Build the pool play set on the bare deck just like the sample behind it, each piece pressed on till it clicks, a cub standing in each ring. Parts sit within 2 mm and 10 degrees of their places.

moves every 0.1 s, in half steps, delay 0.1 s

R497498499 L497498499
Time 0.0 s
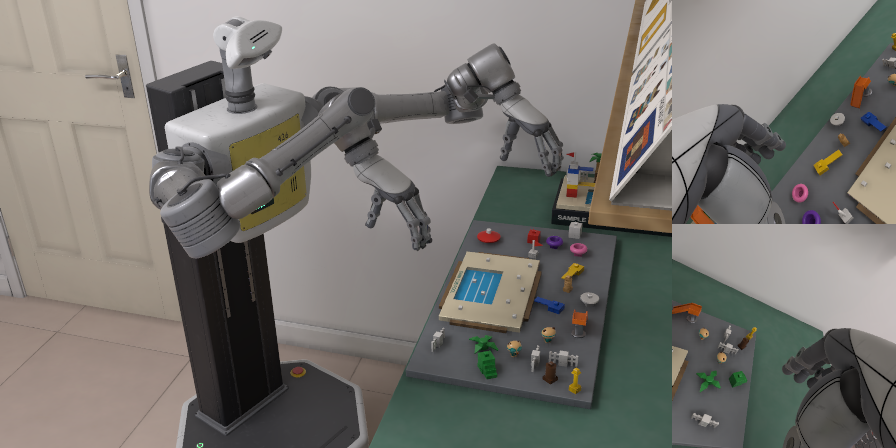C529 R513696589500600500575500434103t509490633i525612635m507613635r489613631e430662549 L590706672500600500425500566104t509510633i525388635m506387635r489387631e565703764

R497496499 L497496499
R496490500e502494499 L496488500e502492496
R496480500e502484499 L496478500e501482497
R496472500e502474499 L496470500e501474497
R497464502e502468499 L496464500e501468497
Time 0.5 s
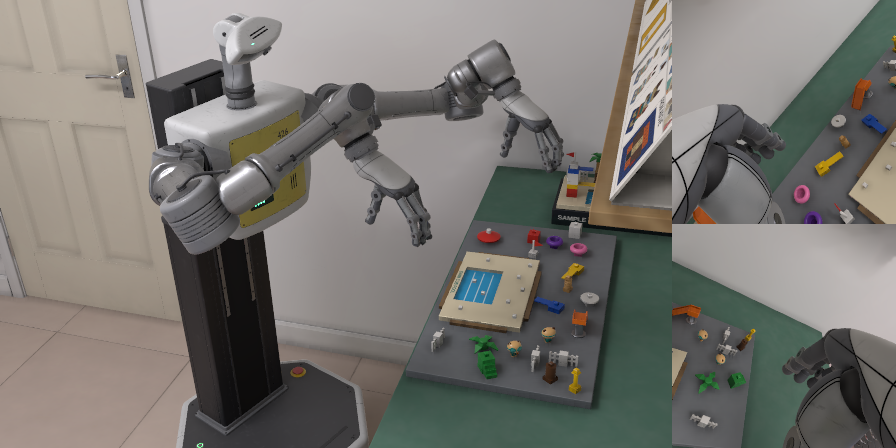C529 R513692589500600500575500434103t509490633i525612635m507613635r489613631e430658549 L590702672500600500425500566104t509510633i525388635m506387635r489387631e565699764

R498456501e501460502 L498456501e500458496
R497448499e501456502 L498446501e503454493
R497448499e500456500 L497446499e505454492
R496450500e501458502 L496448500e503456493
R496458500e502464499 L496456500e501462495
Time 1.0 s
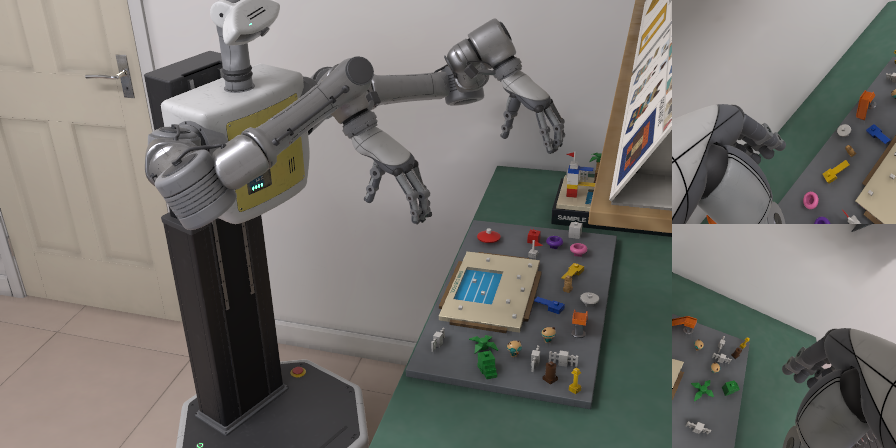C529 R513680589500600500575500434103t509490633i525612635m507613635r489613631e430647549 L590690672500600500425500566104t509510633i525388635m506387635r489387631e566687764

R497458499e502462499 L497458499e501462497
R497454499e502458499 L497454499e502456496
R496454500e500458500 L498454501e501458497
R496454500e500460500 L497454502e502460496
R497460499e502464499 L496460500e501464495
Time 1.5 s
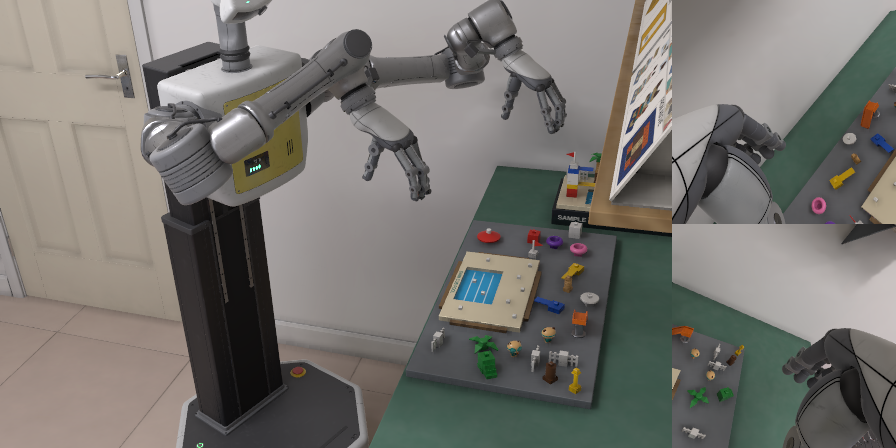C529 R513670589500600500575500434103t509490633i525612635m507613635r489613631e430638549 L590680672500600500425500566104t509510633i525388635m506387635r489387631e566678764

R497460499e502462499 L497458499e501462495
R497456499e502458499 L497454499e502458496
R496456500e502460499 L496454500e502458496
R496454500e502460499 L496454500e502458496
R496452500e502458499 L496452500e502458496
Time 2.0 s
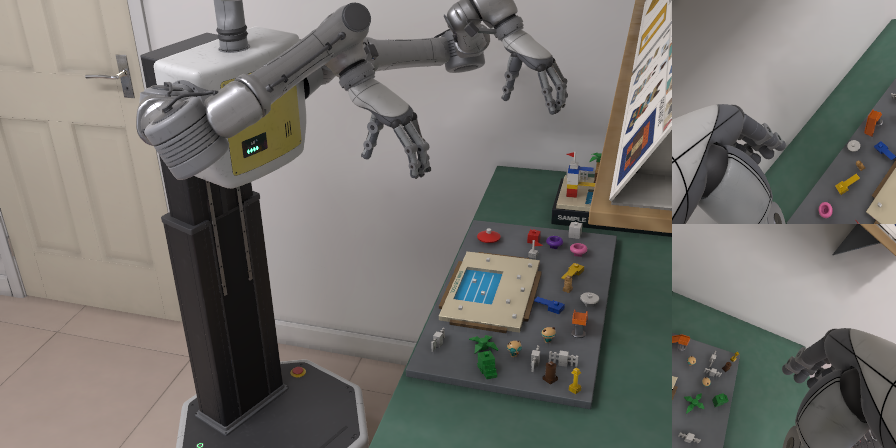C529 R513659589500600500575500434103t509490633i525612635m507613635r489613631e430626549 L590668672500600500425500566104t509510633i525388635m506387635r489387631e565667764

R496452500e502456499 L497452499e501456495
R497454502e502458499 L497454499e502456496
R497456499e503458501 L496454500e502458496
R497456499e502460499 L496454500e502460496
R496456500e502460499 L496456500e502460496
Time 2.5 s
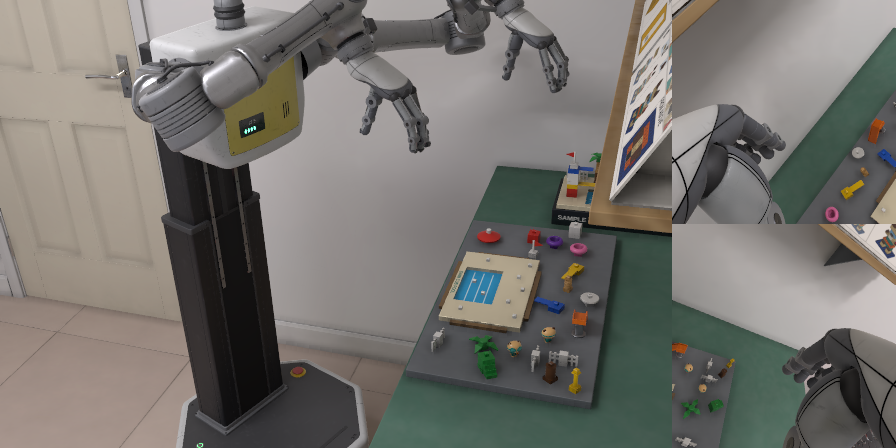C529 R513647589500600500575500434103t509490633i525612635m507613635r489613631e430615549 L590657672500600500425500566104t509510633i525388635m506387635r489387631e566655764

R496456500e502460499 L497456499e502458496
R496458500e502460499 L496456500e502460496
R497454499e502458499 L496452500e501458495
R496454500e502458499 L496452500e501458495
R496456500e502458499 L497454499e501458497
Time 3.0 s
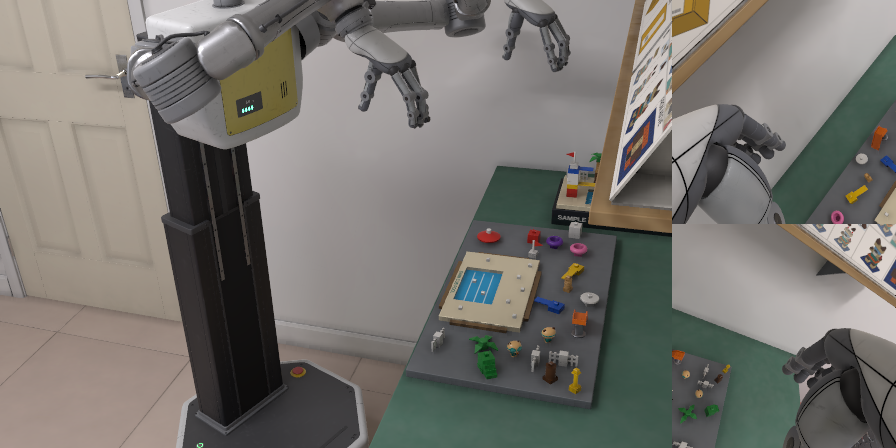C529 R513634589500600500575500434103t509490633i525612635m507613635r489613631e430601549 L590644672500600500425500566104t509510633i525388635m506387635r489387631e565642764

R496462500e502462499 L497462499e499460498
R497470499e502470499 L496470500e499470498
R497480499e502480499 L496478500e502480499
R496490500 L496488500
R496494500
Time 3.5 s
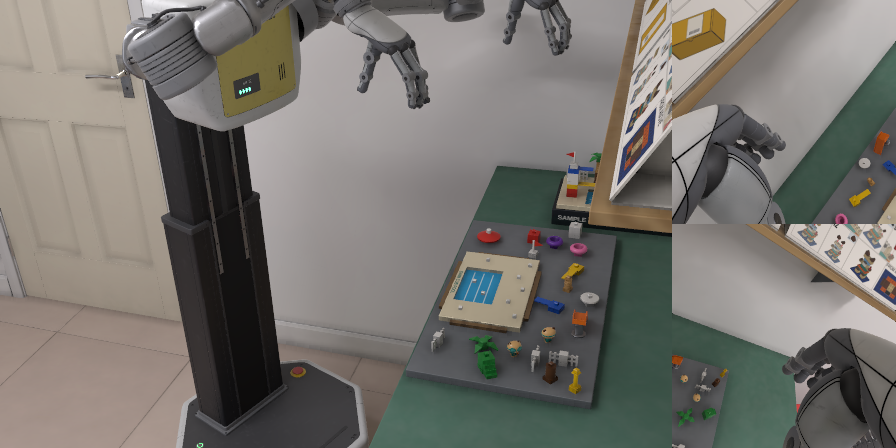C529 R513628589500600500575500434103t509490633i525612635m507613635r489613631e430594549 L590637672500600500425500566104t509510633i525388635m506387635r489387631e565635765

hold
hold
hold
B503498503
B511492513
B521485525
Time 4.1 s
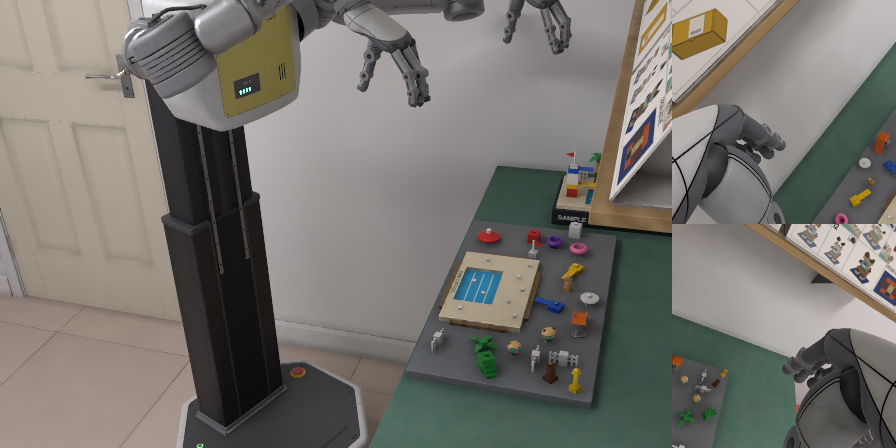C529 R514627589500600500575500434103t509490633i525612635m507613635r489613631e430593548 L590637673500600500425500566104t509510633i525388635m506387635r489387631e565634765

B531479536
B539473546
B546469553
B550467557
B550467557
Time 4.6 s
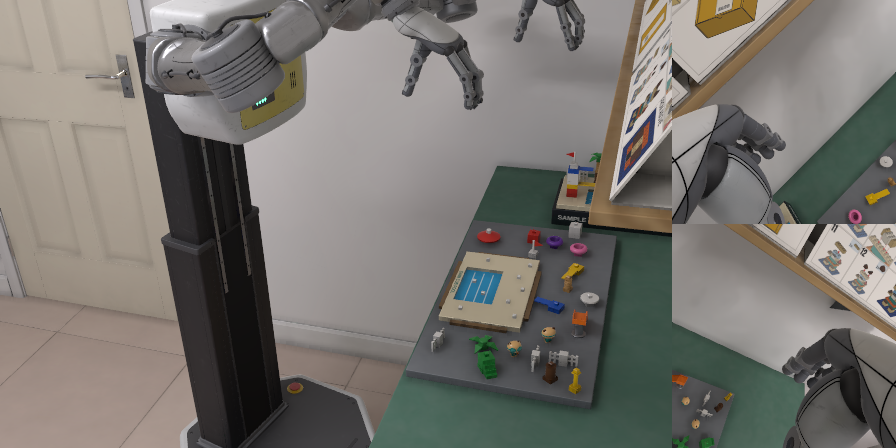C529 R536628581500600500585500447103t509490633i525612635m507613635r489613631e456594531 L599637676500600500415500553104t509510633i525388635m506387635r489387631e560634763

B547469555
B542472550
B536476542
B526482530
B516489518
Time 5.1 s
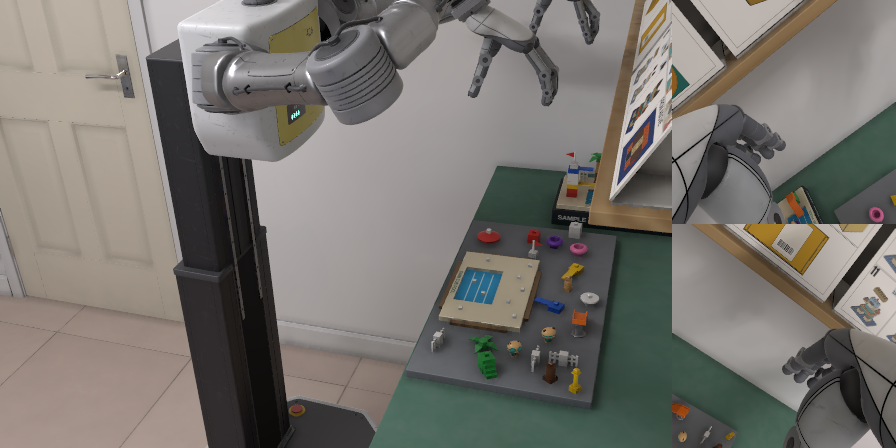C529 R563628578500600500593500463103t509490633i525612635m507613635r489613631e495593513 L607637682500600500407500537104t509510633i525388635m506387635r489387631e553634762

hold
hold
hold
hold
hold
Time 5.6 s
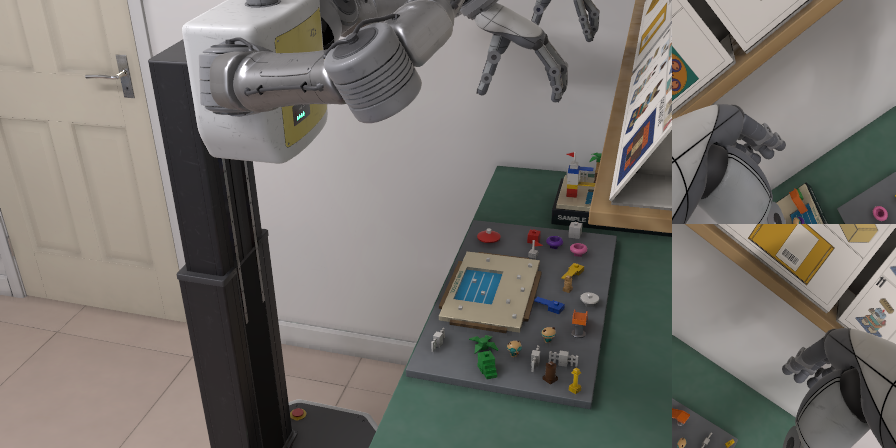C529 R565627579500600500594500465103t509490633i525612635m507613635r489613631e502593511 L607637684500600500406500535104t509510633i525388635m506387635r489387631e552634761

hold
hold
hold
hold
hold
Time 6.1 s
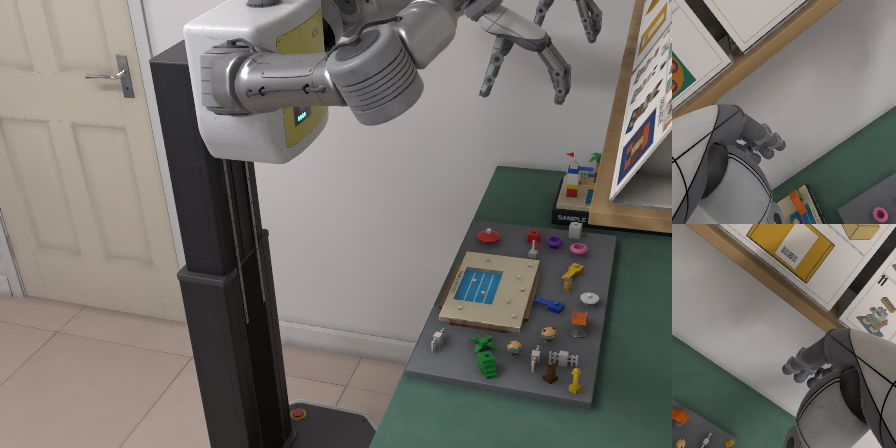C529 R566627578500600500594500465103t509490633i525612635m507613635r489613631e502593511 L608637683500600500406500535104t509510633i525388635m506387635r489387631e552634761

hold
hold
Lr499517501
Lr499546491
Li501500500r500566460
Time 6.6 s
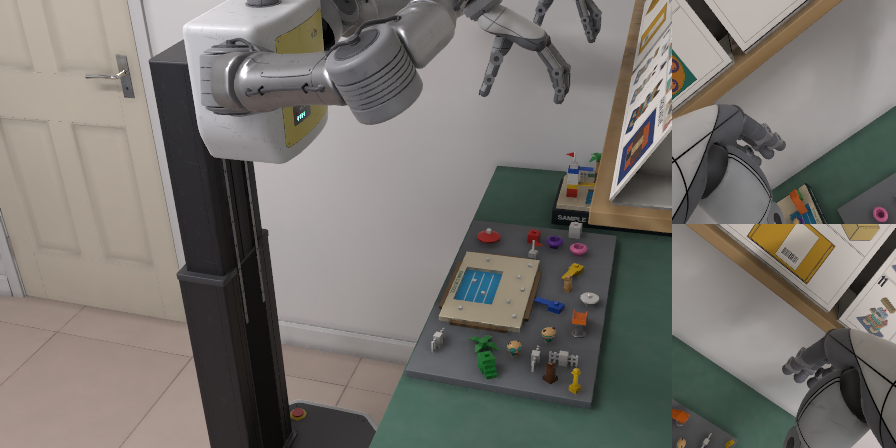C529 R566627578500600500594500465103t509490633i525612635m507613635r489613631e502593511 L608637684500600500406500535104t509510633i525388635m506387635r488407631e552634761

Lr501550443
Lr502522452
hold
hold
L498524492501498497500t500497501i500502501m500501500
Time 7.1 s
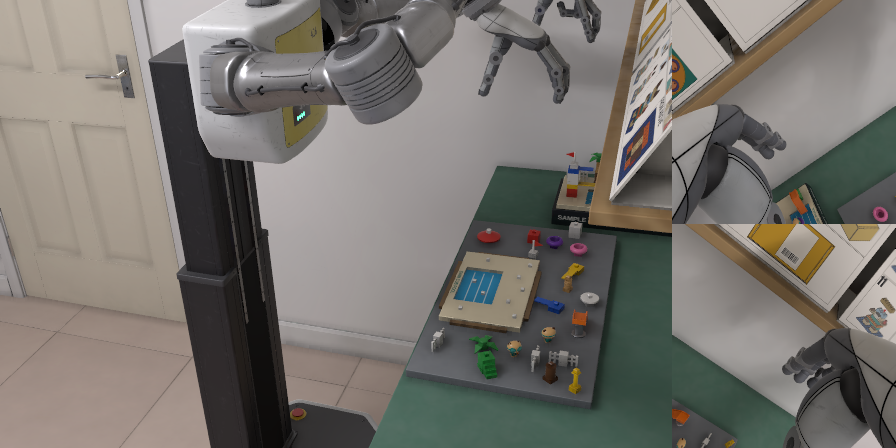C529 R566627578500600500594500465103t509490633i525612635m507613635r489613631e502593511 L608637684500600500406500535104t509510633i526388635m506387635r489457572e552634761

L499554487503498493500t501494501i500505501m500505500
L500582481504496491500t501491501i500508501m500508500r500499499
L503598477503496489500t502490500i500509500m500510500
L502608476502496487500t502491499m500510500
L502608476503494486500t501491500m500511500
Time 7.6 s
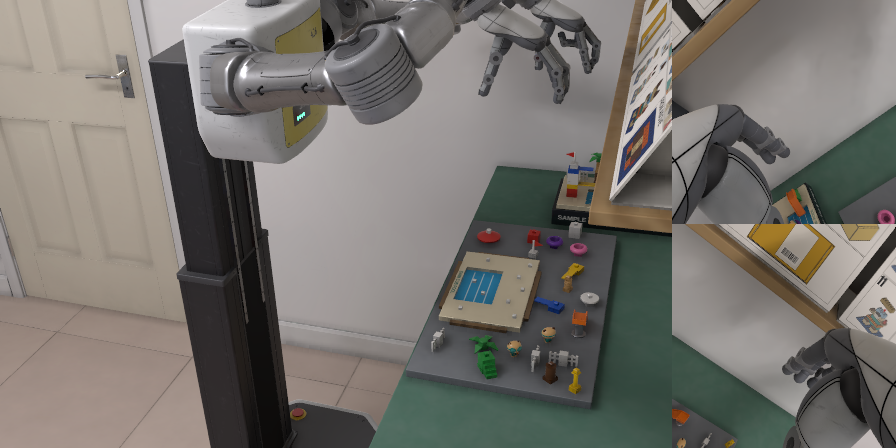C529 R566627578500600500594500465103t509490633i525612635m507613635r489613631e502593511 L610656680507600502406506533085t510499634i525400638m506397635r490456571e550644761

L502608476504494488500t501491500i500502498m500511500
L503608475504494488500t502490500i500506499m500511500
L503608475504496488500t502490500i500509500m500511500
L502606476504496488500t501497500i500510500m500505500
L502608476503494486500t500497500i500510500m500504500
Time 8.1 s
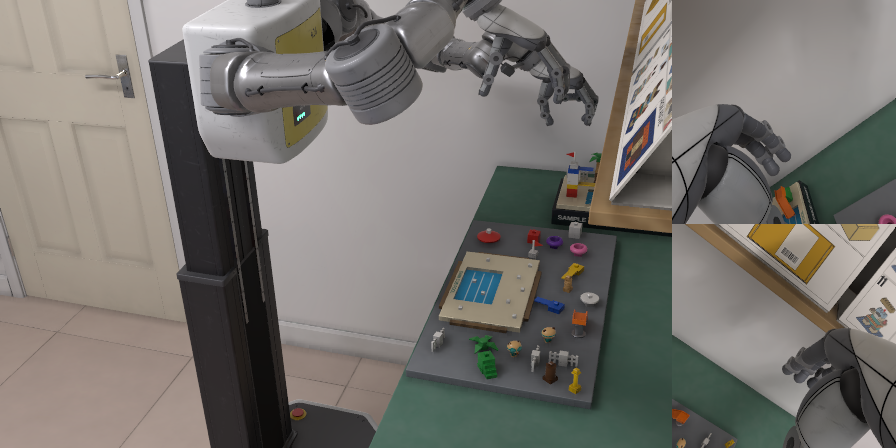C529 R566627578500600500594500465103t509490633i525612635m507613635r489613631e502593511 L612688673518598507405515528056t513484634i526409636m506415635r490456571e543667755

L502608476505494485500t500498500i500505500
L502608476506496487500t500501500i500501500m500501500
L503608475504496488500t500492499i500504500m500505499r500500499e474560464
L504610476504494488500t500499500i500502500m501500500r500501500e473556463
L505608478504494488500t500495500i500503500m500502500e472554458
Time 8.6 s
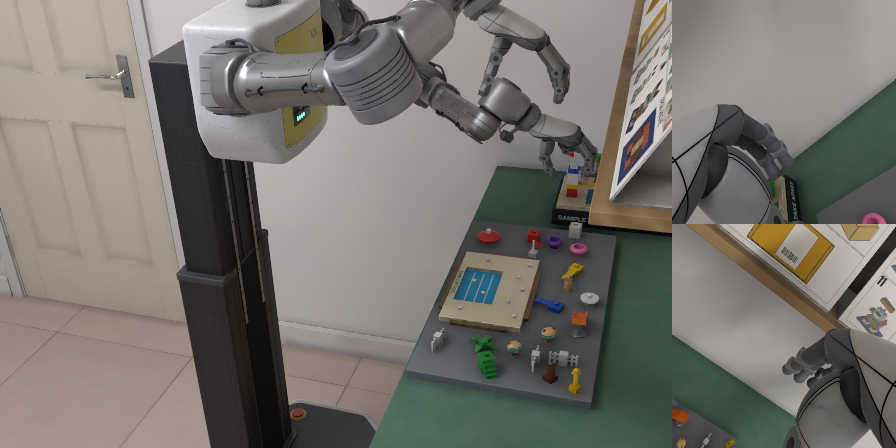C529 R566627578500600500594500465103t509490633i525612635m507613635r489613631e502593511 L613713667527596512406523525048t513481634i526416635m506418635r490456571e537682747

L504610479504496488500t500502500i500499500m500498500r500500501e471552457
L503606482504496491500m500499500e473546460
L501590490501498495500i500499500e479534469
L501566497e485522479
L500536500e493512488
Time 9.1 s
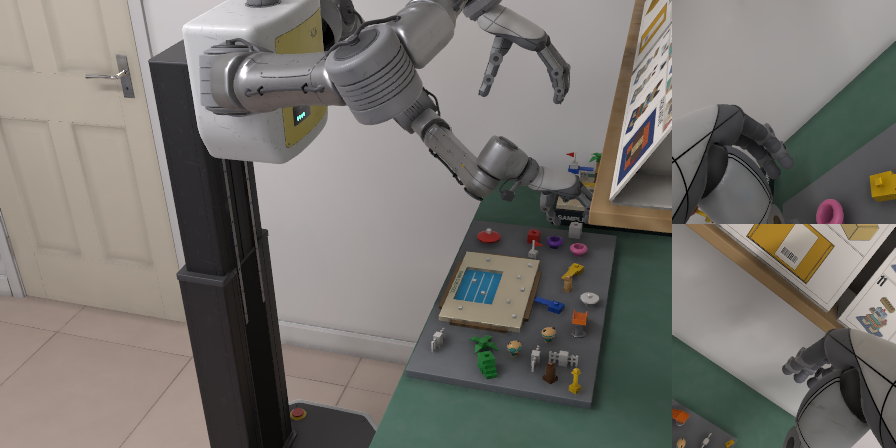C529 R566627578500600500594500465103t509490633i525612635m507613635r489613631e502593511 L615740663533593516407529523049t513482634i526416635m507417635r490456572e530694738

L498512501499500498500e500504493
hold
hold
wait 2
L498496501
hold
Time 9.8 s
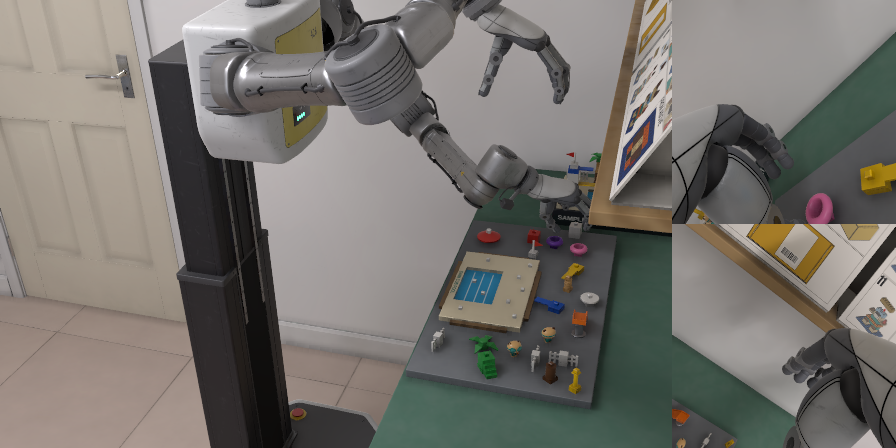C529 R566627578500600500594500465103t509490633i525612635m507613635r489613631e502593511 L615743663534593516407530523049t513482634i526416635m507417635r490456572e529695737

L497496499
L497496499
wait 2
L507502503496498509500
L516506507490498522500
L522508510485500530500
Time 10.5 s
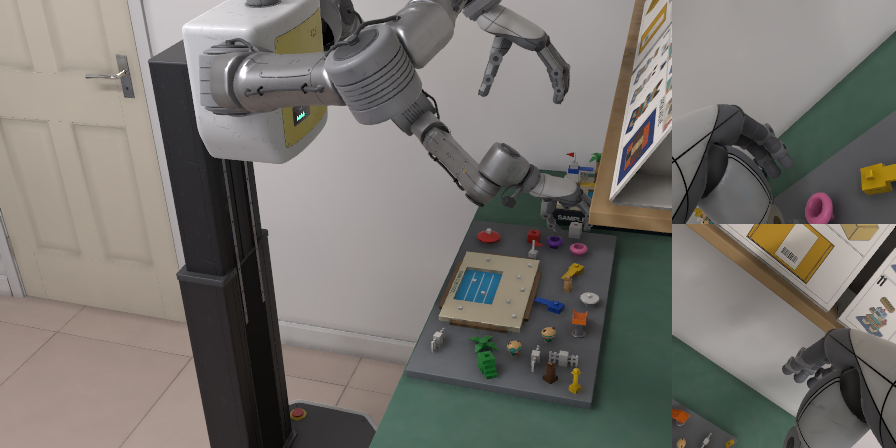C529 R566627578500600500594500465103t509490633i525612635m507613635r489613631e502593511 L616743664529595514406526521049t513482634i526416635m507417635r490456572e529695737

L523512512485502533500
L524528513483500534500
L522542510485500530500
L513552506491500520500
L504550502
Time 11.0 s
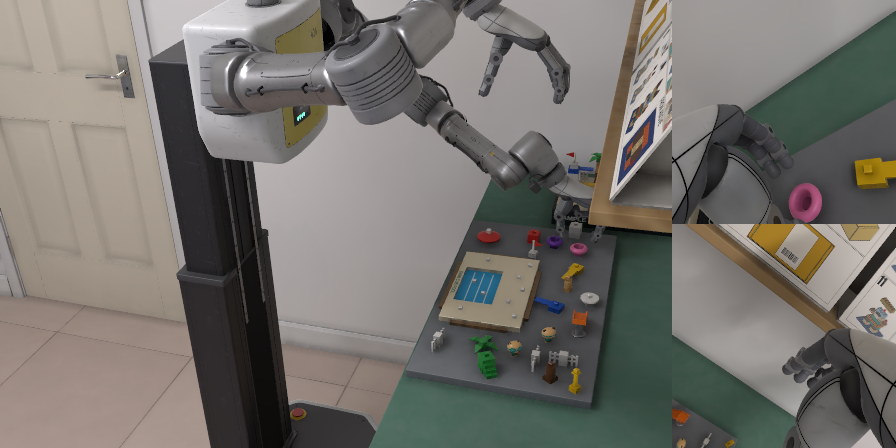C529 R566627578500600500594500465103t509490633i525612635m507613635r489613631e502593511 L621753666500600500402500520049t513482634i526416635m507417635r490456572e537689736

L496532500
L496510500
hold
hold
L498498497t500499500i500502500m500501500
Lt501495500i500505500m500505500
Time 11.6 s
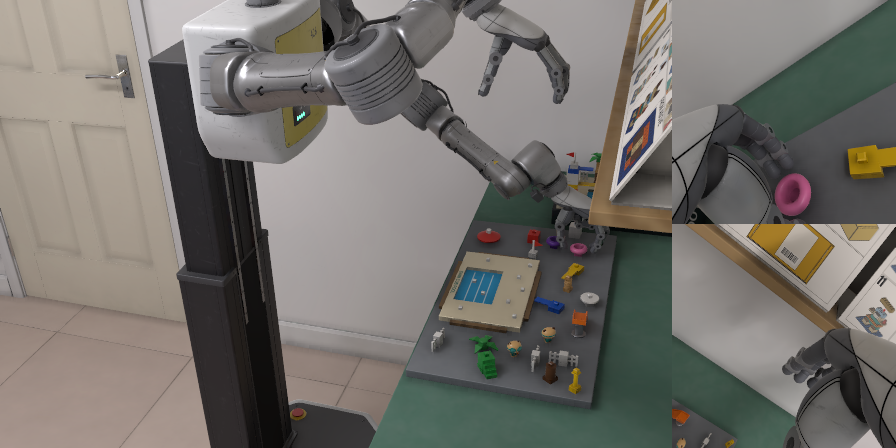C529 R566627578500600500594500465103t509490633i525612635m507613635r489613631e502593511 L621758666500600500402500520049t513482634i526416635m507417635r490456572e536691735

Lt501492500i500508500m500508500
L497498499t502490501i500510500m500510500
Lt502490501i500511500m500511500
Lt500498500i500505500m500500501
Lt500494498i499502499m500502499r500500499
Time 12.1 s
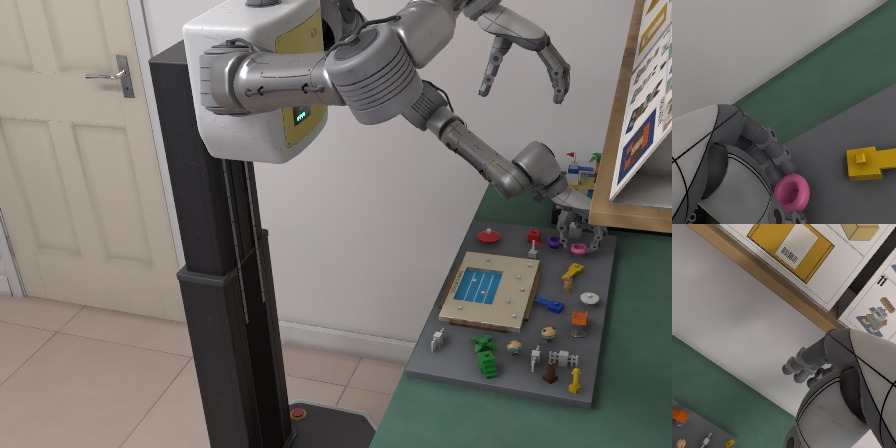C529 R566627578500600500594500465103t509490633i525612635m507613635r489613631e502593511 L621758666500600500402500520033t514475635i526426636m507426636r490456572e536691735

Lt501486496i499504498m500505497r500500497
Lt502479494i499508497m500509496
L497494499t501481495r500500497
L492476498500504500500t502480495i499510498m499510497r500500497e511486510
L480458494500510500500t501481495r500500497
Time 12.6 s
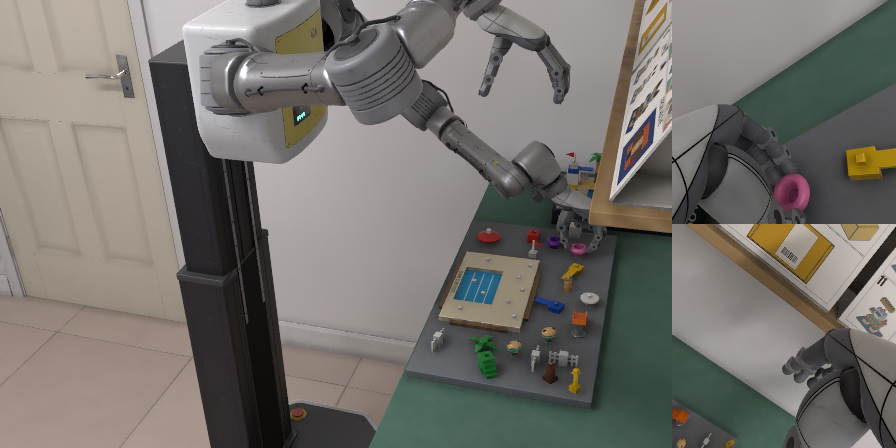C529 R566627578500600500594500465103t509490633i525612635m507613635r489613631e502593511 L621758666500600500402500520031t515473634i526426635m507426635r490456569e536691735

L450454483500524500500t501481495i498510498r500500497
L421462471500540500500t501481495r500500497
L405472466500550500500t501480495m500509497r500499497
L401482464498552501500t501480495r500499497
L401490464499552503500t501480495
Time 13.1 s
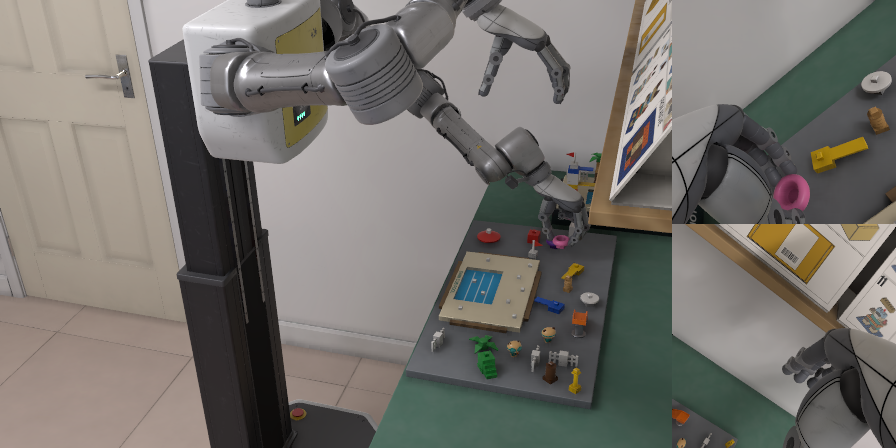C529 R566627578500600500594500465103t509490633i525612635m507613635r489613631e502593511 L604748659501600500413501549030t515473634i526427635m506427635r490456563e534684747

L400492462499554503500t501480495r500499498e511468526
L400492462499554503500t501480495e515468521
L400492462498554501500t501480495r499499499e518470515
L398494463498554501500t501480495r499499499
L398496463501552502500t501480494
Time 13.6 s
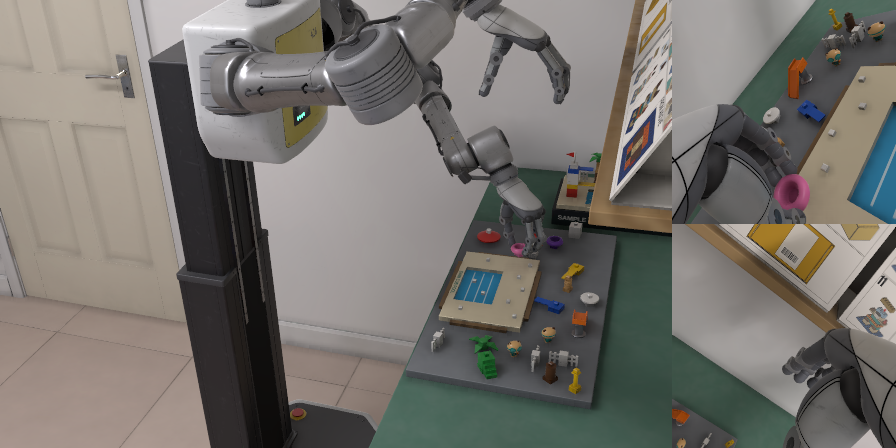C529 R566627578500600500594500465103t509490633i525612635m507613635r489613631e502593511 L581746650501600500441500581030t515473634i526427635m506427635r489454561e535679752

L401504464501552502500t501480494
L409516466499550503500t501480494
L439532476499534503500t501481495
L467540487499516503500t501481495
L485528495498506501500t501481495
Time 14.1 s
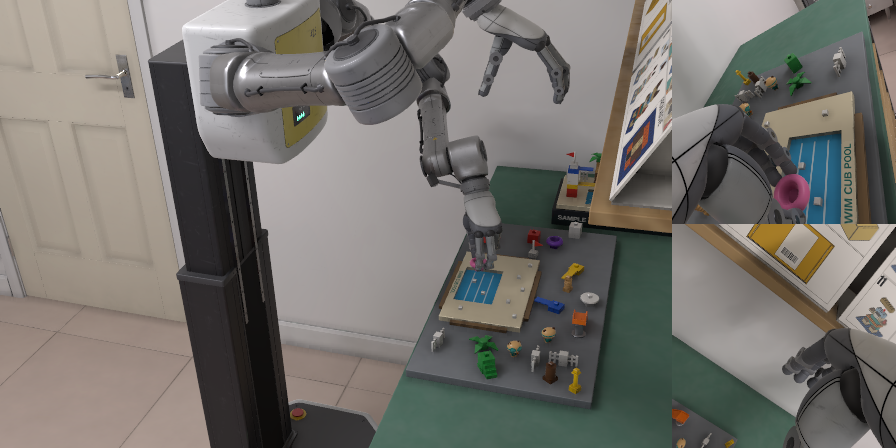C529 R566627578500600500594500465103t509490633i525612635m507613635r489613631e502593511 L559750642501600501479500598030t515473634i526427635m506427635r489454560e540677750

Lt501481495
Lt501481495
Lt500481495
Lt500481494
L500500500503500501500t500481494
L498504501504500500500t500481495
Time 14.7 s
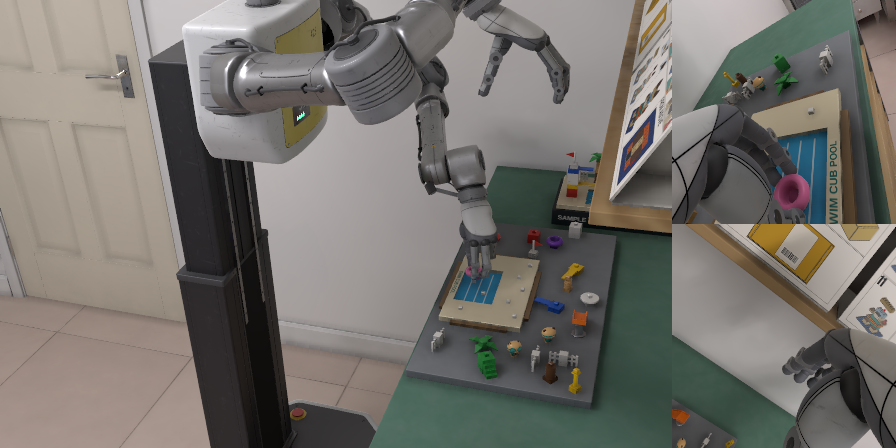C529 R566627578500600500594500465103t509490633i525612635m507613635r489613631e502593511 L557754641501600500482500598030t515473634i526427635m506427635r489454560e539678749

L497506499t500481495
L497508499t500481495
L498510501t500480495
L498512501t500480495
L497512499t500480495
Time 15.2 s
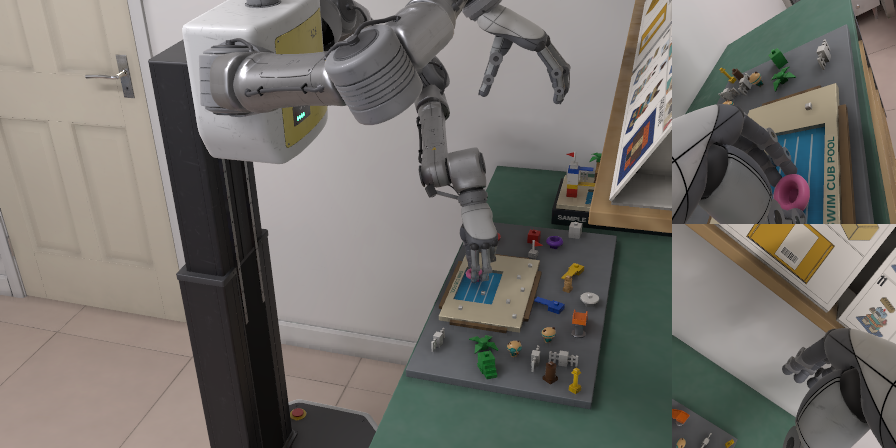C529 R566627578500600500594500465103t509490633i525612635m507613635r489613631e502593511 L557756641501600502482498598030t515473634i526427635m506427635r489454560e539679748

L497498499t500480495
Lt500480495
Lt500480495
Lt500480494
Lt500480494
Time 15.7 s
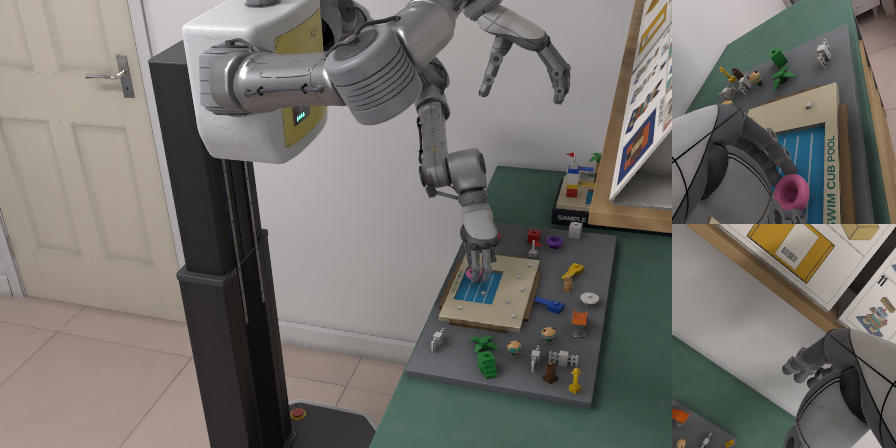C529 R566627578500600500594500465103t509490633i525612635m507613635r489613631e502593511 L558756641501600502482498598030t515473634i526427635m506427635r489454560e539679748

Lt500480495
Lt500480495
L497502499500494500500t500480495
L497502499500482500500t500480495
L497504499500474500500t499480495
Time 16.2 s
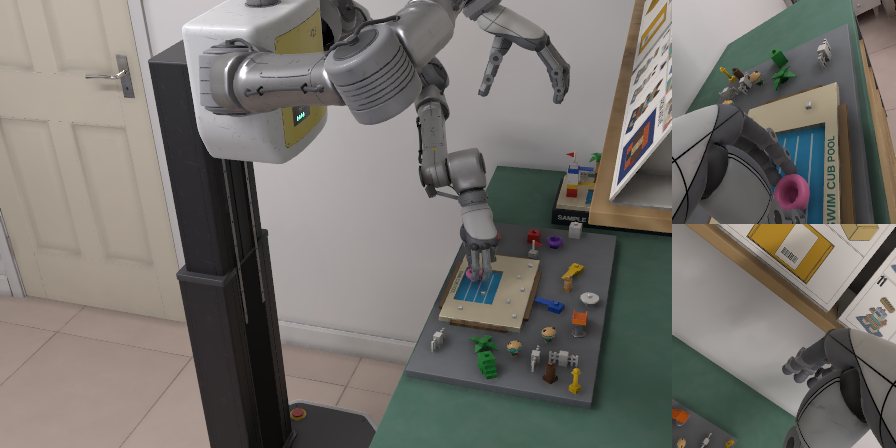C529 R566627578500600500594500465103t509490633i525612635m507613635r489613631e502593511 L557756641501600502481498598030t515474634i526427635m506427635r489454560e538680748

L497504499500470500500t500480495
L497504499502470499500t499480495
L498504501502470499500t499479495
L498504501499472498500t499479495
L498504501499472498500t499479495m501508498
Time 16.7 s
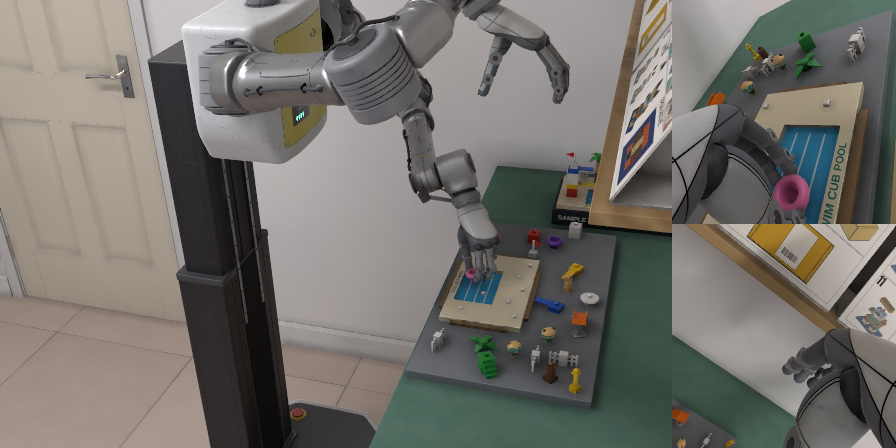C529 R566627578500600500594500465103t509490633i525612635m507613635r489613631e502593511 L557756641500600502457498590030t515474634i526427635m506427635r489454560e528689747

L497506502502478499500t499480495
L497506499502488499500t499479494
Lt499479494
Lt499480495
Lt499480495
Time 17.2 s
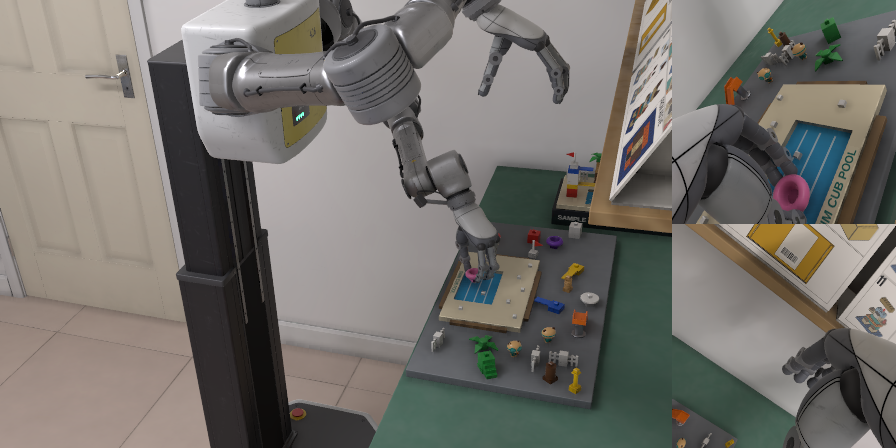C529 R566627578500600500594500465103t509490633i525612635m507613635r489613631e502593511 L557756641500600502444498583031t515474634i526428635m507427635r489454560e521694746

L498504501500492500500t499480495
L498506501500480500500t499480495
L496506500500474500500t499479495
L497506502500472500500t499479495
L498506501500470500500t499479494
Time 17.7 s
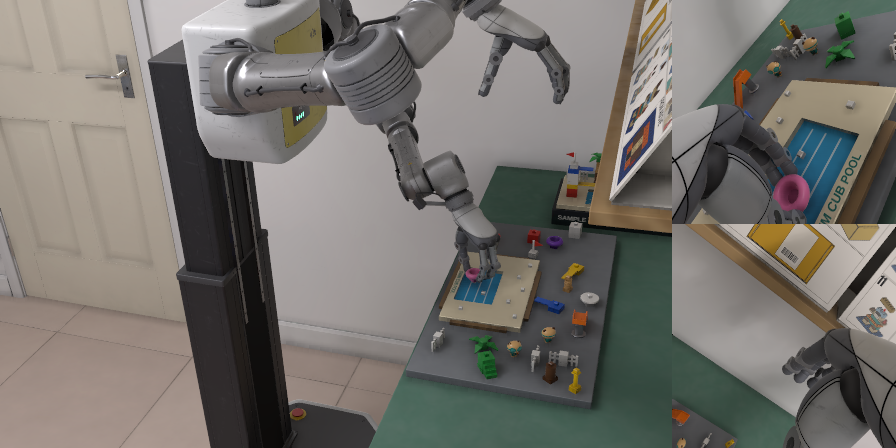C529 R566627578500600500594500465103t509490633i525612635m507613635r489613631e502593511 L557756641499600502435498576031t515474634i526428635m507427635r489454560e517697744

L498506501502470499500t500479494
L497506502502470499500t499480495
L498504501502470499500t499480495
L497504499500478500500t500479495
Lt500479495
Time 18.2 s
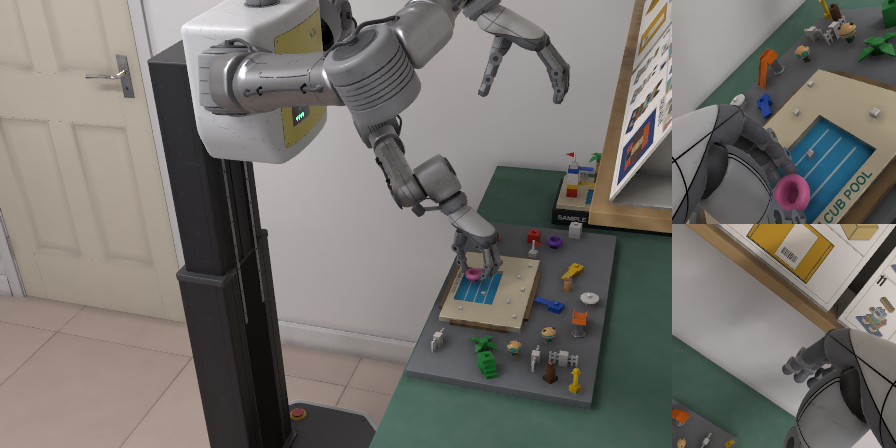C529 R566627578500600500594500465103t509490633i525612635m507613635r489613631e502593511 L557756641499600502416498555030t515474634i526428635m507427635r489454560e506705737

Lt500479495
Lt500479494
Lt500479494
L497506502502492499500t500479494
L497504502502480499500t500480495
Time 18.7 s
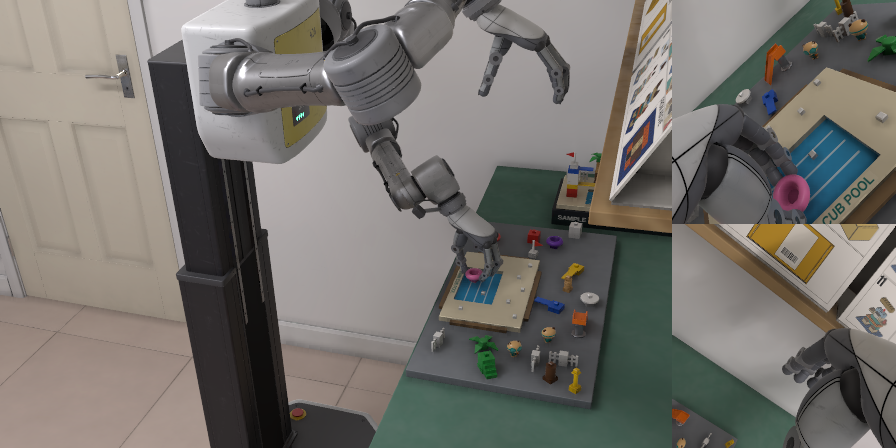C529 R566627578500600500594500465103t509490633i525612635m507613635r489613631e502593511 L557756641499600501415498553030t515474634i526428635m507427635r489454560e506705737

L498504501500474500500t500480495
L498506501500472500500t500479495
L497506502500470500500t500479494
L497506502500470500500t500480495
L498504501502470499500t500479494
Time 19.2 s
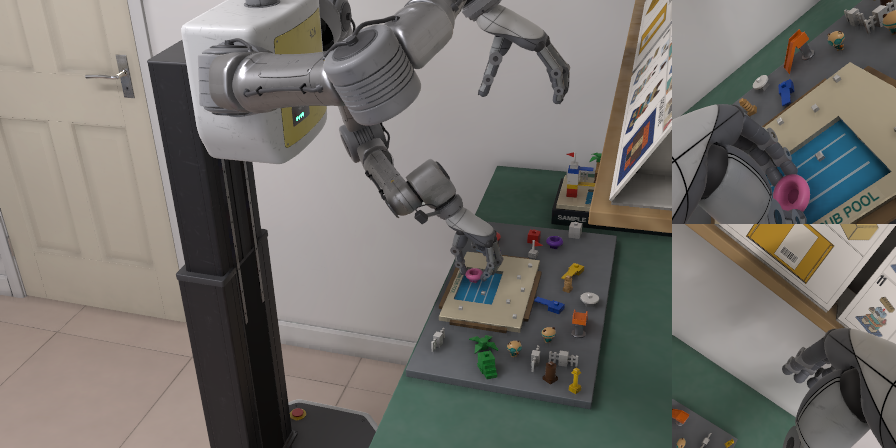C529 R566627578500600500594500465103t509490633i525612635m507613635r489613631e502593511 L557756641499600501406498533030t515474634i526427635m507427635r489454560e498710730

L498506501502472499500t500479494m499508497
L497506502500478500500t500479494
Lt500480494
Lt500480494
Lt500480494
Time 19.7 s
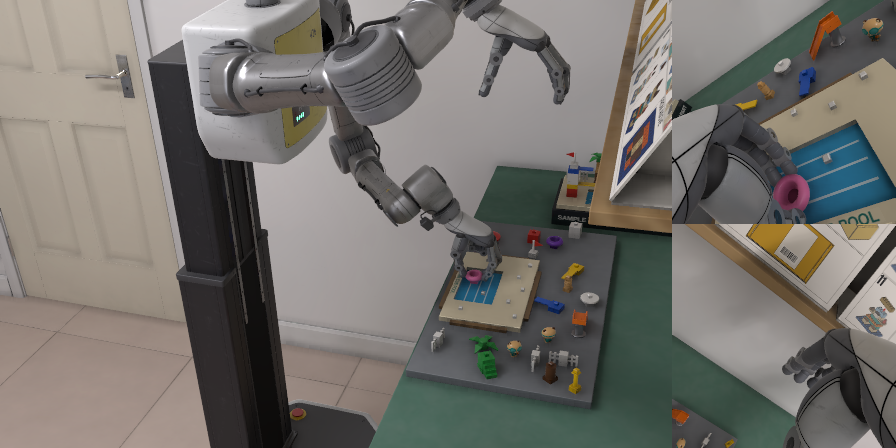C529 R566627578500600500594500465103t509490633i525612635m507613635r489613631e502593511 L557757642498600501401498514030t515473634i526427635m507427635r489454560e493713724

Lt500480495
L497504499502508499500t500481495
L497508499500520500500t499481494
L498514501500520500500t499480494
L498514501t499480495
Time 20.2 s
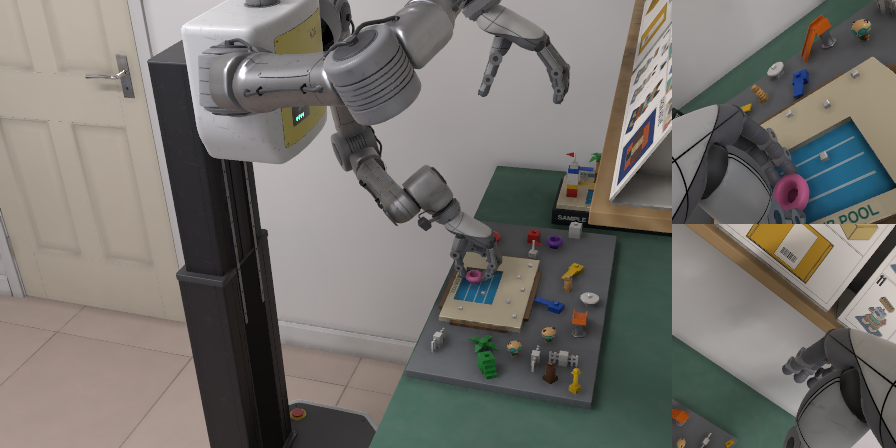C529 R566627578500600500594500465103t509490633i525612635m507613635r489613631e502593511 L557757642499600501403499523031t515474633i525427635m506427635r489454560e495712726

Lt499480495
Lt499480495
Lt499480495
Lt499480495
Lt499480495
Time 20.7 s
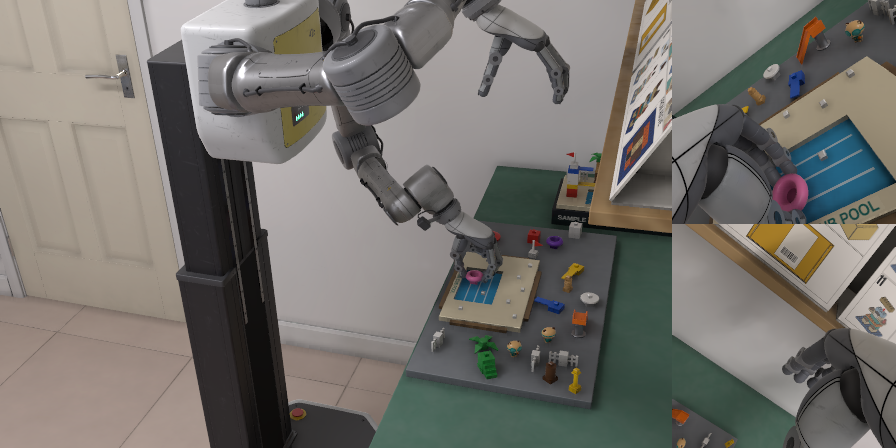C529 R566627578500600500594500465103t509490633i525612635m507613635r489613631e502593511 L557757642499600501403499524031t515474634i525427635m506427635r489454560e495712727

Lt499480495
L500500500500500500500t499481495i499509498m501507498
L498502501t499491498i500504499m500504499
L497506499t500501500i499500500m499500500
L496508500500502500500i500499500m499500500
Lm500499500
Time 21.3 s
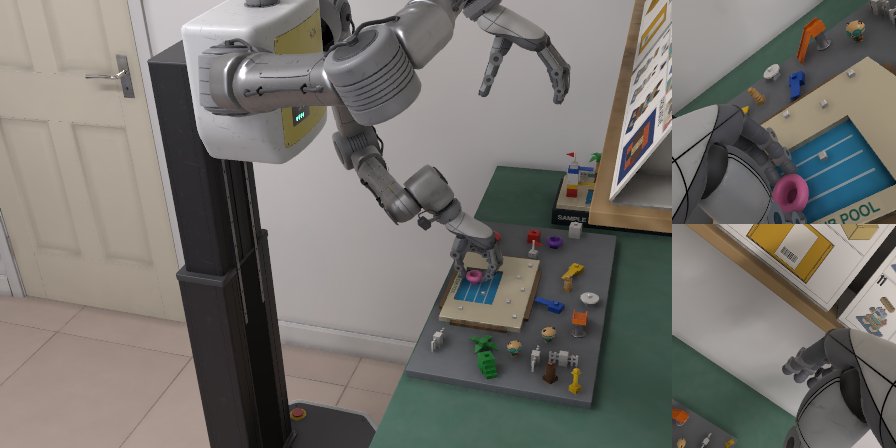C529 R566627578500600500594500465103t509490633i525612635m507613635r489613631e502593511 L558757641499600501403499524033t514475633i525426635m506426635r489454560e495712727

Lt500501500i500499500m501499500
Lt500502500i500498500m501498500
L498490501t499506501i500494500m500494500r500501501
L499464503t498510501i500491500m500491500r500502505
L517446516501512495500t499507501i500493500r500501506
L542444535503528486500t500502500r501501506
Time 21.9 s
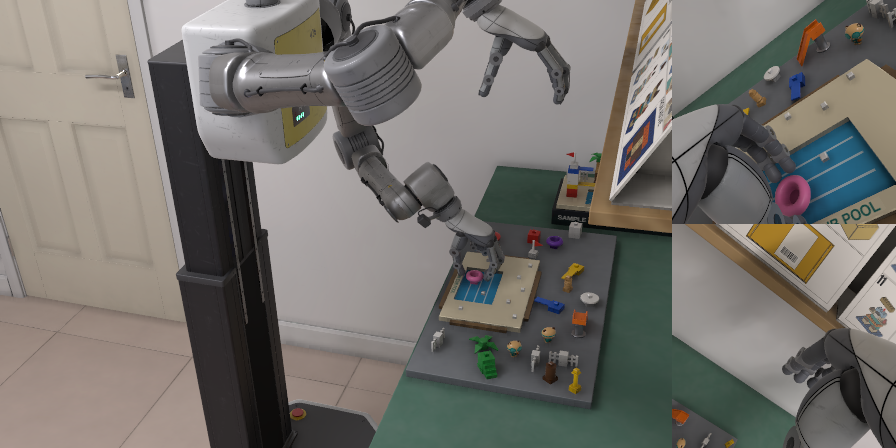C529 R566627578500600500594500465103t509490633i525612635m507613635r489613631e502593511 L558753642499600501403499525048t513482634i526418636m506418635r489455563e497711729

L565456554505542481500m501500500r501501506e568444590
L576476564503548477500r500501505e569426606
L578494567500550477500
L578500567497552476500
L579504569495552477500r500500501
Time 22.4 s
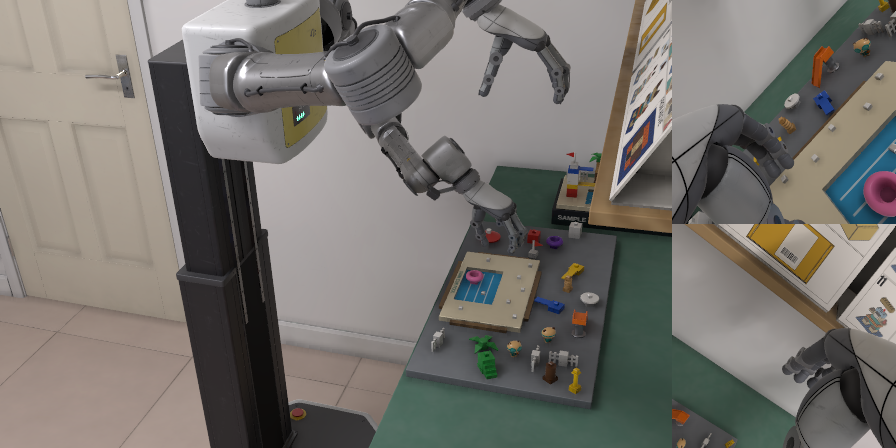C529 R566627578500600500594500465103t509490633i525612635m507613635r489613631e502593511 L576746656518598501422514561050t513482634i526416635m507417635r489456571e511693754

L580504571493552476500
L581504568491550477500
L582506570489550478500
L573504563489546481500
L557502552489536486500
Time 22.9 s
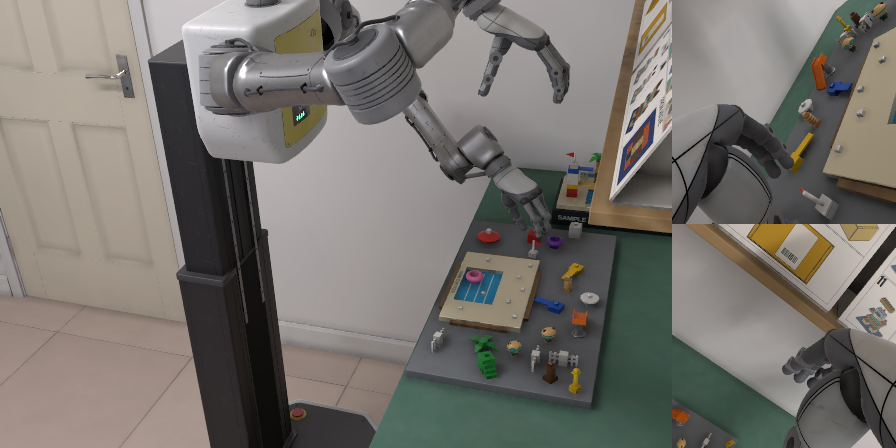C529 R566627578500600500594500465103t509490633i525612635m507613635r489613631e502593511 L596747672534593485458529586050t513482634i526416635m507417635r489456571e520676765

L534500533492522491500
L514498515
hold
hold
hold
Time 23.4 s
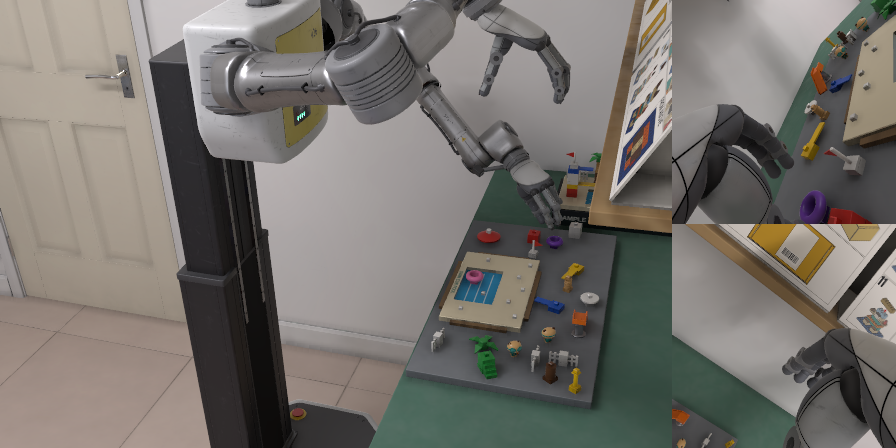C529 R566627578500600500594500465103t509490633i525612635m507613635r489613631e502593511 L605748679537589474476536590050t513482634i526416635m507417635r489456571e525671766

hold
hold
L496500498
hold
L496498498
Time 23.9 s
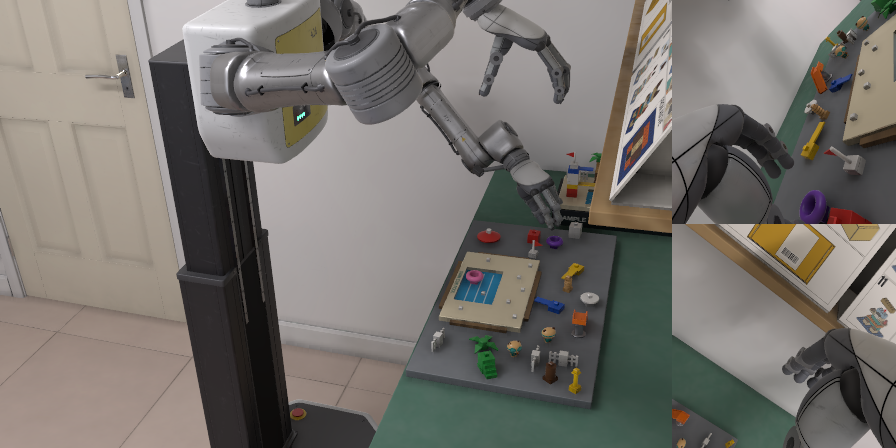C529 R566627578500600500594500465103t509490633i525612635m507613635r489613631e502593511 L605748679537589474476536590050t513482634i526416635m507417635r489456571e525671766

hold
hold
L503496493505500509500
L508496490513502518500
L513494487517502525500
L513494487519500528500
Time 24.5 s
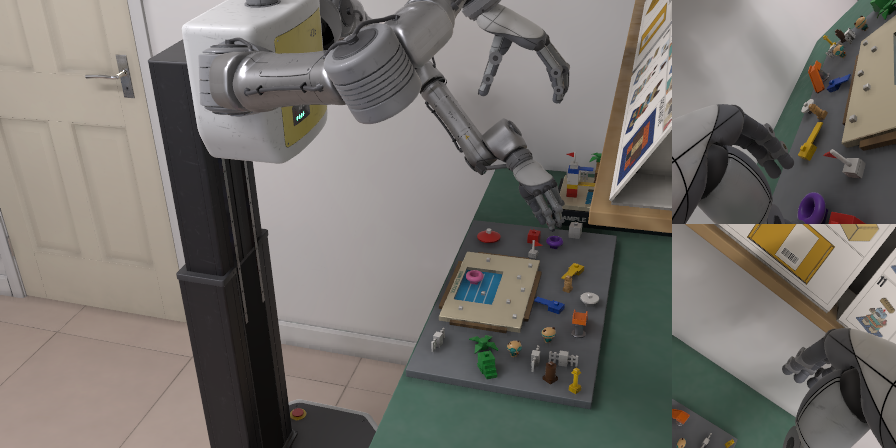C529 R566627578500600500594500465103t509490633i525612635m507613635r489613631e502593511 L605748678531592478474531592050t513482634i526416635m507417635r489456571e532666765

L514494489523500530500
L514498492523500530500
L515514493522498529500
L512532493519500524500
L506542494511500514500
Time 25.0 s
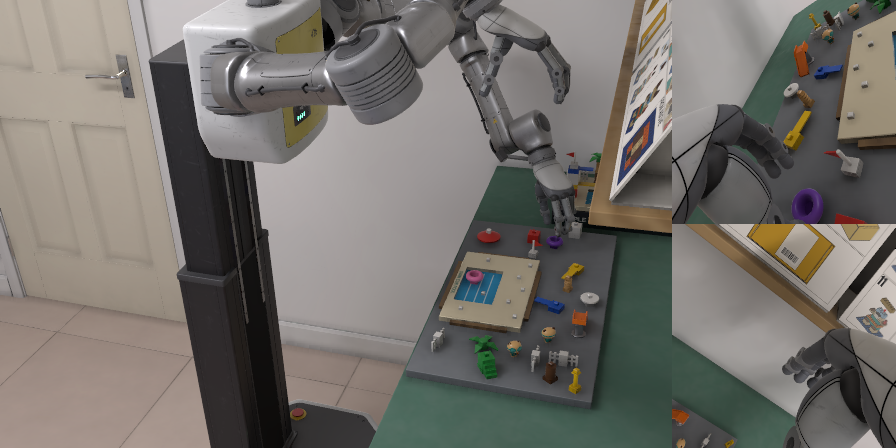C529 R566627578500600500594500465103t509490633i525612635m507613635r489613631e502593511 L609750676506600495469507595050t513482634i526416635m507417635r489456571e558643752

L501542497506500506500
L496528500
L496510500
hold
hold
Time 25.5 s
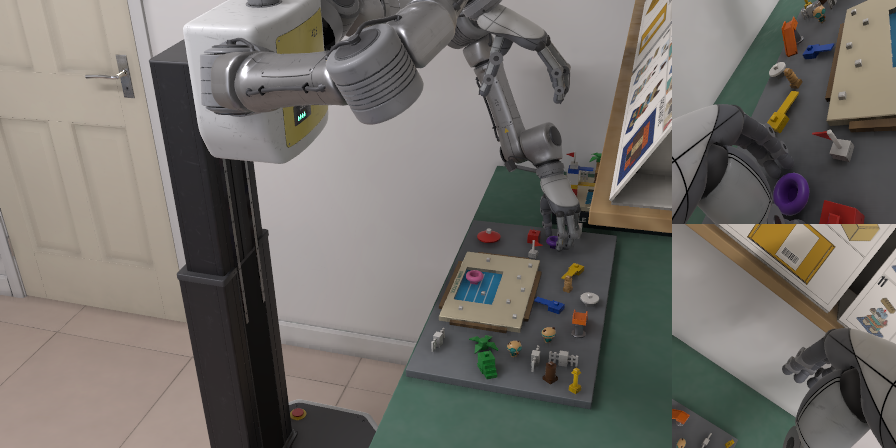C529 R566627578500600500594500465103t509490633i525612635m507613635r489613631e502593511 L610758676500600500469499595050t513482634i526416635m507417635r489456571e563644744

hold
hold
Lt501497500i500504500m500503500
L496496498t501493500i500507500m500506500
Lt502490500i500510500m500509500
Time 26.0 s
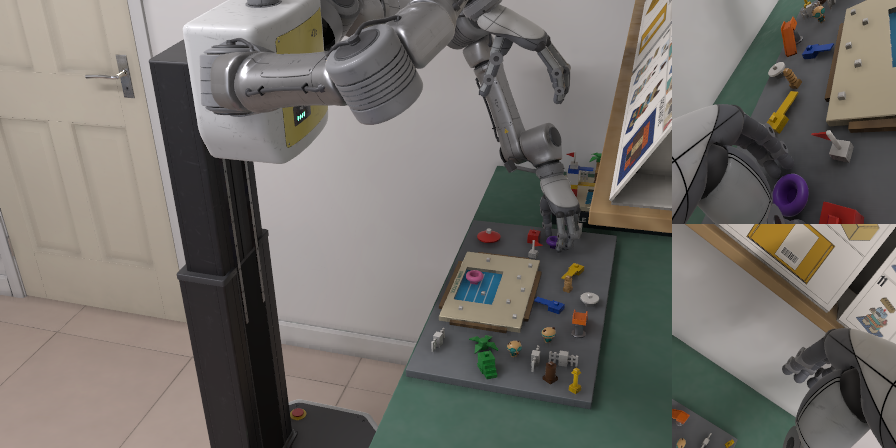C529 R566627578500600500594500465103t509490633i525612635m507613635r489613631e502593511 L610758675500600501469499595049t513482634i526417635m507417635r489456571e563645744

L497496499t502489500i500511500m500511500
Lt502490500i500511500m500511500
Lt500499499i500502499m499501499
Lt501490497i499503498m499502498r500500498
Lt502481495i498505498m499505497r500500497
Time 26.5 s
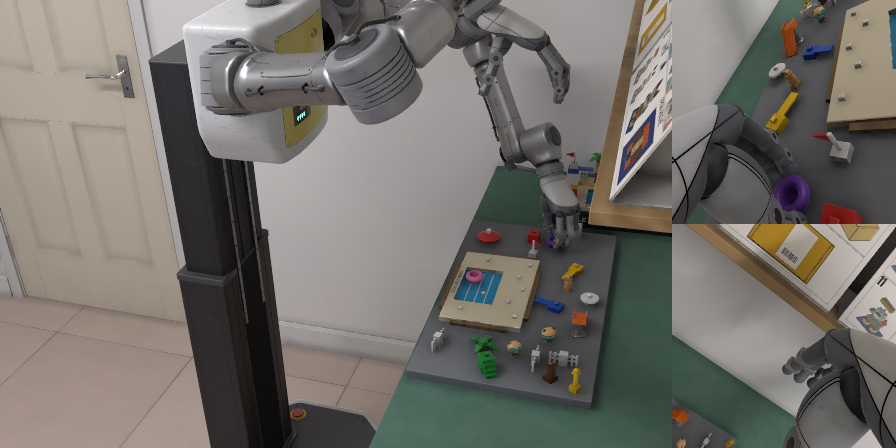C529 R566627578500600500594500465103t509490633i525612635m507613635r489613631e502593511 L610758675500600500469499595032t514476635i526428636m507427636r489456571e563644744

L496482498t502479495i498508498m500508497r500500497
L495456496500502500500t502480495i499510498m500509497r500500497
L480438482500512500500t501481495i499512497m500510497r500500497
L455434460500530500500t501481495r500500497
L432446438500544500500t501481495i498511497r500499497
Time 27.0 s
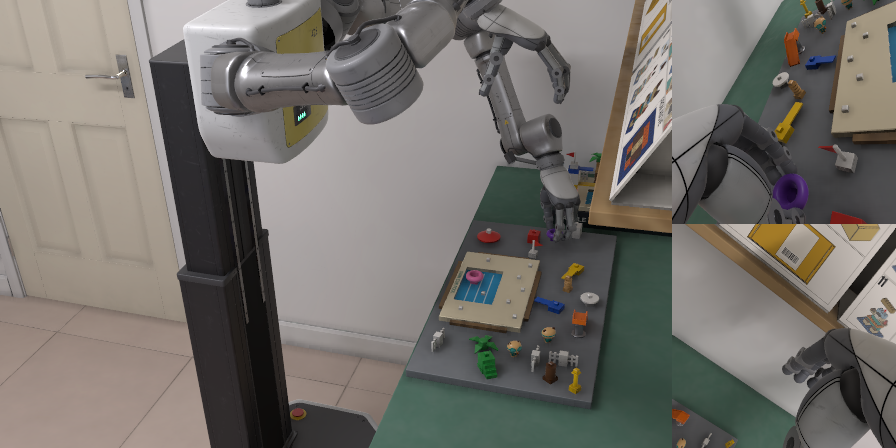C529 R566627578500600500594500465103t509490633i525612635m507613635r489613631e502593511 L608751674500600500472500596030t515473634i526427635m507426635r489456567e564638745

L421464428501552502500t501481495r500499497
L417480424499556503500t501481495r500499497
L416488423499558503500t501481495r500499497
L413492422501558502500t501481495
L412492420501558502500t501480495r500499498
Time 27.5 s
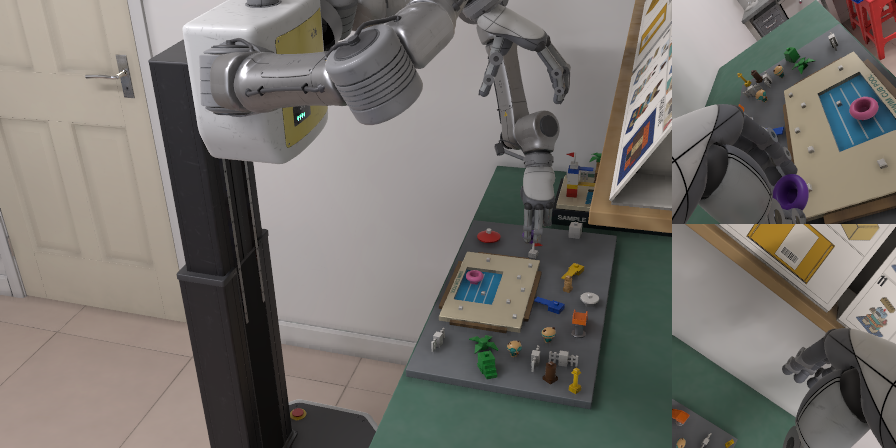C529 R566627578500600500594500465103t509490633i525612635m507613635r489613631e502593511 L589743656500600500517500599030t515473634i526427635m507426635r489455562e573627733

L413492422501558502500t501480495r500499499
L413496422501558502500t501480495
L415510425501556502500t501480495
L423532430501552502500t501480495i499510498
L440548447500540500500t501480495
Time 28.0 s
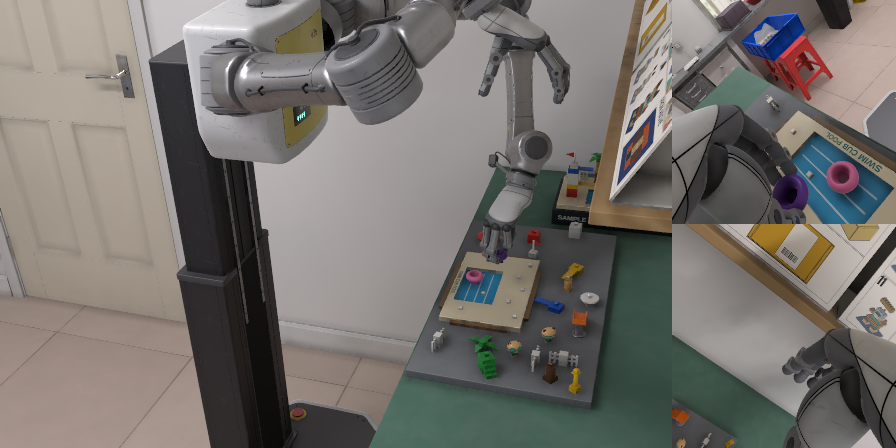C529 R566627578500600500594500465103t509490633i525612635m507613635r489613631e502593511 L567743636500600501563499577030t515473634i526427635m507426635r489454560e580625706

L467556473500520500500t501480495
L489546493t501480494
L497522502t501480494i498510497
Lt501480494
Lt500480494
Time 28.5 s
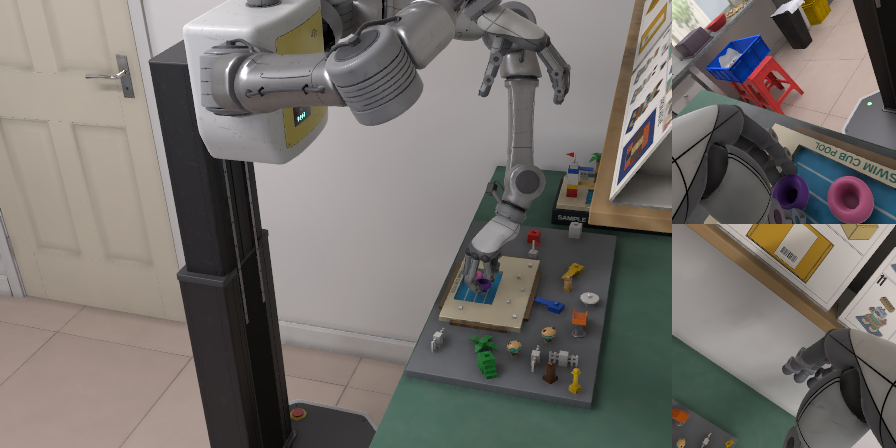C529 R566627578500600500594500465103t509490633i525612635m507613635r489613631e502593511 L560754629500600501576499564030t515473634i526427636m507426635r489454560e580635693

Lt500480494
L499500498502500499500t500480495
L500502500506500499500t500480495
L501502502509500499500t500480495
L500506500t500480495
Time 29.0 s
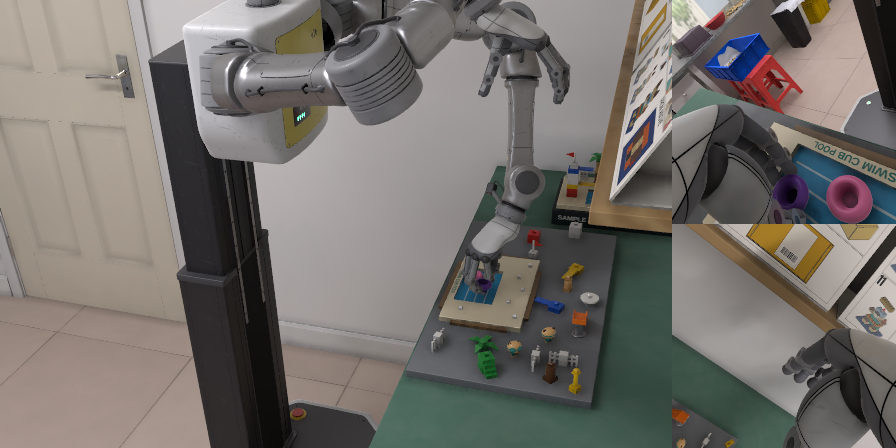C529 R566627578500600500594500465103t509490633i525612635m507613635r489613631e502593511 L560754629500600503576498564030t515473634i526427635m507427635r489454560e580634692

L498510501t500480495m500508498
L497510502t500480495
L497510502t500480494
L497512502t500480494
L498498501t500480495
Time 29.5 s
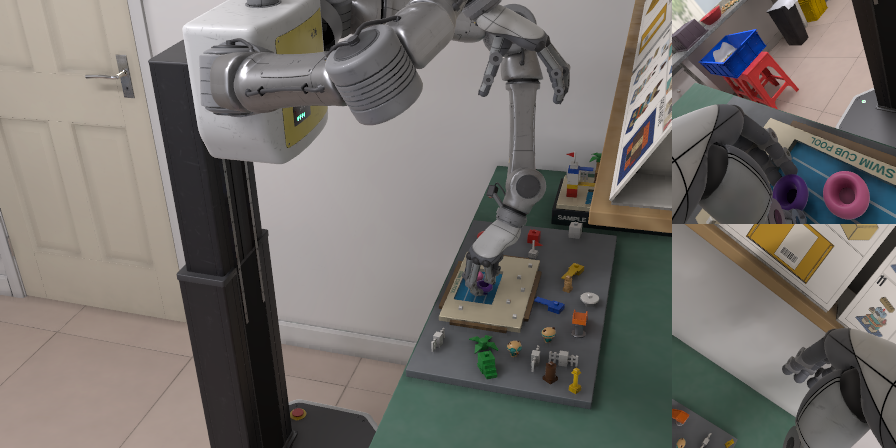C529 R566627578500600500594500465103t509490633i525612635m507613635r489613631e502593511 L560756629500600505576496564031t515474634i526428635m507427635r489454560e580635690

Lt500480495
Lt500479495
Lt500479495m500508497
Lt500479495
Lt500479494
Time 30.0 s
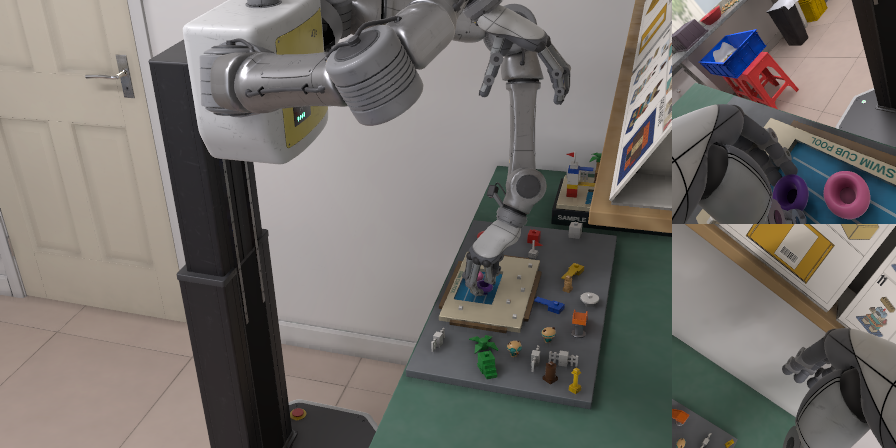C529 R566627578500600500594500465103t509490633i525612635m507613635r489613631e502593511 L560756629500600505576496564030t515474634i526428635m507427635r489454560e580635690

L497500502500498500500t500479494
L497502502500488500500t500479494
L498502501500478500500t500479495
L497504502500472500500t500480495
L497504502500470500500t500480495i498509498
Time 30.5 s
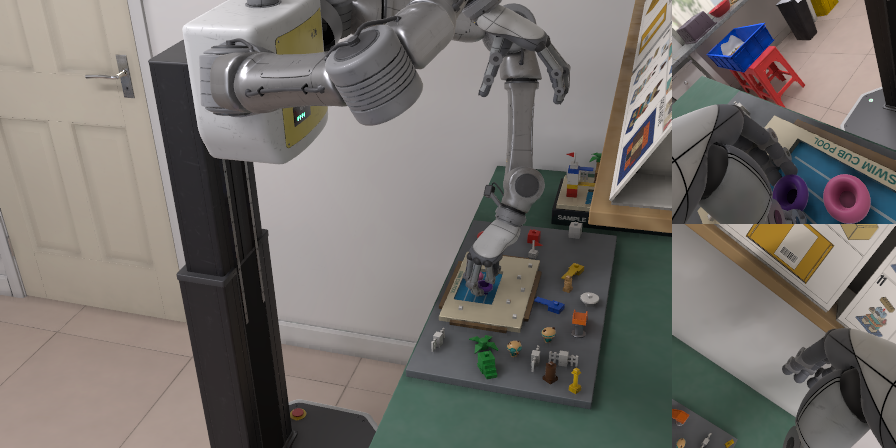C529 R566627578500600500594500465103t509490633i525612635m507613635r489613631e502593511 L560756629500600505571496570030t515474634i526428635m507427635r489454560e580635692

L498502501499470498500t500480495
L498502501499472498500t500479494m500507498
L498502501500472500500t500480495
L497504502500474500500t500479494
L497504502500484500500t499480495i499509498
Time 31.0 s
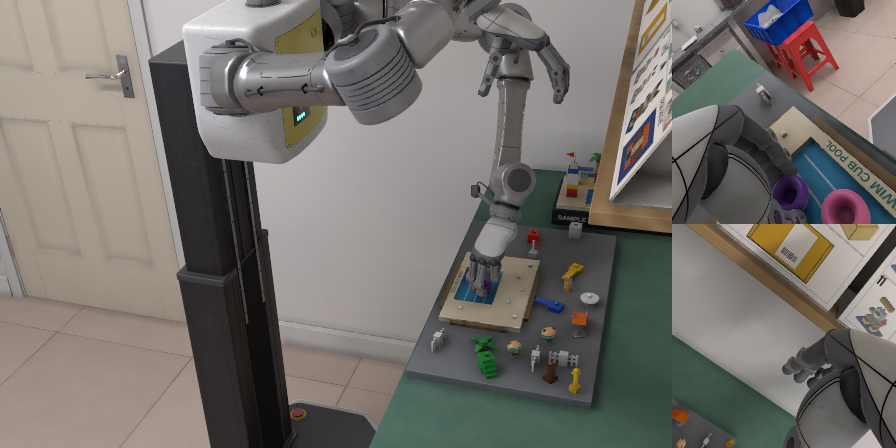C529 R566627578500600500594500465103t509490633i525612635m507613635r489613631e502593511 L560756629499600506551496586030t515474634i525428635m507427635r489454560e579637700

Lt499480495
L498504501498498501500t499479495
Lt499479495
Lt499480495
L497502502499498498500t499480495
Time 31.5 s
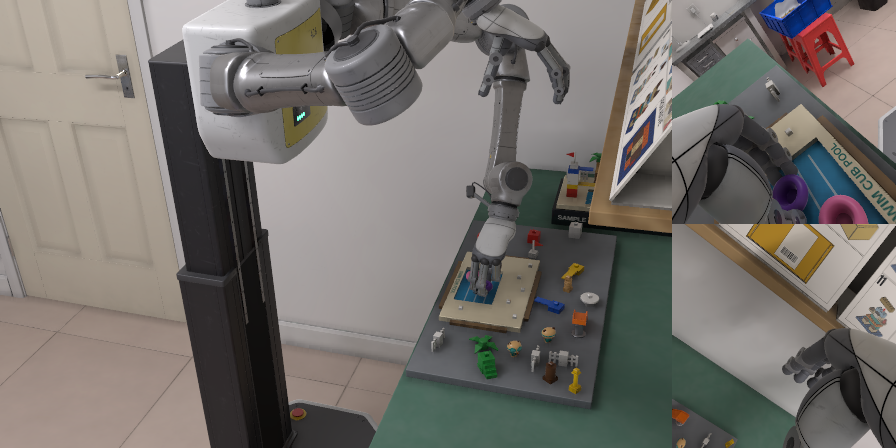C529 R566627578500600500594500465103t509490633i525612635m507613635r489613631e502593511 L560756629498600505544496590031t515474634i526428635m507427635r489454560e579639703

L497502502499486498500t499479495
L498502501500476500500t499479494
L498502501500472500500t499480495
L498504501500472500500t499479494
L497504502500470500500t499480495
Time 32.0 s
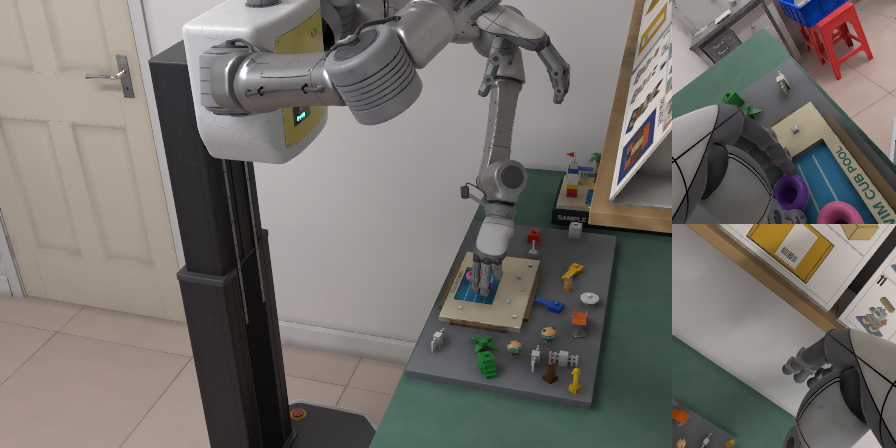C529 R566627578500600500594500465103t509490633i525612635m507613635r489613631e502593511 L560756629498600505531496595030t515474634i526428635m507427635r489454560e578641708

L497502502500470500500t499479495
L498504501499472498500t499479494
L498504501499474498500t499479494
L497504502500484500500t499480495
Lt499480495
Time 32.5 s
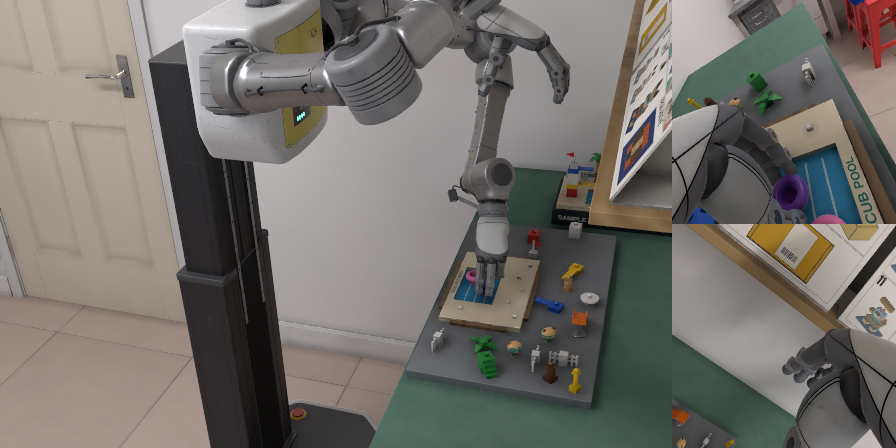C529 R566627578500600500594500465103t509490633i525612635m507613635r489613631e502593511 L560756629497600504507496600030t515474634i526428635m507427635r489454560e574647716

L497504499500498500500t499480494
Lt499480495
Lt499480495
L498502501499498498500t499480495
L498502501500488500500t499480495
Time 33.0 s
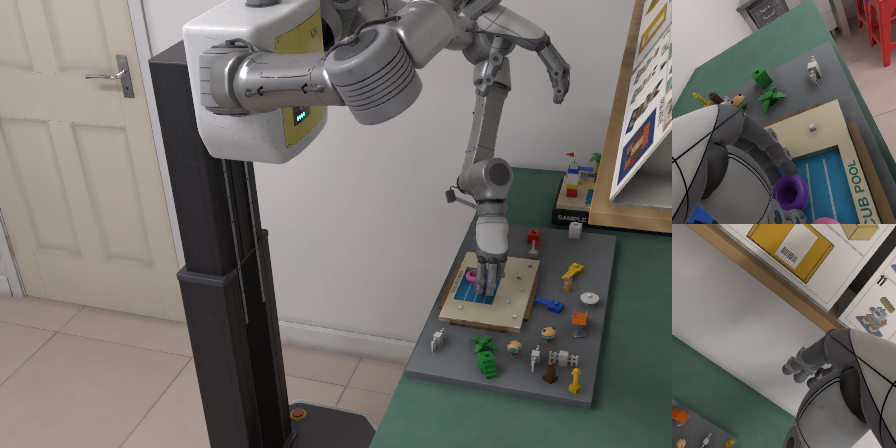C529 R566627578500600500594500465103t509490633i525612635m507613635r489613631e502593511 L560756629496600504504496600030t515474634i526428635m507427635r489454560e574648717

L498504501500476500500t499479495
L497504502500472500500t499479495
L498502501499472498500t499480495
L498504501500470500500t499479494
L498504501500470500500t499479494
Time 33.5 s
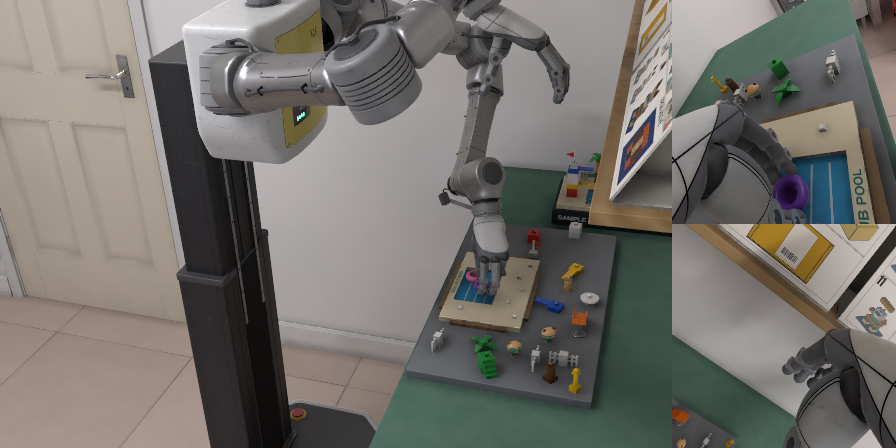C529 R566627578500600500594500465103t509490633i525612635m507613635r489613631e502593511 L560756629496600503485496599030t515474634i526428635m507427635r489454560e571653722

L497504499500472500500t499479494
L496504500499474498500t499480495
L498502501499484498500t499480495
L498502501t499479494
Lt499480494
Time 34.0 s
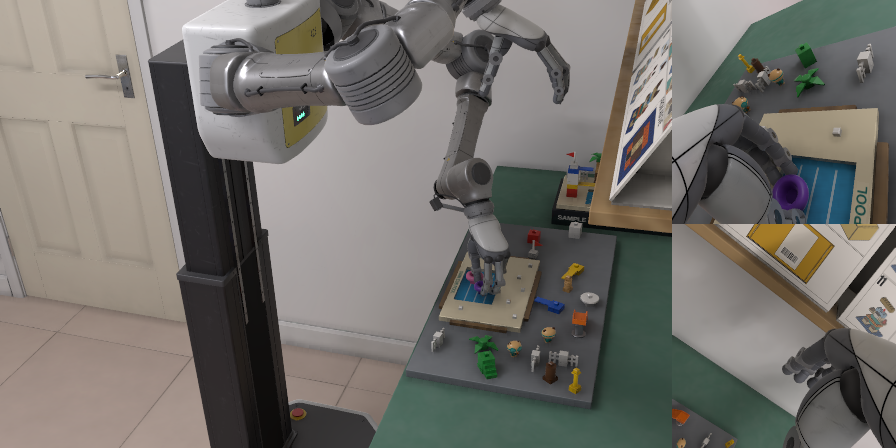C529 R566627578500600500594500465103t509490633i525612635m507613635r489613631e502593511 L560756629495600502463497593030t515474634i526428636m507427635r489454560e566660726

Lt499480494
L497500499500502500500t499480494
L497504499500514500500t499480494i498510497
L497508499500522500500t499480494
L498510501500516500500t499480495
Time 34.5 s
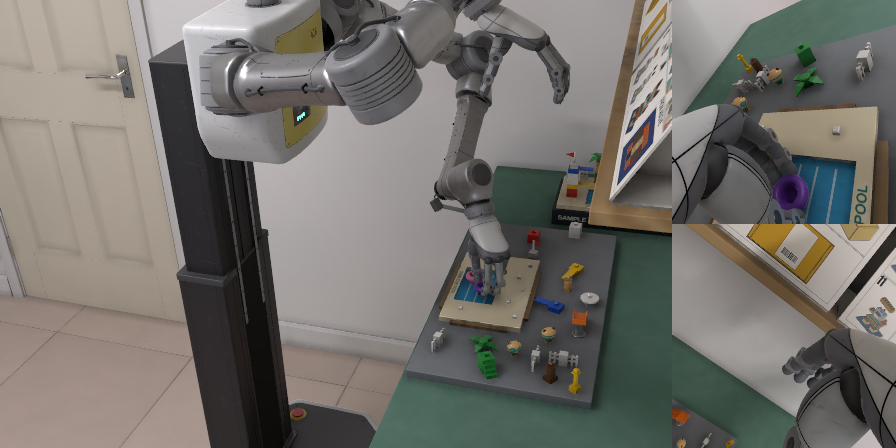C529 R566627578500600500594500465103t509490633i525612635m507613635r489613631e502593511 L560757629495600502467497594030t515473634i526427636m507426635r489454560e566659726

L498510501t499480495
Lt499480495
Lt498480495
Lt498480495
Lt498480495
Lt498480495
Lt498480495
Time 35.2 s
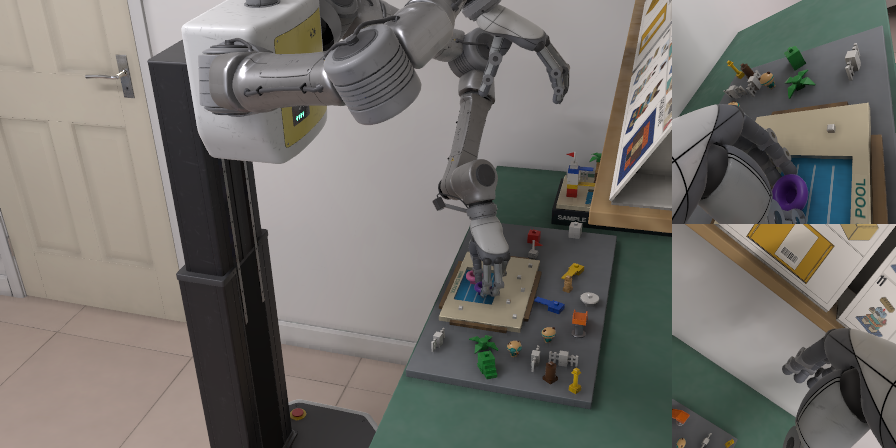C529 R566627578500600500594500465103t509490633i525612635m507613635r489613631e502593511 L560757629495600503472496596030t515474634i525427635m506427635r489454560e568658724

L498500501500500500500t498486497i499507499m500505499
L498502501500502500500t499496500i500502500m500502500
L498506501t500501500i500500499m500499500
L497506502i500499500
Lt500501500m500499500
Lt500502500i500499500m500499500
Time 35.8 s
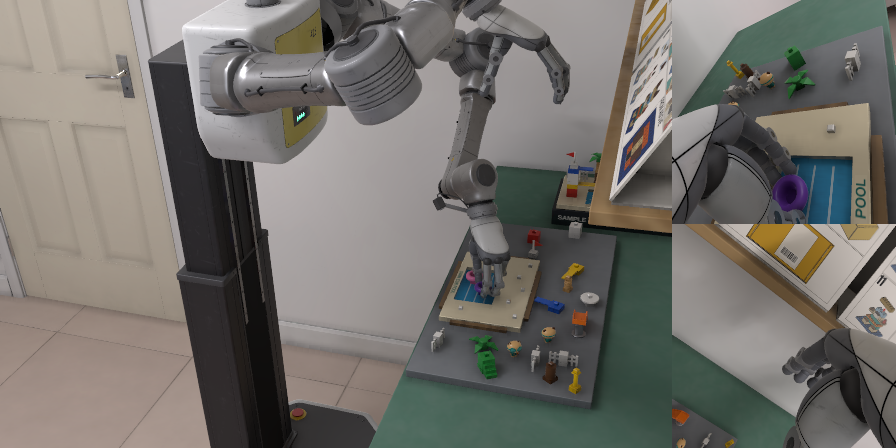C529 R566627578500600500594500465103t509490633i525612635m507613635r489613631e502593511 L560757629495600503472496596032t515474633i525426635m506425635r489454560e568658724

L498502501t499505500i500497499m500497499
L498490501t498509501i500492500m501493500r500501503
L498476501496502498500t498511501i500493500m501493500r500501506
L498472504496502493500t498511501m500496501r500501506
L496476505495500491500t499508500m500499500r500501506
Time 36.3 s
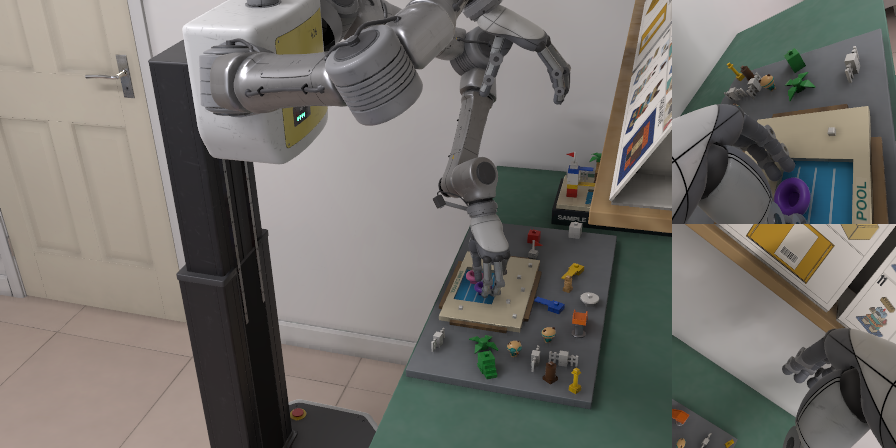C529 R566627578500600500594500465103t509490633i525612635m507613635r489613631e502593511 L560755629496600502473497596045t514480634i525419635m507418635r489455563e568656725

L495486503496500493500t500499500r500501505
Lt501496500r500501504
Lt501495500
hold
Lt500498500i500502500m500502500
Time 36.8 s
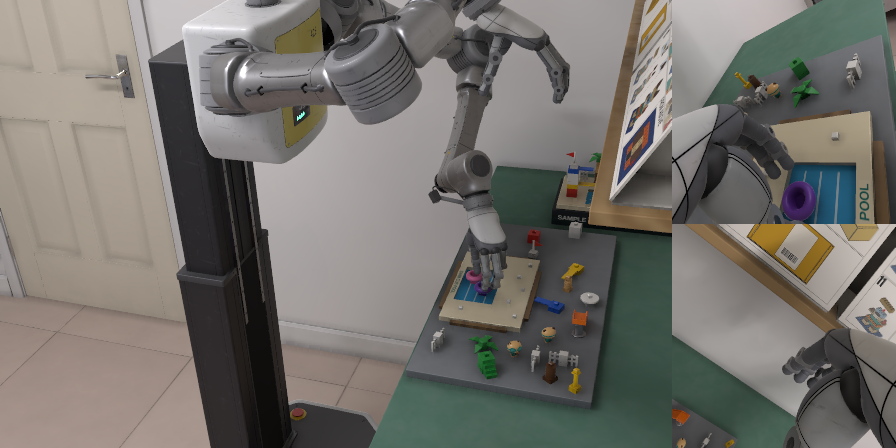C529 R566627578500600500594500465103t509490633i525612635m507613635r489613631e502593511 L560752629500600500474500596049t513482634i525418635m507417635r489456571e567657728

Lt501495500i500505500m500505500
Lt501492500i500508500m500508500
Lt502490500i500510500m500510500
Lt502489500i500511500m500511500
Lt502490500i500511500m500511500
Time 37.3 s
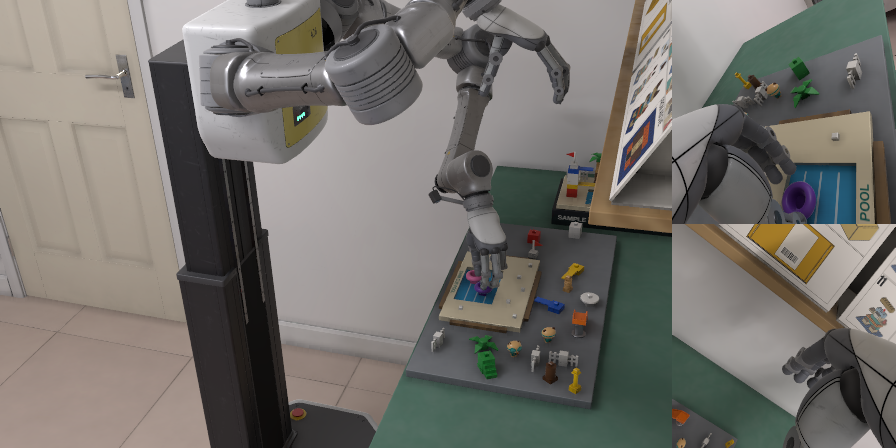C529 R566627578500600500594500465103t509490633i525612635m507613635r489613631e502593511 L560752629500600500474500596029t515473634i525427635m507427635r489456571e567657728

Lt501491500i500505500m500505500
Lt500498500i500504500m500504500
Lt500497500i500502500m500502500
Lt500498499i500503499m500502499
Lt501491497i499505498m500505498r500500498
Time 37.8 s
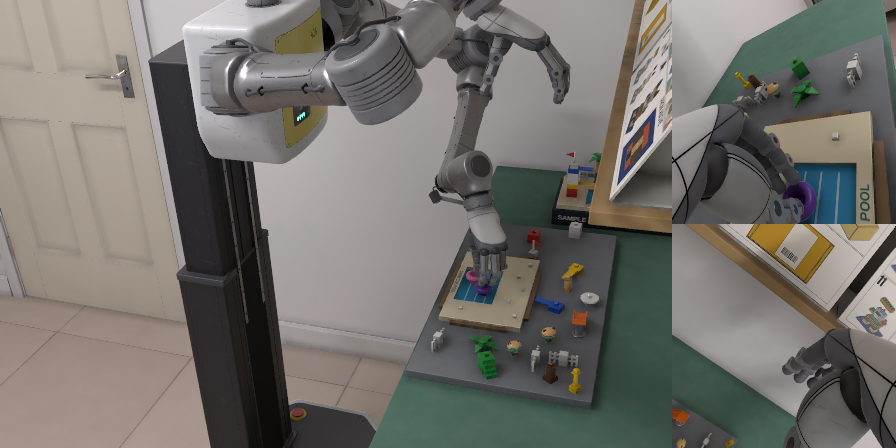C529 R566627578500600500594500465103t509490633i525612635m507613635r489613631e502593511 L560752629500600500474500596010t516463634i525437635m507436635r489456571e567657728

Lt500501500i500499500m500499500r500501500
L500500500t500495499i500502500m500502500r500500499
L500504500t500490497i499504499m500504498r500500497
L497508499t501483494i499508497m499508496
L497510499t499505502i501497501m500498501r500500502
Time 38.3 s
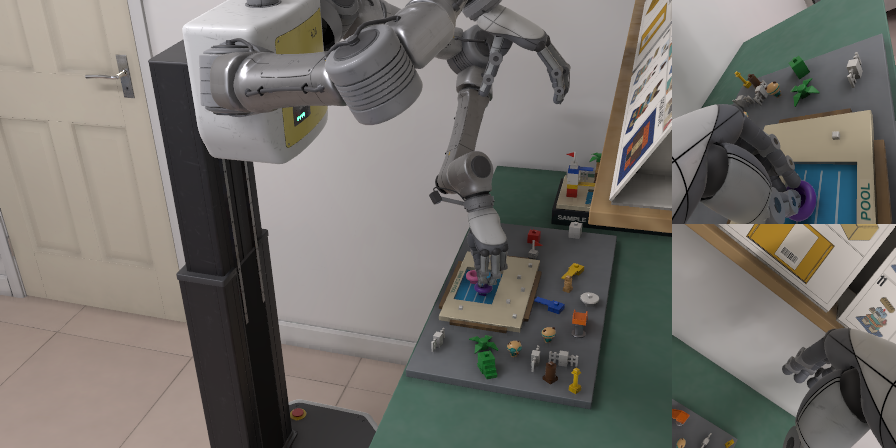C529 R566627578500600500594500465103t509490633i525612635m507613635r489613631e502593511 L560753629500600500473500596000t518454631i525441634m507441633r489456568e567657728

L497510499
L498510501
L498512501t499506502m500497502
L498498501t499506502i500496502m500497502
Lt499507502
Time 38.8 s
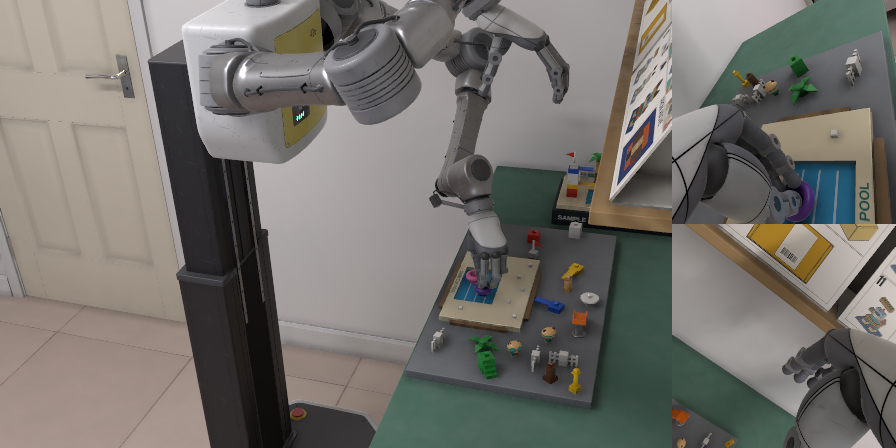C529 R566627578500600500594500465103t509490633i525612635m507613635r489613631e502593511 L560754629500600500474500596004t517459634i526439635m507438635r489456571e566658728

Lt499507501
Li500500499
Lt500501500i500501499
Lt500498499
hold
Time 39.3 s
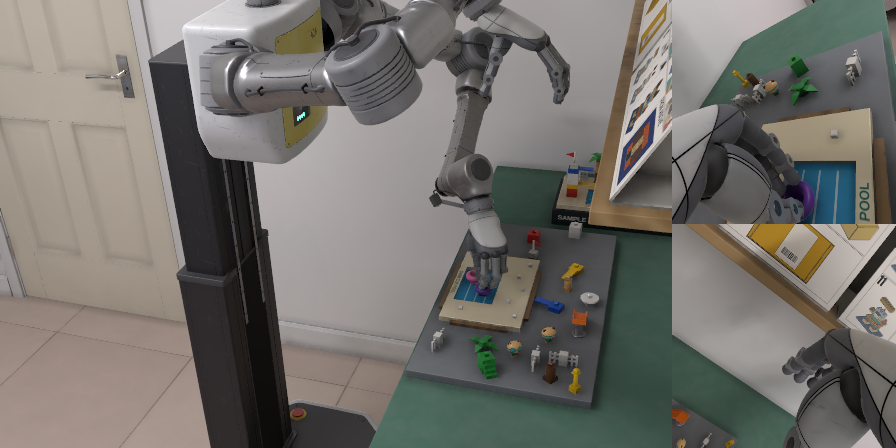C529 R566627578500600500594500465103t509490633i525612635m507613635r489613631e502593511 L560754629500600500474500596012t516465635i525436635m507437635r489456571e566658728

L497484502t500498500
L497460502t500499500
L498442501
L498438501m500500499
L497454499
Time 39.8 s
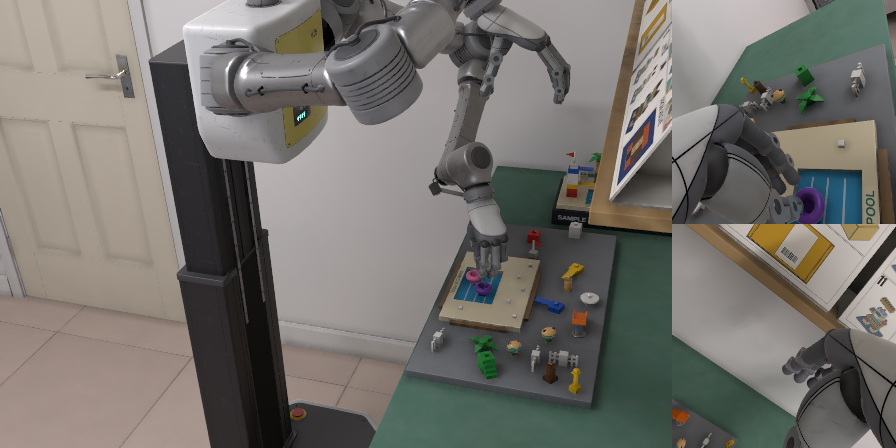C529 R566627578500600500594500465103t509490633i525612635m507613635r489613631e502593511 L560745629500600500474500596010t516462634i525437635m507436636r489456571e568653729

hold
hold
hold
L498498501t499502501i500497501m500501500
Lt498513503i500484504m499510491
Lt495528503i496468503m499519472
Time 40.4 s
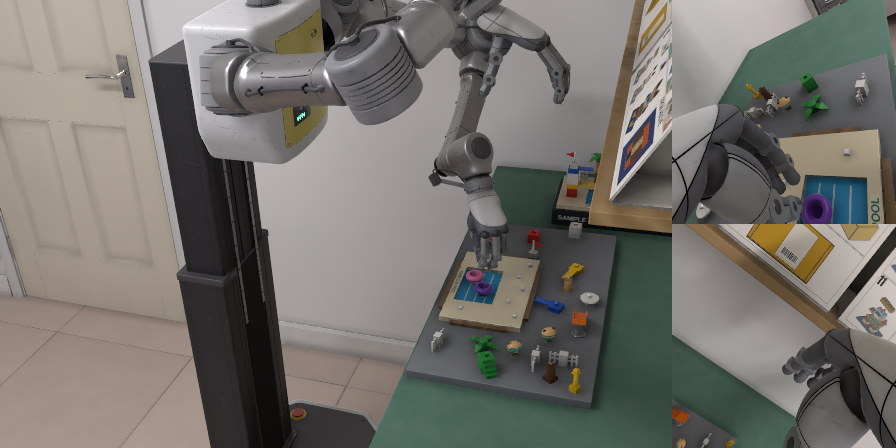C529 R566627578500600500594500465103t509490633i525612635m507613635r489613631e502593511 L560741629500600500473500596012t516464635i526435636m507437635r489456571e569649730

L497498499t494537500i493461499m500516455
Lt495534496i494468495m501507461
Lt497522495i494482495m501498474
hold
hold
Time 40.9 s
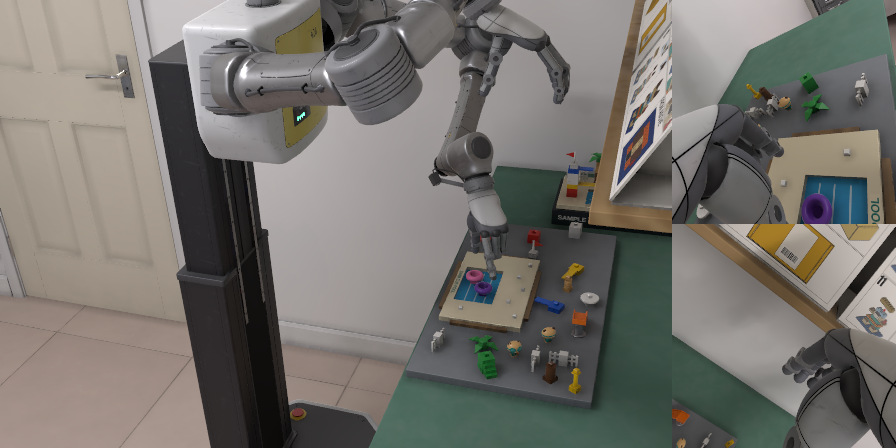C529 R566627578500600500594500465103t509490633i525612635m507613635r489613631e502593511 L560741629500600500474500596068t509507634i518393636m506454582r489456571e569649730

L500498496t500501500i499497499
L509500476500506500500t501494501i500501500
L519504454500514500500t502490501i500504500
L532506429500522500500t502488501i500507500e534476414
L539506413500526500500t502489500i500504499e536468394
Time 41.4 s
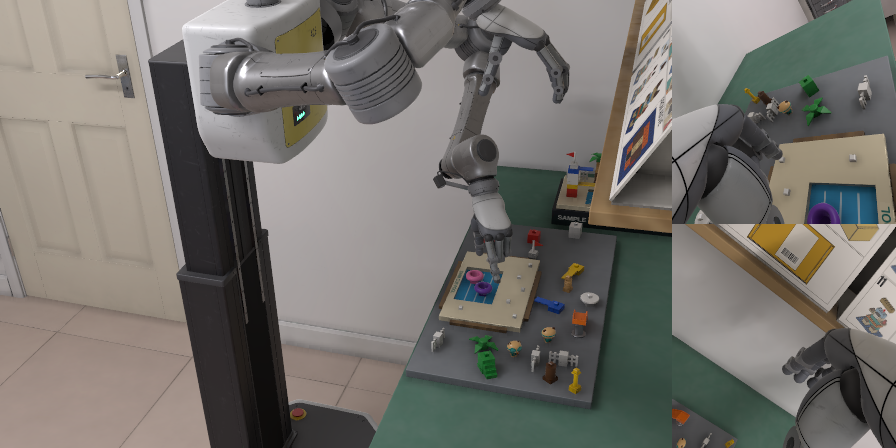C529 R566627578500600500594500465103t509490633i525612635m507613635r489613631e502593511 L562742624500600500478500598063t510504634i516397637m507453580r489456571e572648724

L543504406499528498500t502490500i500503498e532466383
L542506404499528498500t502490500i500504499
L542506404500528500500t502490500i500507499
L542504404500526500500t502490500i500509500
L543504406499526498500t502490500i500510500
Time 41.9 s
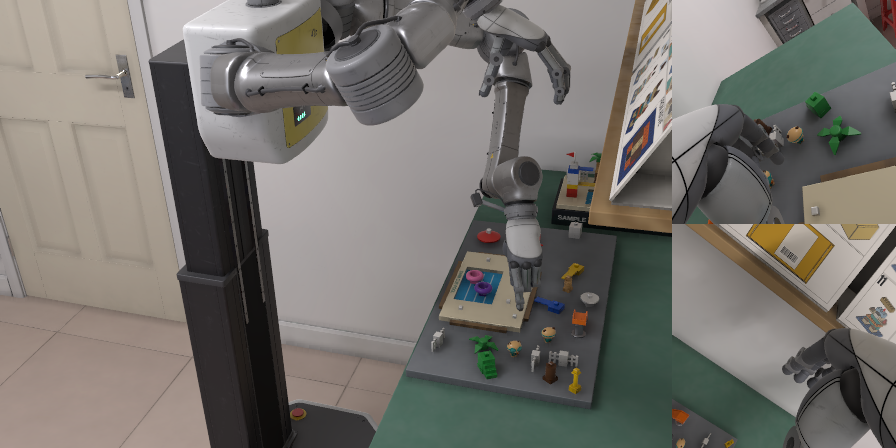C529 R566627578500600500594500465103t509490633i525612635m507613635r489613631e502593511 L573745600499600500503500600042t512488634i516405636m507453580r489456571e579640694

L542506407499528498500t502491500i500511500
L542506407499528498500t501493500i500511500
L543504409499526498500t501494500i500511500
L535502423499522498500t501497500e446542395
L524498443499516498500t500498499i500506499m500500499r500500499e454558432
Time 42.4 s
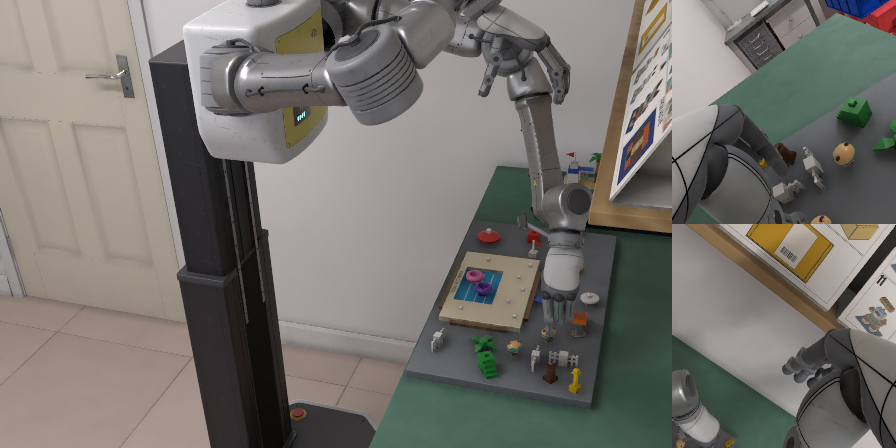C529 R566627577500600500594500465103t509490633i525612635m507613635r489613631e502593511 L587747573499600500530500595020t514474634i517423636m507453580r489456571e570638652

L512500474501508497500t500501500i500501500m500499500r501500500e470546467
L504498495t500499500i499503500
L499498505499500498500t500498500m500500501r500500501
Lt500498500i500503500
L498502504t500500501i500501500
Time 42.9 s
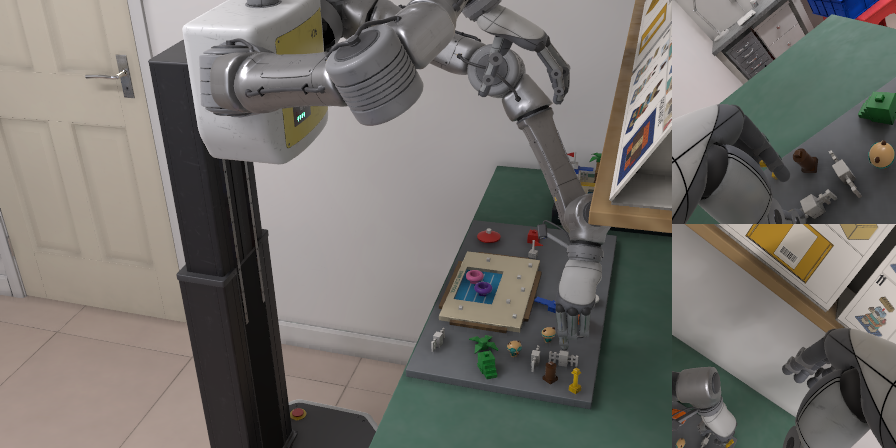C529 R566627578500600500594500465103t509490633i525612635m507613635r489613631e502593511 L589747567500600500536500593017t515473634i516427636m507453580r490456571e566642648

L498522504t499500500i501502499
L496544505498500501500t500492499i501509498m500500498r500500498e472576496
L495552503t501498500i499500500m500499500r500500499e458596497
L496548505500500500500i499498501e452594494
L496526505m500500501r500500501e463564492
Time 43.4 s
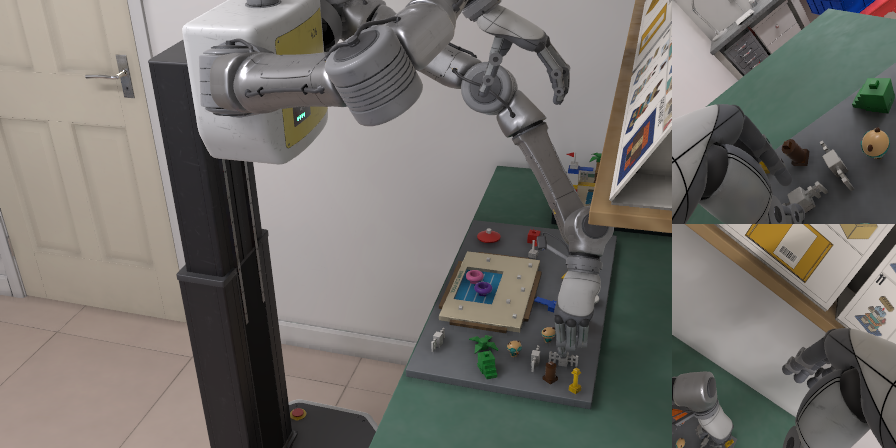C529 R566627577500600500594500465103t509490633i525612635m507613635r489613631e502593511 L589755567499600500536501593009t516468634i517433634m507453579r489456570e562654648

L496506505
hold
hold
hold
hold
L494496506t501495500i501504500
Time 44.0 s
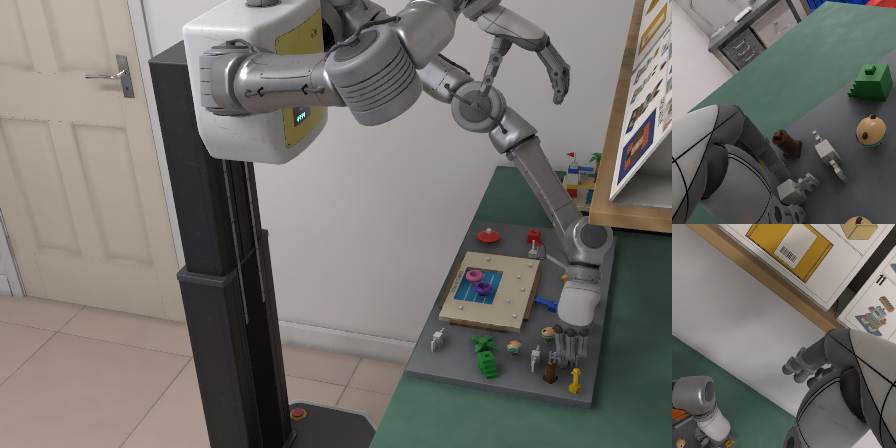C529 R566627577500600500594500465103t509490633i525612635m507613635r489613631e502593511 L589759567500600500536500593013t515470634i516429636m507453580r489456571e558661647

L492494507t501494500i501506500
hold
Lt501495500i500506500
Lt501496500i500506500
Lt501496500i501506500
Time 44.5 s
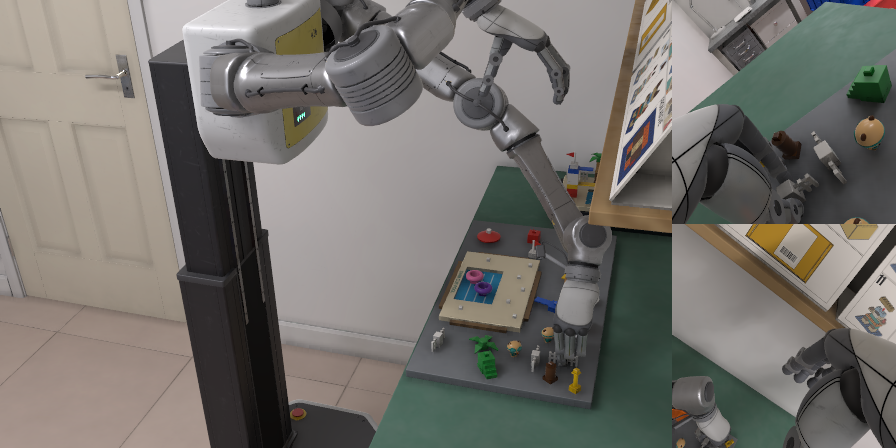C529 R566627578500600500594500465103t509490633i525612635m507613635r489613631e502593511 L589759567500600500536500593004t516464634i517435636m507453580r489456571e559659648

Lt500494498i501507497
Lt502482494i503518493m500500497r500500497
Lt503472488i505527487
L497492507t504469486i506529486m500500496r500500497
L496470509500502500500t504469486i506530485m500500497r500500497e517482513
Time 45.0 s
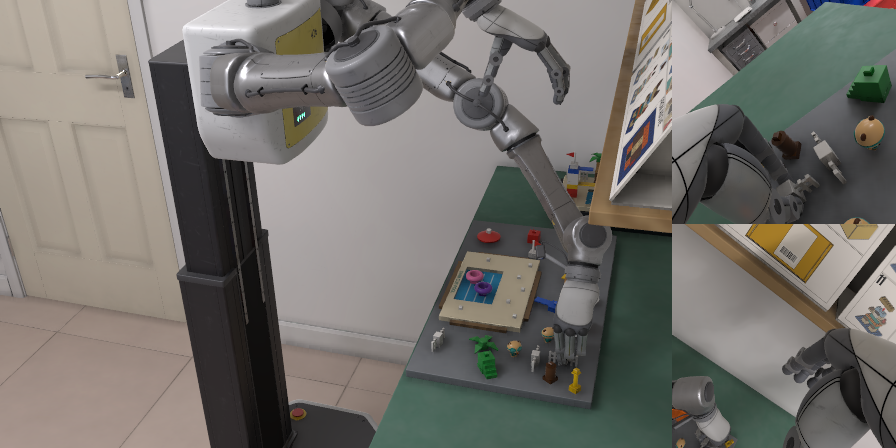C529 R566627577500600500594500465103t509490633i525612635m507613635r489613631e502593511 L589759567500600500536500593000t517462634i517438635m507453577r489456568e559659648

L496444512500506500500t503470487m500500497r500500497e534458526
L488434526500524500500t503470487m500500497r500500497e536456529
L480440540498544501500t503470487m500500497r500499497e526472524
L476460549499556503500t503470487m500500497r500499497e508492514
L476478552501560502500t503470487m500500497r500499497e497506499
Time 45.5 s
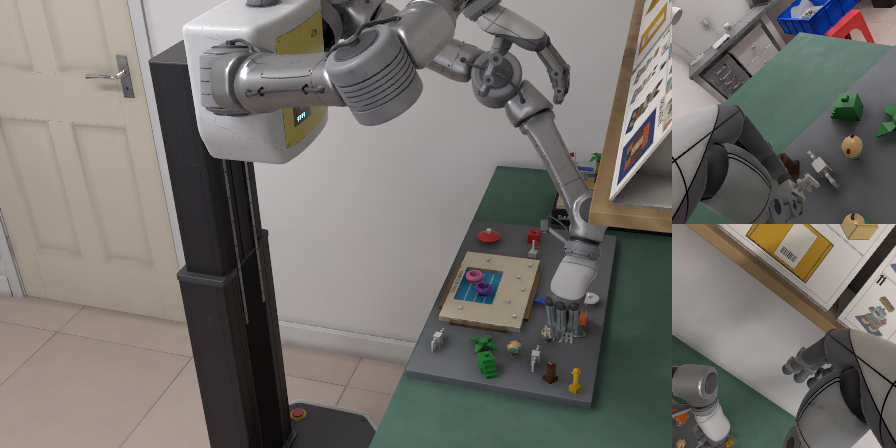C529 R566627578500600500594500465103t509490633i525612635m507613635r489613631e502593511 L586745574501600499560501580000t517462634i517438635m507453572r489455564e568648656

L476490552501560502500t503470487m500500497r500499497e490518495
L474494551501558502500t503470487m500500497e489520490
L474498553503558501500t503470487m500499497r500499498
L474496551503560501500t503470487r500499499
L474496551503560501500t503470487e486516485
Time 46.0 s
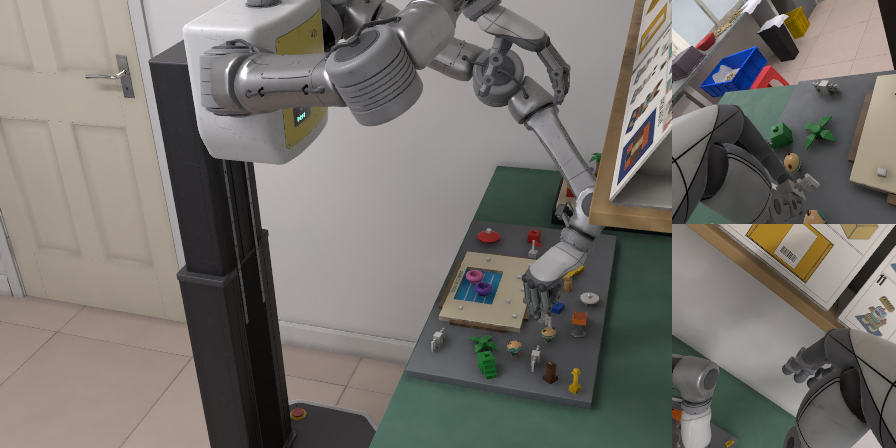C529 R566627578500600500594500465103t509490633i525612635m507613635r489613631e502593511 L581744585501600499590500543001t517462634i517438635m507452568r489454560e568648656

L474496551503558501500t503470487e491512485
L474500553504558502500t503470487
L476502552503560501500t503470487e492506486
L476508552503560501500t503470487
L476516549503556501500t503470487
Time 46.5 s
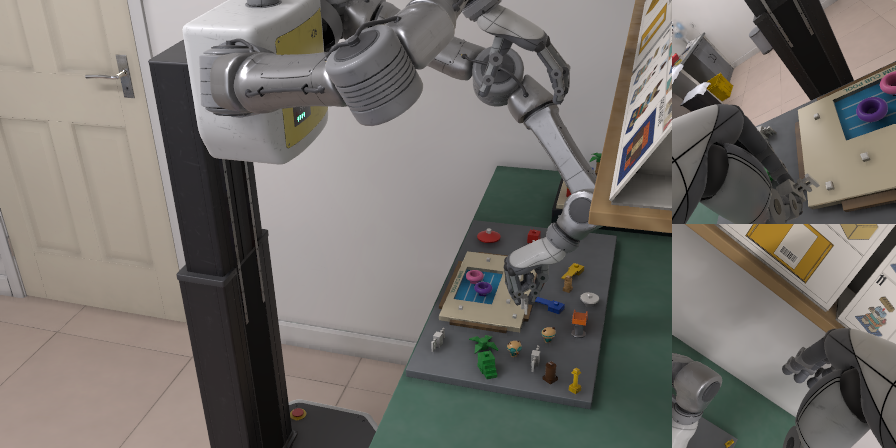C529 R566627578500600500594500465103t509490633i525612635m507613635r489613631e502593511 L575745597500600499600499491001t517462634i517438635m507451568r489454560e568647654

L481532535501540502500t503470487
L487542522501524502500t503470487e472552484
L491530512t503470487e477548488
L497510507502504499500t503470487
Lt503470487
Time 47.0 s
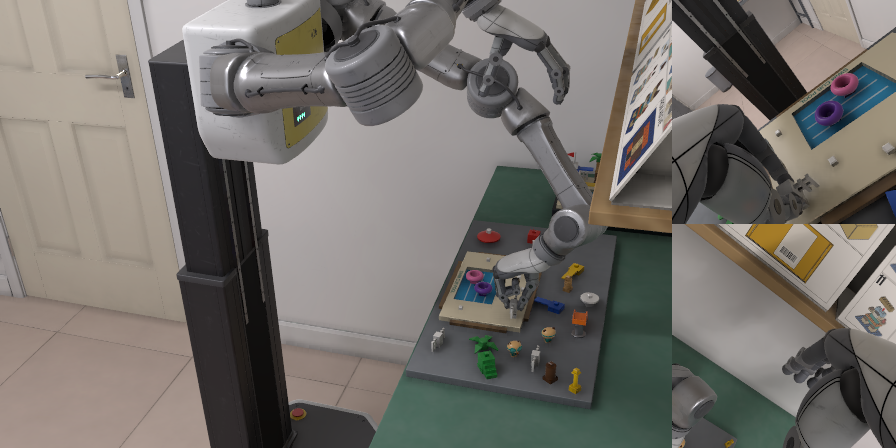C529 R566627577500600500594500465103t509490633i525612635m507613635r489613631e502593511 L572752603499600500594501465001t517462634i517438635m507451568r489454560e565653653

Lt503470487
Lt503470487
Lt503470487
L499498505t503470487
L497498507t503470487
Lt503470487
Lt503470487
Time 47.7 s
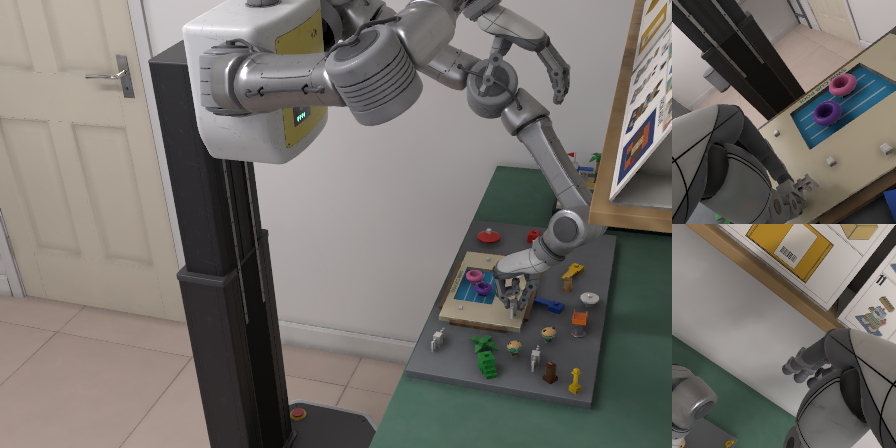C529 R566627578500600500594500465103t509490633i525612635m507613635r489613631e502593511 L572753604500600500594500465001t517462634i517438635m507451568r489454560e565653653

Lt503470487
Lt503470487
L499500503500498500500t503470487
L501502502t503470487
L500506500499498498500t503470487
L498508501t503470487
L499508503t503470487
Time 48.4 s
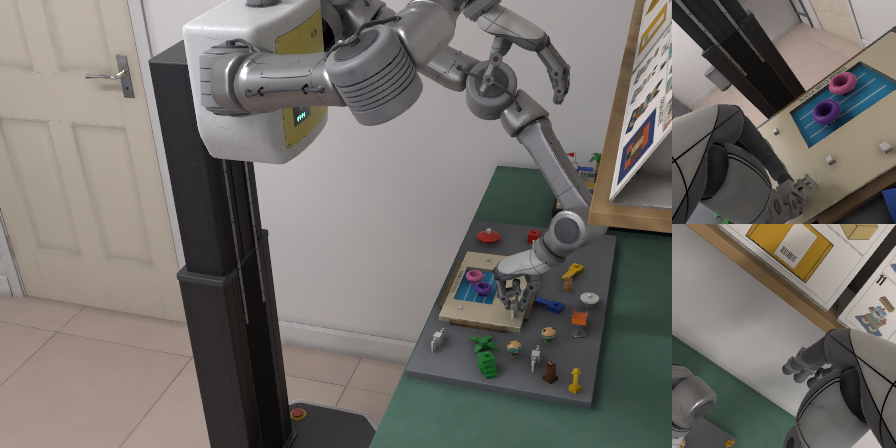C529 R566627578500600500594500465103t509490633i525612635m507613635r489613631e502593511 L572753603500600500594500466001t517462634i517438635m507451568r489454560e564654652

L498508504t503470487
L498510504t503470487
L498510504t503470487
L498508504t503470487
L498506504500500500500t503470487
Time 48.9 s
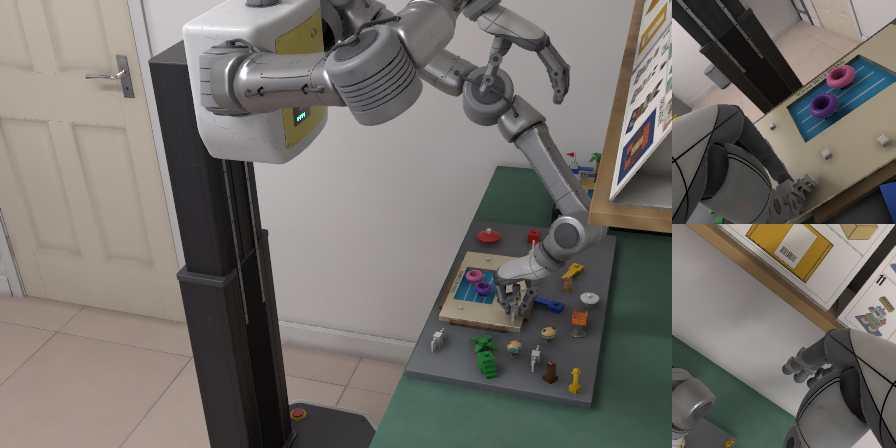C529 R566627578500600500594500465103t509490633i525612635m507613635r489613631e502593511 L572756603500600500594500466001t517462634i517438635m507451568r489454560e563657652

L498498504t503470487
Lt503470487
Lt503470486
L498498504t503470487
Lt503470487
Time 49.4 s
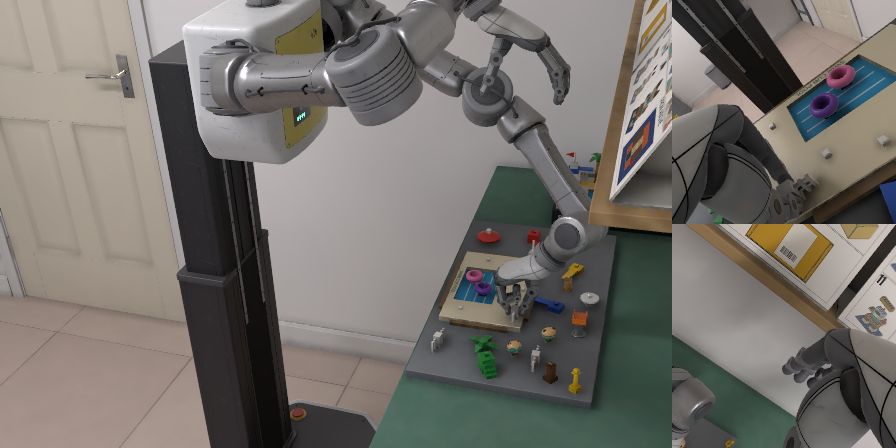C529 R566627577500600500594500465103t509490633i525612635m507613635r489613631e502593511 L572756603500600500594500466001t517462634i517438635m507451568r489454560e562657651

Lt502470487
Lt501480493i503520492
Lt500495499i501505499
Lt500501500i500499500
hold
Lt500500499i500499499
Lt500500499
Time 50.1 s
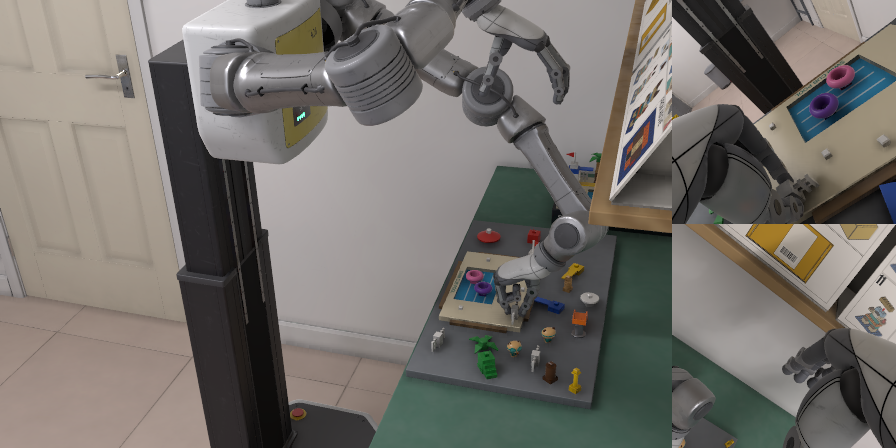C529 R566627578500600500594500465103t509490633i525612635m507613635r489613631e502593511 L572756603500600500594500466004t516464634i517436636m507451568r489454560e563657652

L498492504t500503500i500497500
L497470502t499507500i499492500m500501505r500502504
L491450494500494500500t498510500i499489500m500501504r500501506
L478442471500484500500t498510500i499489500m500501508r500501507
L464450449500474500500i500494500m500500505r500501506
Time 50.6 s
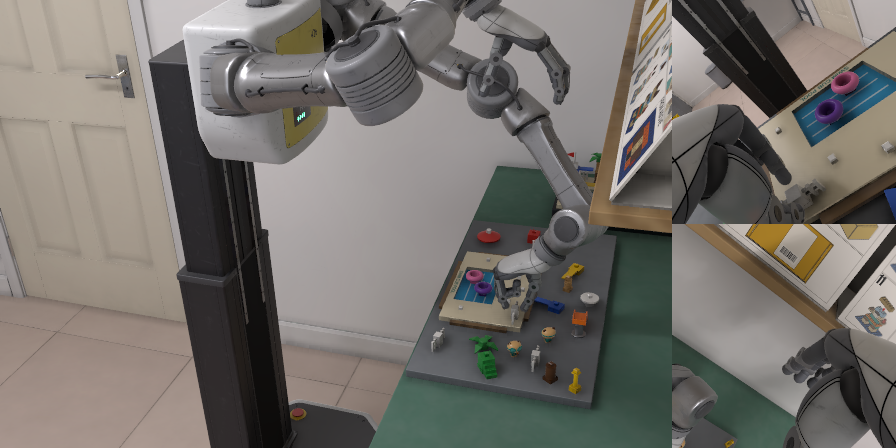C529 R566627578500600500594500465103t509490633i525612635m507613635r489613631e502593511 L572751602500600500595500468013t515470634i516429635m507452571r489455563e566652653

L459470432498468501500m500499504r500501505
L454490425499466503500t500501500m500500502
L453500426498466501500m499500502r500501502
L453506426500466500500m499500502
L453508426498466501500m500500502
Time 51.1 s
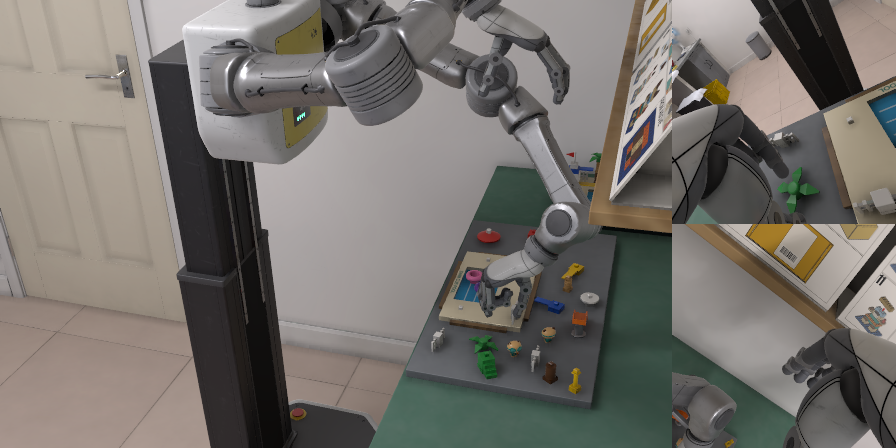C529 R566627577500600500594500465103t509490633i525612635m507613635r489613631e502593511 L562745585500600500600500495023t514477634i516423635m507453577r489456571e563650648

L456508431497468499500m500500502
L464504445497474499500
L474502462497480499500
L487502482m500500501
L493500497
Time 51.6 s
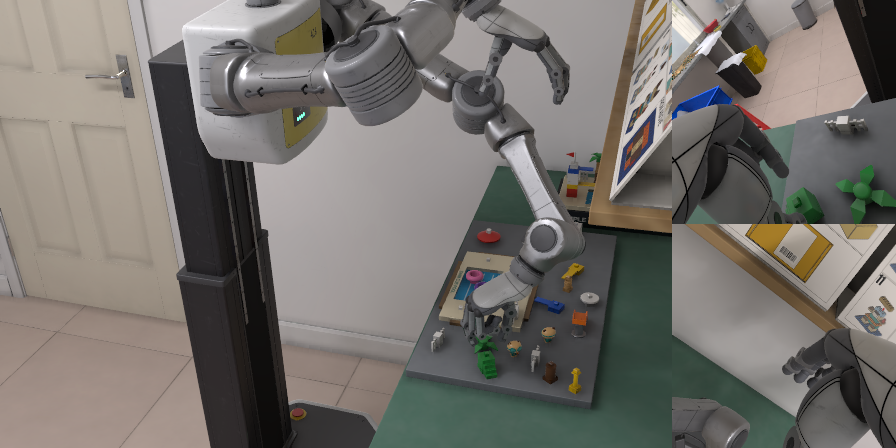C529 R566627577500600500594500465103t509490633i525612635m507613635r489613631e502593511 L552747568500600500598500520023t514477634i517422635m507453580r489457571e556655640

hold
hold
L499518503
L499542503
L497550502
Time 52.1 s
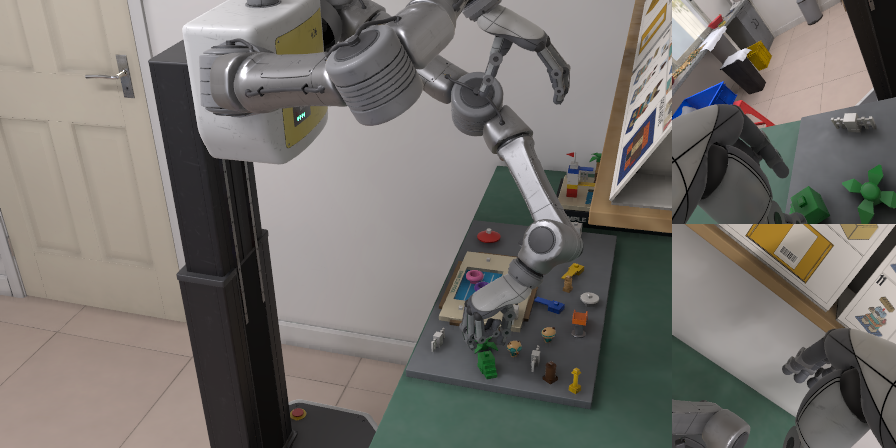C529 R566627578500600500594500465103t509490633i525612635m507613635r489613631e502593511 L552748567500600500598500521023t514477634i517422635m507453580r489457571e555657640

L497542502501502497500
L496524505
hold
hold
hold
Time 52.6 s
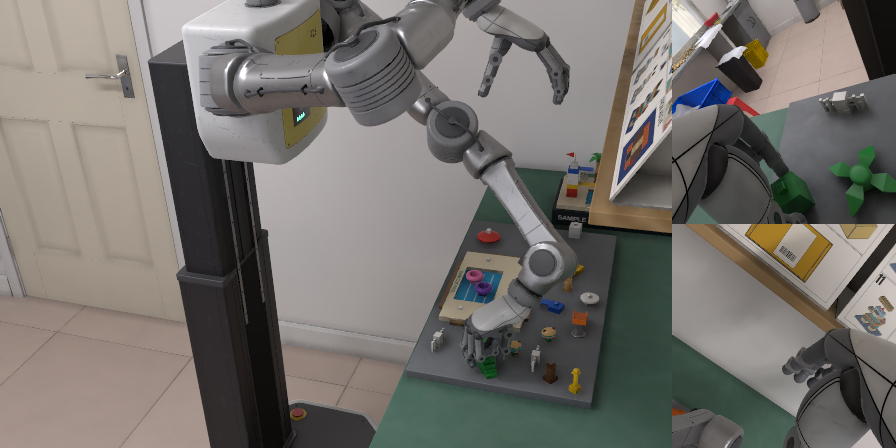C529 R566627577500600500594500465103t509490633i525612635m507613635r489613631e502593511 L552758567500600500598500520023t514477634i517422635m507453580r489457571e543668635

hold
Lt500499500i500501500
Lt501495500i500505500
L495496508t501492500i499508500
Lt502490500i500510500
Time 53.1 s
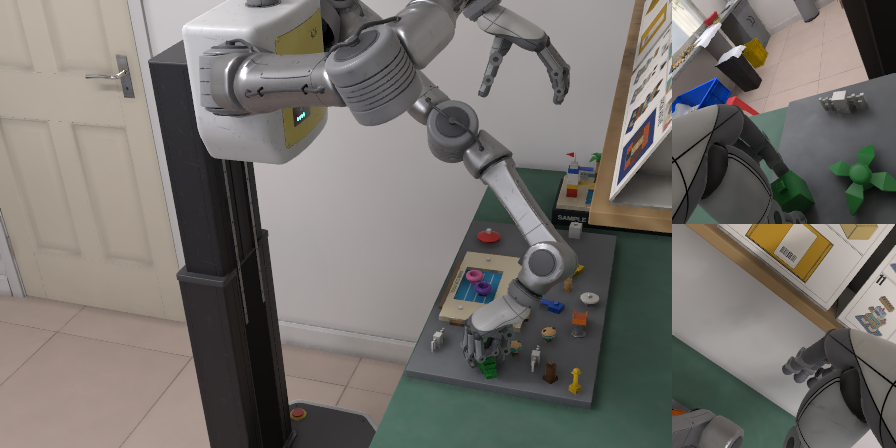C529 R566627577500600500594500465103t509490633i525612635m507613635r489613631e502593511 L552758567501600500598499520019t515474634i517425635m507453580r489457571e543668635

Lt500498500i500503500
Lt500493498i501508498m500500499r500500499
Lt501481494i503520493m500500496r500500497
Lt503469488i505530487
L495492508t503469488i505530487m500500497r500500497
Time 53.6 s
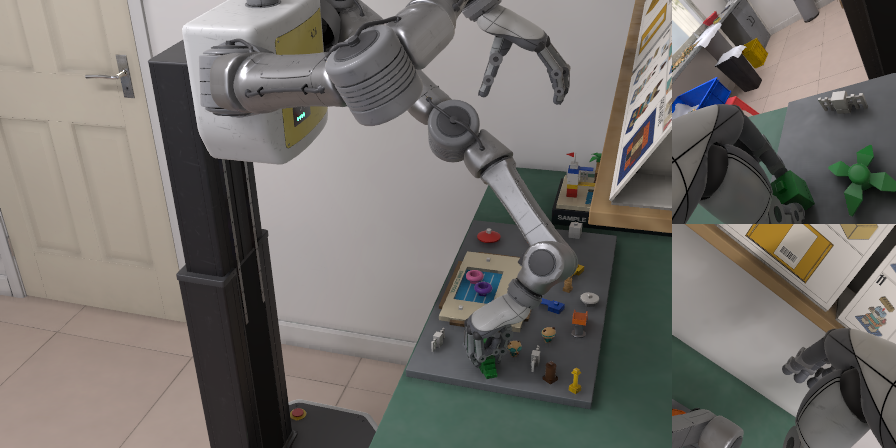C529 R566627577500600500594500465103t509490633i525612635m507613635r489613631e502593511 L552758567501600500598499520010t516468634i517431635m507453578r489457569e543667635

L497474514500502500500t504468487i505530486m500500497r500500497
L497454525500506500500t503469488i502531486m500500497r500500497
L492448556500516500500t503469488m500500497r500500497
L486454585498528501500t504469488i505530487m500500497r500499497
L485464603499534503500t504468487m500500497r500499497e566440558
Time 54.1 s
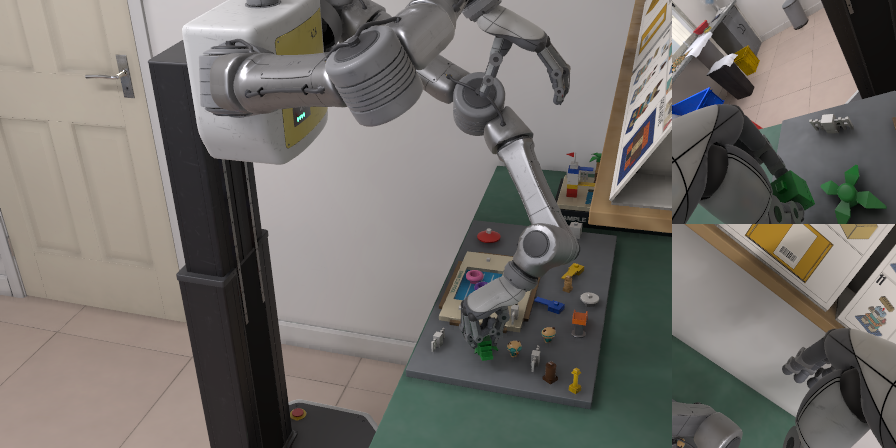C529 R566627577500600500594500465103t509490633i525612635m507613635r489613631e502593511 L550749577502600499600499509009t516467634i517432635m507453573r489457564e561653646

L484474608501536502500t504468487m500500497r500499497
L485482610501538502500t504469487m500500497r500499498
L485488607501538502500t504469487m500499497
L485498607504536502500t504469487r500498499
L487510602504534502500t504469488
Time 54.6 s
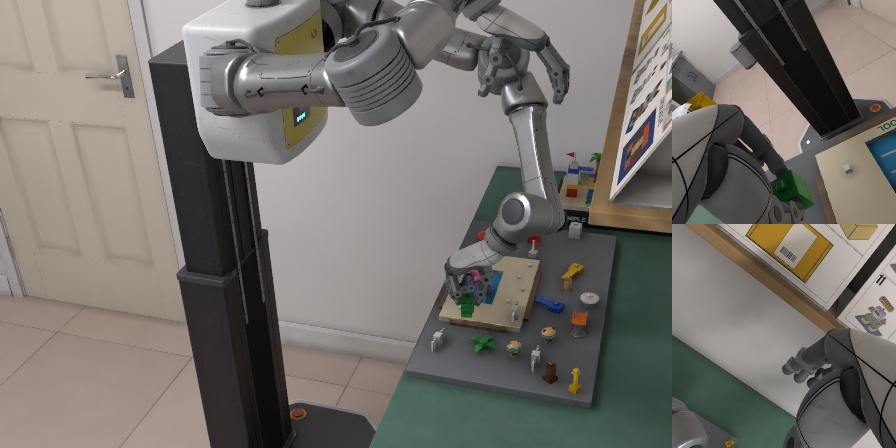C529 R566627578500600500594500465103t509490633i525612635m507613635r489613631e502593511 L546745604501600499597498476009t516467633i518431635m507452568r489455561e573641661

L490526572503524501500t504469488
L493538539503514501500t504469487
L495528515t504469487
Lt504469487
Lt504469487
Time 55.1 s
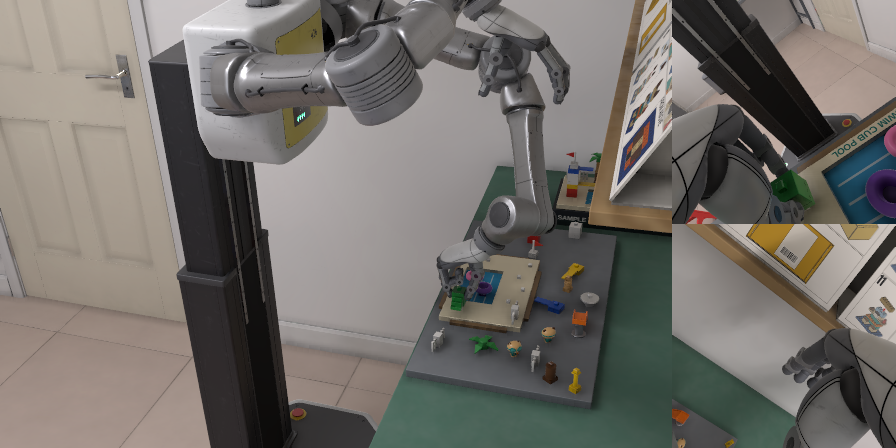C529 R566627578500600500594500465103t509490633i525612635m507613635r489613631e502593511 L545751614501600500594499465009t516467633i518432635m507452568r489454560e573644663

Lt504469487
L499500503t504469488
L502502499499498503500t505469488
L503506498498496504500t505469487
L502508499498496504500t505469487
L500510500t505469487
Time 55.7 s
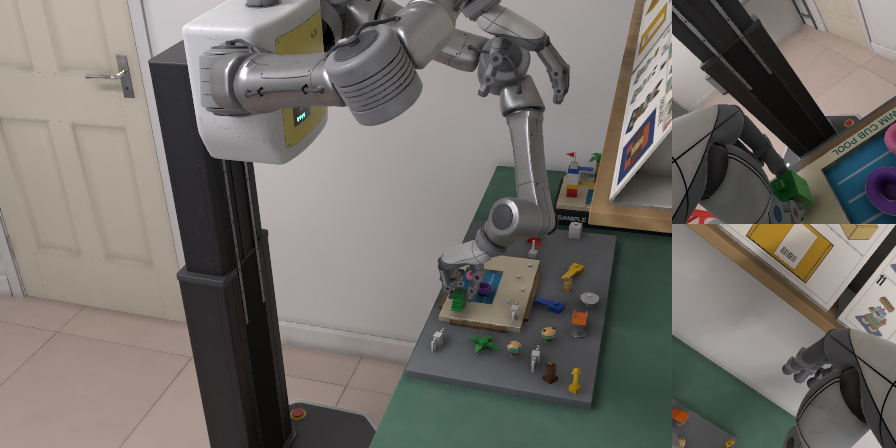C529 R566627578500600500594500465103t509490633i525612635m507613635r489613631e502593511 L545752613499600499594501466009t516467633i518431635m507452568r489454560e573645664

L498510501t505469488
L498510501t505469488
L497510502t505469487
L498510504
L499510503
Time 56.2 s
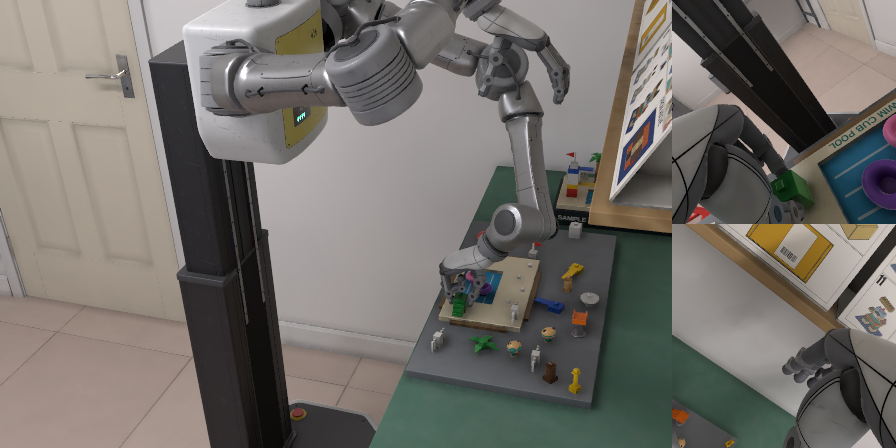C529 R566627578500600500594500465103t509490633i525612635m507613635r489613631e502593511 L546755613498600499594501467009t516467633i518432635m507452568r489454560e572648664

L498498501
hold
hold
hold
hold
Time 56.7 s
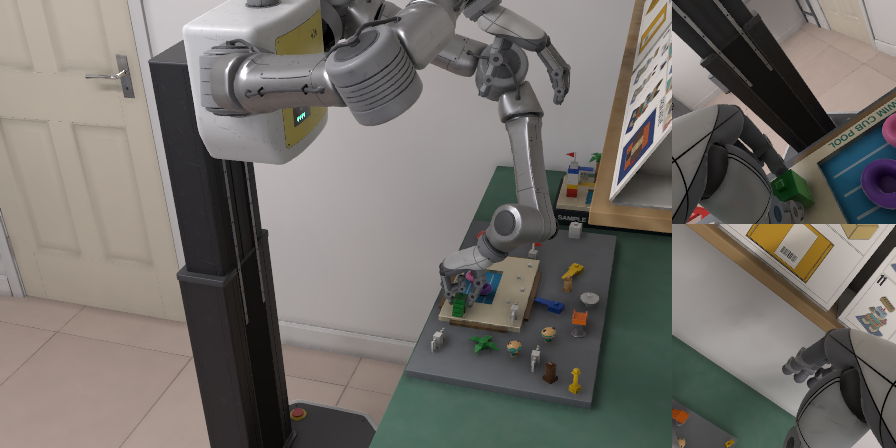C529 R566627578500600500594500465103t509490633i525612635m507613635r489613631e502593511 L546755613498600499594501467009t516467633i518431635m507452568r489454560e572648664

hold
Lt505474490i504527489
Lt502489497i501512497
Lt500501500i497500500
hold
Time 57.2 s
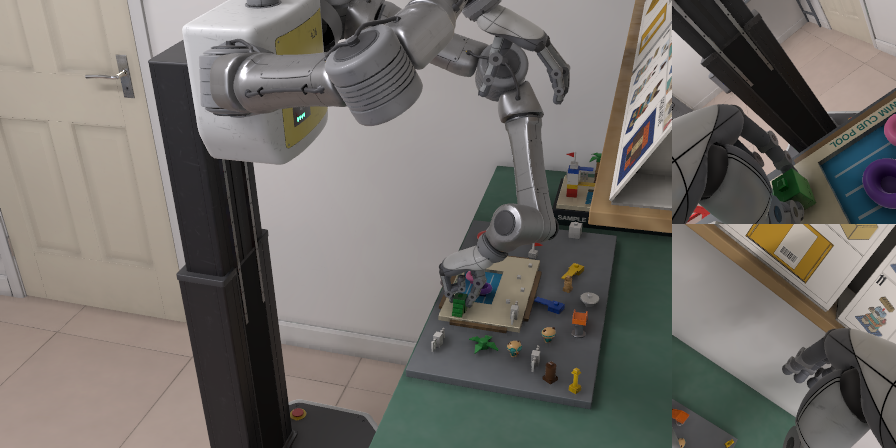C529 R566627578500600500594500465103t509490633i525612635m507613635r489613631e502593511 L545755613498600499595501468009t516467633i526431636m507452568r489454560e572648664

Lt500501500i498499500
L498496501
L497478499t500501500i500498500
L493458492t499506500i499494499m500501502r500501502
L480446470502506499500t499508500i499493499m500501506r500501505
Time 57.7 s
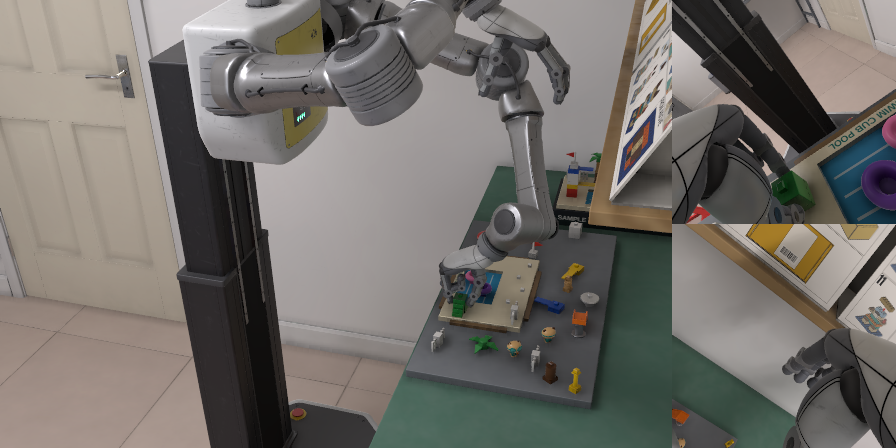C529 R566627578500600500594500465103t509490633i525612635m507613635r489613631e502593511 L545754613498600499594501467013t515470634i518429636m507452568r489454560e572647664

L463448447502514499500t499506500i499496500m500502508r500503507
L453458430501518497500t500502500m500501508r500502507
L451470422501520497500m500500506r500501505
L451484422502520499500i499500500m500499504r500500503
L455500429502518499500r500500502
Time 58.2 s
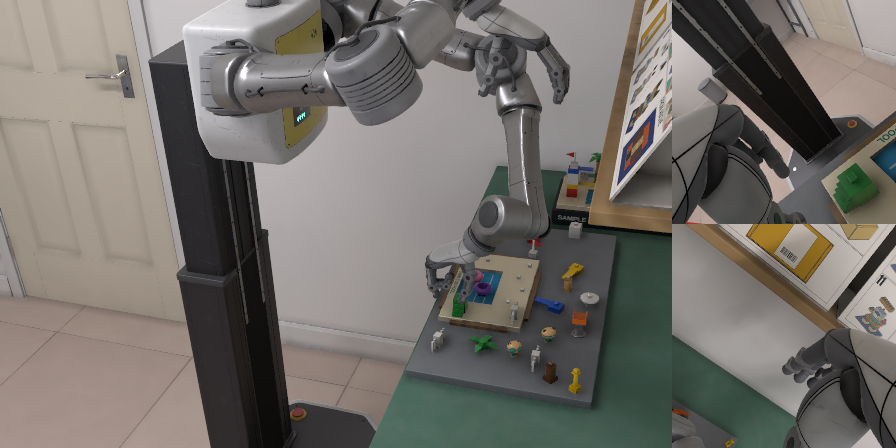C529 R566627578500600500594500465103t509490633i525612635m507613635r489613631e502593511 L537742599500600500590500456022t514476634i517423636m507454578r489457569e568641650

L468522454499512498500
L484534482
L497526499
hold
hold
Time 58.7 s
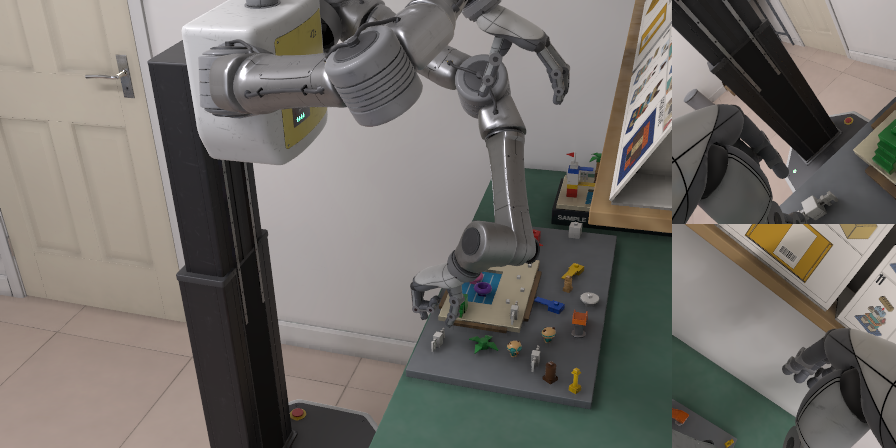C529 R566627577500600500594500465103t509490633i525612635m507613635r489613631e503593511 L530747588500600501586500448022t514476634i516422636m507453580r489457571e558647638

hold
L498522501i500502500
L498546501t501496501i500505500
L498554504500502500500i500505500
L500546504i500504500e472552500
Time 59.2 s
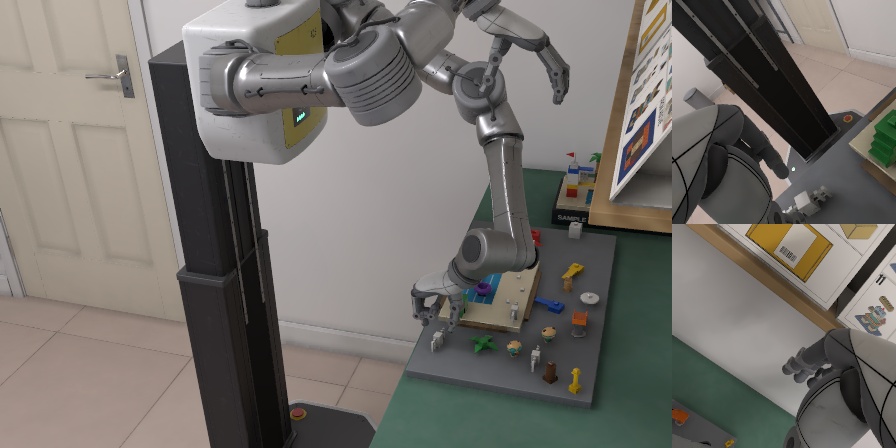C529 R566627577500600500594500465103t509490633i525612635m507613635r489613631e502593511 L530754588500600500586500448019t514474634i516425636m507453580r489457571e555654637

L499528503t500496499i500505499e481534504
Lt501488497i502513497m500500498r500500498e492516502
Lt500499500i500501500m500500501r500500501
L498498504i499497501r500500501
hold
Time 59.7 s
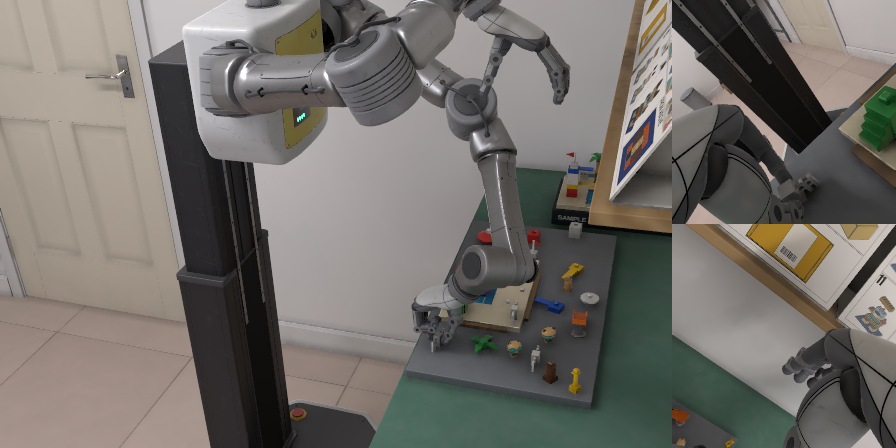C529 R566627578500600500594500465103t509490633i525612635m507613635r489613631e502593511 L531759588500600500585500448008t516467633i517433635m507453579r489457571e553658638

Lt500499500i500502500
Lt501495500i501505500
L500498504
Lt501496500i500504500
Lt501496500i500505500
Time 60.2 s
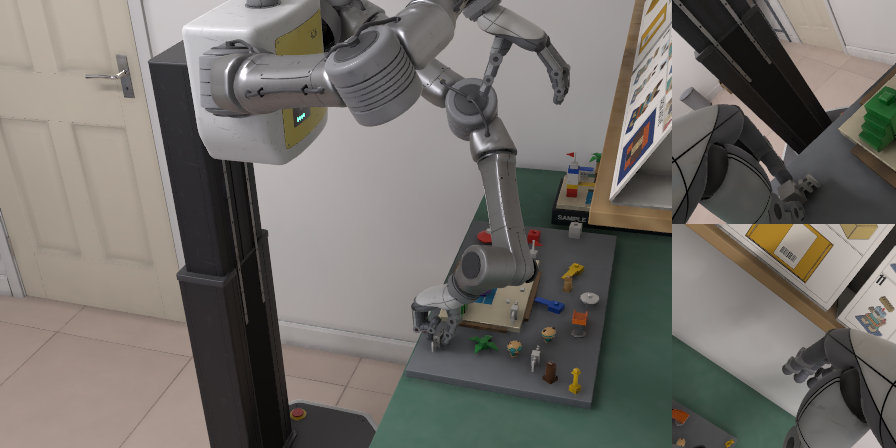C529 R566627577500600500594500465103t509490633i525612635m507613635r489613631e502593511 L531759588500600500585500448007t516466634i517434635m507453581r489457572e553658638

Lt501496500i500505500
Lt500501500i500502500
Lt501490497i502510496m500500498r500500499
Lt502479492i504521491m500500496r500500497
Lt504469487i506528486
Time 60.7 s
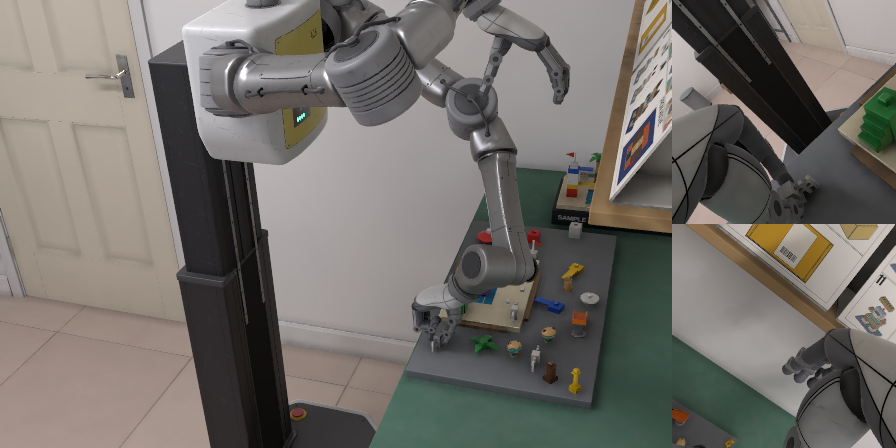C529 R566627578500600500594500465103t509490633i525612635m507613635r489613631e502593511 L531759588500600500585500448003t516464634i517438636m507453580r489457571e553658638

L499484503t503470487i505527487m500500497r500500497e503504510
L501458506t503470487m500500497r500500497
L515440521500498500500t503471487m500500497r500500497
L540438546500496500500t503471487i505528486m500500497r500500497
L562450568500494500500t503471487m500500497r500499497
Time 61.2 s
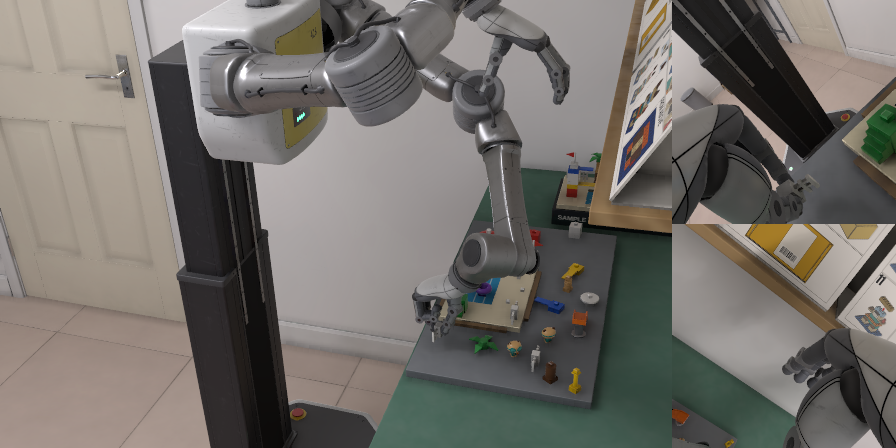C529 R566627577500600500594500465103t509490633i525612635m507613635r489613631e502593511 L532752589501600500585499448000t517462634i517439635m507453575r489456566e558653642

L575468581500494500500t503471487m500500497r500499497
L578484586501492502500t503471488i504528486m500500497r500499497
L578492586501492502500t503472488m500500497r500499497
L578496586501492502500t503471488m500500497
L577498584503494501500t503471487m500499498r500499499
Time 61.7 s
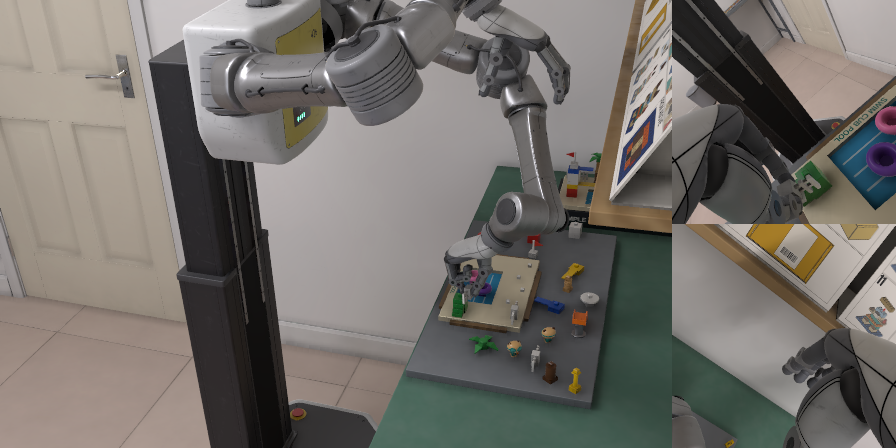C529 R566627578500600500594500465103t509490633i525612635m507613635r489613631e502593511 L553744611501600499589499454000t517462634i518438635m507452570r489455561e574643666

L577498584502494499500t503471487r500499499
L577496584500492500500t503471487m500499499
L578496586500492500500t503471487
L578498586502492499500t504471488
L577504584502494499500t504471488
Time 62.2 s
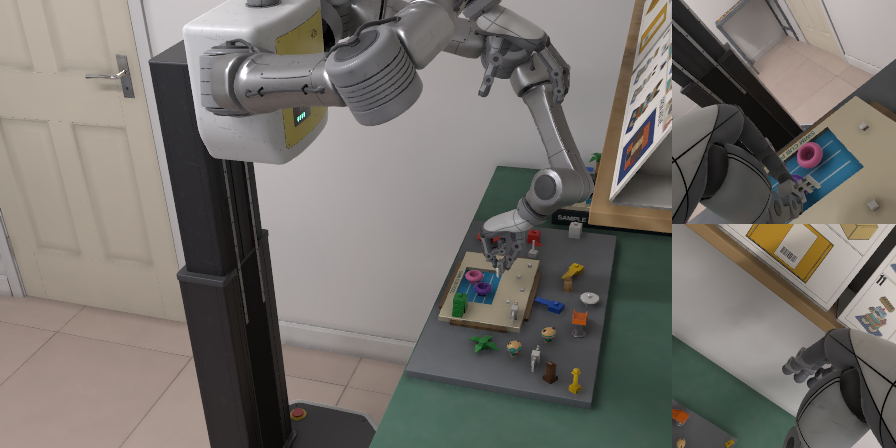C529 R566627578500600500594500465103t509490633i525612635m507613635r489613631e502593511 L571744631500600499591500460001t517462634i518438635m507451568r489454560e578641682

L573512582500494500500t504471488
L563524569500494500500t504471487
L539538544502496499500t504471487
L517540520t504471487
L503522505t504471487
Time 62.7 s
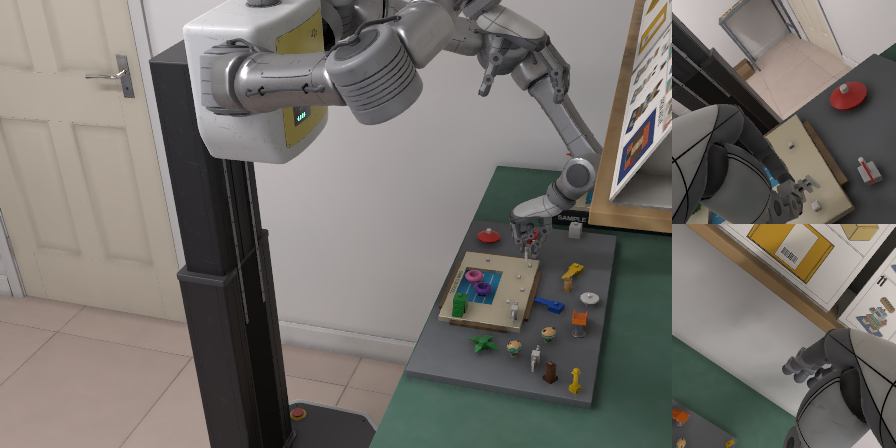C529 R566627578500600500594500465103t509490633i525612635m507613635r489613631e502593511 L589749650499600500594500465001t517462634i518438635m507451568r489454560e578645692

L497504499t504471487
Lt504471487
Lt504471487
Lt504471487
Lt504471487
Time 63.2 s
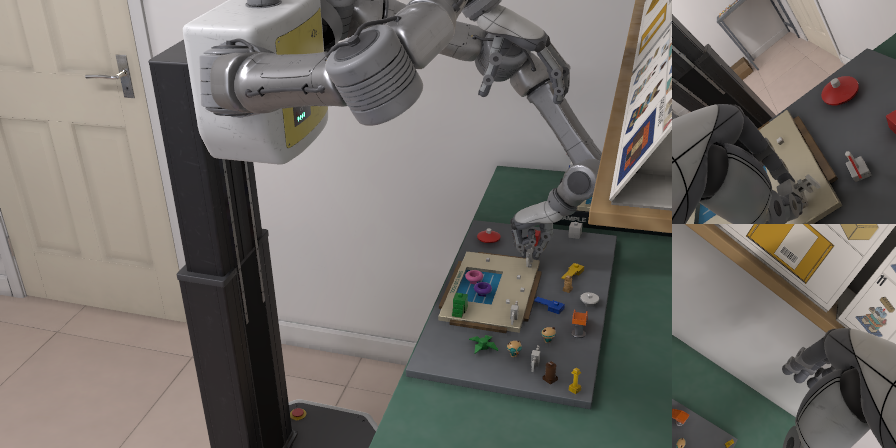C529 R566627578500600500594500465103t509490633i525612635m507613635r489613631e502593511 L589752651500600500594500465001t517462634i518438635m507451568r489454560e577647691

L499498498t504471487
Lt504471487
Lt504471487
Lt504471487
Lt504471487
Lt504471487
L498502501499494503500t505471487
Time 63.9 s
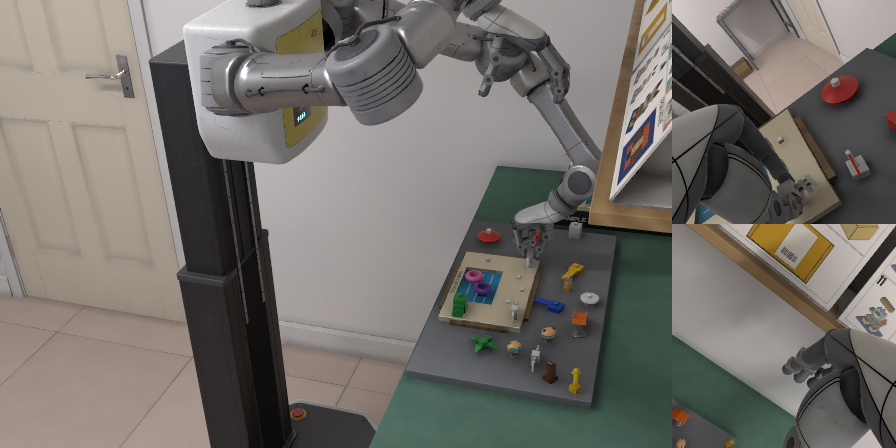C529 R566627578500600500594500465103t509490633i525612635m507613635r489613631e502593511 L590752651500600500594500465001t517462634i518438635m507451568r489454560e577647691

L500506500499486505500t505471487
L498510501t505471487
L498510501498496501500t505471487
L497510499t505471487
L497510499t505471487
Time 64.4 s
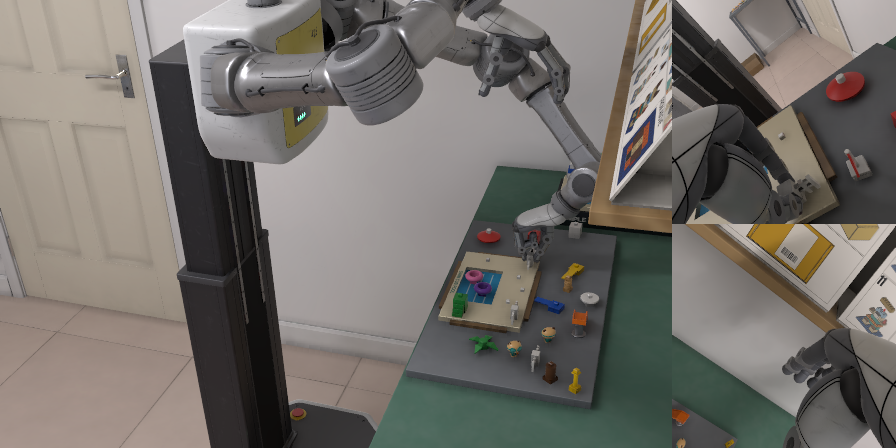C529 R566627578500600500594500465103t509490633i525612635m507613635r489613631e502593511 L590754651497600499596502471001t517462634i518438635m507451568r489454560e576650691

L497510499t505472488
L498510501
L498498501
hold
hold
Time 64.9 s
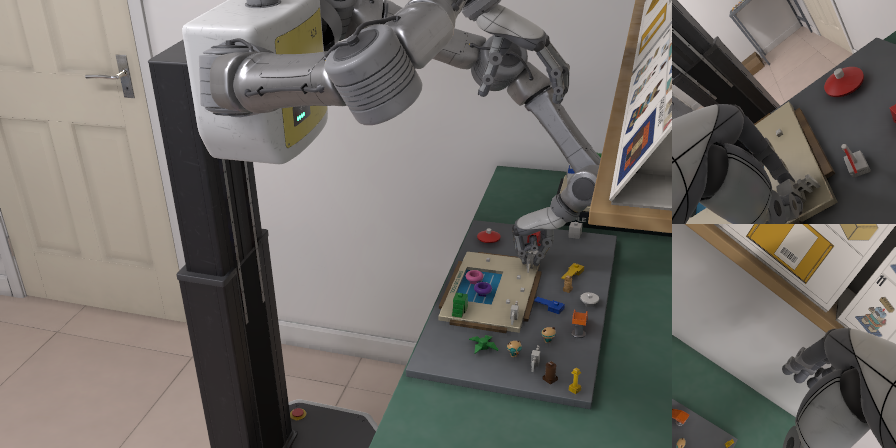C529 R566627578500600500594500465103t509490633i525612635m507613635r489613631e502593511 L590756651497600499596502471001t517462634i518438635m507451568r489454560e575652691

hold
hold
hold
R474502488 Lt504475490i503524489
R448506473 Lt502489497i501511496
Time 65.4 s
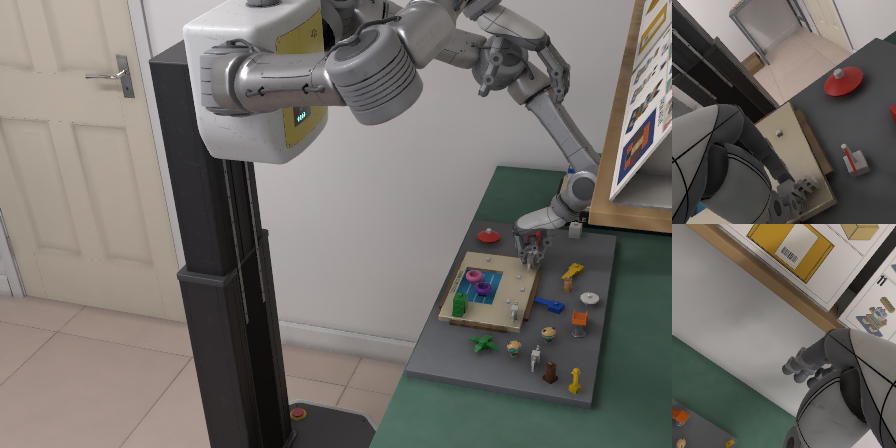C529 R566627578500600500594500465103t509490633i525612635m507613635r489613631e502593511 L590756651497600499596502471001t517462634i518438635m507451568r489454560e575652691

R425508457 Lt500501500i499500500
R410508447
R405510443 Lt500501500i500499500
R405510443 L497494499
R403512444 L497476502t500501499i500498499
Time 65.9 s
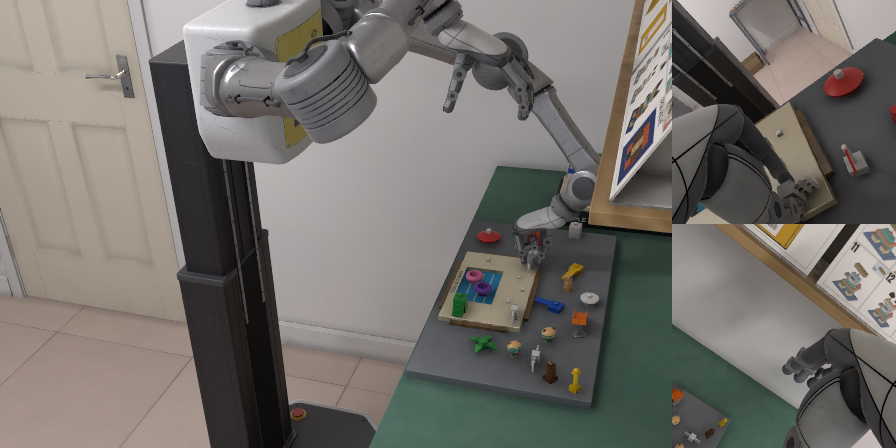C529 R548630567501600500594499465103t509490633i525612635m507613635r489613631e484594499 L590756651498600499596502471004t516464634i518436636m507451568r489454560e575652691

R404512446 L498454508t499505499i499494499m500500502r500501502
R402512447 L506444534500502500500t499509500i499490500m500501505r500501506
R402510447 L515450563502506499500t498511501i499488501m500503506r500503507
R402510447 L520470586502510499500m500502508r500502507
R404510446 L522488594499510498500i499496500m499500507r500501505
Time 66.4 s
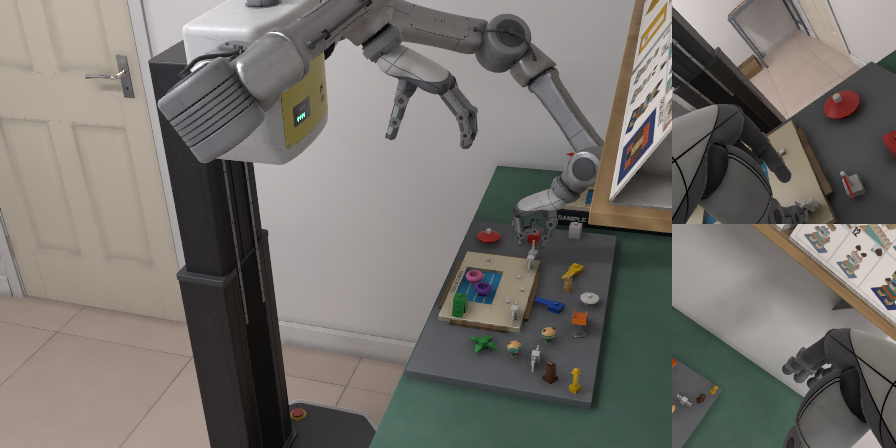C529 R520634550501600500594499465103t509490633i525612635m507613635r489613631e437592492 L592745659499600500595501468019t515474634i517425635m507453573r489456566e578641702

R405510448 L524502598500510500500t500501500m499499506r500500504
R405510448e296424607 L523508596502510499500
R404510446e317432634 L520510579501508497500
R408508448502500499500e349460633 L514508557501506497500
R423508453 L507504531502504499500
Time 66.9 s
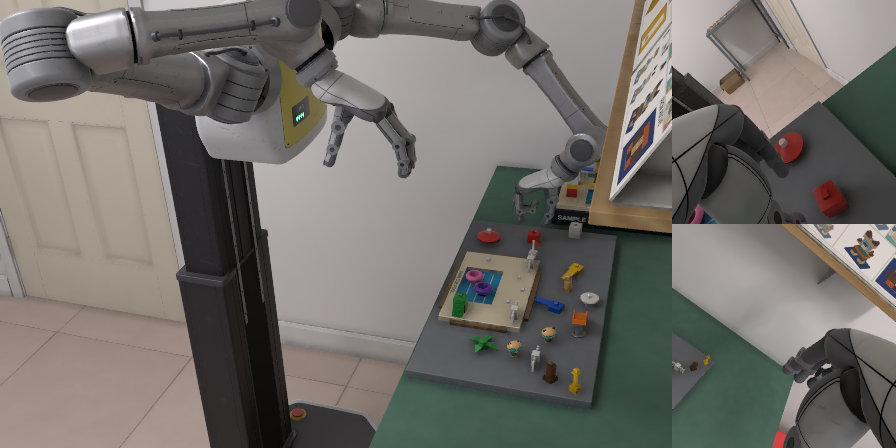C529 R498637537500600499594500465103t509490633i525612635m506613635r489613631e394577513 L597746680500600500592500461022t514476634i516422635m506453580r489457571e577639712

R442506463e430512566
R469504476e467516527
R489502490
R497500499
hold
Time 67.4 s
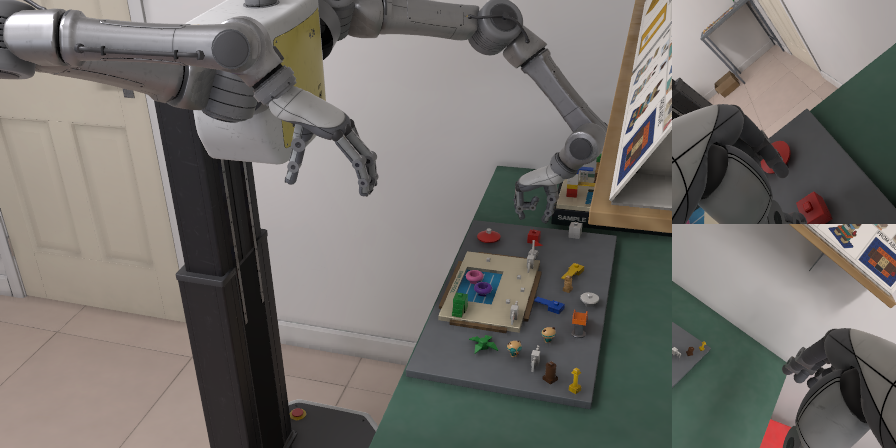C529 R486638529501600500594500465103t509490633i525612635m506613635r489613631e376578529 L598747684500600500591500459022t514476634i516422635m506453580r489457571e577639713

L498498504
hold
R495498503 L497498502
R495496503 L497498502
R495496503
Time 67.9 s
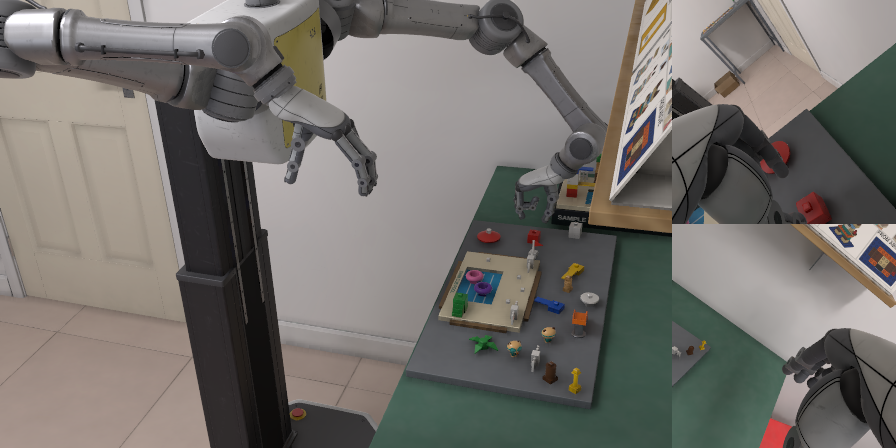C529 R486638529500600500594500465103t509490633i525612635m506613635r489613631e375578530 L598747684500600500591500459022t514476634i516422635m506453580r489457571e577639713

hold
hold
hold
L501524502
L503548501
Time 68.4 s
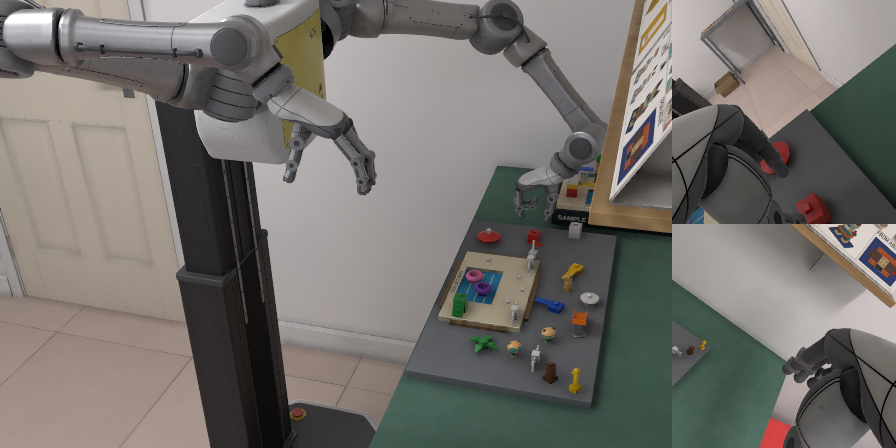C529 R485638529500600500594500465103t509490633i525612635m506613635r489613631e375578530 L598747684500600500591500459022t514476634i516422635m506453580r489457571e577639713

L502558499
L500552500
L498530501
hold
L498498501
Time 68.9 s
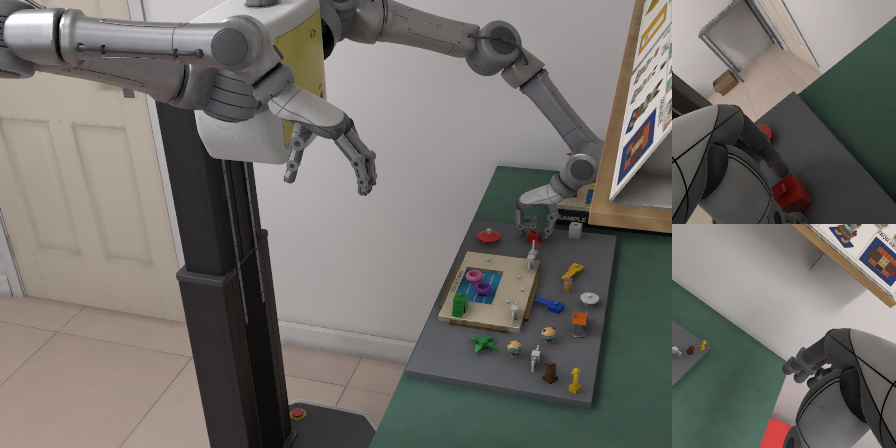C529 R486638529500600500594500465103t509490633i525612635m506613635r489613631e375578530 L599759684500600500591500459022t514476634i516422635m506453580r489457571e575650708

hold
Lt500498500i500501500
Lt501495500i500505500
L499500503t501491500i500508500
Lt502490500i500511500
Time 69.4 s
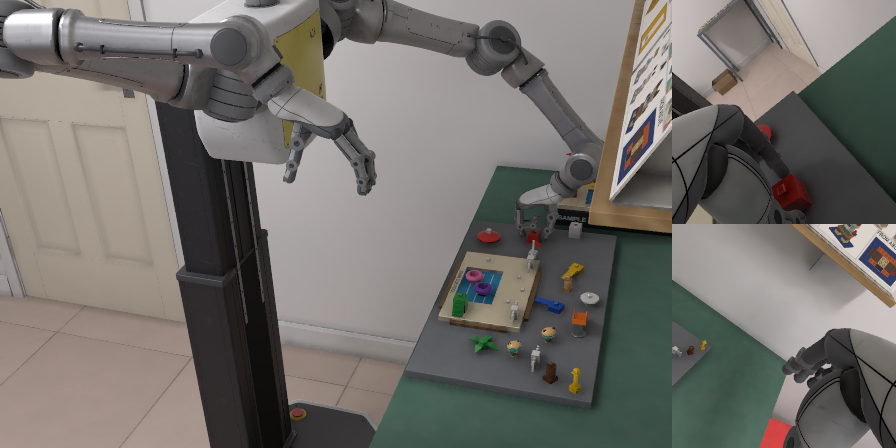C529 R485638529500600500594500465103t509490633i525612635m506613635r489613631e375578530 L599759684500600500591500459016t515472634i517426636m506453580r489457571e575650708

Lt500498500i500502500
L498498501t500490497i501511497m500500498r500500498
Lt502480493i503520493m500500496r500500497
Lt502473490i504526490r500500497
L497494499t502475491m500500497r500500497
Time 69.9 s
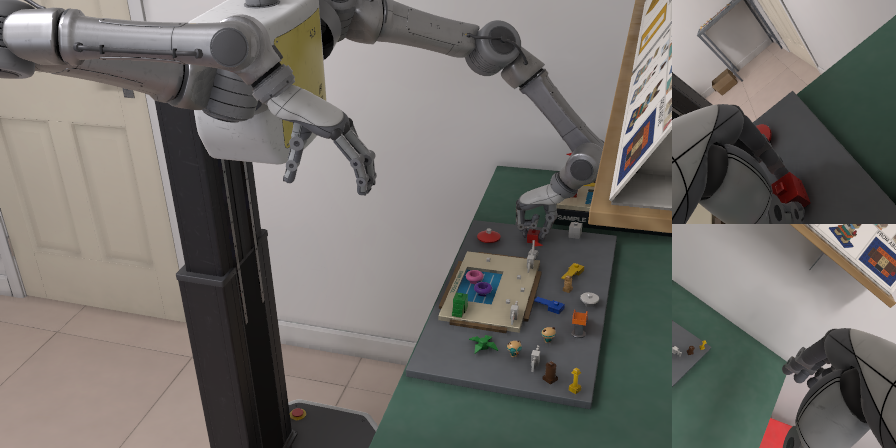C529 R485638529500600500594500465103t509490633i525612635m506613635r489613631e375578530 L599759684500600500591500459009t516467634i517430635m506453577r489457569e575650708

L490474495t502474490i504527489m500500497r500500497
L481452488t502474491m500500497r500500497
L454446470500498500500t502474491m500500497r500499497
L427454449498494501500t502474490m500500497r500499497e511454507
L412466436498494501500t502474490i505526490m500500497r500499497
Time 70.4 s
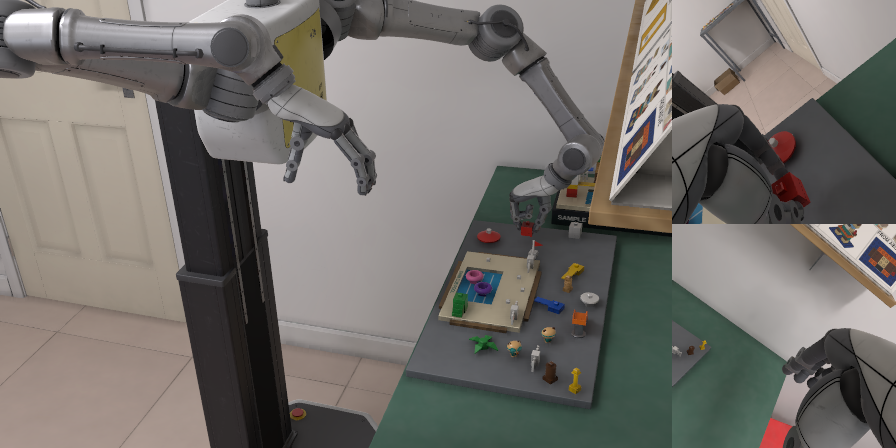C529 R485638529500600500594500465103t509490633i525612635m506613635r489613631e375578530 L592750679501600500592499460009t516467634i516431635m507453573r489456564e577642711

L408476434501494502500t502474490m500500497r500499497
L406490433501494502500t502474490m500500497
L412502436499494503500t502474490m500499498r500499498
L436524457t502474490i503527489m500499498r500498499
L465540477499496503500t502475490
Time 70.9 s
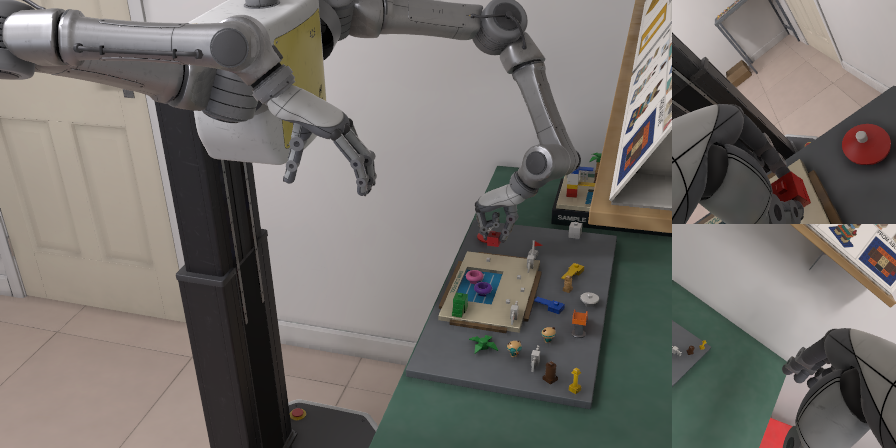C529 R485638529500600500594500465103t509490633i525612635m506613635r489613631e375578530 L570747662501600501594499465009t516466634i518430635m507452568r489454560e578638708

L484532493498498501500t502474490
Lt502474490
Lt502475490
L498498501t502474490
Lt502474490
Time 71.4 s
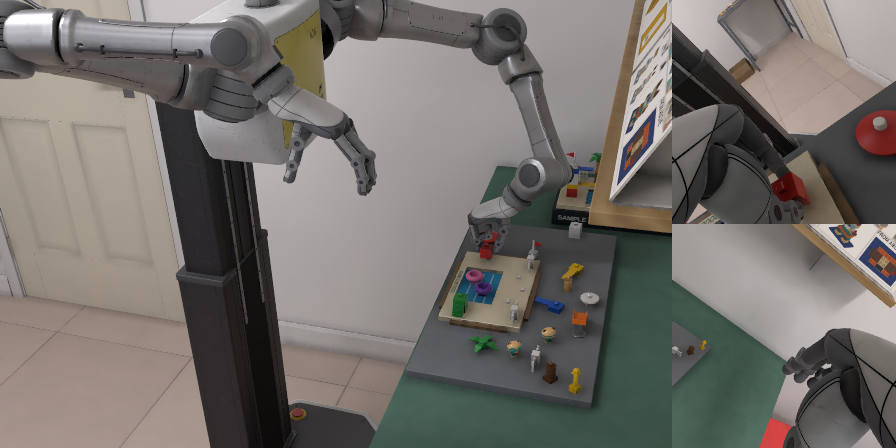C529 R485638529500600500594500465103t509490633i525612635m506613635r489613631e375578530 L567753660500600500594500466009t516466633i518430635m507452568r489453560e578643705

Lt502475490
Lt503475490
L500500500t503474490
Lt503474491
Lt503475491
L499498503t503474491
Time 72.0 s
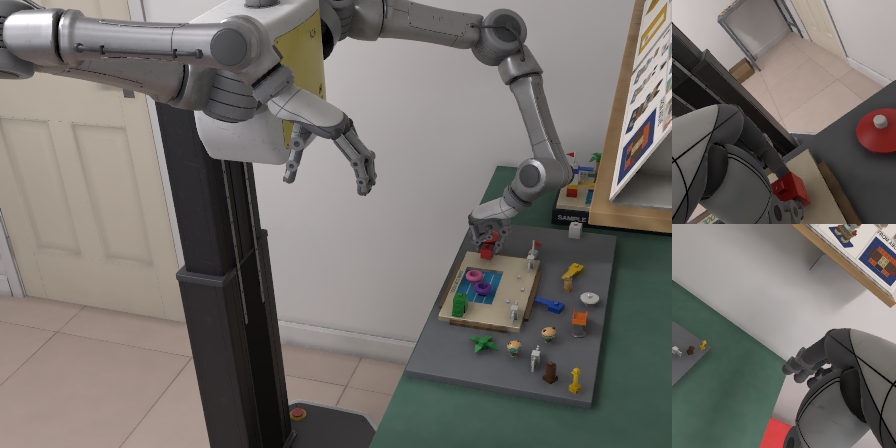C529 R485638529500600500594500465103t509490633i525612635m506613635r489613631e375578530 L567753660500600500594500466009t516466634i518430635m507452568r489453560e578643705

Lt503474490
L501500502500498500500t503474490
L503504501498496501500t503474490
L503508501498496501500t503474490
L501510502t503474490
L499510503t503474490
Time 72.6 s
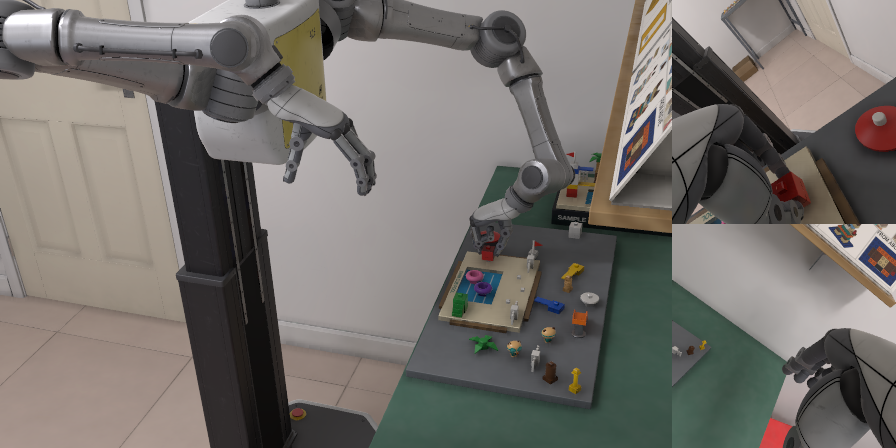C529 R485638529500600500594500465103t509490633i525612635m506613635r489613631e375578530 L568754660500600500595500468009t516466634i518430635m507452568r489453560e577645705

L498510501t503474490
L498510501t503474490
L498512501t503474490
L499512503t504474491
L498498501t504475491
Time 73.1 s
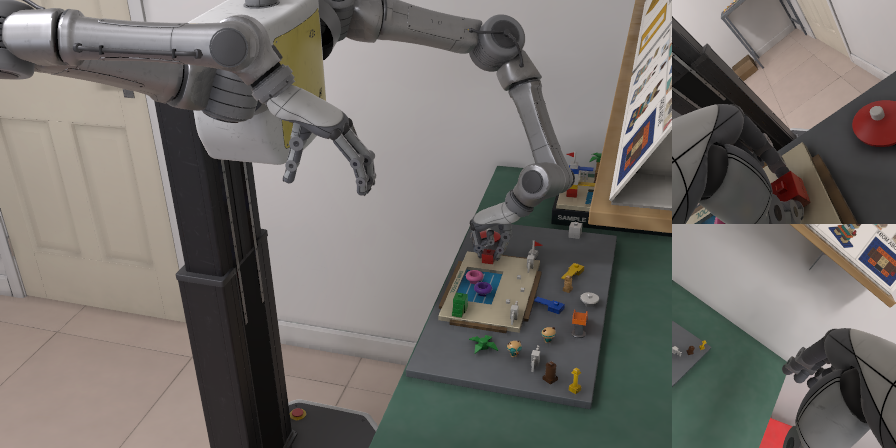C529 R485638529500600500594500465103t509490633i525612635m506613635r489613631e375578530 L568756660500600500595500468009t516466633i518431635m507452568r489453560e577646705

Lt504475491
Lt504474490i503526490
hold
hold
hold
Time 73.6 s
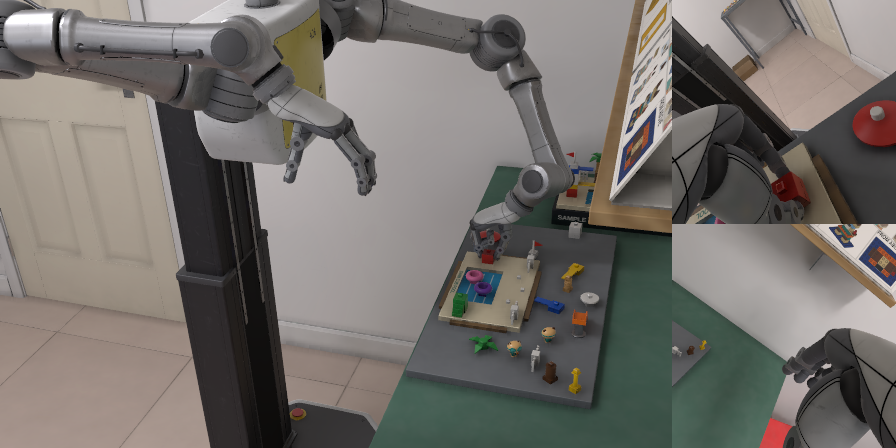C529 R485638529500600500594500465103t509490633i525612635m506613635r489613631e375578530 L568756660500600500595500468009t516466634i518431635m507452568r489453560e577646705

Lt503480493i502520493
Lt501493498i500507498
Lt500501500i500499500
hold
Lt500501500
L499494503i501500500
L499472503t499503500i500498500
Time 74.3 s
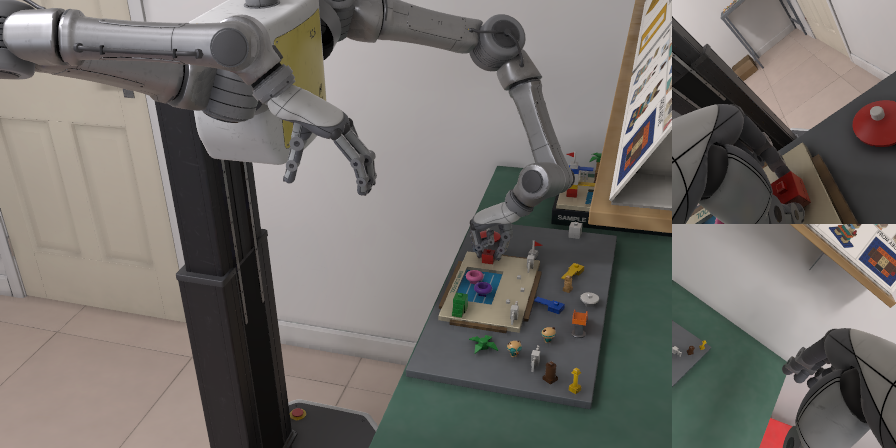C529 R485638529500600500594500465103t509490633i525612635m506613635r489613631e375578530 L568756660500600500595500468012t515468634i518428635m507452568r489453560e577646705

L502448499500496500500t499508500i500493500m500501504r500502503
L514428485500484500500t498512500i498488500m500501506r500503507
L532422469500470500500t498511500i498489500m500500506r500503507
L549440454500456500500i499495500m500500507r500502507
L557464444501446502500i499499500m500500506
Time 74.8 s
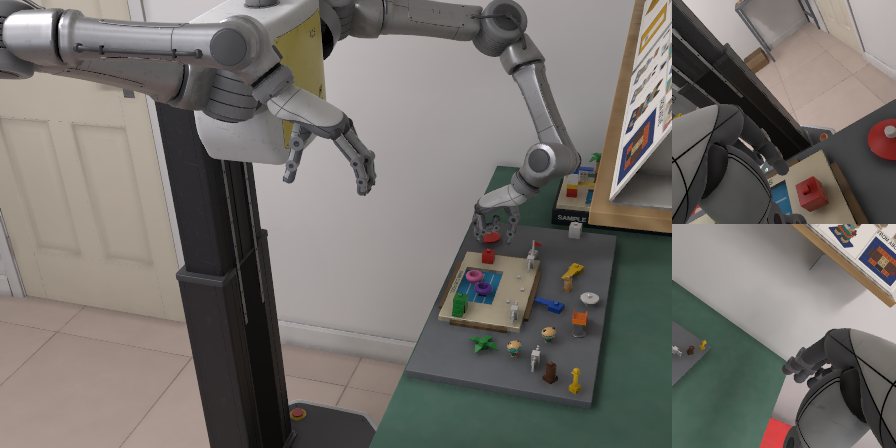C529 R485638529500600500594500465103t509490633i525612635m506613635r489613631e375578530 L573741655500600500598499482030t513481634i517416635m507452574r489456567e579637708

L561484439500442500500m500501505r500500503
L561494439500442500500m500500503
L561500439499442498500r500500501
L561500439499442498500
L561502439499442498500
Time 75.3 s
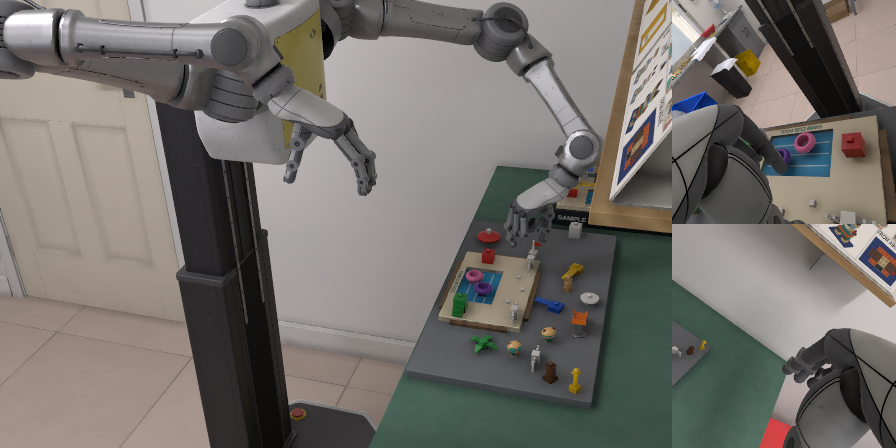C529 R485638529500600500594500465103t509490633i525612635m506613635r489613631e375578530 L588738641499600501596500529032t513483634i516416635m507453580r489457571e578641704

L561502439498442497500
L563504441498444497500
L561506439499442498500
L561514439499442498500
L559524443498446497500
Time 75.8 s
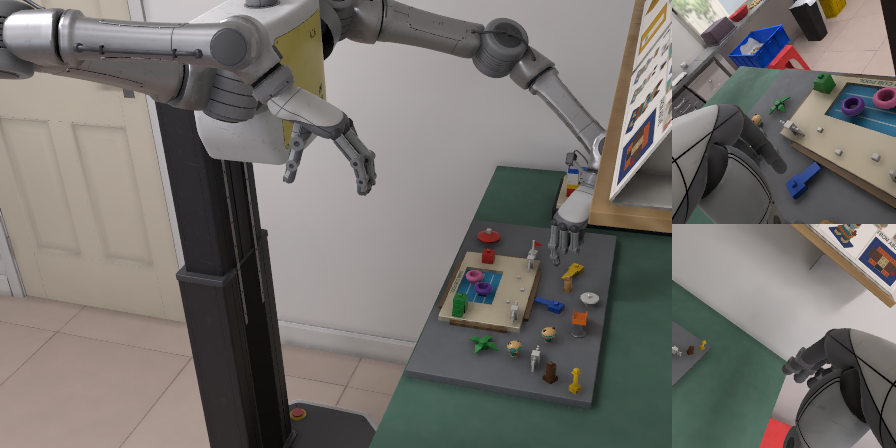C529 R485638529500600500594500465103t509490633i525612635m506613635r489613631e375578530 L604738624499600501569500572032t513483634i516416635m507453580r489457571e577647696

L541538459498460497500
L521544480500478496500
L507532496
L500512500499498498500
hold
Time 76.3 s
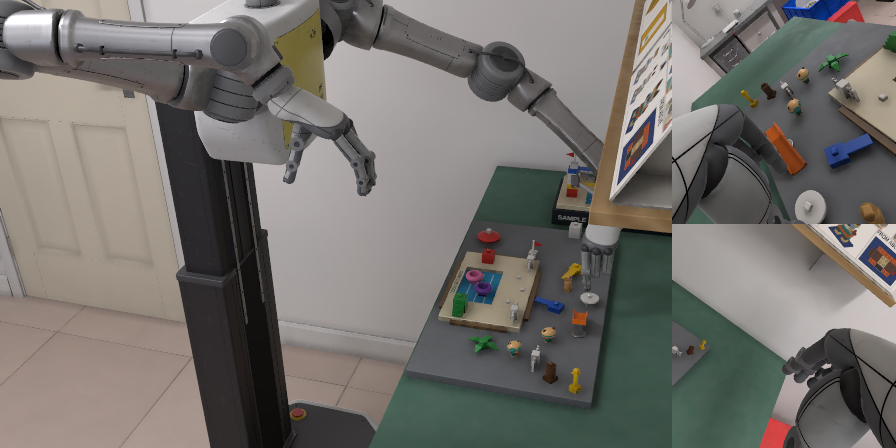C529 R485638529500600500594500465103t509490633i525612635m506613635r489613631e375578530 L614747615499600501545499589032t513483634i516416635m507453580r489457571e573657687

hold
L498522504
L498546504499500498500
L497556502
L498546501
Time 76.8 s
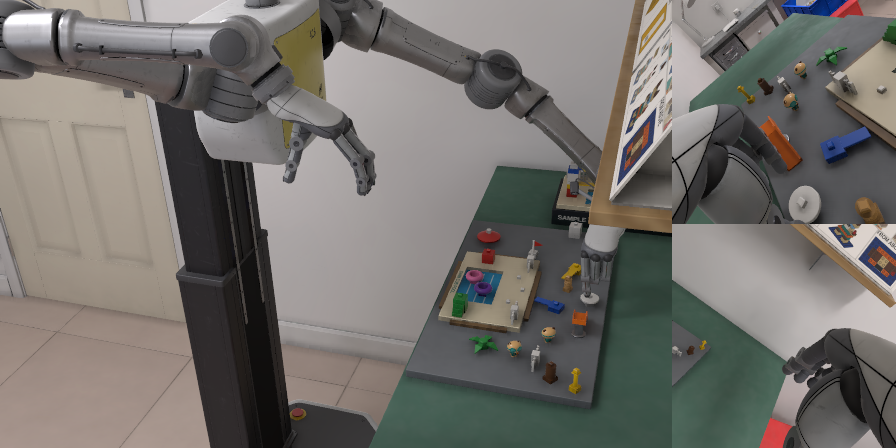C529 R485638529500600500594500465103t509490633i525612635m506613635r489613631e375578530 L614752615500600500545500589032t513483634i516416635m507453580r489457571e571662684

L497526502
L498508504
hold
L498498504
Lt500499500i500502500
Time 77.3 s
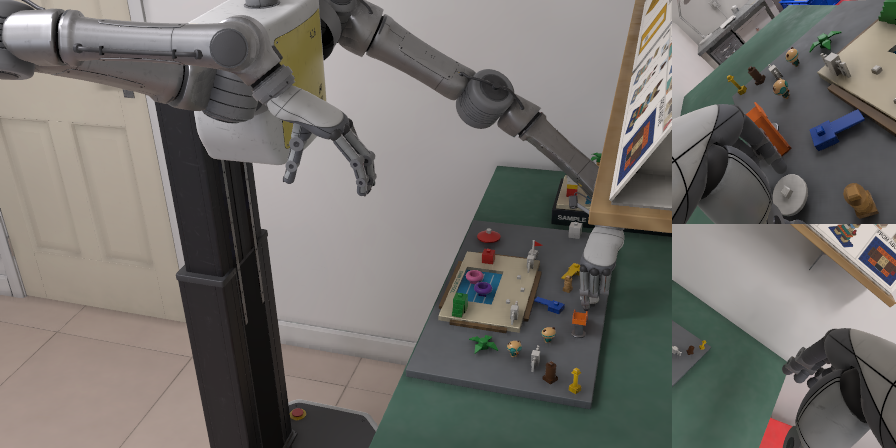C529 R485638529500600500594500465103t509490633i525612635m506613635r489613631e375578530 L614759615500600500545500589032t513483634i516416635m507453580r489457571e566668678

Lt501495500i500506500
L495496503498500501500t501492500i500509500
L496496505t502490500i500510500
Lt501491500i500506500
Lt499502500i500502500
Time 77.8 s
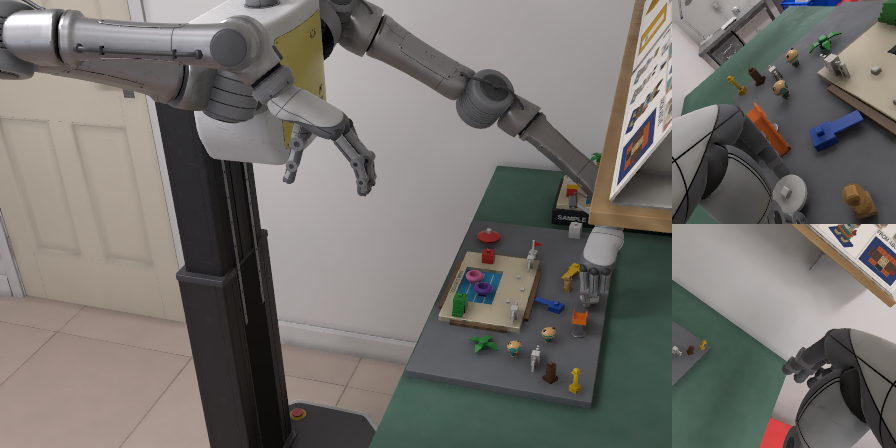C529 R485638529500600500594500465103t509490633i525612635m506613635r489613631e375578530 L614759615500600499545501589020t514475634i516424636m507453580r489457571e566668678

Lt500498499i501507498m500500499r500500499
Lt500493498i502512497m500500496r500500497
Lt501487498i502513497
Lt501487498i501511498m500500497r500500497
L497494502t501486497i501511497m500500497r500500497
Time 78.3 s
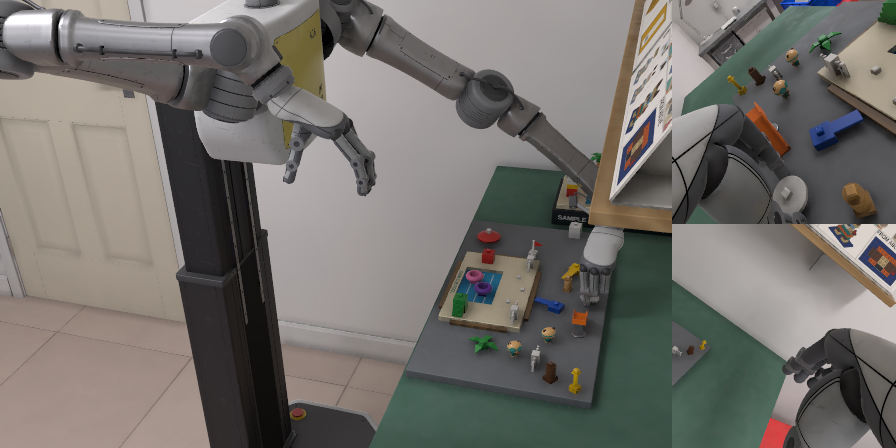C529 R485638529500600500594500465103t509490633i525612635m506613635r489613631e375578530 L614759615500600499545501589020t514475634i517427635m507453576r489457568e566668678

L492476502t501487497i501512497m500500497r500500497
L481458504498504501500t501487497m500500497r500500497
L455450506498514501500t501488497m500500497r500499497
L424454506498522501500t501488497m500500497r500499497e533438562
L405464506500526500500t501488497m500500497r500499497
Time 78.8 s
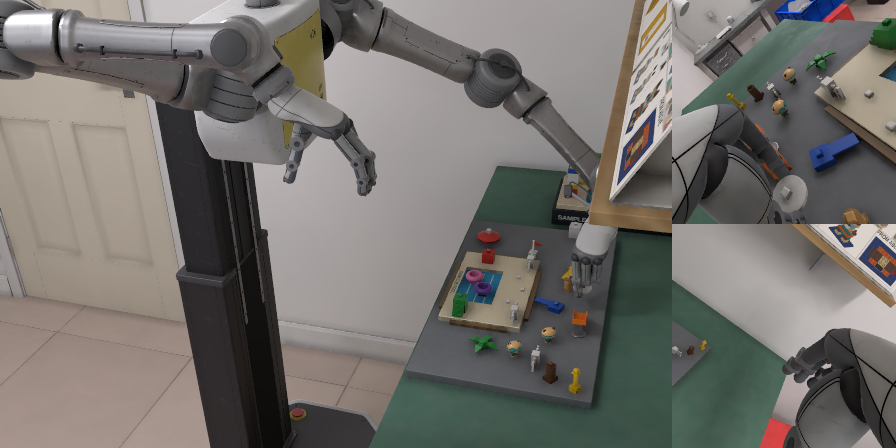C529 R485638529500600500594500465103t509490633i525612635m506613635r489613631e375578530 L605750616500600499552501585019t514475634i517426635m507453571r489456563e574657691

L399474507499526503500t501488497m500500497r500499498
L399482507499528503500t501488498m500499498
L399488507499530503500t501488498m500499498r500498499
L400500505499530503500t501488498
L408512507499526503500t501487497
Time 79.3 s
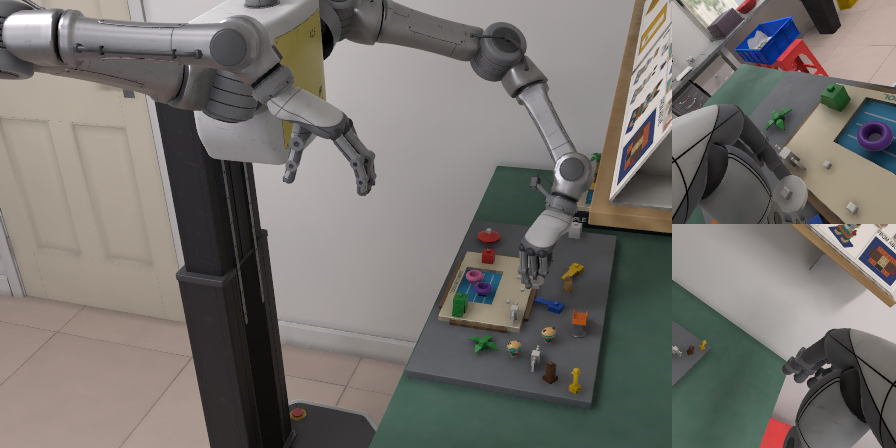C529 R485638529500600500594500465103t509490633i525612635m506613635r489613631e375578530 L582746616500600499570501571020t514475634i516427635m507452568r489454561e576649698

L435528504501518502500t501487497
L469536503t501487497
L489526502t501488498
L495510503498502501500t501488498
Lt501488498
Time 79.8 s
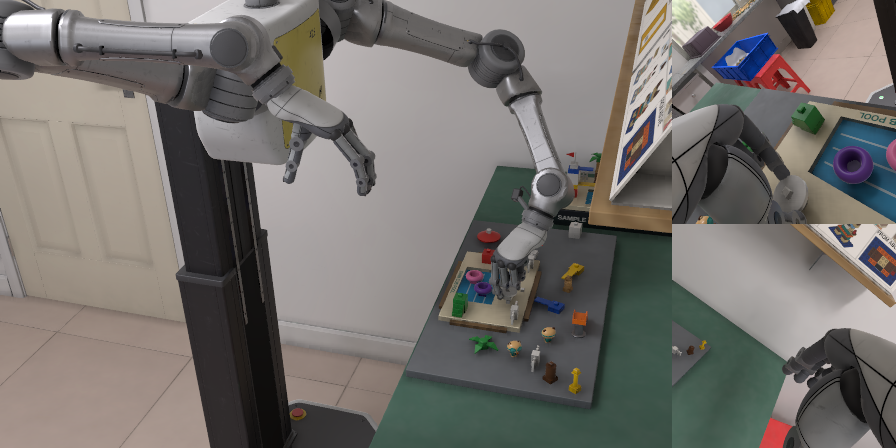C529 R485638529500600500594500465103t509490633i525612635m506613635r489613631e375578530 L571752616499600499577501564020t514475634i516426635m507452568r489453560e575653697

Lt501487497
Lt501487497
Lt501487497
L501500502499494503500t501488497
L501502502498486504500t501488497
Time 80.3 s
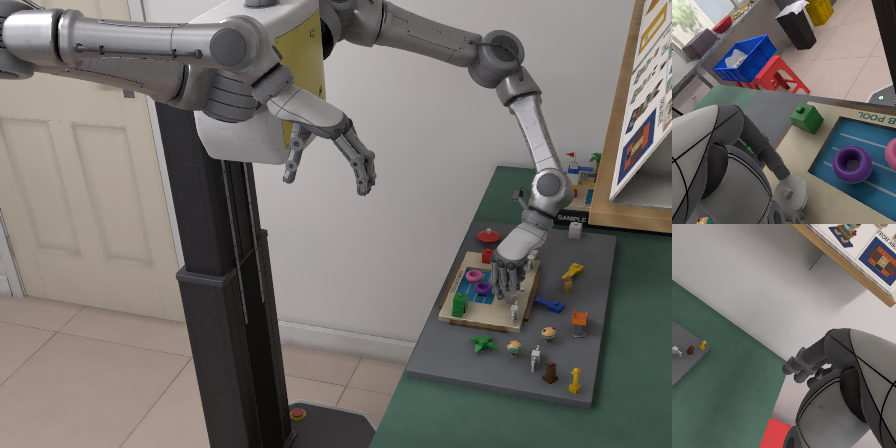C529 R485638529500600500594500465103t509490633i525612635m506613635r489613631e375578530 L571752617499600499577502563020t514475634i516426635m507452568r489453560e575653697

L500506500495484503500t501488497
L498508501t501488498
L499510503t501488498
L498510501t501488498
L497508502t501487497
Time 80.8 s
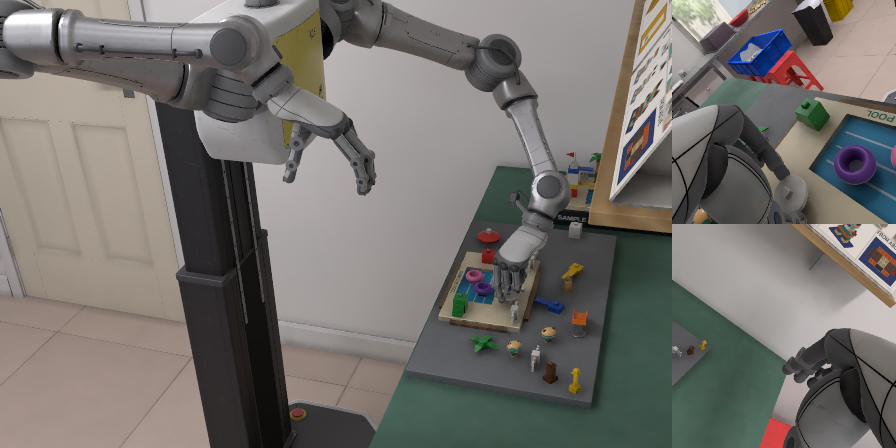C529 R485638529500600500594500465103t509490633i525612635m506613635r489613631e375578530 L571755616497600497572504569020t514475634i516427635m507452568r489453560e574656699

Lt501487497
Lt501488498
Lt501488498
Lt501489498i501510498
Lt500495499i500504499
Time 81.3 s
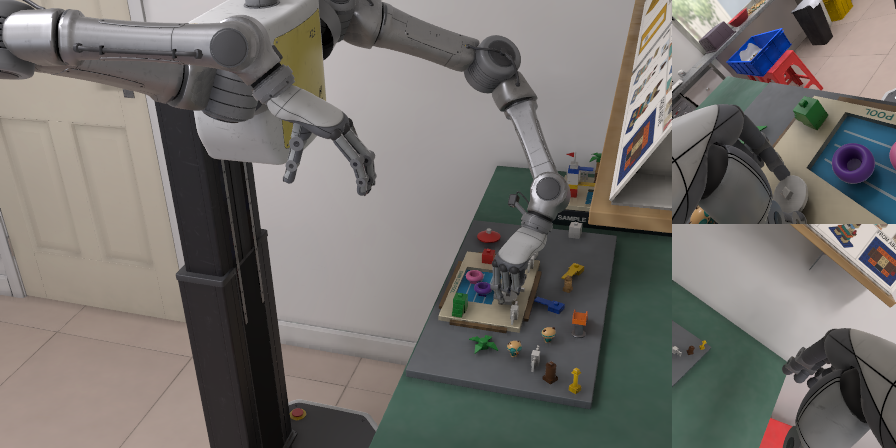C529 R485638529500600500594500465103t509490633i525612635m506613635r489613631e375578530 L571755616497600497572504569020t514476634i516427635m507452568r489453560e574657699

Lt500500499i500499500
Lt500501500
Li500499500
Lt500501500i500499500
L498498501t500502500i500498500
L498488501t499506500i500493500m500501502r500501502
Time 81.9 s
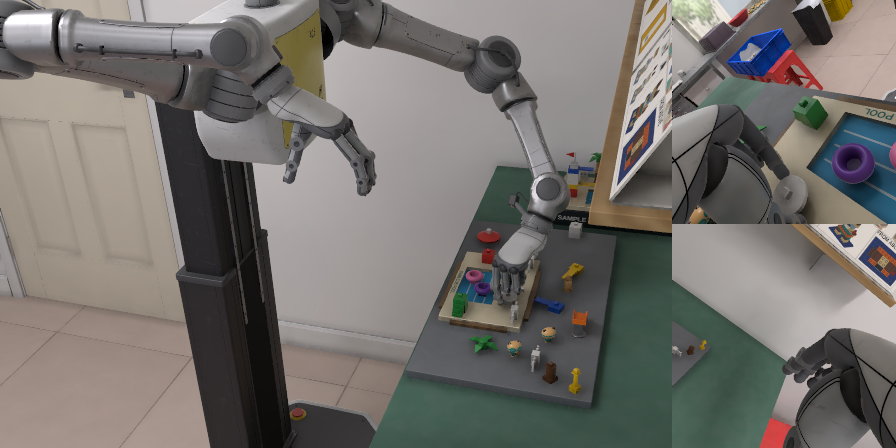C529 R485638529500600500594500465103t509490633i525612635m506613635r489613631e375578530 L571756616497600497572504569023t514478634i516425635m507452568r489453560e573657699

L499476503i500493500m500501506r500501505
L502474503503500498500t499503500m500501509r500501506
L502478503506500494500t500500501m500501508r500501506
L501486502506500494500t500499500i500499500m500500506r500501505
L499494503t500499500r500502504
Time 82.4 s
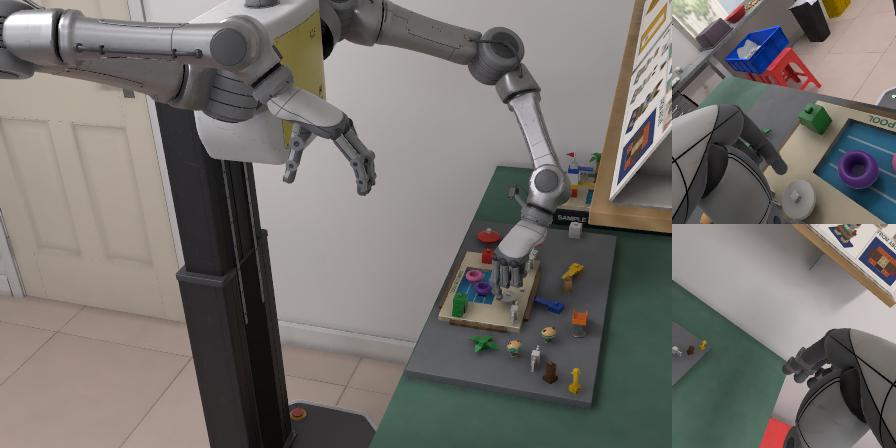C529 R485638529500600500594500465103t509490633i525612635m506613635r489613631e375578530 L571751617500600500572500570031t513482634i516417635m507453578r489455568e576651699

Lm500500502r500501503
Lm500500501
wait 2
Lt500498500i500503500
Lt501494500i500506500
Lt501491500i500509500
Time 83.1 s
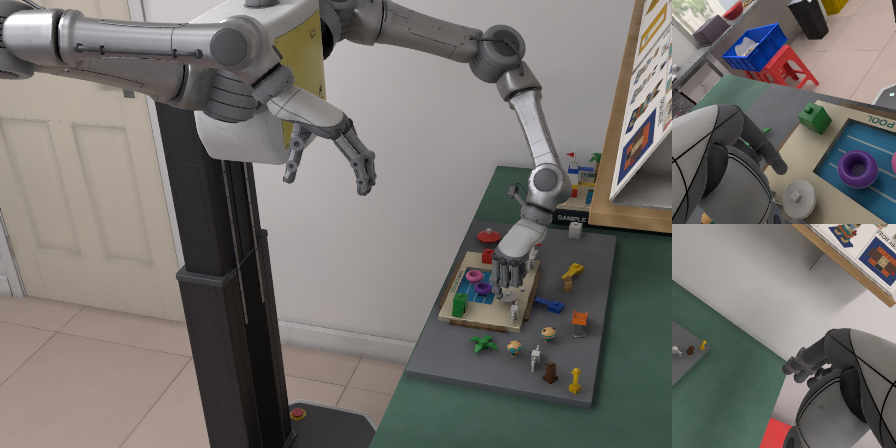C529 R485638529500600500594500465103t509490633i525612635m506613635r489613631e375578530 L571751617500600500572500569027t514480634i516420635m507453580r489456571e576651699

Lt502489500i500510500
Lt501490500i500511500
Lt501491500i500505500
Lt500498500i500505500
Lt500498500i500503500
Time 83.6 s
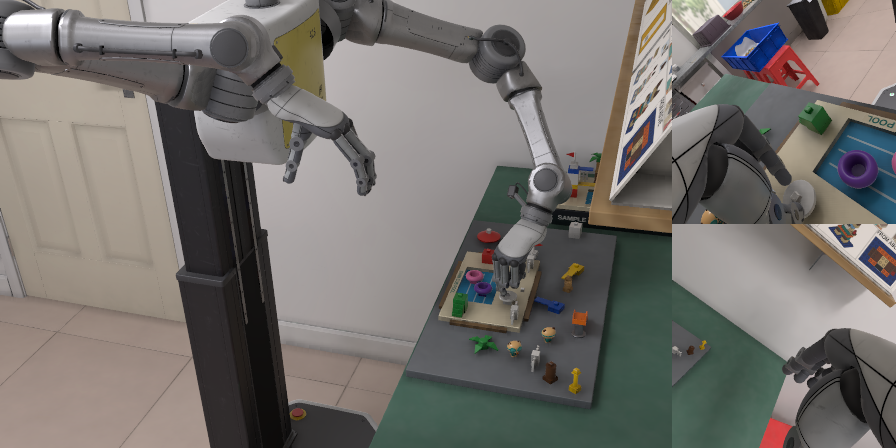C529 R485638529500600500594500465103t509490633i525612635m506613635r489613631e375578530 L571751617500600500572500569008t516467634i516431635m507453580r489456571e576651699

hold
Lt500494498i501507498m500500498r500500498
Lt500499500i500501500m500500501r500500501
Lt500499500i500502500m500500501r500500501
L499500503t500496499i501504499m500500499r500500499
L499504503t500500501i500498500m499500500r499500500
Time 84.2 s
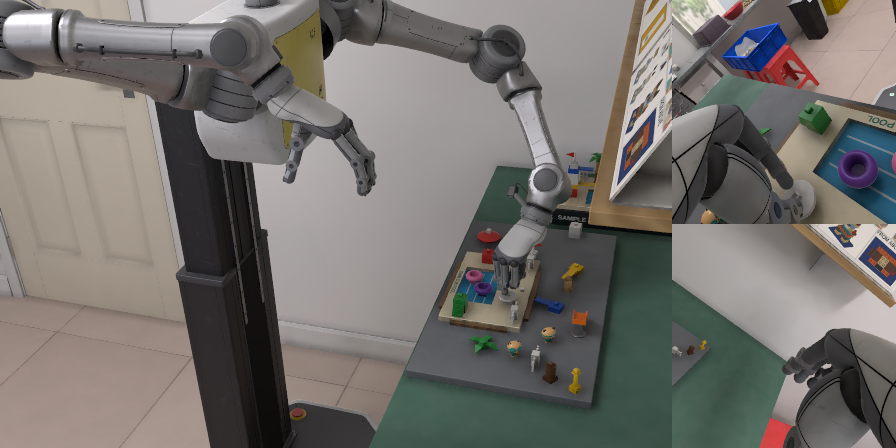C529 R485638529500600500594500465103t509490633i525612635m506613635r489613631e375578530 L571751617500600500572500569004t516464634i517436635m507453580r489457571e576651699

L498508501r500500501
L498510501m500500501r500500501
L499510503500500500500t500501500
L499510503
L499514503
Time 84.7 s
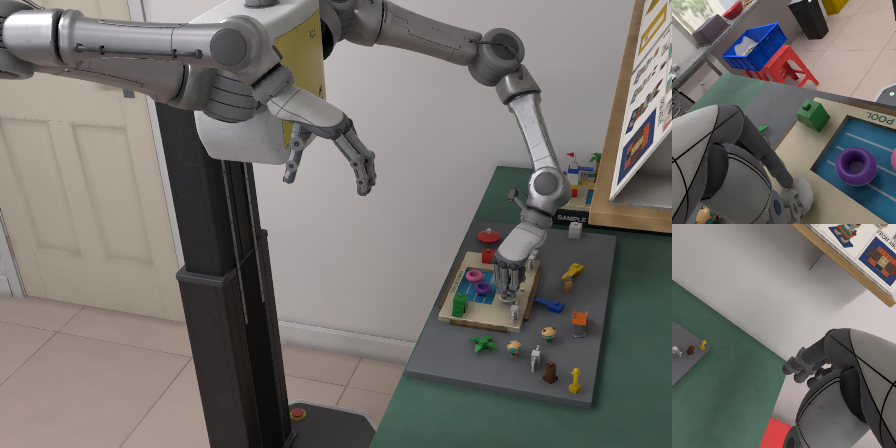C529 R485638529500600500594500465103t509490633i525612635m506613635r489613631e375578530 L571753616500600500572500570004t516464635i517435635m507453580r489456572e575652698

L499516503i499499501
L499498503
hold
Li499498501
Li500499500
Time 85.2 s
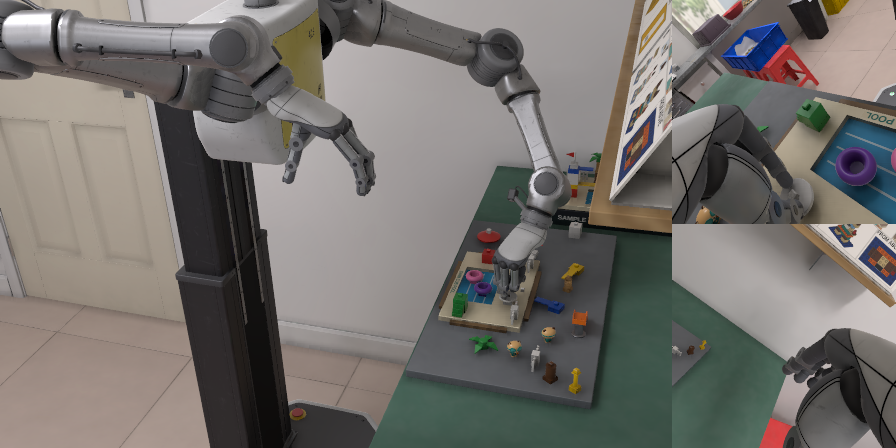C529 R485638529500600500594500465103t509490633i525612635m506613635r489613631e375578530 L571753616500600500572500570005t516465634i517435636m507453580r489456571e575652698

Li500498500
hold
L500492500t499502500i499496500
L499472494500496500500t499506500i499491500
L502458476500488500500t498508500i499490500
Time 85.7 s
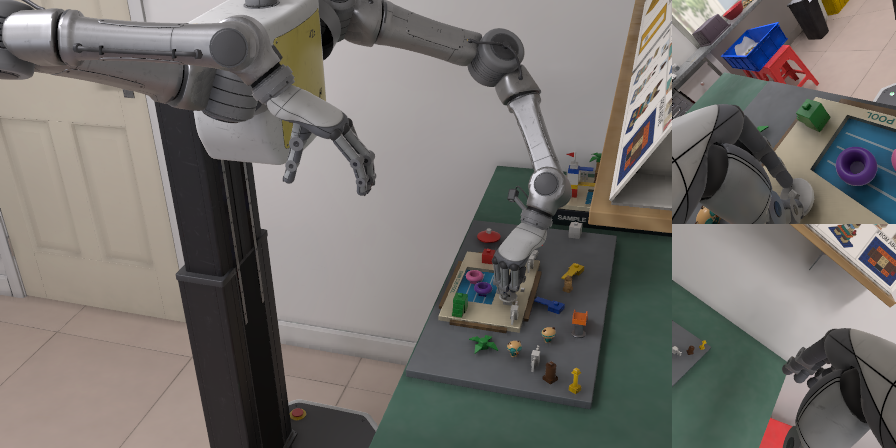C529 R485638529500600500594500465103t509490633i525612635m506613635r489613631e375578530 L571752616500600500572500569006t516465634i517434635m507453580r489456571e575652698

L507462446500478500500i500494500
L510476424500470500500
L510490417500466500500
L510496417499464498500
L510500417499464498500
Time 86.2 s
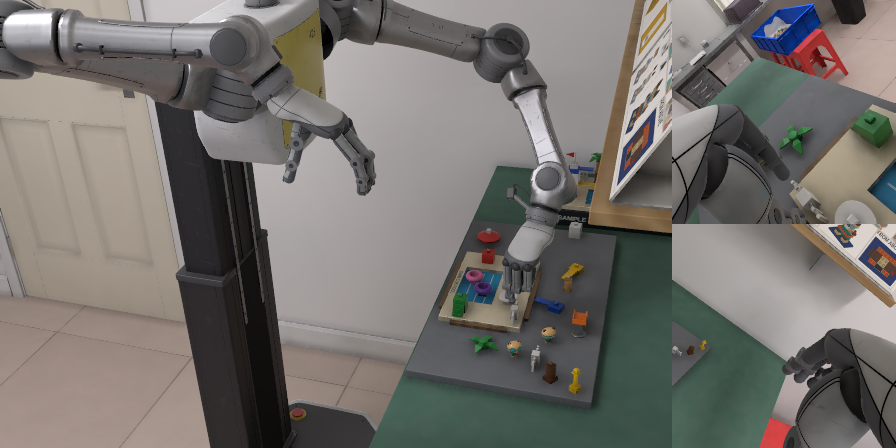C529 R485638529500600500594500465103t509490633i525612635m506613635r489613631e375578530 L574745599500600501553499585018t515473634i516425635m507453580r489456571e577648687

L510502417497464499500
L510502417497464499500
L510502417499464498500
L510502417499464498500
L510502417498464497500
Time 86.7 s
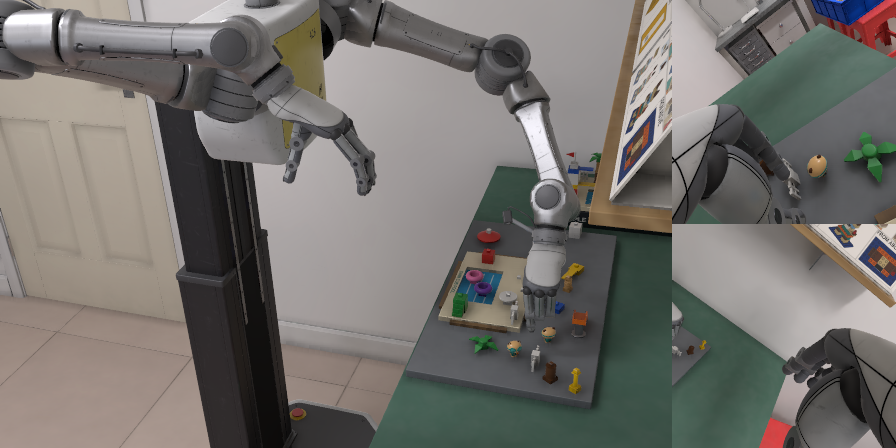C529 R485638529500600500594500465103t509490633i525612635m506613635r489613631e375578530 L577746579499600501527499596018t515473634i516425635m507453580r489456571e574649673

L509502418498464497500
L508500425498468497500
L508500439499474498500
L506498459499482498500
L501498483
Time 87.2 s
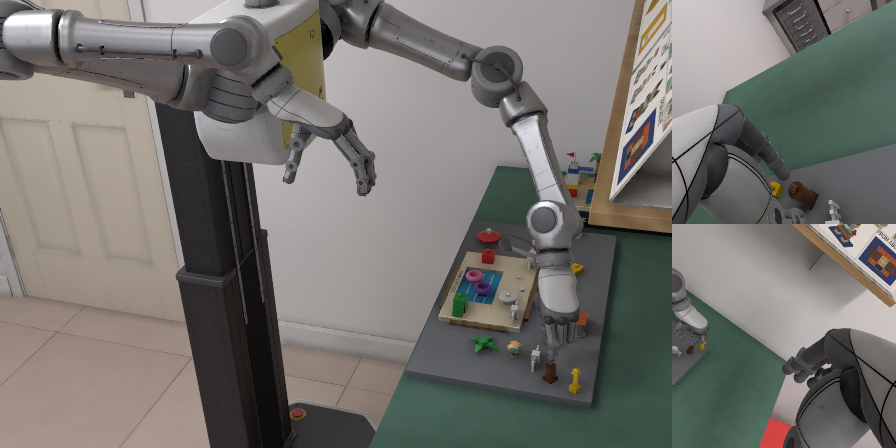C529 R485638529500600500594500465103t509490633i525612635m506613635r489613631e375578530 L580747559499600500498500600018t515473634i516425635m507453580r489456571e568648654

hold
hold
hold
hold
hold
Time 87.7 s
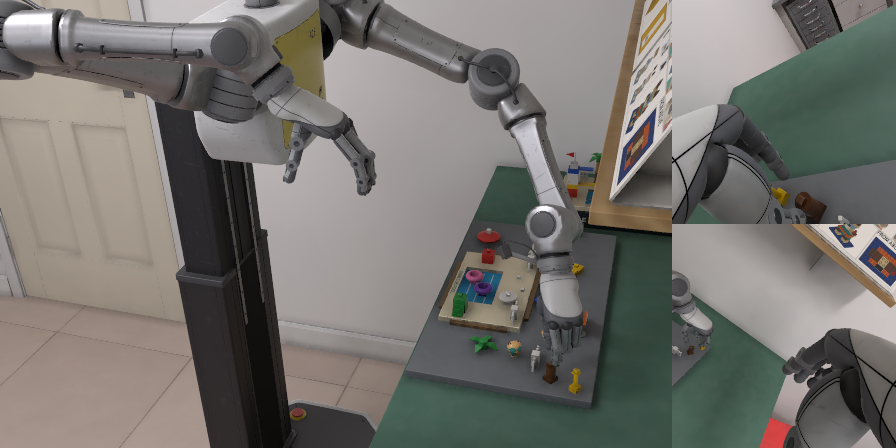C529 R485638529500600500594500465103t509490633i525612635m506613635r489613631e375578530 L580747556500600500494500600018t515473634i516425635m507453580r489456571e566648651

L498498504
hold
hold
hold
L498520504
L498540504
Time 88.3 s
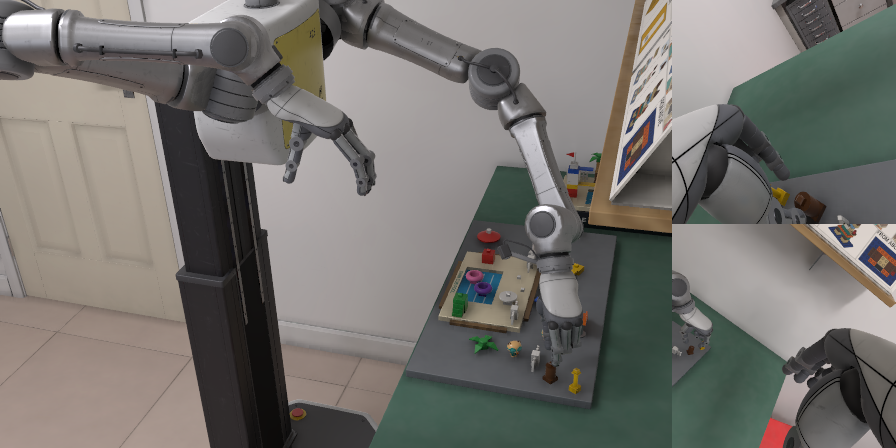C529 R485638529500600500594500465103t509490633i525612635m506613635r489613631e375578530 L580747556500600500494500600018t515473634i516425635m507453580r489456571e566648651

L497550502
L499542503
L498524504
L499506503
hold
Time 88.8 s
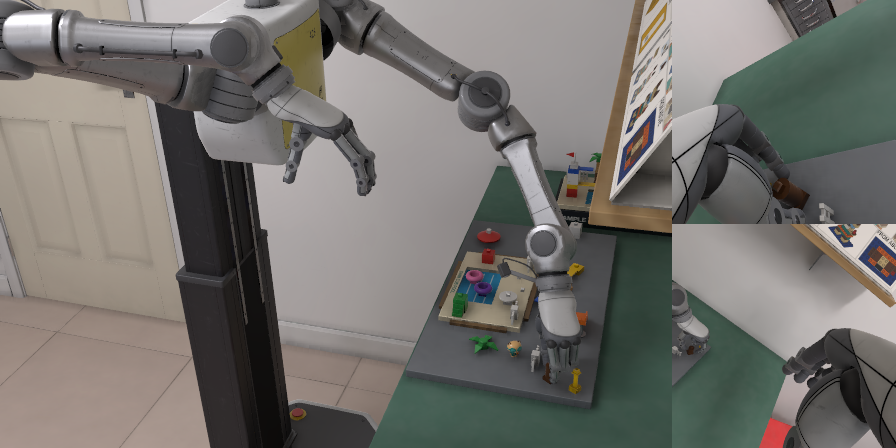C529 R485638529500600500594500465103t509490633i525612635m506613635r489613631e375578530 L580758556500600500494500600018t515473634i516425635m507453580r489456571e561659650

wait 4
L499496503
hold
hold
hold
Lt501495500i500503500
Lt501492500i500507500
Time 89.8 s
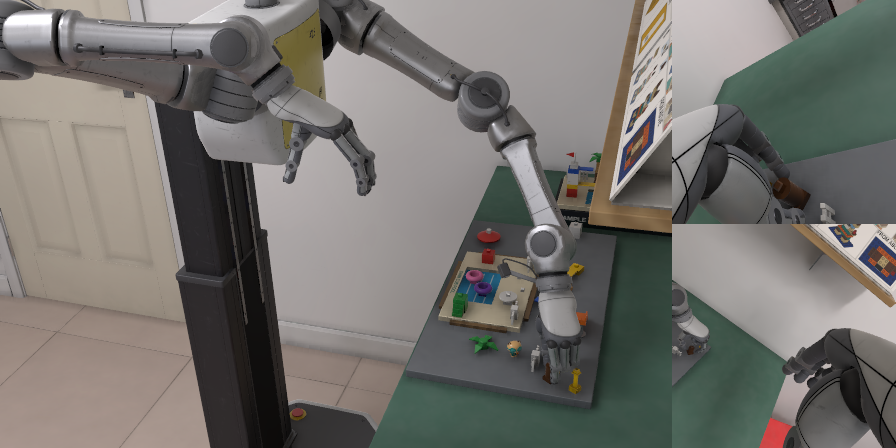C529 R485638529500600500594500465103t509490633i525612635m506613635r489613631e375578530 L580758556500600500494500600017t515472634i516426635m507453580r489456571e561659650

L497496502t502489500i501510500
Lt501495500i501511500
Lt501496500i500505500
Lt500496498i500504498
Lt502486495i502511495m500500497r500500497
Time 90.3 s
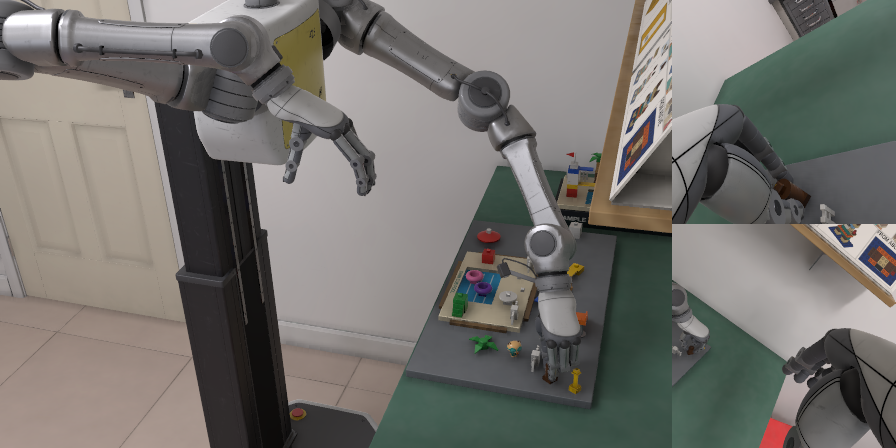C529 R485638529500600500594500465103t509490633i525612635m506613635r489613631e375578530 L580757556500600500494500600005t516465635i517434636m507453580r489456571e561659650

Lt502478492i503519492
L498484504t502478492i504521492m500500496r500500497
L499458505500498500500t502479492m500500497r500500497
L502438527500494500500t502479492m500500497r500500497
L501438563500488500500t502480493m500500497r500500497
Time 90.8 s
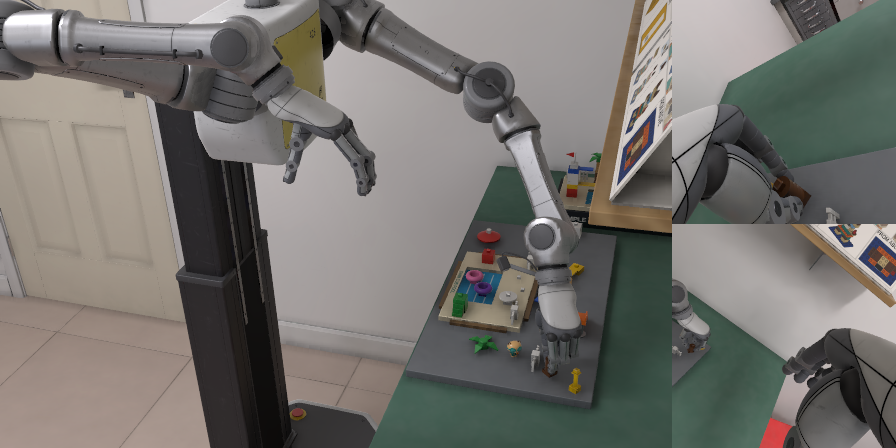C529 R485638529500600500594500465103t509490633i525612635m506613635r489613631e375578530 L580752557500600500493500600002t516462633i519435635m507453575r489456567e564655651

L502450592500482500500t502480493m500500497r500499497
L501470609501478502500t502480493m500500497r500499497
L502484616501476502500t502480493m500500497r500499497
L502494616501476502500t502480493m500500497r500499497
L501498614501476502500t502480493m500499497
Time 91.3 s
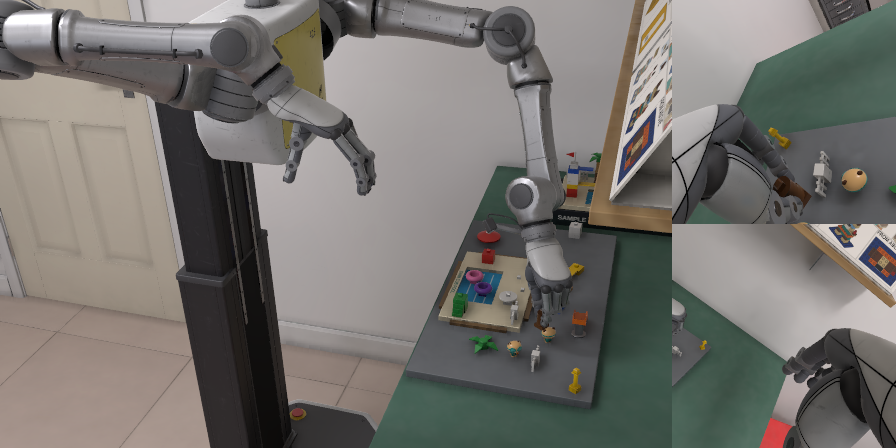C529 R485638529500600500594500465103t509490633i525612635m506613635r489613631e375578530 L581743585500600499473501596002t516463634i519435635m507453570r489455562e577627666

L502498616501476502500t502479493r500499498e522482578
L502498616501478502500t502479493r500499499e520496598
L502500618501478502500t503479492m500499499e515506613
L502500616502476499500e507514620
L501502617502476499500e498528628
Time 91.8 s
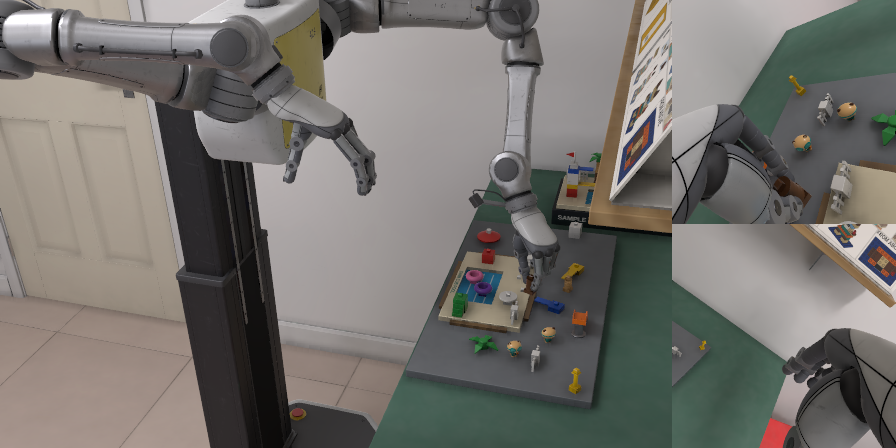C529 R485638529500600500594500465103t509490633i525612635m506613635r489613631e375578530 L581743611500600499455500589003t516462634i519435635m507451568r489454560e581625686

L501506614500476500500e487536629
L503516613500478500500e480534617
L502530592500482500500
L500544558501488502500
L499540526
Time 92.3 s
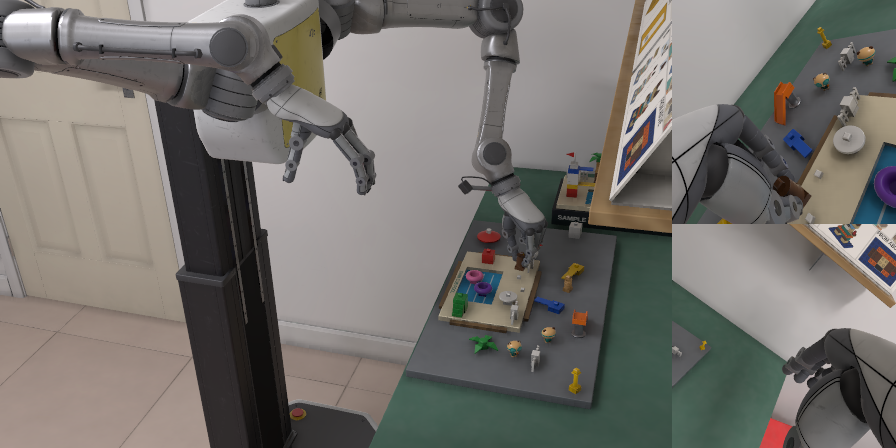C529 R485638530500600500594500465103t509490633i525612635m506613635r489613631e375578530 L582747638500600500439500579003t516462634i519435635m507451568r489454560e577632717

L500522507502498499500
L498504501
hold
hold
L498500504496492498500
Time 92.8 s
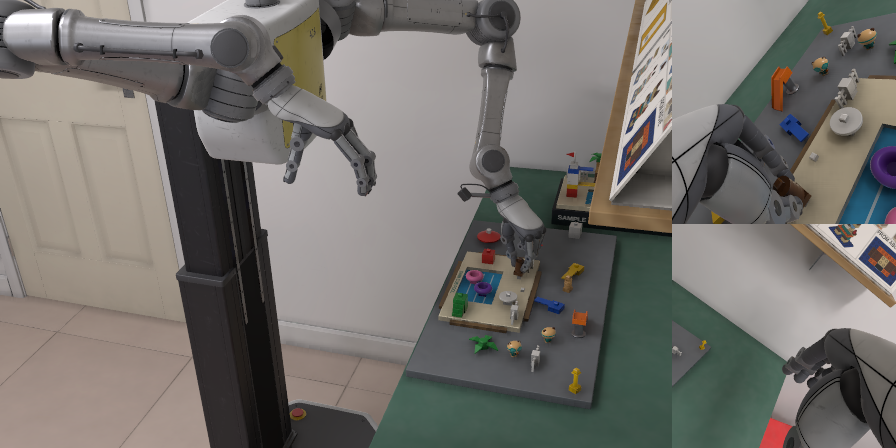C529 R485638529500600500594500465103t509490633i525612635m506613635r489613631e375578530 L582751640500600501438499578003t516462634i519435635m507451568r489454560e576637719

L496504505493480492500
L496506505493478492500e492528507
L497508502
L498510501499496498500
L498512501
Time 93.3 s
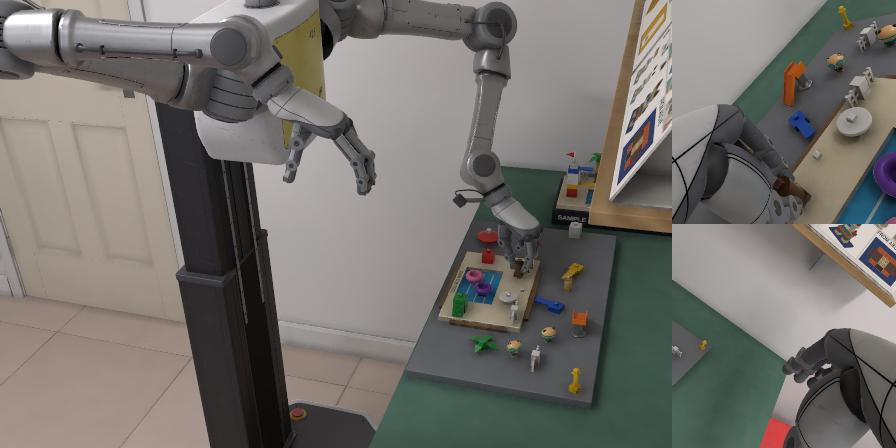C529 R485638529500600500594500465103t509490633i525612635m506613635r489613631e375578530 L581753640504600497429505570003t516462634i519435635m507451568r489454560e575642720

L498512501
L498512501
L498510501
L499498503
Lt505480493
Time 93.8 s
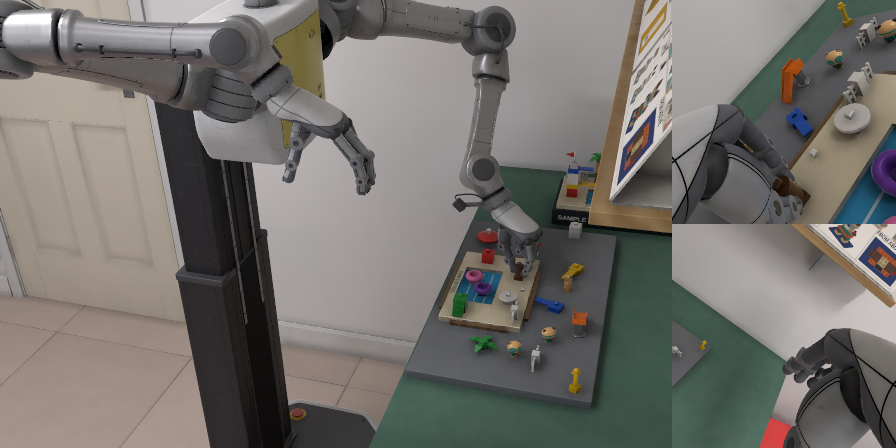C529 R485638529500600500594500465103t509490633i525612635m506613635r489613631e375578530 L581755640504600497429505570003t517462634i519435635m507451568r489454560e574644720

Lt505480493
Lt506480493
L498500501t506480492
Lt506479492
Lt505483494i501517493
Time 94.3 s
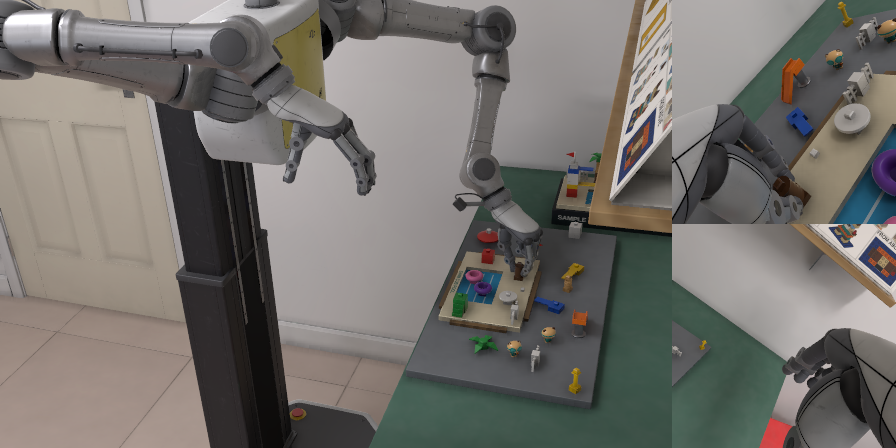C529 R485638529500600500594500465103t509490633i525612635m506613635r489613631e375578530 L581755640504600497429505570004t516463634i518435635m507451568r489454560e574644720

Lt502494498i500507498
Lt500501500i501500500
Li501499500
Lt500501500
Li500499500
L498496501t500502500i500498500
L498476501t499507500i499493500m500501503r500501503
L499452498t498510500i498490500m500501506r500502506
L499434479500506500500i498493500m500501506r500502508e515444491
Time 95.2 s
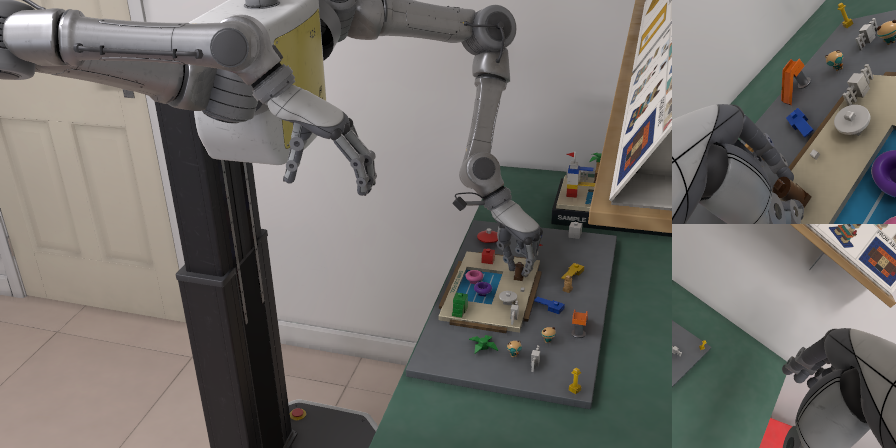C529 R485638529500600500594500465103t509490633i525612635m506613635r489613631e375578530 L581752640504600497429505570012t515469634i519428635m507452569r489454562e575640721

L502428457501512502500t499504500m500500507r500502507e521436469
L503448428501518502500i499500500m500500506r500501505e521454443
L504474406501524502500m500501505e520474420
L506498398501526502500e516492406
L508510397501528502500m500500502r500500501
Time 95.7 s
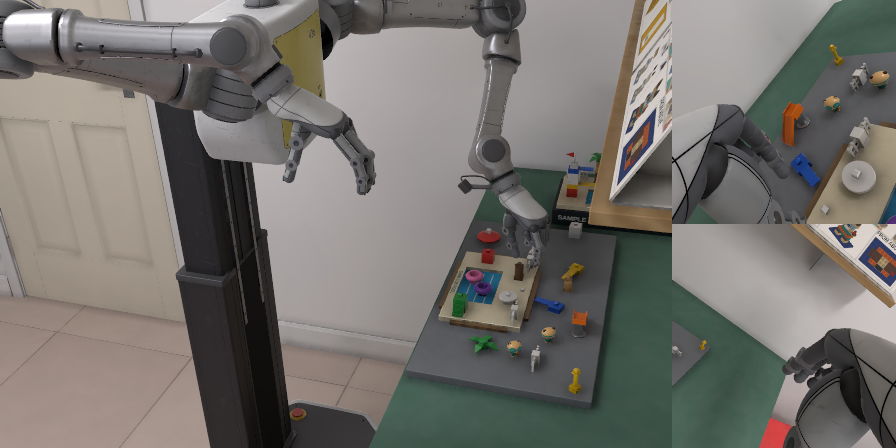C529 R485638529500600500594500465103t509490633i525612635m506613635r489613631e375578530 L582740623502600497440504580020t514475634i517423635m507453579r489457570e580631705

L506516398501528502500
L504516399501526502500
L504516402501526502500
L504516402500526500500
L503512416500522500500
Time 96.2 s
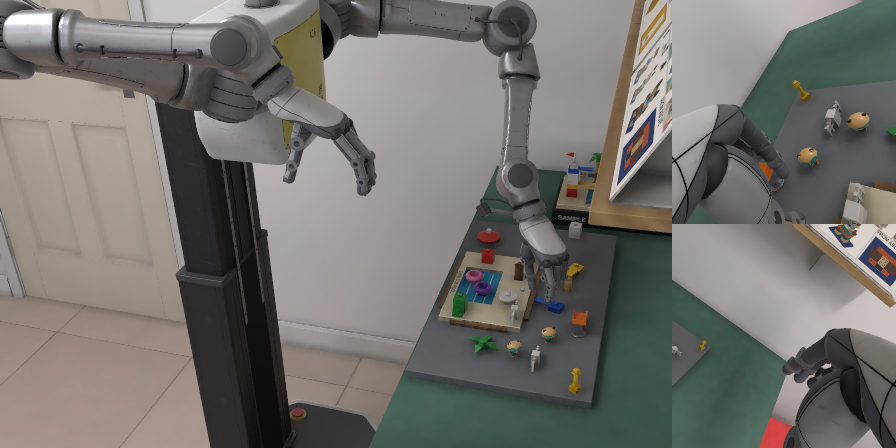C529 R485638529500600500594500465103t509490633i525612635m506613635r489613631e375578530 L584744599500600499459501591021t514475634i517423635m507453580r489457571e580634686

L502508438500516500500
L502502468499508498500
L501500490
L499498503
hold
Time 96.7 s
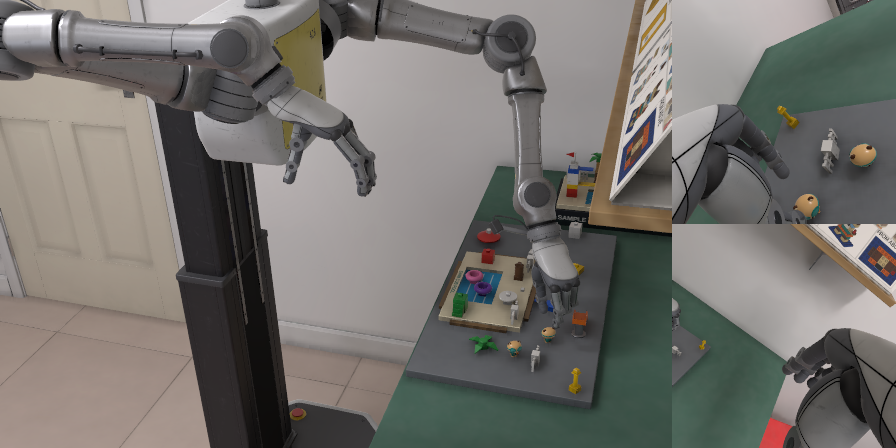C529 R485638529500600500594500465103t509490633i525612635m506613635r489613631e375578530 L585747584500600500471500596021t514475634i517423635m507453580r489457571e577638674

L499498503500500500500
hold
L498508501500502500500
L499526503500504500500
L499542503500504500500
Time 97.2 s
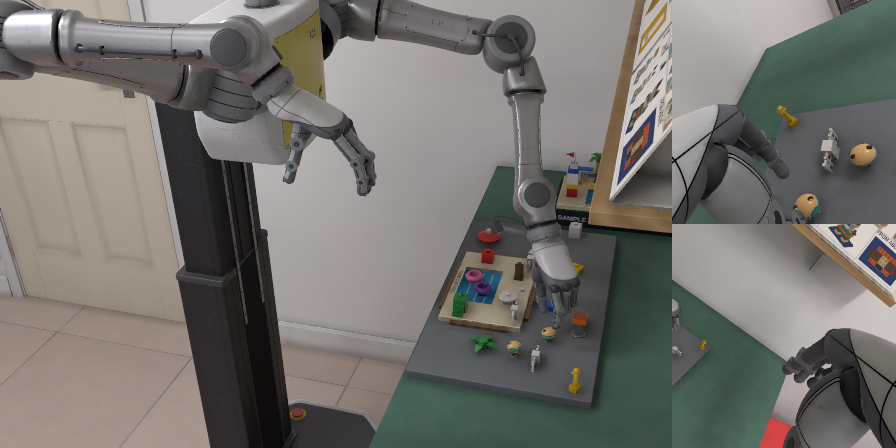C529 R485638529500600500594500465103t509490633i525612635m506613635r489613631e375578530 L585748584500600500471500596021t514475634i517423635m507453580r489457571e577638674

L499544503
L499534503
L499516503
hold
hold
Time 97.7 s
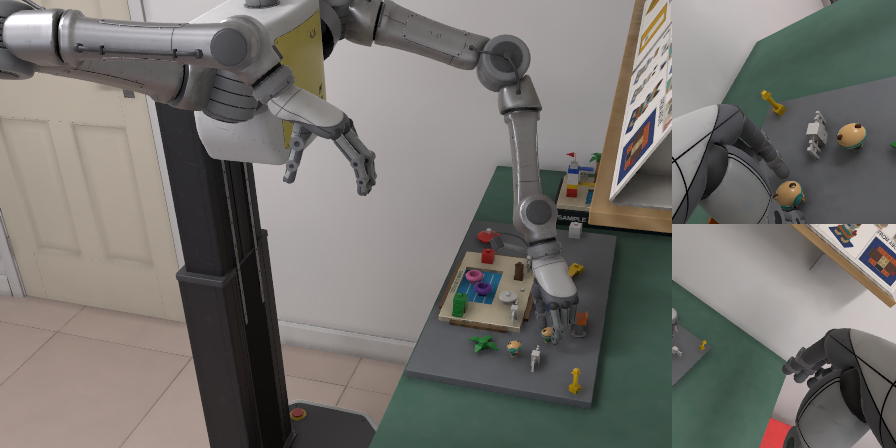C529 R485638529500600500594500465103t509490633i525612635m506613635r489613631e375578530 L585757584500600500473500596021t514475634i517423635m507453580r489457571e575648674

hold
Lt500498500i499503500
Lt501494500i500507500
Lt501491500i500510500
Lt502490501i501511500
Li500506500
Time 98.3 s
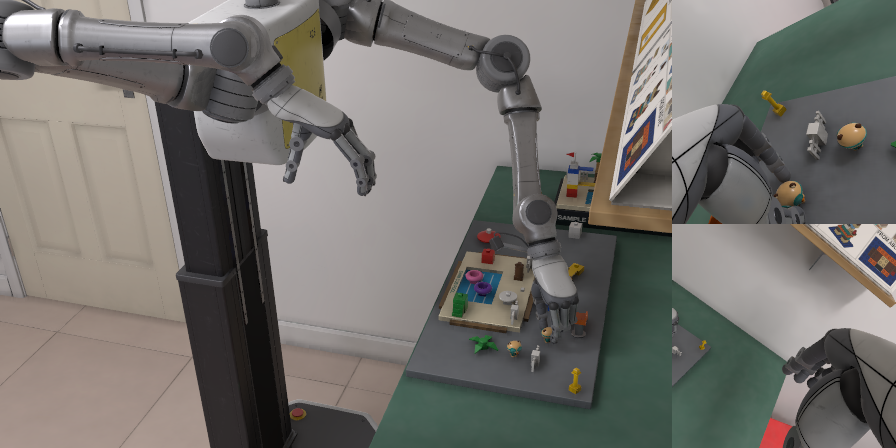C529 R485638529500600500594500465103t509490633i525612635m506613635r489613631e375578530 L585757584500600500473500596012t515470634i517429636m507453580r489457571e575648674

Lt500500499i500503499
Lt500495497i501508497m500500498r500500499
Lt501490496i502513496m500500496r500500497
L499488503t501486496i502513496
L499464503t501486496m500500497r500500497
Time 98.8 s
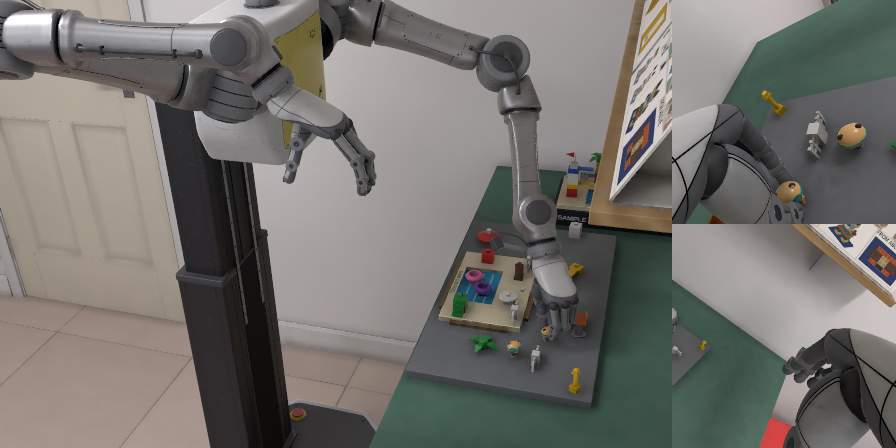C529 R485638529500600500594500465103t509490633i525612635m506613635r489613631e375578530 L585757584500600500473500596007t516467634i517435635m507452578r489457570e575648674

L492446514500494500500t501485496i502512496m500500497r500500497e517440501
L477438540500478500500t501486496m500500497r500500497e521424520
L465446566500462500500t501486496i502512496m500500497r500500497e520434532
L456462583501452502500t501486496m500500497r500499497e515452540
L451478588501450502500t501486496m500500497r500499497e509476539
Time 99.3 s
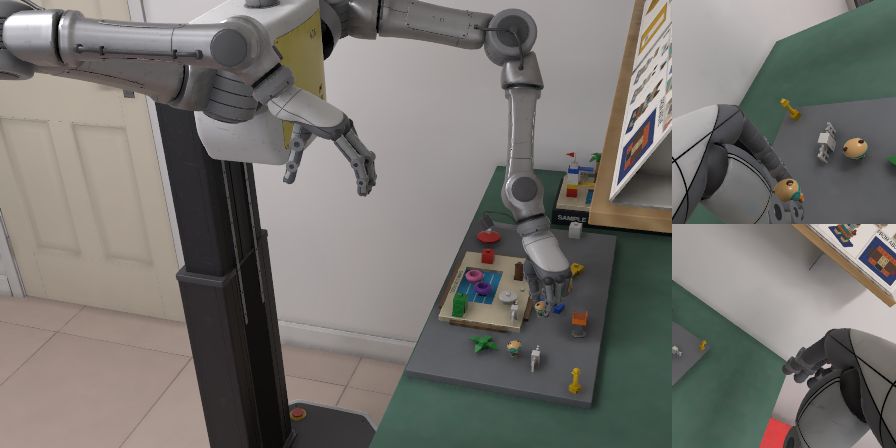C529 R485638529500600500594500465103t509490633i525612635m506613635r489613631e375578530 L580744593500600499455501589006t516466634i517436635m507452573r489457565e580632681

L450488591501448502500t501486496m500500497r500499497e505504551
L448496592503446501500t501486496m500500497r500499498e500534561
L448500592503446501500t501486496m500500497r500499498e495544557
L450504591502446499500t501486496m500499498r500498499e492546545
L451514588502448499500t501486496e489552539
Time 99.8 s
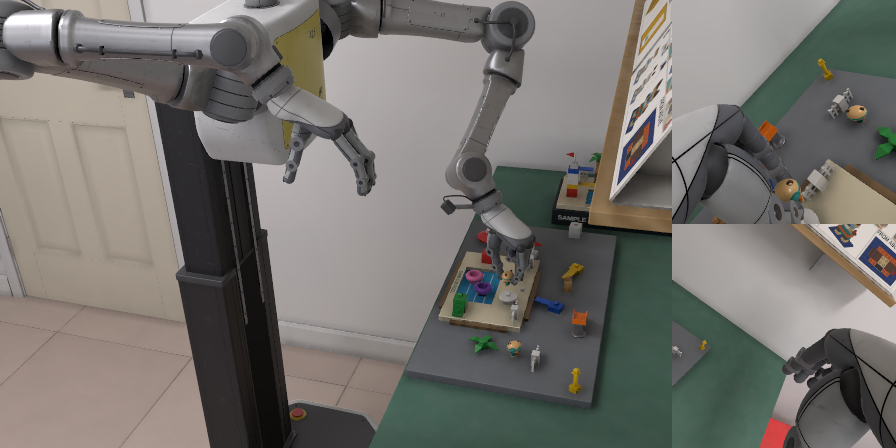C529 R485638529500600500594500465103t509490633i525612635m506613635r489613631e375578530 L569741614499600499422500562006t516466634i517436635m507452569r489455561e580636693

L458528574503456501500t501486496e486556527
L472540547503474501500t501486496e486550511
L486540520502488499500t501486496e489538502
L495522508t501486496e493520497
Lt501486496
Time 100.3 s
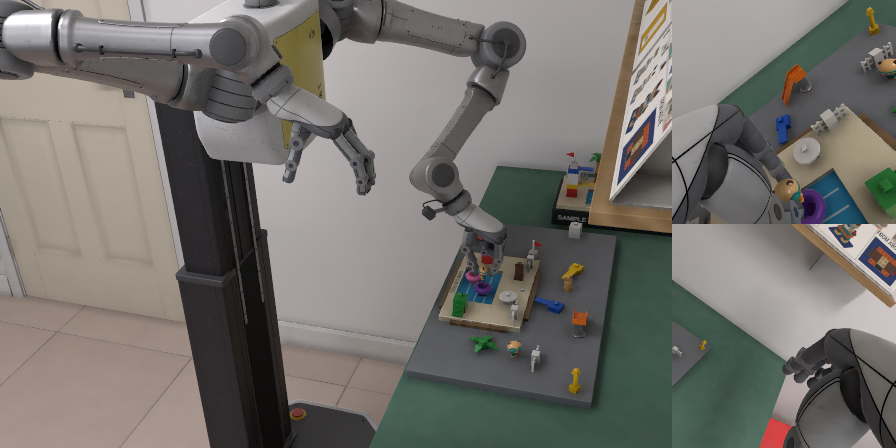C529 R485638529500600500594500465103t509490633i525612635m506613635r489613631e375578530 L560748629500600499406500535007t516466634i517436635m507451568r489453561e576649700

Lt501486496
Lt501486496
Lt501486496
L498500501t501486496
Lt501486496
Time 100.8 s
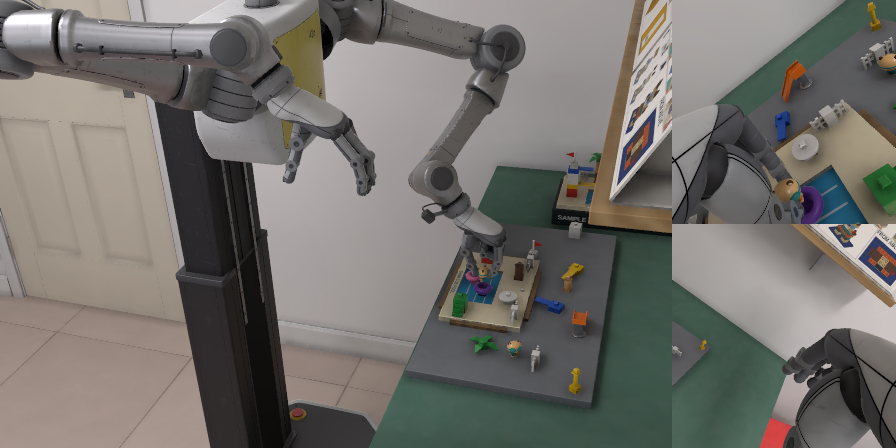C529 R485638529500600500594500465103t509490633i525612635m506613635r489613631e375578530 L560749629500600500406500535007t516466634i517436635m507451568r489453561e576649699

L499500503t501486496
Lt501486496
Lt501486496
Lt501486496
L499500503t501486496
L498504501502498499500t501486496
L497508502505496497500t501486496
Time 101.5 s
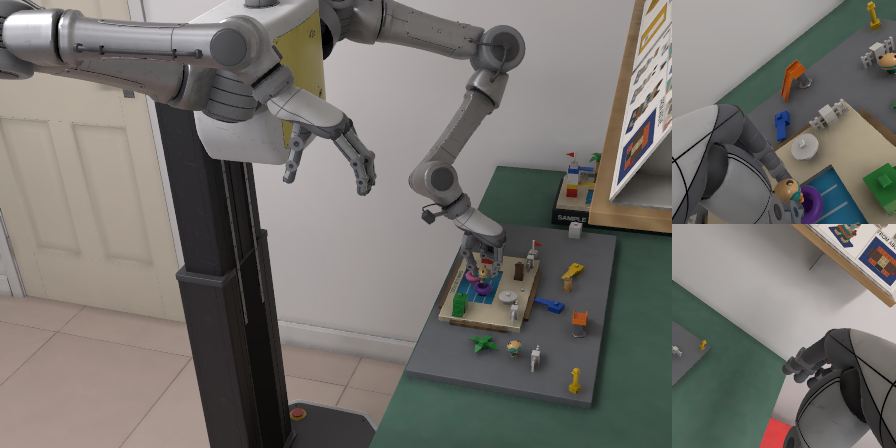C529 R485638529500600500594500465103t509490633i525612635m506613635r489613631e375578530 L560749629500600500406500535007t516466634i517436635m507451568r489453561e576649699

L497510502509496495500t501486496
L497510502509496495500t501486496
L498510501t501486496
L498510501t501486496
L499510503t501486496
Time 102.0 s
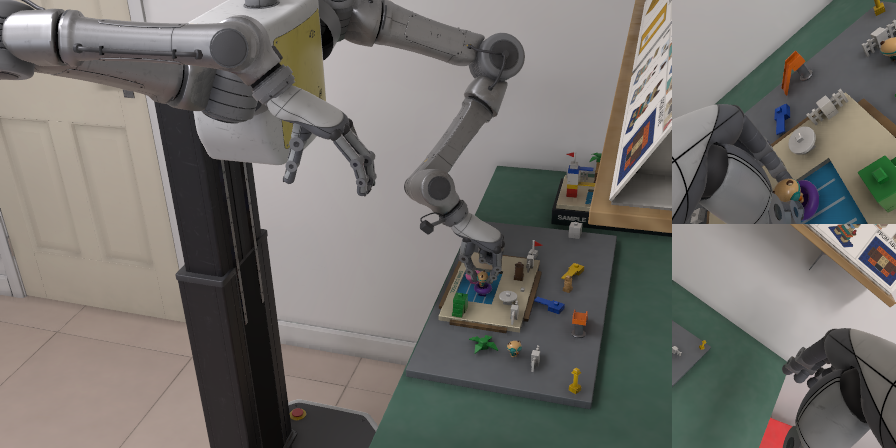C529 R485638529500600500594500465103t509490633i525612635m506613635r489613631e375578530 L560752629503600505405501532007t516466634i517436635m507451568r489453561e575653695

L499510503t501486496
L499510503t501486496
L499510503t501486496e499502491
L499498503t501486496e500500500
L498498504t502486496
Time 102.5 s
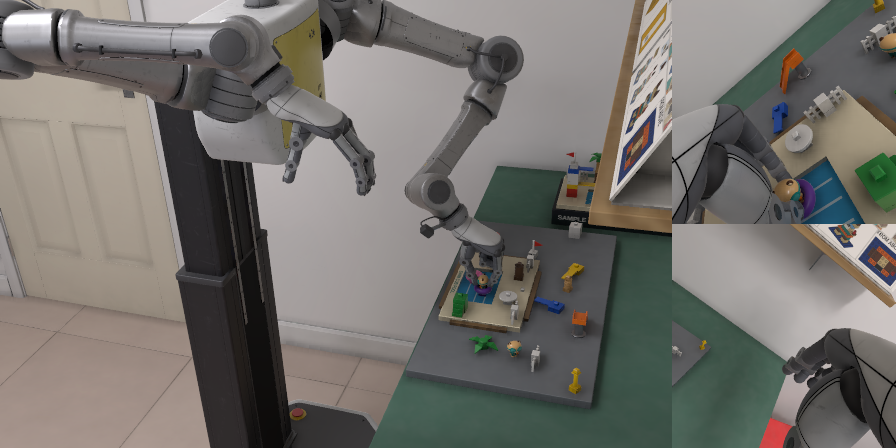C529 R485638529500600500594500465103t509490633i525612635m506613635r489613631e375578530 L560754629503600505405502532007t516466634i517436635m507451568r489453561e575654695

Lt501486496
Lt501486496
Lt502486496
hold
hold
L499496503
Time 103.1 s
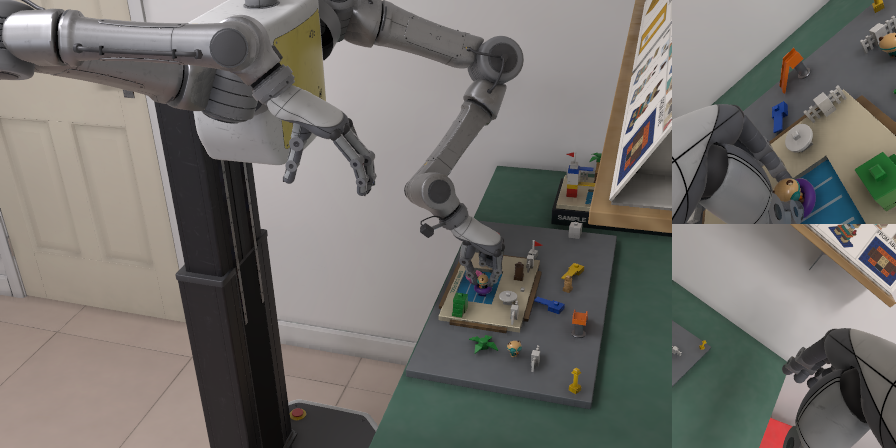C529 R485638529500600500594500465103t509490633i525612635m506613635r489613631e375578530 L560754629503600505405501532007t516466634i517435635m507451568r489453561e575654696

L499490503
L499484503
L498484501
L498488501
hold
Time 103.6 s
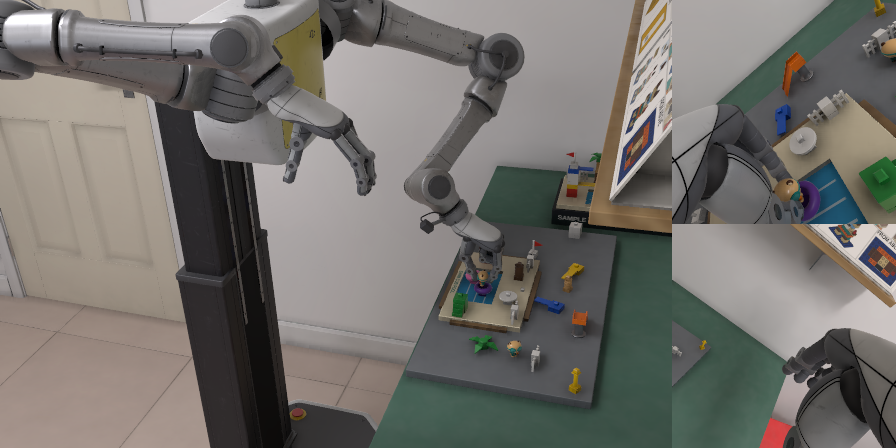C529 R485638529500600500594500465103t509490633i525612635m506613635r489613631e375578530 L560751629503600505405501532007t516466634i517435635m507451568r489453561e575653696

hold
hold
L499500503502500499500
L498502504
L497506502
L498508501
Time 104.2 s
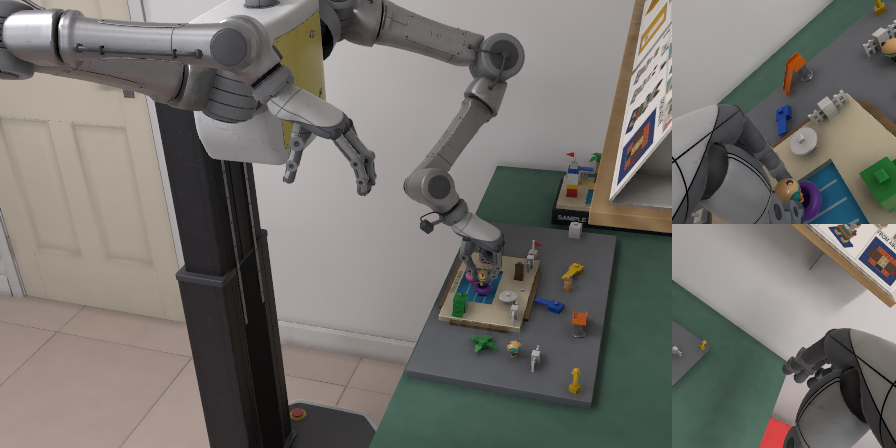C529 R485638529500600500594500465103t509490633i525612635m506613635r489613631e375578530 L560751629503600506405501532007t516466634i517435635m507451568r489453561e575653696

L499510503
L499510503
L498510504
L499510503
L499498503
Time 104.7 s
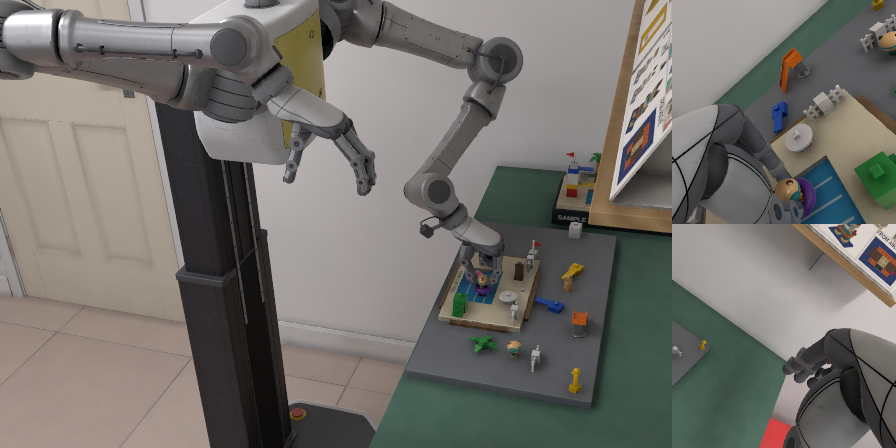C529 R485638529500600500594500465103t509490633i525612635m506613635r489613631e375578530 L560754629503600506405501532007t516466634i517435635m507451568r489453561e574655696

hold
hold
hold
hold
hold
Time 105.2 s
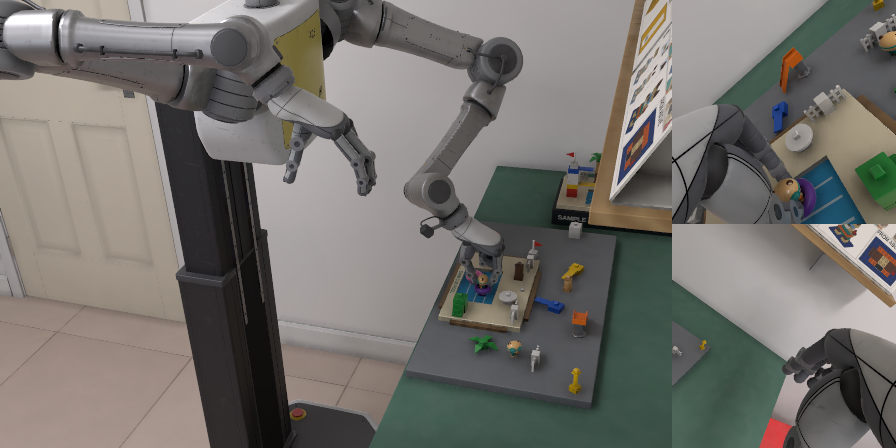C529 R485638529500600500594500465103t509490633i525612635m506613635r489613631e375578530 L560754629503600506405501532007t516466634i517435635m507451568r489453561e574655696

hold
L498488504
L499478503
L498482501
hold
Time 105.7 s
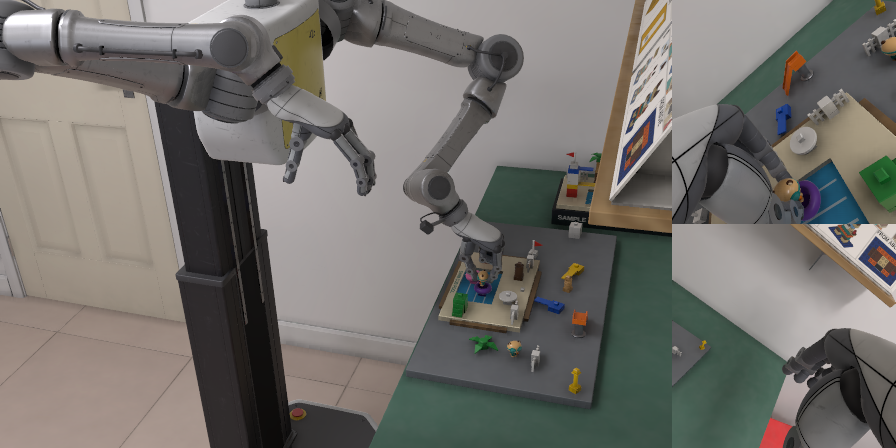C529 R485638529500600500594500465103t509490633i525612635m506613635r489613631e375578530 L560751629503600506405501532007t516466634i517435635m507451568r489453561e575654696

hold
hold
L499500503
L499502503499500498500
L498504504
L498508504499500498500
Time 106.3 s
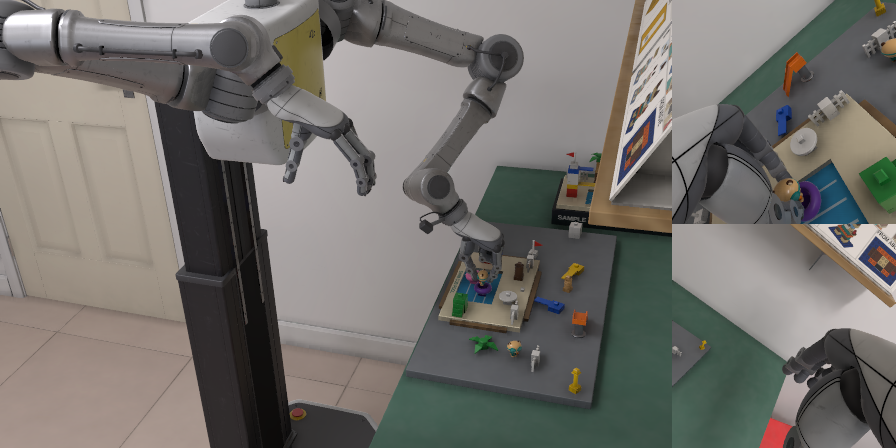C529 R485638529500600500594500465103t509490633i525612635m506613635r489613631e375578530 L560751629504600506405502532007t516466634i517435635m507451568r489453561e575654696

L499510503
L498510501
L498510501
L499510503e499504494
L499508503
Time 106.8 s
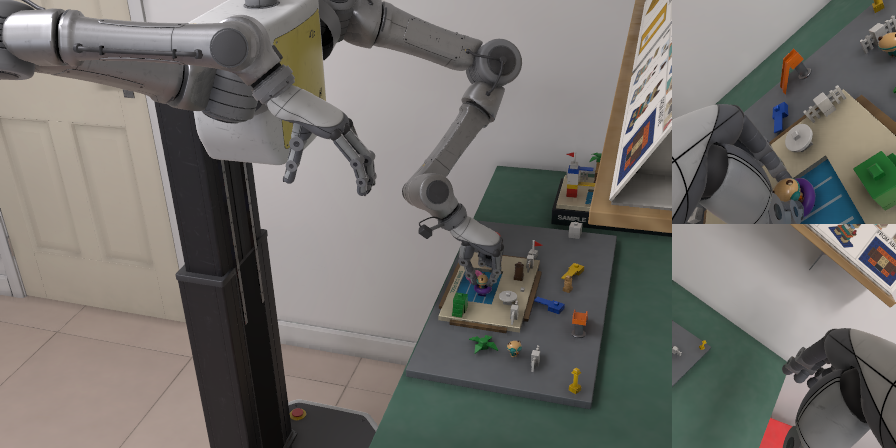C529 R485638529500600500594500465103t509490633i525612635m506613635r489613631e375578530 L560754629504600506405502532007t516466634i517435635m507451568r489453561e574656696

L498498504
hold
hold
hold
hold
hold
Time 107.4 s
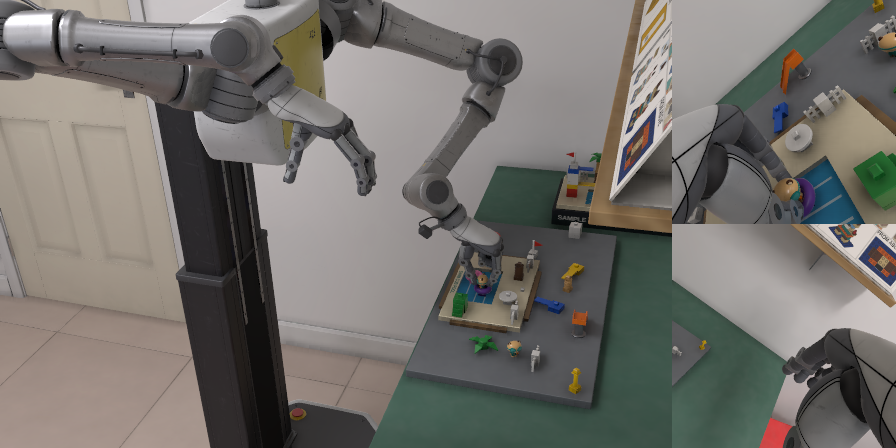C529 R485638529500600500594500465103t509490633i525612635m506613635r489613631e375578530 L560754629504600506405502532006t516466634i517435635m507451568r489453561e574656696

L499488503
L499478503
L499482503
hold
hold
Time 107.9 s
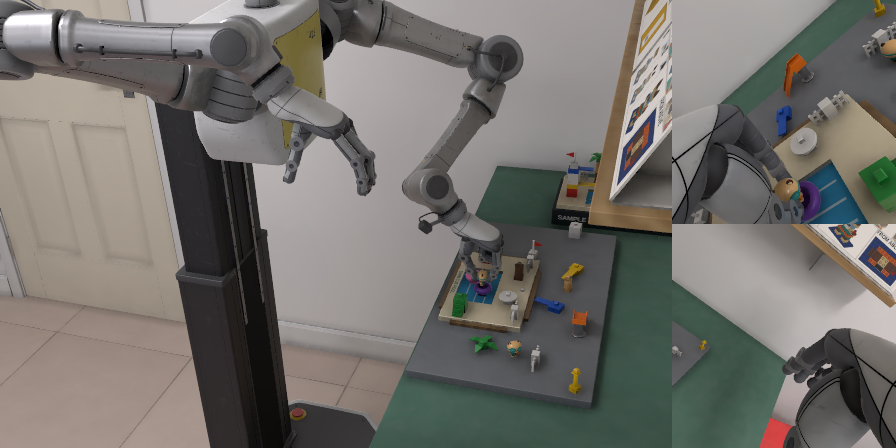C529 R485638529500600500594500465103t509490633i525612635m506613635r489613631e375578530 L560751629504600506405502532006t516466634i517435635m507451568r489453561e575654697

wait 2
L499502503
L499506503
L499510503
L499510503
L499510503
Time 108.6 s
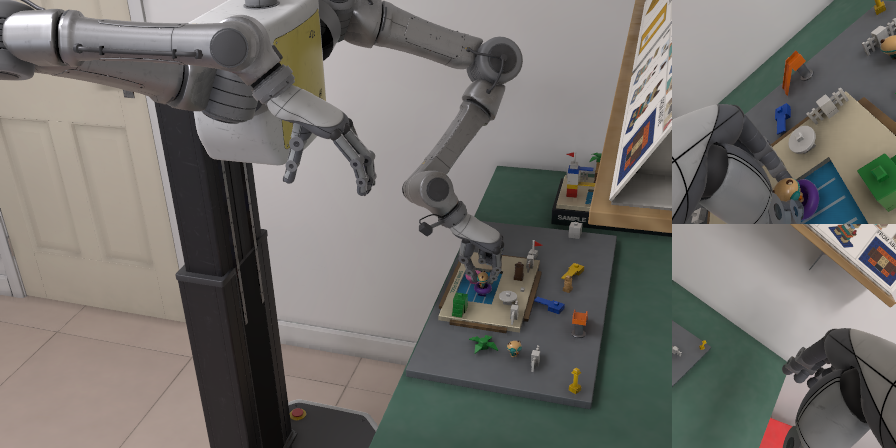C529 R485638529500600500594500465103t509490633i525612635m506613635r489613631e375578530 L560753629504600506405502532006t516466634i517435635m507451568r489453561e574655697

hold
L499502503
hold
hold
Lt501491498i501508498
Lt500498500i500502500
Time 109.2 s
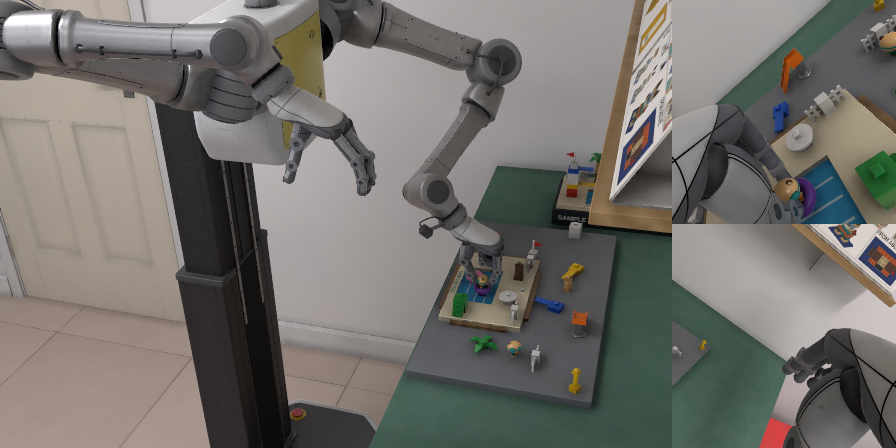C529 R485638529500600500594500465103t509490633i525612635m506613635r489613631e375578530 L560754629504600506405502532006t516466634i517435635m507451568r489453561e574656697

Lt500501500i500499500
hold
Lt500501499i500500499
L498496501t500501500i500499500
L498476501t500504500i500496500
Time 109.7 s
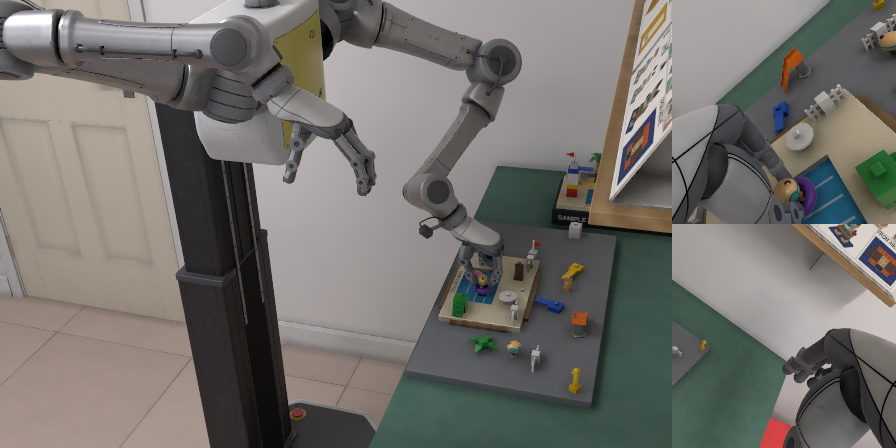C529 R485638529500600500594500465103t509490633i525612635m506613635r489613631e375578530 L560754629504600506405502532010t516468634i517433635m507451568r489453561e574656697

L499454494498504501500t499507500i500491500m500502503r500502504
L504444467498520501500t499507500m500501504r500501506e518450487
L508450439498536501500t499504500m499502508r500501506e520442467
L510468419498546501500m499501508r500501506e516448457
L512488411497552502500m499500507r500502505e509462457
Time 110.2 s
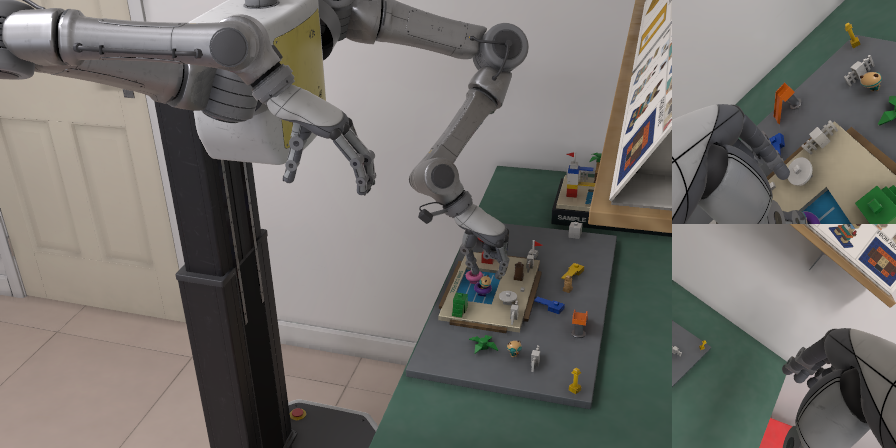C529 R485638529500600500594500465103t509490633i525612635m506613635r489613631e375578530 L561743620505600504412502548020t514475634i517424635m507453574r489455567e577647694

L511500407496554505500e504470453
L510506408496554505500i499500500e502476452
L510508408498554504500m500500501e498484450
L512508408498554504500e495488449
L512508408496554505500e491494442
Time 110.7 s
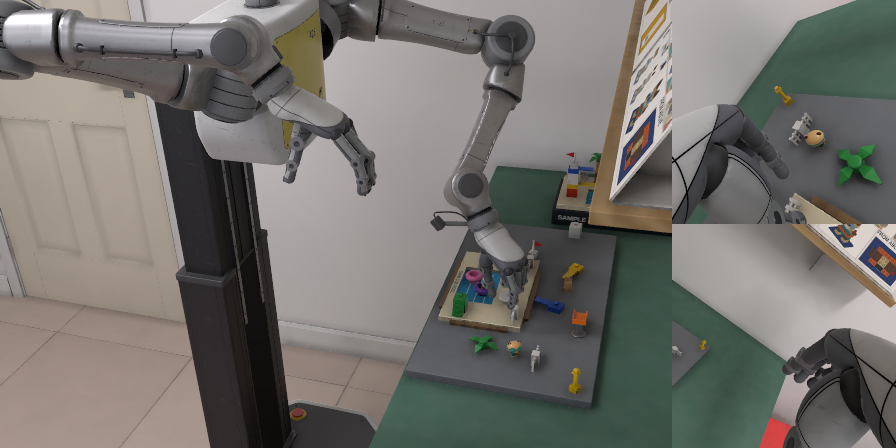C529 R485638529500600500594500465103t509490633i525612635m506613635r489613631e375578530 L565745593503600501449500586021t514475634i516423635m506453580r489457571e578639678

L512508411496552505500
L508506428498542504500
L506504447499530503500
L502502473498518501500
L499498491
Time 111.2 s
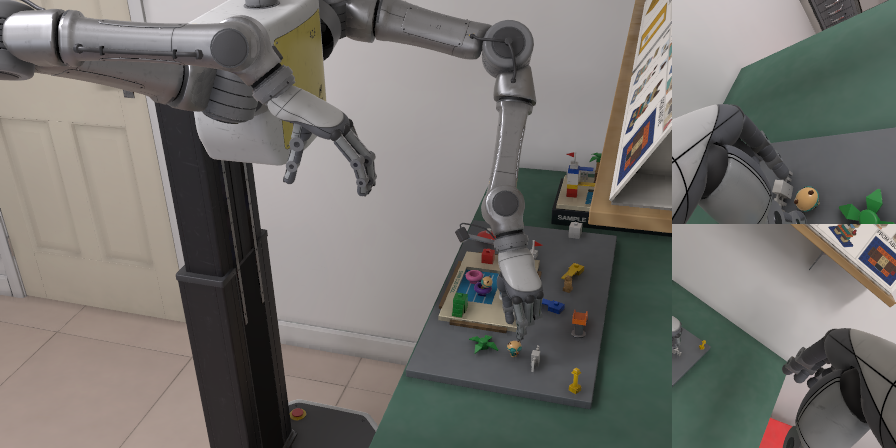C529 R485638529500600500594500465103t509490633i525612635m506613635r489613631e375578530 L567747576500600501480499598021t514475634i516423635m506453580r489457571e575638666

hold
hold
L499520503498498501500
L500542500498496501500
L498548501500496500500
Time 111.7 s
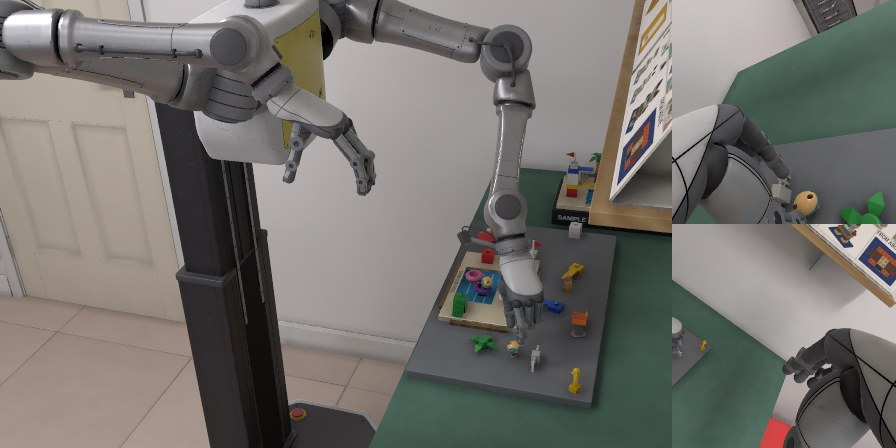C529 R485638529500600500594500465103t509490633i525612635m506613635r489613631e375578530 L567751575500600500480500598021t514475634i516423635m506453580r489457571e574644666

L498540501
L498522504
L498506504
hold
hold
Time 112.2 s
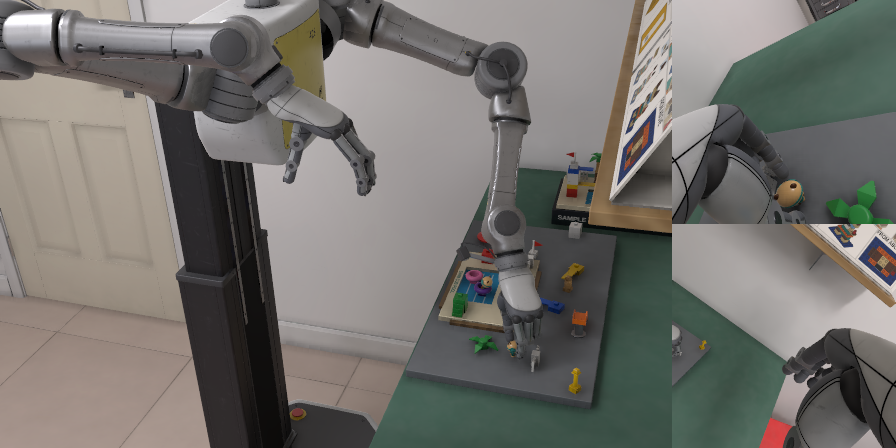C529 R485638529500600500594500465103t509490633i525612635m506613635r489613631e375578530 L567757575500600500479500598021t514475634i516423635m506453580r489457571e572649666

Lt500499500i500501500
L500498500t501496500i500505500
Lt501492500i500508500
Lt502490500i501511500
Lt501490500
Lt500498500i500504499
Lt500494498i501508497m500500497r500499498
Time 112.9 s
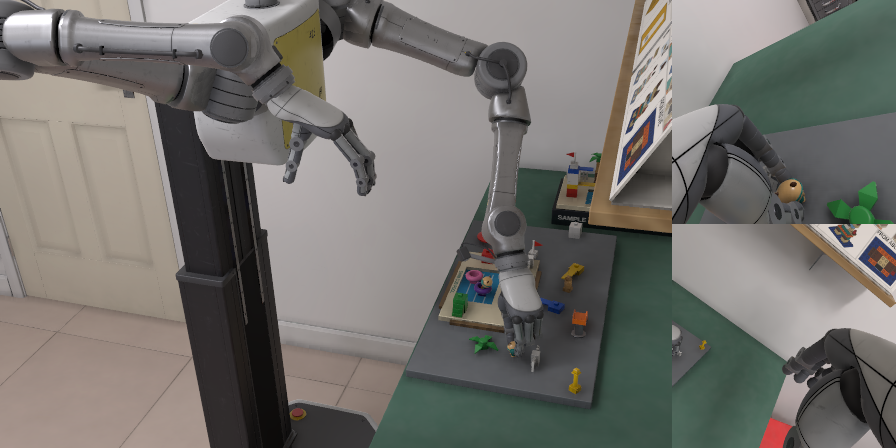C529 R485638529500600500594500465103t509490633i525612635m506613635r489613631e375578530 L567757575500600500479500598008t516466634i517432636m506453580r489457571e572649666

Lt501489496i502514495r500500497
L499494503t501487496i502512496m500500496r500500497
L498472504t501486496i502512497m500500497r500500497
L499448510500506500500t501487496m500500497r500500497
L496438528500524500500t501487496m500500497r500500497
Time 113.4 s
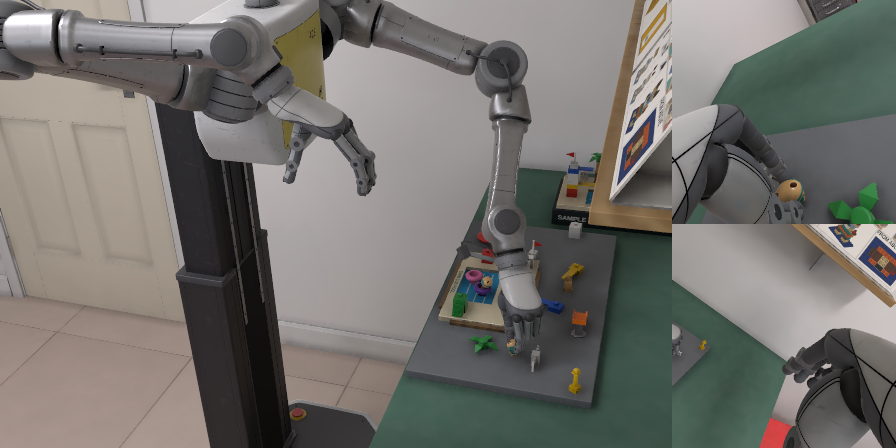C529 R485638529500600500594500465103t509490633i525612635m506613635r489613631e375578530 L567753575500600500479500598006t516466634i517434635m507453575r489456567e574644667

L492442549500542500500t501487496m500500497r500499497
L493460562498554501500t501488497i501513496m500500497r500499497
L493476565499558503500t501488497m500500497r500499497
L491488566501558502500t501487497i502513496m500500497r500499497
L490492565501558502500t501487496i502513496m500499497
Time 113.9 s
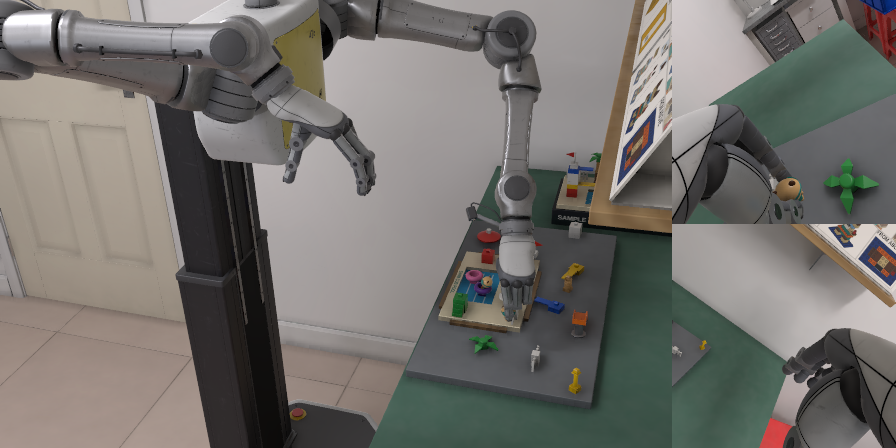C529 R485638529500600500594500465103t509490633i525612635m506613635r489613631e375578530 L565743587500600499515501599006t516465634i517434635m507453571r489455563e578636677

L490496565501558502500t501487496r500499499
L491498566501558502500t501487496r500499499e504500521
L491498566501558502500t501487496m500499499e502502515
L491498566501558502500t501487496e502498511
L491498566501558502500t501487496e501494506
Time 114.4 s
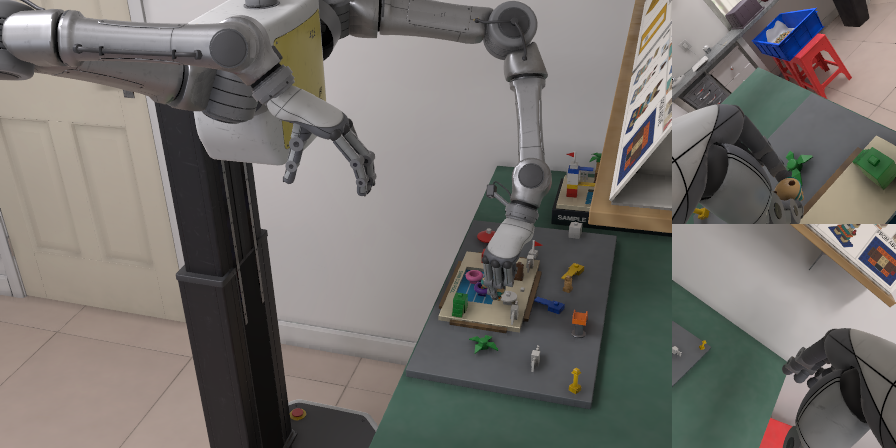C529 R485638529500600500594500465103t509490633i525612635m506613635r489613631e375578530 L563742603500600499562501578006t516465634i517434635m507452568r489454560e580633685

L491498566503558501500t501487496e501492502
L491496566503558501500t501487496e501490497
L490496565503560501500t501487496e500486488
L490498565501558502500t501487496
L490498565500558500500t501487496
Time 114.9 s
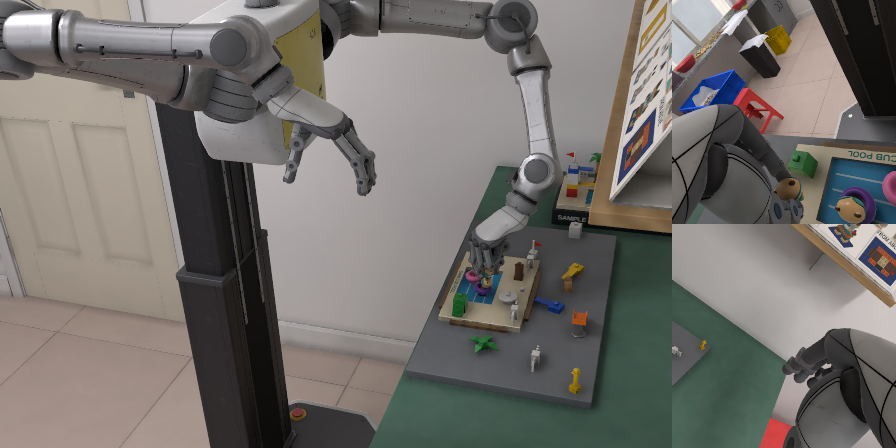C529 R485638529500600500594500465103t509490633i525612635m506613635r489613631e375578530 L560741619500600499593500536006t516465634i517434635m507451568r489454560e580631686

L491500566502558499500t501487496
L491502566503560501500t501487496e499496491
L490510565503558501500t501487496e499508494
L491518562503554501500t501487496e498514492
L492534545503540501500t501487496e495530491
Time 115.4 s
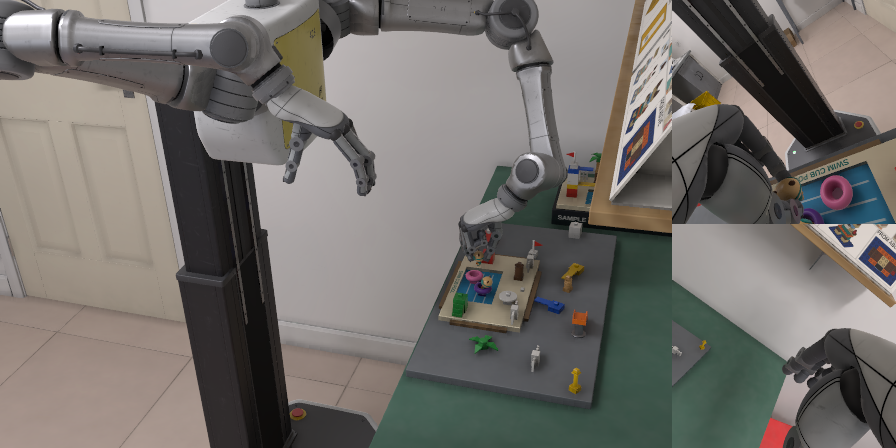C529 R485638529500600500594500465103t509490633i525612635m506613635r489613631e375578530 L558742636500600498599500485006t516465634i517434635m507451568r489454560e581629685

L495544526502524499500t501487496e493546500
L498532513502510499500t501487496
Lt501487496
Lt501487496
Lt501487496
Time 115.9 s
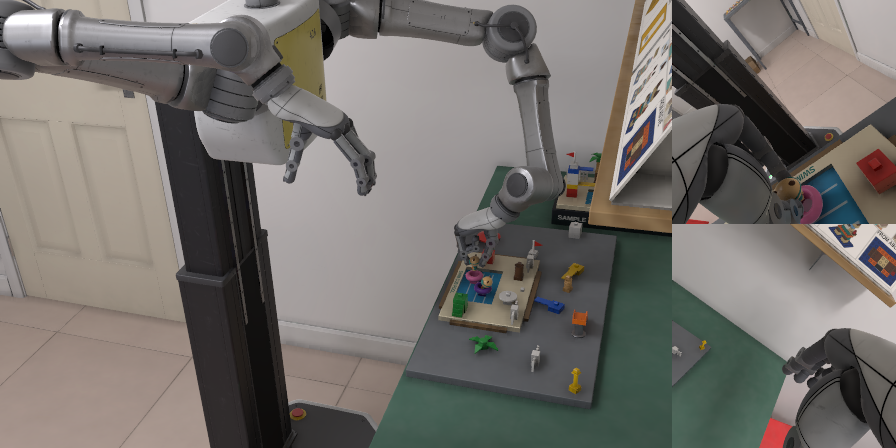C529 R485638529500600500594500465103t509490633i525612635m506613635r489613631e375578530 L557749642500600499594500465006t516465634i517434635m507451568r489454560e580635685

Lt501487496
L498504501502500503500t501487496
L498508501502498508500t501487496
L500512500501496509500t501487496
L500510500501498506500t501487496
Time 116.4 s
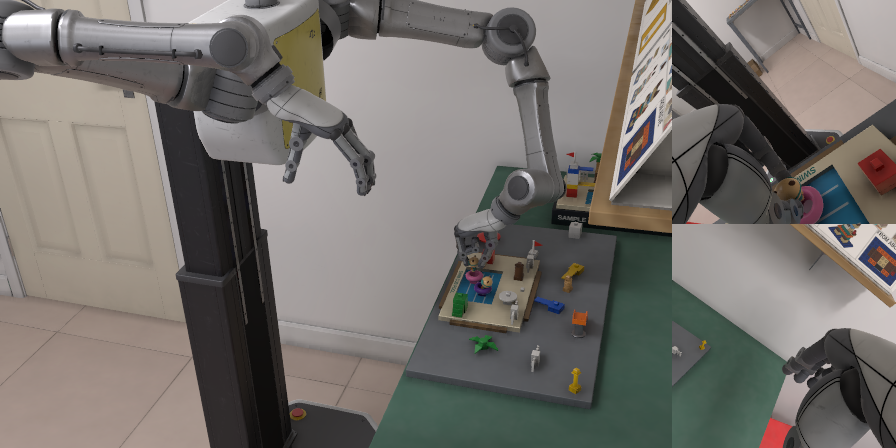C529 R485638529500600500594500465103t509490633i525612635m506613635r489613631e375578530 L557750642497600501594503466006t516465634i517434635m507451568r489454560e579637684

L500510500t501487496
L497510502t500487496
L497510502t500487496
L499510503498500501500t500487496
L499508503t500487496
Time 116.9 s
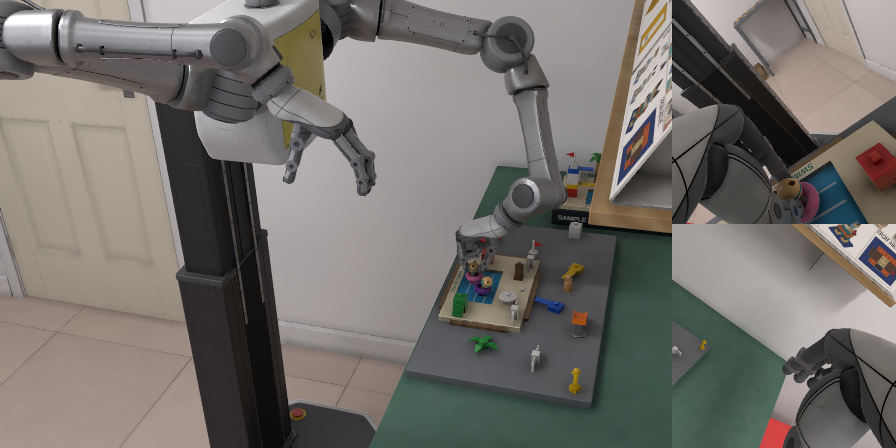C529 R485638529500600500594500465103t509490633i525612635m506613635r489613631e375578530 L557753641494600502594506467006t516465634i517434635m507451568r489454560e578641684

Lt500487496
L498502501t500487496
Lt500488496
Lt500488496
L499498503t500488496
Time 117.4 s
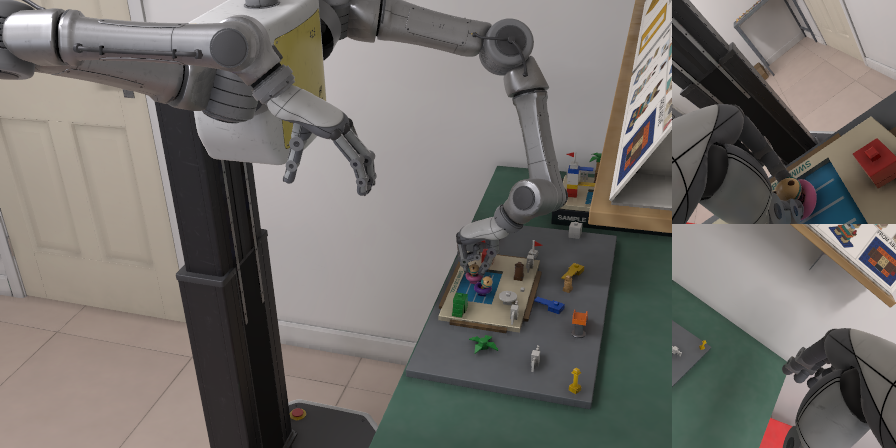C529 R485638529500600500594500465103t509490633i525612635m506613635r489613631e375578530 L557754641494600501594506467006t516465634i517434635m507451568r489454560e578642684

L499498503t500487497
Lt500487496
Lt500487496
Lt500487496
Lt500487496
Lt500493498i501508498
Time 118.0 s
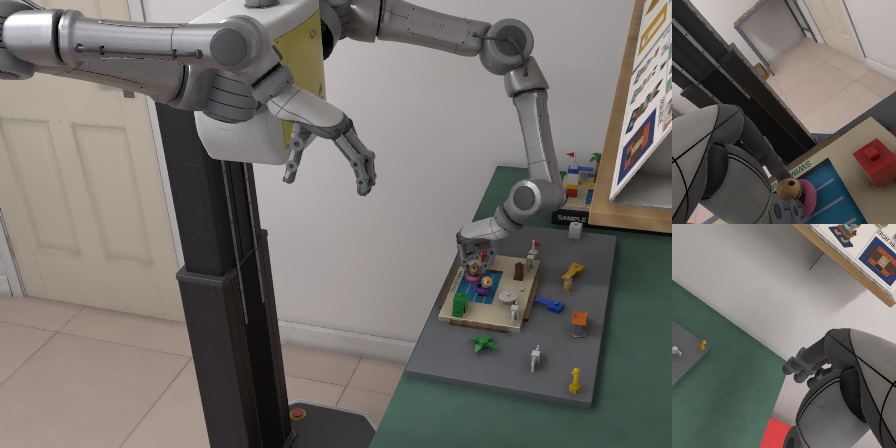C529 R485638529500600500594500465103t509490633i525612635m506613635r489613631e375578530 L557754641493600501594507467007t516465634i517434635m507451568r489454560e578642684

Lt500499500i500501500
Lt500501500i500499500
hold
Lt500501500i500499500
hold
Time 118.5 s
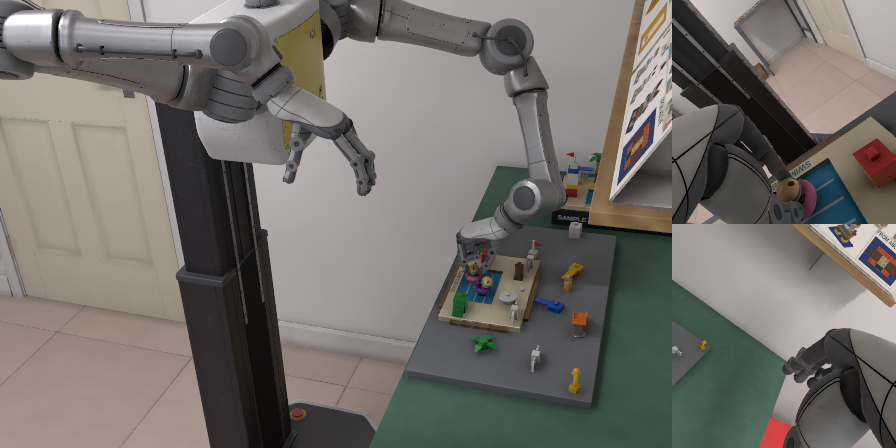C529 R485638529500600500594500465103t509490633i525612635m506613635r489613631e375578530 L557754641493600501594507467009t516467634i517432636m507451568r489454560e578642684

Lt500502500i500498500
hold
Lt500501500m500500501r500500501
Lm500501505r500502505
Lm500501504r500501506
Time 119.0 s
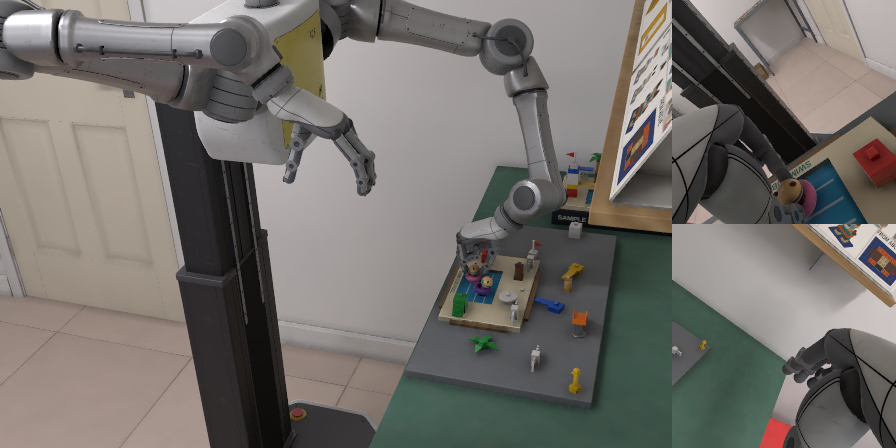C529 R485638529500600500594500465103t509490633i525612635m506613635r489613631e375578530 L557754641493600501594507467012t515469634i517430636m507452569r489454561e578642684

Lm500501508r500501506
Lm500500505r500501506
Lt500501500m500499504r500501505
Lm500500502
Lt499503500i499497499m500500502
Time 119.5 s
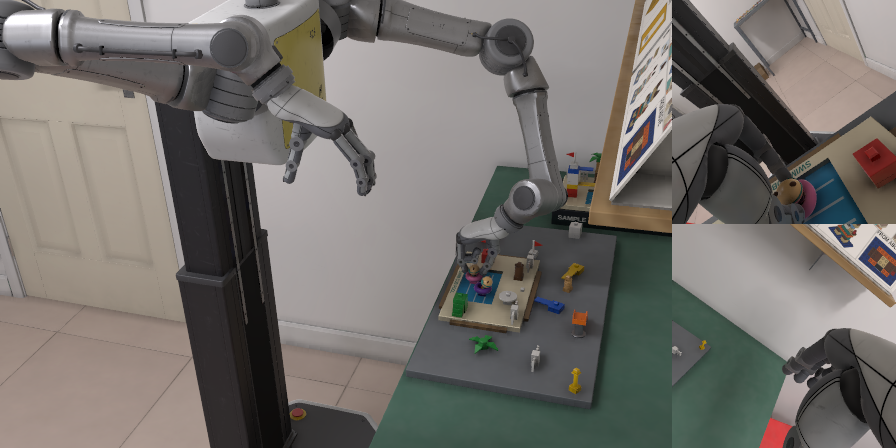C529 R485638529500600500594500465103t509490633i525612635m506613635r489613631e375578530 L557754641493600501594507467012t515469634i517430636m507452576r489456570e578642684

Lt499506500i499494500m500500502
L497488502500498500500t499508500i500492500m500500502
L497468502i500494500m500500502
L502450492499500498500
L508442471500502496500t500501500m500501501
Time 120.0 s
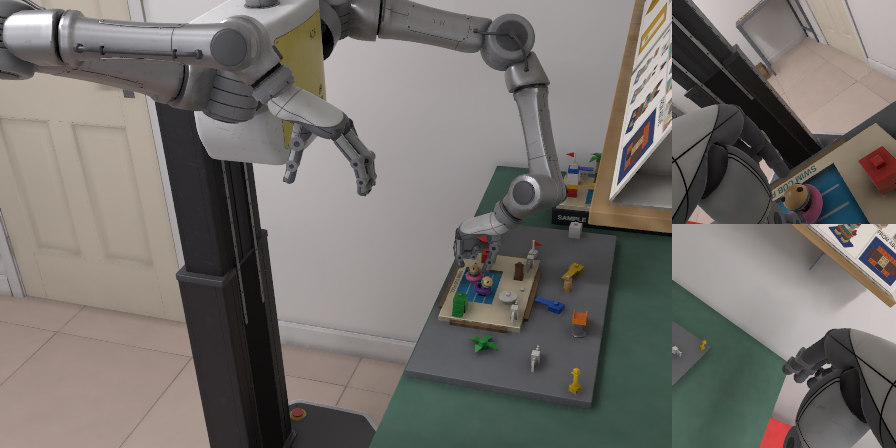C529 R485638529500600500594500465103t509490633i525612635m506613635r489613631e375578530 L557748640494600501594506467024t514478634i517422635m507452580r489456571e579638685

L511460453500502493500
L513498441499504491500
L513530448498502492500
L508542474
L502538496499500498500
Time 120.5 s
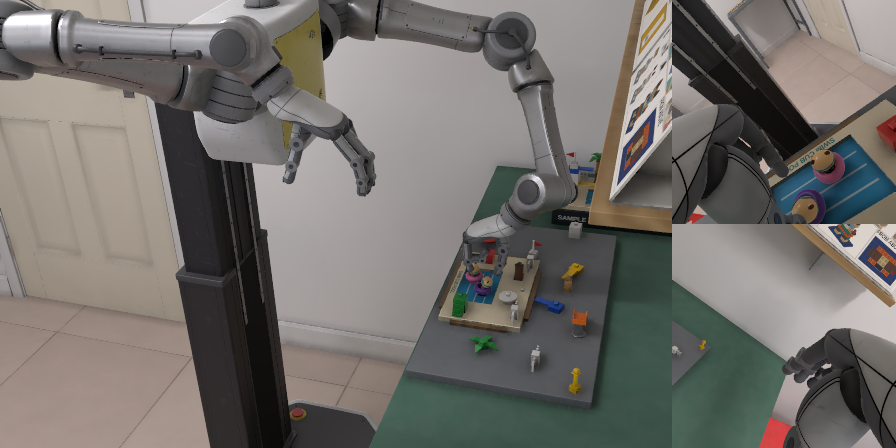C529 R485638529500600500594500465103t509490633i525612635m506613635r489613631e375578530 L560748629500600500594500466024t514478634i516421635m507453580r489456571e578637676

L499530505
L498518504
L497508502
hold
hold
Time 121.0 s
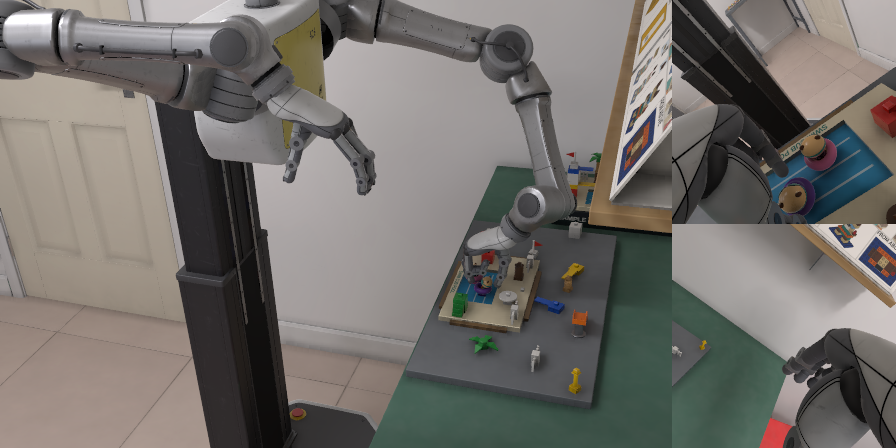C529 R485638529500600500594500465103t509490633i525612635m506613635r489613631e375578530 L560753629500600500594500465024t514478634i516421635m507453580r489456571e576643674

hold
Lt501497500i500502500
Lt501495500i500504500
L499498505i500504500
L498498504500502500500t501496500i500504500
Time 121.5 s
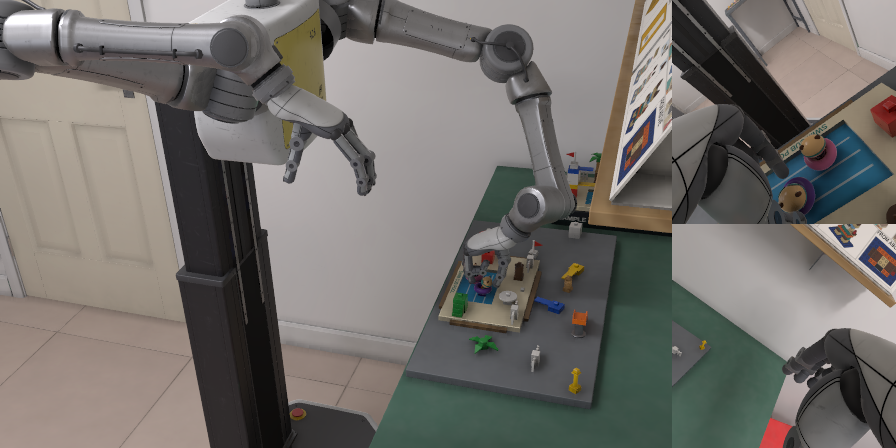C529 R485638529500600500594500465103t509490633i525612635m506613635r489613631e375578530 L560753629500600500594500465020t514474634i517424635m507453580r489456571e576643674

L498498504t501497500i500504500
Lt501497500i500504500
Li500503499
Lt500501500i499500500
Lt499500500i500501500
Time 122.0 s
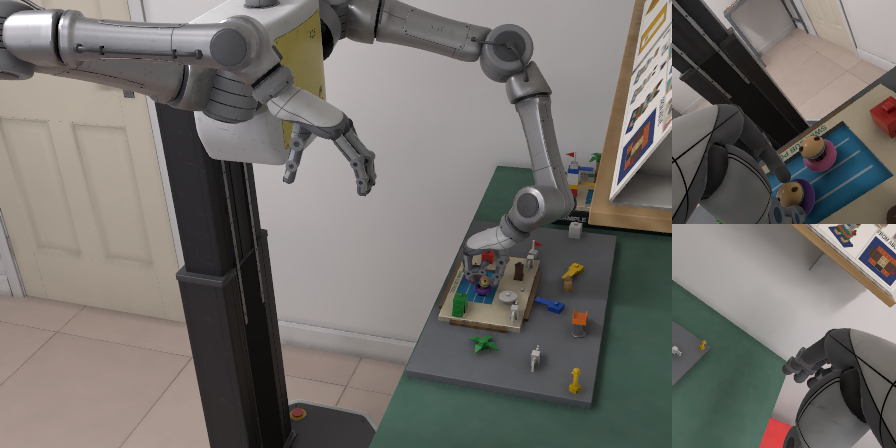C529 R485638529500600500594500465103t509490633i525612635m506613635r489613631e375578530 L560753629500600500594500465013t515470634i517429635m507453580r489456571e576643674

Lt500495499i500505499m500500499r500500499
Lt500499500i500501500m500499500r500501501
Lt500497500i500502500
Lt500494499i501506499m500500498r500500498
Lt501487497i502513497m500500496r500500497
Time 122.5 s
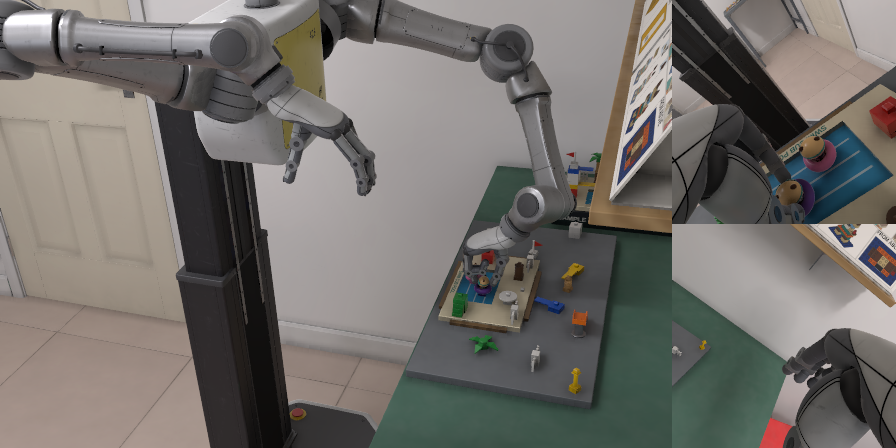C529 R485638529500600500594500465103t509490633i525612635m506613635r489613631e375578530 L560753629500600500594500465009t516468634i517432635m507453579r489457571e576643674

Lt500502501i500498501m500500501r500500501
Lt499503501i499496501r500500502
Lt500504501i499495501m499500502
Lm499500501
Lt500501500i499500500
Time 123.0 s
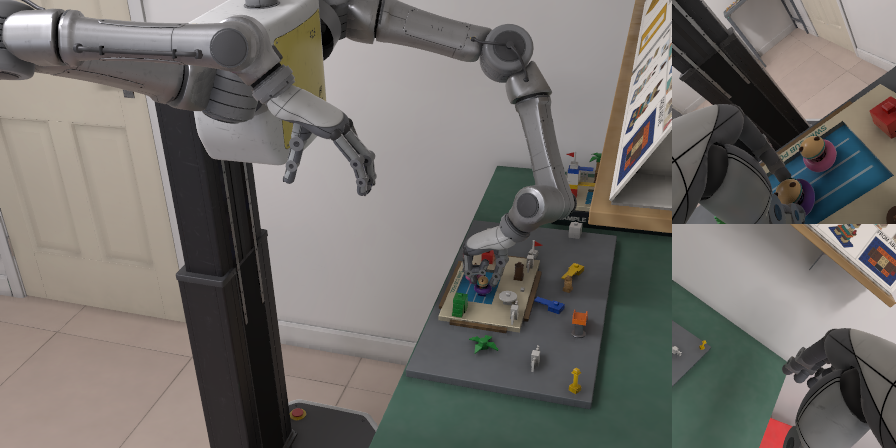C529 R485638529500600500594500465103t509490633i525612635m506613635r489613631e375578530 L560753629500600500594500465013t515470635i516428636m507453580r489457571e576643674

Lt500499500i500501500
Lt500502500i500498500
Lt499504500i500495500
hold
hold
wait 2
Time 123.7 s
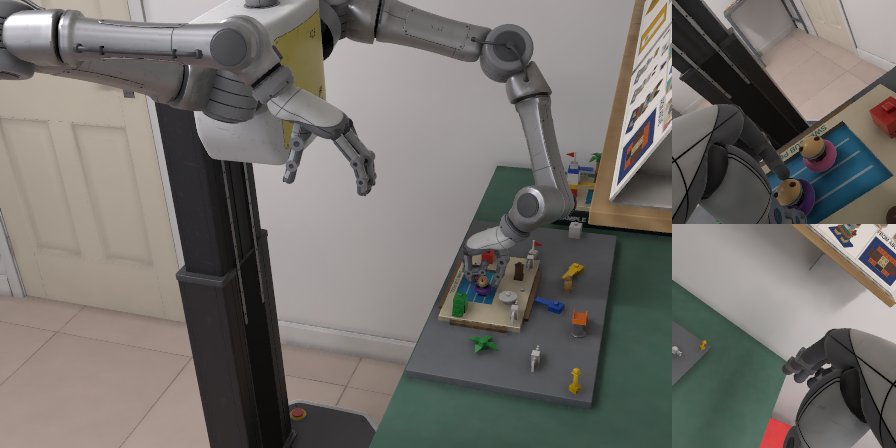C529 R485638529500600500594500465103t509490633i525612635m506613635r489613631e375578530 L560753629500600500594500465019t514474635i516424636m506453580r489457571e576643674

L500480500498494501500
L500458496498488501500
L504456484500472500500
L507468473500454500500
L507484465500444500500
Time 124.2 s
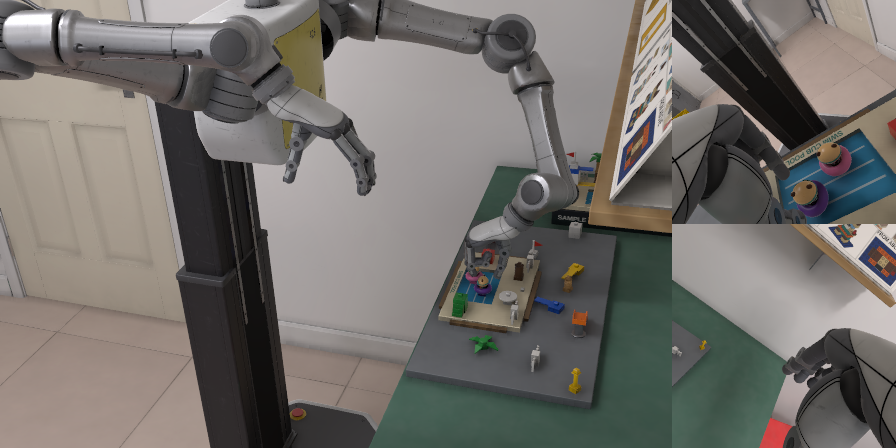C529 R485638529500600500594500465103t509490633i525612635m506613635r489613631e375578530 L561746626500600500598500479019t514474635i516424636m506453580r489457571e578638677

L509492464500442500500
L509498464498442501500
L509498464497444499500e502506522
L509500464499444498500
L508500463499442498500
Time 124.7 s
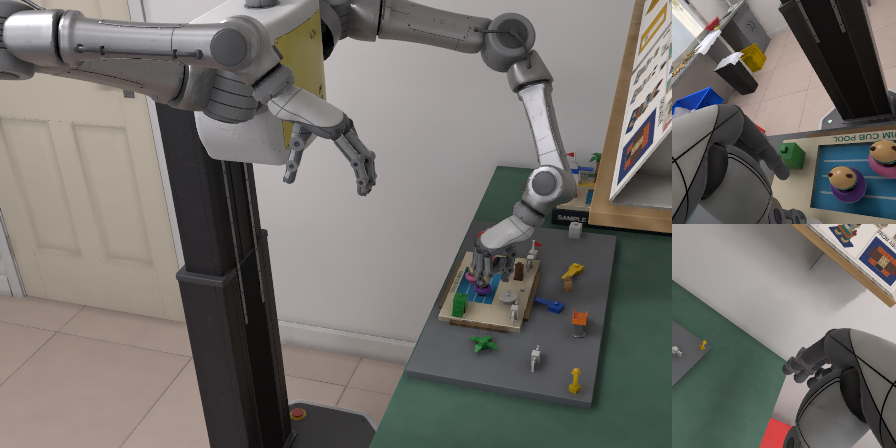C529 R485638529500600500594500465103t509490633i525612635m506613635r489613631e375578530 L564745616500600501595500530019t514474635i516424636m506453580r489457571e579640683

L509502464497442499500
L510500466497442499500
L509500464497442499500
L506500464497442499500
L509500464497442499500
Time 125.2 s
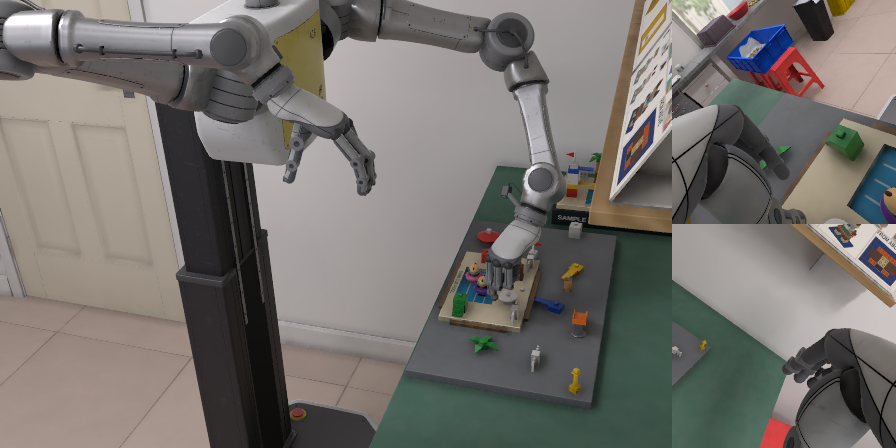C529 R485638529500600500594500465103t509490633i525612635m506613635r489613631e375578530 L566745606500600501567500574019t514474635i516424636m506453580r489457571e579641687

L509500464499444498500
L507500465499444498500
L506500464499442498500
L508500463499442498500
L508502463499444498500
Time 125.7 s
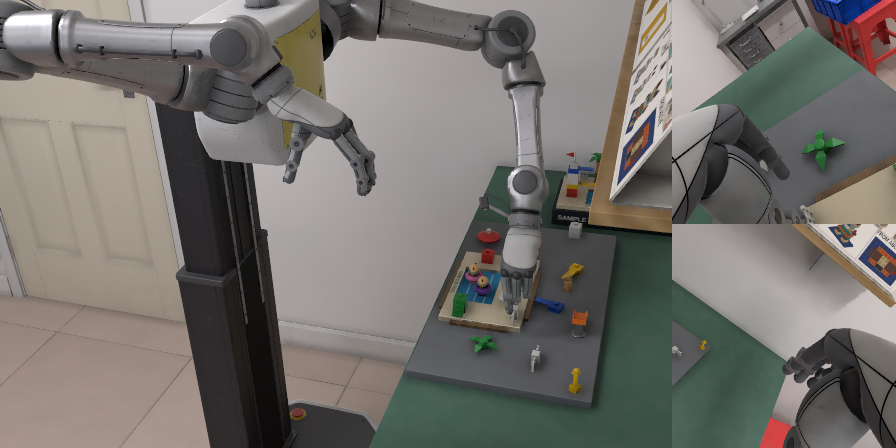C529 R485638529500600500594500465103t509490633i525612635m506613635r489613631e375578530 L569746595499600501516499599019t514474635i516424636m506453580r489457571e579638683

L509500464499444498500
L506500464499442498500
L508500463498442497500
L509500464500442496500
L507500465501442497500
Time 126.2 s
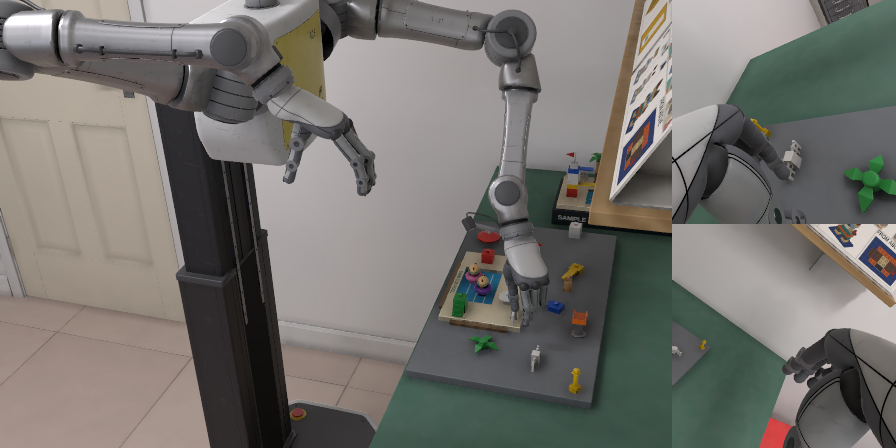C529 R485638529500600500594500465103t509490633i525612635m506613635r489613631e375578530 L572746585499600500469500595019t514474635i516424636m506453580r489457571e578634673

L508500463501442497500
L509500464501444497500e479516450
L509500464501444497500e476522449
L507500465501442497500e472522447
L506500464501444497500e469530444
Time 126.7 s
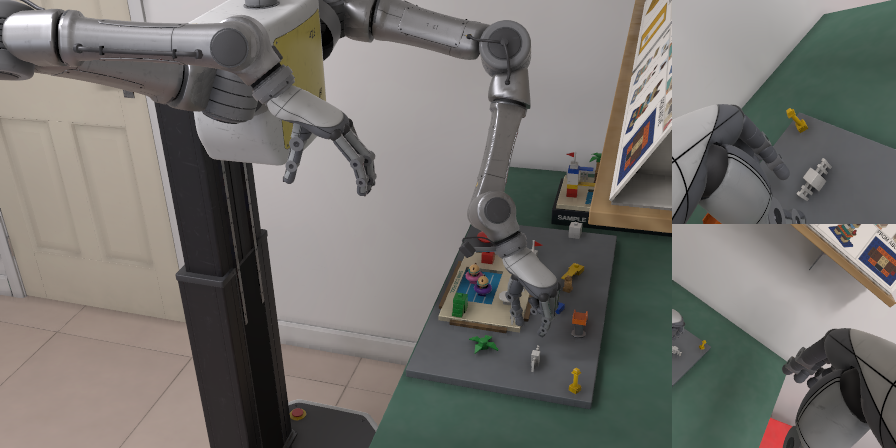C529 R485638529500600500594500465103t509490633i525612635m506613635r489613631e375578530 L574747575499600500426499567019t514474635i516424636m506453580r489457571e573636659

L505500469501452497500e472540461
L502500476501462497500e475538471
L500498488501476497500
hold
hold
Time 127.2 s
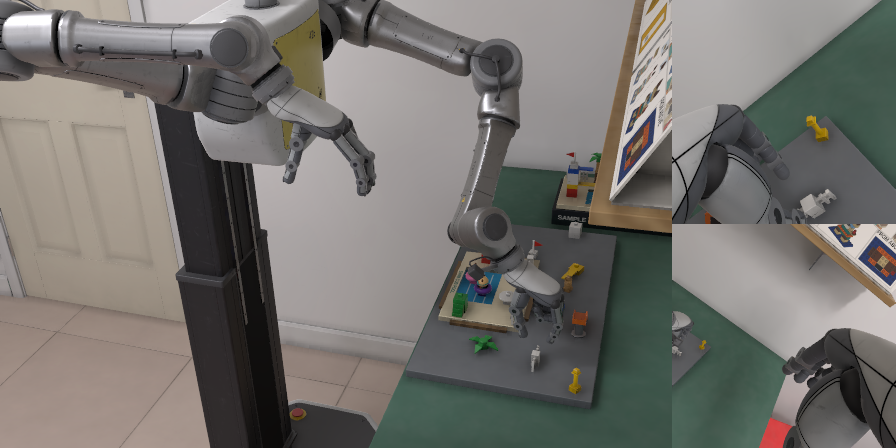C529 R485638529500600500594500465103t509490633i525612635m506613635r489613631e375578530 L576747569500600500408500538019t514474635i516424636m506453580r489457571e567643650

L499500503
Lt501496500i500503500
L498518501t501495499i500504499
L498542501t501490498i501508498m500500498r500500499
L498554501t500499500i500502500m501500500r500500501e479566508
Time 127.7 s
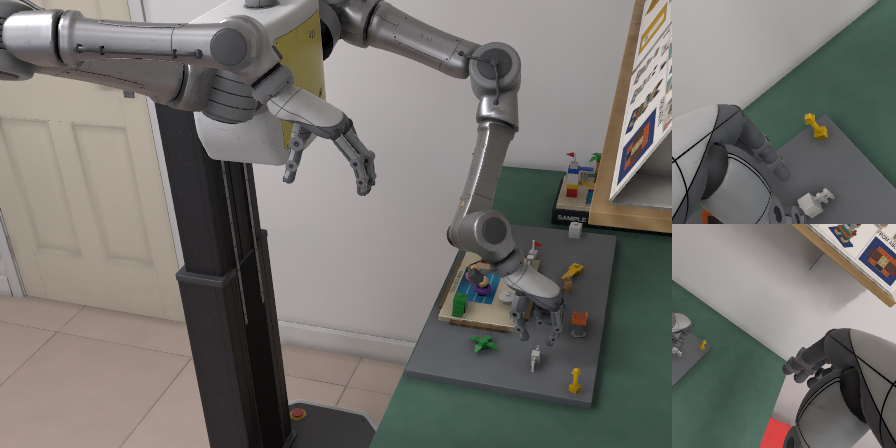C529 R485638529500600500594500465103t509490633i525612635m506613635r489613631e375578530 L576750569500600500408500539014t515470634i517427635m506453580r489457571e567645650

L498550501m500500501r500500501e477564509
L499534503r500500501
hold
hold
hold
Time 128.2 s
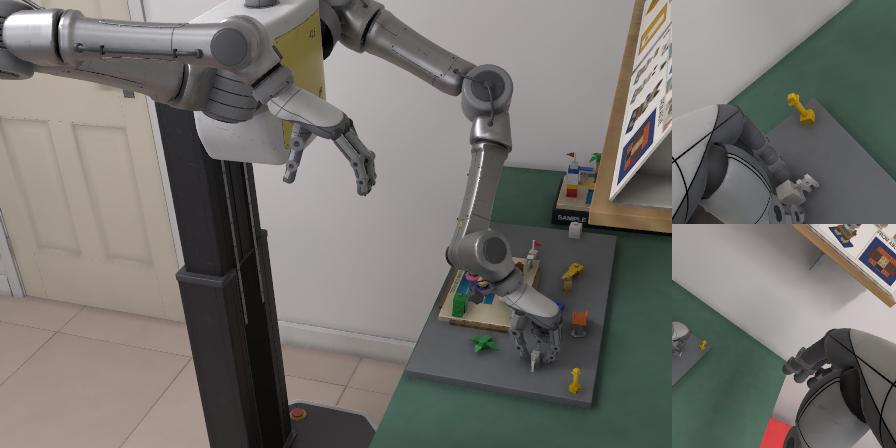C529 R485638529500600500594500465103t509490633i525612635m506613635r489613631e375578530 L576759569500600500408500539013t515470635i517428636m506453580r489457572e563656651

L499498503t500498500i499502500
Lt501494500i500506500
Lt501494500i500506500
Lt501494500i501507500
Lt501495500i501507500
Lt501495500i501507500
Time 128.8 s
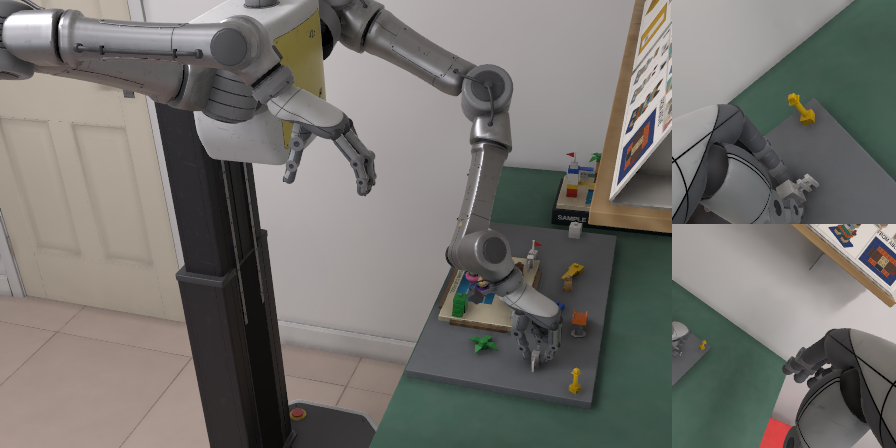C529 R485638529500600500594500465103t509490633i525612635m506613635r489613631e375578530 L576759569500600500408500539004t516464635i517434636m506453581r489457572e563656651

Lt500496498i500505498r500500499
Lt501484494i502516493m500500497r500500497
Lt503473488i505526487
Lt504469486i506529485m500500496r500500497
L499496503t504470487i506529486m500500497r500500497
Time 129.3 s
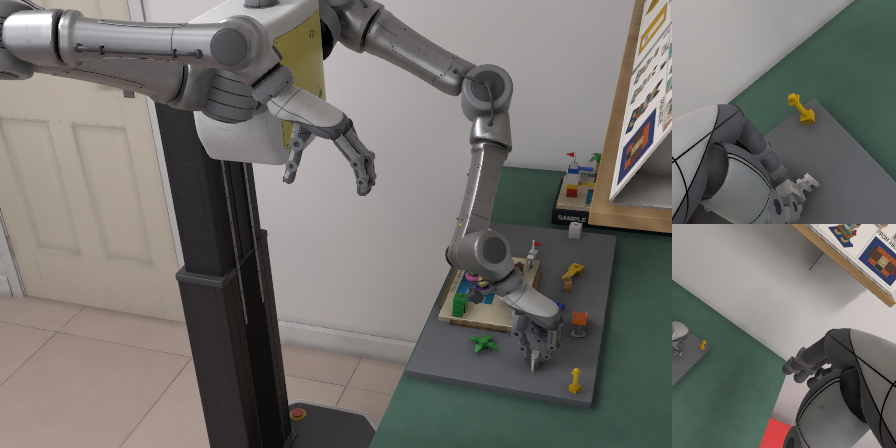C529 R485638529500600500594500465103t509490633i525612635m506613635r489613631e375578530 L576759569500600500408500539001t516462634i517438635m506453579r489457569e563656651

L499478510t503470487m500500497r500500497
L500458519t503470487m500500497r500500497
L505452546t503470487m500500497r500499497e536458537
L508458579501498502500t503470487m500500497r500499497e544456557
L512468600t503470487m500500497r500499497e544464576
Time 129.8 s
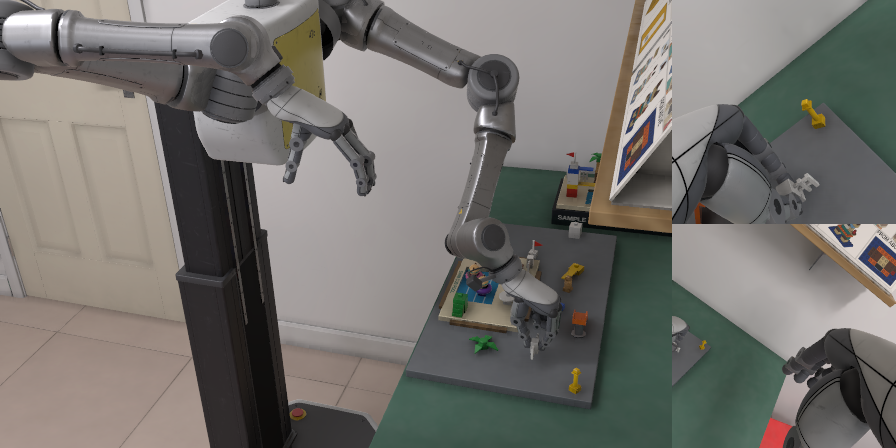C529 R485638529500600500594500465103t509490633i525612635m506613635r489613631e375578530 L576752573501600500408501539000t517462634i517438635m507452574r489456565e567651655

L511478608500498500500t503470487m500500497r500499497e538472582
L510486609500498500500t503470487m500500497e531478586
L510488609501496502500t503470487m500500497r500499498e526480585
L511490608t503470487m500499497r500499499e520478584
L511492608t503470487e515480587
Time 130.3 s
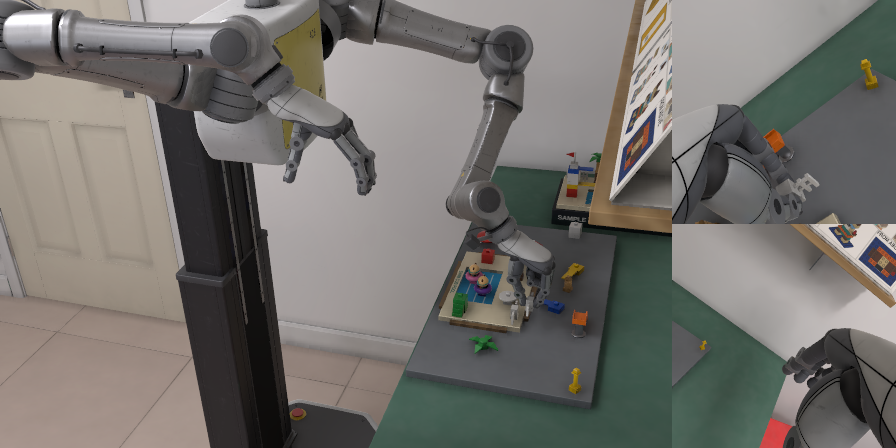C529 R485638529500600500594500465103t509490633i525612635m506613635r489613631e375578530 L579746600500600499407501537000t517462634i517438635m507452570r489455561e577643678

L511500608500498500500t503470487r500499500e509488588
L510510606t503470487e503496587
L505528579501498502500t503470487e498510558
L503540543t503470487
L500532516t503470487
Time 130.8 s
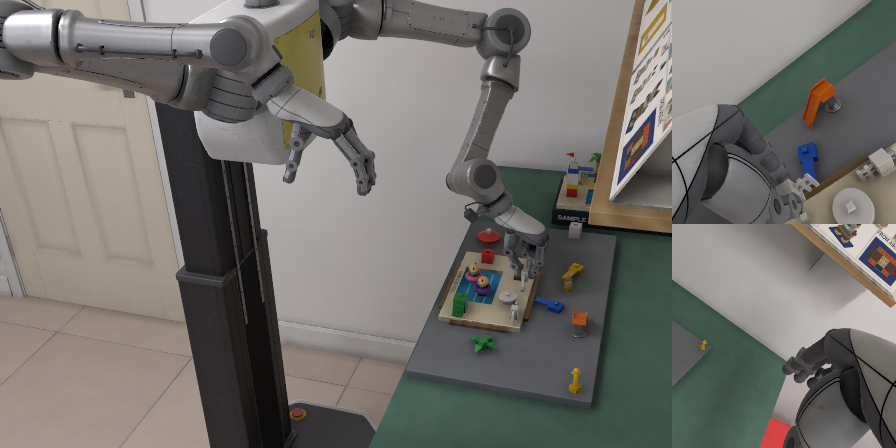C529 R485638530500600500594500465103t509490633i525612635m506613635r489613631e375578530 L581749626500600500406500535001t517462634i517438635m507451568r489453560e578643700

L500514504t503470487
Lt503470487
Lt503470487
Lt503470487
L497500502501498497500t503470487
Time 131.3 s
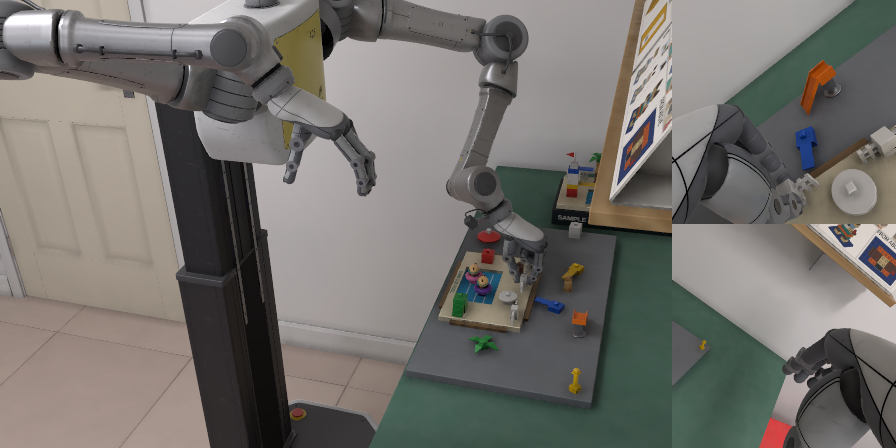C529 R485638529500600500594500465103t509490633i525612635m506613635r489613631e375578530 L582753627500600500406500535001t517462634i517438635m507451568r489453560e578644700

L495504503504496495500t503470487
L494508501t503470487
L497510499t503470487
L498510501t503470487
L499510503t503470487
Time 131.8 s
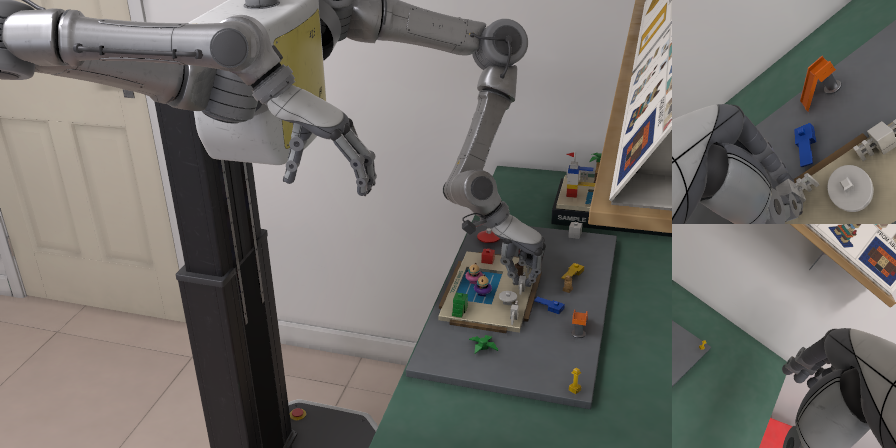C529 R485638529500600500594500465103t509490633i525612635m506613635r489613631e375578530 L581754627502600502406501533001t517462634i517438635m507451568r489453560e577646698

L498510504t503470487
L499512503t503470487
L499510503t503470487
L498498501t503471487
Lt503470487
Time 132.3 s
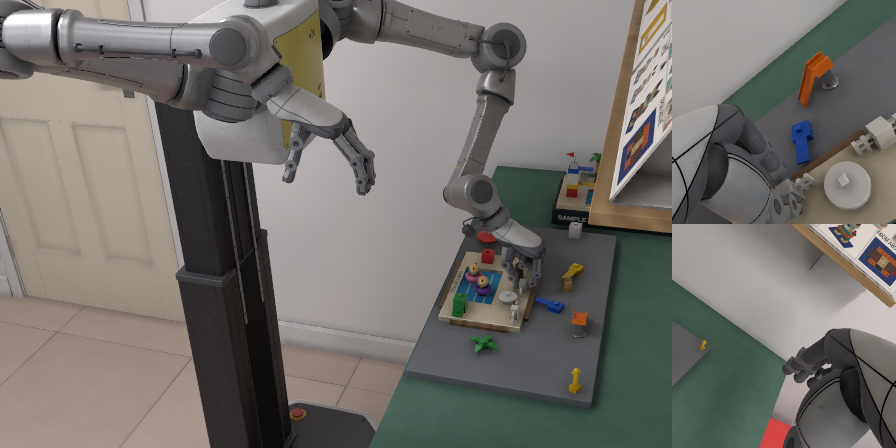C529 R485638529500600500594500465103t509490633i525612635m506613635r489613631e375578530 L581756627502600502406501533001t517462634i517438635m507451568r489453560e577648698

Lt503471487
L499498503t503471487
Lt503470487
Lt503470487
Lt502476490i505524489
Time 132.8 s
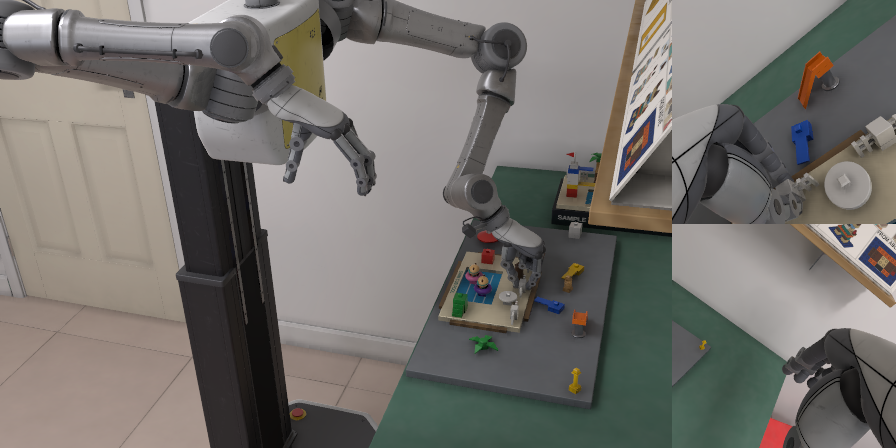C529 R485638529500600500594500465103t509490633i525612635m506613635r489613631e375578530 L581756627502600502406501533001t517461634i517438635m507451568r489453560e577648698

Lt501491497i502509497
Lt500501500i500499500
hold
Li500499500
Lt500500499
L499496503t500502500i500498500
L499478503t499506500i499494500m500500502r500501503
L500454500t499510500i499489499m500502507r500502506
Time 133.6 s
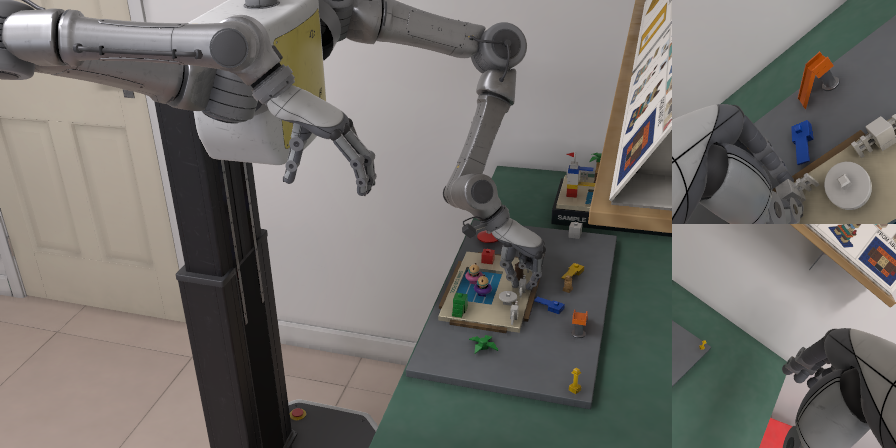C529 R485638529500600500594500465103t509490633i525612635m506613635r489613631e375578530 L581756627502600502406501533005t516464634i517435636m507451568r489453560e577648698

L508434486t498511500i499488500m500501505r500503507e514450492
L517428466t499507500i500492500m500501507r500502507e514444477
L530444442m500500506r500501505e510456459
L540470424e504476441
L546492414498502501500e499494428
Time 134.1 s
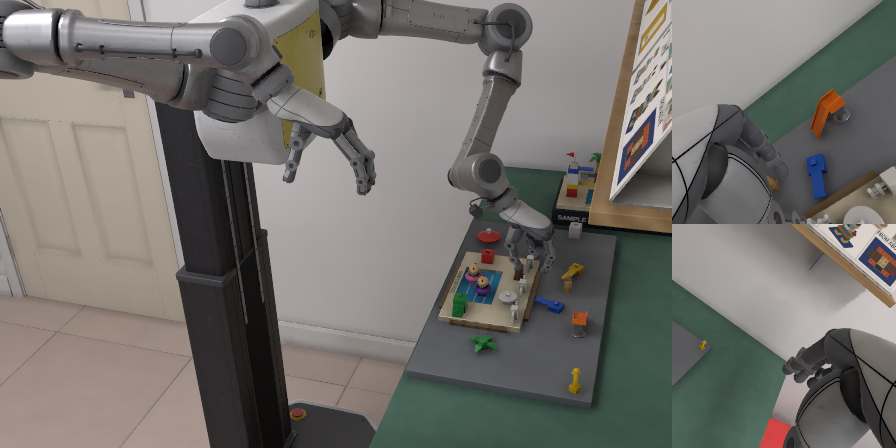C529 R485638529500600500594500465103t509490633i525612635m506613635r489613631e375578530 L585741620502600502406501533022t514476634i517422635m507453577r489457570e580637695

L548502413498502501500m500500502r500500501
L547508415498502501500
L546510418
L537510433e484516439
L527506448497500499500e486512450
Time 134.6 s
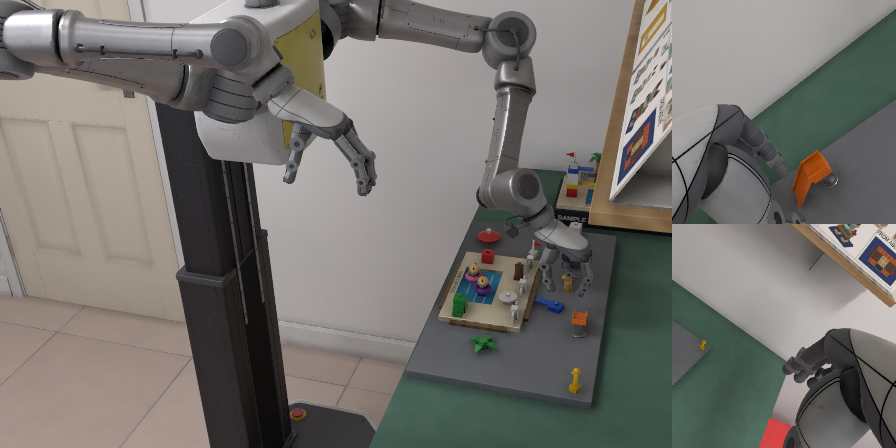C529 R485638529500600500594500465103t509490633i525612635m506613635r489613631e375578530 L598742597500600502406499534023t514476634i517422635m507453580r489457571e578638677

L516502472
L505500492
hold
hold
L498518504
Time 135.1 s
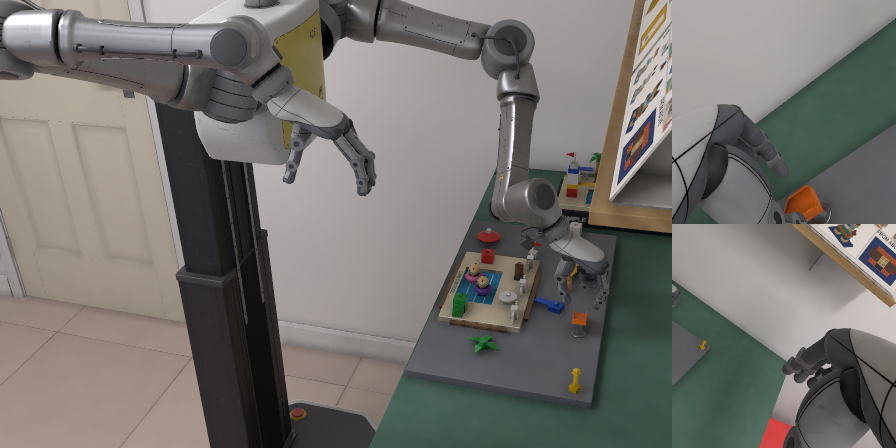C529 R485638529500600500594500465103t509490633i525612635m506613635r489613631e375578530 L602744590500600501406500534023t514476634i517422635m507453580r489457571e576640671

L499536503497502499500
L498542501
L499534503
L499520503500500500500
L498506504
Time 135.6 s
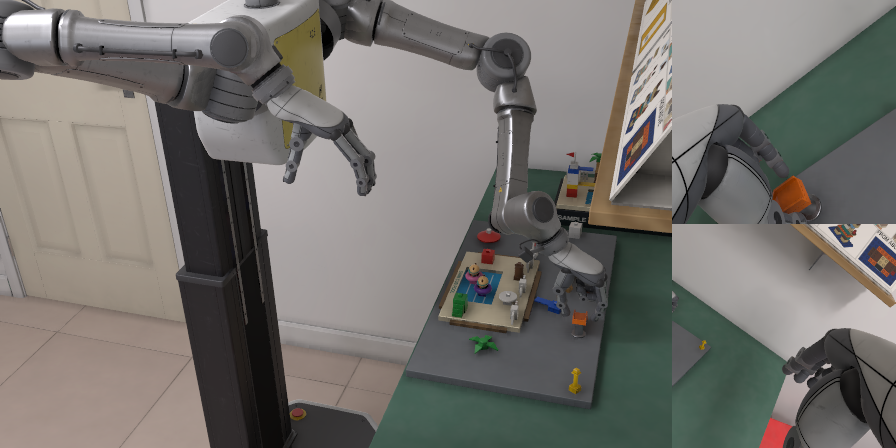C529 R485638529500600500594500465103t509490633i525612635m506613635r489613631e375578530 L602752590500600500406500535023t514476634i517422635m507453580r489457571e574648670

Le500496493
hold
hold
Lt500499500i499501500
Lt501495500i500505500
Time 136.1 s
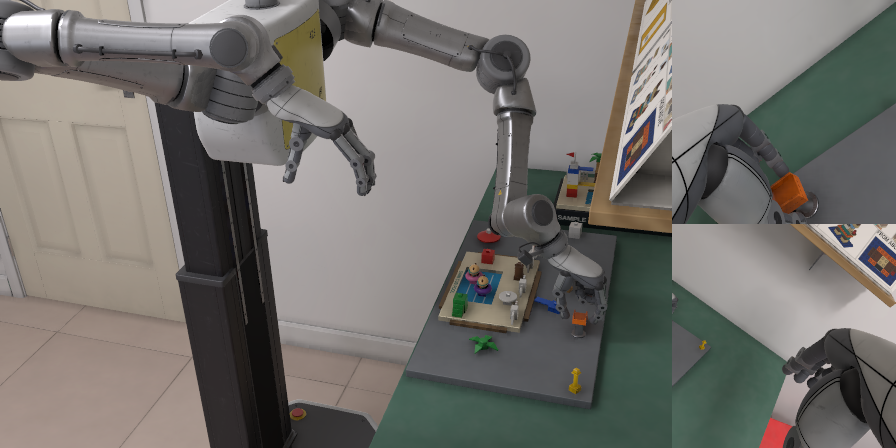C529 R485638529500600500594500465103t509490633i525612635m506613635r489613631e375578530 L602752590500600500406500535023t514476634i517422635m507453580r489457571e574647670

L501498502t501492500i499508500
Lt501490500i500511500
Lt500499500i500503500
Lt500493498i501508498m500500499r500500499
Lt502480494i504519493m500500497r500500497
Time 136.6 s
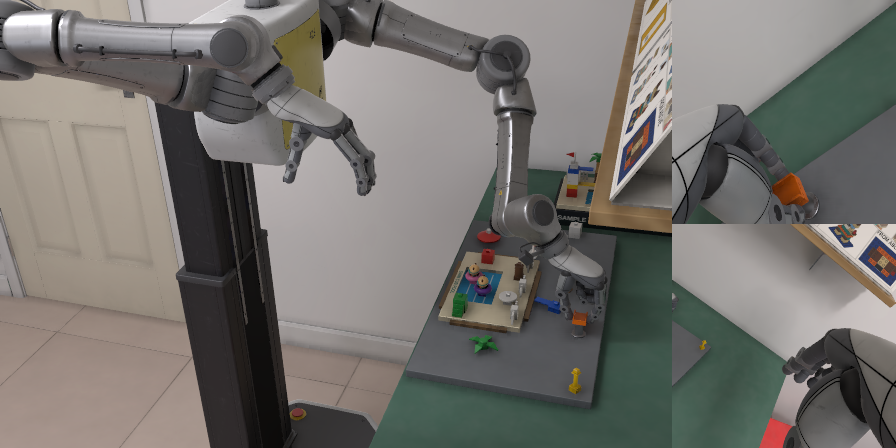C529 R485638529500600500594500465103t509490633i525612635m506613635r489613631e375578530 L602752590500600500406500535012t515470634i516430636m507453580r489457571e574647670

Lt503469488i505529487
L498492504t503469487i505529487m500500496r500500497
L495468503t504467487i503530487m500500497r500500497
L488444503t504469488m500500497r500500497
L459436518502500499500t504469487m500500497r500500497e517448520
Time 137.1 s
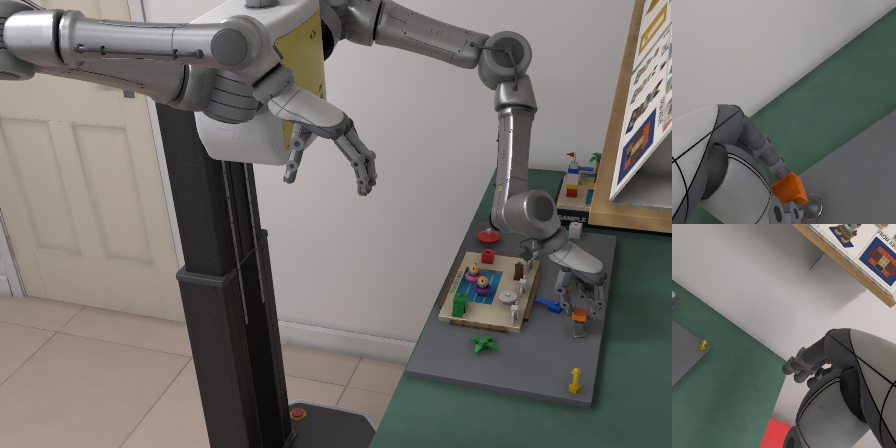C529 R485638529500600500594500465103t509490633i525612635m506613635r489613631e375578530 L602749590500600500406500535009t516467634i517432635m507453575r489456567e575645670

L427444535t504468487m500500497r500499497e516452518
L405462544504500500500t504468487m500500497r500499497e511466519
L397480546505500501500t504469487m500500497r500499497e506488513
L395492547505500501500t504469487m500500497e502502511
L395498547505500501500t504469487m500499497r500499498e498510501
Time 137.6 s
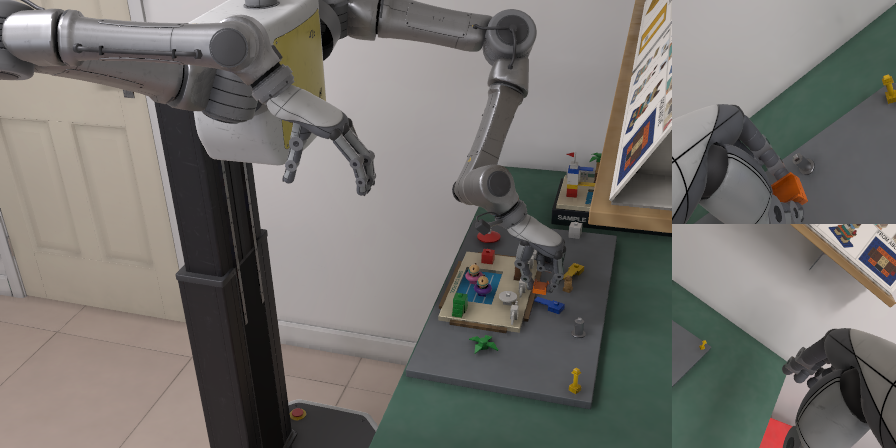C529 R485638529500600500594500465103t509490633i525612635m506613635r489613631e375578530 L581738599501600502406501535009t516467634i516432635m507453571r489455562e578636676

L394500548507500500500t504469488e495518496
L391502547t504469488r500498499e492526491
L391512547505500501500t504469488m500499499e489534486
L399522545505500501500t504469487e484546482
L430536531504500500500t504469487e482552485
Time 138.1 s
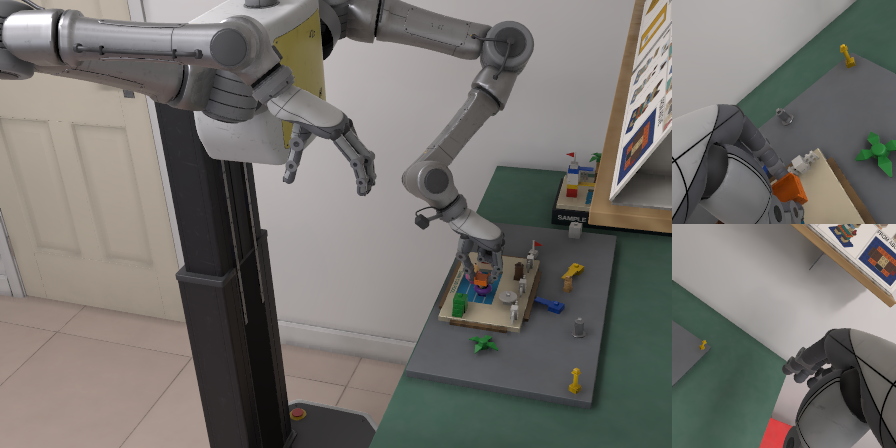C529 R485638529500600500594500465103t509490633i525612635m506613635r489613631e375578530 L553739610501600506406499535009t516467634i516432635m507451568r489453560e577642676

L459546518t504469487e483546487
L485534509t504469488
Lt504469488
Lt504469488
Lt504469487
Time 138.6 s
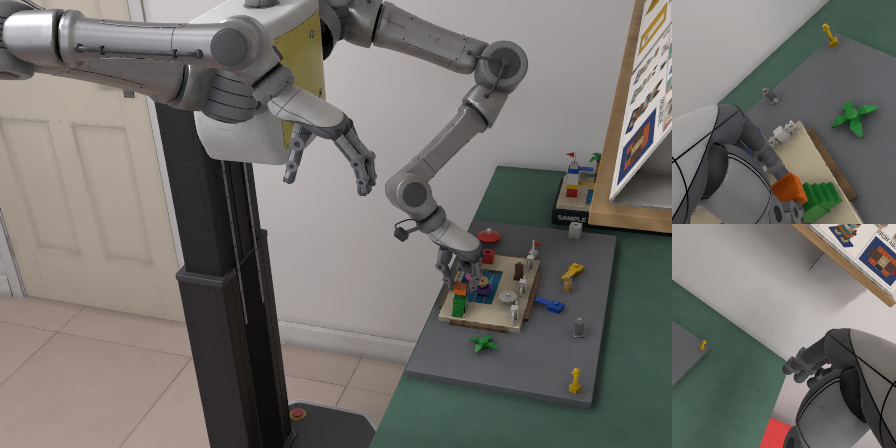C529 R485638529500600500594500465103t509490633i525612635m506613635r489613631e375578530 L546746613501600507406499535010t516467634i516432635m507451567r489453560e574651673

Lt504469487
L497500502t504469487
L495504503497502499500t504469488
L496508505t504469488
L498510504t504469488
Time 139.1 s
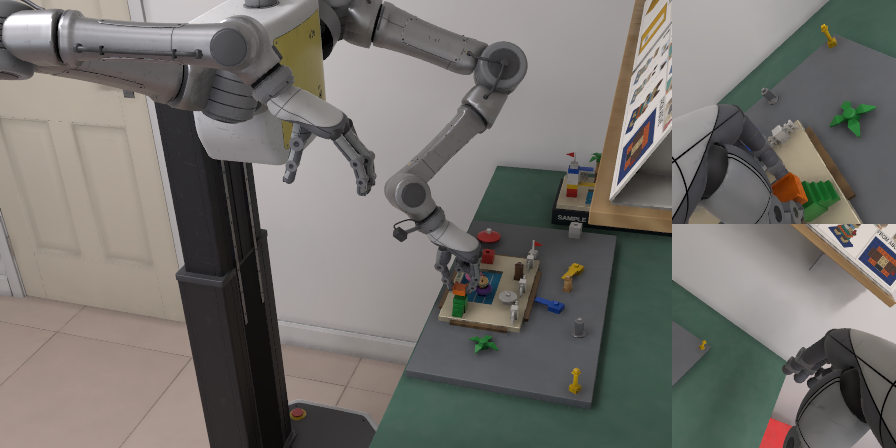C529 R485638529500600500594500465103t509490633i525612635m506613635r489613631e375578530 L545747614502600506407499536010t516467634i516432635m507451567r489453560e573652674

L499510503t504469487
L498510501t504469487
L499512503t504469487
L498514504t504469488
L498508504t504469488
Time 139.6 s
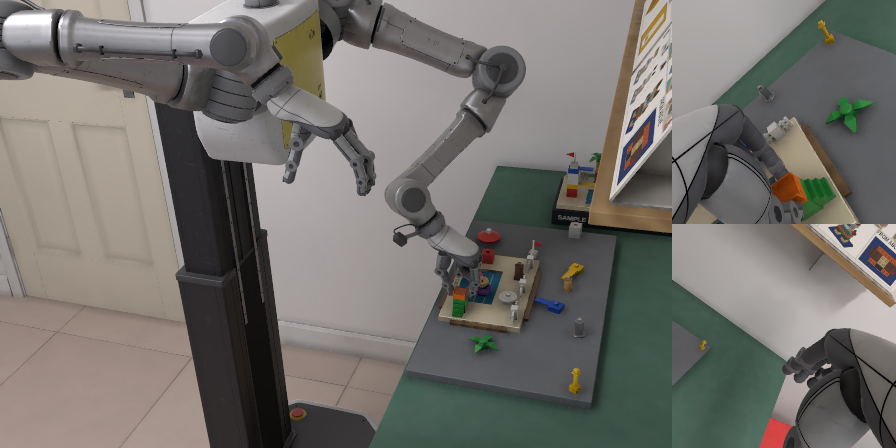C529 R485638529500600500594500465103t509490633i525612635m506613635r489613631e375578530 L545750613502600506407500536010t516467633i516431635m507451567r489453560e573653674

L499498503t504469488
Lt504469488
Lt504469487
L498498504t504469487
Lt504469487
Lt504469487
Rm500499500 Lt504469488
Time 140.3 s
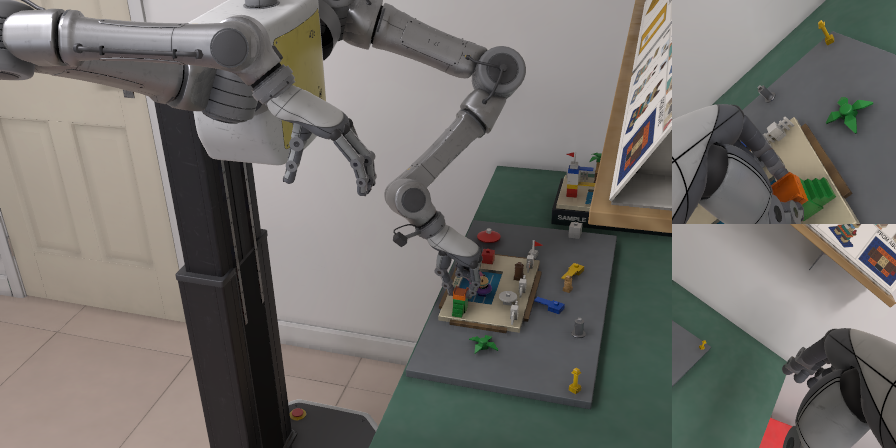C529 R485638529500600500594500465103t509490633i525612635m506613635r489613631e375578530 L545750613502600506407500536010t516467633i516431635m507451567r489453560e573654674

Ri498500500m499487501r500493501 Lt504469488
Ri495500500m499454486r499465497 Lt504469488
Ri493500500m499443464r499435471 Lt504469487
Ri494500499m501453451r500442448 Lt504469487
Rm501479463r500469446 Lt504469487
Rm501494484r501493472 Lt504469487
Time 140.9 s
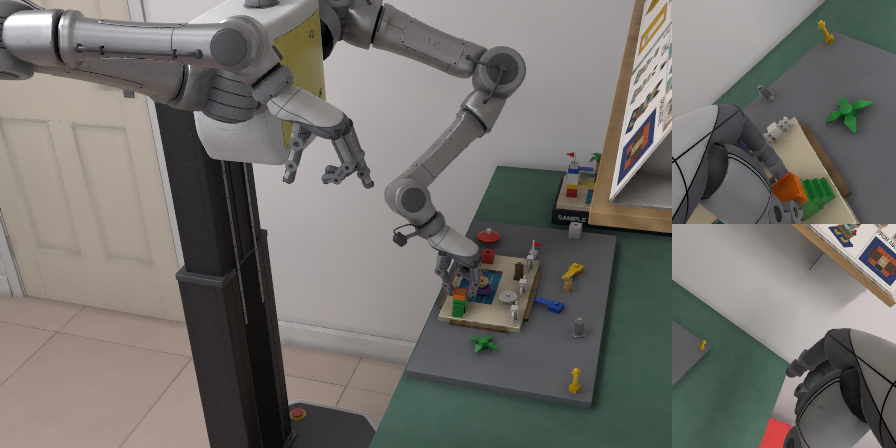C529 R485638529500600500594500465076t509490633i518611635m505554602r488549604e375578530 L545750613502600506407500536010t516467634i516431635m507451567r489453560e573654674

Rm501498492 Lt504469487
Rm500500495r501500496 Lt504469487
Lt502482494i503518494
Lt500498500i500502500
Lt500501500i500499500
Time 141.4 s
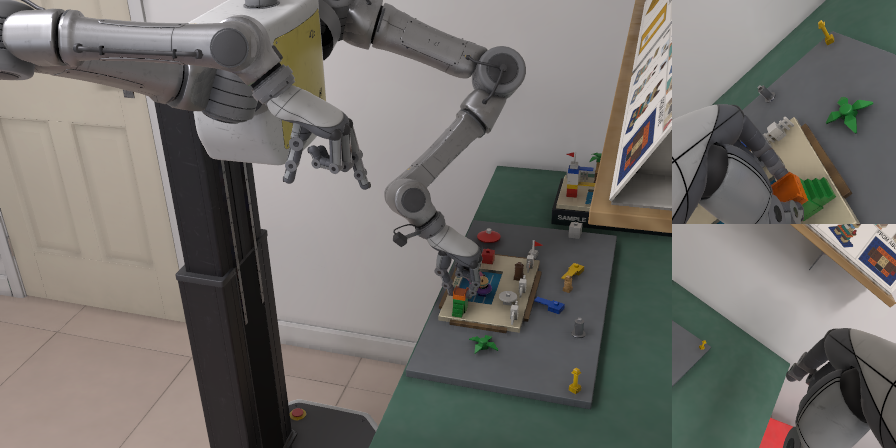C529 R485638529500600500594500465071t509490633i517608636m507547581r489543572e375578530 L545750613502600506407500536010t516467634i516431635m507451567r489453560e573654674

hold
Lt500500499i500500499
Lt500501500
L500488504t499504500i500497500
L500462504t498510500i500491500m500501505r500502505
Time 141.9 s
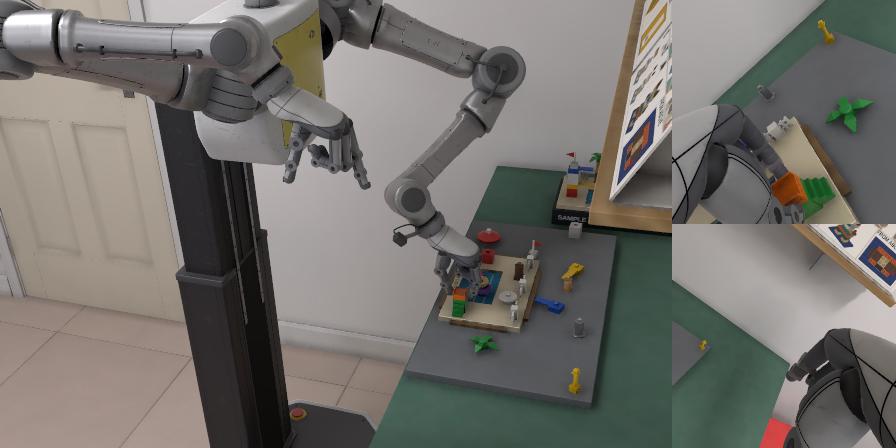C529 R485638529500600500594500465071t509490633i517608636m506547581r489543572e375578530 L545749614502600506407499536014t515470634i516428635m507451567r489453560e573653674

L509438515t499508500i501491500m500502508r500503507e518456515
L529428536t499504500i500495500m500501509r500503507e528434539
L548430555497500499500i500500501m500501507r500501506e532422565
L560442569m500500505
L564456576498500501500i500501500r500500503e517444609
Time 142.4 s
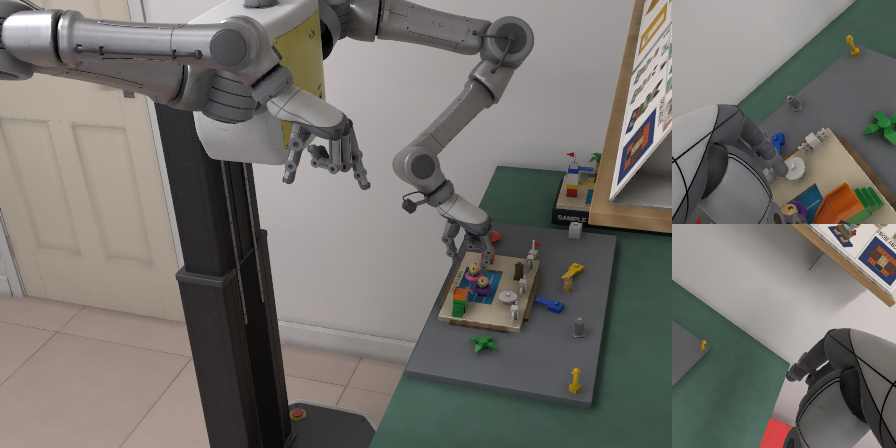C529 R485638529500600500594500465071t509490633i517608636m506547581r489543572e375578530 L553734622502600505407500536024t514477634i516420636m507453578r489456569e578641683

L568464578e506460630
L569466580498500501500e496458624
L569466580e491440613
L569466580498500501500
L570468577e470456616
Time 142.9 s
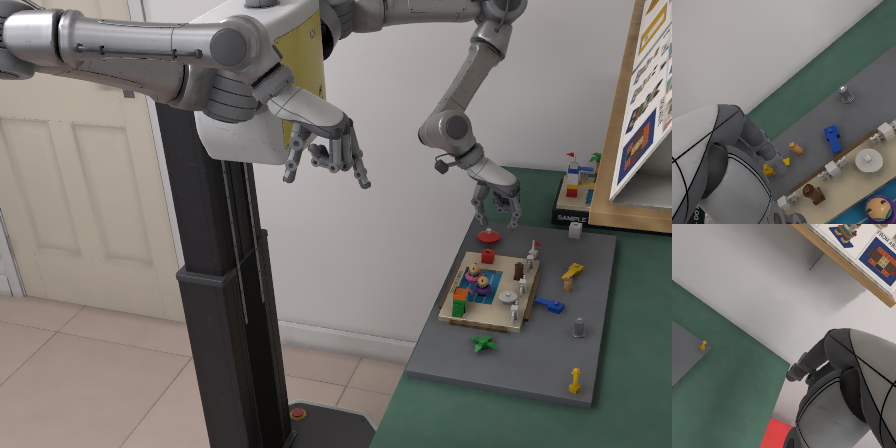C529 R485638529500600500594500465071t509490633i517608636m506547581r489543572e375578530 L571724642501600504407500536024t514477634i516421635m507453580r489456571e579627713

L569470580498498501500
L570468581497498499500
L570466581496500500500
L569466580e455446576
L569466580e457448564
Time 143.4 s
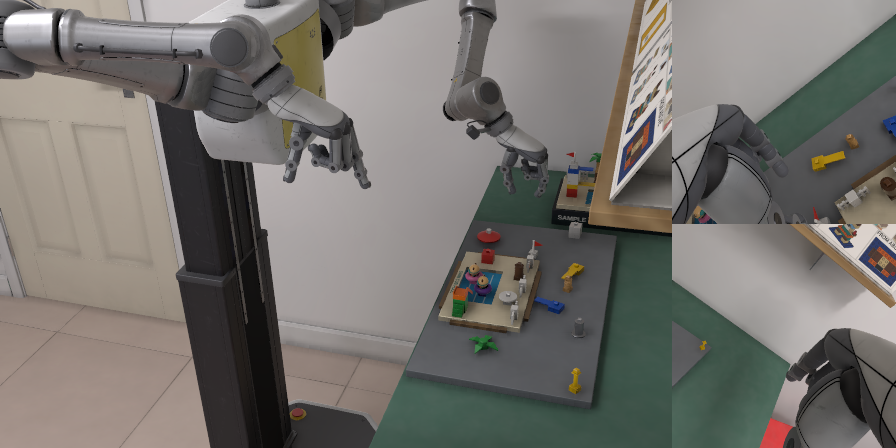C529 R485638529500600500594500465071t509490633i517608636m506547581r489543572e375578530 L589716663500600502407500536024t514477634i516421635m507453580r489456571e569615741

L568466578497500499500e453464561
L564470571e456478555
L551476560e466484540
L534482540
L516490518
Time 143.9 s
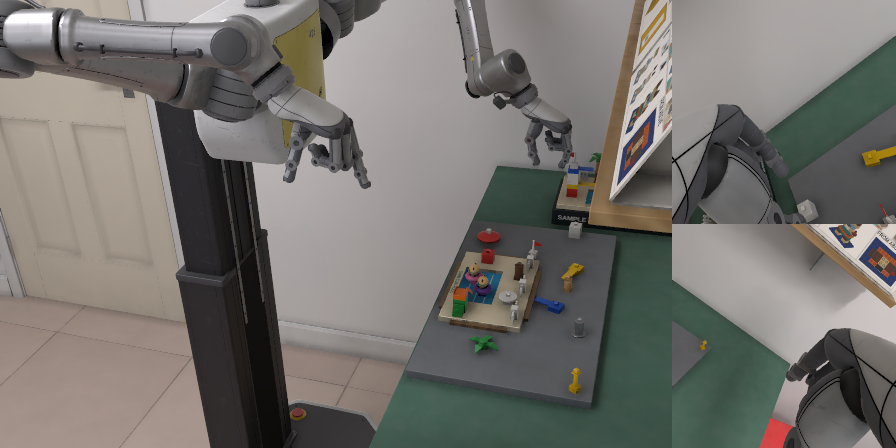C529 R485638530500600500594500465071t509490633i517608636m506547581r489543572e375578530 L606709682500600500407500536024t514477634i516421635m507453580r489456571e556605757

hold
hold
hold
hold
L496498500498500501500
hold
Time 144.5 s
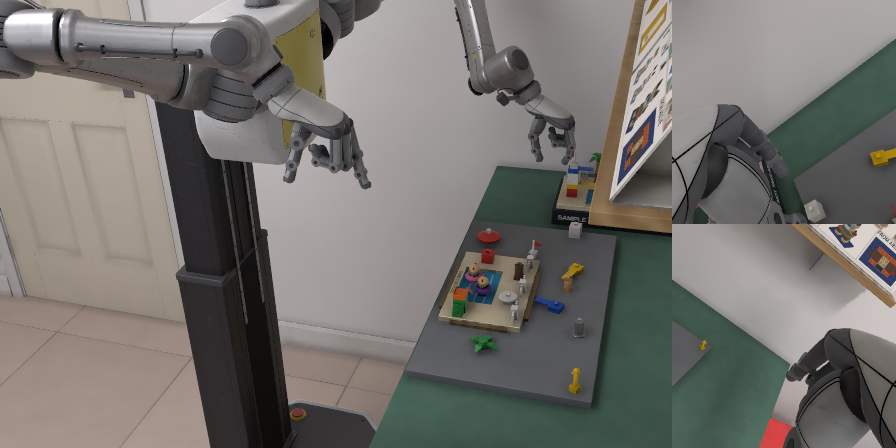C529 R485638529500600500594500465071t509490633i517608636m506547581r489543572e375578530 L607708682501600500407500536024t514477634i516421635m507453580r489456571e556605757

L497498499
hold
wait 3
R501498506503500498500
R510498513510502497500
R521500520516502495500
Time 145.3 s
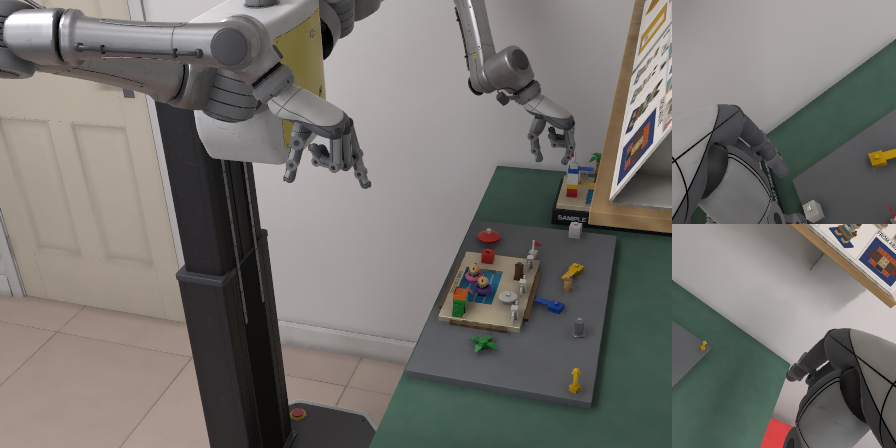C529 R486638530501600501594500465071t509490633i517608636m506547581r489543572e376578530 L606708682500600500407500536024t514477634i516421635m507453580r489456571e556604757

R531500528525502494500
R541498536533504492500 L497500499
R549494545541506491500
R554492554549510492500
R561488559556512492500
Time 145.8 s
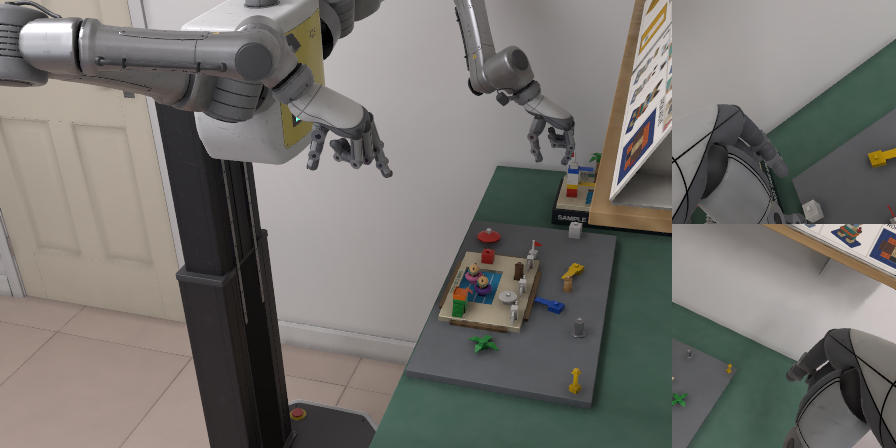C529 R495637539506597525593504462071t509490633i517608636m506547581r489543572e383579521 L606708682500600500407500536024t514477634i516421635m507453580r489456571e556605757

R569482563562514495500
R575478567570518500500 L498498501
R582474565578522504500
R585472563582524509500
R590472560588526514500
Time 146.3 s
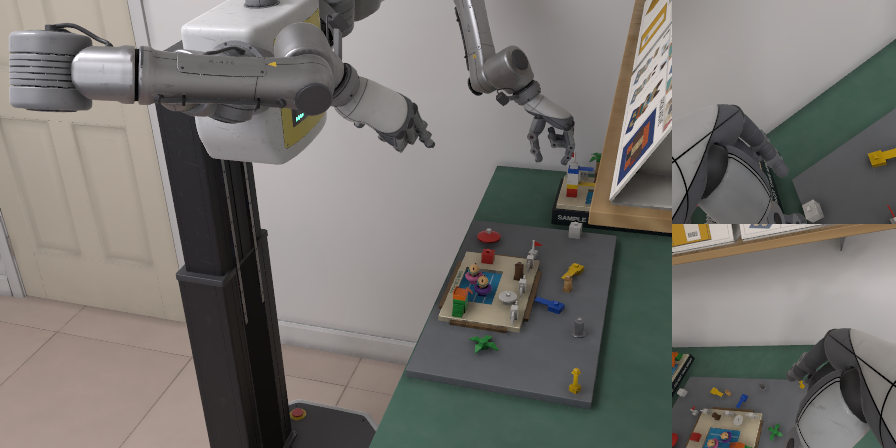C529 R515631558514567573586528458071t509490633i517608636m506547581r489543572e403584504 L606708682500600500407500536024t514477634i516421635m507453580r489456571e556605757

R596476554591530522500
R603482547594532532500
R608492542597534540500
R611508536597536549500
R614528534595536557500
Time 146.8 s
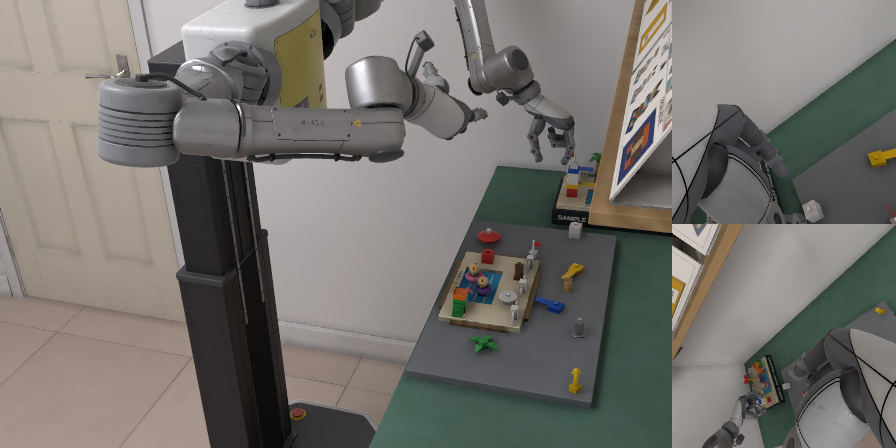C529 R542623572530499595563575481071t509490633i517608636m506547581r489543572e432599491 L606708682500600500407500536024t514477634i516421635m507453580r489456571e556605757

R613550537593536565500
R612572542590536572500
R612588542587538578500
R618596536585542582500
R629598524582550586500
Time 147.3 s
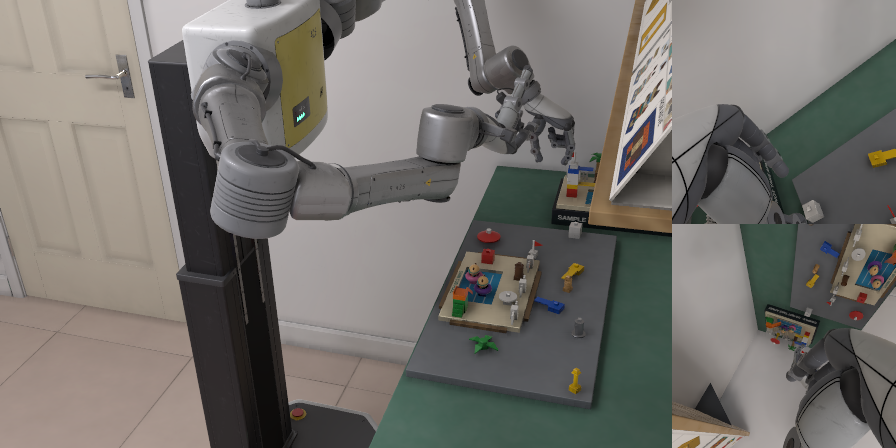C529 R574636581571463559511590543071t509490633i517608636m506547581r489543572e465624490 L606708682500600500407500536024t514477634i516421635m507453580r489456571e556604757

R634602517582556588500
R626608522578560591500
R602614537574560591500
R576618552570558589500
R550614568563554585500e591548588
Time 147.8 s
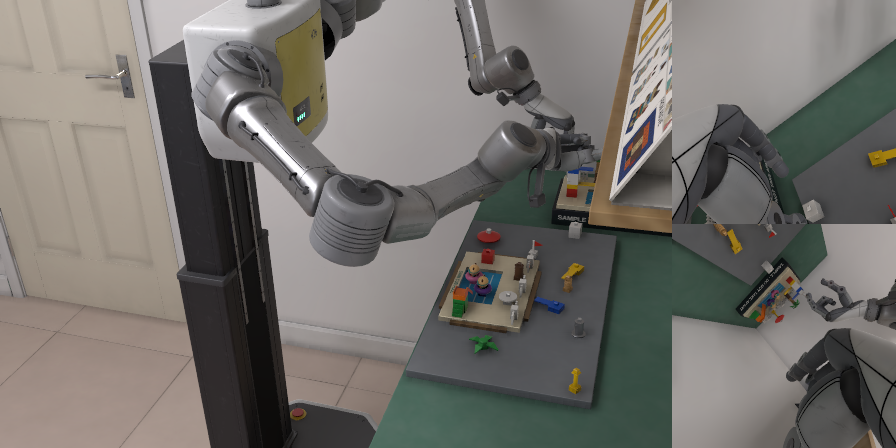C529 R609666586599513503493536593071t509490633i517608636m506547581r489543572e494644506 L607708682500600500407500536024t514477634i516421635m507453580r489456571e556604757

R529606578557550582500e582536588
R513594583552550578500e576528590
R501582583545548574500
R491566582537544569500
R485552579531540563500
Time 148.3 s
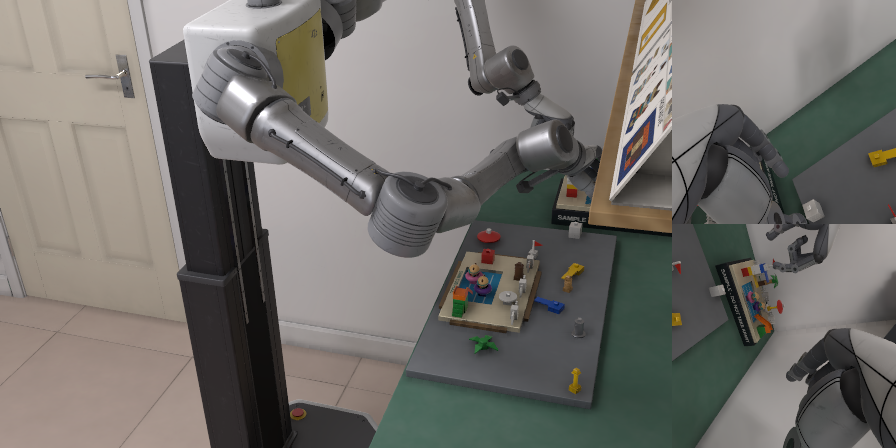C529 R615699608554583488534491594071t509490633i517608636m506547581r489543572e517656533 L606708682500600500407500536024t514477634i516421635m507453580r489456571e556604757

R478542576526536554500e542506573
R476532568520530549500
R474524558515524540500
R477516547511518530500
R480510533509514523500
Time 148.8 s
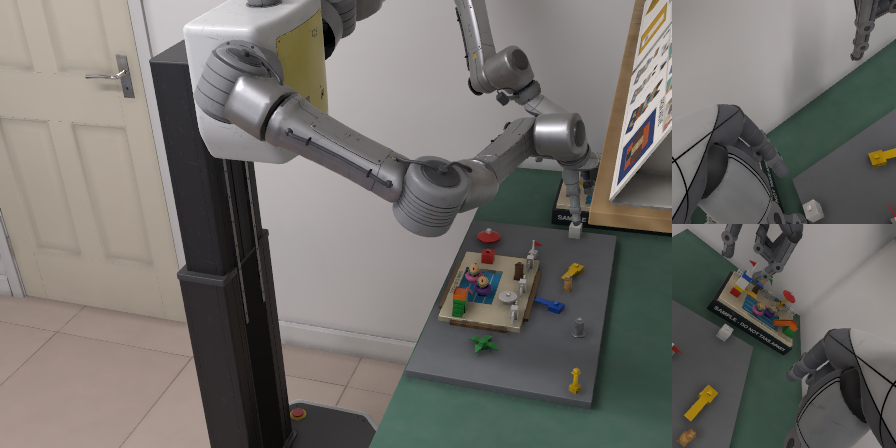C529 R608710626509600497562497579071t509490633i517608636m506547581r489543572e524658548 L606708682500600500407500536024t514477634i516421635m507453580r489456571e556604757

R486504520504508514500
R492502510501504506500
hold
hold
hold
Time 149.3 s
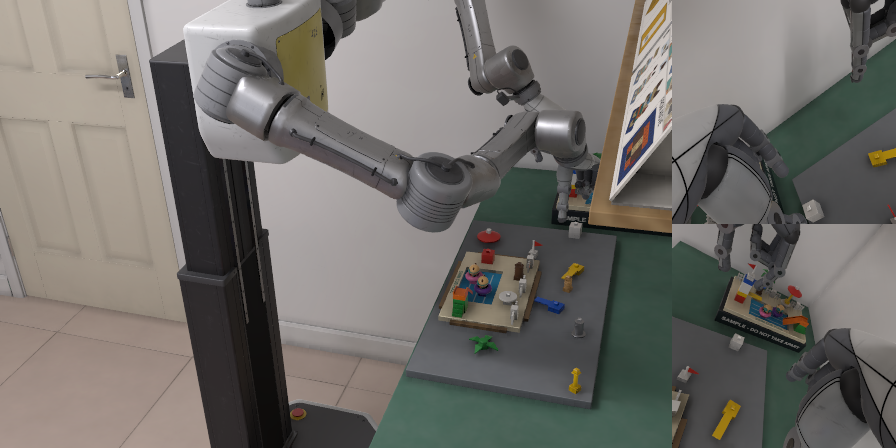C529 R606711630500600500566500575071t509490633i517608636m506547581r489543572e525658551 L606708682500600500407500536024t514477634i516421635m507453580r489456571e556604757

hold
R498498497
R499498494
hold
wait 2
R495512499t501505501i499500500
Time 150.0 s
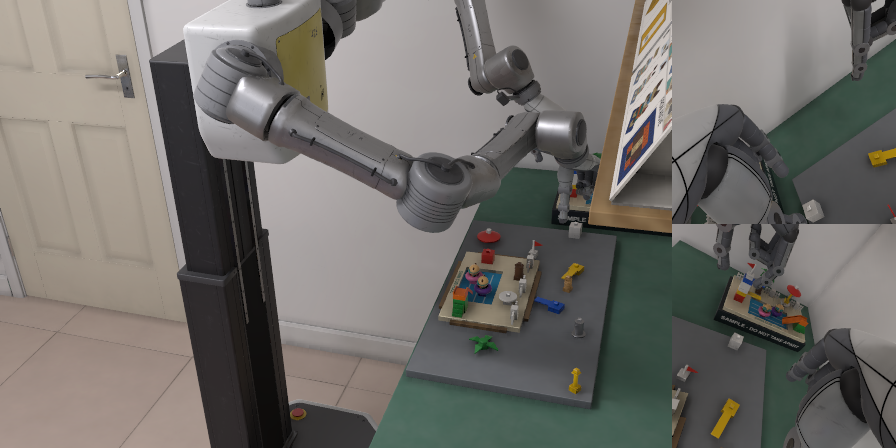C529 R606711630500600500566500575071t509490633i517608636m506547581r489543572e525658551 L606708682500600500407500536024t514477634i516421635m507453580r489456571e556604757

R495528499t501508501i499496500
R496538498t502511501i500493500
R499540498t502511500i500491499
R497548499t501510500i500491500
R496556500t502509500i500491500
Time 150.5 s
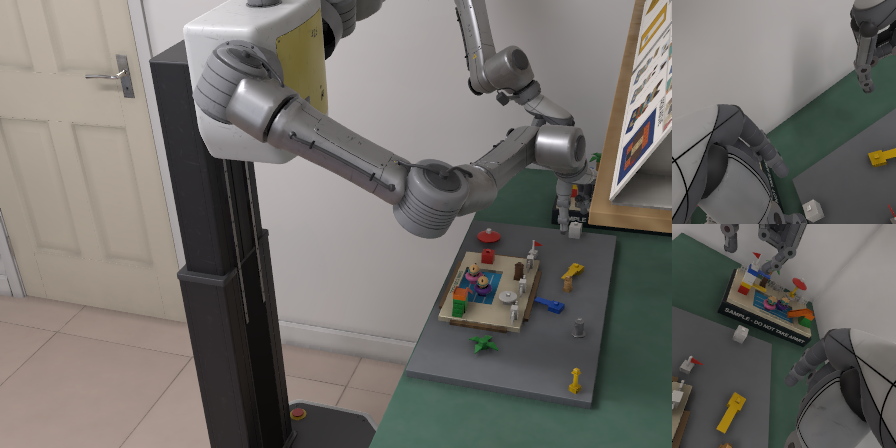C529 R606720630500600500566500575053t511503634i516598636m506547581r489543572e524662553 L606708682500600500407500536024t514477634i516421635m507453580r489456571e556604757

R496558500t501509500i500490500
R496560498t502510500i500490500
R496558498t502509500i500490500
R496558498t501509500i500490500
R496552500t501508500i500489500
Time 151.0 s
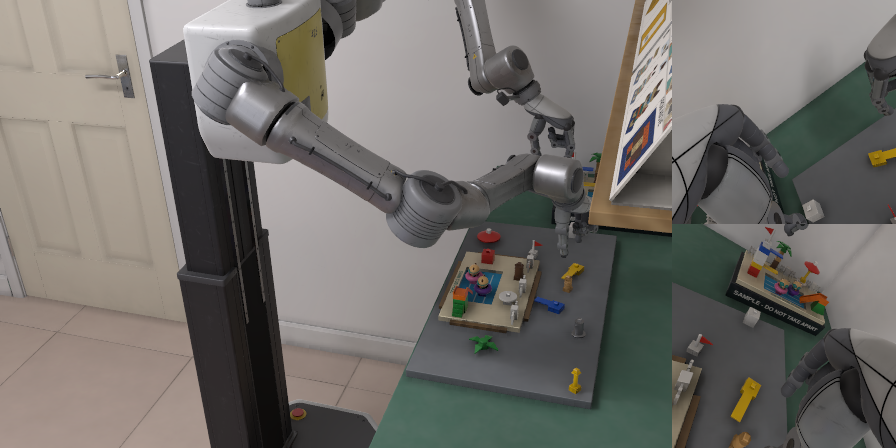C529 R606738630499600500566500575030t513518634i516582636m506547580r489543572e521670558 L606708682500600500407500536024t514477634i516421635m507453580r489456571e556604757

R496542500t501507500i500494500
R496536498t501508500i500494500
R497530499t500507498i501488497m500500499r500500499
R497516499t500499500i500497500m500499500r499500500
Rt500500501r499500500
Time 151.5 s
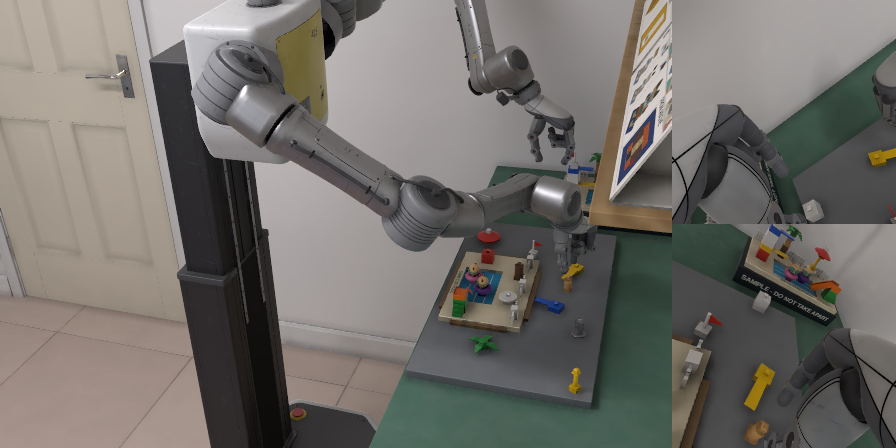C529 R606747630500600500566500575013t515529633i517568634m507547580r489543571e520674563 L606708682500600500407500536024t514477634i516421635m507453580r489456571e556604757

Rt500507499i500495499m500500499r500500499
Rt502522494i503480493m500500497r501500497
R497502499t500501500i499502500m500501500r501500500e506494506
R497522499r500500501
R497544499t498488503m500500502
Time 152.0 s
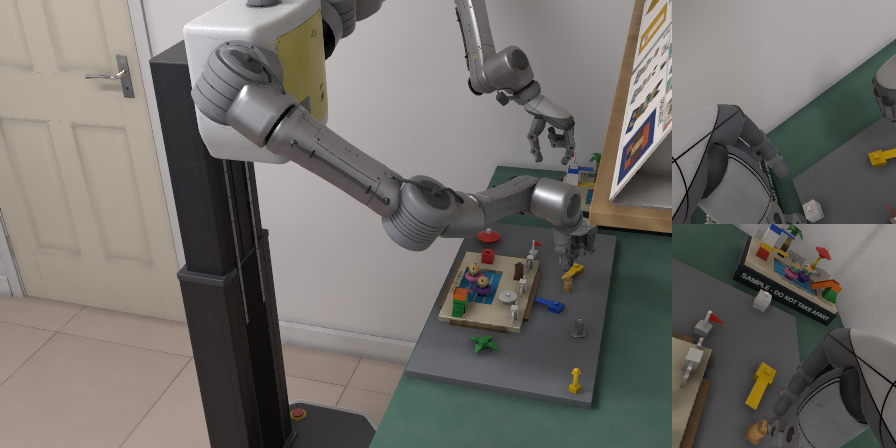C529 R606748630500600500566500575001t517537632i518563633m507547579r490543570e520674563 L606708682500600500407500536024t514477634i516421635m507453580r489456571e556604757

R497552499
R497546499i500502500
R495526499
R495508499
hold
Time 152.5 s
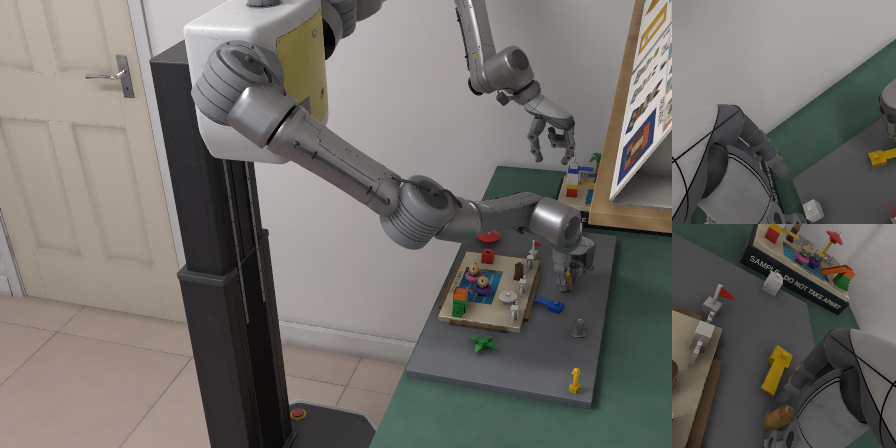C529 R606759630500600500566500575014t515529634i516572635m507547580r489543571e519677569 L607708682500600500407500536024t514477634i516421635m507453580r489456571e556604757

hold
hold
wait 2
R497496502
hold
hold
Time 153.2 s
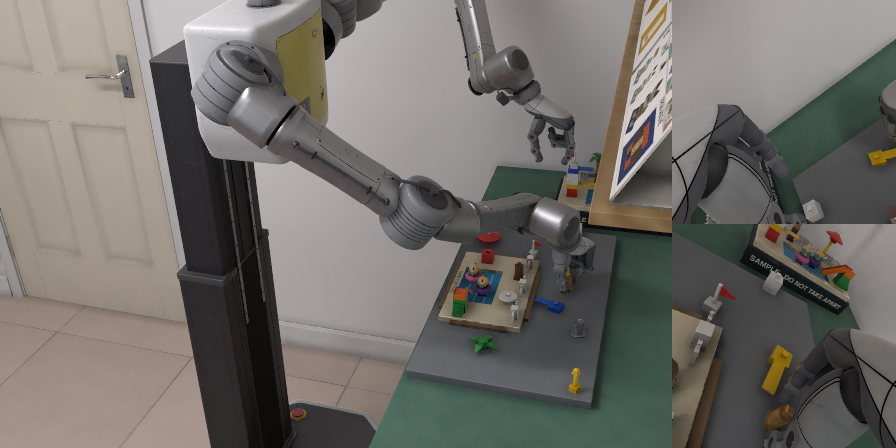C529 R606759630500600500566500575014t515529634i516572635m507547580r489543571e519677569 L606708682500600500407500536024t514477634i516421635m507453580r489456571e556604757

hold
Rt501504500i500497500
R496496498t501505500i500496500
Rt501505500i500496500
Rt501504500i500496500
R496498498t500504500i500496500
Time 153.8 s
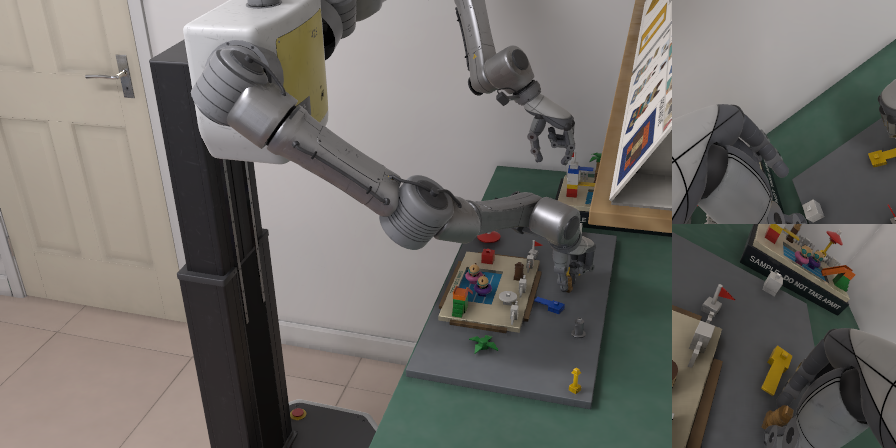C529 R606759630500600500566500575008t516534634i517569635m507547580r489543571e519677569 L606708682500600500407500536024t514477634i516421635m507453580r489456571e556604757

Ri500496500
Rt500504500i500495500
Rt500501500i500499500
Rt500508497i501492497m500500499r500500499
Rt502516494i503484494m500500496r500500497
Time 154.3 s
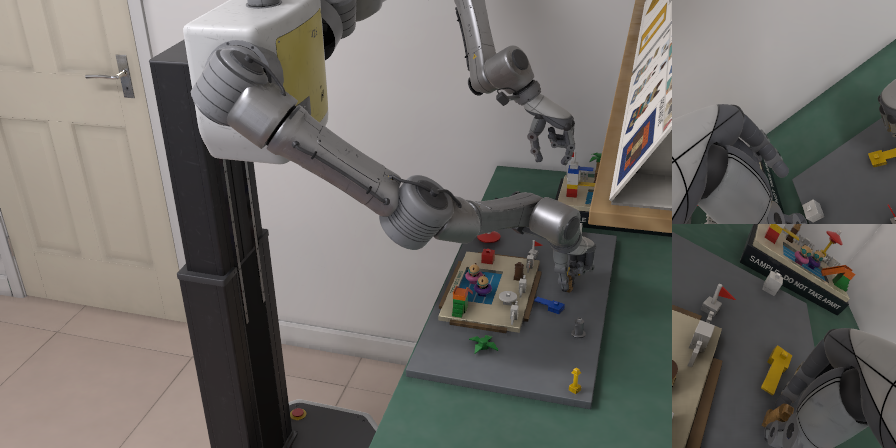C529 R606759630500600500566500575003t516536635i517565636m507547580r489543571e519677569 L606708682500600500407500536024t514477634i516421635m507453580r489456571e556604757

Rt502521492i504480492
Rt502520493m500500496r500500497
R494486501t502519493m500500497r500500497
R491464501t502519493m500500497r500500497
R478446506500494500500t502519493m500500497r500500497
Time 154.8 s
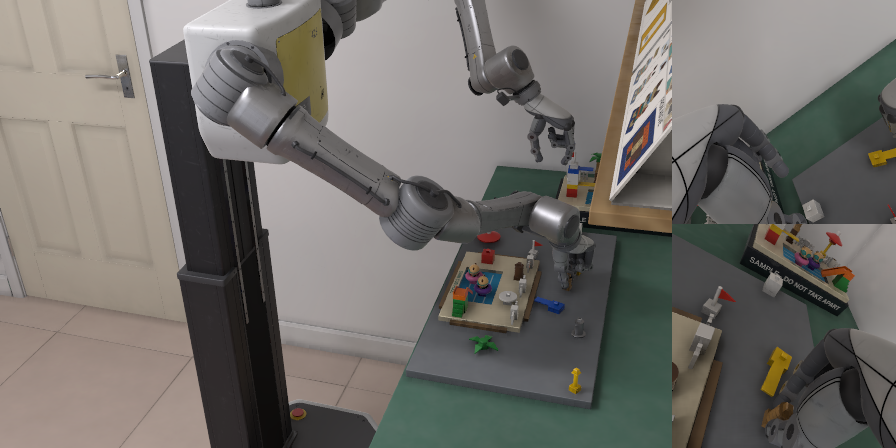C529 R606757630500600500566500575001t517539633i519564635m507547575r489543566e519677569 L607708682500600500407500536024t514477634i516421635m507453580r489456571e556604757

R458436516500484500500t502519493i502480492m500500497r500501497
R438436526500476500500t502519493m500500497r500501497
R425442531500472500500t502519493m500500497r500501497e500478453
R420454534501468502500t502519493m500500497r500501498
R419468535501468502500t502519493m500501498
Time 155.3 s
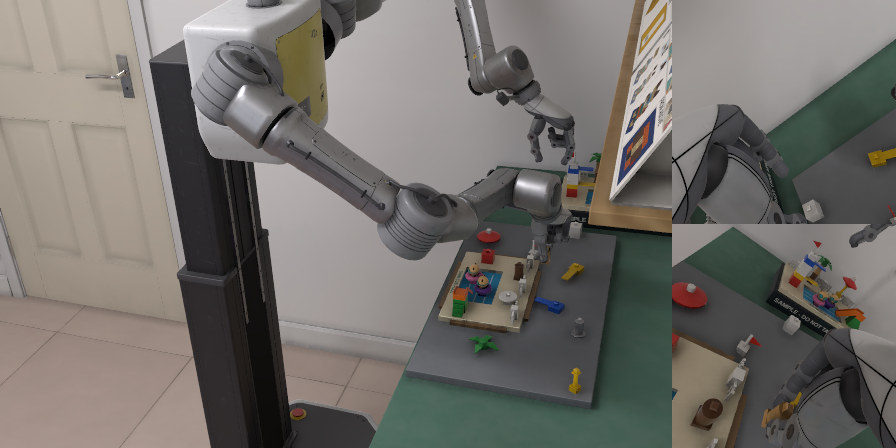C529 R593742636501600499552500585001t517538634i519564635m507547570r489545562e518674556 L606708682500600500407500536024t514477634i516421635m507453580r489456571e556604757

R432492527501474502500t502519493m500501498r500502499
R458522516501484502500
R483530506
R494516501
R496502500
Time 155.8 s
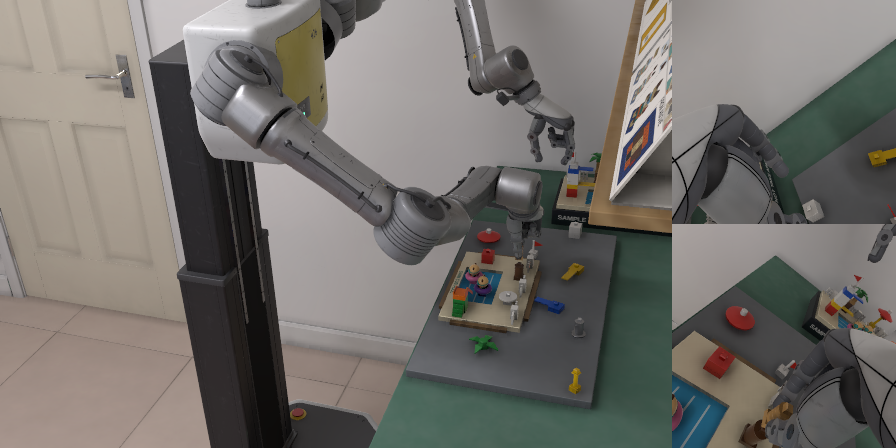C529 R582744641501600500538500592001t517538634i519564635m507548568r489547560e516674553 L606708682500600500407500536024t514477634i516421635m507453580r489456571e556604757

hold
hold
R496498498502502499500
R497502495505510497500
R496504493507516496500
R496502493508516493500
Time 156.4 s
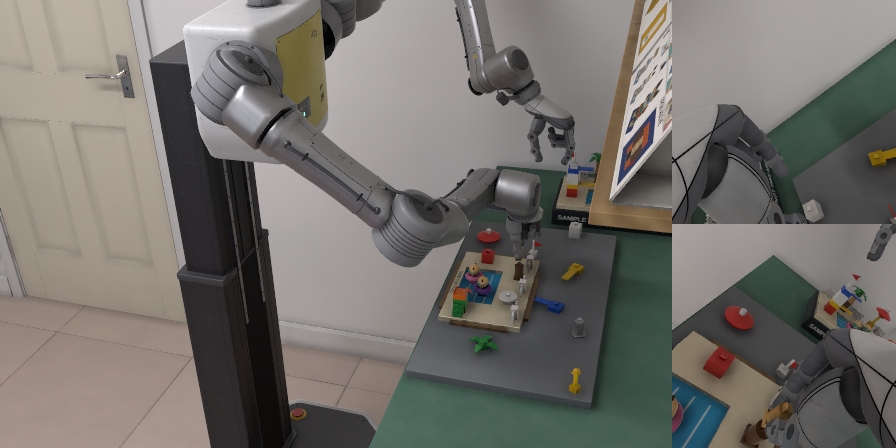C529 R582744640501600501541498591001t517538634i519564635m507548568r489547560e515676552 L606708682500600500407500536024t514477634i516421635m507453580r489456571e556604757

R496504493506512494500
R495508496
R497510499
R498510501
R497510499
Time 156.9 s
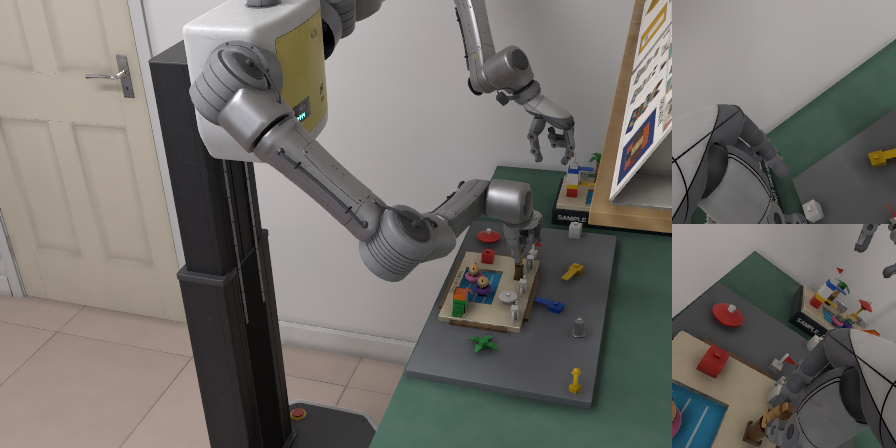C529 R581746640505600505548493587001t517538634i519564635m507548568r489547560e510681551 L606708682500600500407500536024t514477634i516421635m507453580r489456571e556604757

R497510499
R496510498
R497498499t505519493i501481492
Rt505519493
Rt505519493
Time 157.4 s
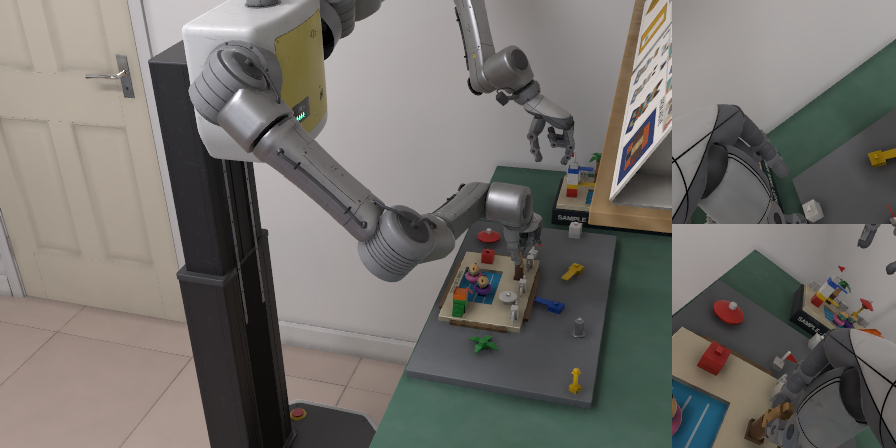C529 R581747640505600505548493587001t517538634i518564635m507548568r489547560e509682551 L606708682500600500407500536024t514477634i516421635m507453580r489456571e556604757

Rt505519493i503482493
Rt505519493
Rt505519493
Rt505517494i503483494
Rt502508498i501492498
Rt500499500i500501500
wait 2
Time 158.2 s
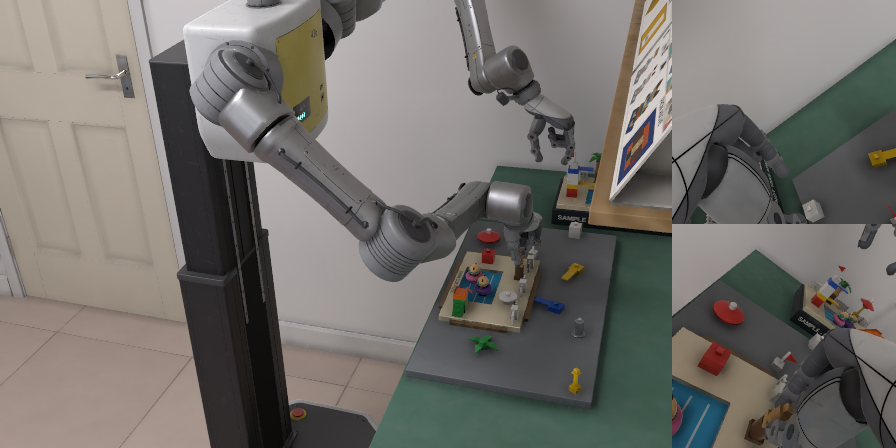C529 R582747640505600505548493587003t516537634i517565635m507548567r489547560e510681551 L606708682500600500407500536024t514477634i516421635m507453580r489456571e556604757

Rt500500499i500500499
Rt500499500i500501500
R496480498t499494500i499506500m500500502r500499502
R496452498t499492500i499508500r500498505
R499432479500502500500t499494500i499506500m500500506r500497507
R502426452500506504500i500502500m500497506r500498507
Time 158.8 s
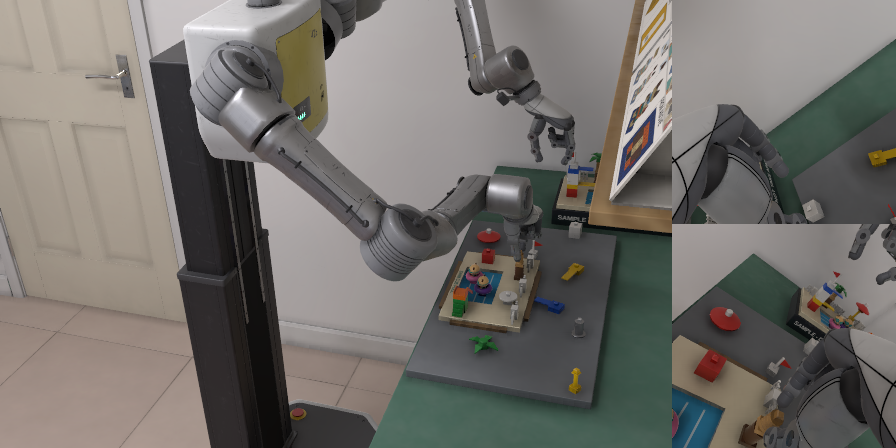C529 R581741639505600505548493587013t515530634i516572635m507548569r489545564e510680550 L606708682500600500407500536024t514477634i516421635m507453580r489456571e556604757

R504446425502510508500m500499508r500499505
R506474405503512510500r500500504
R505500392503512510500m500501504
R508512390503512510500
R507518393503512510500m500500502
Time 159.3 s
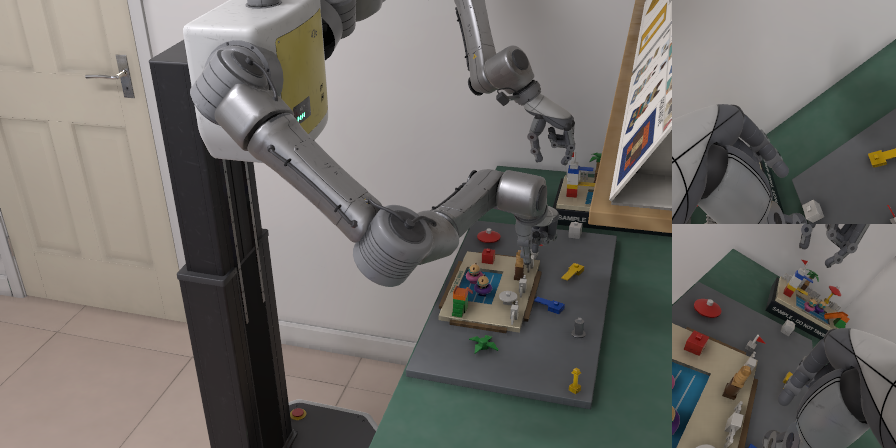C529 R583733617499600507557495582015t515529634i516573635m507547578r489543571e507673535 L606708682500600500407500536024t514477634i516421635m507453580r489456571e556604757

R507518393503512510500
R507520393505512509500
R507520393505512509500
R506520391505512509500
R506518391503512510500
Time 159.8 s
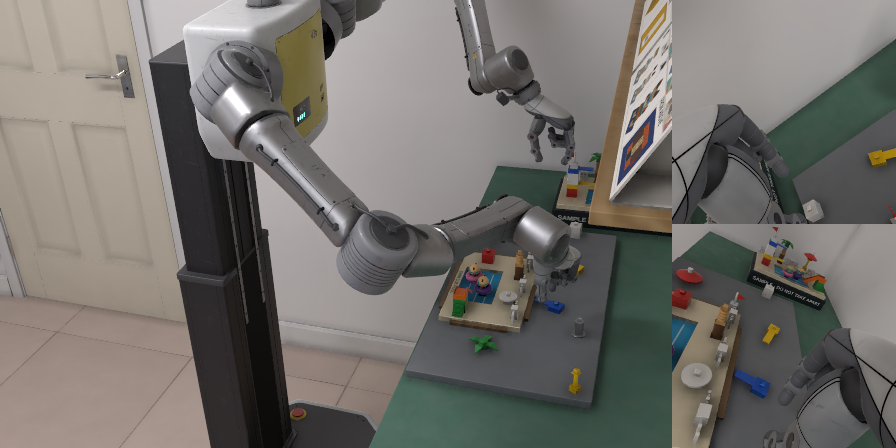C529 R586739589492599512566496575015t515529634i516573635m507547580r489544571e500668523 L606708682500600500407500536024t514477634i516421635m507453580r489456571e556604757

R507520393503512510500
R507520393505514509500
R505520392505514509500e500492496
R506518394504512507500
R505514408503510505500
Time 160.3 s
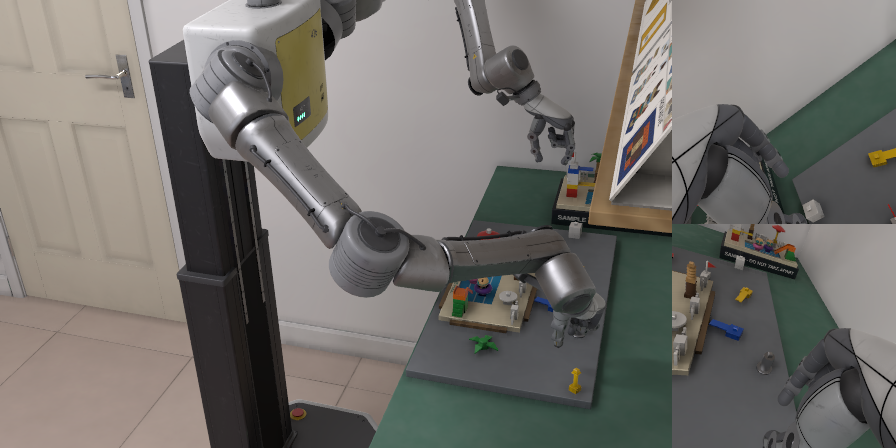C529 R588744561486597518574499567015t515529634i516573635m507547580r489544571e497666519 L606708682500600500407500536024t514477634i516421635m507453580r489456571e556604757

R502514426503508505500
R501508455502506503500
hold
R497498499
hold
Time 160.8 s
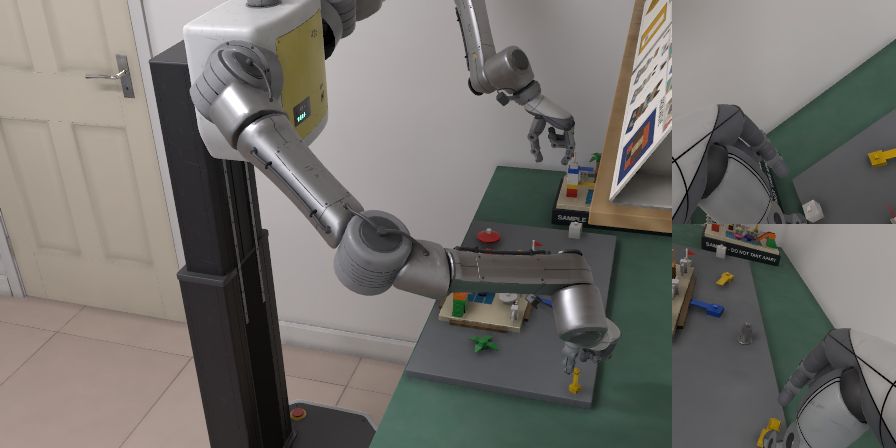C529 R590747548484596521578499563015t515529634i516573635m507547580r489544571e498666520 L606708682500600500407500536024t514477634i516421635m507453580r489456571e556604757

R497498499
R499518498498498501500
R500544500
R500558500
R498556501
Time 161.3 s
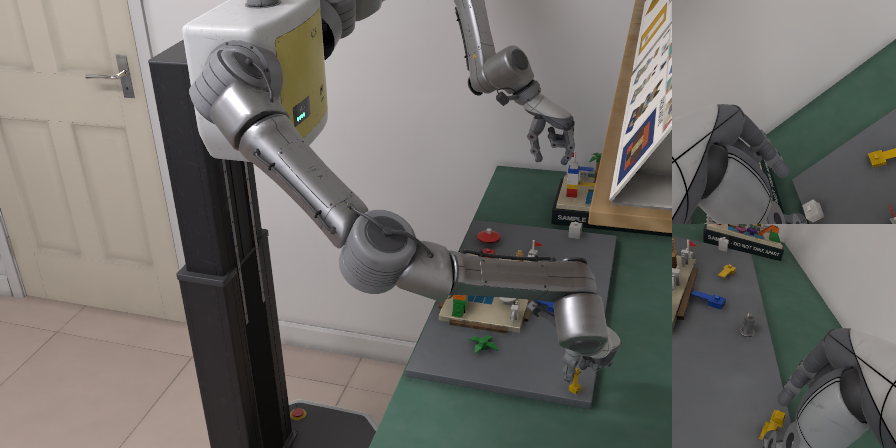C529 R590755548483596521577500564015t515529634i516573635m507547580r489544571e502670526 L606708682500600500407500536024t514477634i516421635m507453580r489456571e556604757

R496538500
R496516500
hold
hold
hold
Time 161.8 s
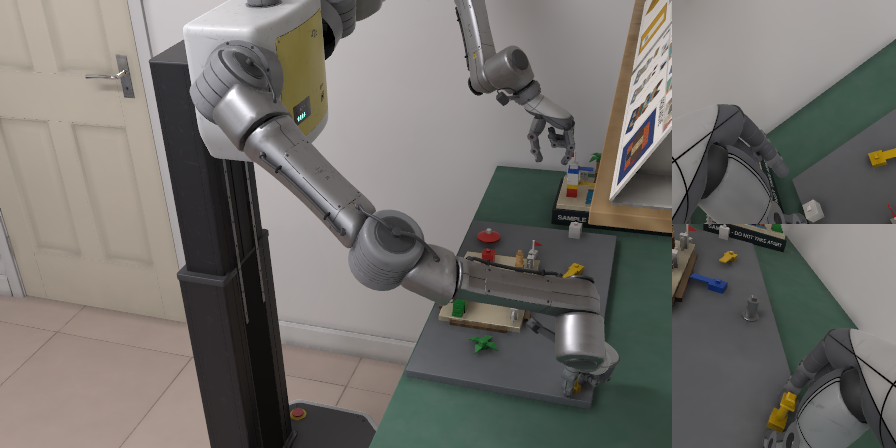C529 R590760548483596520577500564015t515529634i516573635m507547580r489544571e504672531 L606708682500600500407500536024t514477634i516421635m507453580r489456571e556604757

hold
R497496499501500497500i500499500
Rt501503500i500496500
R495496499
R496496500502500499500i500496500
Rt500502501i500496500
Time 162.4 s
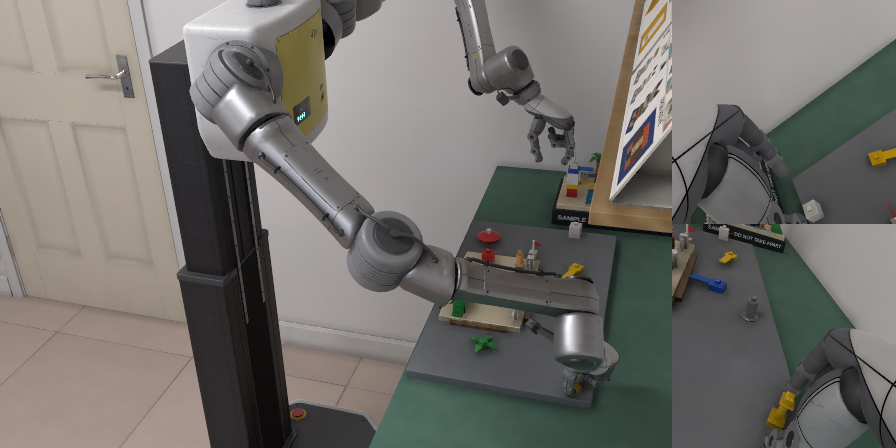C529 R590760548484597521577499564010t515531634i517570635m507547580r489544571e503672530 L606708682500600500407500536024t514477634i516421635m507453580r489456571e556604757

Rt500502501i500496500
Rt500503500i500496500
Rt501505500i501496500
Rt501505500i501496500
Rt500499500i500499500
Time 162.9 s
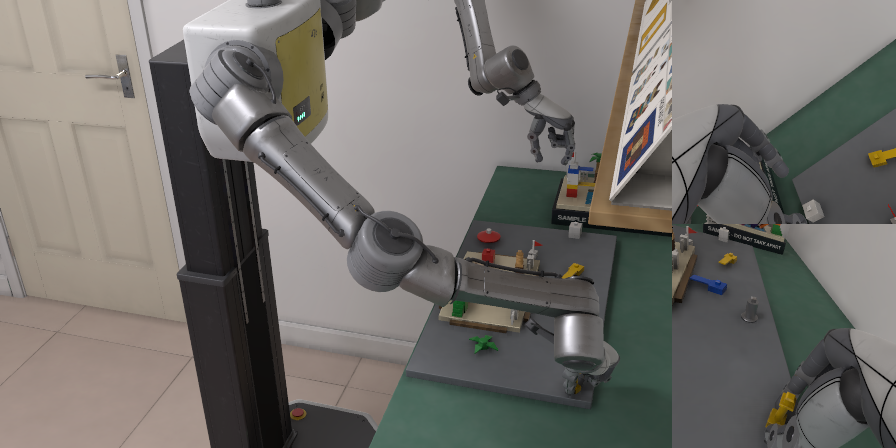C529 R590760548484596521577499564004t516535634i517565636m507547580r489544571e503672530 L606708682500600500407500536024t514477634i516421635m507453580r489456571e556604757

Rt501511496i502488496m500500499r500500499
R496494500t502524491i504476490m500500497r500500497
R495474508500498500500t504533485i506469484m500500496
R491452520500496500500t503531486r500500497e486480466
R482448551500488500500t504532486i504469484m500500497r500500497e484480465
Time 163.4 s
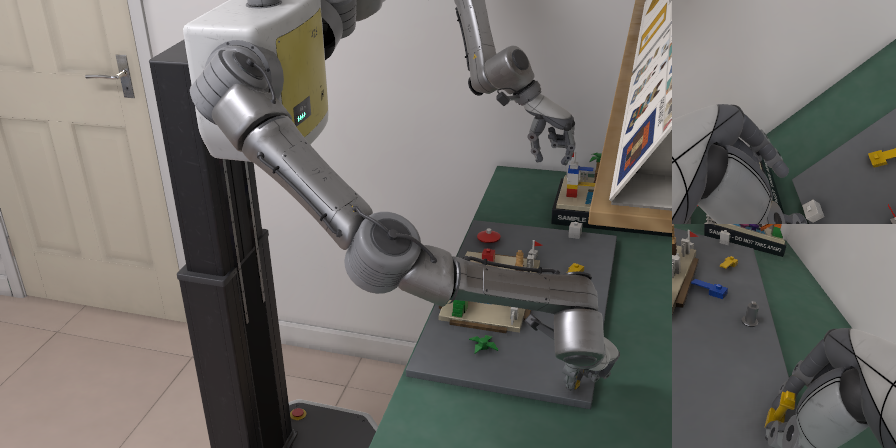C529 R590757549484596521577499564001t516537634i519562635m507547576r489544569e502672529 L607708682500600500407500536024t514477634i516421635m507453580r489456571e556604757

R474454581500482500500t504531486m500500497r500500497e489486478
R472466601502478499500t504531486m500500497r500500497e500496496
R474474604502478499500t504532486i506470485m500500497r500501497
R473480605501478502500t504532486m500500497r500501497
R470482605501478502500t504531486m500500497r500501497
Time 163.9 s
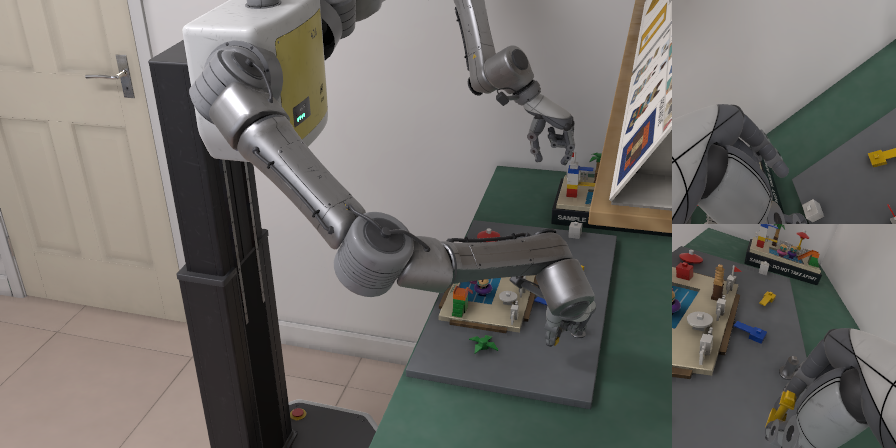C529 R584748571481597517565499576001t516537634i517562635m507547572r489544564e499668522 L606708682500600500407500536024t514477634i516421635m507453580r489456571e556604757

R470482605503478501500t504532486m500500497
R470484605502478499500t504532486m500501497r500501498
R472484604500478500500t504532486e531500532
R470486605501476502500t504531486m500501499r500502499e536500539
R472492604501476502500t504531486e535506546
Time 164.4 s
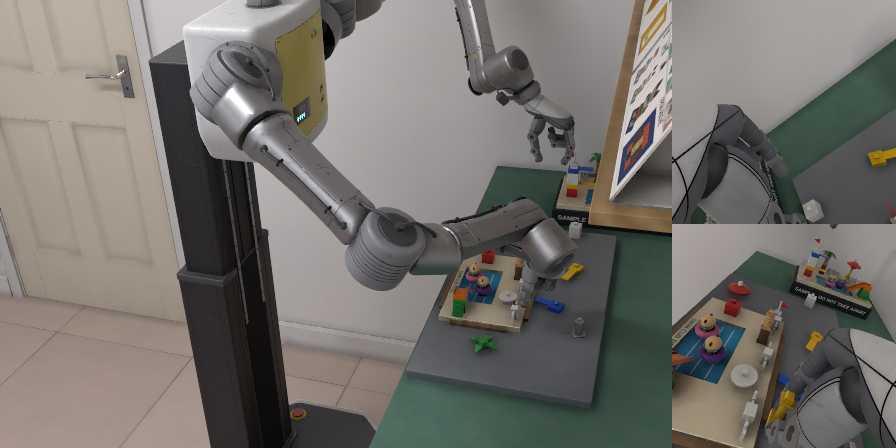C529 R576743602477597513546499589002t516537634i517562635m507548568r489546560e505669530 L606708682500600500407500536024t514477634i516421635m507453580r489456571e556604757

R473506598500478500500t504531486e529514552
R480524568502486499500t504532486e521518546
R487536533502494499500t504531486e510520536
R492528510500498500500t504531486e502516522
Rt504531486
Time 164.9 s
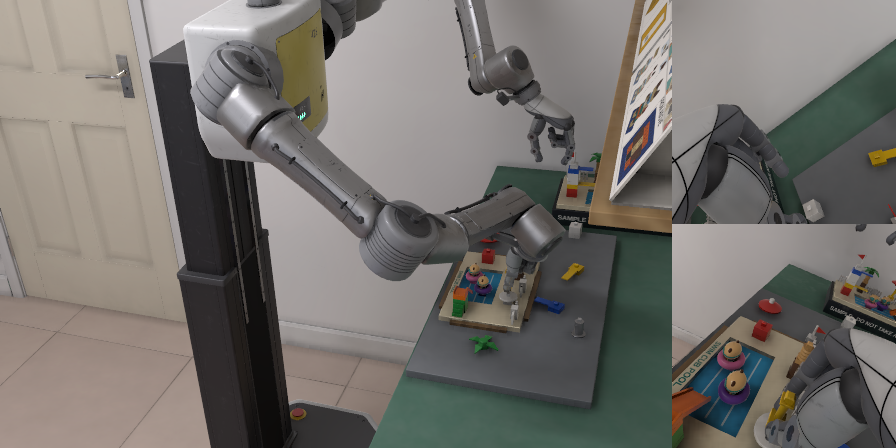C529 R571749617475596510535499594002t516537634i517562635m507548568r489547560e509673539 L606708682500600500407500536024t514477634i516421635m507453580r489456571e556604757

Rt504531486
Rt504531486
Rt504531486
Rt504531486
R499500498t504531486
Rt504531486
Rt504531486
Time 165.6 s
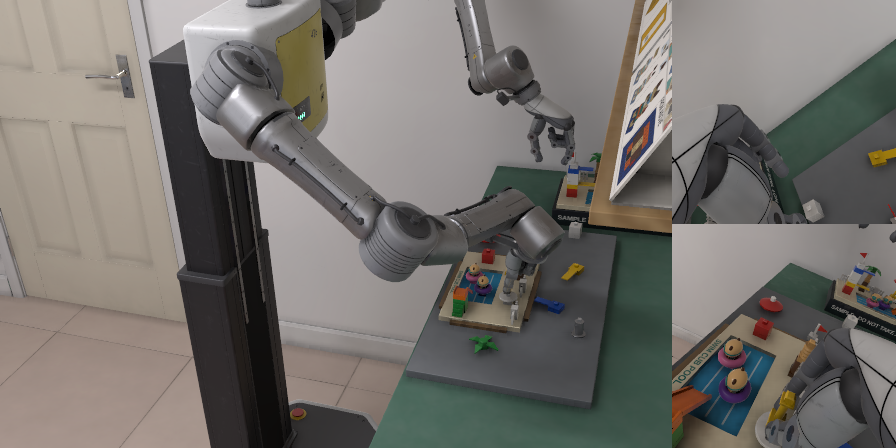C529 R572749617476596510535499594002t516537634i517562635m507548568r489547560e509674539 L606708682500600500407500536024t514477634i516421635m507453580r489456571e556604757

Rt504531486
R496498498t504531486
Rt504531486
R498500497503502501500t503531486
R499502498505508501500t503531486
R499506498507508500500t503531486
R498510497t503531486
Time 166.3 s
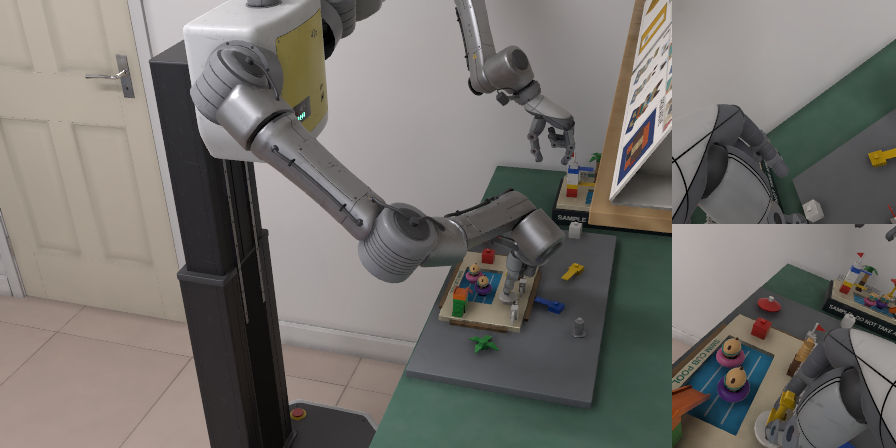C529 R572750617475596512538498593002t516537634i517562635m507548568r489547560e509674539 L606708682500600500407500536024t514477634i516421635m507453580r489456571e556604757

R497510499t503531486
R496510500t503531486
R497512499t503531486
R497510499t503531486i506469484
R496510498t503531486
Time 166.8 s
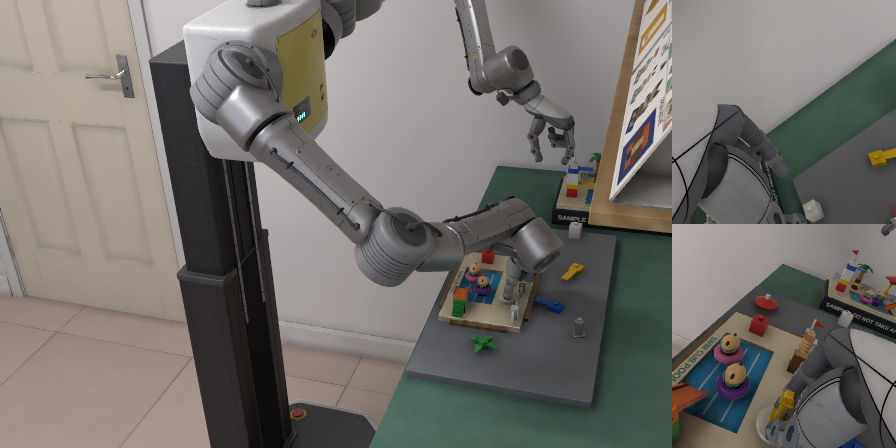C529 R572753617476596515539496592002t516537634i517562635m507548568r489547560e508676540 L606708682500600500407500536024t514477634i516421635m507453580r489456571e556604757

R497498499t503531486
Rt503530487
R497498499t503530487
Rt503531486
Rt503531486
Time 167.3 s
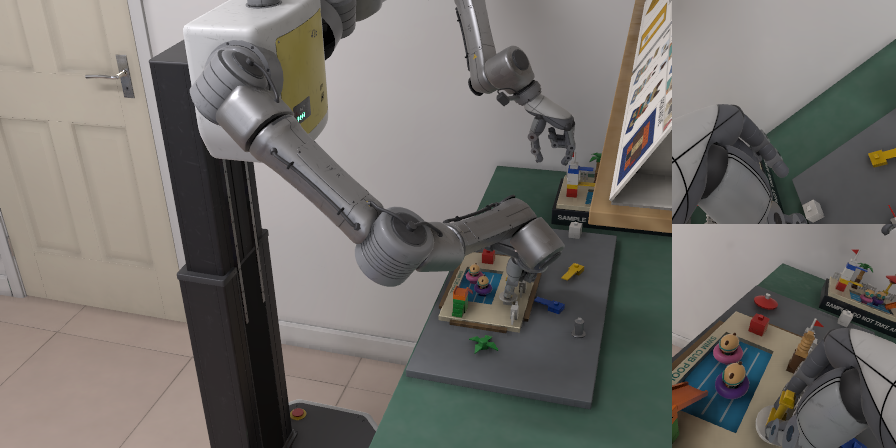C529 R572753617476596515539496592002t516537633i518563635m507548568r489547560e508676540 L607709682500600500407500536024t514477634i516421635m507453580r489456571e556604757

Rt503531487
Rt502516495i503483494 Li500501500
Rt500499500i500499500 Lt500494499i500506499m500500499r500500499
Ri500501500 Lt500500501i500501500m500500501r500500501
Lt500496500i500504500m499500500r500500499
Rt500500499i500500499 Lt500502501i500498501m499500501r500500501
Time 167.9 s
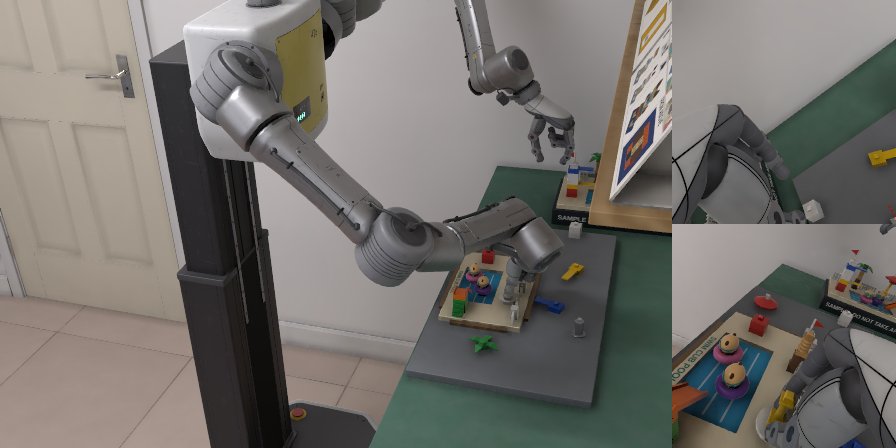C529 R572753617476596515539496592004t516535634i518564636m507548568r489547560e508676540 L606708682500600500407500536019t515474634i516424635m507453579r489456571e556604757

Rt500499500i500500499 Lt500501500
R497484499t499495500i499504500m500500501
R497456499t499491500i499509500m500498504r500498505
R492426491499500498500t499493500m500499508
R484406477498500497500i499505500m499500505r500499506
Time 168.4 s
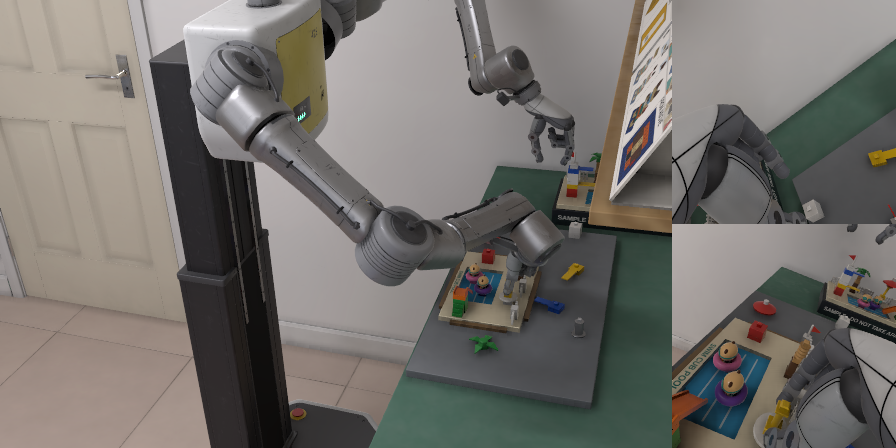C529 R572747617476596515539496592013t515529633i517571635m507547571r489546563e508675538 L607708682500600500407500536022t514476634i517423636m506453580r489456572e556604757

R473402460498500497500t500500501m499500507r500499506 L498504489500502500500
R463410443497500495500m500500502r500499505e472448426 L502520473500508500500
R458418430496500493500i500499500m500500502r500499504 L509538453500512500500
R453428423496500493500m500500502r500499502 L514550438502516499500
R451434420496500493500 L515558428499520498500
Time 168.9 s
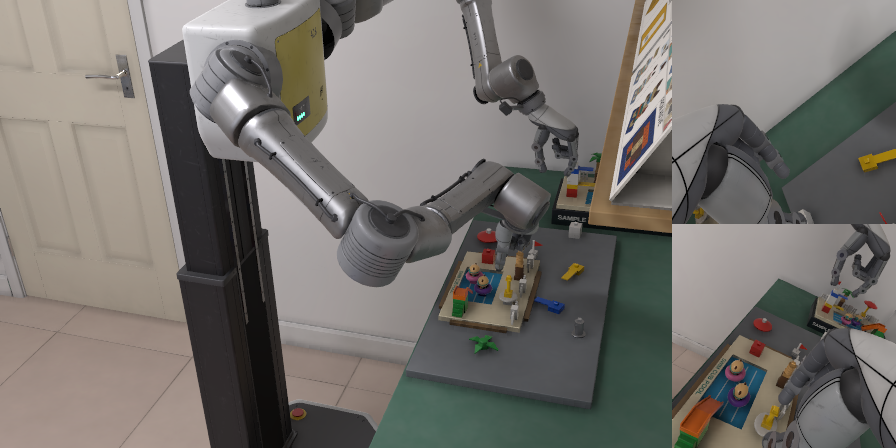C529 R563722601483598511540497592016t515528634i516574635m507547577r489544571e498660516 L609716673499600500410499544022t514476634i517423636m506453580r489456572e563610750

R449436419495498491500 L515562425499522498500
R449434419493498492500m500501502 L514564426499520498500e542556430
R449434419493500492500 L515564428499520498500e536560432
R450436418495500491500 L514566431499518498500e527566437
R448438417495498491500 L511572437499518498500e521570438
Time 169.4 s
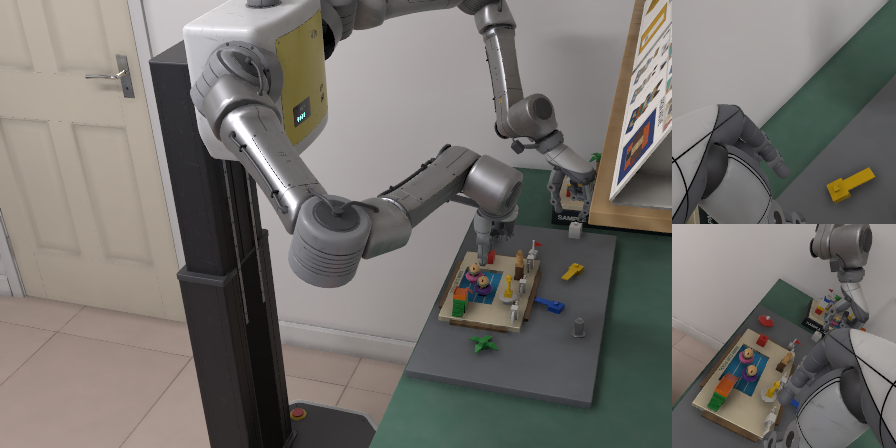C529 R552707582491599506539498592016t515528634i516574635m507547580r489543571e483649501 L613732656499600500419500558022t514476634i517422636m506453580r489456572e571622737

R448438417493498492500 L509568453499514498500e513570448
R449436419493500492500 L503560475e502564468
R454442427496500493500 L500540493499502498500e496548486
R462452441497500495500 L498516501
R474468462496500498500 L499502503
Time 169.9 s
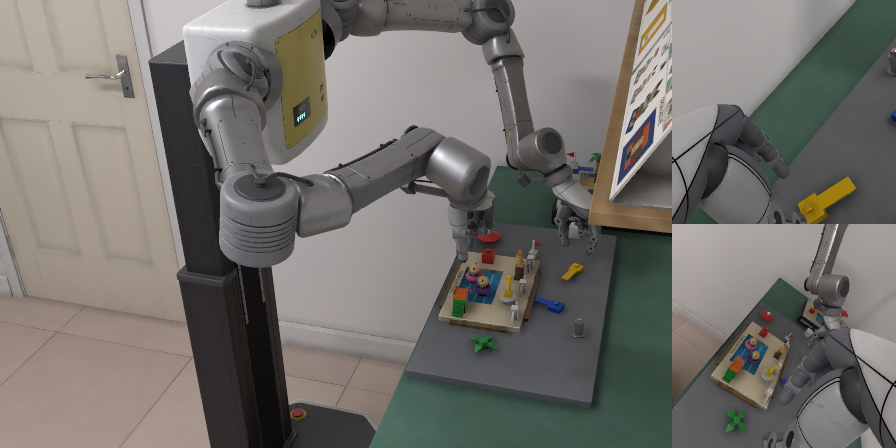C529 R540690560500600501539499592016t515528634i516574635m507547580r489543571e458629489 L615747647500600500424500565022t514476634i517422636m506453580r489456572e574638726

R490486483
hold
hold
hold
hold
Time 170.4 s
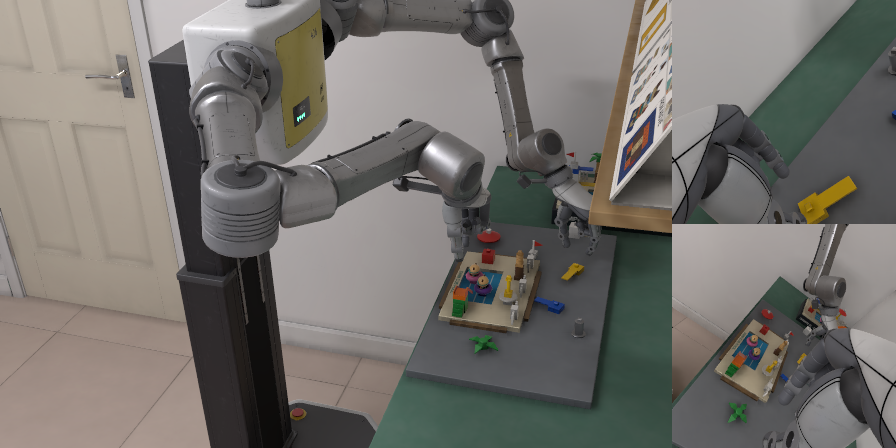C529 R539689557500600500539500592016t515528634i516574635m507547580r489543571e456627489 L615747647500600500424500565022t514476634i517422636m506453580r489456572e573638727

hold
R495498503 L497496502
hold
hold
hold
L501526502
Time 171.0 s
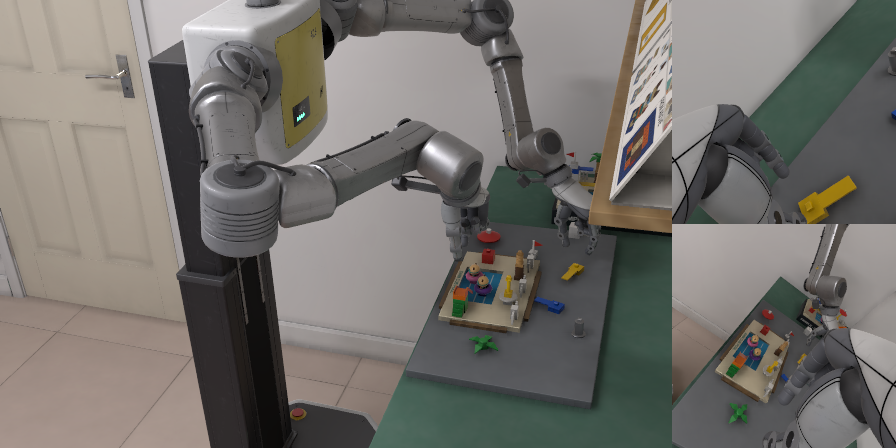C529 R538688558500600500539500592016t515528634i516574635m507547580r489543571e456627489 L615747647500600500424500565022t514476634i517422636m506453580r489456572e573638727

L501552502
L501564502
R499498503 L498558501
L497534502
L498510501
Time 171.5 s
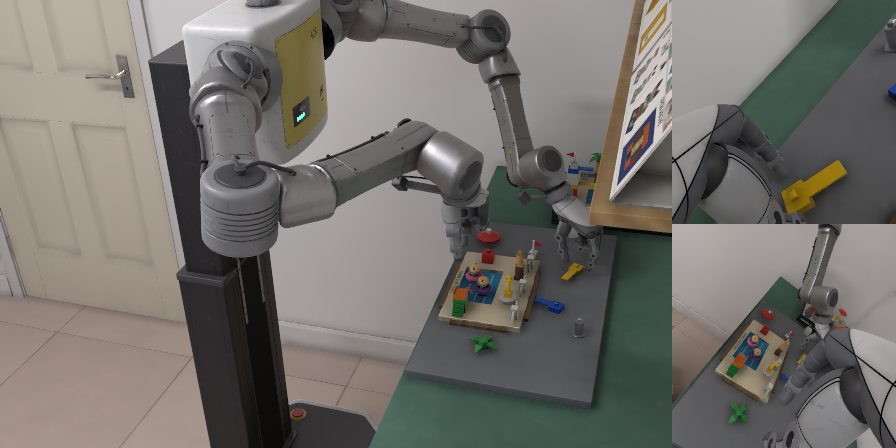C529 R538688558500600500539500592016t515528634i516574635m507547580r489543571e456627489 L615759648500600500424500565022t514476634i517422636m506453580r489456572e571649725

hold
hold
Lt500498500i499503500
L498500501t501495500i500506500
Lt502491500i500510500
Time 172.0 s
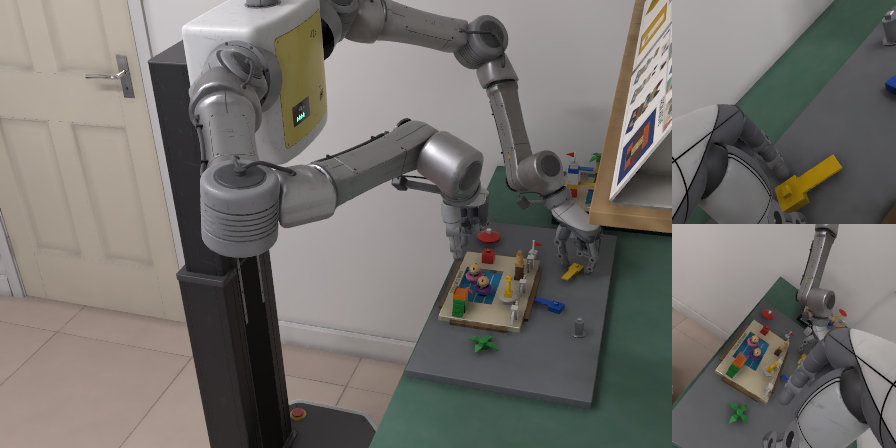C529 R538688558500600500539500592016t515528634i516574635m507547580r489543571e457627489 L615760648500600500424500565022t514476634i517423636m506453580r489456572e570651725

Lt502489500i500507499
L497502502t500496500i500508499
Lt500501500i500504499
Lt500490496i502517495m500500498r500500498
Lt502476491i504527490m500500496r500500497
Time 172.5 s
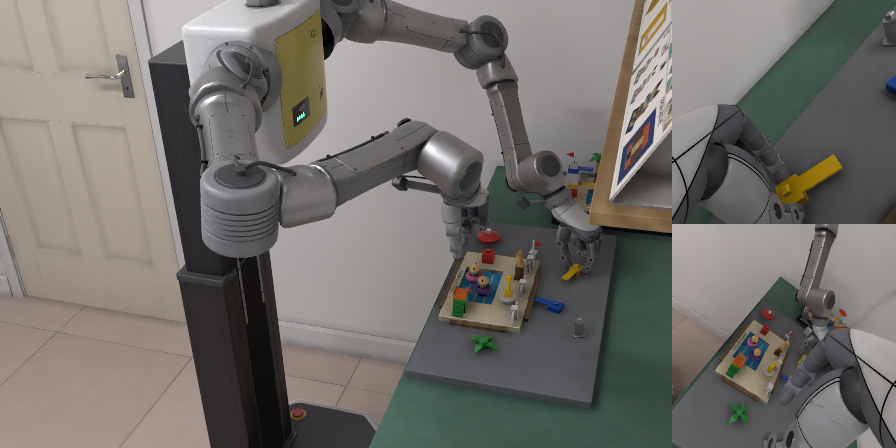C529 R538688558500600500539500592016t515528634i516574635m507547580r489543571e457627489 L615760647500600500424501565012t515469634i516429636m506453580r489456572e570651725

L498496501t503467486i506533485r500500497
L497474502t503468487i506532486m500500497r500500497
L494446501t503468487m500500497r500500497e517448501
L478424506500496500500t503469487m500500497r500500497
L455416511500492500500t503469487m500500497r500500497
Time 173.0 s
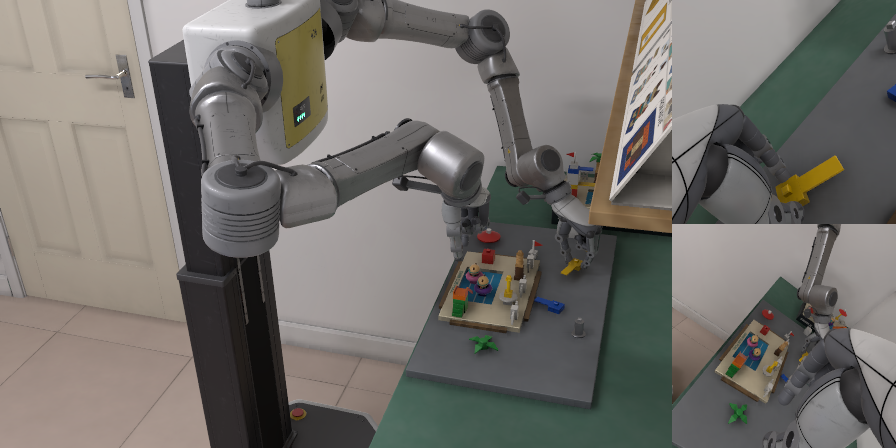C529 R539688558500600500539500592016t515528634i516574635m507547580r489543571e457627489 L615753648501600499423501564009t516467634i517432635m506453575r489456567e572642727

L428428520501486502500t503469487m500500497r500499497
L410446524501482502500t503469487m500500497r500499497e493460535
L400464528501478502500t503469487m500500497r500499497e489480532
L396476528501478502500t503469487m500500497e486502527
L393488528501478502500t503469487m500499498r500499498e487512522
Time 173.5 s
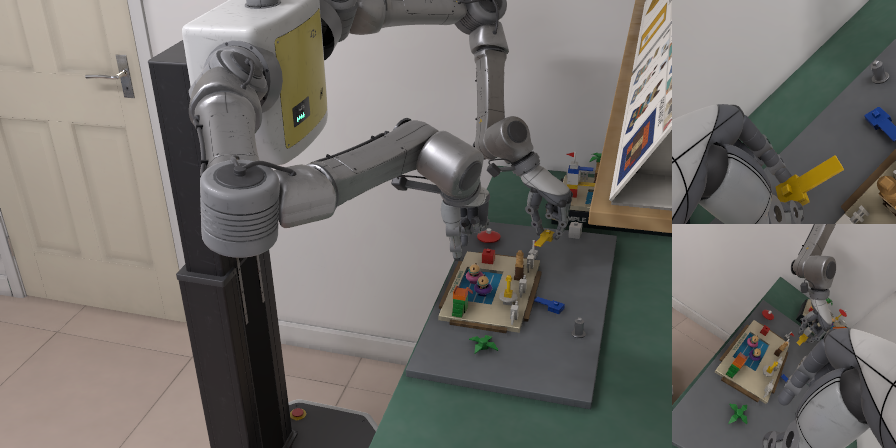C529 R538688558500600500539500592016t515528634i516574635m507547580r489543571e457627489 L597738652501600499415501553009t516467633i517432635m507453571r489455563e570634736

L393496528501478502500t503469487m500499498
L399516526501480502500t503469487r500498499
L410536524502482499500t503469487
L444550515502490499500t503469487e489558490
L475554506501496502500t503469487e495542484
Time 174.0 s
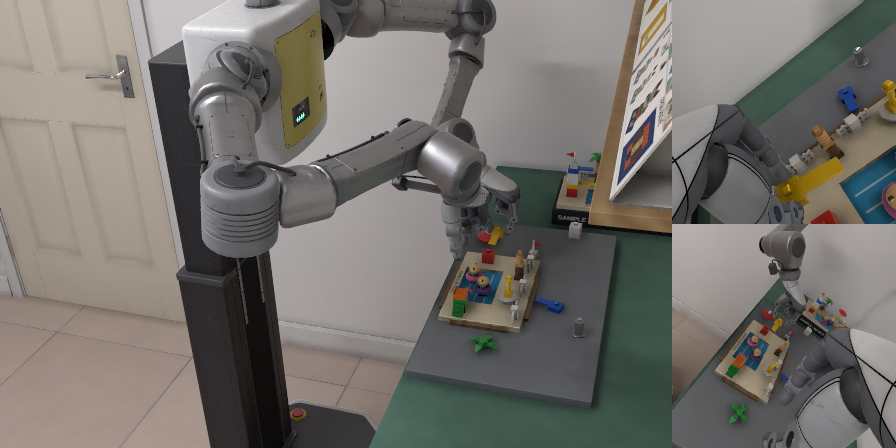C529 R538688558500600500539500592016t515528634i516574635m507547580r489543571e457627489 L569742659501600500407501536009t516467634i517432635m507452568r489453560e565646741

L494536501t503469487e499522487
Lt503469487
Lt503469487
Lt503469487
L497498502499500498500t503469487
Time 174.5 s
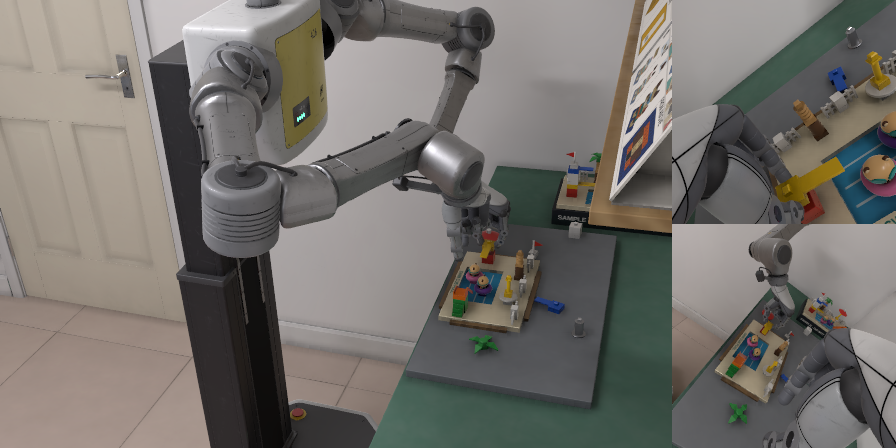C529 R539688558500600500539500592016t515528634i516574635m507547580r489543571e457627489 L568748660500600500406500535009t516467634i517432635m507452568r489453560e565649740

L497500502493496492500t503469487
L494504506488494488500t503469487
L494508506489494490500t503469487
L498510504t503469487
L498510501t503469487
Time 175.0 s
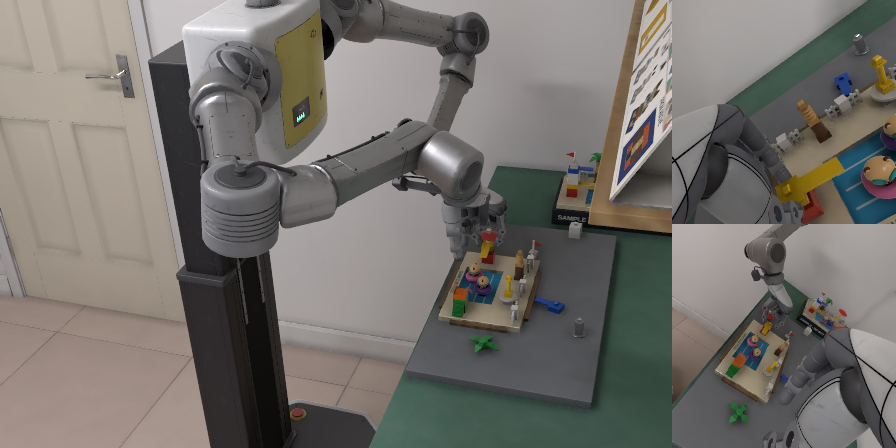C529 R538688558500600500539500592016t515528634i516574635m507547580r489543571e457627489 L568749660506600494405507531009t516467634i517432635m507452568r489453560e562653742

L498512501t503469487
L498510501t503469487
L498510501t503469487
L498508501t503469488
Lt503469488
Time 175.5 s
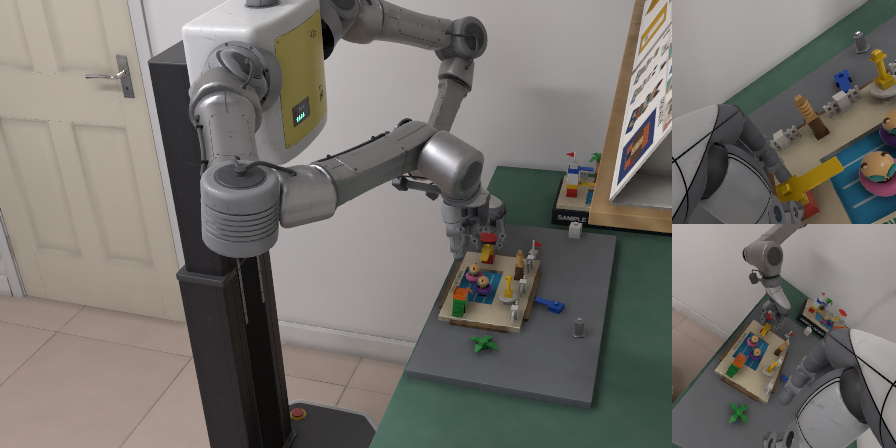C529 R538688558500600500539500592016t515528634i516574635m507547580r489543571e457627489 L568751660506600494405508531009t516467633i517431635m507452568r489453560e561655742

Lt503470488
Lt503470488
Lt502474490i504528489
L498504501t501489497i502512497
L498502501t500501500i499500500
Li498500500
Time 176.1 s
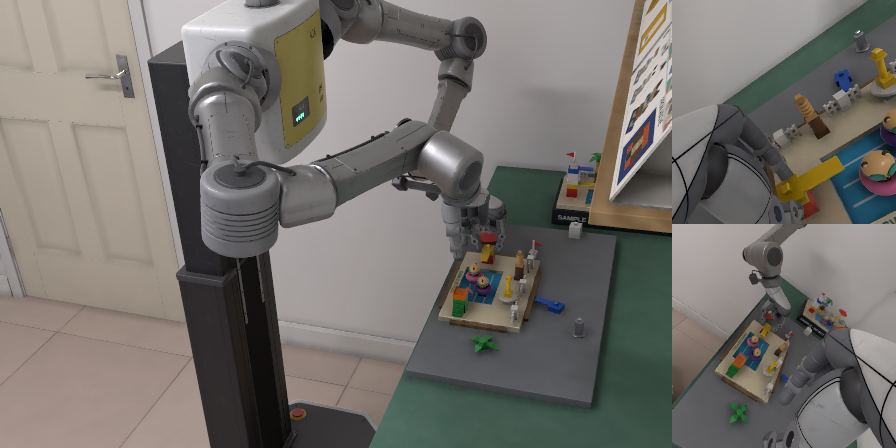C529 R538688558500600500539500592016t515528634i516574635m507547580r489543571e457627489 L568751660506600494405508531010t516467633i519430636m507452568r489453560e561655742

Lt500501500i499500499
Li500500499
L498496501t500502500i500498500
L499476503t499506500i500494500m500501503r500501502e508482498
L505452504t499508500i499492500m500501506r500502506e511462507
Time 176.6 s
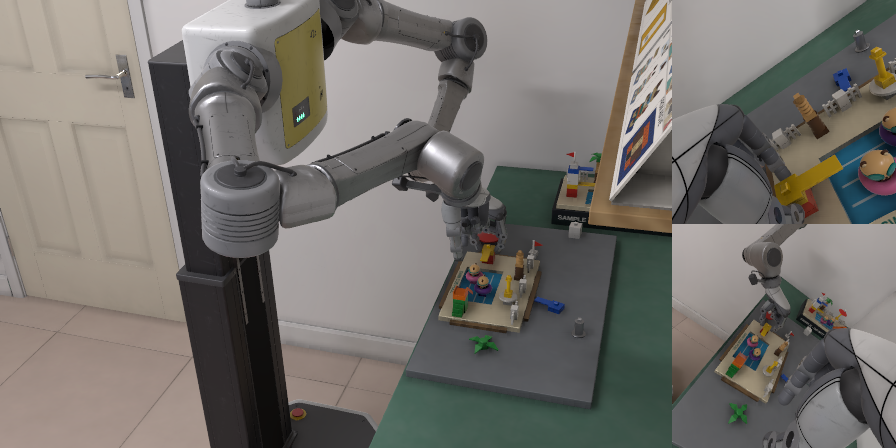C529 R538688558500600500539500592016t515528634i516574635m507547580r489543571e457627489 L568751660506600494405508531014t515470634i517428635m507452568r489453560e561654742

L531444516501502502500i499495500m500502508r500503507e510440520
L563452530502504503500t499502500i499499500m500501508r500502507e505430527
L586470541504506502500m500500506r500501505e502430529
L595490545504506502500e499446522
L598504546502506503500m500499502r500500502e499458514
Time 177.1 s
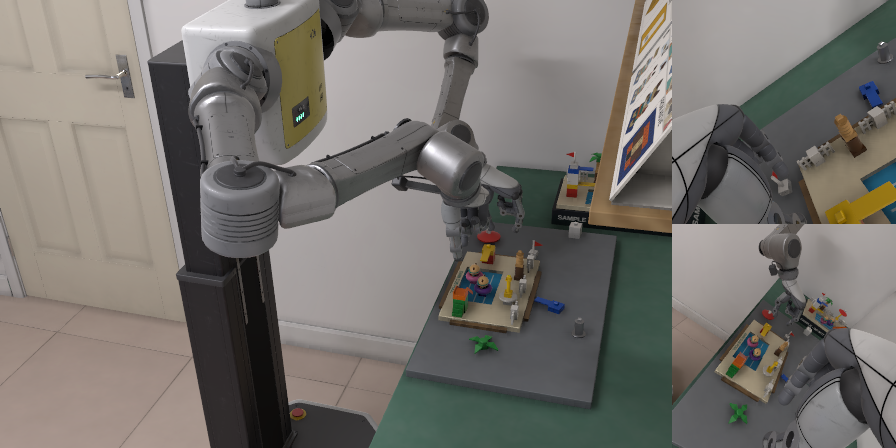C529 R538688558500600500539500592016t515528634i516574635m507547580r489543571e457627489 L579741665505600495406506534022t514476634i516422635m507454578r489456569e562640747

L599510548501506502500e499470510
L596512547503506501500e500482504
L596512547504504502500e503490498
L596512547504504502500e506496491
L595510545503506501500e507502489
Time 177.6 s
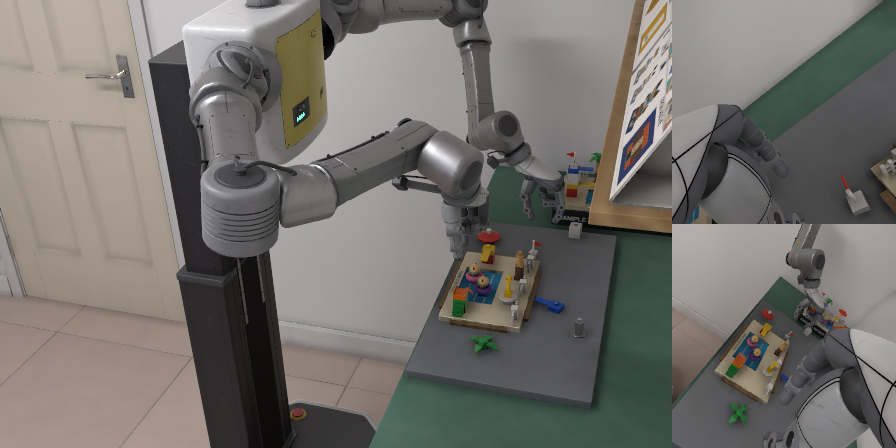C529 R538688558500600500539500592016t515528634i516574635m507547580r489543571e457627489 L605744678502600498408502539022t514476634i516422635m507453580r489456571e562633750

L582508539503506501500e510506485
L563506530e508510486
L536502518e505508490
L511500507
hold
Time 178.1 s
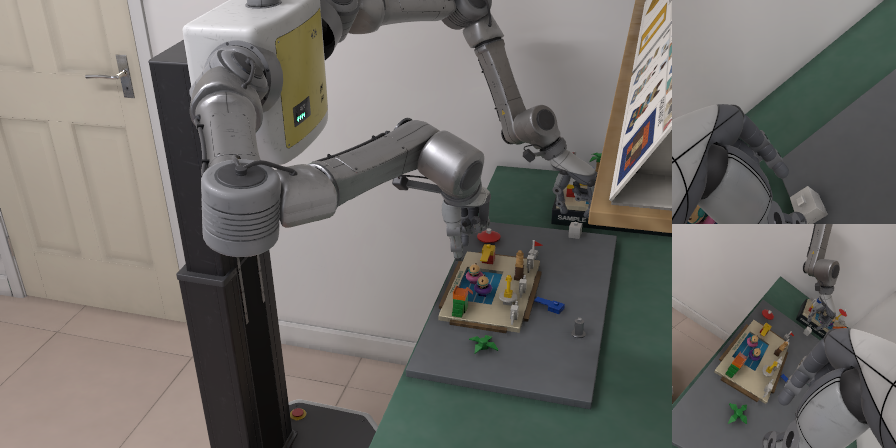C529 R539688558500600500539500592016t515528634i516574635m507547580r489543571e457627489 L624747687500600500409500542022t514476634i516422635m507453580r489456571e564634747

hold
hold
hold
L499500498
hold
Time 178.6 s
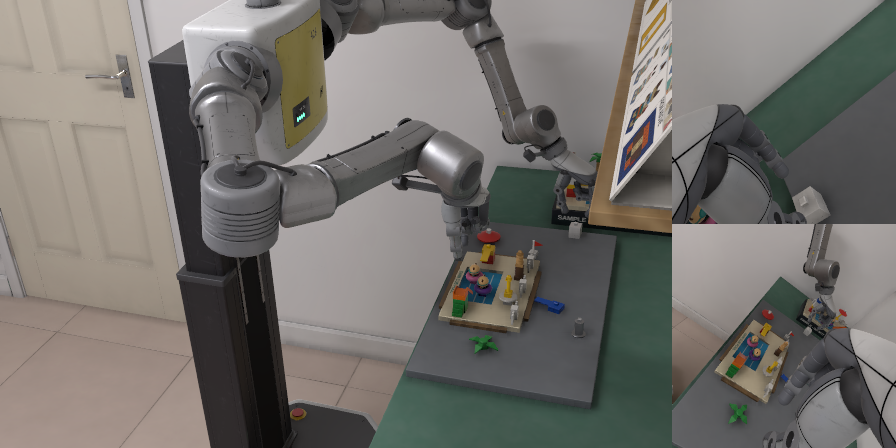C529 R538688558500600500539500592016t515528634i516574635m507547580r489543571e457627489 L625747687500600500409500542022t514476634i516422635m507453580r489456571e564634747

L497500499
L497498499
hold
hold
L497522499500502500500
L500544500500504500500
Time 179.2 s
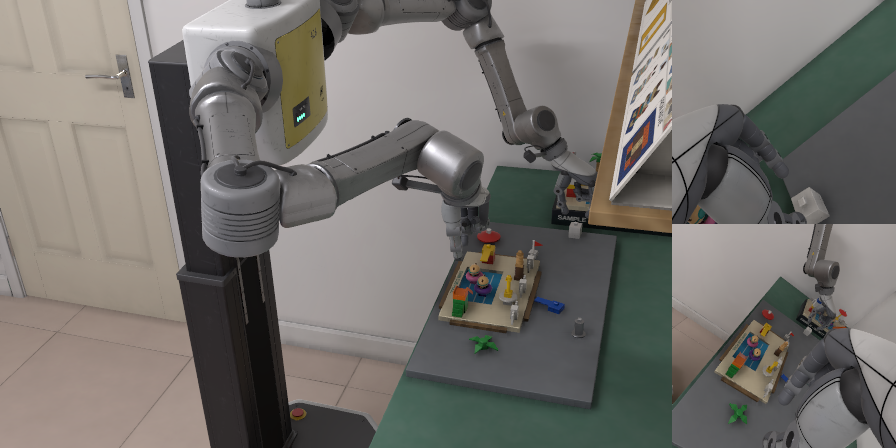C529 R538688558500600500539500592016t515528634i516574635m507547580r489543571e457627489 L625749687500600500409500542022t514476634i516422635m507453580r489456571e564636747

L498554501
L498546501
L498528501
hold
hold
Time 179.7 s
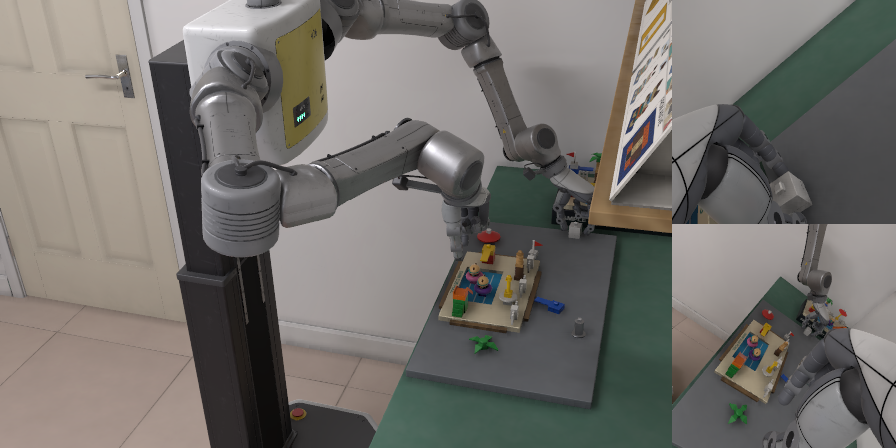C529 R539688558500600500539500592016t515528634i516574635m507547580r489543571e457627489 L625758687500600500410500544022t514476634i516422635m507453580r489456571e562645745

hold
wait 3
L498496501
hold
hold
hold
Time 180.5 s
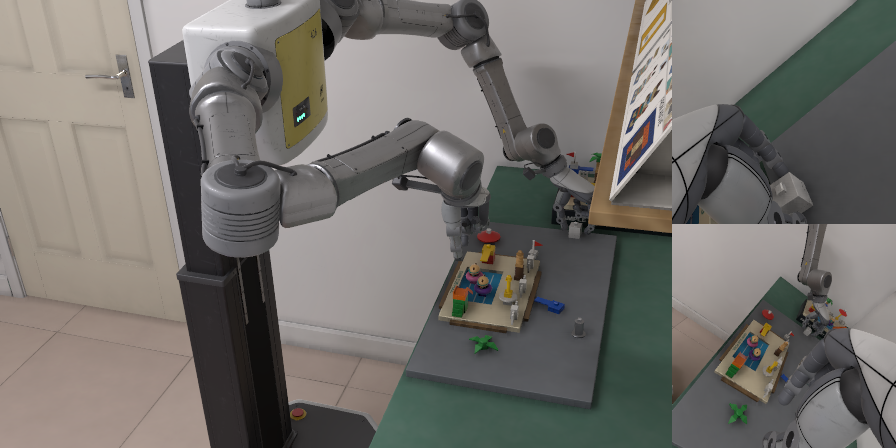C529 R538688558500600500539500592016t515528634i516574635m507547580r489543571e457627489 L625758687500600500410500543022t514476634i516422635m507453580r489456571e562645746

Lt500498501i500504500
Lt501494501i500507500
L498500501t501491500i500510500
Lt502489500i501510500
Lt501495500i500506500
Lt500496498i501506498
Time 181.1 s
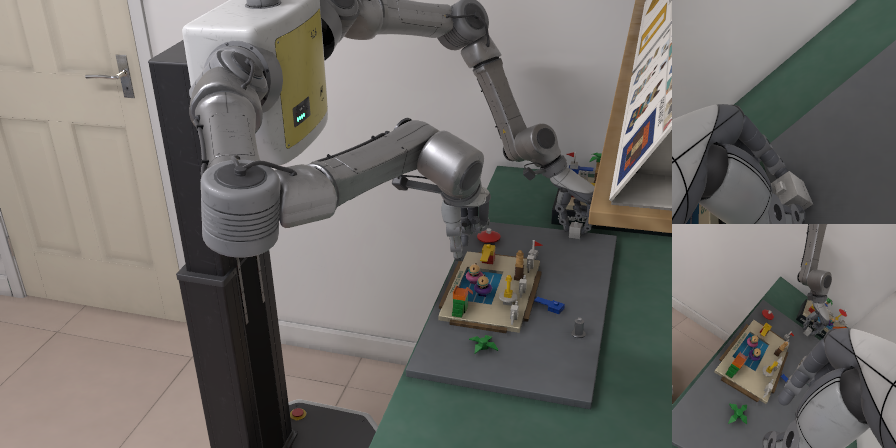C529 R538688558500600500539500592016t515528634i516574635m507547580r489543571e457627489 L625758687500600500410500543011t515469635i517430636m507453580r489456571e562646745

Lt501486495i502516494m500500498r500500498
Lt502475491i504525490m500500496r500500497
L495484499500502500500t503471490i505526490r500500497
L488462496500506500500t503471490i505526490m500500497r500500497
L472448489500518500500t503472490i503526489m500500497r500500497
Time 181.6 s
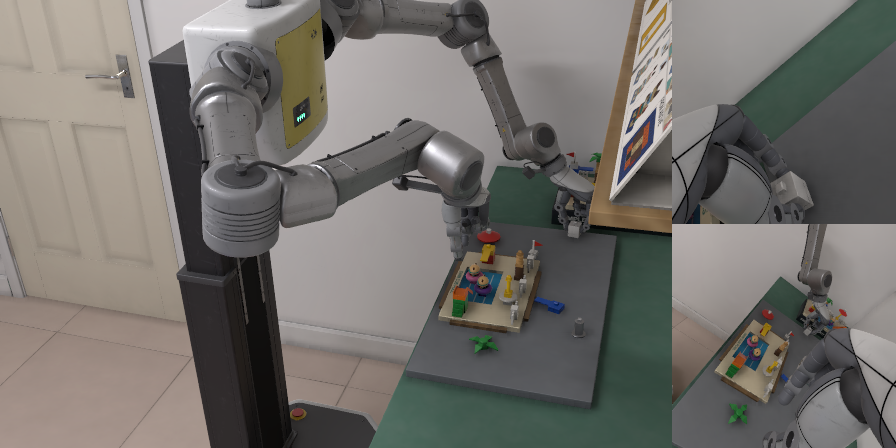C529 R539688558500600500539500592016t515528634i516574635m507547580r489543571e457627489 L624756687500600500410500544009t516468634i522432636m507453576r489456568e562645746

L448450476500536500500t503473490i497527488m500500497r500500497
L429456468500550500500t504473490m500500497r500499497
L424466467501556502500t504472490i503526489m500500497r500499497
L424472467499556503500t504472489m500500497r500499497
L424476464499556503500t504472489m500500497r500499497
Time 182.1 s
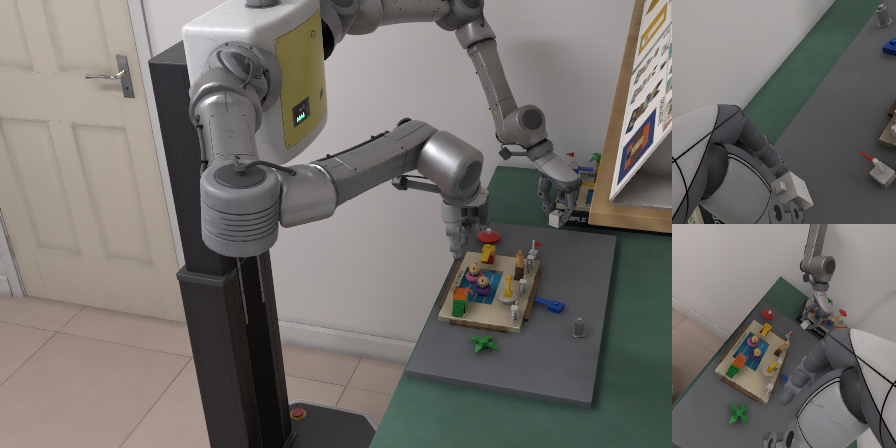C529 R538688558500600500539500592016t515528634i516574635m507547580r489543571e457627489 L610745680501600501433500574009t515468634i517432635m507453571r489455563e560635752

L423478465498556501500t504472489m500499497
L422480463498556501500t504472490r500499498
L423480465499556503500t504473490r500499499
L423478465499556503500t504472490
L423480465499556503500t504472490e513498483
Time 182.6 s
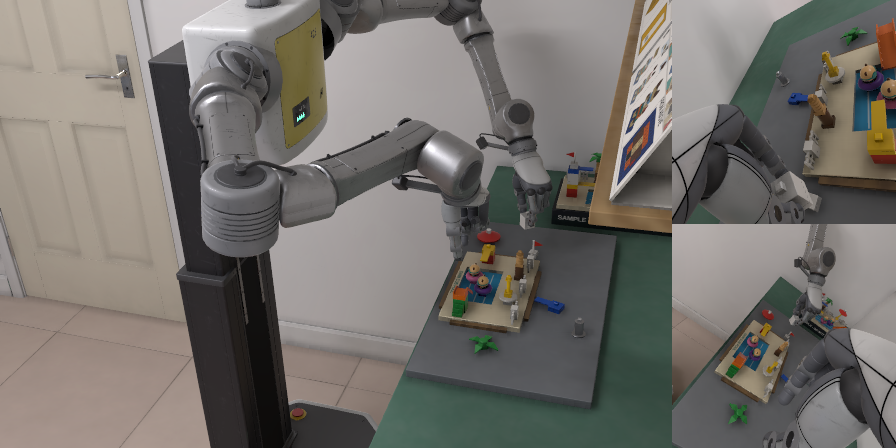C529 R538688558500600500539500592016t515528634i516574635m507547580r489543571e457627489 L588739670501600500482500598010t516468634i517432635m507452568r489454560e560631753

L422482463501558502500t504472490e515500479
L424488464501556502500t504472490e520504471
L424496464499556503500t504472490e523508465
L436512471499546503500t504472490
L459530483501528502500t504472490
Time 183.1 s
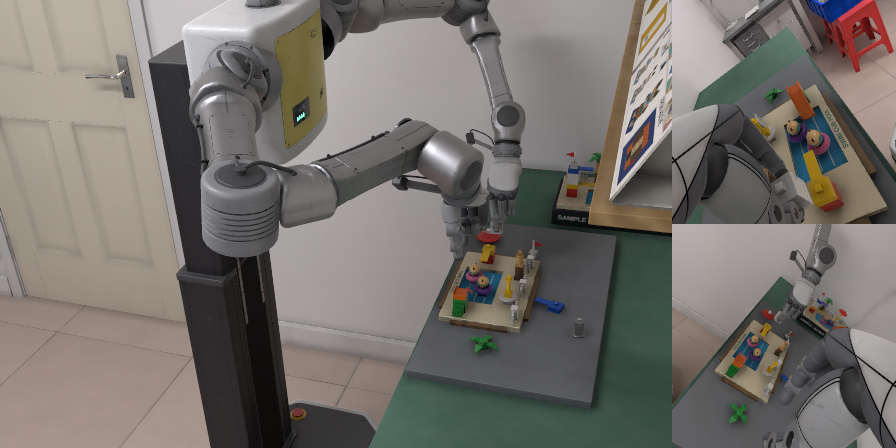C529 R538688558500600500539500592016t515528634i516574635m507547580r489543571e457627489 L570738660501600499529500596010t516468634i517432635m507452568r489454560e564632747

L479534492501514502500t504472490
L492518498t504472490
Lt504472490
Lt504472490
Lt504472490
L498500501499498498500t504472490
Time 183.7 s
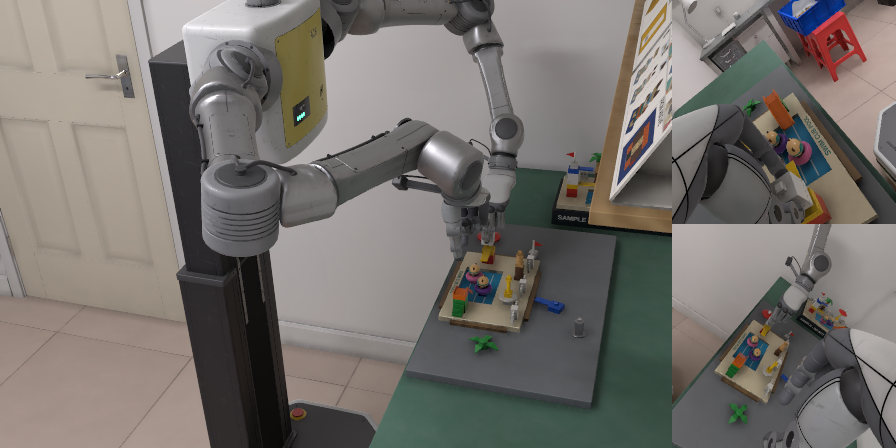C529 R538688558500600500539500592016t515528634i516574635m507547580r489543571e457627489 L567743659500600500535500594010t516468634i517432635m507452568r489454560e565636745

L499504503496494498500t504472490
L499506503496494498500t504472490
L499508503t504472490
L498510501t504472490
L497512499t504472490
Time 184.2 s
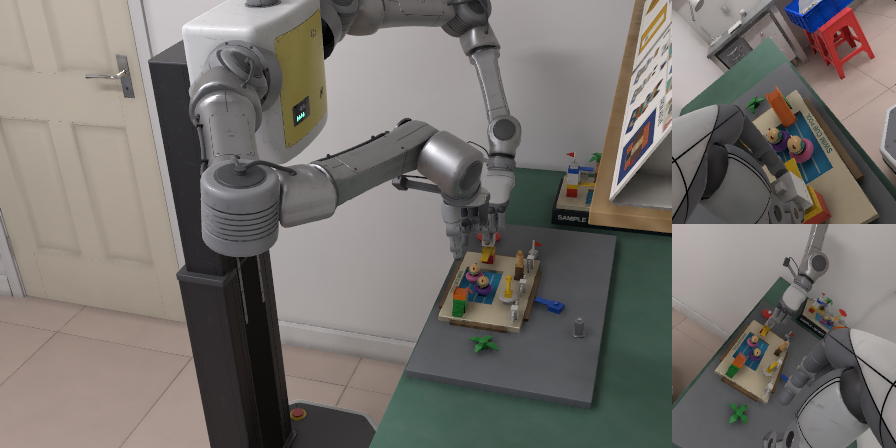C529 R538688558500600500539500592016t515528634i516574635m507547580r489543571e457627489 L568745660501600498532501595010t516468634i517432635m507452568r489454560e563639746

L499510498
L498510501
L498508501
L498508501
L498498501
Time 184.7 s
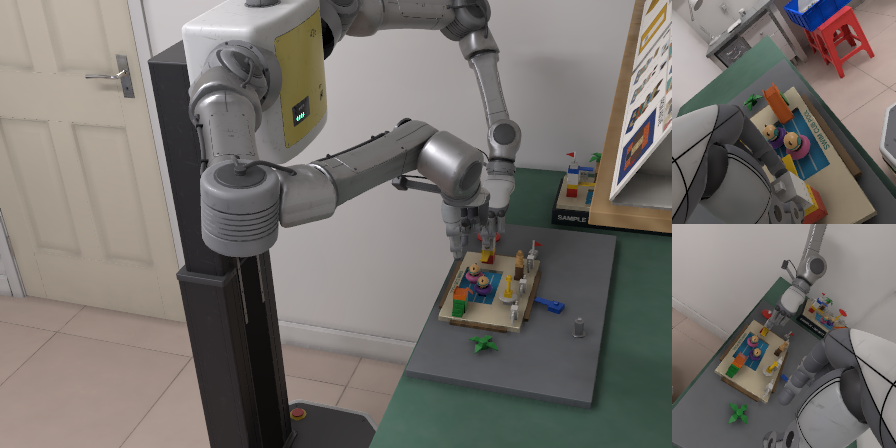C529 R538688558500600500539500592016t515528634i516574635m507547580r489543571e457627489 L568747660502600498532501595010t516468634i517432635m507452568r489454560e563640746

hold
hold
hold
hold
hold
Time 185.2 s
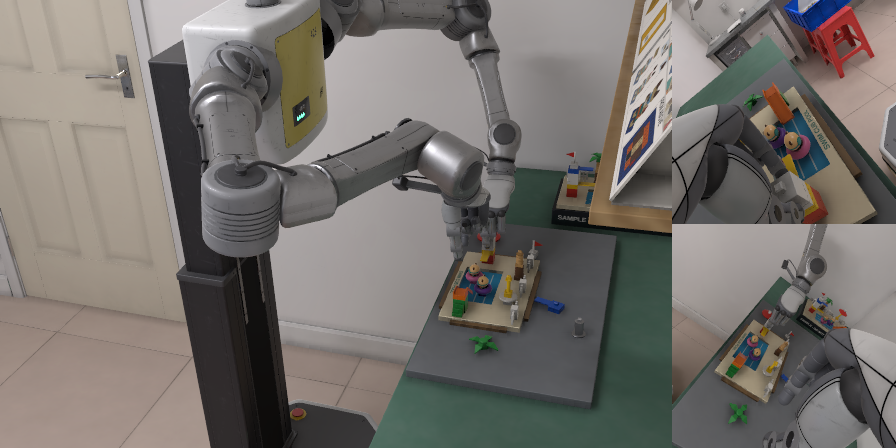C529 R538688558500600500539500592016t515528634i516574635m507547580r489543571e457627489 L568746660501600498532501595010t516468634i517432635m507452568r489454560e563640746

Lt504474490i504525490
L498500501t502487496i502512496
Lt500500501i501500500
Lt500501500i500499500
hold
Lt500500499i499500500
L498494501t500501500i500499500
L498472501t499505500i500495500m500500501r500501501
L499446505t499507500i500492500m500499504r500502505
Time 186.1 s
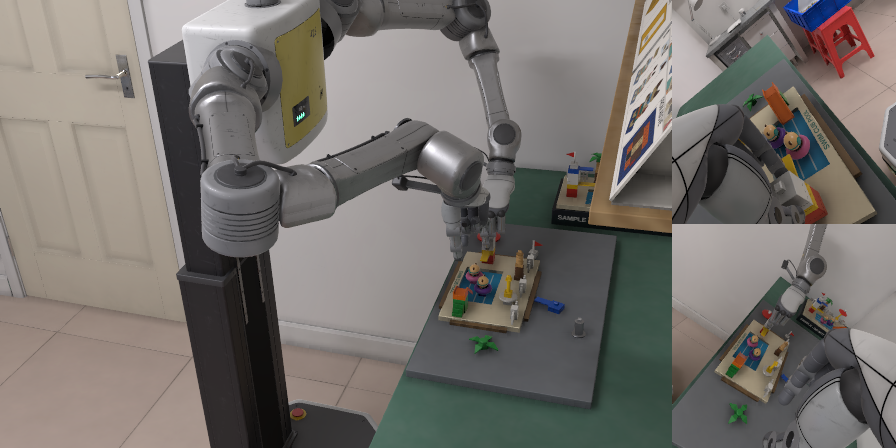C529 R538688558500600500539500592016t515528634i516574635m507547580r489543571e457627489 L568746660501600498532501595014t515471634i516429636m507452568r489454560e563640746

L502430527500504500500t499505500i500494500m500500506r500501506
L506432552501508502500t500502500m500500506r500500507
L513464579501510502500m500500506r500501506
L516504596501512502500m500501505
L516538600502514503500m500500502r500501503
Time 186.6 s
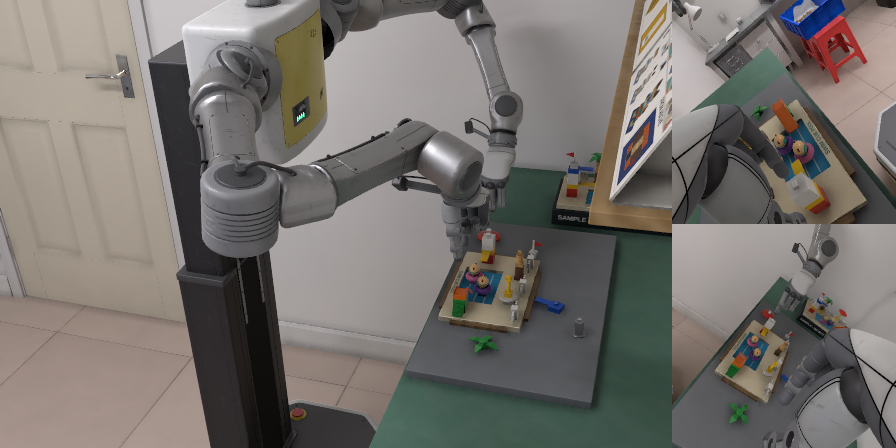C529 R538688558500600500539500592016t515528634i516574635m507547580r489543571e457627489 L570733672502600499537501593023t514476634i517422636m507452576r489456569e557628757

L514554589504512502500m500500502
L510560559503508501500m500500502
L505556527
L500534507502502499500m500501501
hold
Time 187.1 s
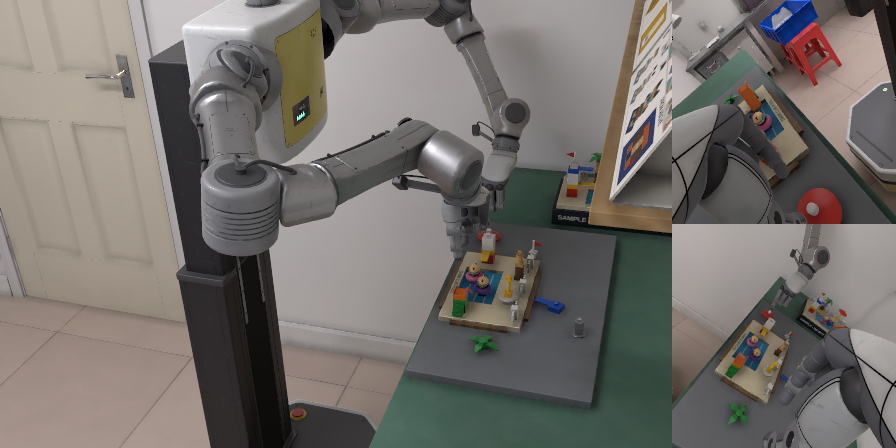C529 R539688558500600500539500592016t515528634i516574635m507547580r489543571e457627489 L573747688500600499545501590023t514476634i517422636m507452580r489456571e554636759

L497498499
hold
L498502501t500498500i499502500
L498516501t501495500i500505500
L497534499i500505500
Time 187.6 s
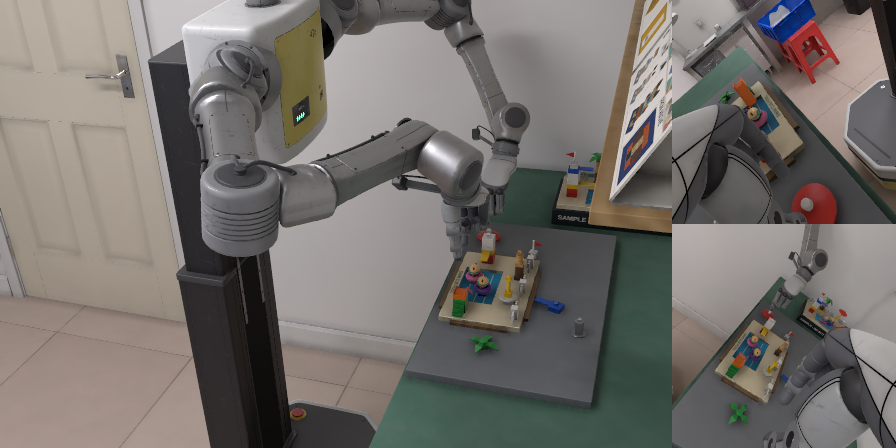C529 R538688558500600500539500592016t515528634i516574635m507547580r489543571e457627489 L573747688500600500545500589022t514476634i516423636m507453580r489456571e554636759

L497540499t501496500i500505500
L497534499i500503499
L498520501t501489498i502512497m500500498r500500498
L498506501t500499500i500501500m500500501r500501500
Lt500495499i500505499m499500500r500500499
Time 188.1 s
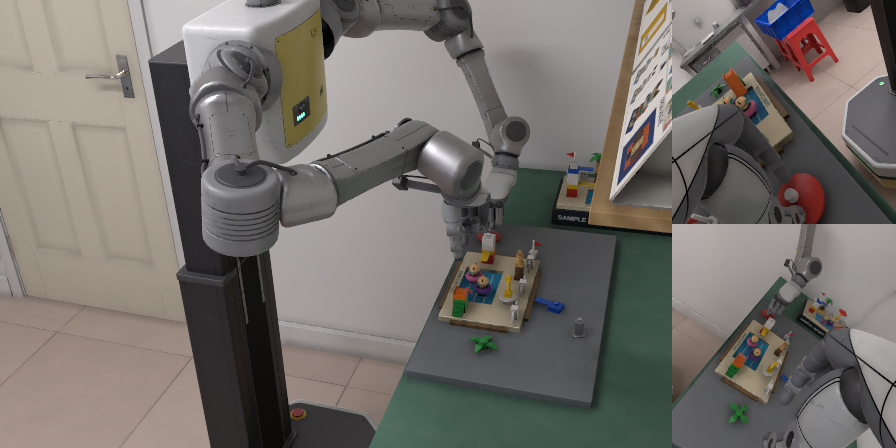C529 R539688558500600500539500592016t515528634i516574635m507547580r489543571e457627489 L573756688500600500545500589011t515469634i517431635m507453579r489456571e554643757

Lt499504501i498495501m500500502r500500501
Lt500502501i499498501
Lt500499501i500501501
Lt500496500
Lt501495500i501505500
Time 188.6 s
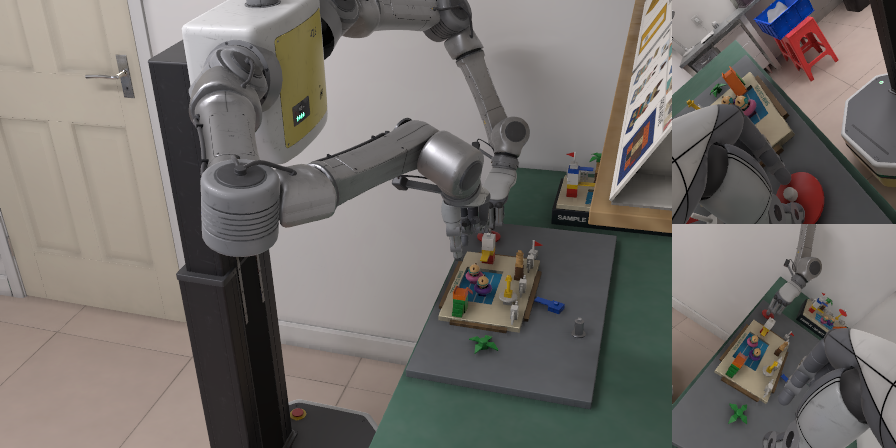C529 R538688558500600500539500592016t515528634i516574635m507547580r489543571e457627489 L573756688500600500545500589008t516467634i517432635m507453581r489456571e554643757

Lt501495500i500505500
Li500505500
Lt500496500i500505500
Lt500498499i500502499
Lt500493497i501507497m500500498r500500499
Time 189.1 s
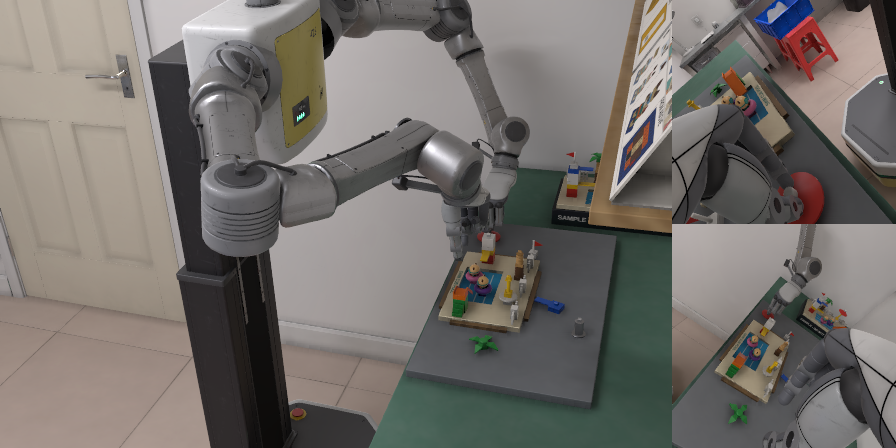C529 R538688558500600500539500592016t515528634i516574635m507547580r489543571e457627489 L573756688500600500545500589001t516462635i517437636m507453581r489456571e554643757

Lt501488495i502512495m500500496r500500497
L498494501t501486495i502514495
L498472501t501487496m500500496r500500497
L499444498t501487496m500500497r500500497
L497416488t501487496m500500497r500500497
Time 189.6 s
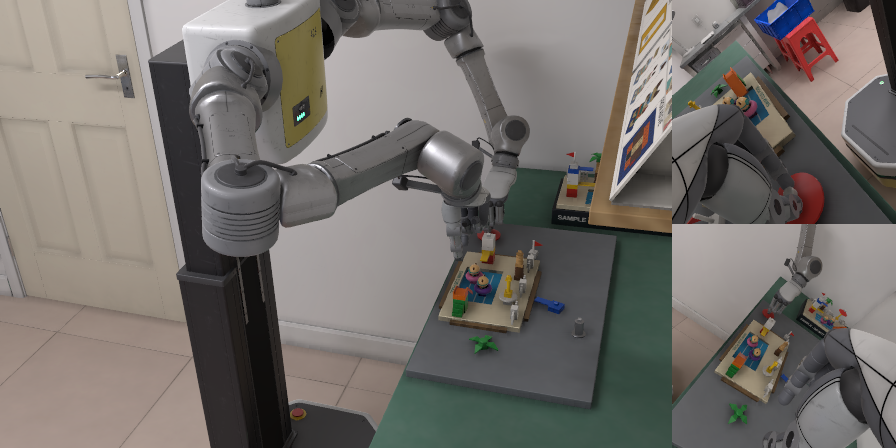C529 R539688558500600500539500592016t515528634i516574635m507547580r489543571e457627489 L573754689500600500545500589000t517461634i517439635m507453577r489456568e554642758

L496404474t501487496m500500497r500500497
L496410447t501487496m500500497r500499497
L495430421t501487496m500500497r500499497
L495454403t501487496m500500497r500499497
L497472394t501487496m500500497r500499498
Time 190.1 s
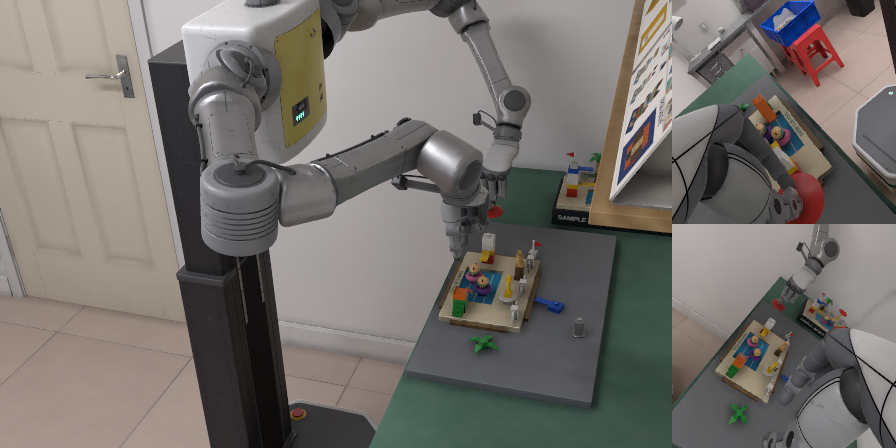C529 R538688558500600500539500592016t515528634i516574635m507547580r489543571e457627489 L572733678501600500545499589000t517461634i517439635m507453572r489456563e557627757

L495484391t501487496m500499497r500499498e554502423
L495488391t501487496r500498499
L495488391t501487496
L495490391t501487496
L492492390t501487496
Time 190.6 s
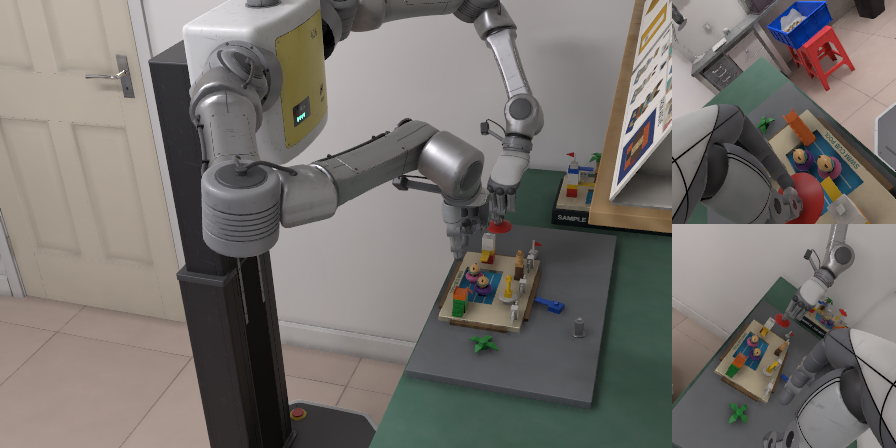C529 R539688558500600500539500592016t515528634i516574635m507547580r489543571e457627489 L572728650500600500545500589000t517461634i517439635m507452568r489453560e570627738

L493494392t501487496
L493500392t501487496
L495512400t501487496
L495530430t501487495
L495540465t501487495
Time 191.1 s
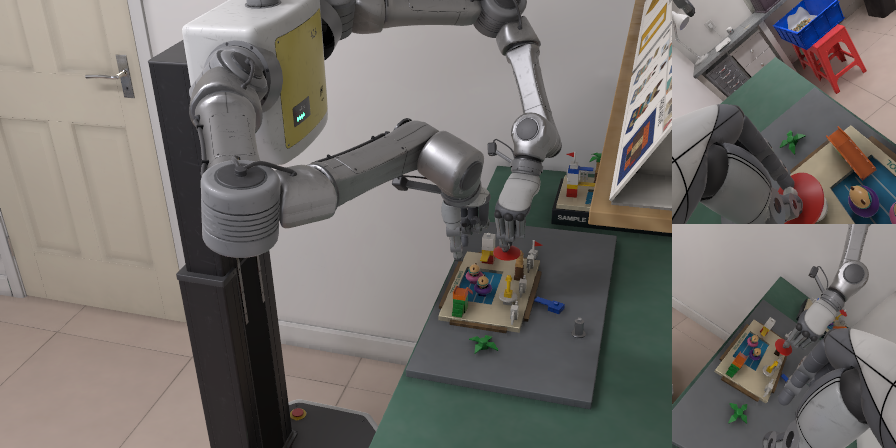C529 R538688557500600500539500592016t515528634i516574635m507547580r489543571e457627489 L571730619500600501545500589000t517461634i517439635m507452568r489453560e579632709

L497530490t501487496
Lt501487496
Lt501487496
Lt501487496
Lt501487496
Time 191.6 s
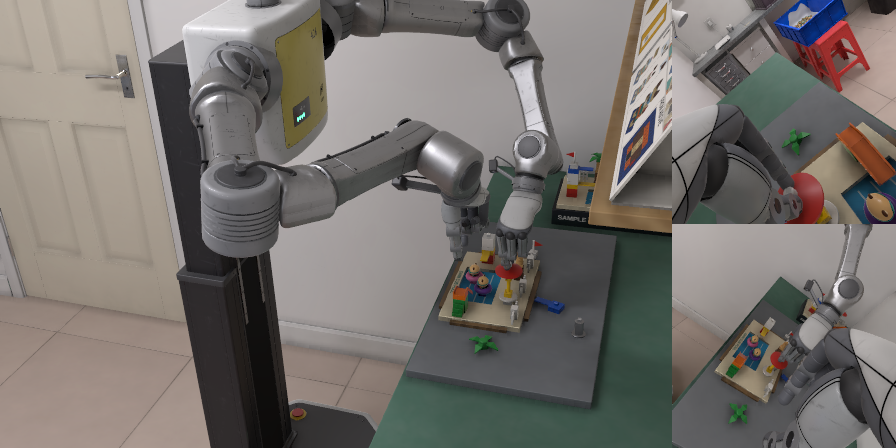C529 R538688558500600500539500592016t515528634i516574635m507547580r489543571e456627489 L571735616500600500545500589000t517461634i517438635m507452568r489453560e579635707

Lt501487496
L499498503t501487496
Lt501487495
Lt501487495
Lt501487496
Lt501487496
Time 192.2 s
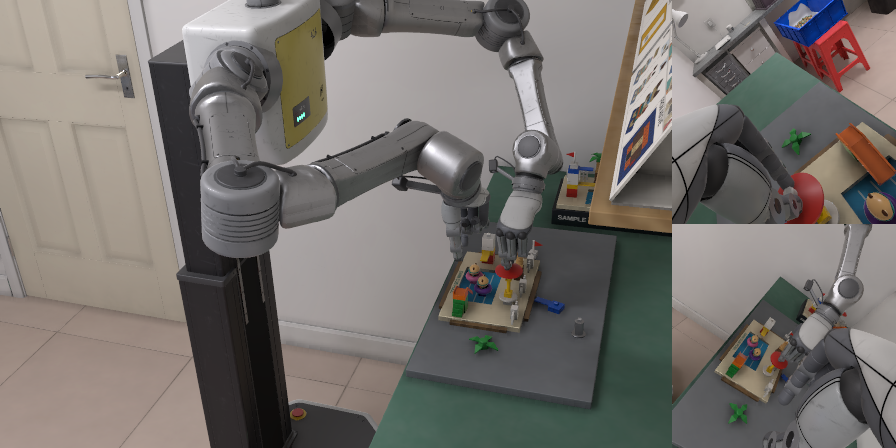C529 R538688558500600500539500592016t515528634i516574635m507547580r489543571e457627489 L571735616500600500545500589000t517461634i517438635m507452568r489453560e579635707

L499500503t501487496
L499500503498500501500t501487496
L500502504495500503500t501487496
L500504504495500503500t501487496
L500508504497500502500t501487496
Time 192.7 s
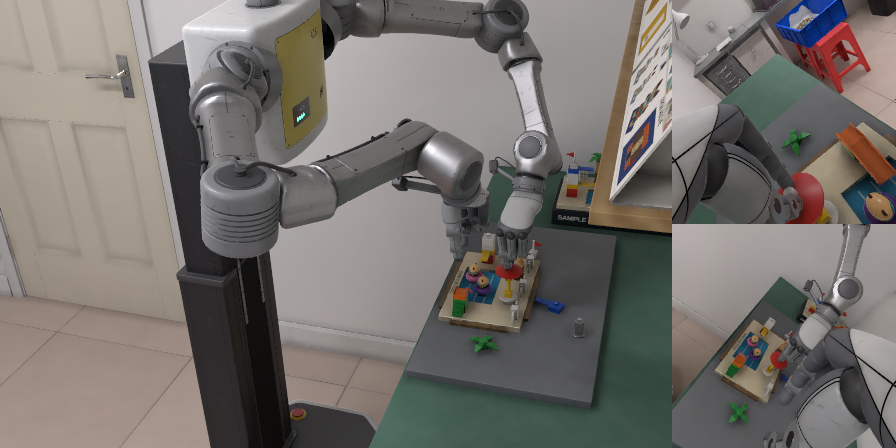C529 R538688557500600500539500592016t515528634i516574635m507547580r489543571e457627489 L571735616499600498545502589000t517461634i517438635m507452568r489453560e578638709

L499510503498500501500t501487495
L498510501t501487495
L498498501t501487496
Lt501487496
Lt501487496
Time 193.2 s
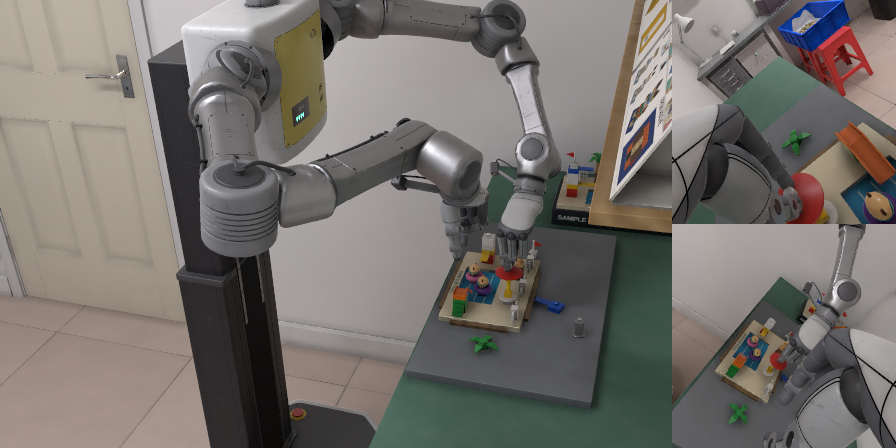C529 R538688558500600500539500592016t515528634i516574635m507547580r489543571e457627489 L571736617498600497545503589000t517461634i517439635m507452568r489453560e578639710

Lt501487496
Lt501487496
Lt501487496
L497500502500506500500t501487496
L498502501500516500500t501487496
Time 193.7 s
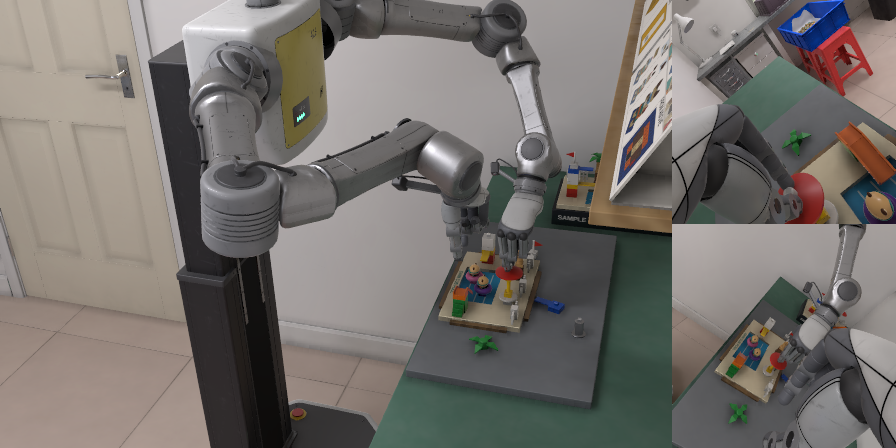C529 R538688558500600500539500592016t515528634i516574635m507547580r489543571e457627489 L571736617498600497545503589000t517461634i517439635m507452568r489453560e578639710

L498502501500524500500t501487496
L498502501500528500500t501487496
L498504501500530500500t501487496
L498504501500530500500t501487496
L498504501500528500500t501487496
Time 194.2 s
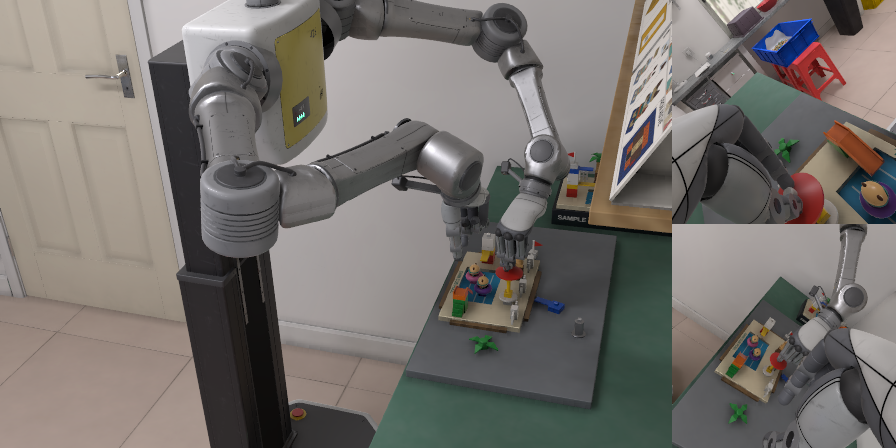C529 R538688558500600500539500592016t515528634i516574635m507547580r489543571e457627489 L571736616498600498562503578000t517461634i517439635m507452568r489453560e578641706

L498502501500528500500t501487496
L499502503500524500500t501487496
Lt501487496
Lt501487496
Lt501487496
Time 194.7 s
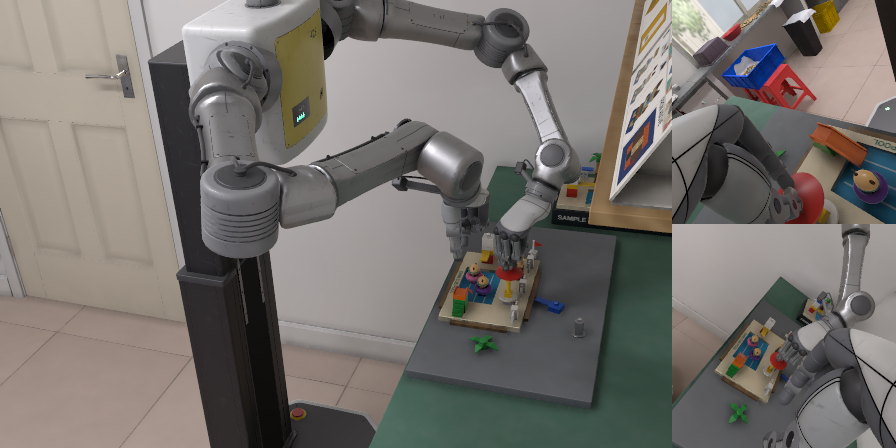C529 R538688557500600500539500592016t515528634i516574635m507547580r489543571e457627489 L571736616497600498577504564000t517461634i517439635m507452568r489453560e578642702

Lt501487496
L497502502500506500500t501487496
L498504501500516500500t501487496
L498504501500526500500t501487496
L498504501500528500500t501487496
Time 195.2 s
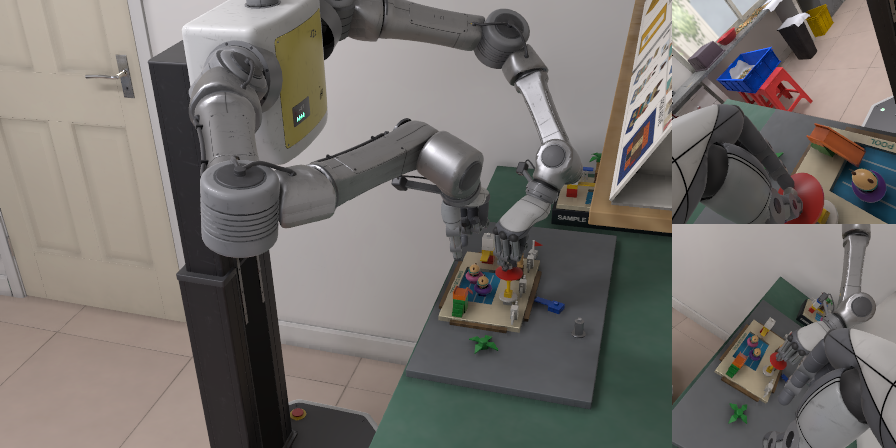C529 R538688558500600500539500592016t515528634i516574635m507547580r489543571e457627489 L571736617497600498580504560000t517461634i517439635m507452568r489453560e578643700

L498502501500530500500t501487496
L498502501502530499500t501487496
L498502501502530499500t501487496
L499504503500528500500t501487496
L498504504500524500500t501487495
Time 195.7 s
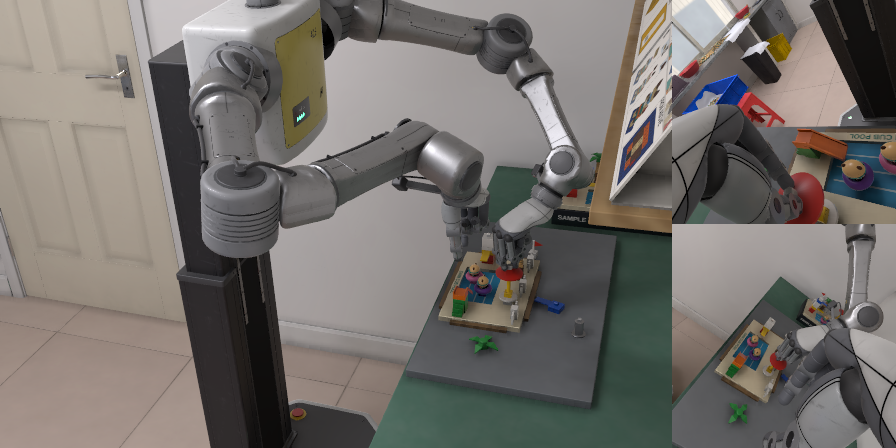C529 R538688558500600500539500592016t515528634i516574635m507547580r489543571e457627489 L571737616497600499594504534000t517461634i517439635m507452568r489453560e578644691

Lt501487495
Lt501487495
Lt501487496
Lt501487496
L498500501500494500500t501487496
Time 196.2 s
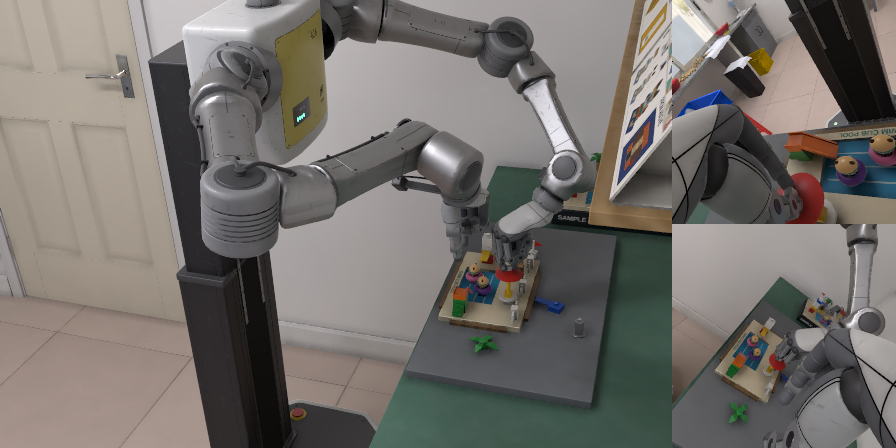C529 R538688558500600500539500592016t515528634i516574635m507547580r489543571e456627489 L571737617496600500596504527000t517461634i517439635m507452568r489453560e578644689

L498504501500482500500t501487496
L499506503500478500500t501487496
L499508503t501487496
L499510503t501487496
L499510503t501487496
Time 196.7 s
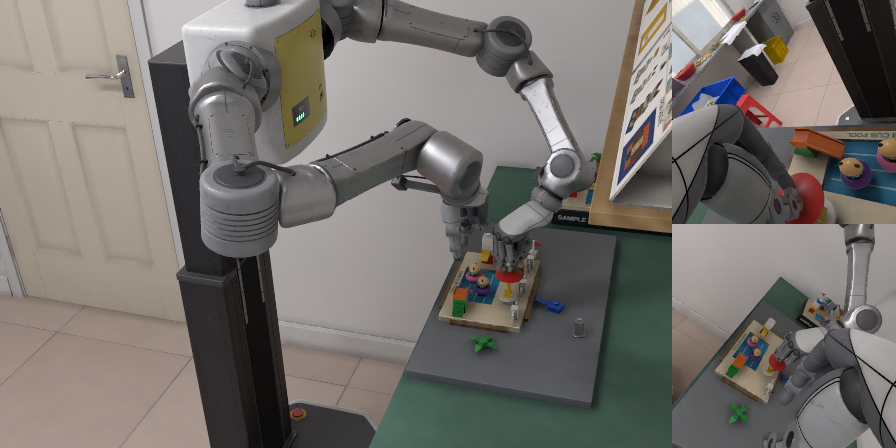C529 R538688558500600500539500592016t515528634i516574635m507547580r489543571e457627489 L571738616496600499593504537000t517461634i517439635m507452568r489453560e578644692

Lt501487496
Lt501487496
Lt501487496
Lt501487496
Lt501487496
L499500503t500493498i501507498
L499504503t500499500i500501500
L498506501t500501500i500499500
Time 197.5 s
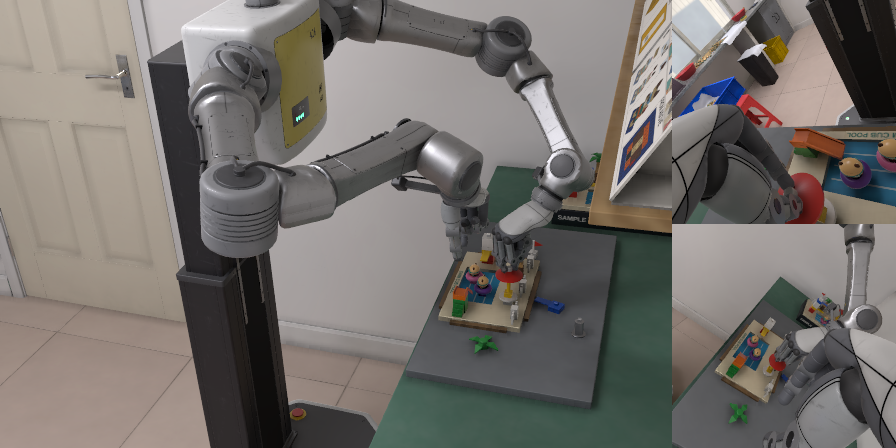C529 R538688558500600500539500592016t515528634i516574635m507547580r489543571e457627489 L571738617497600499593503537000t517461634i517438635m507452568r489453560e578644692

hold
Lt500501500i500499500
Lt500501500i500499500
L499494503t499505500i499495500
L497472502t499510500i499490500m500500502r500502505
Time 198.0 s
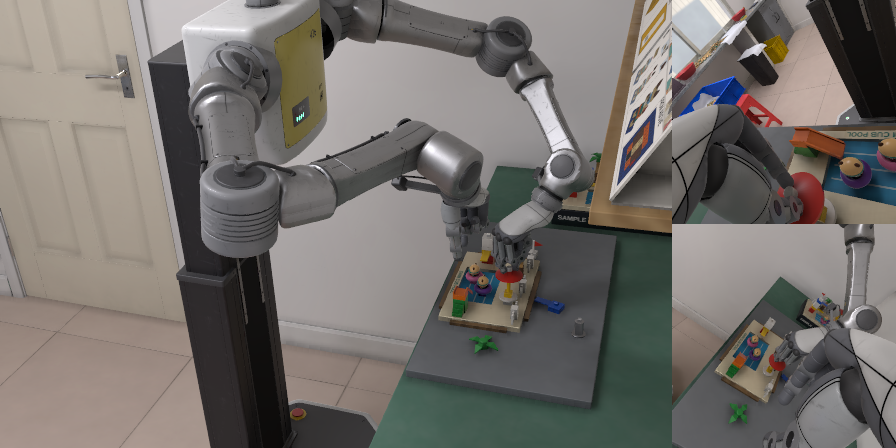C529 R538688557500600500539500592016t515528634i516574635m507547580r489543571e457627489 L571738616497600499593503537004t516464634i517436635m507452568r489453560e578644692

L490456487500502500500t498513500i499487500m500501508r500503507
L474454462500510500500t499509500m499501506r500503507
L459472436501516497500t499504500i500496500r500501506
L452498421501520497500m500501504
L452520417501520497500m500501504
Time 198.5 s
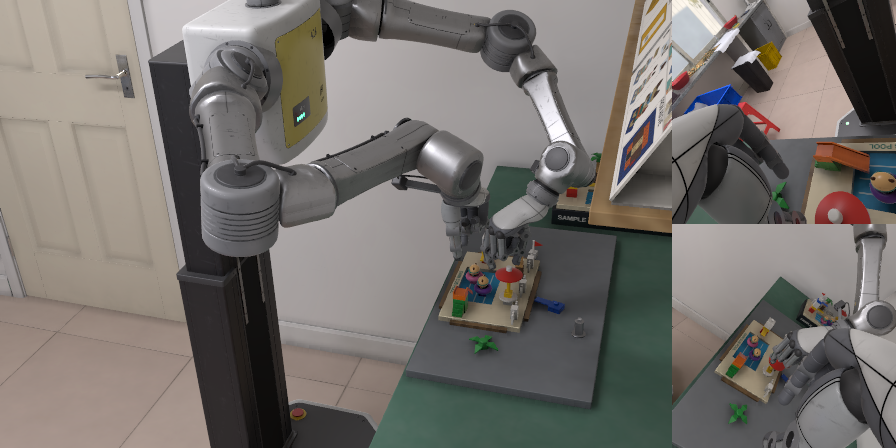C529 R538688558500600500539500592016t515528634i516574635m507547580r489543571e456627489 L566730607498600500595502530021t514476634i516423635m507453575r489456569e579639686

L452532421499520498500r500500501
L455540426498520497500m500500502
L457548433498518497500m500499502
L465552446498514497500
L478550471499508498500
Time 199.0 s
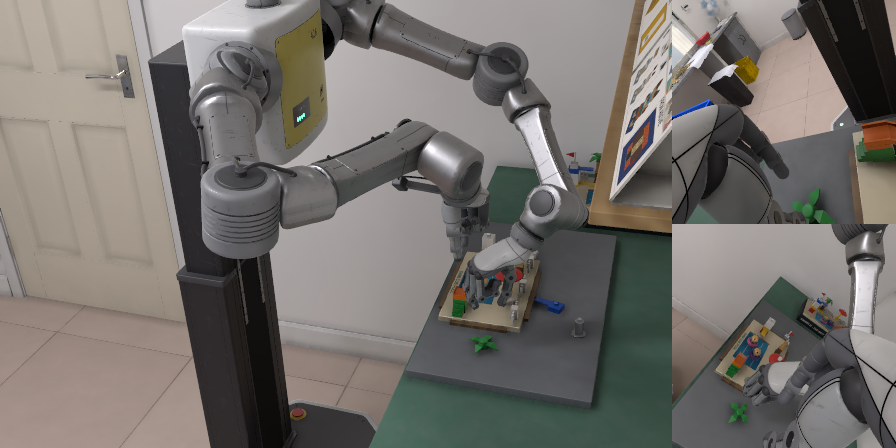C529 R538688557500600500539500592016t515528634i516574635m507547580r489543571e457627489 L554742585499600500599501511021t514476634i516423635m507453580r489456571e568651657

L492538491
L498520501
hold
hold
L498498504
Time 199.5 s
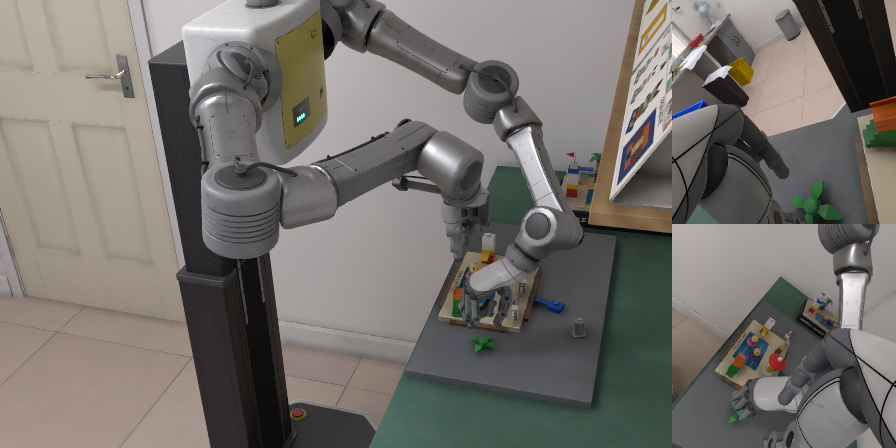C529 R538688558500600500539500592016t515528634i516574635m507547580r489543571e457627489 L553747583499600500599501510021t514476634i516423635m507453580r489456571e565655654

L498508504501500497500
L499530505
L499548505501500497500
L498552504
L498538504
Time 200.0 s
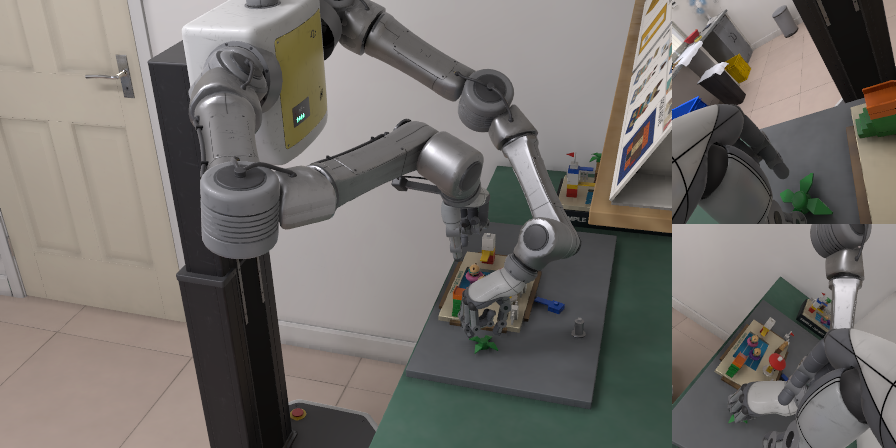C529 R538688557500600500539500592016t515528634i516574635m507547580r489543571e457627489 L553756584501600501599499510021t514476634i516423635m507453580r489456571e560661652

L497518502
hold
hold
hold
Lt501497500i500503500
Lt501495500i500505500
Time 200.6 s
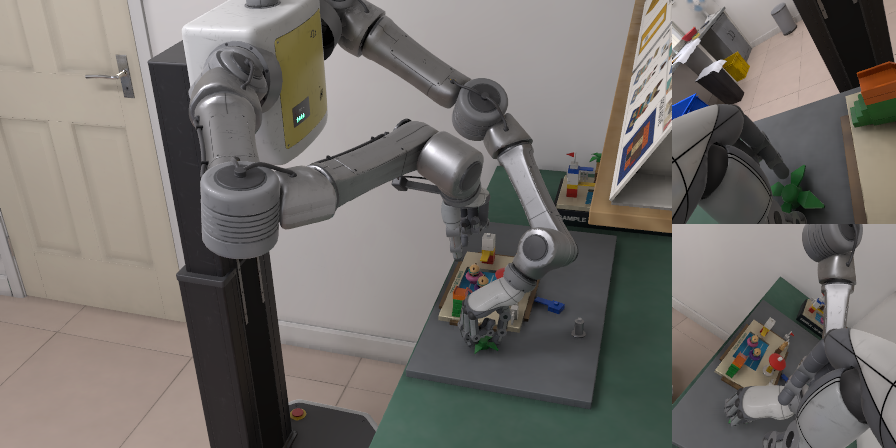C529 R538688557500600500539500592016t515528634i516574635m507547580r489543571e457627489 L553759584501600501599499510020t514475634i516424635m507453580r489456571e559663651

L499496505
Lt501496500i500505500
Lt501497500i500505500
Lt501497500i500505500
Lt500497500i500505500
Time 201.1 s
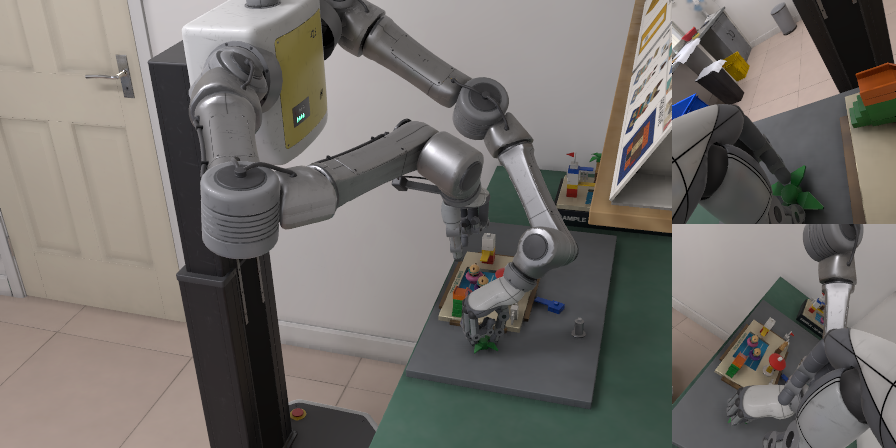C529 R538688557500600500539500592016t515528634i516574635m507547580r489543571e457627489 L553759584501600501599499510011t515469634i517430636m507453580r489456571e559663651

Lt500496500i500506500
Li501506500
Lt501495500i501508499
Lt501494500i501509499
Li501509499
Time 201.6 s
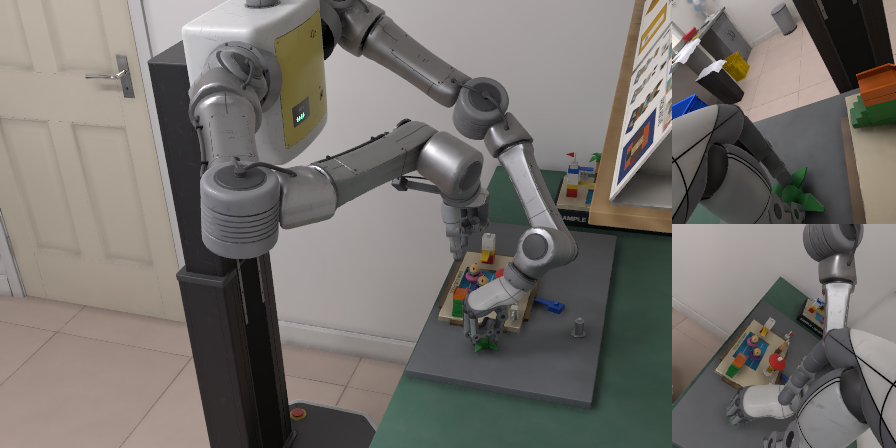C529 R538688557500600500539500592016t515528634i516574635m507547580r489543571e457627489 L553758584501600501599499510009t515468635i517434637m507453580r489456571e559663651

Lt501492499i501509499
L499500503t502491499i502510498
Lt502490499
Li501510498
Lt502489498i501508498
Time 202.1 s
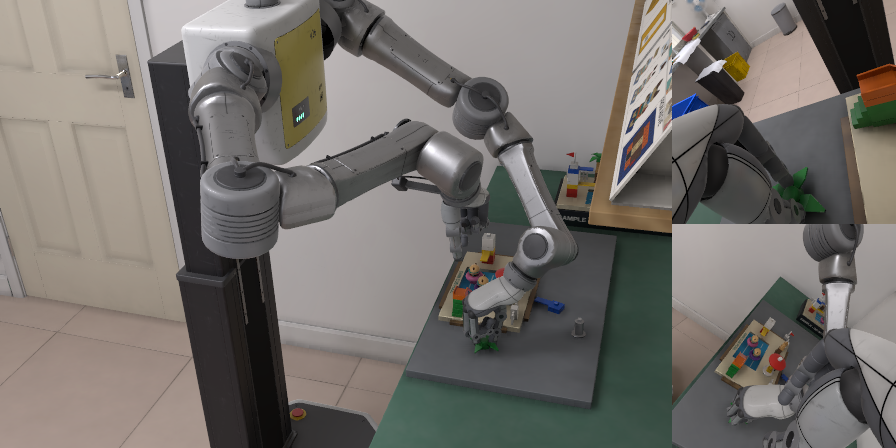C529 R538688557500600500539500592016t515528634i516574635m507547580r489543571e457627489 L553758584501600501599499510007t515467636i517435638m507453580r489456571e559663651

Lt502488498
Lt502488498
Lt502488498
Lt502487496i502515496
Lt503480494i503522493m500500497r500500497
Lt503474490i504528489
Lt503474491m500500496r500500497
L498490504t503474491i504527490m500500497r500500497
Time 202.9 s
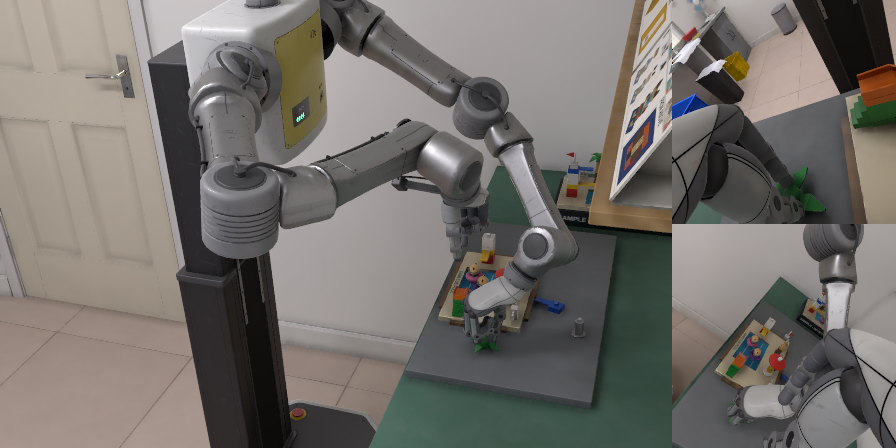C529 R538688557500600500539500592016t515528634i516574635m507547580r489543571e457627489 L553758584501600501599499510004t516465636i518436638m507453578r489456569e559663651

L498464504t503475491m500500497r500500497
L502432508500498500500t503474491m500500497r500500497
L507406519500492500500t504474491m500500497r500499497
L516402537498480501500t503475491m500500497r500499497
L527414561498466501500t503475491m500500497r500499497
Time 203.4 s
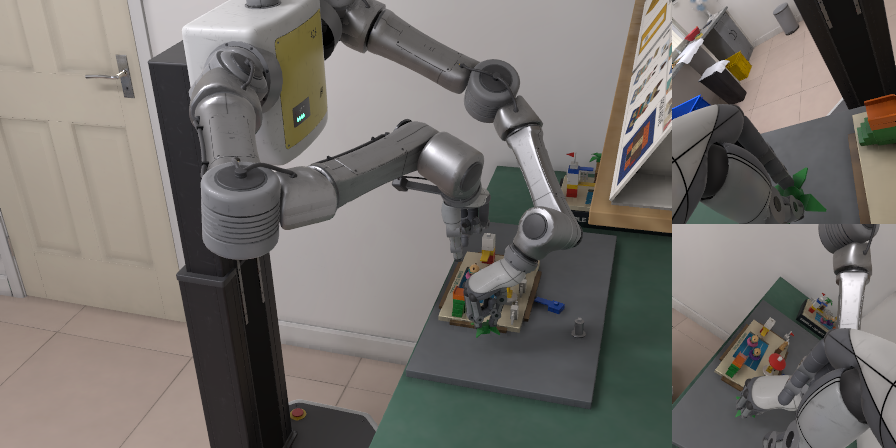C529 R538688557500600500539500592016t515528634i516574635m507547580r489543571e457627489 L554743586502600501599498514004t516465636i517437637m507453572r489456564e571649661

L540436581499456503500t503475491m500500497e551442619
L546458596499448503500t503475491m500499497r500499498
L549474601499444503500t503474491
L551482603499442503500t503474491r500498499
L551486603498442501500t503474491
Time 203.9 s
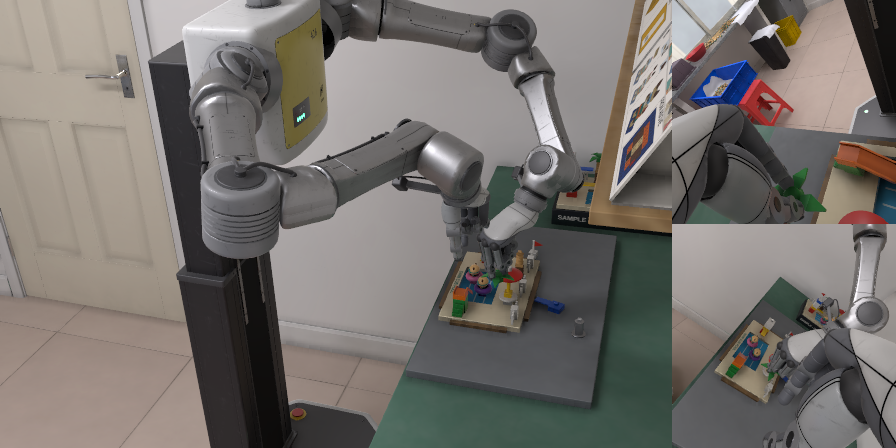C529 R538688558500600500539500592016t515528634i516574635m507547580r489543571e457627489 L564731605502600500586498551004t516465636i517437637m507452568r489454561e579638688

L551490603500442500500t503475491
L551494603500442500500t503475491
L549502601498442501500t503475491
L540516586498452501500t503475491
L524536555500470500500t503475491
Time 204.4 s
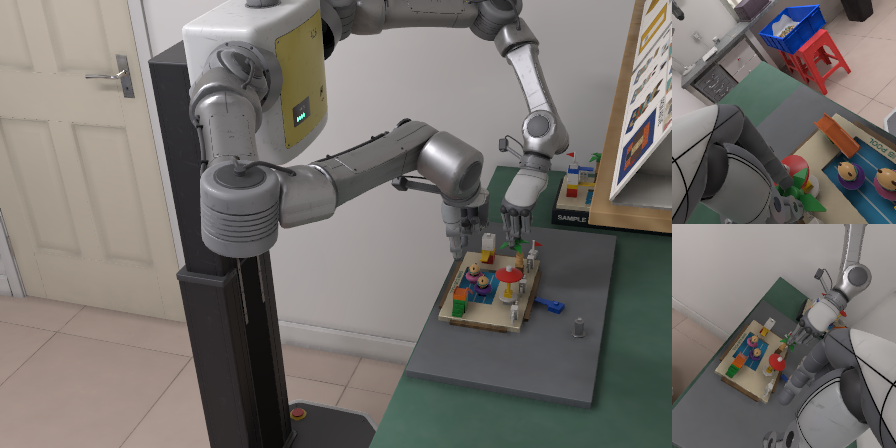C529 R538688558500600500539500592016t515528634i516574635m507547580r489543571e456627489 L577729632501600500548499588004t516465636i517437637m507452568r489453560e576632722

L511540526500486500500t503474491
L504524507t503474491
Lt503475491
L497498499502500499500t503475491
Lt503475491
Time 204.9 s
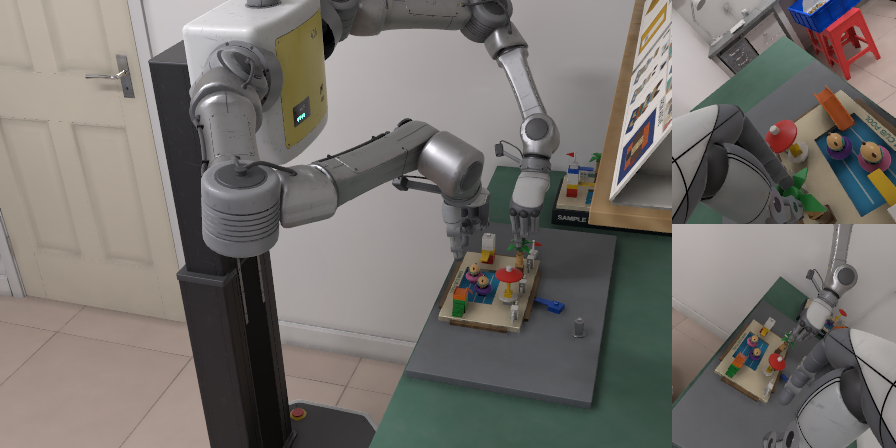C529 R539688558500600500539500592016t515528634i516574635m507547580r489543571e457627489 L581736639500600500535500594004t516465636i517437637m507452568r489453560e573636729

Lt503475491
L498498501500498500500t503475491
L499500498500494500500t503475492
L499504498500494500500t503475492
L497508499t503475492
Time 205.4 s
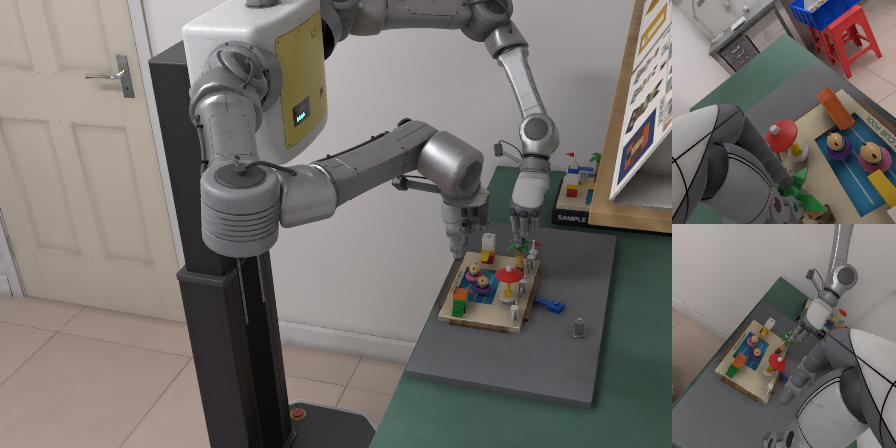C529 R538688558500600500539500592016t515528634i516574635m507547580r489543571e457627489 L581736639501600501533499594004t516465636i517437637m507452568r489453560e573635728

L498510501t502474491
L498510501t502474491
L498510501t502474491
L498510501t502474491
L497510502t502474491
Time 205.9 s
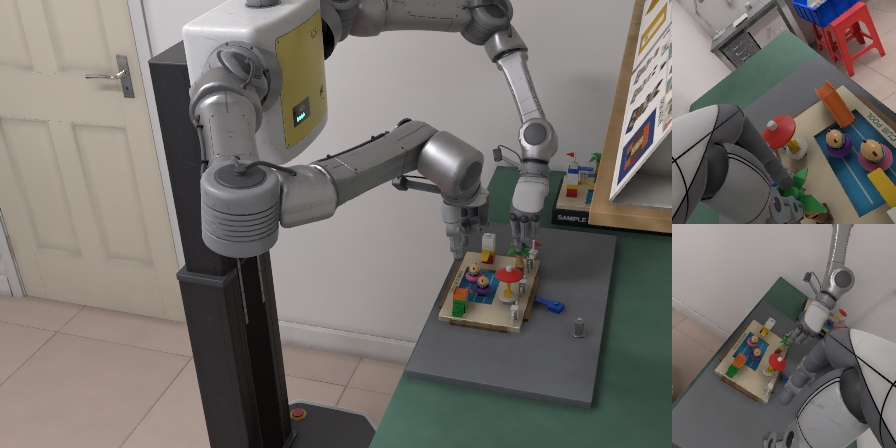C529 R538688558500600500539500592016t515528634i516574635m507547580r489543571e457627489 L581739639500600501532499595004t516465636i517438637m507452568r489453560e573637728

Lt502474491
L498498501t502474491
Lt502474491
Lt502474491
Lt502474491
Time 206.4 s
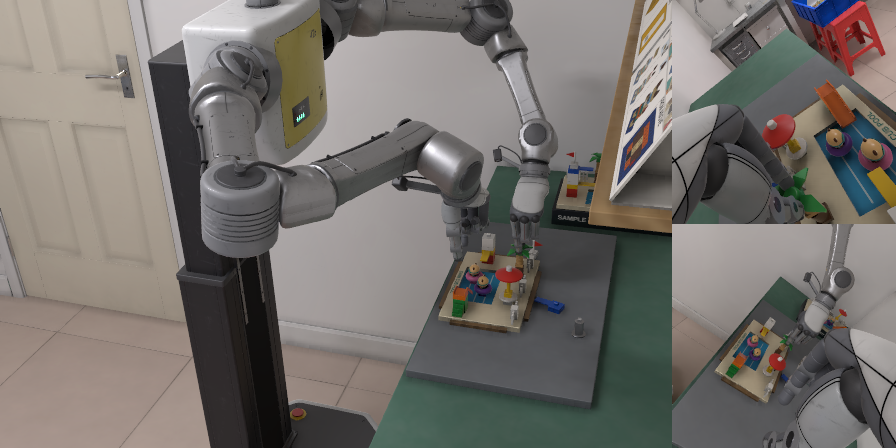C529 R539689558500600500539500592016t515528634i516574635m507547580r489543571e457627489 L581739639500600501532499595004t516465636i517438637m507452568r489453560e573637728

Lt502474491
Lt502474491
L498500501500498500500t501487496i502513496
Lt500501500i500501500
Li500499500
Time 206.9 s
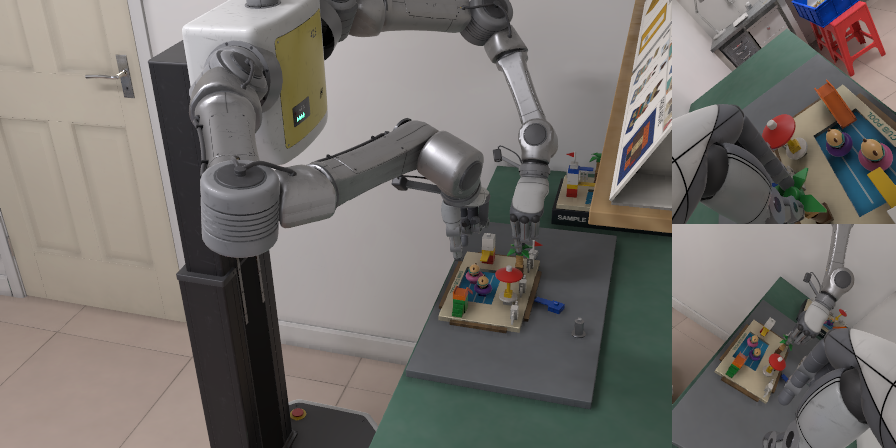C529 R538688558500600500539500592016t515528634i516574635m507547580r489543571e457627489 L581739639500600501531499595005t516466636i517438637m507452568r489453560e573637728

hold
Lt500500499i500499500
Li500498500
L500488500t499503499i499493499m500500501
L502468496500502500500t500505499i499488497m500501506r500502505
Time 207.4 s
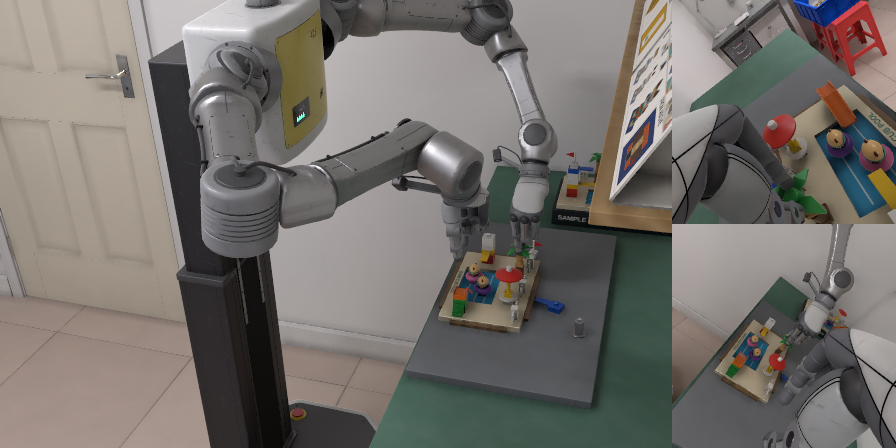C529 R538688558500600500539500592016t515528634i516574635m507547580r489543571e457627489 L581739639500600501531499595008t515468635i517437637m507452568r489453560e573637728

L512464477500510500500t499506499i499486496m500501507
L525478445500522500500t499506499i500490498m500500504r500501506
L537498422500528500500t499506500i500494501m500502504r500501506
L543512413498530501500t499504500i500498501m500501504r500501505
L542528419498530501500t500501500i500500501m500500505r500502504
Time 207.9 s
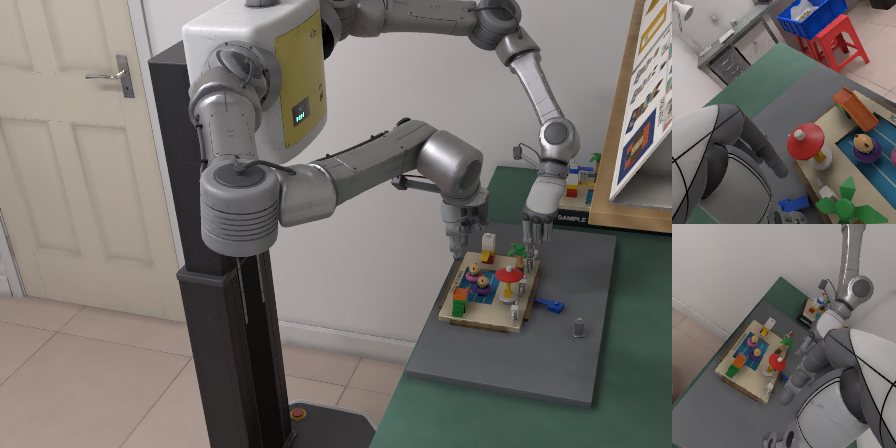C529 R538688558500600500539500592016t515528634i516574635m507547580r489543571e457627489 L588734627500600501546499589023t514477634i516422635m507454576r489455568e577637717

L535540427500528500500t500499500r500501502
L523546446499520498500
L511548472
L503538493501504497500
L499518503
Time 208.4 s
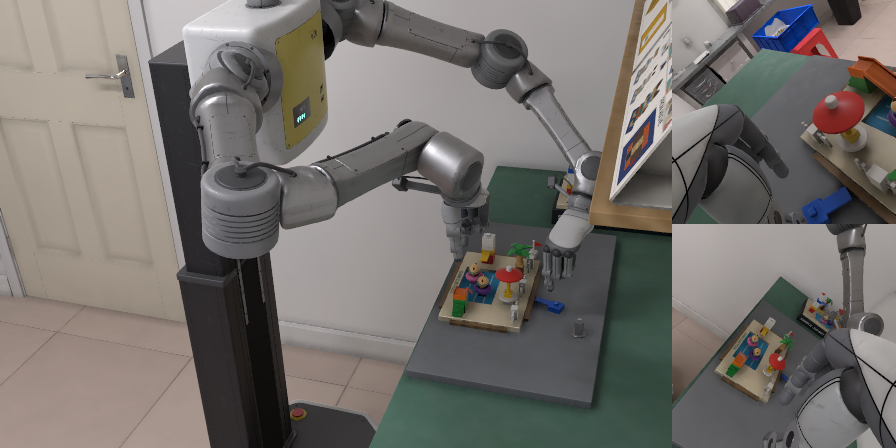C529 R538688557500600500539500592016t515528634i516574635m507547580r489543571e457627489 L595746612499600500561501579023t514477634i516422636m507453580r489457571e576652694

hold
L499498503499498498500
hold
hold
L499526503
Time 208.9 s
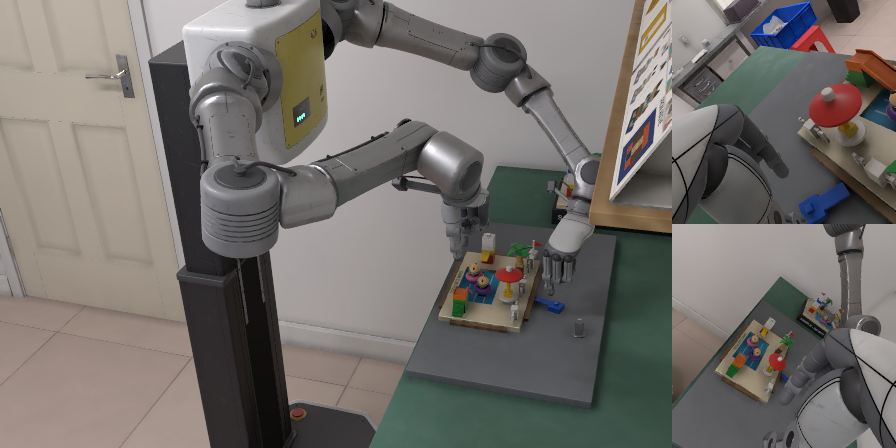C529 R538688557500600500539500592016t515528634i516574635m507547580r489543571e456627489 L595747612500600500561500579023t514477634i516422636m507453580r489457571e575653692

L501554502499500498500
L498564501
L499556503
L499532503
hold
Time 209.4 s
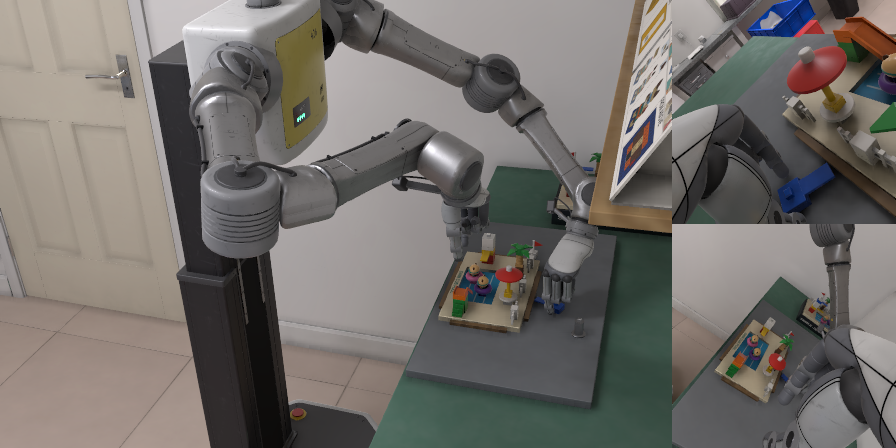C529 R538688557500600500539500592016t515528634i516574635m507547580r489543571e456627489 L596760612500600500561500579023t514477634i516422636m507453580r489457571e570663687

L498500504
hold
Lt500498500i500502500
Lt501495500i500506500
Lt501491500i500509500
L498502504t502489500i501512500
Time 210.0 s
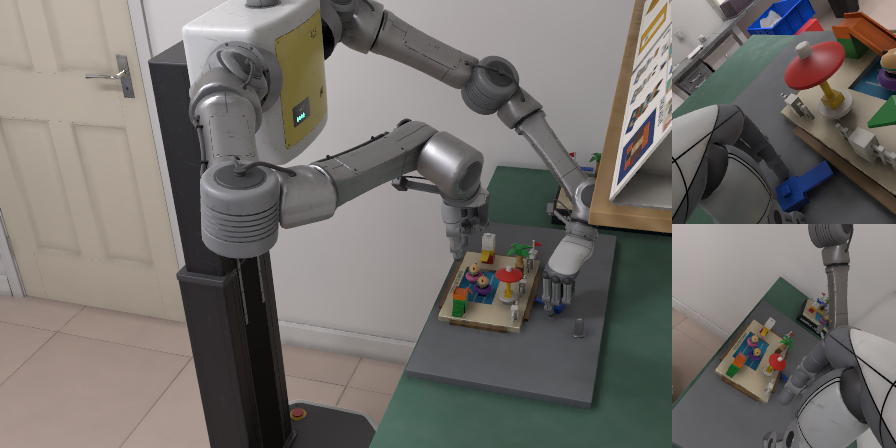C529 R538688557500600500539500592016t515528634i516574635m507547580r489543571e457627489 L596760612500600499561500579021t514475634i516423636m507453580r489457571e570664687

Lt500494499i501508498
Lt501482494i503521493m500500498r500500498
Lt503471488i506531487m500500496r500500497
Lt504467486i506532486r500500497
L498496504t503469487m500500497r500500497
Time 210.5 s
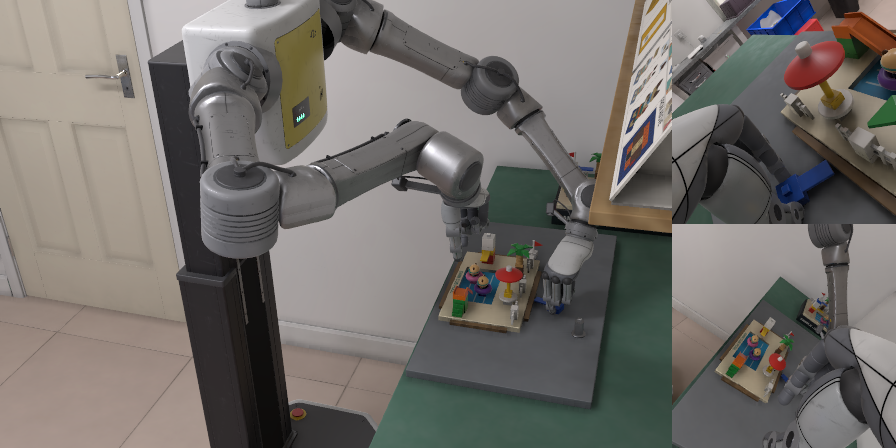C529 R538688557500600500539500592016t515528634i516574635m507547580r489543571e457627489 L596760612500600499561500579009t516467634i516431635m507453578r489457569e570664687

L498472504t503469487m500500497r500500497
L498442504t503470487m500500497r500500497
L495412510500492500500t503470487m500500497r500500497
L487400522500480500500t503470487m500500497r500499497
L480410536500464500500t503470487m500500497r500499497
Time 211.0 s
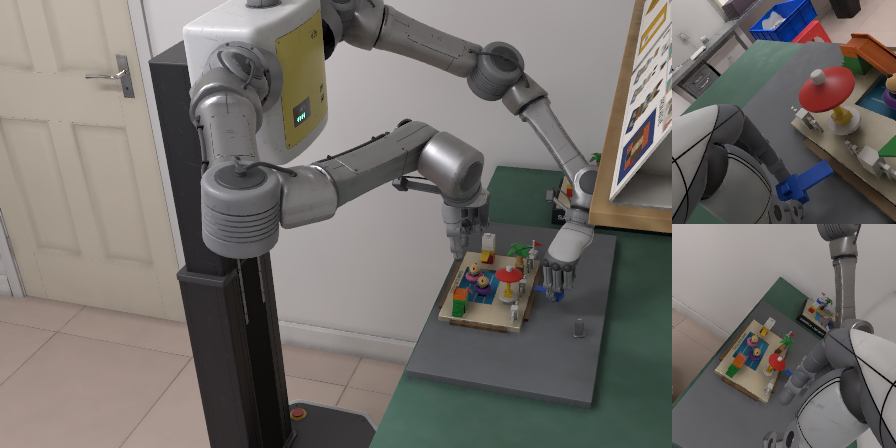C529 R538688557500600500539500592016t515528634i516574635m507547580r489543571e456627489 L595747613501600500558499582008t516466633i516431635m507453572r489457564e576650698

L471430548499450503500t503470487m500500497
L468454555499442503500t503470487m500499497r500499498
L469472556498440501500t503470487
L469484554498440501500t503470487r500499499
L467490553498440501500t503470488r500498499
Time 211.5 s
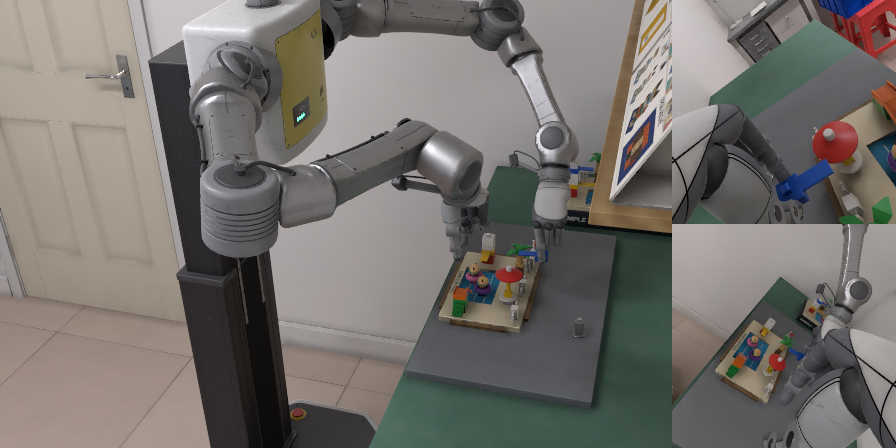C529 R538688558500600500539500592016t515528634i516574635m507547580r489543571e456627489 L589734624501600500519499598009t516466633i516431635m507452568r489455561e577635716

L466492551498442501500t503470488
Re505504501 L467490550498442501500t503470487e509418473
Re505502501 L467490550500440500500t503470487e506436475
L468492552500440500500t503470487e500470500
L469494556502442499500t503470487e492504533
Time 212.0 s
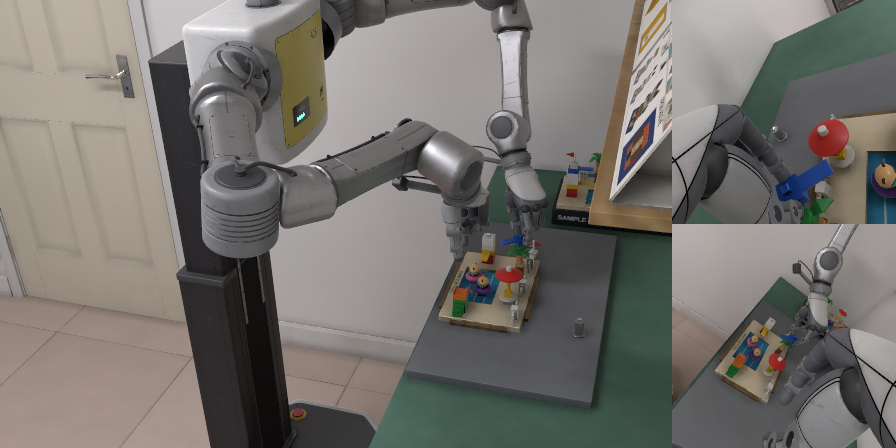C529 R538688558500600500539500592016t515528634i516574635m507547580r489543571e457627489 L580732637500600499465501594009t516466633i516431635m507452568r489453560e579615717

L469494556502442499500t503470487e484532554
L469496556502442499500t503470487e478554565
L468498552502442499500t503470488e474566565
L467506553502440499500t503470488e466586567
L469514549502444499500t503470487e468584552
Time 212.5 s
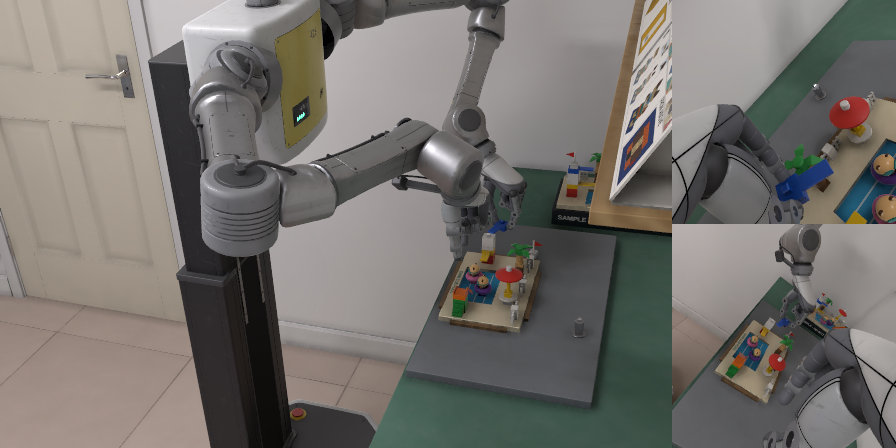C529 R538688558500600500539500592016t515528634i516574635m507547580r489543571e457627489 L572730651500600499421501562009t516466633i516431635m507452568r489453560e574622731

L476532538501460497500t503470487e480570521
L486544520501476497500t503470487
L494534506t503470487
L498512501t503470487
L498500501500500500500t503470487
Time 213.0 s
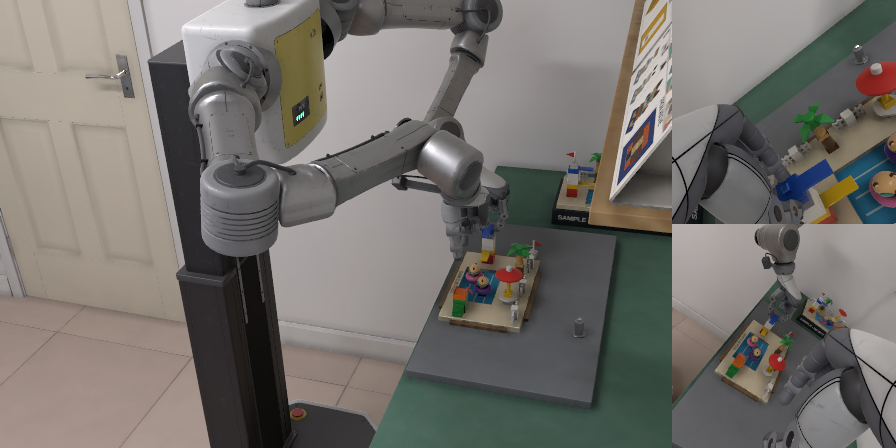C529 R538688558500600500539500592016t515528634i516574635m507547580r489543571e457627489 L568738660501600500406501534009t516466633i516431635m507452568r489453560e569638737

Lt503470487
L497498502499500498500t503470488
L498500504497498495500t503470488
L496504505497496495500t503470487
L496508505498496497500t503470487
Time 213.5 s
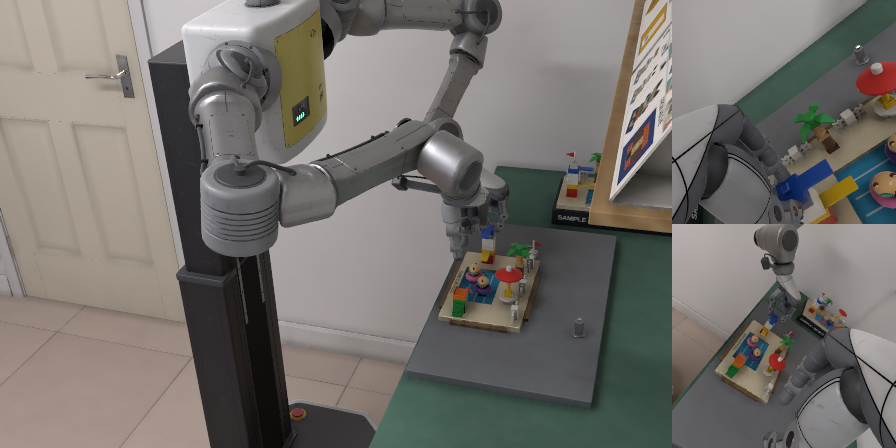C529 R538688558500600500539500592016t515528634i516574635m507547580r489543571e457627489 L567738660502600499406502533009t516466633i516431635m507452568r489453560e568639738

L498510504t503470487
L498510501t502470487
L497510499t502470488
L498512501t502470488
L498496501t502470488
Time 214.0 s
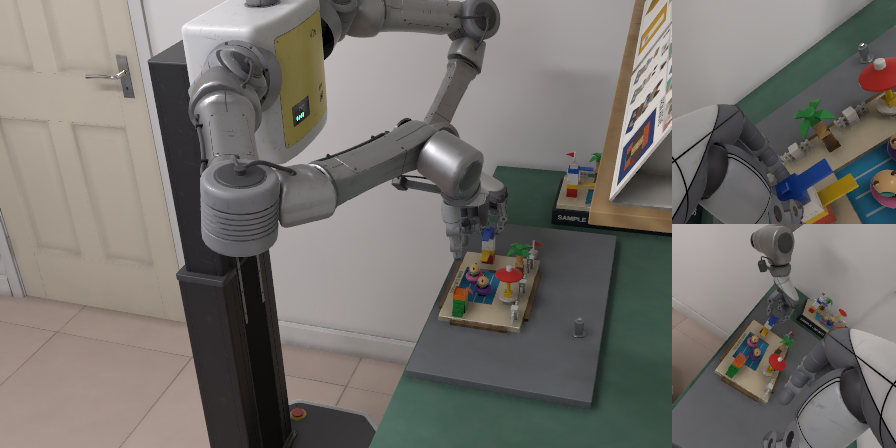C529 R538688558500600500539500592016t515528634i516574635m507547580r489543571e457627489 L567740660504600498405504532009t516466633i516430635m507452568r489453560e568642738

Lt502470488
Lt502470488
L498496501t502470487
Lt502469487
Lt502469487
Lt502470487
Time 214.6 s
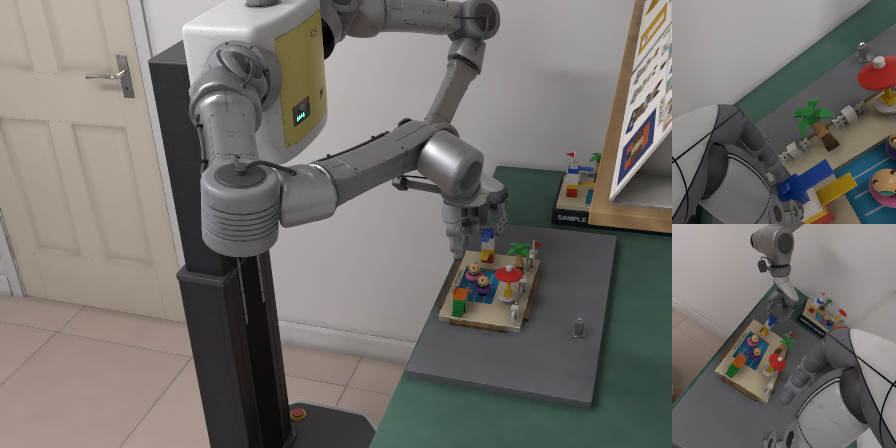C529 R538688558500600500539500592016t515528634i516574635m507547580r489543571e457627489 L567740660503600499405504532009t516466633i516431635m507452568r489453560e567642738

L497496499t502470487e480524524
Lt502470487e458550546
Lt502470487e446560554
Lt502470487e445560548
Lt502470488e442560542
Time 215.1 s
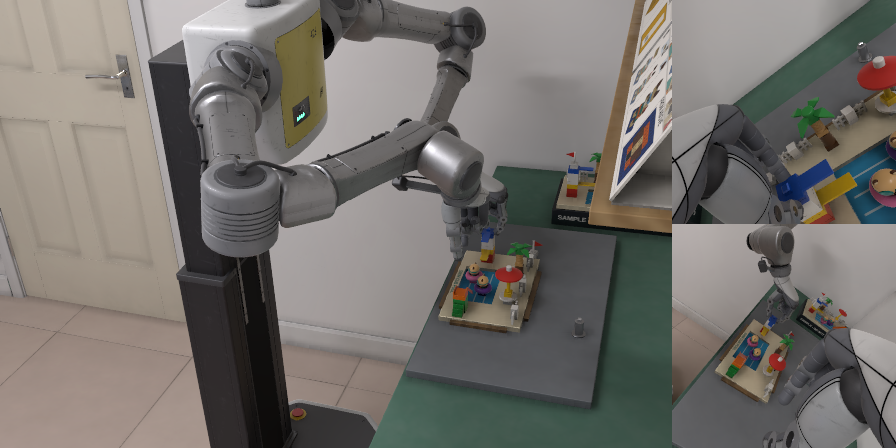C529 R538688558500600500539500592016t515528634i516574635m507547580r489543571e457627489 L567740660503600499405503532009t516466633i516431635m507452568r489453560e560650745

Lt502470488e438562537
Lt502470488i506532486e435564532
Lt502470487e432566527
Lt502470487e431566521
Lt502470487e427568514
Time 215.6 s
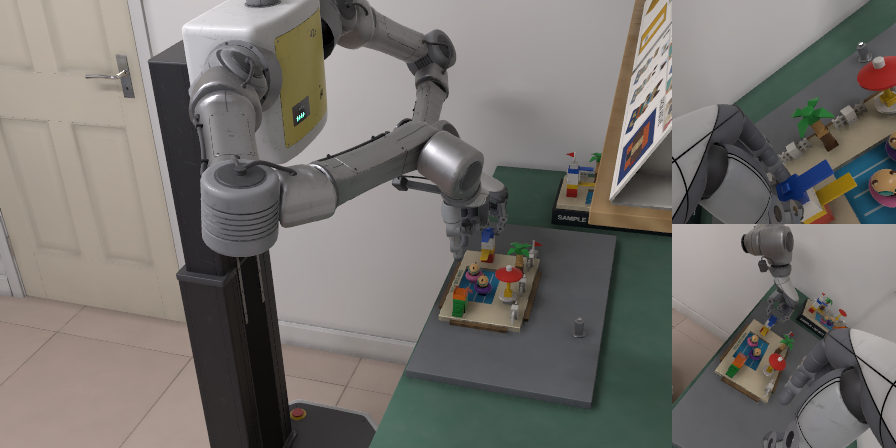C529 R538688558500600500539500592016t515528634i516574635m507547580r489543571e457627489 L567740660503600499405503532009t516466633i517431635m507452568r489453560e544666754

Lt502470488e423570507
Lt502470488e418572500
L497498499t502470488e416572492
Lt502470487e413572485
L497498499500502496500t502470487e408572476
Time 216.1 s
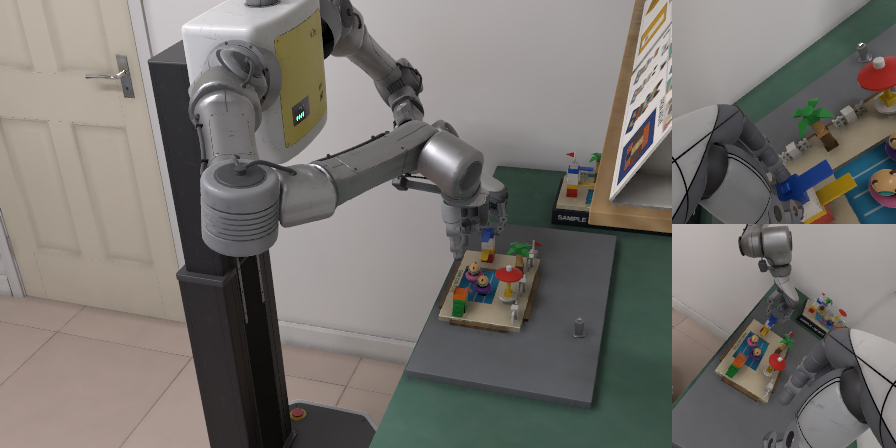C529 R538688558500600500539500592016t515528634i516574635m507547580r489543571e457627489 L567740660503600499405503532009t516466633i517431635m507452568r489453560e524684756

Lt502470487e407572465
L497498499499500498500t502470488e407570454
Lt502470488e406568442
Lt502470488e406562430
Lt502470488e410556421
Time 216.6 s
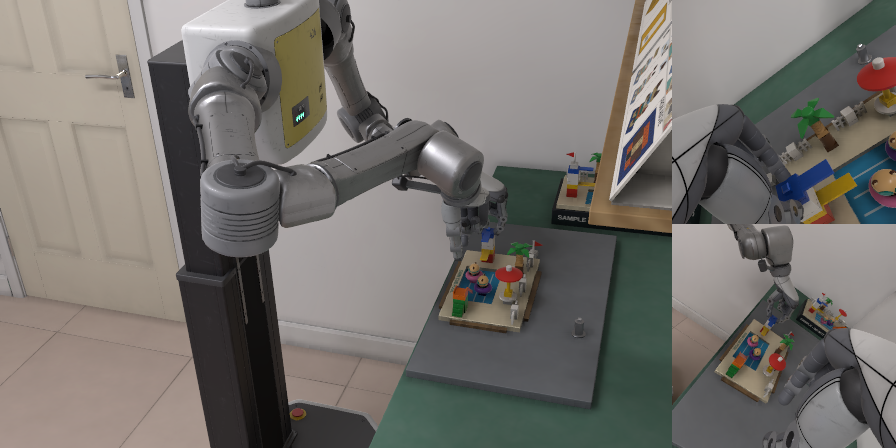C529 R538688558500600500539500592016t515528634i516574635m507547580r489543571e457627489 L567740660503600498405504532009t516466633i517431635m507452568r489453560e495705743

Lt502470487e413550410
Lt502472489i505529488e418544403
Lt501487496i502514496e444528427
Lt500501500i501500500
Li500499500
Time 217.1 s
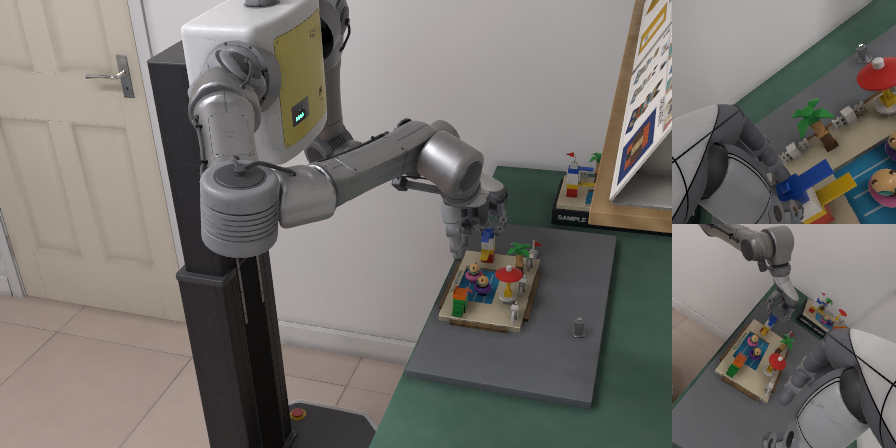C529 R538688557500600500539500592016t515528634i516574635m507547580r489543571e457627489 L567740660503600498405504532009t516466633i516430635m507452568r489453560e478713726

Lt500501500
hold
L498496501t500501500i500499500
L498478501t499506500i500495500m500500502r500501502
L498452501t498510500i500491500m500501506r500502505
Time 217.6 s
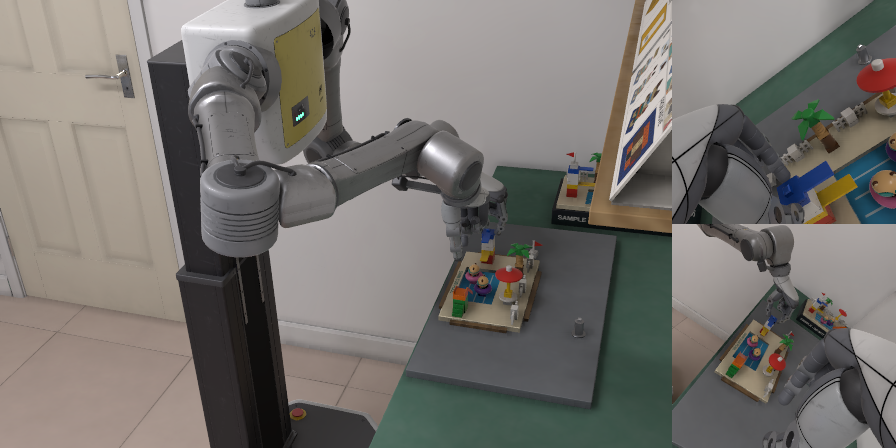C529 R538688558500600500539500592016t515528634i516574635m507547580r489543571e457627489 L567740660504600498405504532013t515469634i516427636m507452568r489453560e478714725

L498424501t499508501i500494500m499500506r500501506
L498404501i500498500m499500507r500501506
L498390501m500500506r500501505
L498390501m500501505r500502504
L498410501t500499500r500501503
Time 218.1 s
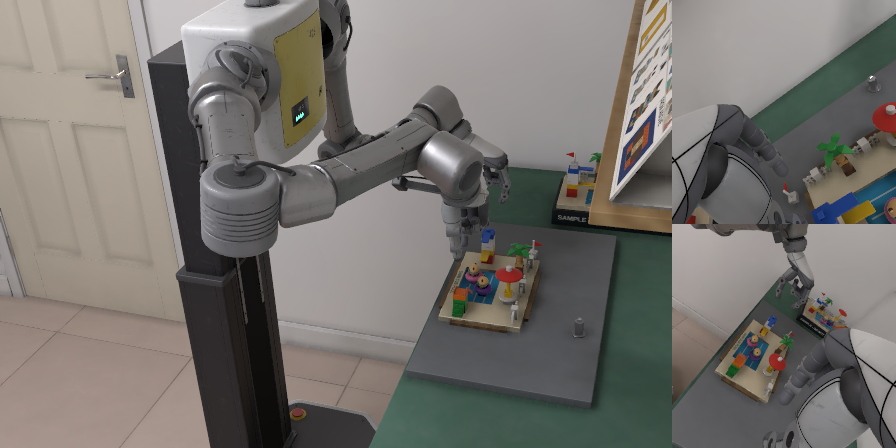C529 R538688558500600500539500592016t515528634i516574635m507547580r489543571e457627489 L567717660505600498405505532025t514478634i516421636m507453578r489456569e487714722

L499436503m500500502e543506448
L501450502502500499500r500500501e495520377
L498468501e475518366
L495486499501500502500e485508420
hold
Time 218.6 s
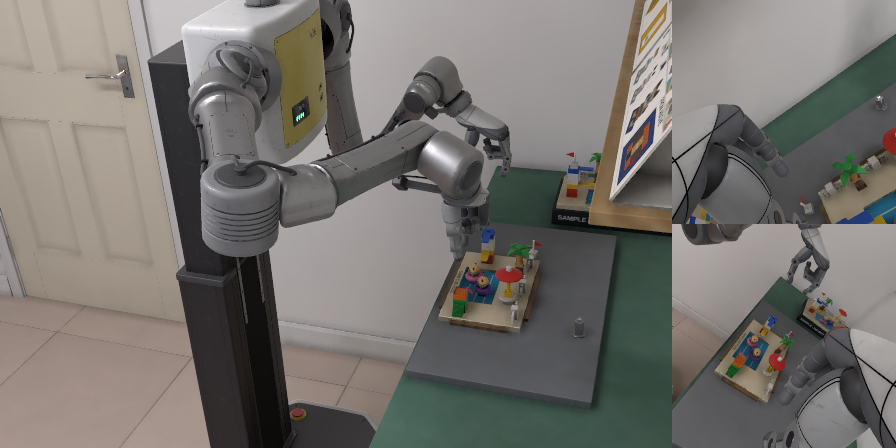C529 R538688557500600500539500592016t515528634i516574635m507547580r489543571e457627489 L567703660505600498405505532024t514477634i516421636m507453580r489456571e492717702

hold
hold
hold
R480512494 L515518510495502503500t501497500i500503500e506496541
R459528483 L534540517487506506500t500498500e510490585
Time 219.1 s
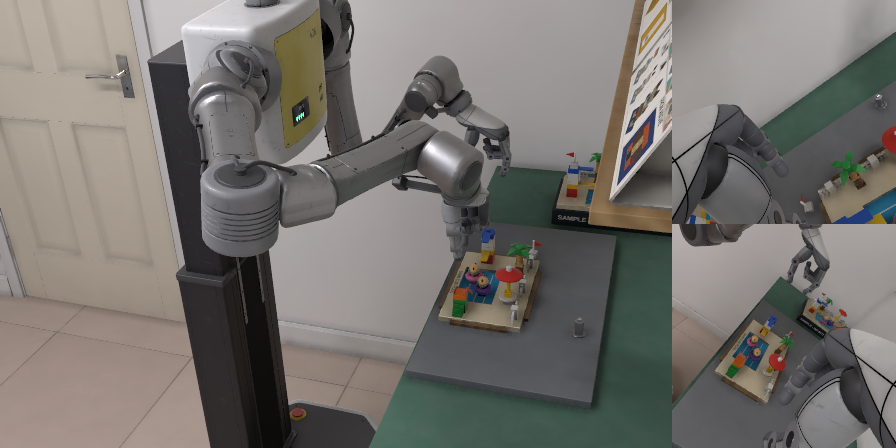C529 R537689557500600500539500592016t515528634i516574635m507547580r489543571e456627489 L568704660503600497406504533023t514477634i516421636m507453580r489456571e492717702

R439544476 L549560527480510510500t501490498i501509498m500500499r500500499e508488598
R428554474 L560572534474512511500t500498500i500501500m499500500r500500501e501488574
R423558469 L568578536472512512500t500497500i500503500
R424558467 L569580533472512512500t501488497i501512497m500500498r500500498
R436548471 L569582533475512513500t500501500i499500500m501500500r499500500
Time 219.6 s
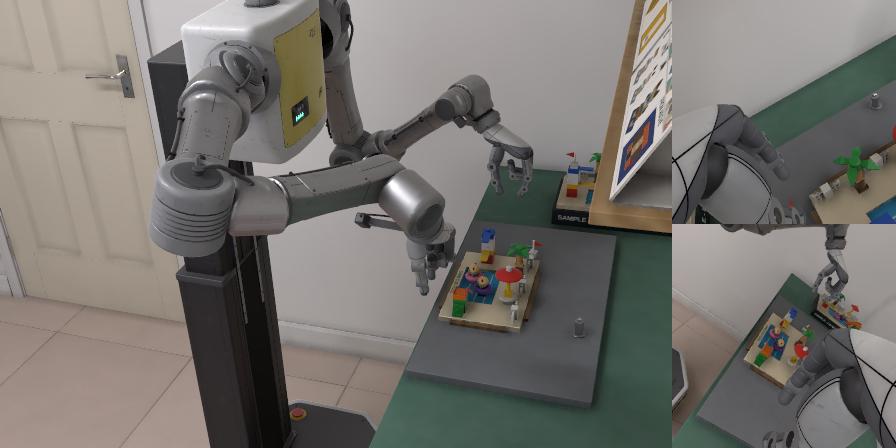C529 R521702550500600500539500592016t515528634i516574635m507547580r489543571e442625488 L582721666492598480409501541015t515471634i517426635m506453580r489456572e493715718

R453536480 L566582532475512513500i499497501m500500501r500500501
R476518491 L564586532477510512500r500500501
L556586527480508510500e539490507
L536576520487506506500e526496496
R497498502 L516562511492502502500
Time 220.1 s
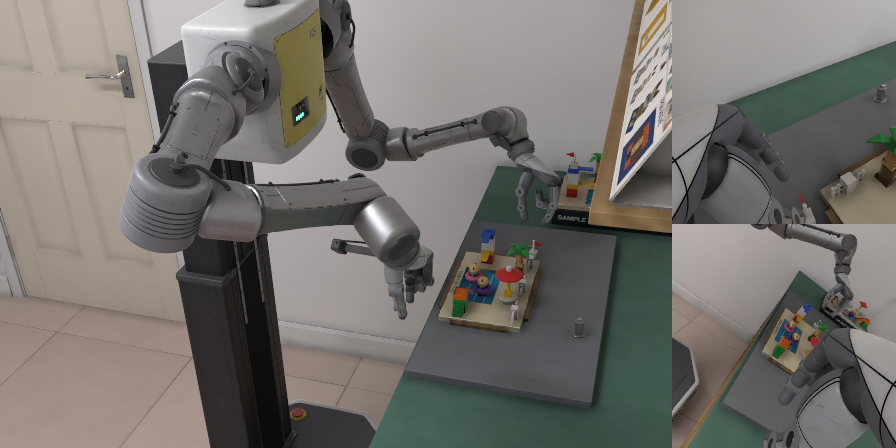C529 R513708546500600500539500592016t515528634i516574635m507547580r489543571e433623488 L597743672478590463414499551017t515472634i516426636m506453580r489456571e503711724

L503534505
hold
L497500502
L498500501
hold
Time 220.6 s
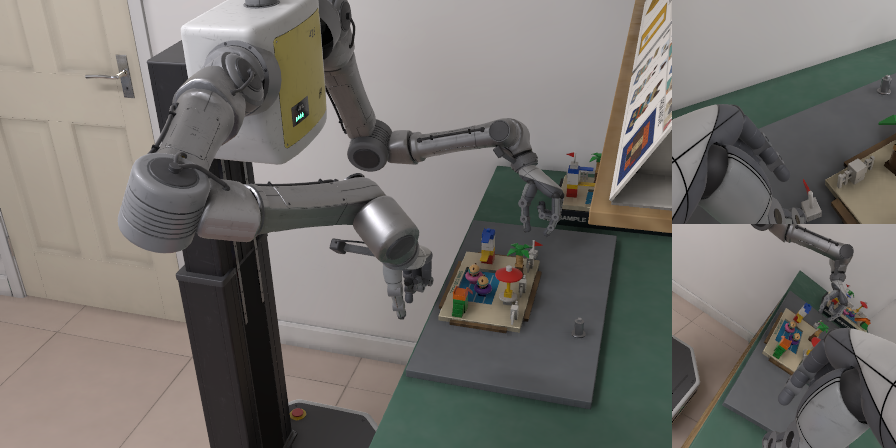C529 R513708546500600500539500592016t515528634i516574635m507547580r489543571e433623488 L598749673477589461414500551017t515473634i516426636m506453580r489456571e504711724

hold
R501500502
R501500502
R501498502
hold
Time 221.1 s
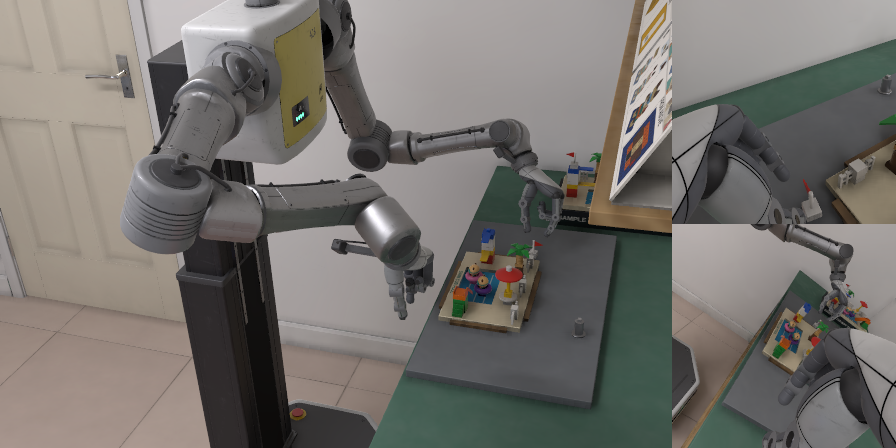C529 R514708546500600500539500592016t515528634i516574635m507547580r489543571e433624488 L598749673477589461414500551017t515473634i516426636m506453580r489456571e504711723

hold
hold
L495514496
L492528491
L488536488
L488536488
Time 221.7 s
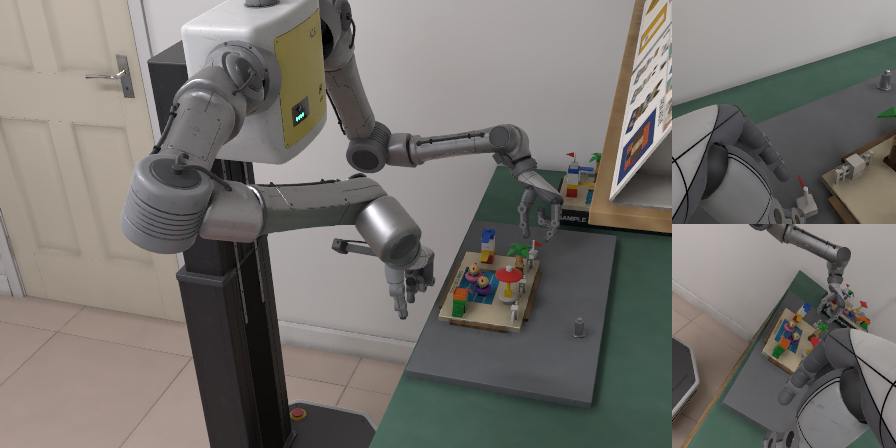C529 R514708546500600500539500592016t515528634i516574635m507547580r489543571e433624488 L597754671477589461414500551017t515473634i516426636m506453580r489456571e502712722

L489536486
L490530487
L493516492502498499500
L497504499
L498502501500500500500
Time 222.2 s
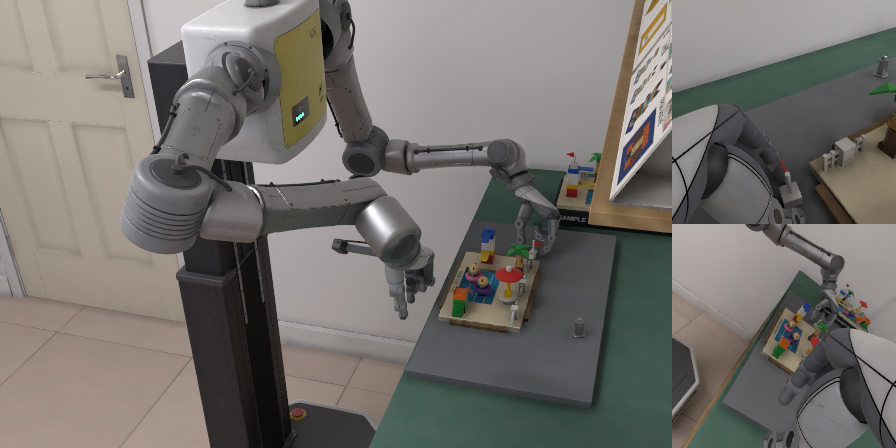C529 R514708546500600500539500592016t515528634i516574635m507547580r489543571e433624488 L595760668478590462413500550017t515472634i516426636m506453580r489456571e500713719

hold
hold
Lt500498501i500503500
Lt501495500i500506500
L500502500t501495500
L500502500t501494500i500506500
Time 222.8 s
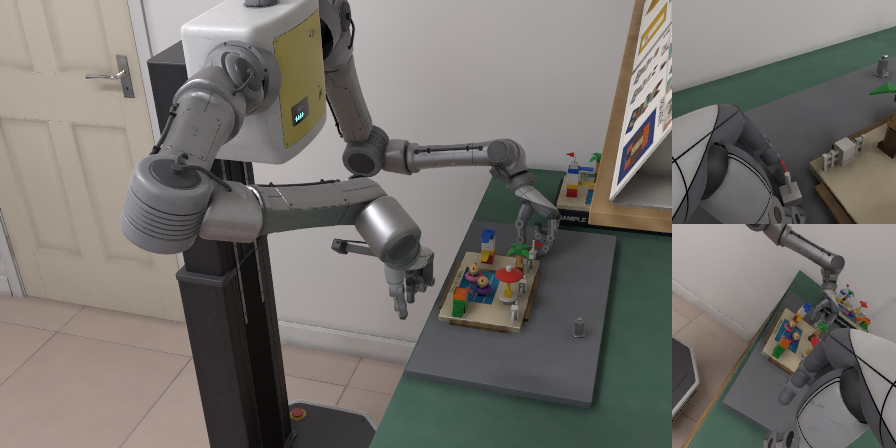C529 R513708546500600500539500592016t515528634i516574635m507547580r489543571e433624488 L595760668477589462414500551014t515471635i516430636m506453580r489456571e501713719

Lt501494500i501506500
Lt501495500i501506500
Lt501493500i501506500
Lt501493498i501506498
Lt502481494i502517493m500500497r500500498
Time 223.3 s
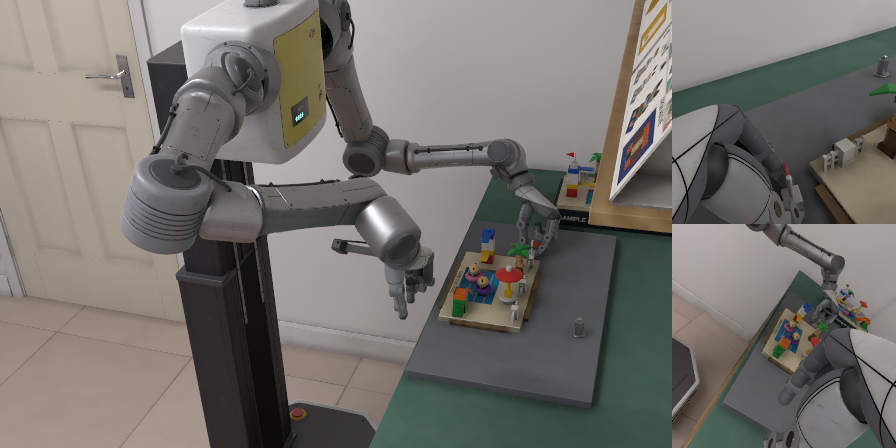C529 R513708546500600500539500592016t515528634i516574635m507547580r489543571e433624488 L596760668477589461414500550007t515468635i517437636m506453580r489456571e501713719

Lt503470488i504527487r500500497
L498498501t504467486i506529485m500500496r500500497
L498474501500498500500t504467487m500500497r500500497
L496448500500494500500t503471489i503527487m500500497r500500497
L483430499500476500500t502476491i504523490m500500497r500500497
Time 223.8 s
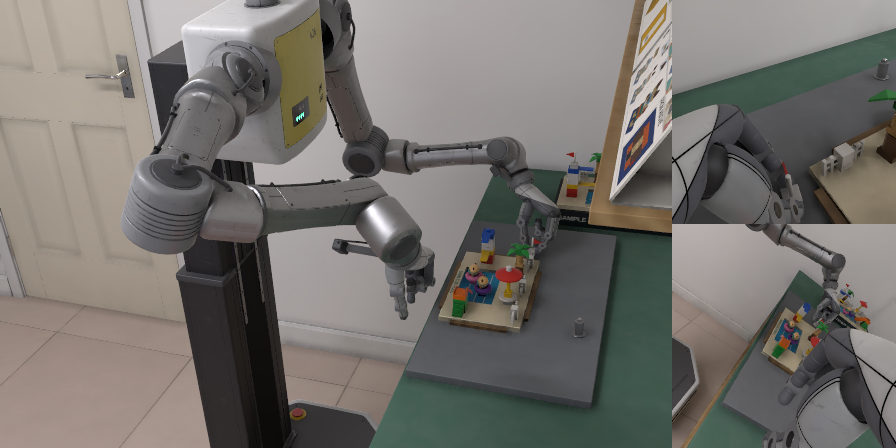C529 R514708546500600500539500592016t515528634i516574635m507547580r489543571e433624488 L596757668477589461413499550004t516466634i517438635m506453576r489456567e501713719

L470428497500458500500t503472489i504525489m500500497r500499497
L462440495500446500500t503469487i503528486m500500497r500499497e422516463
L461454493500442500500t504468487i503530485m501500497r500499497e424510478
L461466493499442498500t504469487i503530485m501500497r500499497e428506485
L461474493499442498500t504469487m500500497e434504479
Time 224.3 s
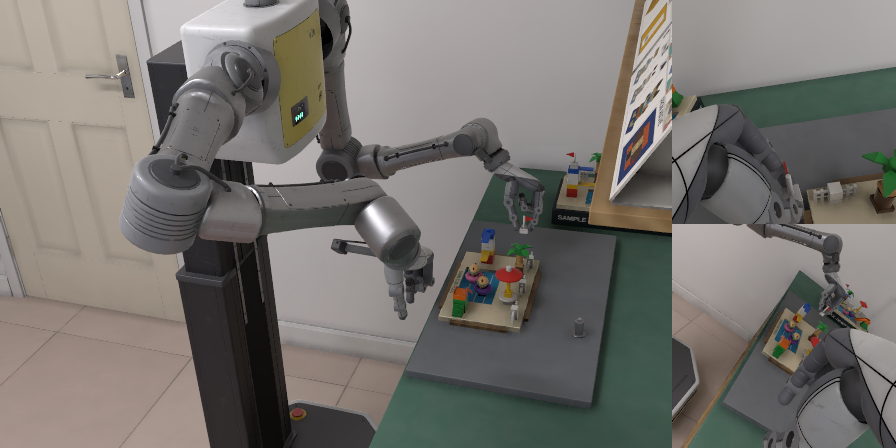C529 R513709546500600500539500592016t515528634i516574635m507547580r489543571e433624488 L588741666498590456400500504004t516465634i517438635m507453571r489455562e481717713

L462476491500442500500t504468487m500499497r500499498e441502472
L461476489498442501500t504468487r500499499e449500466
L461476489500442500500t504469487e459500467
L462478491500442500500t504468487e471500468
L463478490500442500500t504468487e485502472
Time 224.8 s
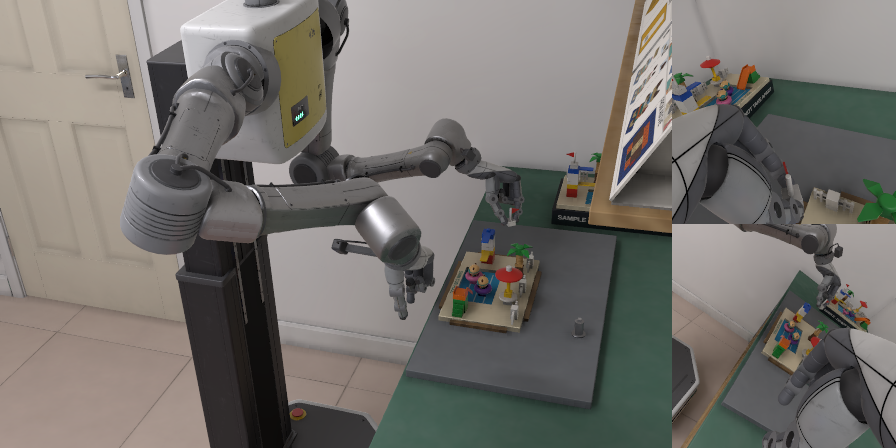C529 R513708546500600500539500592016t515528634i516574635m507547580r489543571e434624488 L579735664519589459409500458004t516465634i518438635m507452568r489454560e470717707

L463478490500444500500t504468487e499502475
L463478490500442500500t504468487e513504478
L463482490500442500500t504468487e526504477
L465488488501442502500t504468487e533504470
L466498490501446502500t504468487e519502451
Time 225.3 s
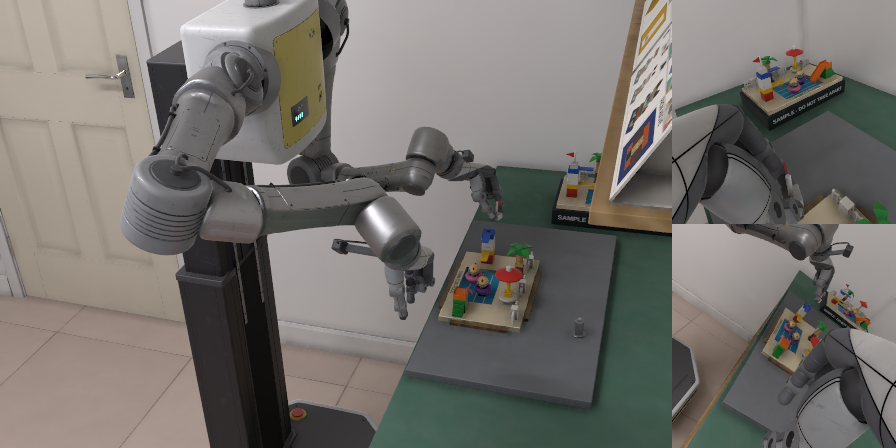C529 R514708546500600500539500592016t515528634i516574635m507547580r489543571e434624488 L571729662538589474443500418004t516465634i518438635m507452568r489454560e469717701

L476520491501460502500t504468487e504500456
L485536495501476502500t504468487e503500482
L493528500t504472489i505527488e505500501
Lt503480493i503519492m500499499e505502501
Lt502485496i502514495
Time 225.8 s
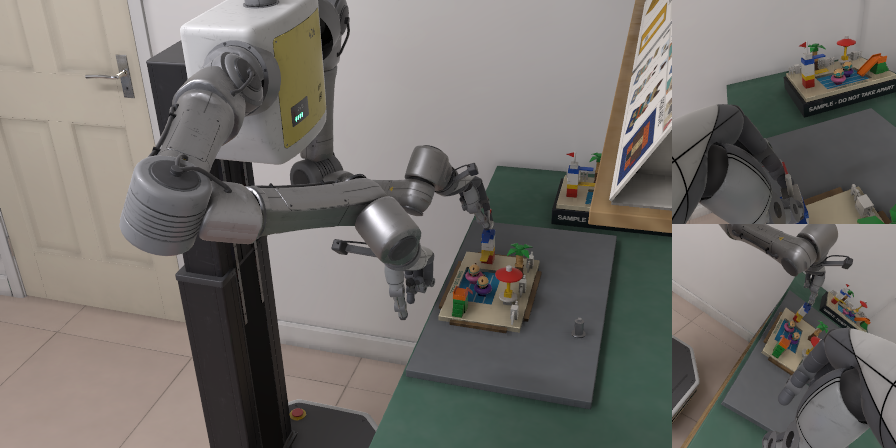C529 R514708546500600500539500592016t515528634i516574635m507547580r489543571e434624488 L567734660543589485465501406005t516465634i517438636m507451568r489454560e471717695

Lt502485496
L498500501500498500500t502485496
L498502504499496498500t502484495
L499504505498496497500
L499508505
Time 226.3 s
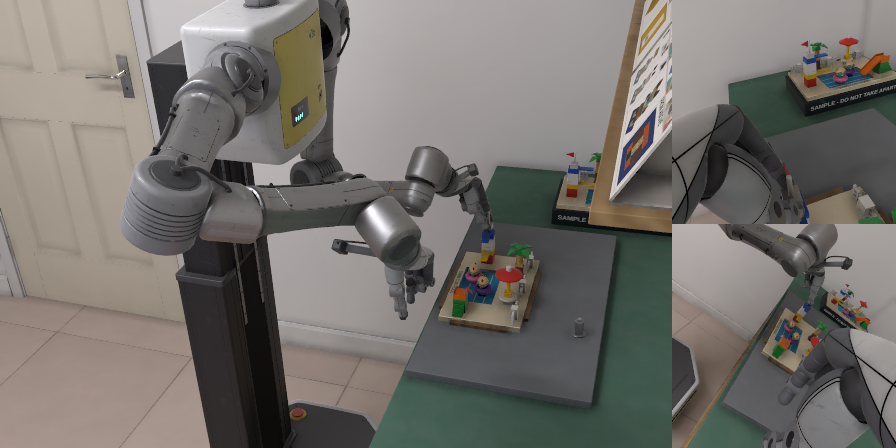C529 R514708546500600500539500592016t515528634i516574635m507547580r489543571e434624488 L567735661544589485467500406000t516463634i518441634m507451567r489454560e470717695

L499512505t501487496i502511496m500501501
L498514504t501486496i502512496r500500501
L499498503t501486496m500501502
Lt501486496r500500502
Lt501485495i502512495m500500502
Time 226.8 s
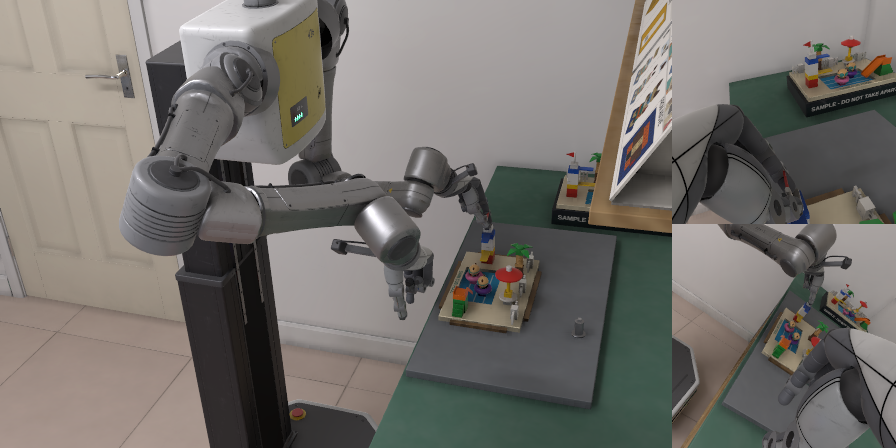C529 R513709546500600500539500592016t515528634i516574635m507547580r489543571e434624488 L567735661544588485468500405000t517462634i518443634m507452568r489454561e470717695

Lt501484494i502514494
Lt502483494i503515494
Lt502482493i503516493r500500499
L499504503t501481493i503518492m500500499
L499510503t502481493i503519491
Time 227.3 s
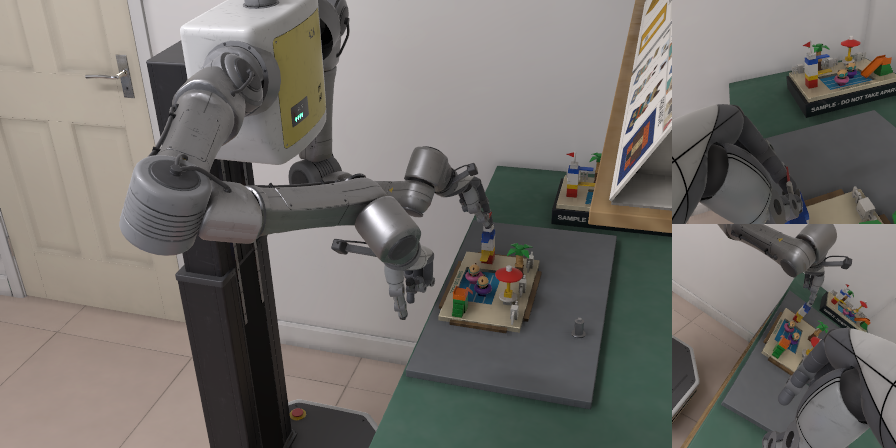C529 R513708546500600500539500592016t515528634i516574635m507547580r489543571e434624488 L567735661544588485468500405000t517460633i519443635m507452570r489454562e470717694

L498514504t502481493i502520491m499500500r500501501
L499518505t502480492i498520490
L498502504t502478491
Lt502477491i504523489
Lt503476490i504524488r500499499
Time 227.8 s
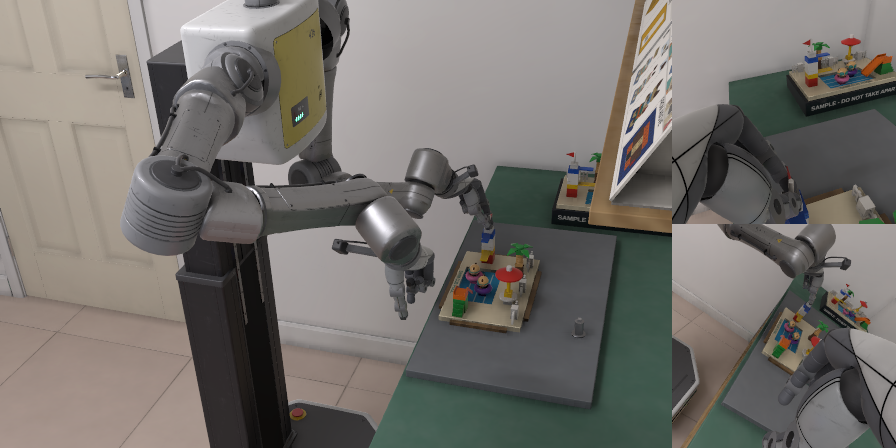C529 R514709546500600500539500592016t515528634i516574635m507547580r489543571e434624488 L567735661544588485468500405000t517459633i519443635m506452570r489455562e470717694

L497496502t503475490i504526487m501500499
Lt503474489i504527486
Lt503473488r500500499
Lt503472487i505528485m500500499
Lt503472487
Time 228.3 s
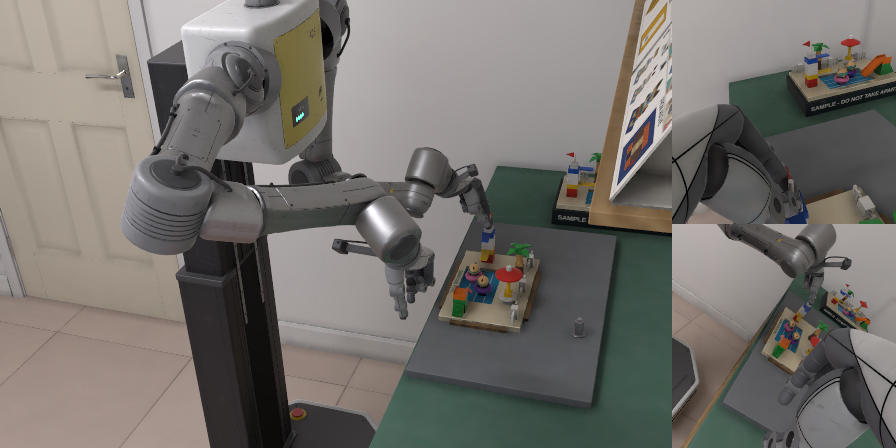C529 R514708546500600500539500592016t515528634i516574635m507547580r489543571e434624488 L567735661544588485468500405000t517459633i519443635m507452569r489454561e470717694

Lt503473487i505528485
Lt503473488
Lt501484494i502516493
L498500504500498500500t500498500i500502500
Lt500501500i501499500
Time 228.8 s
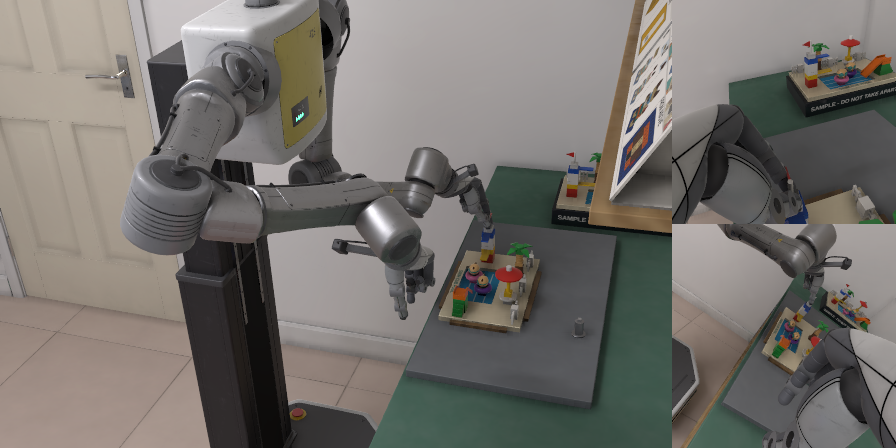C529 R514708546500600500539500592016t515528634i516574635m507547580r489543571e434624488 L567735661544588485468500405000t517460634i518443635m507452568r489454561e470717694

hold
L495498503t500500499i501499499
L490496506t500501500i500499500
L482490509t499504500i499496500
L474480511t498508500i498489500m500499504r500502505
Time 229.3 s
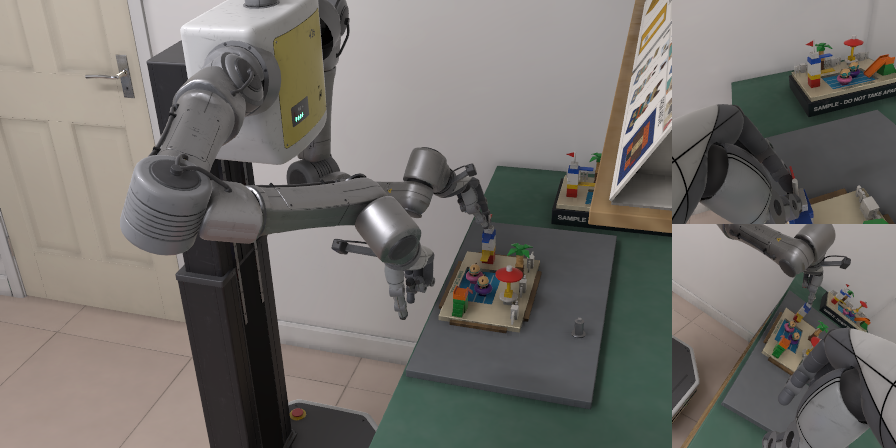C529 R514708546500600500539500592016t515528634i516574635m507547580r489543571e434624488 L565735661544588486468500405000t517461633i519440635m507452568r489454561e469717694

L468464512t498511500i498487500m500501504r500501506
L464444515t499509500i499489500m500501508r500501506e488498503
L473446521501504502500t499505501m499501506r500501506
L495470534502510508500m499499504
L517492551506516513500m500500502r500501503
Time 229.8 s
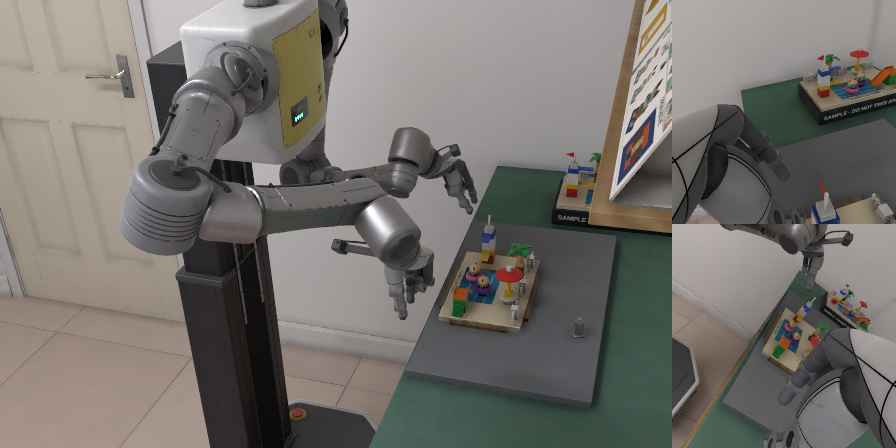C529 R513708546500600500539500592016t515528634i516574635m507547580r489543571e434624488 L558724666542589485465500406018t515473634i517426635m507453577r489456570e465717697

L527500568508522516500m500500502
L531500577509526518500m500501503r500500501e535500570
L530500580510528517500m500500502e540496578
L528500581513528518500m500500502e539492579
L530500580513528518500e537488576
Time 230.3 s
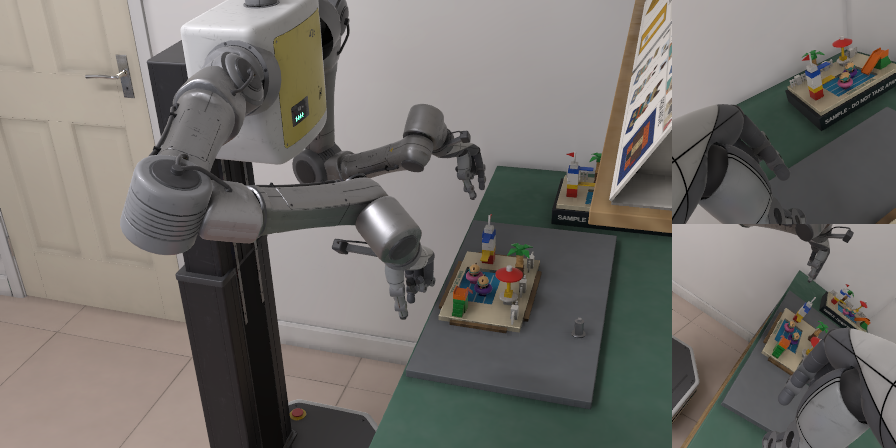C529 R514708546500600500539500592016t515528634i516574635m507547580r489543571e434624488 L565725685523596485444500417017t515473634i517426635m507453579r489456571e474716715

L530500580512528516500e536482579
L529500578514528515500e534478580
L529500578515528514500e532474579
L529500578515528514500e529468576
L526500571514526512500e524468570
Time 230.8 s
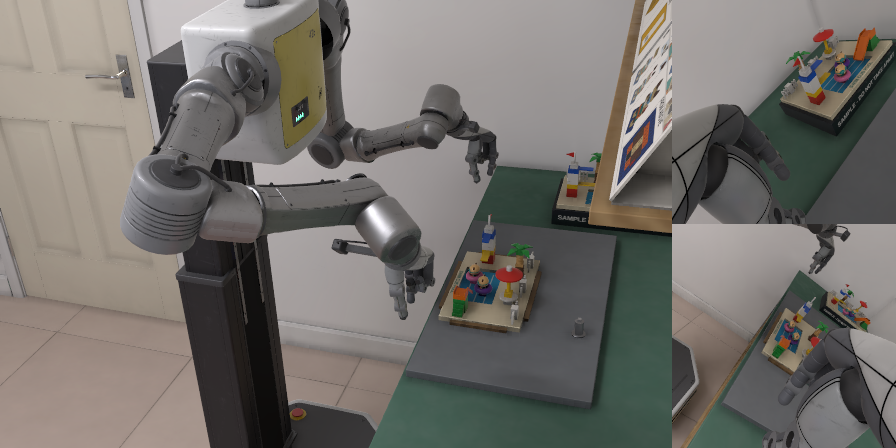C529 R514708546500600500539500592016t515528634i516574635m507547580r489543571e433624488 L572725704507599493426500432017t515473634i517426635m507453580r489456571e480712731

L521500558512520509500
L512500539509514506500
hold
hold
hold
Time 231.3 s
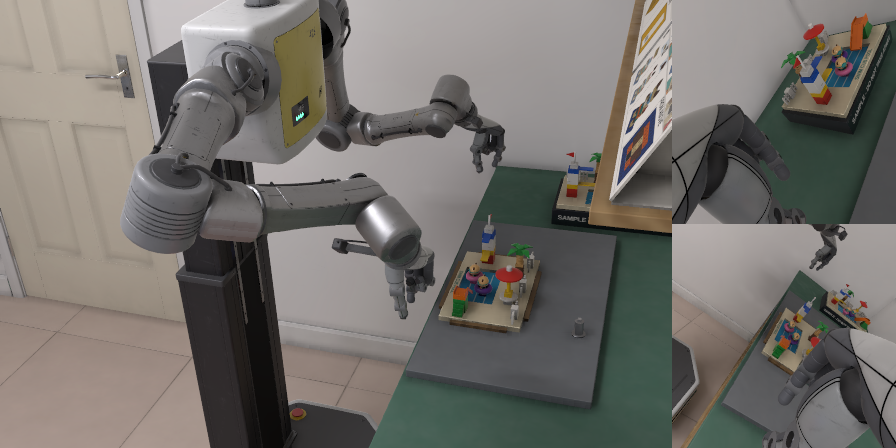C529 R514708546500600500539500592016t515528634i516574635m507547580r489543571e433624488 L575726715499600500418499443017t515473634i517426635m507453580r489456571e484706744

hold
L499500503
L499500503
hold
hold
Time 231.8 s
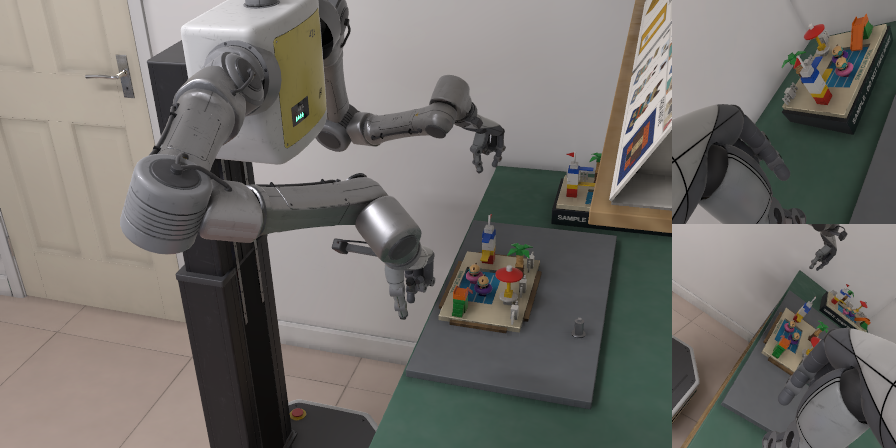C529 R514708546500600500539500592016t515528634i516574635m507547580r489543571e434624488 L575726715500600500418500443017t515473634i517426635m507453580r489456571e484706744

hold
hold
hold
hold
hold
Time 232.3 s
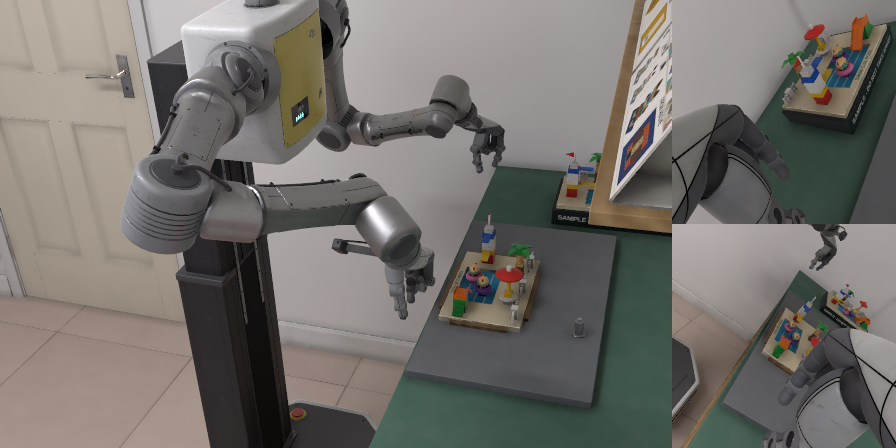C529 R514708546500600500539500592016t515528634i516574635m507547580r489543571e434624488 L575726715500600500418500443017t515473634i517426635m507453580r489456571e484706744

hold
hold
hold
hold
hold
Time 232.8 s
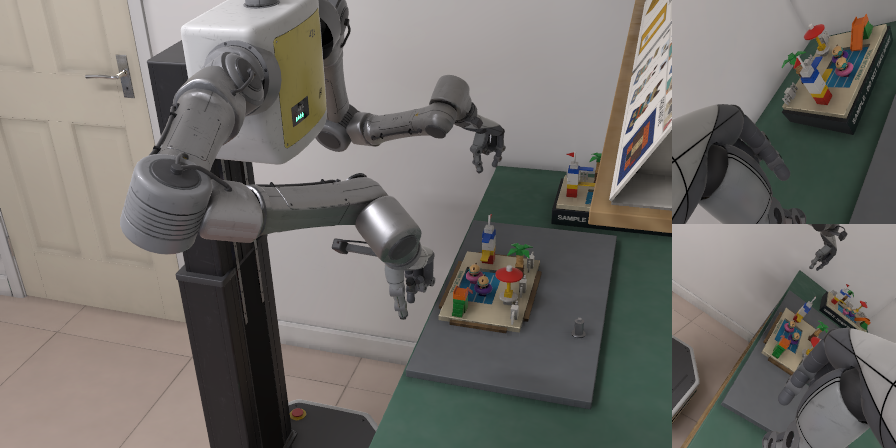C529 R514708546500600500539500592016t515528634i516574635m507547580r489543571e434624488 L575726715500600500418500443017t515473634i517426635m507453580r489456571e484706744

done
